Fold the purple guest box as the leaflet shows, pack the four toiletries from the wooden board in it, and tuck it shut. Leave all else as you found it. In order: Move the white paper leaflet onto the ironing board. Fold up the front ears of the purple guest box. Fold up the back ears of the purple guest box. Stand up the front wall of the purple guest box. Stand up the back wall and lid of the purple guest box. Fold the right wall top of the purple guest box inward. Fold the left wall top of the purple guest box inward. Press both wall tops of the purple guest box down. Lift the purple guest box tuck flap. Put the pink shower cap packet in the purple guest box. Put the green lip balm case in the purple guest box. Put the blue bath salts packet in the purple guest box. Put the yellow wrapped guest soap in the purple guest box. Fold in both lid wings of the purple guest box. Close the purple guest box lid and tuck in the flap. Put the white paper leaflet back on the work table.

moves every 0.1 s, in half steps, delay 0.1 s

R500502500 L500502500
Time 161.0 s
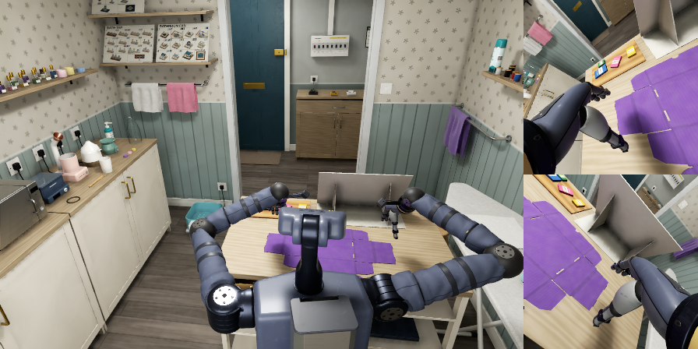C527 R621701524500600500494500600096t515488623i521606624m504606625r487607622l472604602e661664429 L514705546500600500506500400096t515512623i521394624m504394625r487393622l472396602e442681495

R500500500 L500500500
R500492500e498484499 L500492500e502484501
R499480497e498472499 L498480499e500472500
R499470497e498462499 L498470499e500462500
R498462499e498456499 L498462499e503456499
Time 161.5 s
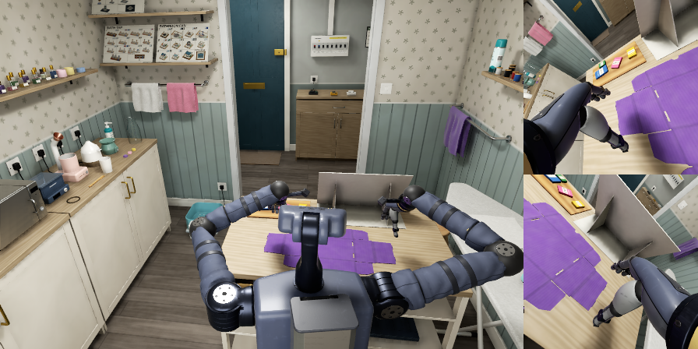C527 R621698524500600500494500600096t515488623i521606624m504606625r487607622l472604602e661661429 L514702546500600500506500400096t515512623i521394624m504394625r487393622l472396602e442679495

R500454500e497450501 L500454500e504450501
R500448500e496446499 L500448500e504446501
R500454500e496450499 L501454498e503450499
R501468498e498460499 L501466498e502458501
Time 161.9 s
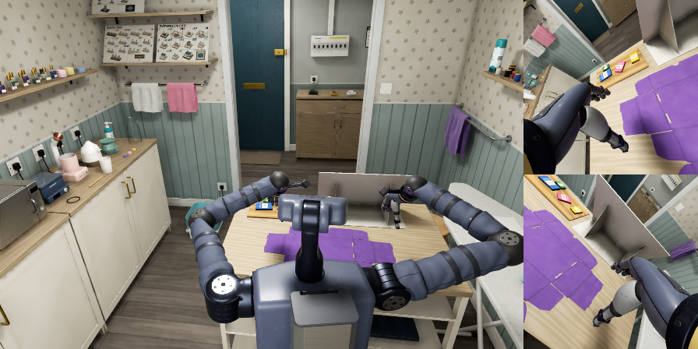C527 R621688524500600500494500600096t515488623i521606624m504606625r487607622l472604602e660651429 L514692546500600500506500400096t515512623i521394624m504394625r487393622l472396602e443669495

R500468500e500460500 L500468500e500460500
R500462500e498454499 L499464502e500456500
R500460500e498452499 L500460500e500454500
R498460499e498452499 L498458499e503452499
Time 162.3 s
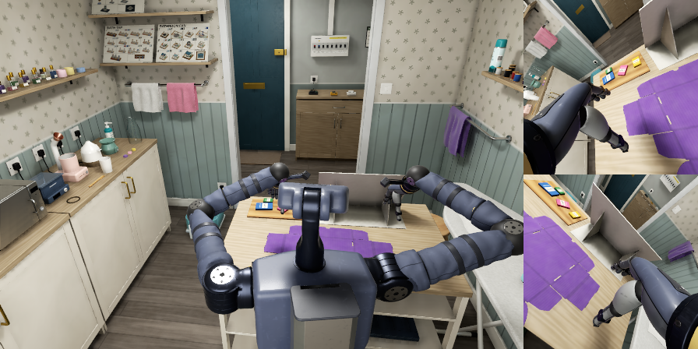C527 R621679524500600500494500600096t515488623i521606624m504606625r487607622l472604602e660643429 L514683546500600500506500400096t515512623i521394624m504394625r487393622l472396602e443661495

R498464499e498456499 L498462499e500454500
R501466498e498458499 L500466500e500456500
R500464500e498456499 L500464500e502456501
R500462500e498454499 L500462500e502454501
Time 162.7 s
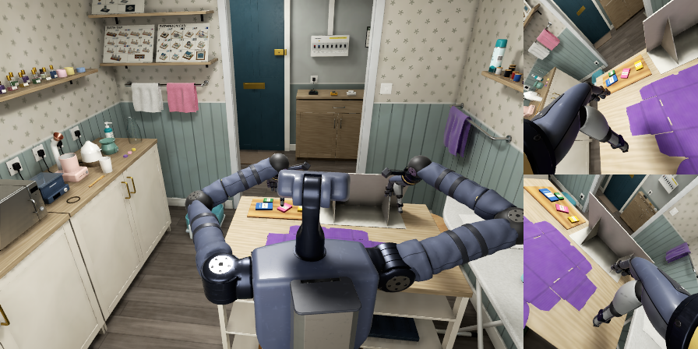C527 R621671524500600500494500600096t515488623i521606624m504606625r487607622l472604602e660634429 L514674546500600500506500400096t515512623i521394624m504394625r487393622l472396602e443652495

R500462500e498454499 L500462500e502454501
R499460497e498454499 L500460500e503454499
R498460499e498454499 L500460500e503454499
R500462500e498456499 L498462499e500454500
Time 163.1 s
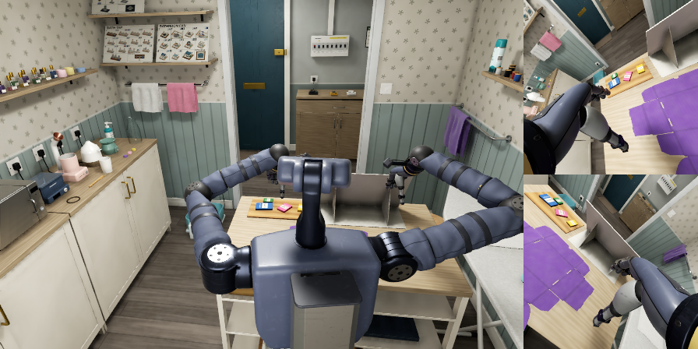C527 R621662524500600500494500600096t515488623i521606624m504606625r487607622l472604602e660625429 L514665546500600500506500400096t515512623i521394624m504394625r487393622l472396602e443643495

R500464500e498456499 L498464499e500456500
R500464500e498458499 L500464500e500456500
R500468500e498460499 L500468500e502458501
R501476498e500464500 L500476500e500464500
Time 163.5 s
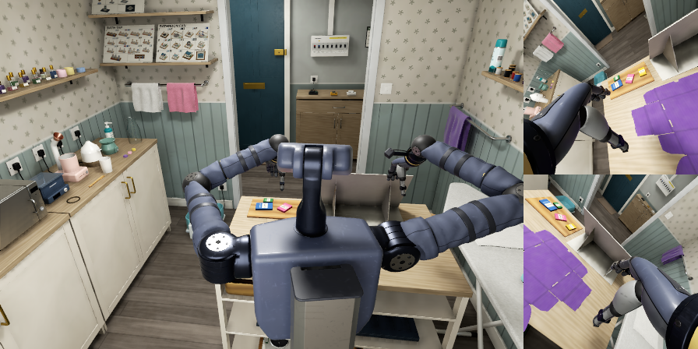C527 R621653524500600500494500600096t515488623i521606624m504606625r487607622l472604602e660616429 L514657546500600500506500400096t515512623i521394624m504394625r487393622l472396602e443634495

R499484497e501472498 L500486500e500472500
hold
R500502500
hold
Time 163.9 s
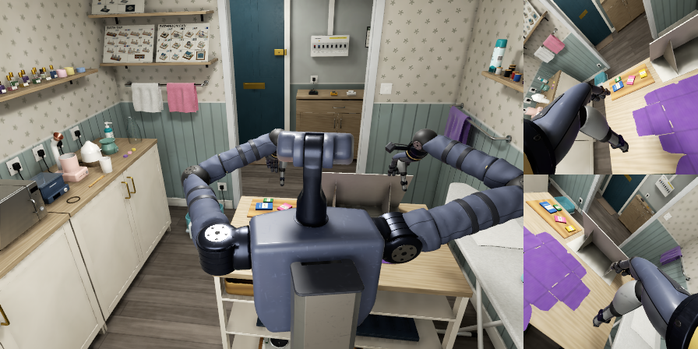C527 R621649524500600500494500600096t515488623i521606624m504606625r487607622l472604602e661611429 L514653546500600500506500400096t515512623i521394624m504394625r487393622l472396602e442629495

hold
hold
L499500497
R501502498
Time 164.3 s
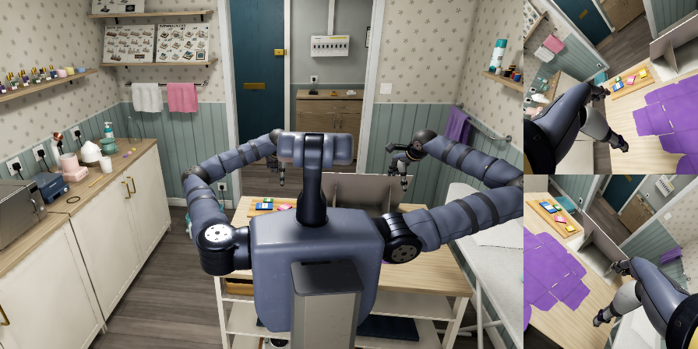C527 R621649524500600500494500600096t515488623i521606624m504606625r487607622l472604602e661612429 L514653546500600500506500400096t515512623i521394624m504394625r487393622l472396602e442629495

R504508498501502503500
R509516497501504503500
R510524495499506504500e511536498
R509530497501506506500e514552500
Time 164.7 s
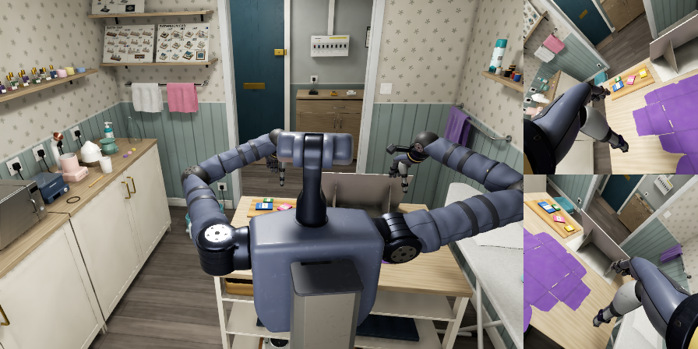C527 R622651523498600500496500600096t515488623i521606624m504606625r487607622l472604602e661614428 L514653546500600500506500400096t515512623i521394624m504394625r487393622l472396602e442629495

R504538498502506508500e512560503
R492542502502506508500e510570514
R477544506502504508500e509578527
R461542513503500507500e501580539
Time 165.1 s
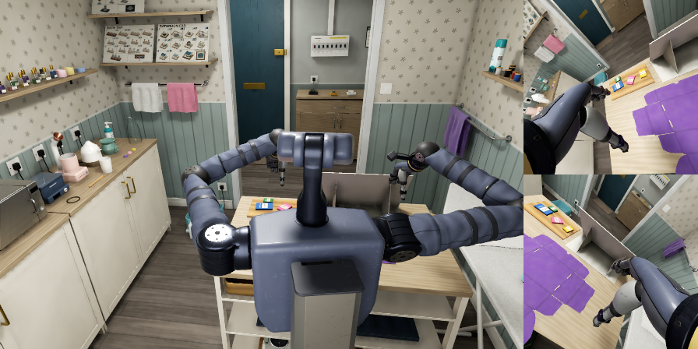C527 R621659524492600502501498600096t515488623i521606624m504606625r487607622l472604602e664628430 L514653546500600500506500400096t515512623i521394624m504394625r487393622l472396602e442629495

R445536519504496505500e496580554
R430528524505494503500e486578565
R413516527508490503500e477570580
R404508526510488499500e467556588
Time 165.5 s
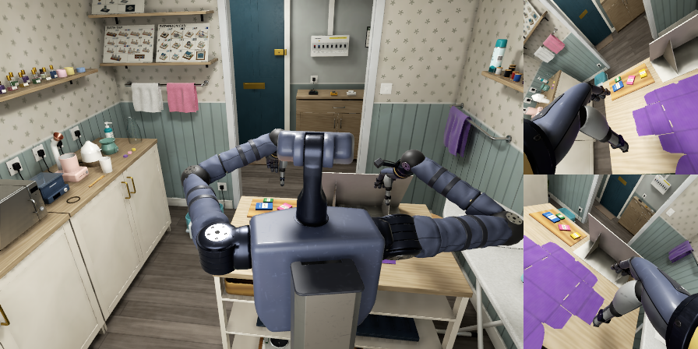C527 R608665529488599505498495600096t515488623i521606624m504606625r487607622l472604602e663645440 L514652546500600500506500400096t515512623i521394624m504394625r487393622l472396602e442629495

R398492524512488496500e464540591
R398482522515488495500e457520591
R402478515516486494500e458508583
R411474512516488494500e459498574
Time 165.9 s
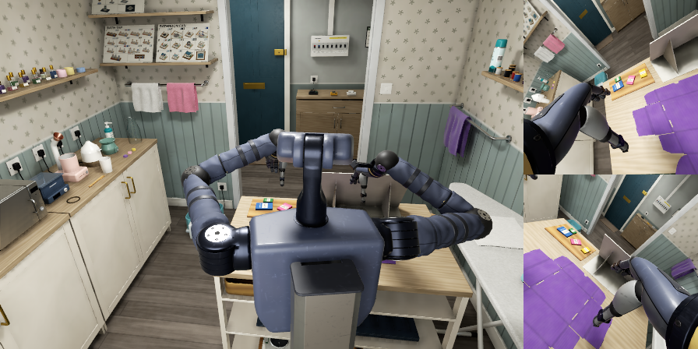C527 R586663534490599513488486598096t515488623i521606624m504606625r487607622l472604602e655655459 L514653546500600500506500400096t515512623i521394624m504394625r487393622l472396602e442629495

R423474505514490493500e463492564
R437476502513490494500e466488552
R452482500510492495500e475488539 L500502500
R469490499507496497500e480490527
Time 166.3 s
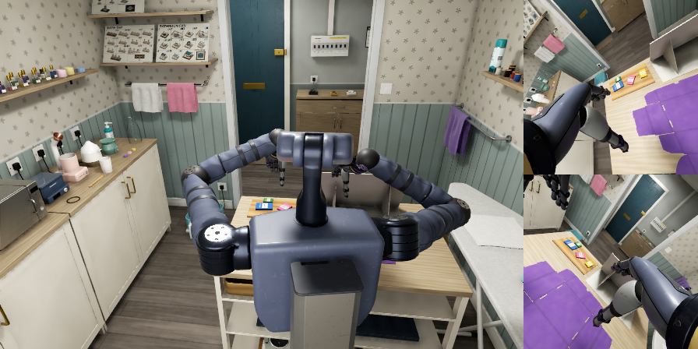C527 R570657536493597523479476595096t515488623i521606624m504606625r487607622l472604602e647654473 L514653546500600500506500400096t515512623i521394624m504394625r487393622l472396602e442629495

R484496499e490492515
R496500499
hold
hold
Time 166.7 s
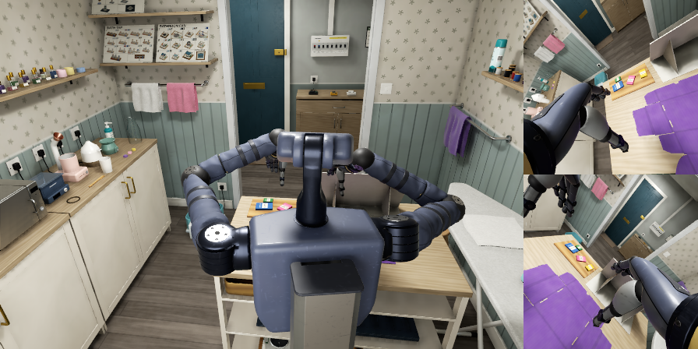C527 R567656536494597525478475594096t515488623i521606624m504606625r487607622l472604602e644653477 L514653546500600500506500400096t515512623i521394624m504394625r487393622l472396602e442629495

hold
hold
R500504500
hold
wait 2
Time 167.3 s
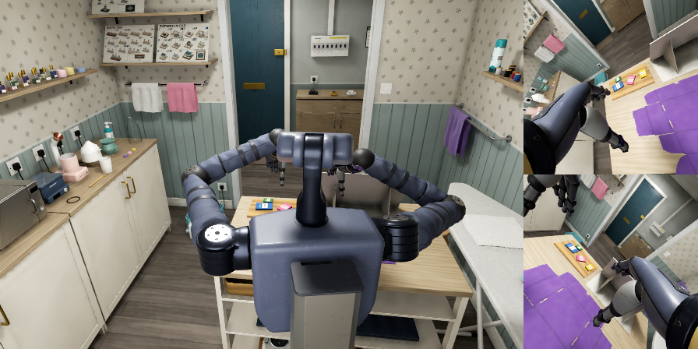C527 R567656536494597525478475594096t515488623i521606624m504606625r487607622l472604602e645653477 L514653546500600500506500400096t515512623i521394624m504394625r487393622l472396602e442629495

L445506478510506499500
L391510455520512499500
L364512445523516498500
L364512445523516498500e361528395
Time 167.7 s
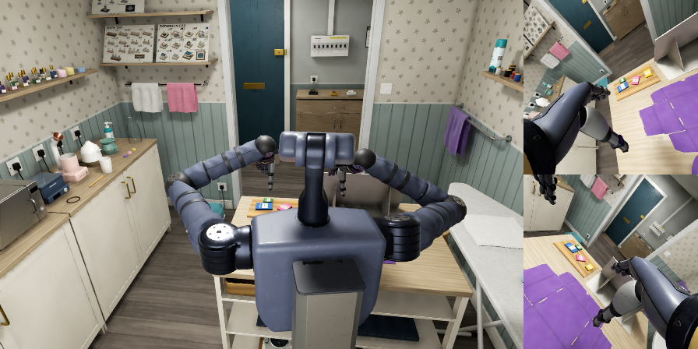C527 R568657536494597524478475594096t515488623i521606624m504606625r487607622l472604602e645653476 L500654540501600510500510400096t515512623i521394624m504394625r487393622l472396602e429632489

L369512448522516500500e368524373
L384512451521514501500e387518365
L431508470512508500500
L478504490
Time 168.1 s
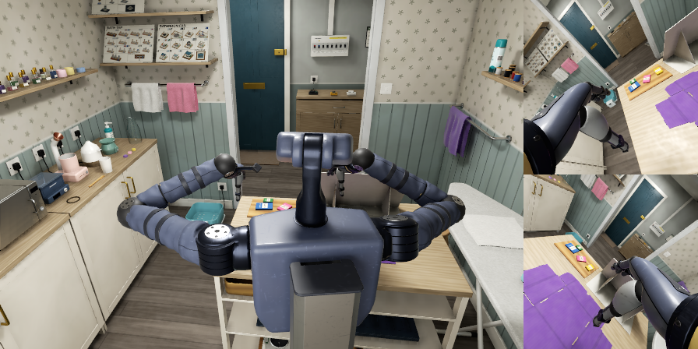C527 R567656536494597525478475594096t515488623i521606624m504606625r487607622l472604602e645653477 L473656530503597526489526404096t515512623i521394624m504394625r487393622l472396602e401639462

hold
L502504504
L502502501500500500500
B500500504
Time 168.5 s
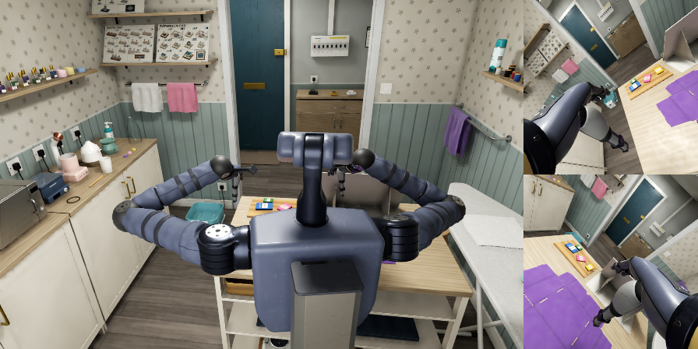C527 R567656536494597525478475594096t515488623i521606624m504606625r487607622l472604602e645653477 L473656530503597525489526404096t515512623i521394624m504394625r487393622l472396602e398639458

B500500511
B500500519
B500500526
L497504501 B500500534
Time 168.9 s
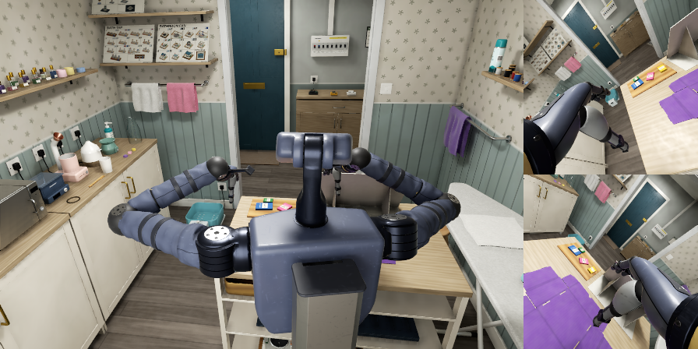C527 R562656537493597524474475593096t515488623i521606624m504606625r487607622l472604602e642653480 L468656528502597526492526404096t515512623i521394624m504394625r487393622l472396602e397639454

R497502501 B500500541
L497502498 B500500547
L497502498 B500500553
R498502499 B500500559
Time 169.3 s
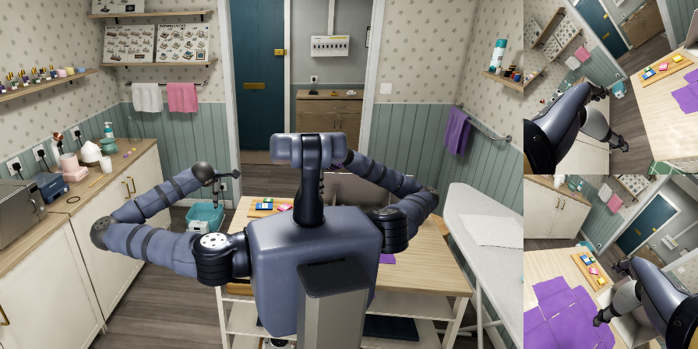C527 R544656541490597523462475589096t515488623i521606624m504606625r487607622l472604602e632653493 L452656519499597526505526404096t515512623i521394624m504394625r487393622l472396602e391639438

R498502499502498501500 B500500564
B500500569
R501502498501500498500 L499502497 B500500573
B500500576
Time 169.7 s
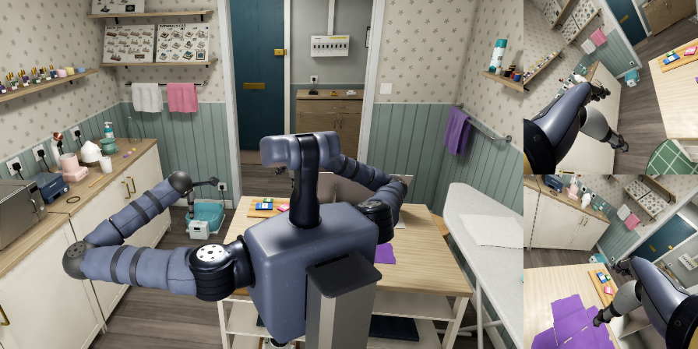C527 R516656541485597521445474579096t515488623i521606624m504606625r487607622l472604602e613653512 L430656501494597525524526406096t515512623i521394624m504394625r487393622l472396602e387639411

R498502499500500500500 B500500579
R498502499 B500500581
B500500582
L500502500500498500500 B500500583
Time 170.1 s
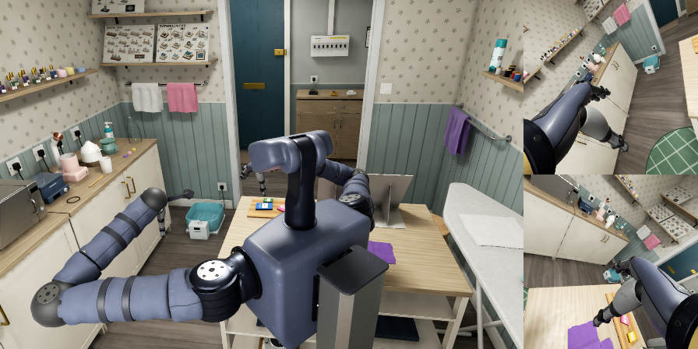C527 R483656534481597517427474564096t515488623i521606624m504606625r487607622l472604602e585653529 L409656475488597523546526415096t515512623i521394624m504394625r487393622l472396602e389639377

B500500583
B500500582
B500500581
B500500579
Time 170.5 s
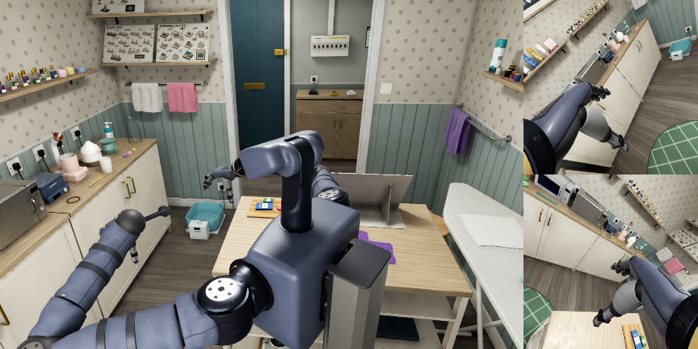C527 R452656519477597512414474544096t515488623i521606624m504606625r487607622l472604602e551653539 L395656443483597519566526430096t515512623i521394624m504394625r487393622l472396602e400639344

B500500575
B500500571
B500500567
B500500563
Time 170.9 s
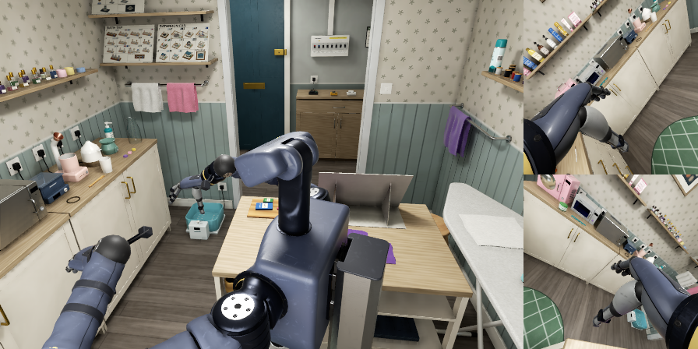C527 R427656499475597506406474523096t515488623i521606624m504606625r487607622l472604602e519653541 L389656412479597515580526447096t515512623i521394624m504394625r487393622l472396602e417639316

R502502501 B500500557
B500500551
B500500545
B500500538
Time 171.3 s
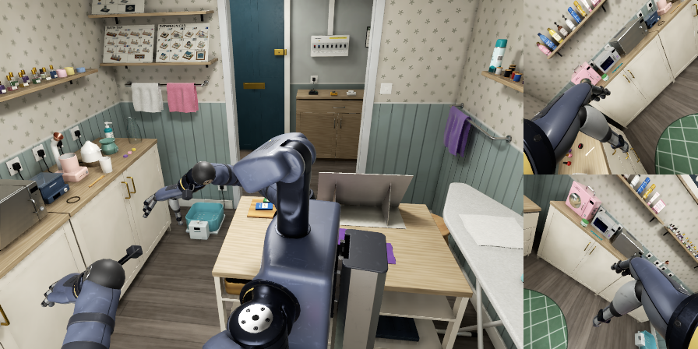C527 R413656481474597502404474507096t515488623i521606624m504606625r487607622l472604602e495653538 L390656389477597511588526461096t515512623i521394624m504394625r487393622l472396602e434639298

L501502503 B500500531
R501502503 B500500524
L501502503 B500500516
R502502504 L501502503500502500500 B500500508
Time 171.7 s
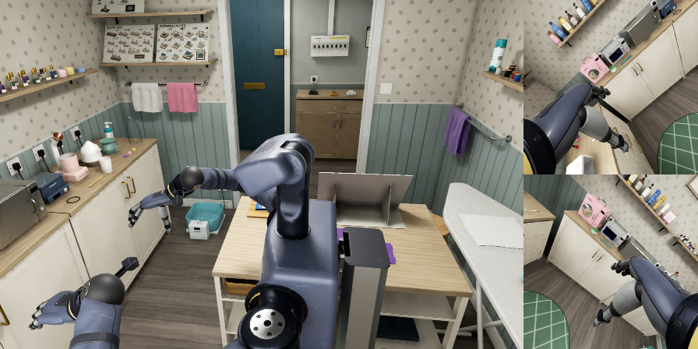C527 R406656471474597500403474498096t515488623i521606624m504606625r487607622l472604602e482653534 L392656377476597509591526469096t515512623i521394624m504394625r487393622l472396602e445639289

B502500502
B509500500
B519500500
B528500500
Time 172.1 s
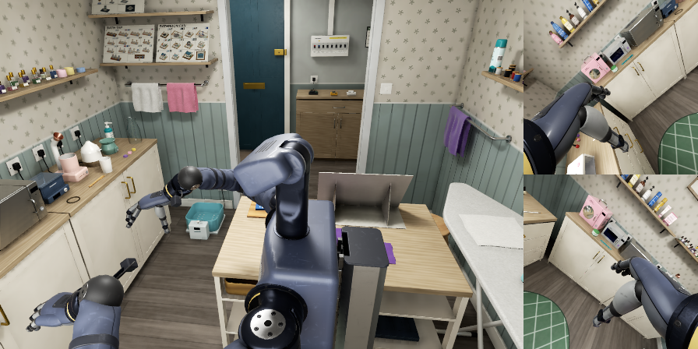C527 R405656470474596499404474497096t515488623i521606624m504606625r487607622l472604602e479653534 L391655376475596509591526469096t515512623i521394624m504394625r487393622l472396602e445639288

B537500500
B545500500
B552500500
B558500500
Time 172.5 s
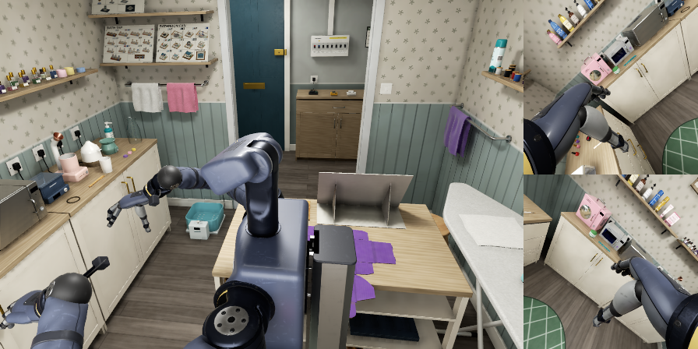C527 R387656473474597499403474497096t515488623i521606624m504606625r487607622l472604602e464653536 L373656379476597509591526469096t515512623i521394624m504394625r487393622l472396602e430639291

B563500500
B566500500
B567500500
B568500500
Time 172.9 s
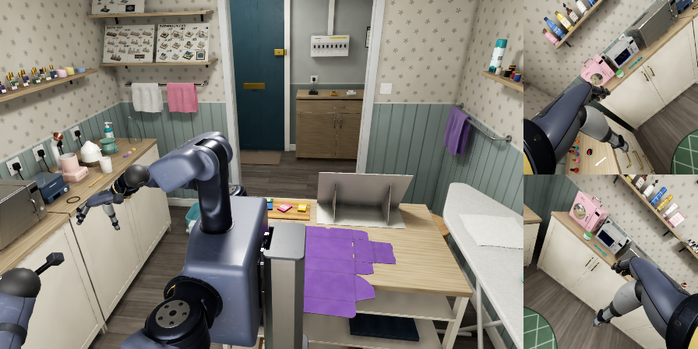C527 R359656477474597499403474497096t515488623i521606624m504606625r487607622l472604602e437653540 L345656383476597509591526469096t515512623i521394624m504394625r487393622l472396602e403639295

B567500500
B564500501
B560500501
B554500500
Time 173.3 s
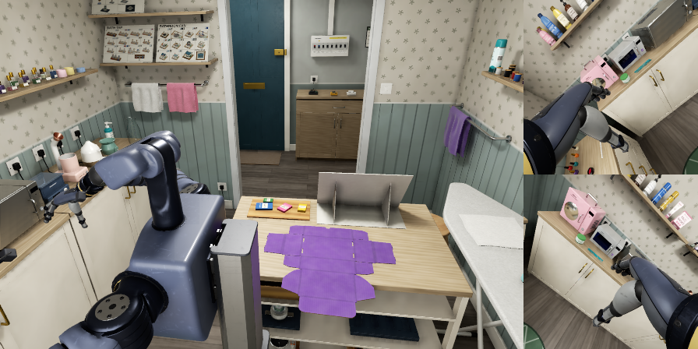C527 R330656481474597499403474497096t515488623i521606624m504606625r487607622l472604602e408653544 L316656387476597509592526469096t515512623i521394624m504394625r487393622l472396602e375639299

B548500500
B540500500
B532500500
B523500500
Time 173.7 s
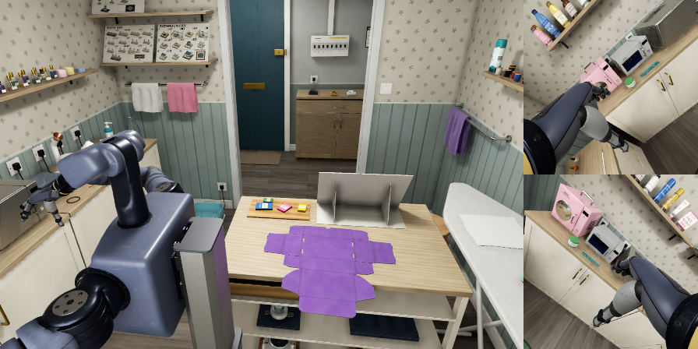C527 R310656484474597499403474497096t515488623i521606624m504606625r487607622l472604602e387653547 L296656390476597509592525469096t515512623i521394624m504394625r487393622l472396602e354639302

B513500500
B505500499
B503500495
B507500489
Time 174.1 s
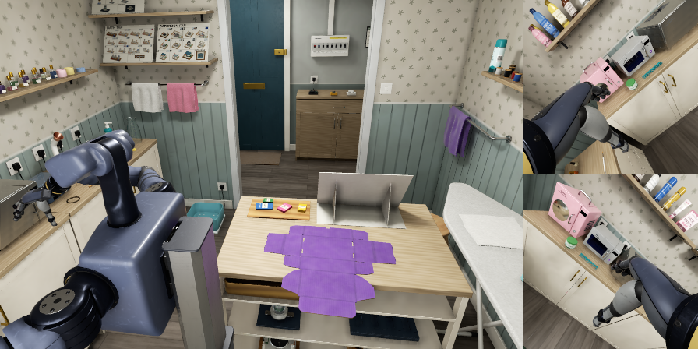C527 R305656485474597499403474497096t515488623i521606624m504606625r487607622l472604602e380653548 L291656391476597509592526469096t515512623i521394624m504394625r487393622l472396602e347639303

B512500481
B517499474
L492506505 B522499467
R499504504 B526499463
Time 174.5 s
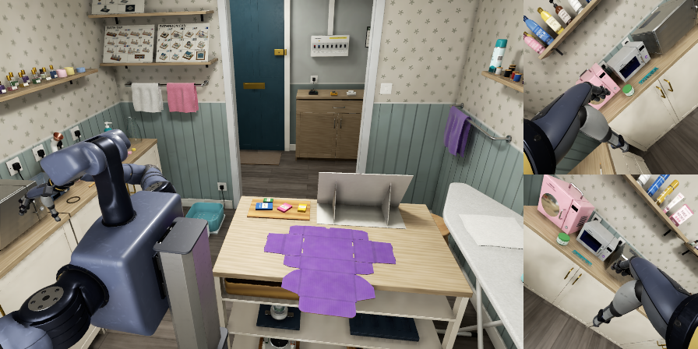C527 R305656494474597501404474504096t515488623i521606624m504606625r487607622l472604602e382653552 L284656401476597510589526463096t515512623i521394624m504394625r487393622l472396602e336639309

R502502504500502500500 L501502503 B530499457
R502502501 B534498450
L498502503 B537498445
B540498441
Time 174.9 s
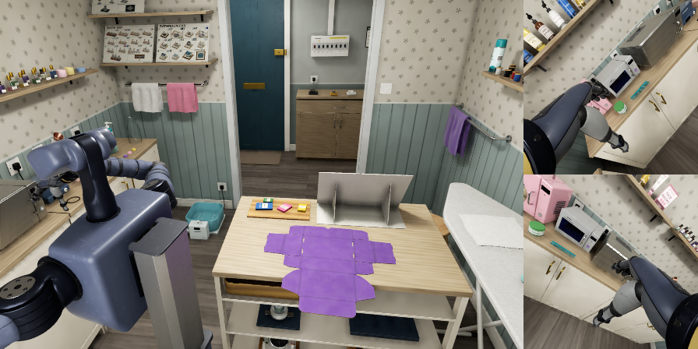C527 R304656513474597505405474518096t515488623i521606624m504606625r487607622l472604602e388653559 L270656424478597514583526451096t515512623i521394624m504394625r487393622l472396602e309639325

B544497436
B547497431
R502504504 B549497428
B551496425
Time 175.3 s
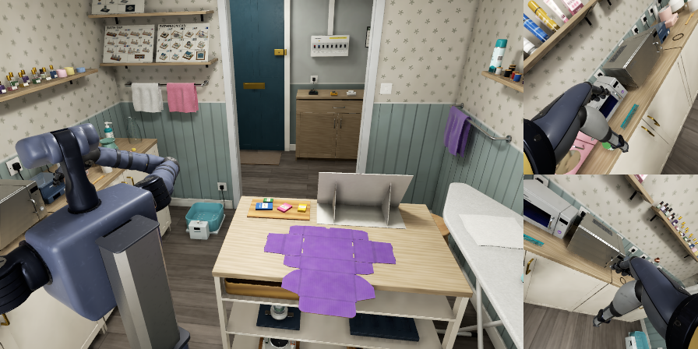C527 R306656541476597510411474537096t515488623i521606624m504606625r487607622l472604602e398653569 L255656461481597518572526435096t515512623i521394624m504394625r487393622l472396602e275639355

B553496421
L502502504 B555496421
B556496419
B556495417
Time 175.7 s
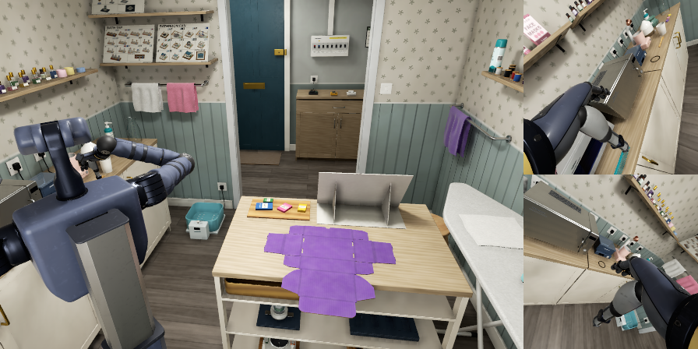C527 R316656573479597515422474557096t515488623i521606624m504606625r487607622l472604602e412653578 L248656508486597522554526420096t515512623i521394624m504394625r487393622l472396602e242639399

B556495417
B557495418
B556495419
B555495420
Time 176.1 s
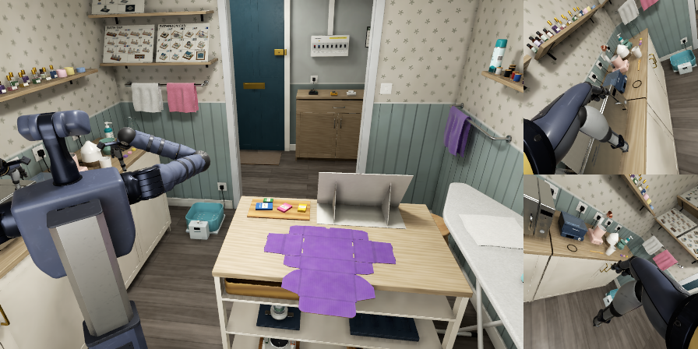C527 R334656604484597520439474575096t515488623i521606624m504606625r487607622l472604602e430653583 L251656558493597524532526409096t515512623i521394624m504394625r487393622l472396602e219639454

B554496423
B552496426
B550496426
B548496429
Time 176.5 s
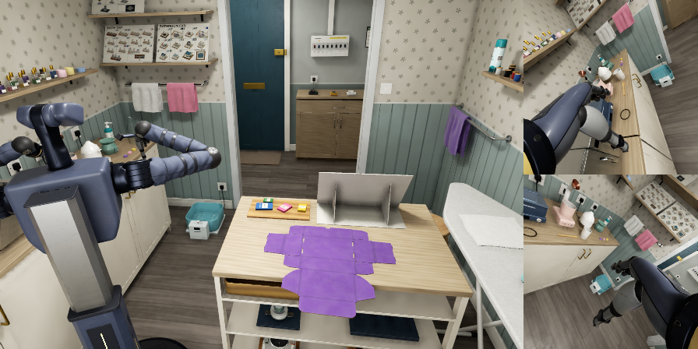C527 R356656627491597524458475587096t515488623i521606624m504606625r487607622l472604602e454651578 L264657603499596526509526404096t515512623i521394624m504394625r487393622l472396602e212637515

R523504501 B545496434
B542496439
B539497445
B535497451
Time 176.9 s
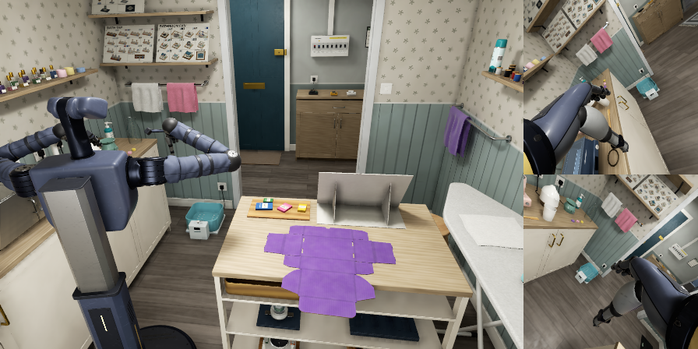C527 R386657641494597525478474594096t515488623i521606624m504606625r487607622l472604602e467651574 L291656636503597526489526404096t515512623i521394624m504394625r487393622l472396602e218637563

B532497456
L472498484 B528498463
R469490492 B524498472
B519498478
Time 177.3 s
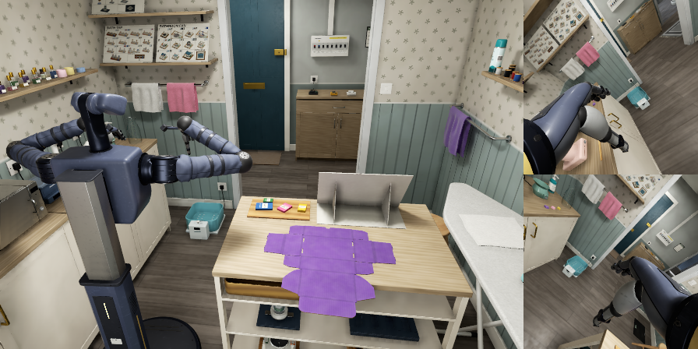C527 R404656647498597526492474596096t515488623i521606624m504606625r487607622l472604602e472651576 L309656655507597525475526407096t515512623i521394624m504394625r487393622l472396602e223638591

L508500498 B515499483
R515504495 L515498495 B510499489
B506499493
B503499497
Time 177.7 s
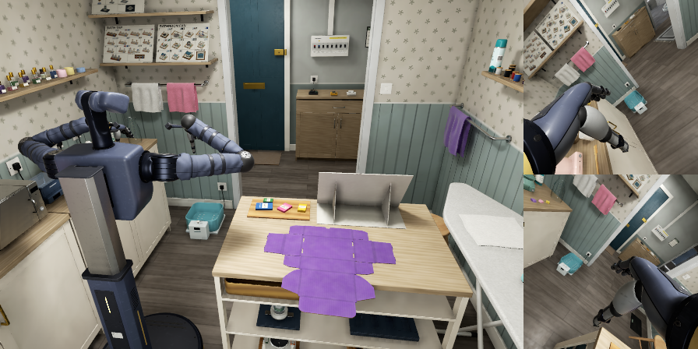C527 R411657651499597526497474597096t515488623i521606624m504606625r487607622l472604602e476651575 L317656664508597524470525408096t515512623i521394624m504394625r487393622l472396602e228638605

B505499499
B511499499
B518499500
B524499504
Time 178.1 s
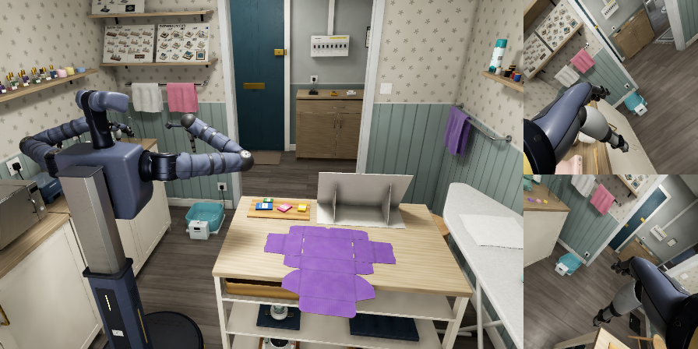C527 R411655652500596526498474596096t515488623i521606624m504606625r487607622l472604602e477651577 L316656666509596525469526409096t515512623i521394624m504394625r487393622l472396602e229638609

B531499507
B538500510
B543500511
B548500510
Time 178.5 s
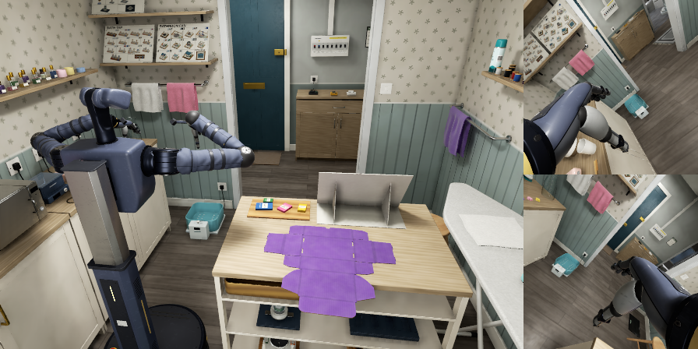C527 R414656666500597526499474597096t515488623i521606624m504606625r487607622l472604602e480652586 L320656681509596525469526409096t515512623i521394624m504394625r487393622l472396602e235638627

B553501509
B557501510
R495500497500498500500 L496502495 B561502508
B564502506
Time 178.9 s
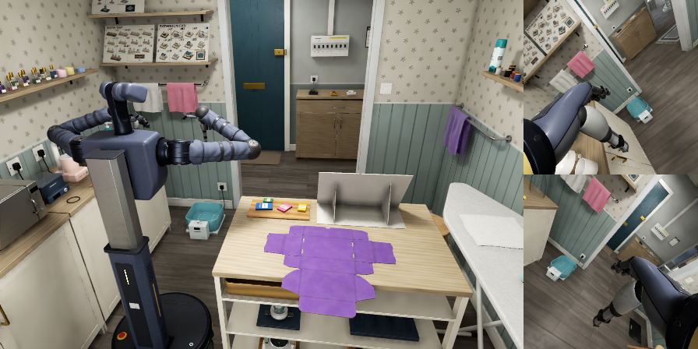C527 R421657692499597525499475597096t515488623i521606624m504606625r487607622l472604602e484652609 L327656706508597524469526409096t515512623i521394624m504394625r487393622l472396602e238638648

B566502504
B567502503
B568502502
B569502500
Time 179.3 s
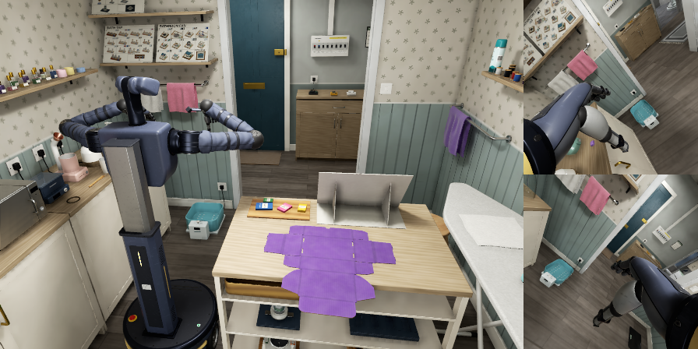C527 R421656720500597526496474597096t515488623i521606624m504606625r487607622l472604602e486651641 L326656734509597525470526408096t515512623i521394624m504394625r487393622l472396602e239638672

B569502498
B568501497
B567501497
B564501498
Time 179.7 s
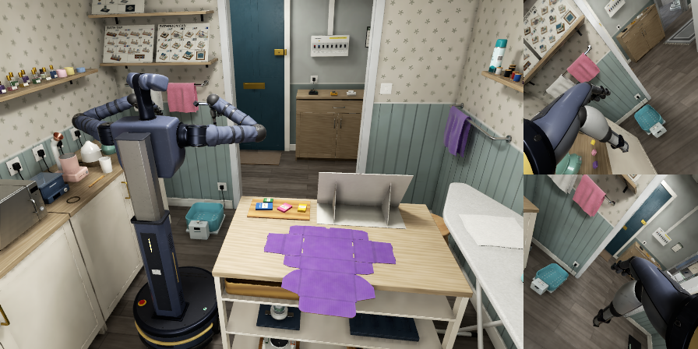C527 R426655747499596527497473596096t515488623i521606624m504606625r487607622l472604602e490652673 L332655760508596525470527409096t515512623i521394624m504394625r487393622l472396602e244639703

B561501498
B557501497
B553501497
B548501497
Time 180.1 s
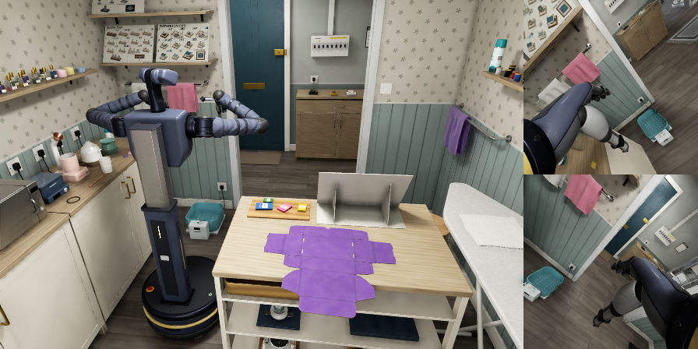C527 R430657777499597525497475597096t515488623i521606624m504606625r487607622l472604602e493652700 L336657790508597524470525408096t515512623i521394624m504394625r487393622l472396602e248639731

B543501497
B537501497
B531501498
B525501498
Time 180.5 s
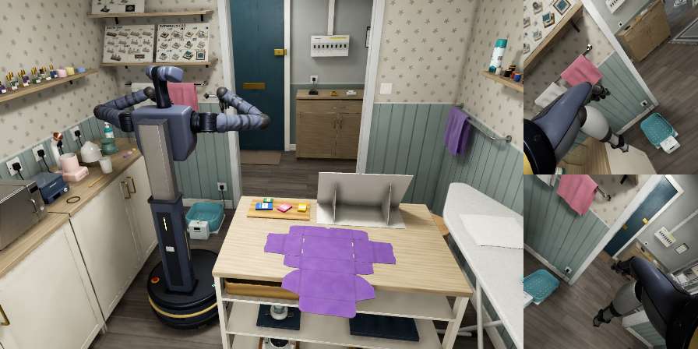C527 R432657795499597525497475597096t515488623i521606624m504606625r487607622l472604602e496652719 L338657808508597524470525408096t515512623i521394624m504394625r487393622l472396602e251639750

B519500497
B512500497
hold
B503500498
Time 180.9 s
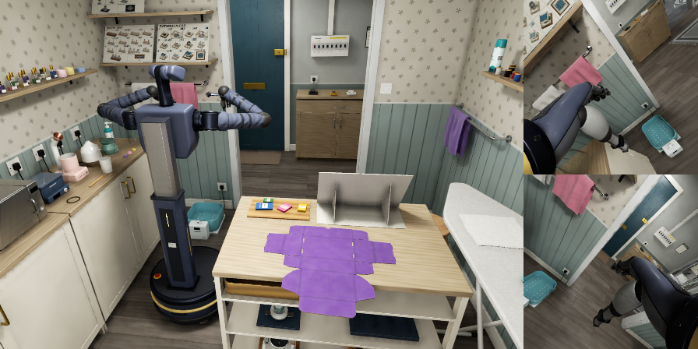C527 R434657801499597526497474597096t515488623i521606624m504606625r487607622l472604602e498652727 L340656815509597524469526408096t515512623i521394624m504394625r487393622l472396602e253639759

B506500493
B511500486
B515500478
R506504506 L505502508 B520500469
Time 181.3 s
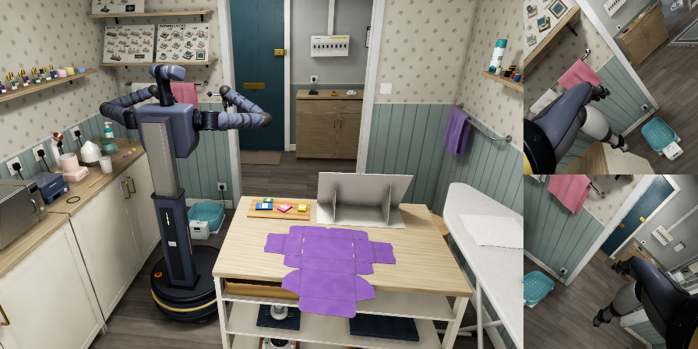C527 R438656801500597526500474597096t515488623i521606624m504606625r487607622l472604602e499652727 L344656818510597524467526409096t515512623i521394624m504394625r487393622l472396602e255639764

B525500462
B530499455
L503500499 B534499447
B538498442
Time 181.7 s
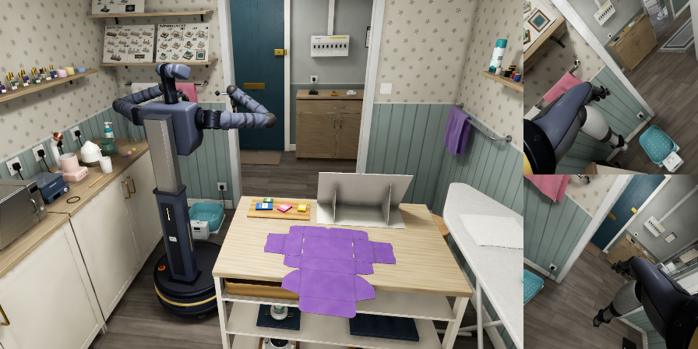C527 R454656804503597526511474596096t515488623i521606624m504606625r487607622l472604602e505652723 L363656831512597523457526414096t515512623i521394624m504394625r487393622l472396602e266639786

R503502502 B541498437
B545497433
B548497428
R504500498500502500500 B551496425
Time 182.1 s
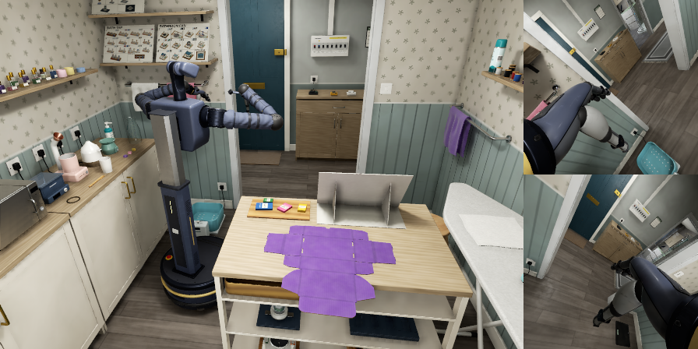C527 R480656804508597525528474592096t515488623i521606624m504606625r487607622l472604602e515652715 L395656848516597520441526423096t515512623i521394624m504394625r487393622l472396602e291639819

L504500501 B553496422
B555495420
B556495418
B558494417
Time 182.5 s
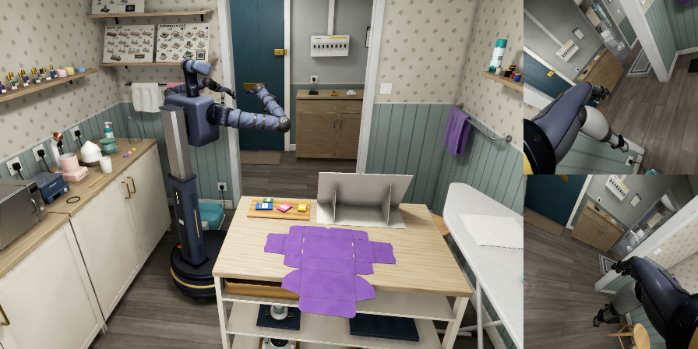C527 R512656797514597522550474583096t515488623i521606624m504606625r487607622l472604602e525652703 L440656859520597516425526439096t515512623i521394624m504394625r487393622l472396602e332639856

B559494417
B559494418
B559495419
B559495420
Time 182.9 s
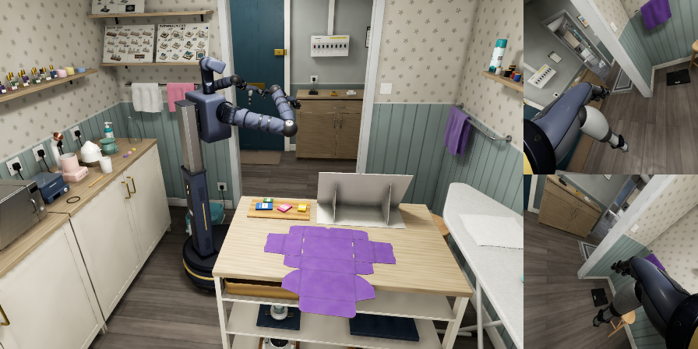C527 R545656781519597518570474567096t515488623i521606624m504606625r487607622l472604602e533652686 L492656860524597510412526461096t515512623i521394624m504394625r487393622l472396602e385639884

B558495420
B556495421
B555495423
L498498496 B553495427
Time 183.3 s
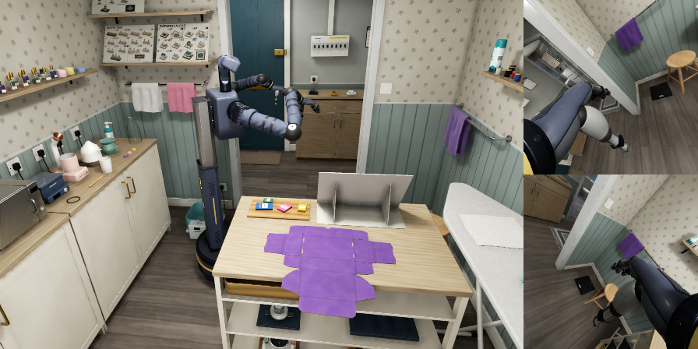C527 R571657758522597512584474548096t515488623i521606624m504606625r487607622l472604602e536652669 L539656848525597504405526484096t515512623i521394624m504394625r487393622l472396602e443639898

R498500499 B550495431
B548496435
B545496439
B541496443
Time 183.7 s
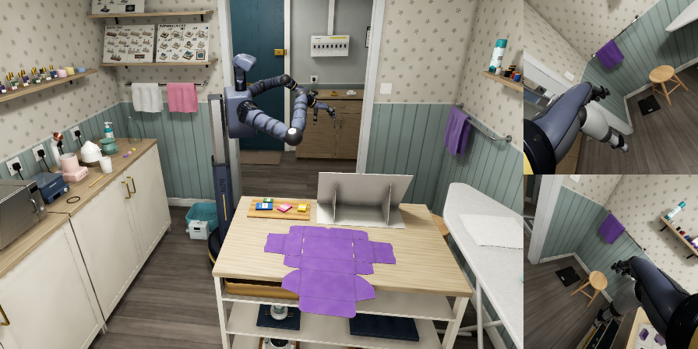C527 R589657733525597507592474528096t515488623i521606624m504606625r487607622l472604602e536652654 L577656828526597498403526505096t515512623i521394624m504394625r487393622l472396602e495639897

B538497449
L496498499 B534497457
R497498501 B530498462
B525498469
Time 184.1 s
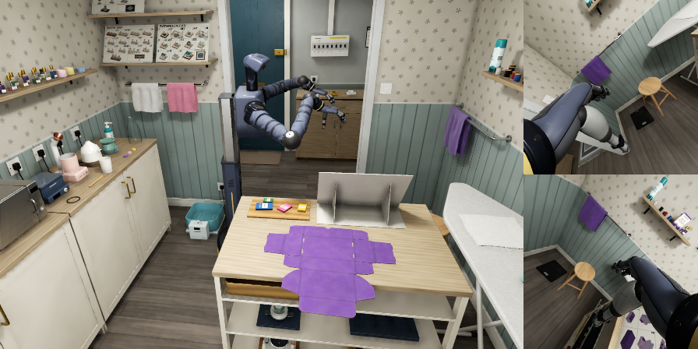C527 R599657711525597503596474512096t515488623i521606624m504606625r487607622l472604602e532652642 L603656806525597494406526521096t515512623i521394624m504394625r487393622l472396602e535639889

R498498503 B521498476
B517499482
R498498503500498500500 L496498502 B512499488
B507499493
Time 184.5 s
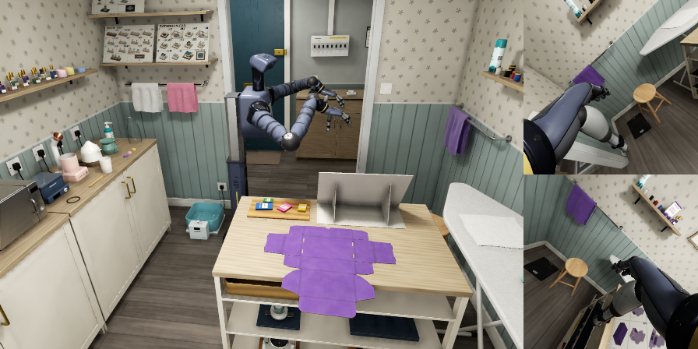C527 R603657701526597501597474505096t515488623i521606624m504606625r487607622l472604602e531652636 L614656795524597492408526528096t515512623i521394624m504394625r487393622l472396602e556639881

R496498502
B504499499
B511499498
B519499499
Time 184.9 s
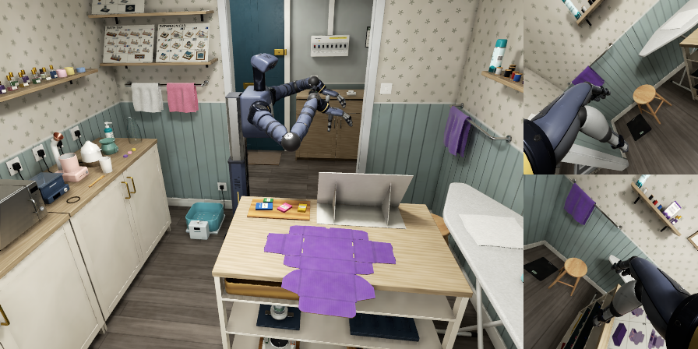C527 R603656700526597501597474504096t515488623i521606624m504606625r487607622l472604602e532652635 L616656794525597492408526529096t515512623i521394624m504394625r487393622l472396602e559639880

B526499504
B533500508
B540500511
B547500511
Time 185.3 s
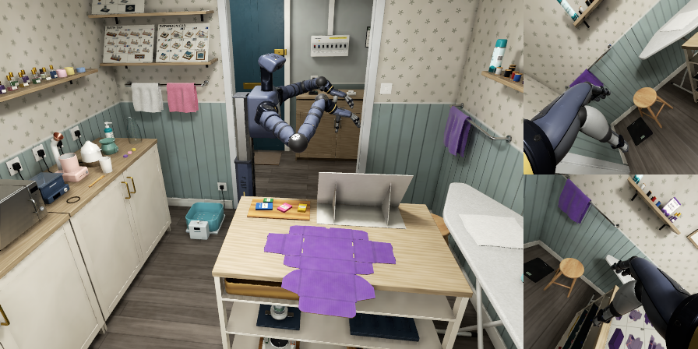C527 R616657696526597501597474503096t515488623i521606624m504606625r487607622l472604602e540652633 L629656790524597492408526531096t515512623i521394624m504394625r487393622l472396602e573639877

B552501510
B557501510
B561502508
B565502506
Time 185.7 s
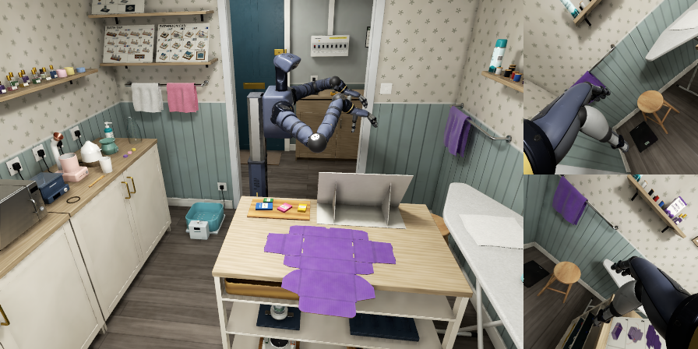C527 R639656693526597501597474503096t515488623i521606624m504606625r487607622l472604602e563652630 L652656787525597492408526530096t515512623i521394624m504394625r487393622l472396602e594639875

B568502504
B570502502
B571502502
B571502501
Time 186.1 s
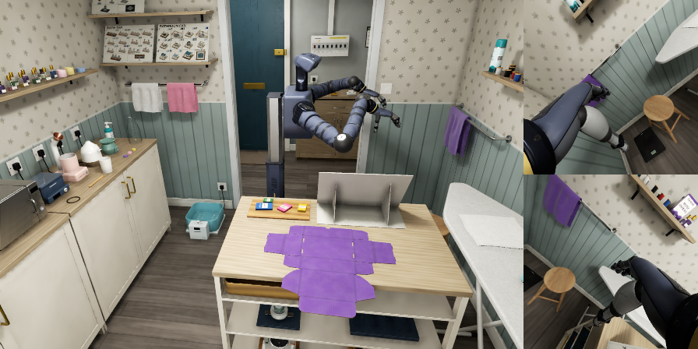C527 R670656690526597501597474504096t515488623i521606624m504606625r487607622l472604602e593652626 L682656784525597492408526529096t515512623i521394624m504394625r487393622l472396602e622639871

B570502499
L499500502 B569501498
B567501497
B563501497
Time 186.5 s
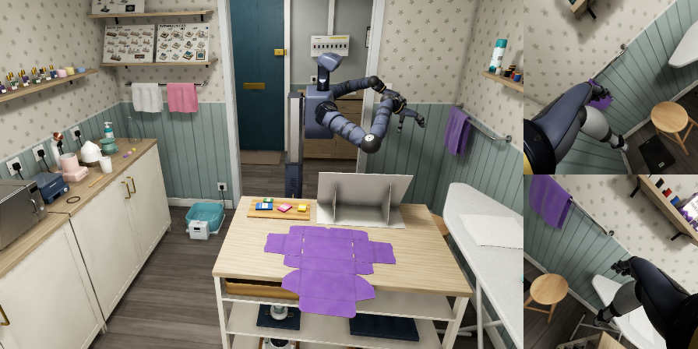C527 R700657687525597501597474505096t515488623i521606624m504606625r487607622l472604602e624652622 L713656781524597492408526529096t515512623i521394624m504394625r487393622l472396602e652639867

B559501497
B555501497
B550501497
B544501497
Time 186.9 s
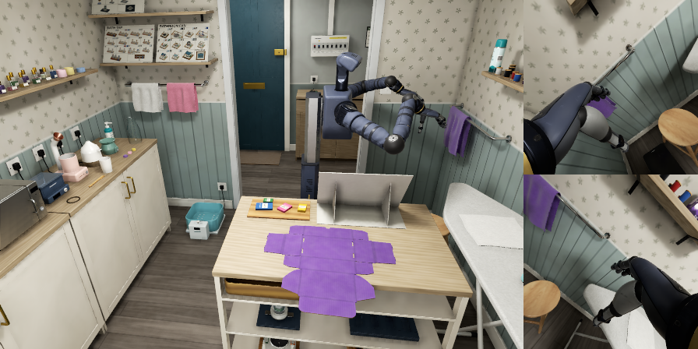C527 R726657683525597501597475504096t515488623i521606624m504606625r487607622l472604602e650652619 L738656777524597492408526529096t515512623i521394624m504394625r487393622l472396602e679639864

B538501498
B531501498
B523501498
B516501497
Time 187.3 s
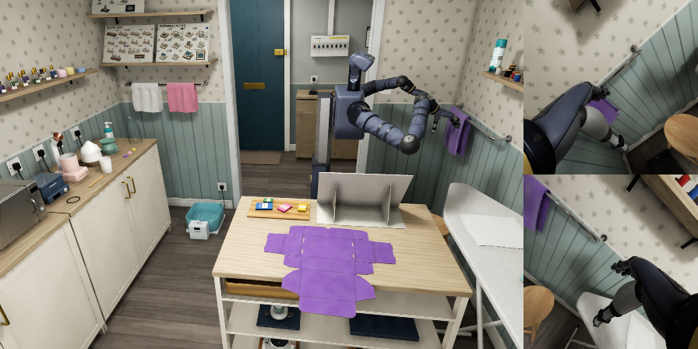C527 R742657681525597501597475504096t515488623i521606624m504606625r487607622l472604602e667652617 L754657775524597492408526529096t515512623i521394624m504394625r487393622l472396602e695639862

B509501498
hold
hold
hold
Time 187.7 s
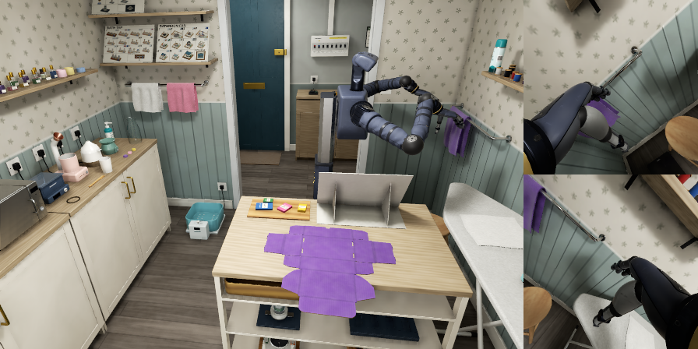C527 R744657679525597501597475504096t515488623i521606624m504606625r487607622l472604602e671652615 L757656774524597492408526530096t515512623i521394624m504394625r487393622l472396602e701639860

hold
hold
hold
hold
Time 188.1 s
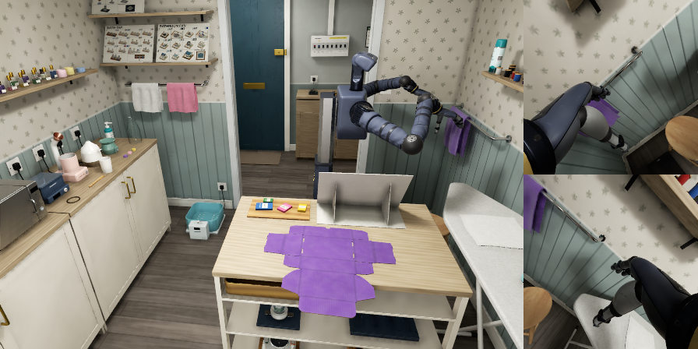C527 R744657680526597501597474504096t515488623i521606624m504606625r487607622l472604602e671652616 L757656774524597492408526530096t515512623i521394624m504394625r487393622l472396602e701639861

hold
B500500500
B500500497
B501500491
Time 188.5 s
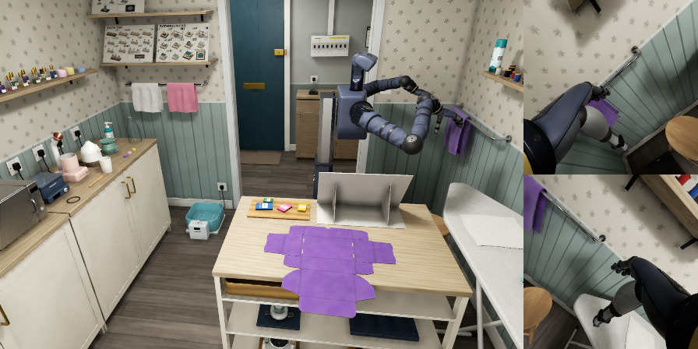C527 R744656680526597501597474504096t515488623i521606624m504606625r487607622l472604602e671652616 L756656774524597492408526530096t515512623i521394624m504394625r487393622l472396602e701639861

B501500484
B502500477
B502500471
R499500497 L499500497 B502500464
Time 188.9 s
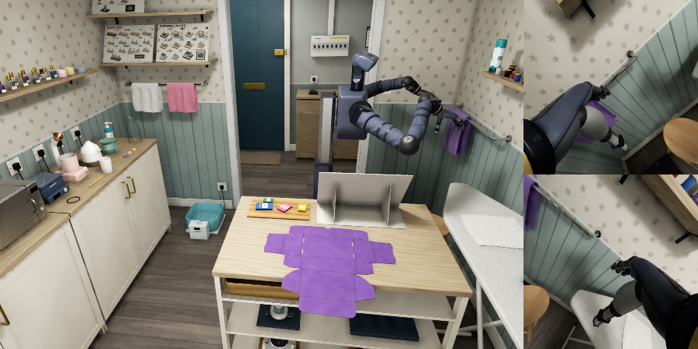C527 R741656674526597500597474499096t515488623i521606624m504606625r487607622l472604602e666652614 L758656767524597490410526534096t515512623i521394624m504394625r487393622l472396602e706639857

L499500497 B503500459
B504500454
R498500499 B504500449
L501500498 B504500444
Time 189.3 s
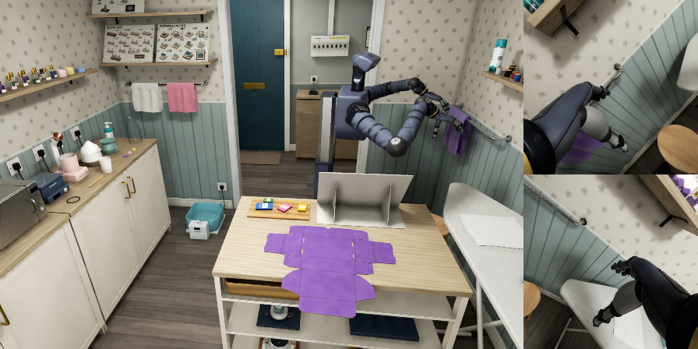C527 R732656658525597496596474486096t515488623i521606624m504606625r487607622l472604602e651652609 L761656749523597487415526546096t515512623i521394624m504394625r487393622l472396602e720639846

B505500439
R498500499 B505500435
B505500430
R498500499 B506500427
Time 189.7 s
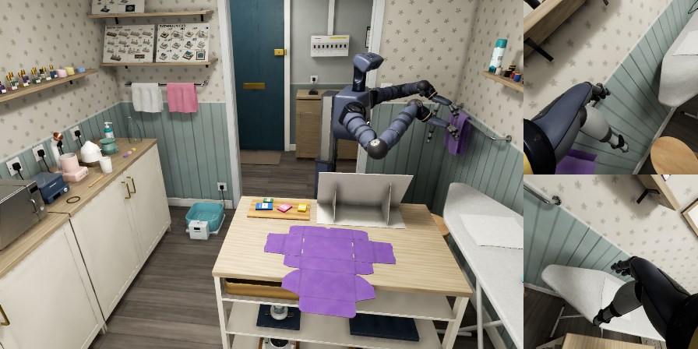C527 R715657639524597492592474469096t515488623i521606624m504606625r487607622l472604602e628652605 L762656722520597483425526561096t515512623i521394624m504394625r487393622l472396602e738639826

L498498499 B506500423
B506500420
L498500499 B506500418
B507500416
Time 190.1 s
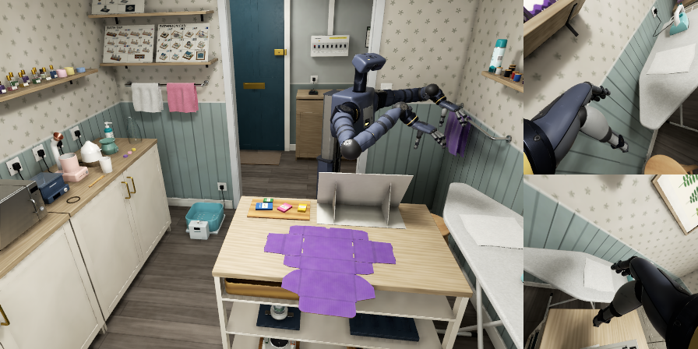C527 R691657619522597486582474449096t515488623i521606624m504606625r487607622l472604602e598652607 L755656690515597479441526577096t515512623i521394624m504394625r487393622l472396602e756639797

B507500414
B507500413
R498500499 B507500413
L497498501 B507500414
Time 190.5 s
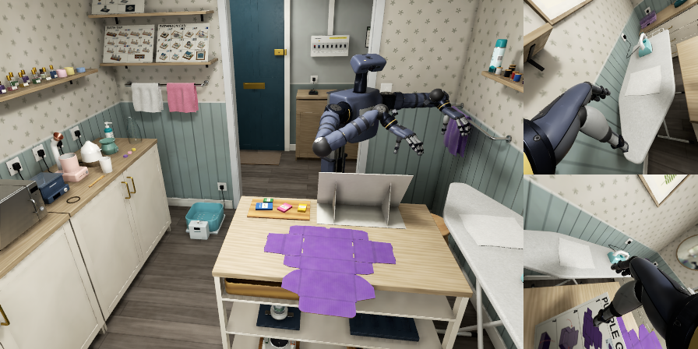C527 R659657605517597481566474430096t515488623i521606624m504606625r487607622l472604602e567652617 L739656657510597476462526589096t515512623i521394624m504394625r487393622l472396602e767639760

B506500414
B506500415
B507500417
B507500419
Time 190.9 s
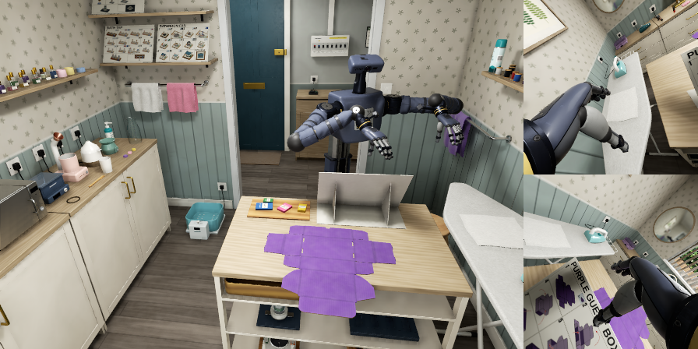C527 R625657600512597478546474415096t515488623i521606624m504606625r487607622l472604602e538652634 L715656630503597474486526596096t515512623i521394624m504394625r487393622l472396602e769639722

B506500421
B506500425
R501498503 B506500429
B505500433
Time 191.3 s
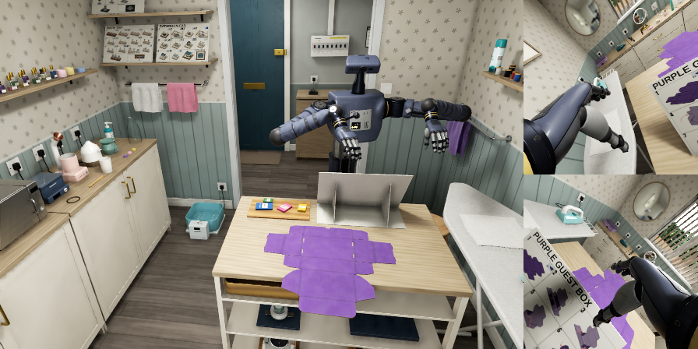C527 R594657602507597475526474407096t515488623i521606624m504606625r487607622l472604602e517652656 L689656610497597474508526596096t515512623i521394624m504394625r487393622l472396602e762639688

L502500501 B505500437
B505500442
B505500447
L502500501 B504500453
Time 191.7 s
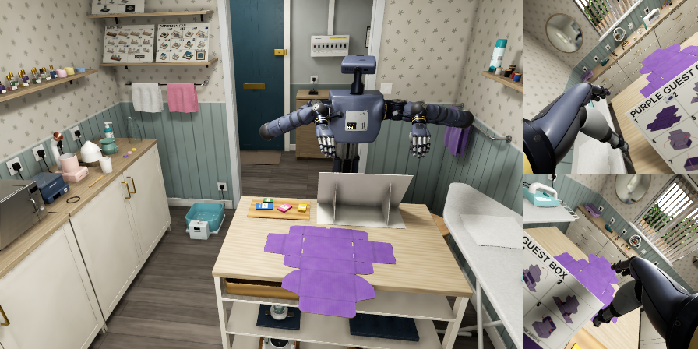C527 R570657609502597475508474404096t515488623i521606624m504606625r487607622l472604602e504652677 L665656600493597475526526593096t515512623i521394624m504394625r487393622l472396602e750639662

B503500458
R502500501 B503500464
B503500471
R503500499 L503500499 B502500478
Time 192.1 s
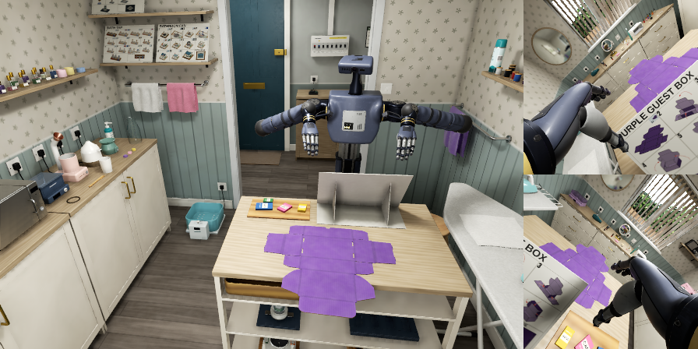C527 R555657616499597474496474403096t515488623i521606624m504606625r487607622l472604602e498652693 L648656596490597476537526589096t515512623i521394624m504394625r487393622l472396602e740639646

B501500484
R504498498 L504500501 B501500490
R503498499
hold
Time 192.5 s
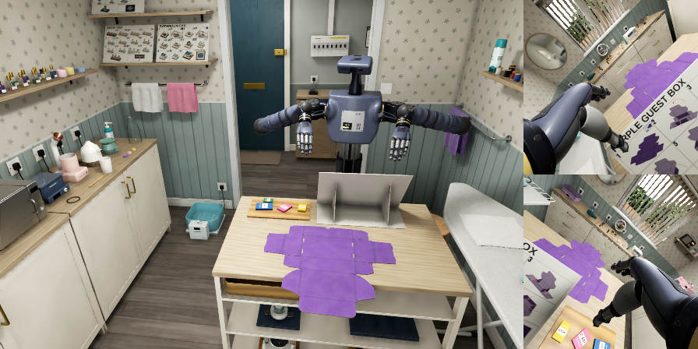C527 R550656619498597474492474404096t515488623i521606624m504606625r487607622l472604602e496652699 L642656595489597477541526588096t515512623i521394624m504394625r487393622l472396602e735639639

L500500500
hold
hold
B501500501
B509500509
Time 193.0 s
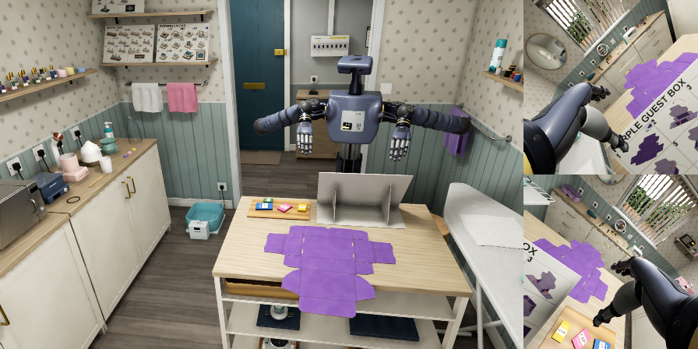C527 R551657619498597475492474404096t515488623i521606624m504606625r487607622l472604602e496652699 L643656594489597477541526588096t515512623i521394624m504394625r487393622l472396602e735639639

B521500520
B527501525
R503506485 B523500518
R502502494
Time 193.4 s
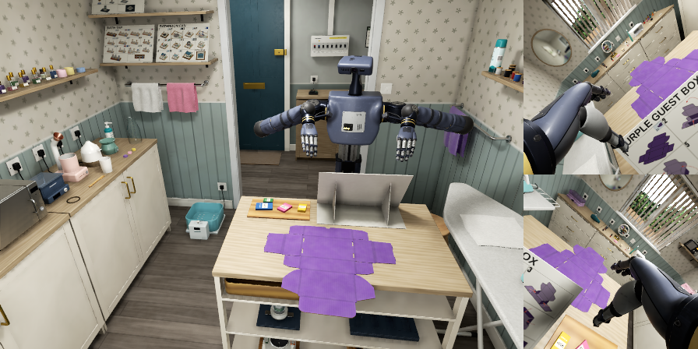C527 R556656608499597474498474403096t515488623i521606624m504606625r487607622l472604602e496652684 L649656589490597476535526590096t515512623i521394624m504394625r487393622l472396602e739639639

R497494512
hold
hold
hold
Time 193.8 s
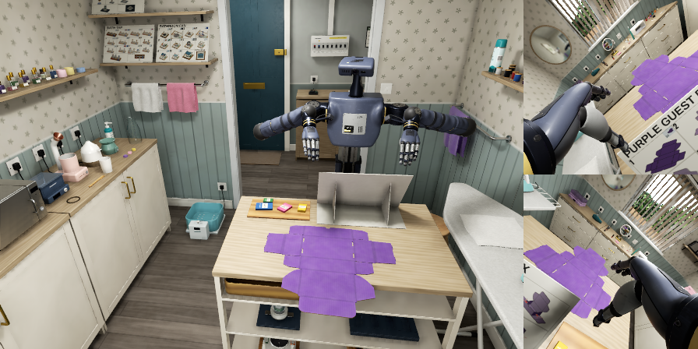C527 R555657604500597475498475403096t515488623i521606624m504606625r487607622l472604602e496652680 L649656586490597476535526590096t515512623i521394624m504394625r487393622l472396602e739639636

hold
hold
hold
hold
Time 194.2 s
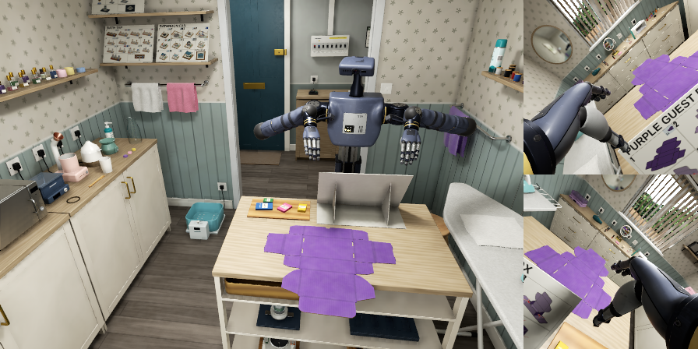C527 R556657603500597475499475403096t515488623i521606624m504606625r487607622l472604602e496652680 L650657585490597476535525590096t515512623i521394624m504394625r487393622l472396602e739639637

hold
L465512503522500495500t500495501i500505501m500506500r500506500l500504502
L428528504544498491500t500489501i500512501m500512500r500512500l500509505
L409530505552498486500t500488501i500513501m500512500r500512500
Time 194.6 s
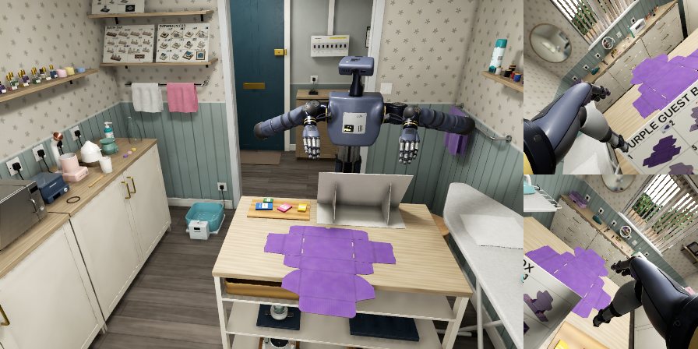C527 R557656604499597474499474403096t515488623i521606624m504606625r487607622l472604602e496652680 L647657587491598482535520592096t515511623i521396625m504395625r488395622l472397603e736639634

L407528511552498486500t500487500i500511500m500512500r500512500l500506503
L411528516551498488500t500488500i500511500m500512500r500512500l501509503
L418530516548498488500t500488500i500511500m500512500r500512500l501510502e392494456
L426542511545500489500t500487500i500511500m500512500r500512500l500511501
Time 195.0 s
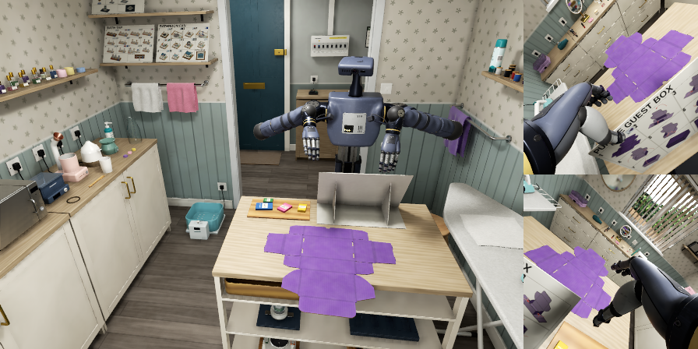C527 R556657604500597474499474403096t515488623i521606624m504606625r487607622l472604602e496652680 L628664590501598522533479592067t515494624i521412626m504412625r488411622l472407608e712637618

L436550506539500492500t500497500i500501500m500501500r500505500l500507500
L462536504522500495500t501485498i500507499m500504499r500505500l500507500
Lt500498500i500505500m500505500r500504500l500505500
Lt499498500m500505500
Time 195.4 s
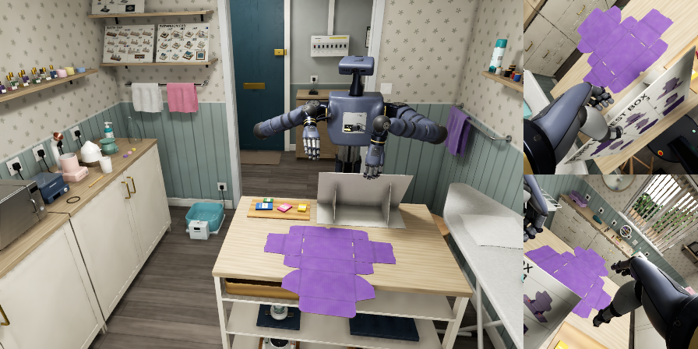C527 R556657603500597475499475403096t515488623i521606624m504606625r487607622l472604602e496652680 L615672593508587548531452582048t516483624i521421625m504420625r488422622l473419609e694639613

Lt500498500i500502500m500501500
L502498501500498500500t501482496i500509498m500503499
L498500499t500501500i501500500m500501500
L498508503t499499501i500503500m500504500r500505500l500506500
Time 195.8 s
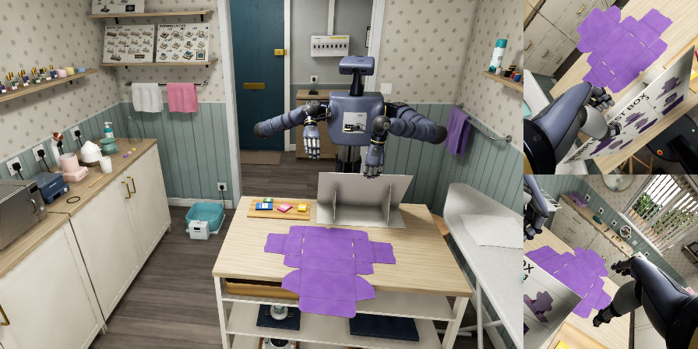C527 R557656604500597474499474403096t515488623i521606624m504606625r487607622l472604602e496652680 L615672594507588548530453583033t516475623i521428625m504425625r488425622l472423609e694639613

L498520511500502500500t499502502i500502501m500504501
L501530517t500498500m500504500r500505500l500506500
L502534518t500496500i500504500m500505500r500505500l500505500
L504534519t500496500i500505500m500505500r500505500l500505500
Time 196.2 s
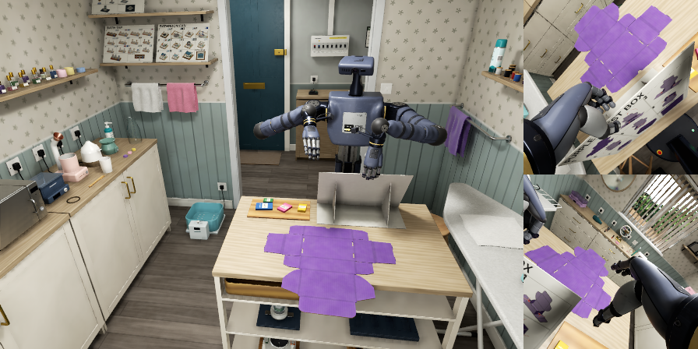C527 R556656604500597474499474403096t515488623i521606624m504606625r487607622l472604602e496652680 L615676595508587548531452582028t515473624i521432625m504430625r488430622l472429609e695641613

L502534518i500505500m500505500r500505500l500505500
L500526514t500497500i500505500m500505500r500505500l500505500
Lt500497500i500505500m500505500r500505500l500505500
L502502501t500496500i500505500m500505500r500505500l500505500
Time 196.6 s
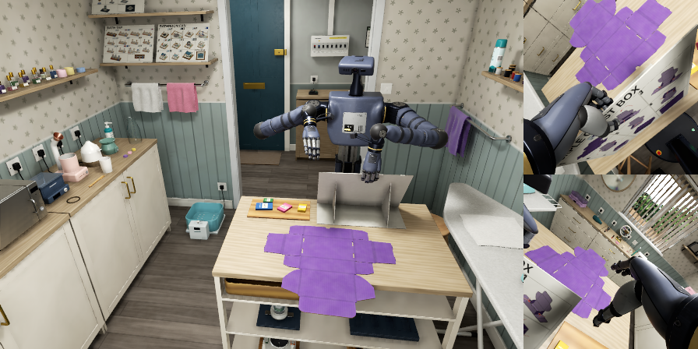C527 R556656604500597474499474403096t515488623i521606624m504606625r487607622l472604602e496652680 L615683599508587548531452582018t515470624i521438625m504436625r488436622l472435609e697645614

Lt500496500i500505500m500505500r500505500l500505500
Lt500496500i500502500m500505500r500505500l500505500
Lt500496500i500500499m500505500r500505500l500505500
Lt500496500m500505500r500506500l500505500
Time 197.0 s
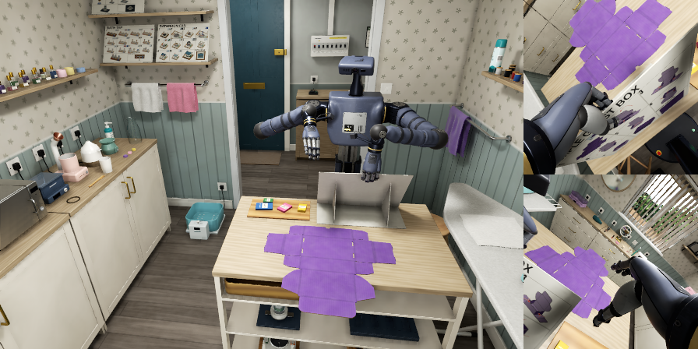C527 R556656604500597474499474403096t515488623i521606624m504606625r487607622l472604602e496652680 L615683599507587548531452582008t515465624i521442626m504442625r488443622l472441609e697645614

Lt500496500m500505500l501504500
Lt500496500i500499500m500500499
Lt500496500m500499499
Lt500493497i500503499m500503498
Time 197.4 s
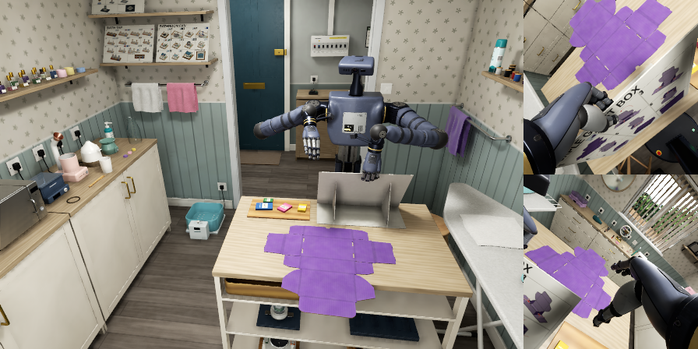C527 R556656604500597474499474403096t515488623i521606624m504606625r487607622l472604602e496652680 L615683599507587548531452582002t515461624i521441625m504446626r488448622l473447609e697645614

Lt502479490i499511496m500509497r500503498
Lt504468482i499518493m501513495r501506497
Lt505466480i499518492m501513494r501506497
hold
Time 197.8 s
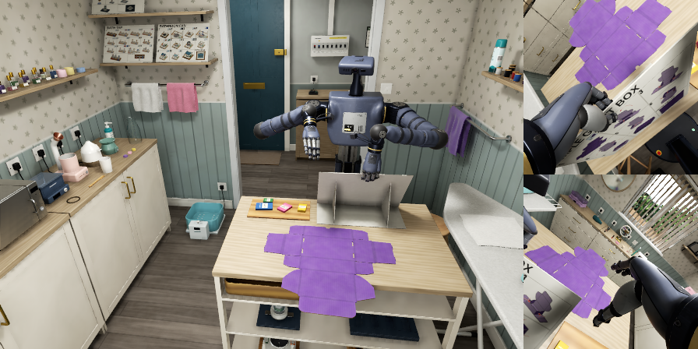C527 R556656604500597474499474403096t515488623i521606624m504606625r487607622l472604602e496652680 L615683599508587548531452582000t516457623i521443624m504446625r487449621l473447609e697645614

hold
L500492500
L500482500
L501468503497500501500
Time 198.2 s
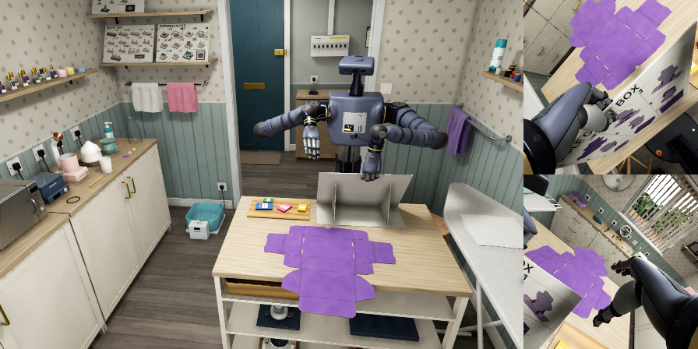C527 R556656604500597474499474403096t515488623i521606624m504606625r487607622l472604602e496652680 L615683599508587548531452582000t516456623i522443624m504447625r488449621l473447609e697645614

L501458506492500502500
L501448510487500501500e506464499
L503440514486500500500
L502438516484500502500t502467481i498518492m501512494r500502500
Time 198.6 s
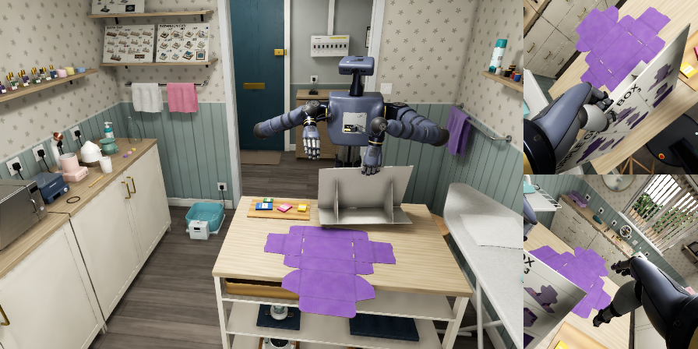C527 R556657604500597474499474403096t515488623i521606624m504606625r487607622l472604602e496652680 L615675600507590543531458585000t517457623i522443624m504447625r488451620l473447609e698640614

L500438514483500504500
L502452511486500503500
L501476506t502467480r500500499
hold
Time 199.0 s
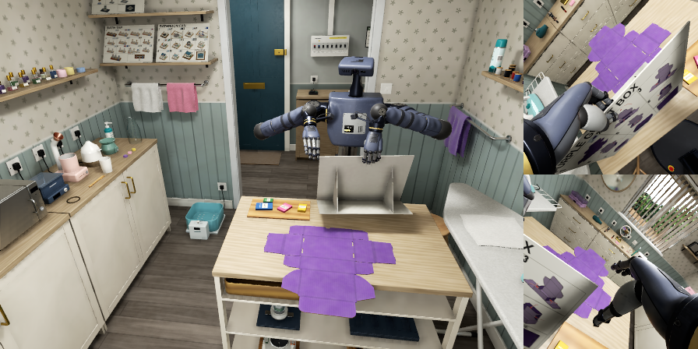C527 R556656604500597474499474403096t515488623i521606624m504606625r487607622l472604602e496652680 L616663603505595531532469589000t517457623i523443624m504447625r487451621l473447609e699633614

hold
Lt502467481m501513493r501503499
L504480505497500501500
L507448512489500502500
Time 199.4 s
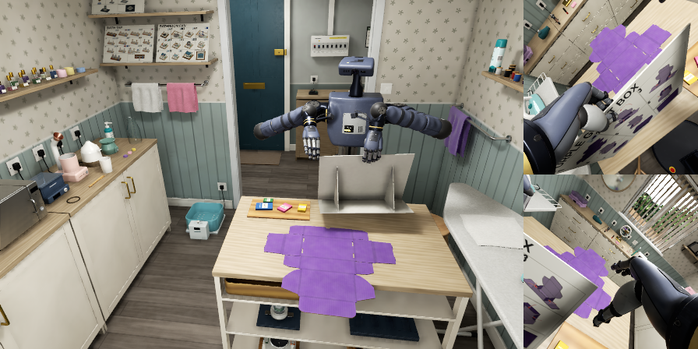C527 R556657604500597474499474403096t515488623i521606624m504606625r487607622l472604602e496652680 L616662602505595531532469589000t517456623i523443625m504447625r488450621l473447609e699633614

L530436510484496502500
L566454505488492500500e559476519
L592474498494490501500e590474534
L605488492499490502500e600484544
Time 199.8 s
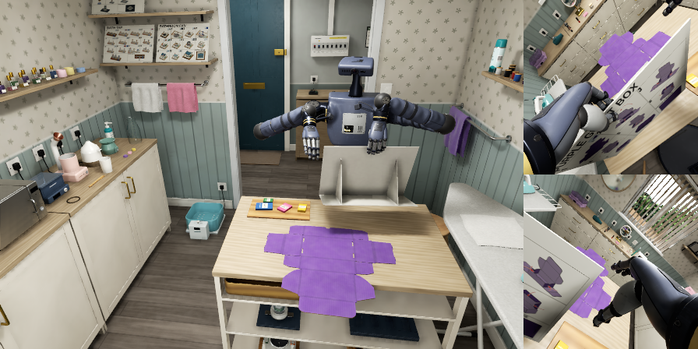C527 R556657604500597474499474403096t515488623i521606624m504606625r487607622l472604602e496652680 L622652604503597523530477593000t517457623i523443625m505447625r488451621l473447609e705628616

L609496490500488500500e594500547
L606500490501488498500
L601498492501488498500t501468481i497519491m500513492
L603498493500488500500
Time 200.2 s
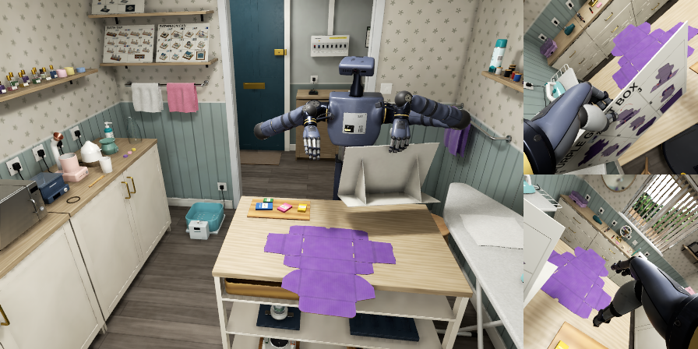C527 R557656604500597474499474403096t515488623i521606624m504606625r487607622l472604602e496652680 L646651602501598522522478595000t517456623i523443625m505447625r488451621l473447609e726627627

L605498492500490500500
L606498490501490498500
L606498490501488498500
L604498491500486500500
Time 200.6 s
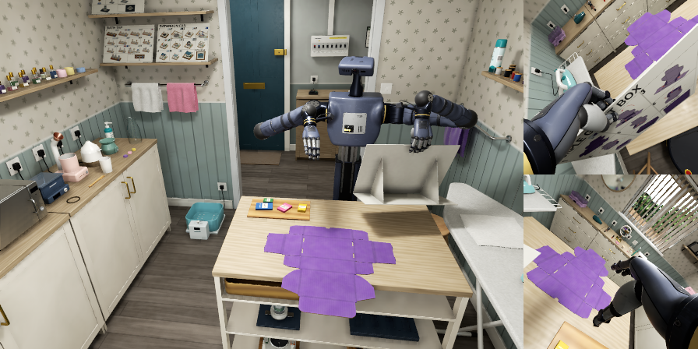C527 R556656604500597474499474403096t515488623i521606624m504606625r487607622l472604602e496652680 L669651600499597522514478597000t518458623i527445624m505448625r488449622l473447609e741631640

L603496493500486500500
L604496494500484500500
L606498495500480500500
L606498495498478499500t499467481i493518491r501505498
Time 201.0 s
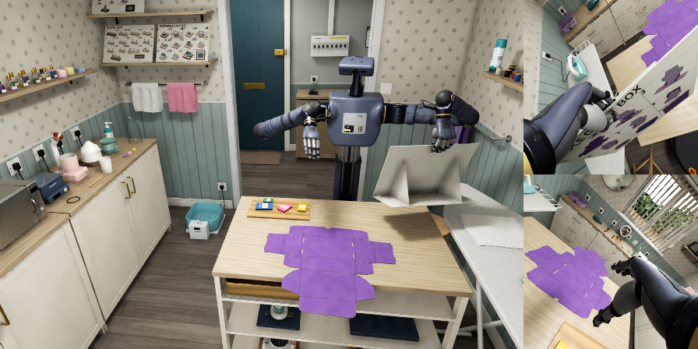C527 R556656604500597474499474403096t515488623i521606624m504606625r487607622l472604602e496652680 L692651598496597522503478597000t518458623i527445624m505448625r488450621l473447609e752634655

L605498497499472497500
L605498499501466498500
L605498504500462500500i499518492r500502499
L604498505500458500500
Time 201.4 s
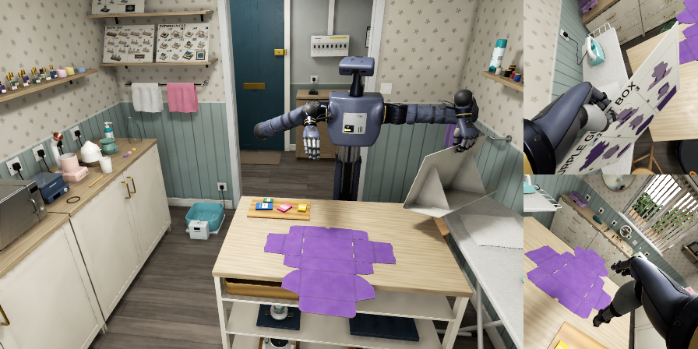C527 R556656604500597474499474403096t515488623i521606624m504606625r487607622l472604602e496652680 L715651597492597521482478596000t517457623i519443624m505449624r489453620l473447609e758635668

L601496506500452500500
L595496507501450498500
L590500508501450498500t499470483
L588502507500450500500
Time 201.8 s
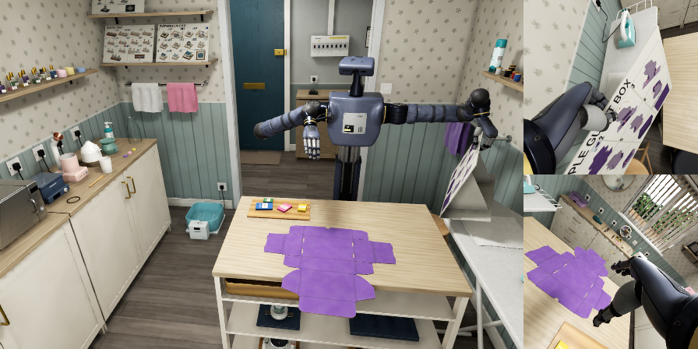C527 R556656604500597474499474403096t515488623i521606624m504606625r487607622l472604602e496652680 L737651598485597517450477584000t517455623i516443624m505449624r488453620l473447609e760636676

L579514506504456505500
L561536506510470514500
L538554501515482521500t497470483i504520491
L517560496514492526500
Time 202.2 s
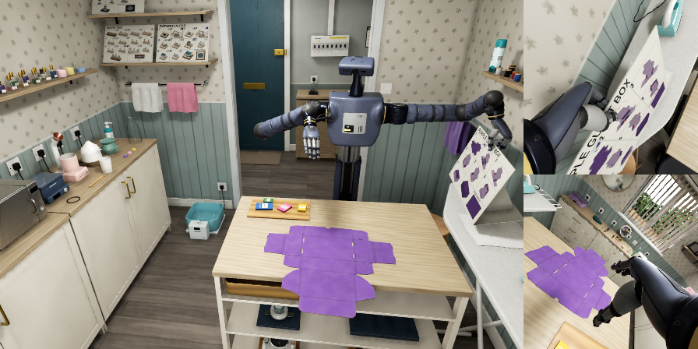C527 R556656604500597474499474403096t515488623i521606624m504606625r487607622l472604602e496652680 L754655600475596515428471563000t517455623i516443624m505449624r488453620l473447609e761636680

L505556496512498522500
L506546499509500515500
L509532497506500509500
L513524494
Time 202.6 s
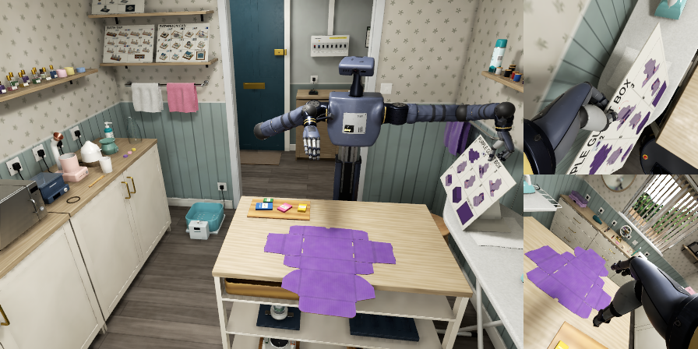C527 R556656604500597474499474403096t515488623i521606624m504606625r487607622l472604602e496652680 L756667599459588522432454557000t517456623i516443624m505449624r488453620l473447609e761636680

L515520491t496470483
L522516488
L526514486
L527514484
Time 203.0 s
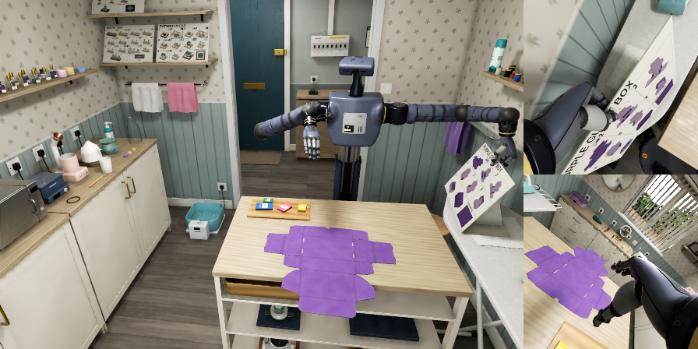C527 R556656604500597474499474403096t515488623i521606624m504606625r487607622l472604602e496652680 L760672597458588523433452557000t516456623i517443624m505448625r488453620l473447609e761636679

L519510489
L510504495500500500500
Lt496470482m500514492r500502499
hold
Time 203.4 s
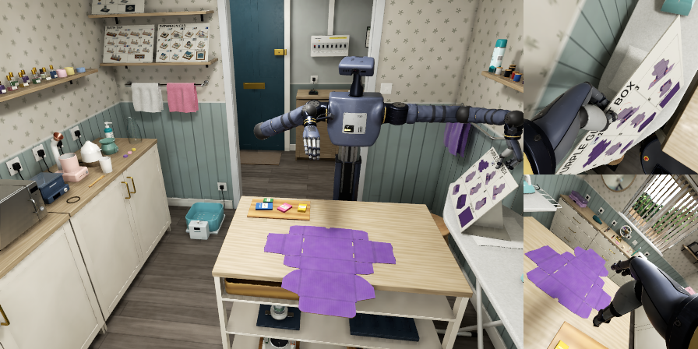C527 R556656604500597474499474403096t515488623i521606624m504606625r487607622l472604602e496652680 L764674595457587523433452557000t516456623i517444624m505448625r488452621l473447609e760637677

hold
hold
R470540473527512477500t500504501i500496501m500496500r500496500l500497502 Lt498476488i502514493m498511493r500501499
R441578447554520454500t500512501i500488501m500488500r500488500l500491505 L499498502t498491496i501504498m499504498r500501500
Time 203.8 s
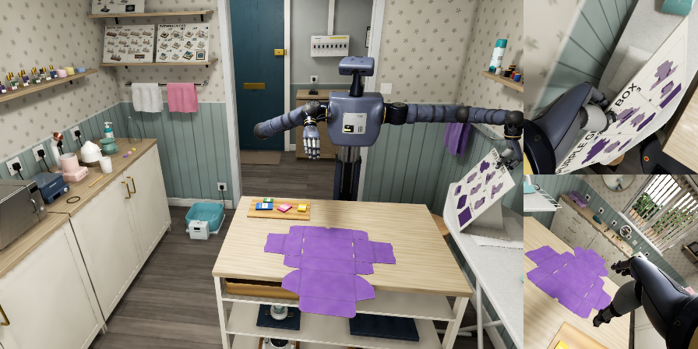C527 R556656604500597474499474403096t515488623i521606624m504606625r487607622l472604602e496652680 L764674595457587523433452557000t516458623i518445624m507448625r488452620l473447609e760637677

R428594439558510440500t500510501i500487501m500488500r500488500 Lt500501500i500499500m501499500r500499500l500499500
R427594440545498434500t500512500i500489500m500488500r500488500l501491504 L498496496t500502500i499498500m502498500r500498500l500497500
R429594447514482442500t500512500i500489500m500488500r500488500l501490503 L509476494t500503500i499497500m501497500r500496500l500496500
R433592452480470458500t500512500i500489500m500488500r500488500l500490502 L518454490498502499500t499503500i499496500m501496500r500495500l500495500
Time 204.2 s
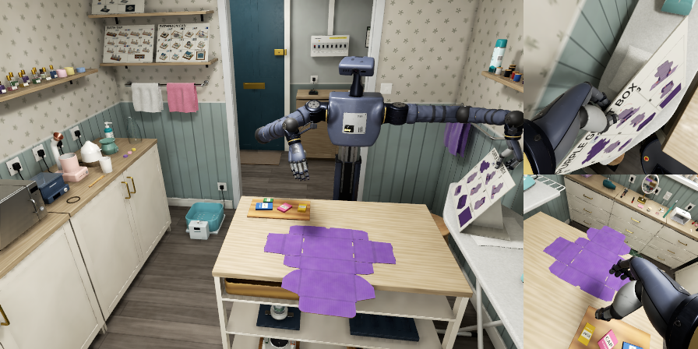C527 R544675593539591512491517402077t515500624i521591626m504593625r488593622l472595607e498659679 L764674594457587523433452557000t516460624i518443624m506446625r487451620l473446609e760637676

R436592456447474487500t500504500i500499500m500499500r500494500l500494501 L505442484497510498500t499514501i500487501m500488501r500483501l499486500
R439592458425484516500t501517499i500493500m500496500r500496500l500496500 L478442479498522496500t499522501i501479501m500483501r500475501l500479500
R441592459427500536500t499500500i500499500m500499500 L433458475493538496500t499522501i501480501m500481500l499483501
R442588460438512541500t501514498i500490499m500493499 L389478476489552495500t500514500i501489500m499487499r500488500l500486500
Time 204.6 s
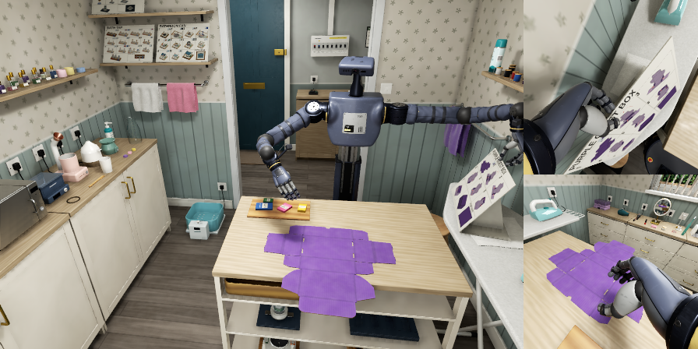C527 R531695582549587493511485402056t515513624i521583626m504585625r488583622l473585609e500673687 L765663591461588525437454563026t515473625i519430625m506433626r487434621l472431609e758637670

R466556475463512528500t500496500i500500499m500497500 L368488476488560497500i501497500m499493499r500493500e493496486
R489520491484506513500i500501500m500499500 L366490475488564500500i501500500m499497500e489496474
L367498473490568501500m499499500e485498461
R503500499 L369508474493568503500i501500500e480500454
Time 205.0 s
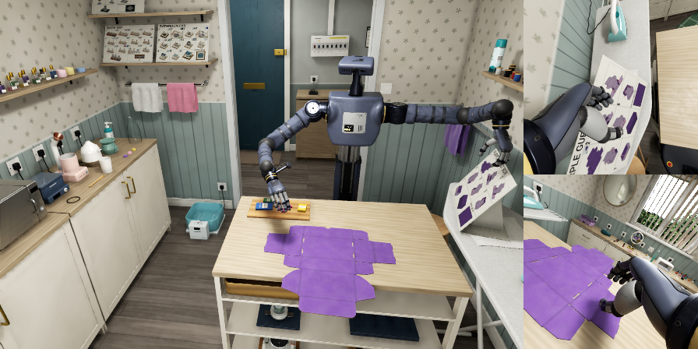C527 R522707575530588464510459409048t515516624i521579625m504580625r488581622l473583609e502680693 L738659586476592531469462588051t515486625i520420625m505420625r487420622l472417610e757636665

L370520473494564506500e474502448
L371534471496560507500e468506446
L375544471497554508500
L380550472496550509500
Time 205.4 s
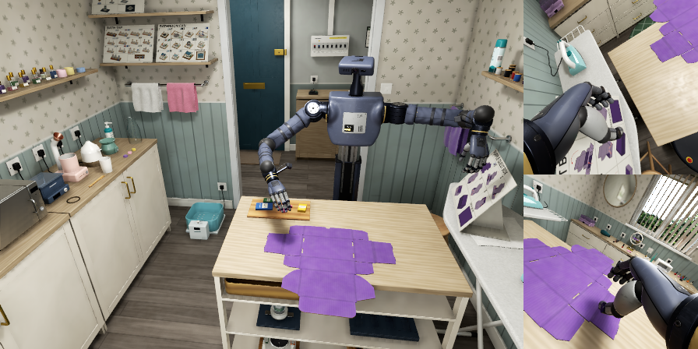C527 R522708575530588463510459409051t515514624i521580625m504581625r488581622l473583609e502680693 L711664580490593535516466593052t515487625i521420625m504420625r487419622l472417609e752637654

L383556471493542510500
L383558471491534511500
L383558474485526512500
L383556474481518514500e465524463
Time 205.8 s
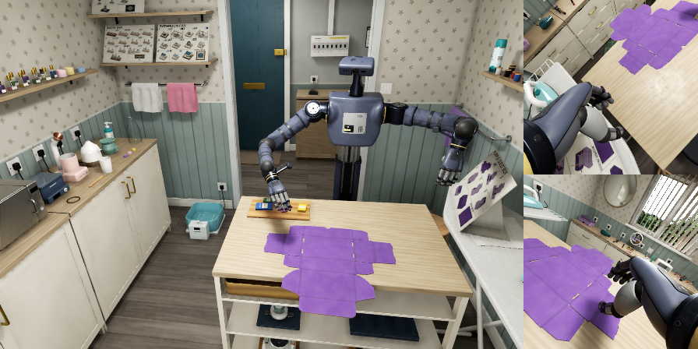C527 R522707575530588464510459409051t515514624i521580625m504581625r488581622l473583609e502680693 L685675574496594534547472584052t515487625i521420625m504420625r487419622l472417609e743641641

L385556475477510516500
L388556475474502519500
L389558476470494521500
L389558476466486523500
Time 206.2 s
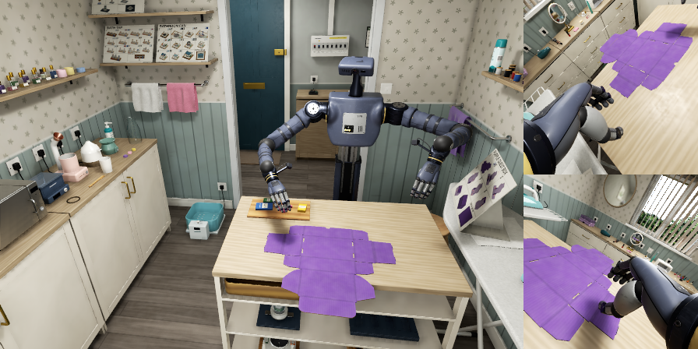C527 R522708575530588463510459409051t515514624i521580625m504581625r488581622l473583609e501680693 L659687568488597519558491581052t515487625i521420625m504420625r487419622l472417609e735648634

L388558477464484526500
L388558477463484531500
L387560479464490529500
L392556480468494524500
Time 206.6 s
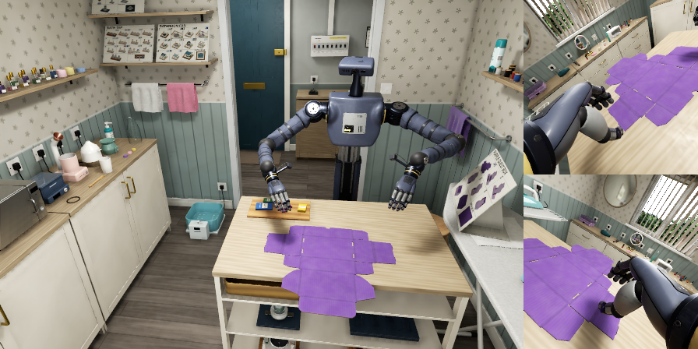C527 R522707575530588463510459409051t515514624i521580625m504581625r488581622l473583609e501680693 L634700561469595492548523585052t515487625i521420625m504420625r487419622l472417609e727660631

L430538486480496516500
L476516494
hold
hold
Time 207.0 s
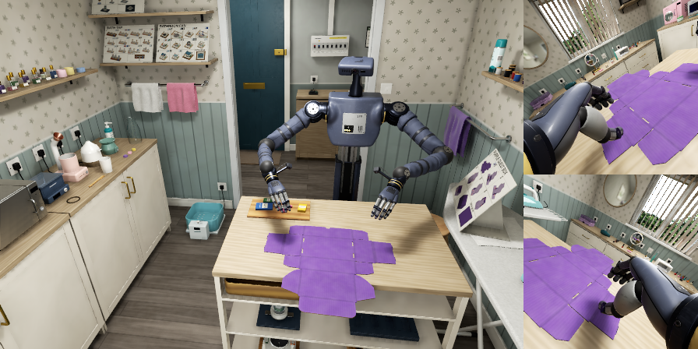C527 R522708575530588464510459409051t515514624i521580625m504581625r488581622l473583609e501680693 L617708558459588478542540581052t515487625i521420625m504420625r487419622l472417609e717674630

hold
hold
R498500499 L499500497
L499500497
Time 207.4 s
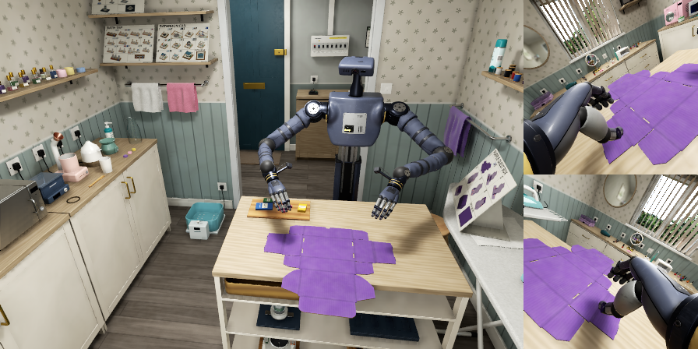C527 R522707575530588463510459409051t515514624i521580625m504581625r488581622l473583609e502680693 L618708558459588477542541581052t515487625i521420625m504420625r487419622l472417609e717674630

hold
hold
hold
R500508500e499504497 L500508500e501504498
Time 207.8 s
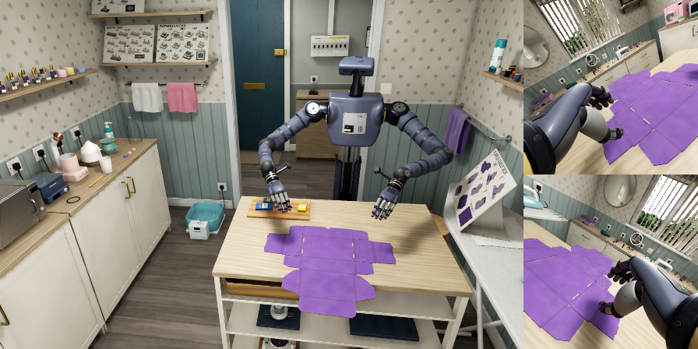C527 R522707575530588463510459409051t515514624i521580625m504581625r488581622l473583609e502680693 L618708557459588477542541581052t515487625i521420625m504420625r487419622l472417609e717674630

R500522500e499518497 L500524500e501518498
R500538500e501534498 L500538500e500534500
R500550500e503542499 L500548500e499544502
R500548500e501542498 L500546500e499544502
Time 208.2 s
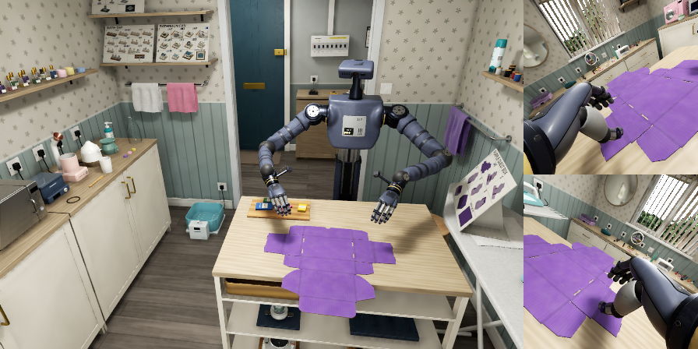C527 R522714575530588463511459409051t515514624i521580625m504581625r488581622l473583609e502684693 L618714558459588477542540581052t515487625i521420625m504420625r487419622l472417609e717678630

R500540500e499540497 L500540500e500540500
R500538500e499540497 L500538500e500540500
R500536500e498538499 L502536501e500538500
R500526500e497534498 L500528500e504534498
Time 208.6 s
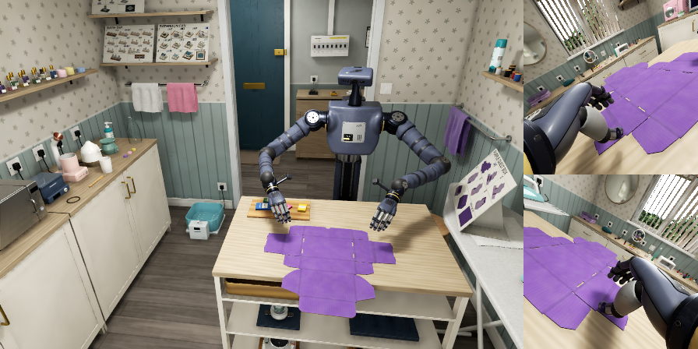C527 R522723575530588464511459409051t515514624i521580625m504581625r488581622l473583609e502693693 L618723558459588477542540581052t515487625i521420625m504420625r487419622l472417609e717687630

R500510500
hold
hold
hold
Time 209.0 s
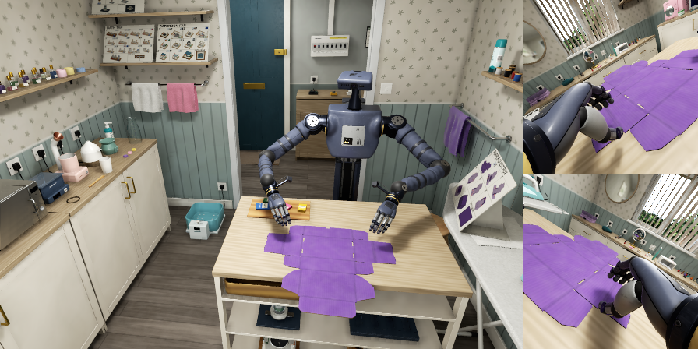C527 R522725575530588463510459409051t515514624i521580625m504581625r488581622l473583609e501698693 L618726557459588477542541581052t515487625i521420625m504420625r487419622l472417609e717691629

hold
R505526503488494497500 L498526503486504507500
R508550505473490494500 L495548508474508514500
R508554505474492495500 L496552509475508512500
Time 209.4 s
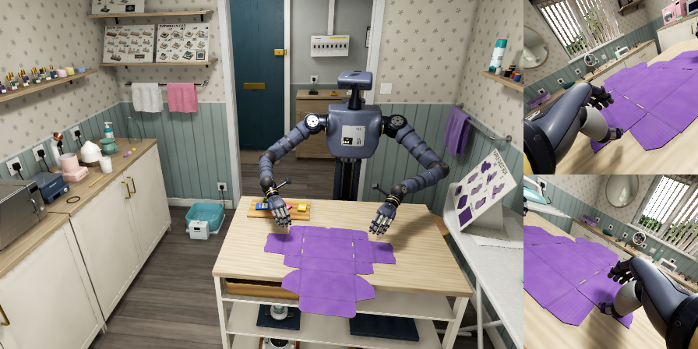C527 R523729575532585459513453413051t515514624i521580625m504581625r488581622l473583609e502699694 L617729558455585472542547577052t515487625i521420625m504420625r487419622l472417609e717694631

R505540503482496498500 L498540506483506508500
R502530501491498499500 L498532503492502505500
R500524500 L499522502
R500512500 L500514500
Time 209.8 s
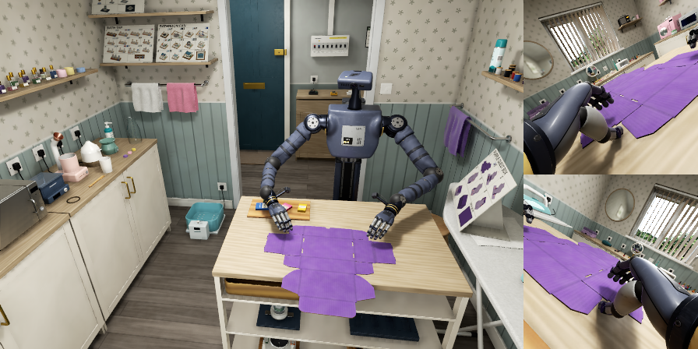C527 R524736575535579450514443419050t516515624i521580625m504581625r488581622l473583609e509710697 L616736559450579465542558570050t515485624i521420625m504420625r487419622l472417609e716706639

R502510501500500500500t499498500
Rt499496500 Lt499505500
Rt499495501
R502508497t499494501 Lt499506500
Rt498493501 Lt499507500e493516510
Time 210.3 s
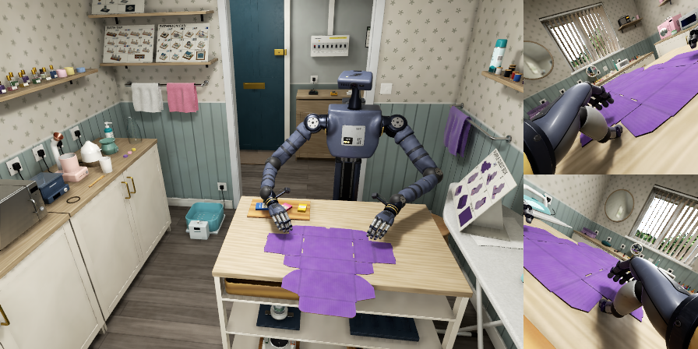C527 R524737576535579450514443419048t516517624i521580625m504581625r488581622l473583609e510710697 L616737559450579465542558570048t515483624i521420625m504420625r487419622l472417609e716706639

Rt498492500 Le488530518
Lt499508501e485534523
Rt498492500 Le481536526
Rt498491500 Lt499509501e478536526
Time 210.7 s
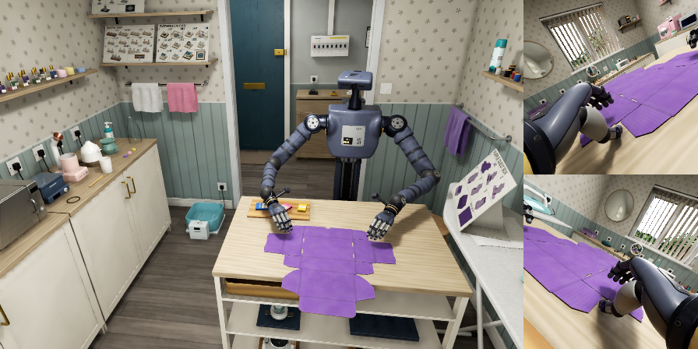C527 R524737576535579450514443419049t516516624i521580625m504581625r488581622l473583609e509710697 L616737559450579465542558570049t515484624i521420625m504420625r487419622l472417609e714710642

Le474538529
Rt498490500 Lt498509500e471540529
Lt498510500e468540531
Rt498490500 Le471530526
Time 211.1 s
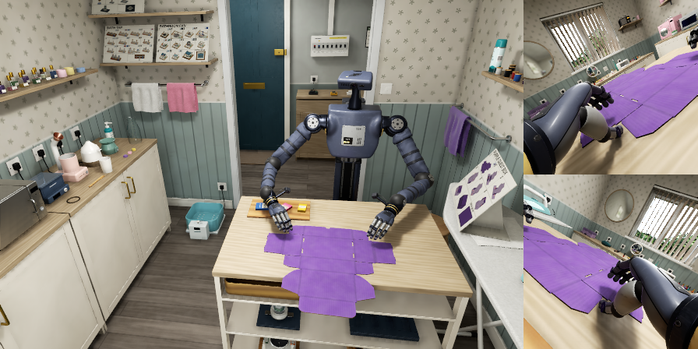C527 R524737576535579450514442419050t515516624i521580625m504581625r488581622l473583609e510711697 L616736559449579465541558570050t516485625i521420625m504420625r487419622l472417609e709718647

Rt498489500
Lt498511500
hold
Rt498489500 Lt497511500
Rt498488501 Lt497512499
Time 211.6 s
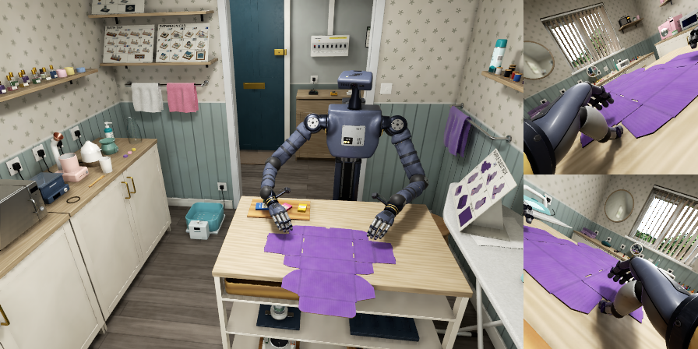C527 R524736575535579450514442419050t515515624i521580625m504581625r488581622l473583609e510710696 L616736558449579464541558570050t516485625i521420625m504420625r487419622l472417609e705722650

Re510512499
Re523524498
Rt497488500e534532496 Lt497512500
Rt497487499e538534493 Lt497513500
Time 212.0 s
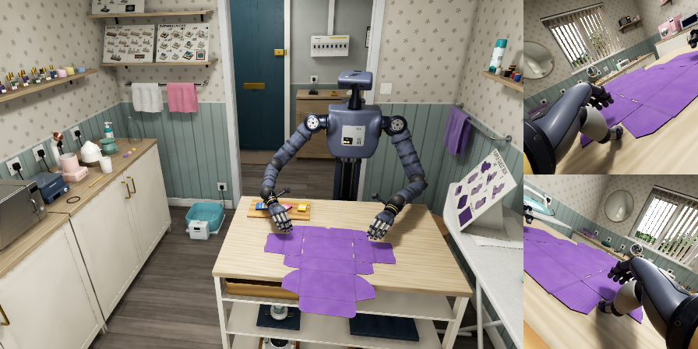C527 R524736575535579449514442420051t515515625i521580625m504581625r488581622l473583609e512712696 L616736558449579464541558570050t516485624i521420625m504420625r487419622l472417609e705722650

Re529526495
hold
Lt496513500
Rt498487499
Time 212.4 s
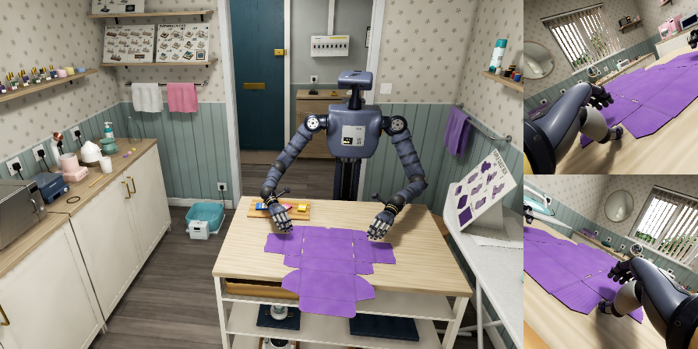C527 R524736575535579449514442420051t515514625i521580625m504581625r488581622l473583609e517717695 L616736558449578464541558570051t515486624i521420625m504420625r487419622l472417609e705722650

hold
Rt497486499 Lt496513500
L501512503
R502508501 L498510503t496514500
R506506502 L491508503
R512508500t498487500 L485508505
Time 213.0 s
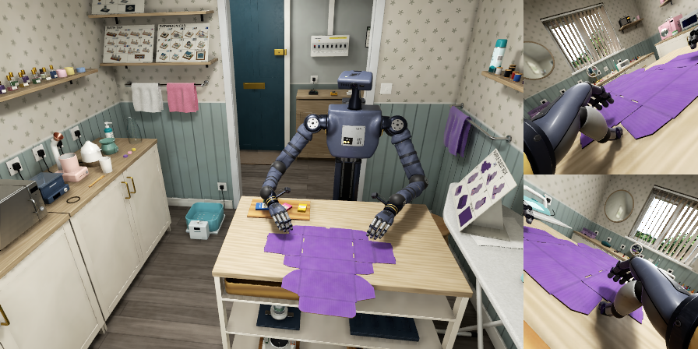C527 R524736575535579450514442420053t514513624i521580625m504581625r488581622l473583609e517717695 L616736559450579464541558570052t514487625i521420625m504420625r487419622l472417609e705722650

R516508498 L484512506t499512499
R518510498t501489500 L482514505t503511499
R517512496t504490500 L485512505t505510499
R509510497t505492500 L490510501t507509500
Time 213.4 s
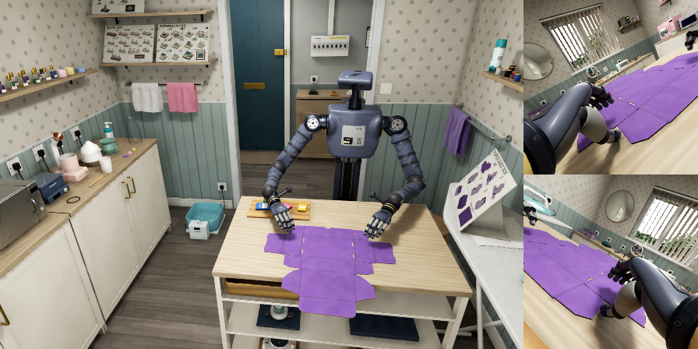C527 R527735575535579449514442420056t510509624i521580625m504581625r488581622l473583609e517717695 L613735559450579464542558570055t509490624i521420625m504420625r487419622l472417609e702723650

R507506497t506494500 L493506500t507508500
R508500498t507495500 L494500501t507506501
R508494498t508496500 L493494503t507504501
R509486501t509499500 L491488503t508502501
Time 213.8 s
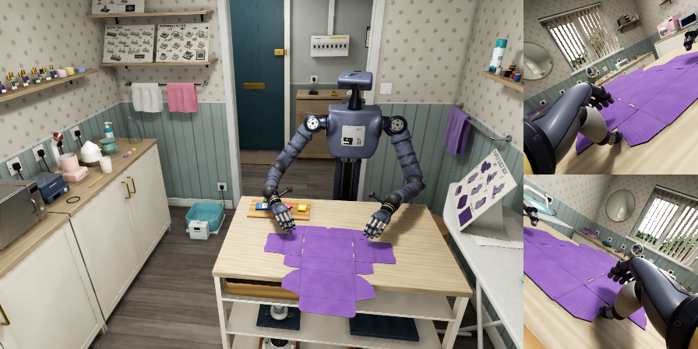C527 R527735575535579450514443419060t510506624i521580625m504581625r488581622l473583609e517717695 L613735559450579465542557570059t511494624i521420625m504420625r487419622l472417609e702723650

R510482499501500498500t509503501 L490482505t508498500
R514480497502502497500t510506501 L487476506503500502500t509493500
R518476495505502496500t510508501 L483476504505498503500t510490500
R522476495506502494500t512511501 L477474502508498503500t512489501
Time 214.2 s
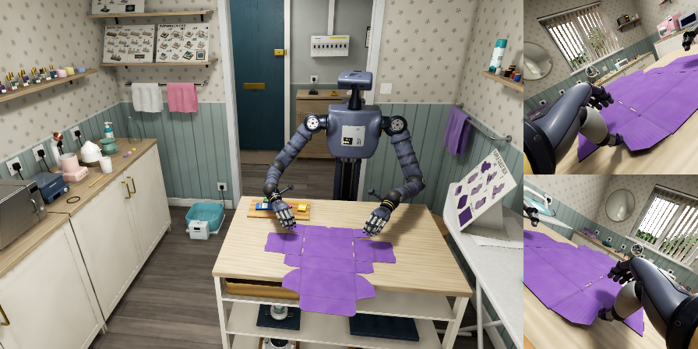C527 R528731575534580451514444418063t510502624i521580625m504581625r488581622l473583609e515716695 L612731559451580466542556571062t510497624i521420625m504420625r487419622l472417609e701723649

R511484498t513513501 L486482503505500503500t514487501
R483502504497498498500t515515500 L514498500498502503500t515486501
R468516505493498500500t515514500 L533514497493500503500t515486500
R471518505t501504500 L532518495t500497500
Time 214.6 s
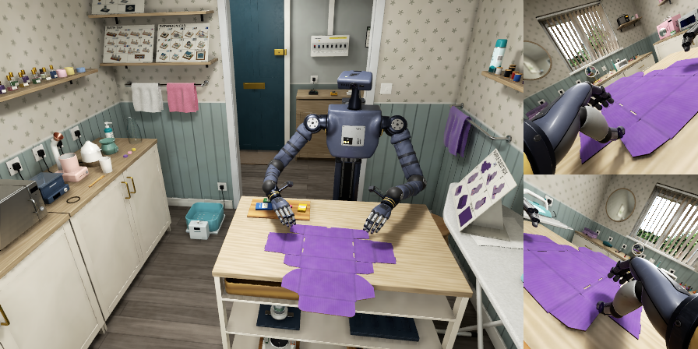C527 R526729575535580452514444418051t521515624i521580625m504581625r488581622l473583609e514714695 L613729559451580466542556571050t521485625i521420625m504420625r487419622l472417609e701721648

R482512505t494498500 L518514498t493503500
R492506502t492496500 L508506498
Lt496503500
hold
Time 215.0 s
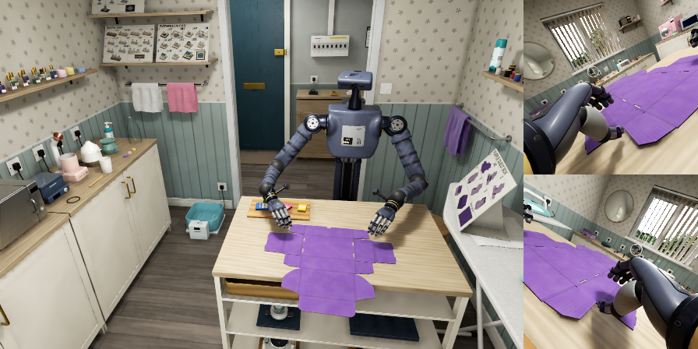C527 R523731576535579450514443419051t517515624i521580625m504581625r488581622l473583609e514715696 L617731559450579465541557571051t516486624i521420625m504420625r487419622l472417609e705721650

Lt499501500
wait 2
R501498503 L499500502
L501500503
L501500503
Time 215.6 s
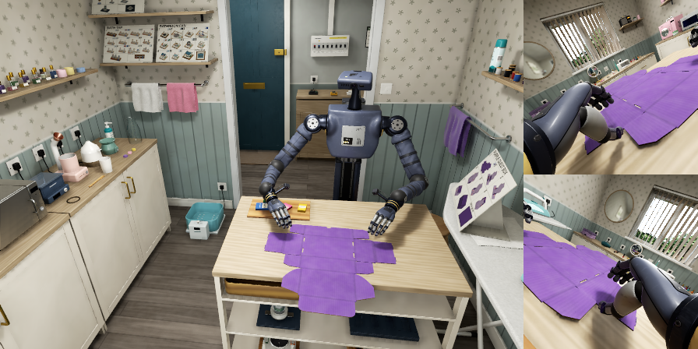C527 R523731576535579450514443419051t515514624i521580625m504581625r488581622l473583609e514715696 L617731559450579465541557571052t515487624i521420625m504420625r487419622l472417609e705721650

R500500500
hold
L500498500500502500500
R507510504 L501486503
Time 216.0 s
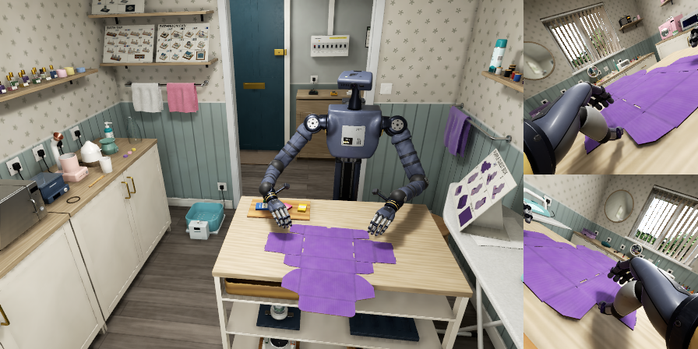C527 R523731576535579450514443419051t515514624i521580625m504581625r488581622l473583609e514715696 L617731559450579465541557571052t515487624i521420625m504420625r487419622l472417609e705722650

R512522510500502500500 L497472505500502500500
R512524508 L463480509
R505518503 L424496515
R500510500 L404514516512496500500
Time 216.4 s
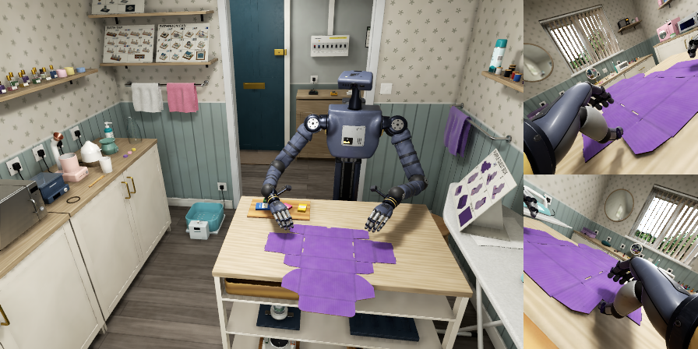C527 R526735577535579450513443419051t515514624i521580625m504581625r488581622l473583609e515717698 L611727561449579466542557570052t515487624i521420625m504420625r487419622l472417609e703721649

L404524512525492502500e403516494
L409530508534488506500e422494478
L419534507537488505500e433482471
L450534503525492502500e455490485
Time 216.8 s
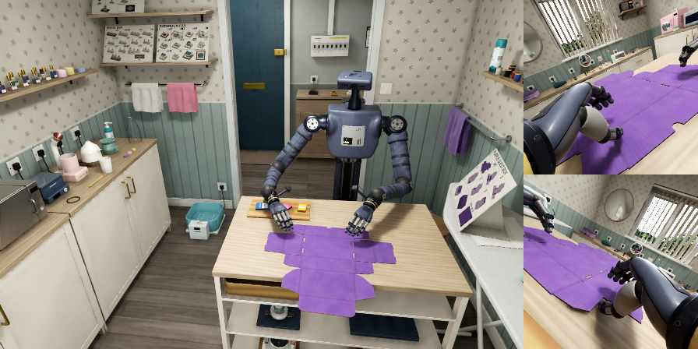C527 R525736577535579450513443419051t515514624i521580625m504581625r488581622l473583609e516717698 L591733563449583479536543583052t515487624i521420625m504420625r487419622l472417609e684724647

L480534501510496499500e481502500
R508500498 L497522501e497504505
R515500495 L502516501500500500500
R516502494
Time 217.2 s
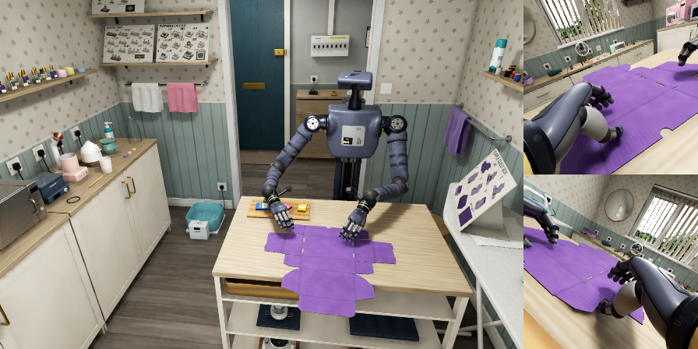C527 R526735577535579450513443419052t514514624i521580625m504581625r488581622l473583609e516717698 L586737564449585484533536587049t516484624i521420625m504420625r487419622l472417609e678723645

R518502495 Lt498504500
R517502496 Lt498505500
R515502495t506503501 Lt498505501
R510498495t509503501 Lt498506501
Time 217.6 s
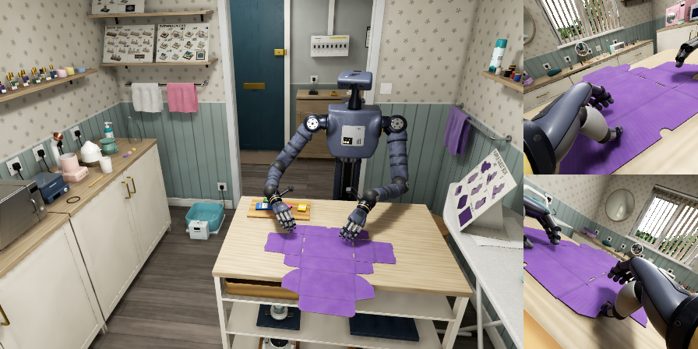C527 R528735577534580450514443419054t508511623i521580625m504581625r488581622l473583609e516717698 L586737564449585484534536587049t516484624i521420625m504420625r487419622l472417609e678723645

R509494497t511504501
R513484494t513506501 Lt498507500
R522472493503502495500t514506501
R528460490509504494500t513507501
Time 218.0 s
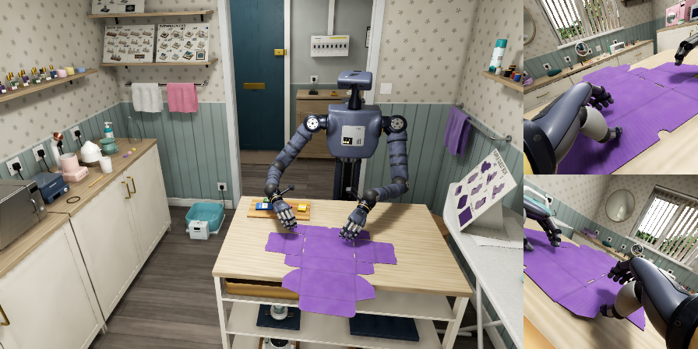C527 R529732576534580450514443419055t511511624i521580625m504581625r488581622l473583609e516717697 L586737564449585484534536587049t514484624i521420625m504420625r487419622l472417609e678722644

R538458486514504493500t512506500 Lt499508501
R551466483515504491500t511506500 Lt499508501
R562480481515506491500 Lt500509501
R568508480515506491500
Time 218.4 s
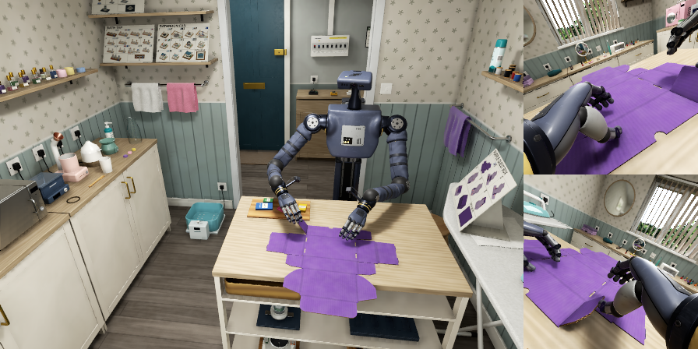C527 R537723575537582457509451413048t519518624i521580625m504581625r488581622l473583609e513713693 L586737564449585484533537587049t514484624i521420625m504420625r487419622l472417609e678722644

R564528479515506491500t503498500 Lt500510500
R551538483517508489500t499498500 Lt499510500
R539548487515508488500t498497500 Lt499511500
R533550490510504492500t496497500
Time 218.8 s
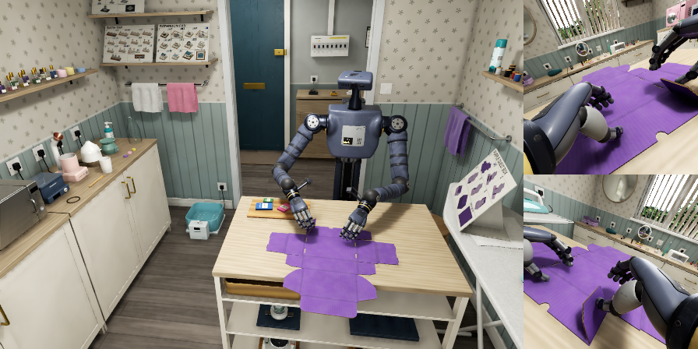C527 R550729571541584466501462408048t523517624i521580625m504581625r488581622l473583609e519716687 L587737564449584484533537587050t515485624i521420625m504420625r487419622l472417609e678722644

R527548491504502498500t495496500
R515530495t495496500 Lt499512500
Rt496497500
R500510500t495496500
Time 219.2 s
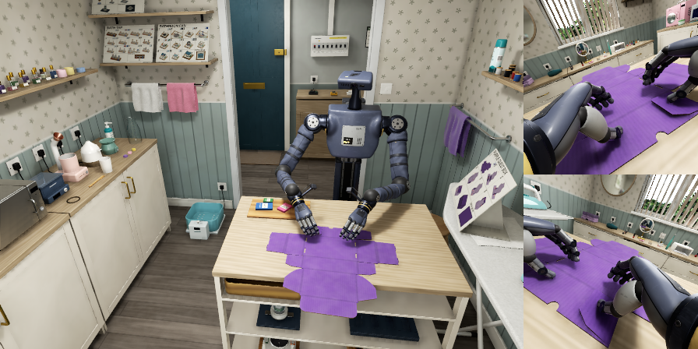C527 R555736570542584467499464407049t519516624i521580625m504581625r488581622l473583609e524719686 L587737564449584484533537587050t515485624i521420625m504420625r487419622l472417609e678722644

Lt499513500
Rt494495500 L502512501
Rt494494500 L514486497498502499500
L532458492496504499500t498513500e542484480
Rt493493500 L566450486484506499500t499502500e577482484
Rt492493500 L601466484473510497500t500492500
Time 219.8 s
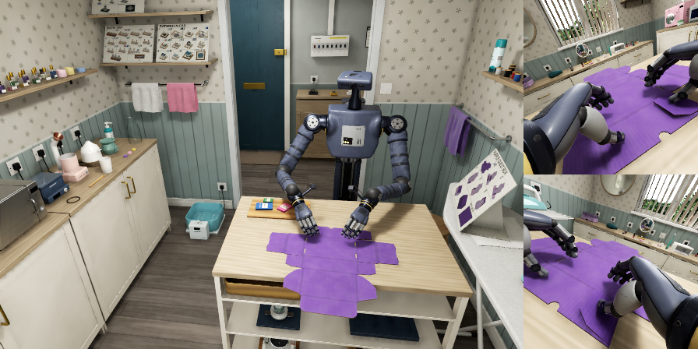C527 R555736570543584467498464407049t518516624i521580625m504581625r488581622l473583609e524719686 L590733563449584483535538586061t514496624i521420625m504420625r487419622l472417609e682721642

Rt492493500 L618480484469512496500t501490500
Rt491492500 L614490483469510496500
L581520489479508499500
Rt492492500 L543548492490504501500
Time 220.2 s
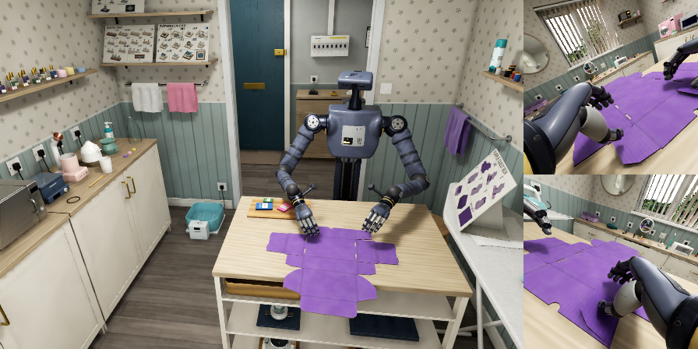C527 R556736570543584467499464407050t516515624i521580625m504581625r488581622l473583609e524719686 L613727559450581469542554573053t515488625i521420625m504420625r487419622l472417609e706717644

L516548494496502499500
Rt492491500 L499530497
L490514501
Rt491491500 L483506504
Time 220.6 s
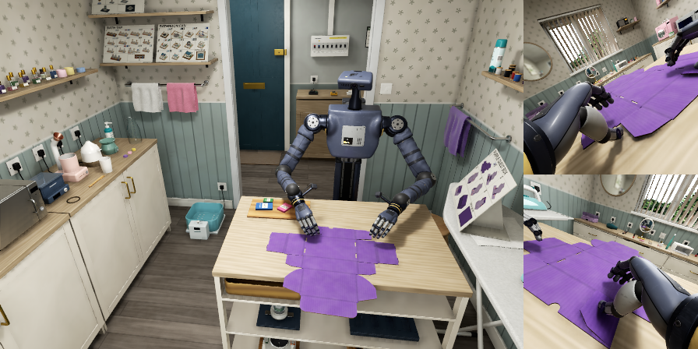C527 R556736570543584467498464407050t516515624i521580625m504581625r488581622l473583609e524719686 L619735558449579466543558569052t515487625i521420625m504420625r487419622l472417609e712716646

L483502501
Rt491490500 L483502501
Rt491490499 L484502502
L484502502t503498500
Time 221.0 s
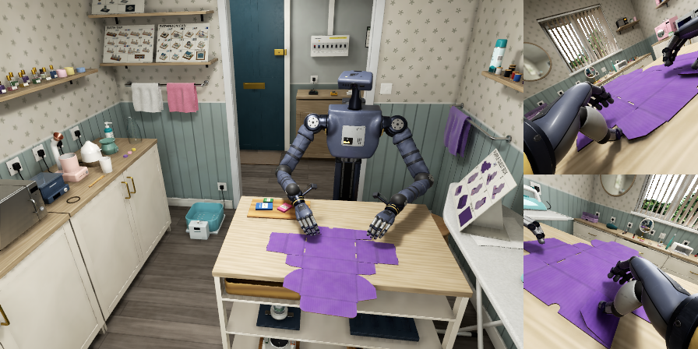C527 R556736570543584467498464407051t515514625i521580625m504581625r488581622l473583609e524719686 L616736559449579466543558569053t512488624i521420625m504420625r487419622l472417609e709718647

L488498500t505498500
L491494499t506497500
Rt495491499 L487482501502498501500t507496500
Rt496491499 L482472502504498501500t507496500
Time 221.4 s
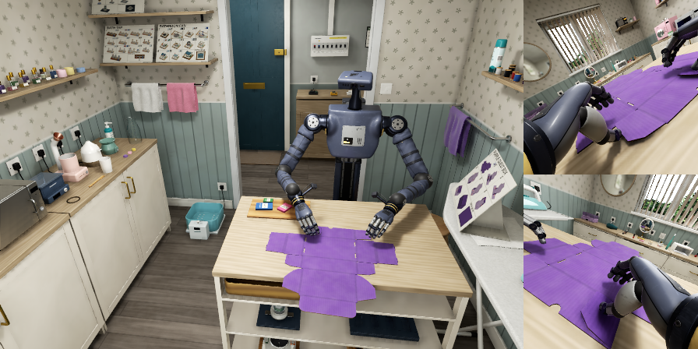C527 R555735570542584467499464407052t513513624i521580625m504581625r488581622l473583609e524719686 L615735559449579466544558569054t511489624i521420625m504420625r487419622l472417609e708718646

L470462502509498501500t508496501
Rt498492500 L460456503513496502500t508496501
Rt499492500 L445462505517494504500t509496501
Rt500492501 L434480507519494503500t510496500
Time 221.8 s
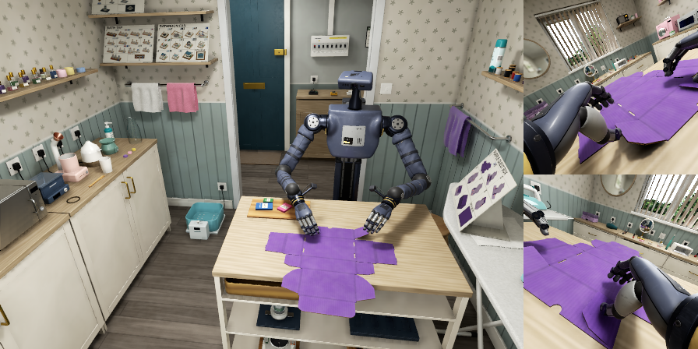C527 R555735570542585467499464407053t511512624i521580625m504581625r488581622l473583609e524719686 L611726560450581469542554573052t512487624i521420625m504420625r487419622l472417609e704718644

Rt502493501 L429506506519494503500t510499500
Rt503492501 L432534506518494502500t507503501
Rt503492500 L445540505518492502500
Rt502493500 L457548503519492503500t500503500e461502498
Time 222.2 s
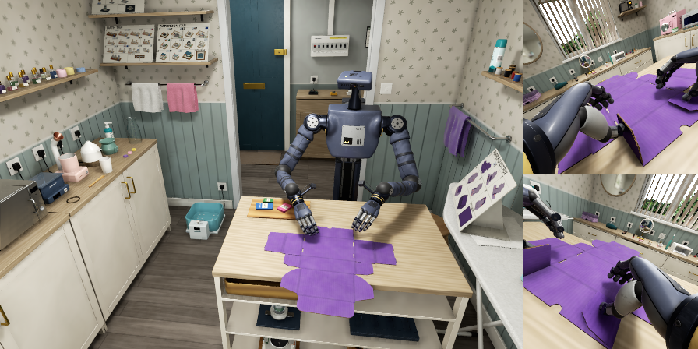C527 R554735570542585467499464407052t513513624i521580625m504581625r488581622l473583609e523719686 L597726562450584479538544581048t521483624i521420625m504420625r487419622l472417609e690719641

R506516499 L467552503512494503500t498503500e476502501
Rt502493500 L476548501504498501500t497503500
Rt503493501 L484532502t496503500
Rt503494501 Lt496503500
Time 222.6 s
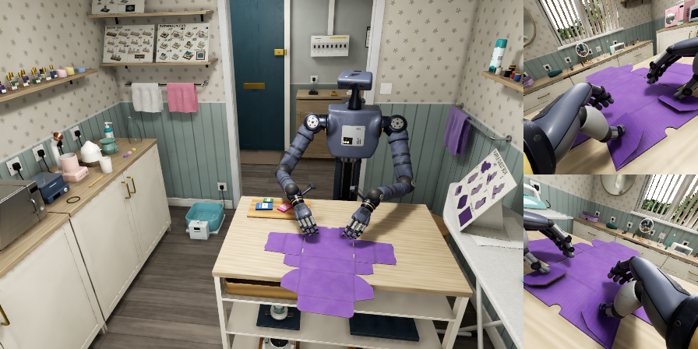C527 R554735570542585467499464407053t513512624i521580625m504581625r488581622l473583609e524719686 L589736563449585485535536587050t520485624i521420625m504420625r487419622l472417609e683720642

R504516501t504494501 L497512498t496504500
Lt495505500
R508516498t505493500 L502514497t495505500
R532516495t505493500 L527514491500500500500t495505500
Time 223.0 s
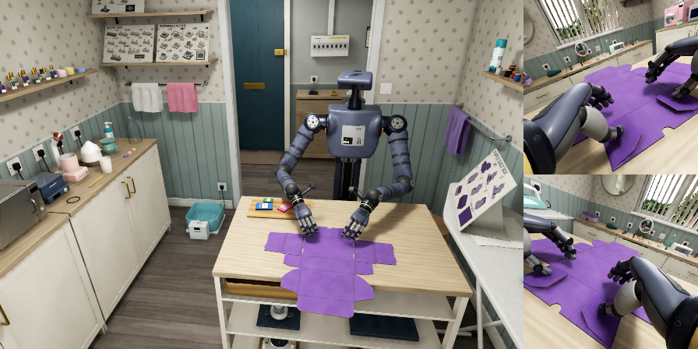C527 R554735570542585467499464407052t513513625i521580625m504581625r488581622l473583609e523718686 L589736563449585485535536587049t518484624i521420625m504420625r487419622l472417609e683720642

R563516491 L556512487t495506500
R579516489501502498500t504494500 L576512482500502500500t494507500
R581514489 L579512485t495508501
R580514490500502500500 L575512487t495509501
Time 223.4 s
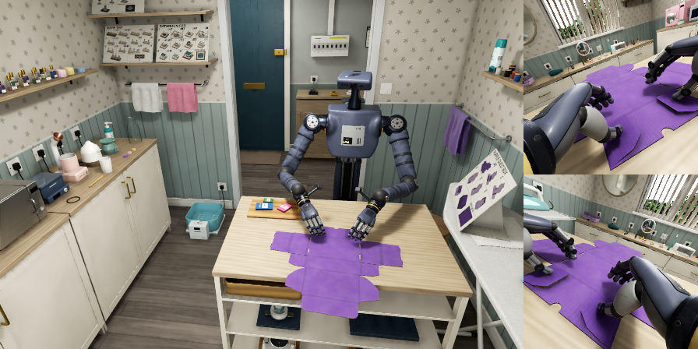C527 R564735569542585467498465406054t516512624i521580625m504581625r488581622l473583609e529721683 L598736562448584485535536586048t516483624i521420625m504420625r487419622l472417609e691719642

R577514495t502496500 L572512492t495510501
R573514509500502500500t501497501 L569514507500502500500
R569514526t501497501 L566514524t495511500
R557514544498502499500t501497501 L555514543501502498500
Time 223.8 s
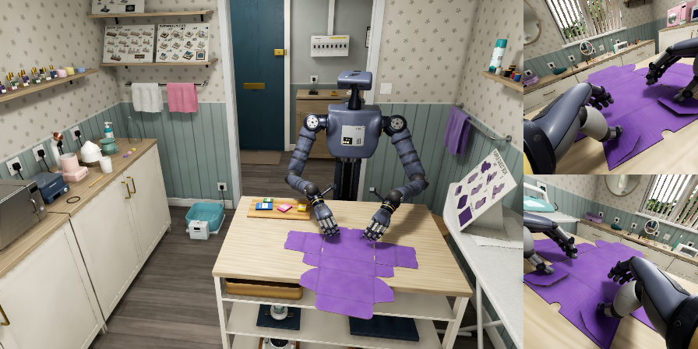C527 R579736569541585467498465406054t516512624i521580625m504581625r488581622l473583609e538725681 L613736561448584485535537586048t515483625i521420625m504420625r487419622l472417609e704717644

R543512559 L540514559t496513499
R530512567500502500500t500494500 L529514566501502498500t497514499
R524510566t499493500 L524516566t498515499
R516510541t498492500 L514514545t498515500
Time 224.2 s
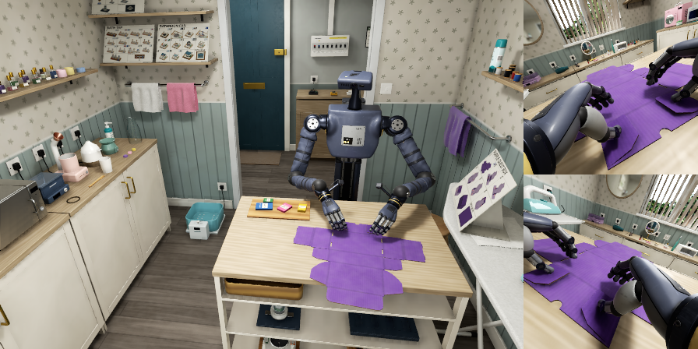C527 R589736580541584466496464407049t518516625i521580625m504581625r488581622l473583609e543731690 L623736572448584486536537586048t513483624i521420625m504420625r487419622l472417609e715718653

R506510516t497491500 L505514518t498516500
R502510501 Lt499516500
Rt497491500
R499510497t496491500 Lt499515500
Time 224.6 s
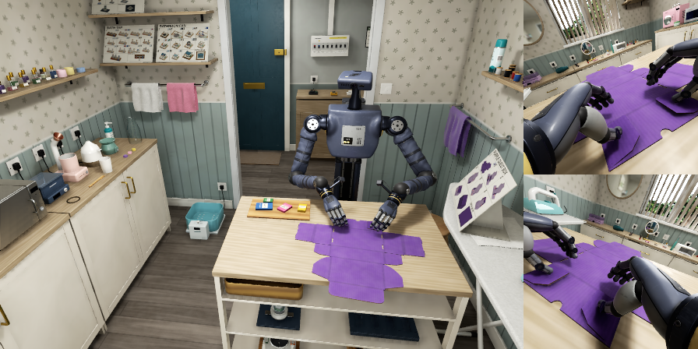C527 R591736586541584466496464407050t517515625i521580625m504581625r488581622l473583609e544733695 L625736577448584486536537586051t514486624i521420625m504420625r487419622l472417609e718719656

R500512481500492500500 L502516494500494500500
R501512462500486500500t495491499 L501516484500486500500
R497516450502484501500 L501518477501482498500
R497518446502484501500t495502500 L501520472501482498500
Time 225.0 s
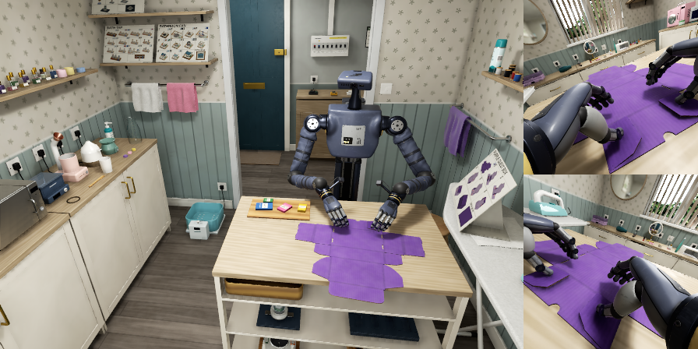C527 R591735583543584468501464407061t517505624i521580625m504581625r488581622l473583609e542730691 L625735576449584483532537587055t515490624i521420625m504420625r487419622l472417609e716720657

R496518459499488502500t493506500 L501520479t497507499
R496518481497496501500t493508500 L500522488t495501500
Rt492511500 L500522493498498499500t494497500
Rt491512500 Lt493494500
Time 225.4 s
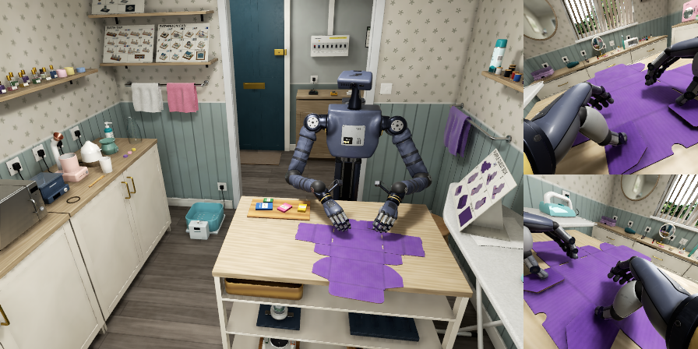C527 R591735577546585473509466407062t518503624i521580625m504581625r488581622l473583609e538726683 L626735573450585481526536590064t518499624i521420625m504420625r487419622l472417609e713722657

Rt492511500 Lt492493500
Rt493508500 Lt492491500
Rt498503500 Lt491488500
Rt500501500 Lt491489500
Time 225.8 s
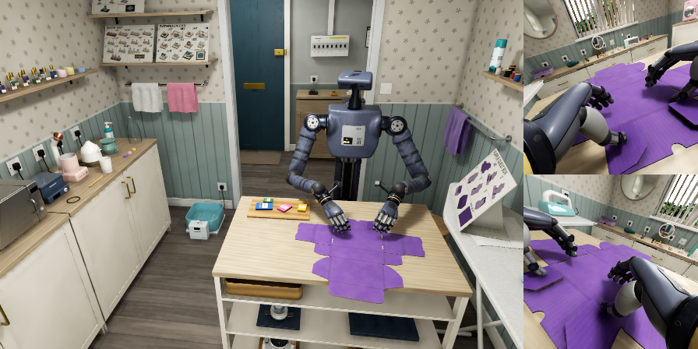C527 R591737576545585472509465407048t510517624i521580625m504581625r488581622l473583609e539726684 L626735573451585481525535590060t518495624i521420625m504420625r487419622l472417609e713723657

R499502490500498500500t502498500 L499518490496498499500t491489500
R501502472500492500500t503497500 L503516481496492499500t492492500
R505502456500486500500t503496500 L506514473497486501500t494495500
R507502449500484500500t503497500 L507514471497484501500t495498500
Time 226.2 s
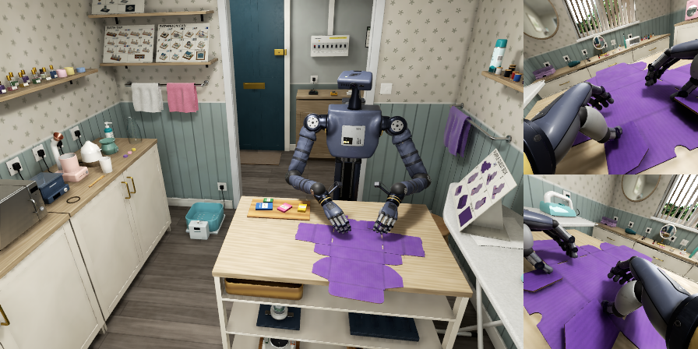C527 R591737574546585473511465407048t511517624i521580625m504581625r488581622l473583609e538725681 L626736571451585479523535591048t513483624i521420625m504420625r487419622l472417609e711724657

R506502458500486500500t502497500 L507512474498484499500t496501500
R503502478t502498500 Lt499504500
R500502493498498499500 L502504497t500505500
Lt500506500
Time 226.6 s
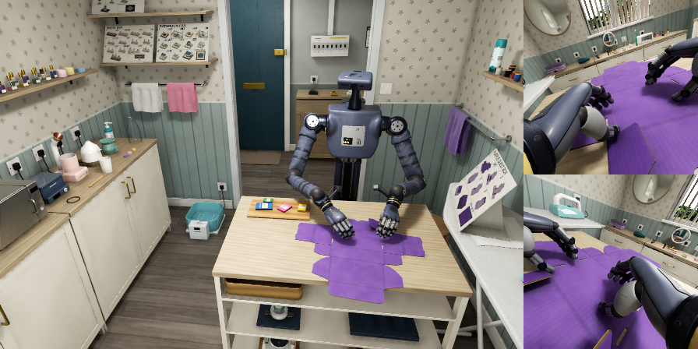C527 R592737566548585478520465408052t515513624i521580625m504581625r488581622l473583609e538720672 L627737566453585475514536592045t511480624i521420625m504420625r487419622l472417609e707726658

Rt500499501 Lt501508500
Lt501508500
Lt502509500
R497482501 L502484494t502510500
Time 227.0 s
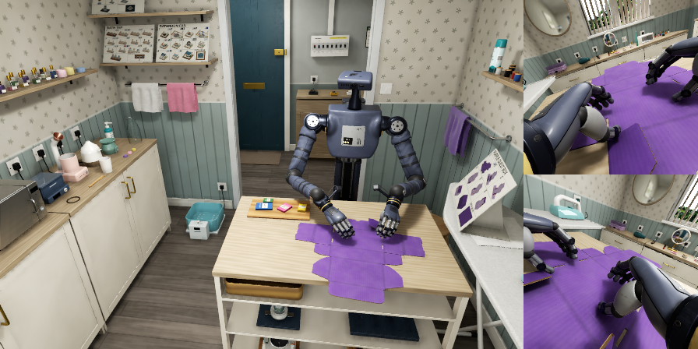C527 R592737566549584478520464409052t516513625i521580625m504581625r488581622l473583609e538720672 L627737566454585474514536592047t512482624i521420625m504420625r487419622l472417609e706726658

R489448498 L504454479t502510501
R469424496499504502500t499500500 L520432458497506498500
R445426500499510504500t499501499 L540430442496518495500t501498500
R421442504498516506500 L560438429497530491500t501495500
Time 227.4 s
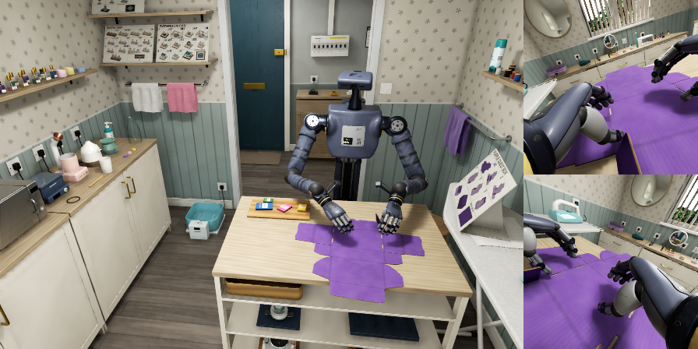C527 R589727565548585477519464409053t515512625i521580625m504581625r488581622l473583609e535717671 L629729561454585474516537592057t514492625i521420625m504420625r487419622l472417609e708722652

R401460505496520509500 L575448418493538488500
R391476503498522511500 L567468405492534490500
R388486496498522511500 L539496392491524492500
R400500473496518509500 L509526391489516495500t500499500
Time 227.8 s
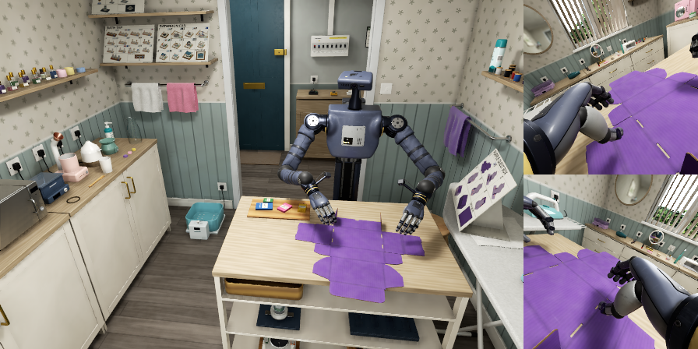C527 R569718566539587469508464407052t515513624i521580625m504581625r488581622l473583609e526714675 L643719544455588482540538583053t515488625i521420625m504420625r487419622l472417609e717703637

R424526437496510509500 L489548400487510498500
R450546415492502509500 L481562426481508504500
R473558420486498507500 L486570467472508513500
R490560446479496503500 L494564498473506516500
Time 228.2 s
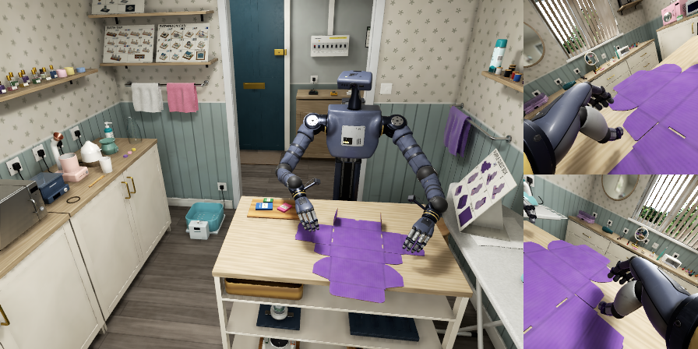C527 R551722554530588463503460408052t515513624i521580625m504581625r488581622l473583609e525710671 L642727523454586478549546574052t515487625i521420625m504420625r487419622l472417609e700699626

R504558479469492499500 L498544506
R506550499471494500500 L498522503494500501500
R501538503
R500522500496500499500 L499506502
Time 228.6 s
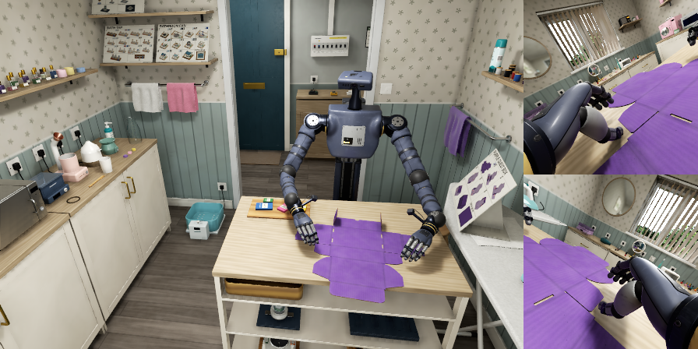C527 R550734547531580449508445417052t515513624i521580625m504581625r488581622l473583609e529713670 L641736522447579469547558567051t515486624i521420625m504420625r487419622l472417609e693705628

Lt500501500
Lt500502500
hold
Rt500498501
R503504499 L499504502t500504500
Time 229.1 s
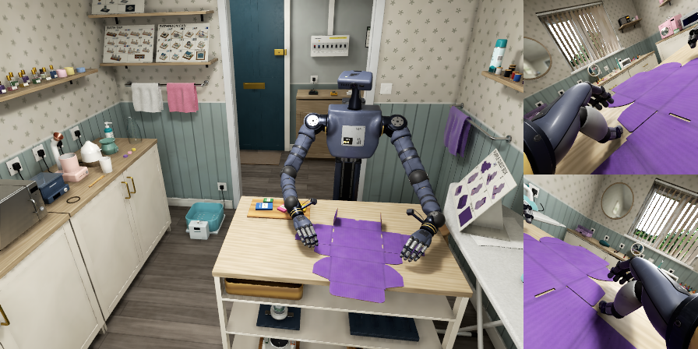C527 R550736547531579447507443418050t515515624i521580625m504581625r488581622l473583609e530714670 L641736522447579469547558567050t515485624i521420625m504420625r487419622l472417609e693705629

R507504500500498500500t500497501 L500504507500498500500
R512504500 L495502511t500505500
R517504499t501496500 L490502508
R518504498 L487504506t500505500
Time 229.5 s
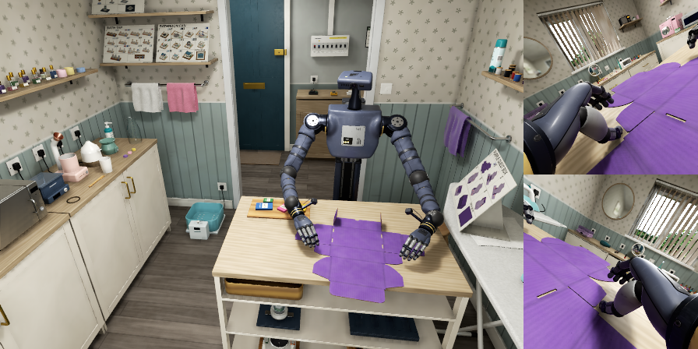C527 R551736547531579448508443418050t514515625i521580625m504581625r488581622l473583609e530714670 L640736524448579468547558567050t515485624i521420625m504420625r487419622l472417609e695707630

R517504496t502495500 L485504505
R515504495 L486504503
R512502496 L489502502t504504501
R511500498t506497500 L492498502
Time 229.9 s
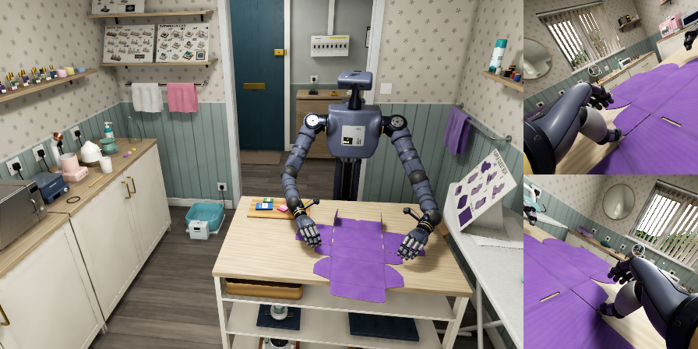C527 R553736546531579448508443418053t511512624i521580625m504581625r488581622l473583609e531714670 L638736525448579468547558567052t510487624i521420625m504420625r487419622l472417609e695707631

R510494499t507498501 L492494502t507503501
R510488499t509499501 L492488502t508501501
R510482499t510502501 L491482503t510499501
R511478498t510505500 L489478502502498501500t510496501
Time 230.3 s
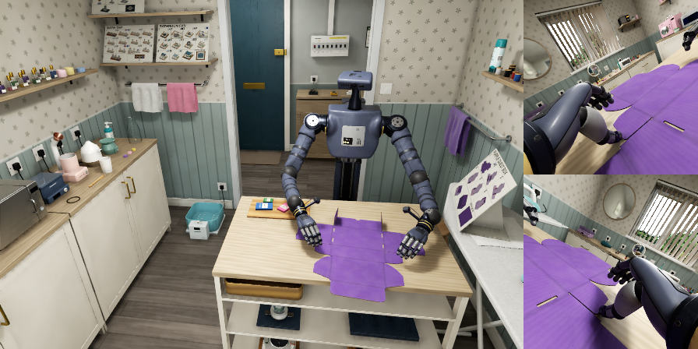C527 R554734546531580448509443418058t511507624i521580625m504581625r488581622l473583609e531714670 L638734525448579468547557567058t510493624i521420625m504420625r487419622l472417609e695707631

R515478495502500497500t511507500 L486478503503498502500t511494500
R518478495506502494500t512508500 L482476502505498503500t513492500
R523476494506502494500t513510500 L476474504508498503500t514491500
R515482495t514511500 L484482502505500503500t515489500
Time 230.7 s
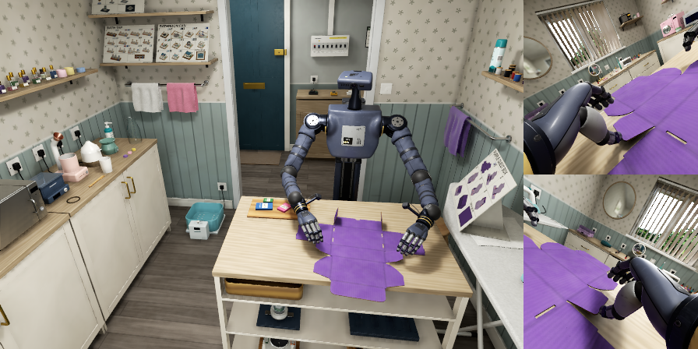C527 R555730546531581450508445417058t510507624i521580625m504581625r488581622l473583609e531712668 L637729525449581469546555569059t509494624i521420625m504420625r487419622l472417609e697706630

R488500504497500498500t515511500 L511500498498502503500t516488500
R470518509493498500500t514511500 L529516492493502503500t515489500
R472522506494500498500 L525522490495500504500
R482514502t498500500 L515514495t499499500
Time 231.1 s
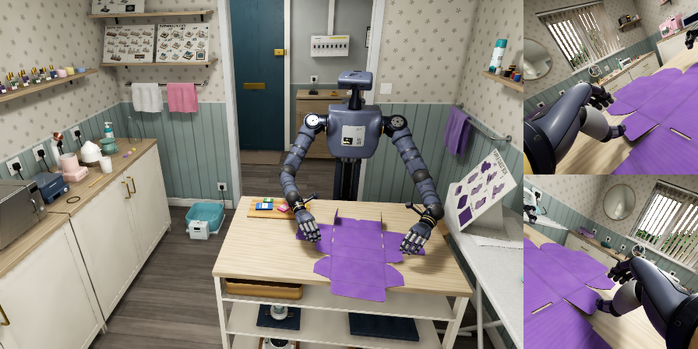C527 R551730547531580449509443418047t524518624i521580625m504581625r488581622l473583609e529712670 L640729524448580469547557567047t524482624i521420625m504420625r487419622l472417609e698705630

R492506505t492495500 L509506501t492504500
Rt491494500 Lt491505500
Lt493504500
hold
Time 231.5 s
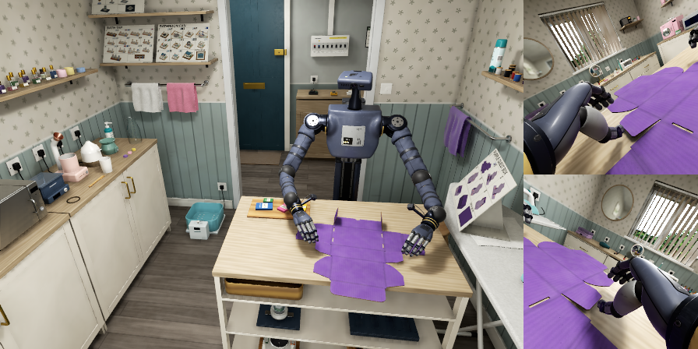C527 R550731547532579448508443418051t517514624i521580625m504581625r488581622l473583609e529713671 L642731524447579468546558567050t517485624i521420625m504420625r487419622l472417609e698706630

hold
R506510502 L499484504
R511518505 L495470508
R509520504 L461480515e509500504
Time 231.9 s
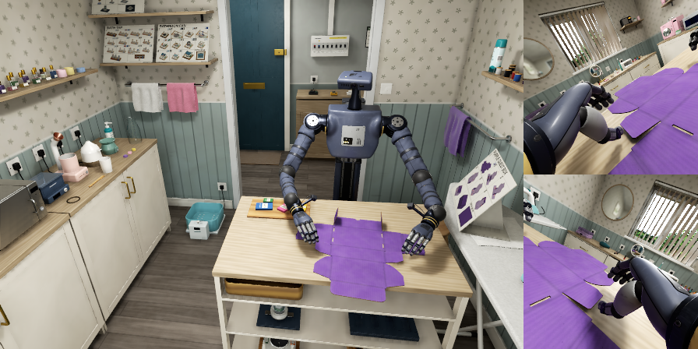C527 R551733547532579448508443418052t516514624i521580625m504581625r488581622l473583609e529713671 L642729524447579468546558567051t515486624i521420625m504420625r487419622l472417609e698706631

R504514501 L424500522503500499500
L405514522513496502500
R500504500 L404522516525492502500
L410530513535488501500
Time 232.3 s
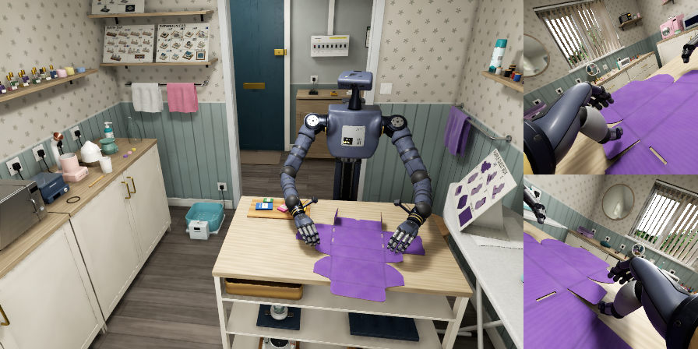C527 R552735548532579448508443418052t516513624i521580625m504581625r488581622l473583609e530714671 L625729529448581473544553572051t515486624i521420625m504420625r487419622l472417609e697706630

L420534510538488501500
L451536506525492502500
L484532502509496501500
R508498498 L502520501
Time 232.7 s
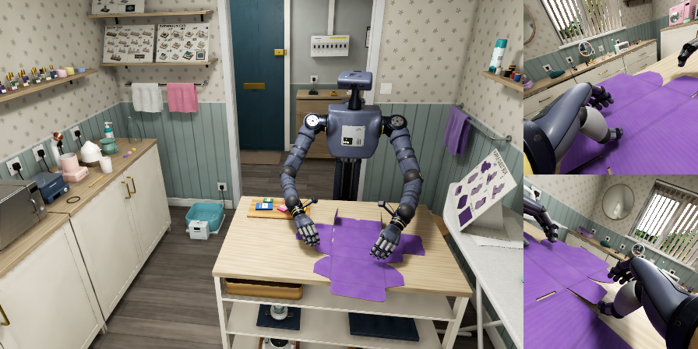C527 R552735548532579448508443418052t516513624i521580625m504581625r488581622l473583609e530714671 L612737531448585487539536585050t515485624i521420625m504420625r487419622l472417609e685704627

R517498496 L502514501
R518502495 Lt498503501
R516504494 Lt498504501
R516502494t504501501 Lt497505501
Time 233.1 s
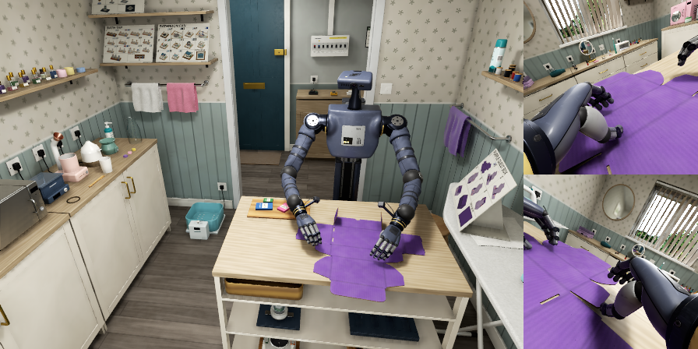C527 R554735548532579448508443418053t511512624i521580625m504581625r488581622l473583609e531714671 L612737531448585487538536585049t516484624i521420625m504420625r487419622l472417609e685704627

R516500494t506502501
R513498494t508504501 Lt497505500
R510494495t510504501 Lt498506500
R513484494502500497500t511505501
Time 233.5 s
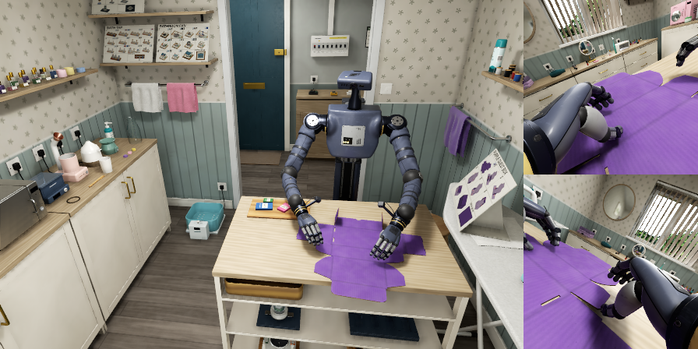C527 R555734547531579448508443418054t510511624i521580625m504581625r488581622l473583609e532714670 L612737531448585487538536585049t515484624i521420625m504420625r487419622l472417609e685703626

R521474490505500496500t511505501 Lt498507500
R533462486509502494500t512505500
R543460482513504492500 Lt498507500
R554468480514506493500t510503500
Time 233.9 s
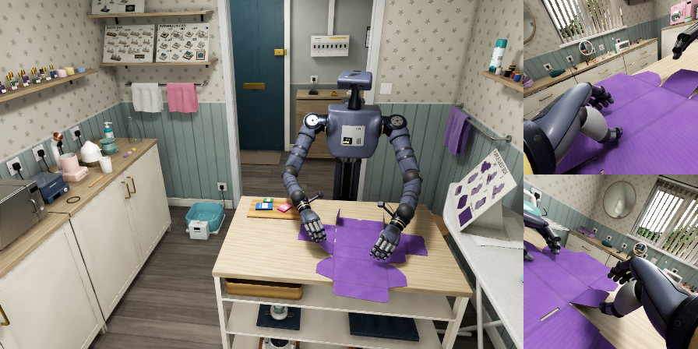C527 R559727546533581451506447416050t514515624i521580625m504581625r488581622l473583609e532713668 L612737531448585487538536585050t515485624i521420625m504420625r487419622l472417609e685703626

R562484478515506491500t508500500 Lt498507500
R565512478515506491500
R559530476515506491500t502496501 Lt499508501
R548540481515508488500t499497501 Lt498508501
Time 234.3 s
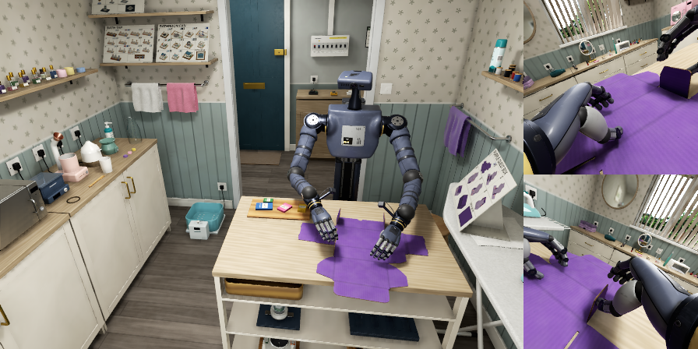C527 R572725542537584459500456410049t522516624i521580625m504581625r488581622l473583609e540711661 L612737531448585487538536585051t516486624i521420625m504420625r487419622l472417609e685704627

R539548485515508488500t498497500
R531552489t497498500 Lt497509500
R525546490503502499500t496498500
R513530494t495498500 Lt497509500
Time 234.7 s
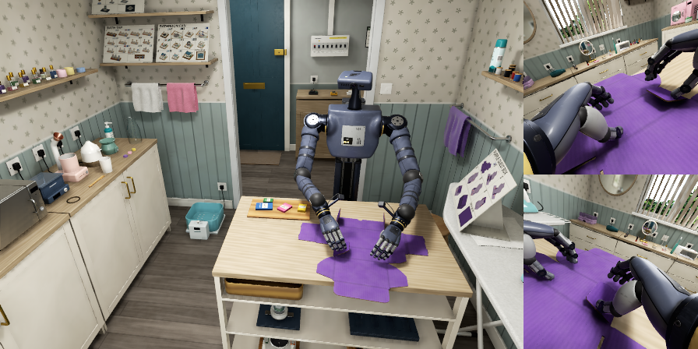C527 R580735540540584465494464407051t520514625i521580625m504581625r488581622l473583609e548711657 L612737531448585487538536585051t516486625i521420625m504420625r487419622l472417609e685703626

Rt496498500 Lt497509500
Rt495497500
R499510497 Lt497510500
Rt494497500 L503510499
R498512499500500500500 L517484496
Rt494496499 L537456491496502499500t498510499
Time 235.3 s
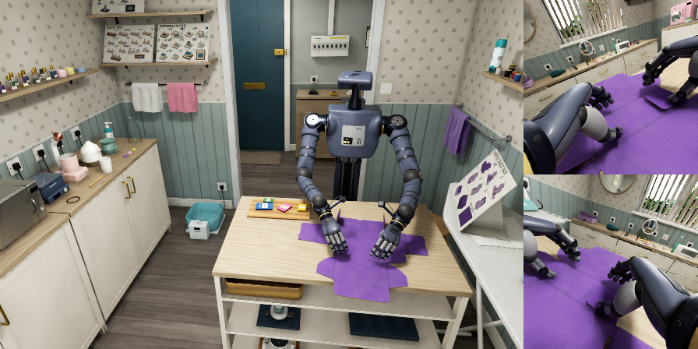C527 R581736539540585465493464407051t518515625i521580625m504581625r488581622l473583609e550711657 L612737531448585487538536585051t515486625i521420625m504420625r487419622l472417609e685703626

R498512499t493496499 L572450485483506501500t500501499
L600466482472508499500t502494500
Rt492496500 L614482479468510498500t502493500
L611492479469510499500t502494500
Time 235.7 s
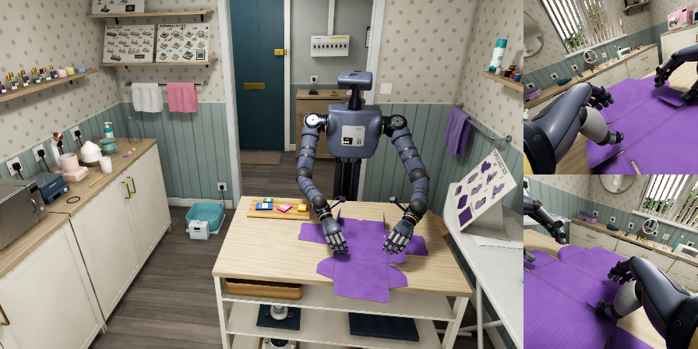C527 R581736539541584465493465407051t517514624i521580625m504581625r488581622l473583609e550711657 L626728528449583479542545579057t513492624i521420625m504420625r487419622l472417609e695703628

Rt493496500 L580520483478508500500t501497500
Rt493496500 L545546489488504500500
Rt493496500 L515546495
Rt492496500 L499528497
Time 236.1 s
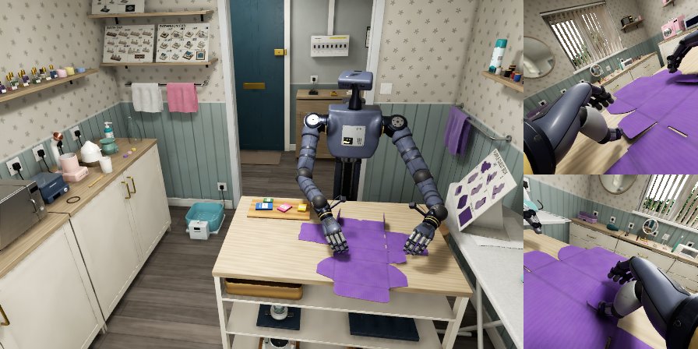C527 R582736539541584465493465407051t516514624i521580625m504581625r488581622l473583609e550711657 L644731525447579469546558568052t515487624i521420625m504420625r487419622l472417609e699706631

L488514500
L484506502
L482502502
L483502501
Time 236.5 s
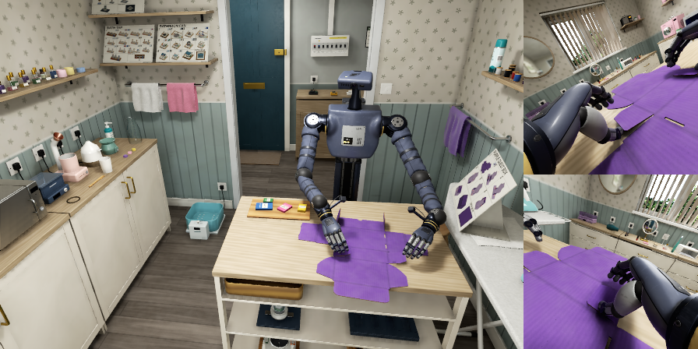C527 R582736539541584465493465407052t516514624i521580625m504581625r488581622l473583609e550711657 L643735525447579468546558568052t515487624i521420625m504420625r487419622l472417609e697707631

L484502502
Rt494495500 L487500501t503499500
L490498501t505499500
L491494499t506498501
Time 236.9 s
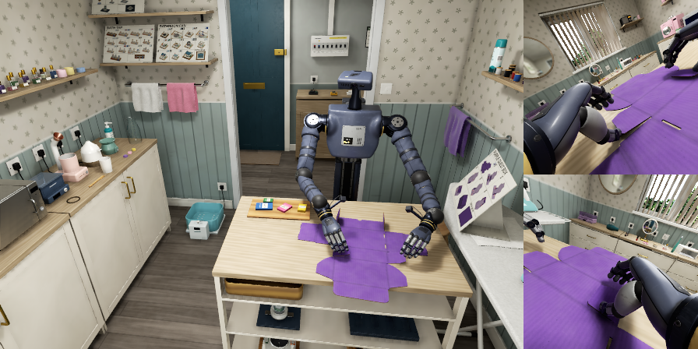C527 R581736539541584465493465407051t513514624i521580625m504581625r488581622l473583609e550711657 L641734525448579468546558568053t511488624i521420625m504420625r487419622l472417609e697708632

Rt496495500 L486486500503500499500t507498501
L478474500504498501500t508497501
Rt497495500 L467464503509498501500t509497500e514480490
Rt499494501 L457460503516496501500e511474483
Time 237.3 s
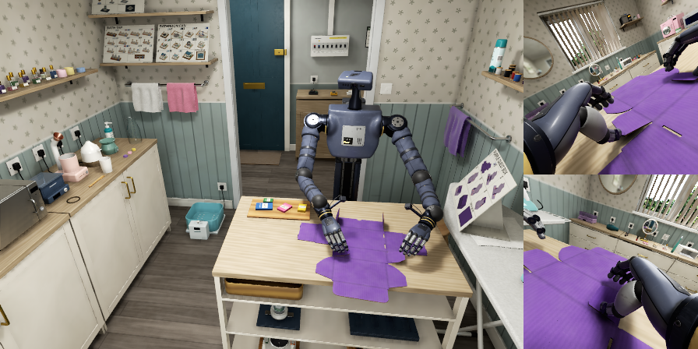C527 R581735539540585465493465407051t512514624i521580625m504581625r488581622l473583609e550711657 L640731526448580469546557569053t511488624i521420625m504420625r487419622l472417609e698706631

Rt500494501 L443468506518496502500t510497500
Rt501494501 L434484510518494502500t510498501
Rt502493500 L429512511519494500500t510499501
L434536507519494503500
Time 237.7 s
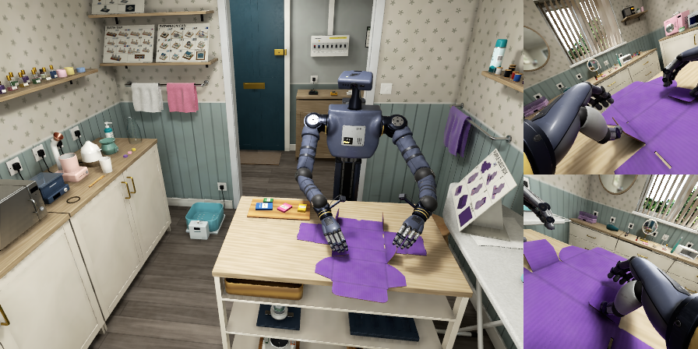C527 R581735539540585465494464407050t511515625i521580625m504581625r488581622l473583609e550711657 L630722528449583476544548576048t517483624i521420625m504420625r487419622l472417609e699701627

Rt502492500 L447542504518492505500t502501500
L459550504518492502500t499501500
R504514501 L470552502512496500500t497502500
L477546502t496502500
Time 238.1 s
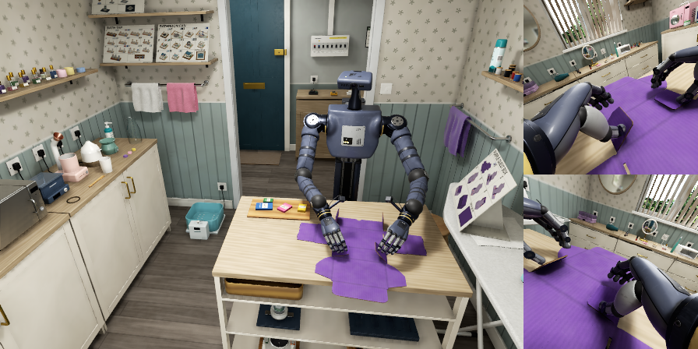C527 R580736539540585465493464407051t514514625i521580625m504581625r488581622l473583609e550711657 L618731530449585486539538584050t522485625i521420625m504420625r487419622l472417609e690702626

Rt501492500 L487530501t496502500
Rt502492500 Lt496502500
R503514499 L497512501t495503500
L497512498
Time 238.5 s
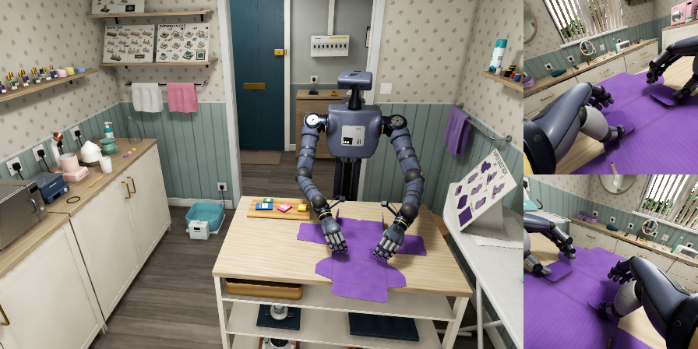C527 R581736539540585465494464407051t513514624i521580625m504581625r488581622l473583609e550711657 L615736530448585487538536585050t519485624i521420625m504420625r487419622l472417609e687703626

R500508500502500501500t502499500i500496500m500496500r500496500l500496500 L502506497t495508500i500496500m500496500r500496500l500496500
R487480501507502507500t501505500i500493500m500492500r500493500l500494500 L517478492502496489500t494518499i500488500m500488500r500488500l501492499
R466444504511506512500t501509499i500495499m500498499l500494500 L536442488503494481500t494527498i500484500m500482500r500484500l501488497
R437416512508506513500t502525495i500488498m500495499r500495500l500495500 L561416483501496484500t496524497i500487500r500487500
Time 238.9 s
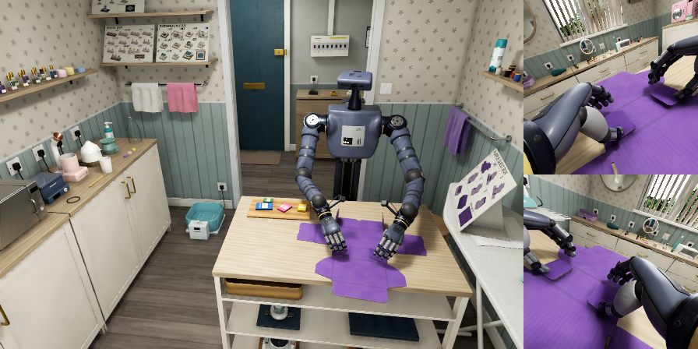C527 R579735539538587467494467406046t515515624i521577626m504577625r488577622l473579609e549711656 L616735530451587488539534586061t515491624i521415625m504415625r487414622l472412609e688702626

R423418526505500510500t503537488i499481496m500491498r500495500l500495500 L576418490500496488500t501507500r500493500l499493497
R448442547497482512500t503534487i499481495m500488498 L551440528497492491500t503496501l499496498
R483468563489464517500t498485505i500505502m500498501r500498500 L517466569493486488500t503493502
R509484578482450520500 L494484601493482486500
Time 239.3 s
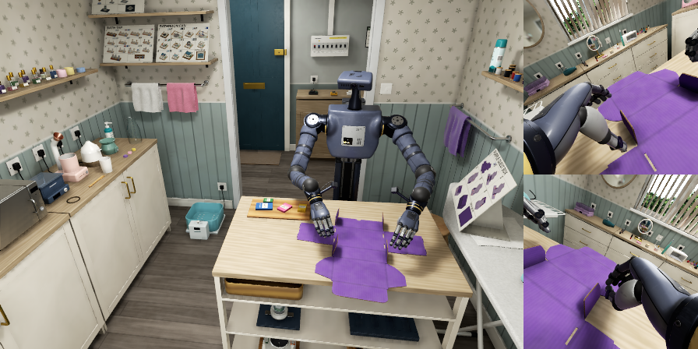C527 R566719545530591470500469405000t517550615i520559622m504567623r488571622l473573609e539707658 L629719530461591485538530588093t513509623i521402625m504401625r487401622l472404606e699696624

R523490589476438522500 L478488622489480483500t501498500
R532494597474432526500 L469492632490480482500
R537496598471432526500 L466492633497484479500e497526519
R538498596468436527500 L465492630509486475500e475510498
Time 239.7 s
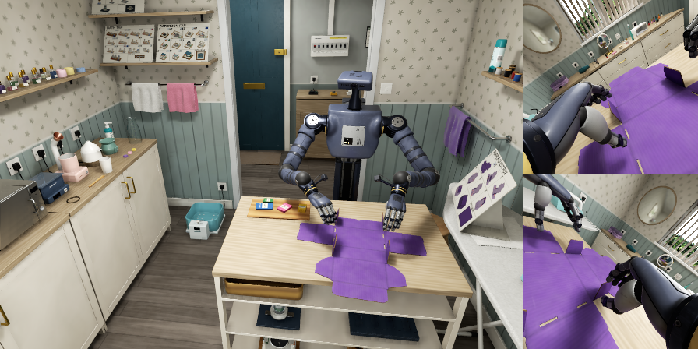C527 R570716564527591468544459421030t515525625i521569625m504569625r488570622l473573609e526710669 L627716554475593474528533590088t515505624i521402625m504401625r487401622l473404606e708705633

R537498598466440530500 L467494629523488472500
R538498599465446535500 L469510614534492474500
R538498599465454539500 L474538588537496479500
R540498600467460543500 L484564554536498485500
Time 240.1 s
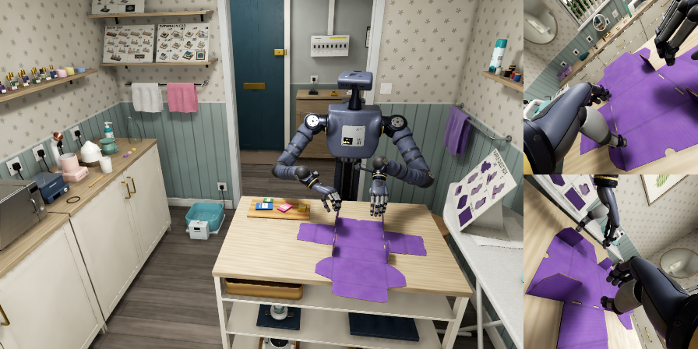C527 R578715585522587456582459460030t514524625i521570625m504570625r488570622l473572609e518711681 L621716581495599485524516596088t515505624i521402625m504401625r487401622l473404606e700707632

R543498599468468549500 L493582522532502492500
R544502598468474553500 L499568504521502497500
R542508597470480557500 L500534500
R532528571476492549500 L499506502503500499500
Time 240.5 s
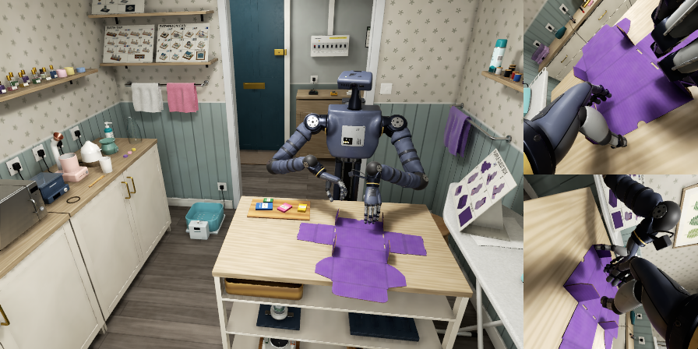C527 R586715606504578438599487490030t514524625i521570625m504570625r488570622l473572609e511709689 L619731589502600507524493597088t515505624i521402625m504401625r487401622l473404606e695711634

R516558527482506531500 L499500502
R504560501491510518500
R501532496
hold
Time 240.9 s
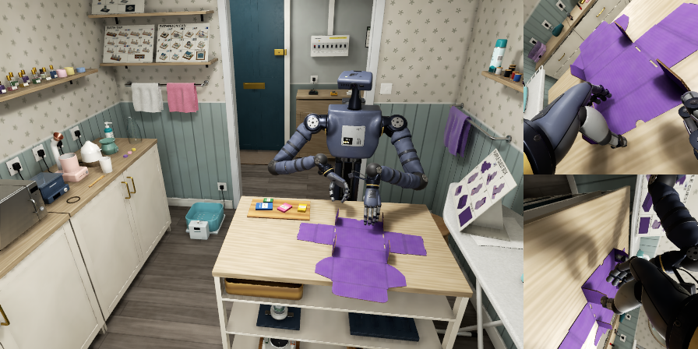C527 R589724614483567428599513489030t514524625i521570625m504570625r488570622l473572609e514714693 L619731589502600508524491597088t515505624i521402625m504401625r487401622l473404606e695711634

hold
hold
R497512486t501507500i500495500m500496500r500495500l500495500 L500512500
R492526471 L500524500
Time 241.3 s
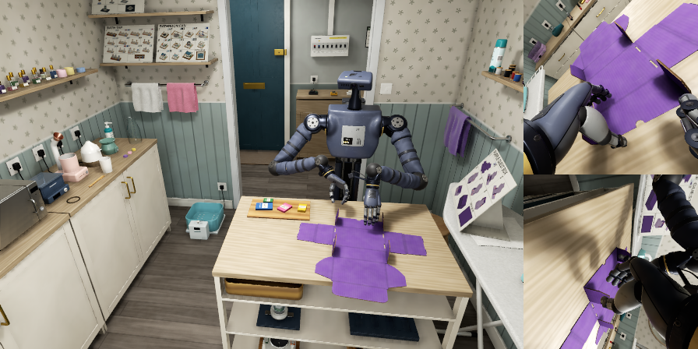C527 R589725614483567428598513489030t514524625i521570625m504570625r488570622l473572609e514714693 L619731589502600508524492597088t515505624i521402625m504401625r487401622l473404606e695711634

R491532466t500507500i500494500m500495500r500495500l500495500 L500530500
R490532467t500505500i500494500m500495500r500495500l500495500 L498528499
R491532470t500505500i500494500m500495500r500495500l500495500 L497526501
R492528471t500505500i500494500m500495500r500495500l500495500 L497526501
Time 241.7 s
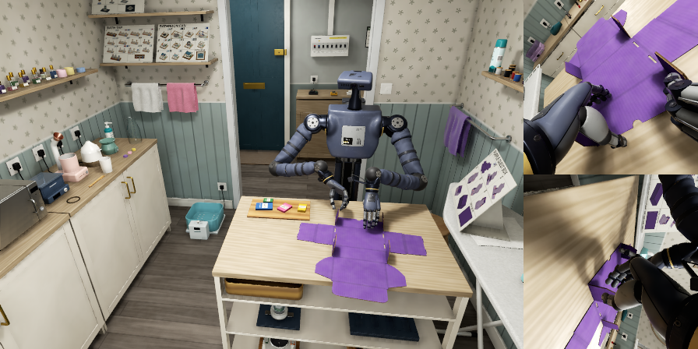C527 R587731607483568428598513489016t515532625i521563626m504564625r488564622l472566609e515715692 L619737589502600508524491597088t515505624i521402625m504401625r487401622l473404606e696713636

R495516482t500505500i500494500m500495500r500495500l500495500 L499516502
R497506493t500505500i500494500m500495500r500495500l500495500 L501512503
Rt500505500i500493500m500495500r500494500l500494500 Le506496499
Rt500506499m500495500r500494500l500494500
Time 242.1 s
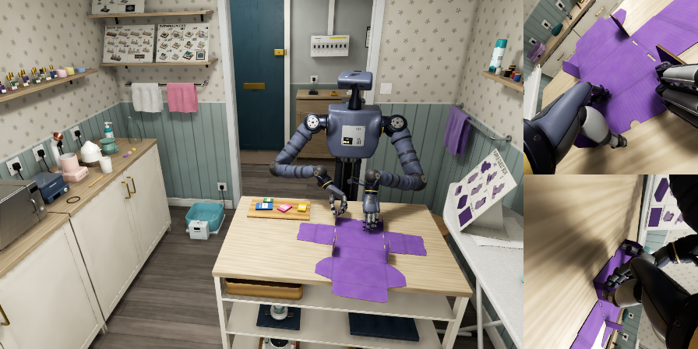C527 R586735603483567428599513489004t515538625i521556626m504557625r488558622l472560609e516715692 L618739589502600507524493597088t515505624i521402625m504402624r487401622l473404606e696714637

Rt500501499i500498499m500495500r500495500l500495500 Lm500499502
Rt500510497i500492497m500499499r500493500l500494500
Rt502525489i499484493m500496497
R499500497503500499500t505538480i498477489m501493495
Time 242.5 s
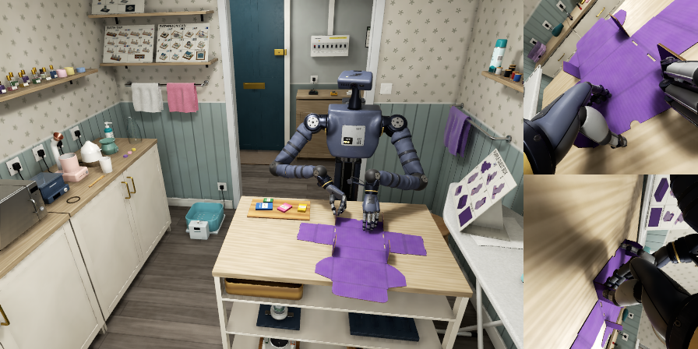C527 R586735603483567428599513489000t515539625i521554626m504553625r487551622l472553610e516715692 L618739589502600506524494597088t515505624i521402625m504402625r487401622l473404606e696713637

R498492492517500496500t505540477i497475488m501492496r502493496
R498482484533500493500
R497478479540500490500r502492496
R496478476541500488500r501494497e515480440
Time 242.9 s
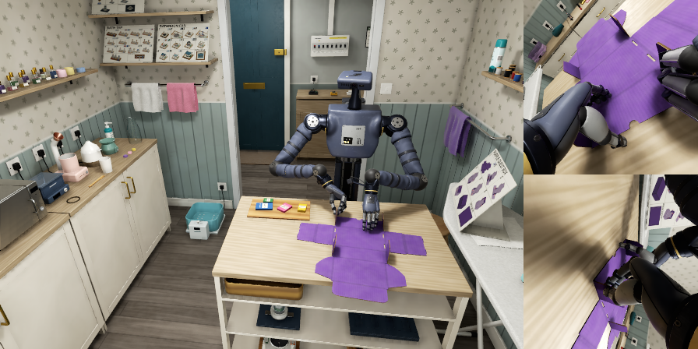C527 R586734602485576437599512490000t516541624i521553626m505552624r488549622l472550609e516712686 L618739589502600506524494597088t515505624i521402625m504402625r487401622l473404606e696713637

R495480475541500488500
R496482473543500490500
R494482472542502491500 Lm501499501
R495484471542502491500 Lm501499501
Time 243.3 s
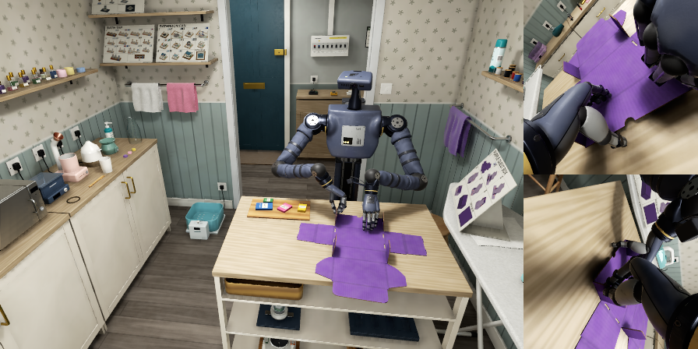C527 R585730599492593463600507494000t516541624i521553626m505552624r488549622l472550609e519707674 L618739589502600506524494597088t515505624i521402625m504401625r487401622l473404606e696713636

R495488471541500488500
R494490470541500488500
R494492470543502490500
R495496468543502490500i497475487m500494497
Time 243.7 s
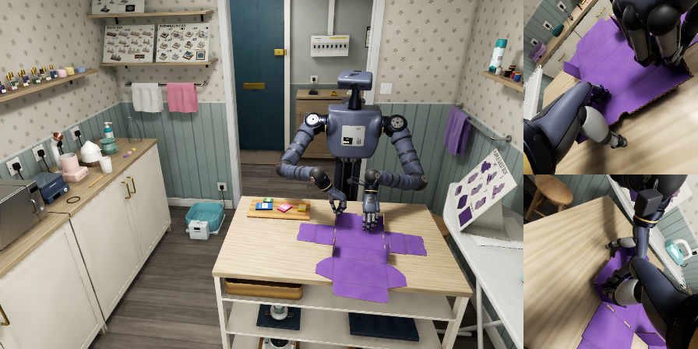C527 R584727595499600493600501495000t516541624i521553626m505552624r488549622l472550609e526702662 L618739589502600506524494597088t515505624i521402625m504401625r487401622l473404606e696713636

R495498468542500491500
R495502471539500492500
R499504480525502495500
R498504492
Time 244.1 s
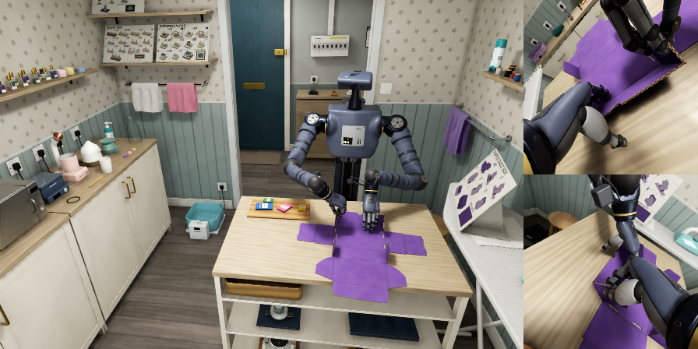C527 R583726590506597523600495495000t516541624i522553626m505552624r488549622l472550609e535694651 L618739589502600506524494597088t515505624i521402625m504401625r487401622l473404606e696713636

hold
hold
Rt503531485i497481491m500496498r501495498 L501512496t500494500i500504500m501503500r500503500l500505502
Rt501511496i499493497m500499499r500498499 L500510493508500498500t500487500i500512500m500512500r500511500l500512503
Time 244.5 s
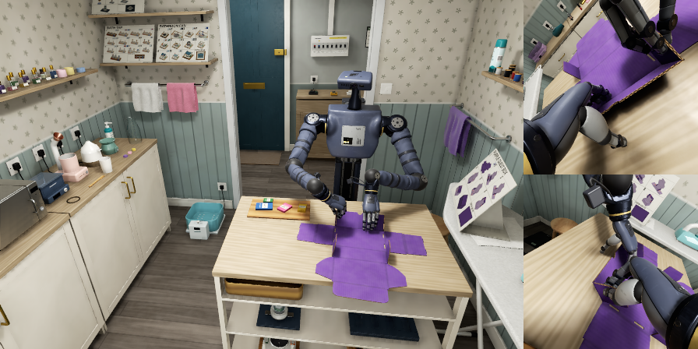C527 R583726589507596526600495494000t516541624i522553626m505552624r488549622l472550609e537693649 L618739589502600506524494597088t515505624i521402625m504401625r487401622l473404606e696713636

Rt500499500i500501500m500501500r500501500l500501500 L498510492t500487500i500511500m500512500r500511500l500513502
Rt499498500i499502500m500502500r500502500l500503500 L500508493508500498500t500487500i500511500m500513501r500511500l500510500
Rt499497500i499503500m500503500r500503500l500504500 L501508496508500498500t500488500i500512500m500513500r500511500
R501496496t499497499i500503499m500504500r500504500l500505500 L501508496508500498500t500489500i500512500m500512500r500512500l499508499
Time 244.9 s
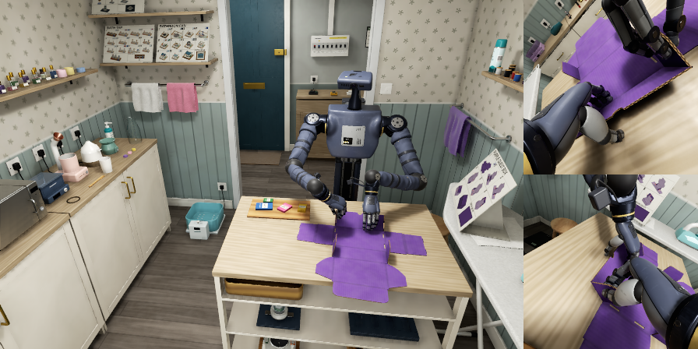C527 R583726589507596526600495494001t517538625i522555627m505553624r488550622l472551609e537694649 L618739587502600508524492597064t515490624i521413625m504411625r487413622l473420610e695713635

R498468489t499489499i500513499m500512501r500515500l500514500 L501508496508500498500t500502500i500512500m500512500r500512500l500511500
R494442484498504499500t499483499i499517499m500518501r500518500l500518500 L500508493507500497500i500512500m500512500r500512500l500512500
R485446486492514497500t499486500m500514501l500517500 L499508490507500497500t500499500i500501500m500499500r500502500l500501500
R476464494488524497500i499506500r500510500 L500508493508500498500t500488500i500502499m500499500r500497500l500492500
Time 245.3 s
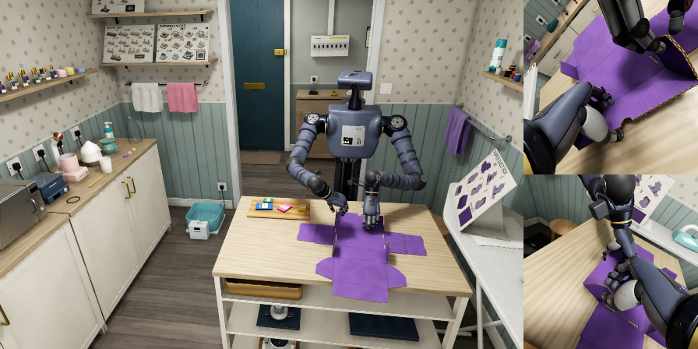C527 R582720587507596526600494492022t516528624i522567625m505565625r488564622l472565610e537690648 L618739586503599511524489597055t515493624i521424626m504422625r487428622l473431609e694712634

R473480501485532497500m499502500l501505500 L499506494508498498500t500485500
R475490503484534499500 L498506492i500504500r500499500
R476498504485534505500 L499506490507500497500t501488499i500506499m500503499
R478502505486536507500 L499506490t501488500i500508499m500504499r500500499
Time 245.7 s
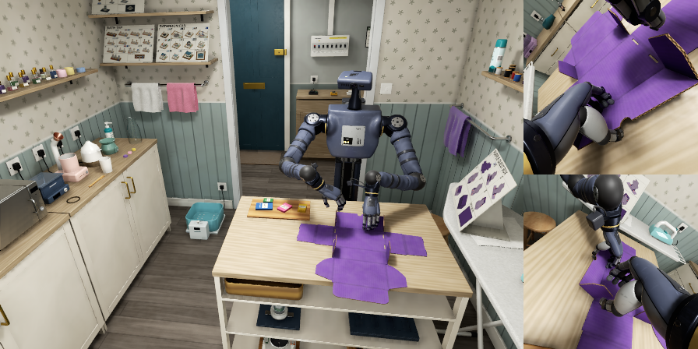C527 R577714587513598513595491472037t515520624i521573625m504573625r488574622l473575610e527694655 L617739585503599514523485596054t515490624i521422625m504419625r487425622l473424609e692711633

R478504505486538510500 L499508490506500499500
R478506505486540510500 L501508491507500497500t501488500i499509499
R480506506489540510500 L501508491508500498500
R479506503491540511500 L501508491508500498500
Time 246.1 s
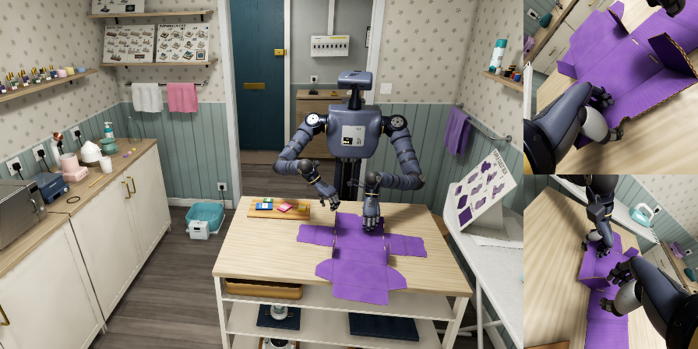C527 R572714588507600499584493446037t515520624i521573625m504573625r488574622l473575610e519698665 L617738583504599516523483596050t515488624i521423625m504421625r487426621l473423609e691710632

R480506501491540511500 L499508490509500497500
R479506503492540509500 L499510490512500496500t500491499i500506499
R478506505493540507500 L499510490515500495500t500493500i500504500m500500501
R479504503491540506500 L499510490515500495500
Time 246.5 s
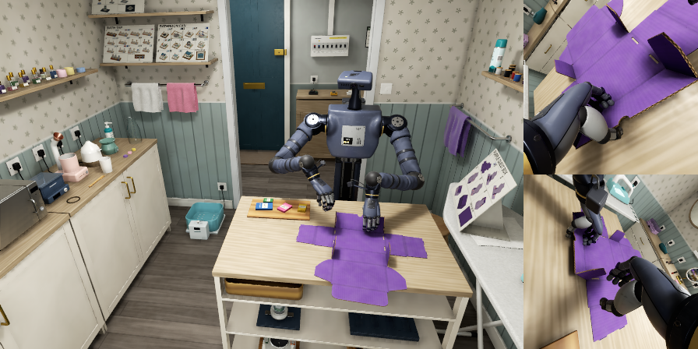C527 R567715589498600491564494424037t515520624i521573625m504573625r488574622l473575610e514700672 L616738581505598521523478595047t515487624i520425625m504423624r487425621l473423609e688708631

R480506501491540503500 L500512488515500495500
R478508500490538501500 L500512488515498495500
R477506502488536500500 L499514490515498495500t500493500i500502500m500499500
R478506505489534498500 L499514490515500495500
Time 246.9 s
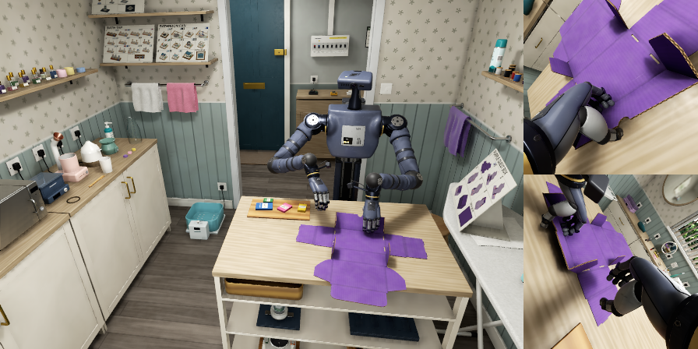C527 R562716590492598485539489409037t515520624i521573625m504573625r488574622l473575610e513703677 L616738580507595529522470593049t515489624i521426625m504422625r487425621l473423609e685706628

R477506502486532496500 L499516487515500495500
R476508501483532496500 L500516488515500495500
R477508502482530495500 L502516494t501490500m500498500
R479508503478528493500 L502516497t501488500
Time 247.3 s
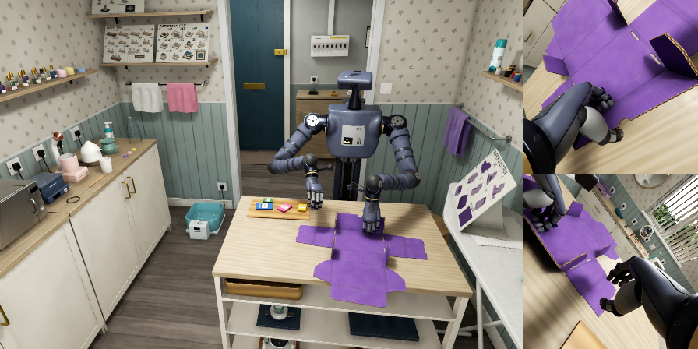C527 R557717591490597476514477404037t515520624i521573625m504573625r488574622l473575610e513708683 L616738579509593537522462590051t514491624i521426625m504423625r487425621l473423609e681704627

R478508505476526494500 Lt502487500i500502500
R476510504473524494500 Lt502486499i500503499m500499500
R476512504470522495500 Lt501484499i500504499
R479516503470520495500e513530554
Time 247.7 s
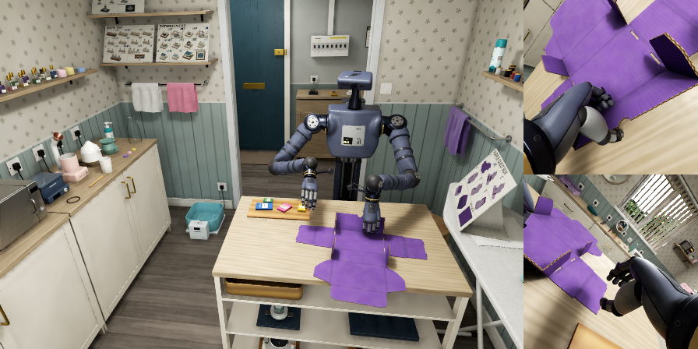C527 R552717592489591460493459409037t515520624i521573625m504573625r488574622l473575610e514714693 L616738578509592537522462590051t515490624i521426625m504423624r487425621l473423609e681704626

R479522503469520496500 L502508497t501486500i500505500m500500501
R479530503467518500500 L502502497i500506500m500500501
R484538499470512502500 L500500486504496498500t500490499i500507499m500501500
R491542499475504503500 L499502473504492498500t500486497i500514497m500506499r500505501l500505500e491476485
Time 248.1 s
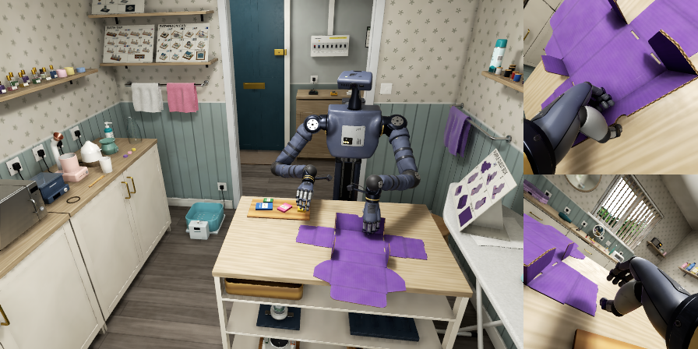C527 R547721592484579441480439423037t515520624i521573625m504573625r488574622l473575610e519722706 L616737578509592538522461590041t515481624i521426625m504423625r487425621l473423609e681703626

R496544499478496505500 L497504467503490499500t501485497i500516497m500508499r500506501l500506500e494468480
R497544498484492506500 L499506468503490499500t501485497i500515497m500508499e492476487
R499544497488492504500 L500514481t501485497i499513497m500507499r500504500l500504500
R499540497491492503500 L501516491t501488498i499511498r500504499l500505500
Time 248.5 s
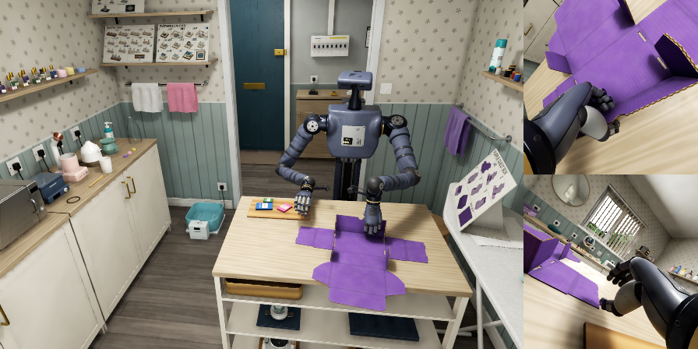C527 R546730592483568429483427434037t515520624i521573625m504573625r488574622l473575610e525727715 L615737572507592539516461590023t515471622i521435624m504430624r487431622l472429609e679699623

R500524500 L504512498t501490498i499510498m500504500r500504499l500505500
R500508500 L504512501t501490498i500510497m500504500r501504499l500504500
Lt501490497i500512496m500505499l500504500
R499502497500500500500 Lt501489497i499514495m500505499
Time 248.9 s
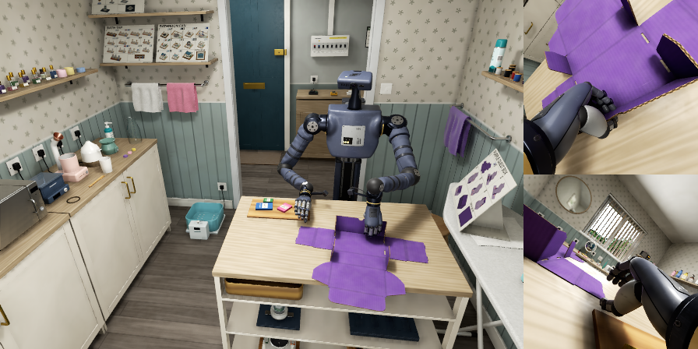C527 R546735592484565426486424437037t515520624i521573625m504573625r488574622l473575610e528728718 L615738571506592538516461591009t516462620i521440624m504435623r487435621l472434609e679698623

Lt501488496i499515495m500507498r500502500l500503500
hold
Lt501487496i499515495m500506499r500502500l500503500
L504508505t501485495i499515494m500507498r500502499l500503500
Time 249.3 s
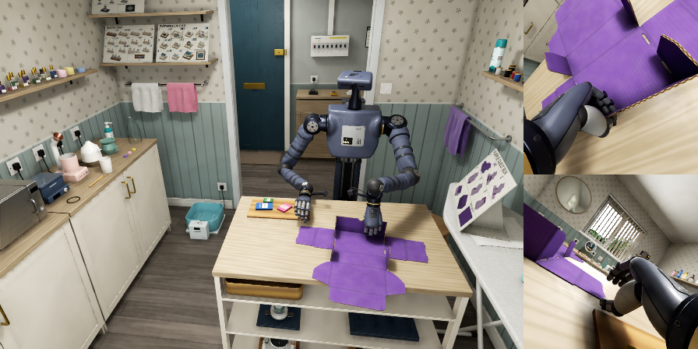C527 R546735592484565425486424437037t515520624i521573625m504573625r488574622l473575610e528728719 L615738571506592538516461591003t516459620i521443623m504439623r488438621l472438609e679698623

R503500499500504500500 L504498505t501484494i499516494r500503499
R503500499500508500500 L503488502t502481492i500517493m501508497l500503500
R504500501500510500500 L502476501t502480492i499518492
R503498502500510500500 L500472500t502479491i498519492m500509497r500501500l500502500
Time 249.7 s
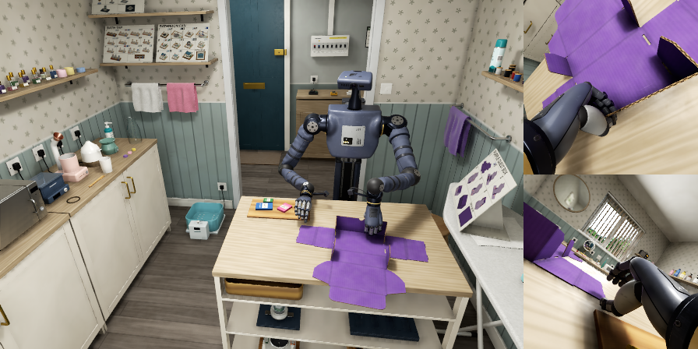C527 R546735592482565426484424437037t515520624i521573625m504573625r488574622l473575610e530730718 L615738571507592539515460590001t515459621i522445624m504441623r488440620l472441609e679698623

R503500502500510500500 L499472502t502479491i495516493l500502500
R501500498500510500500e514506493 L499476502t501483493i496509497m500507498
R498500482 L500484500t502487496i497507498m501505498r500499501
R491500463 Lt501492497i495504498m500503498
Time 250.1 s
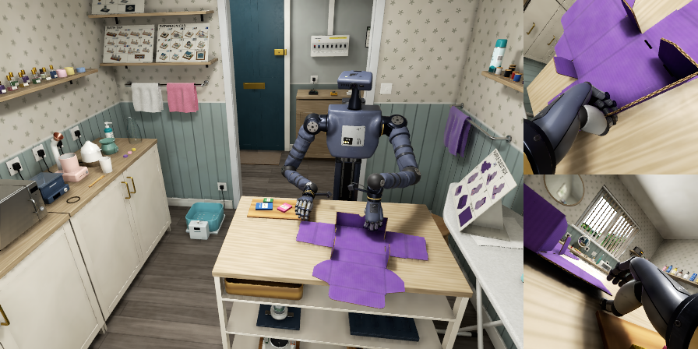C527 R546735592477565428479424438037t515520624i521573625m504573625r488574622l473575610e534732717 L615732571507592539515460590000t515460622i525447624m504443623r488441620l472444609e679696622

R487502454 Lt501496499i498503499m500502499
R491496456498502503500 L500504500t501499500i500501499m500501499
R503474473493514515500 L500514500t501501500m501500500
R514452493486526525500e556520472 L502528501t501501500m500499500
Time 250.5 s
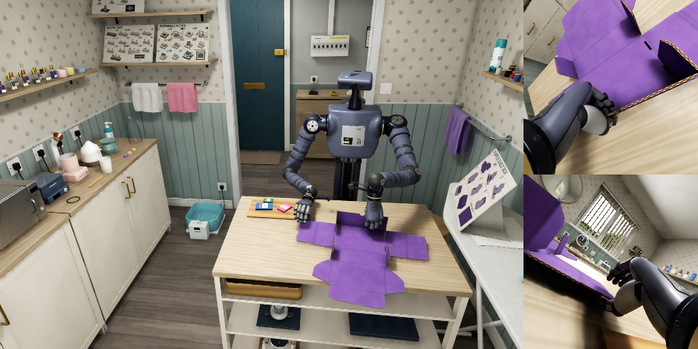C527 R544735583475564427479423439037t515520624i521573625m504573625r488574622l473575610e536732709 L615731571507592539515460590002t514461623i521445625m504443623r488440621l472444609e678696622

R526440500485530526500e560518470 L502536501t501498500i499507498m500501500l500502500
R531442496489528524500 L503538499t501494499i499509498m500503500
R534444491496528521500e553504451 L500528500t502489497i499510496m500504499r500501500
R535450487501528517500e535496439 L502516501t502492498i499505498
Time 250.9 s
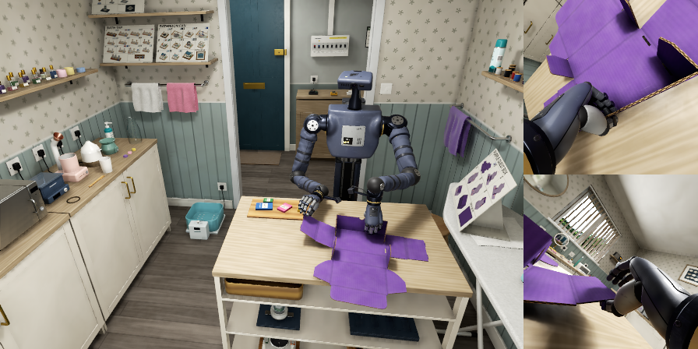C527 R548723582450551430483415450038t515519624i521573625m504573625r488574622l473575610e548735703 L615738571507592539515460590002t515462623i521446625m504443624r488440621l472446610e678698623

R531462489502520511500t500502500e515490443 Lt501495499i500502499m500502499
R519480496503512507500e505494470 Lt501497500i500501500m500501500
R491516513499494497500 Lt501498500
R468544534496476488500t500502500 Li500501500m500500501
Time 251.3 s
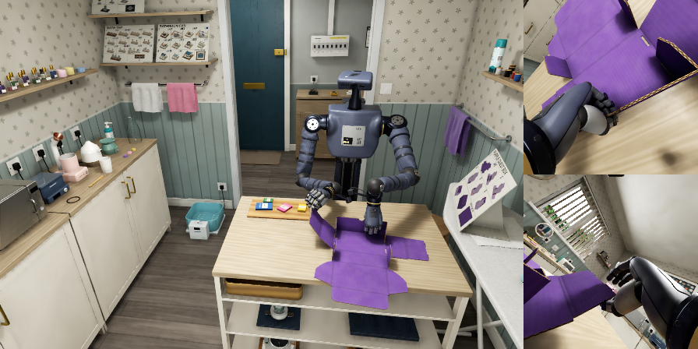C527 R553714581435546439484414452038t515520624i521573625m504573625r488574622l473575610e553734692 L615738571506592538516461591002t515462623i521446625m504444623r488441621l472446609e679699623

R476546559495476485500 Lt500498500i500501500m500499501r500499500
R496530569498484489500 Lt499500500m500498501
R505514544501492496500 L502510501t500501500i500501499
R503506514t500499500 Lr500499500l500499500
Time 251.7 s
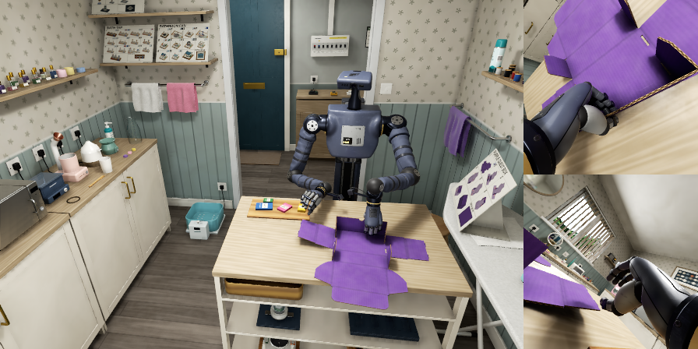C527 R550722592449549429483414452036t515521624i521573625m504573625r488574622l473575610e542734709 L615738571507592538516461591005t515464624i521445625m504443625r488440621l472446610e679699623

Lt501500500i500501500
Lt501497500i499502500m500501500l501500500
Lt501493498i499505498m500502499
hold
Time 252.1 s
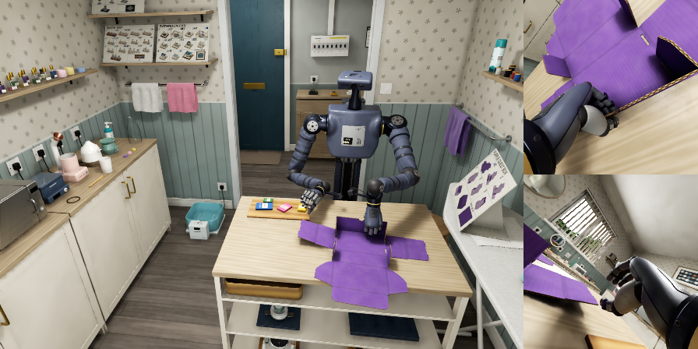C527 R551723594450549429484414452037t515521624i521573625m504573625r488574622l473575610e541734711 L615739571507592539515460591008t515466624i521444625m504442625r488439621l472445610e679699623

R501502496 Lt500495499i500503499
Lt500496499i500506498
Lt501493498i500508497m500502499
Lt501493498m500503499
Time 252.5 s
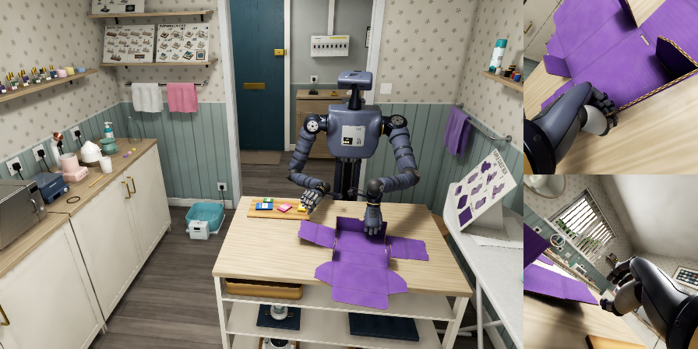C527 R551723594450549429484414452037t515520624i521573625m504573625r488574622l473575610e542734711 L615739571507592539516461591003t515462623i521445625m504442624r488439621l473446610e679699623

Lt501495499i499507497m500502499
hold
R505496496510494492500t500491500i500509500m500509500r500508500l500508500 L502506501498500499500t500498500i500503499m500501500
R516486494528480480500t500483500i500517500m500517500r500517500l500517499 L504504505490504501500t500499500i501500500m500500501
R525478490538470470500t500480500i500520500m500520500r500519500l500519497 L505504508486506503500t500501500i501498500m500498500r500498500l500498500
R532476492541464467500r500513499l500511497 L505502510483506504500t500503500i500497500m500497500r500497500l500497500
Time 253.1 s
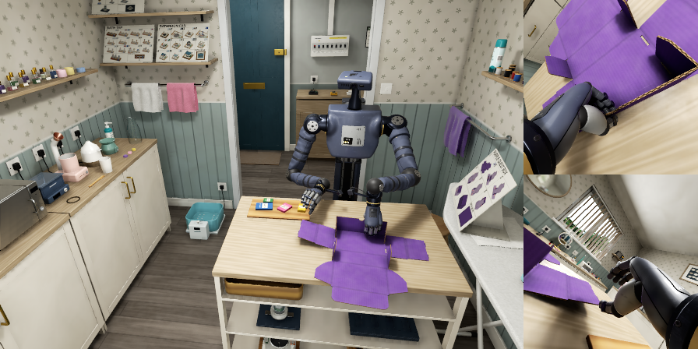C527 R552722593459560431481420443054t515513624i521582626m504581625r488582622l473585610e540734710 L615739571507594534517465592003t515462623i521445625m504443625r488439621l473446610e681700624

R533478490540460464500 L505502510483506504500t500504500i500496500m500496500r500495500l500495500
R534480489538462460500 L506502509481506504500t500510500i500489500m500491500r500492500l500492500
R536484488535466461500 L506500509478506505500t500517501i500483500m500488500r500490500l500485500
R538488489530470465500 L506496513472506506500t500518501i499484499m500489500l500488500
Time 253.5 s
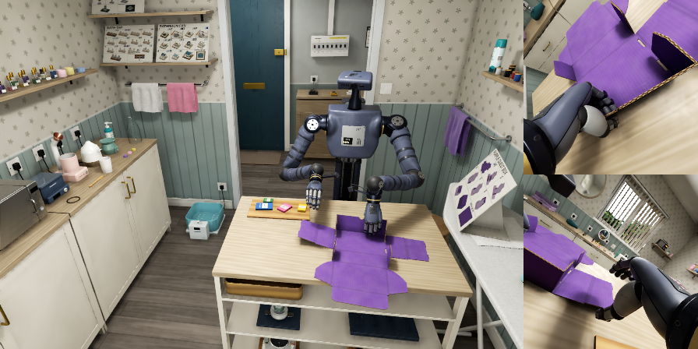C527 R561718591495584446483446418081t515499624i521595626m504595625r488595621l472595607e529727699 L616739573505598521522479595015t515468623i522438625m504437625r488434621l473440610e687704627

R540490490527476470500 L507492522467502507500t500515501i499490500m500494501l500491500e547518523
R538494489522484476500 L509488530457500510500t500503500i499500500l500494500
R538496489519488481500 L510484540451500513500t500496500i500503501
R541498488519494486500 L515476558451502513500i500504501
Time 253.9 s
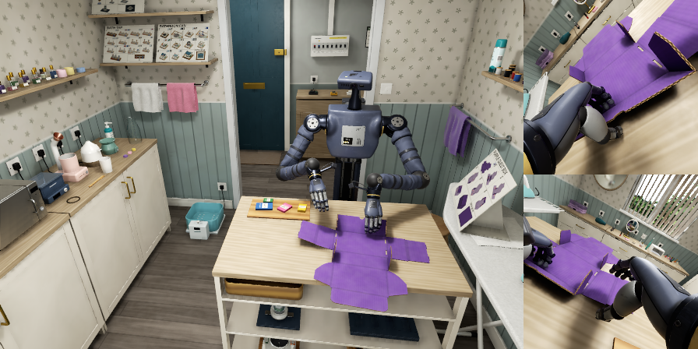C527 R570717589523591466489467406081t515499624i521595626m504595625r488595621l472596607e525721689 L617738576500600494525506597046t515486624i521423625m504426626r488426621l473426610e697708633

R541498488519498493500 L519466574454502513500t500496500
R545500486520502499500 L521448581463500509500i500501500
R550502485519506503500 L526432577474500507500e539504525
R556500484519508508500 L557438542493506507500e571470515
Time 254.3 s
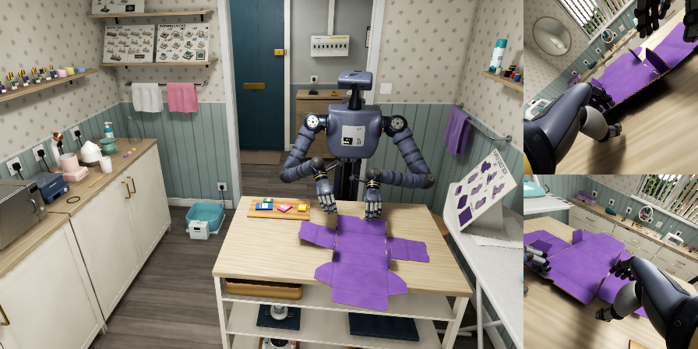C527 R579716587529593480490482402081t515499624i521595626m504595625r488595621l472596607e531720678 L621729590490592462523540589038t515480624i521427626m504426626r488426621l473424610e709715644

R562500481518508512500 L593458496511512509500e617434521
R572502478517508514500e554470432 L617476464521520511500e646398535
R577504476516510515500e544456428 L624488449525528514500e645376552
R577504476512510518500e540444428 L622492444511526517500e624376566
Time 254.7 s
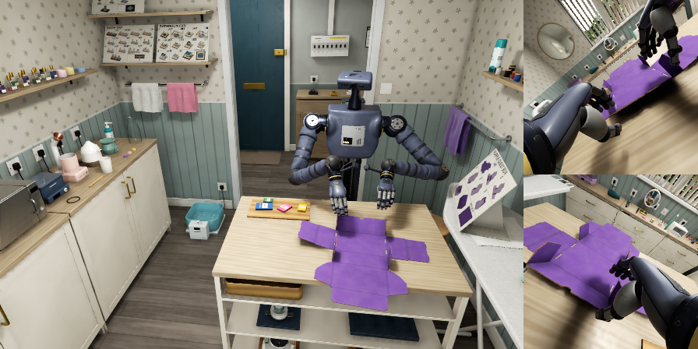C527 R593717584522597492485495401081t515499624i521595626m504595625r488595621l472596607e543715664 L638720592481592466529539588038t515480624i521427626m504426626r488426621l473424610e732702649

R576504478510508518500e542440432 L620490444494518517500
R568504480506506516500e548452448 L606498450478506512500
R559504483504504512500e553470466 L587506458467496510500
R552508486503504509500e553482477 L569514464464492508500
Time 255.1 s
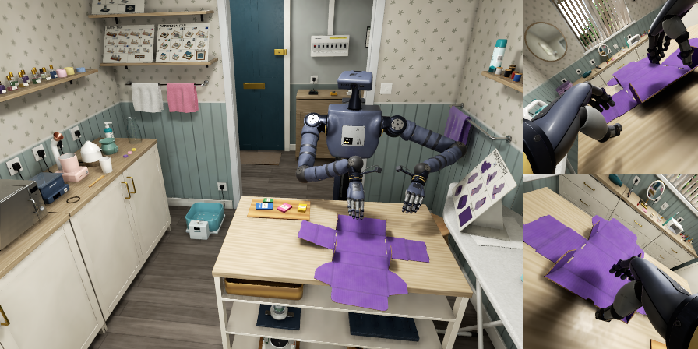C527 R609718579508600499478501402081t515499624i521595626m504595625r488595621l472596607e552703650 L663718580467588467536544582038t515480624i521427626m504426626r488426621l473424610e753680663

R541522488502504508500 L544532462462482504500
R528538490500502507500e525498495 L522554459460470500500
R516534494499500504500e509498497 L508568458462464499500
R504514498e501498498 L497574457469462496500
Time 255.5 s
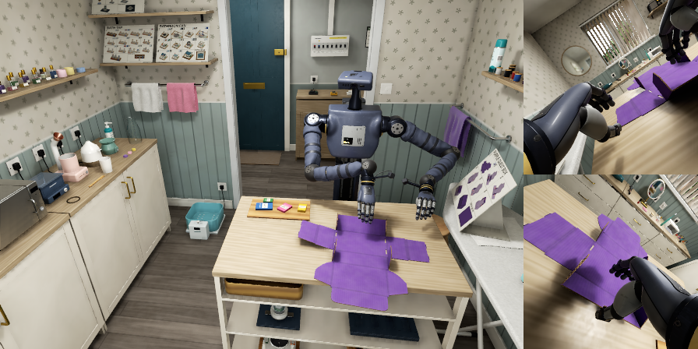C527 R618723576501600501476501403081t515499624i521595626m504595625r488595621l472596607e562701646 L673724571470574440525567570038t515480624i521427626m504426626r488426621l473424610e749697674

R499502502e499500502 L491558470481470497500
Re499500502 L493528488
hold
hold
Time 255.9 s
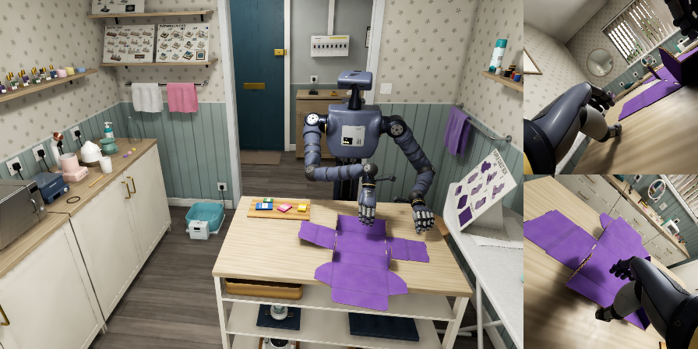C527 R618725576501600501476501403081t515499624i521595626m504595625r488595621l472596607e562701646 L673735564484564425514577563038t515480624i521427626m504426626r488426621l473424610e729722683

hold
R500500500
L497498498
R499498502 L497498498
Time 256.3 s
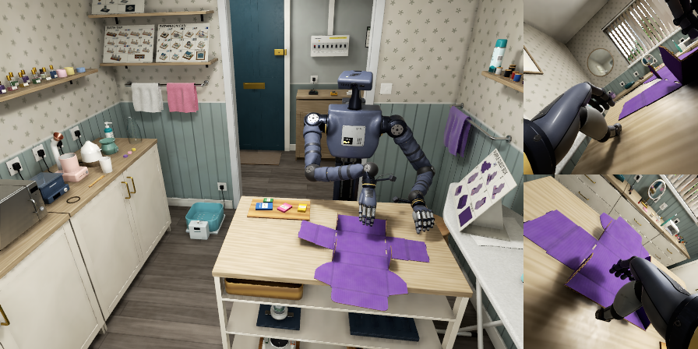C527 R618725576501600501476501403081t515499624i521595626m504595625r488595621l472596607e562701646 L673735564485564425513577563038t515480624i521427626m504426626r488426621l473424610e728722683

hold
hold
R500504500t500501500m500499500r500498500l500499500
R501520498500502500500t500510500i500491500m500490500r500490500l500492502 L500500493
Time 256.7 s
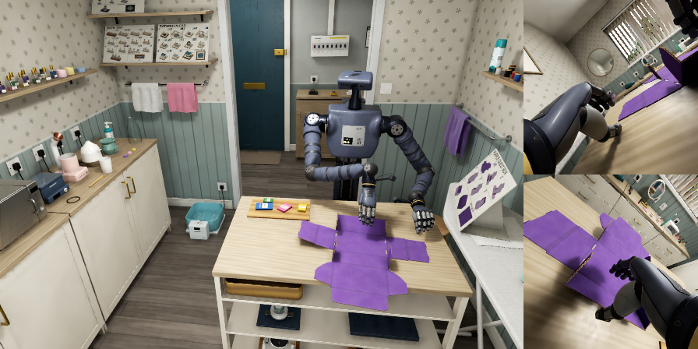C527 R618725576501600501476501403081t515499624i521595626m504595625r488595621l472596607e562701646 L673735564484564425513577563038t515480624i521427626m504426626r488426621l473424610e728722682

R503538495t500512500i500489500m500488500r500487500l500491502 L500500486500502500500
R503546495500502500500t500512500i500489500m500488500r500487500l500487502 L500500488
R501546496t500511500i500489500m500488500r500488500l500486501
R499546497t500497500i500489500m500488500r500488500l500488500
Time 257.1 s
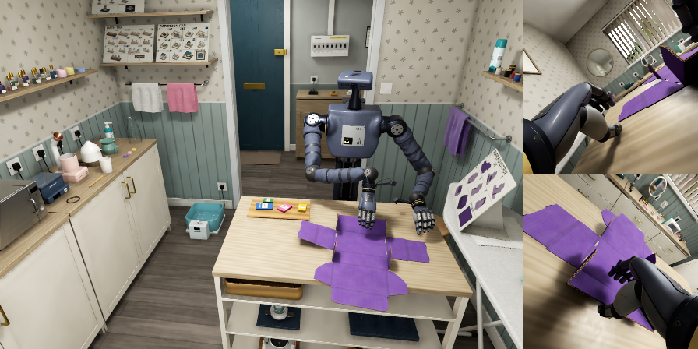C527 R619732575501600501475501403059t515509624i521584626m504583625r488582621l473585609e563703648 L672735562484564425514577563038t515480624i521427626m504426626r488426621l473424610e728722680

R499542497i500488500m500488500r500488500l500490500
R498526496503500499500i500487500m500488500r500488500l500489500e497498498
R499506494508500498500i500487500r500488500l500488500e496484488
R499504494512500496500t501508500i500495499m501500500r500498500l500498500
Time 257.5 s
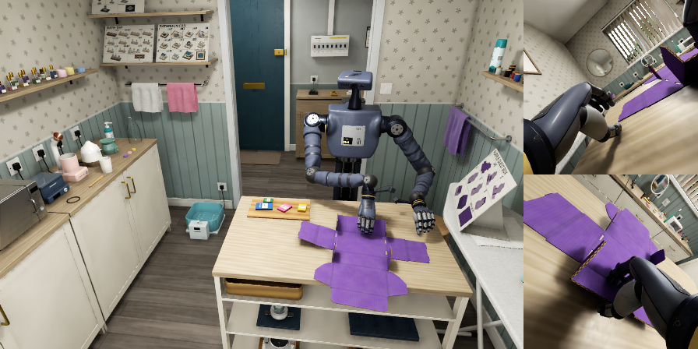C527 R619739574501600501475501403047t515507624i521569626m504570625r488567621l472569610e563705649 L672735562484564425514577563038t515480624i521427626m504426626r488426621l473424610e728722680

R498504496512500496500t501511500i500499498e499480487
R499504497512500496500m500502499
R497502493514500497500t500510500i500495499m500497500r500498500l500498500e500478486
R497500493514500497500t500508499i500493499m500496499r500498499l500496500
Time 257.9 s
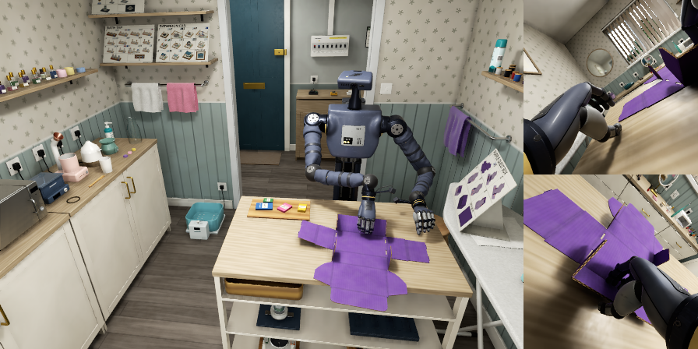C527 R618739573503600509475509404040t515513624i521567625m504569625r488565621l472567610e563701646 L673735562484564425514577562038t515480624i521427626m504426626r488426621l473424610e728722680

R497500493512500496500t500509499i500492499m500496500r500497499l500495500e502478487
R499500494512500496500t500509499i500490498m500495499r500499500l500496500
R499500494511500498500t500508499i499489498m500494499e503476488
R499502494511500498500t500507499m500495499l500497500
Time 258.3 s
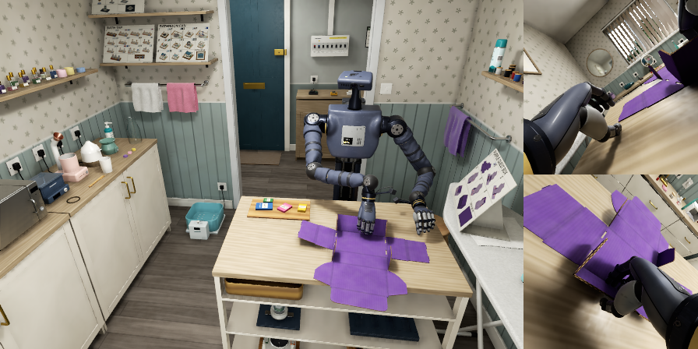C527 R618739572505598517475518405028t515521623i521563625m504565625r488562621l472562610e564696643 L672735562484564425514577563038t515480624i521427626m504426626r488426621l473424610e728722680

R497500493511500498500t500508499i499489497m500495499r500499500l500497500e505478489
R497502493512500496500t500509499i500488497m500496500l500497500
R497502493512500496500t500509499i500488496m500495499l500497500e508478488
R499504494511500498500t500510498i500487496m500495499r500499500l500497500
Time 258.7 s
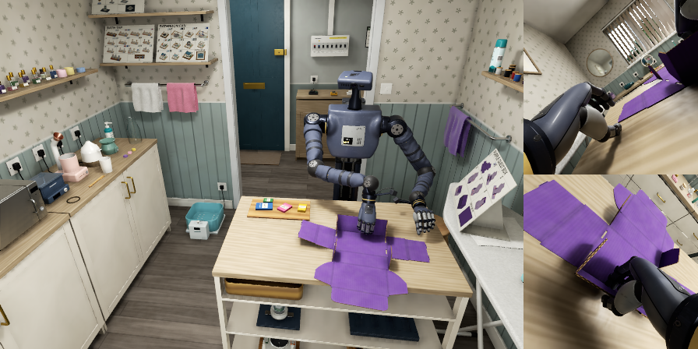C527 R618739571507597525476526407016t515527623i521558625m504559624r488562621l472558610e565692641 L673735562484564425514577563038t515480624i521427626m504426626r488426621l473424610e728722680

R499504494511500498500t500510498i499486495m500494498l501497500e511480490
R498506496514500497500t501510498i499486495m500494499r500499500l501497500
R498506496514500497500t501509499i499486495m500494499r500498500l500497500e515478491
R499506494512500496500t501509498i499486495m500495499l500497499
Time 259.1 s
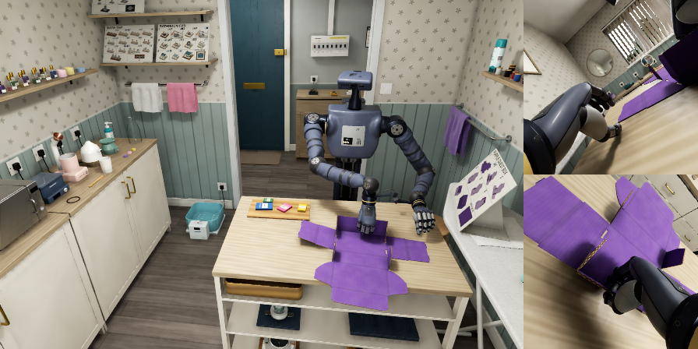C527 R617738570509594533476534409004t515534621i521553624m504554623r488561621l473555610e567687639 L672735562484564425514577563038t515480624i521427626m504426626r488426621l473424610e728722680

R499506494511500498500t501511497i498486495m501494498r500498499l500496499
Rt501513496i498485494m501493498r500498499l500496500
Rt501515496i498489496
R499506502503500499500t502510498i502491497m500495498
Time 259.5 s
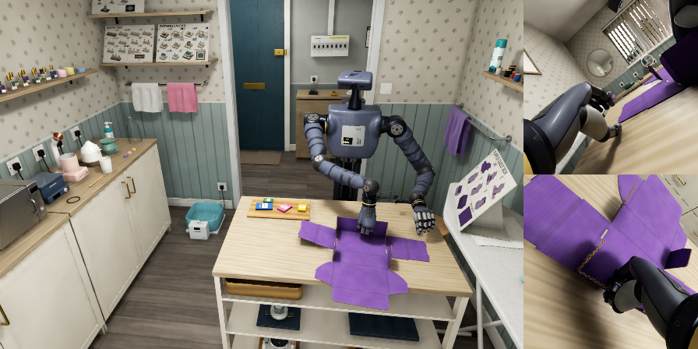C527 R617739569510592538476540411001t514535622i519550624m505551623r488558620l472550609e570684638 L673735562484564425514577562038t515480624i521427626m504426626r488426621l473424610e728722680

Rt501506499i503494498m500497499r500501501
R499506502t501502500i501496499m500498499
Rt499500500i500498499m500499499
Rt499498501i500499500m499500500
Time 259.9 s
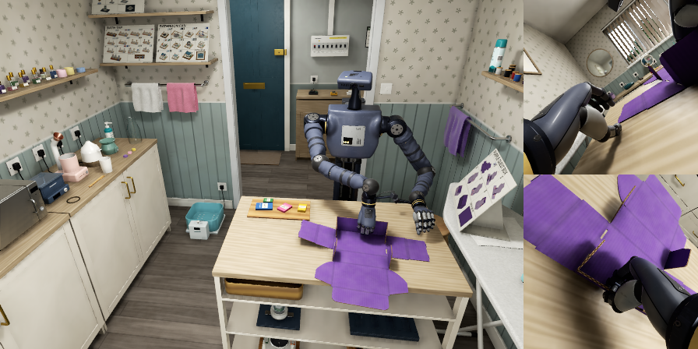C527 R617738569511592538476539411002t515534623i521550625m505551624r488558621l472549609e570684638 L672735562484564425514577562038t515480624i521427626m504426626r488426621l473424610e728722680

Rt499498501m500501501
Rt500498501m500501501
Rm500501501
Rt501500500i500499499
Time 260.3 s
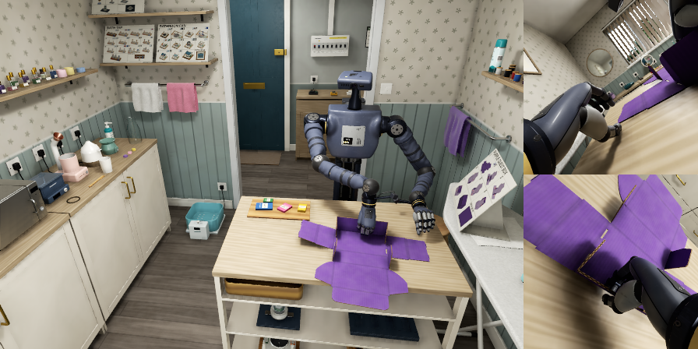C527 R617739569511592539477540411008t514528624i521551626m504552625r488559621l472549609e570684638 L672735562484564425514577563038t515480624i521427626m504426626r488426621l473424610e728722680

hold
Rt501501500m500501500 L501502498
Rt501501500i500499500r500501500
hold
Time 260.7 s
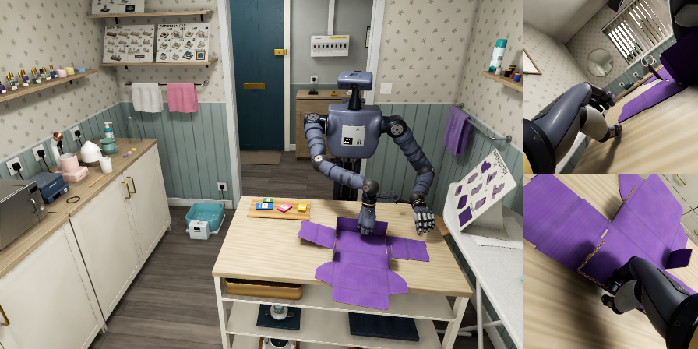C527 R617739569511591539476540412010t514527624i521552625m504553625r488559621l472549609e570684638 L673735562484564425514577563038t515480624i521427626m504426626r488426621l473424610e728722680

Rm500499500
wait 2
R500492500m500501500e496486495 L501500498
R500480500t500501500e490476493 L501500496
R500472500e493478493 L499500494
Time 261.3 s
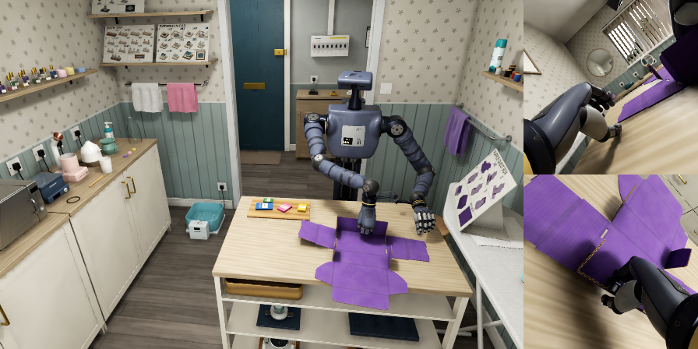C527 R617738569511591539476541412011t515527624i521552626m504553625r488560621l472549609e570683637 L673735562484564425514577563038t515480624i521427626m504426626r488426621l473424610e728722680

R500470500m500499500e494478494 L498500496
R500472500e493478496 L498500492
R499476502e493482496 L497500486
R500486500 L491500470
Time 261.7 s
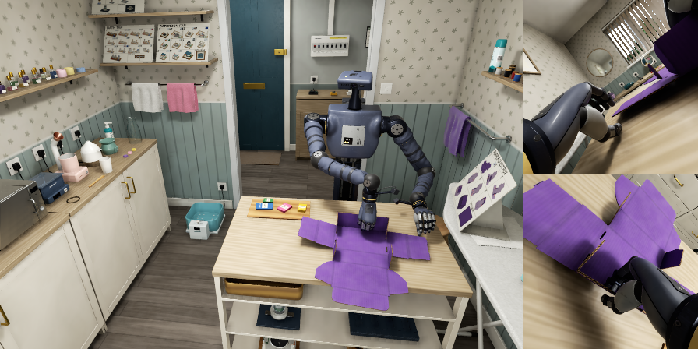C527 R617732569511591539476540412011t515527624i521553626m504554626r488560621l472549609e568678636 L672735560484564425514577563038t515480624i521427626m504426626r488426621l473424610e728722679

R500496500 L487500454
Rr500501500 L485500445
R498502499 L485494450497496498500e473502456
R500514500 L482474476487486491500
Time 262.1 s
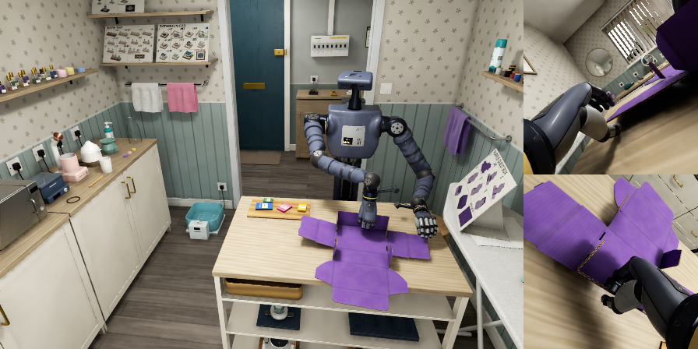C527 R617731569511591539476541412011t515527624i521553626m504553626r488560621l472549609e567677636 L670735550484564425514577562038t515480624i521427626m504426626r488426621l473424610e724723671

R501528503e500500500 L480452501475474486500
R499536504e501498498 L480442513474470485500
R497536501501500498500e503498499 L475440512478470486500t500500501
R500526500e503496499 L467444510487472484500t500499501
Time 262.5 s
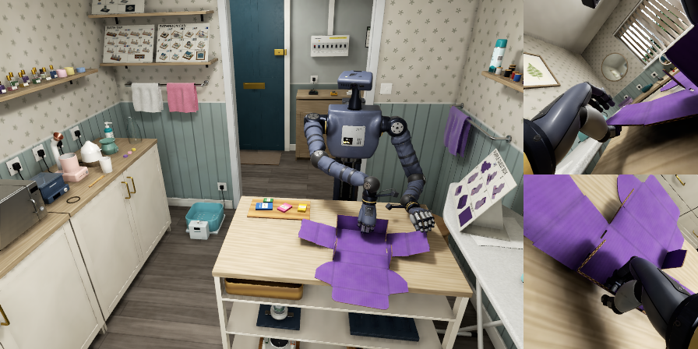C527 R617736569511591539477541412011t515527624i521553626m504553626r488561621l472549609e568677636 L666725549504551414511585552038t515480624i521427626m504426626r488426621l473424610e712729671

R498514499e501496498 L461450508491474485500
L468460508496478488500t500497500
L482478510497488493500
L513514509501508503500
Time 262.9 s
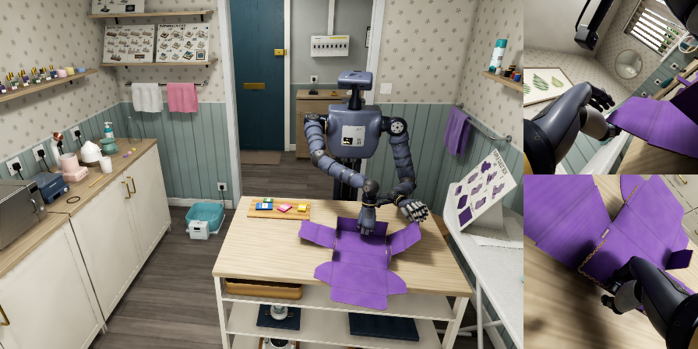C527 R617739569511591539477541412011t515527624i521553626m504553625r488561621l472549609e568676635 L660715551524545414510587549039t514481625i521427626m504426626r488426621l473424610e699733668

L545546515504524512500
L550544540503524514500t501498500
L538530558503516509500
L518514543t501500500
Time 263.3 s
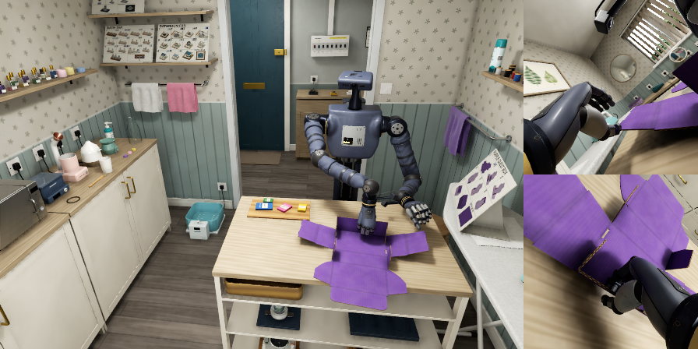C527 R617739569511591539477541412011t514527624i521552626m504553625r488561621l472549609e568676635 L668722558509548413511587549037t515479625i521427626m504426626r488426621l473424610e709732676

L506504513501502503500
L501502498
hold
Lm500501500
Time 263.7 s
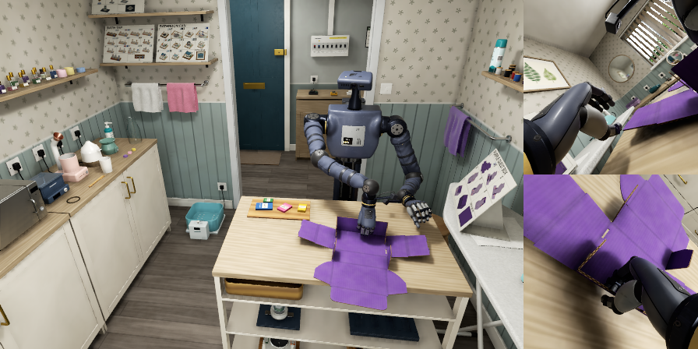C527 R617739569511591539477541412011t515527624i521552626m504553625r488561621l472549609e568676635 L669723561507548413510587549037t515479625i521427626m504426626r488426621l473424610e713731682

L497476493506504499500t500509500i500492500m500493500r500492501l499492500
L492438483513512499500t500517500i500484500m500484500r500484501l500487500e563454440
R502504501 L486428474524522499500t500516500i500484500m500484500r500484500l500487499e595416409
L482458469537532498500t500510499m500490499e600388401
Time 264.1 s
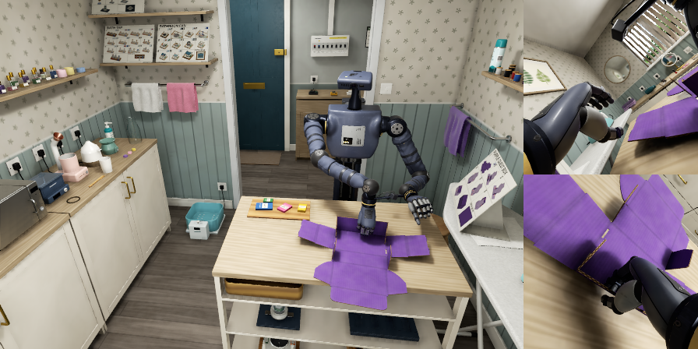C527 R617739569511591539477541412011t515527624i521552626m504553625r488561621l472549609e568676635 L668715559502554416514583554060t515490625i521416626m504416626r488415622l472413610e719727676

L481486466544536498500l500496499e584378407
R499500502 L481498466544534498500e561382418
R501496503 L481502466543532499500e536392426
R503496509 L481502466542530501500e518406433
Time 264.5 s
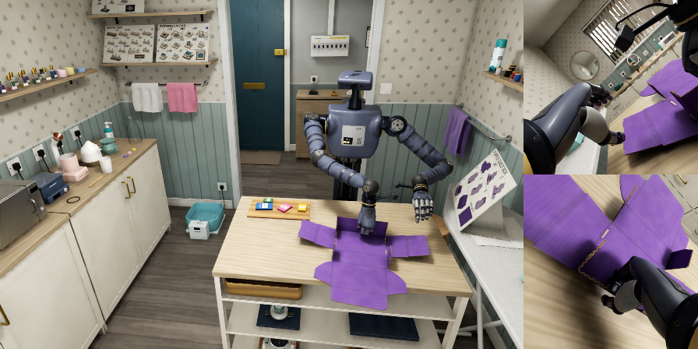C527 R617738569511591539477541412011t515527624i521553626m504553626r488561621l472549609e568676635 L663713553485577438532563571072t515497624i521410626m504409625r488409621l473409609e736703656

R505496518 L481502466539528502500
R505498525 L478502464539524506500
R506500528 L472504458543520511500e458464437
R508500529 L463506454547516516500
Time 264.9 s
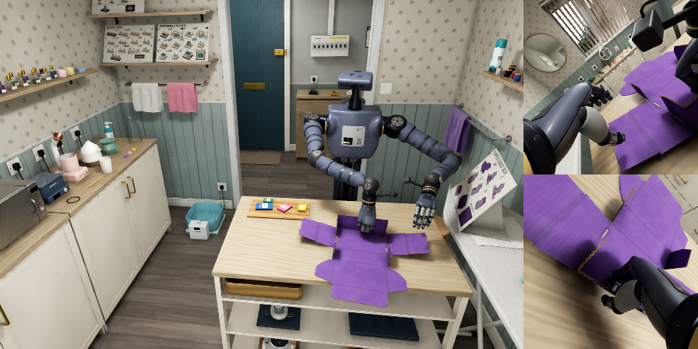C527 R618738573511591539477541412011t515527624i521553626m504554626r488561621l472549609e565676636 L658714546474591468545541580072t515497624i521409626m504409625r488409621l473409609e737685642

R508502529 L454508453549508527500
R505504525 L452510452549498534500
R505506515 L452514457544488538500
R501506506 L452514460540480541500
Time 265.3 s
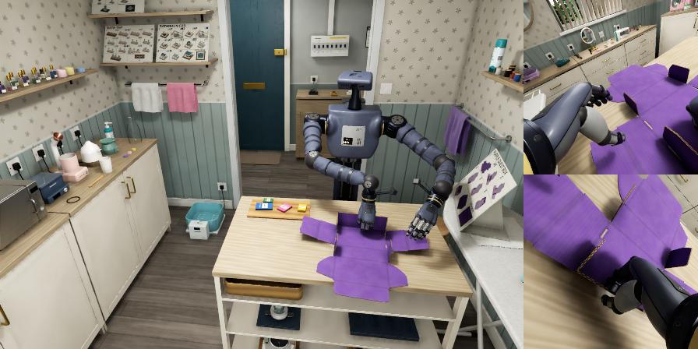C527 R620738578511591539477541412011t515527624i521553626m504554626r488561621l472549609e561678636 L648716537453588503542519589072t515497624i521409626m504409625r488409621l473409609e720684628

L457514460538474544500
L457514463535472545500
L458518466535470545500
R499504502 L458518466534470546500
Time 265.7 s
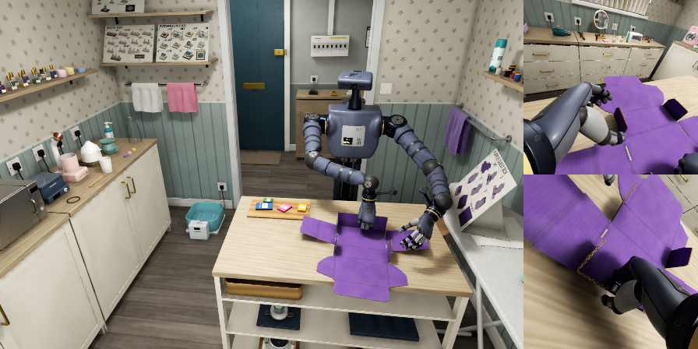C527 R620739578511591539477541412011t515527624i521553626m504554626r488561621l472549609e560678636 L637718529425565515521502598072t515497624i521409626m504409625r488409621l473409609e704688622

L456518464533470545500
L459516471530474538500
L475508484519484522500
hold
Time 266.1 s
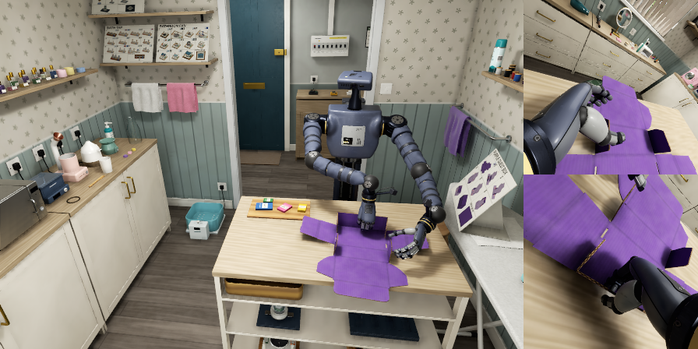C527 R620739578511591539477541412011t515527624i521553626m504554626r488561621l472549609e560678636 L627721523407536510504481598072t515497624i521409626m504409625r488409621l473409609e690690620

hold
hold
L479516510500498500500
L460530522
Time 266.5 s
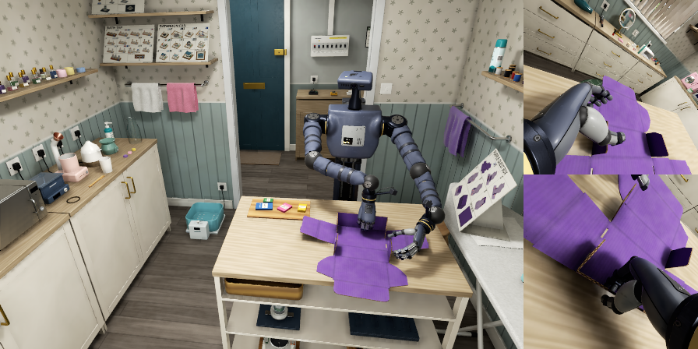C527 R620739578511591539477541412011t515527624i521553626m504554626r488561621l472549609e560678636 L627721522407535509502481598072t515497624i521409626m504409625r488409621l473409609e688690619

L460532532500496500500
L474520536497498501500e537532524
L491500539497502501500
L504480538494506501500
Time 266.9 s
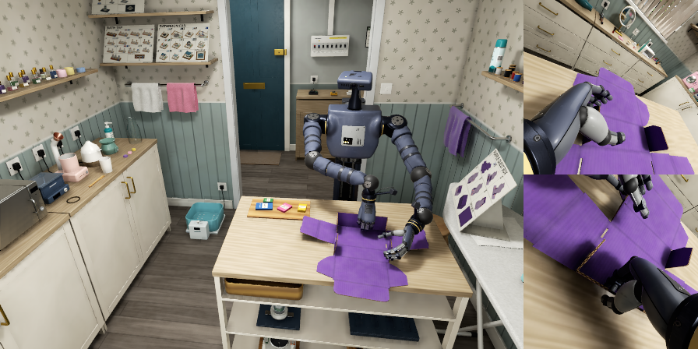C527 R620739578511591539477541412011t515527624i521553626m504554626r488561621l472549609e560678636 L619726529406535507501482598072t515497624i521409626m504409625r488409621l473408608e692698624

L511470538492508502500
L513470539492510502500
L513472542493510500500r499504501l499499500
L514478545493510500500l500499499
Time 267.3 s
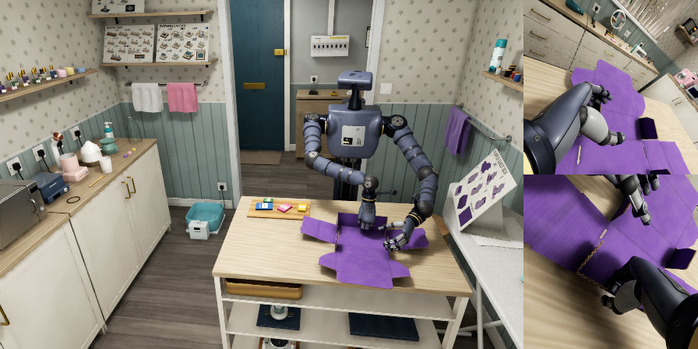C527 R620739579511591539477541412011t514526624i521552626m504553625r488561621l472549609e560678637 L622720538407535511507488599072t515497624i521409626m504409625r488404621l472408608e703700628

L514486548492510502500r499507501l500499500
Rt501502500 L515492550493510503500r499508500
L515500550494510501500r499510500l501503501
L517508551494510501500l501502501
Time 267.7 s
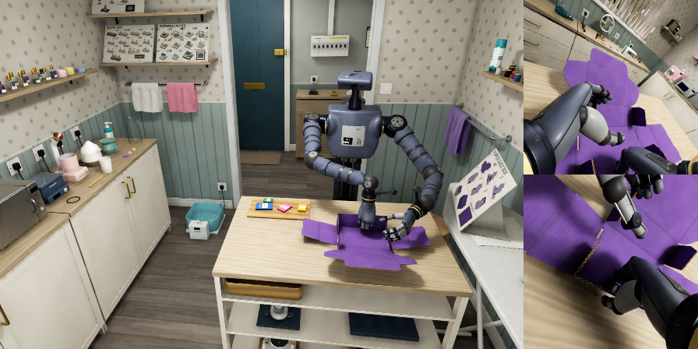C527 R620739579511591539477541412011t514525624i521551626m504553625r488561621l472549609e560678637 L625716548407535514513495599072t515497624i521409626m504409625r489404621l472405607e713702633

L515518550494512501500r497510501l501502501
L516526546493512503500l500503501
Rt500502500 L514534533483512504500r497509501l500503501
L511538519475514505500r496507501
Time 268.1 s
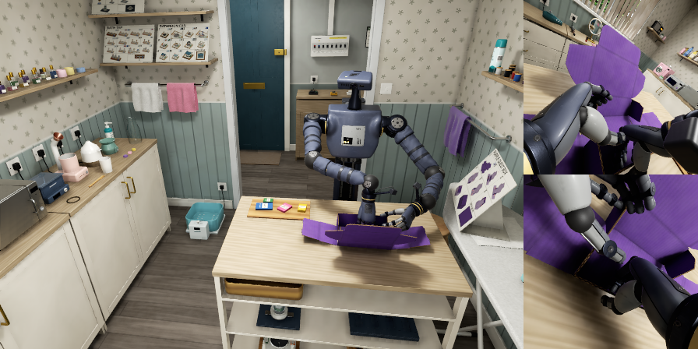C527 R620739579511591539477541412011t515526624i521551626m504553625r488561621l472549609e560678637 L628717558408535518521506598072t515497624i521409626m504409625r490410621l473407608e718705640

L510542514470516506500l500503501
L508542513471514508500r494505500
L505534508485508505500
L502526501499504502500r493506500
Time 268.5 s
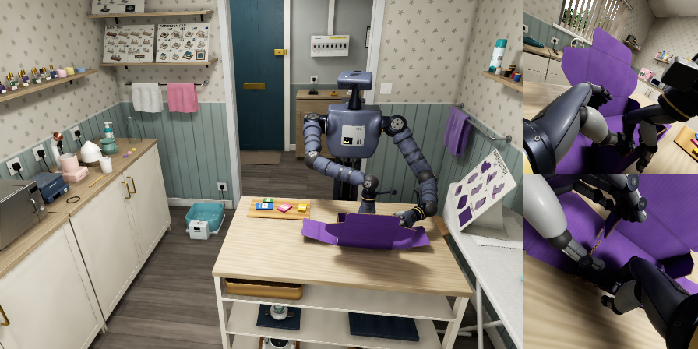C527 R620739579511591539477541412012t515526624i521551626m504553626r488561621l472549610e560678637 L630721561408535518529531590072t515497624i521409626m504409625r491409622l473409608e713715646

Lr494506500l500502501
Lr494506500
Lt499501500r493507500l500501500
Lt498501500l500500499
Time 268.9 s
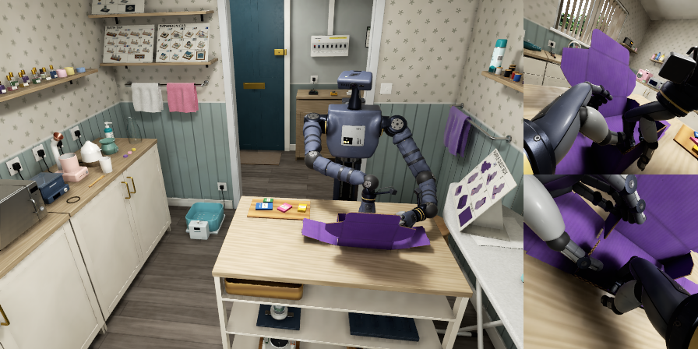C527 R620739579511591539477541412012t515526624i521551626m504553626r488561621l472549610e560678637 L631721562408534518530533589072t516496624i521409626m504409625r490408622l472409609e712716647

Rt500501500 Lr493507500
Rt500499500i500501500m500501500r500501500l500501500 Lr493507500l500498499
Rt500498500i500503500m500503500r500503500l499502500 Lr492507500
Rt500496500i500504500m500504500r500504500l500503500 Ll500497499
R501504496t500496500i500505500m500505500r500505500l499505500
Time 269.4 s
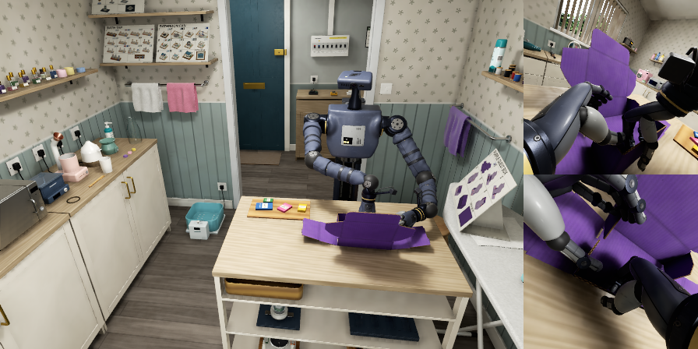C527 R620739579511591539477541412014t515524624i521552626m504554625r488562621l472550609e560678637 L631721562408534518530533589073t515497624i521409626m504409625r489409621l472410609e712716647

Rt500490500i500516500m500516500r500511500l500520500 L501524496t499501501r492507500l501496498
Rt501481499i500520500m500521500r500518500l500528500
Rt501472498i500524500m500524500r500524500l500527501 Ll502496498
Rt501470496i500534499m500530500r500520501l500526497 Lr495505500l502497499
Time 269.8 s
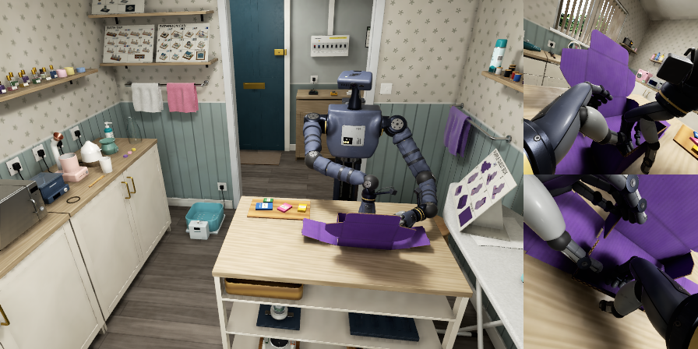C527 R620739579511591539477541412039t515512624i521565625m504567625r488574621l472569610e561678637 L630721562408534518530533589074t515498625i521409626m504409625r488408621l471409608e712716647

Rt500486499i500534498m500528500r500515500l501516496 Lt499491500i500504500m500503500r499502500l502498499
Rt500502501i500532496m500525498r500516499l501509497 Lt500481500i500509500m500505500r500501500
Rt499511502i500529495m500520498r500516498l500505498 Lt500474498i500513500m500507500
Rt500510502i501528495m500517499r500513498 Lt499483498i500507500m500504500
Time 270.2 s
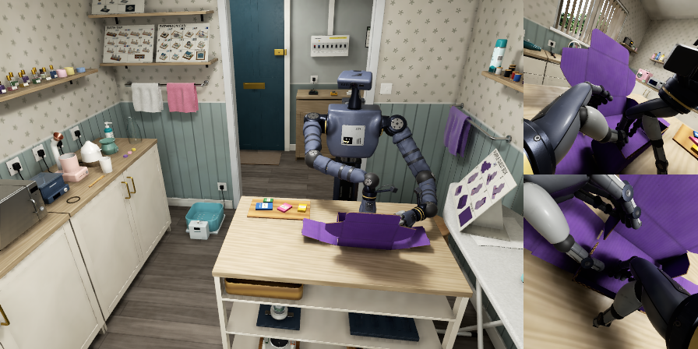C527 R621736580511592538477540411084t515489623i520585625m504591624r488594622l473592608e560678636 L631721562408534519530533590062t517490625i521414626m504412625r490406621l472406607e712716647

Ri501525495 Lt498498499i500499500m499500500l500502501
Rt500502500i501524494 Lt498510500i500495500m500497500
R493520493504500501500m501507501r500502500 Lt497514501i500494500m500496500
R492490497501500503500i501513497m500504501r500497501 Lt497514501i500495500
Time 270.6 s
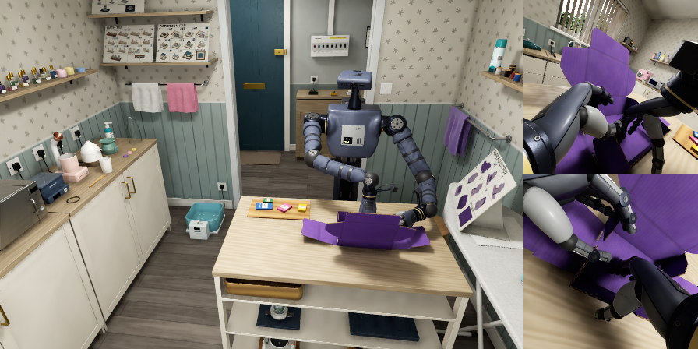C527 R621736580511592537477539411083t515499625i520593625m504600624r488605620l472595607e560677636 L631721562408534519530532590045t519477624i521418626m504414625r490405621l472405607e712716646

R492452505495500504500t500505501i500498501m500496502r500490502e476470496 Lt496512500i500496500m500498500
R500418512489498502500t500511501i500481504m500490501r500490501e470454495 Lt495510500i500497500m500498500
R493410515489498498500t500518501i500480503m500489500 Lt495508500i500498500
R456428509501492472500t500496499i500498500m500497500 Lt494508500i500498500
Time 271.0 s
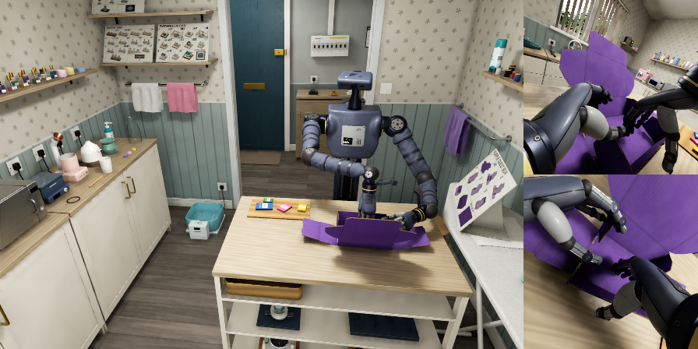C527 R619726580509595531477533408079t515503625i521597625m504598626r488597621l472595607e555672636 L630721561408534519530532590059t521487625i521413626m505411625r491404621l473406607e712715646

R409452501513484444500
R372480495507476423500 Lt494507499
R356498494491474415500
R353502495462476430500 Li500499500
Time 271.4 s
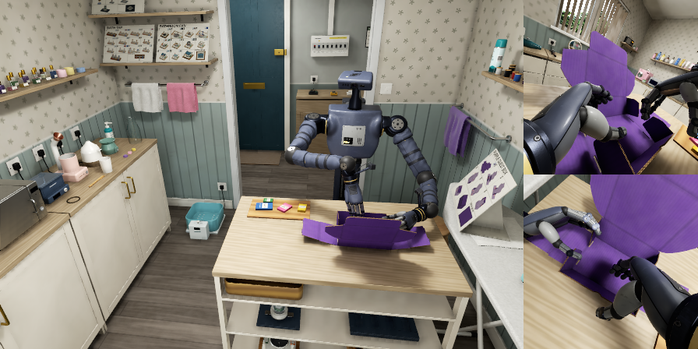C527 R604714582537585536500539408079t515501624i521594625m504595625r488595621l472595607e531676645 L631721561408534519530531590064t521490625i521411626m505410625r491404621l473406607e712715646

R358502498435486450500t500499500e393568635
R361504508420502477500e406550649
R363506516417518499500e421532651 Lt493506500
R375506524437530516500
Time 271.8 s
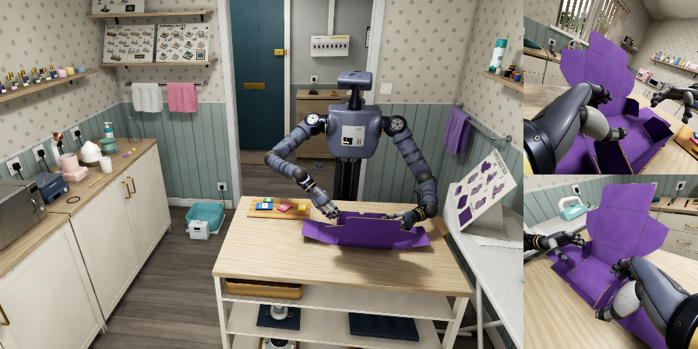C527 R574714582565576508519494402080t515499624i521595625m504595625r488595621l472595607e507691674 L631721561408534519530531590065t522490625i521410626m505410625r491404621l473406607e712715646

R390506526461538527500
R402508527487540535500
R405516524519542541500 Lt493505499
R414532515543544540500
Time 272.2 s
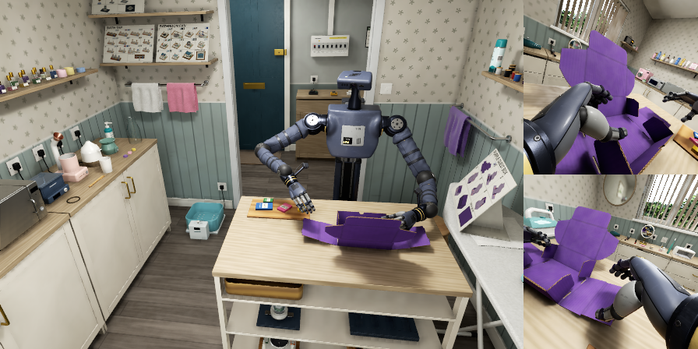C527 R548715586545583468499464407081t515499624i521595625m504595625r488595621l472595607e495688698 L630721561408534519530531590066t522491625i521410626m505410625r491404621l472406607e712715646

R440558501560542536500
R470562495556530527500
R492534497532514513500
R500512500
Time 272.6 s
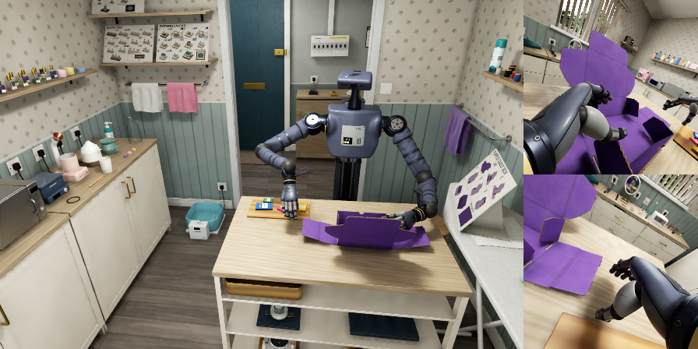C527 R534725589516598492477496403081t515499624i521595625m504595625r488595621l472595607e497687689 L630721561408534519530531590065t522491625i521410626m505410625r491404621l473406607e712715646

hold
hold
R501502496
hold
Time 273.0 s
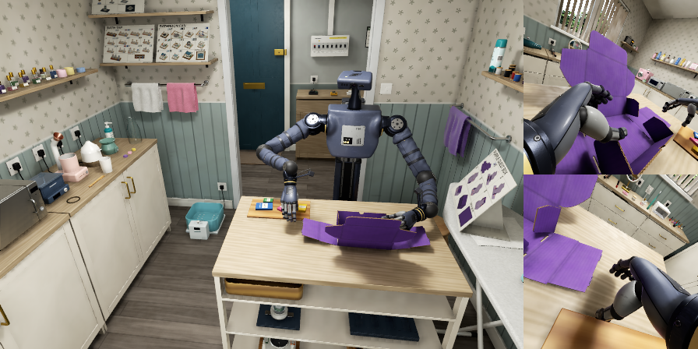C527 R533726590514599496476500403081t515499624i521595625m504595625r488595621l472595607e498688688 L631721561408534519530531590065t522491625i521410626m505410625r491404621l472406607e712715646

R502502494
R503504492
hold
hold
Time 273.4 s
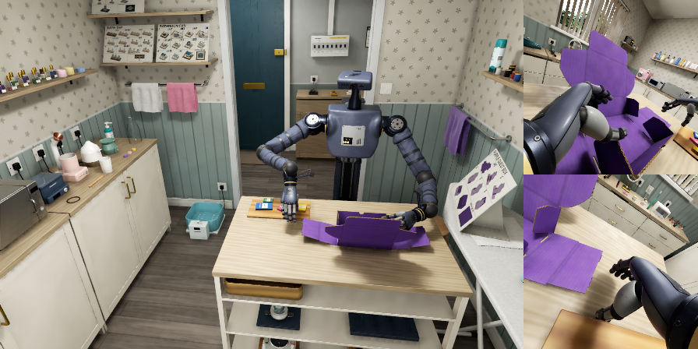C527 R533727589514599496476500403081t515499624i521595625m504595625r488595621l472595607e498688687 L631721561408534519530531590065t522491625i521410626m505410625r491404621l472406607e712715646

R504500476502490501500
R508500458500482500500
R507502467500488500500
R503502488500496500500
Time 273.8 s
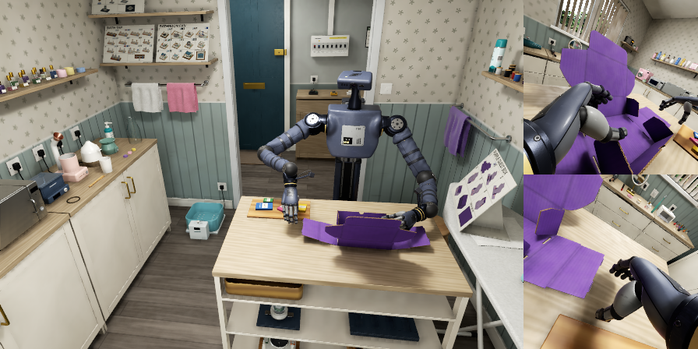C527 R534726585514599497482500402081t515499624i521595625m504595625r488595621l472595607e500688684 L631721561408534519530531590066t522491625i521410626m505410625r491404621l472406607e712715646

hold
hold
hold
hold
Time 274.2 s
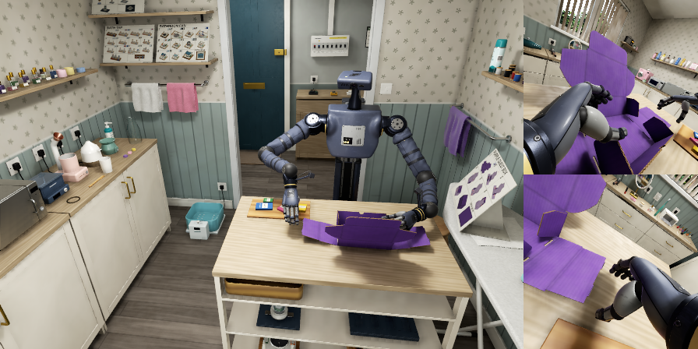C527 R535726584514599498484500401081t515499624i521595625m504595625r488595621l472595607e500688683 L631721561408534519530531590066t522491625i521410626m505410625r491404621l472406607e712715646

Lt494484498i500518499m499516500r497525501l500521502
R499502497 L501524503501500498500t495470495i500526498m500520499
L501524503500500500500t498459488i499529495m500521497
L501524498t500466487i499521494m500514496r497512499l500508500
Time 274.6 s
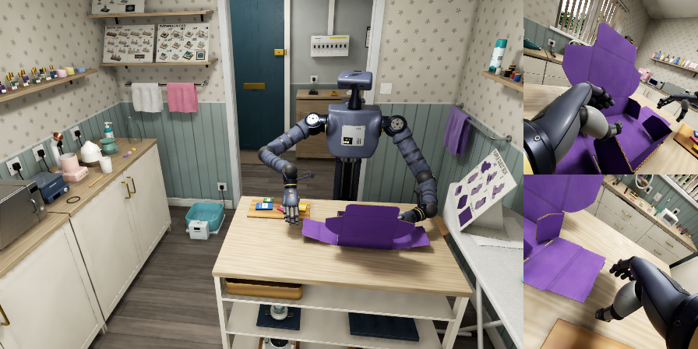C527 R535726584514599497484500401081t515499624i521595625m504595625r488595621l472595607e500688683 L631721562408535519531533589026t518470622i521431625m504427625r491422623l472424609e712716646

L499522497502500501500t501478490i500516495m500512497r497511499l500509500
L501520498t500489496i500511497m500510499r497512499l500509500
L501520498501500498500i500512497m500507500r497511499l500508500e502500501
Lt501489496i499514496m500506500r497509499l501507500e503498499
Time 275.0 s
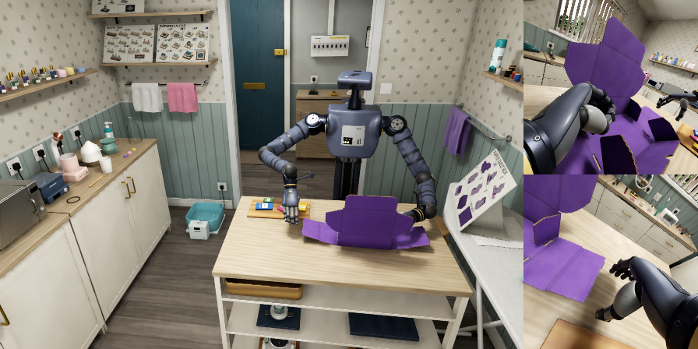C527 R534726584514599497484500401081t515499624i521595625m504595625r488595621l472595607e500688683 L630722562408535518531535589000t518449615i521442622m505442622r490434622l472434609e711717647

Lt501487494i499516495m500506499l501504500
L501502496500500500500t502486493i499517494m500505499r498503500
Lt502485492i499519493m500505499
Lt502485491m500505499
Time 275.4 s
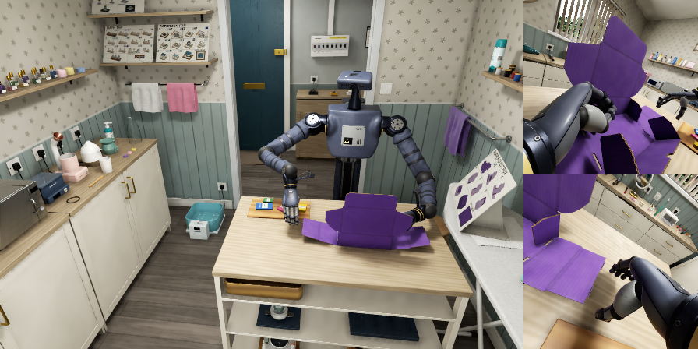C527 R535727583514599498484500401081t515499624i521595625m504595625r488595621l472595607e500688683 L630721562408535518531536588000t517448617i520442624m505448621r488442621l472439609e712716647

L501508498t502484490i501519492
Lt503484489i503519492
Lt498519506i501497502m500493503
L502516497t498519507i497493503
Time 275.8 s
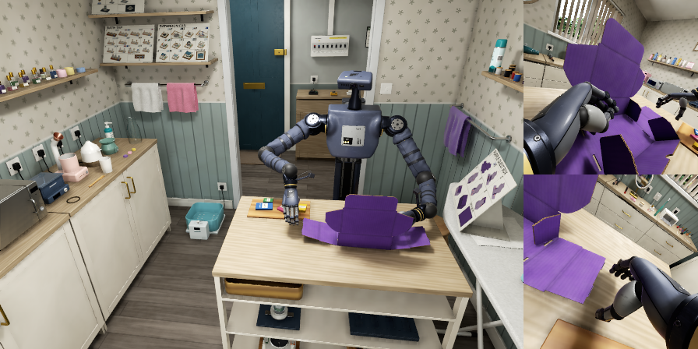C527 R535726583514599498484500401081t515499624i521595625m504595625r488595621l472595607e500688683 L630721563408535518531536588000t516446615i525448623m504450622r488442621l472439609e712716647

L504530498499498502500t498520507i498493503
L504530498i499498500
L501518498499500502500t500503501
L500504500497500501500
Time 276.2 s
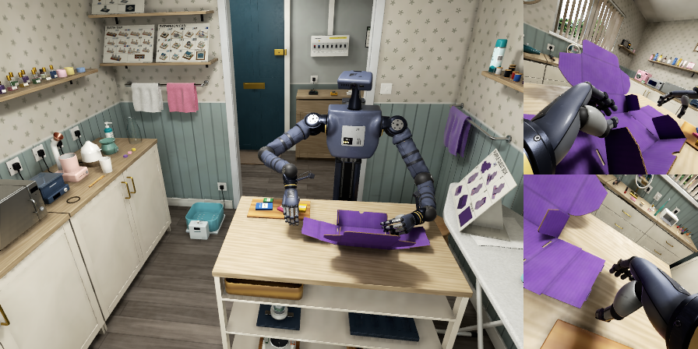C527 R535727583514599498484500401081t515499624i521595625m504595625r488595621l472595607e500688683 L631726562408534517530537588009t514465623i522440626m504442625r487441622l472439609e711718649

L501504503497500501500t501500502i500501500
L501502503497500501500i500501500
L500502500494500501500t500499502
L499502502t500499500
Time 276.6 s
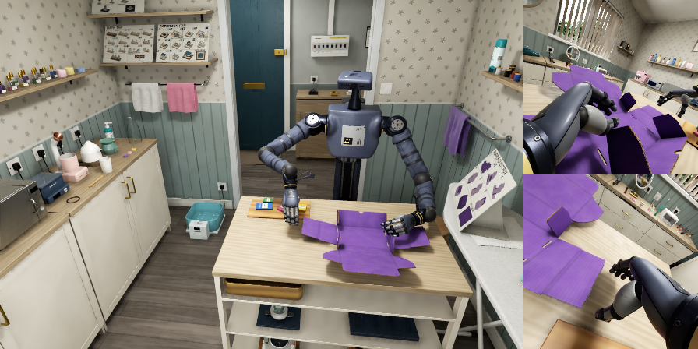C527 R535727583514599498484500401081t515499624i521595625m504595625r488595621l472595607e500688683 L631726563408535516530540587009t515466625i521441626m504442625r487441622l472439609e710719649

L501502503497500501500
L501502503496500499500i500501499
L501502503494500501500
hold
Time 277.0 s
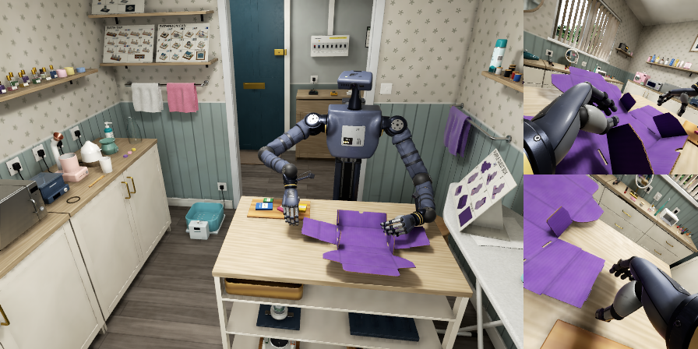C527 R535727583514599498484500401081t515499624i521595625m504595625r488595621l472595607e500688683 L631726563407535515530543585006t515464624i521442625m504442625r487441622l472439609e709720650

hold
hold
Lt499502500
hold
L501502503
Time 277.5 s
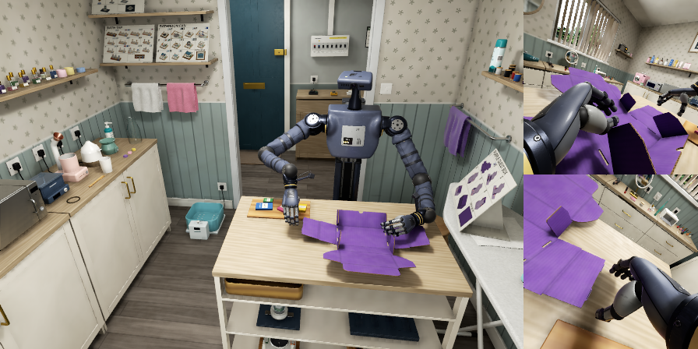C527 R535727583514599498484500401081t515499624i521595625m504595625r488595621l472595607e500688683 L631727563407534515530543585007t515464624i521442625m504442625r487441622l472439609e709720650

hold
hold
hold
R548478522491500511500 L505472492t500508500i500493500m500493500r500493500l500493500
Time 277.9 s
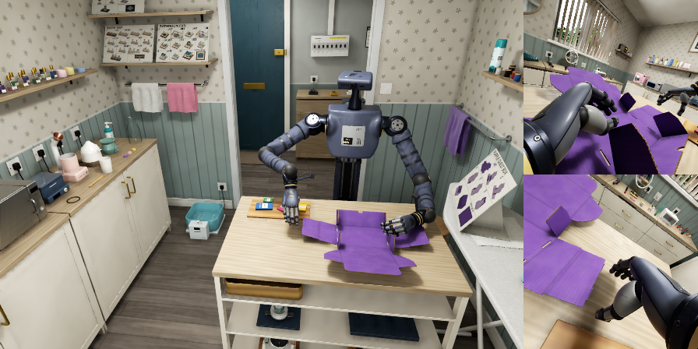C527 R535727583514599498484500401081t515499624i521595625m504595625r488595621l472595607e500688683 L631727563407534515530543585008t515465624i521442625m504442625r487441622l472439609e709720650

R597456542481498521500 L513448480499498497500t500518500i500485500m500485500r500485500l499485500
R617450547475498524500 L514438471492496476500t500523500i500478500m500477500r500480500l500480500
R616456542473498523500 L510444463492494454500t500524500i500475500m500475500r500477500l500477499
R614470531472496520500 L504462446506480451500i500482500m500482500r500485500l501483499
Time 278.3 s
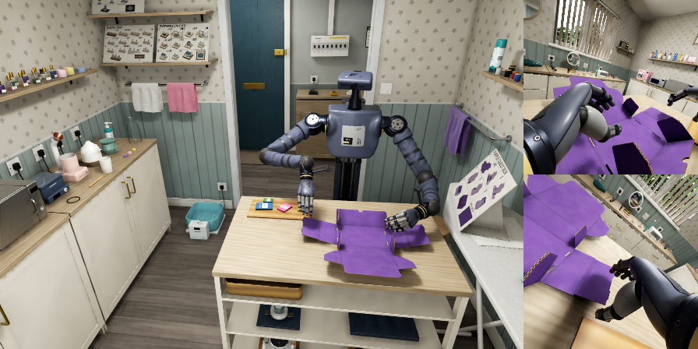C527 R554718591500599483486483402081t515499624i521595625m504595625r488595621l472595607e502690682 L633717559412546512534542584046t515484624i521423625m504423625r487424622l472421610e713715646

R612484518474494514500 L499484432524466463500t500509500r500489500
R611494510479496510500e561536447 L500496426543458492500l501497499e500438452
R608500503484498506500e569532442 L507500423555456522500e476468463
R605502497e576528442 L506506425559460541500e456494469
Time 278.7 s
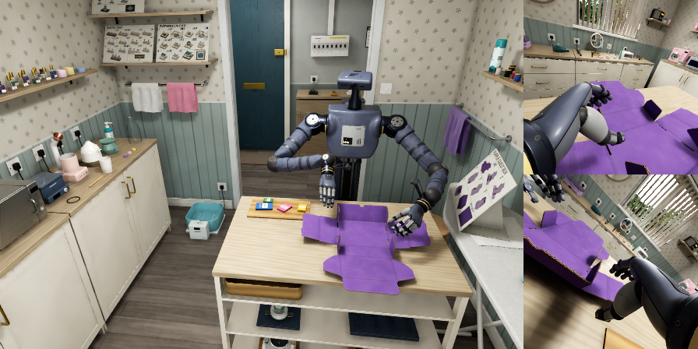C527 R578715594491593465491464407081t515499624i521595625m504595625r488595621l472595607e513698672 L634714544419558505517516597072t515497624i521410625m504410625r487410622l473408608e719698634

R598506492e580522442 L504510431558466547500
R590506487508500498500 L501508458537480531500
R580508483515502495500 L498502484
R577508481522504493500
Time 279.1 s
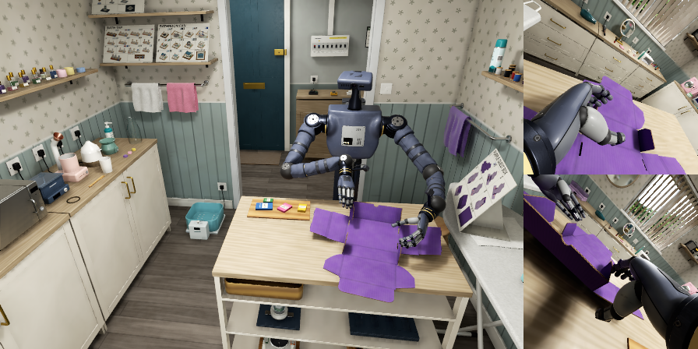C527 R598716592491594467491466406081t515499624i521595625m504595625r488595621l472595607e530703660 L634714532406534503497484599072t515497624i521410625m504410625r487409622l473407608e710698629

R574510479527506491500
R572514478530506491500
R567518477530506491500e576486468
R549532484526504493500
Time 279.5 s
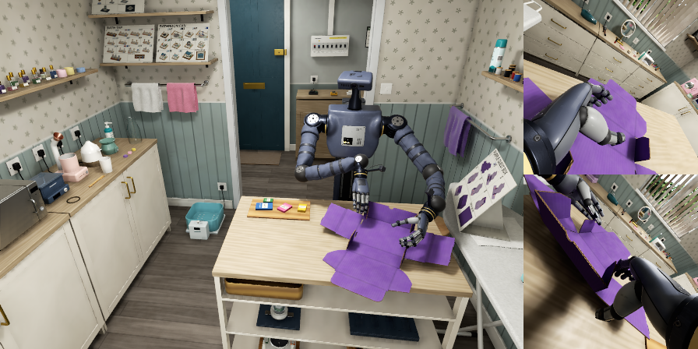C527 R615719588496599488485487402081t515499624i521595625m504595625r488595621l472595607e549703651 L634714532406534503497484599072t515497624i521410625m504410625r487409622l473407608e709697629

R528542490519502493500
R512530496510502495500 Ll499500500
R503510499
hold
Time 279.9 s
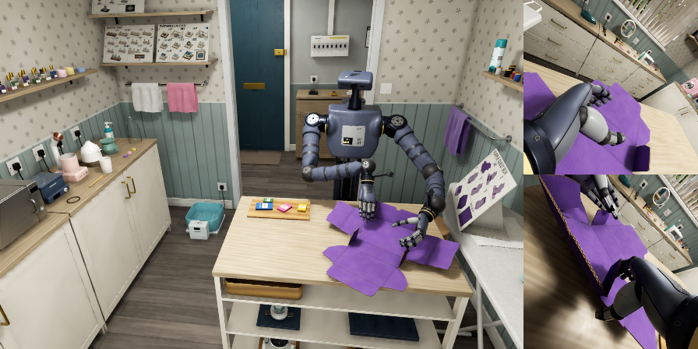C527 R621725586500600500483500401081t515499624i521595625m504595625r488595621l472595607e558703648 L634714532406534503497484599072t515497624i521410625m504410625r487409622l473407608e709697629

hold
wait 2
R499500502
R497498505
Ll498498499
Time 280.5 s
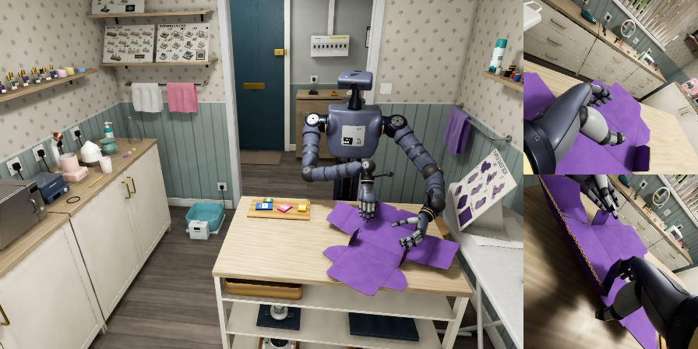C527 R620726586500600500483500401081t515499624i521595625m504595625r488595621l472595607e557703648 L634714532406534503497484599072t515497624i521410625m504410625r487409622l473408608e709697629

hold
Ll498497499
hold
R495496504t500504500i500496500m500496500r500496500l500497501 L502492501t500504500i500496500m500496500r500496500l498493497
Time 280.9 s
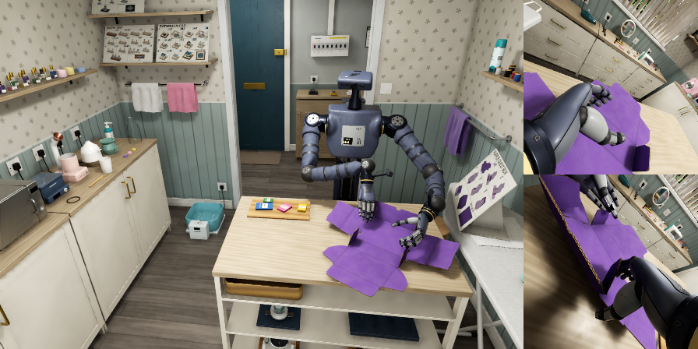C527 R620725587500600500483500401081t515499624i521595625m504595625r488595621l472595607e557703649 L634714532406534503497484599072t515497624i521410625m504410625r487409622l473408608e709697629

R479480517t500507501m500499500 L500462500l499494497
R466460530t500517501i500491501m500496500e457480496 L499432502496502502500l500497498
R464440534t501526498i500487500m500493499e443448482 L501422513479506510500l500498499
R463426528t500496500i500501500m500498500e439424472 L506434528460512514500l500499500
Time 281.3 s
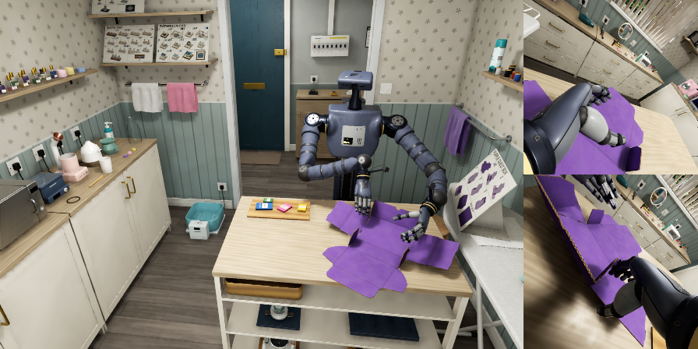C527 R615719591500600500483500401063t515511625i521587626m504591625r488592621l473589609e552702649 L634704532406533503499488599080t515501624i522406625m504406625r487405622l472405607e711695628

R462416514500502493500e445430481 L512466548441522507500
R458418494499504483500t499484500e452456497 L517490566425528494500
R442444457496506466500t500494499e440494523 L516500575420528479500
R421474423492512447500 L513502580423526464500
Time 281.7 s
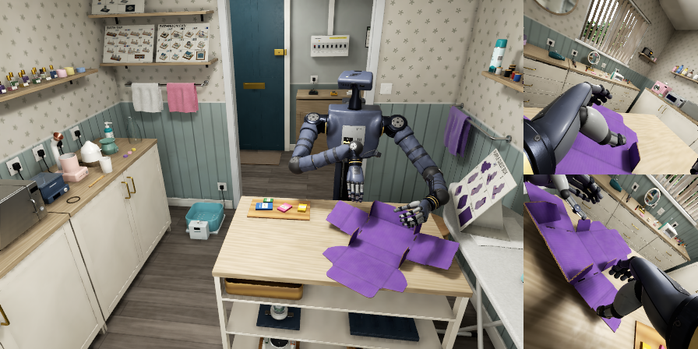C527 R607703592510600498481500402071t515504625i521590626m504590625r488592621l473589609e540689645 L637698544406534504516533593080t515501624i522406625m504406625r487405622l472404607e713704636

R412494407490514439500e446550558 L510500580432522451500
R413502403489516436500 L510500580443516437500
R417508401488516435500 L509500582461510424500
R420508400487516436500 L506500583479506419500
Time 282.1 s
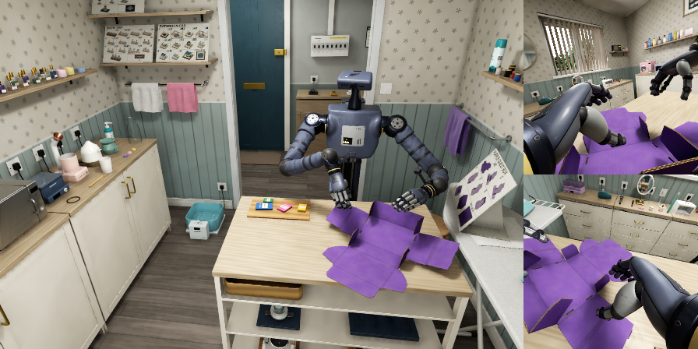C527 R590701571552585489472504404072t515503624i521590625m504590625r488592621l473589609e529697656 L640699560428569492548558566080t515501624i522406625m504406625r487405622l472404607e724705644

R418510402487516436500 L503500580496498414500
R418514402488516437500 L503508573511490414500
R426532409490516441500 L503526550521480430500
R440546423489514450500 L503542528527476451500
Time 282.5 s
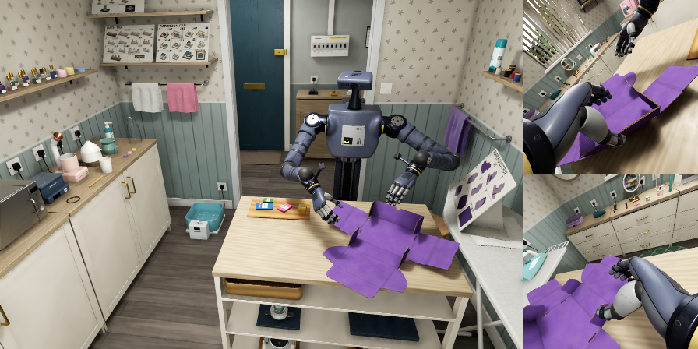C527 R574701550582551476465511407072t515503624i521590625m504590625r488592621l473589609e530702660 L643702577482598491571519568080t515501624i522406625m504406625r487405622l472404607e733687639

R468536453494510470500 L503530514519486471500
R492514483 L502510504507496490500
L501500503
hold
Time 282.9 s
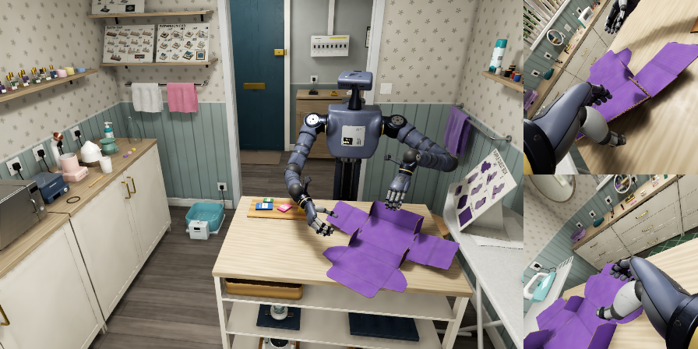C527 R568706541589534470463515408072t515503624i521590625m504590625r488592621l473589609e535704657 L644707580500600501565499576080t515501624i522406625m504406625r487405622l472404607e727685633

hold
hold
L498500499
R500502500 L498500499
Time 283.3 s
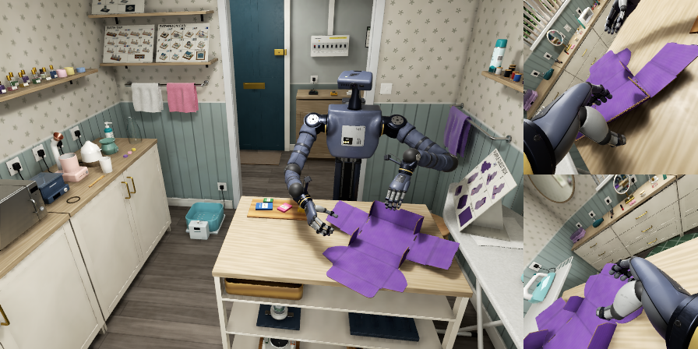C527 R568707541589534469463515408072t515503624i521590625m504590625r488592621l473589609e535704657 L644707580500600501566499575080t515501624i522406625m504406625r487405622l472404607e727685633

hold
hold
hold
L499522497503500499500t500492500i499509500m500509500r500508500l500505502
L498544496504500498500t500488500i499513500m500512500r500511500l500509502
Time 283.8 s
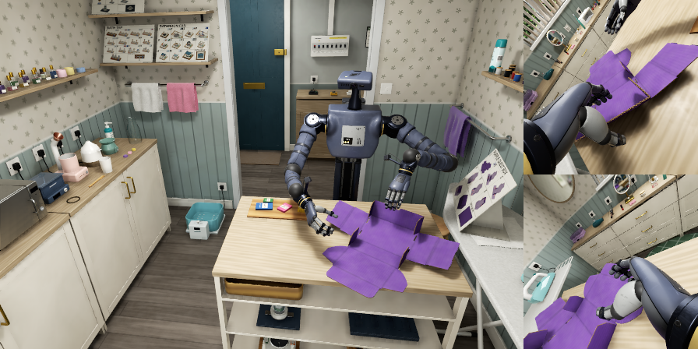C527 R568707541589534469463515408072t515503624i521590625m504590625r488592621l473589609e535704657 L644707580500600501566499575080t515501624i522406625m504406625r487405622l472404607e727685633

L498552496505500496500t500488500i500512500m500512500r500511500l500509502
L498550496503500495500t500489500i500512500m500512500r500512500l500513501
L497550498502500497500t500490500i500512500m500512500r500512500l500513500
L497550498504500498500t500490500i500512500m500512500r500512500l500512500
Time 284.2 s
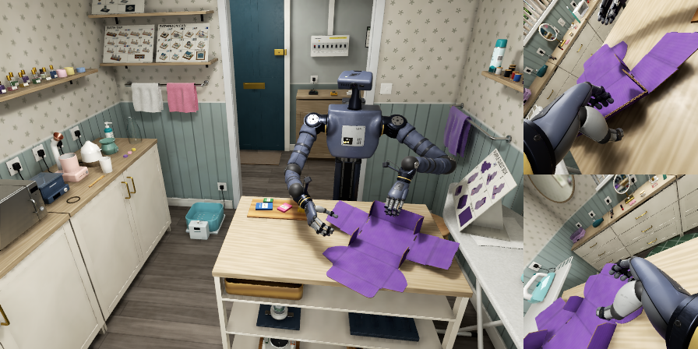C527 R568707541589534469463515408072t515503624i521590625m504590625r488592621l473589609e535704657 L643717579503600504566495575052t515488624i521421625m504420625r487419622l472416609e725689633

L497552498505500496500t500491500i500512500m500512500r500513500l500511500
L497550498t500490500i500512500m500512500r500513500l500512500
L498552499502500497500t500489500i500506500m500510500r500506500l500511500
L498552499505500496500t500489500i500505500m500505500r500506499l500506500
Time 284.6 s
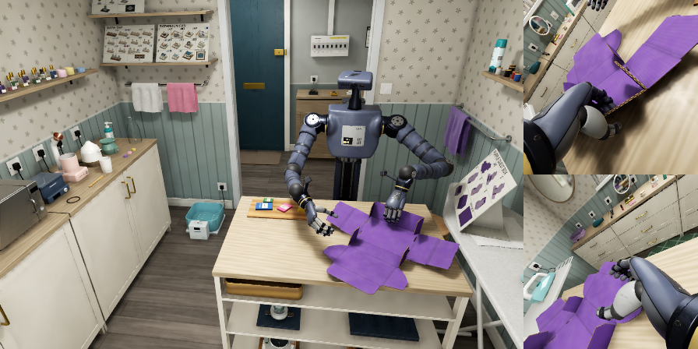C527 R568707541589534469463515408072t515503624i521590625m504590625r488592621l473589609e535704657 L642728578505600507566491575025t515476625i521436626m504436625r487435622l472432609e724693634

L497552498505500496500t501495498i500504498m500501499r500506500l500505500
L497548498505500496500t502483493i500512495m500505496
L498528496506500494500t503473487i499517492m500509495
L499512497507500493500t503474488i499516493m500507497r501506497
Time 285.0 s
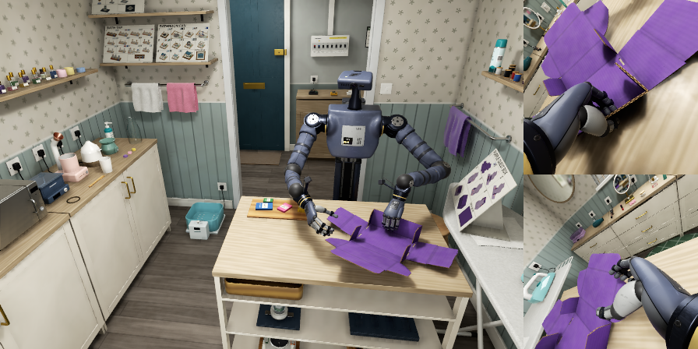C527 R568707541589534469463515408072t515503624i521590625m504590625r488592621l473589609e535704657 L642739578507599510565488575008t516465623i521442624m504441624r487443622l472441609e721696635

L500508500510500492500t502481491i499516493m500506498
L500508500511500490500t503478490i499518493m501508498r501508497l500503500
L499508497511500490500m501509497r501505498l500504500
L498508499511500490500t502479491i498517494l500504500
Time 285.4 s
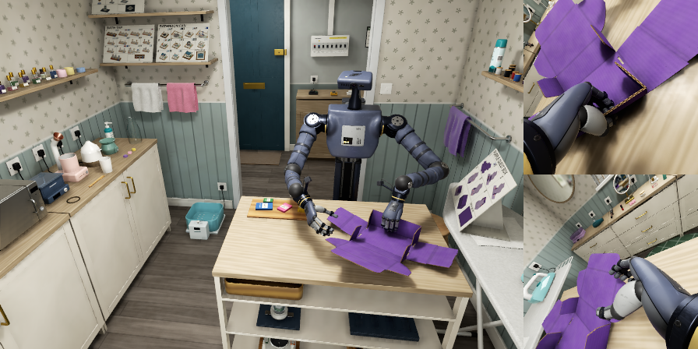C527 R568707541589534469463515408072t515503624i521590625m504590625r488592621l473589609e535704657 L641739577512598515565481574000t516459621i521446623m504444623r488446621l472442609e717696632

L500508500511500490500t501482492i498513495m500506498
L500508500511500490500t501486495i500510497m500504499r500502499
L504510498509500489500t502490497i503508498m500502500r500501500
L501510498509500489500t501494498i501506498m500501500r499500500
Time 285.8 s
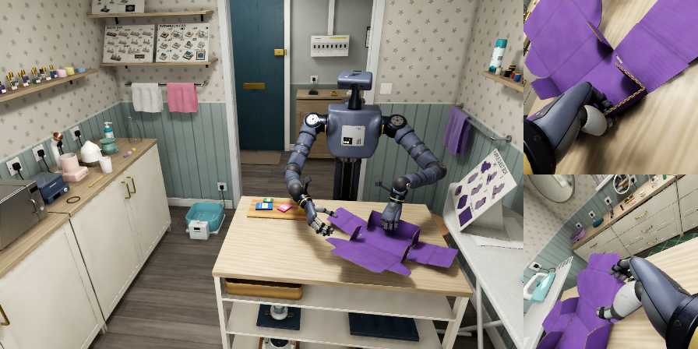C527 R568707541589534469463515408072t515503624i521590625m504590625r488592621l473589609e535704657 L640739577518596522564472572000t515461621i519447624m505446623r488447620l472446609e713694629

L501510498511498490500t500497499i501504498m499500500
L501510498511498490500t499500500i501502499m499499500
L500510500511500490500t499501501i501501500m500498501r500499500
L500508500510500492500i500501500m500499500r500498501
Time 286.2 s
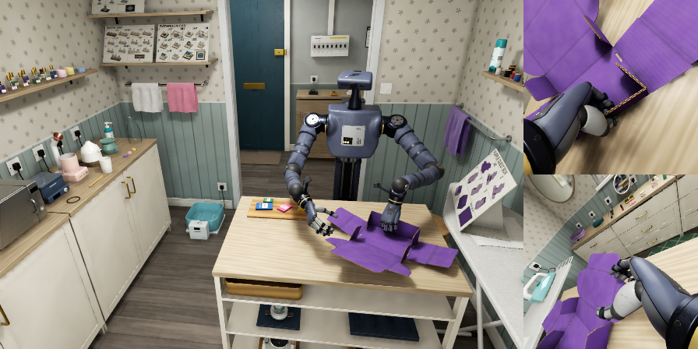C527 R568707541589534469463515408072t515503624i521590625m504590625r488592621l473589609e535704657 L640739576523593528561464570001t515463622i521447624m504446624r487447620l472446609e708693626

L500508500506500494500t500496499i500503499
hold
Lt501494498m500501500
R499502497 Lt501492498i499505498m500502500r500501500
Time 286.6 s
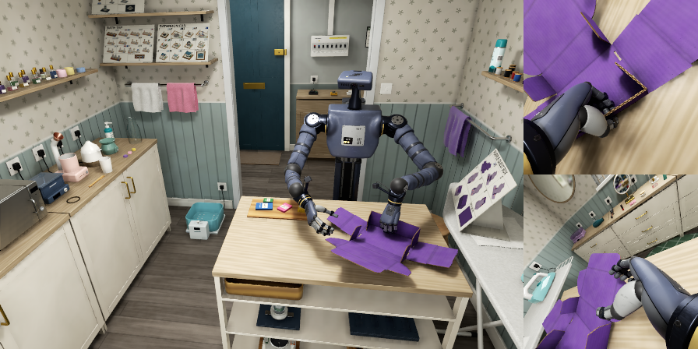C527 R568707542589534469463515408072t515503624i521590625m504590625r488592621l473589609e535704657 L640740576525592530560461569005t515465622i521446624m504444624r487445621l472446609e707693625

Lt501490498i499507498
Lt501489497i499508497m500503499
Lt500492498r500502499
Lt500495499i500506498
Lt500496499
Lt500497500i500505498m501502499r501501500
Lt500499500i499504498m501501499
L503502499i499504499
L497496501m500501500
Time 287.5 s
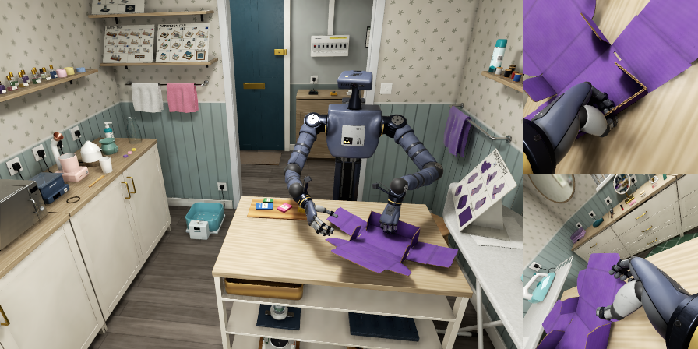C527 R568707541589534469463515408072t515503624i521590625m504590625r488592621l473589609e535704657 L640740576525592529561461569003t515464623i521446624m504445624r488446621l472446609e707693625

L477496502505492496500t500495499i500506498
L455498507505482496500m500502499
L444500509504478498500t500495499i500507498m500503499l500502500
L441502510502478497500
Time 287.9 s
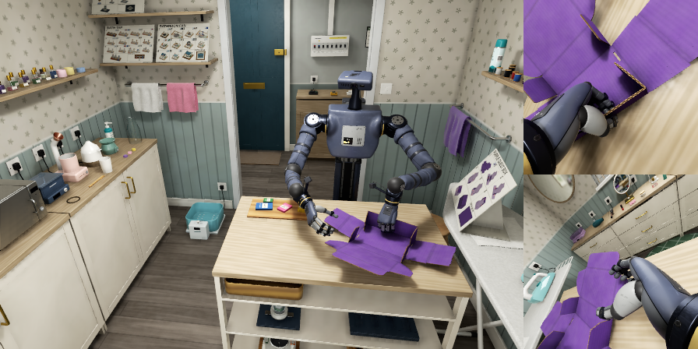C527 R568707541589534469463515408072t515503624i521590625m504590625r488592621l473589609e535704657 L635739576524592532556460573003t515463622i521446625m504445624r488446621l472446609e703693624

L441502510502478497500t500497500
L441502510504478498500t500498500i499505498m500502499
L440504511504478498500t500499500i499504498m500501499r499499500
L440504511504478498500t501500500i499503499m499500500
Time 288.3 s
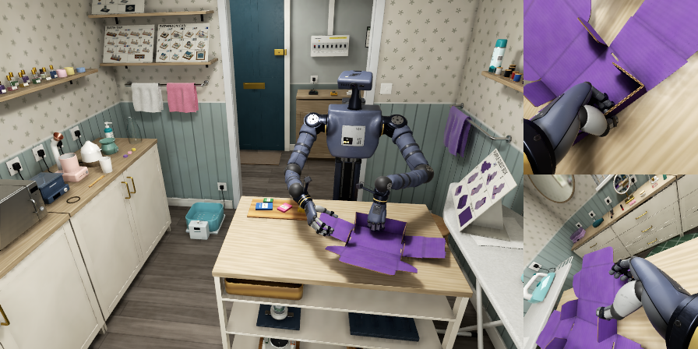C527 R568707541589534469463515408072t515503624i521590625m504590625r488592621l473589609e535704657 L623738578518592536543460581003t515464623i521446625m504446624r488447621l472448609e693694622

L441502510504478498500t500501500i500503499m500499500
L440502508504478498500t500499500
L437502509502476497500i500504499
L439504510501478498500t500495499i500505498m500501500e443492496
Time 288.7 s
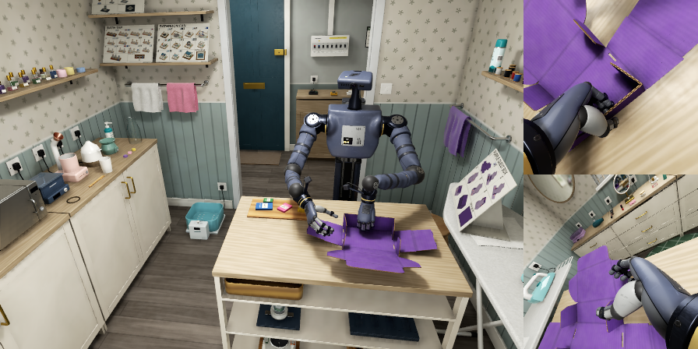C527 R568707541589534469463515408072t515503624i521590625m504590625r488592621l473589609e535704657 L609739580512591539529459587006t515466623i521445625m504445624r487446621l472448609e681695621

L457512508503484499500t501493499i499506498
L477518502503490499500t501494499
L492516502t500495499
Lt500496499
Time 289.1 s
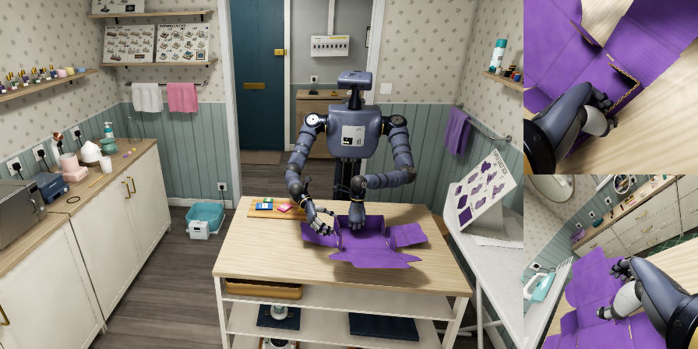C527 R568706542589534469463515408072t515503624i521590625m504590625r488592621l473589609e535704657 L599739582507592539518460590005t515465623i520445625m504445624r487446621l472448609e672694621

Lt500497500
hold
R502504497
R519516493500494500500 Li501504499
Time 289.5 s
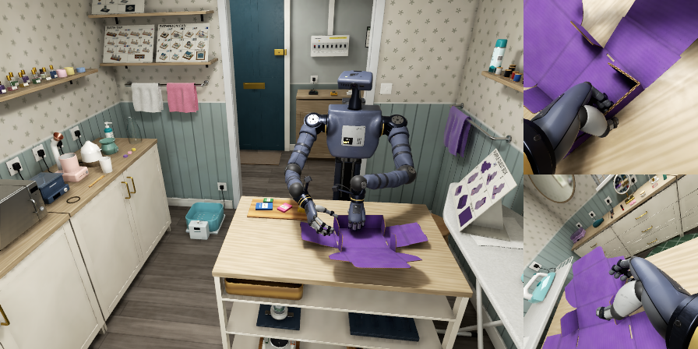C527 R568706542589534469463515408072t515503624i521590625m504590625r488592621l473589609e535704657 L599739581507592539517461590006t514467624i520445625m504446624r487446621l472448609e672694621

R537532491500488500500 Lt501496499
R547536490500486500500 Li500503499
R547538490500488500500 Lt501497499i500503499m500499500
R546536492498488499500
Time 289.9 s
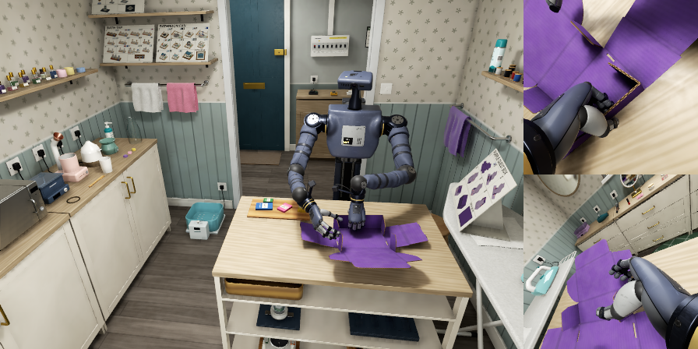C527 R576711541591534476469514406072t515503624i521590625m504590625r488592621l473589609e540704655 L599739581507592539517461590006t515467623i521445625m504446624r487446621l472448609e672694621

R543536497497488501500 Lt501494499i500504499m500501500
R529530514499492502500 Lt501491499i500505499
R512522529500496500500 Lt501489498i500506498
R501506539497494501500 Lt501490498
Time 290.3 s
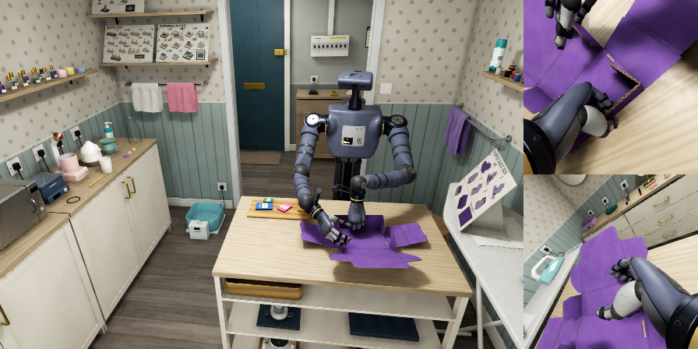C527 R585718542592534483477513404072t515503624i521590625m504590625r488592621l473590609e546705653 L599739581507592539517460590006t515467623i521446625m504446624r487446621l472448609e672694621

R499496542494492501500l499503499 Lt500495499
R498498544494492501500r498496501l499504499 Lt500499500i500505498
R496500543496492499500l499504499 Lt500500501i500504499
R496504528498494499500r497495501
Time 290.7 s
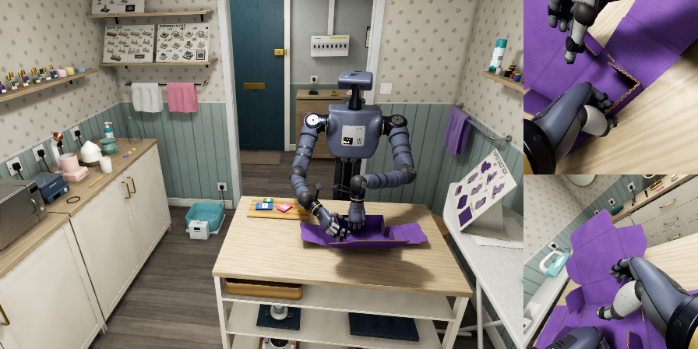C527 R585717551593535485481508402072t515503624i521590625m504590625r489595621l473592608e542712661 L599739581507592538517461591004t515465623i521445625m504446624r487446621l472448609e672694621

Rr497494501l500499500 Lt500498500i500503499m500499500
Lt500497499i500502499
Rr497495500 Lt500498499
hold
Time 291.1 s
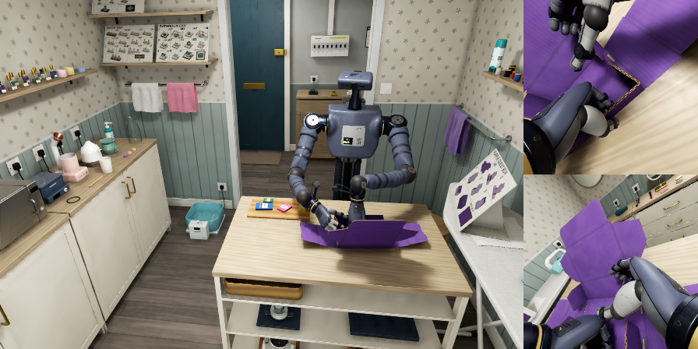C527 R585716555593534487484505401072t515503624i521590625m504590625r489592622l473590609e540714663 L599739581507592539517461590008t515468624i521445625m504445624r487446621l472448609e672694621

R497508501r496497500 Lt501494499
R498510518500496500500 Lt502488498i500504499m500501500
R497514538497492501500e480516530 Lt502484496i499507498m500503499r501501500
R494518546496490499500l500504499 Lt501488497m500502499
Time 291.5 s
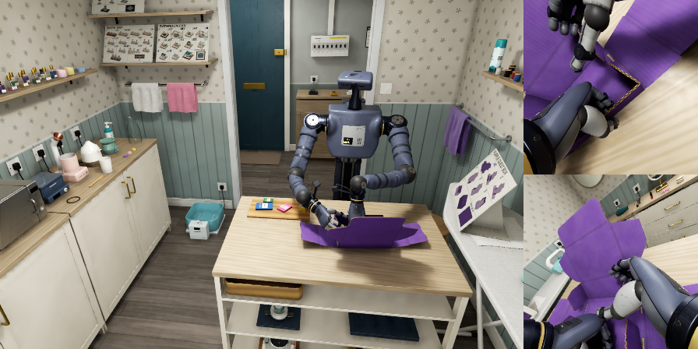C527 R585716556593535488485504401072t515503624i521590625m504590625r488590621l473589609e540714665 L599740581507592539517460590007t515467623i521445625m504445624r487446621l472448609e672694621

R493524543493490500500l499505498 Lt500494498
R494528532483488501500r497499500l499506498 L499516502t500499500i500507498
R495530523473486501500l500503499 Lt500500501i500506499
R495530516466486502500l500499500 Lm500501500r499499500
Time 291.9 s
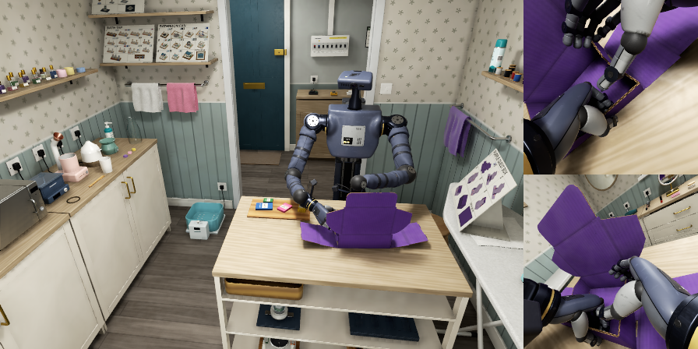C527 R584719565593535491493494400072t515503624i521590625m504590625r487590621l472594607e537719672 L599739582507592538517461590002t515463622i520445625m504446624r488447621l472448609e672694621

R494530513466486502500r498499501 Li500504498m500500501
R496522507480490501500l500498501 Lt500498500i500503499m500499501
Rl501498501 Lt500498500i500502499
Rt494497500l501497501 Lt500499500
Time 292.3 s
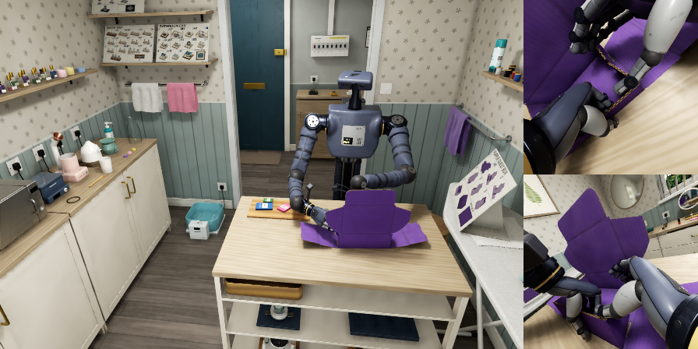C527 R583722569594534491502470404070t520505625i521590625m504590625r486592622l472593607e541722673 L599739582507592538517461590006t515467624i521445625m504446625r487446621l472448609e672694621

R498516499t493496500l501499500 Lt501499500i500501500m500499500
Rt492496499r500497500l501499500 Lt501499500r500499501
Rt491496499l501498501 L498502496500500500500
Rt490496499l501498501 Lt500498500
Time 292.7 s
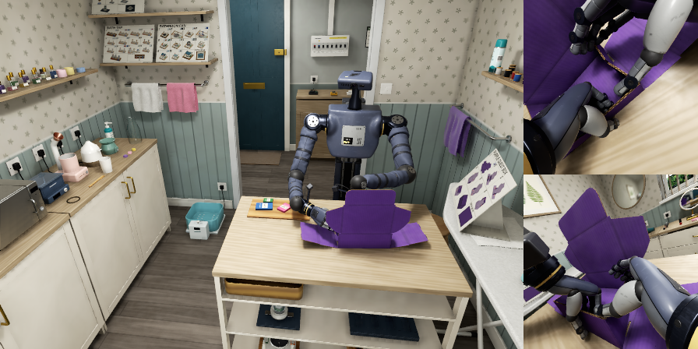C527 R583722569594535492503471404070t520505625i521590625m504590625r486592622l472592608e541722673 L599739581507592539517461590009t515469624i521445625m504445625r487446621l472448609e672694621

Rt489495499l501498501 Lr500501500
Rt488496498l500501500
Rt488496498 L499502497500500500500
Rt487496498r500497500
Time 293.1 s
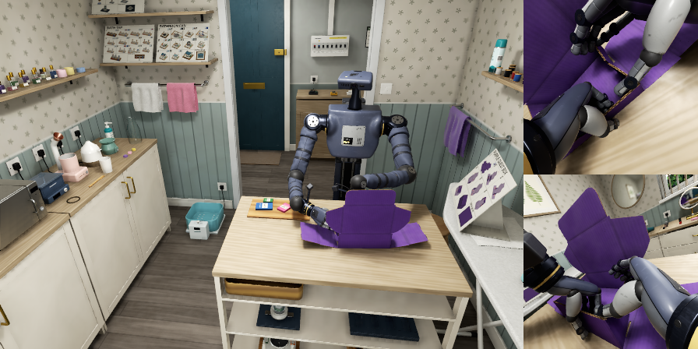C527 R583722568594534492502471404071t519504625i521590625m504590625r487591622l473591608e541722673 L599739581506593537517462591010t514469624i521445626m504444625r487446622l472448609e672694621

Rt486495498
Rl499502499
R497516501t485495498 Lr500501500
Rt485494497r500498500 L499502497500500500500
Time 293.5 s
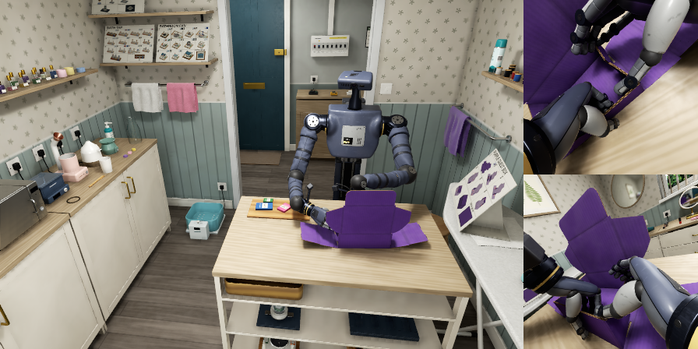C527 R584722568594534492502472404071t518504625i521590625m504590625r487591622l473591608e541722673 L599739581506593537517463591009t515469624i521445626m504444625r487446622l472448609e673695621

hold
Rt485495497l500504499
Rt486494497r499499500
Rt486494497l500504499 Lt500499500i500501500
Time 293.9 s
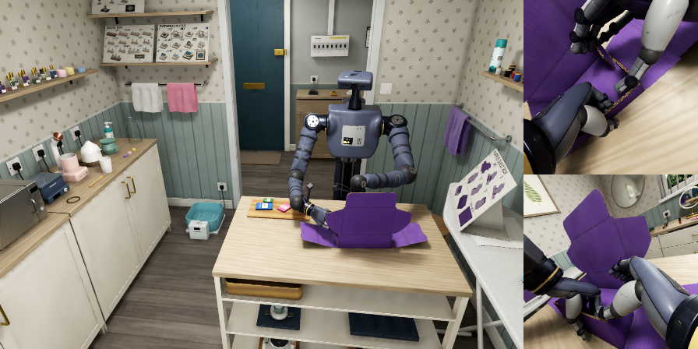C527 R584721568594535492502472404071t516504624i521590625m504590625r488591622l472593608e541722673 L599739581506593536517463591009t515469624i521445626m504444625r487447622l472448609e673695621

Rt486493497 Lt500499500i500501500
Lt500501500i500499500m500499500r500499500l500499500
Lt500503500i500497500m500497500r500497500l500497500
Rl500501500 Lt500504500i500496500m500495500r500495500l500495500
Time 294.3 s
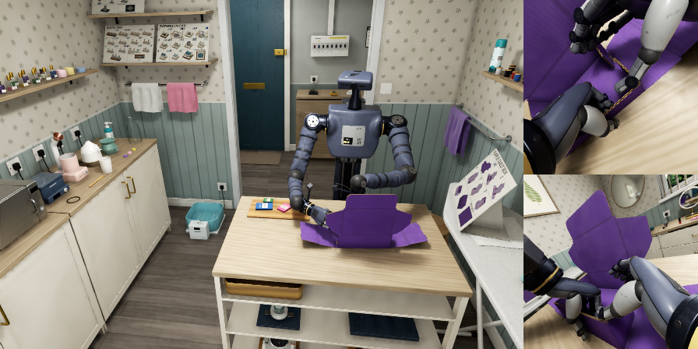C527 R584721568593535492502472404072t515504624i521590625m504590625r488592621l472594608e541721673 L599739581506593536517463591010t515470624i521444626m504444625r487446622l472447609e673695621

Lt500506500i500490500m500491500r500491500l500492500
Lt500514499i500483499m500486500r500485500l500481500
Rt487496497r499497500 Lt500524499i500475499m500483501r500475500l500474500
Rt487498498l500499500 Lt500529499i499465498m500476501r500472500l498473500
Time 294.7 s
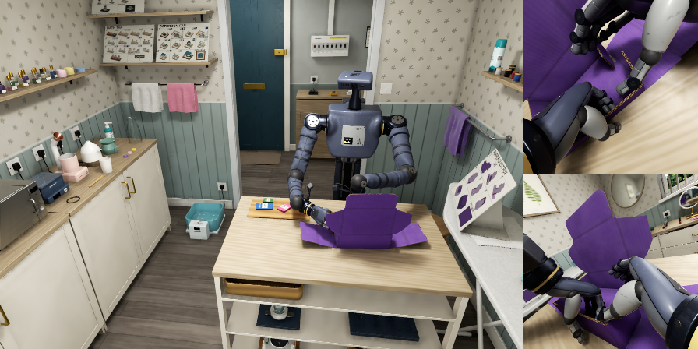C527 R584721568593535492502472404074t515501624i521590625m504590625r488592621l472595607e541722673 L599739581506593536517463591031t515481624i521435624m504433624r487433622l472432610e673695621

Rt487499498 Lt500519500i499460496m500468500r500478500l500480498
Rt493500498l500498501 Lt500507500i500463494m500470498r501484500l501490498
Rt500500499l500497501 L502518494i501468494m500473497r501487499l501494498
Rt503500500l500496502 Li501475495m500480498
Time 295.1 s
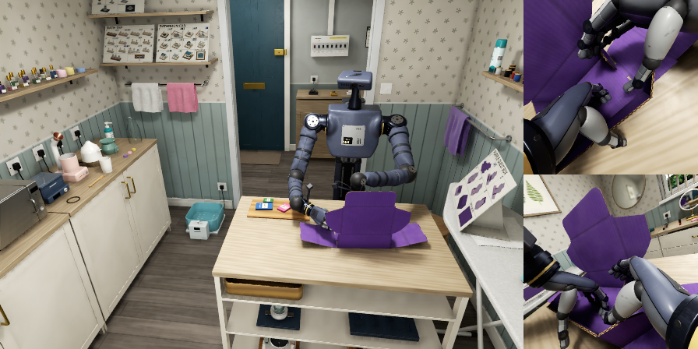C527 R583722569593535492502470405075t503501621i521590625m504590625r488591621l472594607e541722674 L599737582505594535518465592083t515504624i520405622m504407624r488406622l472407608e673694621

Rt504500501l500497501 Lt500498500i501480496m500485498r500495499
Rt506500501r497498501l500498501 Lm500490500r500502500
Rt507500501 Lt500498501i502486497m500493501r500504500
Rt507500501 L503516495512498496500i502488498m500495502l500499500
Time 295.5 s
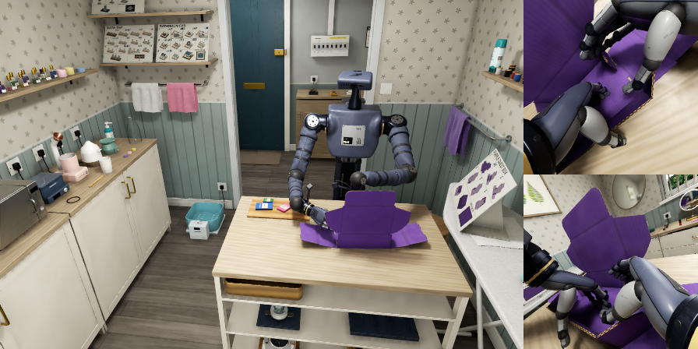C527 R583722569593535492503470405074t509501622i521590625m504590625r488591622l472593608e541722674 L598736582505594533518466592091t515502624i520396622m504397623r488402621l472405607e674694621

Rt505501502 L505488503510494495500t500498501i502492499m500497502
Rt503502502 L505456510501488496500t500495501i500509504m500501502r499504501l500502501
R499510497503500499500 L502422511491486499500t500484501i499524506m500510501e510468485
Rr496499500l499500500 L517414506495488508500t501470499i499530505m500515501r500500501l500498499e535456480
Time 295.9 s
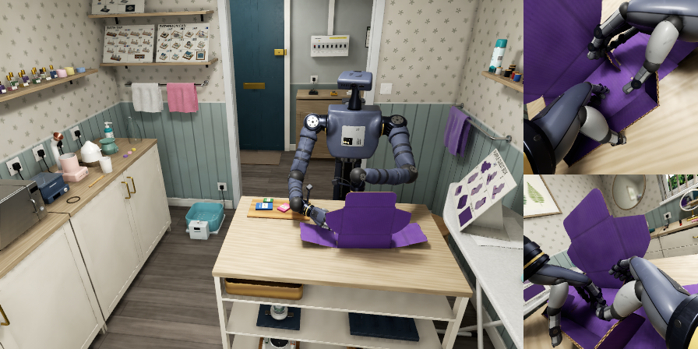C527 R583723568594534492503469405073t515502625i521590625m504590625r489591622l473592608e541722674 L599729583504594533512466593089t515499625i522393624m504396625r487406622l472406607e674693620

Rt500499500 L553430489509494530500t502460494i499529501m500515500r500498500e582480491
Rt500503500i500498500m500499500r498500500l500501500 L591454471524504551500t500515499i500496499m500502500l500498499
Rt500508500i500496500m500498499r499500500 L622482460526514570500t499523500i500492498m500501499r500504499l500502501
Rt500512500i500494500m500497499 L636498452515518576500t499530501i500486499m500495500r500499500l499498499
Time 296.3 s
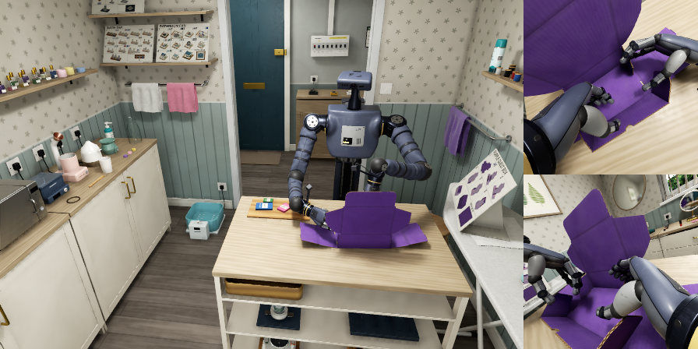C527 R583723569594534491503469405071t515504625i521589625m504590625r489591622l473592608e541722674 L612715580479589541520463590054t516481625i521415627m504409626r487405622l473406607e690689619

Rt500508500i500497500m500498500 L639504455494514572500e625560586
R498510499t500501500i500500501m500500501r498499500 L637504458475506560500i500496500
Rt500496500i500502500m500501501 L636504467461494539500
Rt500495500i500502500m500502500 L636502474456482517500
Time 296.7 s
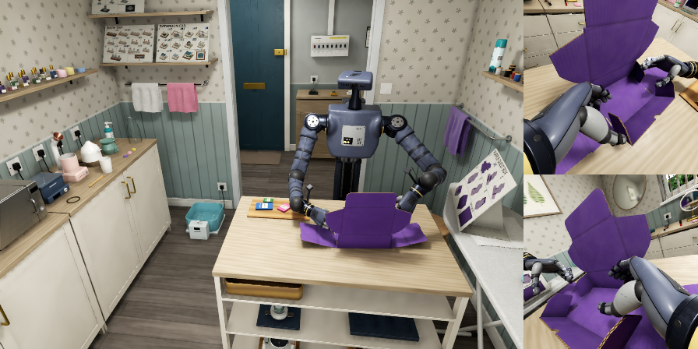C527 R583723569594534491503469405060t515512625i521586626m504588625r490593622l473593608e542722674 L640715571443573538542486590080t515501625i521406626m504406626r487405622l473407608e718701636

Rt500495500i500502500 L635504487458474492500
Ri500502500 L629508496467468469500
Rt500497500 L618512498482464450500
L598528497496464440500
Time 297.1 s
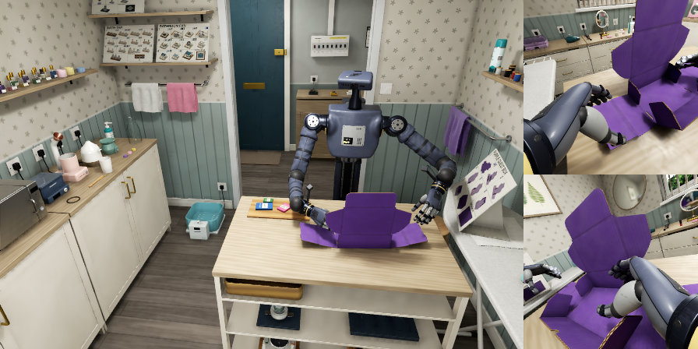C527 R583723569593534492503469405067t515507625i521589626m504590625r490593621l473593608e542722674 L670716568449586504523509597080t515501625i521405625m504406626r487404622l473407608e738699655

Rt500498500i500501500 L560556496509470439500
L528564494514478449500
L508540495509488472500
Rt500501500
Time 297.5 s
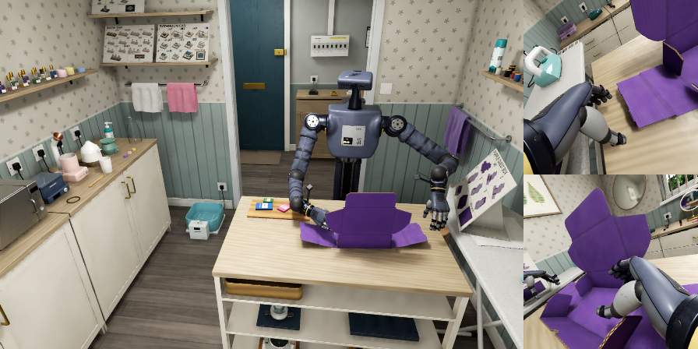C527 R583723569594534492503469405070t515505625i521590626m504590625r490593621l473593608e542722674 L683727567485599501505500600080t515501625i521405625m504406626r487404622l473407608e741695654

Rt500502500i500499500
Rt500503500
Rt500502500
Rt500500499 Lt500501500i500501500m500501500r500501500l500502501
Rt500498500 L496522499t500497500i500505500m500505500r500504500
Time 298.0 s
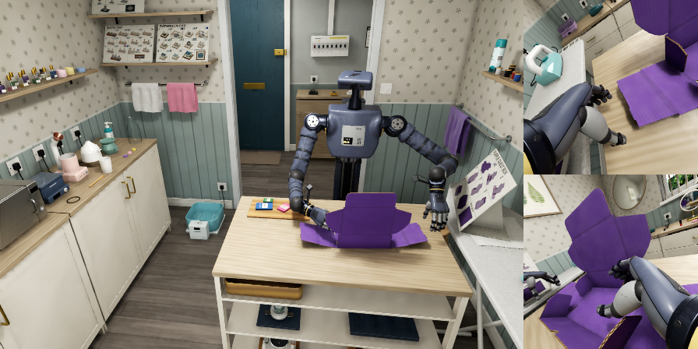C527 R583723569594534492503469405067t515507625i521589626m504590625r490593621l473593608e542722674 L683727567486599501504499600080t515501625i521405625m504406626r487404622l473407608e740695653

Ri500501500 L489552498
L477554499i500505500m500505500r500504500
Rt500499500 L465534499500502500500t500498500r500504500
L465500499500510500500t500498500
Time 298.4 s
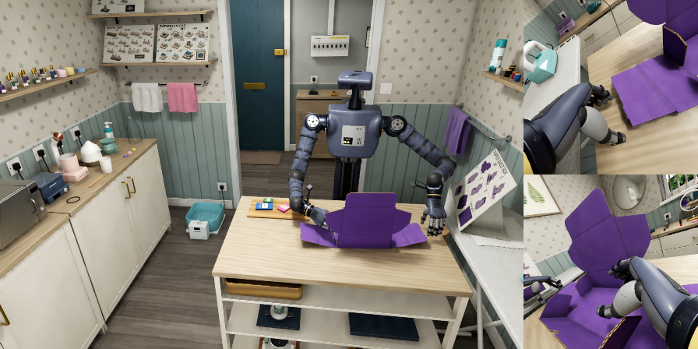C527 R583723569594534492503469405069t515505625i521589626m504590625r490593621l473593608e542722674 L680735567486599502504499600072t515498625i521411625m504411626r487408622l473409609e738699653

L471466498500522500500
L471446498496536495500t500498500
L467440495488548490500i501502500m500501500
L464444493481556485500t500491500i501505500m500503499
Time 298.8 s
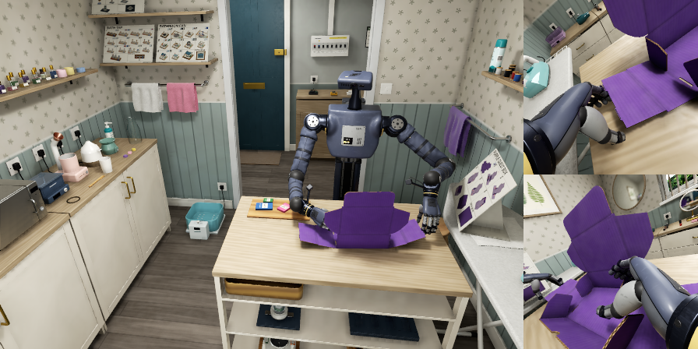C527 R583723569593534491502469405070t515505625i521590626m504590625r490594621l472594608e542722674 L674730567488599502520500598069t515496625i520413625m504412626r487411622l473409609e736698650

L463454495476560482500t500483499i501509500m500505499
L461466494472560484500t500501499i502496500m500499500
Rt500498500i500501500m500501500 L461474491471560486500i502492500
Rr498497500 L459480490467558493500i502489500
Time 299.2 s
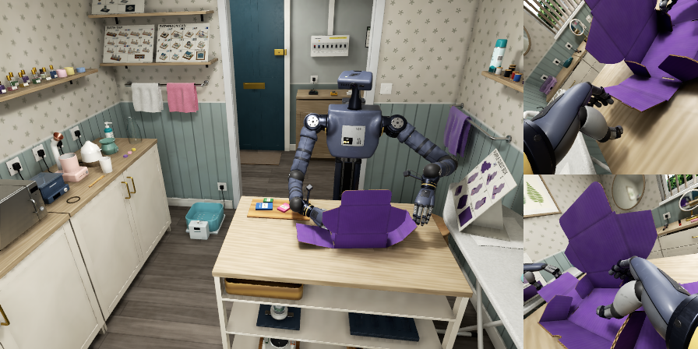C527 R583723569593534491502470405070t515505625i521590626m504590625r489594621l472593608e542722674 L667719565498599487559511580052t515485624i520420625m504415625r487411622l473409609e735694646

Rr498497500 L454486489462556499500i501493499
Rr498497500 L452494490462554507500
Rr500499500 L448500488464552512500
Rr501501500 L446510488464548519500i500499500
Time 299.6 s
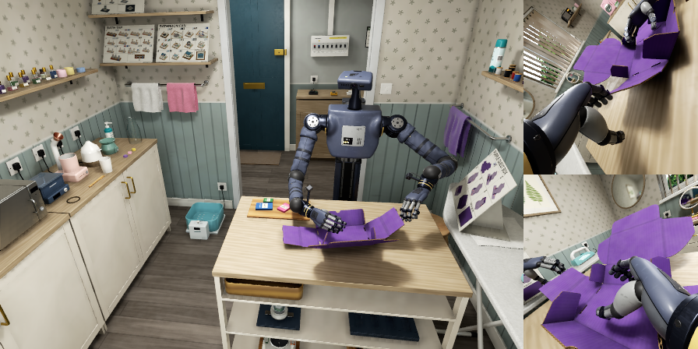C527 R583724569594534492503471404072t515503625i521590626m504591625r487590621l472593608e542722674 L656716562489592463586527543068t515494624i522409625m504412625r487411622l473409609e735695646

L442518486463546524500i500500501
Rr500501500 L441524488470536521500
L441526492480524516500i500501500
L441528500489514510500
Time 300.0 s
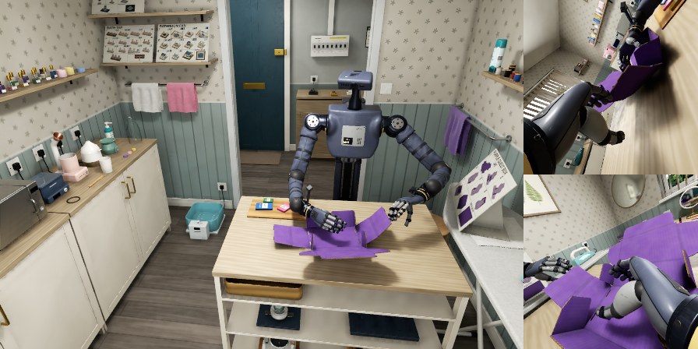C527 R583724568594534492503471404072t515503625i521590626m504591625r488591621l472593608e542722674 L643719558462577449588546504068t515495624i521410626m504412625r487411622l473409609e727703645

L443528503
L455532504499502494500
L472538503499502490500i499500500m500499500
L486526500498500492500
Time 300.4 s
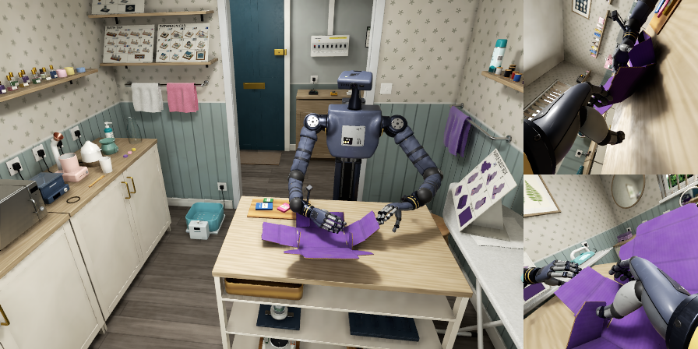C527 R583724568594534492503471404072t515503625i521590626m504591625r487591621l472593608e542722674 L631725558456574449587549496068t515495624i521411625m504412625r487411622l473409609e718709644

L494510501
Li501500500
hold
hold
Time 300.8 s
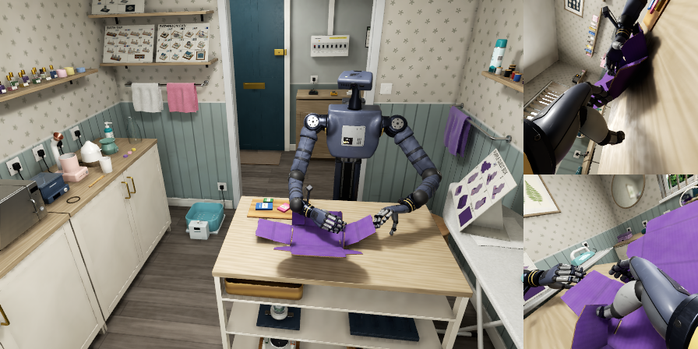C527 R583724568594534492503471404072t515503625i521590626m504591625r487591621l472593608e542722674 L629728558459575448589546496067t515495624i520412625m504412625r487411622l473409609e717710643

hold
Li500499500
L502500501
hold
hold
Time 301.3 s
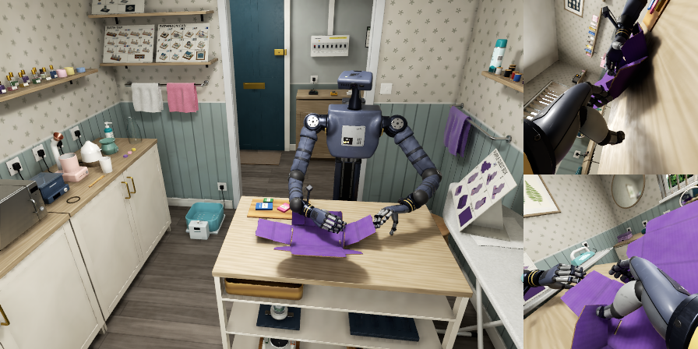C527 R583724568594534492503471404072t515503625i521590626m504591625r487591621l472593608e542722674 L629729559459575448589546496067t515495624i521412625m504412625r487411622l473409609e717710643

L498510496502500494500t500497500i500501500m500502500r500501500l500502500
L494522494500500488500t500493500i500505500m500505500r500504500l500505501
L496522495499500487500i500505500l500505500
L500516500499500487500t500494500i500505500m500505500r500504500l500505500
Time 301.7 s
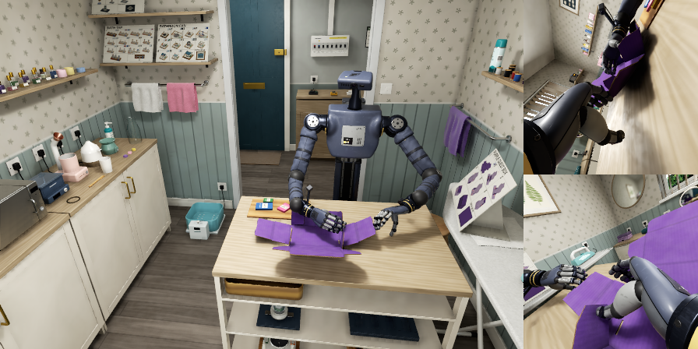C527 R583724569594534492503471404072t515503625i521590626m504591625r487591621l472593608e542722674 L629731558462577448591542496062t515492624i521415625m504414625r487413622l473412609e716709642

L503510499499500487500t500495500i500505500m500505500r500505500l500504500
L503508499499500487500i500505500m500505500r500505500l499505500
L503508499500500488500t500496500i500505500m500505500r500505500l499505500
L502506501500500488500i500505500m500505500r500505500l500505500
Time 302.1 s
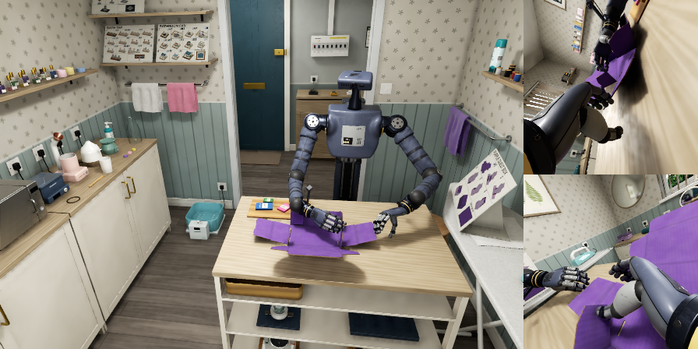C527 R583724568594534492503471404072t515503625i521590626m504591625r487591621l472593608e542722674 L630734558470580448594533495049t515485624i521422625m504420625r487419622l473418609e716708641

L502504501499500487500t500497500i500505500m500505500r500505500l500505500
L504504501499500487500t499497500i500505500m500505500r500506500l500505500
L504506501500500488500t499497500i500505500m500505500r500506500l500505500
L503504499500500488500t500496500i500505500m500505500r500506500l500505500
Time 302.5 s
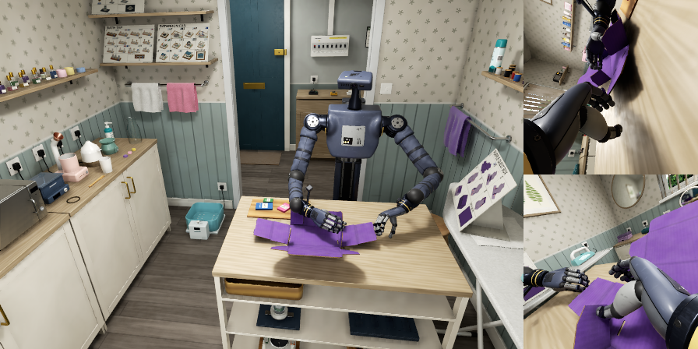C527 R583724568594534492503471404072t515503625i521590626m504591625r487591621l472593608e542722674 L631735558477582447597524495039t515482624i521428625m504427625r488425622l472425609e716706639

L503502499499500487500t500496500i500505500m500505500r500506500l500505500
L504502501499500487500t500496500i500505500m500505500r500506500l500505500
L504504501499500487500t500496500i500505500m500505500r500506500l500505500
L503502499500500488500t500496500i500505500m500505500r500506500l500505500
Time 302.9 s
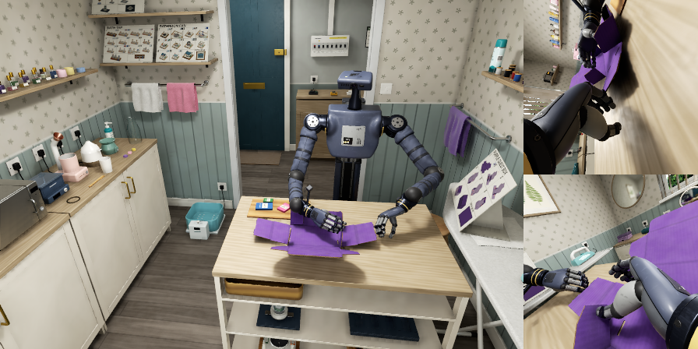C527 R583724568594534492503471404072t515503625i521590626m504591625r487591621l472593608e542722674 L632736558485584447599515495028t515477624i521434625m504433625r488433622l472431609e716704637

L503502499500500488500t500496500i500505500m499505500r500506500l500505500
L504502501499500487500t500496500i500505500m499505500r500506500l500505500
L504500501499500487500t500496500i500505500m500505500r500506500l500505500
L503500499500500488500t500496500i500506500m500505500r500506499l500505500
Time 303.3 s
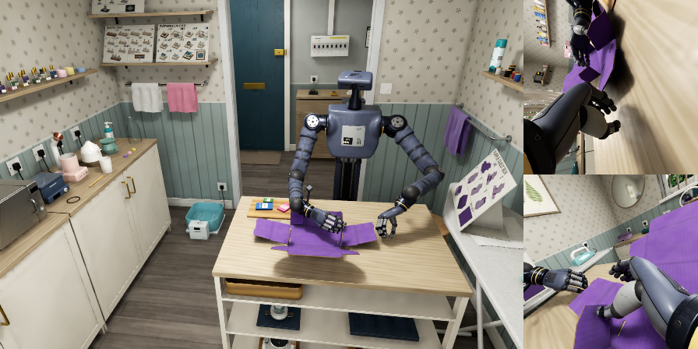C527 R583724568594534492503471404072t515503625i521590626m504591625r487591621l472593608e542722674 L633737558493584447600506495017t515473624i521441626m504439625r488441622l472438609e715703636

L502502501500500488500t500495500i500506500m500505500r500506499l500505500
L502500501499500487500t500495500i500506500m500505500r500505500l500505500
L499498502499500487500t500495500m500506500l500505500
L497498501499500490500t500495500r500501500
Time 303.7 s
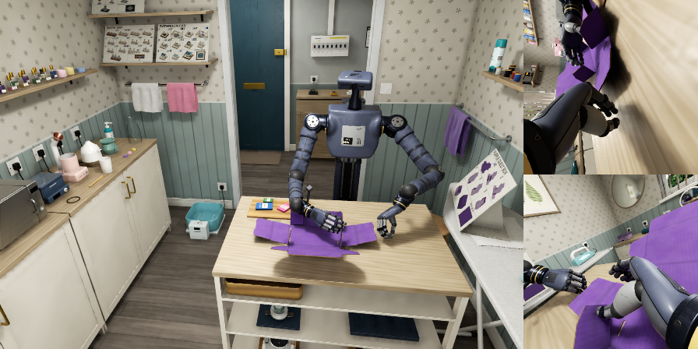C527 R583724568594534492503471404072t515503625i521590626m504591625r487591621l472593608e542722674 L634737557501584446600496495006t515467624i521447626m504445626r487448622l472444609e714701634

Lt500495500
L501500498499500497500t500495500
Lt500495500
L500500500t500497500
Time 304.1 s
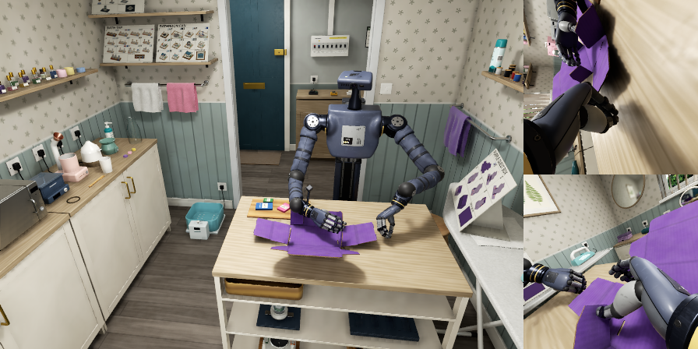C527 R583724568594534492503471404072t515503625i521590626m504591625r487591621l472593608e542722674 L634737557505584446600491495000t515462624i521449626m504450626r487449622l472447609e713700633

Lt500494498i500504498m500501499
Lt501491497i500506498m500502499
Lt501490496
R497496501t500501500i500499500m500497500r500496500l500494501 L500496500t501495498i500504498m500501499
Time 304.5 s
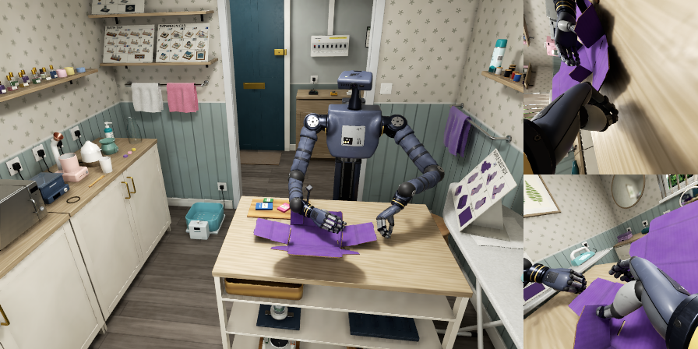C527 R583724568594534492503471404072t515503625i521590626m504591625r487591621l472593608e542722674 L634737557505584446599491495000t515459624i521449626m504450625r487449622l472447609e713700633

R483474496t500510500i500491500m500488500r500488500l500492501 L506466499t500502500i500497500m500494501r500494501l499494501
R462446492i500490500r500489500l500493501 L511430498t500516501i501483501m500485502r499481501l497483502
R448430499t500509500i500491500m500495500r500495500l500495500 L503410499503498502500t500527501i501472501m500476501r500478501l499477501
R439426510t500502500i500497500m500498500r500498500 L483408504509494504500t500525501i499475500m500475500r500478499l501482500
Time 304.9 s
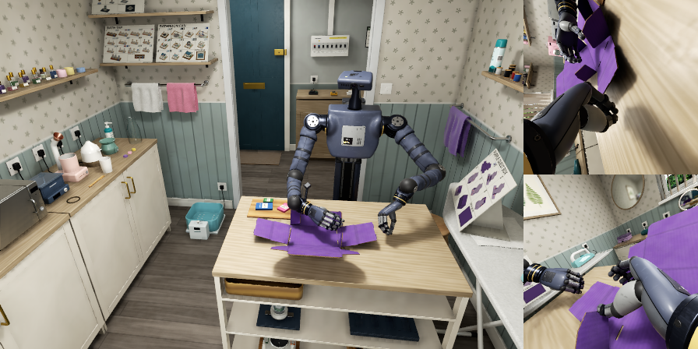C527 R579718567594534492503471404057t515510625i521583626m504581625r487581621l472585609e539720672 L635729557505584446599491496003t515462624i522444626m504444626r487442622l471440611e714697631

R425434523497504508500t500502500i500498500 L440426508520482506500t500515500i499486499l501489499e451468458
R412444533495508516500t500510499i500494499m500495500 L394452512530472510500r500493499l501492498e413476451
R399466542489516528500t500501500i500499500m500499500 L370468516534468510500i500499499
R388484547483522541500t500499500i500501500 L367472518536468511500
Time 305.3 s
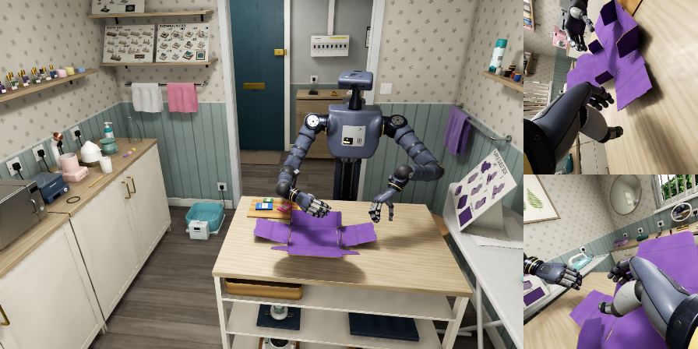C527 R564704572591540488501469405047t515516625i521578626m504578625r487580621l472582609e527716676 L623714559506591459600496507051t515486625i521420626m504420626r487420622l472420610e704691623

R389492550481526547500 L368474519533466515500
R391492551480526549500m500501500 L371482519532464516500
R391494551480526549500 L371492514531462518500
R392498549481528547500 L371502514529462521500
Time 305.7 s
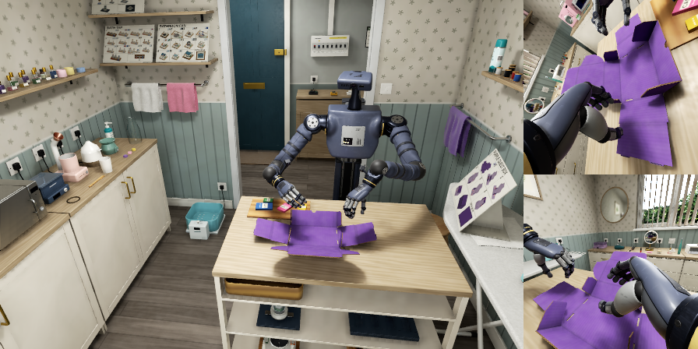C527 R538702582568564466496456410048t515515625i521579626m504579625r487580621l472582609e513713692 L594709564504599486595500532052t515487625i521420625m504419626r487419621l472417609e678687617

R392500549481528547500 L380516512525464521500e408492514
R393498547480526549500 L394532512521468519500e431482510
R397506545481524547500 L431554507515478514500e463486505
R406520542484524542500 L468574501507488507500e491498503
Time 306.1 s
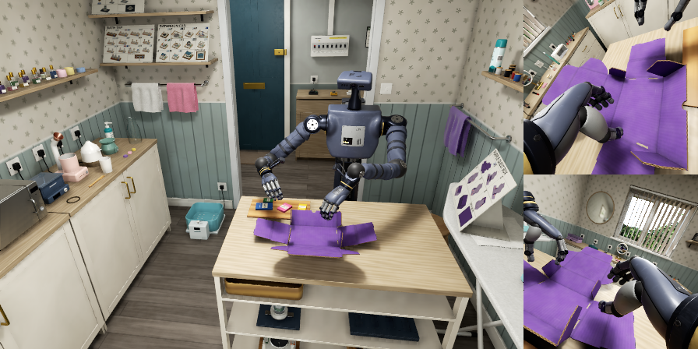C527 R512702591532576444497441419049t515515625i521579626m504579625r487580621l472582609e506710711 L567713568491599507583503556052t515487625i521420625m504419626r487419621l472417609e657683619

R428546530488518533500 L492584497e503508502
R453570517490512522500 L501582498e508512503
R476582508495508511500 L503576499e507512504
R492582502 L502568501e501506503
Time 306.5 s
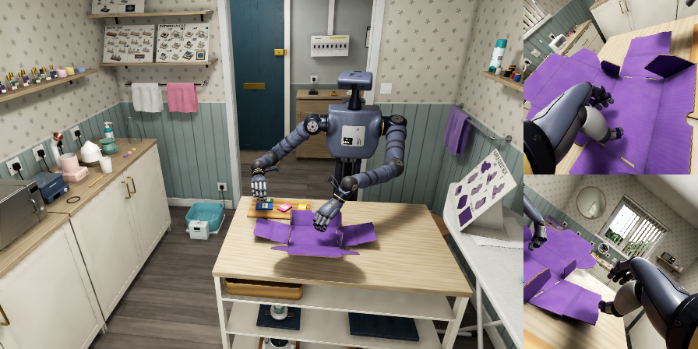C527 R495711598505575434503433425049t515515625i521579626m504579625r487580621l472582609e508712722 L563729568488599509579504561052t515487625i521420625m504419626r487419621l472417609e656684620

R499578497 L502554501e499502502
R501572496 L502538501e497500501
R502558494 L501520498e496500502
R498546492 Le499506504
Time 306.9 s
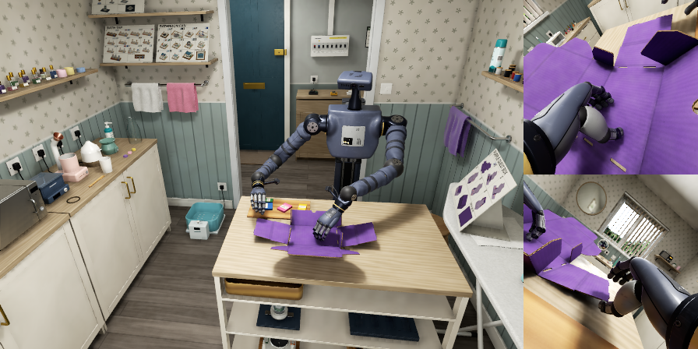C527 R494728598502574433503433426049t515515625i521579626m504579625r487580621l472582609e514718722 L562740569488599509579504561053t515488625i521420625m504419626r487419621l472417609e655684620

R498530492
hold
Lt500498499
hold
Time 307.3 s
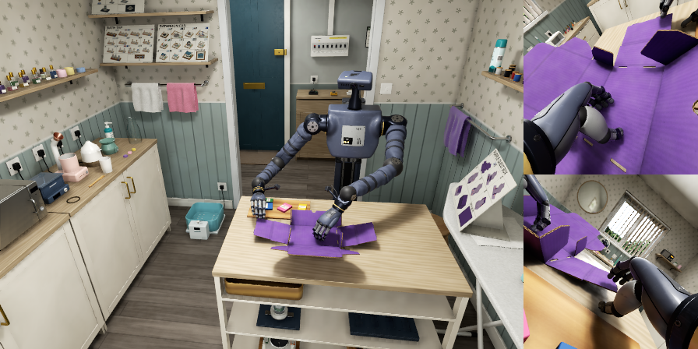C527 R494735597502574433502433426049t515515625i521579626m504579625r487580621l472582609e517721721 L562740568488599509580504560053t515488625i521420625m504420626r487419621l472417609e654683620

R499502494 Lm501500499
R495502475 Lt500497500
R490500453
R493490448497498501500 Lt500497501
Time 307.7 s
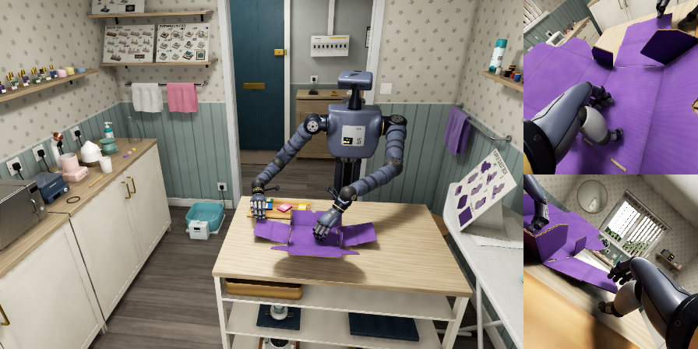C527 R493734594502574433503433426049t515515625i521579626m504579625r487580621l472582609e517721719 L563740569488599509580504561053t515488623i521420625m505420625r487419621l472417609e654684620

R499480457493496500500 Lt500497501m499500501
R505462477487492498500 Lt500496501
R512446493482490498500
R520440499484492499500 Lt500496501
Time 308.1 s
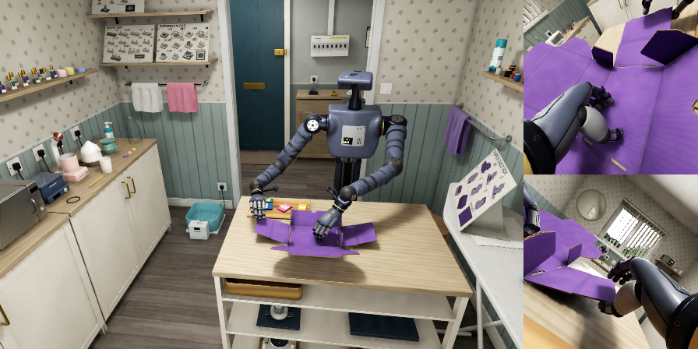C527 R494728587506569428505428431049t515514625i521579626m504579625r487580621l472582609e518721710 L562740569488599509580504560053t515488624i521420625m504420625r487419621l472417609e654683620

R528442497488492500500
R532448495494492498500 L503520499t500496501
R538450493497494498500 Lt500496500
R544454491498494499500t500501499e480484506 Lt500496500
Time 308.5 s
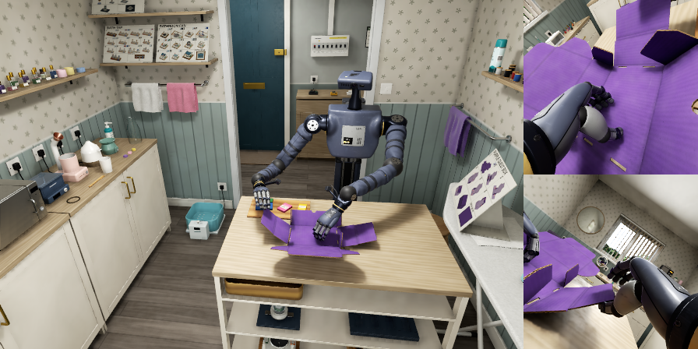C527 R501715587511563423509423437050t515514625i521579626m504579625r487580621l472582609e517721710 L563740569489599509580503560052t515487625i521420625m504420626r487419621l472417609e654683620

R549460491500494500500e481482504
R553464489502494501500e483484501
R558470488503496499500
R559476486507496500500
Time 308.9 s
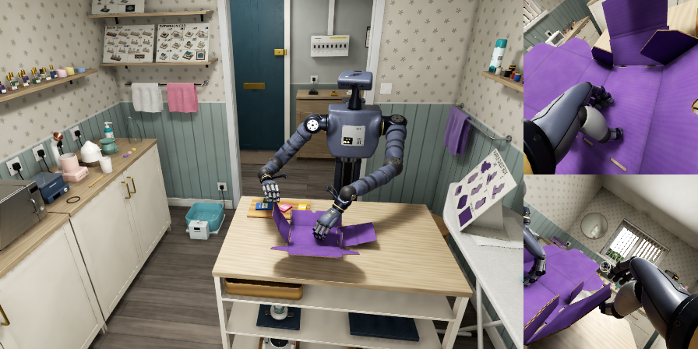C527 R512706585513563424512423438050t514514624i521579626m504579625r487580621l472582609e513717711 L563740569489599509580503560052t515487625i521420625m504420626r487419621l472417609e654683620

R559482486509496501500 Lm501500499
R548492488509496501500 Lt501496499
R529500492
R483510504498500499500t501502501
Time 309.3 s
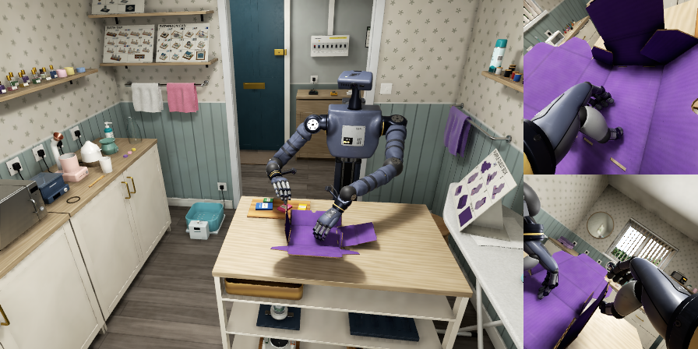C527 R524702583515568428514426434049t514514624i521579626m504579625r487580621l472582609e513716707 L563740569489599509580503561052t515487624i521420625m504420625r487419621l472417609e654683620

R440520516489504498500 Lm500500501
R426524533489506498500 Lt500496500
R437524550492504497500t501500500e505506555
R460522562496504499500 Lm499499500
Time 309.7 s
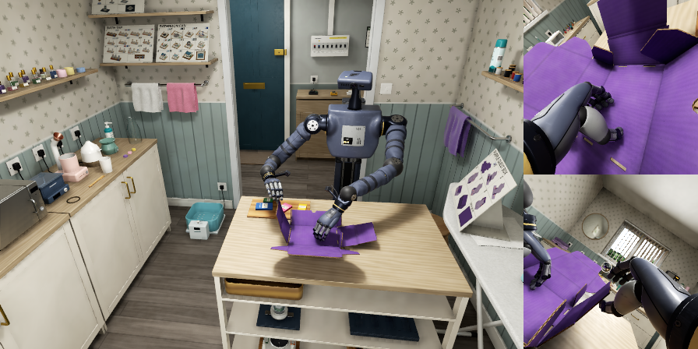C527 R512706589513563424511423438048t515516625i521579626m504579625r487580621l472582609e511715714 L563740569489599509579504561052t516487624i521420625m504420625r487419621l472417609e654683620

R475522567t501499500 Lt499495501
R487514546t500499500
hold
hold
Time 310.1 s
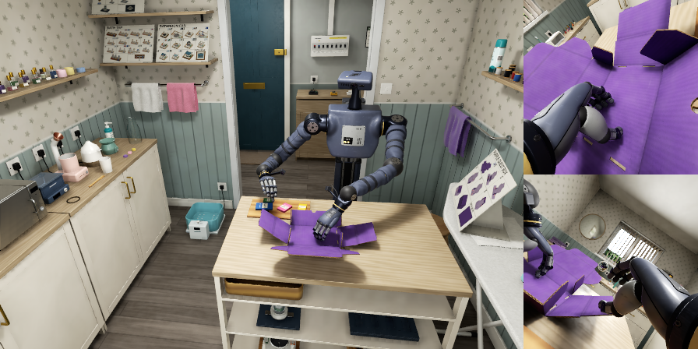C527 R508709601512562422510421439048t515515625i521579626m504579625r487580621l472582609e514717726 L563740569489599509580504560052t514486624i521420625m504419625r487419621l472417609e654683620

R499504494
R501504496503500499500t500496500i500503500m500503500r500503500l500503500 Lt500499500i500496500m500497500r500496500l500496500
R512502496510506499500t500488500i500511500m500511500r500511500l500511499e481482507 L500514500t500507500i500490500m500490500r500489500l501493500
R525498495519512500500t500485500i500515500m500515500r500515500l500513498e473472509 L500506500t500509500l501494500e512498496
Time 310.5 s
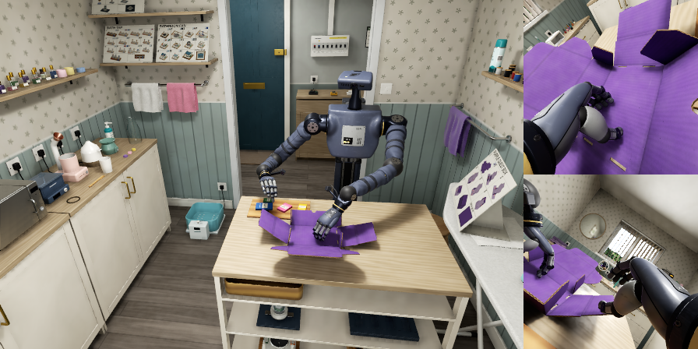C527 R508709601512563423510423437052t515513625i521581626m504581625r487581622l472584609e514717727 L563740569489599509580503561054t515487624i521417625m503418625r487417622l472414609e654683620

R534496496523514501500t500488500e489490495 L502500501t501511500e514492493
R535492497523514501500e516518475 L503492502t501511500l500497499e512490493
R541490496529518500500e525530454 L501476503t501509500e513484492
R566490490542524498500e507510423 L500444500t500502500e513470487
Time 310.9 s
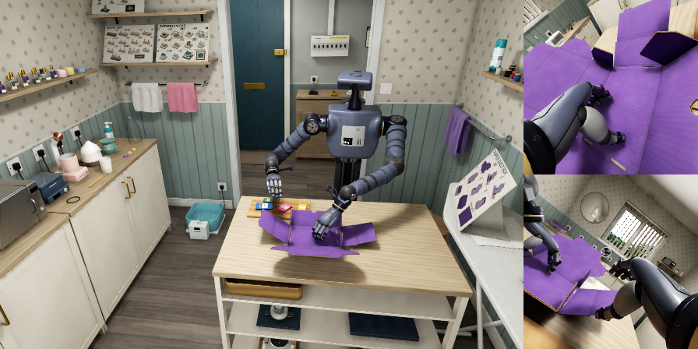C527 R515709600504576435503435424080t515499625i521594626m504594625r487595622l472595607e512716725 L562738569488599509579504561073t515498625i521410625m503410625r487409622l473409608e656682619

R585488483550528499500e486486393 L501418498t500498500e517460485
R593484482548522500500e495480372 L503406495501498503500e517454485
R596486481542512498500 L515408491506494506500
R599488481537504498500e527482374 L545418475517478514500
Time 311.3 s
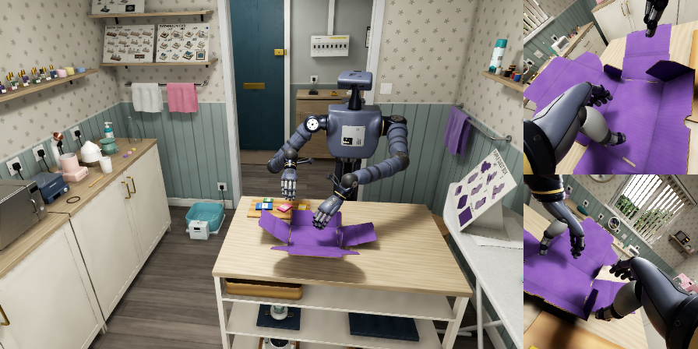C527 R534707598497593464488464408080t515499625i521594626m504594625r487595621l472595607e512715703 L563721568486599509579505562073t515498625i521410625m503409625r487409622l473407608e659674616

R596490481533502497500e533476383 L575436458531462525500
R595492478531500496500e545476391 L603460445541452536500
R591498478531500496500 L617480438546446539500
R581514481525500497500 L620486437547448542500
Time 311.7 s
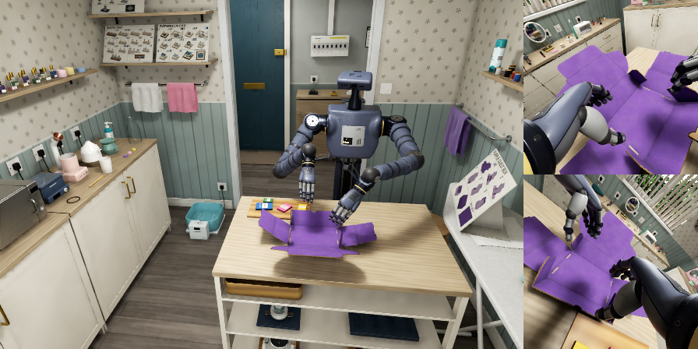C527 R554705594498599488486488402080t515499625i521594626m504594625r487595621l472595607e520711677 L580708559461589525556501583073t515498625i521410625m503409625r487409622l473407608e675672613

R561534487518498498500 L617488440542454542500
R531554496511498498500 L616488442533458541500
R507558500 L614486443523462539500
R500536500 L613486444513468539500
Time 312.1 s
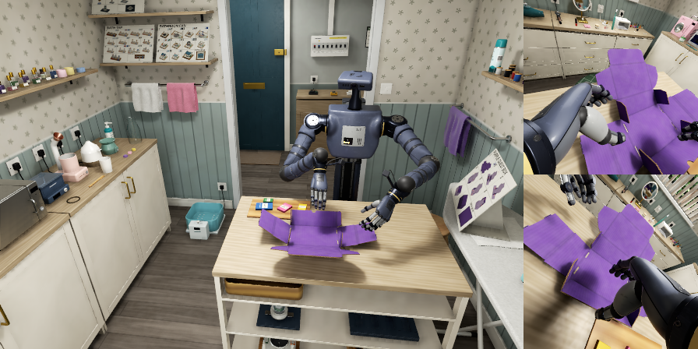C527 R565714592500600500487500401080t515499625i521594626m504594625r487595621l472595607e529711668 L604704546427563527526488596073t515497625i521410625m503409625r487409622l473407608e696680617

R500510500 L614486445507470538500
L614488445505468537500
L600488453504472531500e540520523
L555494474504484517500
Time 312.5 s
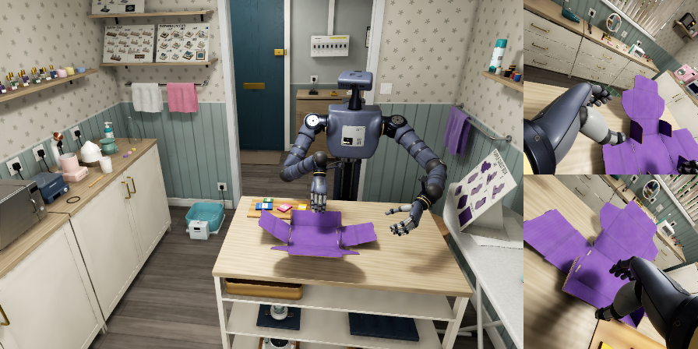C527 R565716592500600500487500401080t515499625i521594626m504594625r487595621l472595607e529713670 L628700533408538511506487599073t515497625i521410625m503409625r487409622l473407608e709687623

L514498493
hold
hold
hold
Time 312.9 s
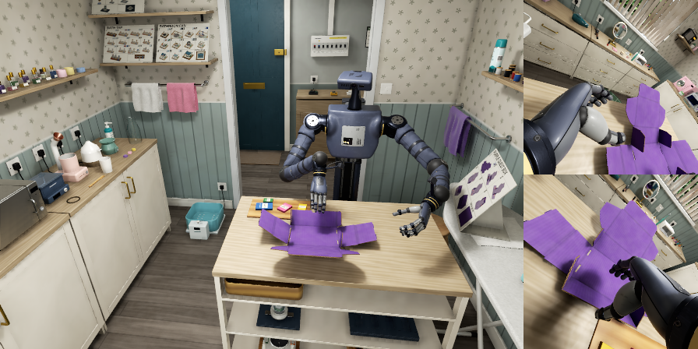C527 R565716592500600500487500401080t515499625i521594626m504594625r487595621l472595607e529713670 L633700531406534507502486599073t515497625i521410625m503409625r487409621l473407608e712688625

hold
R502498501
hold
R502498501
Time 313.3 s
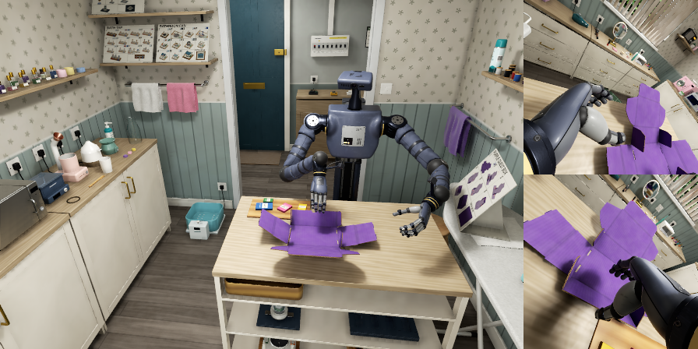C527 R565716592500600500487500401080t515499625i521594626m504594625r487595621l472595607e529713670 L633700531406534507502486599073t515497625i521410625m503409625r487409621l473407608e712688625

hold
hold
R501518498503500499500m500498500r500498500l500498501
R502536494t500509500i500491500m500490500r500490500l500491502
R500544493503502499500t500511500i500489500m500488500r500488500l500489502
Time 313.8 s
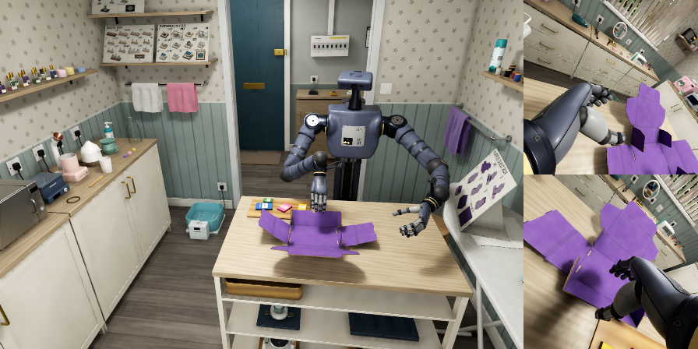C527 R566717592500600501487501401080t515499625i521594626m504594625r487595621l472595607e530713670 L633700531406534507502486599073t515497625i521410625m503409625r487409621l473407608e712688625

R499544494506502499500t500510500i500490500m500488500r500488500l500489501
R501544496506500499500t500509500i500490500m500488500r500488500l500488500
R499544494504500501500t500509500i500489500m500488500r500488500l500489500
R499542494503500499500t500510500i500488500m500488500r500488500l500489500
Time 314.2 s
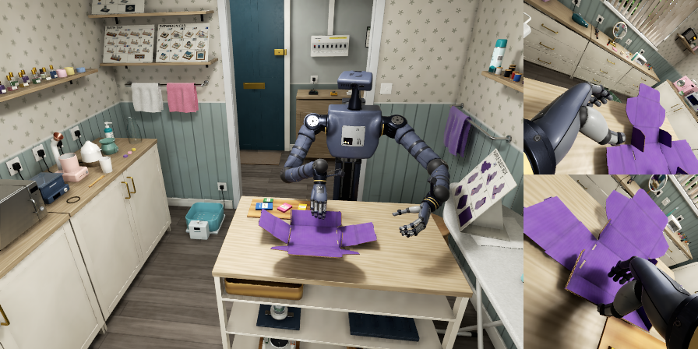C527 R566727591501600504486505401055t515510625i521581626m504579625r487579622l472579609e531716673 L633700531406534507502486599073t515497625i521410625m503409625r487409621l473407608e712688625

R499544494503500499500t500510500i500487500m500488500r500488500l500488500
R497546493504500501500t500511500i500486500m500488500r500488500l500489500
R497542493506500499500t500512500i500493500m500494500r500495500l500494500
R499526494506500499500t500513499i500493499m500495499r500495500l500497500
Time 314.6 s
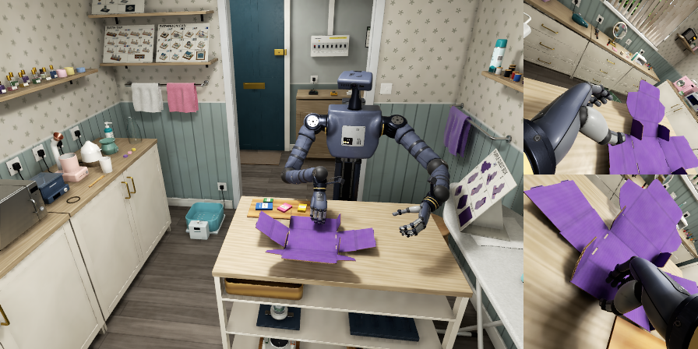C527 R565736590501600508486508401028t515521625i521565626m504563626r487564622l472564609e532718675 L633700531406534507502486599073t515497625i521410625m503409625r487409621l473407608e712688625

R501508496508500498500t500508498i500494498m500497499
R501500496511500498500t502520493i500487496m500492498
R501498496511500498500t503530486i499481493m500490496
R499498494510500499500t503527486i499485493
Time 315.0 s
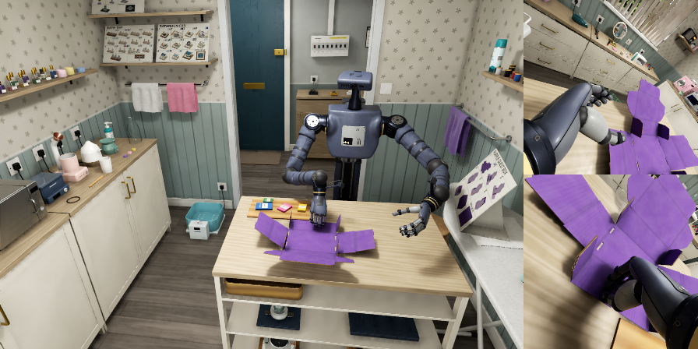C527 R565740589502599514487514402004t516536623i521555624m504557624r487559622l472561609e533718673 L633700531406534507502486599073t515497625i521410625m503409625r487409621l473407608e712688625

R499498494510500499500t503517492i499490495
R499500494510500499500t503511496i499492497m500499500
R499500494511500498500t500490505i500506502m500507503
R499500494511500498500t500489505i501506502
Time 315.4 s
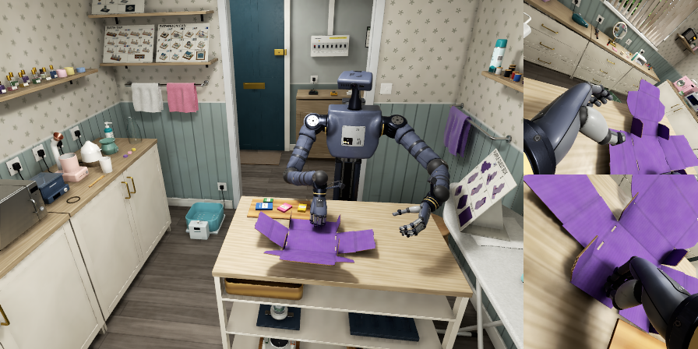C527 R565739588503598522487522403000t515545619i521552623m504551622r487559622l472561609e535715669 L633700531406534507502486599073t515497625i521410625m503409625r487409621l473407608e712688625

R499500494510500499500i501506502
R499500494510500499500
R501502496510500499500t500499500i500505501
R501504496510500499500t500501500i500504501
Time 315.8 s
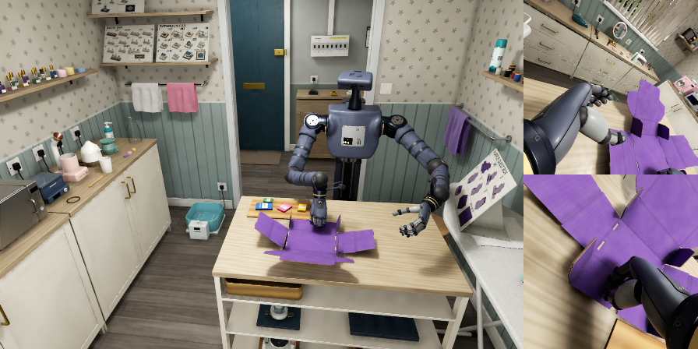C527 R565739587504595530487530406007t515535624i521556625m504558625r487559622l472561609e536713665 L633700531406534507502486599073t515497625i521410625m503409625r487409621l473407608e712688625

R499502494513500499500i500505501
R498502496513500499500
R498504496510500499500i500505502
hold
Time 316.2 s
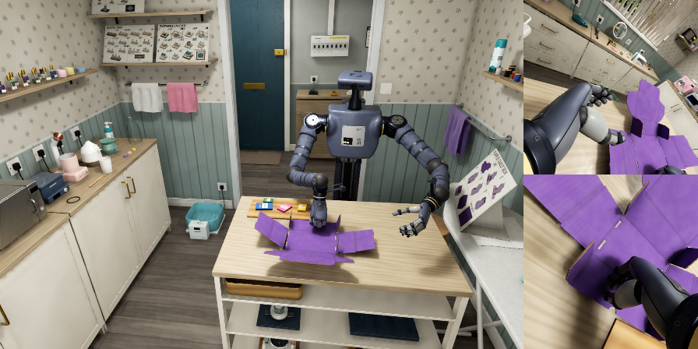C527 R565739586505592538488539409006t515536624i521557625m504558625r487559622l472561609e538711661 L633700531406534507502486599073t515497625i521410625m503409625r487409621l473407608e712688625

hold
hold
Ri500505501
hold
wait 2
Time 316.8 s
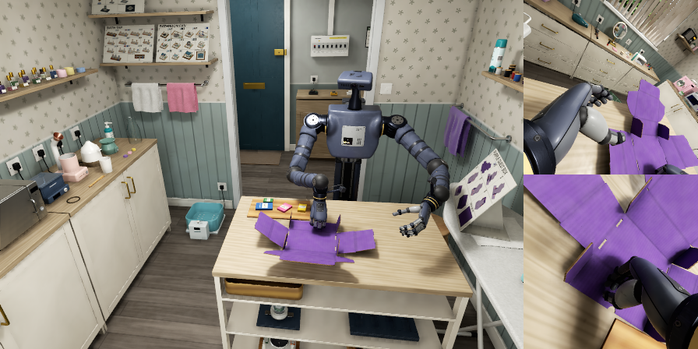C527 R565739586505591540488541409007t515536624i521557625m504558625r487559622l472561609e539710660 L633700531406534507502486599073t515497625i521410625m503409625r487409621l473407608e712688625

R499486497t500491500i501515501m500509500r500509500l500508500
R499472494t500483500i501526500m500517500r500513500l499515500
R498466492t500476500i500534497m500522500r500523500l500520500
R499466494t500474500i500529497m500524500r500526500l499522499
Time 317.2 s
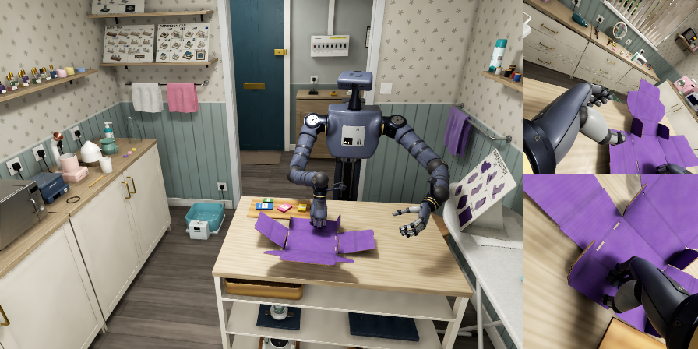C527 R565735585505591540488540409034t515524624i522577626m504570625r487569622l471572610e539709659 L633700531406534507502486599073t515497625i521410625m503409625r487409621l473407608e712688625

R498466496494502501500t500479500i499514500m500520501r500521500l500519497
R499468497490502501500i500502502m500513500r500513499l501512497
R498472499484502502500
R497474501481502504500
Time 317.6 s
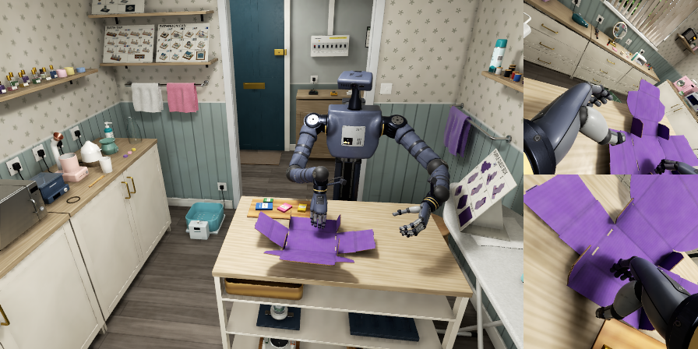C527 R565728584505593535486536408080t515500625i521597625m504594626r487594622l472595607e538707658 L633700531406534507502486599073t515497625i521410625m503409625r487409621l473407608e712688625

R496476502476504504500i500499500
R498476503471504505500
R498480503465506506500
R498484503462506507500e477520540
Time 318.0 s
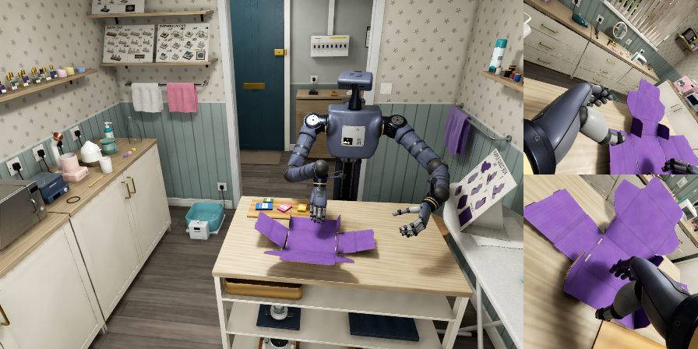C527 R564723584502599515483515403080t515499624i521595626m504595625r487595621l472596607e535709662 L633700531406534507502486599073t515497625i521410625m503409625r487409621l473407608e712688625

R498500503475504505500
R499512502490500501500
R500512500
hold
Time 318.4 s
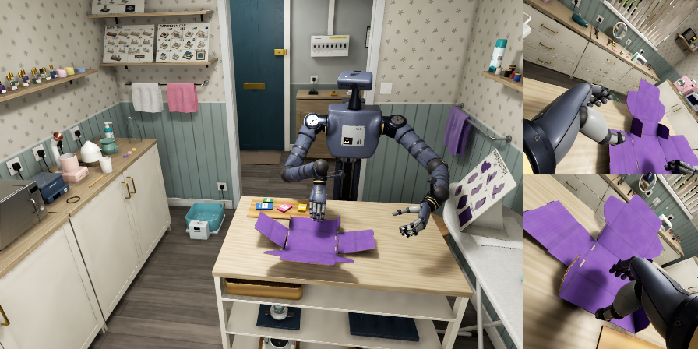C527 R563724584500600500480500402080t515499624i521595626m504595625r487595621l472596607e531713669 L633700531406534507502486599073t515497625i521410625m503409625r487409621l473407608e711688625

hold
hold
hold
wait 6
R488508471501500498500 L507500519478506497500t500493500i500509500m501509500r500509500l500512501
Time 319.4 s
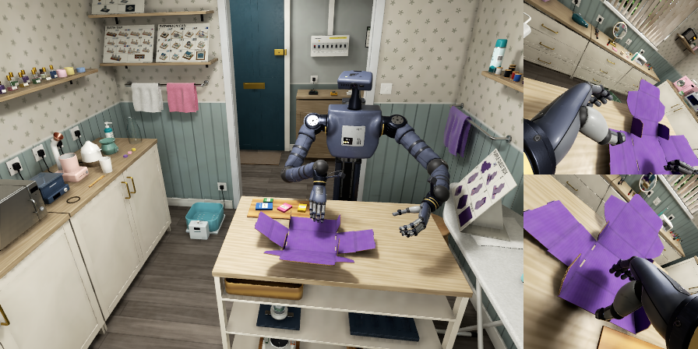C527 R563724584500600500480500402080t515499624i521595626m504595625r487595621l472596607e531713669 L633700531406534507502486599073t515497625i521410625m503409625r487409621l473407608e711688625

R474516440502500497500 L514500540456510498500t500489500i500513500m501512500r500512500l500515501
R469518430501500496500 L519504551446510503500t500489500i500512500m500512500r500512500l500514500
R469520430501500496500 L519504551441510510500t500490500i500512500m500512500r500512500l500505500
R470524435501500496500 L518504550440510516500t500490500i500505500m500506500r500505500l500506500
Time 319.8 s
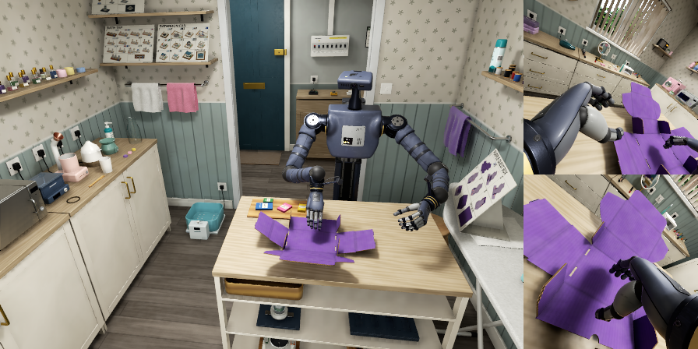C527 R558727572503600502481502402080t515499624i521595626m504595625r487595621l472596607e533710665 L636700539407536501509519598049t515487625i521423625m504422625r487421622l473423609e717696632

R473530442499500494500 L519506548438512519500t500491500i500505500m500505500r500505500
R482544462 L522508547438516522500t500497500i500503500m500503500r500504500
R491552485 L522508547439520520500i500501500m500500501
R498540496 L520504546442524515500t500493499i499504500m500502500
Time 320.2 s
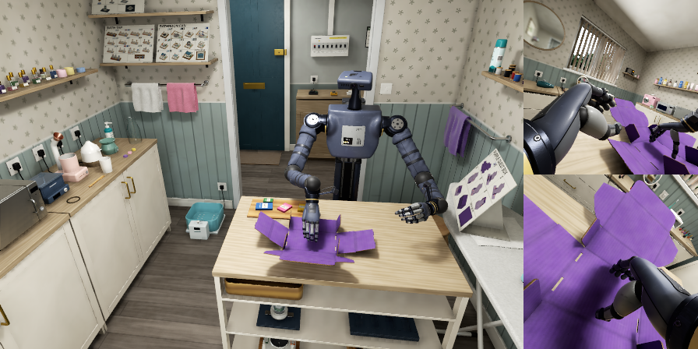C527 R554735562506600502481503402080t515499624i521595626m504595625r487595621l472596607e536707660 L640701549403522498512561578034t515478625i521430625m504429625r487429622l473428609e709715644

R502524501 L518502545446528510500t500498500i500501500m500501500
R512512500 L518498545450532501500t500494499i500503499m500503499
R525508502 L517498544452534490500t500502500i500499500m500501500
R544508502 L517498544455534478500e522460466
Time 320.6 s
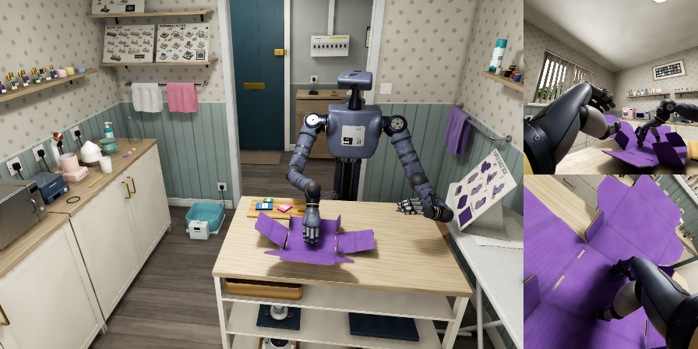C527 R555740561506600501481502402080t515499624i521595626m504595625r487595621l472596607e537709661 L644701560403521510523587545027t515474624i521432625m504431625r487430622l473428609e701717642

R557508504 L518496545457532467500m500499500
R564508504 L517494547458528458500
R566508505 L514492548458524451500
R565508506 L513492549457518441500
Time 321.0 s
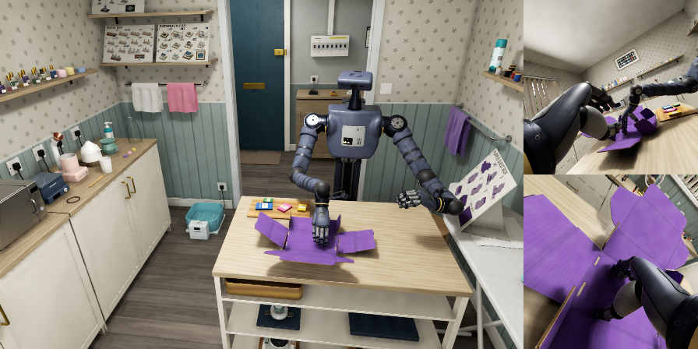C527 R567740561505600500480501402081t515499624i521595626m503596625r487595621l472596607e542711660 L648701570415550518552585508031t515476624i521431625m504430625r487430622l473428609e707709636

R565506506m502498501 L512492551455512437500
R566506505 L511496553452506435500
R564508504 L511498553449502436500e570460521
R564508504 L511498553448502440500
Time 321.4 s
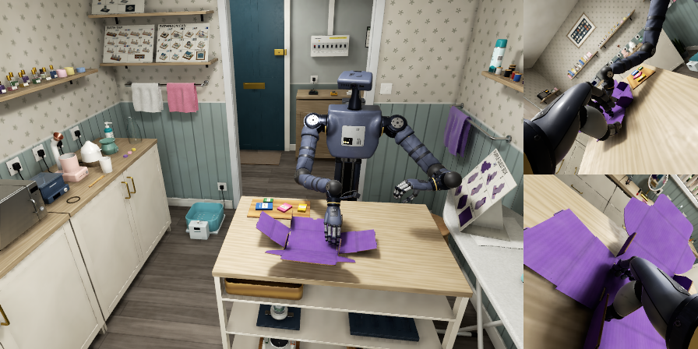C527 R580740562505600500480501402081t515499624i521595626m504595625r487595621l472596607e549712658 L652702580450587498585548478031t515476624i521431625m504430625r487430622l473428609e721702639

R566508505m501498501 L512498555448502445500
R564508504e532498487 L512502555448504452500
R564508504t501499500e532496487 L512502551453508462500
R566508505 L506502530473506480500
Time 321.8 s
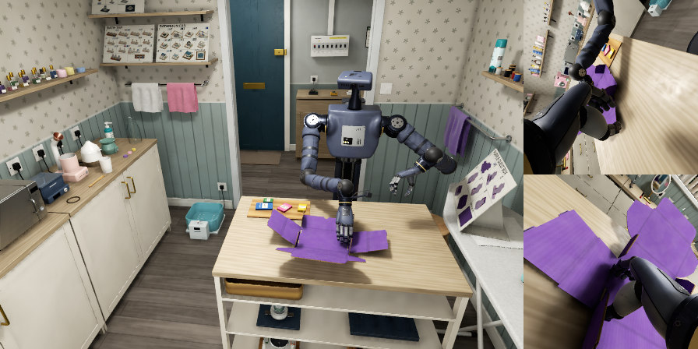C527 R593740563505600500480501402080t515499625i521595626m504594625r487595621l472596607e557712655 L656702591487591462594500467031t515476624i521431625m504430625r487430622l473428609e734694644

R566508505e530490486 L502500508
R564508504e518478480
R558508502e511474479
R538508503e507484485
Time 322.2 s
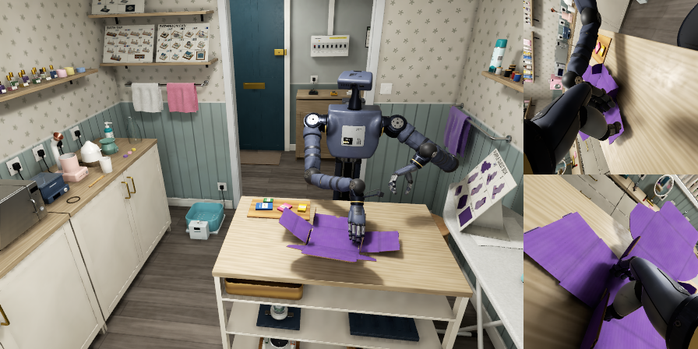C527 R607740563505600500480501402080t515499625i521595625m504594625r487595621l472596607e562709652 L657702593491589455594492466031t515476624i521431625m504430625r487430622l473428609e737693646

Ri500499500m502500501
hold
Rm501500501
Rm501501501
Rt500499499
Rm500501500 L501502498
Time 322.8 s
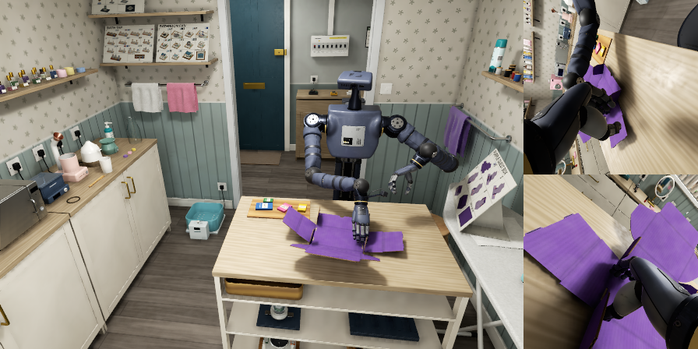C527 R610740563505600500480501402080t515499625i521594625m505594626r487595621l472596607e563707650 L657702593491589455594492466031t515476624i521431625m504430625r487430622l473428609e737693646

L502502497
Rt500500501
Rt500501501
hold
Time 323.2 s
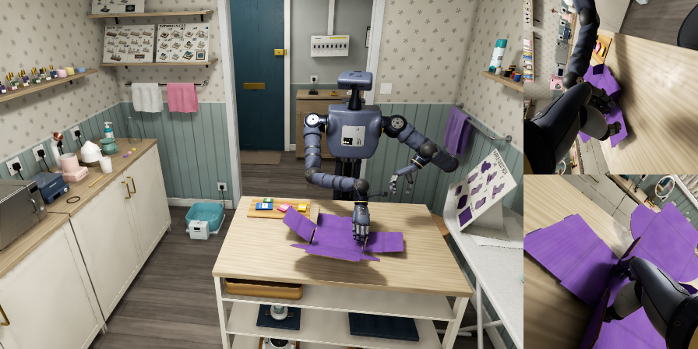C527 R610740563505600500480501402081t515498624i521594625m504594625r487595621l472596607e563707650 L657702593491589455594492466031t515476624i521431625m504430625r487430622l473428609e737693646

hold
R484488506t500494500i501506500m501507500r500505500l500504498
R467468514504500498500t500493500i501507500m501508500
R452460526502504494500t500496500i500505500m500505500l500504498 L498500499499500497500
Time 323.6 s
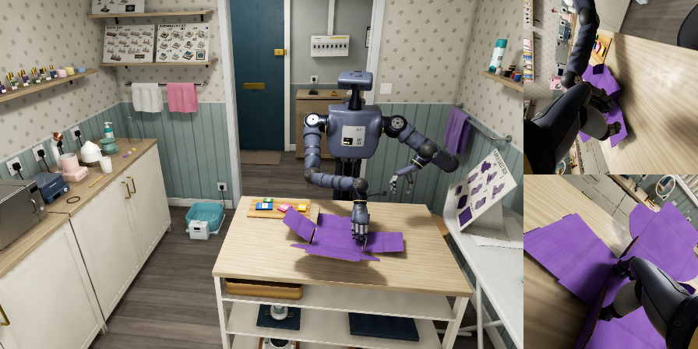C527 R608738564506600501481502402088t515495625i521598626m505598626r487598621l472597606e562707650 L657702593491589455594493466031t515476624i521431625m504430625r487430622l473428609e737693646

R444464538500508488500i499500500m499500500
R440470545503512485500t500501500 L498498503500500500500
R442474548504512483500i500499500e443516532 L496500502
R452478555505510484500e434506531 L477506499501502506500
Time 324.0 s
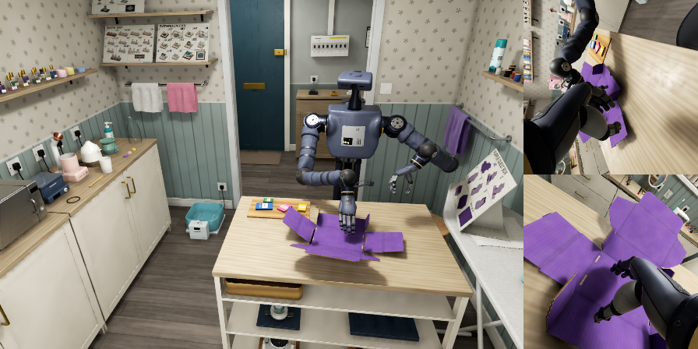C527 R596730573515599501474505403091t515494625i521600626m504600625r487600621l472600605e551710655 L657702593491589455594492466031t515476624i521431625m504430625r487430622l473428609e736693646

R466484564509508487500e442504531 L453510498504504512500
R488500566511506490500e466512530 L444512497507506522500
R507514562510502495500 L446512498511506531500
R512528544508500498500 L451514499512504536500
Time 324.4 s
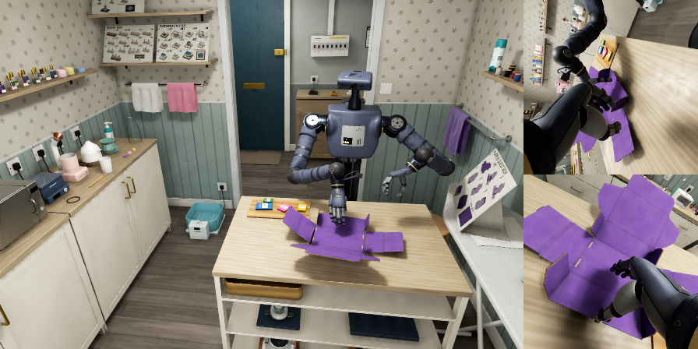C527 R591728586524597505470513406091t515494624i521600625m504600625r487600621l472600605e540713662 L647704593479589460593505462031t515476624i521431625m504430625r487430622l473428609e732697644

R509540523 L452514497513504539500
R505546508 L447514497511506534500
R499542502501500498500 L444514497508506524500
R497524501 L442514498502504508500
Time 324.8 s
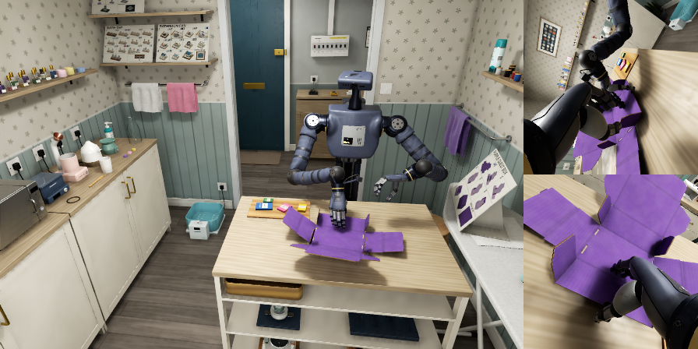C527 R593737591524597508470515406091t515494624i521600626m504600625r487600621l472600605e540717667 L635707593455584469586532460031t515476624i521431625m504430625r487430622l473428609e725706646

R499512502 L442516501494504491500
L450524496487504472500
L458534494484504459500
L472540491481502452500
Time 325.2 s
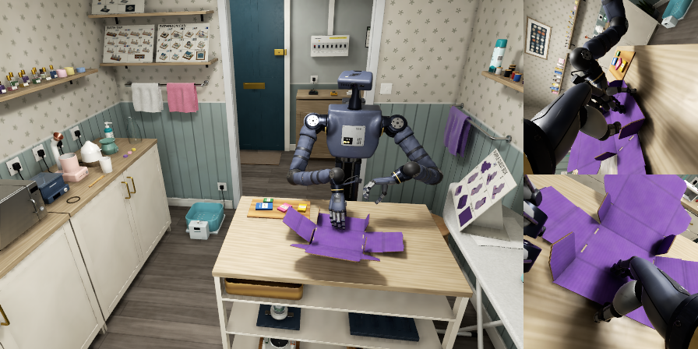C527 R592738591524597507470514406091t515494624i521600626m504599625r487600621l472600605e540718669 L623712592464587466588519456031t515476624i521431625m504430625r487430622l473428609e717708641

L485542493481500456500
Rm499502501 L494526494489500474500
L499508497
hold
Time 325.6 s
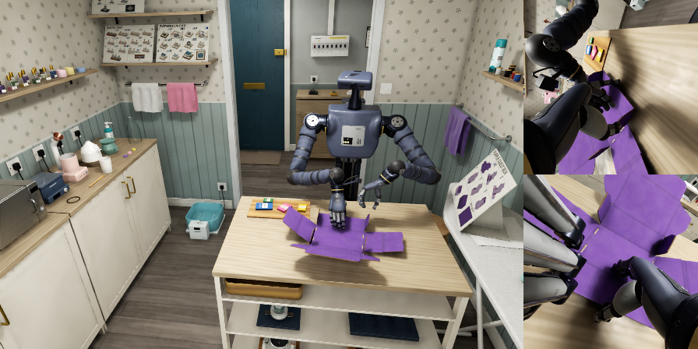C527 R592738591524597506470514406091t515494624i521600626m505599625r487600621l472600605e540718669 L621719591487589456589491455031t515476624i521431625m504430625r487430622l473428609e710703634

hold
Rm499503501
hold
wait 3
Rm498503501 L495518490t500495500i500505500m500504500r500505500l500505500
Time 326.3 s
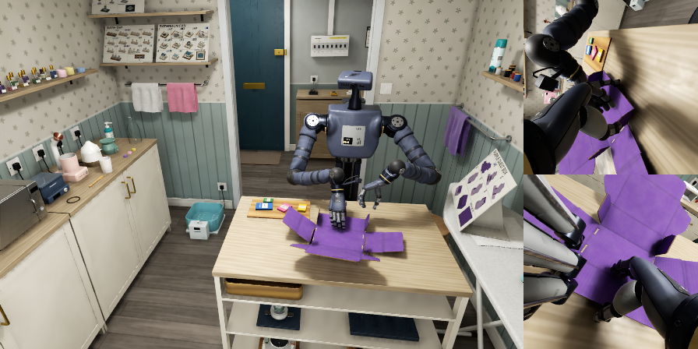C527 R593738591524597506470514406091t515494624i521600625m504599625r487600621l472600605e540718669 L621718591486589457589492455031t515476624i521431625m504430625r487430622l473428609e710703633

L493536481
R498510499 L493544478497500501500i500505500m500504500r500505500l500505500
Rm499504500 L493544478t500496500i500505500m500504500r500505500l500505500
L491542480t500496500i500505500m500504500r500505500
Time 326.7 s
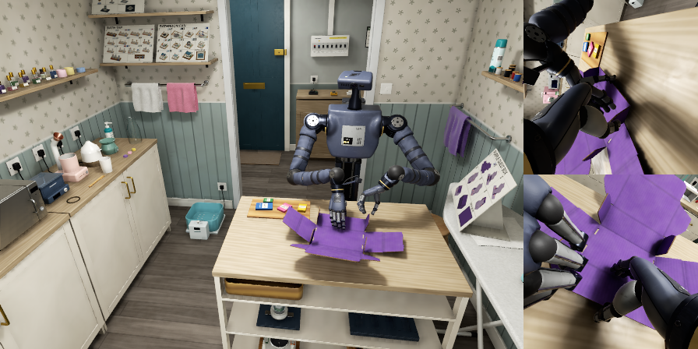C527 R593738591524597506470514406090t515494624i521600626m504599626r487600621l472600605e540718669 L620726587486589456589492455022t515472624i521436625m504434625r487435622l473433609e709705634

L493538481497500501500i500505500m500504500r500505500l500504500
L496524488t500496500i500505500m500505500r500505500l500504500
Lt499496500i500506500m500505500r500505500l500504500
Rm499505500 Lt499496500i500500499m500505500r500505500l500504500
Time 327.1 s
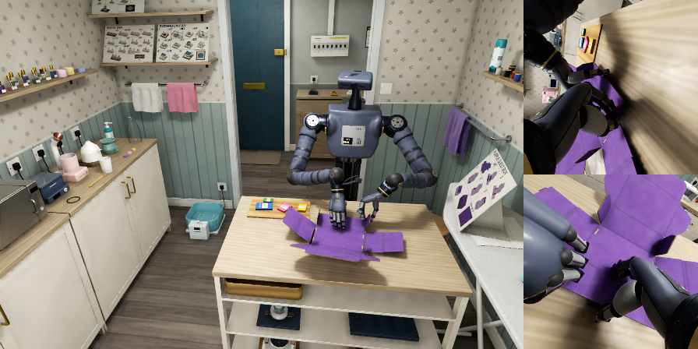C527 R593738591524597506470514406090t515494624i521600626m504599625r487600621l472600605e540718669 L619732584486588454589491455011t516467624i521442626m504440625r487442622l473439609e708707635

Lt500496500i500499499m500505500r500506500l500504500
L499502497t500495500m500505500r500505500l500504500
Rm499505500 Lt500495500m500505500l500504500
Lt500495500i500499500m500504500l500504500
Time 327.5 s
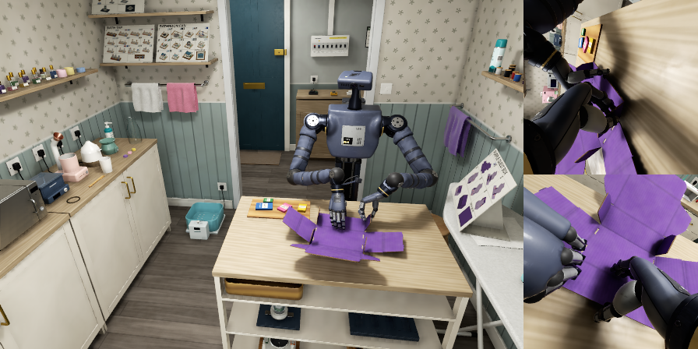C527 R593738591524597507470514406091t515494624i521600626m504599625r487600621l472600605e540718669 L619732584486588454589491455003t515462624i521441625m504446625r487448622l473444609e708707636

Rm499506500 L499500497503500499500t500497500m499500500
L498494489518500495500t502485494i500507498m500503498
L493488478535500490500t504472485i499515494m501507495
R497510498 L489486474542500487500t505464478i499521491m501512493
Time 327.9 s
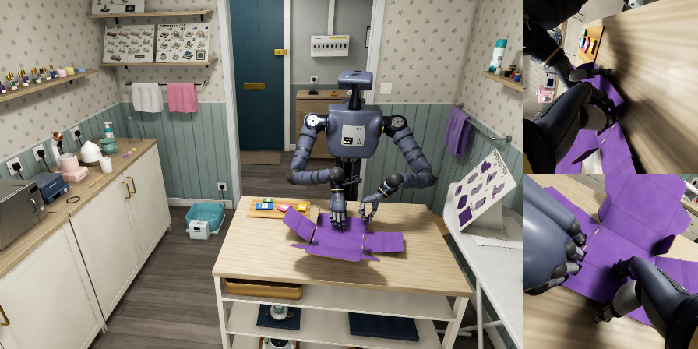C527 R593738591524597507470514406091t515494624i521600625m504600625r487600621l472600605e540718669 L619731583488592463589493455000t516458624i521441625m504447625r487449622l473447609e706706634

L491488473540500486500t504468481
L492490471539500487500m501513493
L494490472541500488500t502469482
L494492472542500487500t501469482
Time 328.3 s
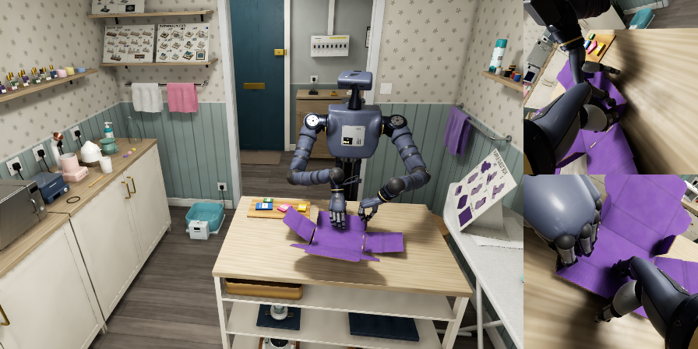C527 R593738591524597507470514406091t515494624i521600626m505600625r487600621l472600605e540718669 L617729579497600493588499453000t518456623i525442625m501447625r487449622l473447609e692698624

L492494471540500486500
R497510501m498506501 L493496474532500487500
L494498480525500490500i494521490m504513493
L496500483522500493500
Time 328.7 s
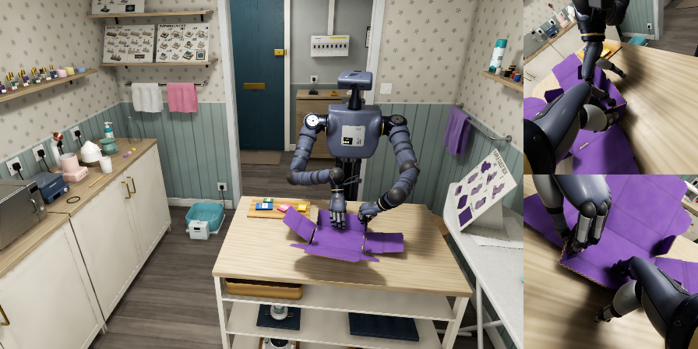C527 R593738591524597506470514406091t515494624i521600626m505600625r487600621l472600605e540718669 L616728574506598520588505454000t518456623i526442625m501447624r487449622l473447609e674686617

Rm497506500 L499500490513500494500
hold
hold
L503500499501500498500
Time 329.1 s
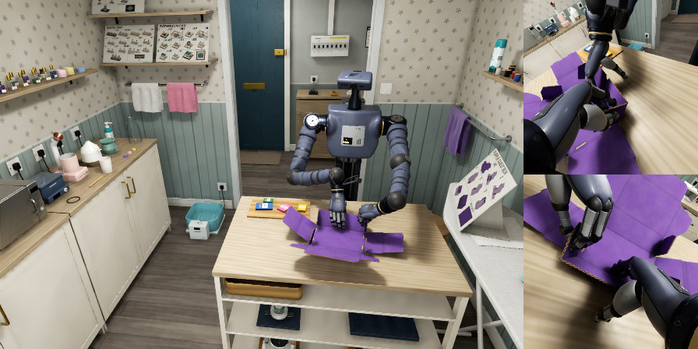C527 R593737591524597506470514405091t515494624i521600626m504600626r487600621l472600605e540718669 L615728573508596528589506454000t519456623i527442625m505447625r487449622l473447609e661676616

Lt499469482i493522489m500512494
Rm497505499
Lm501513493
Li499520491m503515492
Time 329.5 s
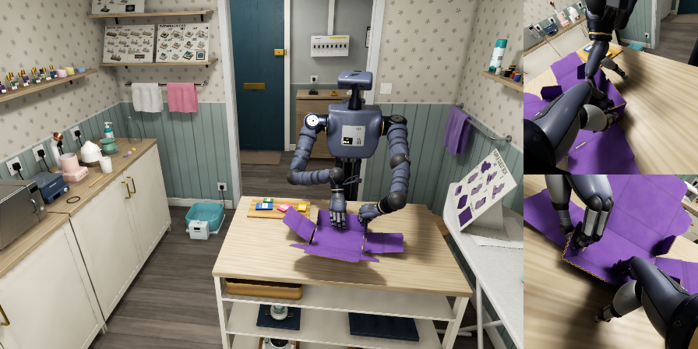C527 R593738591524597506470514405092t515494624i521600626m504602625r487600621l472600605e540718669 L615728573509596528589506454000t516456623i520443625m502447625r487449622l473447609e661675616

Rm498503500
hold
Lt500470483i501519492m501514493
R497510498t500508500i500492500m500492501r500491500l500496502
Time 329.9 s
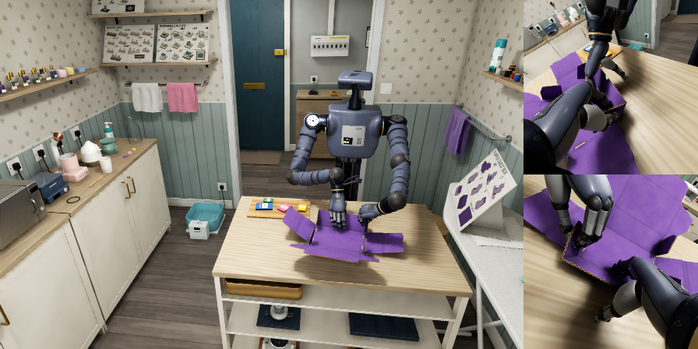C527 R593738591524597506470514405092t515494624i521600626m504601625r487600621l472600605e540718669 L616728573509596528589506454000t517456623i518443624m505447625r487449622l473447609e661675616

R500510493506504499500t500512500i500488500m500487501r500487500l500494503 Li502517492m499513493
R501510491t500511500i500489500m500487501r500487500l500493503 Lt499468482m498512494
R502510494506502499500t500510500i500490500m499487501r500487500l500491503 Lt499469482m499513493
R501510496t500510500i500490500m500488501r500494500l500491502 Lm502515492
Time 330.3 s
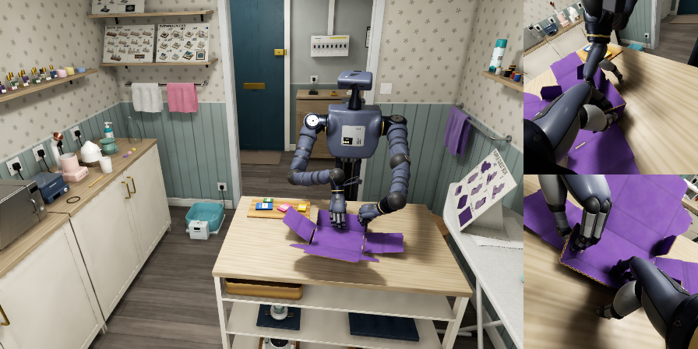C527 R592738589524597507469514406070t515505625i521587626m504593625r487587621l472593608e540717668 L615727573509595528589506454000t516456623i517444624m503447625r487449622l473447609e661675616

R501510496506500499500t500504500i500496500m500488501r500501500l500492501
R501508496t500503500i500497500m500490500r500502500l500494500 Li503518492m504516491
R499508497506500499500t500502500m499495500l500496500
R499508494t500499500i500499500m499500500l500496500
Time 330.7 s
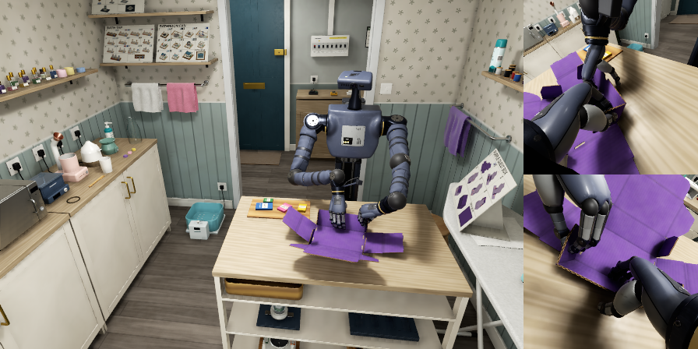C527 R592738588524597508469516406054t515512625i521580626m505582625r487585621l472583609e541717667 L615727573509595528589506454000t515456623i516444624m503447625r487449622l473447609e661675616

R499508494504500498500t500505499i500497499m500499499r500499500l500497500
R497506493504500498500r500499501 Lt499470482m502515491
R498506492t500508499i500496499m500498500r500499501l500502500
R498508492504500498500t500499500i500502500r500498501
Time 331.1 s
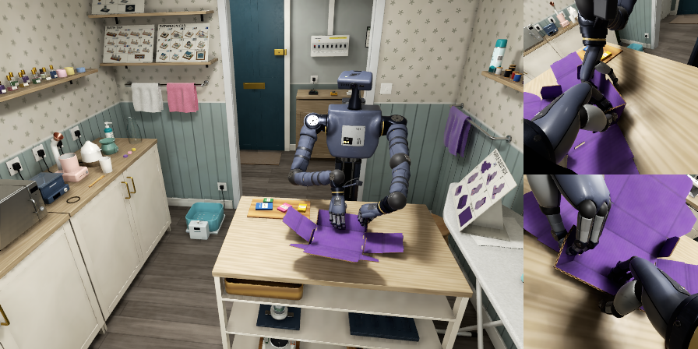C527 R592738587525596510469517407047t515517624i521577625m504580624r487581621l472579609e541716666 L615728573509595528589506454000t515456623i516444624m505447625r487449622l473447609e661675616

R497508493m500499501r500499501 Lm500514492
R499506494
Rm499501501r500502501
Rm499502501r500503501 Lt499469483m504515491
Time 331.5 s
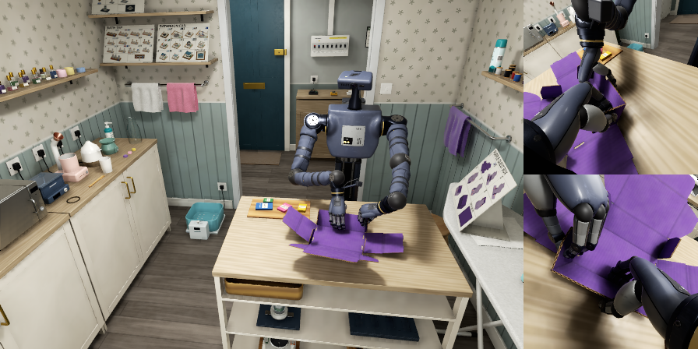C527 R591738585525596510469518407047t515516624i521579625m504577625r488577621l472582609e542715665 L616727573509596528589506454000t515457623i516444624m501447625r487449622l473447609e661675616

Rm499503501r500504501
hold
R499506497t500508501i500492501m500493501r500492500l500492500 Lt498484493i502510496m500508496
R499506494504500498500t500512500i500489500m500489500r500488500l500488500 Lt499500500i499500500m498501500
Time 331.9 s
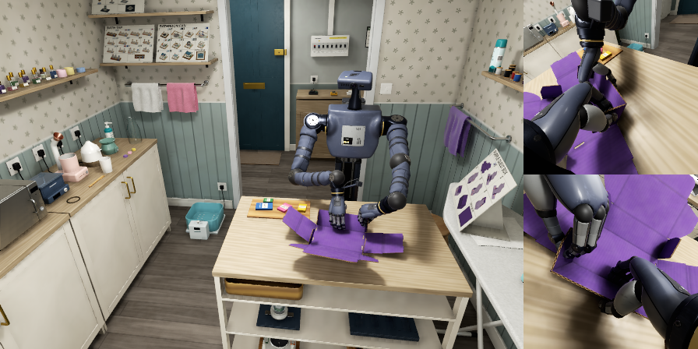C527 R591738585525596510469518407047t515515624i521579625m504577625r488577621l472581609e542715665 L615728573509596528589506454000t515457623i517444624m505447625r487449622l473447609e661675616

R498506492507500497500t500504500i500488500m500488500r500488500l500488500 Lt499501500i499498500m498499500r500498500l500498500
R498504492507500497500t501496500i500487500m500501500r500494500l501488500 Lt499502500i499497500m499497500r500497500l500497500
R498504492508500498500t501502499i500496500m500500499r500499500l501496500 Lt500503499i499496500m499496499r500495500l500495500
R498504492509500497500t502519496i500497498m500497498r500497499 Lt500509500i500491501m500490500r500489500l500491500
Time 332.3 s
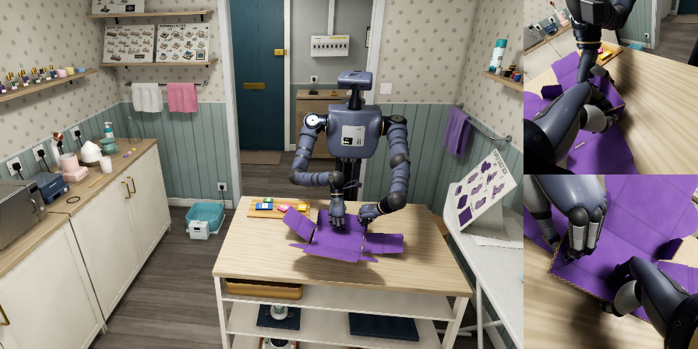C527 R591738584526596513469521407035t514516625i521564626m504569625r488567622l472565609e542715663 L615728573509595528589505454002t514460624i516442624m502445625r487447622l473445609e660675616

R498502492509502497500t504535490i500491495m500492498r500495499l500502500 L502486501499500502500t500518501i502483501m501486500r500479500l499481500
R497502493509502497500t505540486i499483493m500490497r500493498 L503464502496500502500t500525501i502476501m501483501r500477500l499477501
R497502493509500497500t503526490m500491497r501492498 L509448504493500503500t500528501i503473501m501474501r501476500l499476500
R500500493509500497500t501517493i499485495m501490497r501493498l500496500e500486486 L524442504501488506500i504477499m501479500l501484499e570516495
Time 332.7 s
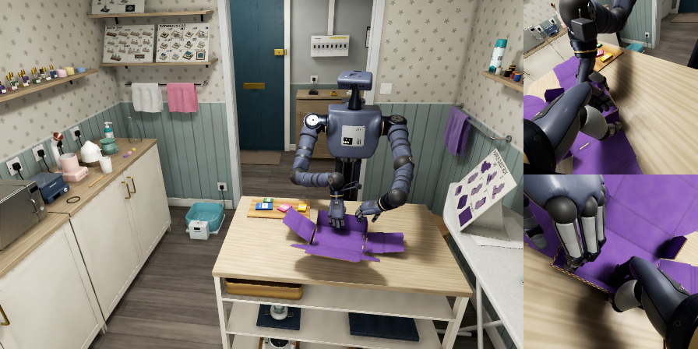C527 R590739582528594519470528409004t516542619i521559622m504564623r487564621l473567609e543713661 L616722573508596526589505454042t514481624i517421625m503427625r487423622l472422610e665678616

R498500492511500498500t501518492i500485494m501489497r501493498l500495500 L542444501511468509500i504488499r500489500e592518498
R498502492511500498500t502519492i500484494m500489497l500494500e496480483 L554456497511454519500i502500500l501497499e617542514
R500502493510500495500t502521491i500484494m500490497r500495498l500496500 L560470499504446531500t501502500i500505501l500498499
R497502493509502497500t502522490m500490496l500497500e497484486 L561480502493442536500
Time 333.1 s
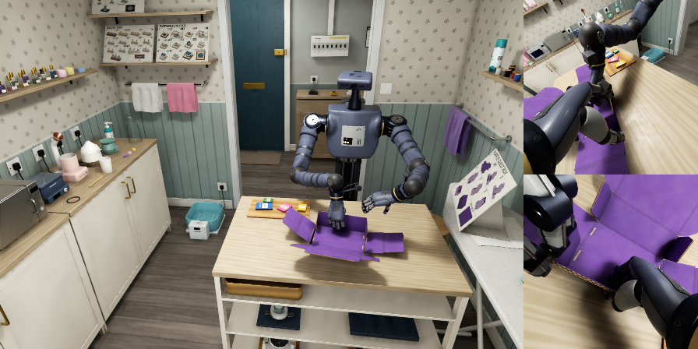C527 R590739581530592525470534411001t515541620i521555622m504559623r488559620l472561609e543710658 L624712574490595530596517478074t514496625i521406625m504410625r487409622l473410609e685684616

R497502493509500497500t502524489i498485494m500490496r500497499l500497500 L558482502482436536500l500499500e627586583
R497502493508500498500t502523490m500490496l500497500 L552484501478428534500
Rt501518493i498488495m501491497r500499500 L547486497479418532500
R498502499503500499500 L539486495487414527500l500499500
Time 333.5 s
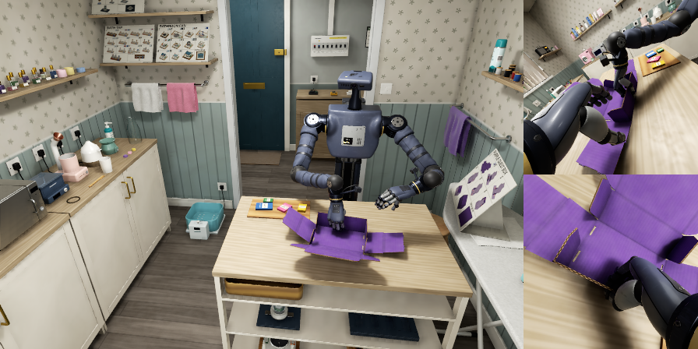C527 R590739580532590530471540413000t514540621i520554623m503557623r488556619l472557609e543707655 L635707573457590503588541522073t515497625i521409626m504409625r487409622l473408608e713701633

Rt501515494i500490496m501493497l500499500 L531486489501416524500e556534582
Rt501512496i500492497m500494498 L521484483515422524500e520532554
Rt500510497i500493497r500500501 L512486477533430526500e486532525
Rt500508498i500494498m500495498 L511488472550442530500e465526499
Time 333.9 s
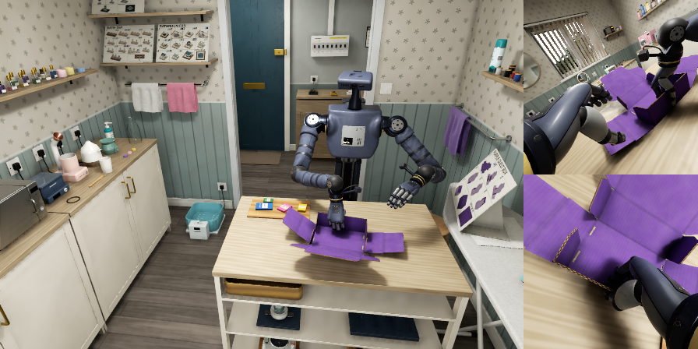C527 R590739580532590531471540413001t514539622i521553623m504556624r488557619l472556609e544707655 L641704570448582478551551569073t515497625i521409626m504409625r487409622l473408608e726710651

Rt500506498r500502501 L511492464563458539500
Rt500507498m500494497l500498500 L511494462567470548500
Rt500506499m500495498 L510496463568482556500
Rt500505499i500495499 L510496466563486560500
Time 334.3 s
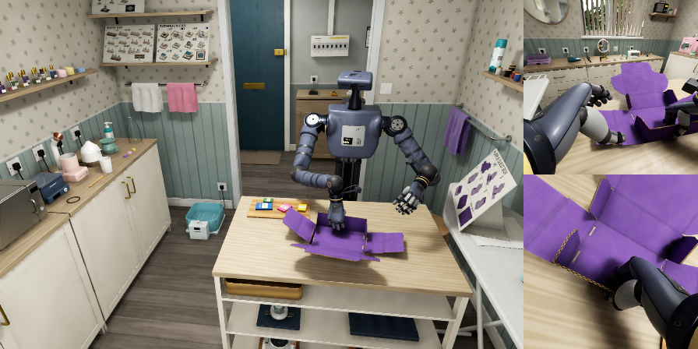C527 R590739580532590531471540413001t514538623i521553623m504556624r488558621l472555609e544706655 L643701563427568497515521597073t515497625i521409626m504409625r487409622l473408608e719714649

R499502502i500496499 L508496469552484560500
Rt500504499i500498500r500501501 L505498474537482546500
Rt500502499i500501500m500497498 L503500488518490524500
Rt500501500m500498499
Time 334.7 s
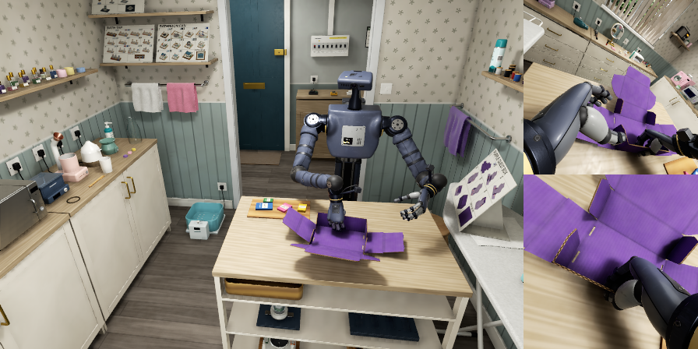C527 R590739580532590531471540413002t514537623i521553624m504555624r488559621l472554609e544707655 L643699558407535506503489599073t515497625i521409626m504409625r487409622l473408608e712717648

Rt500501500m500499500 L500500500500500500500
Rt500502500i500498500m500498500r500499500
R500500500t501504499i500497499 L495502490498508503500
R500496500m500497499 L486504467492526512500
R503492499t501502499i500501500m500498499 L478504453488540518500
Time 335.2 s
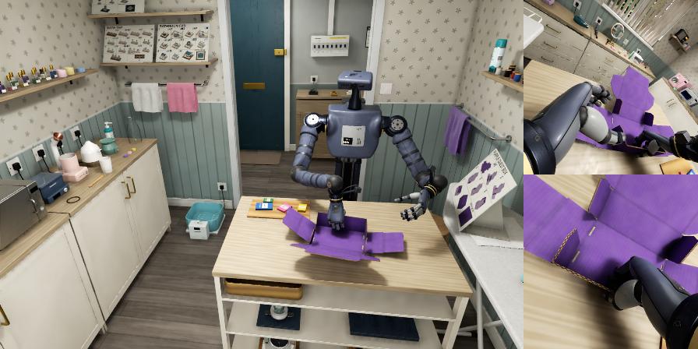C527 R590739580532590531471540413003t514536623i521554624m504556624r488559622l472554609e544707655 L643699557406533508505489599073t515497625i521409626m504409625r487409622l473408608e711717647

R511494498501496498500t501500500i499500500m500499500 L481502456491540518500
R520496499500494500500 L484502466494534513500
R523498501502492501500t500501500i500498500 L487502468495532511500
R526498500503492499500 L486502470495528511500
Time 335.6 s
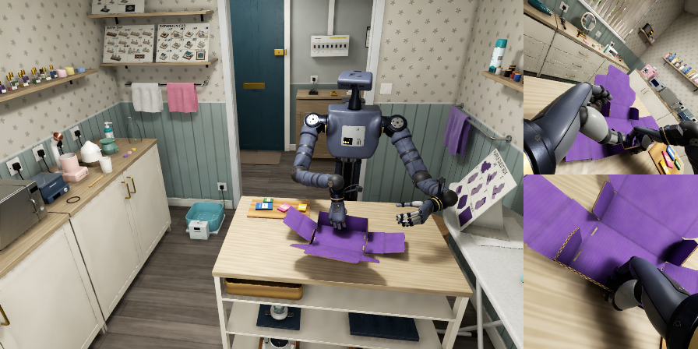C527 R592737579531590531473540412004t515536623i521555624m504556624r488559621l472554609e545706654 L639700549408522534534498594073t515497625i521409626m504409625r487409622l473408608e699708633

R530500498501492498500 L484502470500516507500
R532502499500490500500t500501500i500501500 L483504467504506501500
R533500500500490500500i499500500m500500501 L486504467505502496500
R536500500501488498500i500499500 L484504466505490492500
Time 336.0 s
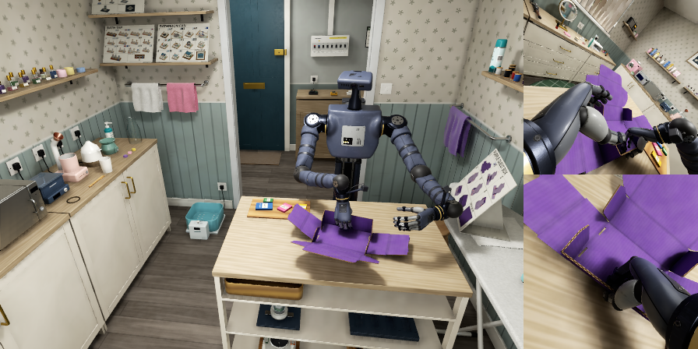C527 R598737579529590533479540411005t514535624i521556625m504555624r488559621l472554609e548705652 L636700542413517546547501588073t515497625i521409626m504409625r487409622l473408608e690692620

R539502499501488498500 L482508465507472485500
R543504499500488500500t500501500i500499499m500501500 L481514464508462481500
R533508500502492501500 L489514474505458482500
R517512499503496499500t499500500i500499500 L497516491504456483500
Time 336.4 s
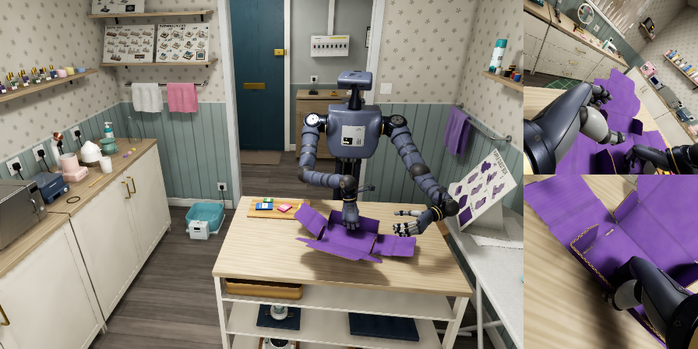C527 R606738579526590536486540409007t515534624i521557625m504555625r488559621l472554609e554704650 L632701534409524533532492594073t515497625i521409626m504409625r487409622l473408608e689693621

R507514500501498498500t499501500i500498500 L499518504504458483500
R503512502t500504499i500497499 L497510508501472491500
Rt500504499 L499504502499488497500
Ri500497499
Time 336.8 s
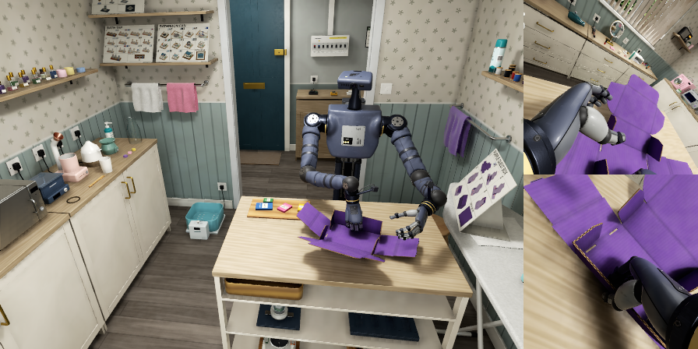C527 R608739579525590536488540409009t515533624i521558626m504556625r488558621l472554609e555704650 L631704533406534507503489599073t515497625i521409626m504409625r487409622l473408608e696705630

Rt499504499i500496499
Rt500506499i500493498m500499500 L500500500
Ri500494499
R502506501i500495499 L497502501504498498500
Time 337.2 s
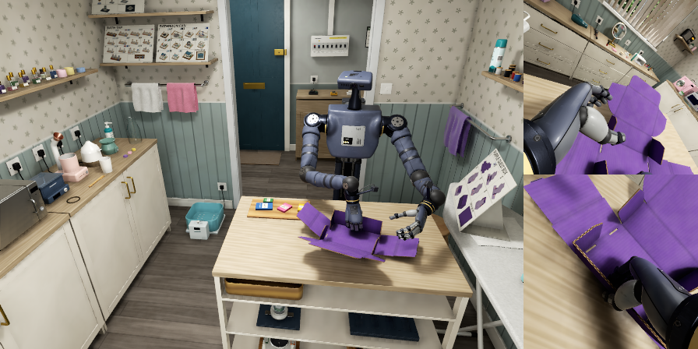C527 R608739579525590536488540409007t515535624i521558625m504555625r488558621l472554609e555704650 L631705533406534506502489599073t515497625i521409626m504409625r487409622l473408608e696706630

R502498501t499503499i500496499 L488504504512490493500
R495492504t499502500i500497499m500501500 L478504507518478488500
R481492507503502499500t499501500 L474504511517466485500
R468496513503504499500t499500500 L471500515509464487500
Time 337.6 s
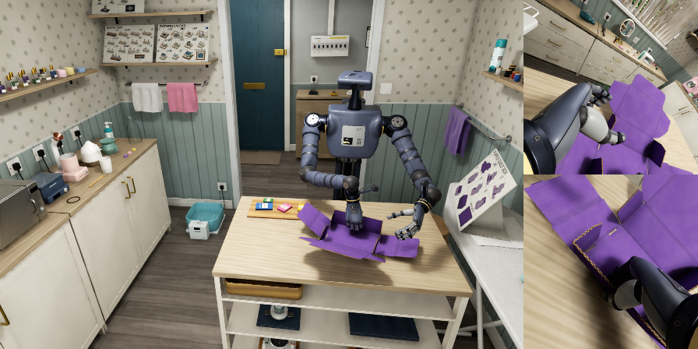C527 R608738579525590536488540409006t515536624i521558626m504555625r488558621l472554609e555704650 L628706533408538501493481598073t515497625i521409626m504409625r487409622l473408608e697706630

R464500515501506498500i500498499 L471500515498470492500
R462502514501506498500t500499500 L474504511491484496500
R466506511503506499500m500501500r499501500 L477506506485510505500
R476510508t501502500i499496499 L478508505485530512500
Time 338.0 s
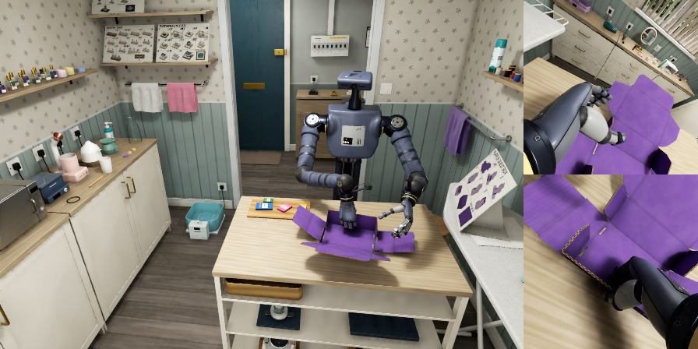C527 R601738582527590535484540410008t514534624i521558625m504556625r488558621l472554609e549706653 L623706536412545482471482594073t515497625i521409626m504409625r487409622l473408608e695710633

R488516504500502500500t501504500i499495499m500499500 L480508501490542515500
R496516502t501505499i500494498m500498499 L484504499495542516500
Ri500498499m500499500r500502501 L494500498496524509500
Rt500503499
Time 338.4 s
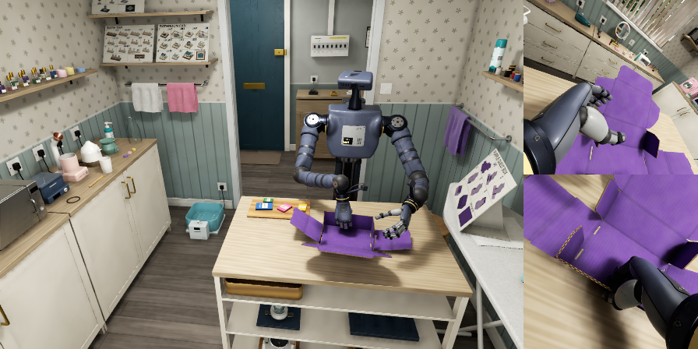C527 R598739583528590534483539410006t514535624i521555625m504556624r487557621l472554609e547708655 L618707537406535503499488599073t515497625i521409626m504409625r487409622l473408608e695708631

Rt500501500
Ri500497499
Ri500496499 L491506499
Ri500498500 L474520500500504500500
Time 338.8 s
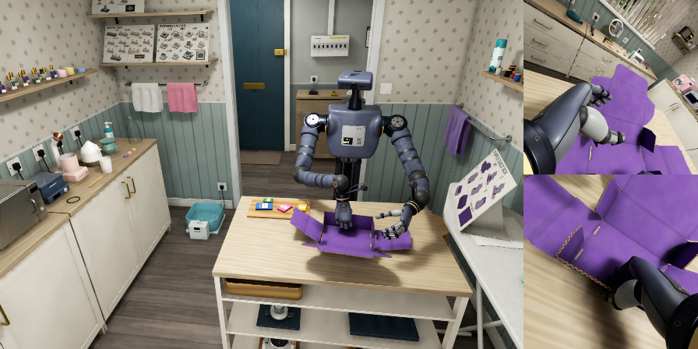C527 R598739583528590534483539410005t514535624i521555625m504555624r488557620l472554609e547708655 L618707537406534506502489599073t515497625i521409626m504409625r487409622l473408608e694707631

Rt499501500i499500500 L458532502500508500500
L456534502500510500500
Rt500501500m500501501 L460536507500508500500
Rt501500500i501500500 L470536514500506500500
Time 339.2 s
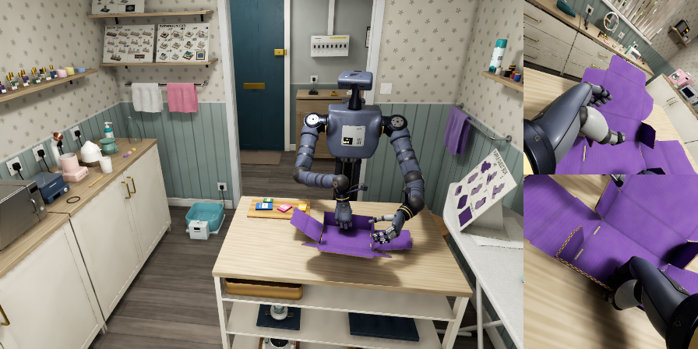C527 R598739583528590534483539410006t514535624i520556625m504555624r488557620l472554609e547708655 L609713538406534511508489599073t515497625i521409626m504409625r487409622l473408608e688708630

L485530523498504499500
L499516531498504499500e522518517
L509504537496506499500
Ri500499500 L514500540494508501500l499499500
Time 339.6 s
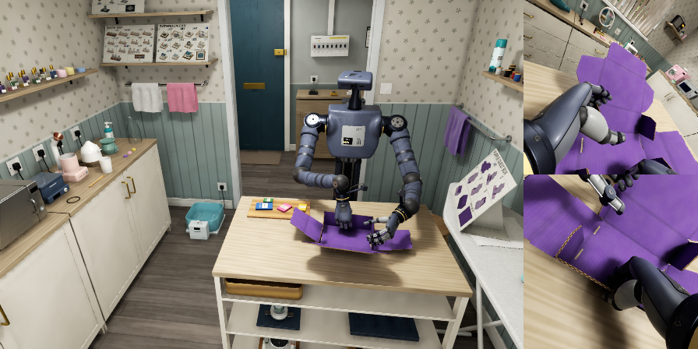C527 R598739583528590534483539410007t515533624i521556625m504555624r488557620l472554609e547708655 L607718544407534514512491599073t515497625i521409626m504409625r488407622l473408608e688711632

Rt500502499 L512502536497508501500r499502500
L506504520500504500500r498503500l499499500
L501506506r497504500
Rt499503500i499496499m500500501 L500508500
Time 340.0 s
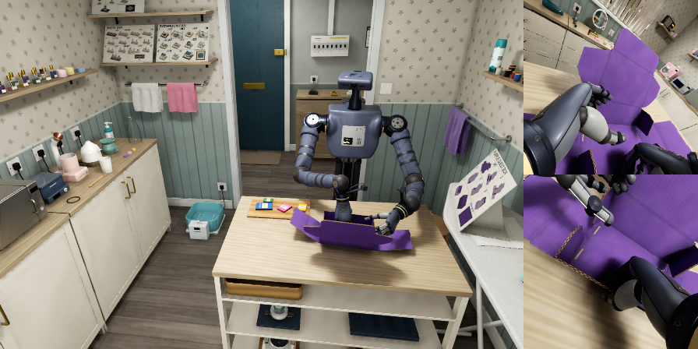C527 R598739583528590534483539410007t515534624i521556625m504556624r488557621l472554609e547708655 L609717550407534516516495599073t515497625i521409626m504409625r489407621l472407608e693714636

Rt500505499i499495498 Lr497504500
Rt500506499 L501508503r497504500
Rt500504499i500499499 L506510516500502500500r496504500
Rt499501500 L513512535497506501500
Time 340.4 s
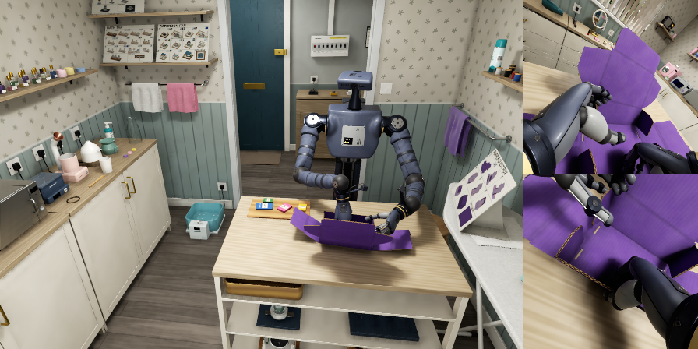C527 R598739583528590533483539410003t514537623i521555625m505555624r488557620l472554609e547708655 L609717550407534516516496599073t515497625i521409626m504409625r489408621l472407608e693714637

Rt499500500i501500500 L517516544497508501500
Ri500498499 L515520543497508501500r496503501
Ri500498500 L513526532491508503500r496502501
L510528521483510504500r496501501
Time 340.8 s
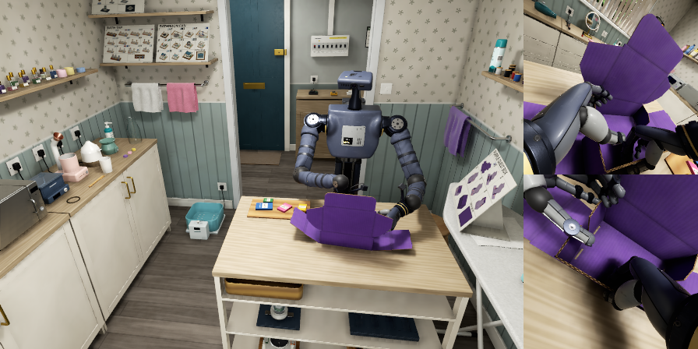C527 R598739583528590533483539410005t514536624i521556625m505556624r488557621l472554609e547708655 L613718559408534519521502598073t515497625i521409626m504409625r488411621l472407608e698718642

Rt500501500i500497499 L507530514480512506500l501500500
Ri500499500 L506530509477512506500r495499500
Rt501500500i499500500 L506532509478512505500
L506532506478510505500r495499500
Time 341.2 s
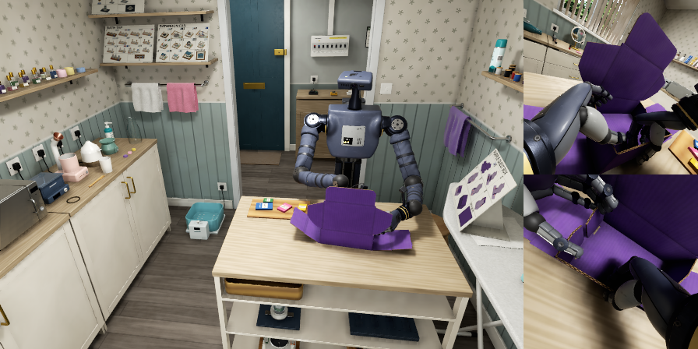C527 R598739583528590533483539410006t514535624i521556625m505556624r488557621l472554609e547708655 L614722562408534520528522593073t515497625i521409626m504409625r488410622l472407608e697722647

Rm499501501 L505528503488506504500i500498499r497500500
R499514502t500500501i501500500 Lt494496500i500502500m500502500r499500500
Lt492490499i500506500m500504500r500501500
Lm500503500r500501500
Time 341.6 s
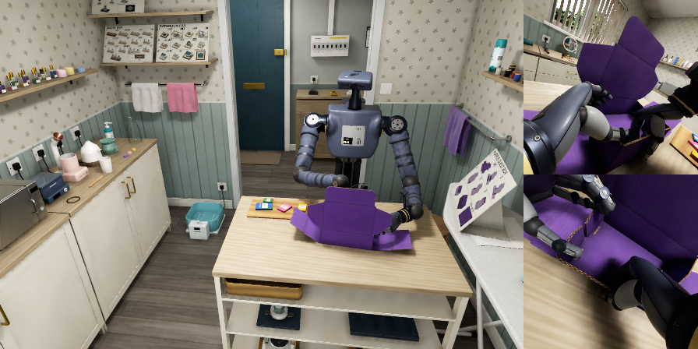C527 R598739583528590533483539410007t514534625i521557625m504556624r488557621l472554609e547708655 L615723563408533520531531590065t524491625i521409626m504410625r488408621l472406608e694724648

L498520499501500498500t491498499m500501500
Rt500500499 Lt491503500m500499500
R499502497500500500500 Lt491505500i500499500
hold
R499504497t501500500r500501500
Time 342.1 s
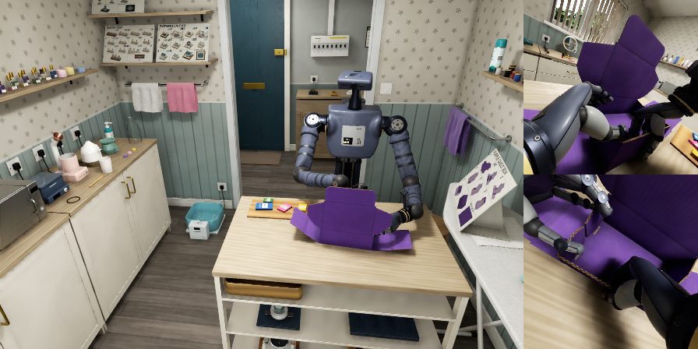C527 R598739583528590533483539410007t514534624i521557626m504556625r488558621l472554609e547708655 L615723563408534520531531590057t524485625i520414626m504412625r489407621l473406608e695724648

hold
R499502497
Rr500501501
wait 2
Lt491504500
Rt500492501i500508501m500508501r500507501l498509502 Lt491506500i500499500m500499500
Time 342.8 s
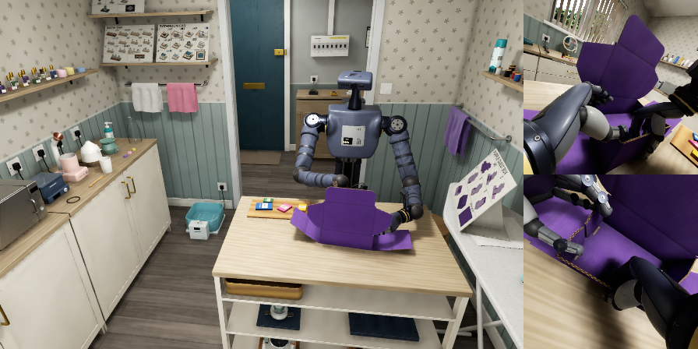C527 R598739583528590533483539410007t515534624i521557626m504557625r488558621l472554609e547708655 L615723563408534520531531590058t524486625i520413626m504412625r489407621l473407608e695724648

Rt500479501i500523501m500520501r499521502l497521503 Lt491507500i500498500
Rt500471500i499527500m500531500r499526501l501529500 Lt491507500
Rt500477499i500523499r499530500l502527497 Lt491507500i500498500m500499500
Ri500524498m501522500r500526499 Lt491507500
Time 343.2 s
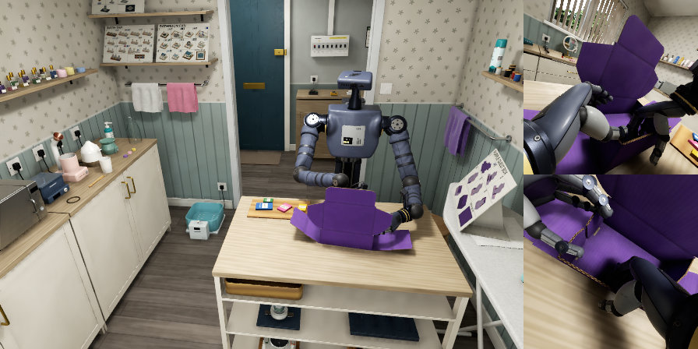C527 R598737583528590533483538409049t515511625i521576626m504575625r487572622l471579612e547707654 L615723564408534520531531590062t524489625i521412626m504411625r489407621l473407608e695724648

Ri500520498m501521500r501523499l501509497
Rt500498500i500517498m501520500r501520499 Lm500499500
Ri500514498m500518500r500519499
Rm500516500r499517499 L498522496t491505499
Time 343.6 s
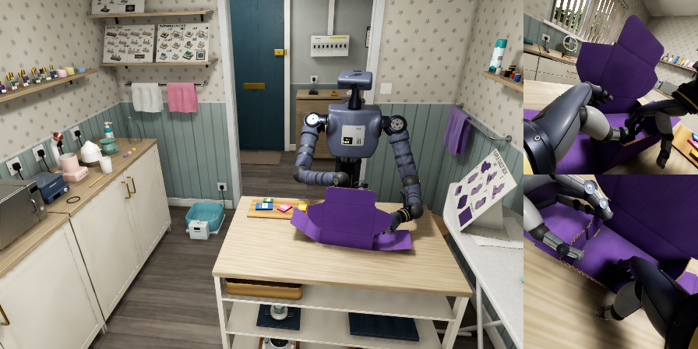C527 R598736583527591532482537409072t515503624i521593625m505588624r489587621l473589609e547707654 L615723564408534520531531590066t525491625i521411626m504410625r488407621l472407608e695724648

Rm499515500r499517499
Ri500505499m499514501
R494520494i500503499r498517499 Li500499500
R494494501503502499500i499500500e485490497
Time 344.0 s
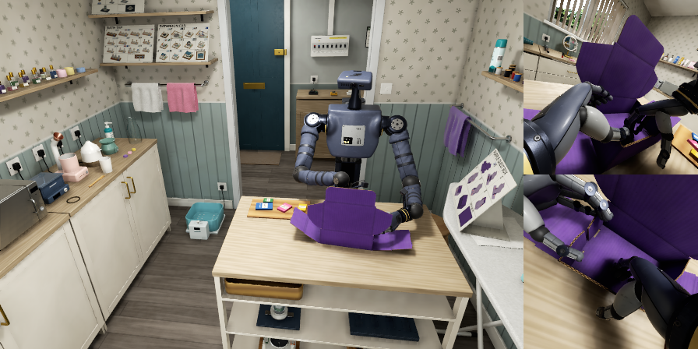C527 R598736583527591531482537409077t515503624i521599624m505592624r489590621l473589609e547707654 L615723564408534520531530590067t525492625i521411626m504410625r488407621l472407608e695724648

R495462508497506501500i500494501e470480495
R498432511493508500500i500492502m499505501r499503500e475476491
R498414511487506501500m500491501r500489502
R476414508482502498500i500496501m500488501r501487502
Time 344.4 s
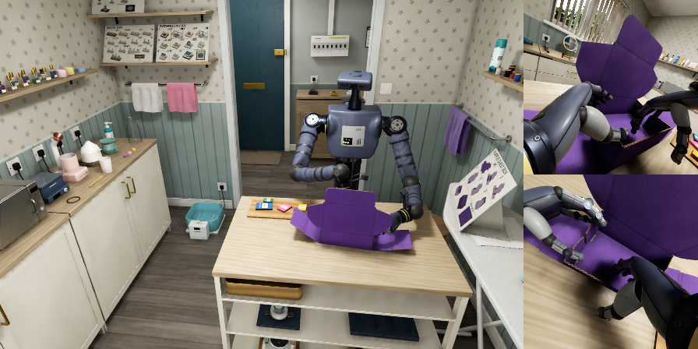C527 R598725585527593526478532408080t515503624i521593625m504604625r487604620l473589609e542704653 L615723563408534520531531590068t526493625i521410626m504410625r489407621l473407608e695724648

R443428506479498491500m500490500r501490501
R405458500477494488500
R376488496479492489500m500498500r500498500
R365500495480492494500
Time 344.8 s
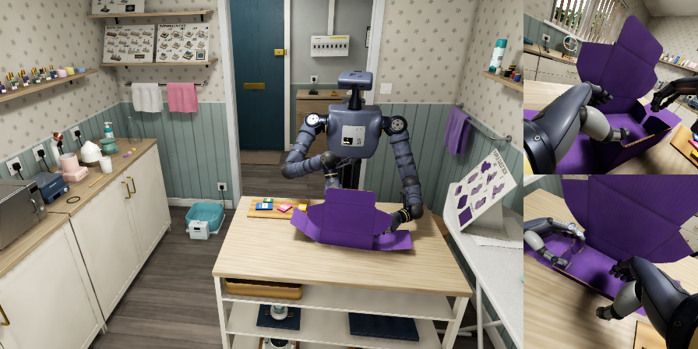C527 R583712586532594510481517403073t515503624i521591626m504592626r488592622l473589609e531703658 L615723563408534520531531590068t526493625i521410626m504410625r489407621l473407608e695724648

R365500495482494498500e433506571
R367502499487498501500
R369504508492502505500
R369504518495506504500
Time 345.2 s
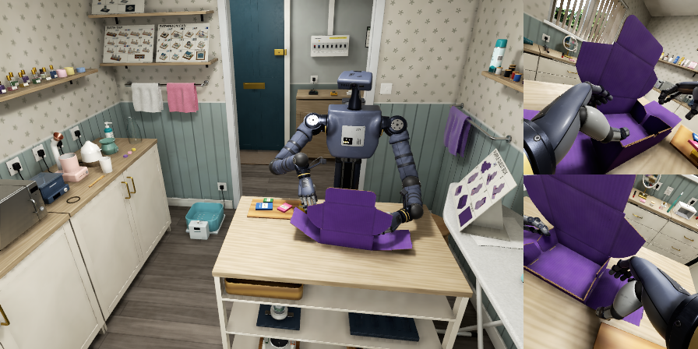C527 R553712586533594500484506401073t515503624i521591626m504591626r488591622l473589609e515704674 L615723563408534520531531590068t526493625i521410626m504410625r489407621l473407608e695724648

R373508527498508503500
R384522527498510503500
R404538523498508503500
R444558513496504502500
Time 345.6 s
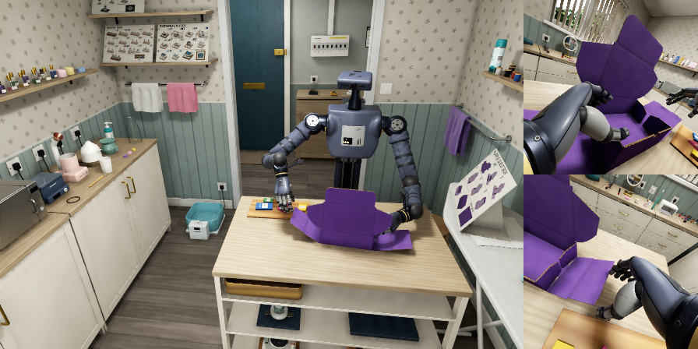C527 R526715592530595495478502402073t515503624i521591626m504591626r488591622l473589609e505701688 L615723563408534520531531590068t526493625i521410626m504410625r489407621l473407608e695724648

R479570503496502499500
R497550498
hold
hold
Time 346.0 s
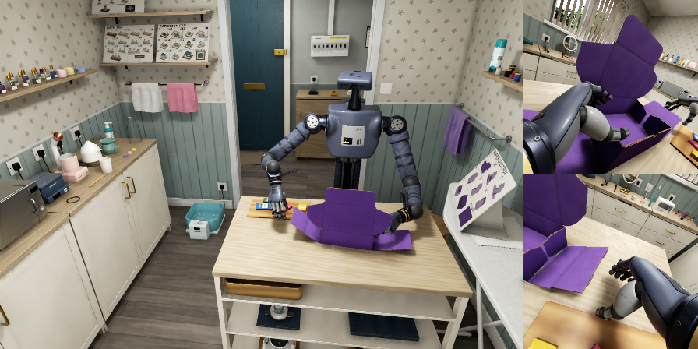C527 R521726593530595493477500403073t515503624i521591626m504591626r488591622l473589609e504704696 L615723563408534520531531590068t526493625i521410626m504410625r489407621l473407608e695724648

R502502497
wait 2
R501504496
R500504493
hold
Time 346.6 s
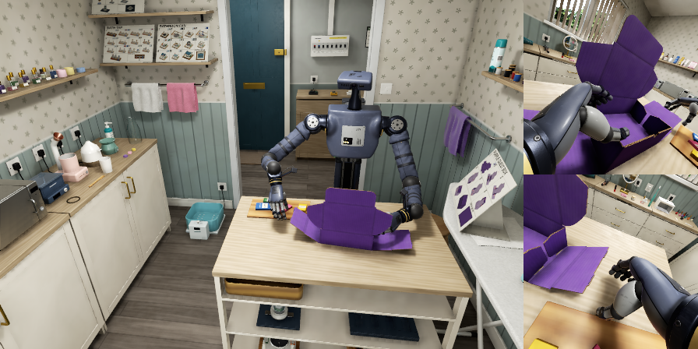C527 R522726593530595493477500403073t515503624i521591626m504591626r488591622l473589609e504704696 L615723563408534520531531590068t526493625i521410626m504410625r489407621l473407608e695724648

hold
hold
R515508488498488499500t500502500r500497500l499501500
R532510480496474499500t500509500i500497500m500498499
R535494480489464510500t500502500i500498500m500497500r500498500
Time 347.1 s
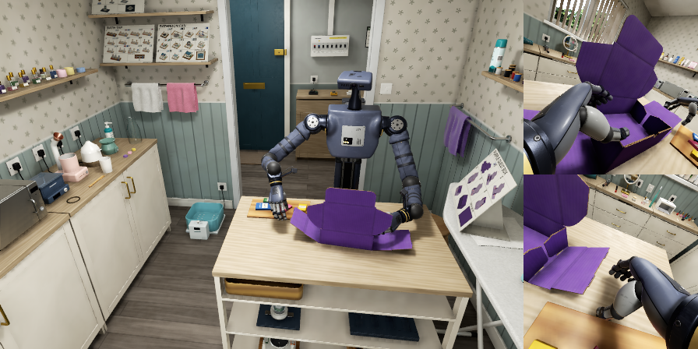C527 R523726592531595493480500402072t515503624i521591626m504591626r488591622l473589609e505704695 L615723563408534520531531590068t526493625i521410626m504410625r489407621l473407608e695724648

R531476482483458522500t500508500i500496500m500497500
R527470484477454528500t500497500i500499500m500499500
R528472482475454527500
R528474482474454526500t500496500i500501500
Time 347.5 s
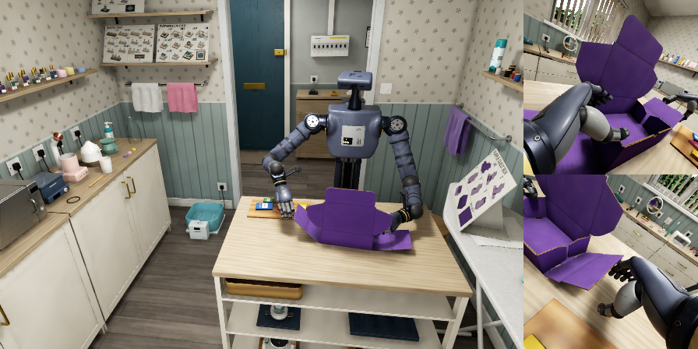C527 R529723588520597490512487402063t515510624i521587626m504588625r488589622l472590609e505703692 L615723563408534520531531590068t526493625i521410626m504410625r489407621l473407608e695724648

R529476481472454525500
R533480479470454524500
R538486475469456523500i501501500
R539492473468456520500
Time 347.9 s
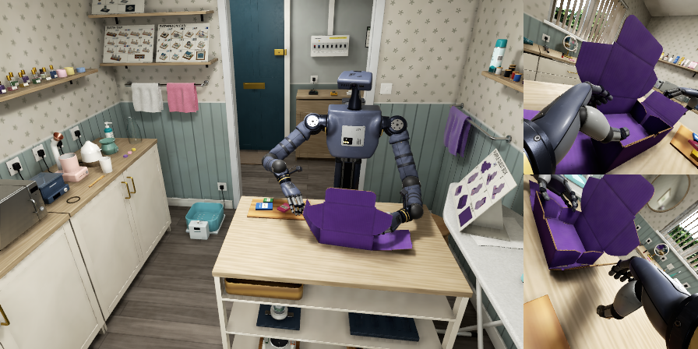C527 R535717584507596474548474417067t515506624i521588626m504588625r488589622l472590609e505702689 L615723563408534520531531590068t526493625i521410626m504410625r489407621l473407608e695724648

R537494476469458518500
R523496484479474510500
Ri500501499
R501502496500498500500
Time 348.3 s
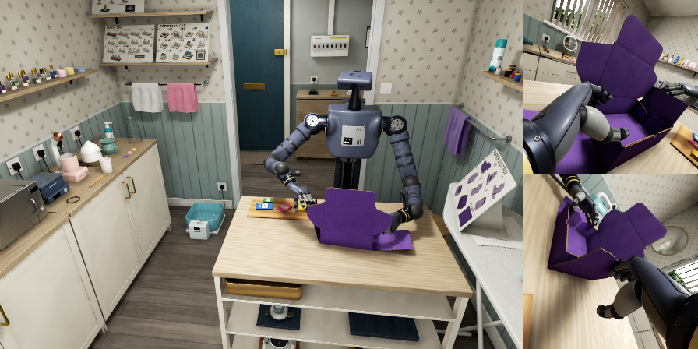C527 R542715579505589455572466440067t515506624i521588626m504588625r488589622l472590609e508704687 L615723563408534520531531590068t526493625i521410626m504410625r489407621l473407608e695724648

Ri499500500
hold
R503502495498498499500
R521508485485484497500
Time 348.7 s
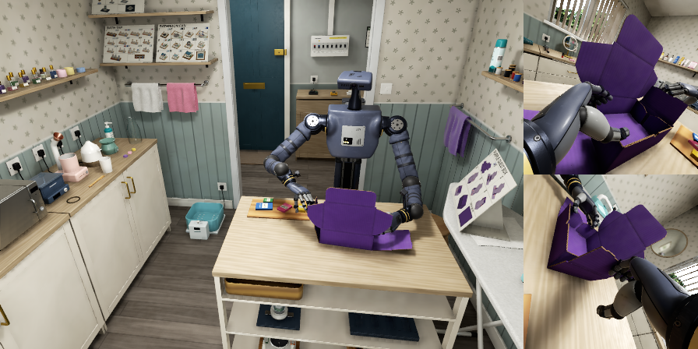C527 R543715579506589455573466441067t515506624i521588625m504588625r488589622l472590609e508704686 L615723563408534520531531590068t526493625i521410626m504410625r489407621l473407608e695724648

R540516476472470496500
R547518471466464494500i501500500
R548518469467464495500
R551524473478474497500
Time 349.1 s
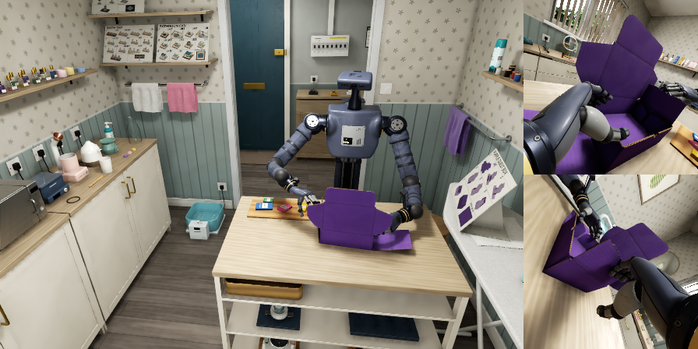C527 R550716575518580442581455462067t515506624i520587625m504588625r488589622l472590609e513709684 L615723563408534520531531590068t526493625i521410626m504410625r489407621l473407608e695724648

R550528478489488498500
R551532483497496501500i501503500
R550534485i501505500
R538538486503500507500
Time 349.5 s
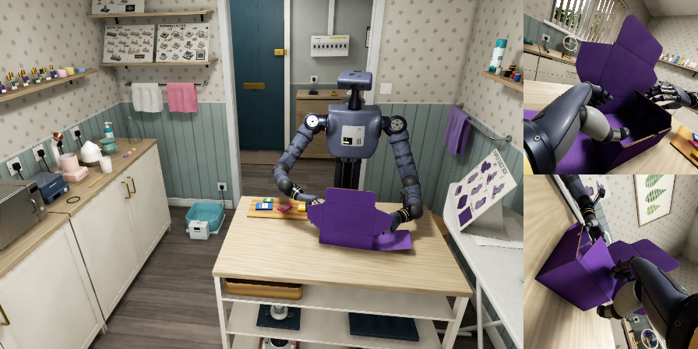C527 R561720570527572436583449478066t515506624i521586625m504588625r488589622l472590609e521714680 L615723563408534520531531590068t526493625i521410626m504410625r489407621l473407608e695724648

R523538491502500511500i501503500
R509526494502500508500
R502512497i501500500
Ri500499500
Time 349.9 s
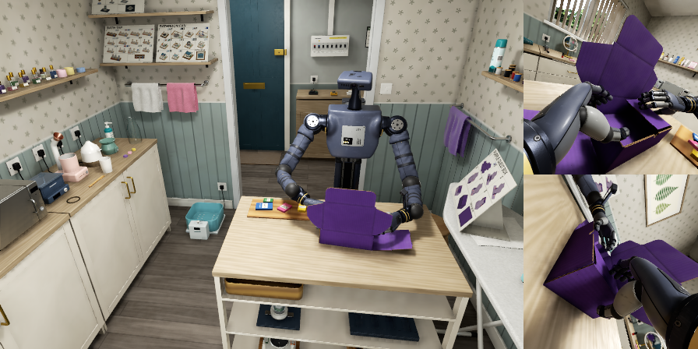C527 R566727569523574437586454478068t515506624i521591625m504588625r488589622l472590609e524715678 L615723563408534520531531590068t526493625i521410626m504410625r489407621l473407608e695724648

Ri500498500
R501506496502500501500t500504500i500499500m500496500r500496500l500497500
R500514493503500507500t500505500m500495500r500495500l500496500
R501524491502502511500m500495500r500495500l500496500
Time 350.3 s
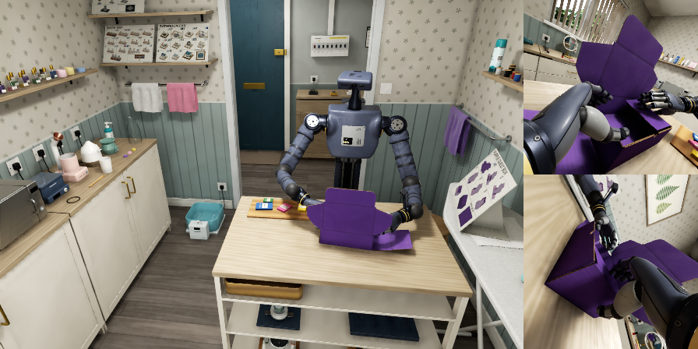C527 R566727569523574437586454478067t515506624i521590625m504587625r488588622l472589609e524715678 L615723563408534520531531590068t526493625i521410626m504410625r489407621l473407608e695724648

R499524490504502512500t500504500m500495500r500495500l500495500
R499518494504500512500t500504500m500495500r500495500l500495500
R498514496504500512500t500504500m501500500r500495500l500495500
R495514497504500512500t500504500m500501500r500495500l500495500
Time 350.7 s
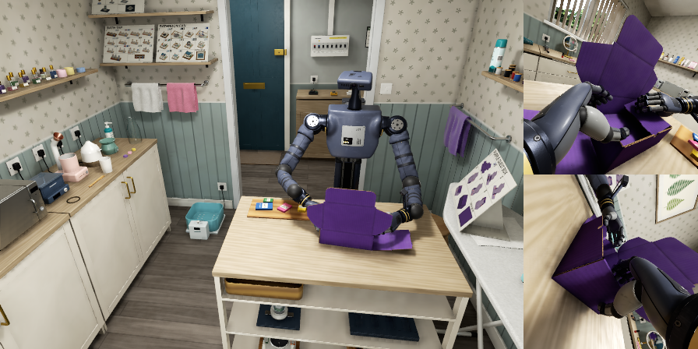C527 R566731568517577439589462476059t515512624i521590625m504582625r488581622l472582609e524714677 L615723563408534520531531590068t526493625i521410626m504410625r489407621l473407608e695724648

R497512498504500512500t500504500r500495500l500495500
R497512498504500512500t500504500r500495500l500495500
R497510498504500512500t500504500r500495500l500495500
R497510498504500512500t500503500r500498500l500495500
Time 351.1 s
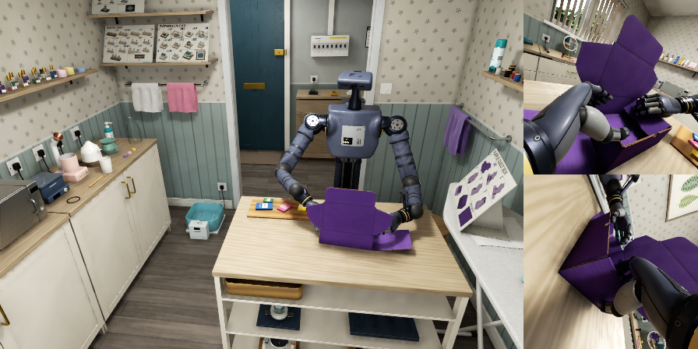C527 R565733568509580441592471475055t515517624i521590625m504583625r488575622l472576609e523713676 L615723563408534520531531590068t526493625i521410626m504410625r489407621l473407608e695724648

R497510498504500512500t499503500r500500499l500495500
R495510497504500512500t499504500l500495500
R495508497506500513500l500495500
R494508498506500513500t500504500r500500501l500495500
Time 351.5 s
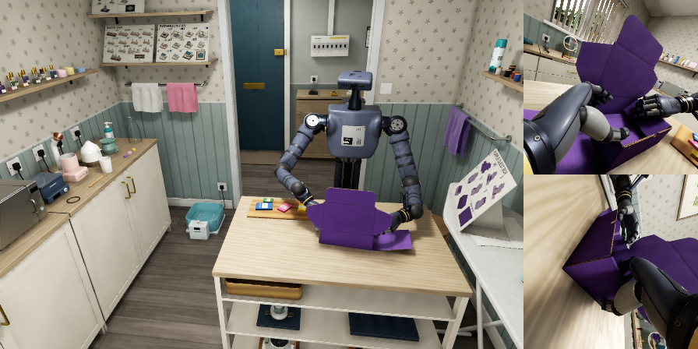C527 R565734569502582442595479475051t515521625i521590625m504583625r487575621l472569609e522711675 L615723563408534520531531590068t526493625i521410626m504410625r489407621l473407608e695724648

R494508498504500512500t500504500r500501501l500495500
R495508497504500512500t500504500l500495500
R497506498504500512500t500504500l500495500
R495506497504500512500t500504500l501500500
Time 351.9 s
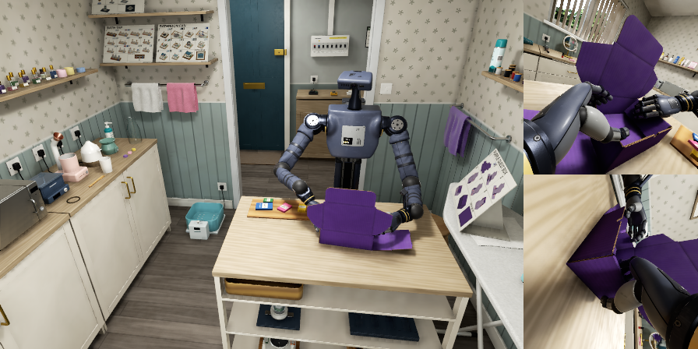C527 R563735569495583445596489474046t515525625i521590625m504583625r487576622l472564609e521709673 L615723563408534520531531590068t526493625i521410626m504410625r489407621l473407608e695724648

R494508498504502512500t500504500
R494508498504502512500t500504500
R494506498504500512500t500503500
R495504497505500510500t500503500
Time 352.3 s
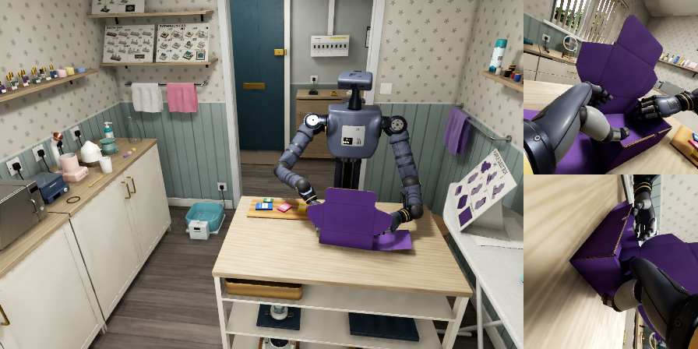C527 R562735569487583446597499474041t515530625i521590625m504583625r487576622l472564610e521708672 L615723563408534520531531590068t526493625i521410626m504410625r489407621l473407608e695724648

R498506496505500510500t500504500
R501504496505500510500
R501504496505500508500t500503500
R499504497t500503500
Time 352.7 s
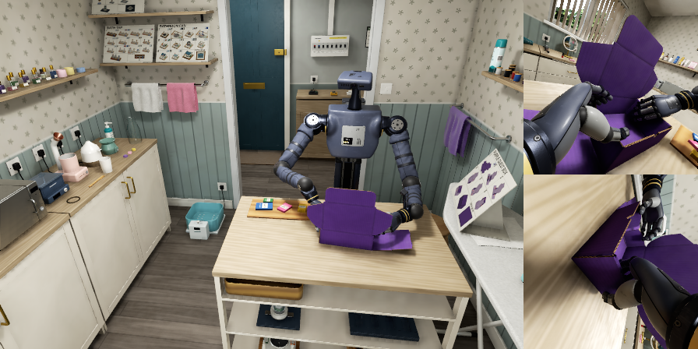C527 R562735569480583449596507474037t515534625i521590625m504584625r487576622l472564609e521706670 L615723563408534520531531590068t526493625i521410626m504410625r489407621l473407608e695724648

Rt500504500
hold
Rt500502499i500497500r500504500l500514500
Rt501509496i500493500m501497499l500518500
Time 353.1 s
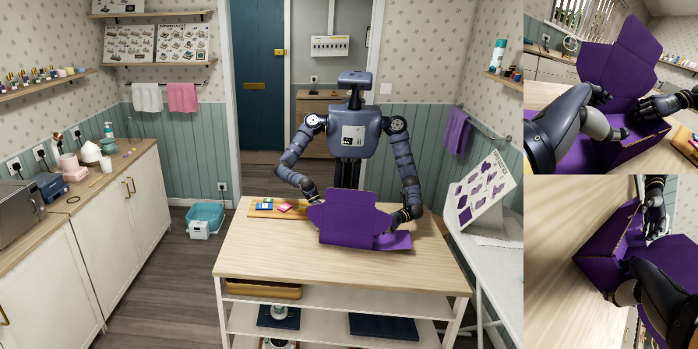C527 R562736569479584449596509474034t515537625i521590625m504584625r487576622l472564609e522706669 L615723563408534520531531590068t526493625i521410626m504410625r489407621l473407608e695724648

Rt502515493i499489500m501494499l500516499 L500516500
Rt502517493i499489500m500494499 L500490500501502498500
Rt502513495i500493500l500502500 L506462499498502496500
Rt501507497i500497500 L529448492481498481500
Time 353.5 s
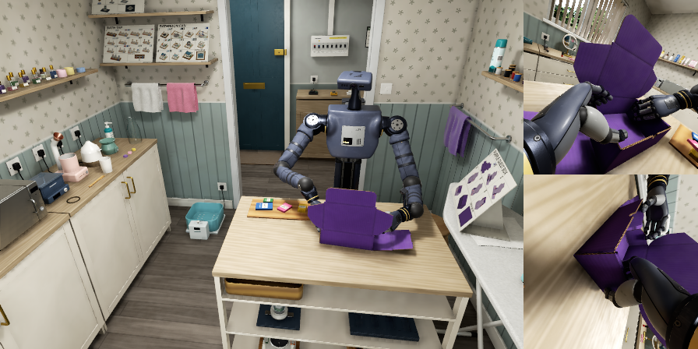C527 R561736569479584450596509474023t515543622i521584625m504580625r487580622l472583609e521706669 L615721563409535521532529590070t519495625i521410626m504410625r488408621l472407608e696723648

Rt501505498 L554450487464496464500t498502500
Rm500498500 L566466486455498456500
Ri500496500m500497500r500498499 L556484487460500462500
L527496491479500481500
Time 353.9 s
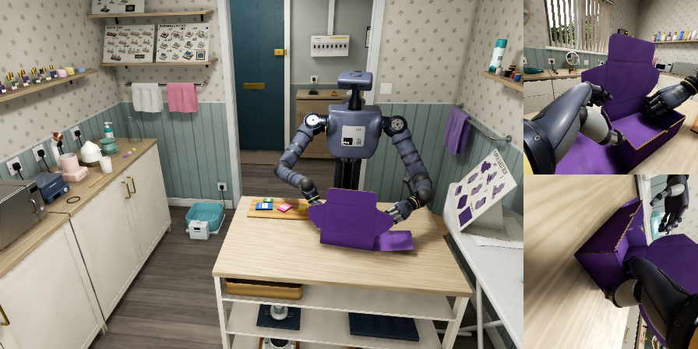C527 R562736569479584450596509474024t516543622i521584625m504580625r487580622l472583609e522706669 L627713560421562506540543581072t515497624i521410626m504410625r487409621l473407608e707717645

Rr500499500
hold
hold
Rt500505499
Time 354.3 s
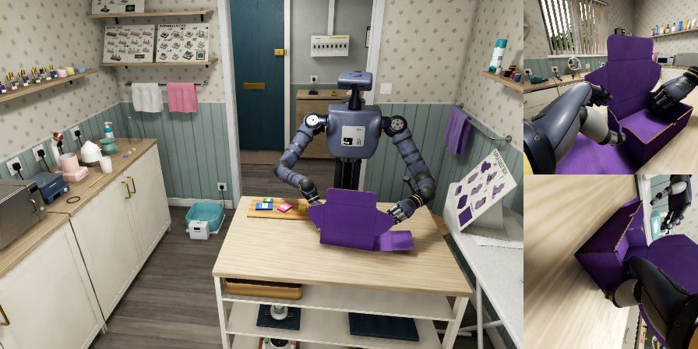C527 R562736569479584450596509474024t516543622i521584625m504580625r487579622l472583609e522706669 L629713559424565503542545578073t515498624i521410626m504410625r487409621l473407608e709716645

L514498497494500491500
L550492489480498465500
Rt500506498i500496500r500499500 L586490482474492445500
Rm500497499r500498500 L606500483490478441500
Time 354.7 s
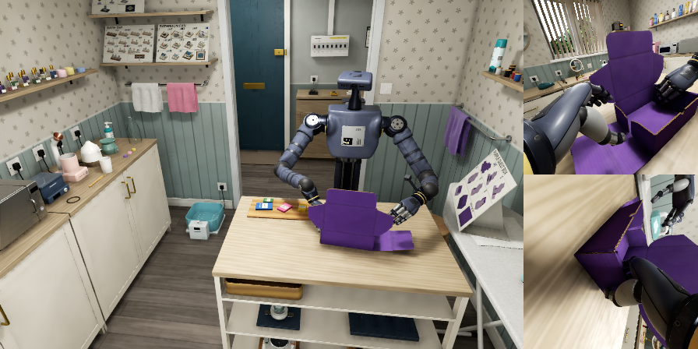C527 R562736569479584450596509474024t516543623i521584625m504580625r487579622l472583609e522706669 L636713557437577495549545575072t515498624i521410626m504410625r487409621l473407608e713713644

L608516484512464448500
Rt500506498 L602530485532452461500
Rm500497500r500501500 L587548487542450472500
L557566489539466487500
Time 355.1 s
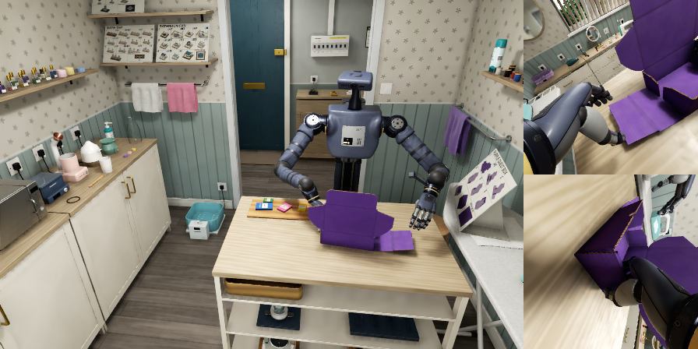C527 R562736569479584450596509474023t515543623i521583625m504579624r487577622l472583609e522706669 L661718554469595494537518591073t515498624i521410626m504410625r487409621l473407608e725703643

Ri500496500 L526570493530484498500
Rr500499500 L508544498
hold
L499500502
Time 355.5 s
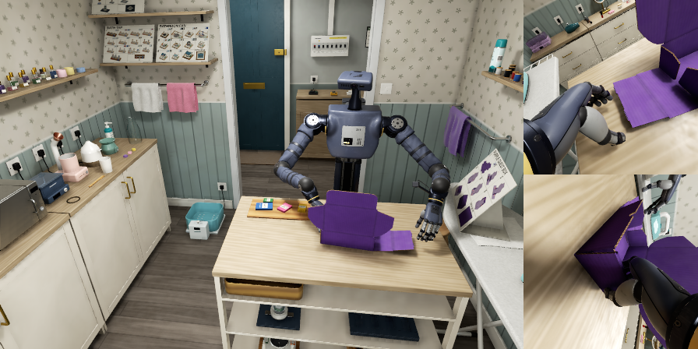C527 R562736569479584450596509474023t515543623i521583625m504579625r487577622l472583609e522706669 L666729553472596508526500597073t515498624i521410626m504410625r487409621l473407608e724703642

hold
Rr500501500
L500502500t500499500m500502500r500502500l500501501
L499518497502500501500t500496500i500501500m500501500r500503500l500502501
Rr500499500 L499542494501500503500t500499500i500499500r500501500l499500500
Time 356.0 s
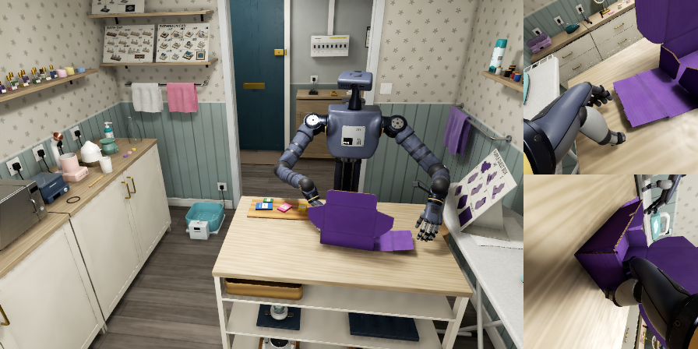C527 R562736569479584450596509474023t515543623i521583625m504579625r487577622l472583609e522706669 L666729553472596507526500597072t515497624i521410626m504410625r487409621l473408608e724703642

L488544497501502506500t500495500i500501500m500502500r500501500l500501500
L476524504503502507500t500486500i500507500m500505500
Rr500501500 L472494506501506506500t500499500i500502500m500501500
Rm500497499 L476468504501516503500t500504500
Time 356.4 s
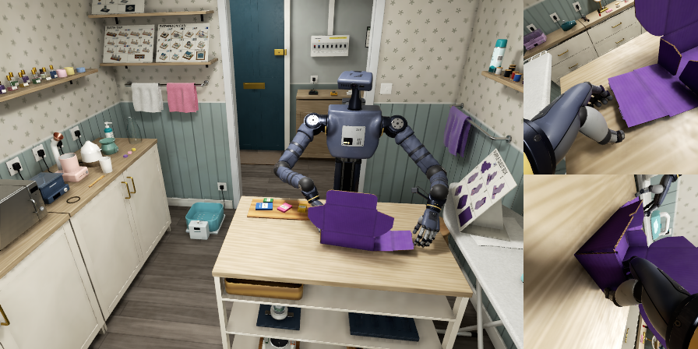C527 R562736569479584450596509474023t515543623i521583625m504579625r487577622l472583609e522706669 L664737553468594509527500596063t515491625i521412626m504413625r487411621l473412609e721706642

L477452502494528498500
Rr500499500 L475450503484536492500
Rt500507498i501496500 L472452503473544490500i502499500
Rt501509497i501495500m500497500 L466456504465550487500
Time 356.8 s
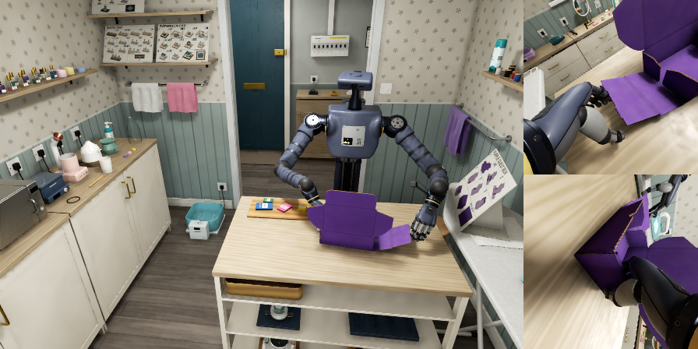C527 R562736569479584450596509474023t515542623i521582625m504578624r487577622l472583609e521706669 L659728553472595509544505590066t515494625i519413626m504412625r487411621l474413610e720703639

Rt501512496i501494500 L462464504461552487500i503499499
Rt501513495 L462470504460552488500
Ri500494499m500497499r500501500 L461474501458552492500
Rt501513495i500493499m500495499r500498500 L457478501458552494500
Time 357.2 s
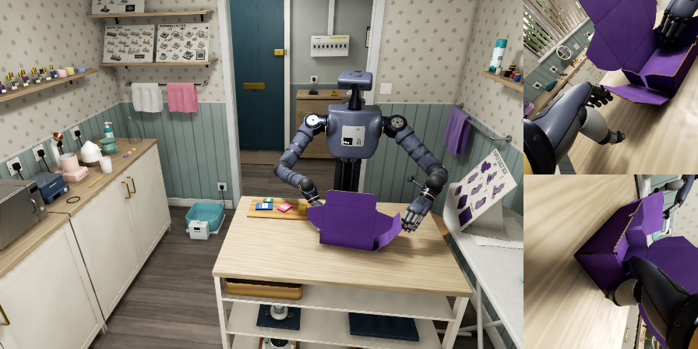C527 R562736569479584450596509474022t515543623i522582626m503578625r487577622l472583609e521706669 L652719553481598490575521563067t515494625i522412625m504412625r487411621l474413610e719701636

Rt501512495m500496499 L451484502458550499500
Rt501507498i500497500m500497500r500499500 L450488501457548501500i500499501
Rr500501500 L464494500469534499500
R500500500i500496500 L484496499488516500500
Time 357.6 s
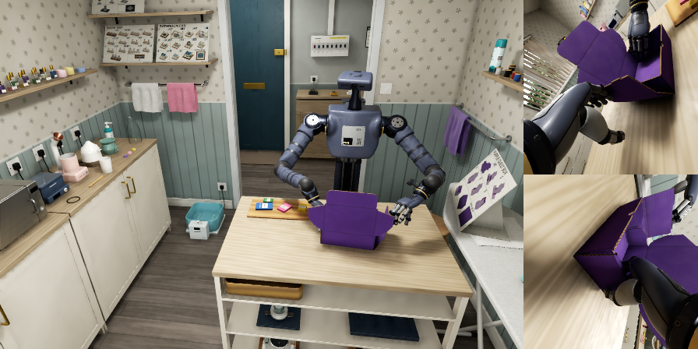C527 R562736569479584449596509474021t515543623i522581625m503577625r487575622l472583609e522706669 L641715553475591468592533522067t515494625i522412625m504412625r487411621l474413610e715702635

Rt501508497r500500499
Rt501509497r500499500
Rr500498500 Li499500500
Ri500495499m500496499
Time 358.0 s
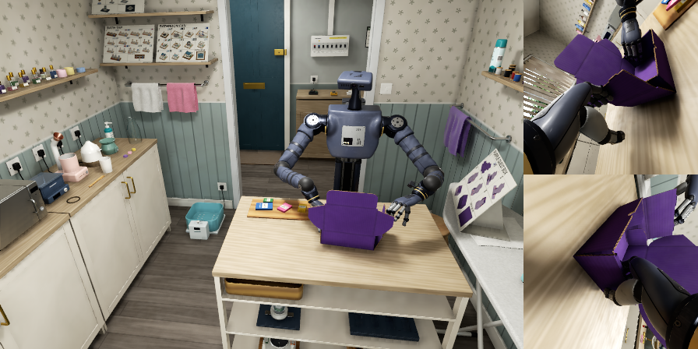C527 R562736569479584450596509474021t515543624i522581625m503577625r487575621l472583609e521706669 L639714552473589465593534514067t515494625i522412626m504412625r487411621l474413610e714702634

Rr501500500 L502500501
Rr500501500
hold
hold
L478506505486514510500
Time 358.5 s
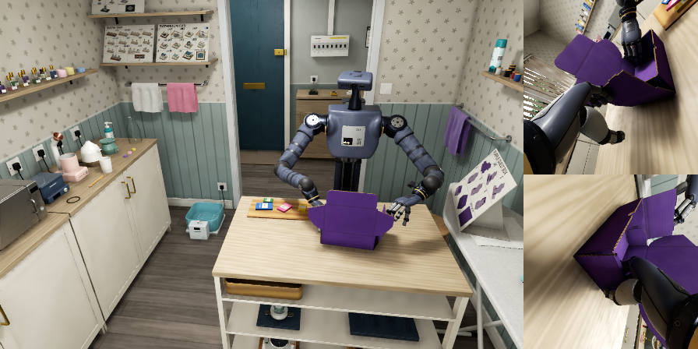C527 R562736569479584450596509474021t515543624i522581625m503577625r487575621l472583609e522706669 L639714553472589465593534514067t515494625i521412626m504412625r487411621l474413610e714702634

L454514508475530520500
L444518509473534523500
Ri499496500r500499500 L443516506474532521500
L444520509481522514500
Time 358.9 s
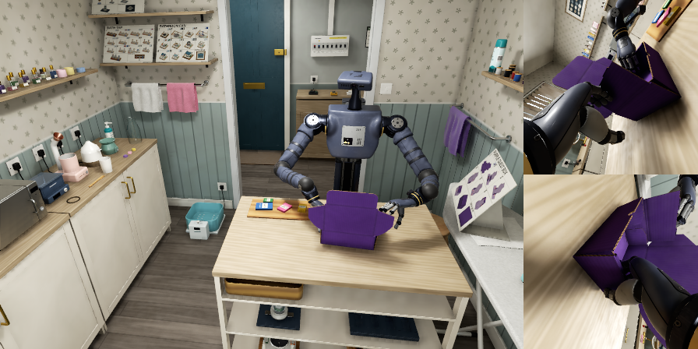C527 R562736569479584450596509474021t515543624i522581625m503577625r487575621l472583609e522706669 L629717554453578458588547489067t515494625i520412626m504412625r487411621l474413610e709708636

L447526511491510506500i501499499
Rt502512496i500494500m501495500r500498500 L448530514497504501500i501497499
Rt502515494i500493499m501495499 L451532513i502495499
Rt502517494i500492499 L463536509500500493500i502495500
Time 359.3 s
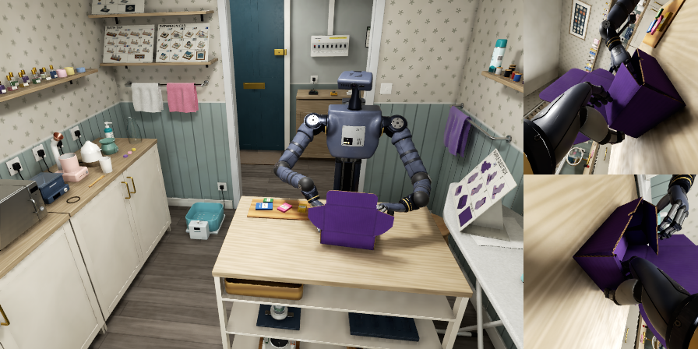C527 R562736569479584450596509474021t515542624i521580625m504577625r487573621l472583609e521706669 L618721556446572457584550479066t515494625i520414625m504412625r487411621l474413610e701712636

Rr500501500 L478536505498500489500
Rt501511496i500496499r501500500 L492522502
Rt502512495i500495499m500495499r500499500
Rt502514495i500493500m500494499 Li500501501
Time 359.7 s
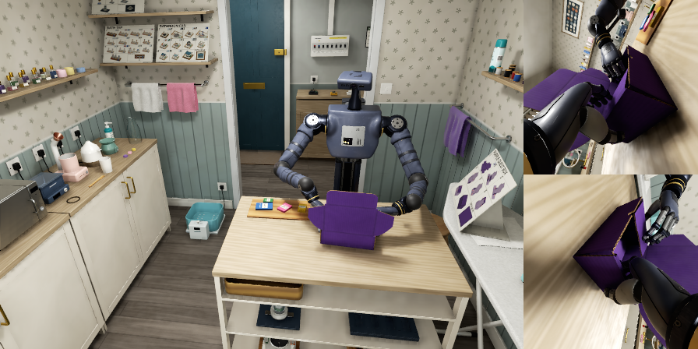C527 R562736569479584449596509474020t515543624i521580625m504577625r488574622l472583609e521706669 L614727557449574457586546478068t515494625i522409625m504412625r487411621l474413610e697714637

Rt502516494i500492500
L500504500499500497500t500497499m500504500r500505500l499500499
Rt502517493m500494499 L496512499497498493500t500496500i500499500m500505500l499501500
L494522498498498489500t500495500m500505500r500505500l499501499
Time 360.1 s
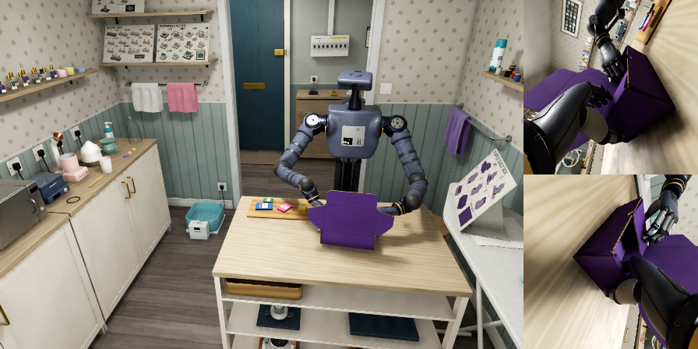C527 R562736569479584449596509474019t515543624i521579625m504576625r487573622l472583609e521706669 L614728557450575456587545478065t515493624i521410626m504414625r487414621l473415610e698714637

L496522499499500487500t500494500m500505500r500505500l499498499
L499518497496500488500m500500501r500505500l499497498
L502516497496500488500t500496500m500499500r500505500l499497498
L504512498497500486500t500496500r500505500l499492498
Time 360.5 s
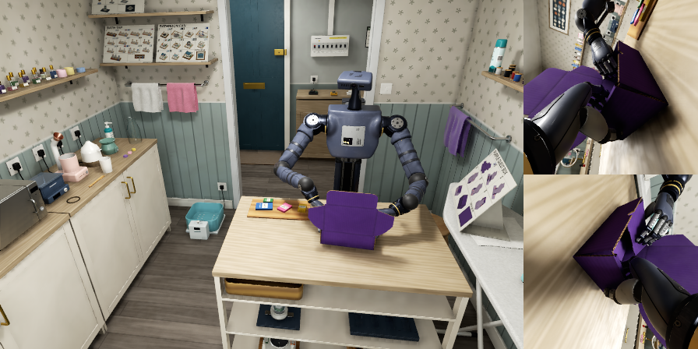C527 R562736569479584449596509474019t515543624i521579625m504576625r487573622l472583609e521706669 L614732557457578454590537478059t515487624i521408625m504416626r487420621l473418611e697713636

L504510498499500487500t500496500r500505500
L504508498499500487500t500496500r500505500
L504508498496500488500t500497500r500505500
L504506498496500488500t500497500r500499500
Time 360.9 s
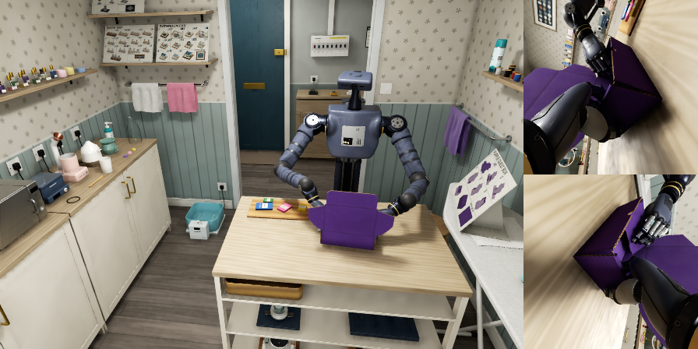C527 R562736569479584449596509474019t515544624i521579625m504576625r487573622l472583609e521706669 L614733557464581453593528477055t515483624i521408625m504416625r487425621l472410609e698711635

L506506499499498487500t500497500r500499500
L506506499499498487500
L504506498496500488500t499498500
L504506498496502488500t499498500
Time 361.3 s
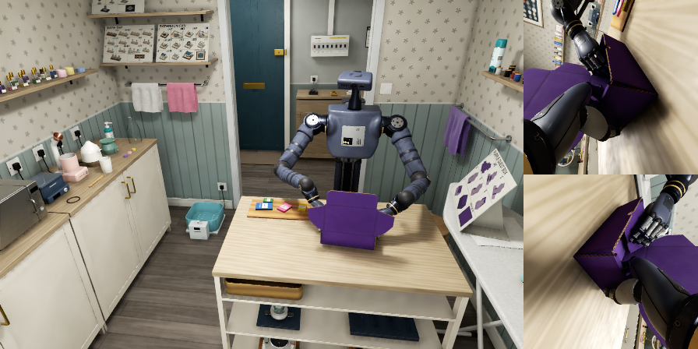C527 R562736569479584449596509474019t515544624i521579625m504576625r487573622l472583609e522706669 L616734556472582451595519477053t516480624i521408625m504415625r487424621l472410609e698710634

L504506498499500487500t500498500
L504506498499500487500t501500500i500502500r500493500
L504504498498500489500t501496499i500504500m500502500
L504504498496500488500t500496499
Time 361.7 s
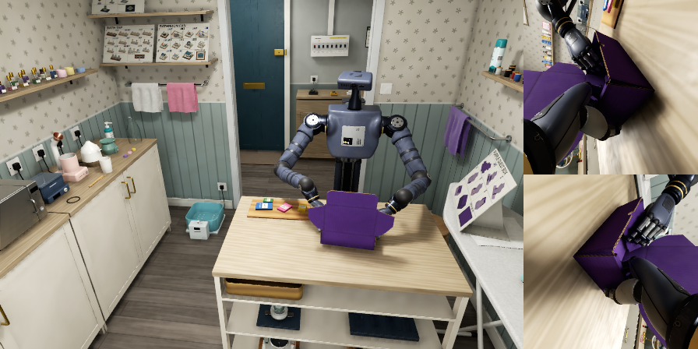C527 R562736569479584449596509474019t515544624i521579625m504576625r487573622l472583609e522706669 L617735556479583449597510476051t515478624i521409625m504415625r487421622l472410609e698708632

L504504498497500486500t500496499i500504500m501503500r500499500
Rt502515494r501498500 L504502498499500487500t500497500r500501500
L503500499498500489500i500503500m500503500
Rt502513495i500493499r500499500 L503500499496500488500t500498500i500503500
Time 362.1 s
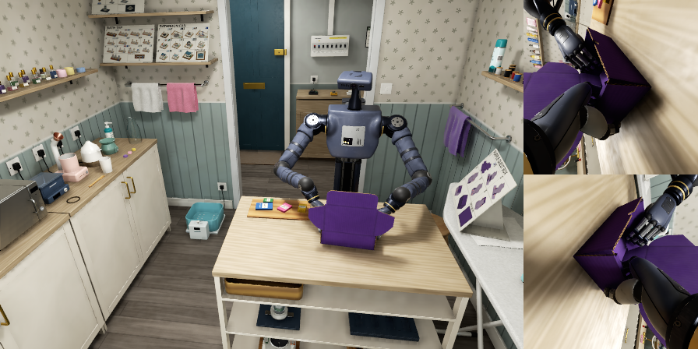C527 R562736569479584449596509474019t515544624i521579625m504576625r488573622l472583609e521706669 L618736556487584447597500476044t516473623i521412625m504417625r487418621l472410609e698706631

Rt502515494i500492499 L500500500496500488500t500498500i500503500m500503500r500501500
L498500499498500489500i500503501
Rt502514495i500493499 L500500500t500498500i500503501m500503500
Rt502515494 L500500500499500497500i500503500r500501500
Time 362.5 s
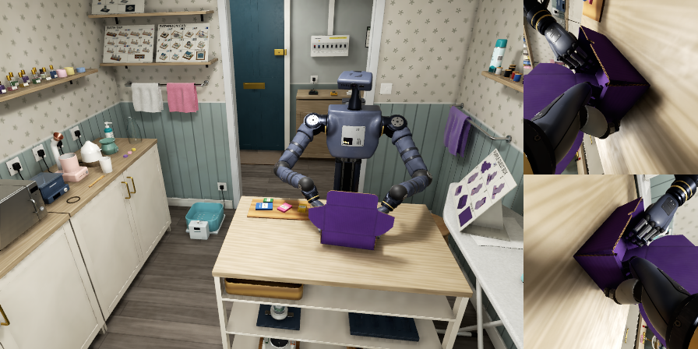C527 R562736569479584449596509474019t515544624i521579625m504576625r488573622l472583609e522706669 L618735556494583445597492476040t516471623i521413626m504419625r487419621l472410609e697705629

Rt502513495
Rt502515494i499492499 Lt500499500i500503500m500502500
Lt500499500i500503500m500503500r500501500
Lt500499500
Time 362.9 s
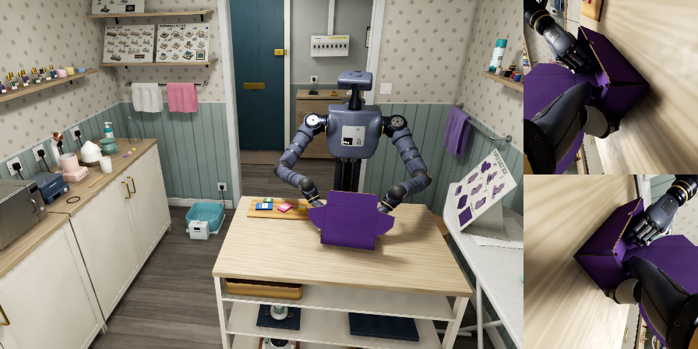C527 R562736569479584449596509474019t515544624i521579625m504576625r488573622l472583609e522706669 L618736556494583445597491476037t516470623i521415626m504420625r487420622l472410609e697705629

Ri500492499 Lt500499500i500503500
Lt499498500i500503500m501503500r500501500
Li500503500
Li500503500
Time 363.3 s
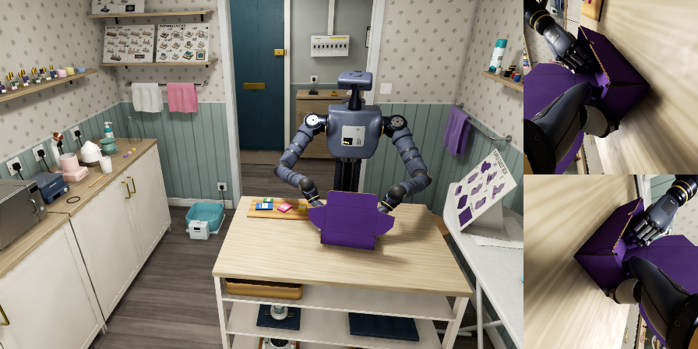C527 R562736569479584449596509475018t515544624i521579625m504576625r488573622l472583609e522706669 L618736556494583445597491476034t516468623i521416626m504422626r487421622l472410609e697705629

Lt500499499i500504499m500503499r500501500
Rt501508497i500496500m500496499 L503500499t500499499
R497500501497500501500t500501500i500499500m500499500r500499500 L506498499499500502500i500503500
R494498501496500499500t500499500i500501500m500501500r500502500l500502500 L508498498t500498500m500503500r500501500
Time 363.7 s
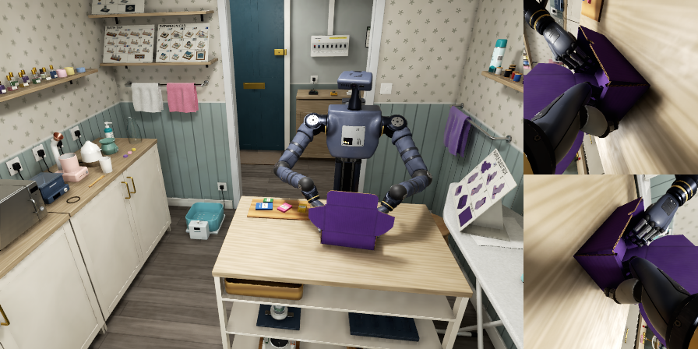C527 R562736569479584449596509475019t515544624i521580625m503577625r488573622l472583609e522706669 L618735556494583445597491476031t515467623i521418625m504423625r487422622l472410609e697705629

R493496500496500499500t500497500i500502500m500503500r500503500l500503500 L509496497496500502500
R493494500496498499500t500496500i500503500m500503500r500504500l500504500 L509494497496500502500r500501500
Rt500490500i500505500m500505500r500505500l501503500 L508496498496500502500t499513502i500510500m500505500r500505500l500509501
Rt500482500i500504500r500504500l500502500 Li500512500m500506500l500515500
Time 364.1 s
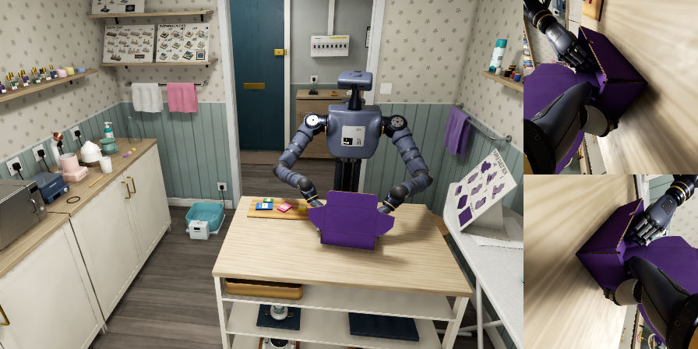C527 R561735569480582447597508475028t515540624i521585625m503582626r487578622l472587609e520706671 L619735555493582443597492476030t516466623i521419625m504423626r487423622l472410609e699705630

R500496500t500483500m501502499r500503499l500499500 Lt500511501i500512499m500506499
R500500500t500488500l499499500 L500500500i500509499m500504499r500501500
Rl500497500 Li500508499l500501500
Rm500498500r500499500l500494500 Lm500499500
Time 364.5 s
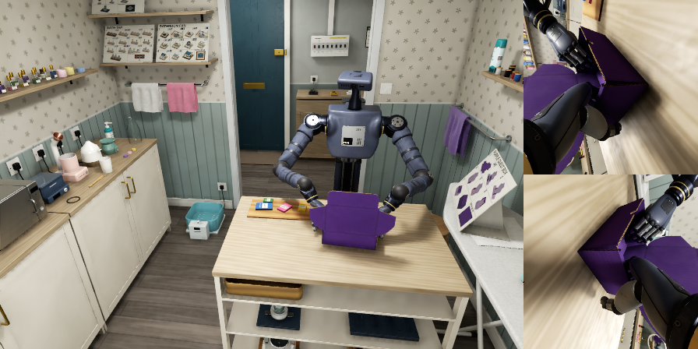C527 R561735569480582446597507475050t515523624i521590625m504587625r487582621l472586609e520706671 L620735555492581443597493476035t515479624i521427626m504429625r487427622l472425609e699705630

R497496501i500497500m500497500r500498500l501492500 L504496498
R496494499497500501500l500493500 L506496494499500502500
R494492498496500499500i499496501m500496500r500497500l500495500 L509496494
R493494500496500499500i499495501m500495500 L512496496496500502500i499507498
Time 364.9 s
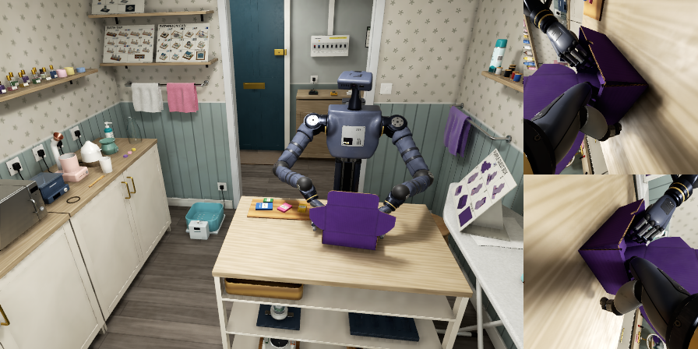C527 R561735569480581445597507476052t515522624i521590625m504587625r487582621l472577610e520706671 L620734554491581442597493476036t515479624i521427626m504428625r487427622l472425609e699705630

R492494502496500499500r501497500 L512494496
R490494501494500501500i500494500m500494500r501496500 L514496497497500501500i499509498
R487494501494500501500i500493500 L515496495496500502500i500511498
R484494502496500499500m500493499r500495500 L516498494
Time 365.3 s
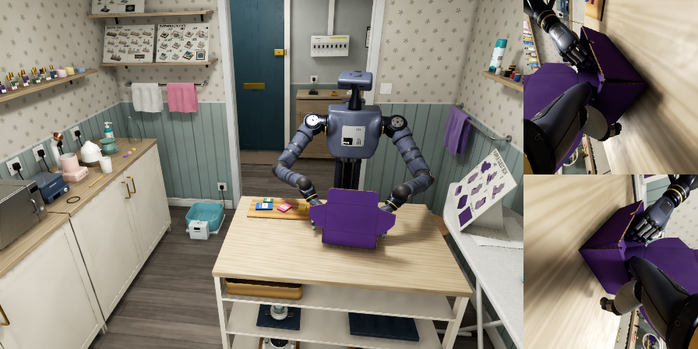C527 R561734569481580443597506476052t515521624i521590625m504587626r488582622l472576610e519706672 L621733554490580440597495476039t515479624i521423626m504425626r487427622l472425609e701706631

R482496502i500492500m500492499 L520498494498500499500i500513498m500503500
R476498504r500494500l500499500 L526500493i500515497m500505499
R471498505499502502500i499491500m500491499l501498499 L530500491498498499500i500517497
R469500504i499490500r500493499 L531502489i500518497m500508499
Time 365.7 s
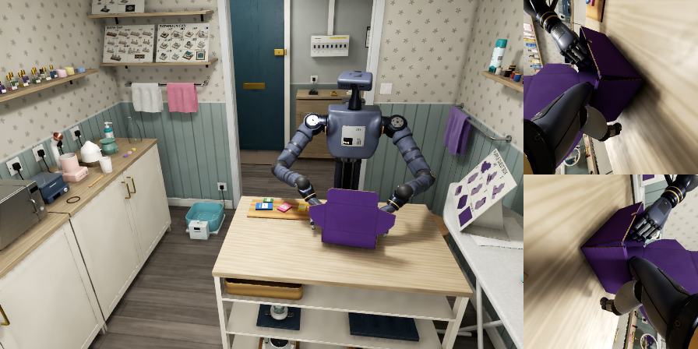C527 R559733570483579441597505477052t515521624i521591625m504587626r487583622l472577609e518706673 L623733554488579440597496475042t515479624i521421626m504422626r487424622l472425609e702706632

R470506502i499489500m500489498r500492499l501496500 L528508490i499520496m500510498r500504499
R473512501i500489500r501491499 L525514490r500506499
R476516501i500488500m501488498r501490499l501495500 L524520489i499520496m501511497r501507499l500502500
R477518499l501494500 L523522491i499521496m501512497r501508499l500503500
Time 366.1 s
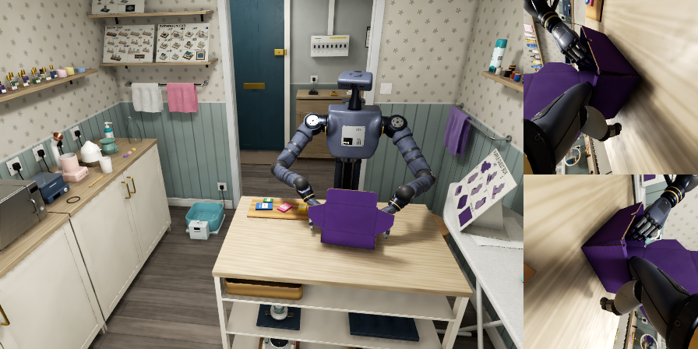C527 R558734570483579441597505478052t515521624i521590625m504587626r487583622l472578609e518707674 L624734554487579439597496475041t515479624i521423626m503422626r487422622l472423609e703706632

R481520500i500487500m501487498r500489499 L519522493i499522495m501513497r501509499
R486526500m500487498l501493500 L513524494m500514496l500503500
R488532500i499487500m500487498r501489498 L509530494i500522495r500509498
R492538497 L506536494m501512496
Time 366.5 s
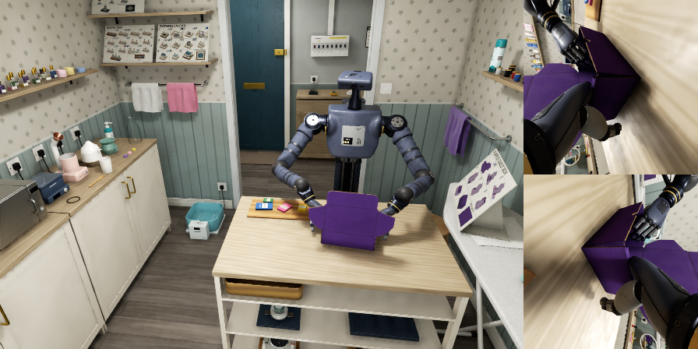C527 R559736570483578440597504477049t515521624i521587625m504584625r487581622l472576609e519707674 L623736554487579439597497475037t515479624i520427625m504427625r488427622l472426609e702707633

R492544497l502495500 L509540494i500518495m501510497l500499500
R492552497i500492500 L509548494r501504499
R489558498 L509554494i500514496r501502500
R489562498i501496500m501495499r500496500l501499500 L513554492i500511497m500503499r500498501
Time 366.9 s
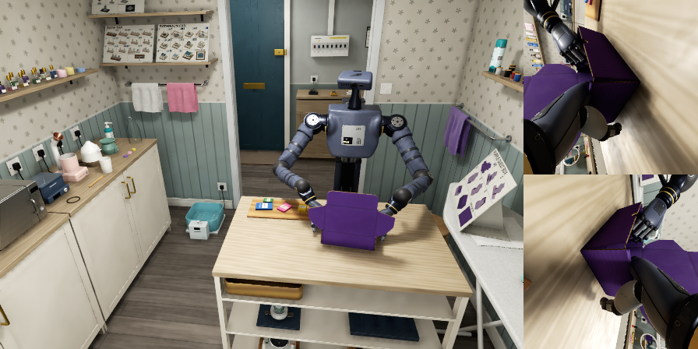C527 R561737569485579440597502477044t515521624i520582625m504579624r488576621l473572609e520708674 L621738555487579440597497476029t515479624i521435624m504434623r488432620l472425609e701708633

Ri501497501m501496500r500497500l501500500 L514552490i500508498m500501500r500495501
R488562497i501499501m501497500r500498500l501501500 Li500506499m500499501
Ri501500500m501498500l501501500 Li500505499m500498501r500497500
Ri501500500m501499500r501499500l501501500 Li500503500m500497501
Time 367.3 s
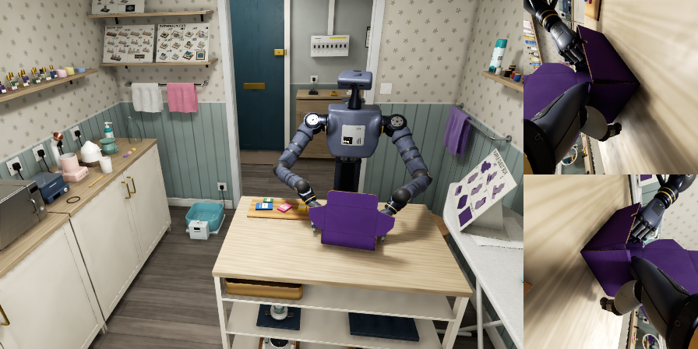C527 R561737570485580441597501477044t515521624i521582626m504579625r487576621l473573609e521708673 L621738555488580441597497477029t515479624i521435624m504433624r488428621l472425609e700708633

Ri501501499r501500501l500501500 L513550487i500502500m500496501
Ri501501500m500500501l500501500 Li500501500m500496501
Ri500501500m500500501r501500500l500501500 Li501500500m500497501
Ri500502500m500501500l500501500 Li500499500
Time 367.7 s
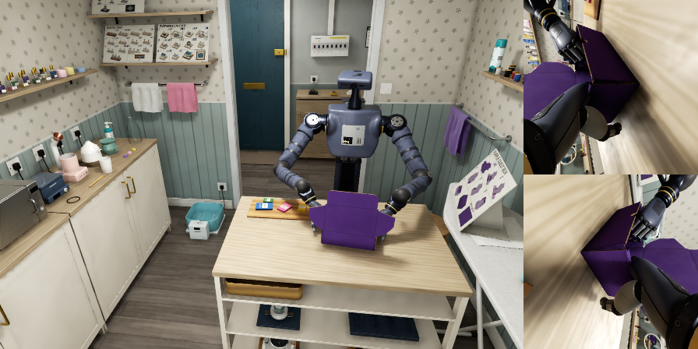C527 R561737570485580443597501476046t515521624i522584626m505581625r488578622l473574609e521708673 L621738555489580441597497477032t515479624i521434625m504429625r488427621l472425609e700708632

R487556494l499501500 L510544488i500498500m500499500
R485546493i499502500r499500500 L510536488i500498500
R485536493i499500500 L510526488i500498501
R485528493i500497500m499500500 L510516488i500498501
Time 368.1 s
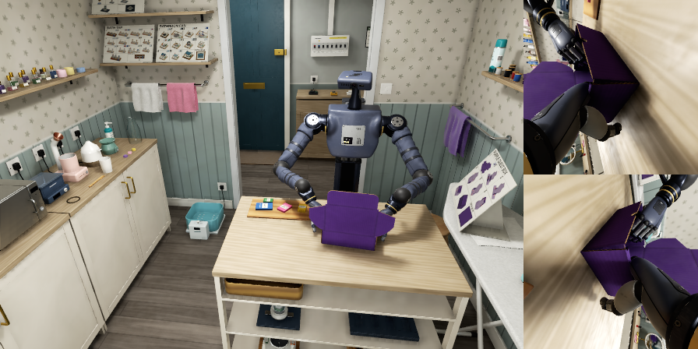C527 R561737570484581443597502476048t515521624i521586626m505583625r488579622l472575609e520708673 L622738555490580441597496477034t515479624i521431625m504428625r488427621l472425609e700708632

R485518493i500495500 L510508488i500498500
R487508494i500494500m499500500 L509500489
R486500496i500493500 L508492491i500499500
R486492496i500492499r500499500 L509484494
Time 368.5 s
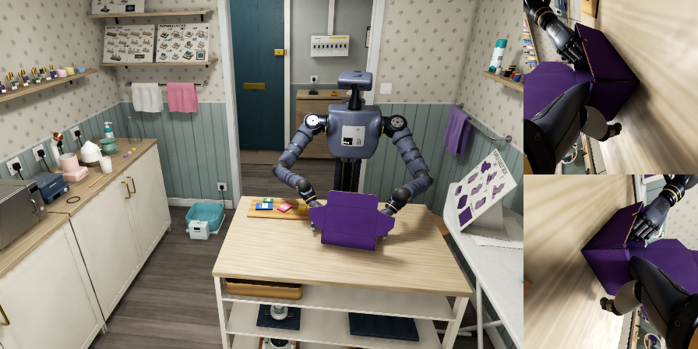C527 R560736570482580443597505476048t515521624i521585626m504583625r487580622l472575609e520708673 L622737554491579440597494478036t515479624i521427625m504427625r488427621l472425609e701707632

R485488497i500491499 L510484495
R484492502m501500500 L515490495
R480498506i499489499r500499500 L523498494i499504499m500504499
R475502505i499488499 L527502491i499506499m500506499r500504500
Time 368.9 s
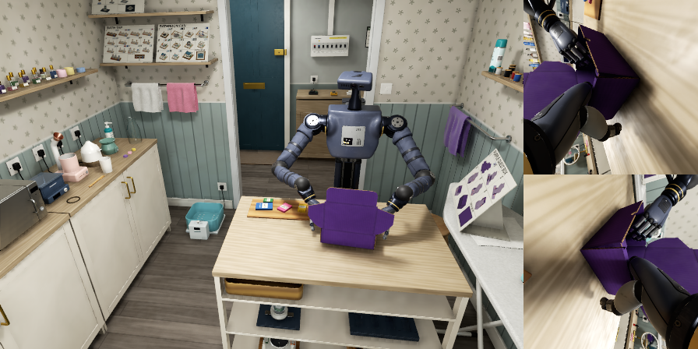C527 R559735569482579442597505476049t515521624i522587625m504585625r487581622l472576609e519707674 L623734554489579439597495476041t515479624i521422626m504423626r488423622l472424609e702706632

R473504504i499485500 L528506490i499508499m500508499r500506500
R475506503i499483500m500496500l501497500 Li500511499m500510498r500508499
R476508501i500481499r501495499l501495500 L523510491i500513498m500512497r500510499l501504500
R478514500i500479498m500494499r501494499 L520514491i500514498m500513497r500511499l501505500
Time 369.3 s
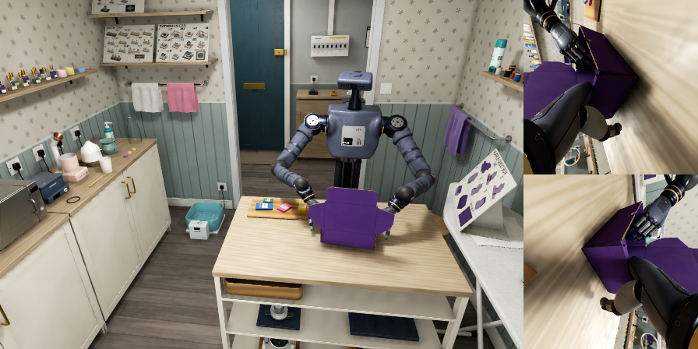C527 R558735570482579441597505477052t515521624i521589625m504587626r487584622l472579609e518707675 L624735554488579439597495475043t515479624i521420626m504421627r487421622l472422609e703706632

R481520500i500477498r501493499l501494500 L517518492i500515497m500514496r500512498
R486526500i499476498m500493499r500493500l501494500 L513522492i500516497m501515496r500512498l500505500
R490532501i499476497r500493500l501493500 L509528494i499516497m501515496r501512498
R493536500i499475497r500493499 L506534494i499516497m501515496r501511498
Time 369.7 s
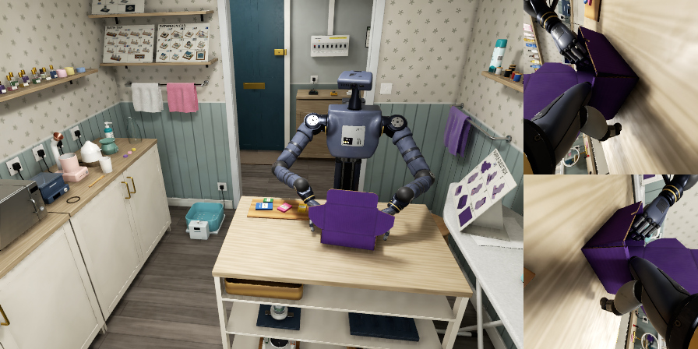C527 R559736569483579441597503477049t515521624i521586625m504584625r488581622l472576609e519707674 L623736554487579440597496475039t515479624i521424625m504424626r487425622l472425609e702707633

R496542499i499476497r500494499 L506538494m500513496r501510498l501502500
R493546500i499478497m501497500 L508544495i500512498l500499500
R490554501m500501500r500498500 L508552495r500507498l500498500
R491562499m500503500r500499500l500499500 L508560495
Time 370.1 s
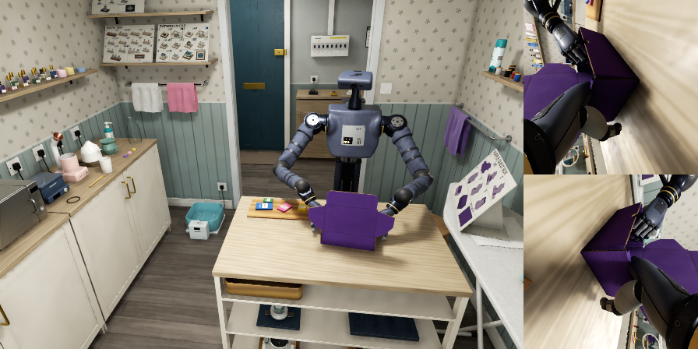C527 R560737569485580441597502477043t515521624i520579625m504580625r487576621l473572609e520708673 L622737554486579441597498475034t515479624i521430625m504430625r487430621l473427609e701707632

R489566498r500501500l500501500 L509564494i500509498m501508497r501505498l500498500
R489566498m500500501 Li500508498r501504499l500499500
Rm500497500r500502500 Li500507499m501506498r501503499
Ri501483497m500494500l500502500 Li500506499m500505498r500502499
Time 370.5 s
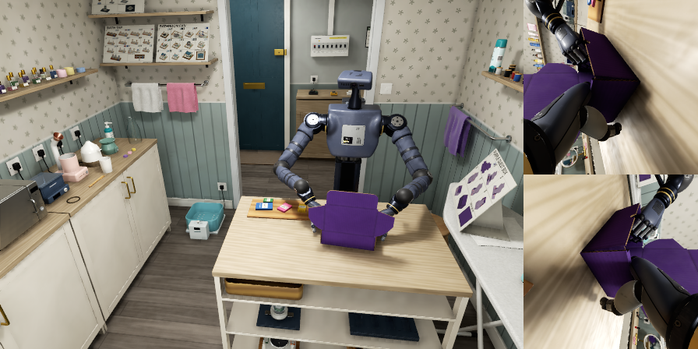C527 R561737570487580442597500477043t515521624i520578625m504582625r487577621l473573609e521708673 L621737555485580442597500475032t515479624i521431625m504431624r488431621l473425609e700707632

Rm500494500r500499500 Li500505499r500501500
Ri501484497m500493500r500497500l500502500 Li500504499m500504499
Rm500494500r500496500 Lm500504499r501500500
R487564494i501485497m500494500 Li500504499m500503499
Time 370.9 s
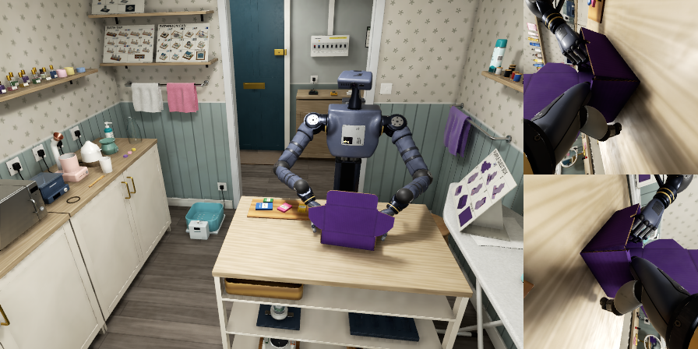C527 R561737570487580442597499477041t515521624i520578625m504577626r487576621l473575609e521708673 L621737555485580442597500475033t515479624i521431625m504430625r487430621l473425609e700708632

R487556494i501486497m500493499 L509554489i500503499
R486546496r500498501 L509544489m501503499r500500501
R484538495i501487498m500493499 L508534488i500503499m501503499
R484528495i501488498m500492498 L508524491r499500500
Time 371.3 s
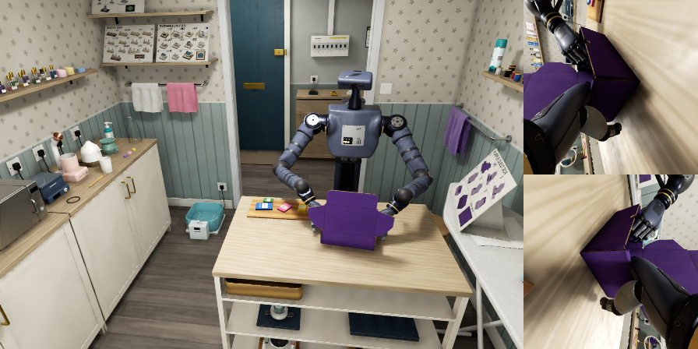C527 R561737570487580442597500478040t515521624i521577625m504576626r487574622l473575609e520708673 L622737555486580442597499475035t515479624i521429625m504429625r488428622l473425609e701707632

R484518495m500491498r500498500 L508516491i500503500m500503500
R484510495i501488498 L507508490r500500499
R483500496i501489498m500490498r500498499 L508498491
R485492497r500498499 L508490491i500505499
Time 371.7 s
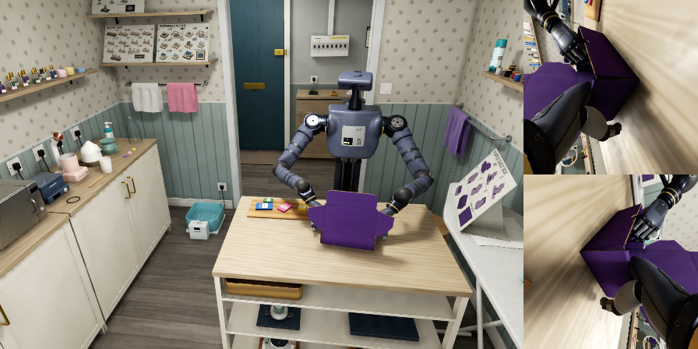C527 R561736570484580442597503478040t515521624i522578625m504575626r487573622l473575609e520708674 L622737554488580441597497475037t515479624i521426626m504427626r488426622l473425609e701707632

R481490500m500490497 L513488492
R479492503i499491499m500490497 L520490494r500503500
R476496504i499492499 L528496494i500508499m500508498
R472502503m500489497 L531502489i500510498m500509497r500505499
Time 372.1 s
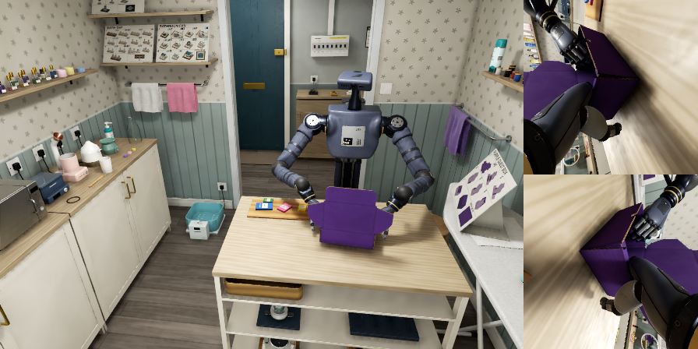C527 R559734570483579441597504477040t515521624i522577625m504575626r487574622l473575609e519707674 L622734554488579440597496475040t515479624i521424626m504424626r488424622l472424609e702707632

R469506504i499493499m500488497 L529506488i500511498m500510497r500506499
R469506504m500487496r501496499 L529508488i500512498m500512497r500507499
R469506504m500485496r501494499 L529508488i499514497m500513496r500509499l500503500
R470510502i499492499 L529510488i499516497m500514496r500510499
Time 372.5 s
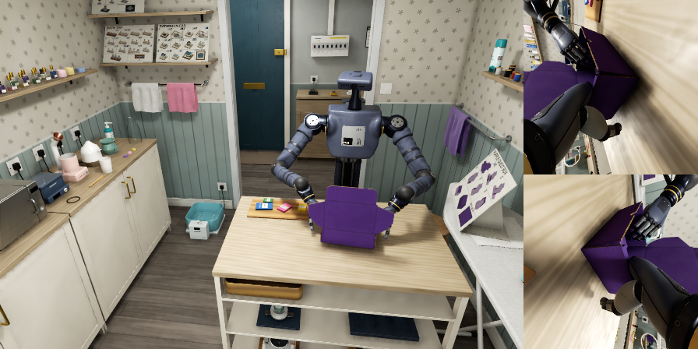C527 R558735570483579441597504477042t515521624i521579625m504578626r487577622l472576609e518707674 L624734554487579440597496474042t515479624i522422626m504422626r487422622l472423609e703706632

R476516501i499492500m501483495r501492499 L524516489i499517497m501516496r500511498l500504500
R478522500m501482495r501491499l500498500 L519522489i500518497m501517496r501512498
R484528499m501481494r500490498 L514524490i500519496m501517495r501512498l500504501
R488532500i500493499m501480494r500490498 L510528492m500517495r501512498
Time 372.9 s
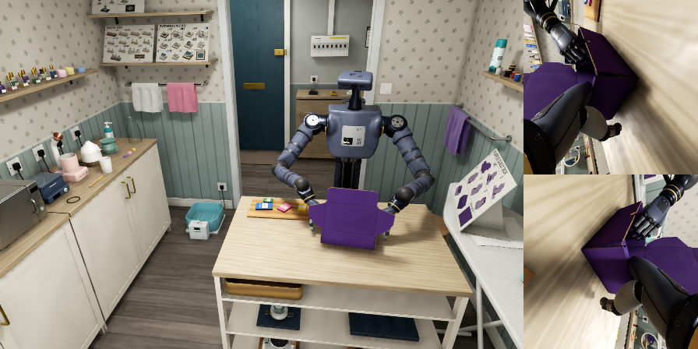C527 R559735570482579442597504477041t515521624i521578626m504577626r488576622l472576609e518707674 L623736554487579440597496474040t515479624i521424626m504424626r487424622l472425609e703707633

R493536500i500495499l500498500 L509534494i499517496m500516495
R494542501m500481493r501491498 L510538495i499515497r501508498l500499500
R494548501i500498500m500482493r501492498l501500500 L510544495
R490552501i500502500l500501500 L510550495l500498499
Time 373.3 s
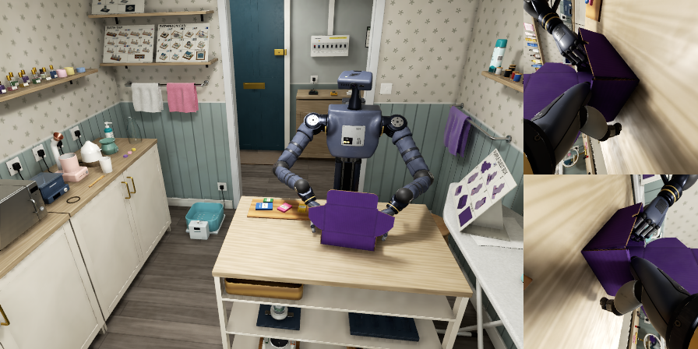C527 R560737569484580442597503476036t515521624i521574625m504571625r488571621l472574609e520708673 L622737554486579441597498475034t515479624i521430625m504430625r488430622l472426610e701707633

R490558501i500505500 L510558495m501510496r500505498
R492566502i500503500m501487494r500496499 L510566495i500510498r500504498
R490566501i500499500r500497499 L515560491i500506499m500504498r500499500
Ri500496500m501488495r500498499 Li500503499m500502499r500495501
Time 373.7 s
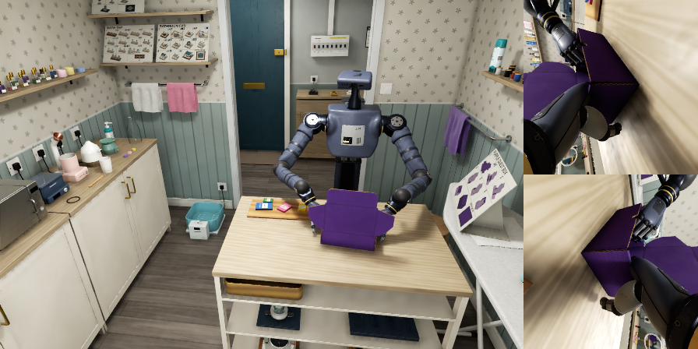C527 R561738569485581443597501476037t515521624i521577625m504569624r488570621l472575609e521708673 L620738555487580441597498476028t515479624i521436624m505435623r488434620l472425609e700708633

Ri500496500m501489495r500499500 Li500501500m499500500r500494502
Rm501490496 Li500500501m500499501r500495501
Rr501500500 Li500499500m500498501
Rm501491497 Li500498500m500497501
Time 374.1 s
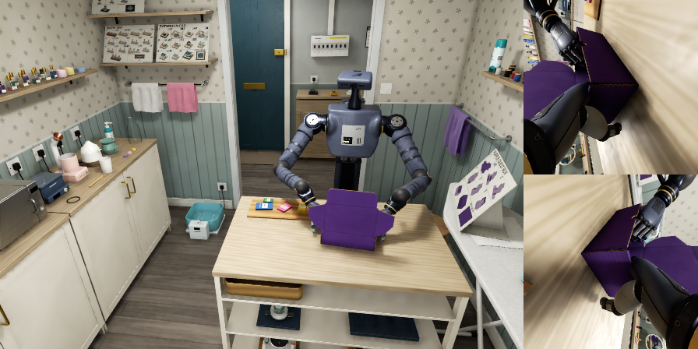C527 R561738569486581443597500476034t515521624i521573625m504569624r487570621l472575609e521708672 L621739555489581442597497477030t515479624i521434625m504434623r488428621l472425609e699708632

Rm501492497r500501500 Li500498500m500497501
R489552498 L514544485i500497500m500496501
R489538495m501493497r500501501 L512528482491506499500i500496500
R488522492492502512500m500493498r500501501 L511514479i500496501m500497501
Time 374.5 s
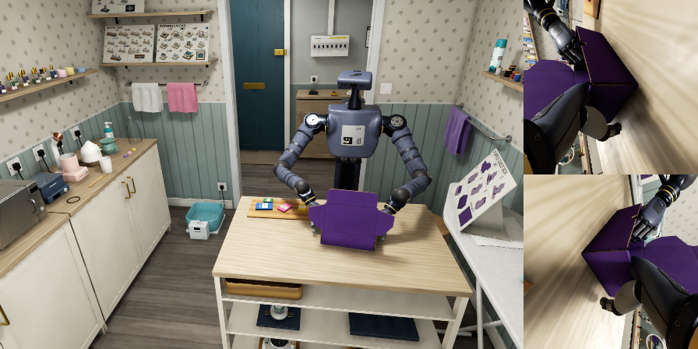C527 R561738569485581444597501476035t515521624i521573625m504570624r488571621l472575609e521708672 L621739555490581442597496478033t515479624i521431625m504429624r488427621l472425609e699708632

R489508491m500493498r500501500 L510500478
R489504476492498509500m500493498r500501500 L507496474494502501500
R490502460493494507500 L509496472496498502500
R491504451495490504500m500494498 L509498472496494502500m500501500
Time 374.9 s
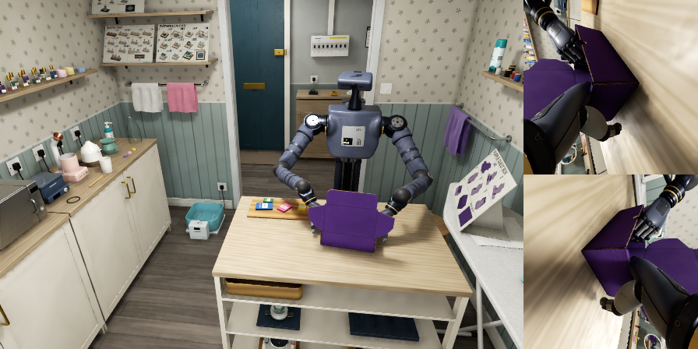C527 R560737566483580443597505477035t515521624i521573625m505571625r488573622l472575609e521707672 L621737551491580440597494478037t515479624i521426626m504426626r488427621l472425609e699707631

R492504450496490502500m500494499 L509500475498492503500
R493504467496494502500i500499501 L508502481498494503500i500502499
R494504487m499495499 Lm500502499
Ri500499500 Lr499501501
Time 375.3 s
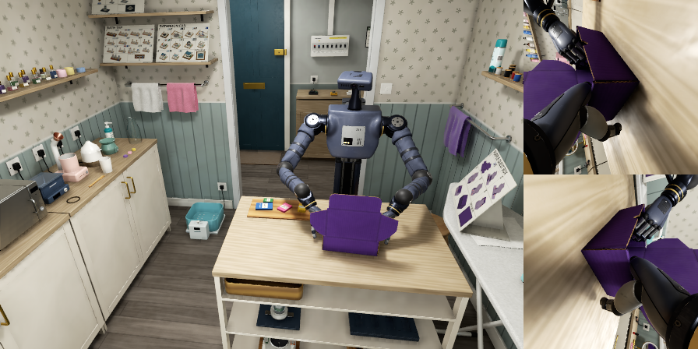C527 R560737558485580441598505483035t515521624i521573626m505571625r488573622l472575609e525704664 L622737547494579439598495483038t515479624i521426626m504426626r488426621l472425609e698705630

Li500503499m500503499
R495506497 L502504497t500501500i500502499m500502499r499500500l500499500
R495512497m500496499 L494490491500504500500i500501500
R495518497497502501500i500499500 L484470485500506500500r500499500
R496522495497504501500m500497499 L485442486
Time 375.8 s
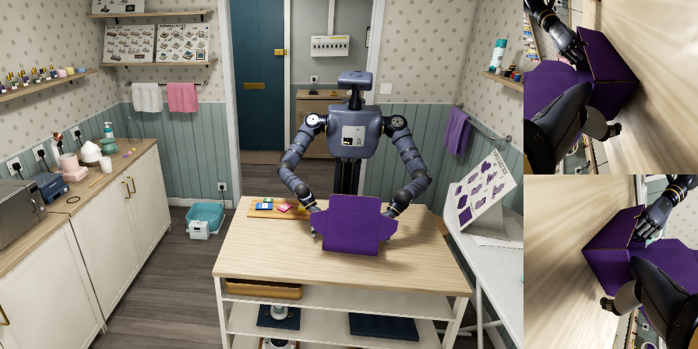C527 R560737558485579441598505482035t515521624i521573625m504571625r488573622l472575609e525704664 L622736546493579439598495482038t515479624i521427625m504427625r487426622l472424609e697705629

R496528495499506502500m500498499 L493422493500502500500m500499500r501500500
R495528497 L499412497i500499500
Rm500499500 L499410497503496502500
R496528495m500499500 L496414502509478508500m500499501
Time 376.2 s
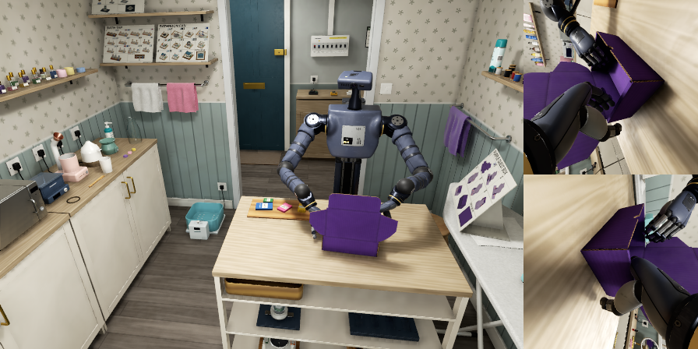C527 R560737558485579441598504480035t515521624i521572625m504570625r488573622l472575609e526704664 L620719545492578439598495480037t515480624i521427625m504427625r487426622l472424609e696698625

L492418512516460515500
Rm501500500 L492426516521452519500
L492438516523448520500
L489444517522444521500
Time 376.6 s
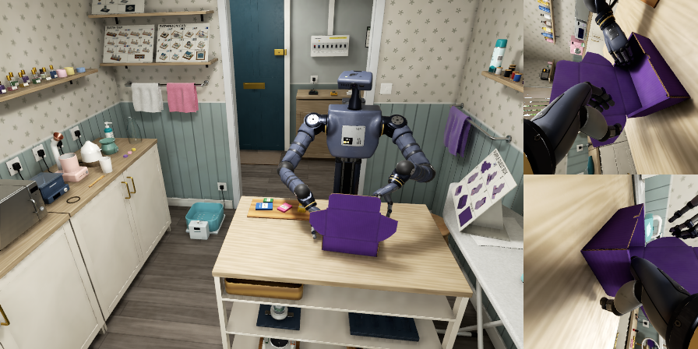C527 R560737558485579441598503480035t515521624i521572625m504571625r488573622l472575609e526704664 L620701548498584446600505505038t515480624i521426625m504426626r488426622l472424609e696693622

Rm500501500 L489444517522444521500
Rm499501500 L490444515525446521500
L488444511525446521500
L483442501523444520500
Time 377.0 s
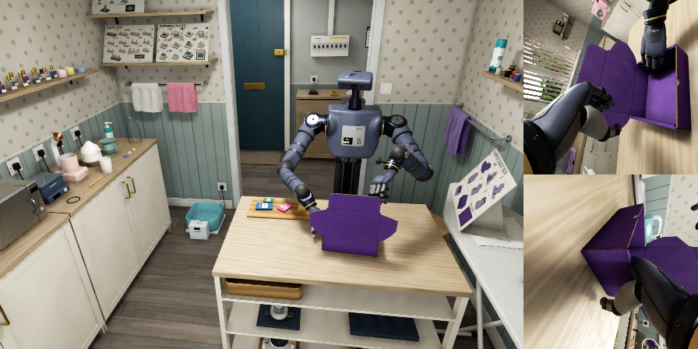C527 R560737558485579441598503480035t515521624i521572625m504572625r488573622l472575609e526704664 L619688554503592461587516546038t515480624i521426625m504426626r488426622l472424609e691691620

L474442493521444519500
Rm500501500 L463440476521444519500e437436476
L452438460521444516500e431410474
L446442443516450513500e419402481
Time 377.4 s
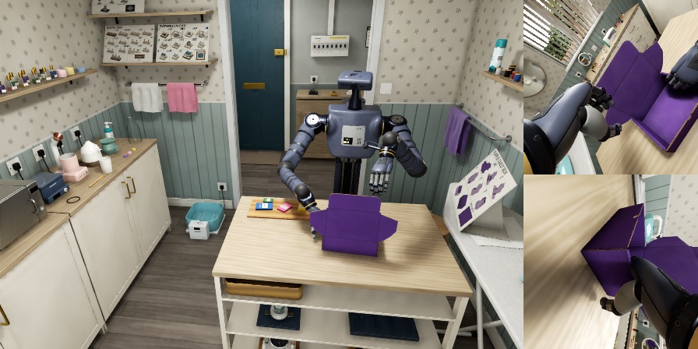C527 R560737558485579441598503480036t515521624i521572625m504572625r488573622l472575609e526704664 L614674554501598478557517580038t515480624i521426625m504426626r488426622l472424609e680681615

L442450436513458509500
L444464432512466508500
Re503508507 L455490433507476504500e435414512
L473508442502486504500e457436510
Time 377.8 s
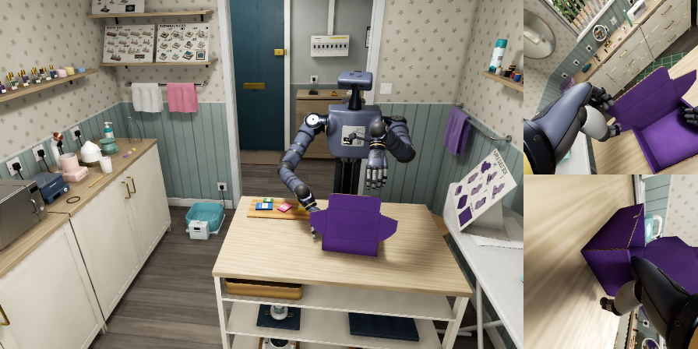C527 R560737558485579441598503480036t515521624i521572625m504573625r488573622l472575609e526704664 L602662542499600490526510596038t515480624i521426625m504426626r488426622l472424609e661660614

L491510463e482468505
hold
L499506490
hold
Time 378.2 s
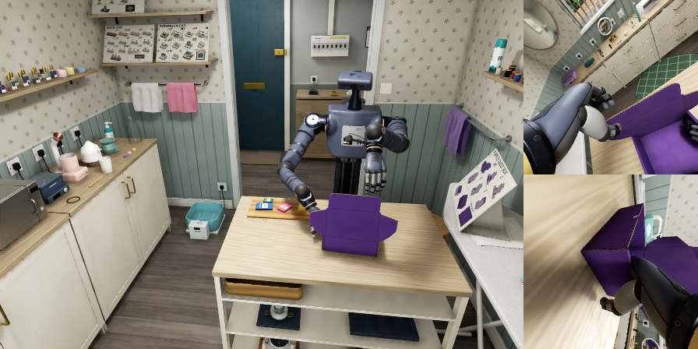C527 R560737558485579441598503480036t515521624i521572625m504573625r488573622l472575609e526704664 L599662536498600491520509598038t515480624i521426625m504426626r488426622l472424609e655650616

hold
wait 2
L498508492
L496510488
hold
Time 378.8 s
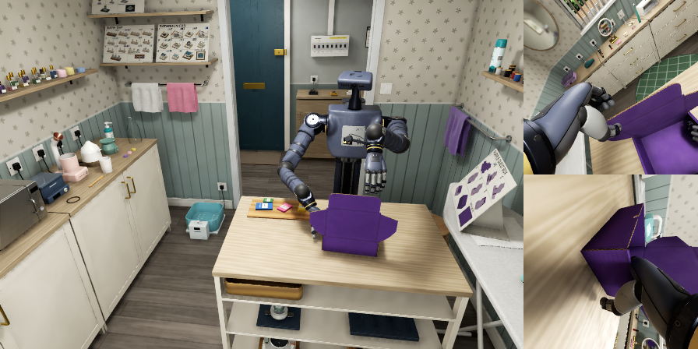C527 R560737558485579441598503480036t515521624i521572625m504573625r488573622l472575609e526704664 L599663535498600491520509597038t515480624i521426625m504426626r488426622l472424609e655651616

hold
hold
L500506493
Lt500499500m500502500r500501500l500502500
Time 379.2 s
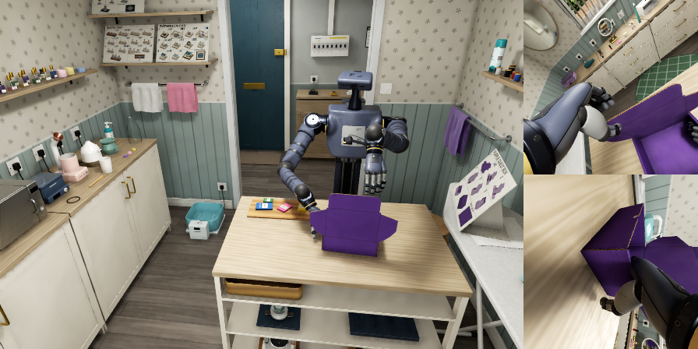C527 R560737558485579441598503480036t515521624i521572625m504573625r488573622l472575609e526704664 L598663535498600491520509597038t515480624i521426625m504426626r488426622l472424609e655650616

L498516492t500495500i500504500m500506500r500505500l500506500
L495530492501502498500r500505500e509508497
L495540492t500495500i500504500m500506500r500506500l500506500e515514495
L495540492500502500500t500496500i500504500m500506500r500506500l500505500e520514494
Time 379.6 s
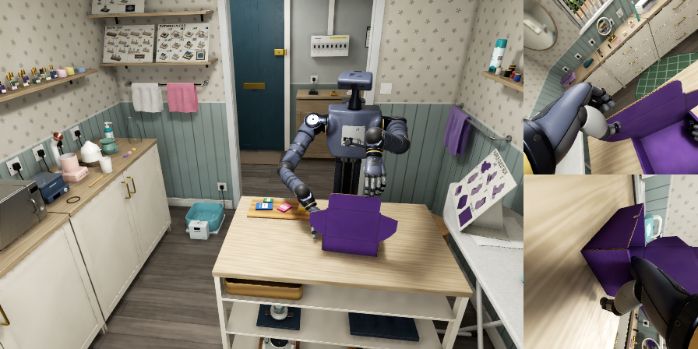C527 R560737558485579441598503480036t515521624i521572625m504573625r488573622l472575609e526704664 L598667534498600491521509597030t515475624i521430625m504431626r488431622l472430609e656652615

L495542492t500496500i500504500m500506500r500506500l500505500
L498544492502502501500t500496500i500504500m500506499r500506500l500505500
L497534493t500496500i500504500m500506499r500506500l500505500
Lt500496500i500504500m500505500r500506500l500505500
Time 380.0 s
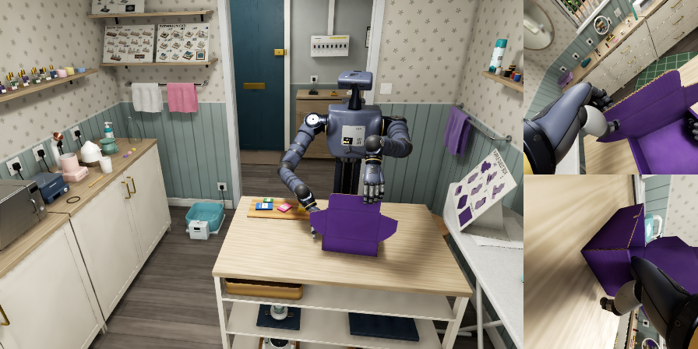C527 R560737558485579441598503480036t515521624i521572625m504573625r488573622l472575609e526704664 L598675534498600491522509597019t515471624i521434625m504439625r488438622l472436609e659656614

Lt500496500i500504500m500504500r500506500l500504500
Lt500496500i500504500m500505500r500506500l500504500
Lt500495500i500504500m500505500r500506500l500504500
Lt499495500i500505500m500505500l500505500
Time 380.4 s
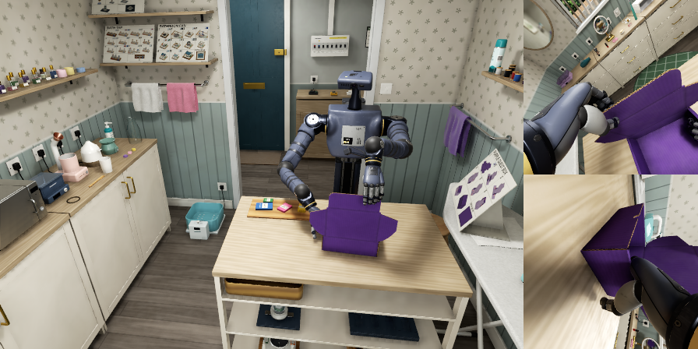C527 R560737558485579441598503480036t515521624i521572625m504573625r488573622l472575609e526704664 L598676534498600491522509597009t516466624i521440625m504445625r488445622l472441609e659657614

Lt499495500i500505500m500504500l500505500
Lt499500500i500505500
Li500505500m500500499r500501499
Lt500498499i500504500m500501499r500502499l500501500
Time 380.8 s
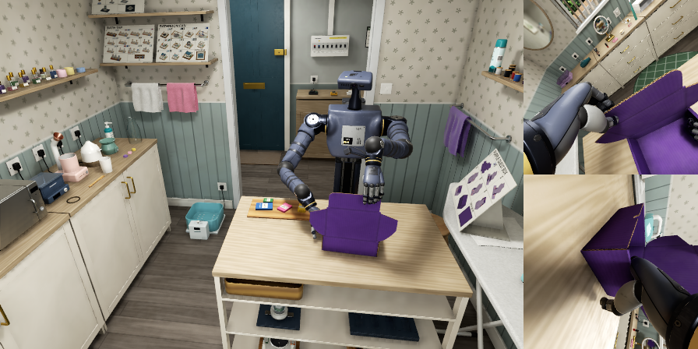C527 R560737558485579441598503480036t515521624i521572625m504573625r488573622l472575609e526704664 L598676534498600491522509597002t515464625i521445625m504448626r488448622l472447609e659657614

L497506493487500501500t502481494i499507497m501505498r500503499l500504500
L499506494467500507500t504467485i499513493m501509496r501504498
L501510498455500511500t506460478i499517490m501512494r501506497l501502499
L502514501446500513500r501507497l502505498
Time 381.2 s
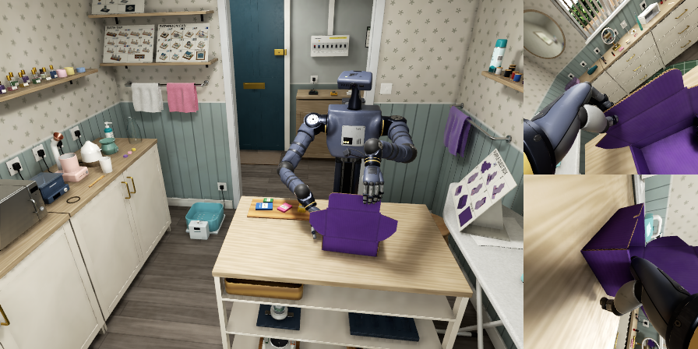C527 R560737558485579441598503480036t515521624i521572625m504573625r488573622l472575609e526704664 L598676534495597475522526594000t515462624i521449624m504449625r488448622l472447610e665662613

L502518501442498515500r501506497
L500526500440498516500t505462479r501507497l503506498
L499536494442498515500l503507497e539576521
L497548486451498513500l503508497e519568522
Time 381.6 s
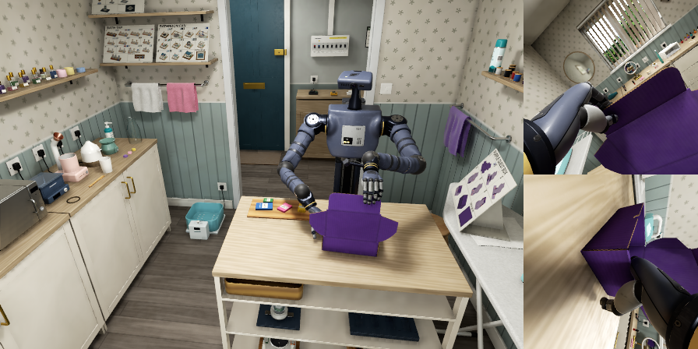C527 R560737558485579441598503479036t515521624i521572625m504573625r488573622l472575609e526704664 L598677534485576437519565574000t515461624i520449624m504449626r487448622l472445610e679679615

L495556478462496511500e502560523
L494560472470496509500
L494560472473498509500
L494560472476498508500m501513493r502507497l502503499
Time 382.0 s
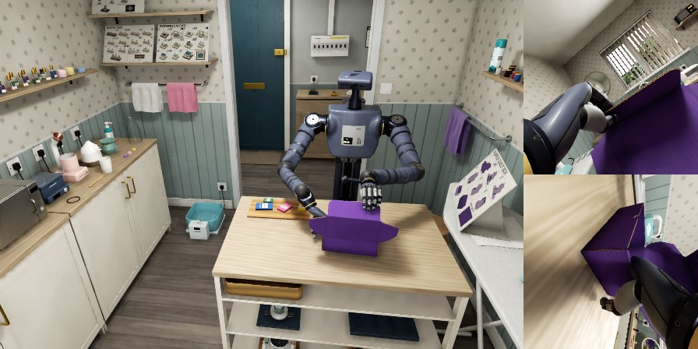C527 R559737558485579441598503479036t515521624i521572625m504573625r488573622l472575609e526704664 L597684531481553418513585552000t515460624i520449624m504449625r487449622l472449609e681690619

L494558472478498507500
L496558473478498507500
L495554478484500506500i500516492l500499500
L496540483492500505500
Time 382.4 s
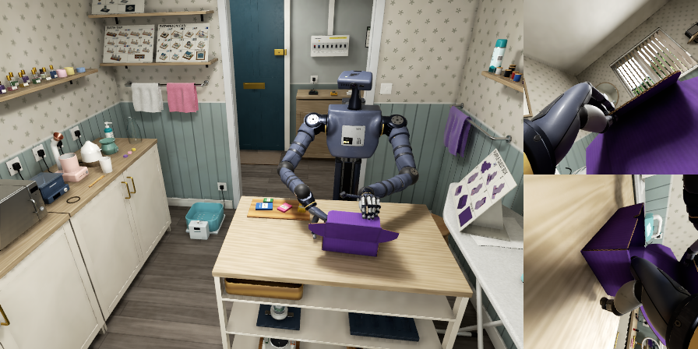C527 R559737558485579441598503479036t515521624i521573625m504573625r488573622l472575609e526704664 L596691527479536409509593534000t514461624i520449624m501448626r488449622l474451608e676698622

hold
hold
R499504494500500500500
Lm504515492r501506497
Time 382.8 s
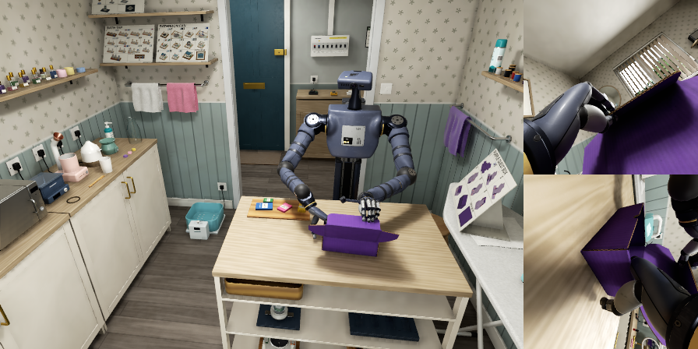C527 R560737558485580442598503480036t515521624i521573625m504573625r488573622l472575609e526704664 L596693526479532408508595531000t514461624i519449624m501448626r488449622l473450608e674698623

L499520494
hold
R500506500499500502500 L500514500
hold
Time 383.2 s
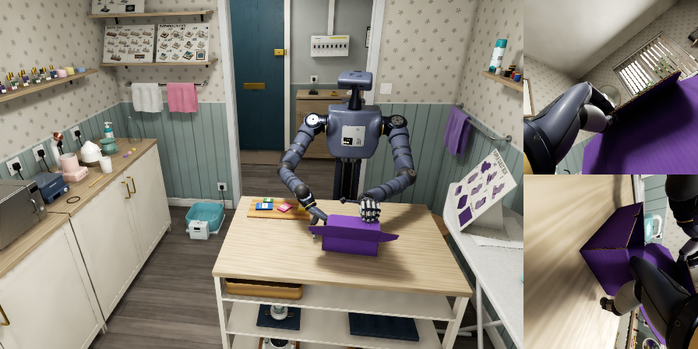C527 R559737557485580442598503479036t515521624i521572625m504573625r488573622l472575609e526704663 L596693525479532408508595531000t515460624i520448624m503448626r488449622l473450608e674699623

hold
R499502497500500500500
Lt504464480i500516493m502516491
hold
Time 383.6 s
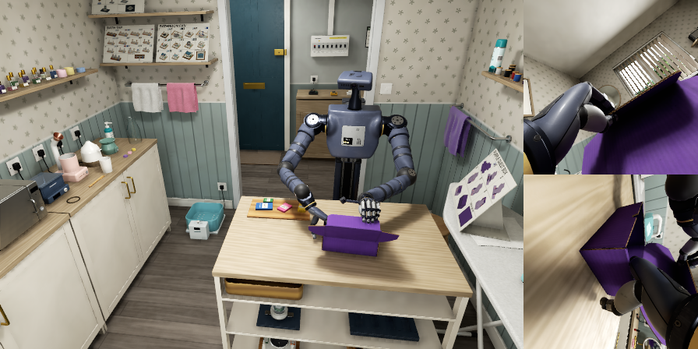C527 R559737557485580442598503479036t515521624i521573625m504573625r488573622l472575609e526704663 L596693525479532408508595531000t515460624i520448624m503448626r488449622l473450608e674699623

hold
R499502497500500500500
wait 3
Rt500498500i500502500m500502500r500502500l500502500 L501502506513500499500t503467483i499514493m502515491r501506497
Rt500489500i500510500m500510500r500510500l500510500 L503488514521500497500t501484494i500506497m501507496r500503499
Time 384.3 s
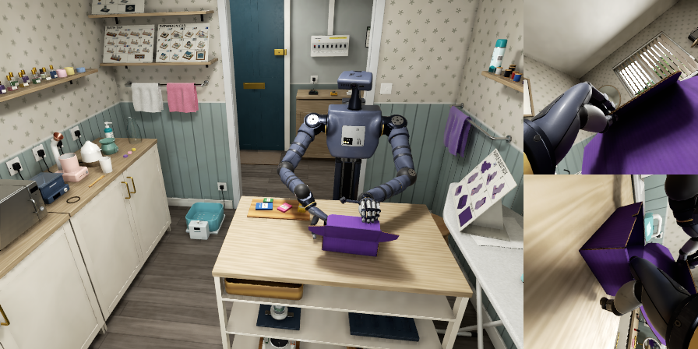C527 R559737557485580442598503479036t515521624i521573625m504573625r488573622l472575609e526704663 L596693525479533408508594532000t515460624i521448625m503448626r488449622l473450608e674699623

R500502500t500481500i500518500m500518500r500515500l501515500 L504480517524498496500t500501500i500499500m499500500r500499500
Rt500482500i500517500m500517500r500516500l500514499 L504478517524498496500t500501500i500498501m499498501r500498500l500498500
R502502497497500505500t500489500r500511500 L502474516524500496500t500502499i500497500m500497500r500497500l500496500
R505496496496500507500l500504498 L504470517522500495500t500503500i500496500m500496500r500496500l500495500
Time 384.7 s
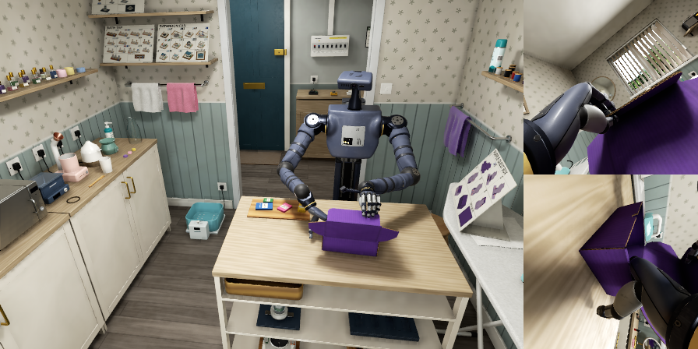C527 R559737557485580442598503479073t515503624i521591626m504591625r488590622l473591608e526704663 L597689530481548414510588547002t515463624i521446625m503446626r487447622l473449608e678698622

R505474496 L508458529522500495500t500509500i500490500m500491499r500489500l500491500
R505448496499502502500 L510446543522500495500t500516500i500481500m500483499r500481500l499483501e521466483
R503430499l499503499 L514438552523500494500t500514500i500484500l499485501e524460482
R499424502 L522440557527502491500i500491500m501490500r500490500l500488501e525456483
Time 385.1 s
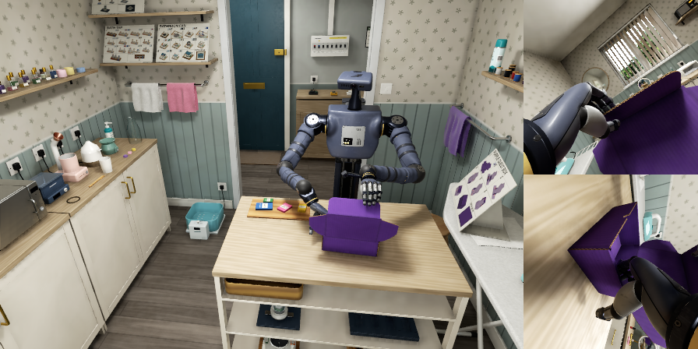C527 R560729556482579441597506478077t515500624i521593626m504593625r488593622l473591608e525702662 L599679537483562423513579560027t515475624i521432625m503433625r487432622l472435609e682692620

R497422501 L552462555541512488500l500492500
R496428507501502498500 L584488550553524484500
R479454544512510493500 L607510541558532480500
R456482586520518487500 L615522532559538479500l500499500
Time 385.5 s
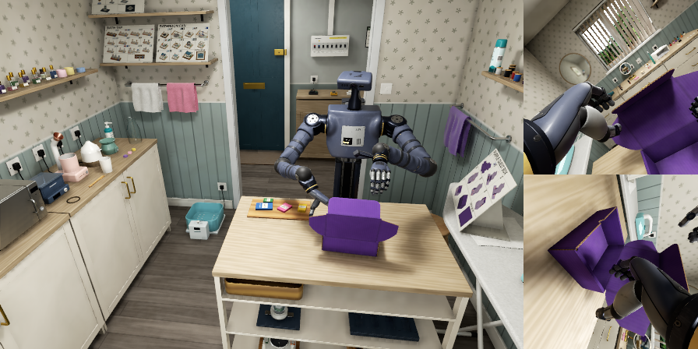C527 R559713558482579442597505477077t515500624i521593626m504593625r488593622l472594607e523696660 L612674550483584449529554579038t515480624i521427625m504426625r487426622l472425609e694683617

R442498608525522483500 L609528516548546481500
R438500610528522482500 L599530495536552485500
R441502605527522484500 L591536466522558493500
R446504601527522484500 L584536445512562500500
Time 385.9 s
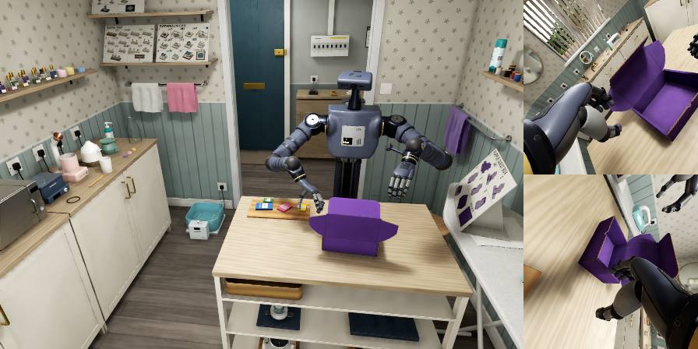C527 R547712582484590460592499462077t515500624i521593626m504593625r488593622l472594607e510697674 L635681553485598485563522575039t515480624i521427625m504426625r487426622l472424609e713677621

R455508588523520486500 L569534442507554504500
R460512572519516489500 L550526449504544505500
R463514564518514490500 L542522453503540502500
R459520571519514489500 L532516466502530501500
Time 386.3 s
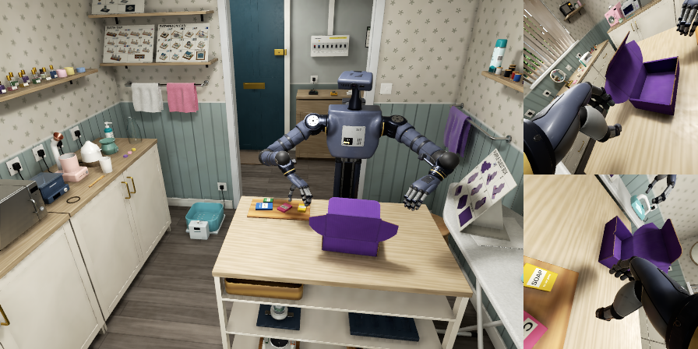C527 R538714600489597477586498449077t515500624i521593626m504593625r488593622l472594607e501695690 L649687542478598497586521546039t515480624i521427625m504426625r487426622l472424609e711675620

R451530587523518486500 L514510485502514501500
R450538596523520486500
R452542593520520487500 L501498503498500499500
R463552569517514489500
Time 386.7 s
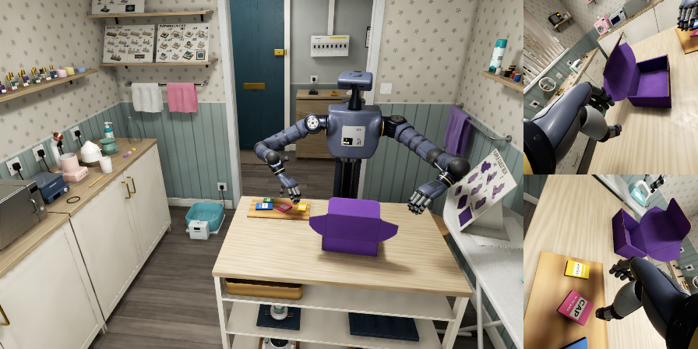C527 R528721620496600493578499438077t515500624i521593626m504593625r488593622l472594607e494690708 L651689539477597500590521537039t515480624i521427625m504426625r487426622l472424609e704671617

R480562535510508495500
R493552510
R499526502
hold
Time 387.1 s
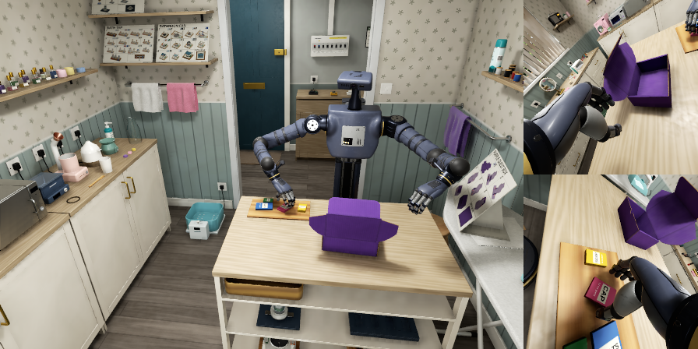C527 R524732627500600500575500433077t515500624i521593626m504593625r488593622l472594607e492687719 L651689538478597500590521537039t515480624i521427625m504426625r487426622l472424609e705671617

hold
hold
hold
L500500500
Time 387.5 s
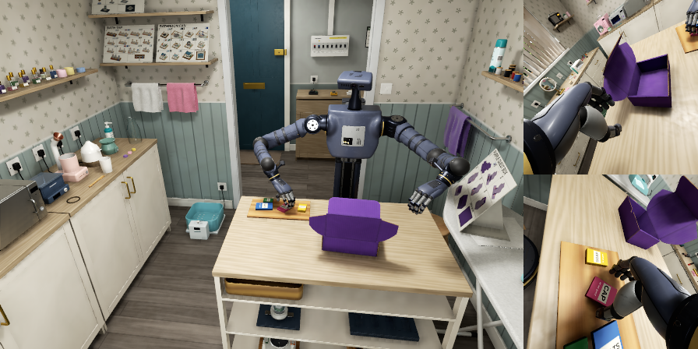C527 R524732627500600500575500433077t515500624i521593626m504593625r488593622l472594607e492687719 L651689539478597500590521538039t515480624i521427625m504426625r487426622l472424609e705671617

R502498501 L502496504
R501496503 L503496507
hold
hold
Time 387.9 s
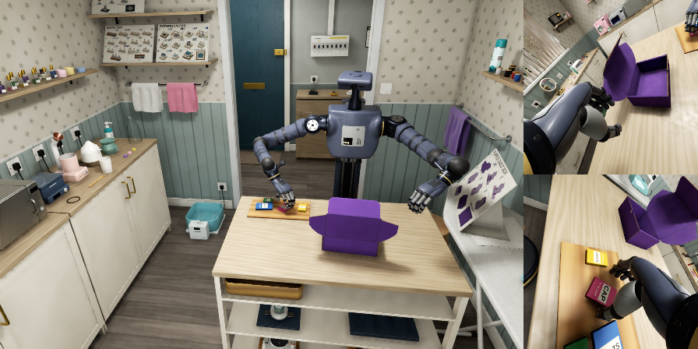C527 R524732627500600500575500434077t515500624i521593626m504593625r488593622l472594607e492687719 L652689539478597500590521537039t515480624i521427625m504426625r487426622l472424609e706671617

hold
R498526506t500505500i500496500m500495500r500496500l500496502
R498546511501498498500 L500498500
R499534509i500496500m500495500r500496500l500496501
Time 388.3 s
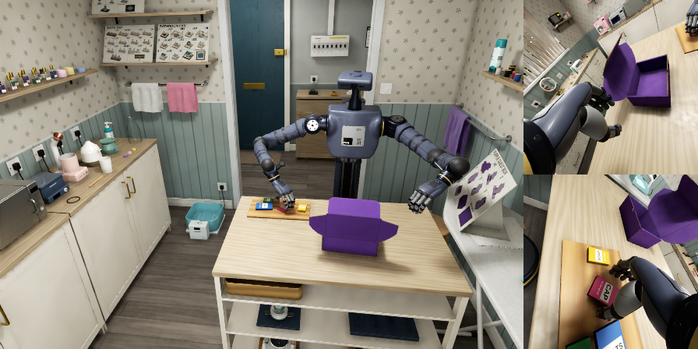C527 R523736628500600500575500434072t515503625i521591626m504590625r488591622l472592608e492687720 L652689539478597500590521538039t515480624i521427625m504426625r487426622l472424609e706671617

Rt500504500i500496500m500495500r500496500l500494501
Rt500504500i500496500m500495500r500496500l500494500
Rt500504500i500496500m500495500r500495500l500494500
R500500500t500504500i500496500m500495500r500495500l500495500
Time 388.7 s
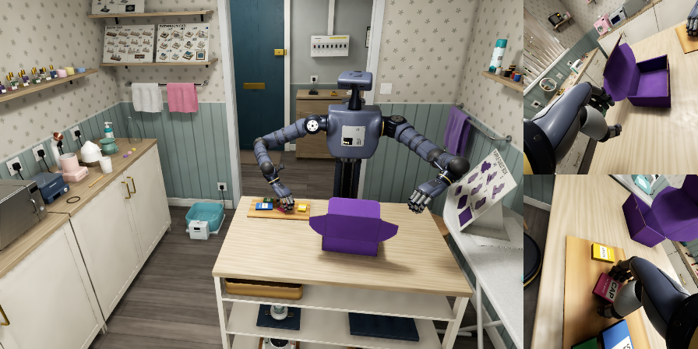C527 R523738629500600500575500434062t515508624i521586626m504584625r488586622l473584609e493689720 L652688539478597500590521538039t515480624i521427625m504426625r487426622l472424609e706671617

Rt500504500i500496500m500495500r500495500l500495500
Rt500504500i500495500m500495500r500495500l500495500
Rt500504500i500495500m500495500r500495500l500495500
Rt500504500i500495500m500495500r500495500l500495500
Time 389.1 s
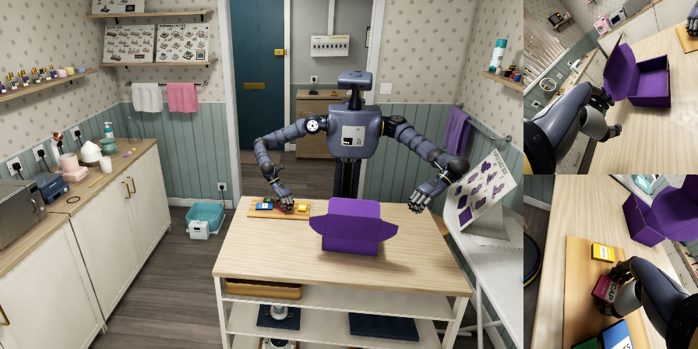C527 R523738629500600500575500434051t515512624i521580626m504578625r488579622l473578609e493689720 L652688539478597500590521538039t515480624i521427625m504426625r487426622l472424609e706671617

Rt500504500i500495500m500495500r500495500l500495500
Rt500499500i500495500m501500500r500495500l500495500
Rt500501500i500499500m501500500r500495500l500498500
Rt500510499i500497499m500498499
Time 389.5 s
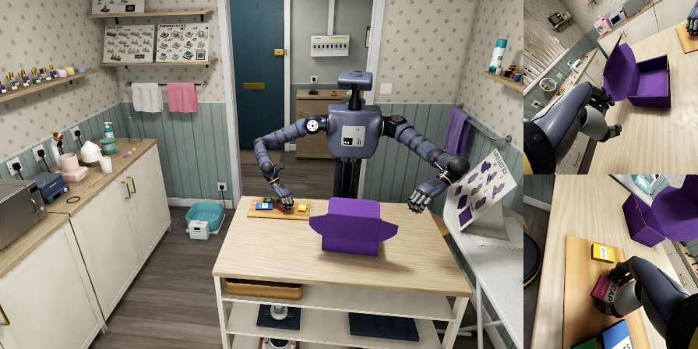C527 R523738629500600500575500434048t515512625i521575626m504575625r488574622l473572609e493689720 L652688539478597500590521538039t515480624i521427625m504426625r487426622l472424609e706671617

R500498500t501519498i500494499m500496499r500498499
R500486500t501523496i500490498m500494499r500497499
R500470500
R500456500t500521496i500488498m500493499r500497499l500499500
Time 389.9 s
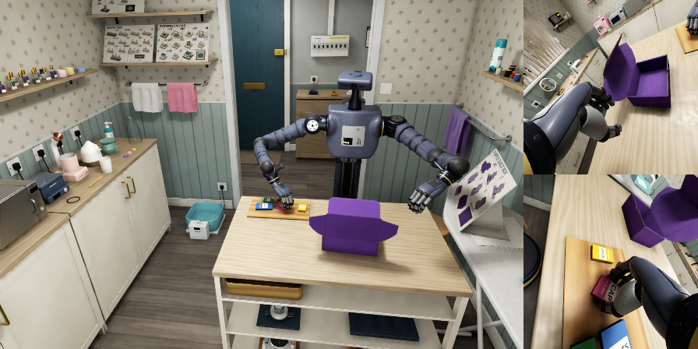C527 R523736629500600500575500434044t516516624i521576625m504575625r488573622l473572609e493688720 L652688539478597500590521538039t515480624i521427625m504426625r487426622l472424609e706671617

R502450501
R502466501
hold
R500500500500500500500
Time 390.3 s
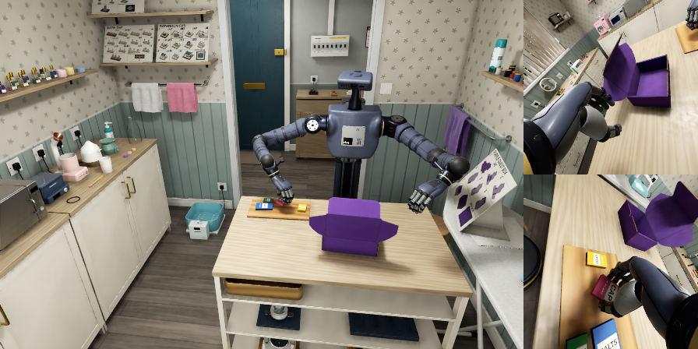C527 R523728629500600500575500434044t516516624i521575625m504575625r488573622l473571609e491685720 L652688539478597500590521538039t515480624i521427625m504426625r487426622l472424609e706671617

hold
R506496494
R535480465
R565464433
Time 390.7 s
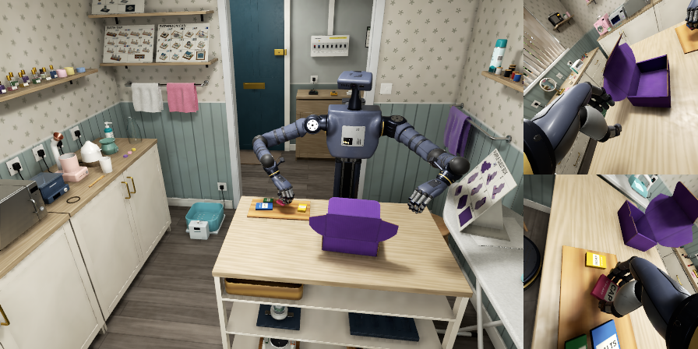C527 R525728627500600500575500434044t516516624i521575625m504574625r488573621l473571609e492685719 L652688539478597500590521537039t515480624i521427625m504426625r487426622l472424609e706671617

R581456416
R583454413
R582456415
R582458417t499521496m500493498
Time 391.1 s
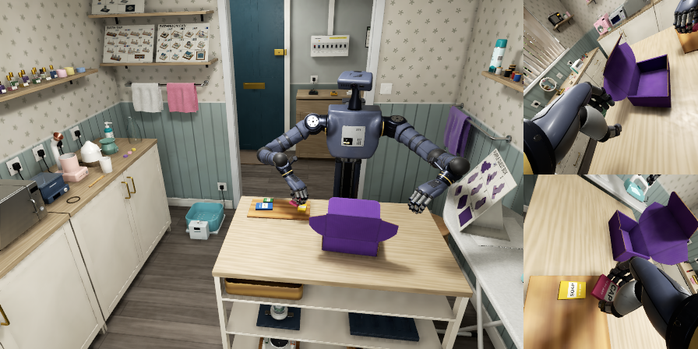C527 R542718609500600500575500434044t516516624i521575625m504574626r488573621l473571609e498695697 L652689539478597500590521538039t515480624i521427625m504426625r487426622l472424609e706671617

R583468416
R586476412
R587486411
R587492411
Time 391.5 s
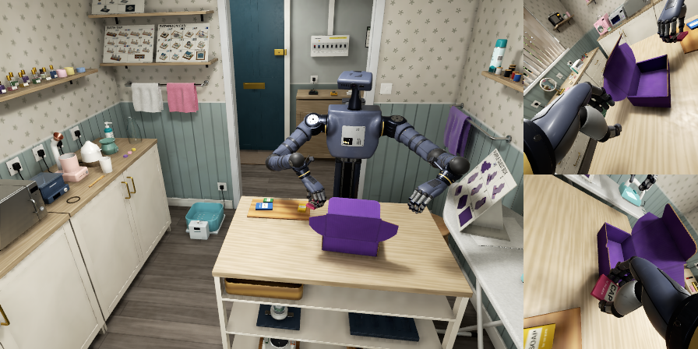C527 R560712590500600501575500434044t515516624i521575625m504574625r487573621l473571609e511696673 L652688539478597500590521538039t515480624i521427625m504426625r487426622l472424609e706671617

R586494412
R586496412
R587498411
R582502415
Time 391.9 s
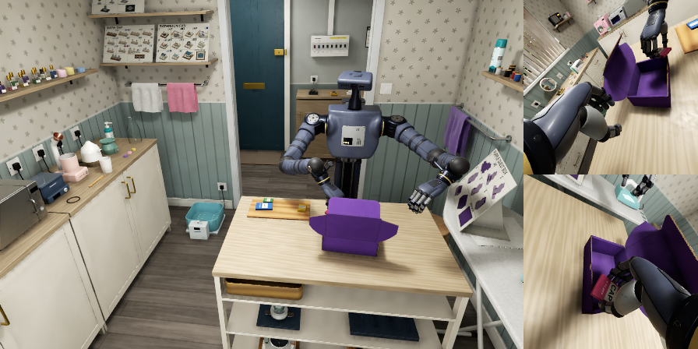C527 R579711571500600501575501434044t515516624i521575625m504574625r487573621l473571609e528692653 L652688539478597500590521538039t515480624i521427625m504426625r487426622l472424609e706671617

R565526433
R544556455
R520576477
R503584492
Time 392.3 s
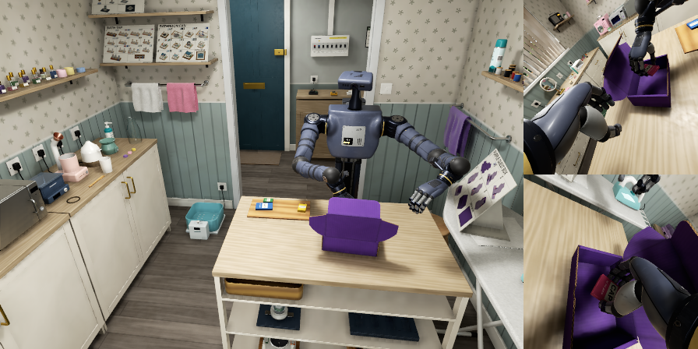C527 R593718558500600501575501434044t515516624i521575625m504574625r487573621l473571609e545688643 L652689539478597500590521538039t515480624i521427625m504426625r487426622l472424609e706671617

R497588501498500499500
R497582501
R497562501
R499540502
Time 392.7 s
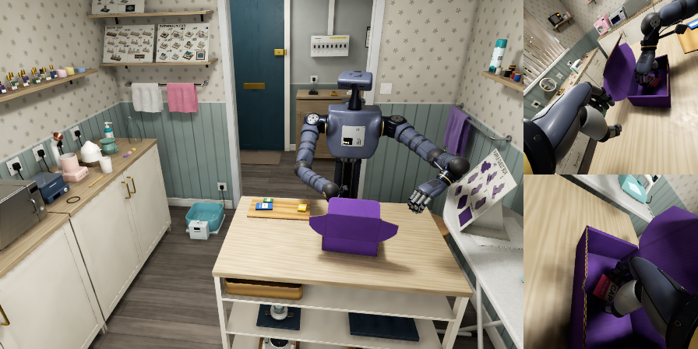C527 R592736557500600500575500434044t515516624i521575625m504574625r487573621l473571609e548694645 L652688539478597500590521538039t515480624i521427625m504426625r487426622l472424609e706671617

R500520500
hold
hold
Rt499516497i500491498m500494498r500498500
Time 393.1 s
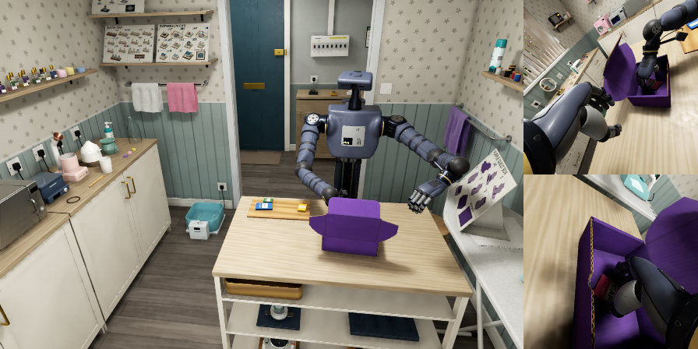C527 R592740557500600500575500434044t515516624i521575625m504574625r487573621l473571609e549696646 L652688539478597500590521538039t515480624i521427625m504426625r487426622l472424609e706671617

Rt499505500i500497500m500498500r500499500
Rt500499500i500501500m500501500r500501500l500501500
R499500502t500499500i500503500m500503500r500502500l500503500
Rt501498500i500504500m500504500r500504500l500504500
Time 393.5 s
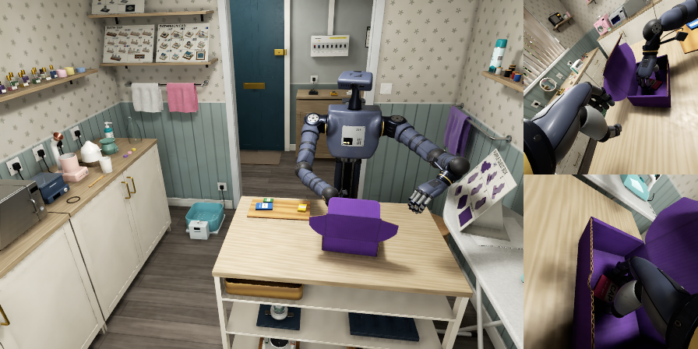C527 R592739557500600500575500434047t515513625i521576625m504575626r487574622l473571609e549696646 L652688539478597500590521538039t515480624i521427625m504426625r487426622l472424609e706671617

Rt500497500i500504500m500504500r500505500l500505500
Rt500490500i500511500m500512500r500513500l500517500
Rt500487500i500515500m500515500r500517500l500518499
hold
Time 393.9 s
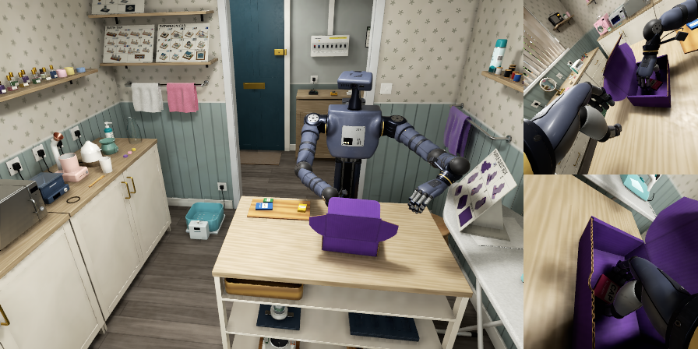C527 R592740557500600500575500434063t515507625i521585626m504585626r487584622l472586610e549696646 L652688539478597500590521538039t515480624i521427625m504426625r487426622l472424609e706671617

Rt500495500l500506498
R500492500i500501500
R500458500m500501500
R500420500
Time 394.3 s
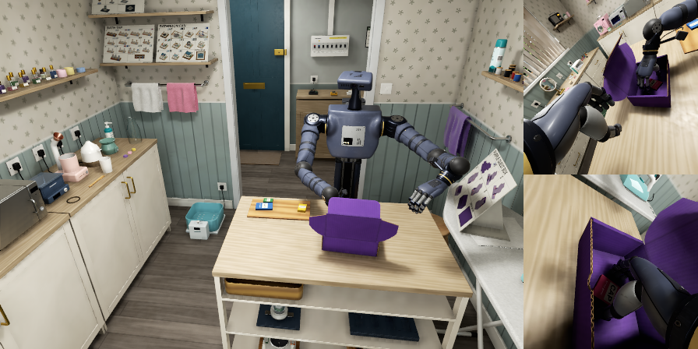C527 R592738557500600500575500434079t515499625i521594626m504593625r487594622l472595607e549696646 L652689539478597500590521538039t515480624i521427625m504426625r487426622l472424609e706671617

R499402502e481460485
R494404506500498500500
R471420529500494500500
R445442555500490500500
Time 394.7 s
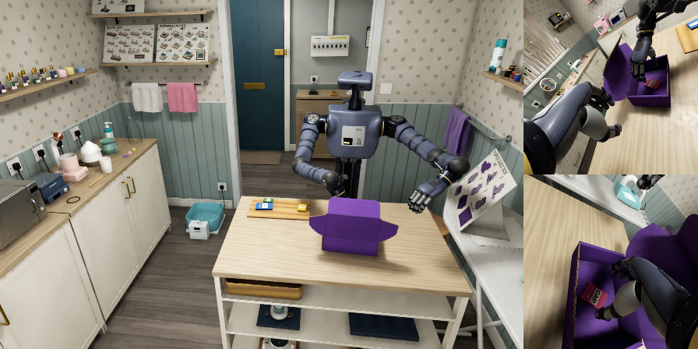C527 R591718558500600499576499435079t515499625i521594626m504594625r487594622l472595607e545689644 L652688539477597500590521538039t515480624i521427625m504426625r487426622l472424609e706671617

R419472576503486499500
R405492591503484499500
R402502596503482499500
R405502595500482500500
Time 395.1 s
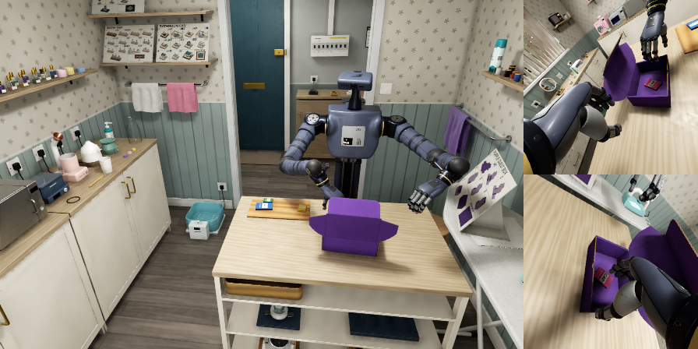C527 R573712576500600499582500443079t515499625i521594626m504594625r487594622l472595607e528692653 L652688539477597500590521537039t515480624i521427625m504426625r487426622l472424609e705671617

R406504594500482500500
R405508595503482499500
R402512596503482499500
R403514594503482499500
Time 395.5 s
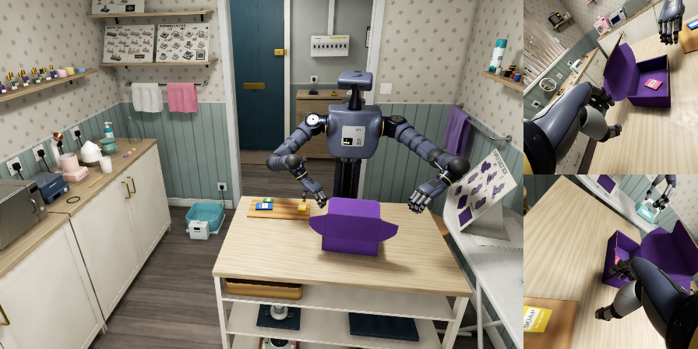C527 R553713596500600499589499455079t515499625i521594626m504594625r487594622l472595607e511695671 L652688539477597500590521538039t515480624i521427625m504426625r487426622l472424609e705671617

R403518594503482499500
R406522594502482501500e447478599
R406524594502482501500
R404522593503482499500
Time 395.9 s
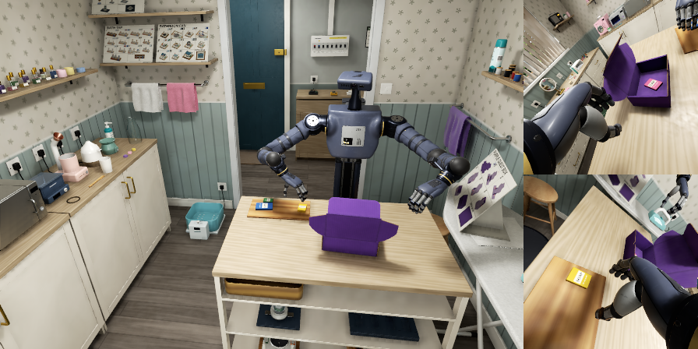C527 R532716616500600499594500467079t515499625i521594626m504594625r487594622l472595607e499693692 L652688539477597500590521538039t515480624i521427625m504426625r487426622l472424609e705671617

R403522594503482499500
R404524593502484501500
R409526589500484500500
R419532581500484500500
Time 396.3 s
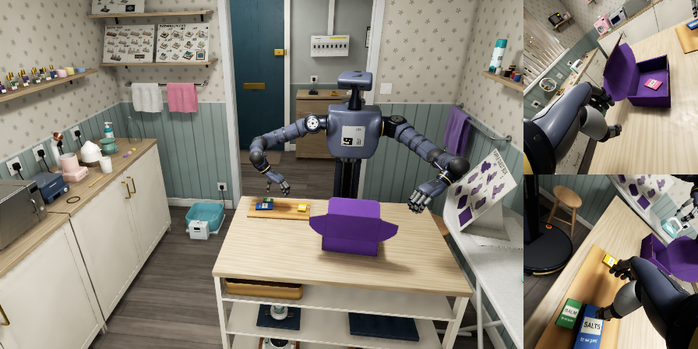C527 R512721637500600499598500479079t515499625i521594626m504594625r487594622l472595607e491684713 L652688539477597500590521538039t515480624i521427625m504426625r487426622l472424609e705671617

R446548553502490501500
R475558524
R493542507
hold
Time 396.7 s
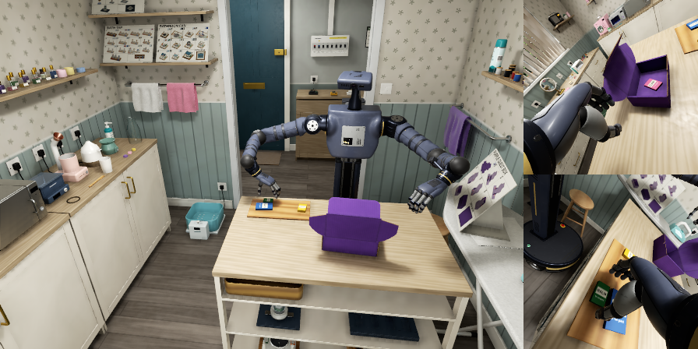C527 R502731646500600500599500485079t515499625i521594626m504594625r487594622l472595607e490678723 L652688539478597500590521538039t515480624i521427625m504426625r487426622l472424609e706671617

hold
hold
hold
R496524502500496500500t500502500i500497500m500496500r500496500l500496501
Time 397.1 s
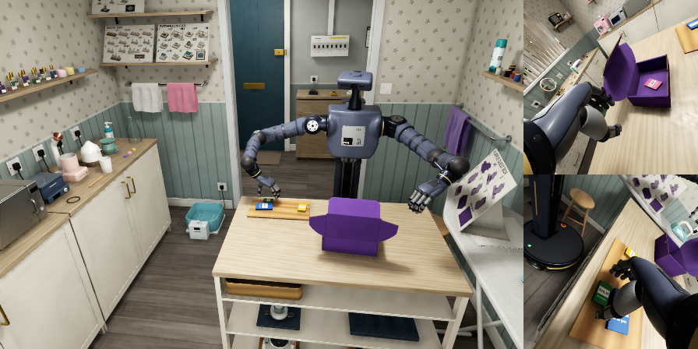C527 R502732646500600500599500485079t515499625i521594626m504594625r487594622l472595607e490678723 L652688539478597500590521538039t515480624i521427625m504426625r487426622l472424609e706671617

R496546507t500503500i500496500m500495500r500495500
R498534506500496500500i500496500m500495500r500495500l500495502
R499512502500498500500t500503500i500496500m500495500r500495500l500496500
R500500500t500503500i500496500m500495500r500495500
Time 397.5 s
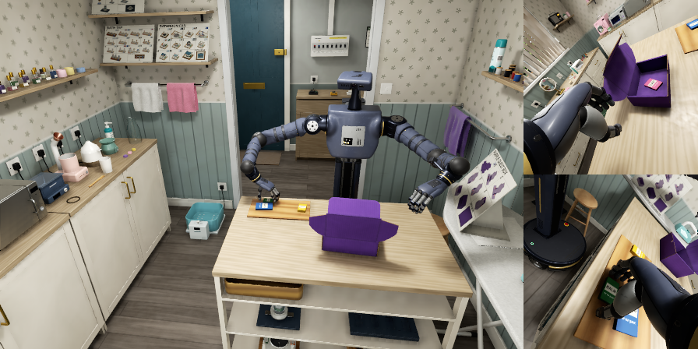C527 R501738647500600500599500488072t515502625i521590626m504589625r487589622l473588610e491681723 L652688539478597500590521538039t515480624i521427625m504426625r487426622l472424609e706671617

Ri500496500m500495500r500495500l500497499
Rt500503500i500496500m500495500r500495500l499496500
Ri500496500m500495500r500495500l499495500
Rt500503500i500495500m500495500r500495500l500494500
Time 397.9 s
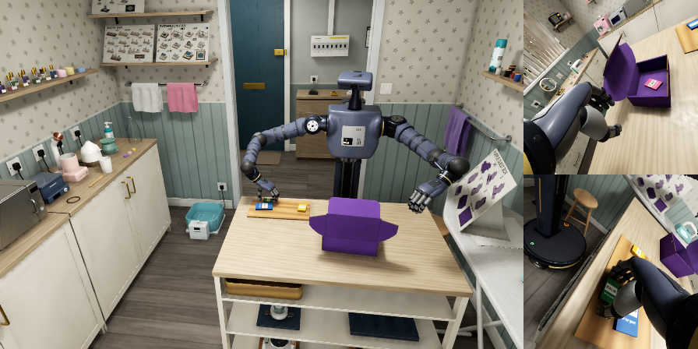C527 R501738647500600500599500488063t515505625i521584626m504582626r487583622l473583609e491682722 L652688539478597500590521538039t515480624i521427625m504426625r487426622l472424609e706671617

Rt500503500i500495500m500495500r500495500l500495500
Rt500503500i500495500m500495500r500495500l500495500
Rt500504500i500495500m500494500r500495500l500495500
Ri500495500m500495500r500495500l500495500
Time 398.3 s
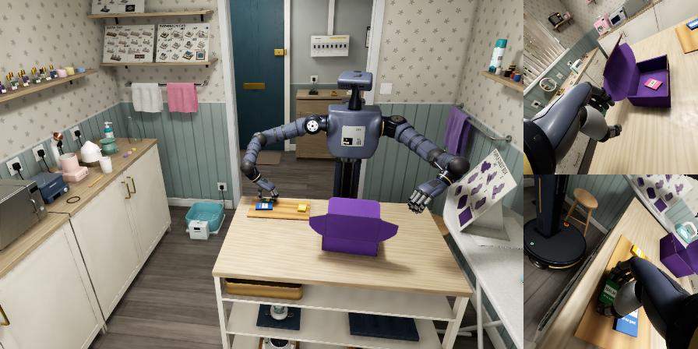C527 R501738647500600500599500488053t515509625i521578626m504576626r487576622l472576609e491682722 L652688539478597500590521538039t515480624i521427625m504426625r487426622l472424609e706671617

Rt500504500i500495500m500494500r500495500l500495500
Rt500499500i500494500m500500499r500495500l500495500
R500498500i500494500r500499500l500495500
R500486500t500507499i500498499m500498499l500499500
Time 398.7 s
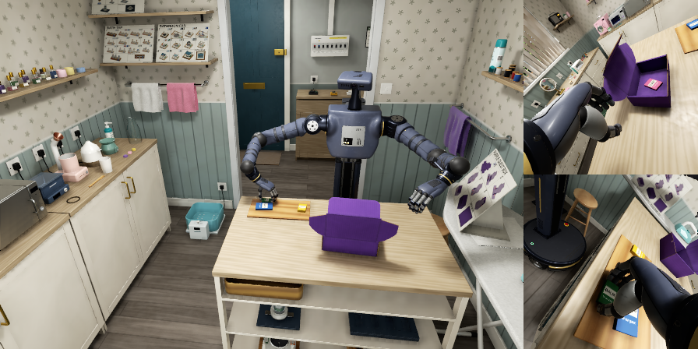C527 R501738647500600500599500488050t516508625i521573626m504573625r487571622l472569609e491682722 L652688539478597500590521538039t515480624i521427625m504426625r487426622l472424609e706671617

R500470500t500517499i500496499m500495500r500498499
R500456500t501524497i500492498m500493499
R502450501i500490498m500493498
R502466501t501522496i499487497m500490497l500498500
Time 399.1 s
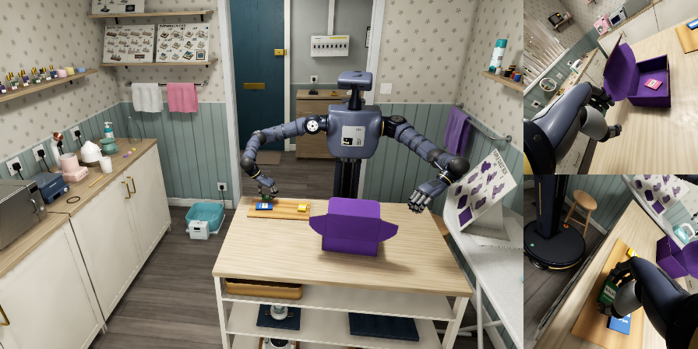C527 R501731647500600500599500488047t515512625i521574626m504573626r487570621l473569609e490679723 L652688539478597500590521538039t515480624i521427625m504426625r487426622l472424609e706671617

Rr500499500
Rt501522497
hold
R506498494500502500500
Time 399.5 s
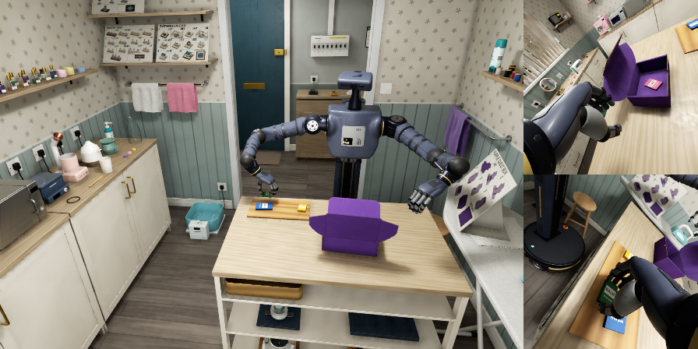C527 R501728647500600500599500488046t516512624i520573625m503573626r487569621l473567609e489677723 L652688539478597500590521538039t515480624i521427625m504426625r487426622l472424609e706671617

R538486463500508500500
R574476426500514500500
R590472409500516500500
R593470408500516500500
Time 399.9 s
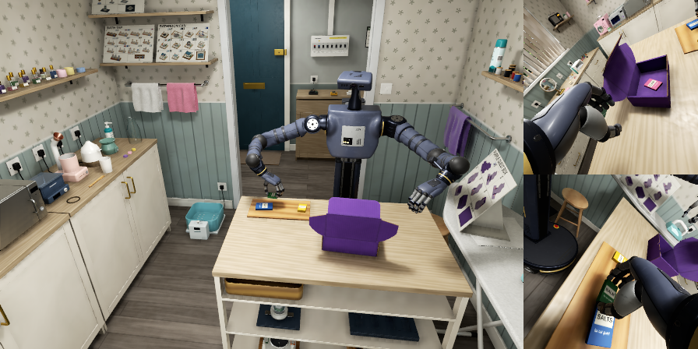C527 R512725637500600500598500481046t516511624i520573625m503573626r487569621l473567609e491683717 L652688539478597500590521537039t515480624i521427625m504426625r487426622l472424609e706671617

R592470410500518500500
R591470411498518499500
R591470411498518499500
R592472410498518499500
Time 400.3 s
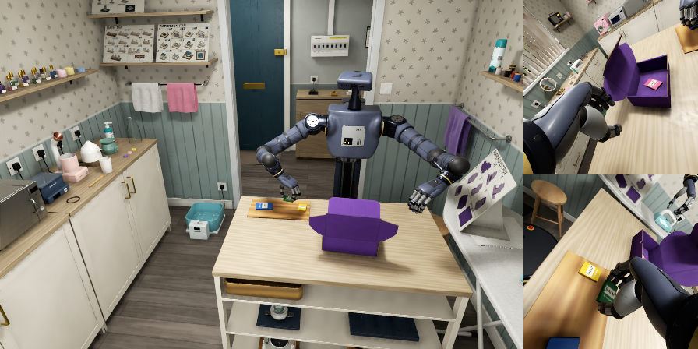C527 R532719617500600501595500468046t516511624i520573625m503573626r487569621l473567609e497693697 L652688539478597500590521538039t515480624i521427625m504426625r487426622l472424609e706671617

R593474408497516501500
R592476410499516502500
R592480410500518500500
R592486410498518499500
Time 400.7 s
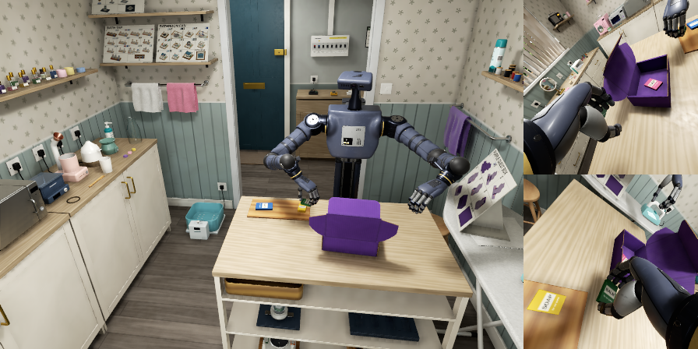C527 R552713597499600501590501456046t516511624i520573625m503573626r487569621l473567609e508695676 L652689539478597500590521538039t515480624i521427625m504426625r487426622l472424609e706671617

R593492408498518499500
R593496408498518499500
R593496408497518501500
R592498410497518501500
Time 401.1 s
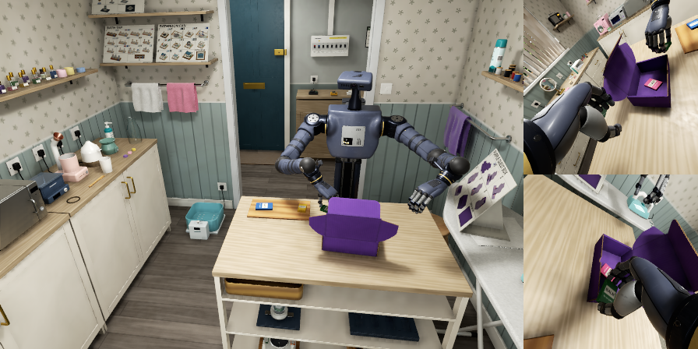C527 R573711576500600501583500445046t516511624i520573625m503573626r487569621l473567609e523693657 L652689539478597500590521538039t515480624i521427625m504426625r487426622l472424609e706671617

R587510414498516499500t500522497m501489497
R576526423498514499500
R549554451497510501500
R520580480497506501500
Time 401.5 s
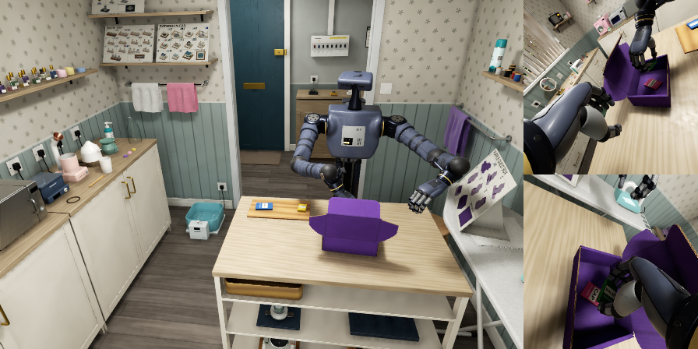C527 R591714559500600501577500436046t516511624i520573625m504573626r487569621l473567609e543687644 L652689539478597500590521538039t515480624i521427625m504426625r487426622l472424609e706671617

R501592496
R497590501
R497570501
R499546502e500514507
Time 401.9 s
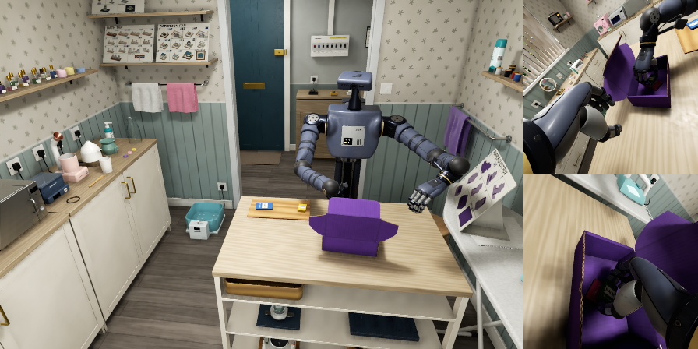C527 R592732557500600500576500435046t516511624i520573625m504572626r487569621l473567609e547693645 L651688539478597500590521538039t515480624i521427625m504426625r487426622l472424609e706671617

R499522502e496502502
Re497500501
hold
hold
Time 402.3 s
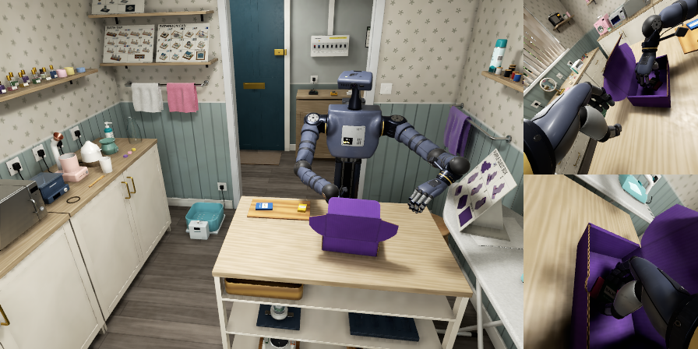C527 R592736557500600499576499435046t516511624i521573625m504572626r487568621l473567609e547695646 L652688539478597500590521537039t515480624i521427625m504426625r487426622l472424609e706671617

Rt499517498i500491499m500492498
Rt500506500i500497500m500497500
Rt500499500i500501500m500501500r500501500l500501500
Rt500498500i500502500m500502500r500503500l500503500
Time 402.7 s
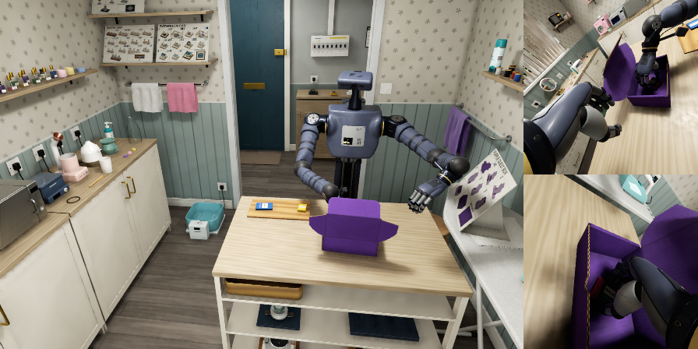C527 R592736557500600499576499435048t515510624i521573626m504573626r487568621l473567609e547695646 L652688539478597500590521538039t515480624i521427625m504426625r487426622l472424609e706671617

Rt500497500i500503500m500503500r500504500l500504500
Rt500497500i500504500m500504500r500505500l500505500
Rt500491500i500513500m500515500r500517501l500518500
Rt500486500i500520500m500520500r500523501l499524498
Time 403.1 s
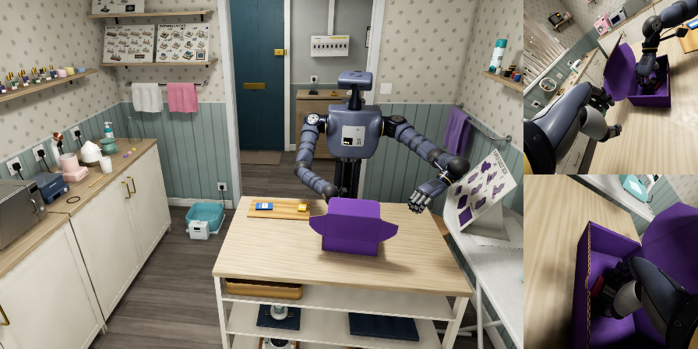C527 R592737557500600500576500435056t516506625i521577626m504577626r487574621l473573609e547695646 L652689539478597500590521538039t515480624i521427625m504426625r487426622l472424609e706671617

Rt500491500m500517499r500520501l500519497
hold
R500492500t500501500l500504498
R500458500
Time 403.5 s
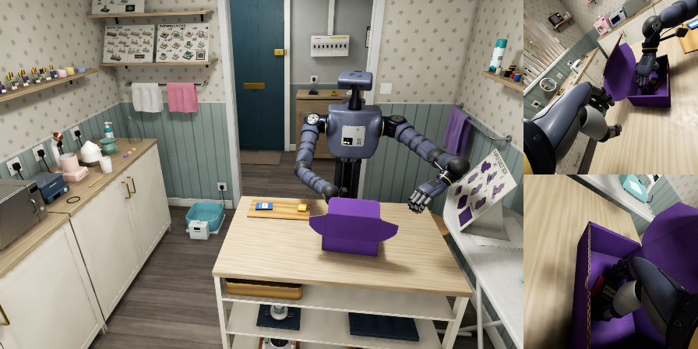C527 R592736557500600500576500435085t516496625i521596626m504597625r487596622l472595607e547695646 L652688539478597500590521538039t515480624i521427625m504426625r487426622l472424609e706671617

R499418502i500501500
R495398504t500501500l500503499
R485404512500504500500
R452432538501514503500
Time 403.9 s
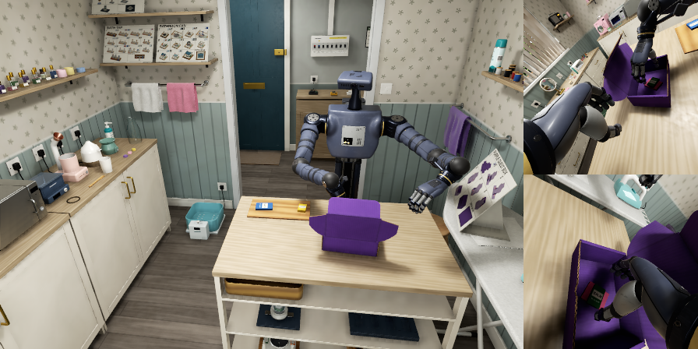C527 R591719558500600499575500434085t515497625i521597626m504597625r487597622l473596606e545690644 L652688539477597500590521538039t515480624i521427625m504426625r487426622l472424609e706671617

R417466565498522506500
R394490582498528506500
R389498586497530505500
R392502585498530506500
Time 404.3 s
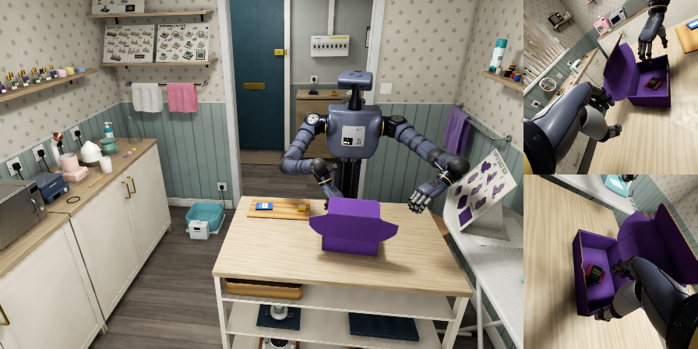C527 R573712572496600497562501422085t515497625i521597626m504597625r487597622l472598606e528693654 L652689539478597500590521538039t515480624i521427625m504426625r487426622l472424609e706671617

R395504584498528506500
R395508584498528506500
R392512585498530506500e423492607
R391518584498530506500
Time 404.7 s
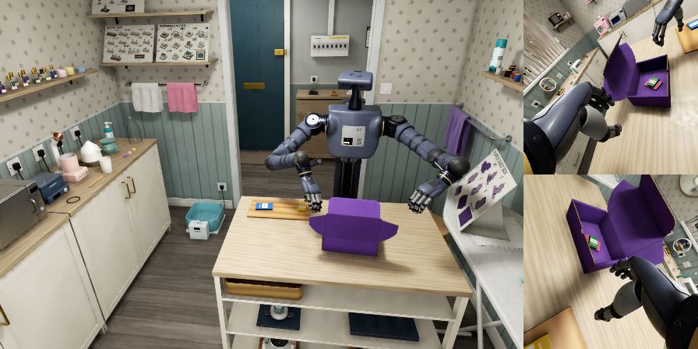C527 R550713590491599496544501410085t515497625i521597626m504597625r487597622l472598606e510696674 L652689539477597500590521538039t515480624i521427625m504426625r487426622l472424609e706671617

R392522585498530506500
R395522584498528506500
R394522582498528506500
R394524582498530506500
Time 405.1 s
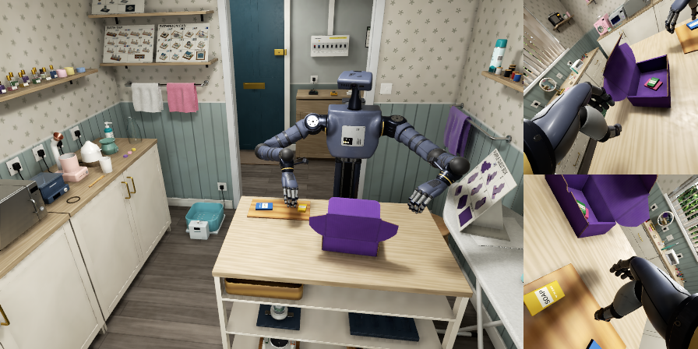C527 R526717609486599496523500403085t515497625i521597626m504597625r487597622l472598606e495691701 L652688539477597500590521537039t515480624i521427625m504426625r487426622l472424609e705671617

R394524582498530506500
R398524579498528506500
R411530571498524506500
R443546547499516504500
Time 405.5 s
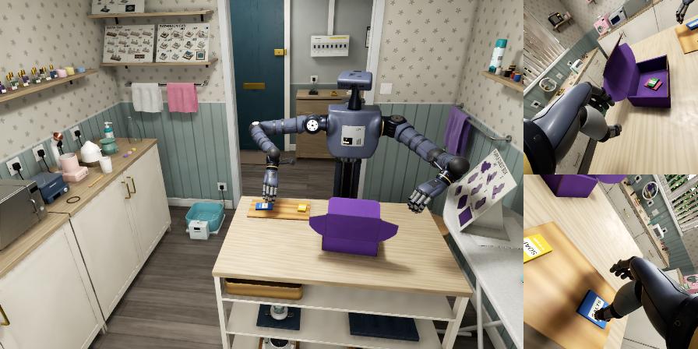C527 R503723626481598498501498400085t515497625i521597626m504597625r487597622l472598606e488666725 L651688539478597500590521537039t515480624i521427625m504426625r487426622l472424609e705671617

R472558520
R488542507
hold
hold
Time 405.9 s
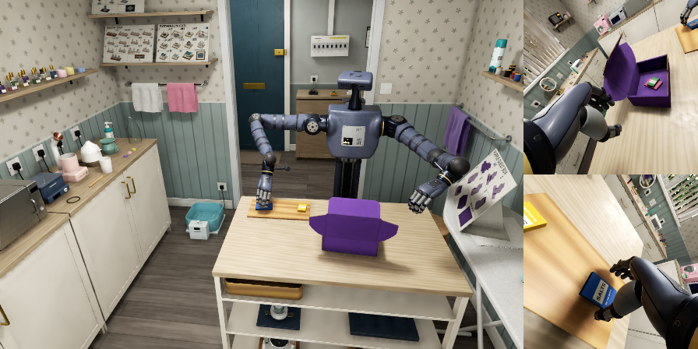C527 R497732631480598499496498400085t515497625i521597626m504597625r487597622l472598606e487654727 L652689539478597500590521538039t515480624i521427625m504426625r487426622l472424609e706671617

hold
hold
hold
R499526504500502500500t500504500i500496500m500495500r500496500l500497501
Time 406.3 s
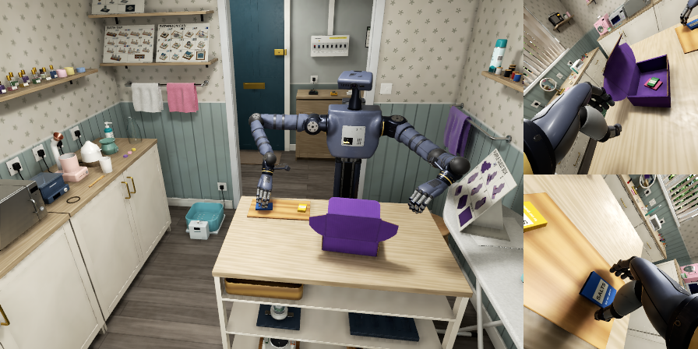C527 R497732631479598499496498400085t515497625i521597626m504597625r487597622l472598606e487654727 L652688539477597500590521538039t515480624i521427625m504426625r487426622l472424609e706671617

R502546508
R502534508t499504500i500496500m500495500r500496500
Rt499503500i500496500m500495500r500496500l500494502
R502500501t500503500m500495500r500496500l500488502
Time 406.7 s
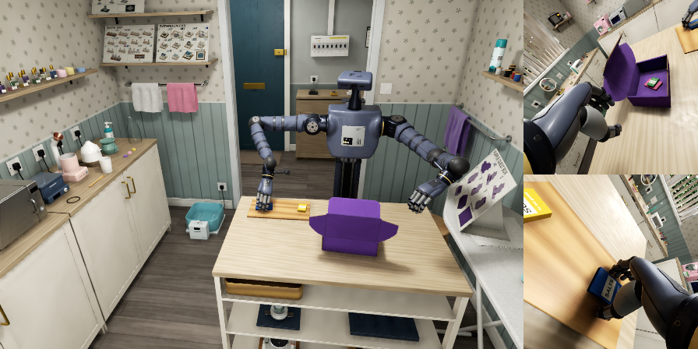C527 R497738632480598499495498400075t515501625i521592626m504592625r487592622l473594607e487658727 L652688539478597500590521538039t515480624i521427625m504426625r487426622l472424609e706671617

Rt500503500i500496500m500495500r500496500
R500500500t500503500i500496500m500495500r500496500l500493501
Rt500503500m500495500r500496500l500494500
Rt500503500i500496500m500495500r500495500l500494500
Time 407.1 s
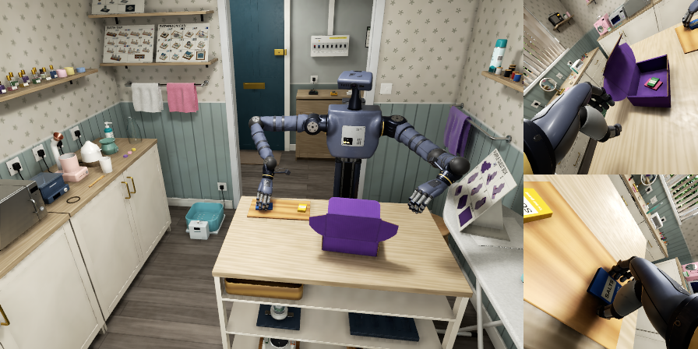C527 R498738632479598499495498400066t515505625i521587626m504585625r487587622l473582609e487658727 L652688539478597500590521538039t515480624i521427625m504426625r487426622l472424609e706671617

Rt500503500i500496500m500495500r500495500
Rt500503500i500496500m500495500r500495500l500495500
Rt500504500i500496500m500495500r500495500l500495500
Rt500504500i500496500m500495500r500495500l500495500
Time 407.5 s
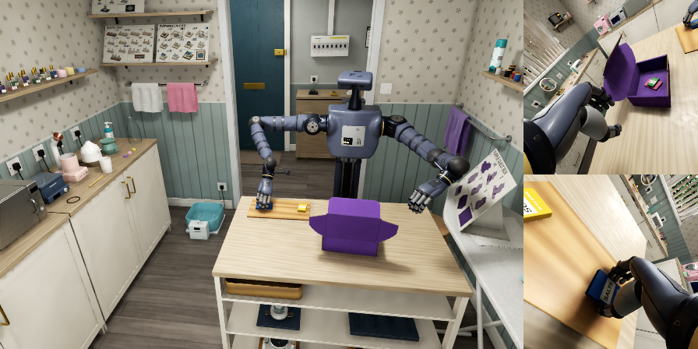C527 R498738632479598499495498400058t515508625i521583626m504580625r487581622l473575609e487658727 L652688539478597500590521538039t515480624i521427625m504426625r487426622l472424609e706671617

Rt500499500i500496500m501500500r500495500l500495500
Ri500495500m500501500r500494500l500495500
R500498500i500495500r500494500l500495500
R500486500t500508499i500498499m500497499r500498500l500506500
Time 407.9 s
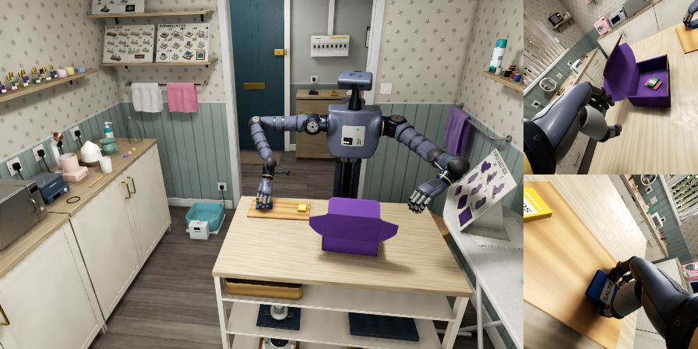C527 R498738632479598499495498400057t515507625i521578626m504580626r487574622l473568609e487658727 L652688539478597500590521538039t515480624i521427625m504426625r487426622l472424609e706671617

R500470500t501518499i500495499m500495499
R502454501t501524498i500492499m500493499
R502448501t501520498i500489499m500495499
R500466500t501520497i499483498m500493499r500497500l500498500
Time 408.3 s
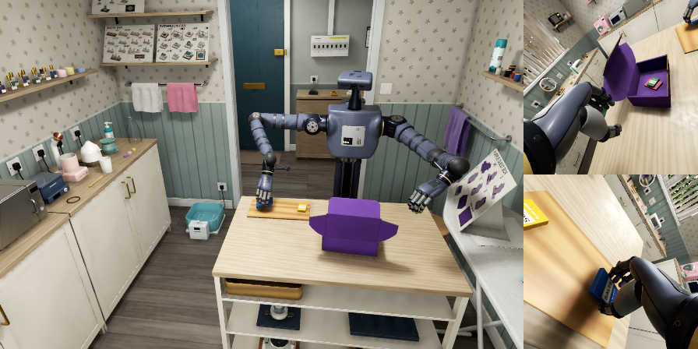C527 R498731632479598499495498400051t515513625i521581626m504577625r487573622l473575609e488652727 L652688539478597500590521538039t515480624i521427625m504426625r487426622l472424609e706671617

Ri499482497m500492499l500497500
R500500500
Ri500484498
R508498495500498500500
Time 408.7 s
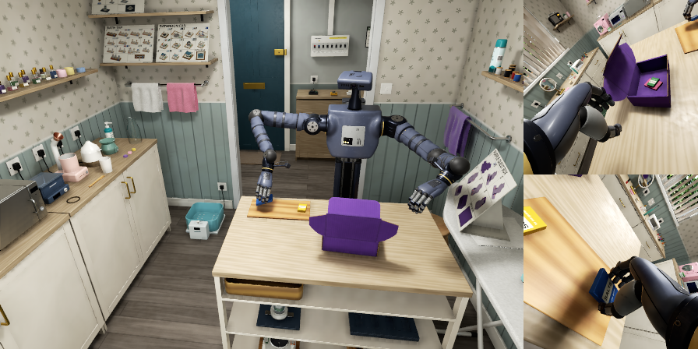C527 R498728632479598499495498400051t515512625i521579626m504576625r487570622l473572609e488648727 L652688539478597500590521538039t515480624i521427625m504426625r487426622l472424609e706671617

R541488467500490500500
R576476438500480500500e501662477
R595472423500474500500
R603468414499470502500
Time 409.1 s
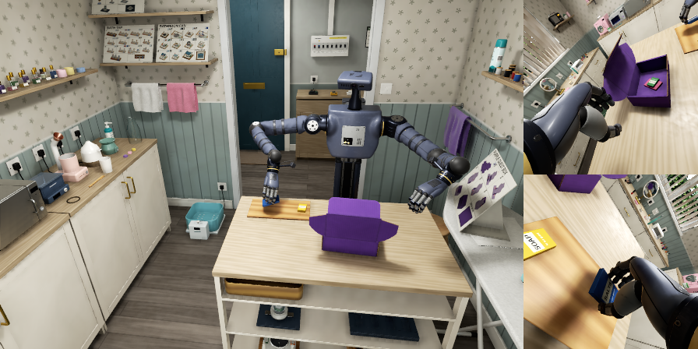C527 R509725623480598497506498400051t515512625i521579626m504576625r487570622l473572609e488666725 L652688539478597500590521538039t515480624i521427625m504426625r487426622l472424609e706671617

R605468416500470500500
R606466418500470500500
R604468420500472500500t502521497i499485497
R603470419497472501500
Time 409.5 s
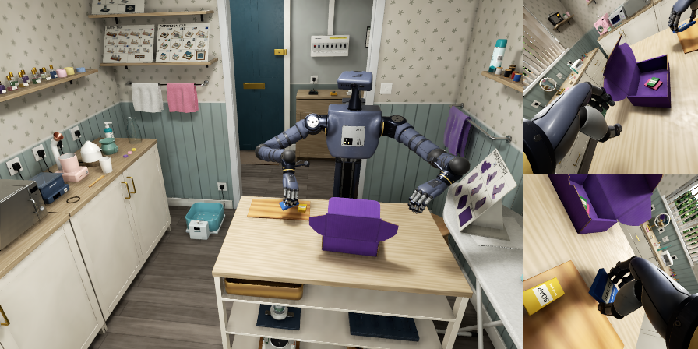C527 R531718605480598493528499404051t515512625i521579626m504576625r487570622l473572609e496692702 L652688539478597500590521538039t515480624i521427625m504426625r487426622l472424609e706671617

R601472418498472499500
R601476418498472499500
R604482417498472499500
R604488417500472500500
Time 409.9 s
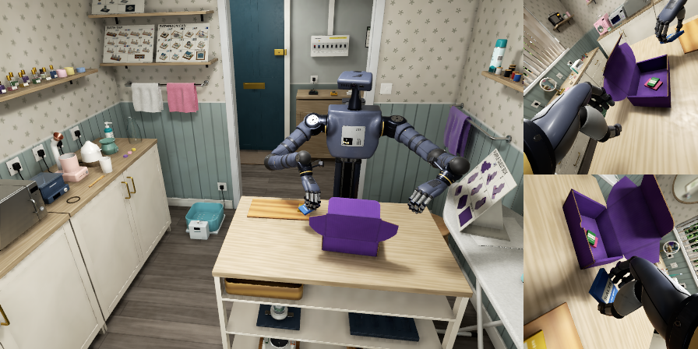C527 R554713586483598489548498412051t515511625i521579626m504576625r487570622l473572609e509697676 L652688539478597500590521538039t515480624i521427625m504426625r487426622l472424609e706671617

R604492417500472500500
R604494417498470499500
R603496419497470498500
R597500420497474498500
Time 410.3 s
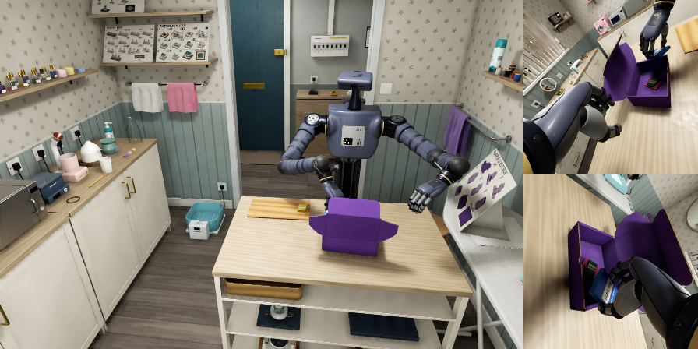C527 R577711568485598486566499425051t515511625i521579626m504576625r487570622l473572609e526694656 L652689539478597500590521538039t515480624i521427625m504426625r487426622l472424609e706671617

R576530438498480499500
R548562460498486499500e543500482
R519584481e518518502
R501588496
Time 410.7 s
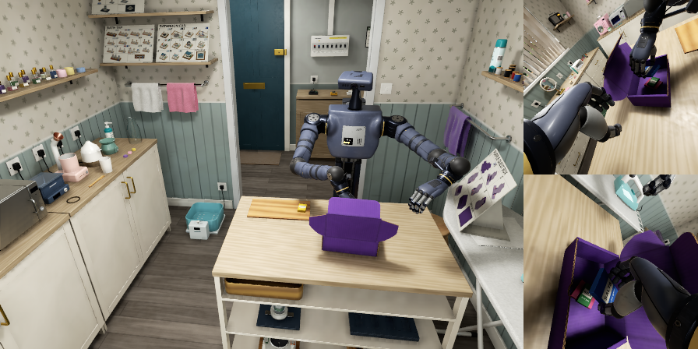C527 R592719556487598484576499435051t515511625i521579626m504576625r487570622l473572609e542690645 L652689539477597500590521538039t515480624i521427625m504426625r487426622l472424609e706671617

R494576501
R497550501
R499524502
R499512502
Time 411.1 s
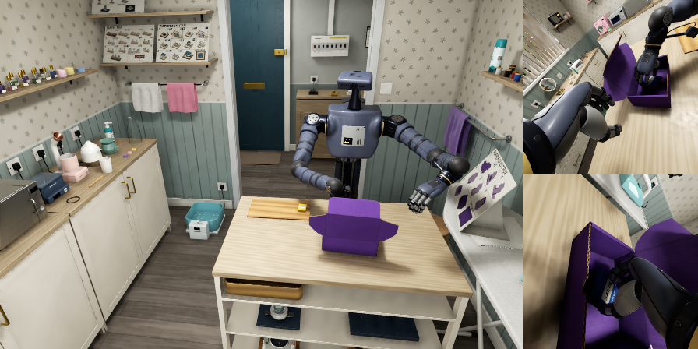C527 R592732555488598483576498435051t515511625i521579626m503575625r487570622l473572609e543696648 L652688539478597500590521538039t515480624i521427625m504426625r487426622l472424609e706671617

hold
R497510501502500501500
R499502497500500500500
hold
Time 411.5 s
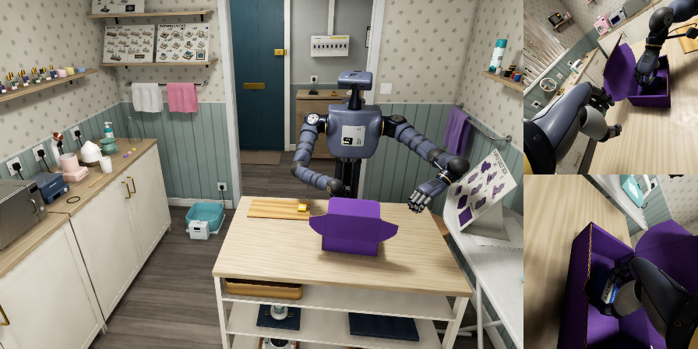C527 R592732556488598482576497435051t515511624i521578626m503575625r487570622l473572609e543696648 L652688539478597500590521537039t515480624i521427625m504426625r487426622l472424609e706671617

hold
R499502502
R500500500500500500500
hold
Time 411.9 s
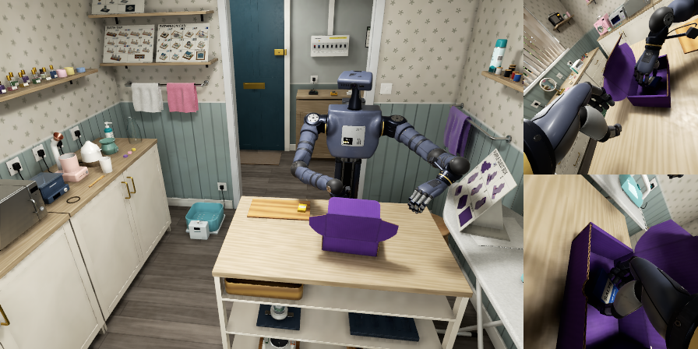C527 R592732555488598482576497435051t515511624i521579626m503575625r487570622l473572609e543696648 L652688539478597500590521538039t515480624i521427625m504426625r487426622l472424609e706671617

hold
hold
hold
R500500500
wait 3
Rt500514499i499491499m501497499
Rt500502500i500499500m500499500
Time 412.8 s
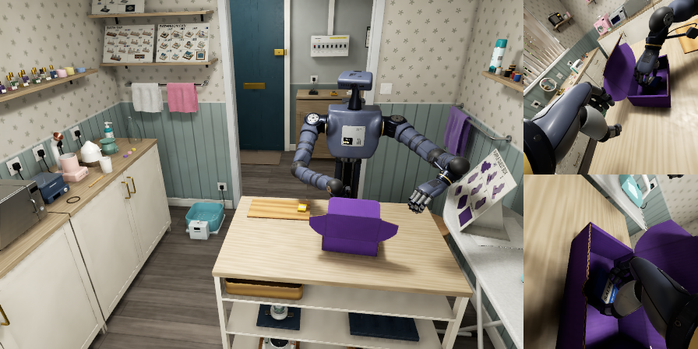C527 R592732555488598481576497435051t515511624i521579626m503575625r487570622l473572609e543696648 L652688539478597500590521538039t515480624i521427625m504426625r487426622l472424609e706671617

Rt500499500i500501500m500501500r500501500l500501500
Rt500498500i500502500m500503500r500503500l500503500
Rt500497500i500503500m500504500r500505500l500505500
Rt500495500i500506500m500509500r500509500l500509500
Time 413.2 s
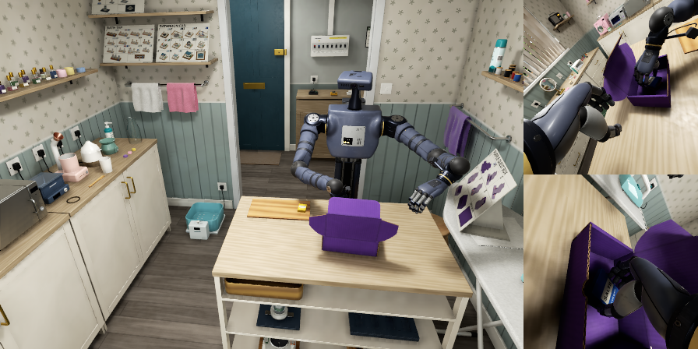C527 R593732555488598482576497435055t515509625i521581626m503577625r487572622l473574609e543696648 L652688539478597500590521538039t515480624i521427625m504426625r487426622l472424609e706671617

Rt500494500i500508500m500511500r500514500l500514500
Rt500497500r500514500
hold
Rt500501500l500501500
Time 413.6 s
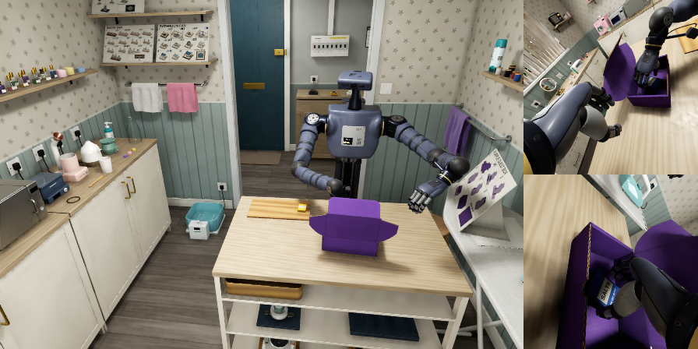C527 R593732555488598482576497435070t515503625i521589626m503588625r487587622l473589609e543696648 L652688539478597500590521538039t515480624i521427625m504426625r487426622l472424609e706671617

R499486502502500501500l500502499
R498456503
R493428507503500499500m501500500
R489414514503498499500l500501500
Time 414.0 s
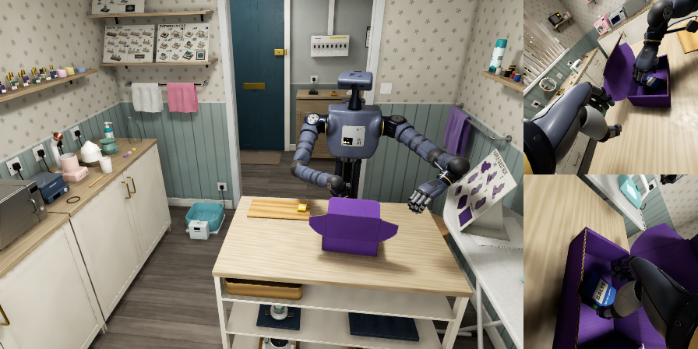C527 R592726556488598482576498435069t515504625i521589626m503589625r487589622l473591608e543694647 L652689539478597500590521538039t515480624i521427625m504426625r487426622l472424609e706671617

R477422532503494499500
R455452566507488497500
R435482593509482497500
R427498605509480497500
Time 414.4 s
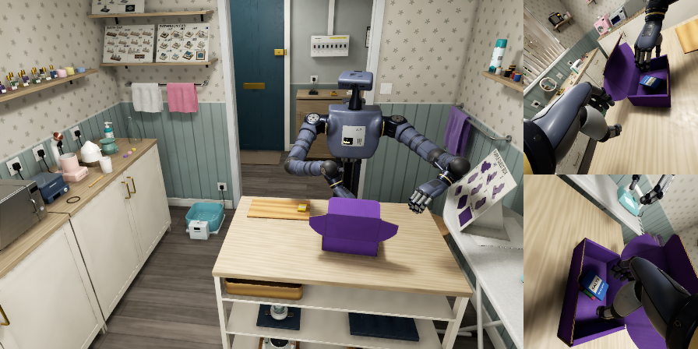C527 R585712566490598485580499440069t515504625i521589626m504589625r487589622l473591608e535691649 L652689539477597500590521538039t515480624i521427625m504426625r487426622l472424609e706671617

R426502607509478497500
R429504606512478496500
R430506605512480496500
R428512603510480495500
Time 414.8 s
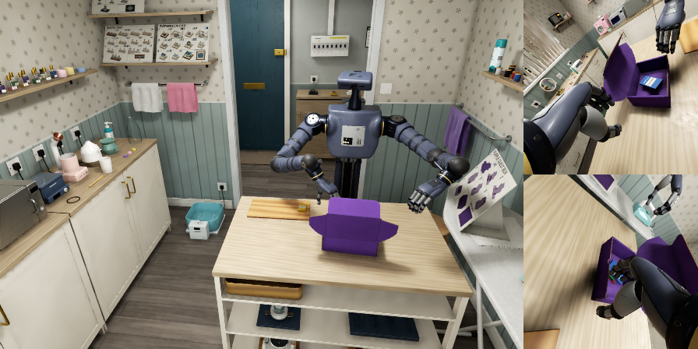C527 R569712589495599490589500454069t515504625i521589626m504589625r487589622l473591609e517695664 L652688539477597500590521537039t515480624i521427625m504426625r487426622l472424609e705671617

R428522603509478497500
R429534602511478498500
R435542596512480496500
R441548588509484497500
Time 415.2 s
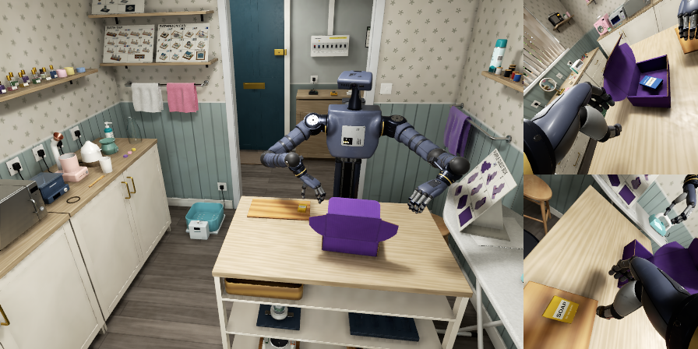C527 R554717612498600495595500468069t515504625i521589626m504589625r487589622l473591609e504695684 L652688539477597500590521537039t515480624i521427625m504426625r487426622l472424609e706671617

R451556571507486497500
R473564542506492499500
R489558517e497504522
R498532503
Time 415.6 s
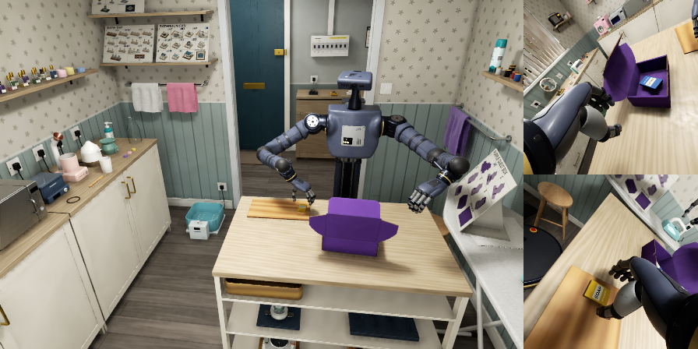C527 R546730624500600499597500476069t515504625i521589626m504589625r487589622l473591609e498695700 L651688539478597500590521537039t515480624i521427625m504426625r487426622l472424609e706671617

hold
R500500500500498500500
hold
hold
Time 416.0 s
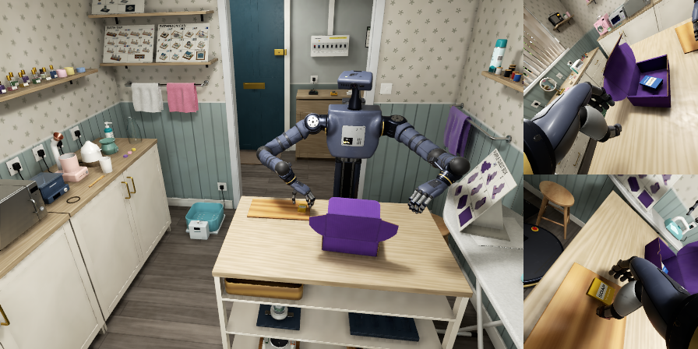C527 R546732624500600500597500477069t515504625i521589626m504589625r487589622l473591609e498695701 L652688539478597500590521538039t515480624i521427625m504426625r487426622l472424609e706671617

R500524507500498500500t500504500i500497500m500495500r500496500l500495501
R500544512500496500500
R501534510t500504500i500496500m500495500r500496500l500495500
Rt500504500i500496500m500495500r500496500l500496500
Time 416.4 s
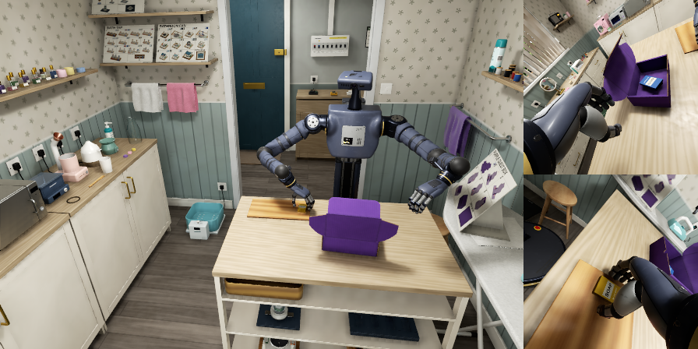C527 R546738626500600500598500478063t515508625i521587626m504584625r487586622l473586610e498696702 L652689539478597500590521538039t515480624i521427625m504426625r487426622l472424609e706671617

Rt500504500i500496500m500495500r500495500l500496500
R500500500t500504500i500496500m500495500r500495500l500496500
Rt500504500i500496500m500495500r500495500l500496500
Rt500504500i500496500m500495500r500495500l500496500
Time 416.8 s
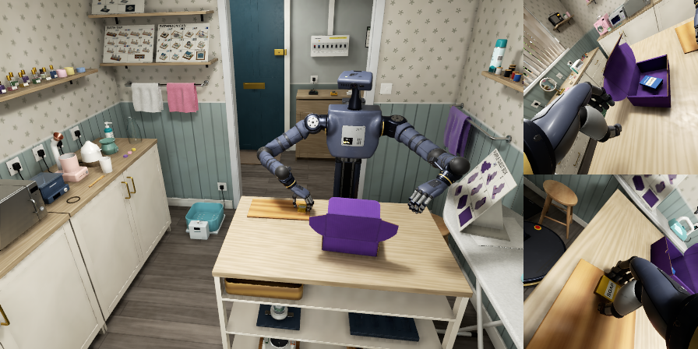C527 R546738626500600500598500478053t515512625i521582626m504578625r487580622l473581609e498697702 L652689539478597500590521538039t515480624i521427625m504426625r487426622l472424609e706671617

Rt500504500i500495500m500495500r500495500l499496500
Rt500504500i500495500m500495500r500494500l500496500
Rt499504500i500494500m500495500r500494500l500496500
Rt499505500i500494500m500495500r500494499l500496500
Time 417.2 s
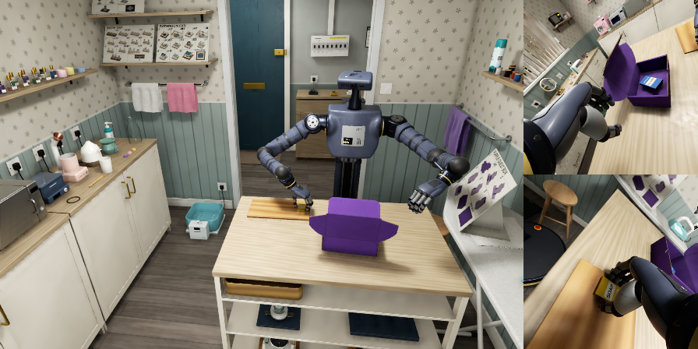C527 R546738626500600500598500478042t515517625i521576626m504572625r487574622l473576609e498697703 L652688539478597500590521538039t515480624i521427625m504426625r487426622l472424609e706671617

Rt499500500i500494500m499500500r500494500l500496500
Ri500494500r500497500l500496500
Rt500506499i500497499m500498499r500499500l500494500
R500498500t501516497i500495498m500496499r500498499
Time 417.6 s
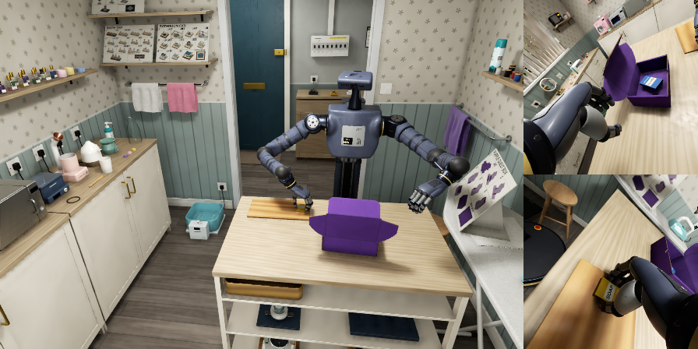C527 R546738626500600500598500478040t515515625i521570626m504572625r487569622l473571609e498697702 L652688539478597500590521538039t515480624i521427625m504426625r487426622l472424609e706671617

R500486500t502523496i500492498m500494499r500497499
R500470500t501523495i500490498
R500456500i500489497m501493498
R501450503i500488497
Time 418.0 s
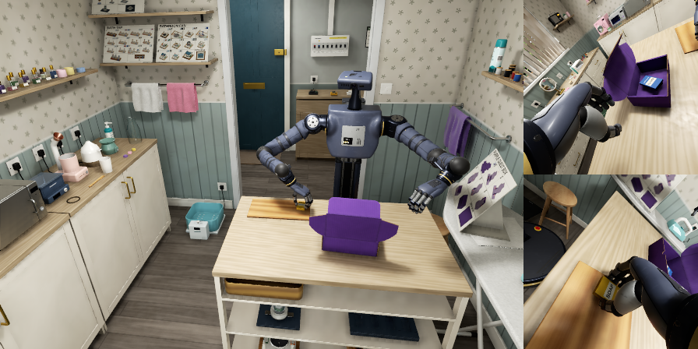C527 R546734626500600500598500478037t516519624i521571626m504571625r487569622l473567609e498696702 L652689539478597500590521538039t515480624i521427625m504426625r487426622l472424609e706671617

R501466503
R500488500
hold
hold
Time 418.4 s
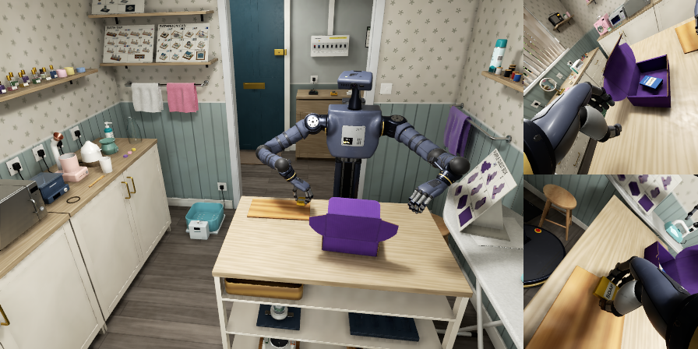C527 R546728626500600500598500478036t516519624i521571625m504570625r487569622l473567609e497693701 L652688539478597500590521538039t515480624i521427625m504426625r487426622l472424609e706671617

R528476461500508500500
R553450422500516500500
R563442407500518500500
R563446407500518500500
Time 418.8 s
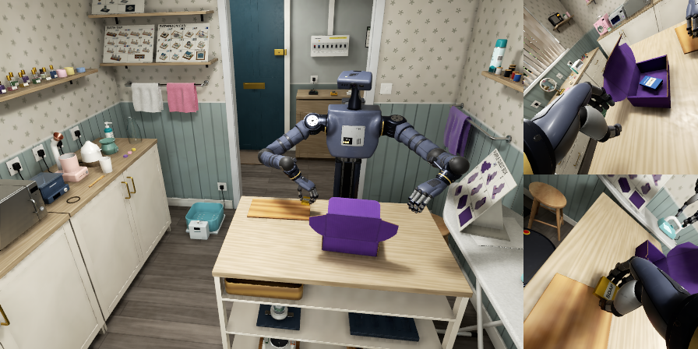C527 R553722615500600500596500471036t516519624i521571625m504570625r487569622l473567609e500695692 L651688539478597500590521537039t515480624i521427625m504426625r487426622l472424609e706671617

R565454407500520500500
R567462405500520500500
R568476403497522501500
R568486399497522501500t499521495m500493498r501496499
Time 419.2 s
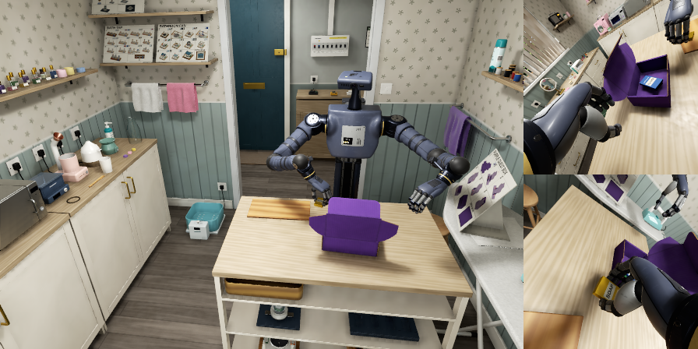C527 R567712595500600501590500457036t516519624i521571625m504570625r487569622l473567609e512694670 L652688539478597500590521538039t515480624i521427625m504426625r487426622l472424609e706671617

R569492397498522499500
R569496397498522499500
R570498400497522501500
R565502404497520501500
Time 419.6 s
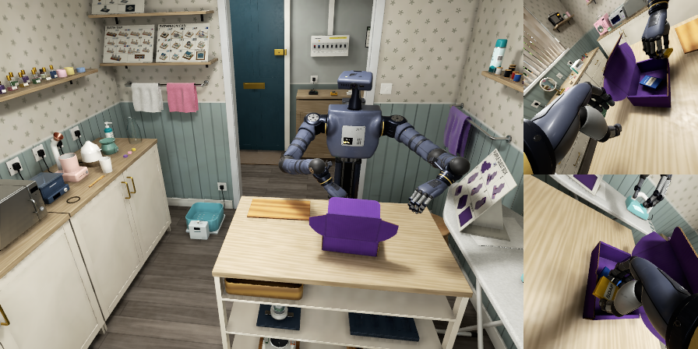C527 R582711572500600501582500443036t516519624i521571625m504570625r488569622l473567609e528690652 L652689539478597500590521538039t515480624i521427625m504426625r487426622l472424609e706671617

R551528426497516501500
R533556450497512501500
R515576474
R503580492
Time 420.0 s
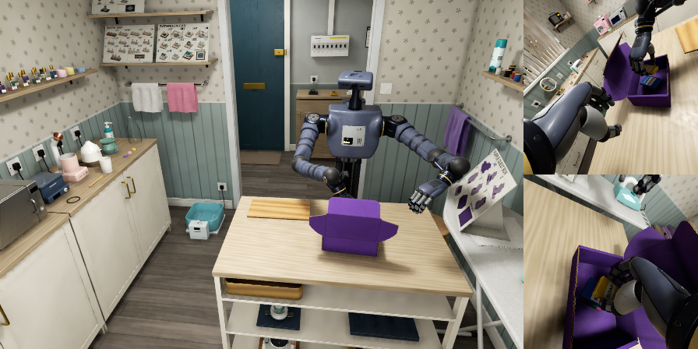C527 R593718558500600501576501435036t516519624i521571625m504570625r488569622l473567609e544686643 L652689539478597500590521538039t515480624i521427625m504426625r487426622l472424609e706671617

R497564501
R499542502
R499520502
hold
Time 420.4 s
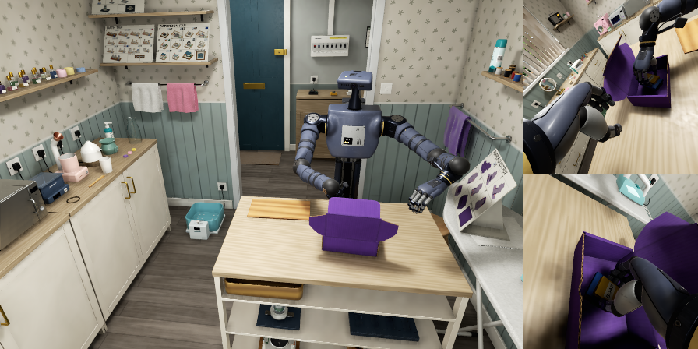C527 R592730557500600500576500434036t516519624i521571625m504570625r488569622l473567609e546692645 L652689539478597500590521538039t515480624i521427625m504426625r487426622l472424609e706671617

hold
hold
R500500500
Rt499516497i499492498m500495498r500497499 L497500498502496501500t500501500i500498500m500498500r500499500l500498500
Rt499505499i500497499m500498499r500499500 L485496483515478507500
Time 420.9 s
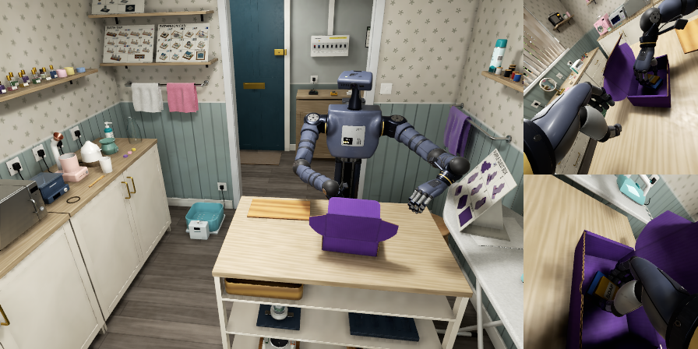C527 R592731557500600500576500434036t516519624i521571625m504570625r488569622l473567609e546692645 L652688539477597500590521538039t515480624i521427625m504426625r487426622l472424609e706671617

Rt500499500i500501500m500501500r500501500l500501500 L472492470527456513500
Rt500498500i500502500m500502500r500503500l500503500 L465490463532446516500
R500494500t500498500i500504500m500504500r500504500l500504500 L466490461533446519500
R500464500t500497500i500504500m500504500r500505500l500505500 L466490461533446519500
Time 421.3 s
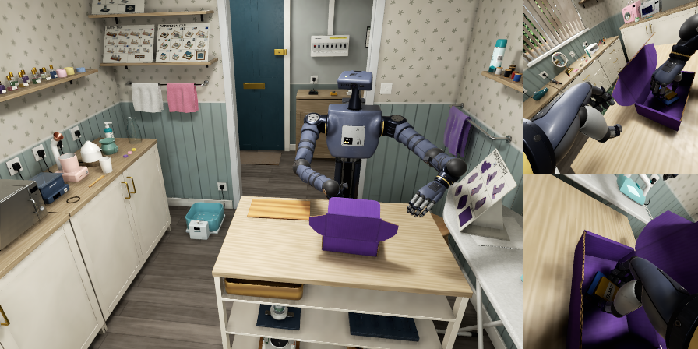C527 R592731557500600500576500434041t516516624i521573625m504572625r488571622l473569609e546692645 L645687533466593511571518568041t515481624i521425625m504425625r487425622l472422609e701670616

R497430501t500494500i500508500m500509500r500510500l501512500 L466490464532444516500
R488414504498502499500t500497500l500511500e474464493 L465492465532444516500
R470414509498502496500l500509500 L462494466530446517500
R433428519494504491500 L458508473526456515500
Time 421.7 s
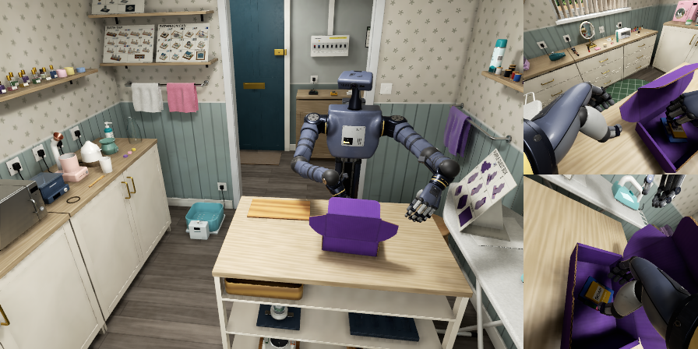C527 R591716558500600499575499434054t516512624i521580625m504581625r488581622l473581610e543687643 L637685525448584515535505594041t515481624i521425625m504424625r487425622l472422609e694667614

R401444524487508487500 L459520483520466510500
R383454529485510486500t499500500 L472516491511480505500
R383454529487510484500
R389454521493518481500
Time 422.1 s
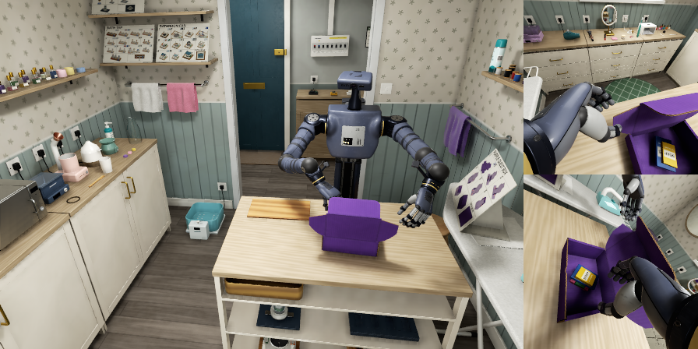C527 R569703563510599489570485430054t515512624i521581625m504582625r488582622l473583610e527688651 L630687521440579514515494599041t515481624i521425625m504424625r487425622l472422609e688667613

R396456506499528476500
R417460484510538470500
R440468468518546469500
R461472458521550468500
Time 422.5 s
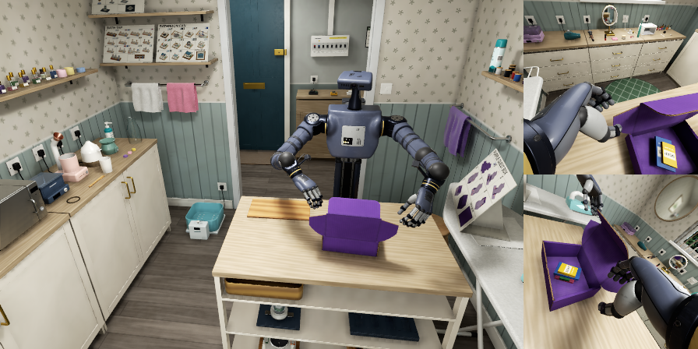C527 R549694562526596487548476416054t515512624i521581625m504582625r488582622l473583610e517687659 L630687522440579514515494599041t515481624i521425625m504424625r487425622l472422609e688667613

R472474455522550469500
R476476456524548470500
R477478454524548470500
R479480455522550469500
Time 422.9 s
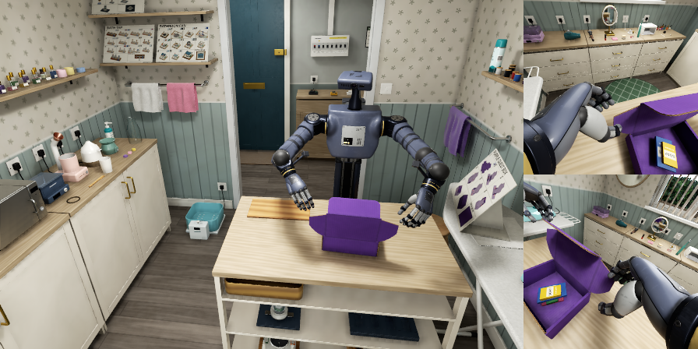C527 R544688553544589491508486401054t515512624i521581625m504582625r488582622l473583610e520682654 L630687521440579514515494599041t515481624i521425625m504424625r487425622l472422609e688667613

R481484456521548471500
R493498462518540476500
R508512469515530481500
R509512482508516491500
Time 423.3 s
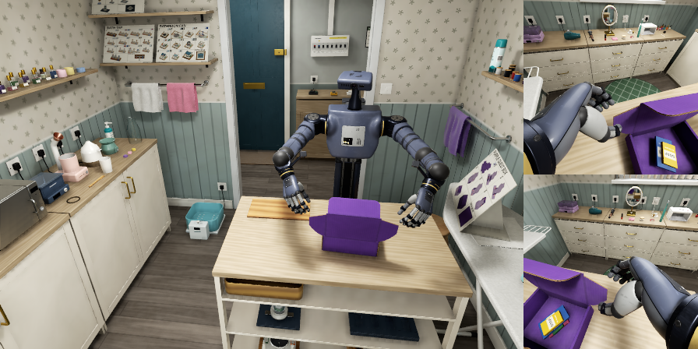C527 R541686544558580487475503403054t515512624i521581625m504582625r488582622l473583610e525676649 L630687521440579514515494599041t515481624i521425625m504424625r487425622l472422609e688667613

R503504495
R499500502500502500500
R499500502
hold
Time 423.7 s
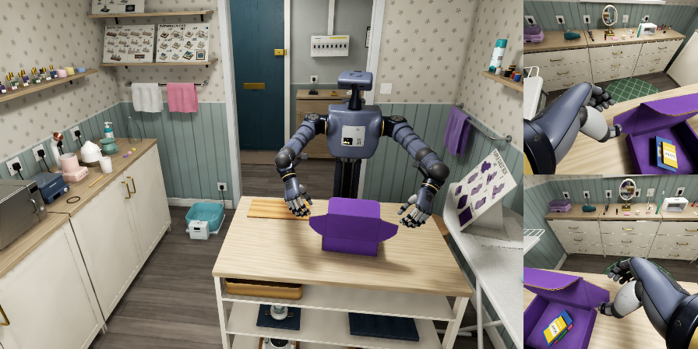C527 R542687542560579486470506405054t515512624i521581625m504582625r488582622l473583610e527675647 L630687521440579514515494599041t515481624i521425625m504424625r487425622l472422609e688667613

R501502498t500504500i500496500m500496500r500496500l500498500 L497502501t500496500i500503500m500504500r500505500l500504500
R509512497t500505500i500495500m500495500r500495500l500497500 L490514501t500495500i500504500
R518524495t500505500i500495500m500495500r500495500l500497500 L481526504t500495500m500505500r500505500l500504500
R522530495503502499500t500504500i500495500m500495500r500495500l500497500 L476530504503498499500t500496500i500504500m500505500r500505500l500505500
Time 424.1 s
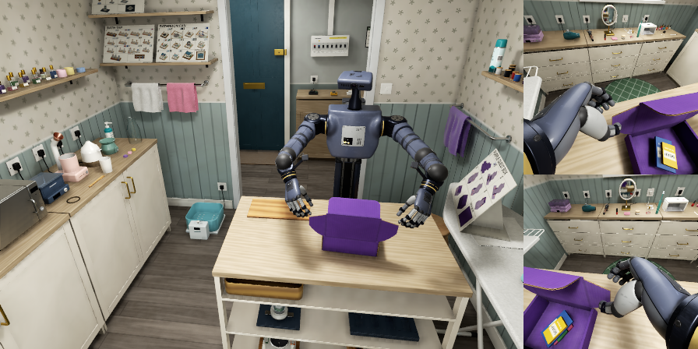C527 R544689542560579486470506405047t515516624i521577625m504578625r488578622l473581610e527676647 L629689522440579514515494599034t515477624i521428625m504428625r487429622l472426609e688668613

R522532495t500504500i500495500m500495500r500495500l500497500 L476530504t500497500m500504500r500505500l500505500
R523530494500502500500t500504500i500495500m500495500r500494500l500497500 L476530504t500497500i500503500m500505500r500506500l500505500
R520528494500502500500t500504500i500495500m500495500r500494500l500497500 L478528505500498500500t500496500i500503500m500505500r500506500l500505500
R514516497t500504500i500495500m500495500r500494500l500497500 L486516503t500496500i500503500m500505500r500506500l500506500
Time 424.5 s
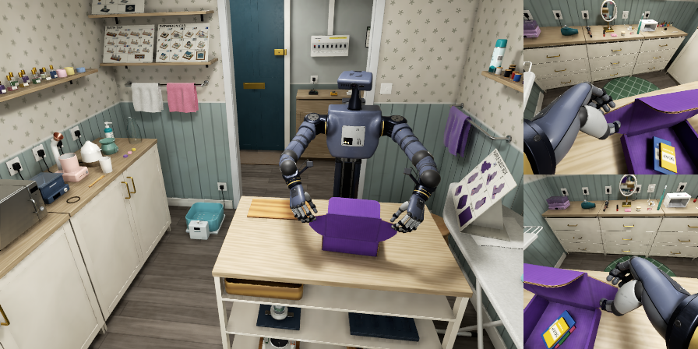C527 R548696540560579486468507405036t515520625i521571625m504571625r488572622l473577610e529680647 L623696522440579514514493599026t515474624i521432625m504434625r487436622l472432609e685671613

Rt500504500i500495500m500495500r500494500l500497500 Lt500496500i500503500m500505500r500506500l501506500
Rt500505500i500495500m500495500r500494500l500497500 Lt500496500i500503500m500505500r500506500l501506500
Rt500505500i500495500m500495500r500494500l500497500 Lt500496500i500503500m500505500r500506500l500506500
Rt500505500i500495500m500495500r500494500l500497500 Lt500496500i500503500m500505500r500506500l500506500
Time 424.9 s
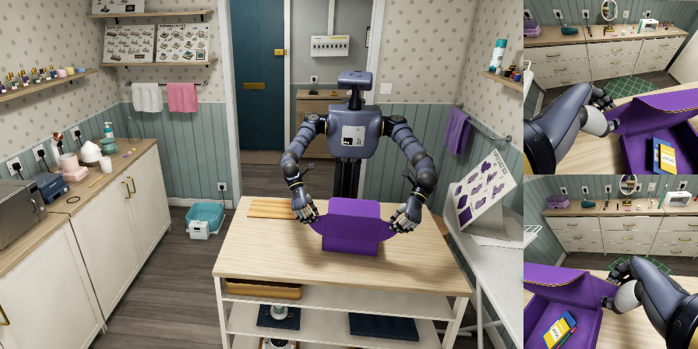C527 R550697540560579486468507405024t515525625i521565625m504565625r488564622l473574610e530681647 L622697523440579513513493599016t515469624i521435625m504440625r487443622l473439609e685673613

R500500500t500505500i500495500m500495500r500494500l500496500 Lt500496500i500503500m500505500r500505499l500506500
Rt500505500i500495500m500495500r500494500l500496500 Lt500496500i500503500m500505500l500505500
Rt500505500i500495500m500495500r500494499l500496500 Lt500496500i500503500m500505500
Rt500505500i500495500m500495500r500494499l500495500 Lt500496500i500503500m500504500
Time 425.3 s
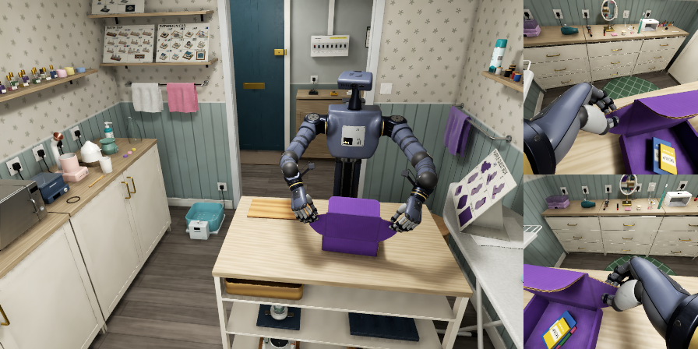C527 R550697540560579486468507405012t515531625i521559625m504559625r488557622l473569610e530681647 L622697523440579514513493599006t515464624i521439625m504446625r487448622l472446610e685673613

Rt500505500i500495500m500495500l500495500 Lt499500500i500504501
Rt500505500i500495500m500495500r500500499l500494500 Lt500501500m500500499
Rt500505500i500495500m500495500r500501500l500494500 Li500505500
Rt500506500i500498500m500497500l500494500 Li500507500
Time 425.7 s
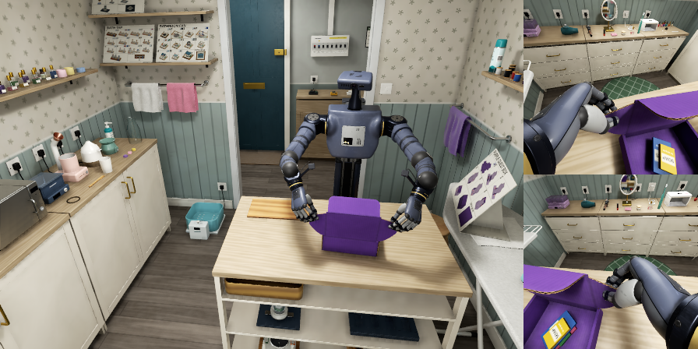C527 R549697540560579486468507405001t515537625i521553626m504553626r487553621l472562610e530681647 L622697523440579514513493599004t515465625i521443626m504448625r487448621l472447610e685673613

R502500504500502500500t500508497i500495498m500498499l500488500e491500506 L501500503t500493498i500503499m500502500l500503500
R507496519497508501500t501516493i499490495m500496497r500498499 L502496518497494501500t501484495i499506497m500504499r501501500e539516506
R514494533494514501500t503524489i499488494m500495496r500497499l501493499 L502492537494486501500t502477491i499509494m501506497r501502499e570530514
R524494540493524503500i499490495 L498492547493476500500t503477491i499508495m501507497r501504498
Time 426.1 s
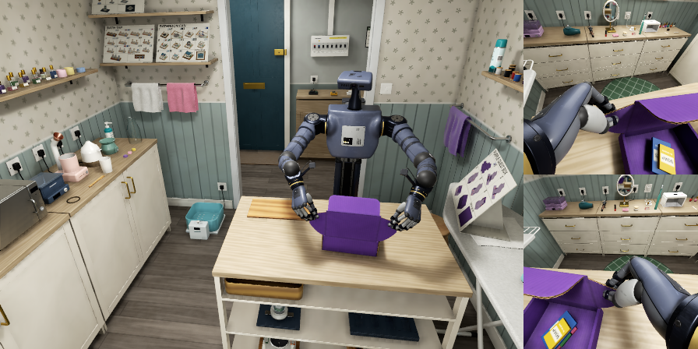C527 R550697542559579482464506407000t515537625i521550625m504551625r487553621l472550610e528682649 L622697525440579510510494599000t515462624i520448626m504448625r487448622l472450610e688674614

R533494541492534505500i499491495m501496498 L490494548493466500500i500510495m501508496l500501500
R539496535491538506500t504523490 L480496549490460501500m500509496
R545500529490540505500i499489494r501498499 L470498550490458501500
R549502527491542503500t505519492i499486494m500493497r501497499 L465500546492460502500t503481492i499514494r500500501
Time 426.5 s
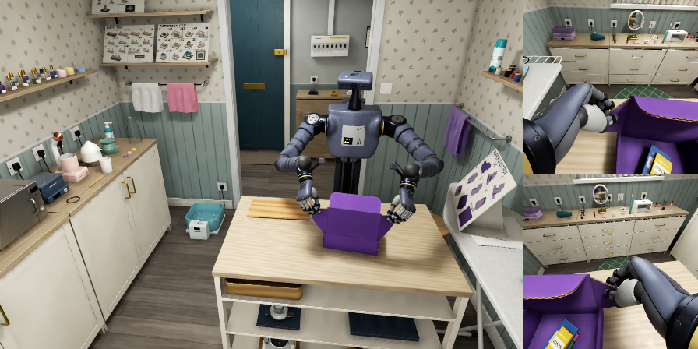C527 R555696550548580463441498419000t514541623i521553626m504553625r487553621l473549609e522691657 L622696534441580488482502598000t516459624i522444626m504450625r488451620l472451610e702680618

R549502524492542502500 L467504543492460502500t500480492i498514495m500504498r500499501
R546502521491542499500i497484493r500498499 L467506540493460503500
R545508519492542497500 L465510539494460506500t496482492i499516494m501504498r500501499
R542512516492542497500t503518493i498483493m501496498 L464514534496460507500
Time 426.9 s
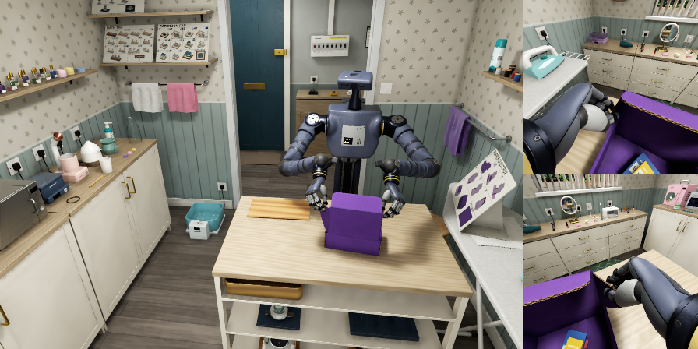C527 R562696555531577445418493443000t515541623i520556626m504551625r488550620l473549609e528698657 L619696541448577464451507587000t520458623i520440627m503450625r488451621l472451610e699685619

R538516511493538496500i501481492 L464516529497464508500t494484493m501507497e447516497
R527514503495524497500t502519492i502483493 L471512519498480506500
L477510509501496503500
Rt499519492m500497498 Lt493484493m501508496
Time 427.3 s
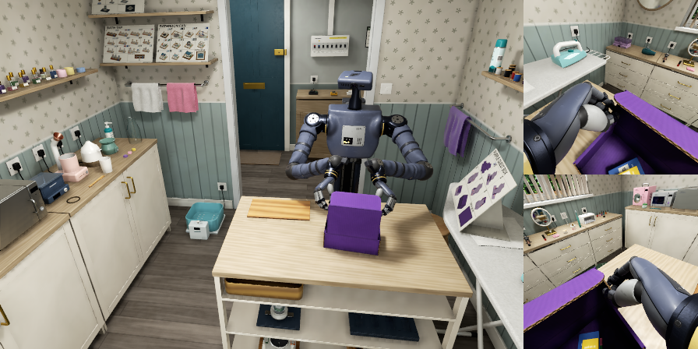C527 R566697558518573434407492465000t519540624i521557627m504551624r488550620l473549609e537702655 L616697545456573449431508572000t520458624i521440627m503449626r488451620l472451610e691689619

hold
Rt496518493m500499500 Lt492484493
R512506496 L483510504
R518512509497498498500 L489514514499510504500
R525516524493500496500t495517493i497481493m500498499e497520515 L497520527497512508500t491484493
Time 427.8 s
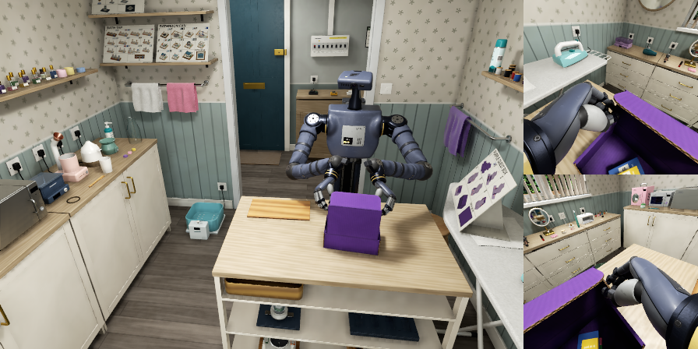C527 R566697558517574435406492466000t520541624i523558627m504550624r488550620l473549609e537702654 L616697545456573448430508571000t519458624i521440627m503449626r488451620l472451610e690689619

R529522533491498496500e496524521 L500524533496512509500
R529524533491498496500e497528527 L500526533495510508500t492484493m502509495
R524532532489496495500 L498532532493508510500
R519536529489494495500t496516493i500478492m501494497 L498536532492508512500
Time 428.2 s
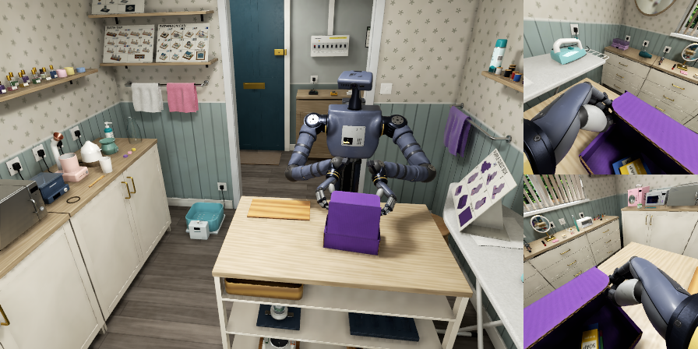C527 R569700564517568429405491469000t518541624i520560627m504553626r488550620l473549609e536707659 L618700551450568446433509573000t517460624i521440627m504448626r488451620l472451610e697694623

R516542527491492496500 L498540529493508510500
R515544521492492495500 L497542527495510508500
R517548518492490495500 L499548523496512507500
R515550514493488496500m500496498e482520538 L497550519497512508500e527520525
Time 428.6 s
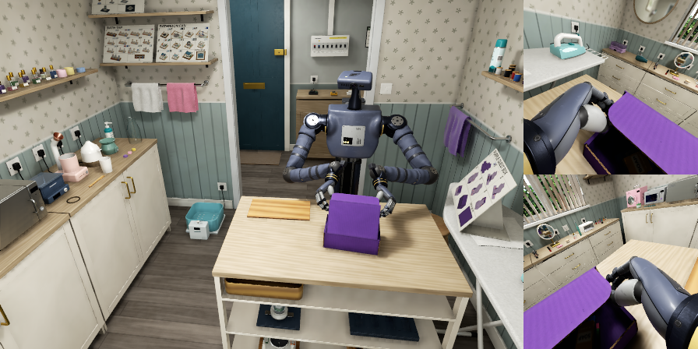C527 R570706571519560422405491470001t518540624i524560628m505552625r488550620l473549609e534714668 L620707557445560442433510574002t515461624i521440627m506446627r488451620l472451610e704700629

R514552511495488497500 L496552517497510508500e525518524
R512550508495488497500 L496550514498510506500t498480492
R512536500 L493536507
L492518502502508501500
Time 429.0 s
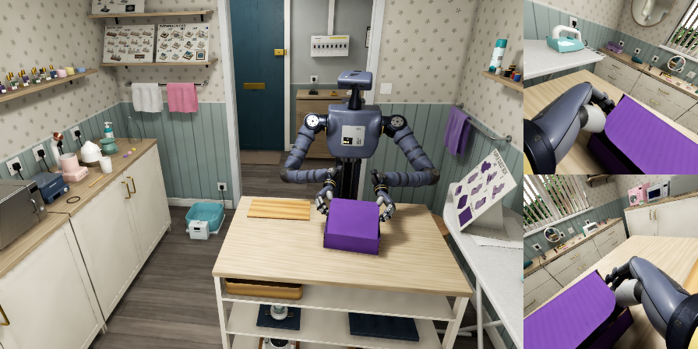C527 R571715575523554419406490467002t516538624i525559628m505552625r488550620l473549609e530718677 L622715561440554442436510576004t513463625i522441626m506446627r488451620l472451610e709705634

Rt499520492i495478491
R512510493 L491508499504506501500t500479492m499513493
hold
Rt498515494i492481493m500499499 L488508500t500484494i499513496m500510495
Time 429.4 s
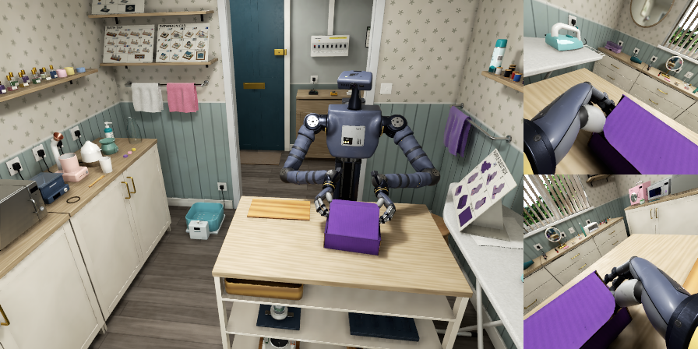C527 R571717575524554419406491467002t517538625i528559627m505551625r488550620l473549609e530719678 L622716561439553442436510576004t513463625i521441627m505446627r488452620l472451610e710705635

Rt498505498i496494498m500501500 Lt500495498i500504499m501502499
Rt499499500i500501500m500501500r500501500l500501500 Lt500501500i500499500m501498501r500499500l500499500
Rt500498500i502502500m500502500r500503500l500503500 Lt499502500i500498500m501496501r500498500l500497500
Rt499497500i501502499m500504500r500504500l500504500 Lt499503500i500497500m501495501r500496500l500496500
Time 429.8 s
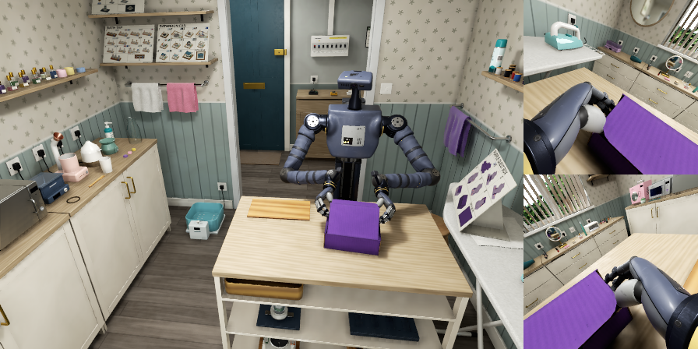C527 R572717575525554419407491465004t518537625i527561628m505552625r488550620l473549609e530719677 L622717561438553442437509577006t514464625i522439627m505447626r488451620l472451610e710705635

Rt499496500i501502499m500505500r500505500l500505500 Lt499504500i500497500m501495500r500495500l500495500
Rt498489499i499508498m500512500r500511501l500512500 Lt500510499i500493498m500489499r499486502l500486500
Rt498492500i495505498m500510501r500512501l500512500 Li499495498m499491499r500486502l500488500
Rt498496500i492501497r500512502l500508500 Lt501504500i499497498m499494499r500486502l500492500
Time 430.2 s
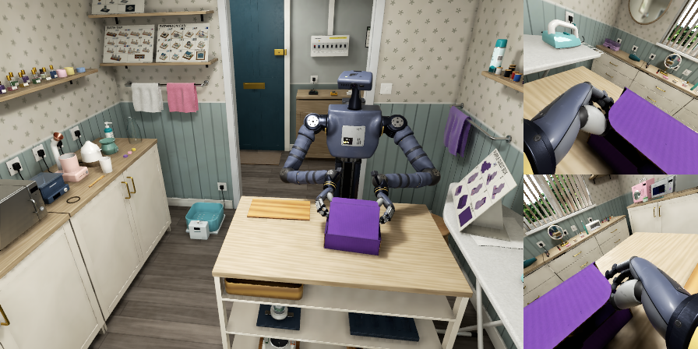C527 R572717575526554420407491464017t517531625i529568627m505558624r488555619l473556609e530719677 L621717562437554444438509578018t513469625i522433627m506439627r488447619l472443610e710705635

Ri493497498m500503501r500507501l500507500 Lt501500500i499501498m499499499r499485502l501494500
Ri496496499r500502501 Li500503499r499491501
R500500500t500501500i498496500 Lt501499500r499500501
R501500506i499496500 L501498503i500503500r500505500
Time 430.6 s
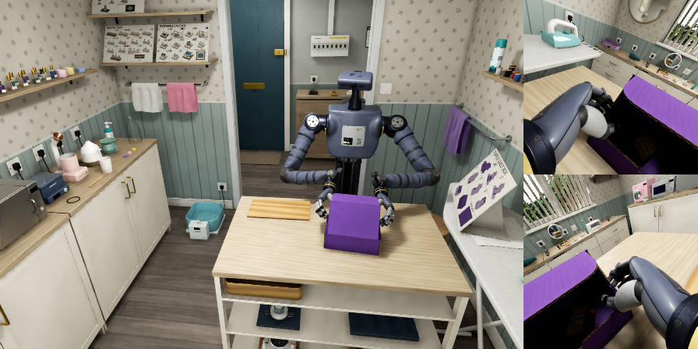C527 R573717575526555420407491463025t515527625i520569624m505566626r488567621l473567609e530719677 L621718561437554444438508578026t514473624i521430624m504434625r488429621l473432610e710705635

R507498526i499496500 L504498519i500504500
R506492549i499496500 L514496538
R482476565e465498535 L529486543i500504500
R453456565i501497500e443482539 L545476537e550482516
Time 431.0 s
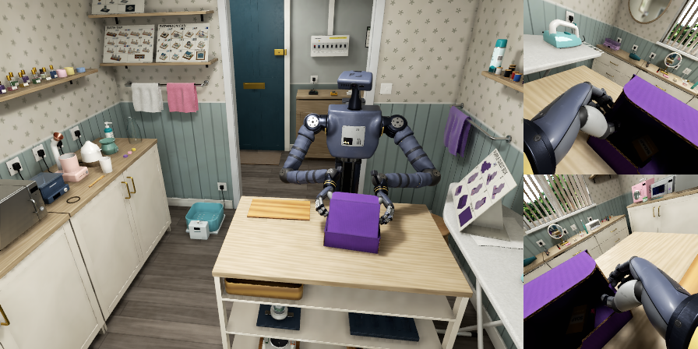C527 R573717580526555421407491463023t515528625i519566625m505566626r488567621l473568609e529720680 L622717565437554444438509578024t515473624i521432625m504434625r488433622l473431610e712706637

R441430550i502500501e443470525 L563470524e565470518
R448412533i502502501e455464504 L566466512i500500501e565466521
R471438515i501502500e474474495 L544480505e541476515
R492478505 L516494501
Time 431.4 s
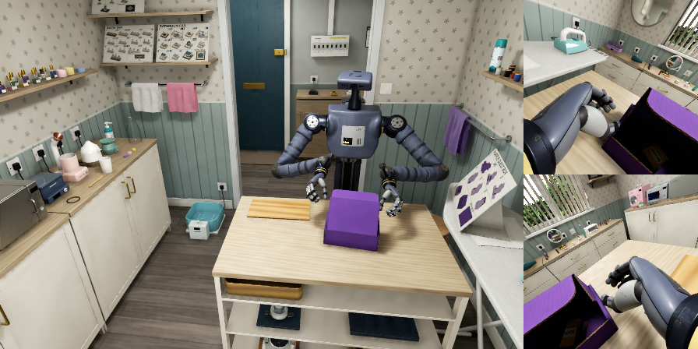C527 R563703591526554420407491463023t515528625i520565626m505566626r488567621l473568609e518714685 L634711571437554444438509578023t515473624i521434625m504434625r488433622l473431610e725701641

R498498499
hold
hold
hold
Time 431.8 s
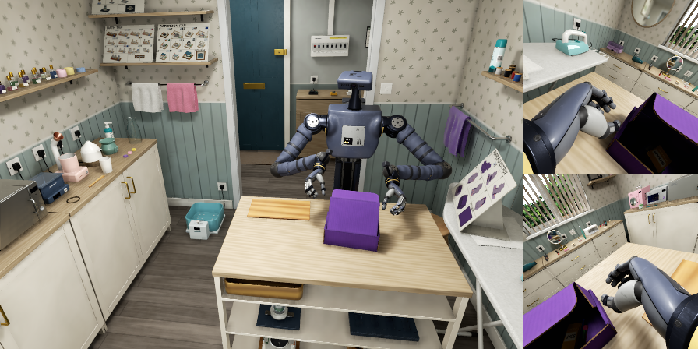C527 R561700592526555420407491463023t515528625i521566625m505566626r488567621l473568609e517713685 L636710571437554444438509578023t515473624i521434626m504434625r488433622l473431610e727700641

R501482498510484514500t500492500i500508500m499508500r500508500l500508500 L494496477525504473500t500506500i500493500m500494500r500494500l500493500
R498464496523466527500t500484500i500516500m499516500r500516500l500515500 L483492456551512447500
R495456492527460532500t500479500i500520500m500517500r500515501l500518500 L476492446562532449500r500495500
R498458492529458533500m500514500r500514500 L478496445561552465500
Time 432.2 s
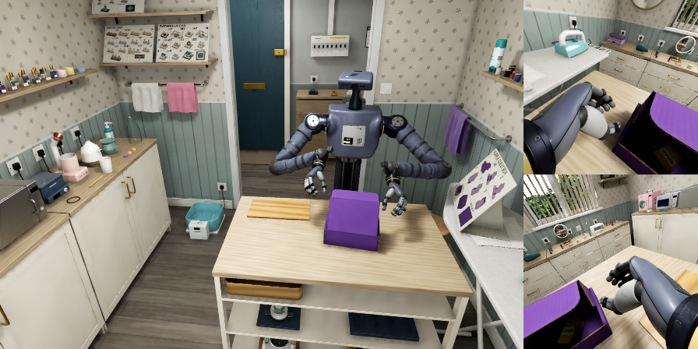C527 R562696592529564429414485452038t515520625i521574625m504574626r488574622l472576609e513708683 L636710567448574458442505582032t515477624i521429626m504429625r488429622l473426610e720694633

R511456490529458533500 L482496450535572482500
R524460485529458533500 L482500457502582494500
R542468475529458533500e511436431 L474518474464564500500
R557476463529458533500e532440418 L461534494437540505500
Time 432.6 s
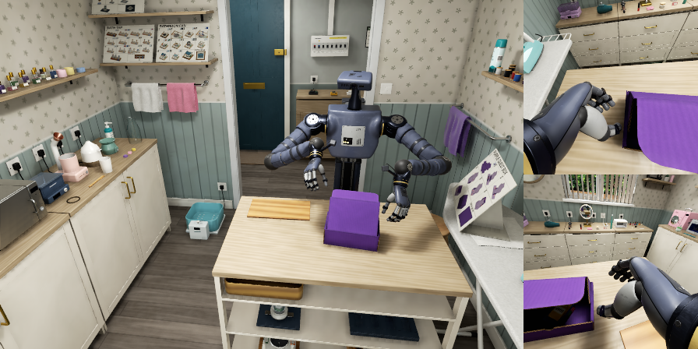C527 R564688590529584454438480424067t515505625i521587625m504588626r488588622l472588609e509694673 L631711558455589503488490599036t515478624i521427626m504428625r488427622l473425610e715684625

R574482453529458533500 L468530508452520504500
R590488446529460533500 L487512508481506504500
R599492443529460533500
R598498442527460532500
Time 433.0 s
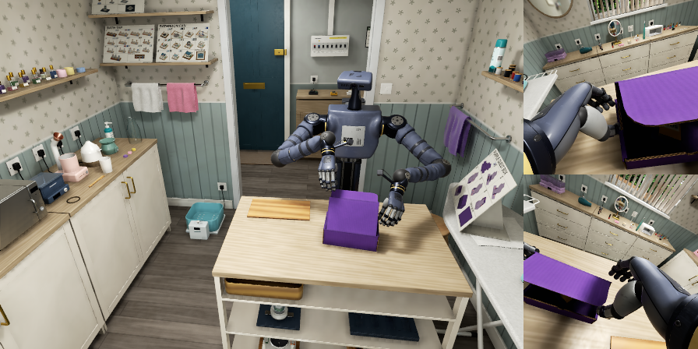C527 R579685581517597482469488406068t515505625i521588625m504588626r488588622l472588609e521681654 L625715557452587485507520598036t514478624i521427626m504428625r488427622l473425610e718691630

R571518458518470524500
R539536477508484513500
R514532493504494505500
hold
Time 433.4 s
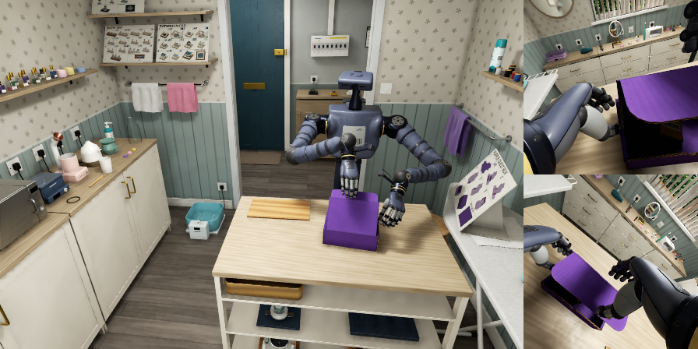C527 R594688573500600500493500400068t515505625i521588625m504588626r488588622l472588609e537674642 L625715557452586485506520598036t515478624i521427626m504428625r488427622l473425610e718691630

hold
R500500500
R500502500
R499514504503500499500 L497508501
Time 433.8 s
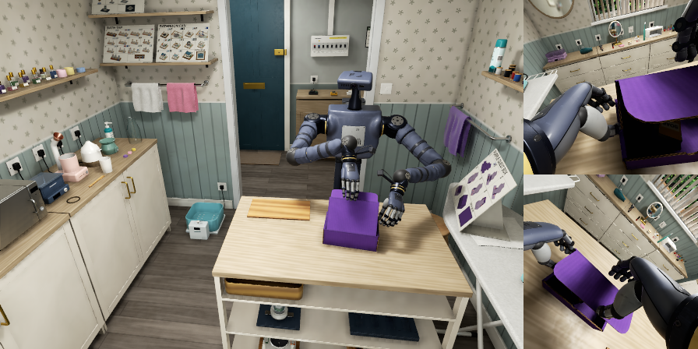C527 R595690573500600500493500400068t515505625i521588625m504588626r488588622l472588609e537675642 L625715557452586485506521598036t515478624i521427626m504428625r488427622l473425610e718691630

R499528509507500500500 L497520501
R500536512510500499500 L497524501
R501538513507500500500 L497522498
R501540513490500501500 L498516499
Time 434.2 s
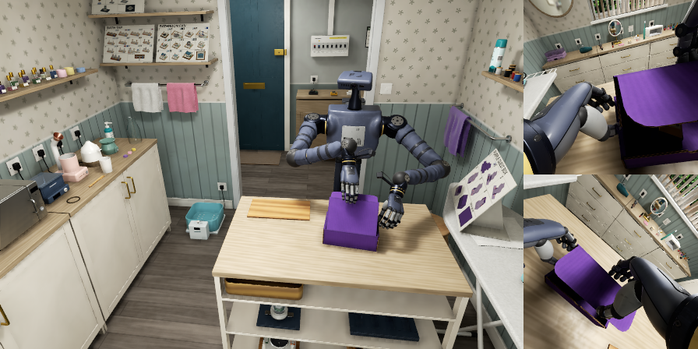C527 R595695574500600505493505400068t515505625i521588625m504588626r488588622l472588609e537677642 L624719557452586485506521598036t515478624i521427626m504428625r488427622l473425610e718693631

R501542510470500502500e467536529 L499510502e501498498
R498544503463500502500t500501500
R496542495466500502500 Lt499502501
R494540487477500502500t500502500i501499501 Lt499503501
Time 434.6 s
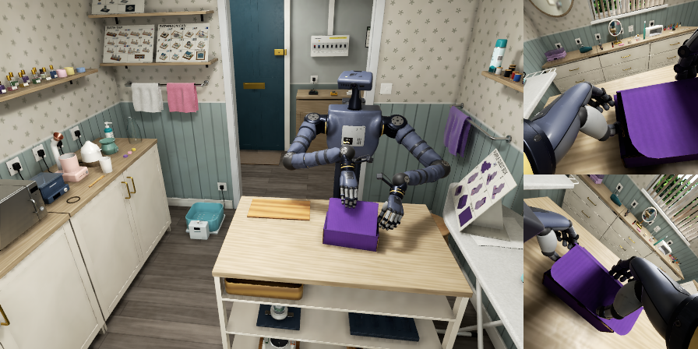C527 R595703576499599488493488401069t515504625i521589625m504588626r488588622l472588609e532684647 L624719557452586485506521598034t515477624i521427626m504428625r488427622l473425610e718693631

R495538482488500500500
R495538482490500501500 Lt499504500
R495540485490500501500i500501500r500499500l500501500
R498536496t500507500i499498500m500498499r500496500l500498500 Lt499505500
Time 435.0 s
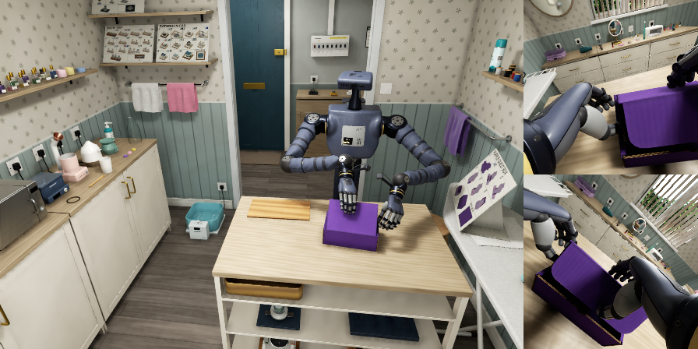C527 R594711573498597475494475403069t515504624i521589626m504588626r488588622l472588609e530690651 L624719557452586485506521598034t516477624i521427626m504428625r488427622l473425610e718693630

R501530510503500499500t500509500
R506526520512500500500t500508500i500496500
R506524523520500499500t500505500i500495500m500495500 Lt498505501
R506524516534500498500 L504498498
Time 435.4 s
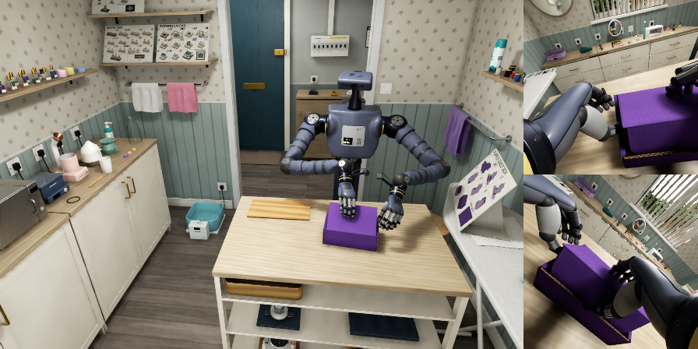C527 R594716574498597476493475403068t515508624i521591626m504591625r488585622l473586609e530693653 L624719557452586485506521598035t516478624i521427626m504428625r488427622l473425610e718693630

R504524505544500498500t500495500i500499500m500499500r500504500l500503500e524478475 L511486498t498505501
R503516499531500496500l500504500 L519474493
R502506501513500499500 L525468490t501498500
Ri500501500m501501501 L517478496
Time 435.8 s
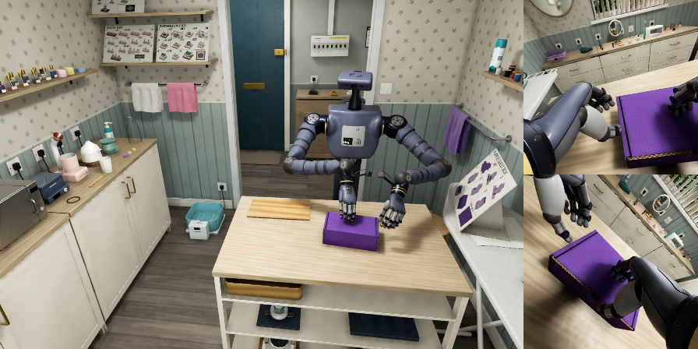C527 R595721577500600500493500400065t515507624i521587626m504588625r488587622l472590609e533691650 L627717556452586485506520598040t514482625i521427626m504428625r488427622l473425610e720691630

L507490500t501497500
hold
hold
R507510497473500501500
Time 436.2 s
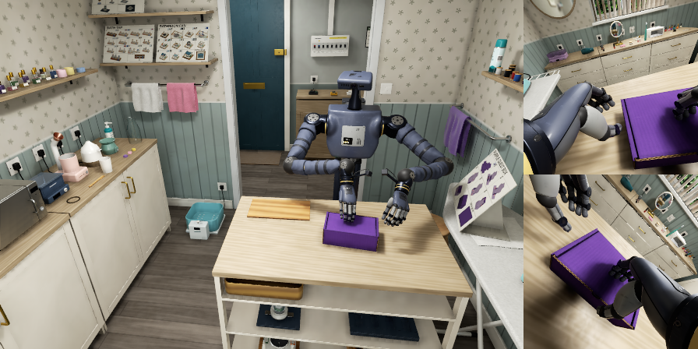C527 R595721578500600501493501400068t515506624i521588626m504589625r488588622l472590609e534690649 L629714556452586485506521598037t515480625i521427626m504428625r488427622l473425610e721689631

R514518493450500503500
R510514480460498503500
R502506468480498501500
R499502473
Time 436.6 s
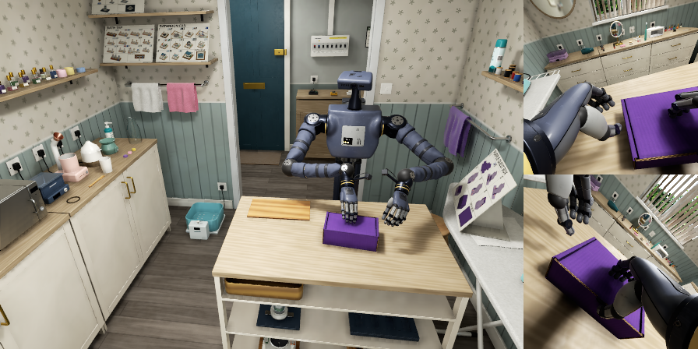C527 R597723575498597477494477403068t515505624i521588626m504588626r488588622l472590609e532696653 L629714556452586485506521598036t515479625i521427626m504428625r488427622l473425610e721689631

hold
Rm500500499
L499500502
Rt500501500
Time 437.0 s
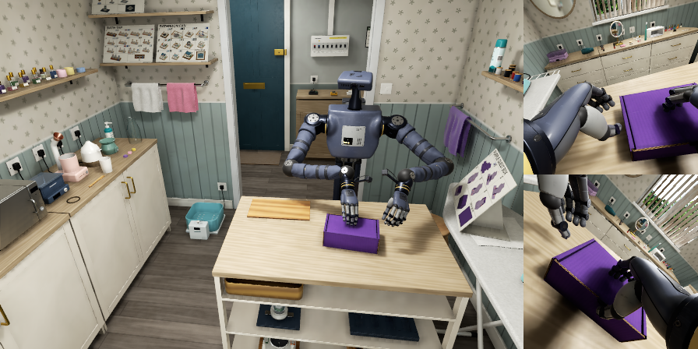C527 R597724571498597475494475403069t515505624i521588626m504588626r488588622l472590609e533696653 L629714556452586485506521598036t515479625i521427626m504428625r488427622l473425610e721689631

hold
R500496500 L500496500
R500484500e498480499 L500484500e500482500
R500466500e498462499 L500466500e500464500
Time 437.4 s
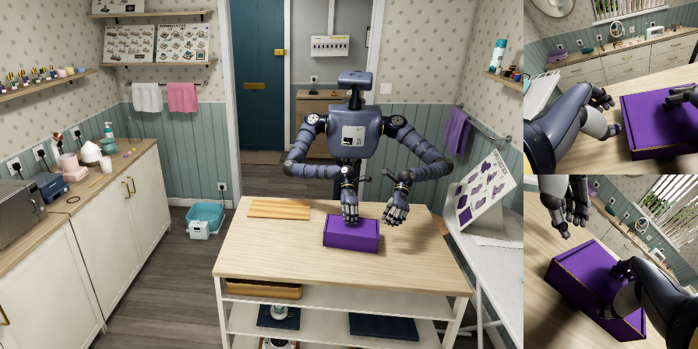C527 R597723571498597475494475403068t515505624i521588626m504589625r488588622l472590609e533696653 L629713556452586485506520598036t515479625i521427626m504428625r488427622l473425610e721689631

R500452500e500454500 L500452500e500454500
R499448502e501454498 L501448503e501452498
R500450500e499454497 L499448502e501454498
R500458500e500458500 L500458500e500460500
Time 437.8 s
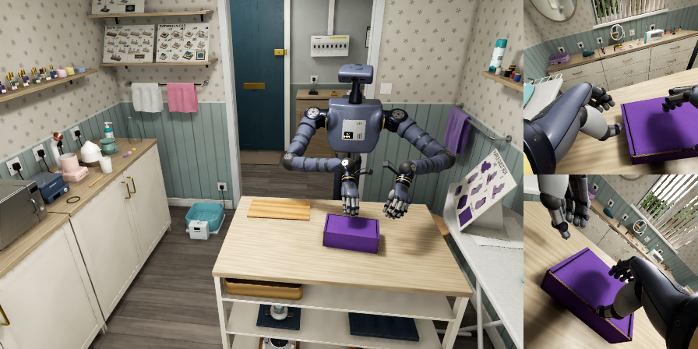C527 R597712571498597474494474404068t515505624i521588626m504589625r488588622l472590609e533686652 L629703556452586485506521598036t515479625i521427626m504428625r488427622l473425610e721680630

R500460500e500460500 L500460500e500460500
R500462500e500462500 L500464500e500462500
R500474500e501466503 L500474500e501468503
hold
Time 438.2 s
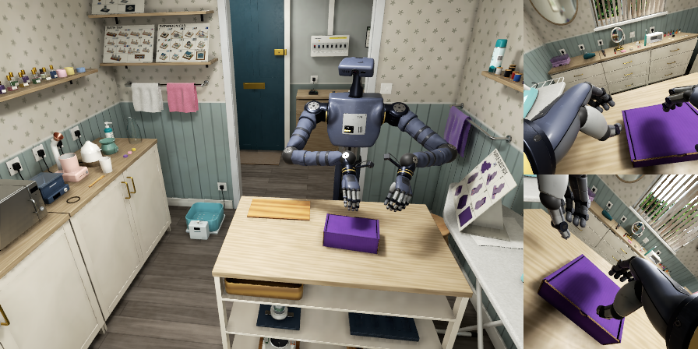C527 R597704571498597474494474404068t515505624i521588626m504589625r488588622l472590609e533677652 L629694556452586485506521598036t515479625i521427626m504428625r488427622l473425610e721671630

hold
hold
R500498500
hold
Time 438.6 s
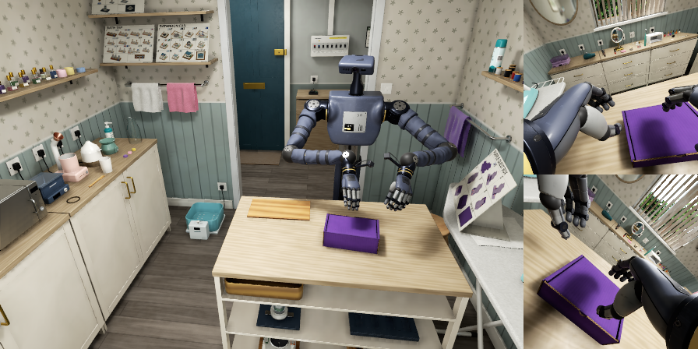C527 R597704571498597475494474403068t515505624i521588626m504589625r488588622l472590609e533675653 L629694555452586485506520598036t515479625i521427626m504428625r488427622l473425610e721669631

R485494509t500493500i500507500m500507500r500507500l500506498 L517492506503498499500t500502500i500498500m500498500r500498500l500499500
R444486528503500499500t500485499i500512500m500515500r500512500l501509496 L563474517508492498500
R407480544t500484498i500516498m500516500r500514500l500513494 L601458525513486499500i500499500
R394476553503498499500l499510495e406478563 L614450531516484498500
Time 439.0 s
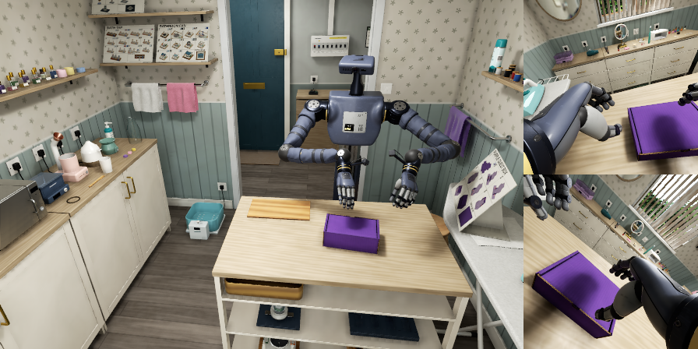C527 R589702575498597476494476403089t515495624i521598626m504599625r488598622l473596607e528675655 L638691557453587486502516599040t515481625i521426626m504426625r487425622l473424610e726667633

R394476553504496501500t500495499i500505499r500507500e407468570 L615450532518484498500
R396476549506498499500e416466574 L615452529518484498500
R397476548506498499500e424464580 L616454528518484498500
R396478549e430460586 L616454528518484498500
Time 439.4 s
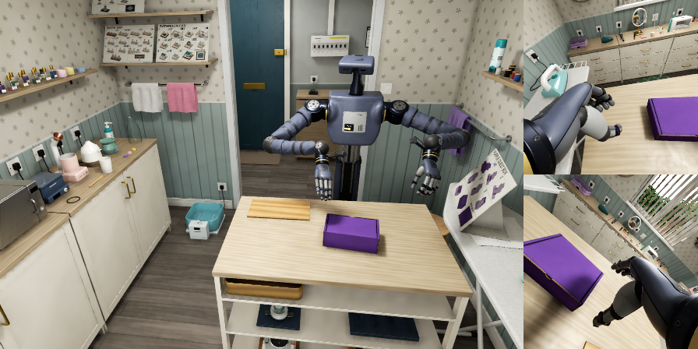C527 R566697586499598478496478403096t515487623i521606624m504606625r488607622l472604602e508669671 L663680564455589492490504599040t515481625i521426626m504426625r487425622l473424610e741657643

R395476551504498501500e437454590 L616454530516484498500
R395476551506498499500e444450593 L615454532516484498500
R396476549e452444595 L615452529518484498500
R396478549504498501500 L616458528518482498500
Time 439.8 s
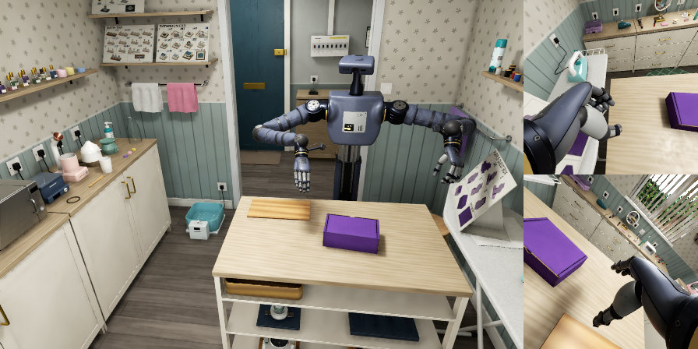C527 R543692597500598481497481402096t515487623i521606624m504606625r488607622l472604602e494659690 L688670571457590497477492597040t515481625i521426626m504426625r487425622l473424610e752646656

R413482542504498501500 L616464528518482498500
R455490521 L617468529521482497500
R488496504 L622476529523480498500
L623486527524478496500
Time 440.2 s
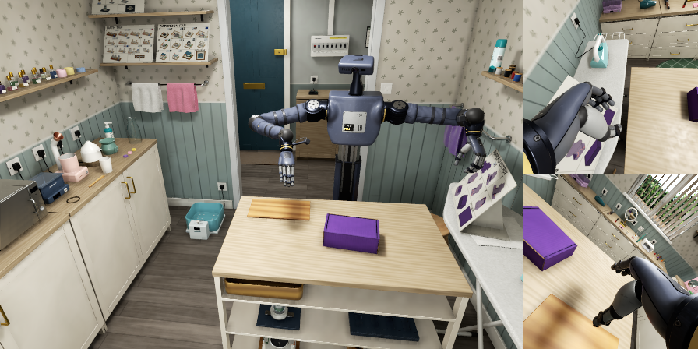C527 R528688605500598482498482402096t515487623i521606624m504606625r488607622l472604602e488650707 L714662578458591504464479591040t515481625i521426626m504426625r487425622l473424610e758639667

L623490527524476496500
L622494529524476496500
L622496529525476495500
L622496529525476495500
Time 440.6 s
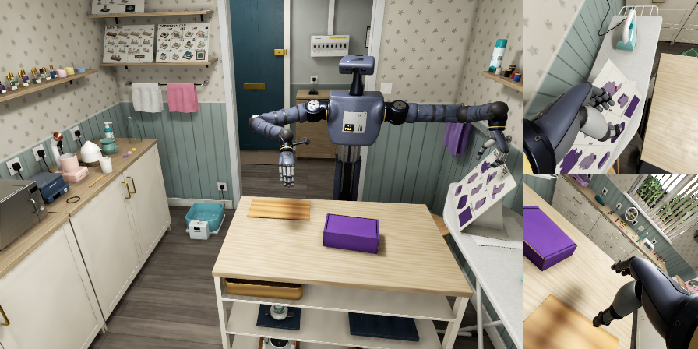C527 R529688604500598483498483402096t515487623i521606624m504606625r488607622l472604602e488650706 L741660584458590513448464577040t515481625i521426626m504426625r487425622l473424610e759636673

L618504527524476496500
L610520526524478496500
L585526520519482496500
L544516509
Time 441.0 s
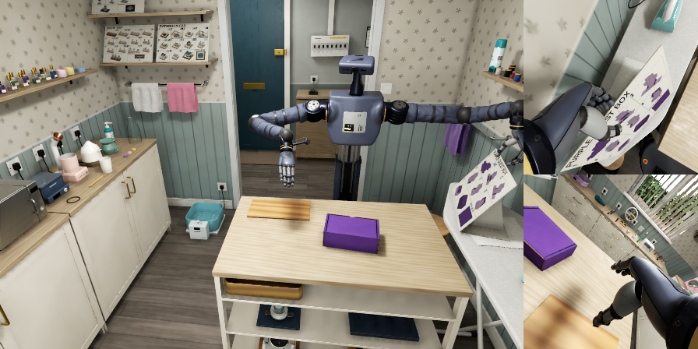C527 R529688604500598483498483402096t515487623i521606624m504606625r488607622l472604602e488650706 L766662591457588522435453560040t515481625i521426626m504426625r487425622l473424610e759637670

L511506502502498497500
hold
hold
hold
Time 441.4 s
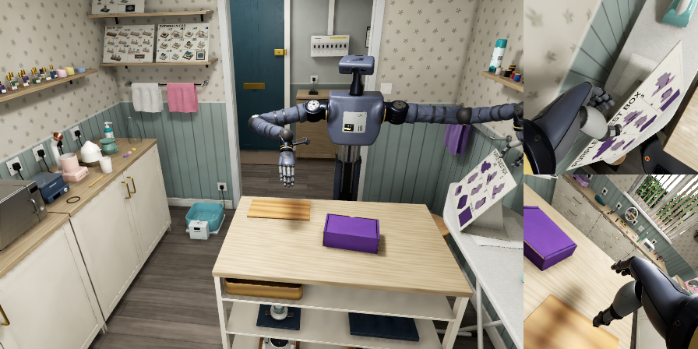C527 R528688604500598483498483402096t515487623i521606624m504606625r488607622l472604602e488650706 L769664592457588522433453557040t515481625i521426626m504426625r487425622l473424610e758637669

hold
hold
hold
L501510498500488500500t500497500i500503500m500501500r500502500
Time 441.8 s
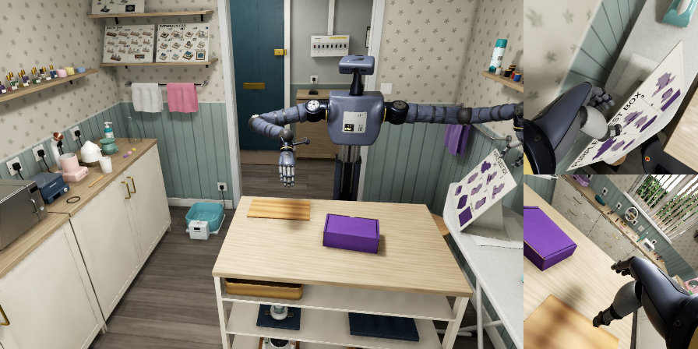C527 R529688604500598483498483402096t515487623i521606624m504606625r488607622l472604602e488650706 L769664591458588523433453557040t515481625i521426626m504426625r487425622l473424610e758637669

L504522498500480500500t500493500i500506500m500505500r500505500l500503500
L496530502500486500500i500506500r500505500
L487534506500494500500t500494500i500506500m500505500r500505500l500503500
L483536508t500495500i500506500m500505500r500505500l500504500
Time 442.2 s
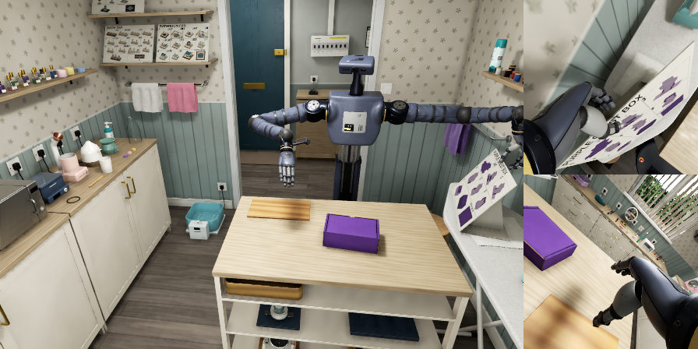C527 R529688604500599483498483402096t515487623i521606624m504606625r488607622l472604602e488650706 L769669591456588518428453550029t515475625i521432626m504430625r488430622l473426610e759637671

R499500502 L481532507t500495500i500506500m500505500r500505500l500504500
L487520506t500495500i500506500m500505500r500505500l500504500
L496506502t500495500i500506500m500505500r500505500l500505500
Lt500495500i500507500m500505500r500505500l500505500
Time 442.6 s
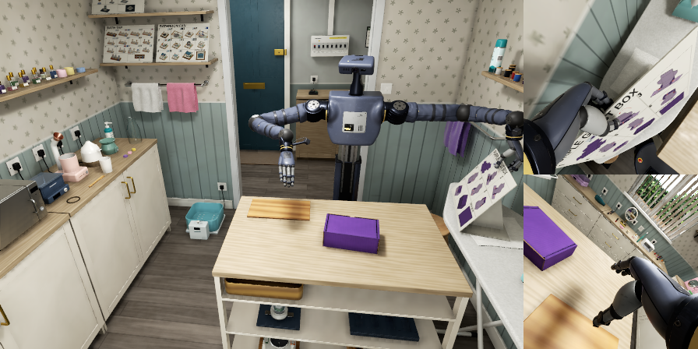C527 R528688604500598483498483402096t515487623i521606624m504606625r488607622l472604602e488650706 L765675593456588518427453550016t515469625i521439626m504437625r488436622l473431610e760635676

Lt500494500i500507500m500505500r500505500l500506500
Lt500494500i500507500m500505500r500505500l500506500
Lt500494499i500506499m500505500r500505500l500506500
Lt500497500i500503499m500505500r500505500l500506500
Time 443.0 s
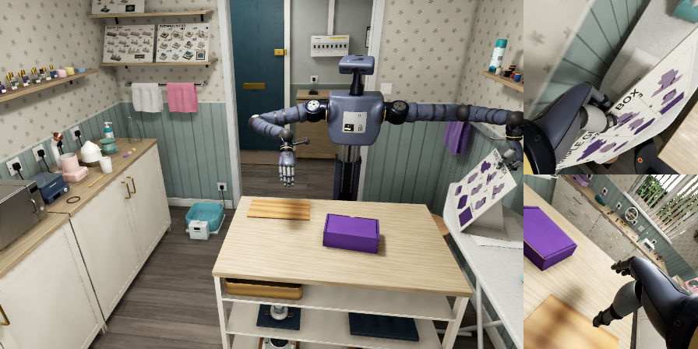C527 R529688604500598483498483402096t515487623i521606624m504606625r488607622l472604602e488650706 L766675593455588518427453550003t515463625i521446627m504443625r487443622l472439610e760635676

Lt500499499m500505500r500505500l500506500
Lt500491497i500507498m500501499r500508500l500509500
Lt502476490i499515494m500504497
Lt505464482i498523490m500507496
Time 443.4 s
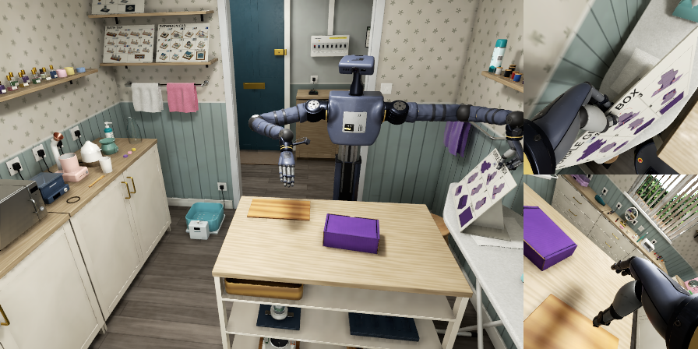C527 R529688604500598483498483402096t515487623i521606624m504606625r488607622l472604602e488650706 L766675593455588518427453550000t515461624i522446627m504447625r487450622l472448610e760635676

Lt505461478i497526487m500508495r501506497
Lr502508496
Lt505463479i498527487l500501499
hold
Lr501507497
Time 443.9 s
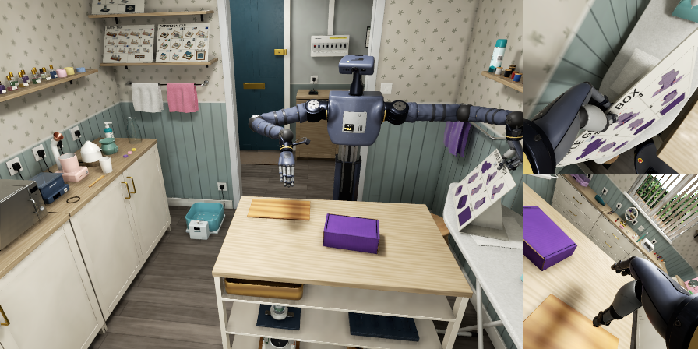C527 R529688604500598483498483402096t515487623i521606624m504606625r488607622l472604602e488650706 L766675593456588518427453550000t515459624i521447626m503448624r488451622l472451609e760635676

L500488500
L499474502
L495460504497500493500
L488446507494500484500
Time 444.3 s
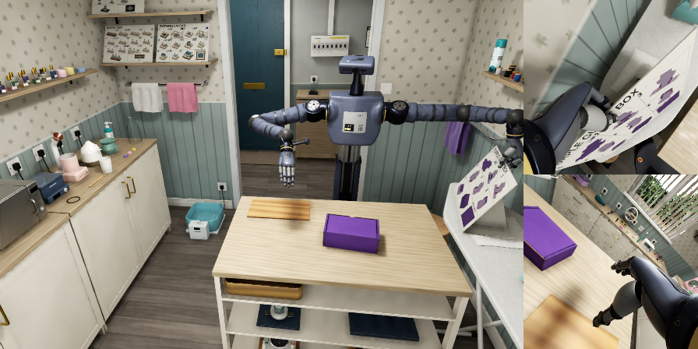C527 R529688604500599483498483402096t515487623i521606624m504606625r488607622l472604602e488650706 L766671593456588518427453550000t516459624i521446627m503449623r487453622l472451609e760635675

L483438508493500478500
L480440509491500477500
L487462506494500487500t504463479i498528486m501506498
L496486502
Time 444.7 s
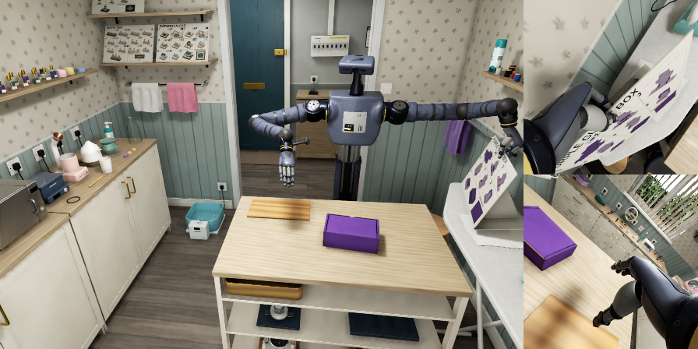C527 R528688604500598483498483402096t515487623i521606624m504606625r488607622l472604602e488650706 L763660594470595512421469553000t516459624i521446627m503449623r487453622l472451609e761633677

L501498498500500500500
hold
hold
hold
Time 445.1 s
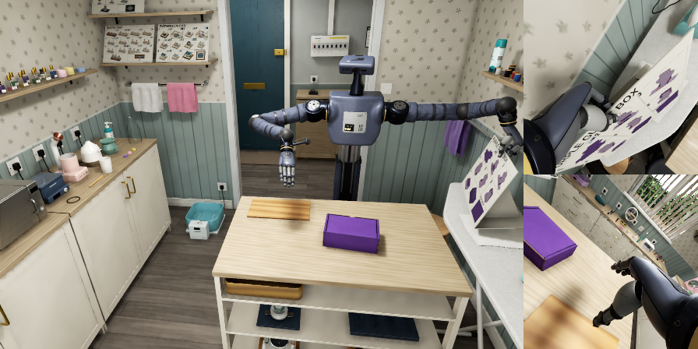C527 R529688604500599483498483402096t515487623i521606624m504606625r488607622l472604602e488650706 L763659594471595512421469553000t516459624i521447627m504449624r487453622l472451609e761633677

L478468505495506492500
L458444506494516484500
L433454504494532487500
L411478502496544495500
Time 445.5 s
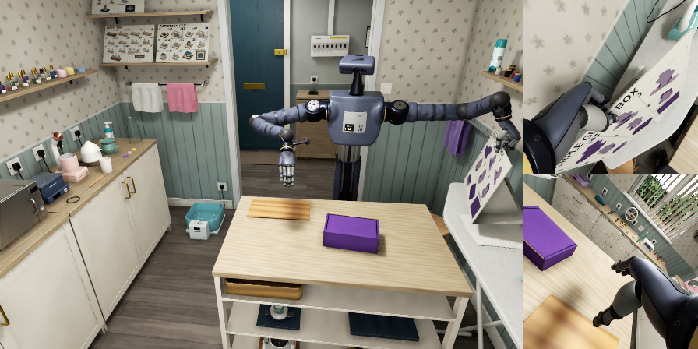C527 R529688604500599483498483402096t515487623i521606624m504606625r488607622l472604602e488650706 L757652594479597511424477560000t516459624i521446627m504449624r487453622l472451609e760633677

L403494499498550499500
L404498497500552500500
L400498499502552501500t503463479
L396498502502550501500e492512468
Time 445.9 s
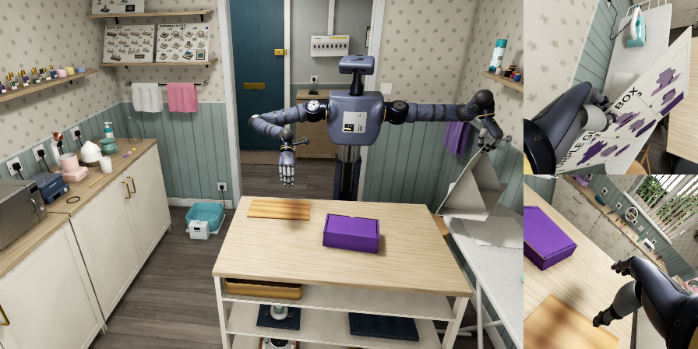C527 R529688604500599483498483402096t515487623i521606624m504606625r488607622l472604602e488650706 L736651594486598517451479585000t516459624i521447627m504449624r487453622l472451609e760634674

L394498502501546503500e489510462
L391498506499544502500e486512452
L390498507500538500500e481516445
L392498508502532501500e475516439
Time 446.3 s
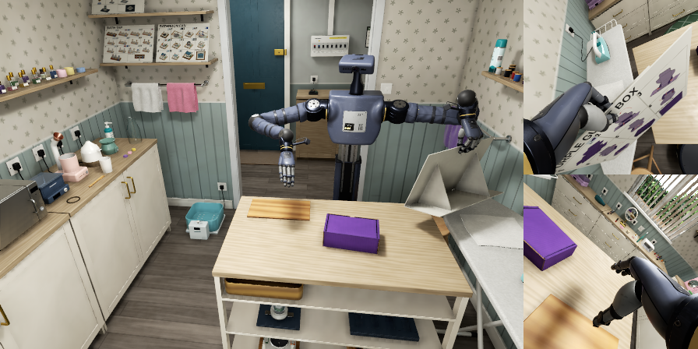C527 R529689604500598483498483402096t515487623i521606624m504606625r488607622l472604602e488649707 L713651595493598520483479596000t516459624i521447627m504449624r487453622l472451609e757637666

L391498510502528501500
L391498513500524500500
L393498514499518502500e458506432
L394498517501516503500e457490438
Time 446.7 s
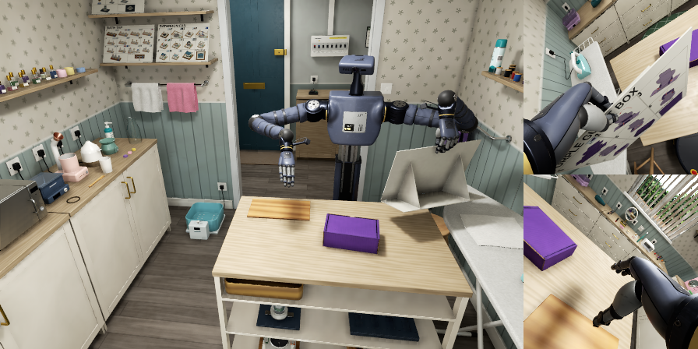C527 R529688604500599483498483402096t515487623i521606624m504606625r488607622l472604602e488650706 L689651598497598522503478598000t516459624i521447627m504449624r487453622l472451609e750641651

L393498518502514501500t502463479r502506497e454474439
Re500500500 L391498517500512500500e452466442
L394498517500512500500e446466443
L394498517500514500500e439468444
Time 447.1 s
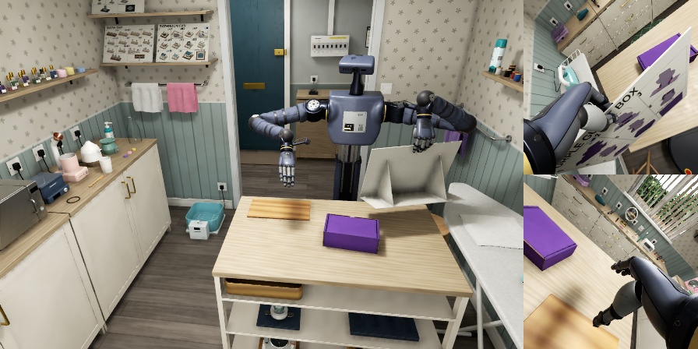C527 R529689604500599483498483402096t515487623i521606624m504606625r488607622l472604602e488650706 L666651602499598522513478597000t516459624i521446627m504449624r487453622l472451609e740636638

L394498517502514501500e432464446
L392498516501512503500e427462450
L394498517499512502500e417472451
L394498517500512500500e412484452
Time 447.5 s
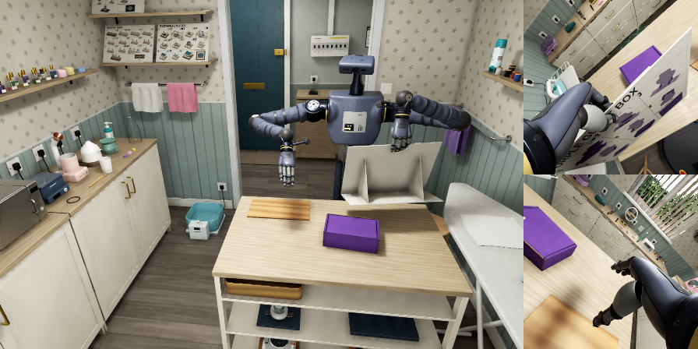C527 R529688604500598483498483402096t515487623i521606624m504606625r488607622l472604602e488650706 L642651605501597522522478595000t516459624i521446627m504449624r487453622l472451609e725628626

L396500516502512501500e412488459
L402508515502512501500e416494467
L429530511510508499500e439510477
L459550504517504499500
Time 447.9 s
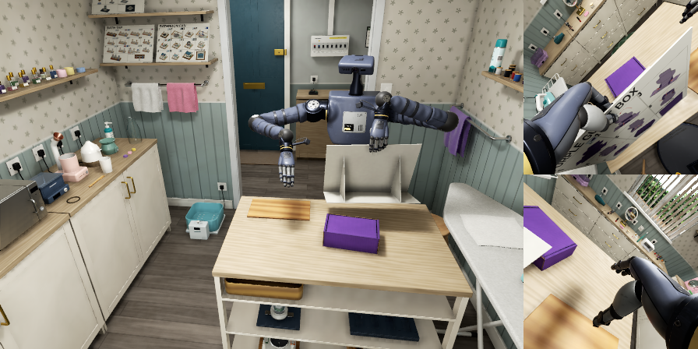C527 R528689604500599483498483402096t515487623i521606624m504606625r488607622l472604602e488650706 L620653608504597524531476592000t516459624i521447627m504449624r487453622l472451609e706625617

L485560497520502499500
L499562494520502499500t501464479i497528485
L502564497521500497500
L501560496519500496500
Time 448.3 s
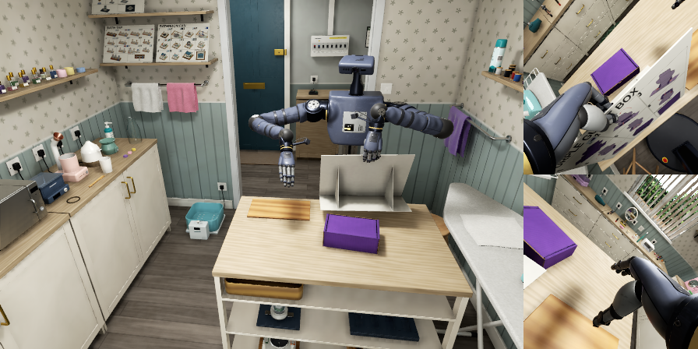C527 R529688604500598483498483402096t515487623i521606624m504606625r488607622l472604602e488650706 L617666608506592538532462587000t516459624i521447626m504449624r488453622l472451609e701633614

L498552496516500498500
L499544494510500499500
L500532488
L501522484
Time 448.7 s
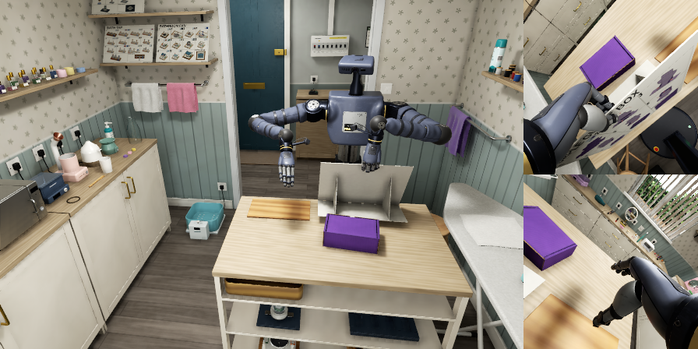C527 R528689604500598483498483402096t515487623i521606624m504606625r488607622l472604602e488650706 L617677607507588547531453583000t515460624i522447626m504449624r487453622l472451609e700640614

L498516477
L495516471
L494516470
L495514471
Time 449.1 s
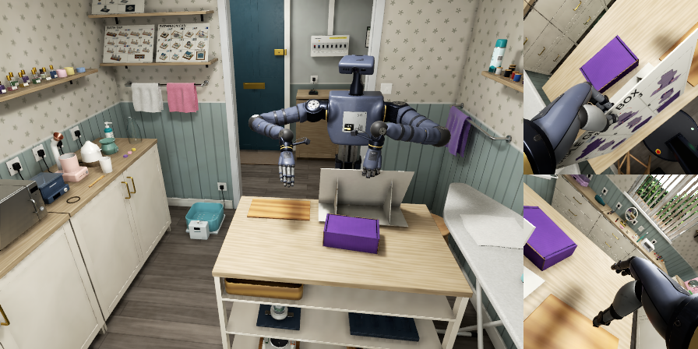C527 R528688604500598483498483402096t515487623i521606624m504606625r488607622l472604602e488650707 L616681602507588547531453583000t515460624i522447626m504449624r487453622l472451609e699642614

L499508483
hold
hold
hold
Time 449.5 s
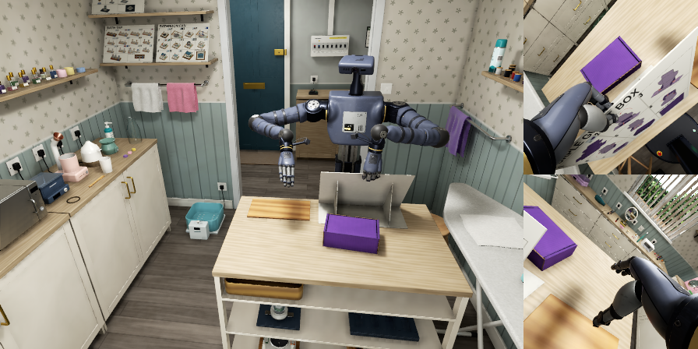C527 R528688604500598483498483402096t515487623i521606624m504606625r488607622l472604602e488650707 L616683599507588547531453582000t515460624i522447626m504449624r487453622l472451609e698643614

L500500500t500470485i497522489m501504497r501506497
Lt500488496i499509497m500502499r500502499
Lt500501500i500499500m500499500r500499500l500499500
Lt500502500i500498500m500498500r500498500l500498500
Lt500503500i500496500m500497500r500497500l500496500
Lt500503500i500496500m500496500r500495500l499495500
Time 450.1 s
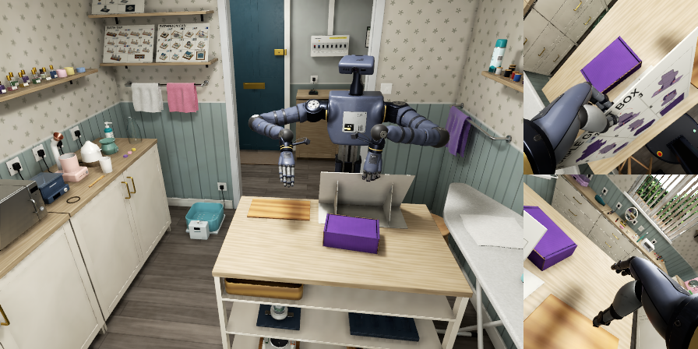C527 R528688604500598483498483402096t515487623i521606624m504606625r488607622l472604602e488650706 L616683599507588547531453583001t516463625i522445627m504447624r487451622l472450609e698643614

Lt500510500i500488499m500489501r500487500l500488500
Lt500517500i499482499m500486501r500478500l499481501
Lt499517500i499482499m500482501l500478501
Li499489500m500486501r501490499
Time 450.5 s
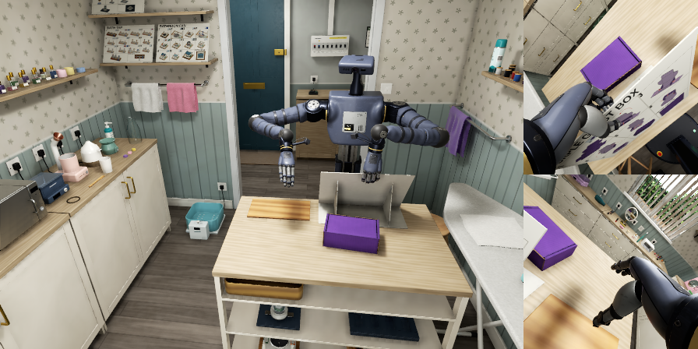C527 R528688604500598483498483402096t515487623i521606624m504606625r488607622l472604602e488650706 L616683599507588547531453583028t516475625i521430626m504435625r487433622l471433610e698643614

Li500496500r501492499l501491499
hold
Lr500496500
hold
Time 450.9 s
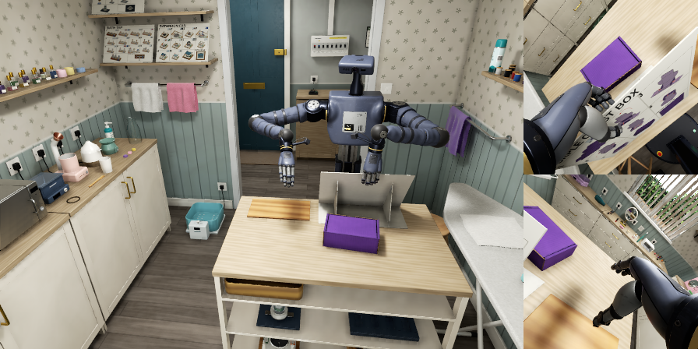C527 R528688604500598483498483402096t515487623i521606624m504606625r488607622l472604602e488650706 L616683599507588547531453583045t515483625i521423626m504423626r488423621l472421609e698643614

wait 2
L500498500
L498480489
L497456479
L505442477e495462497
L519440481
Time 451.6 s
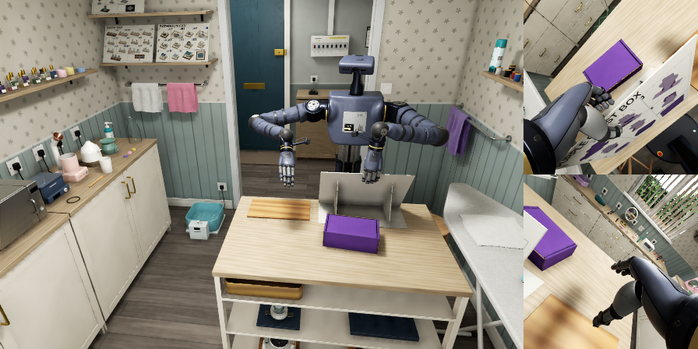C527 R529688604500598483498483402096t515487623i521606624m504606625r488607622l472604602e488650706 L615678596507588547531453583045t515483625i521423626m504423626r488423621l472421609e697641614

L555450507
L589462536
L604458549
L598450547
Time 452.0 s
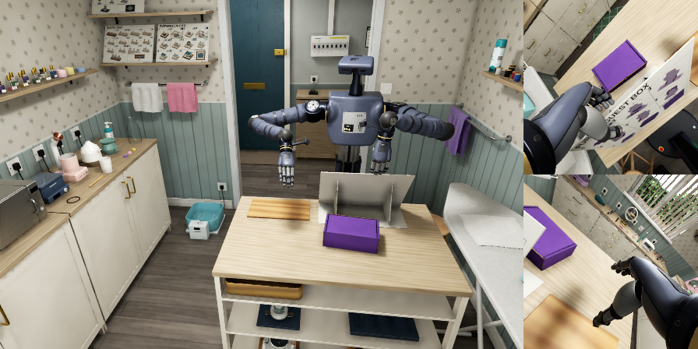C527 R528689604500599483498483402096t515487623i521606624m504606625r488607622l472604602e488650706 L626668598507588547531453583045t515483625i521423626m504423626r488423621l472421609e706636616

L560464532
hold
L497498501
hold
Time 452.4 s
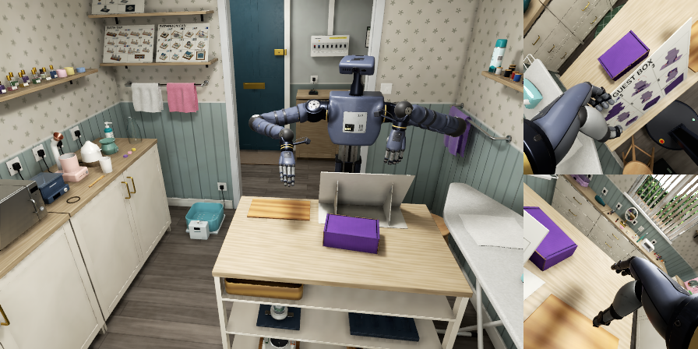C527 R529688605500598483498483402096t515487623i521606624m504606625r488607622l472604602e488650706 L640660605507588547531454583045t515483625i521423626m504423626r488423621l472421609e718634621

hold
hold
hold
hold
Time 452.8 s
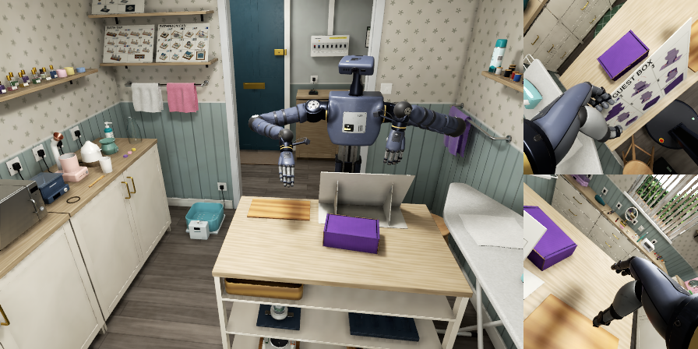C527 R529688604500598483498483402096t515487623i521606624m504606625r488607622l472604602e488650707 L640661604507588547531453583045t515483625i521423626m504423626r488423621l472421609e718634621

hold
hold
hold
hold
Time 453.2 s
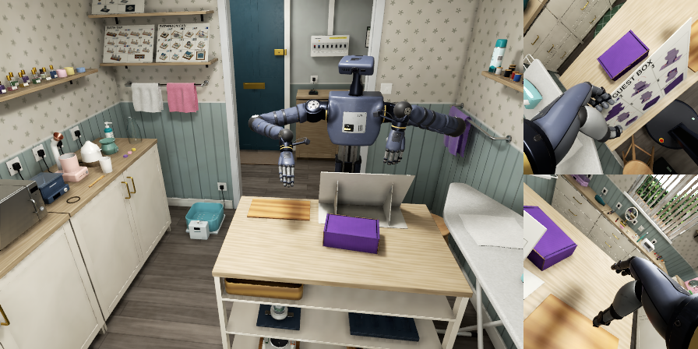C527 R528689604500599483498483402096t515487623i521606624m504606625r488607622l472604602e488650706 L639661604507588547531453583045t515483625i521423626m504423626r488423621l472421609e718634621

hold
hold
hold
hold
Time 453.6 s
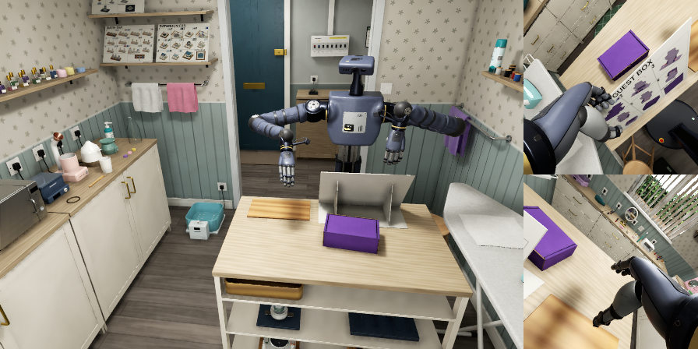C527 R529688604500598483498483402096t515487623i521606624m504606625r488607622l472604602e488650706 L640661604507588547531453583045t515483625i521423626m504423626r488423621l472421609e718634621

hold
hold
hold
hold
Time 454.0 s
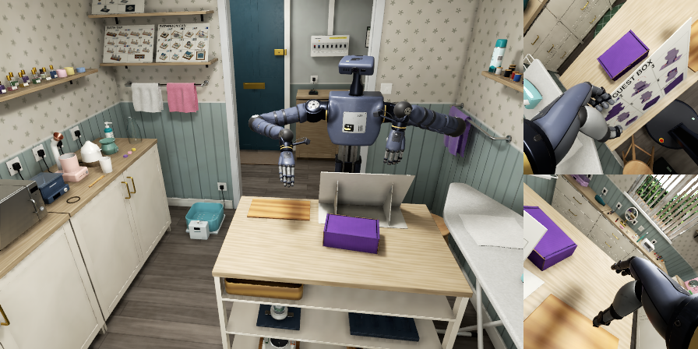C527 R529688604500598483498483402096t515487623i521606624m504606625r488607622l472604602e488650706 L640661604507588547531453583045t515483625i521423626m504423626r488423621l472421609e718634621

hold
hold
hold
hold
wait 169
done
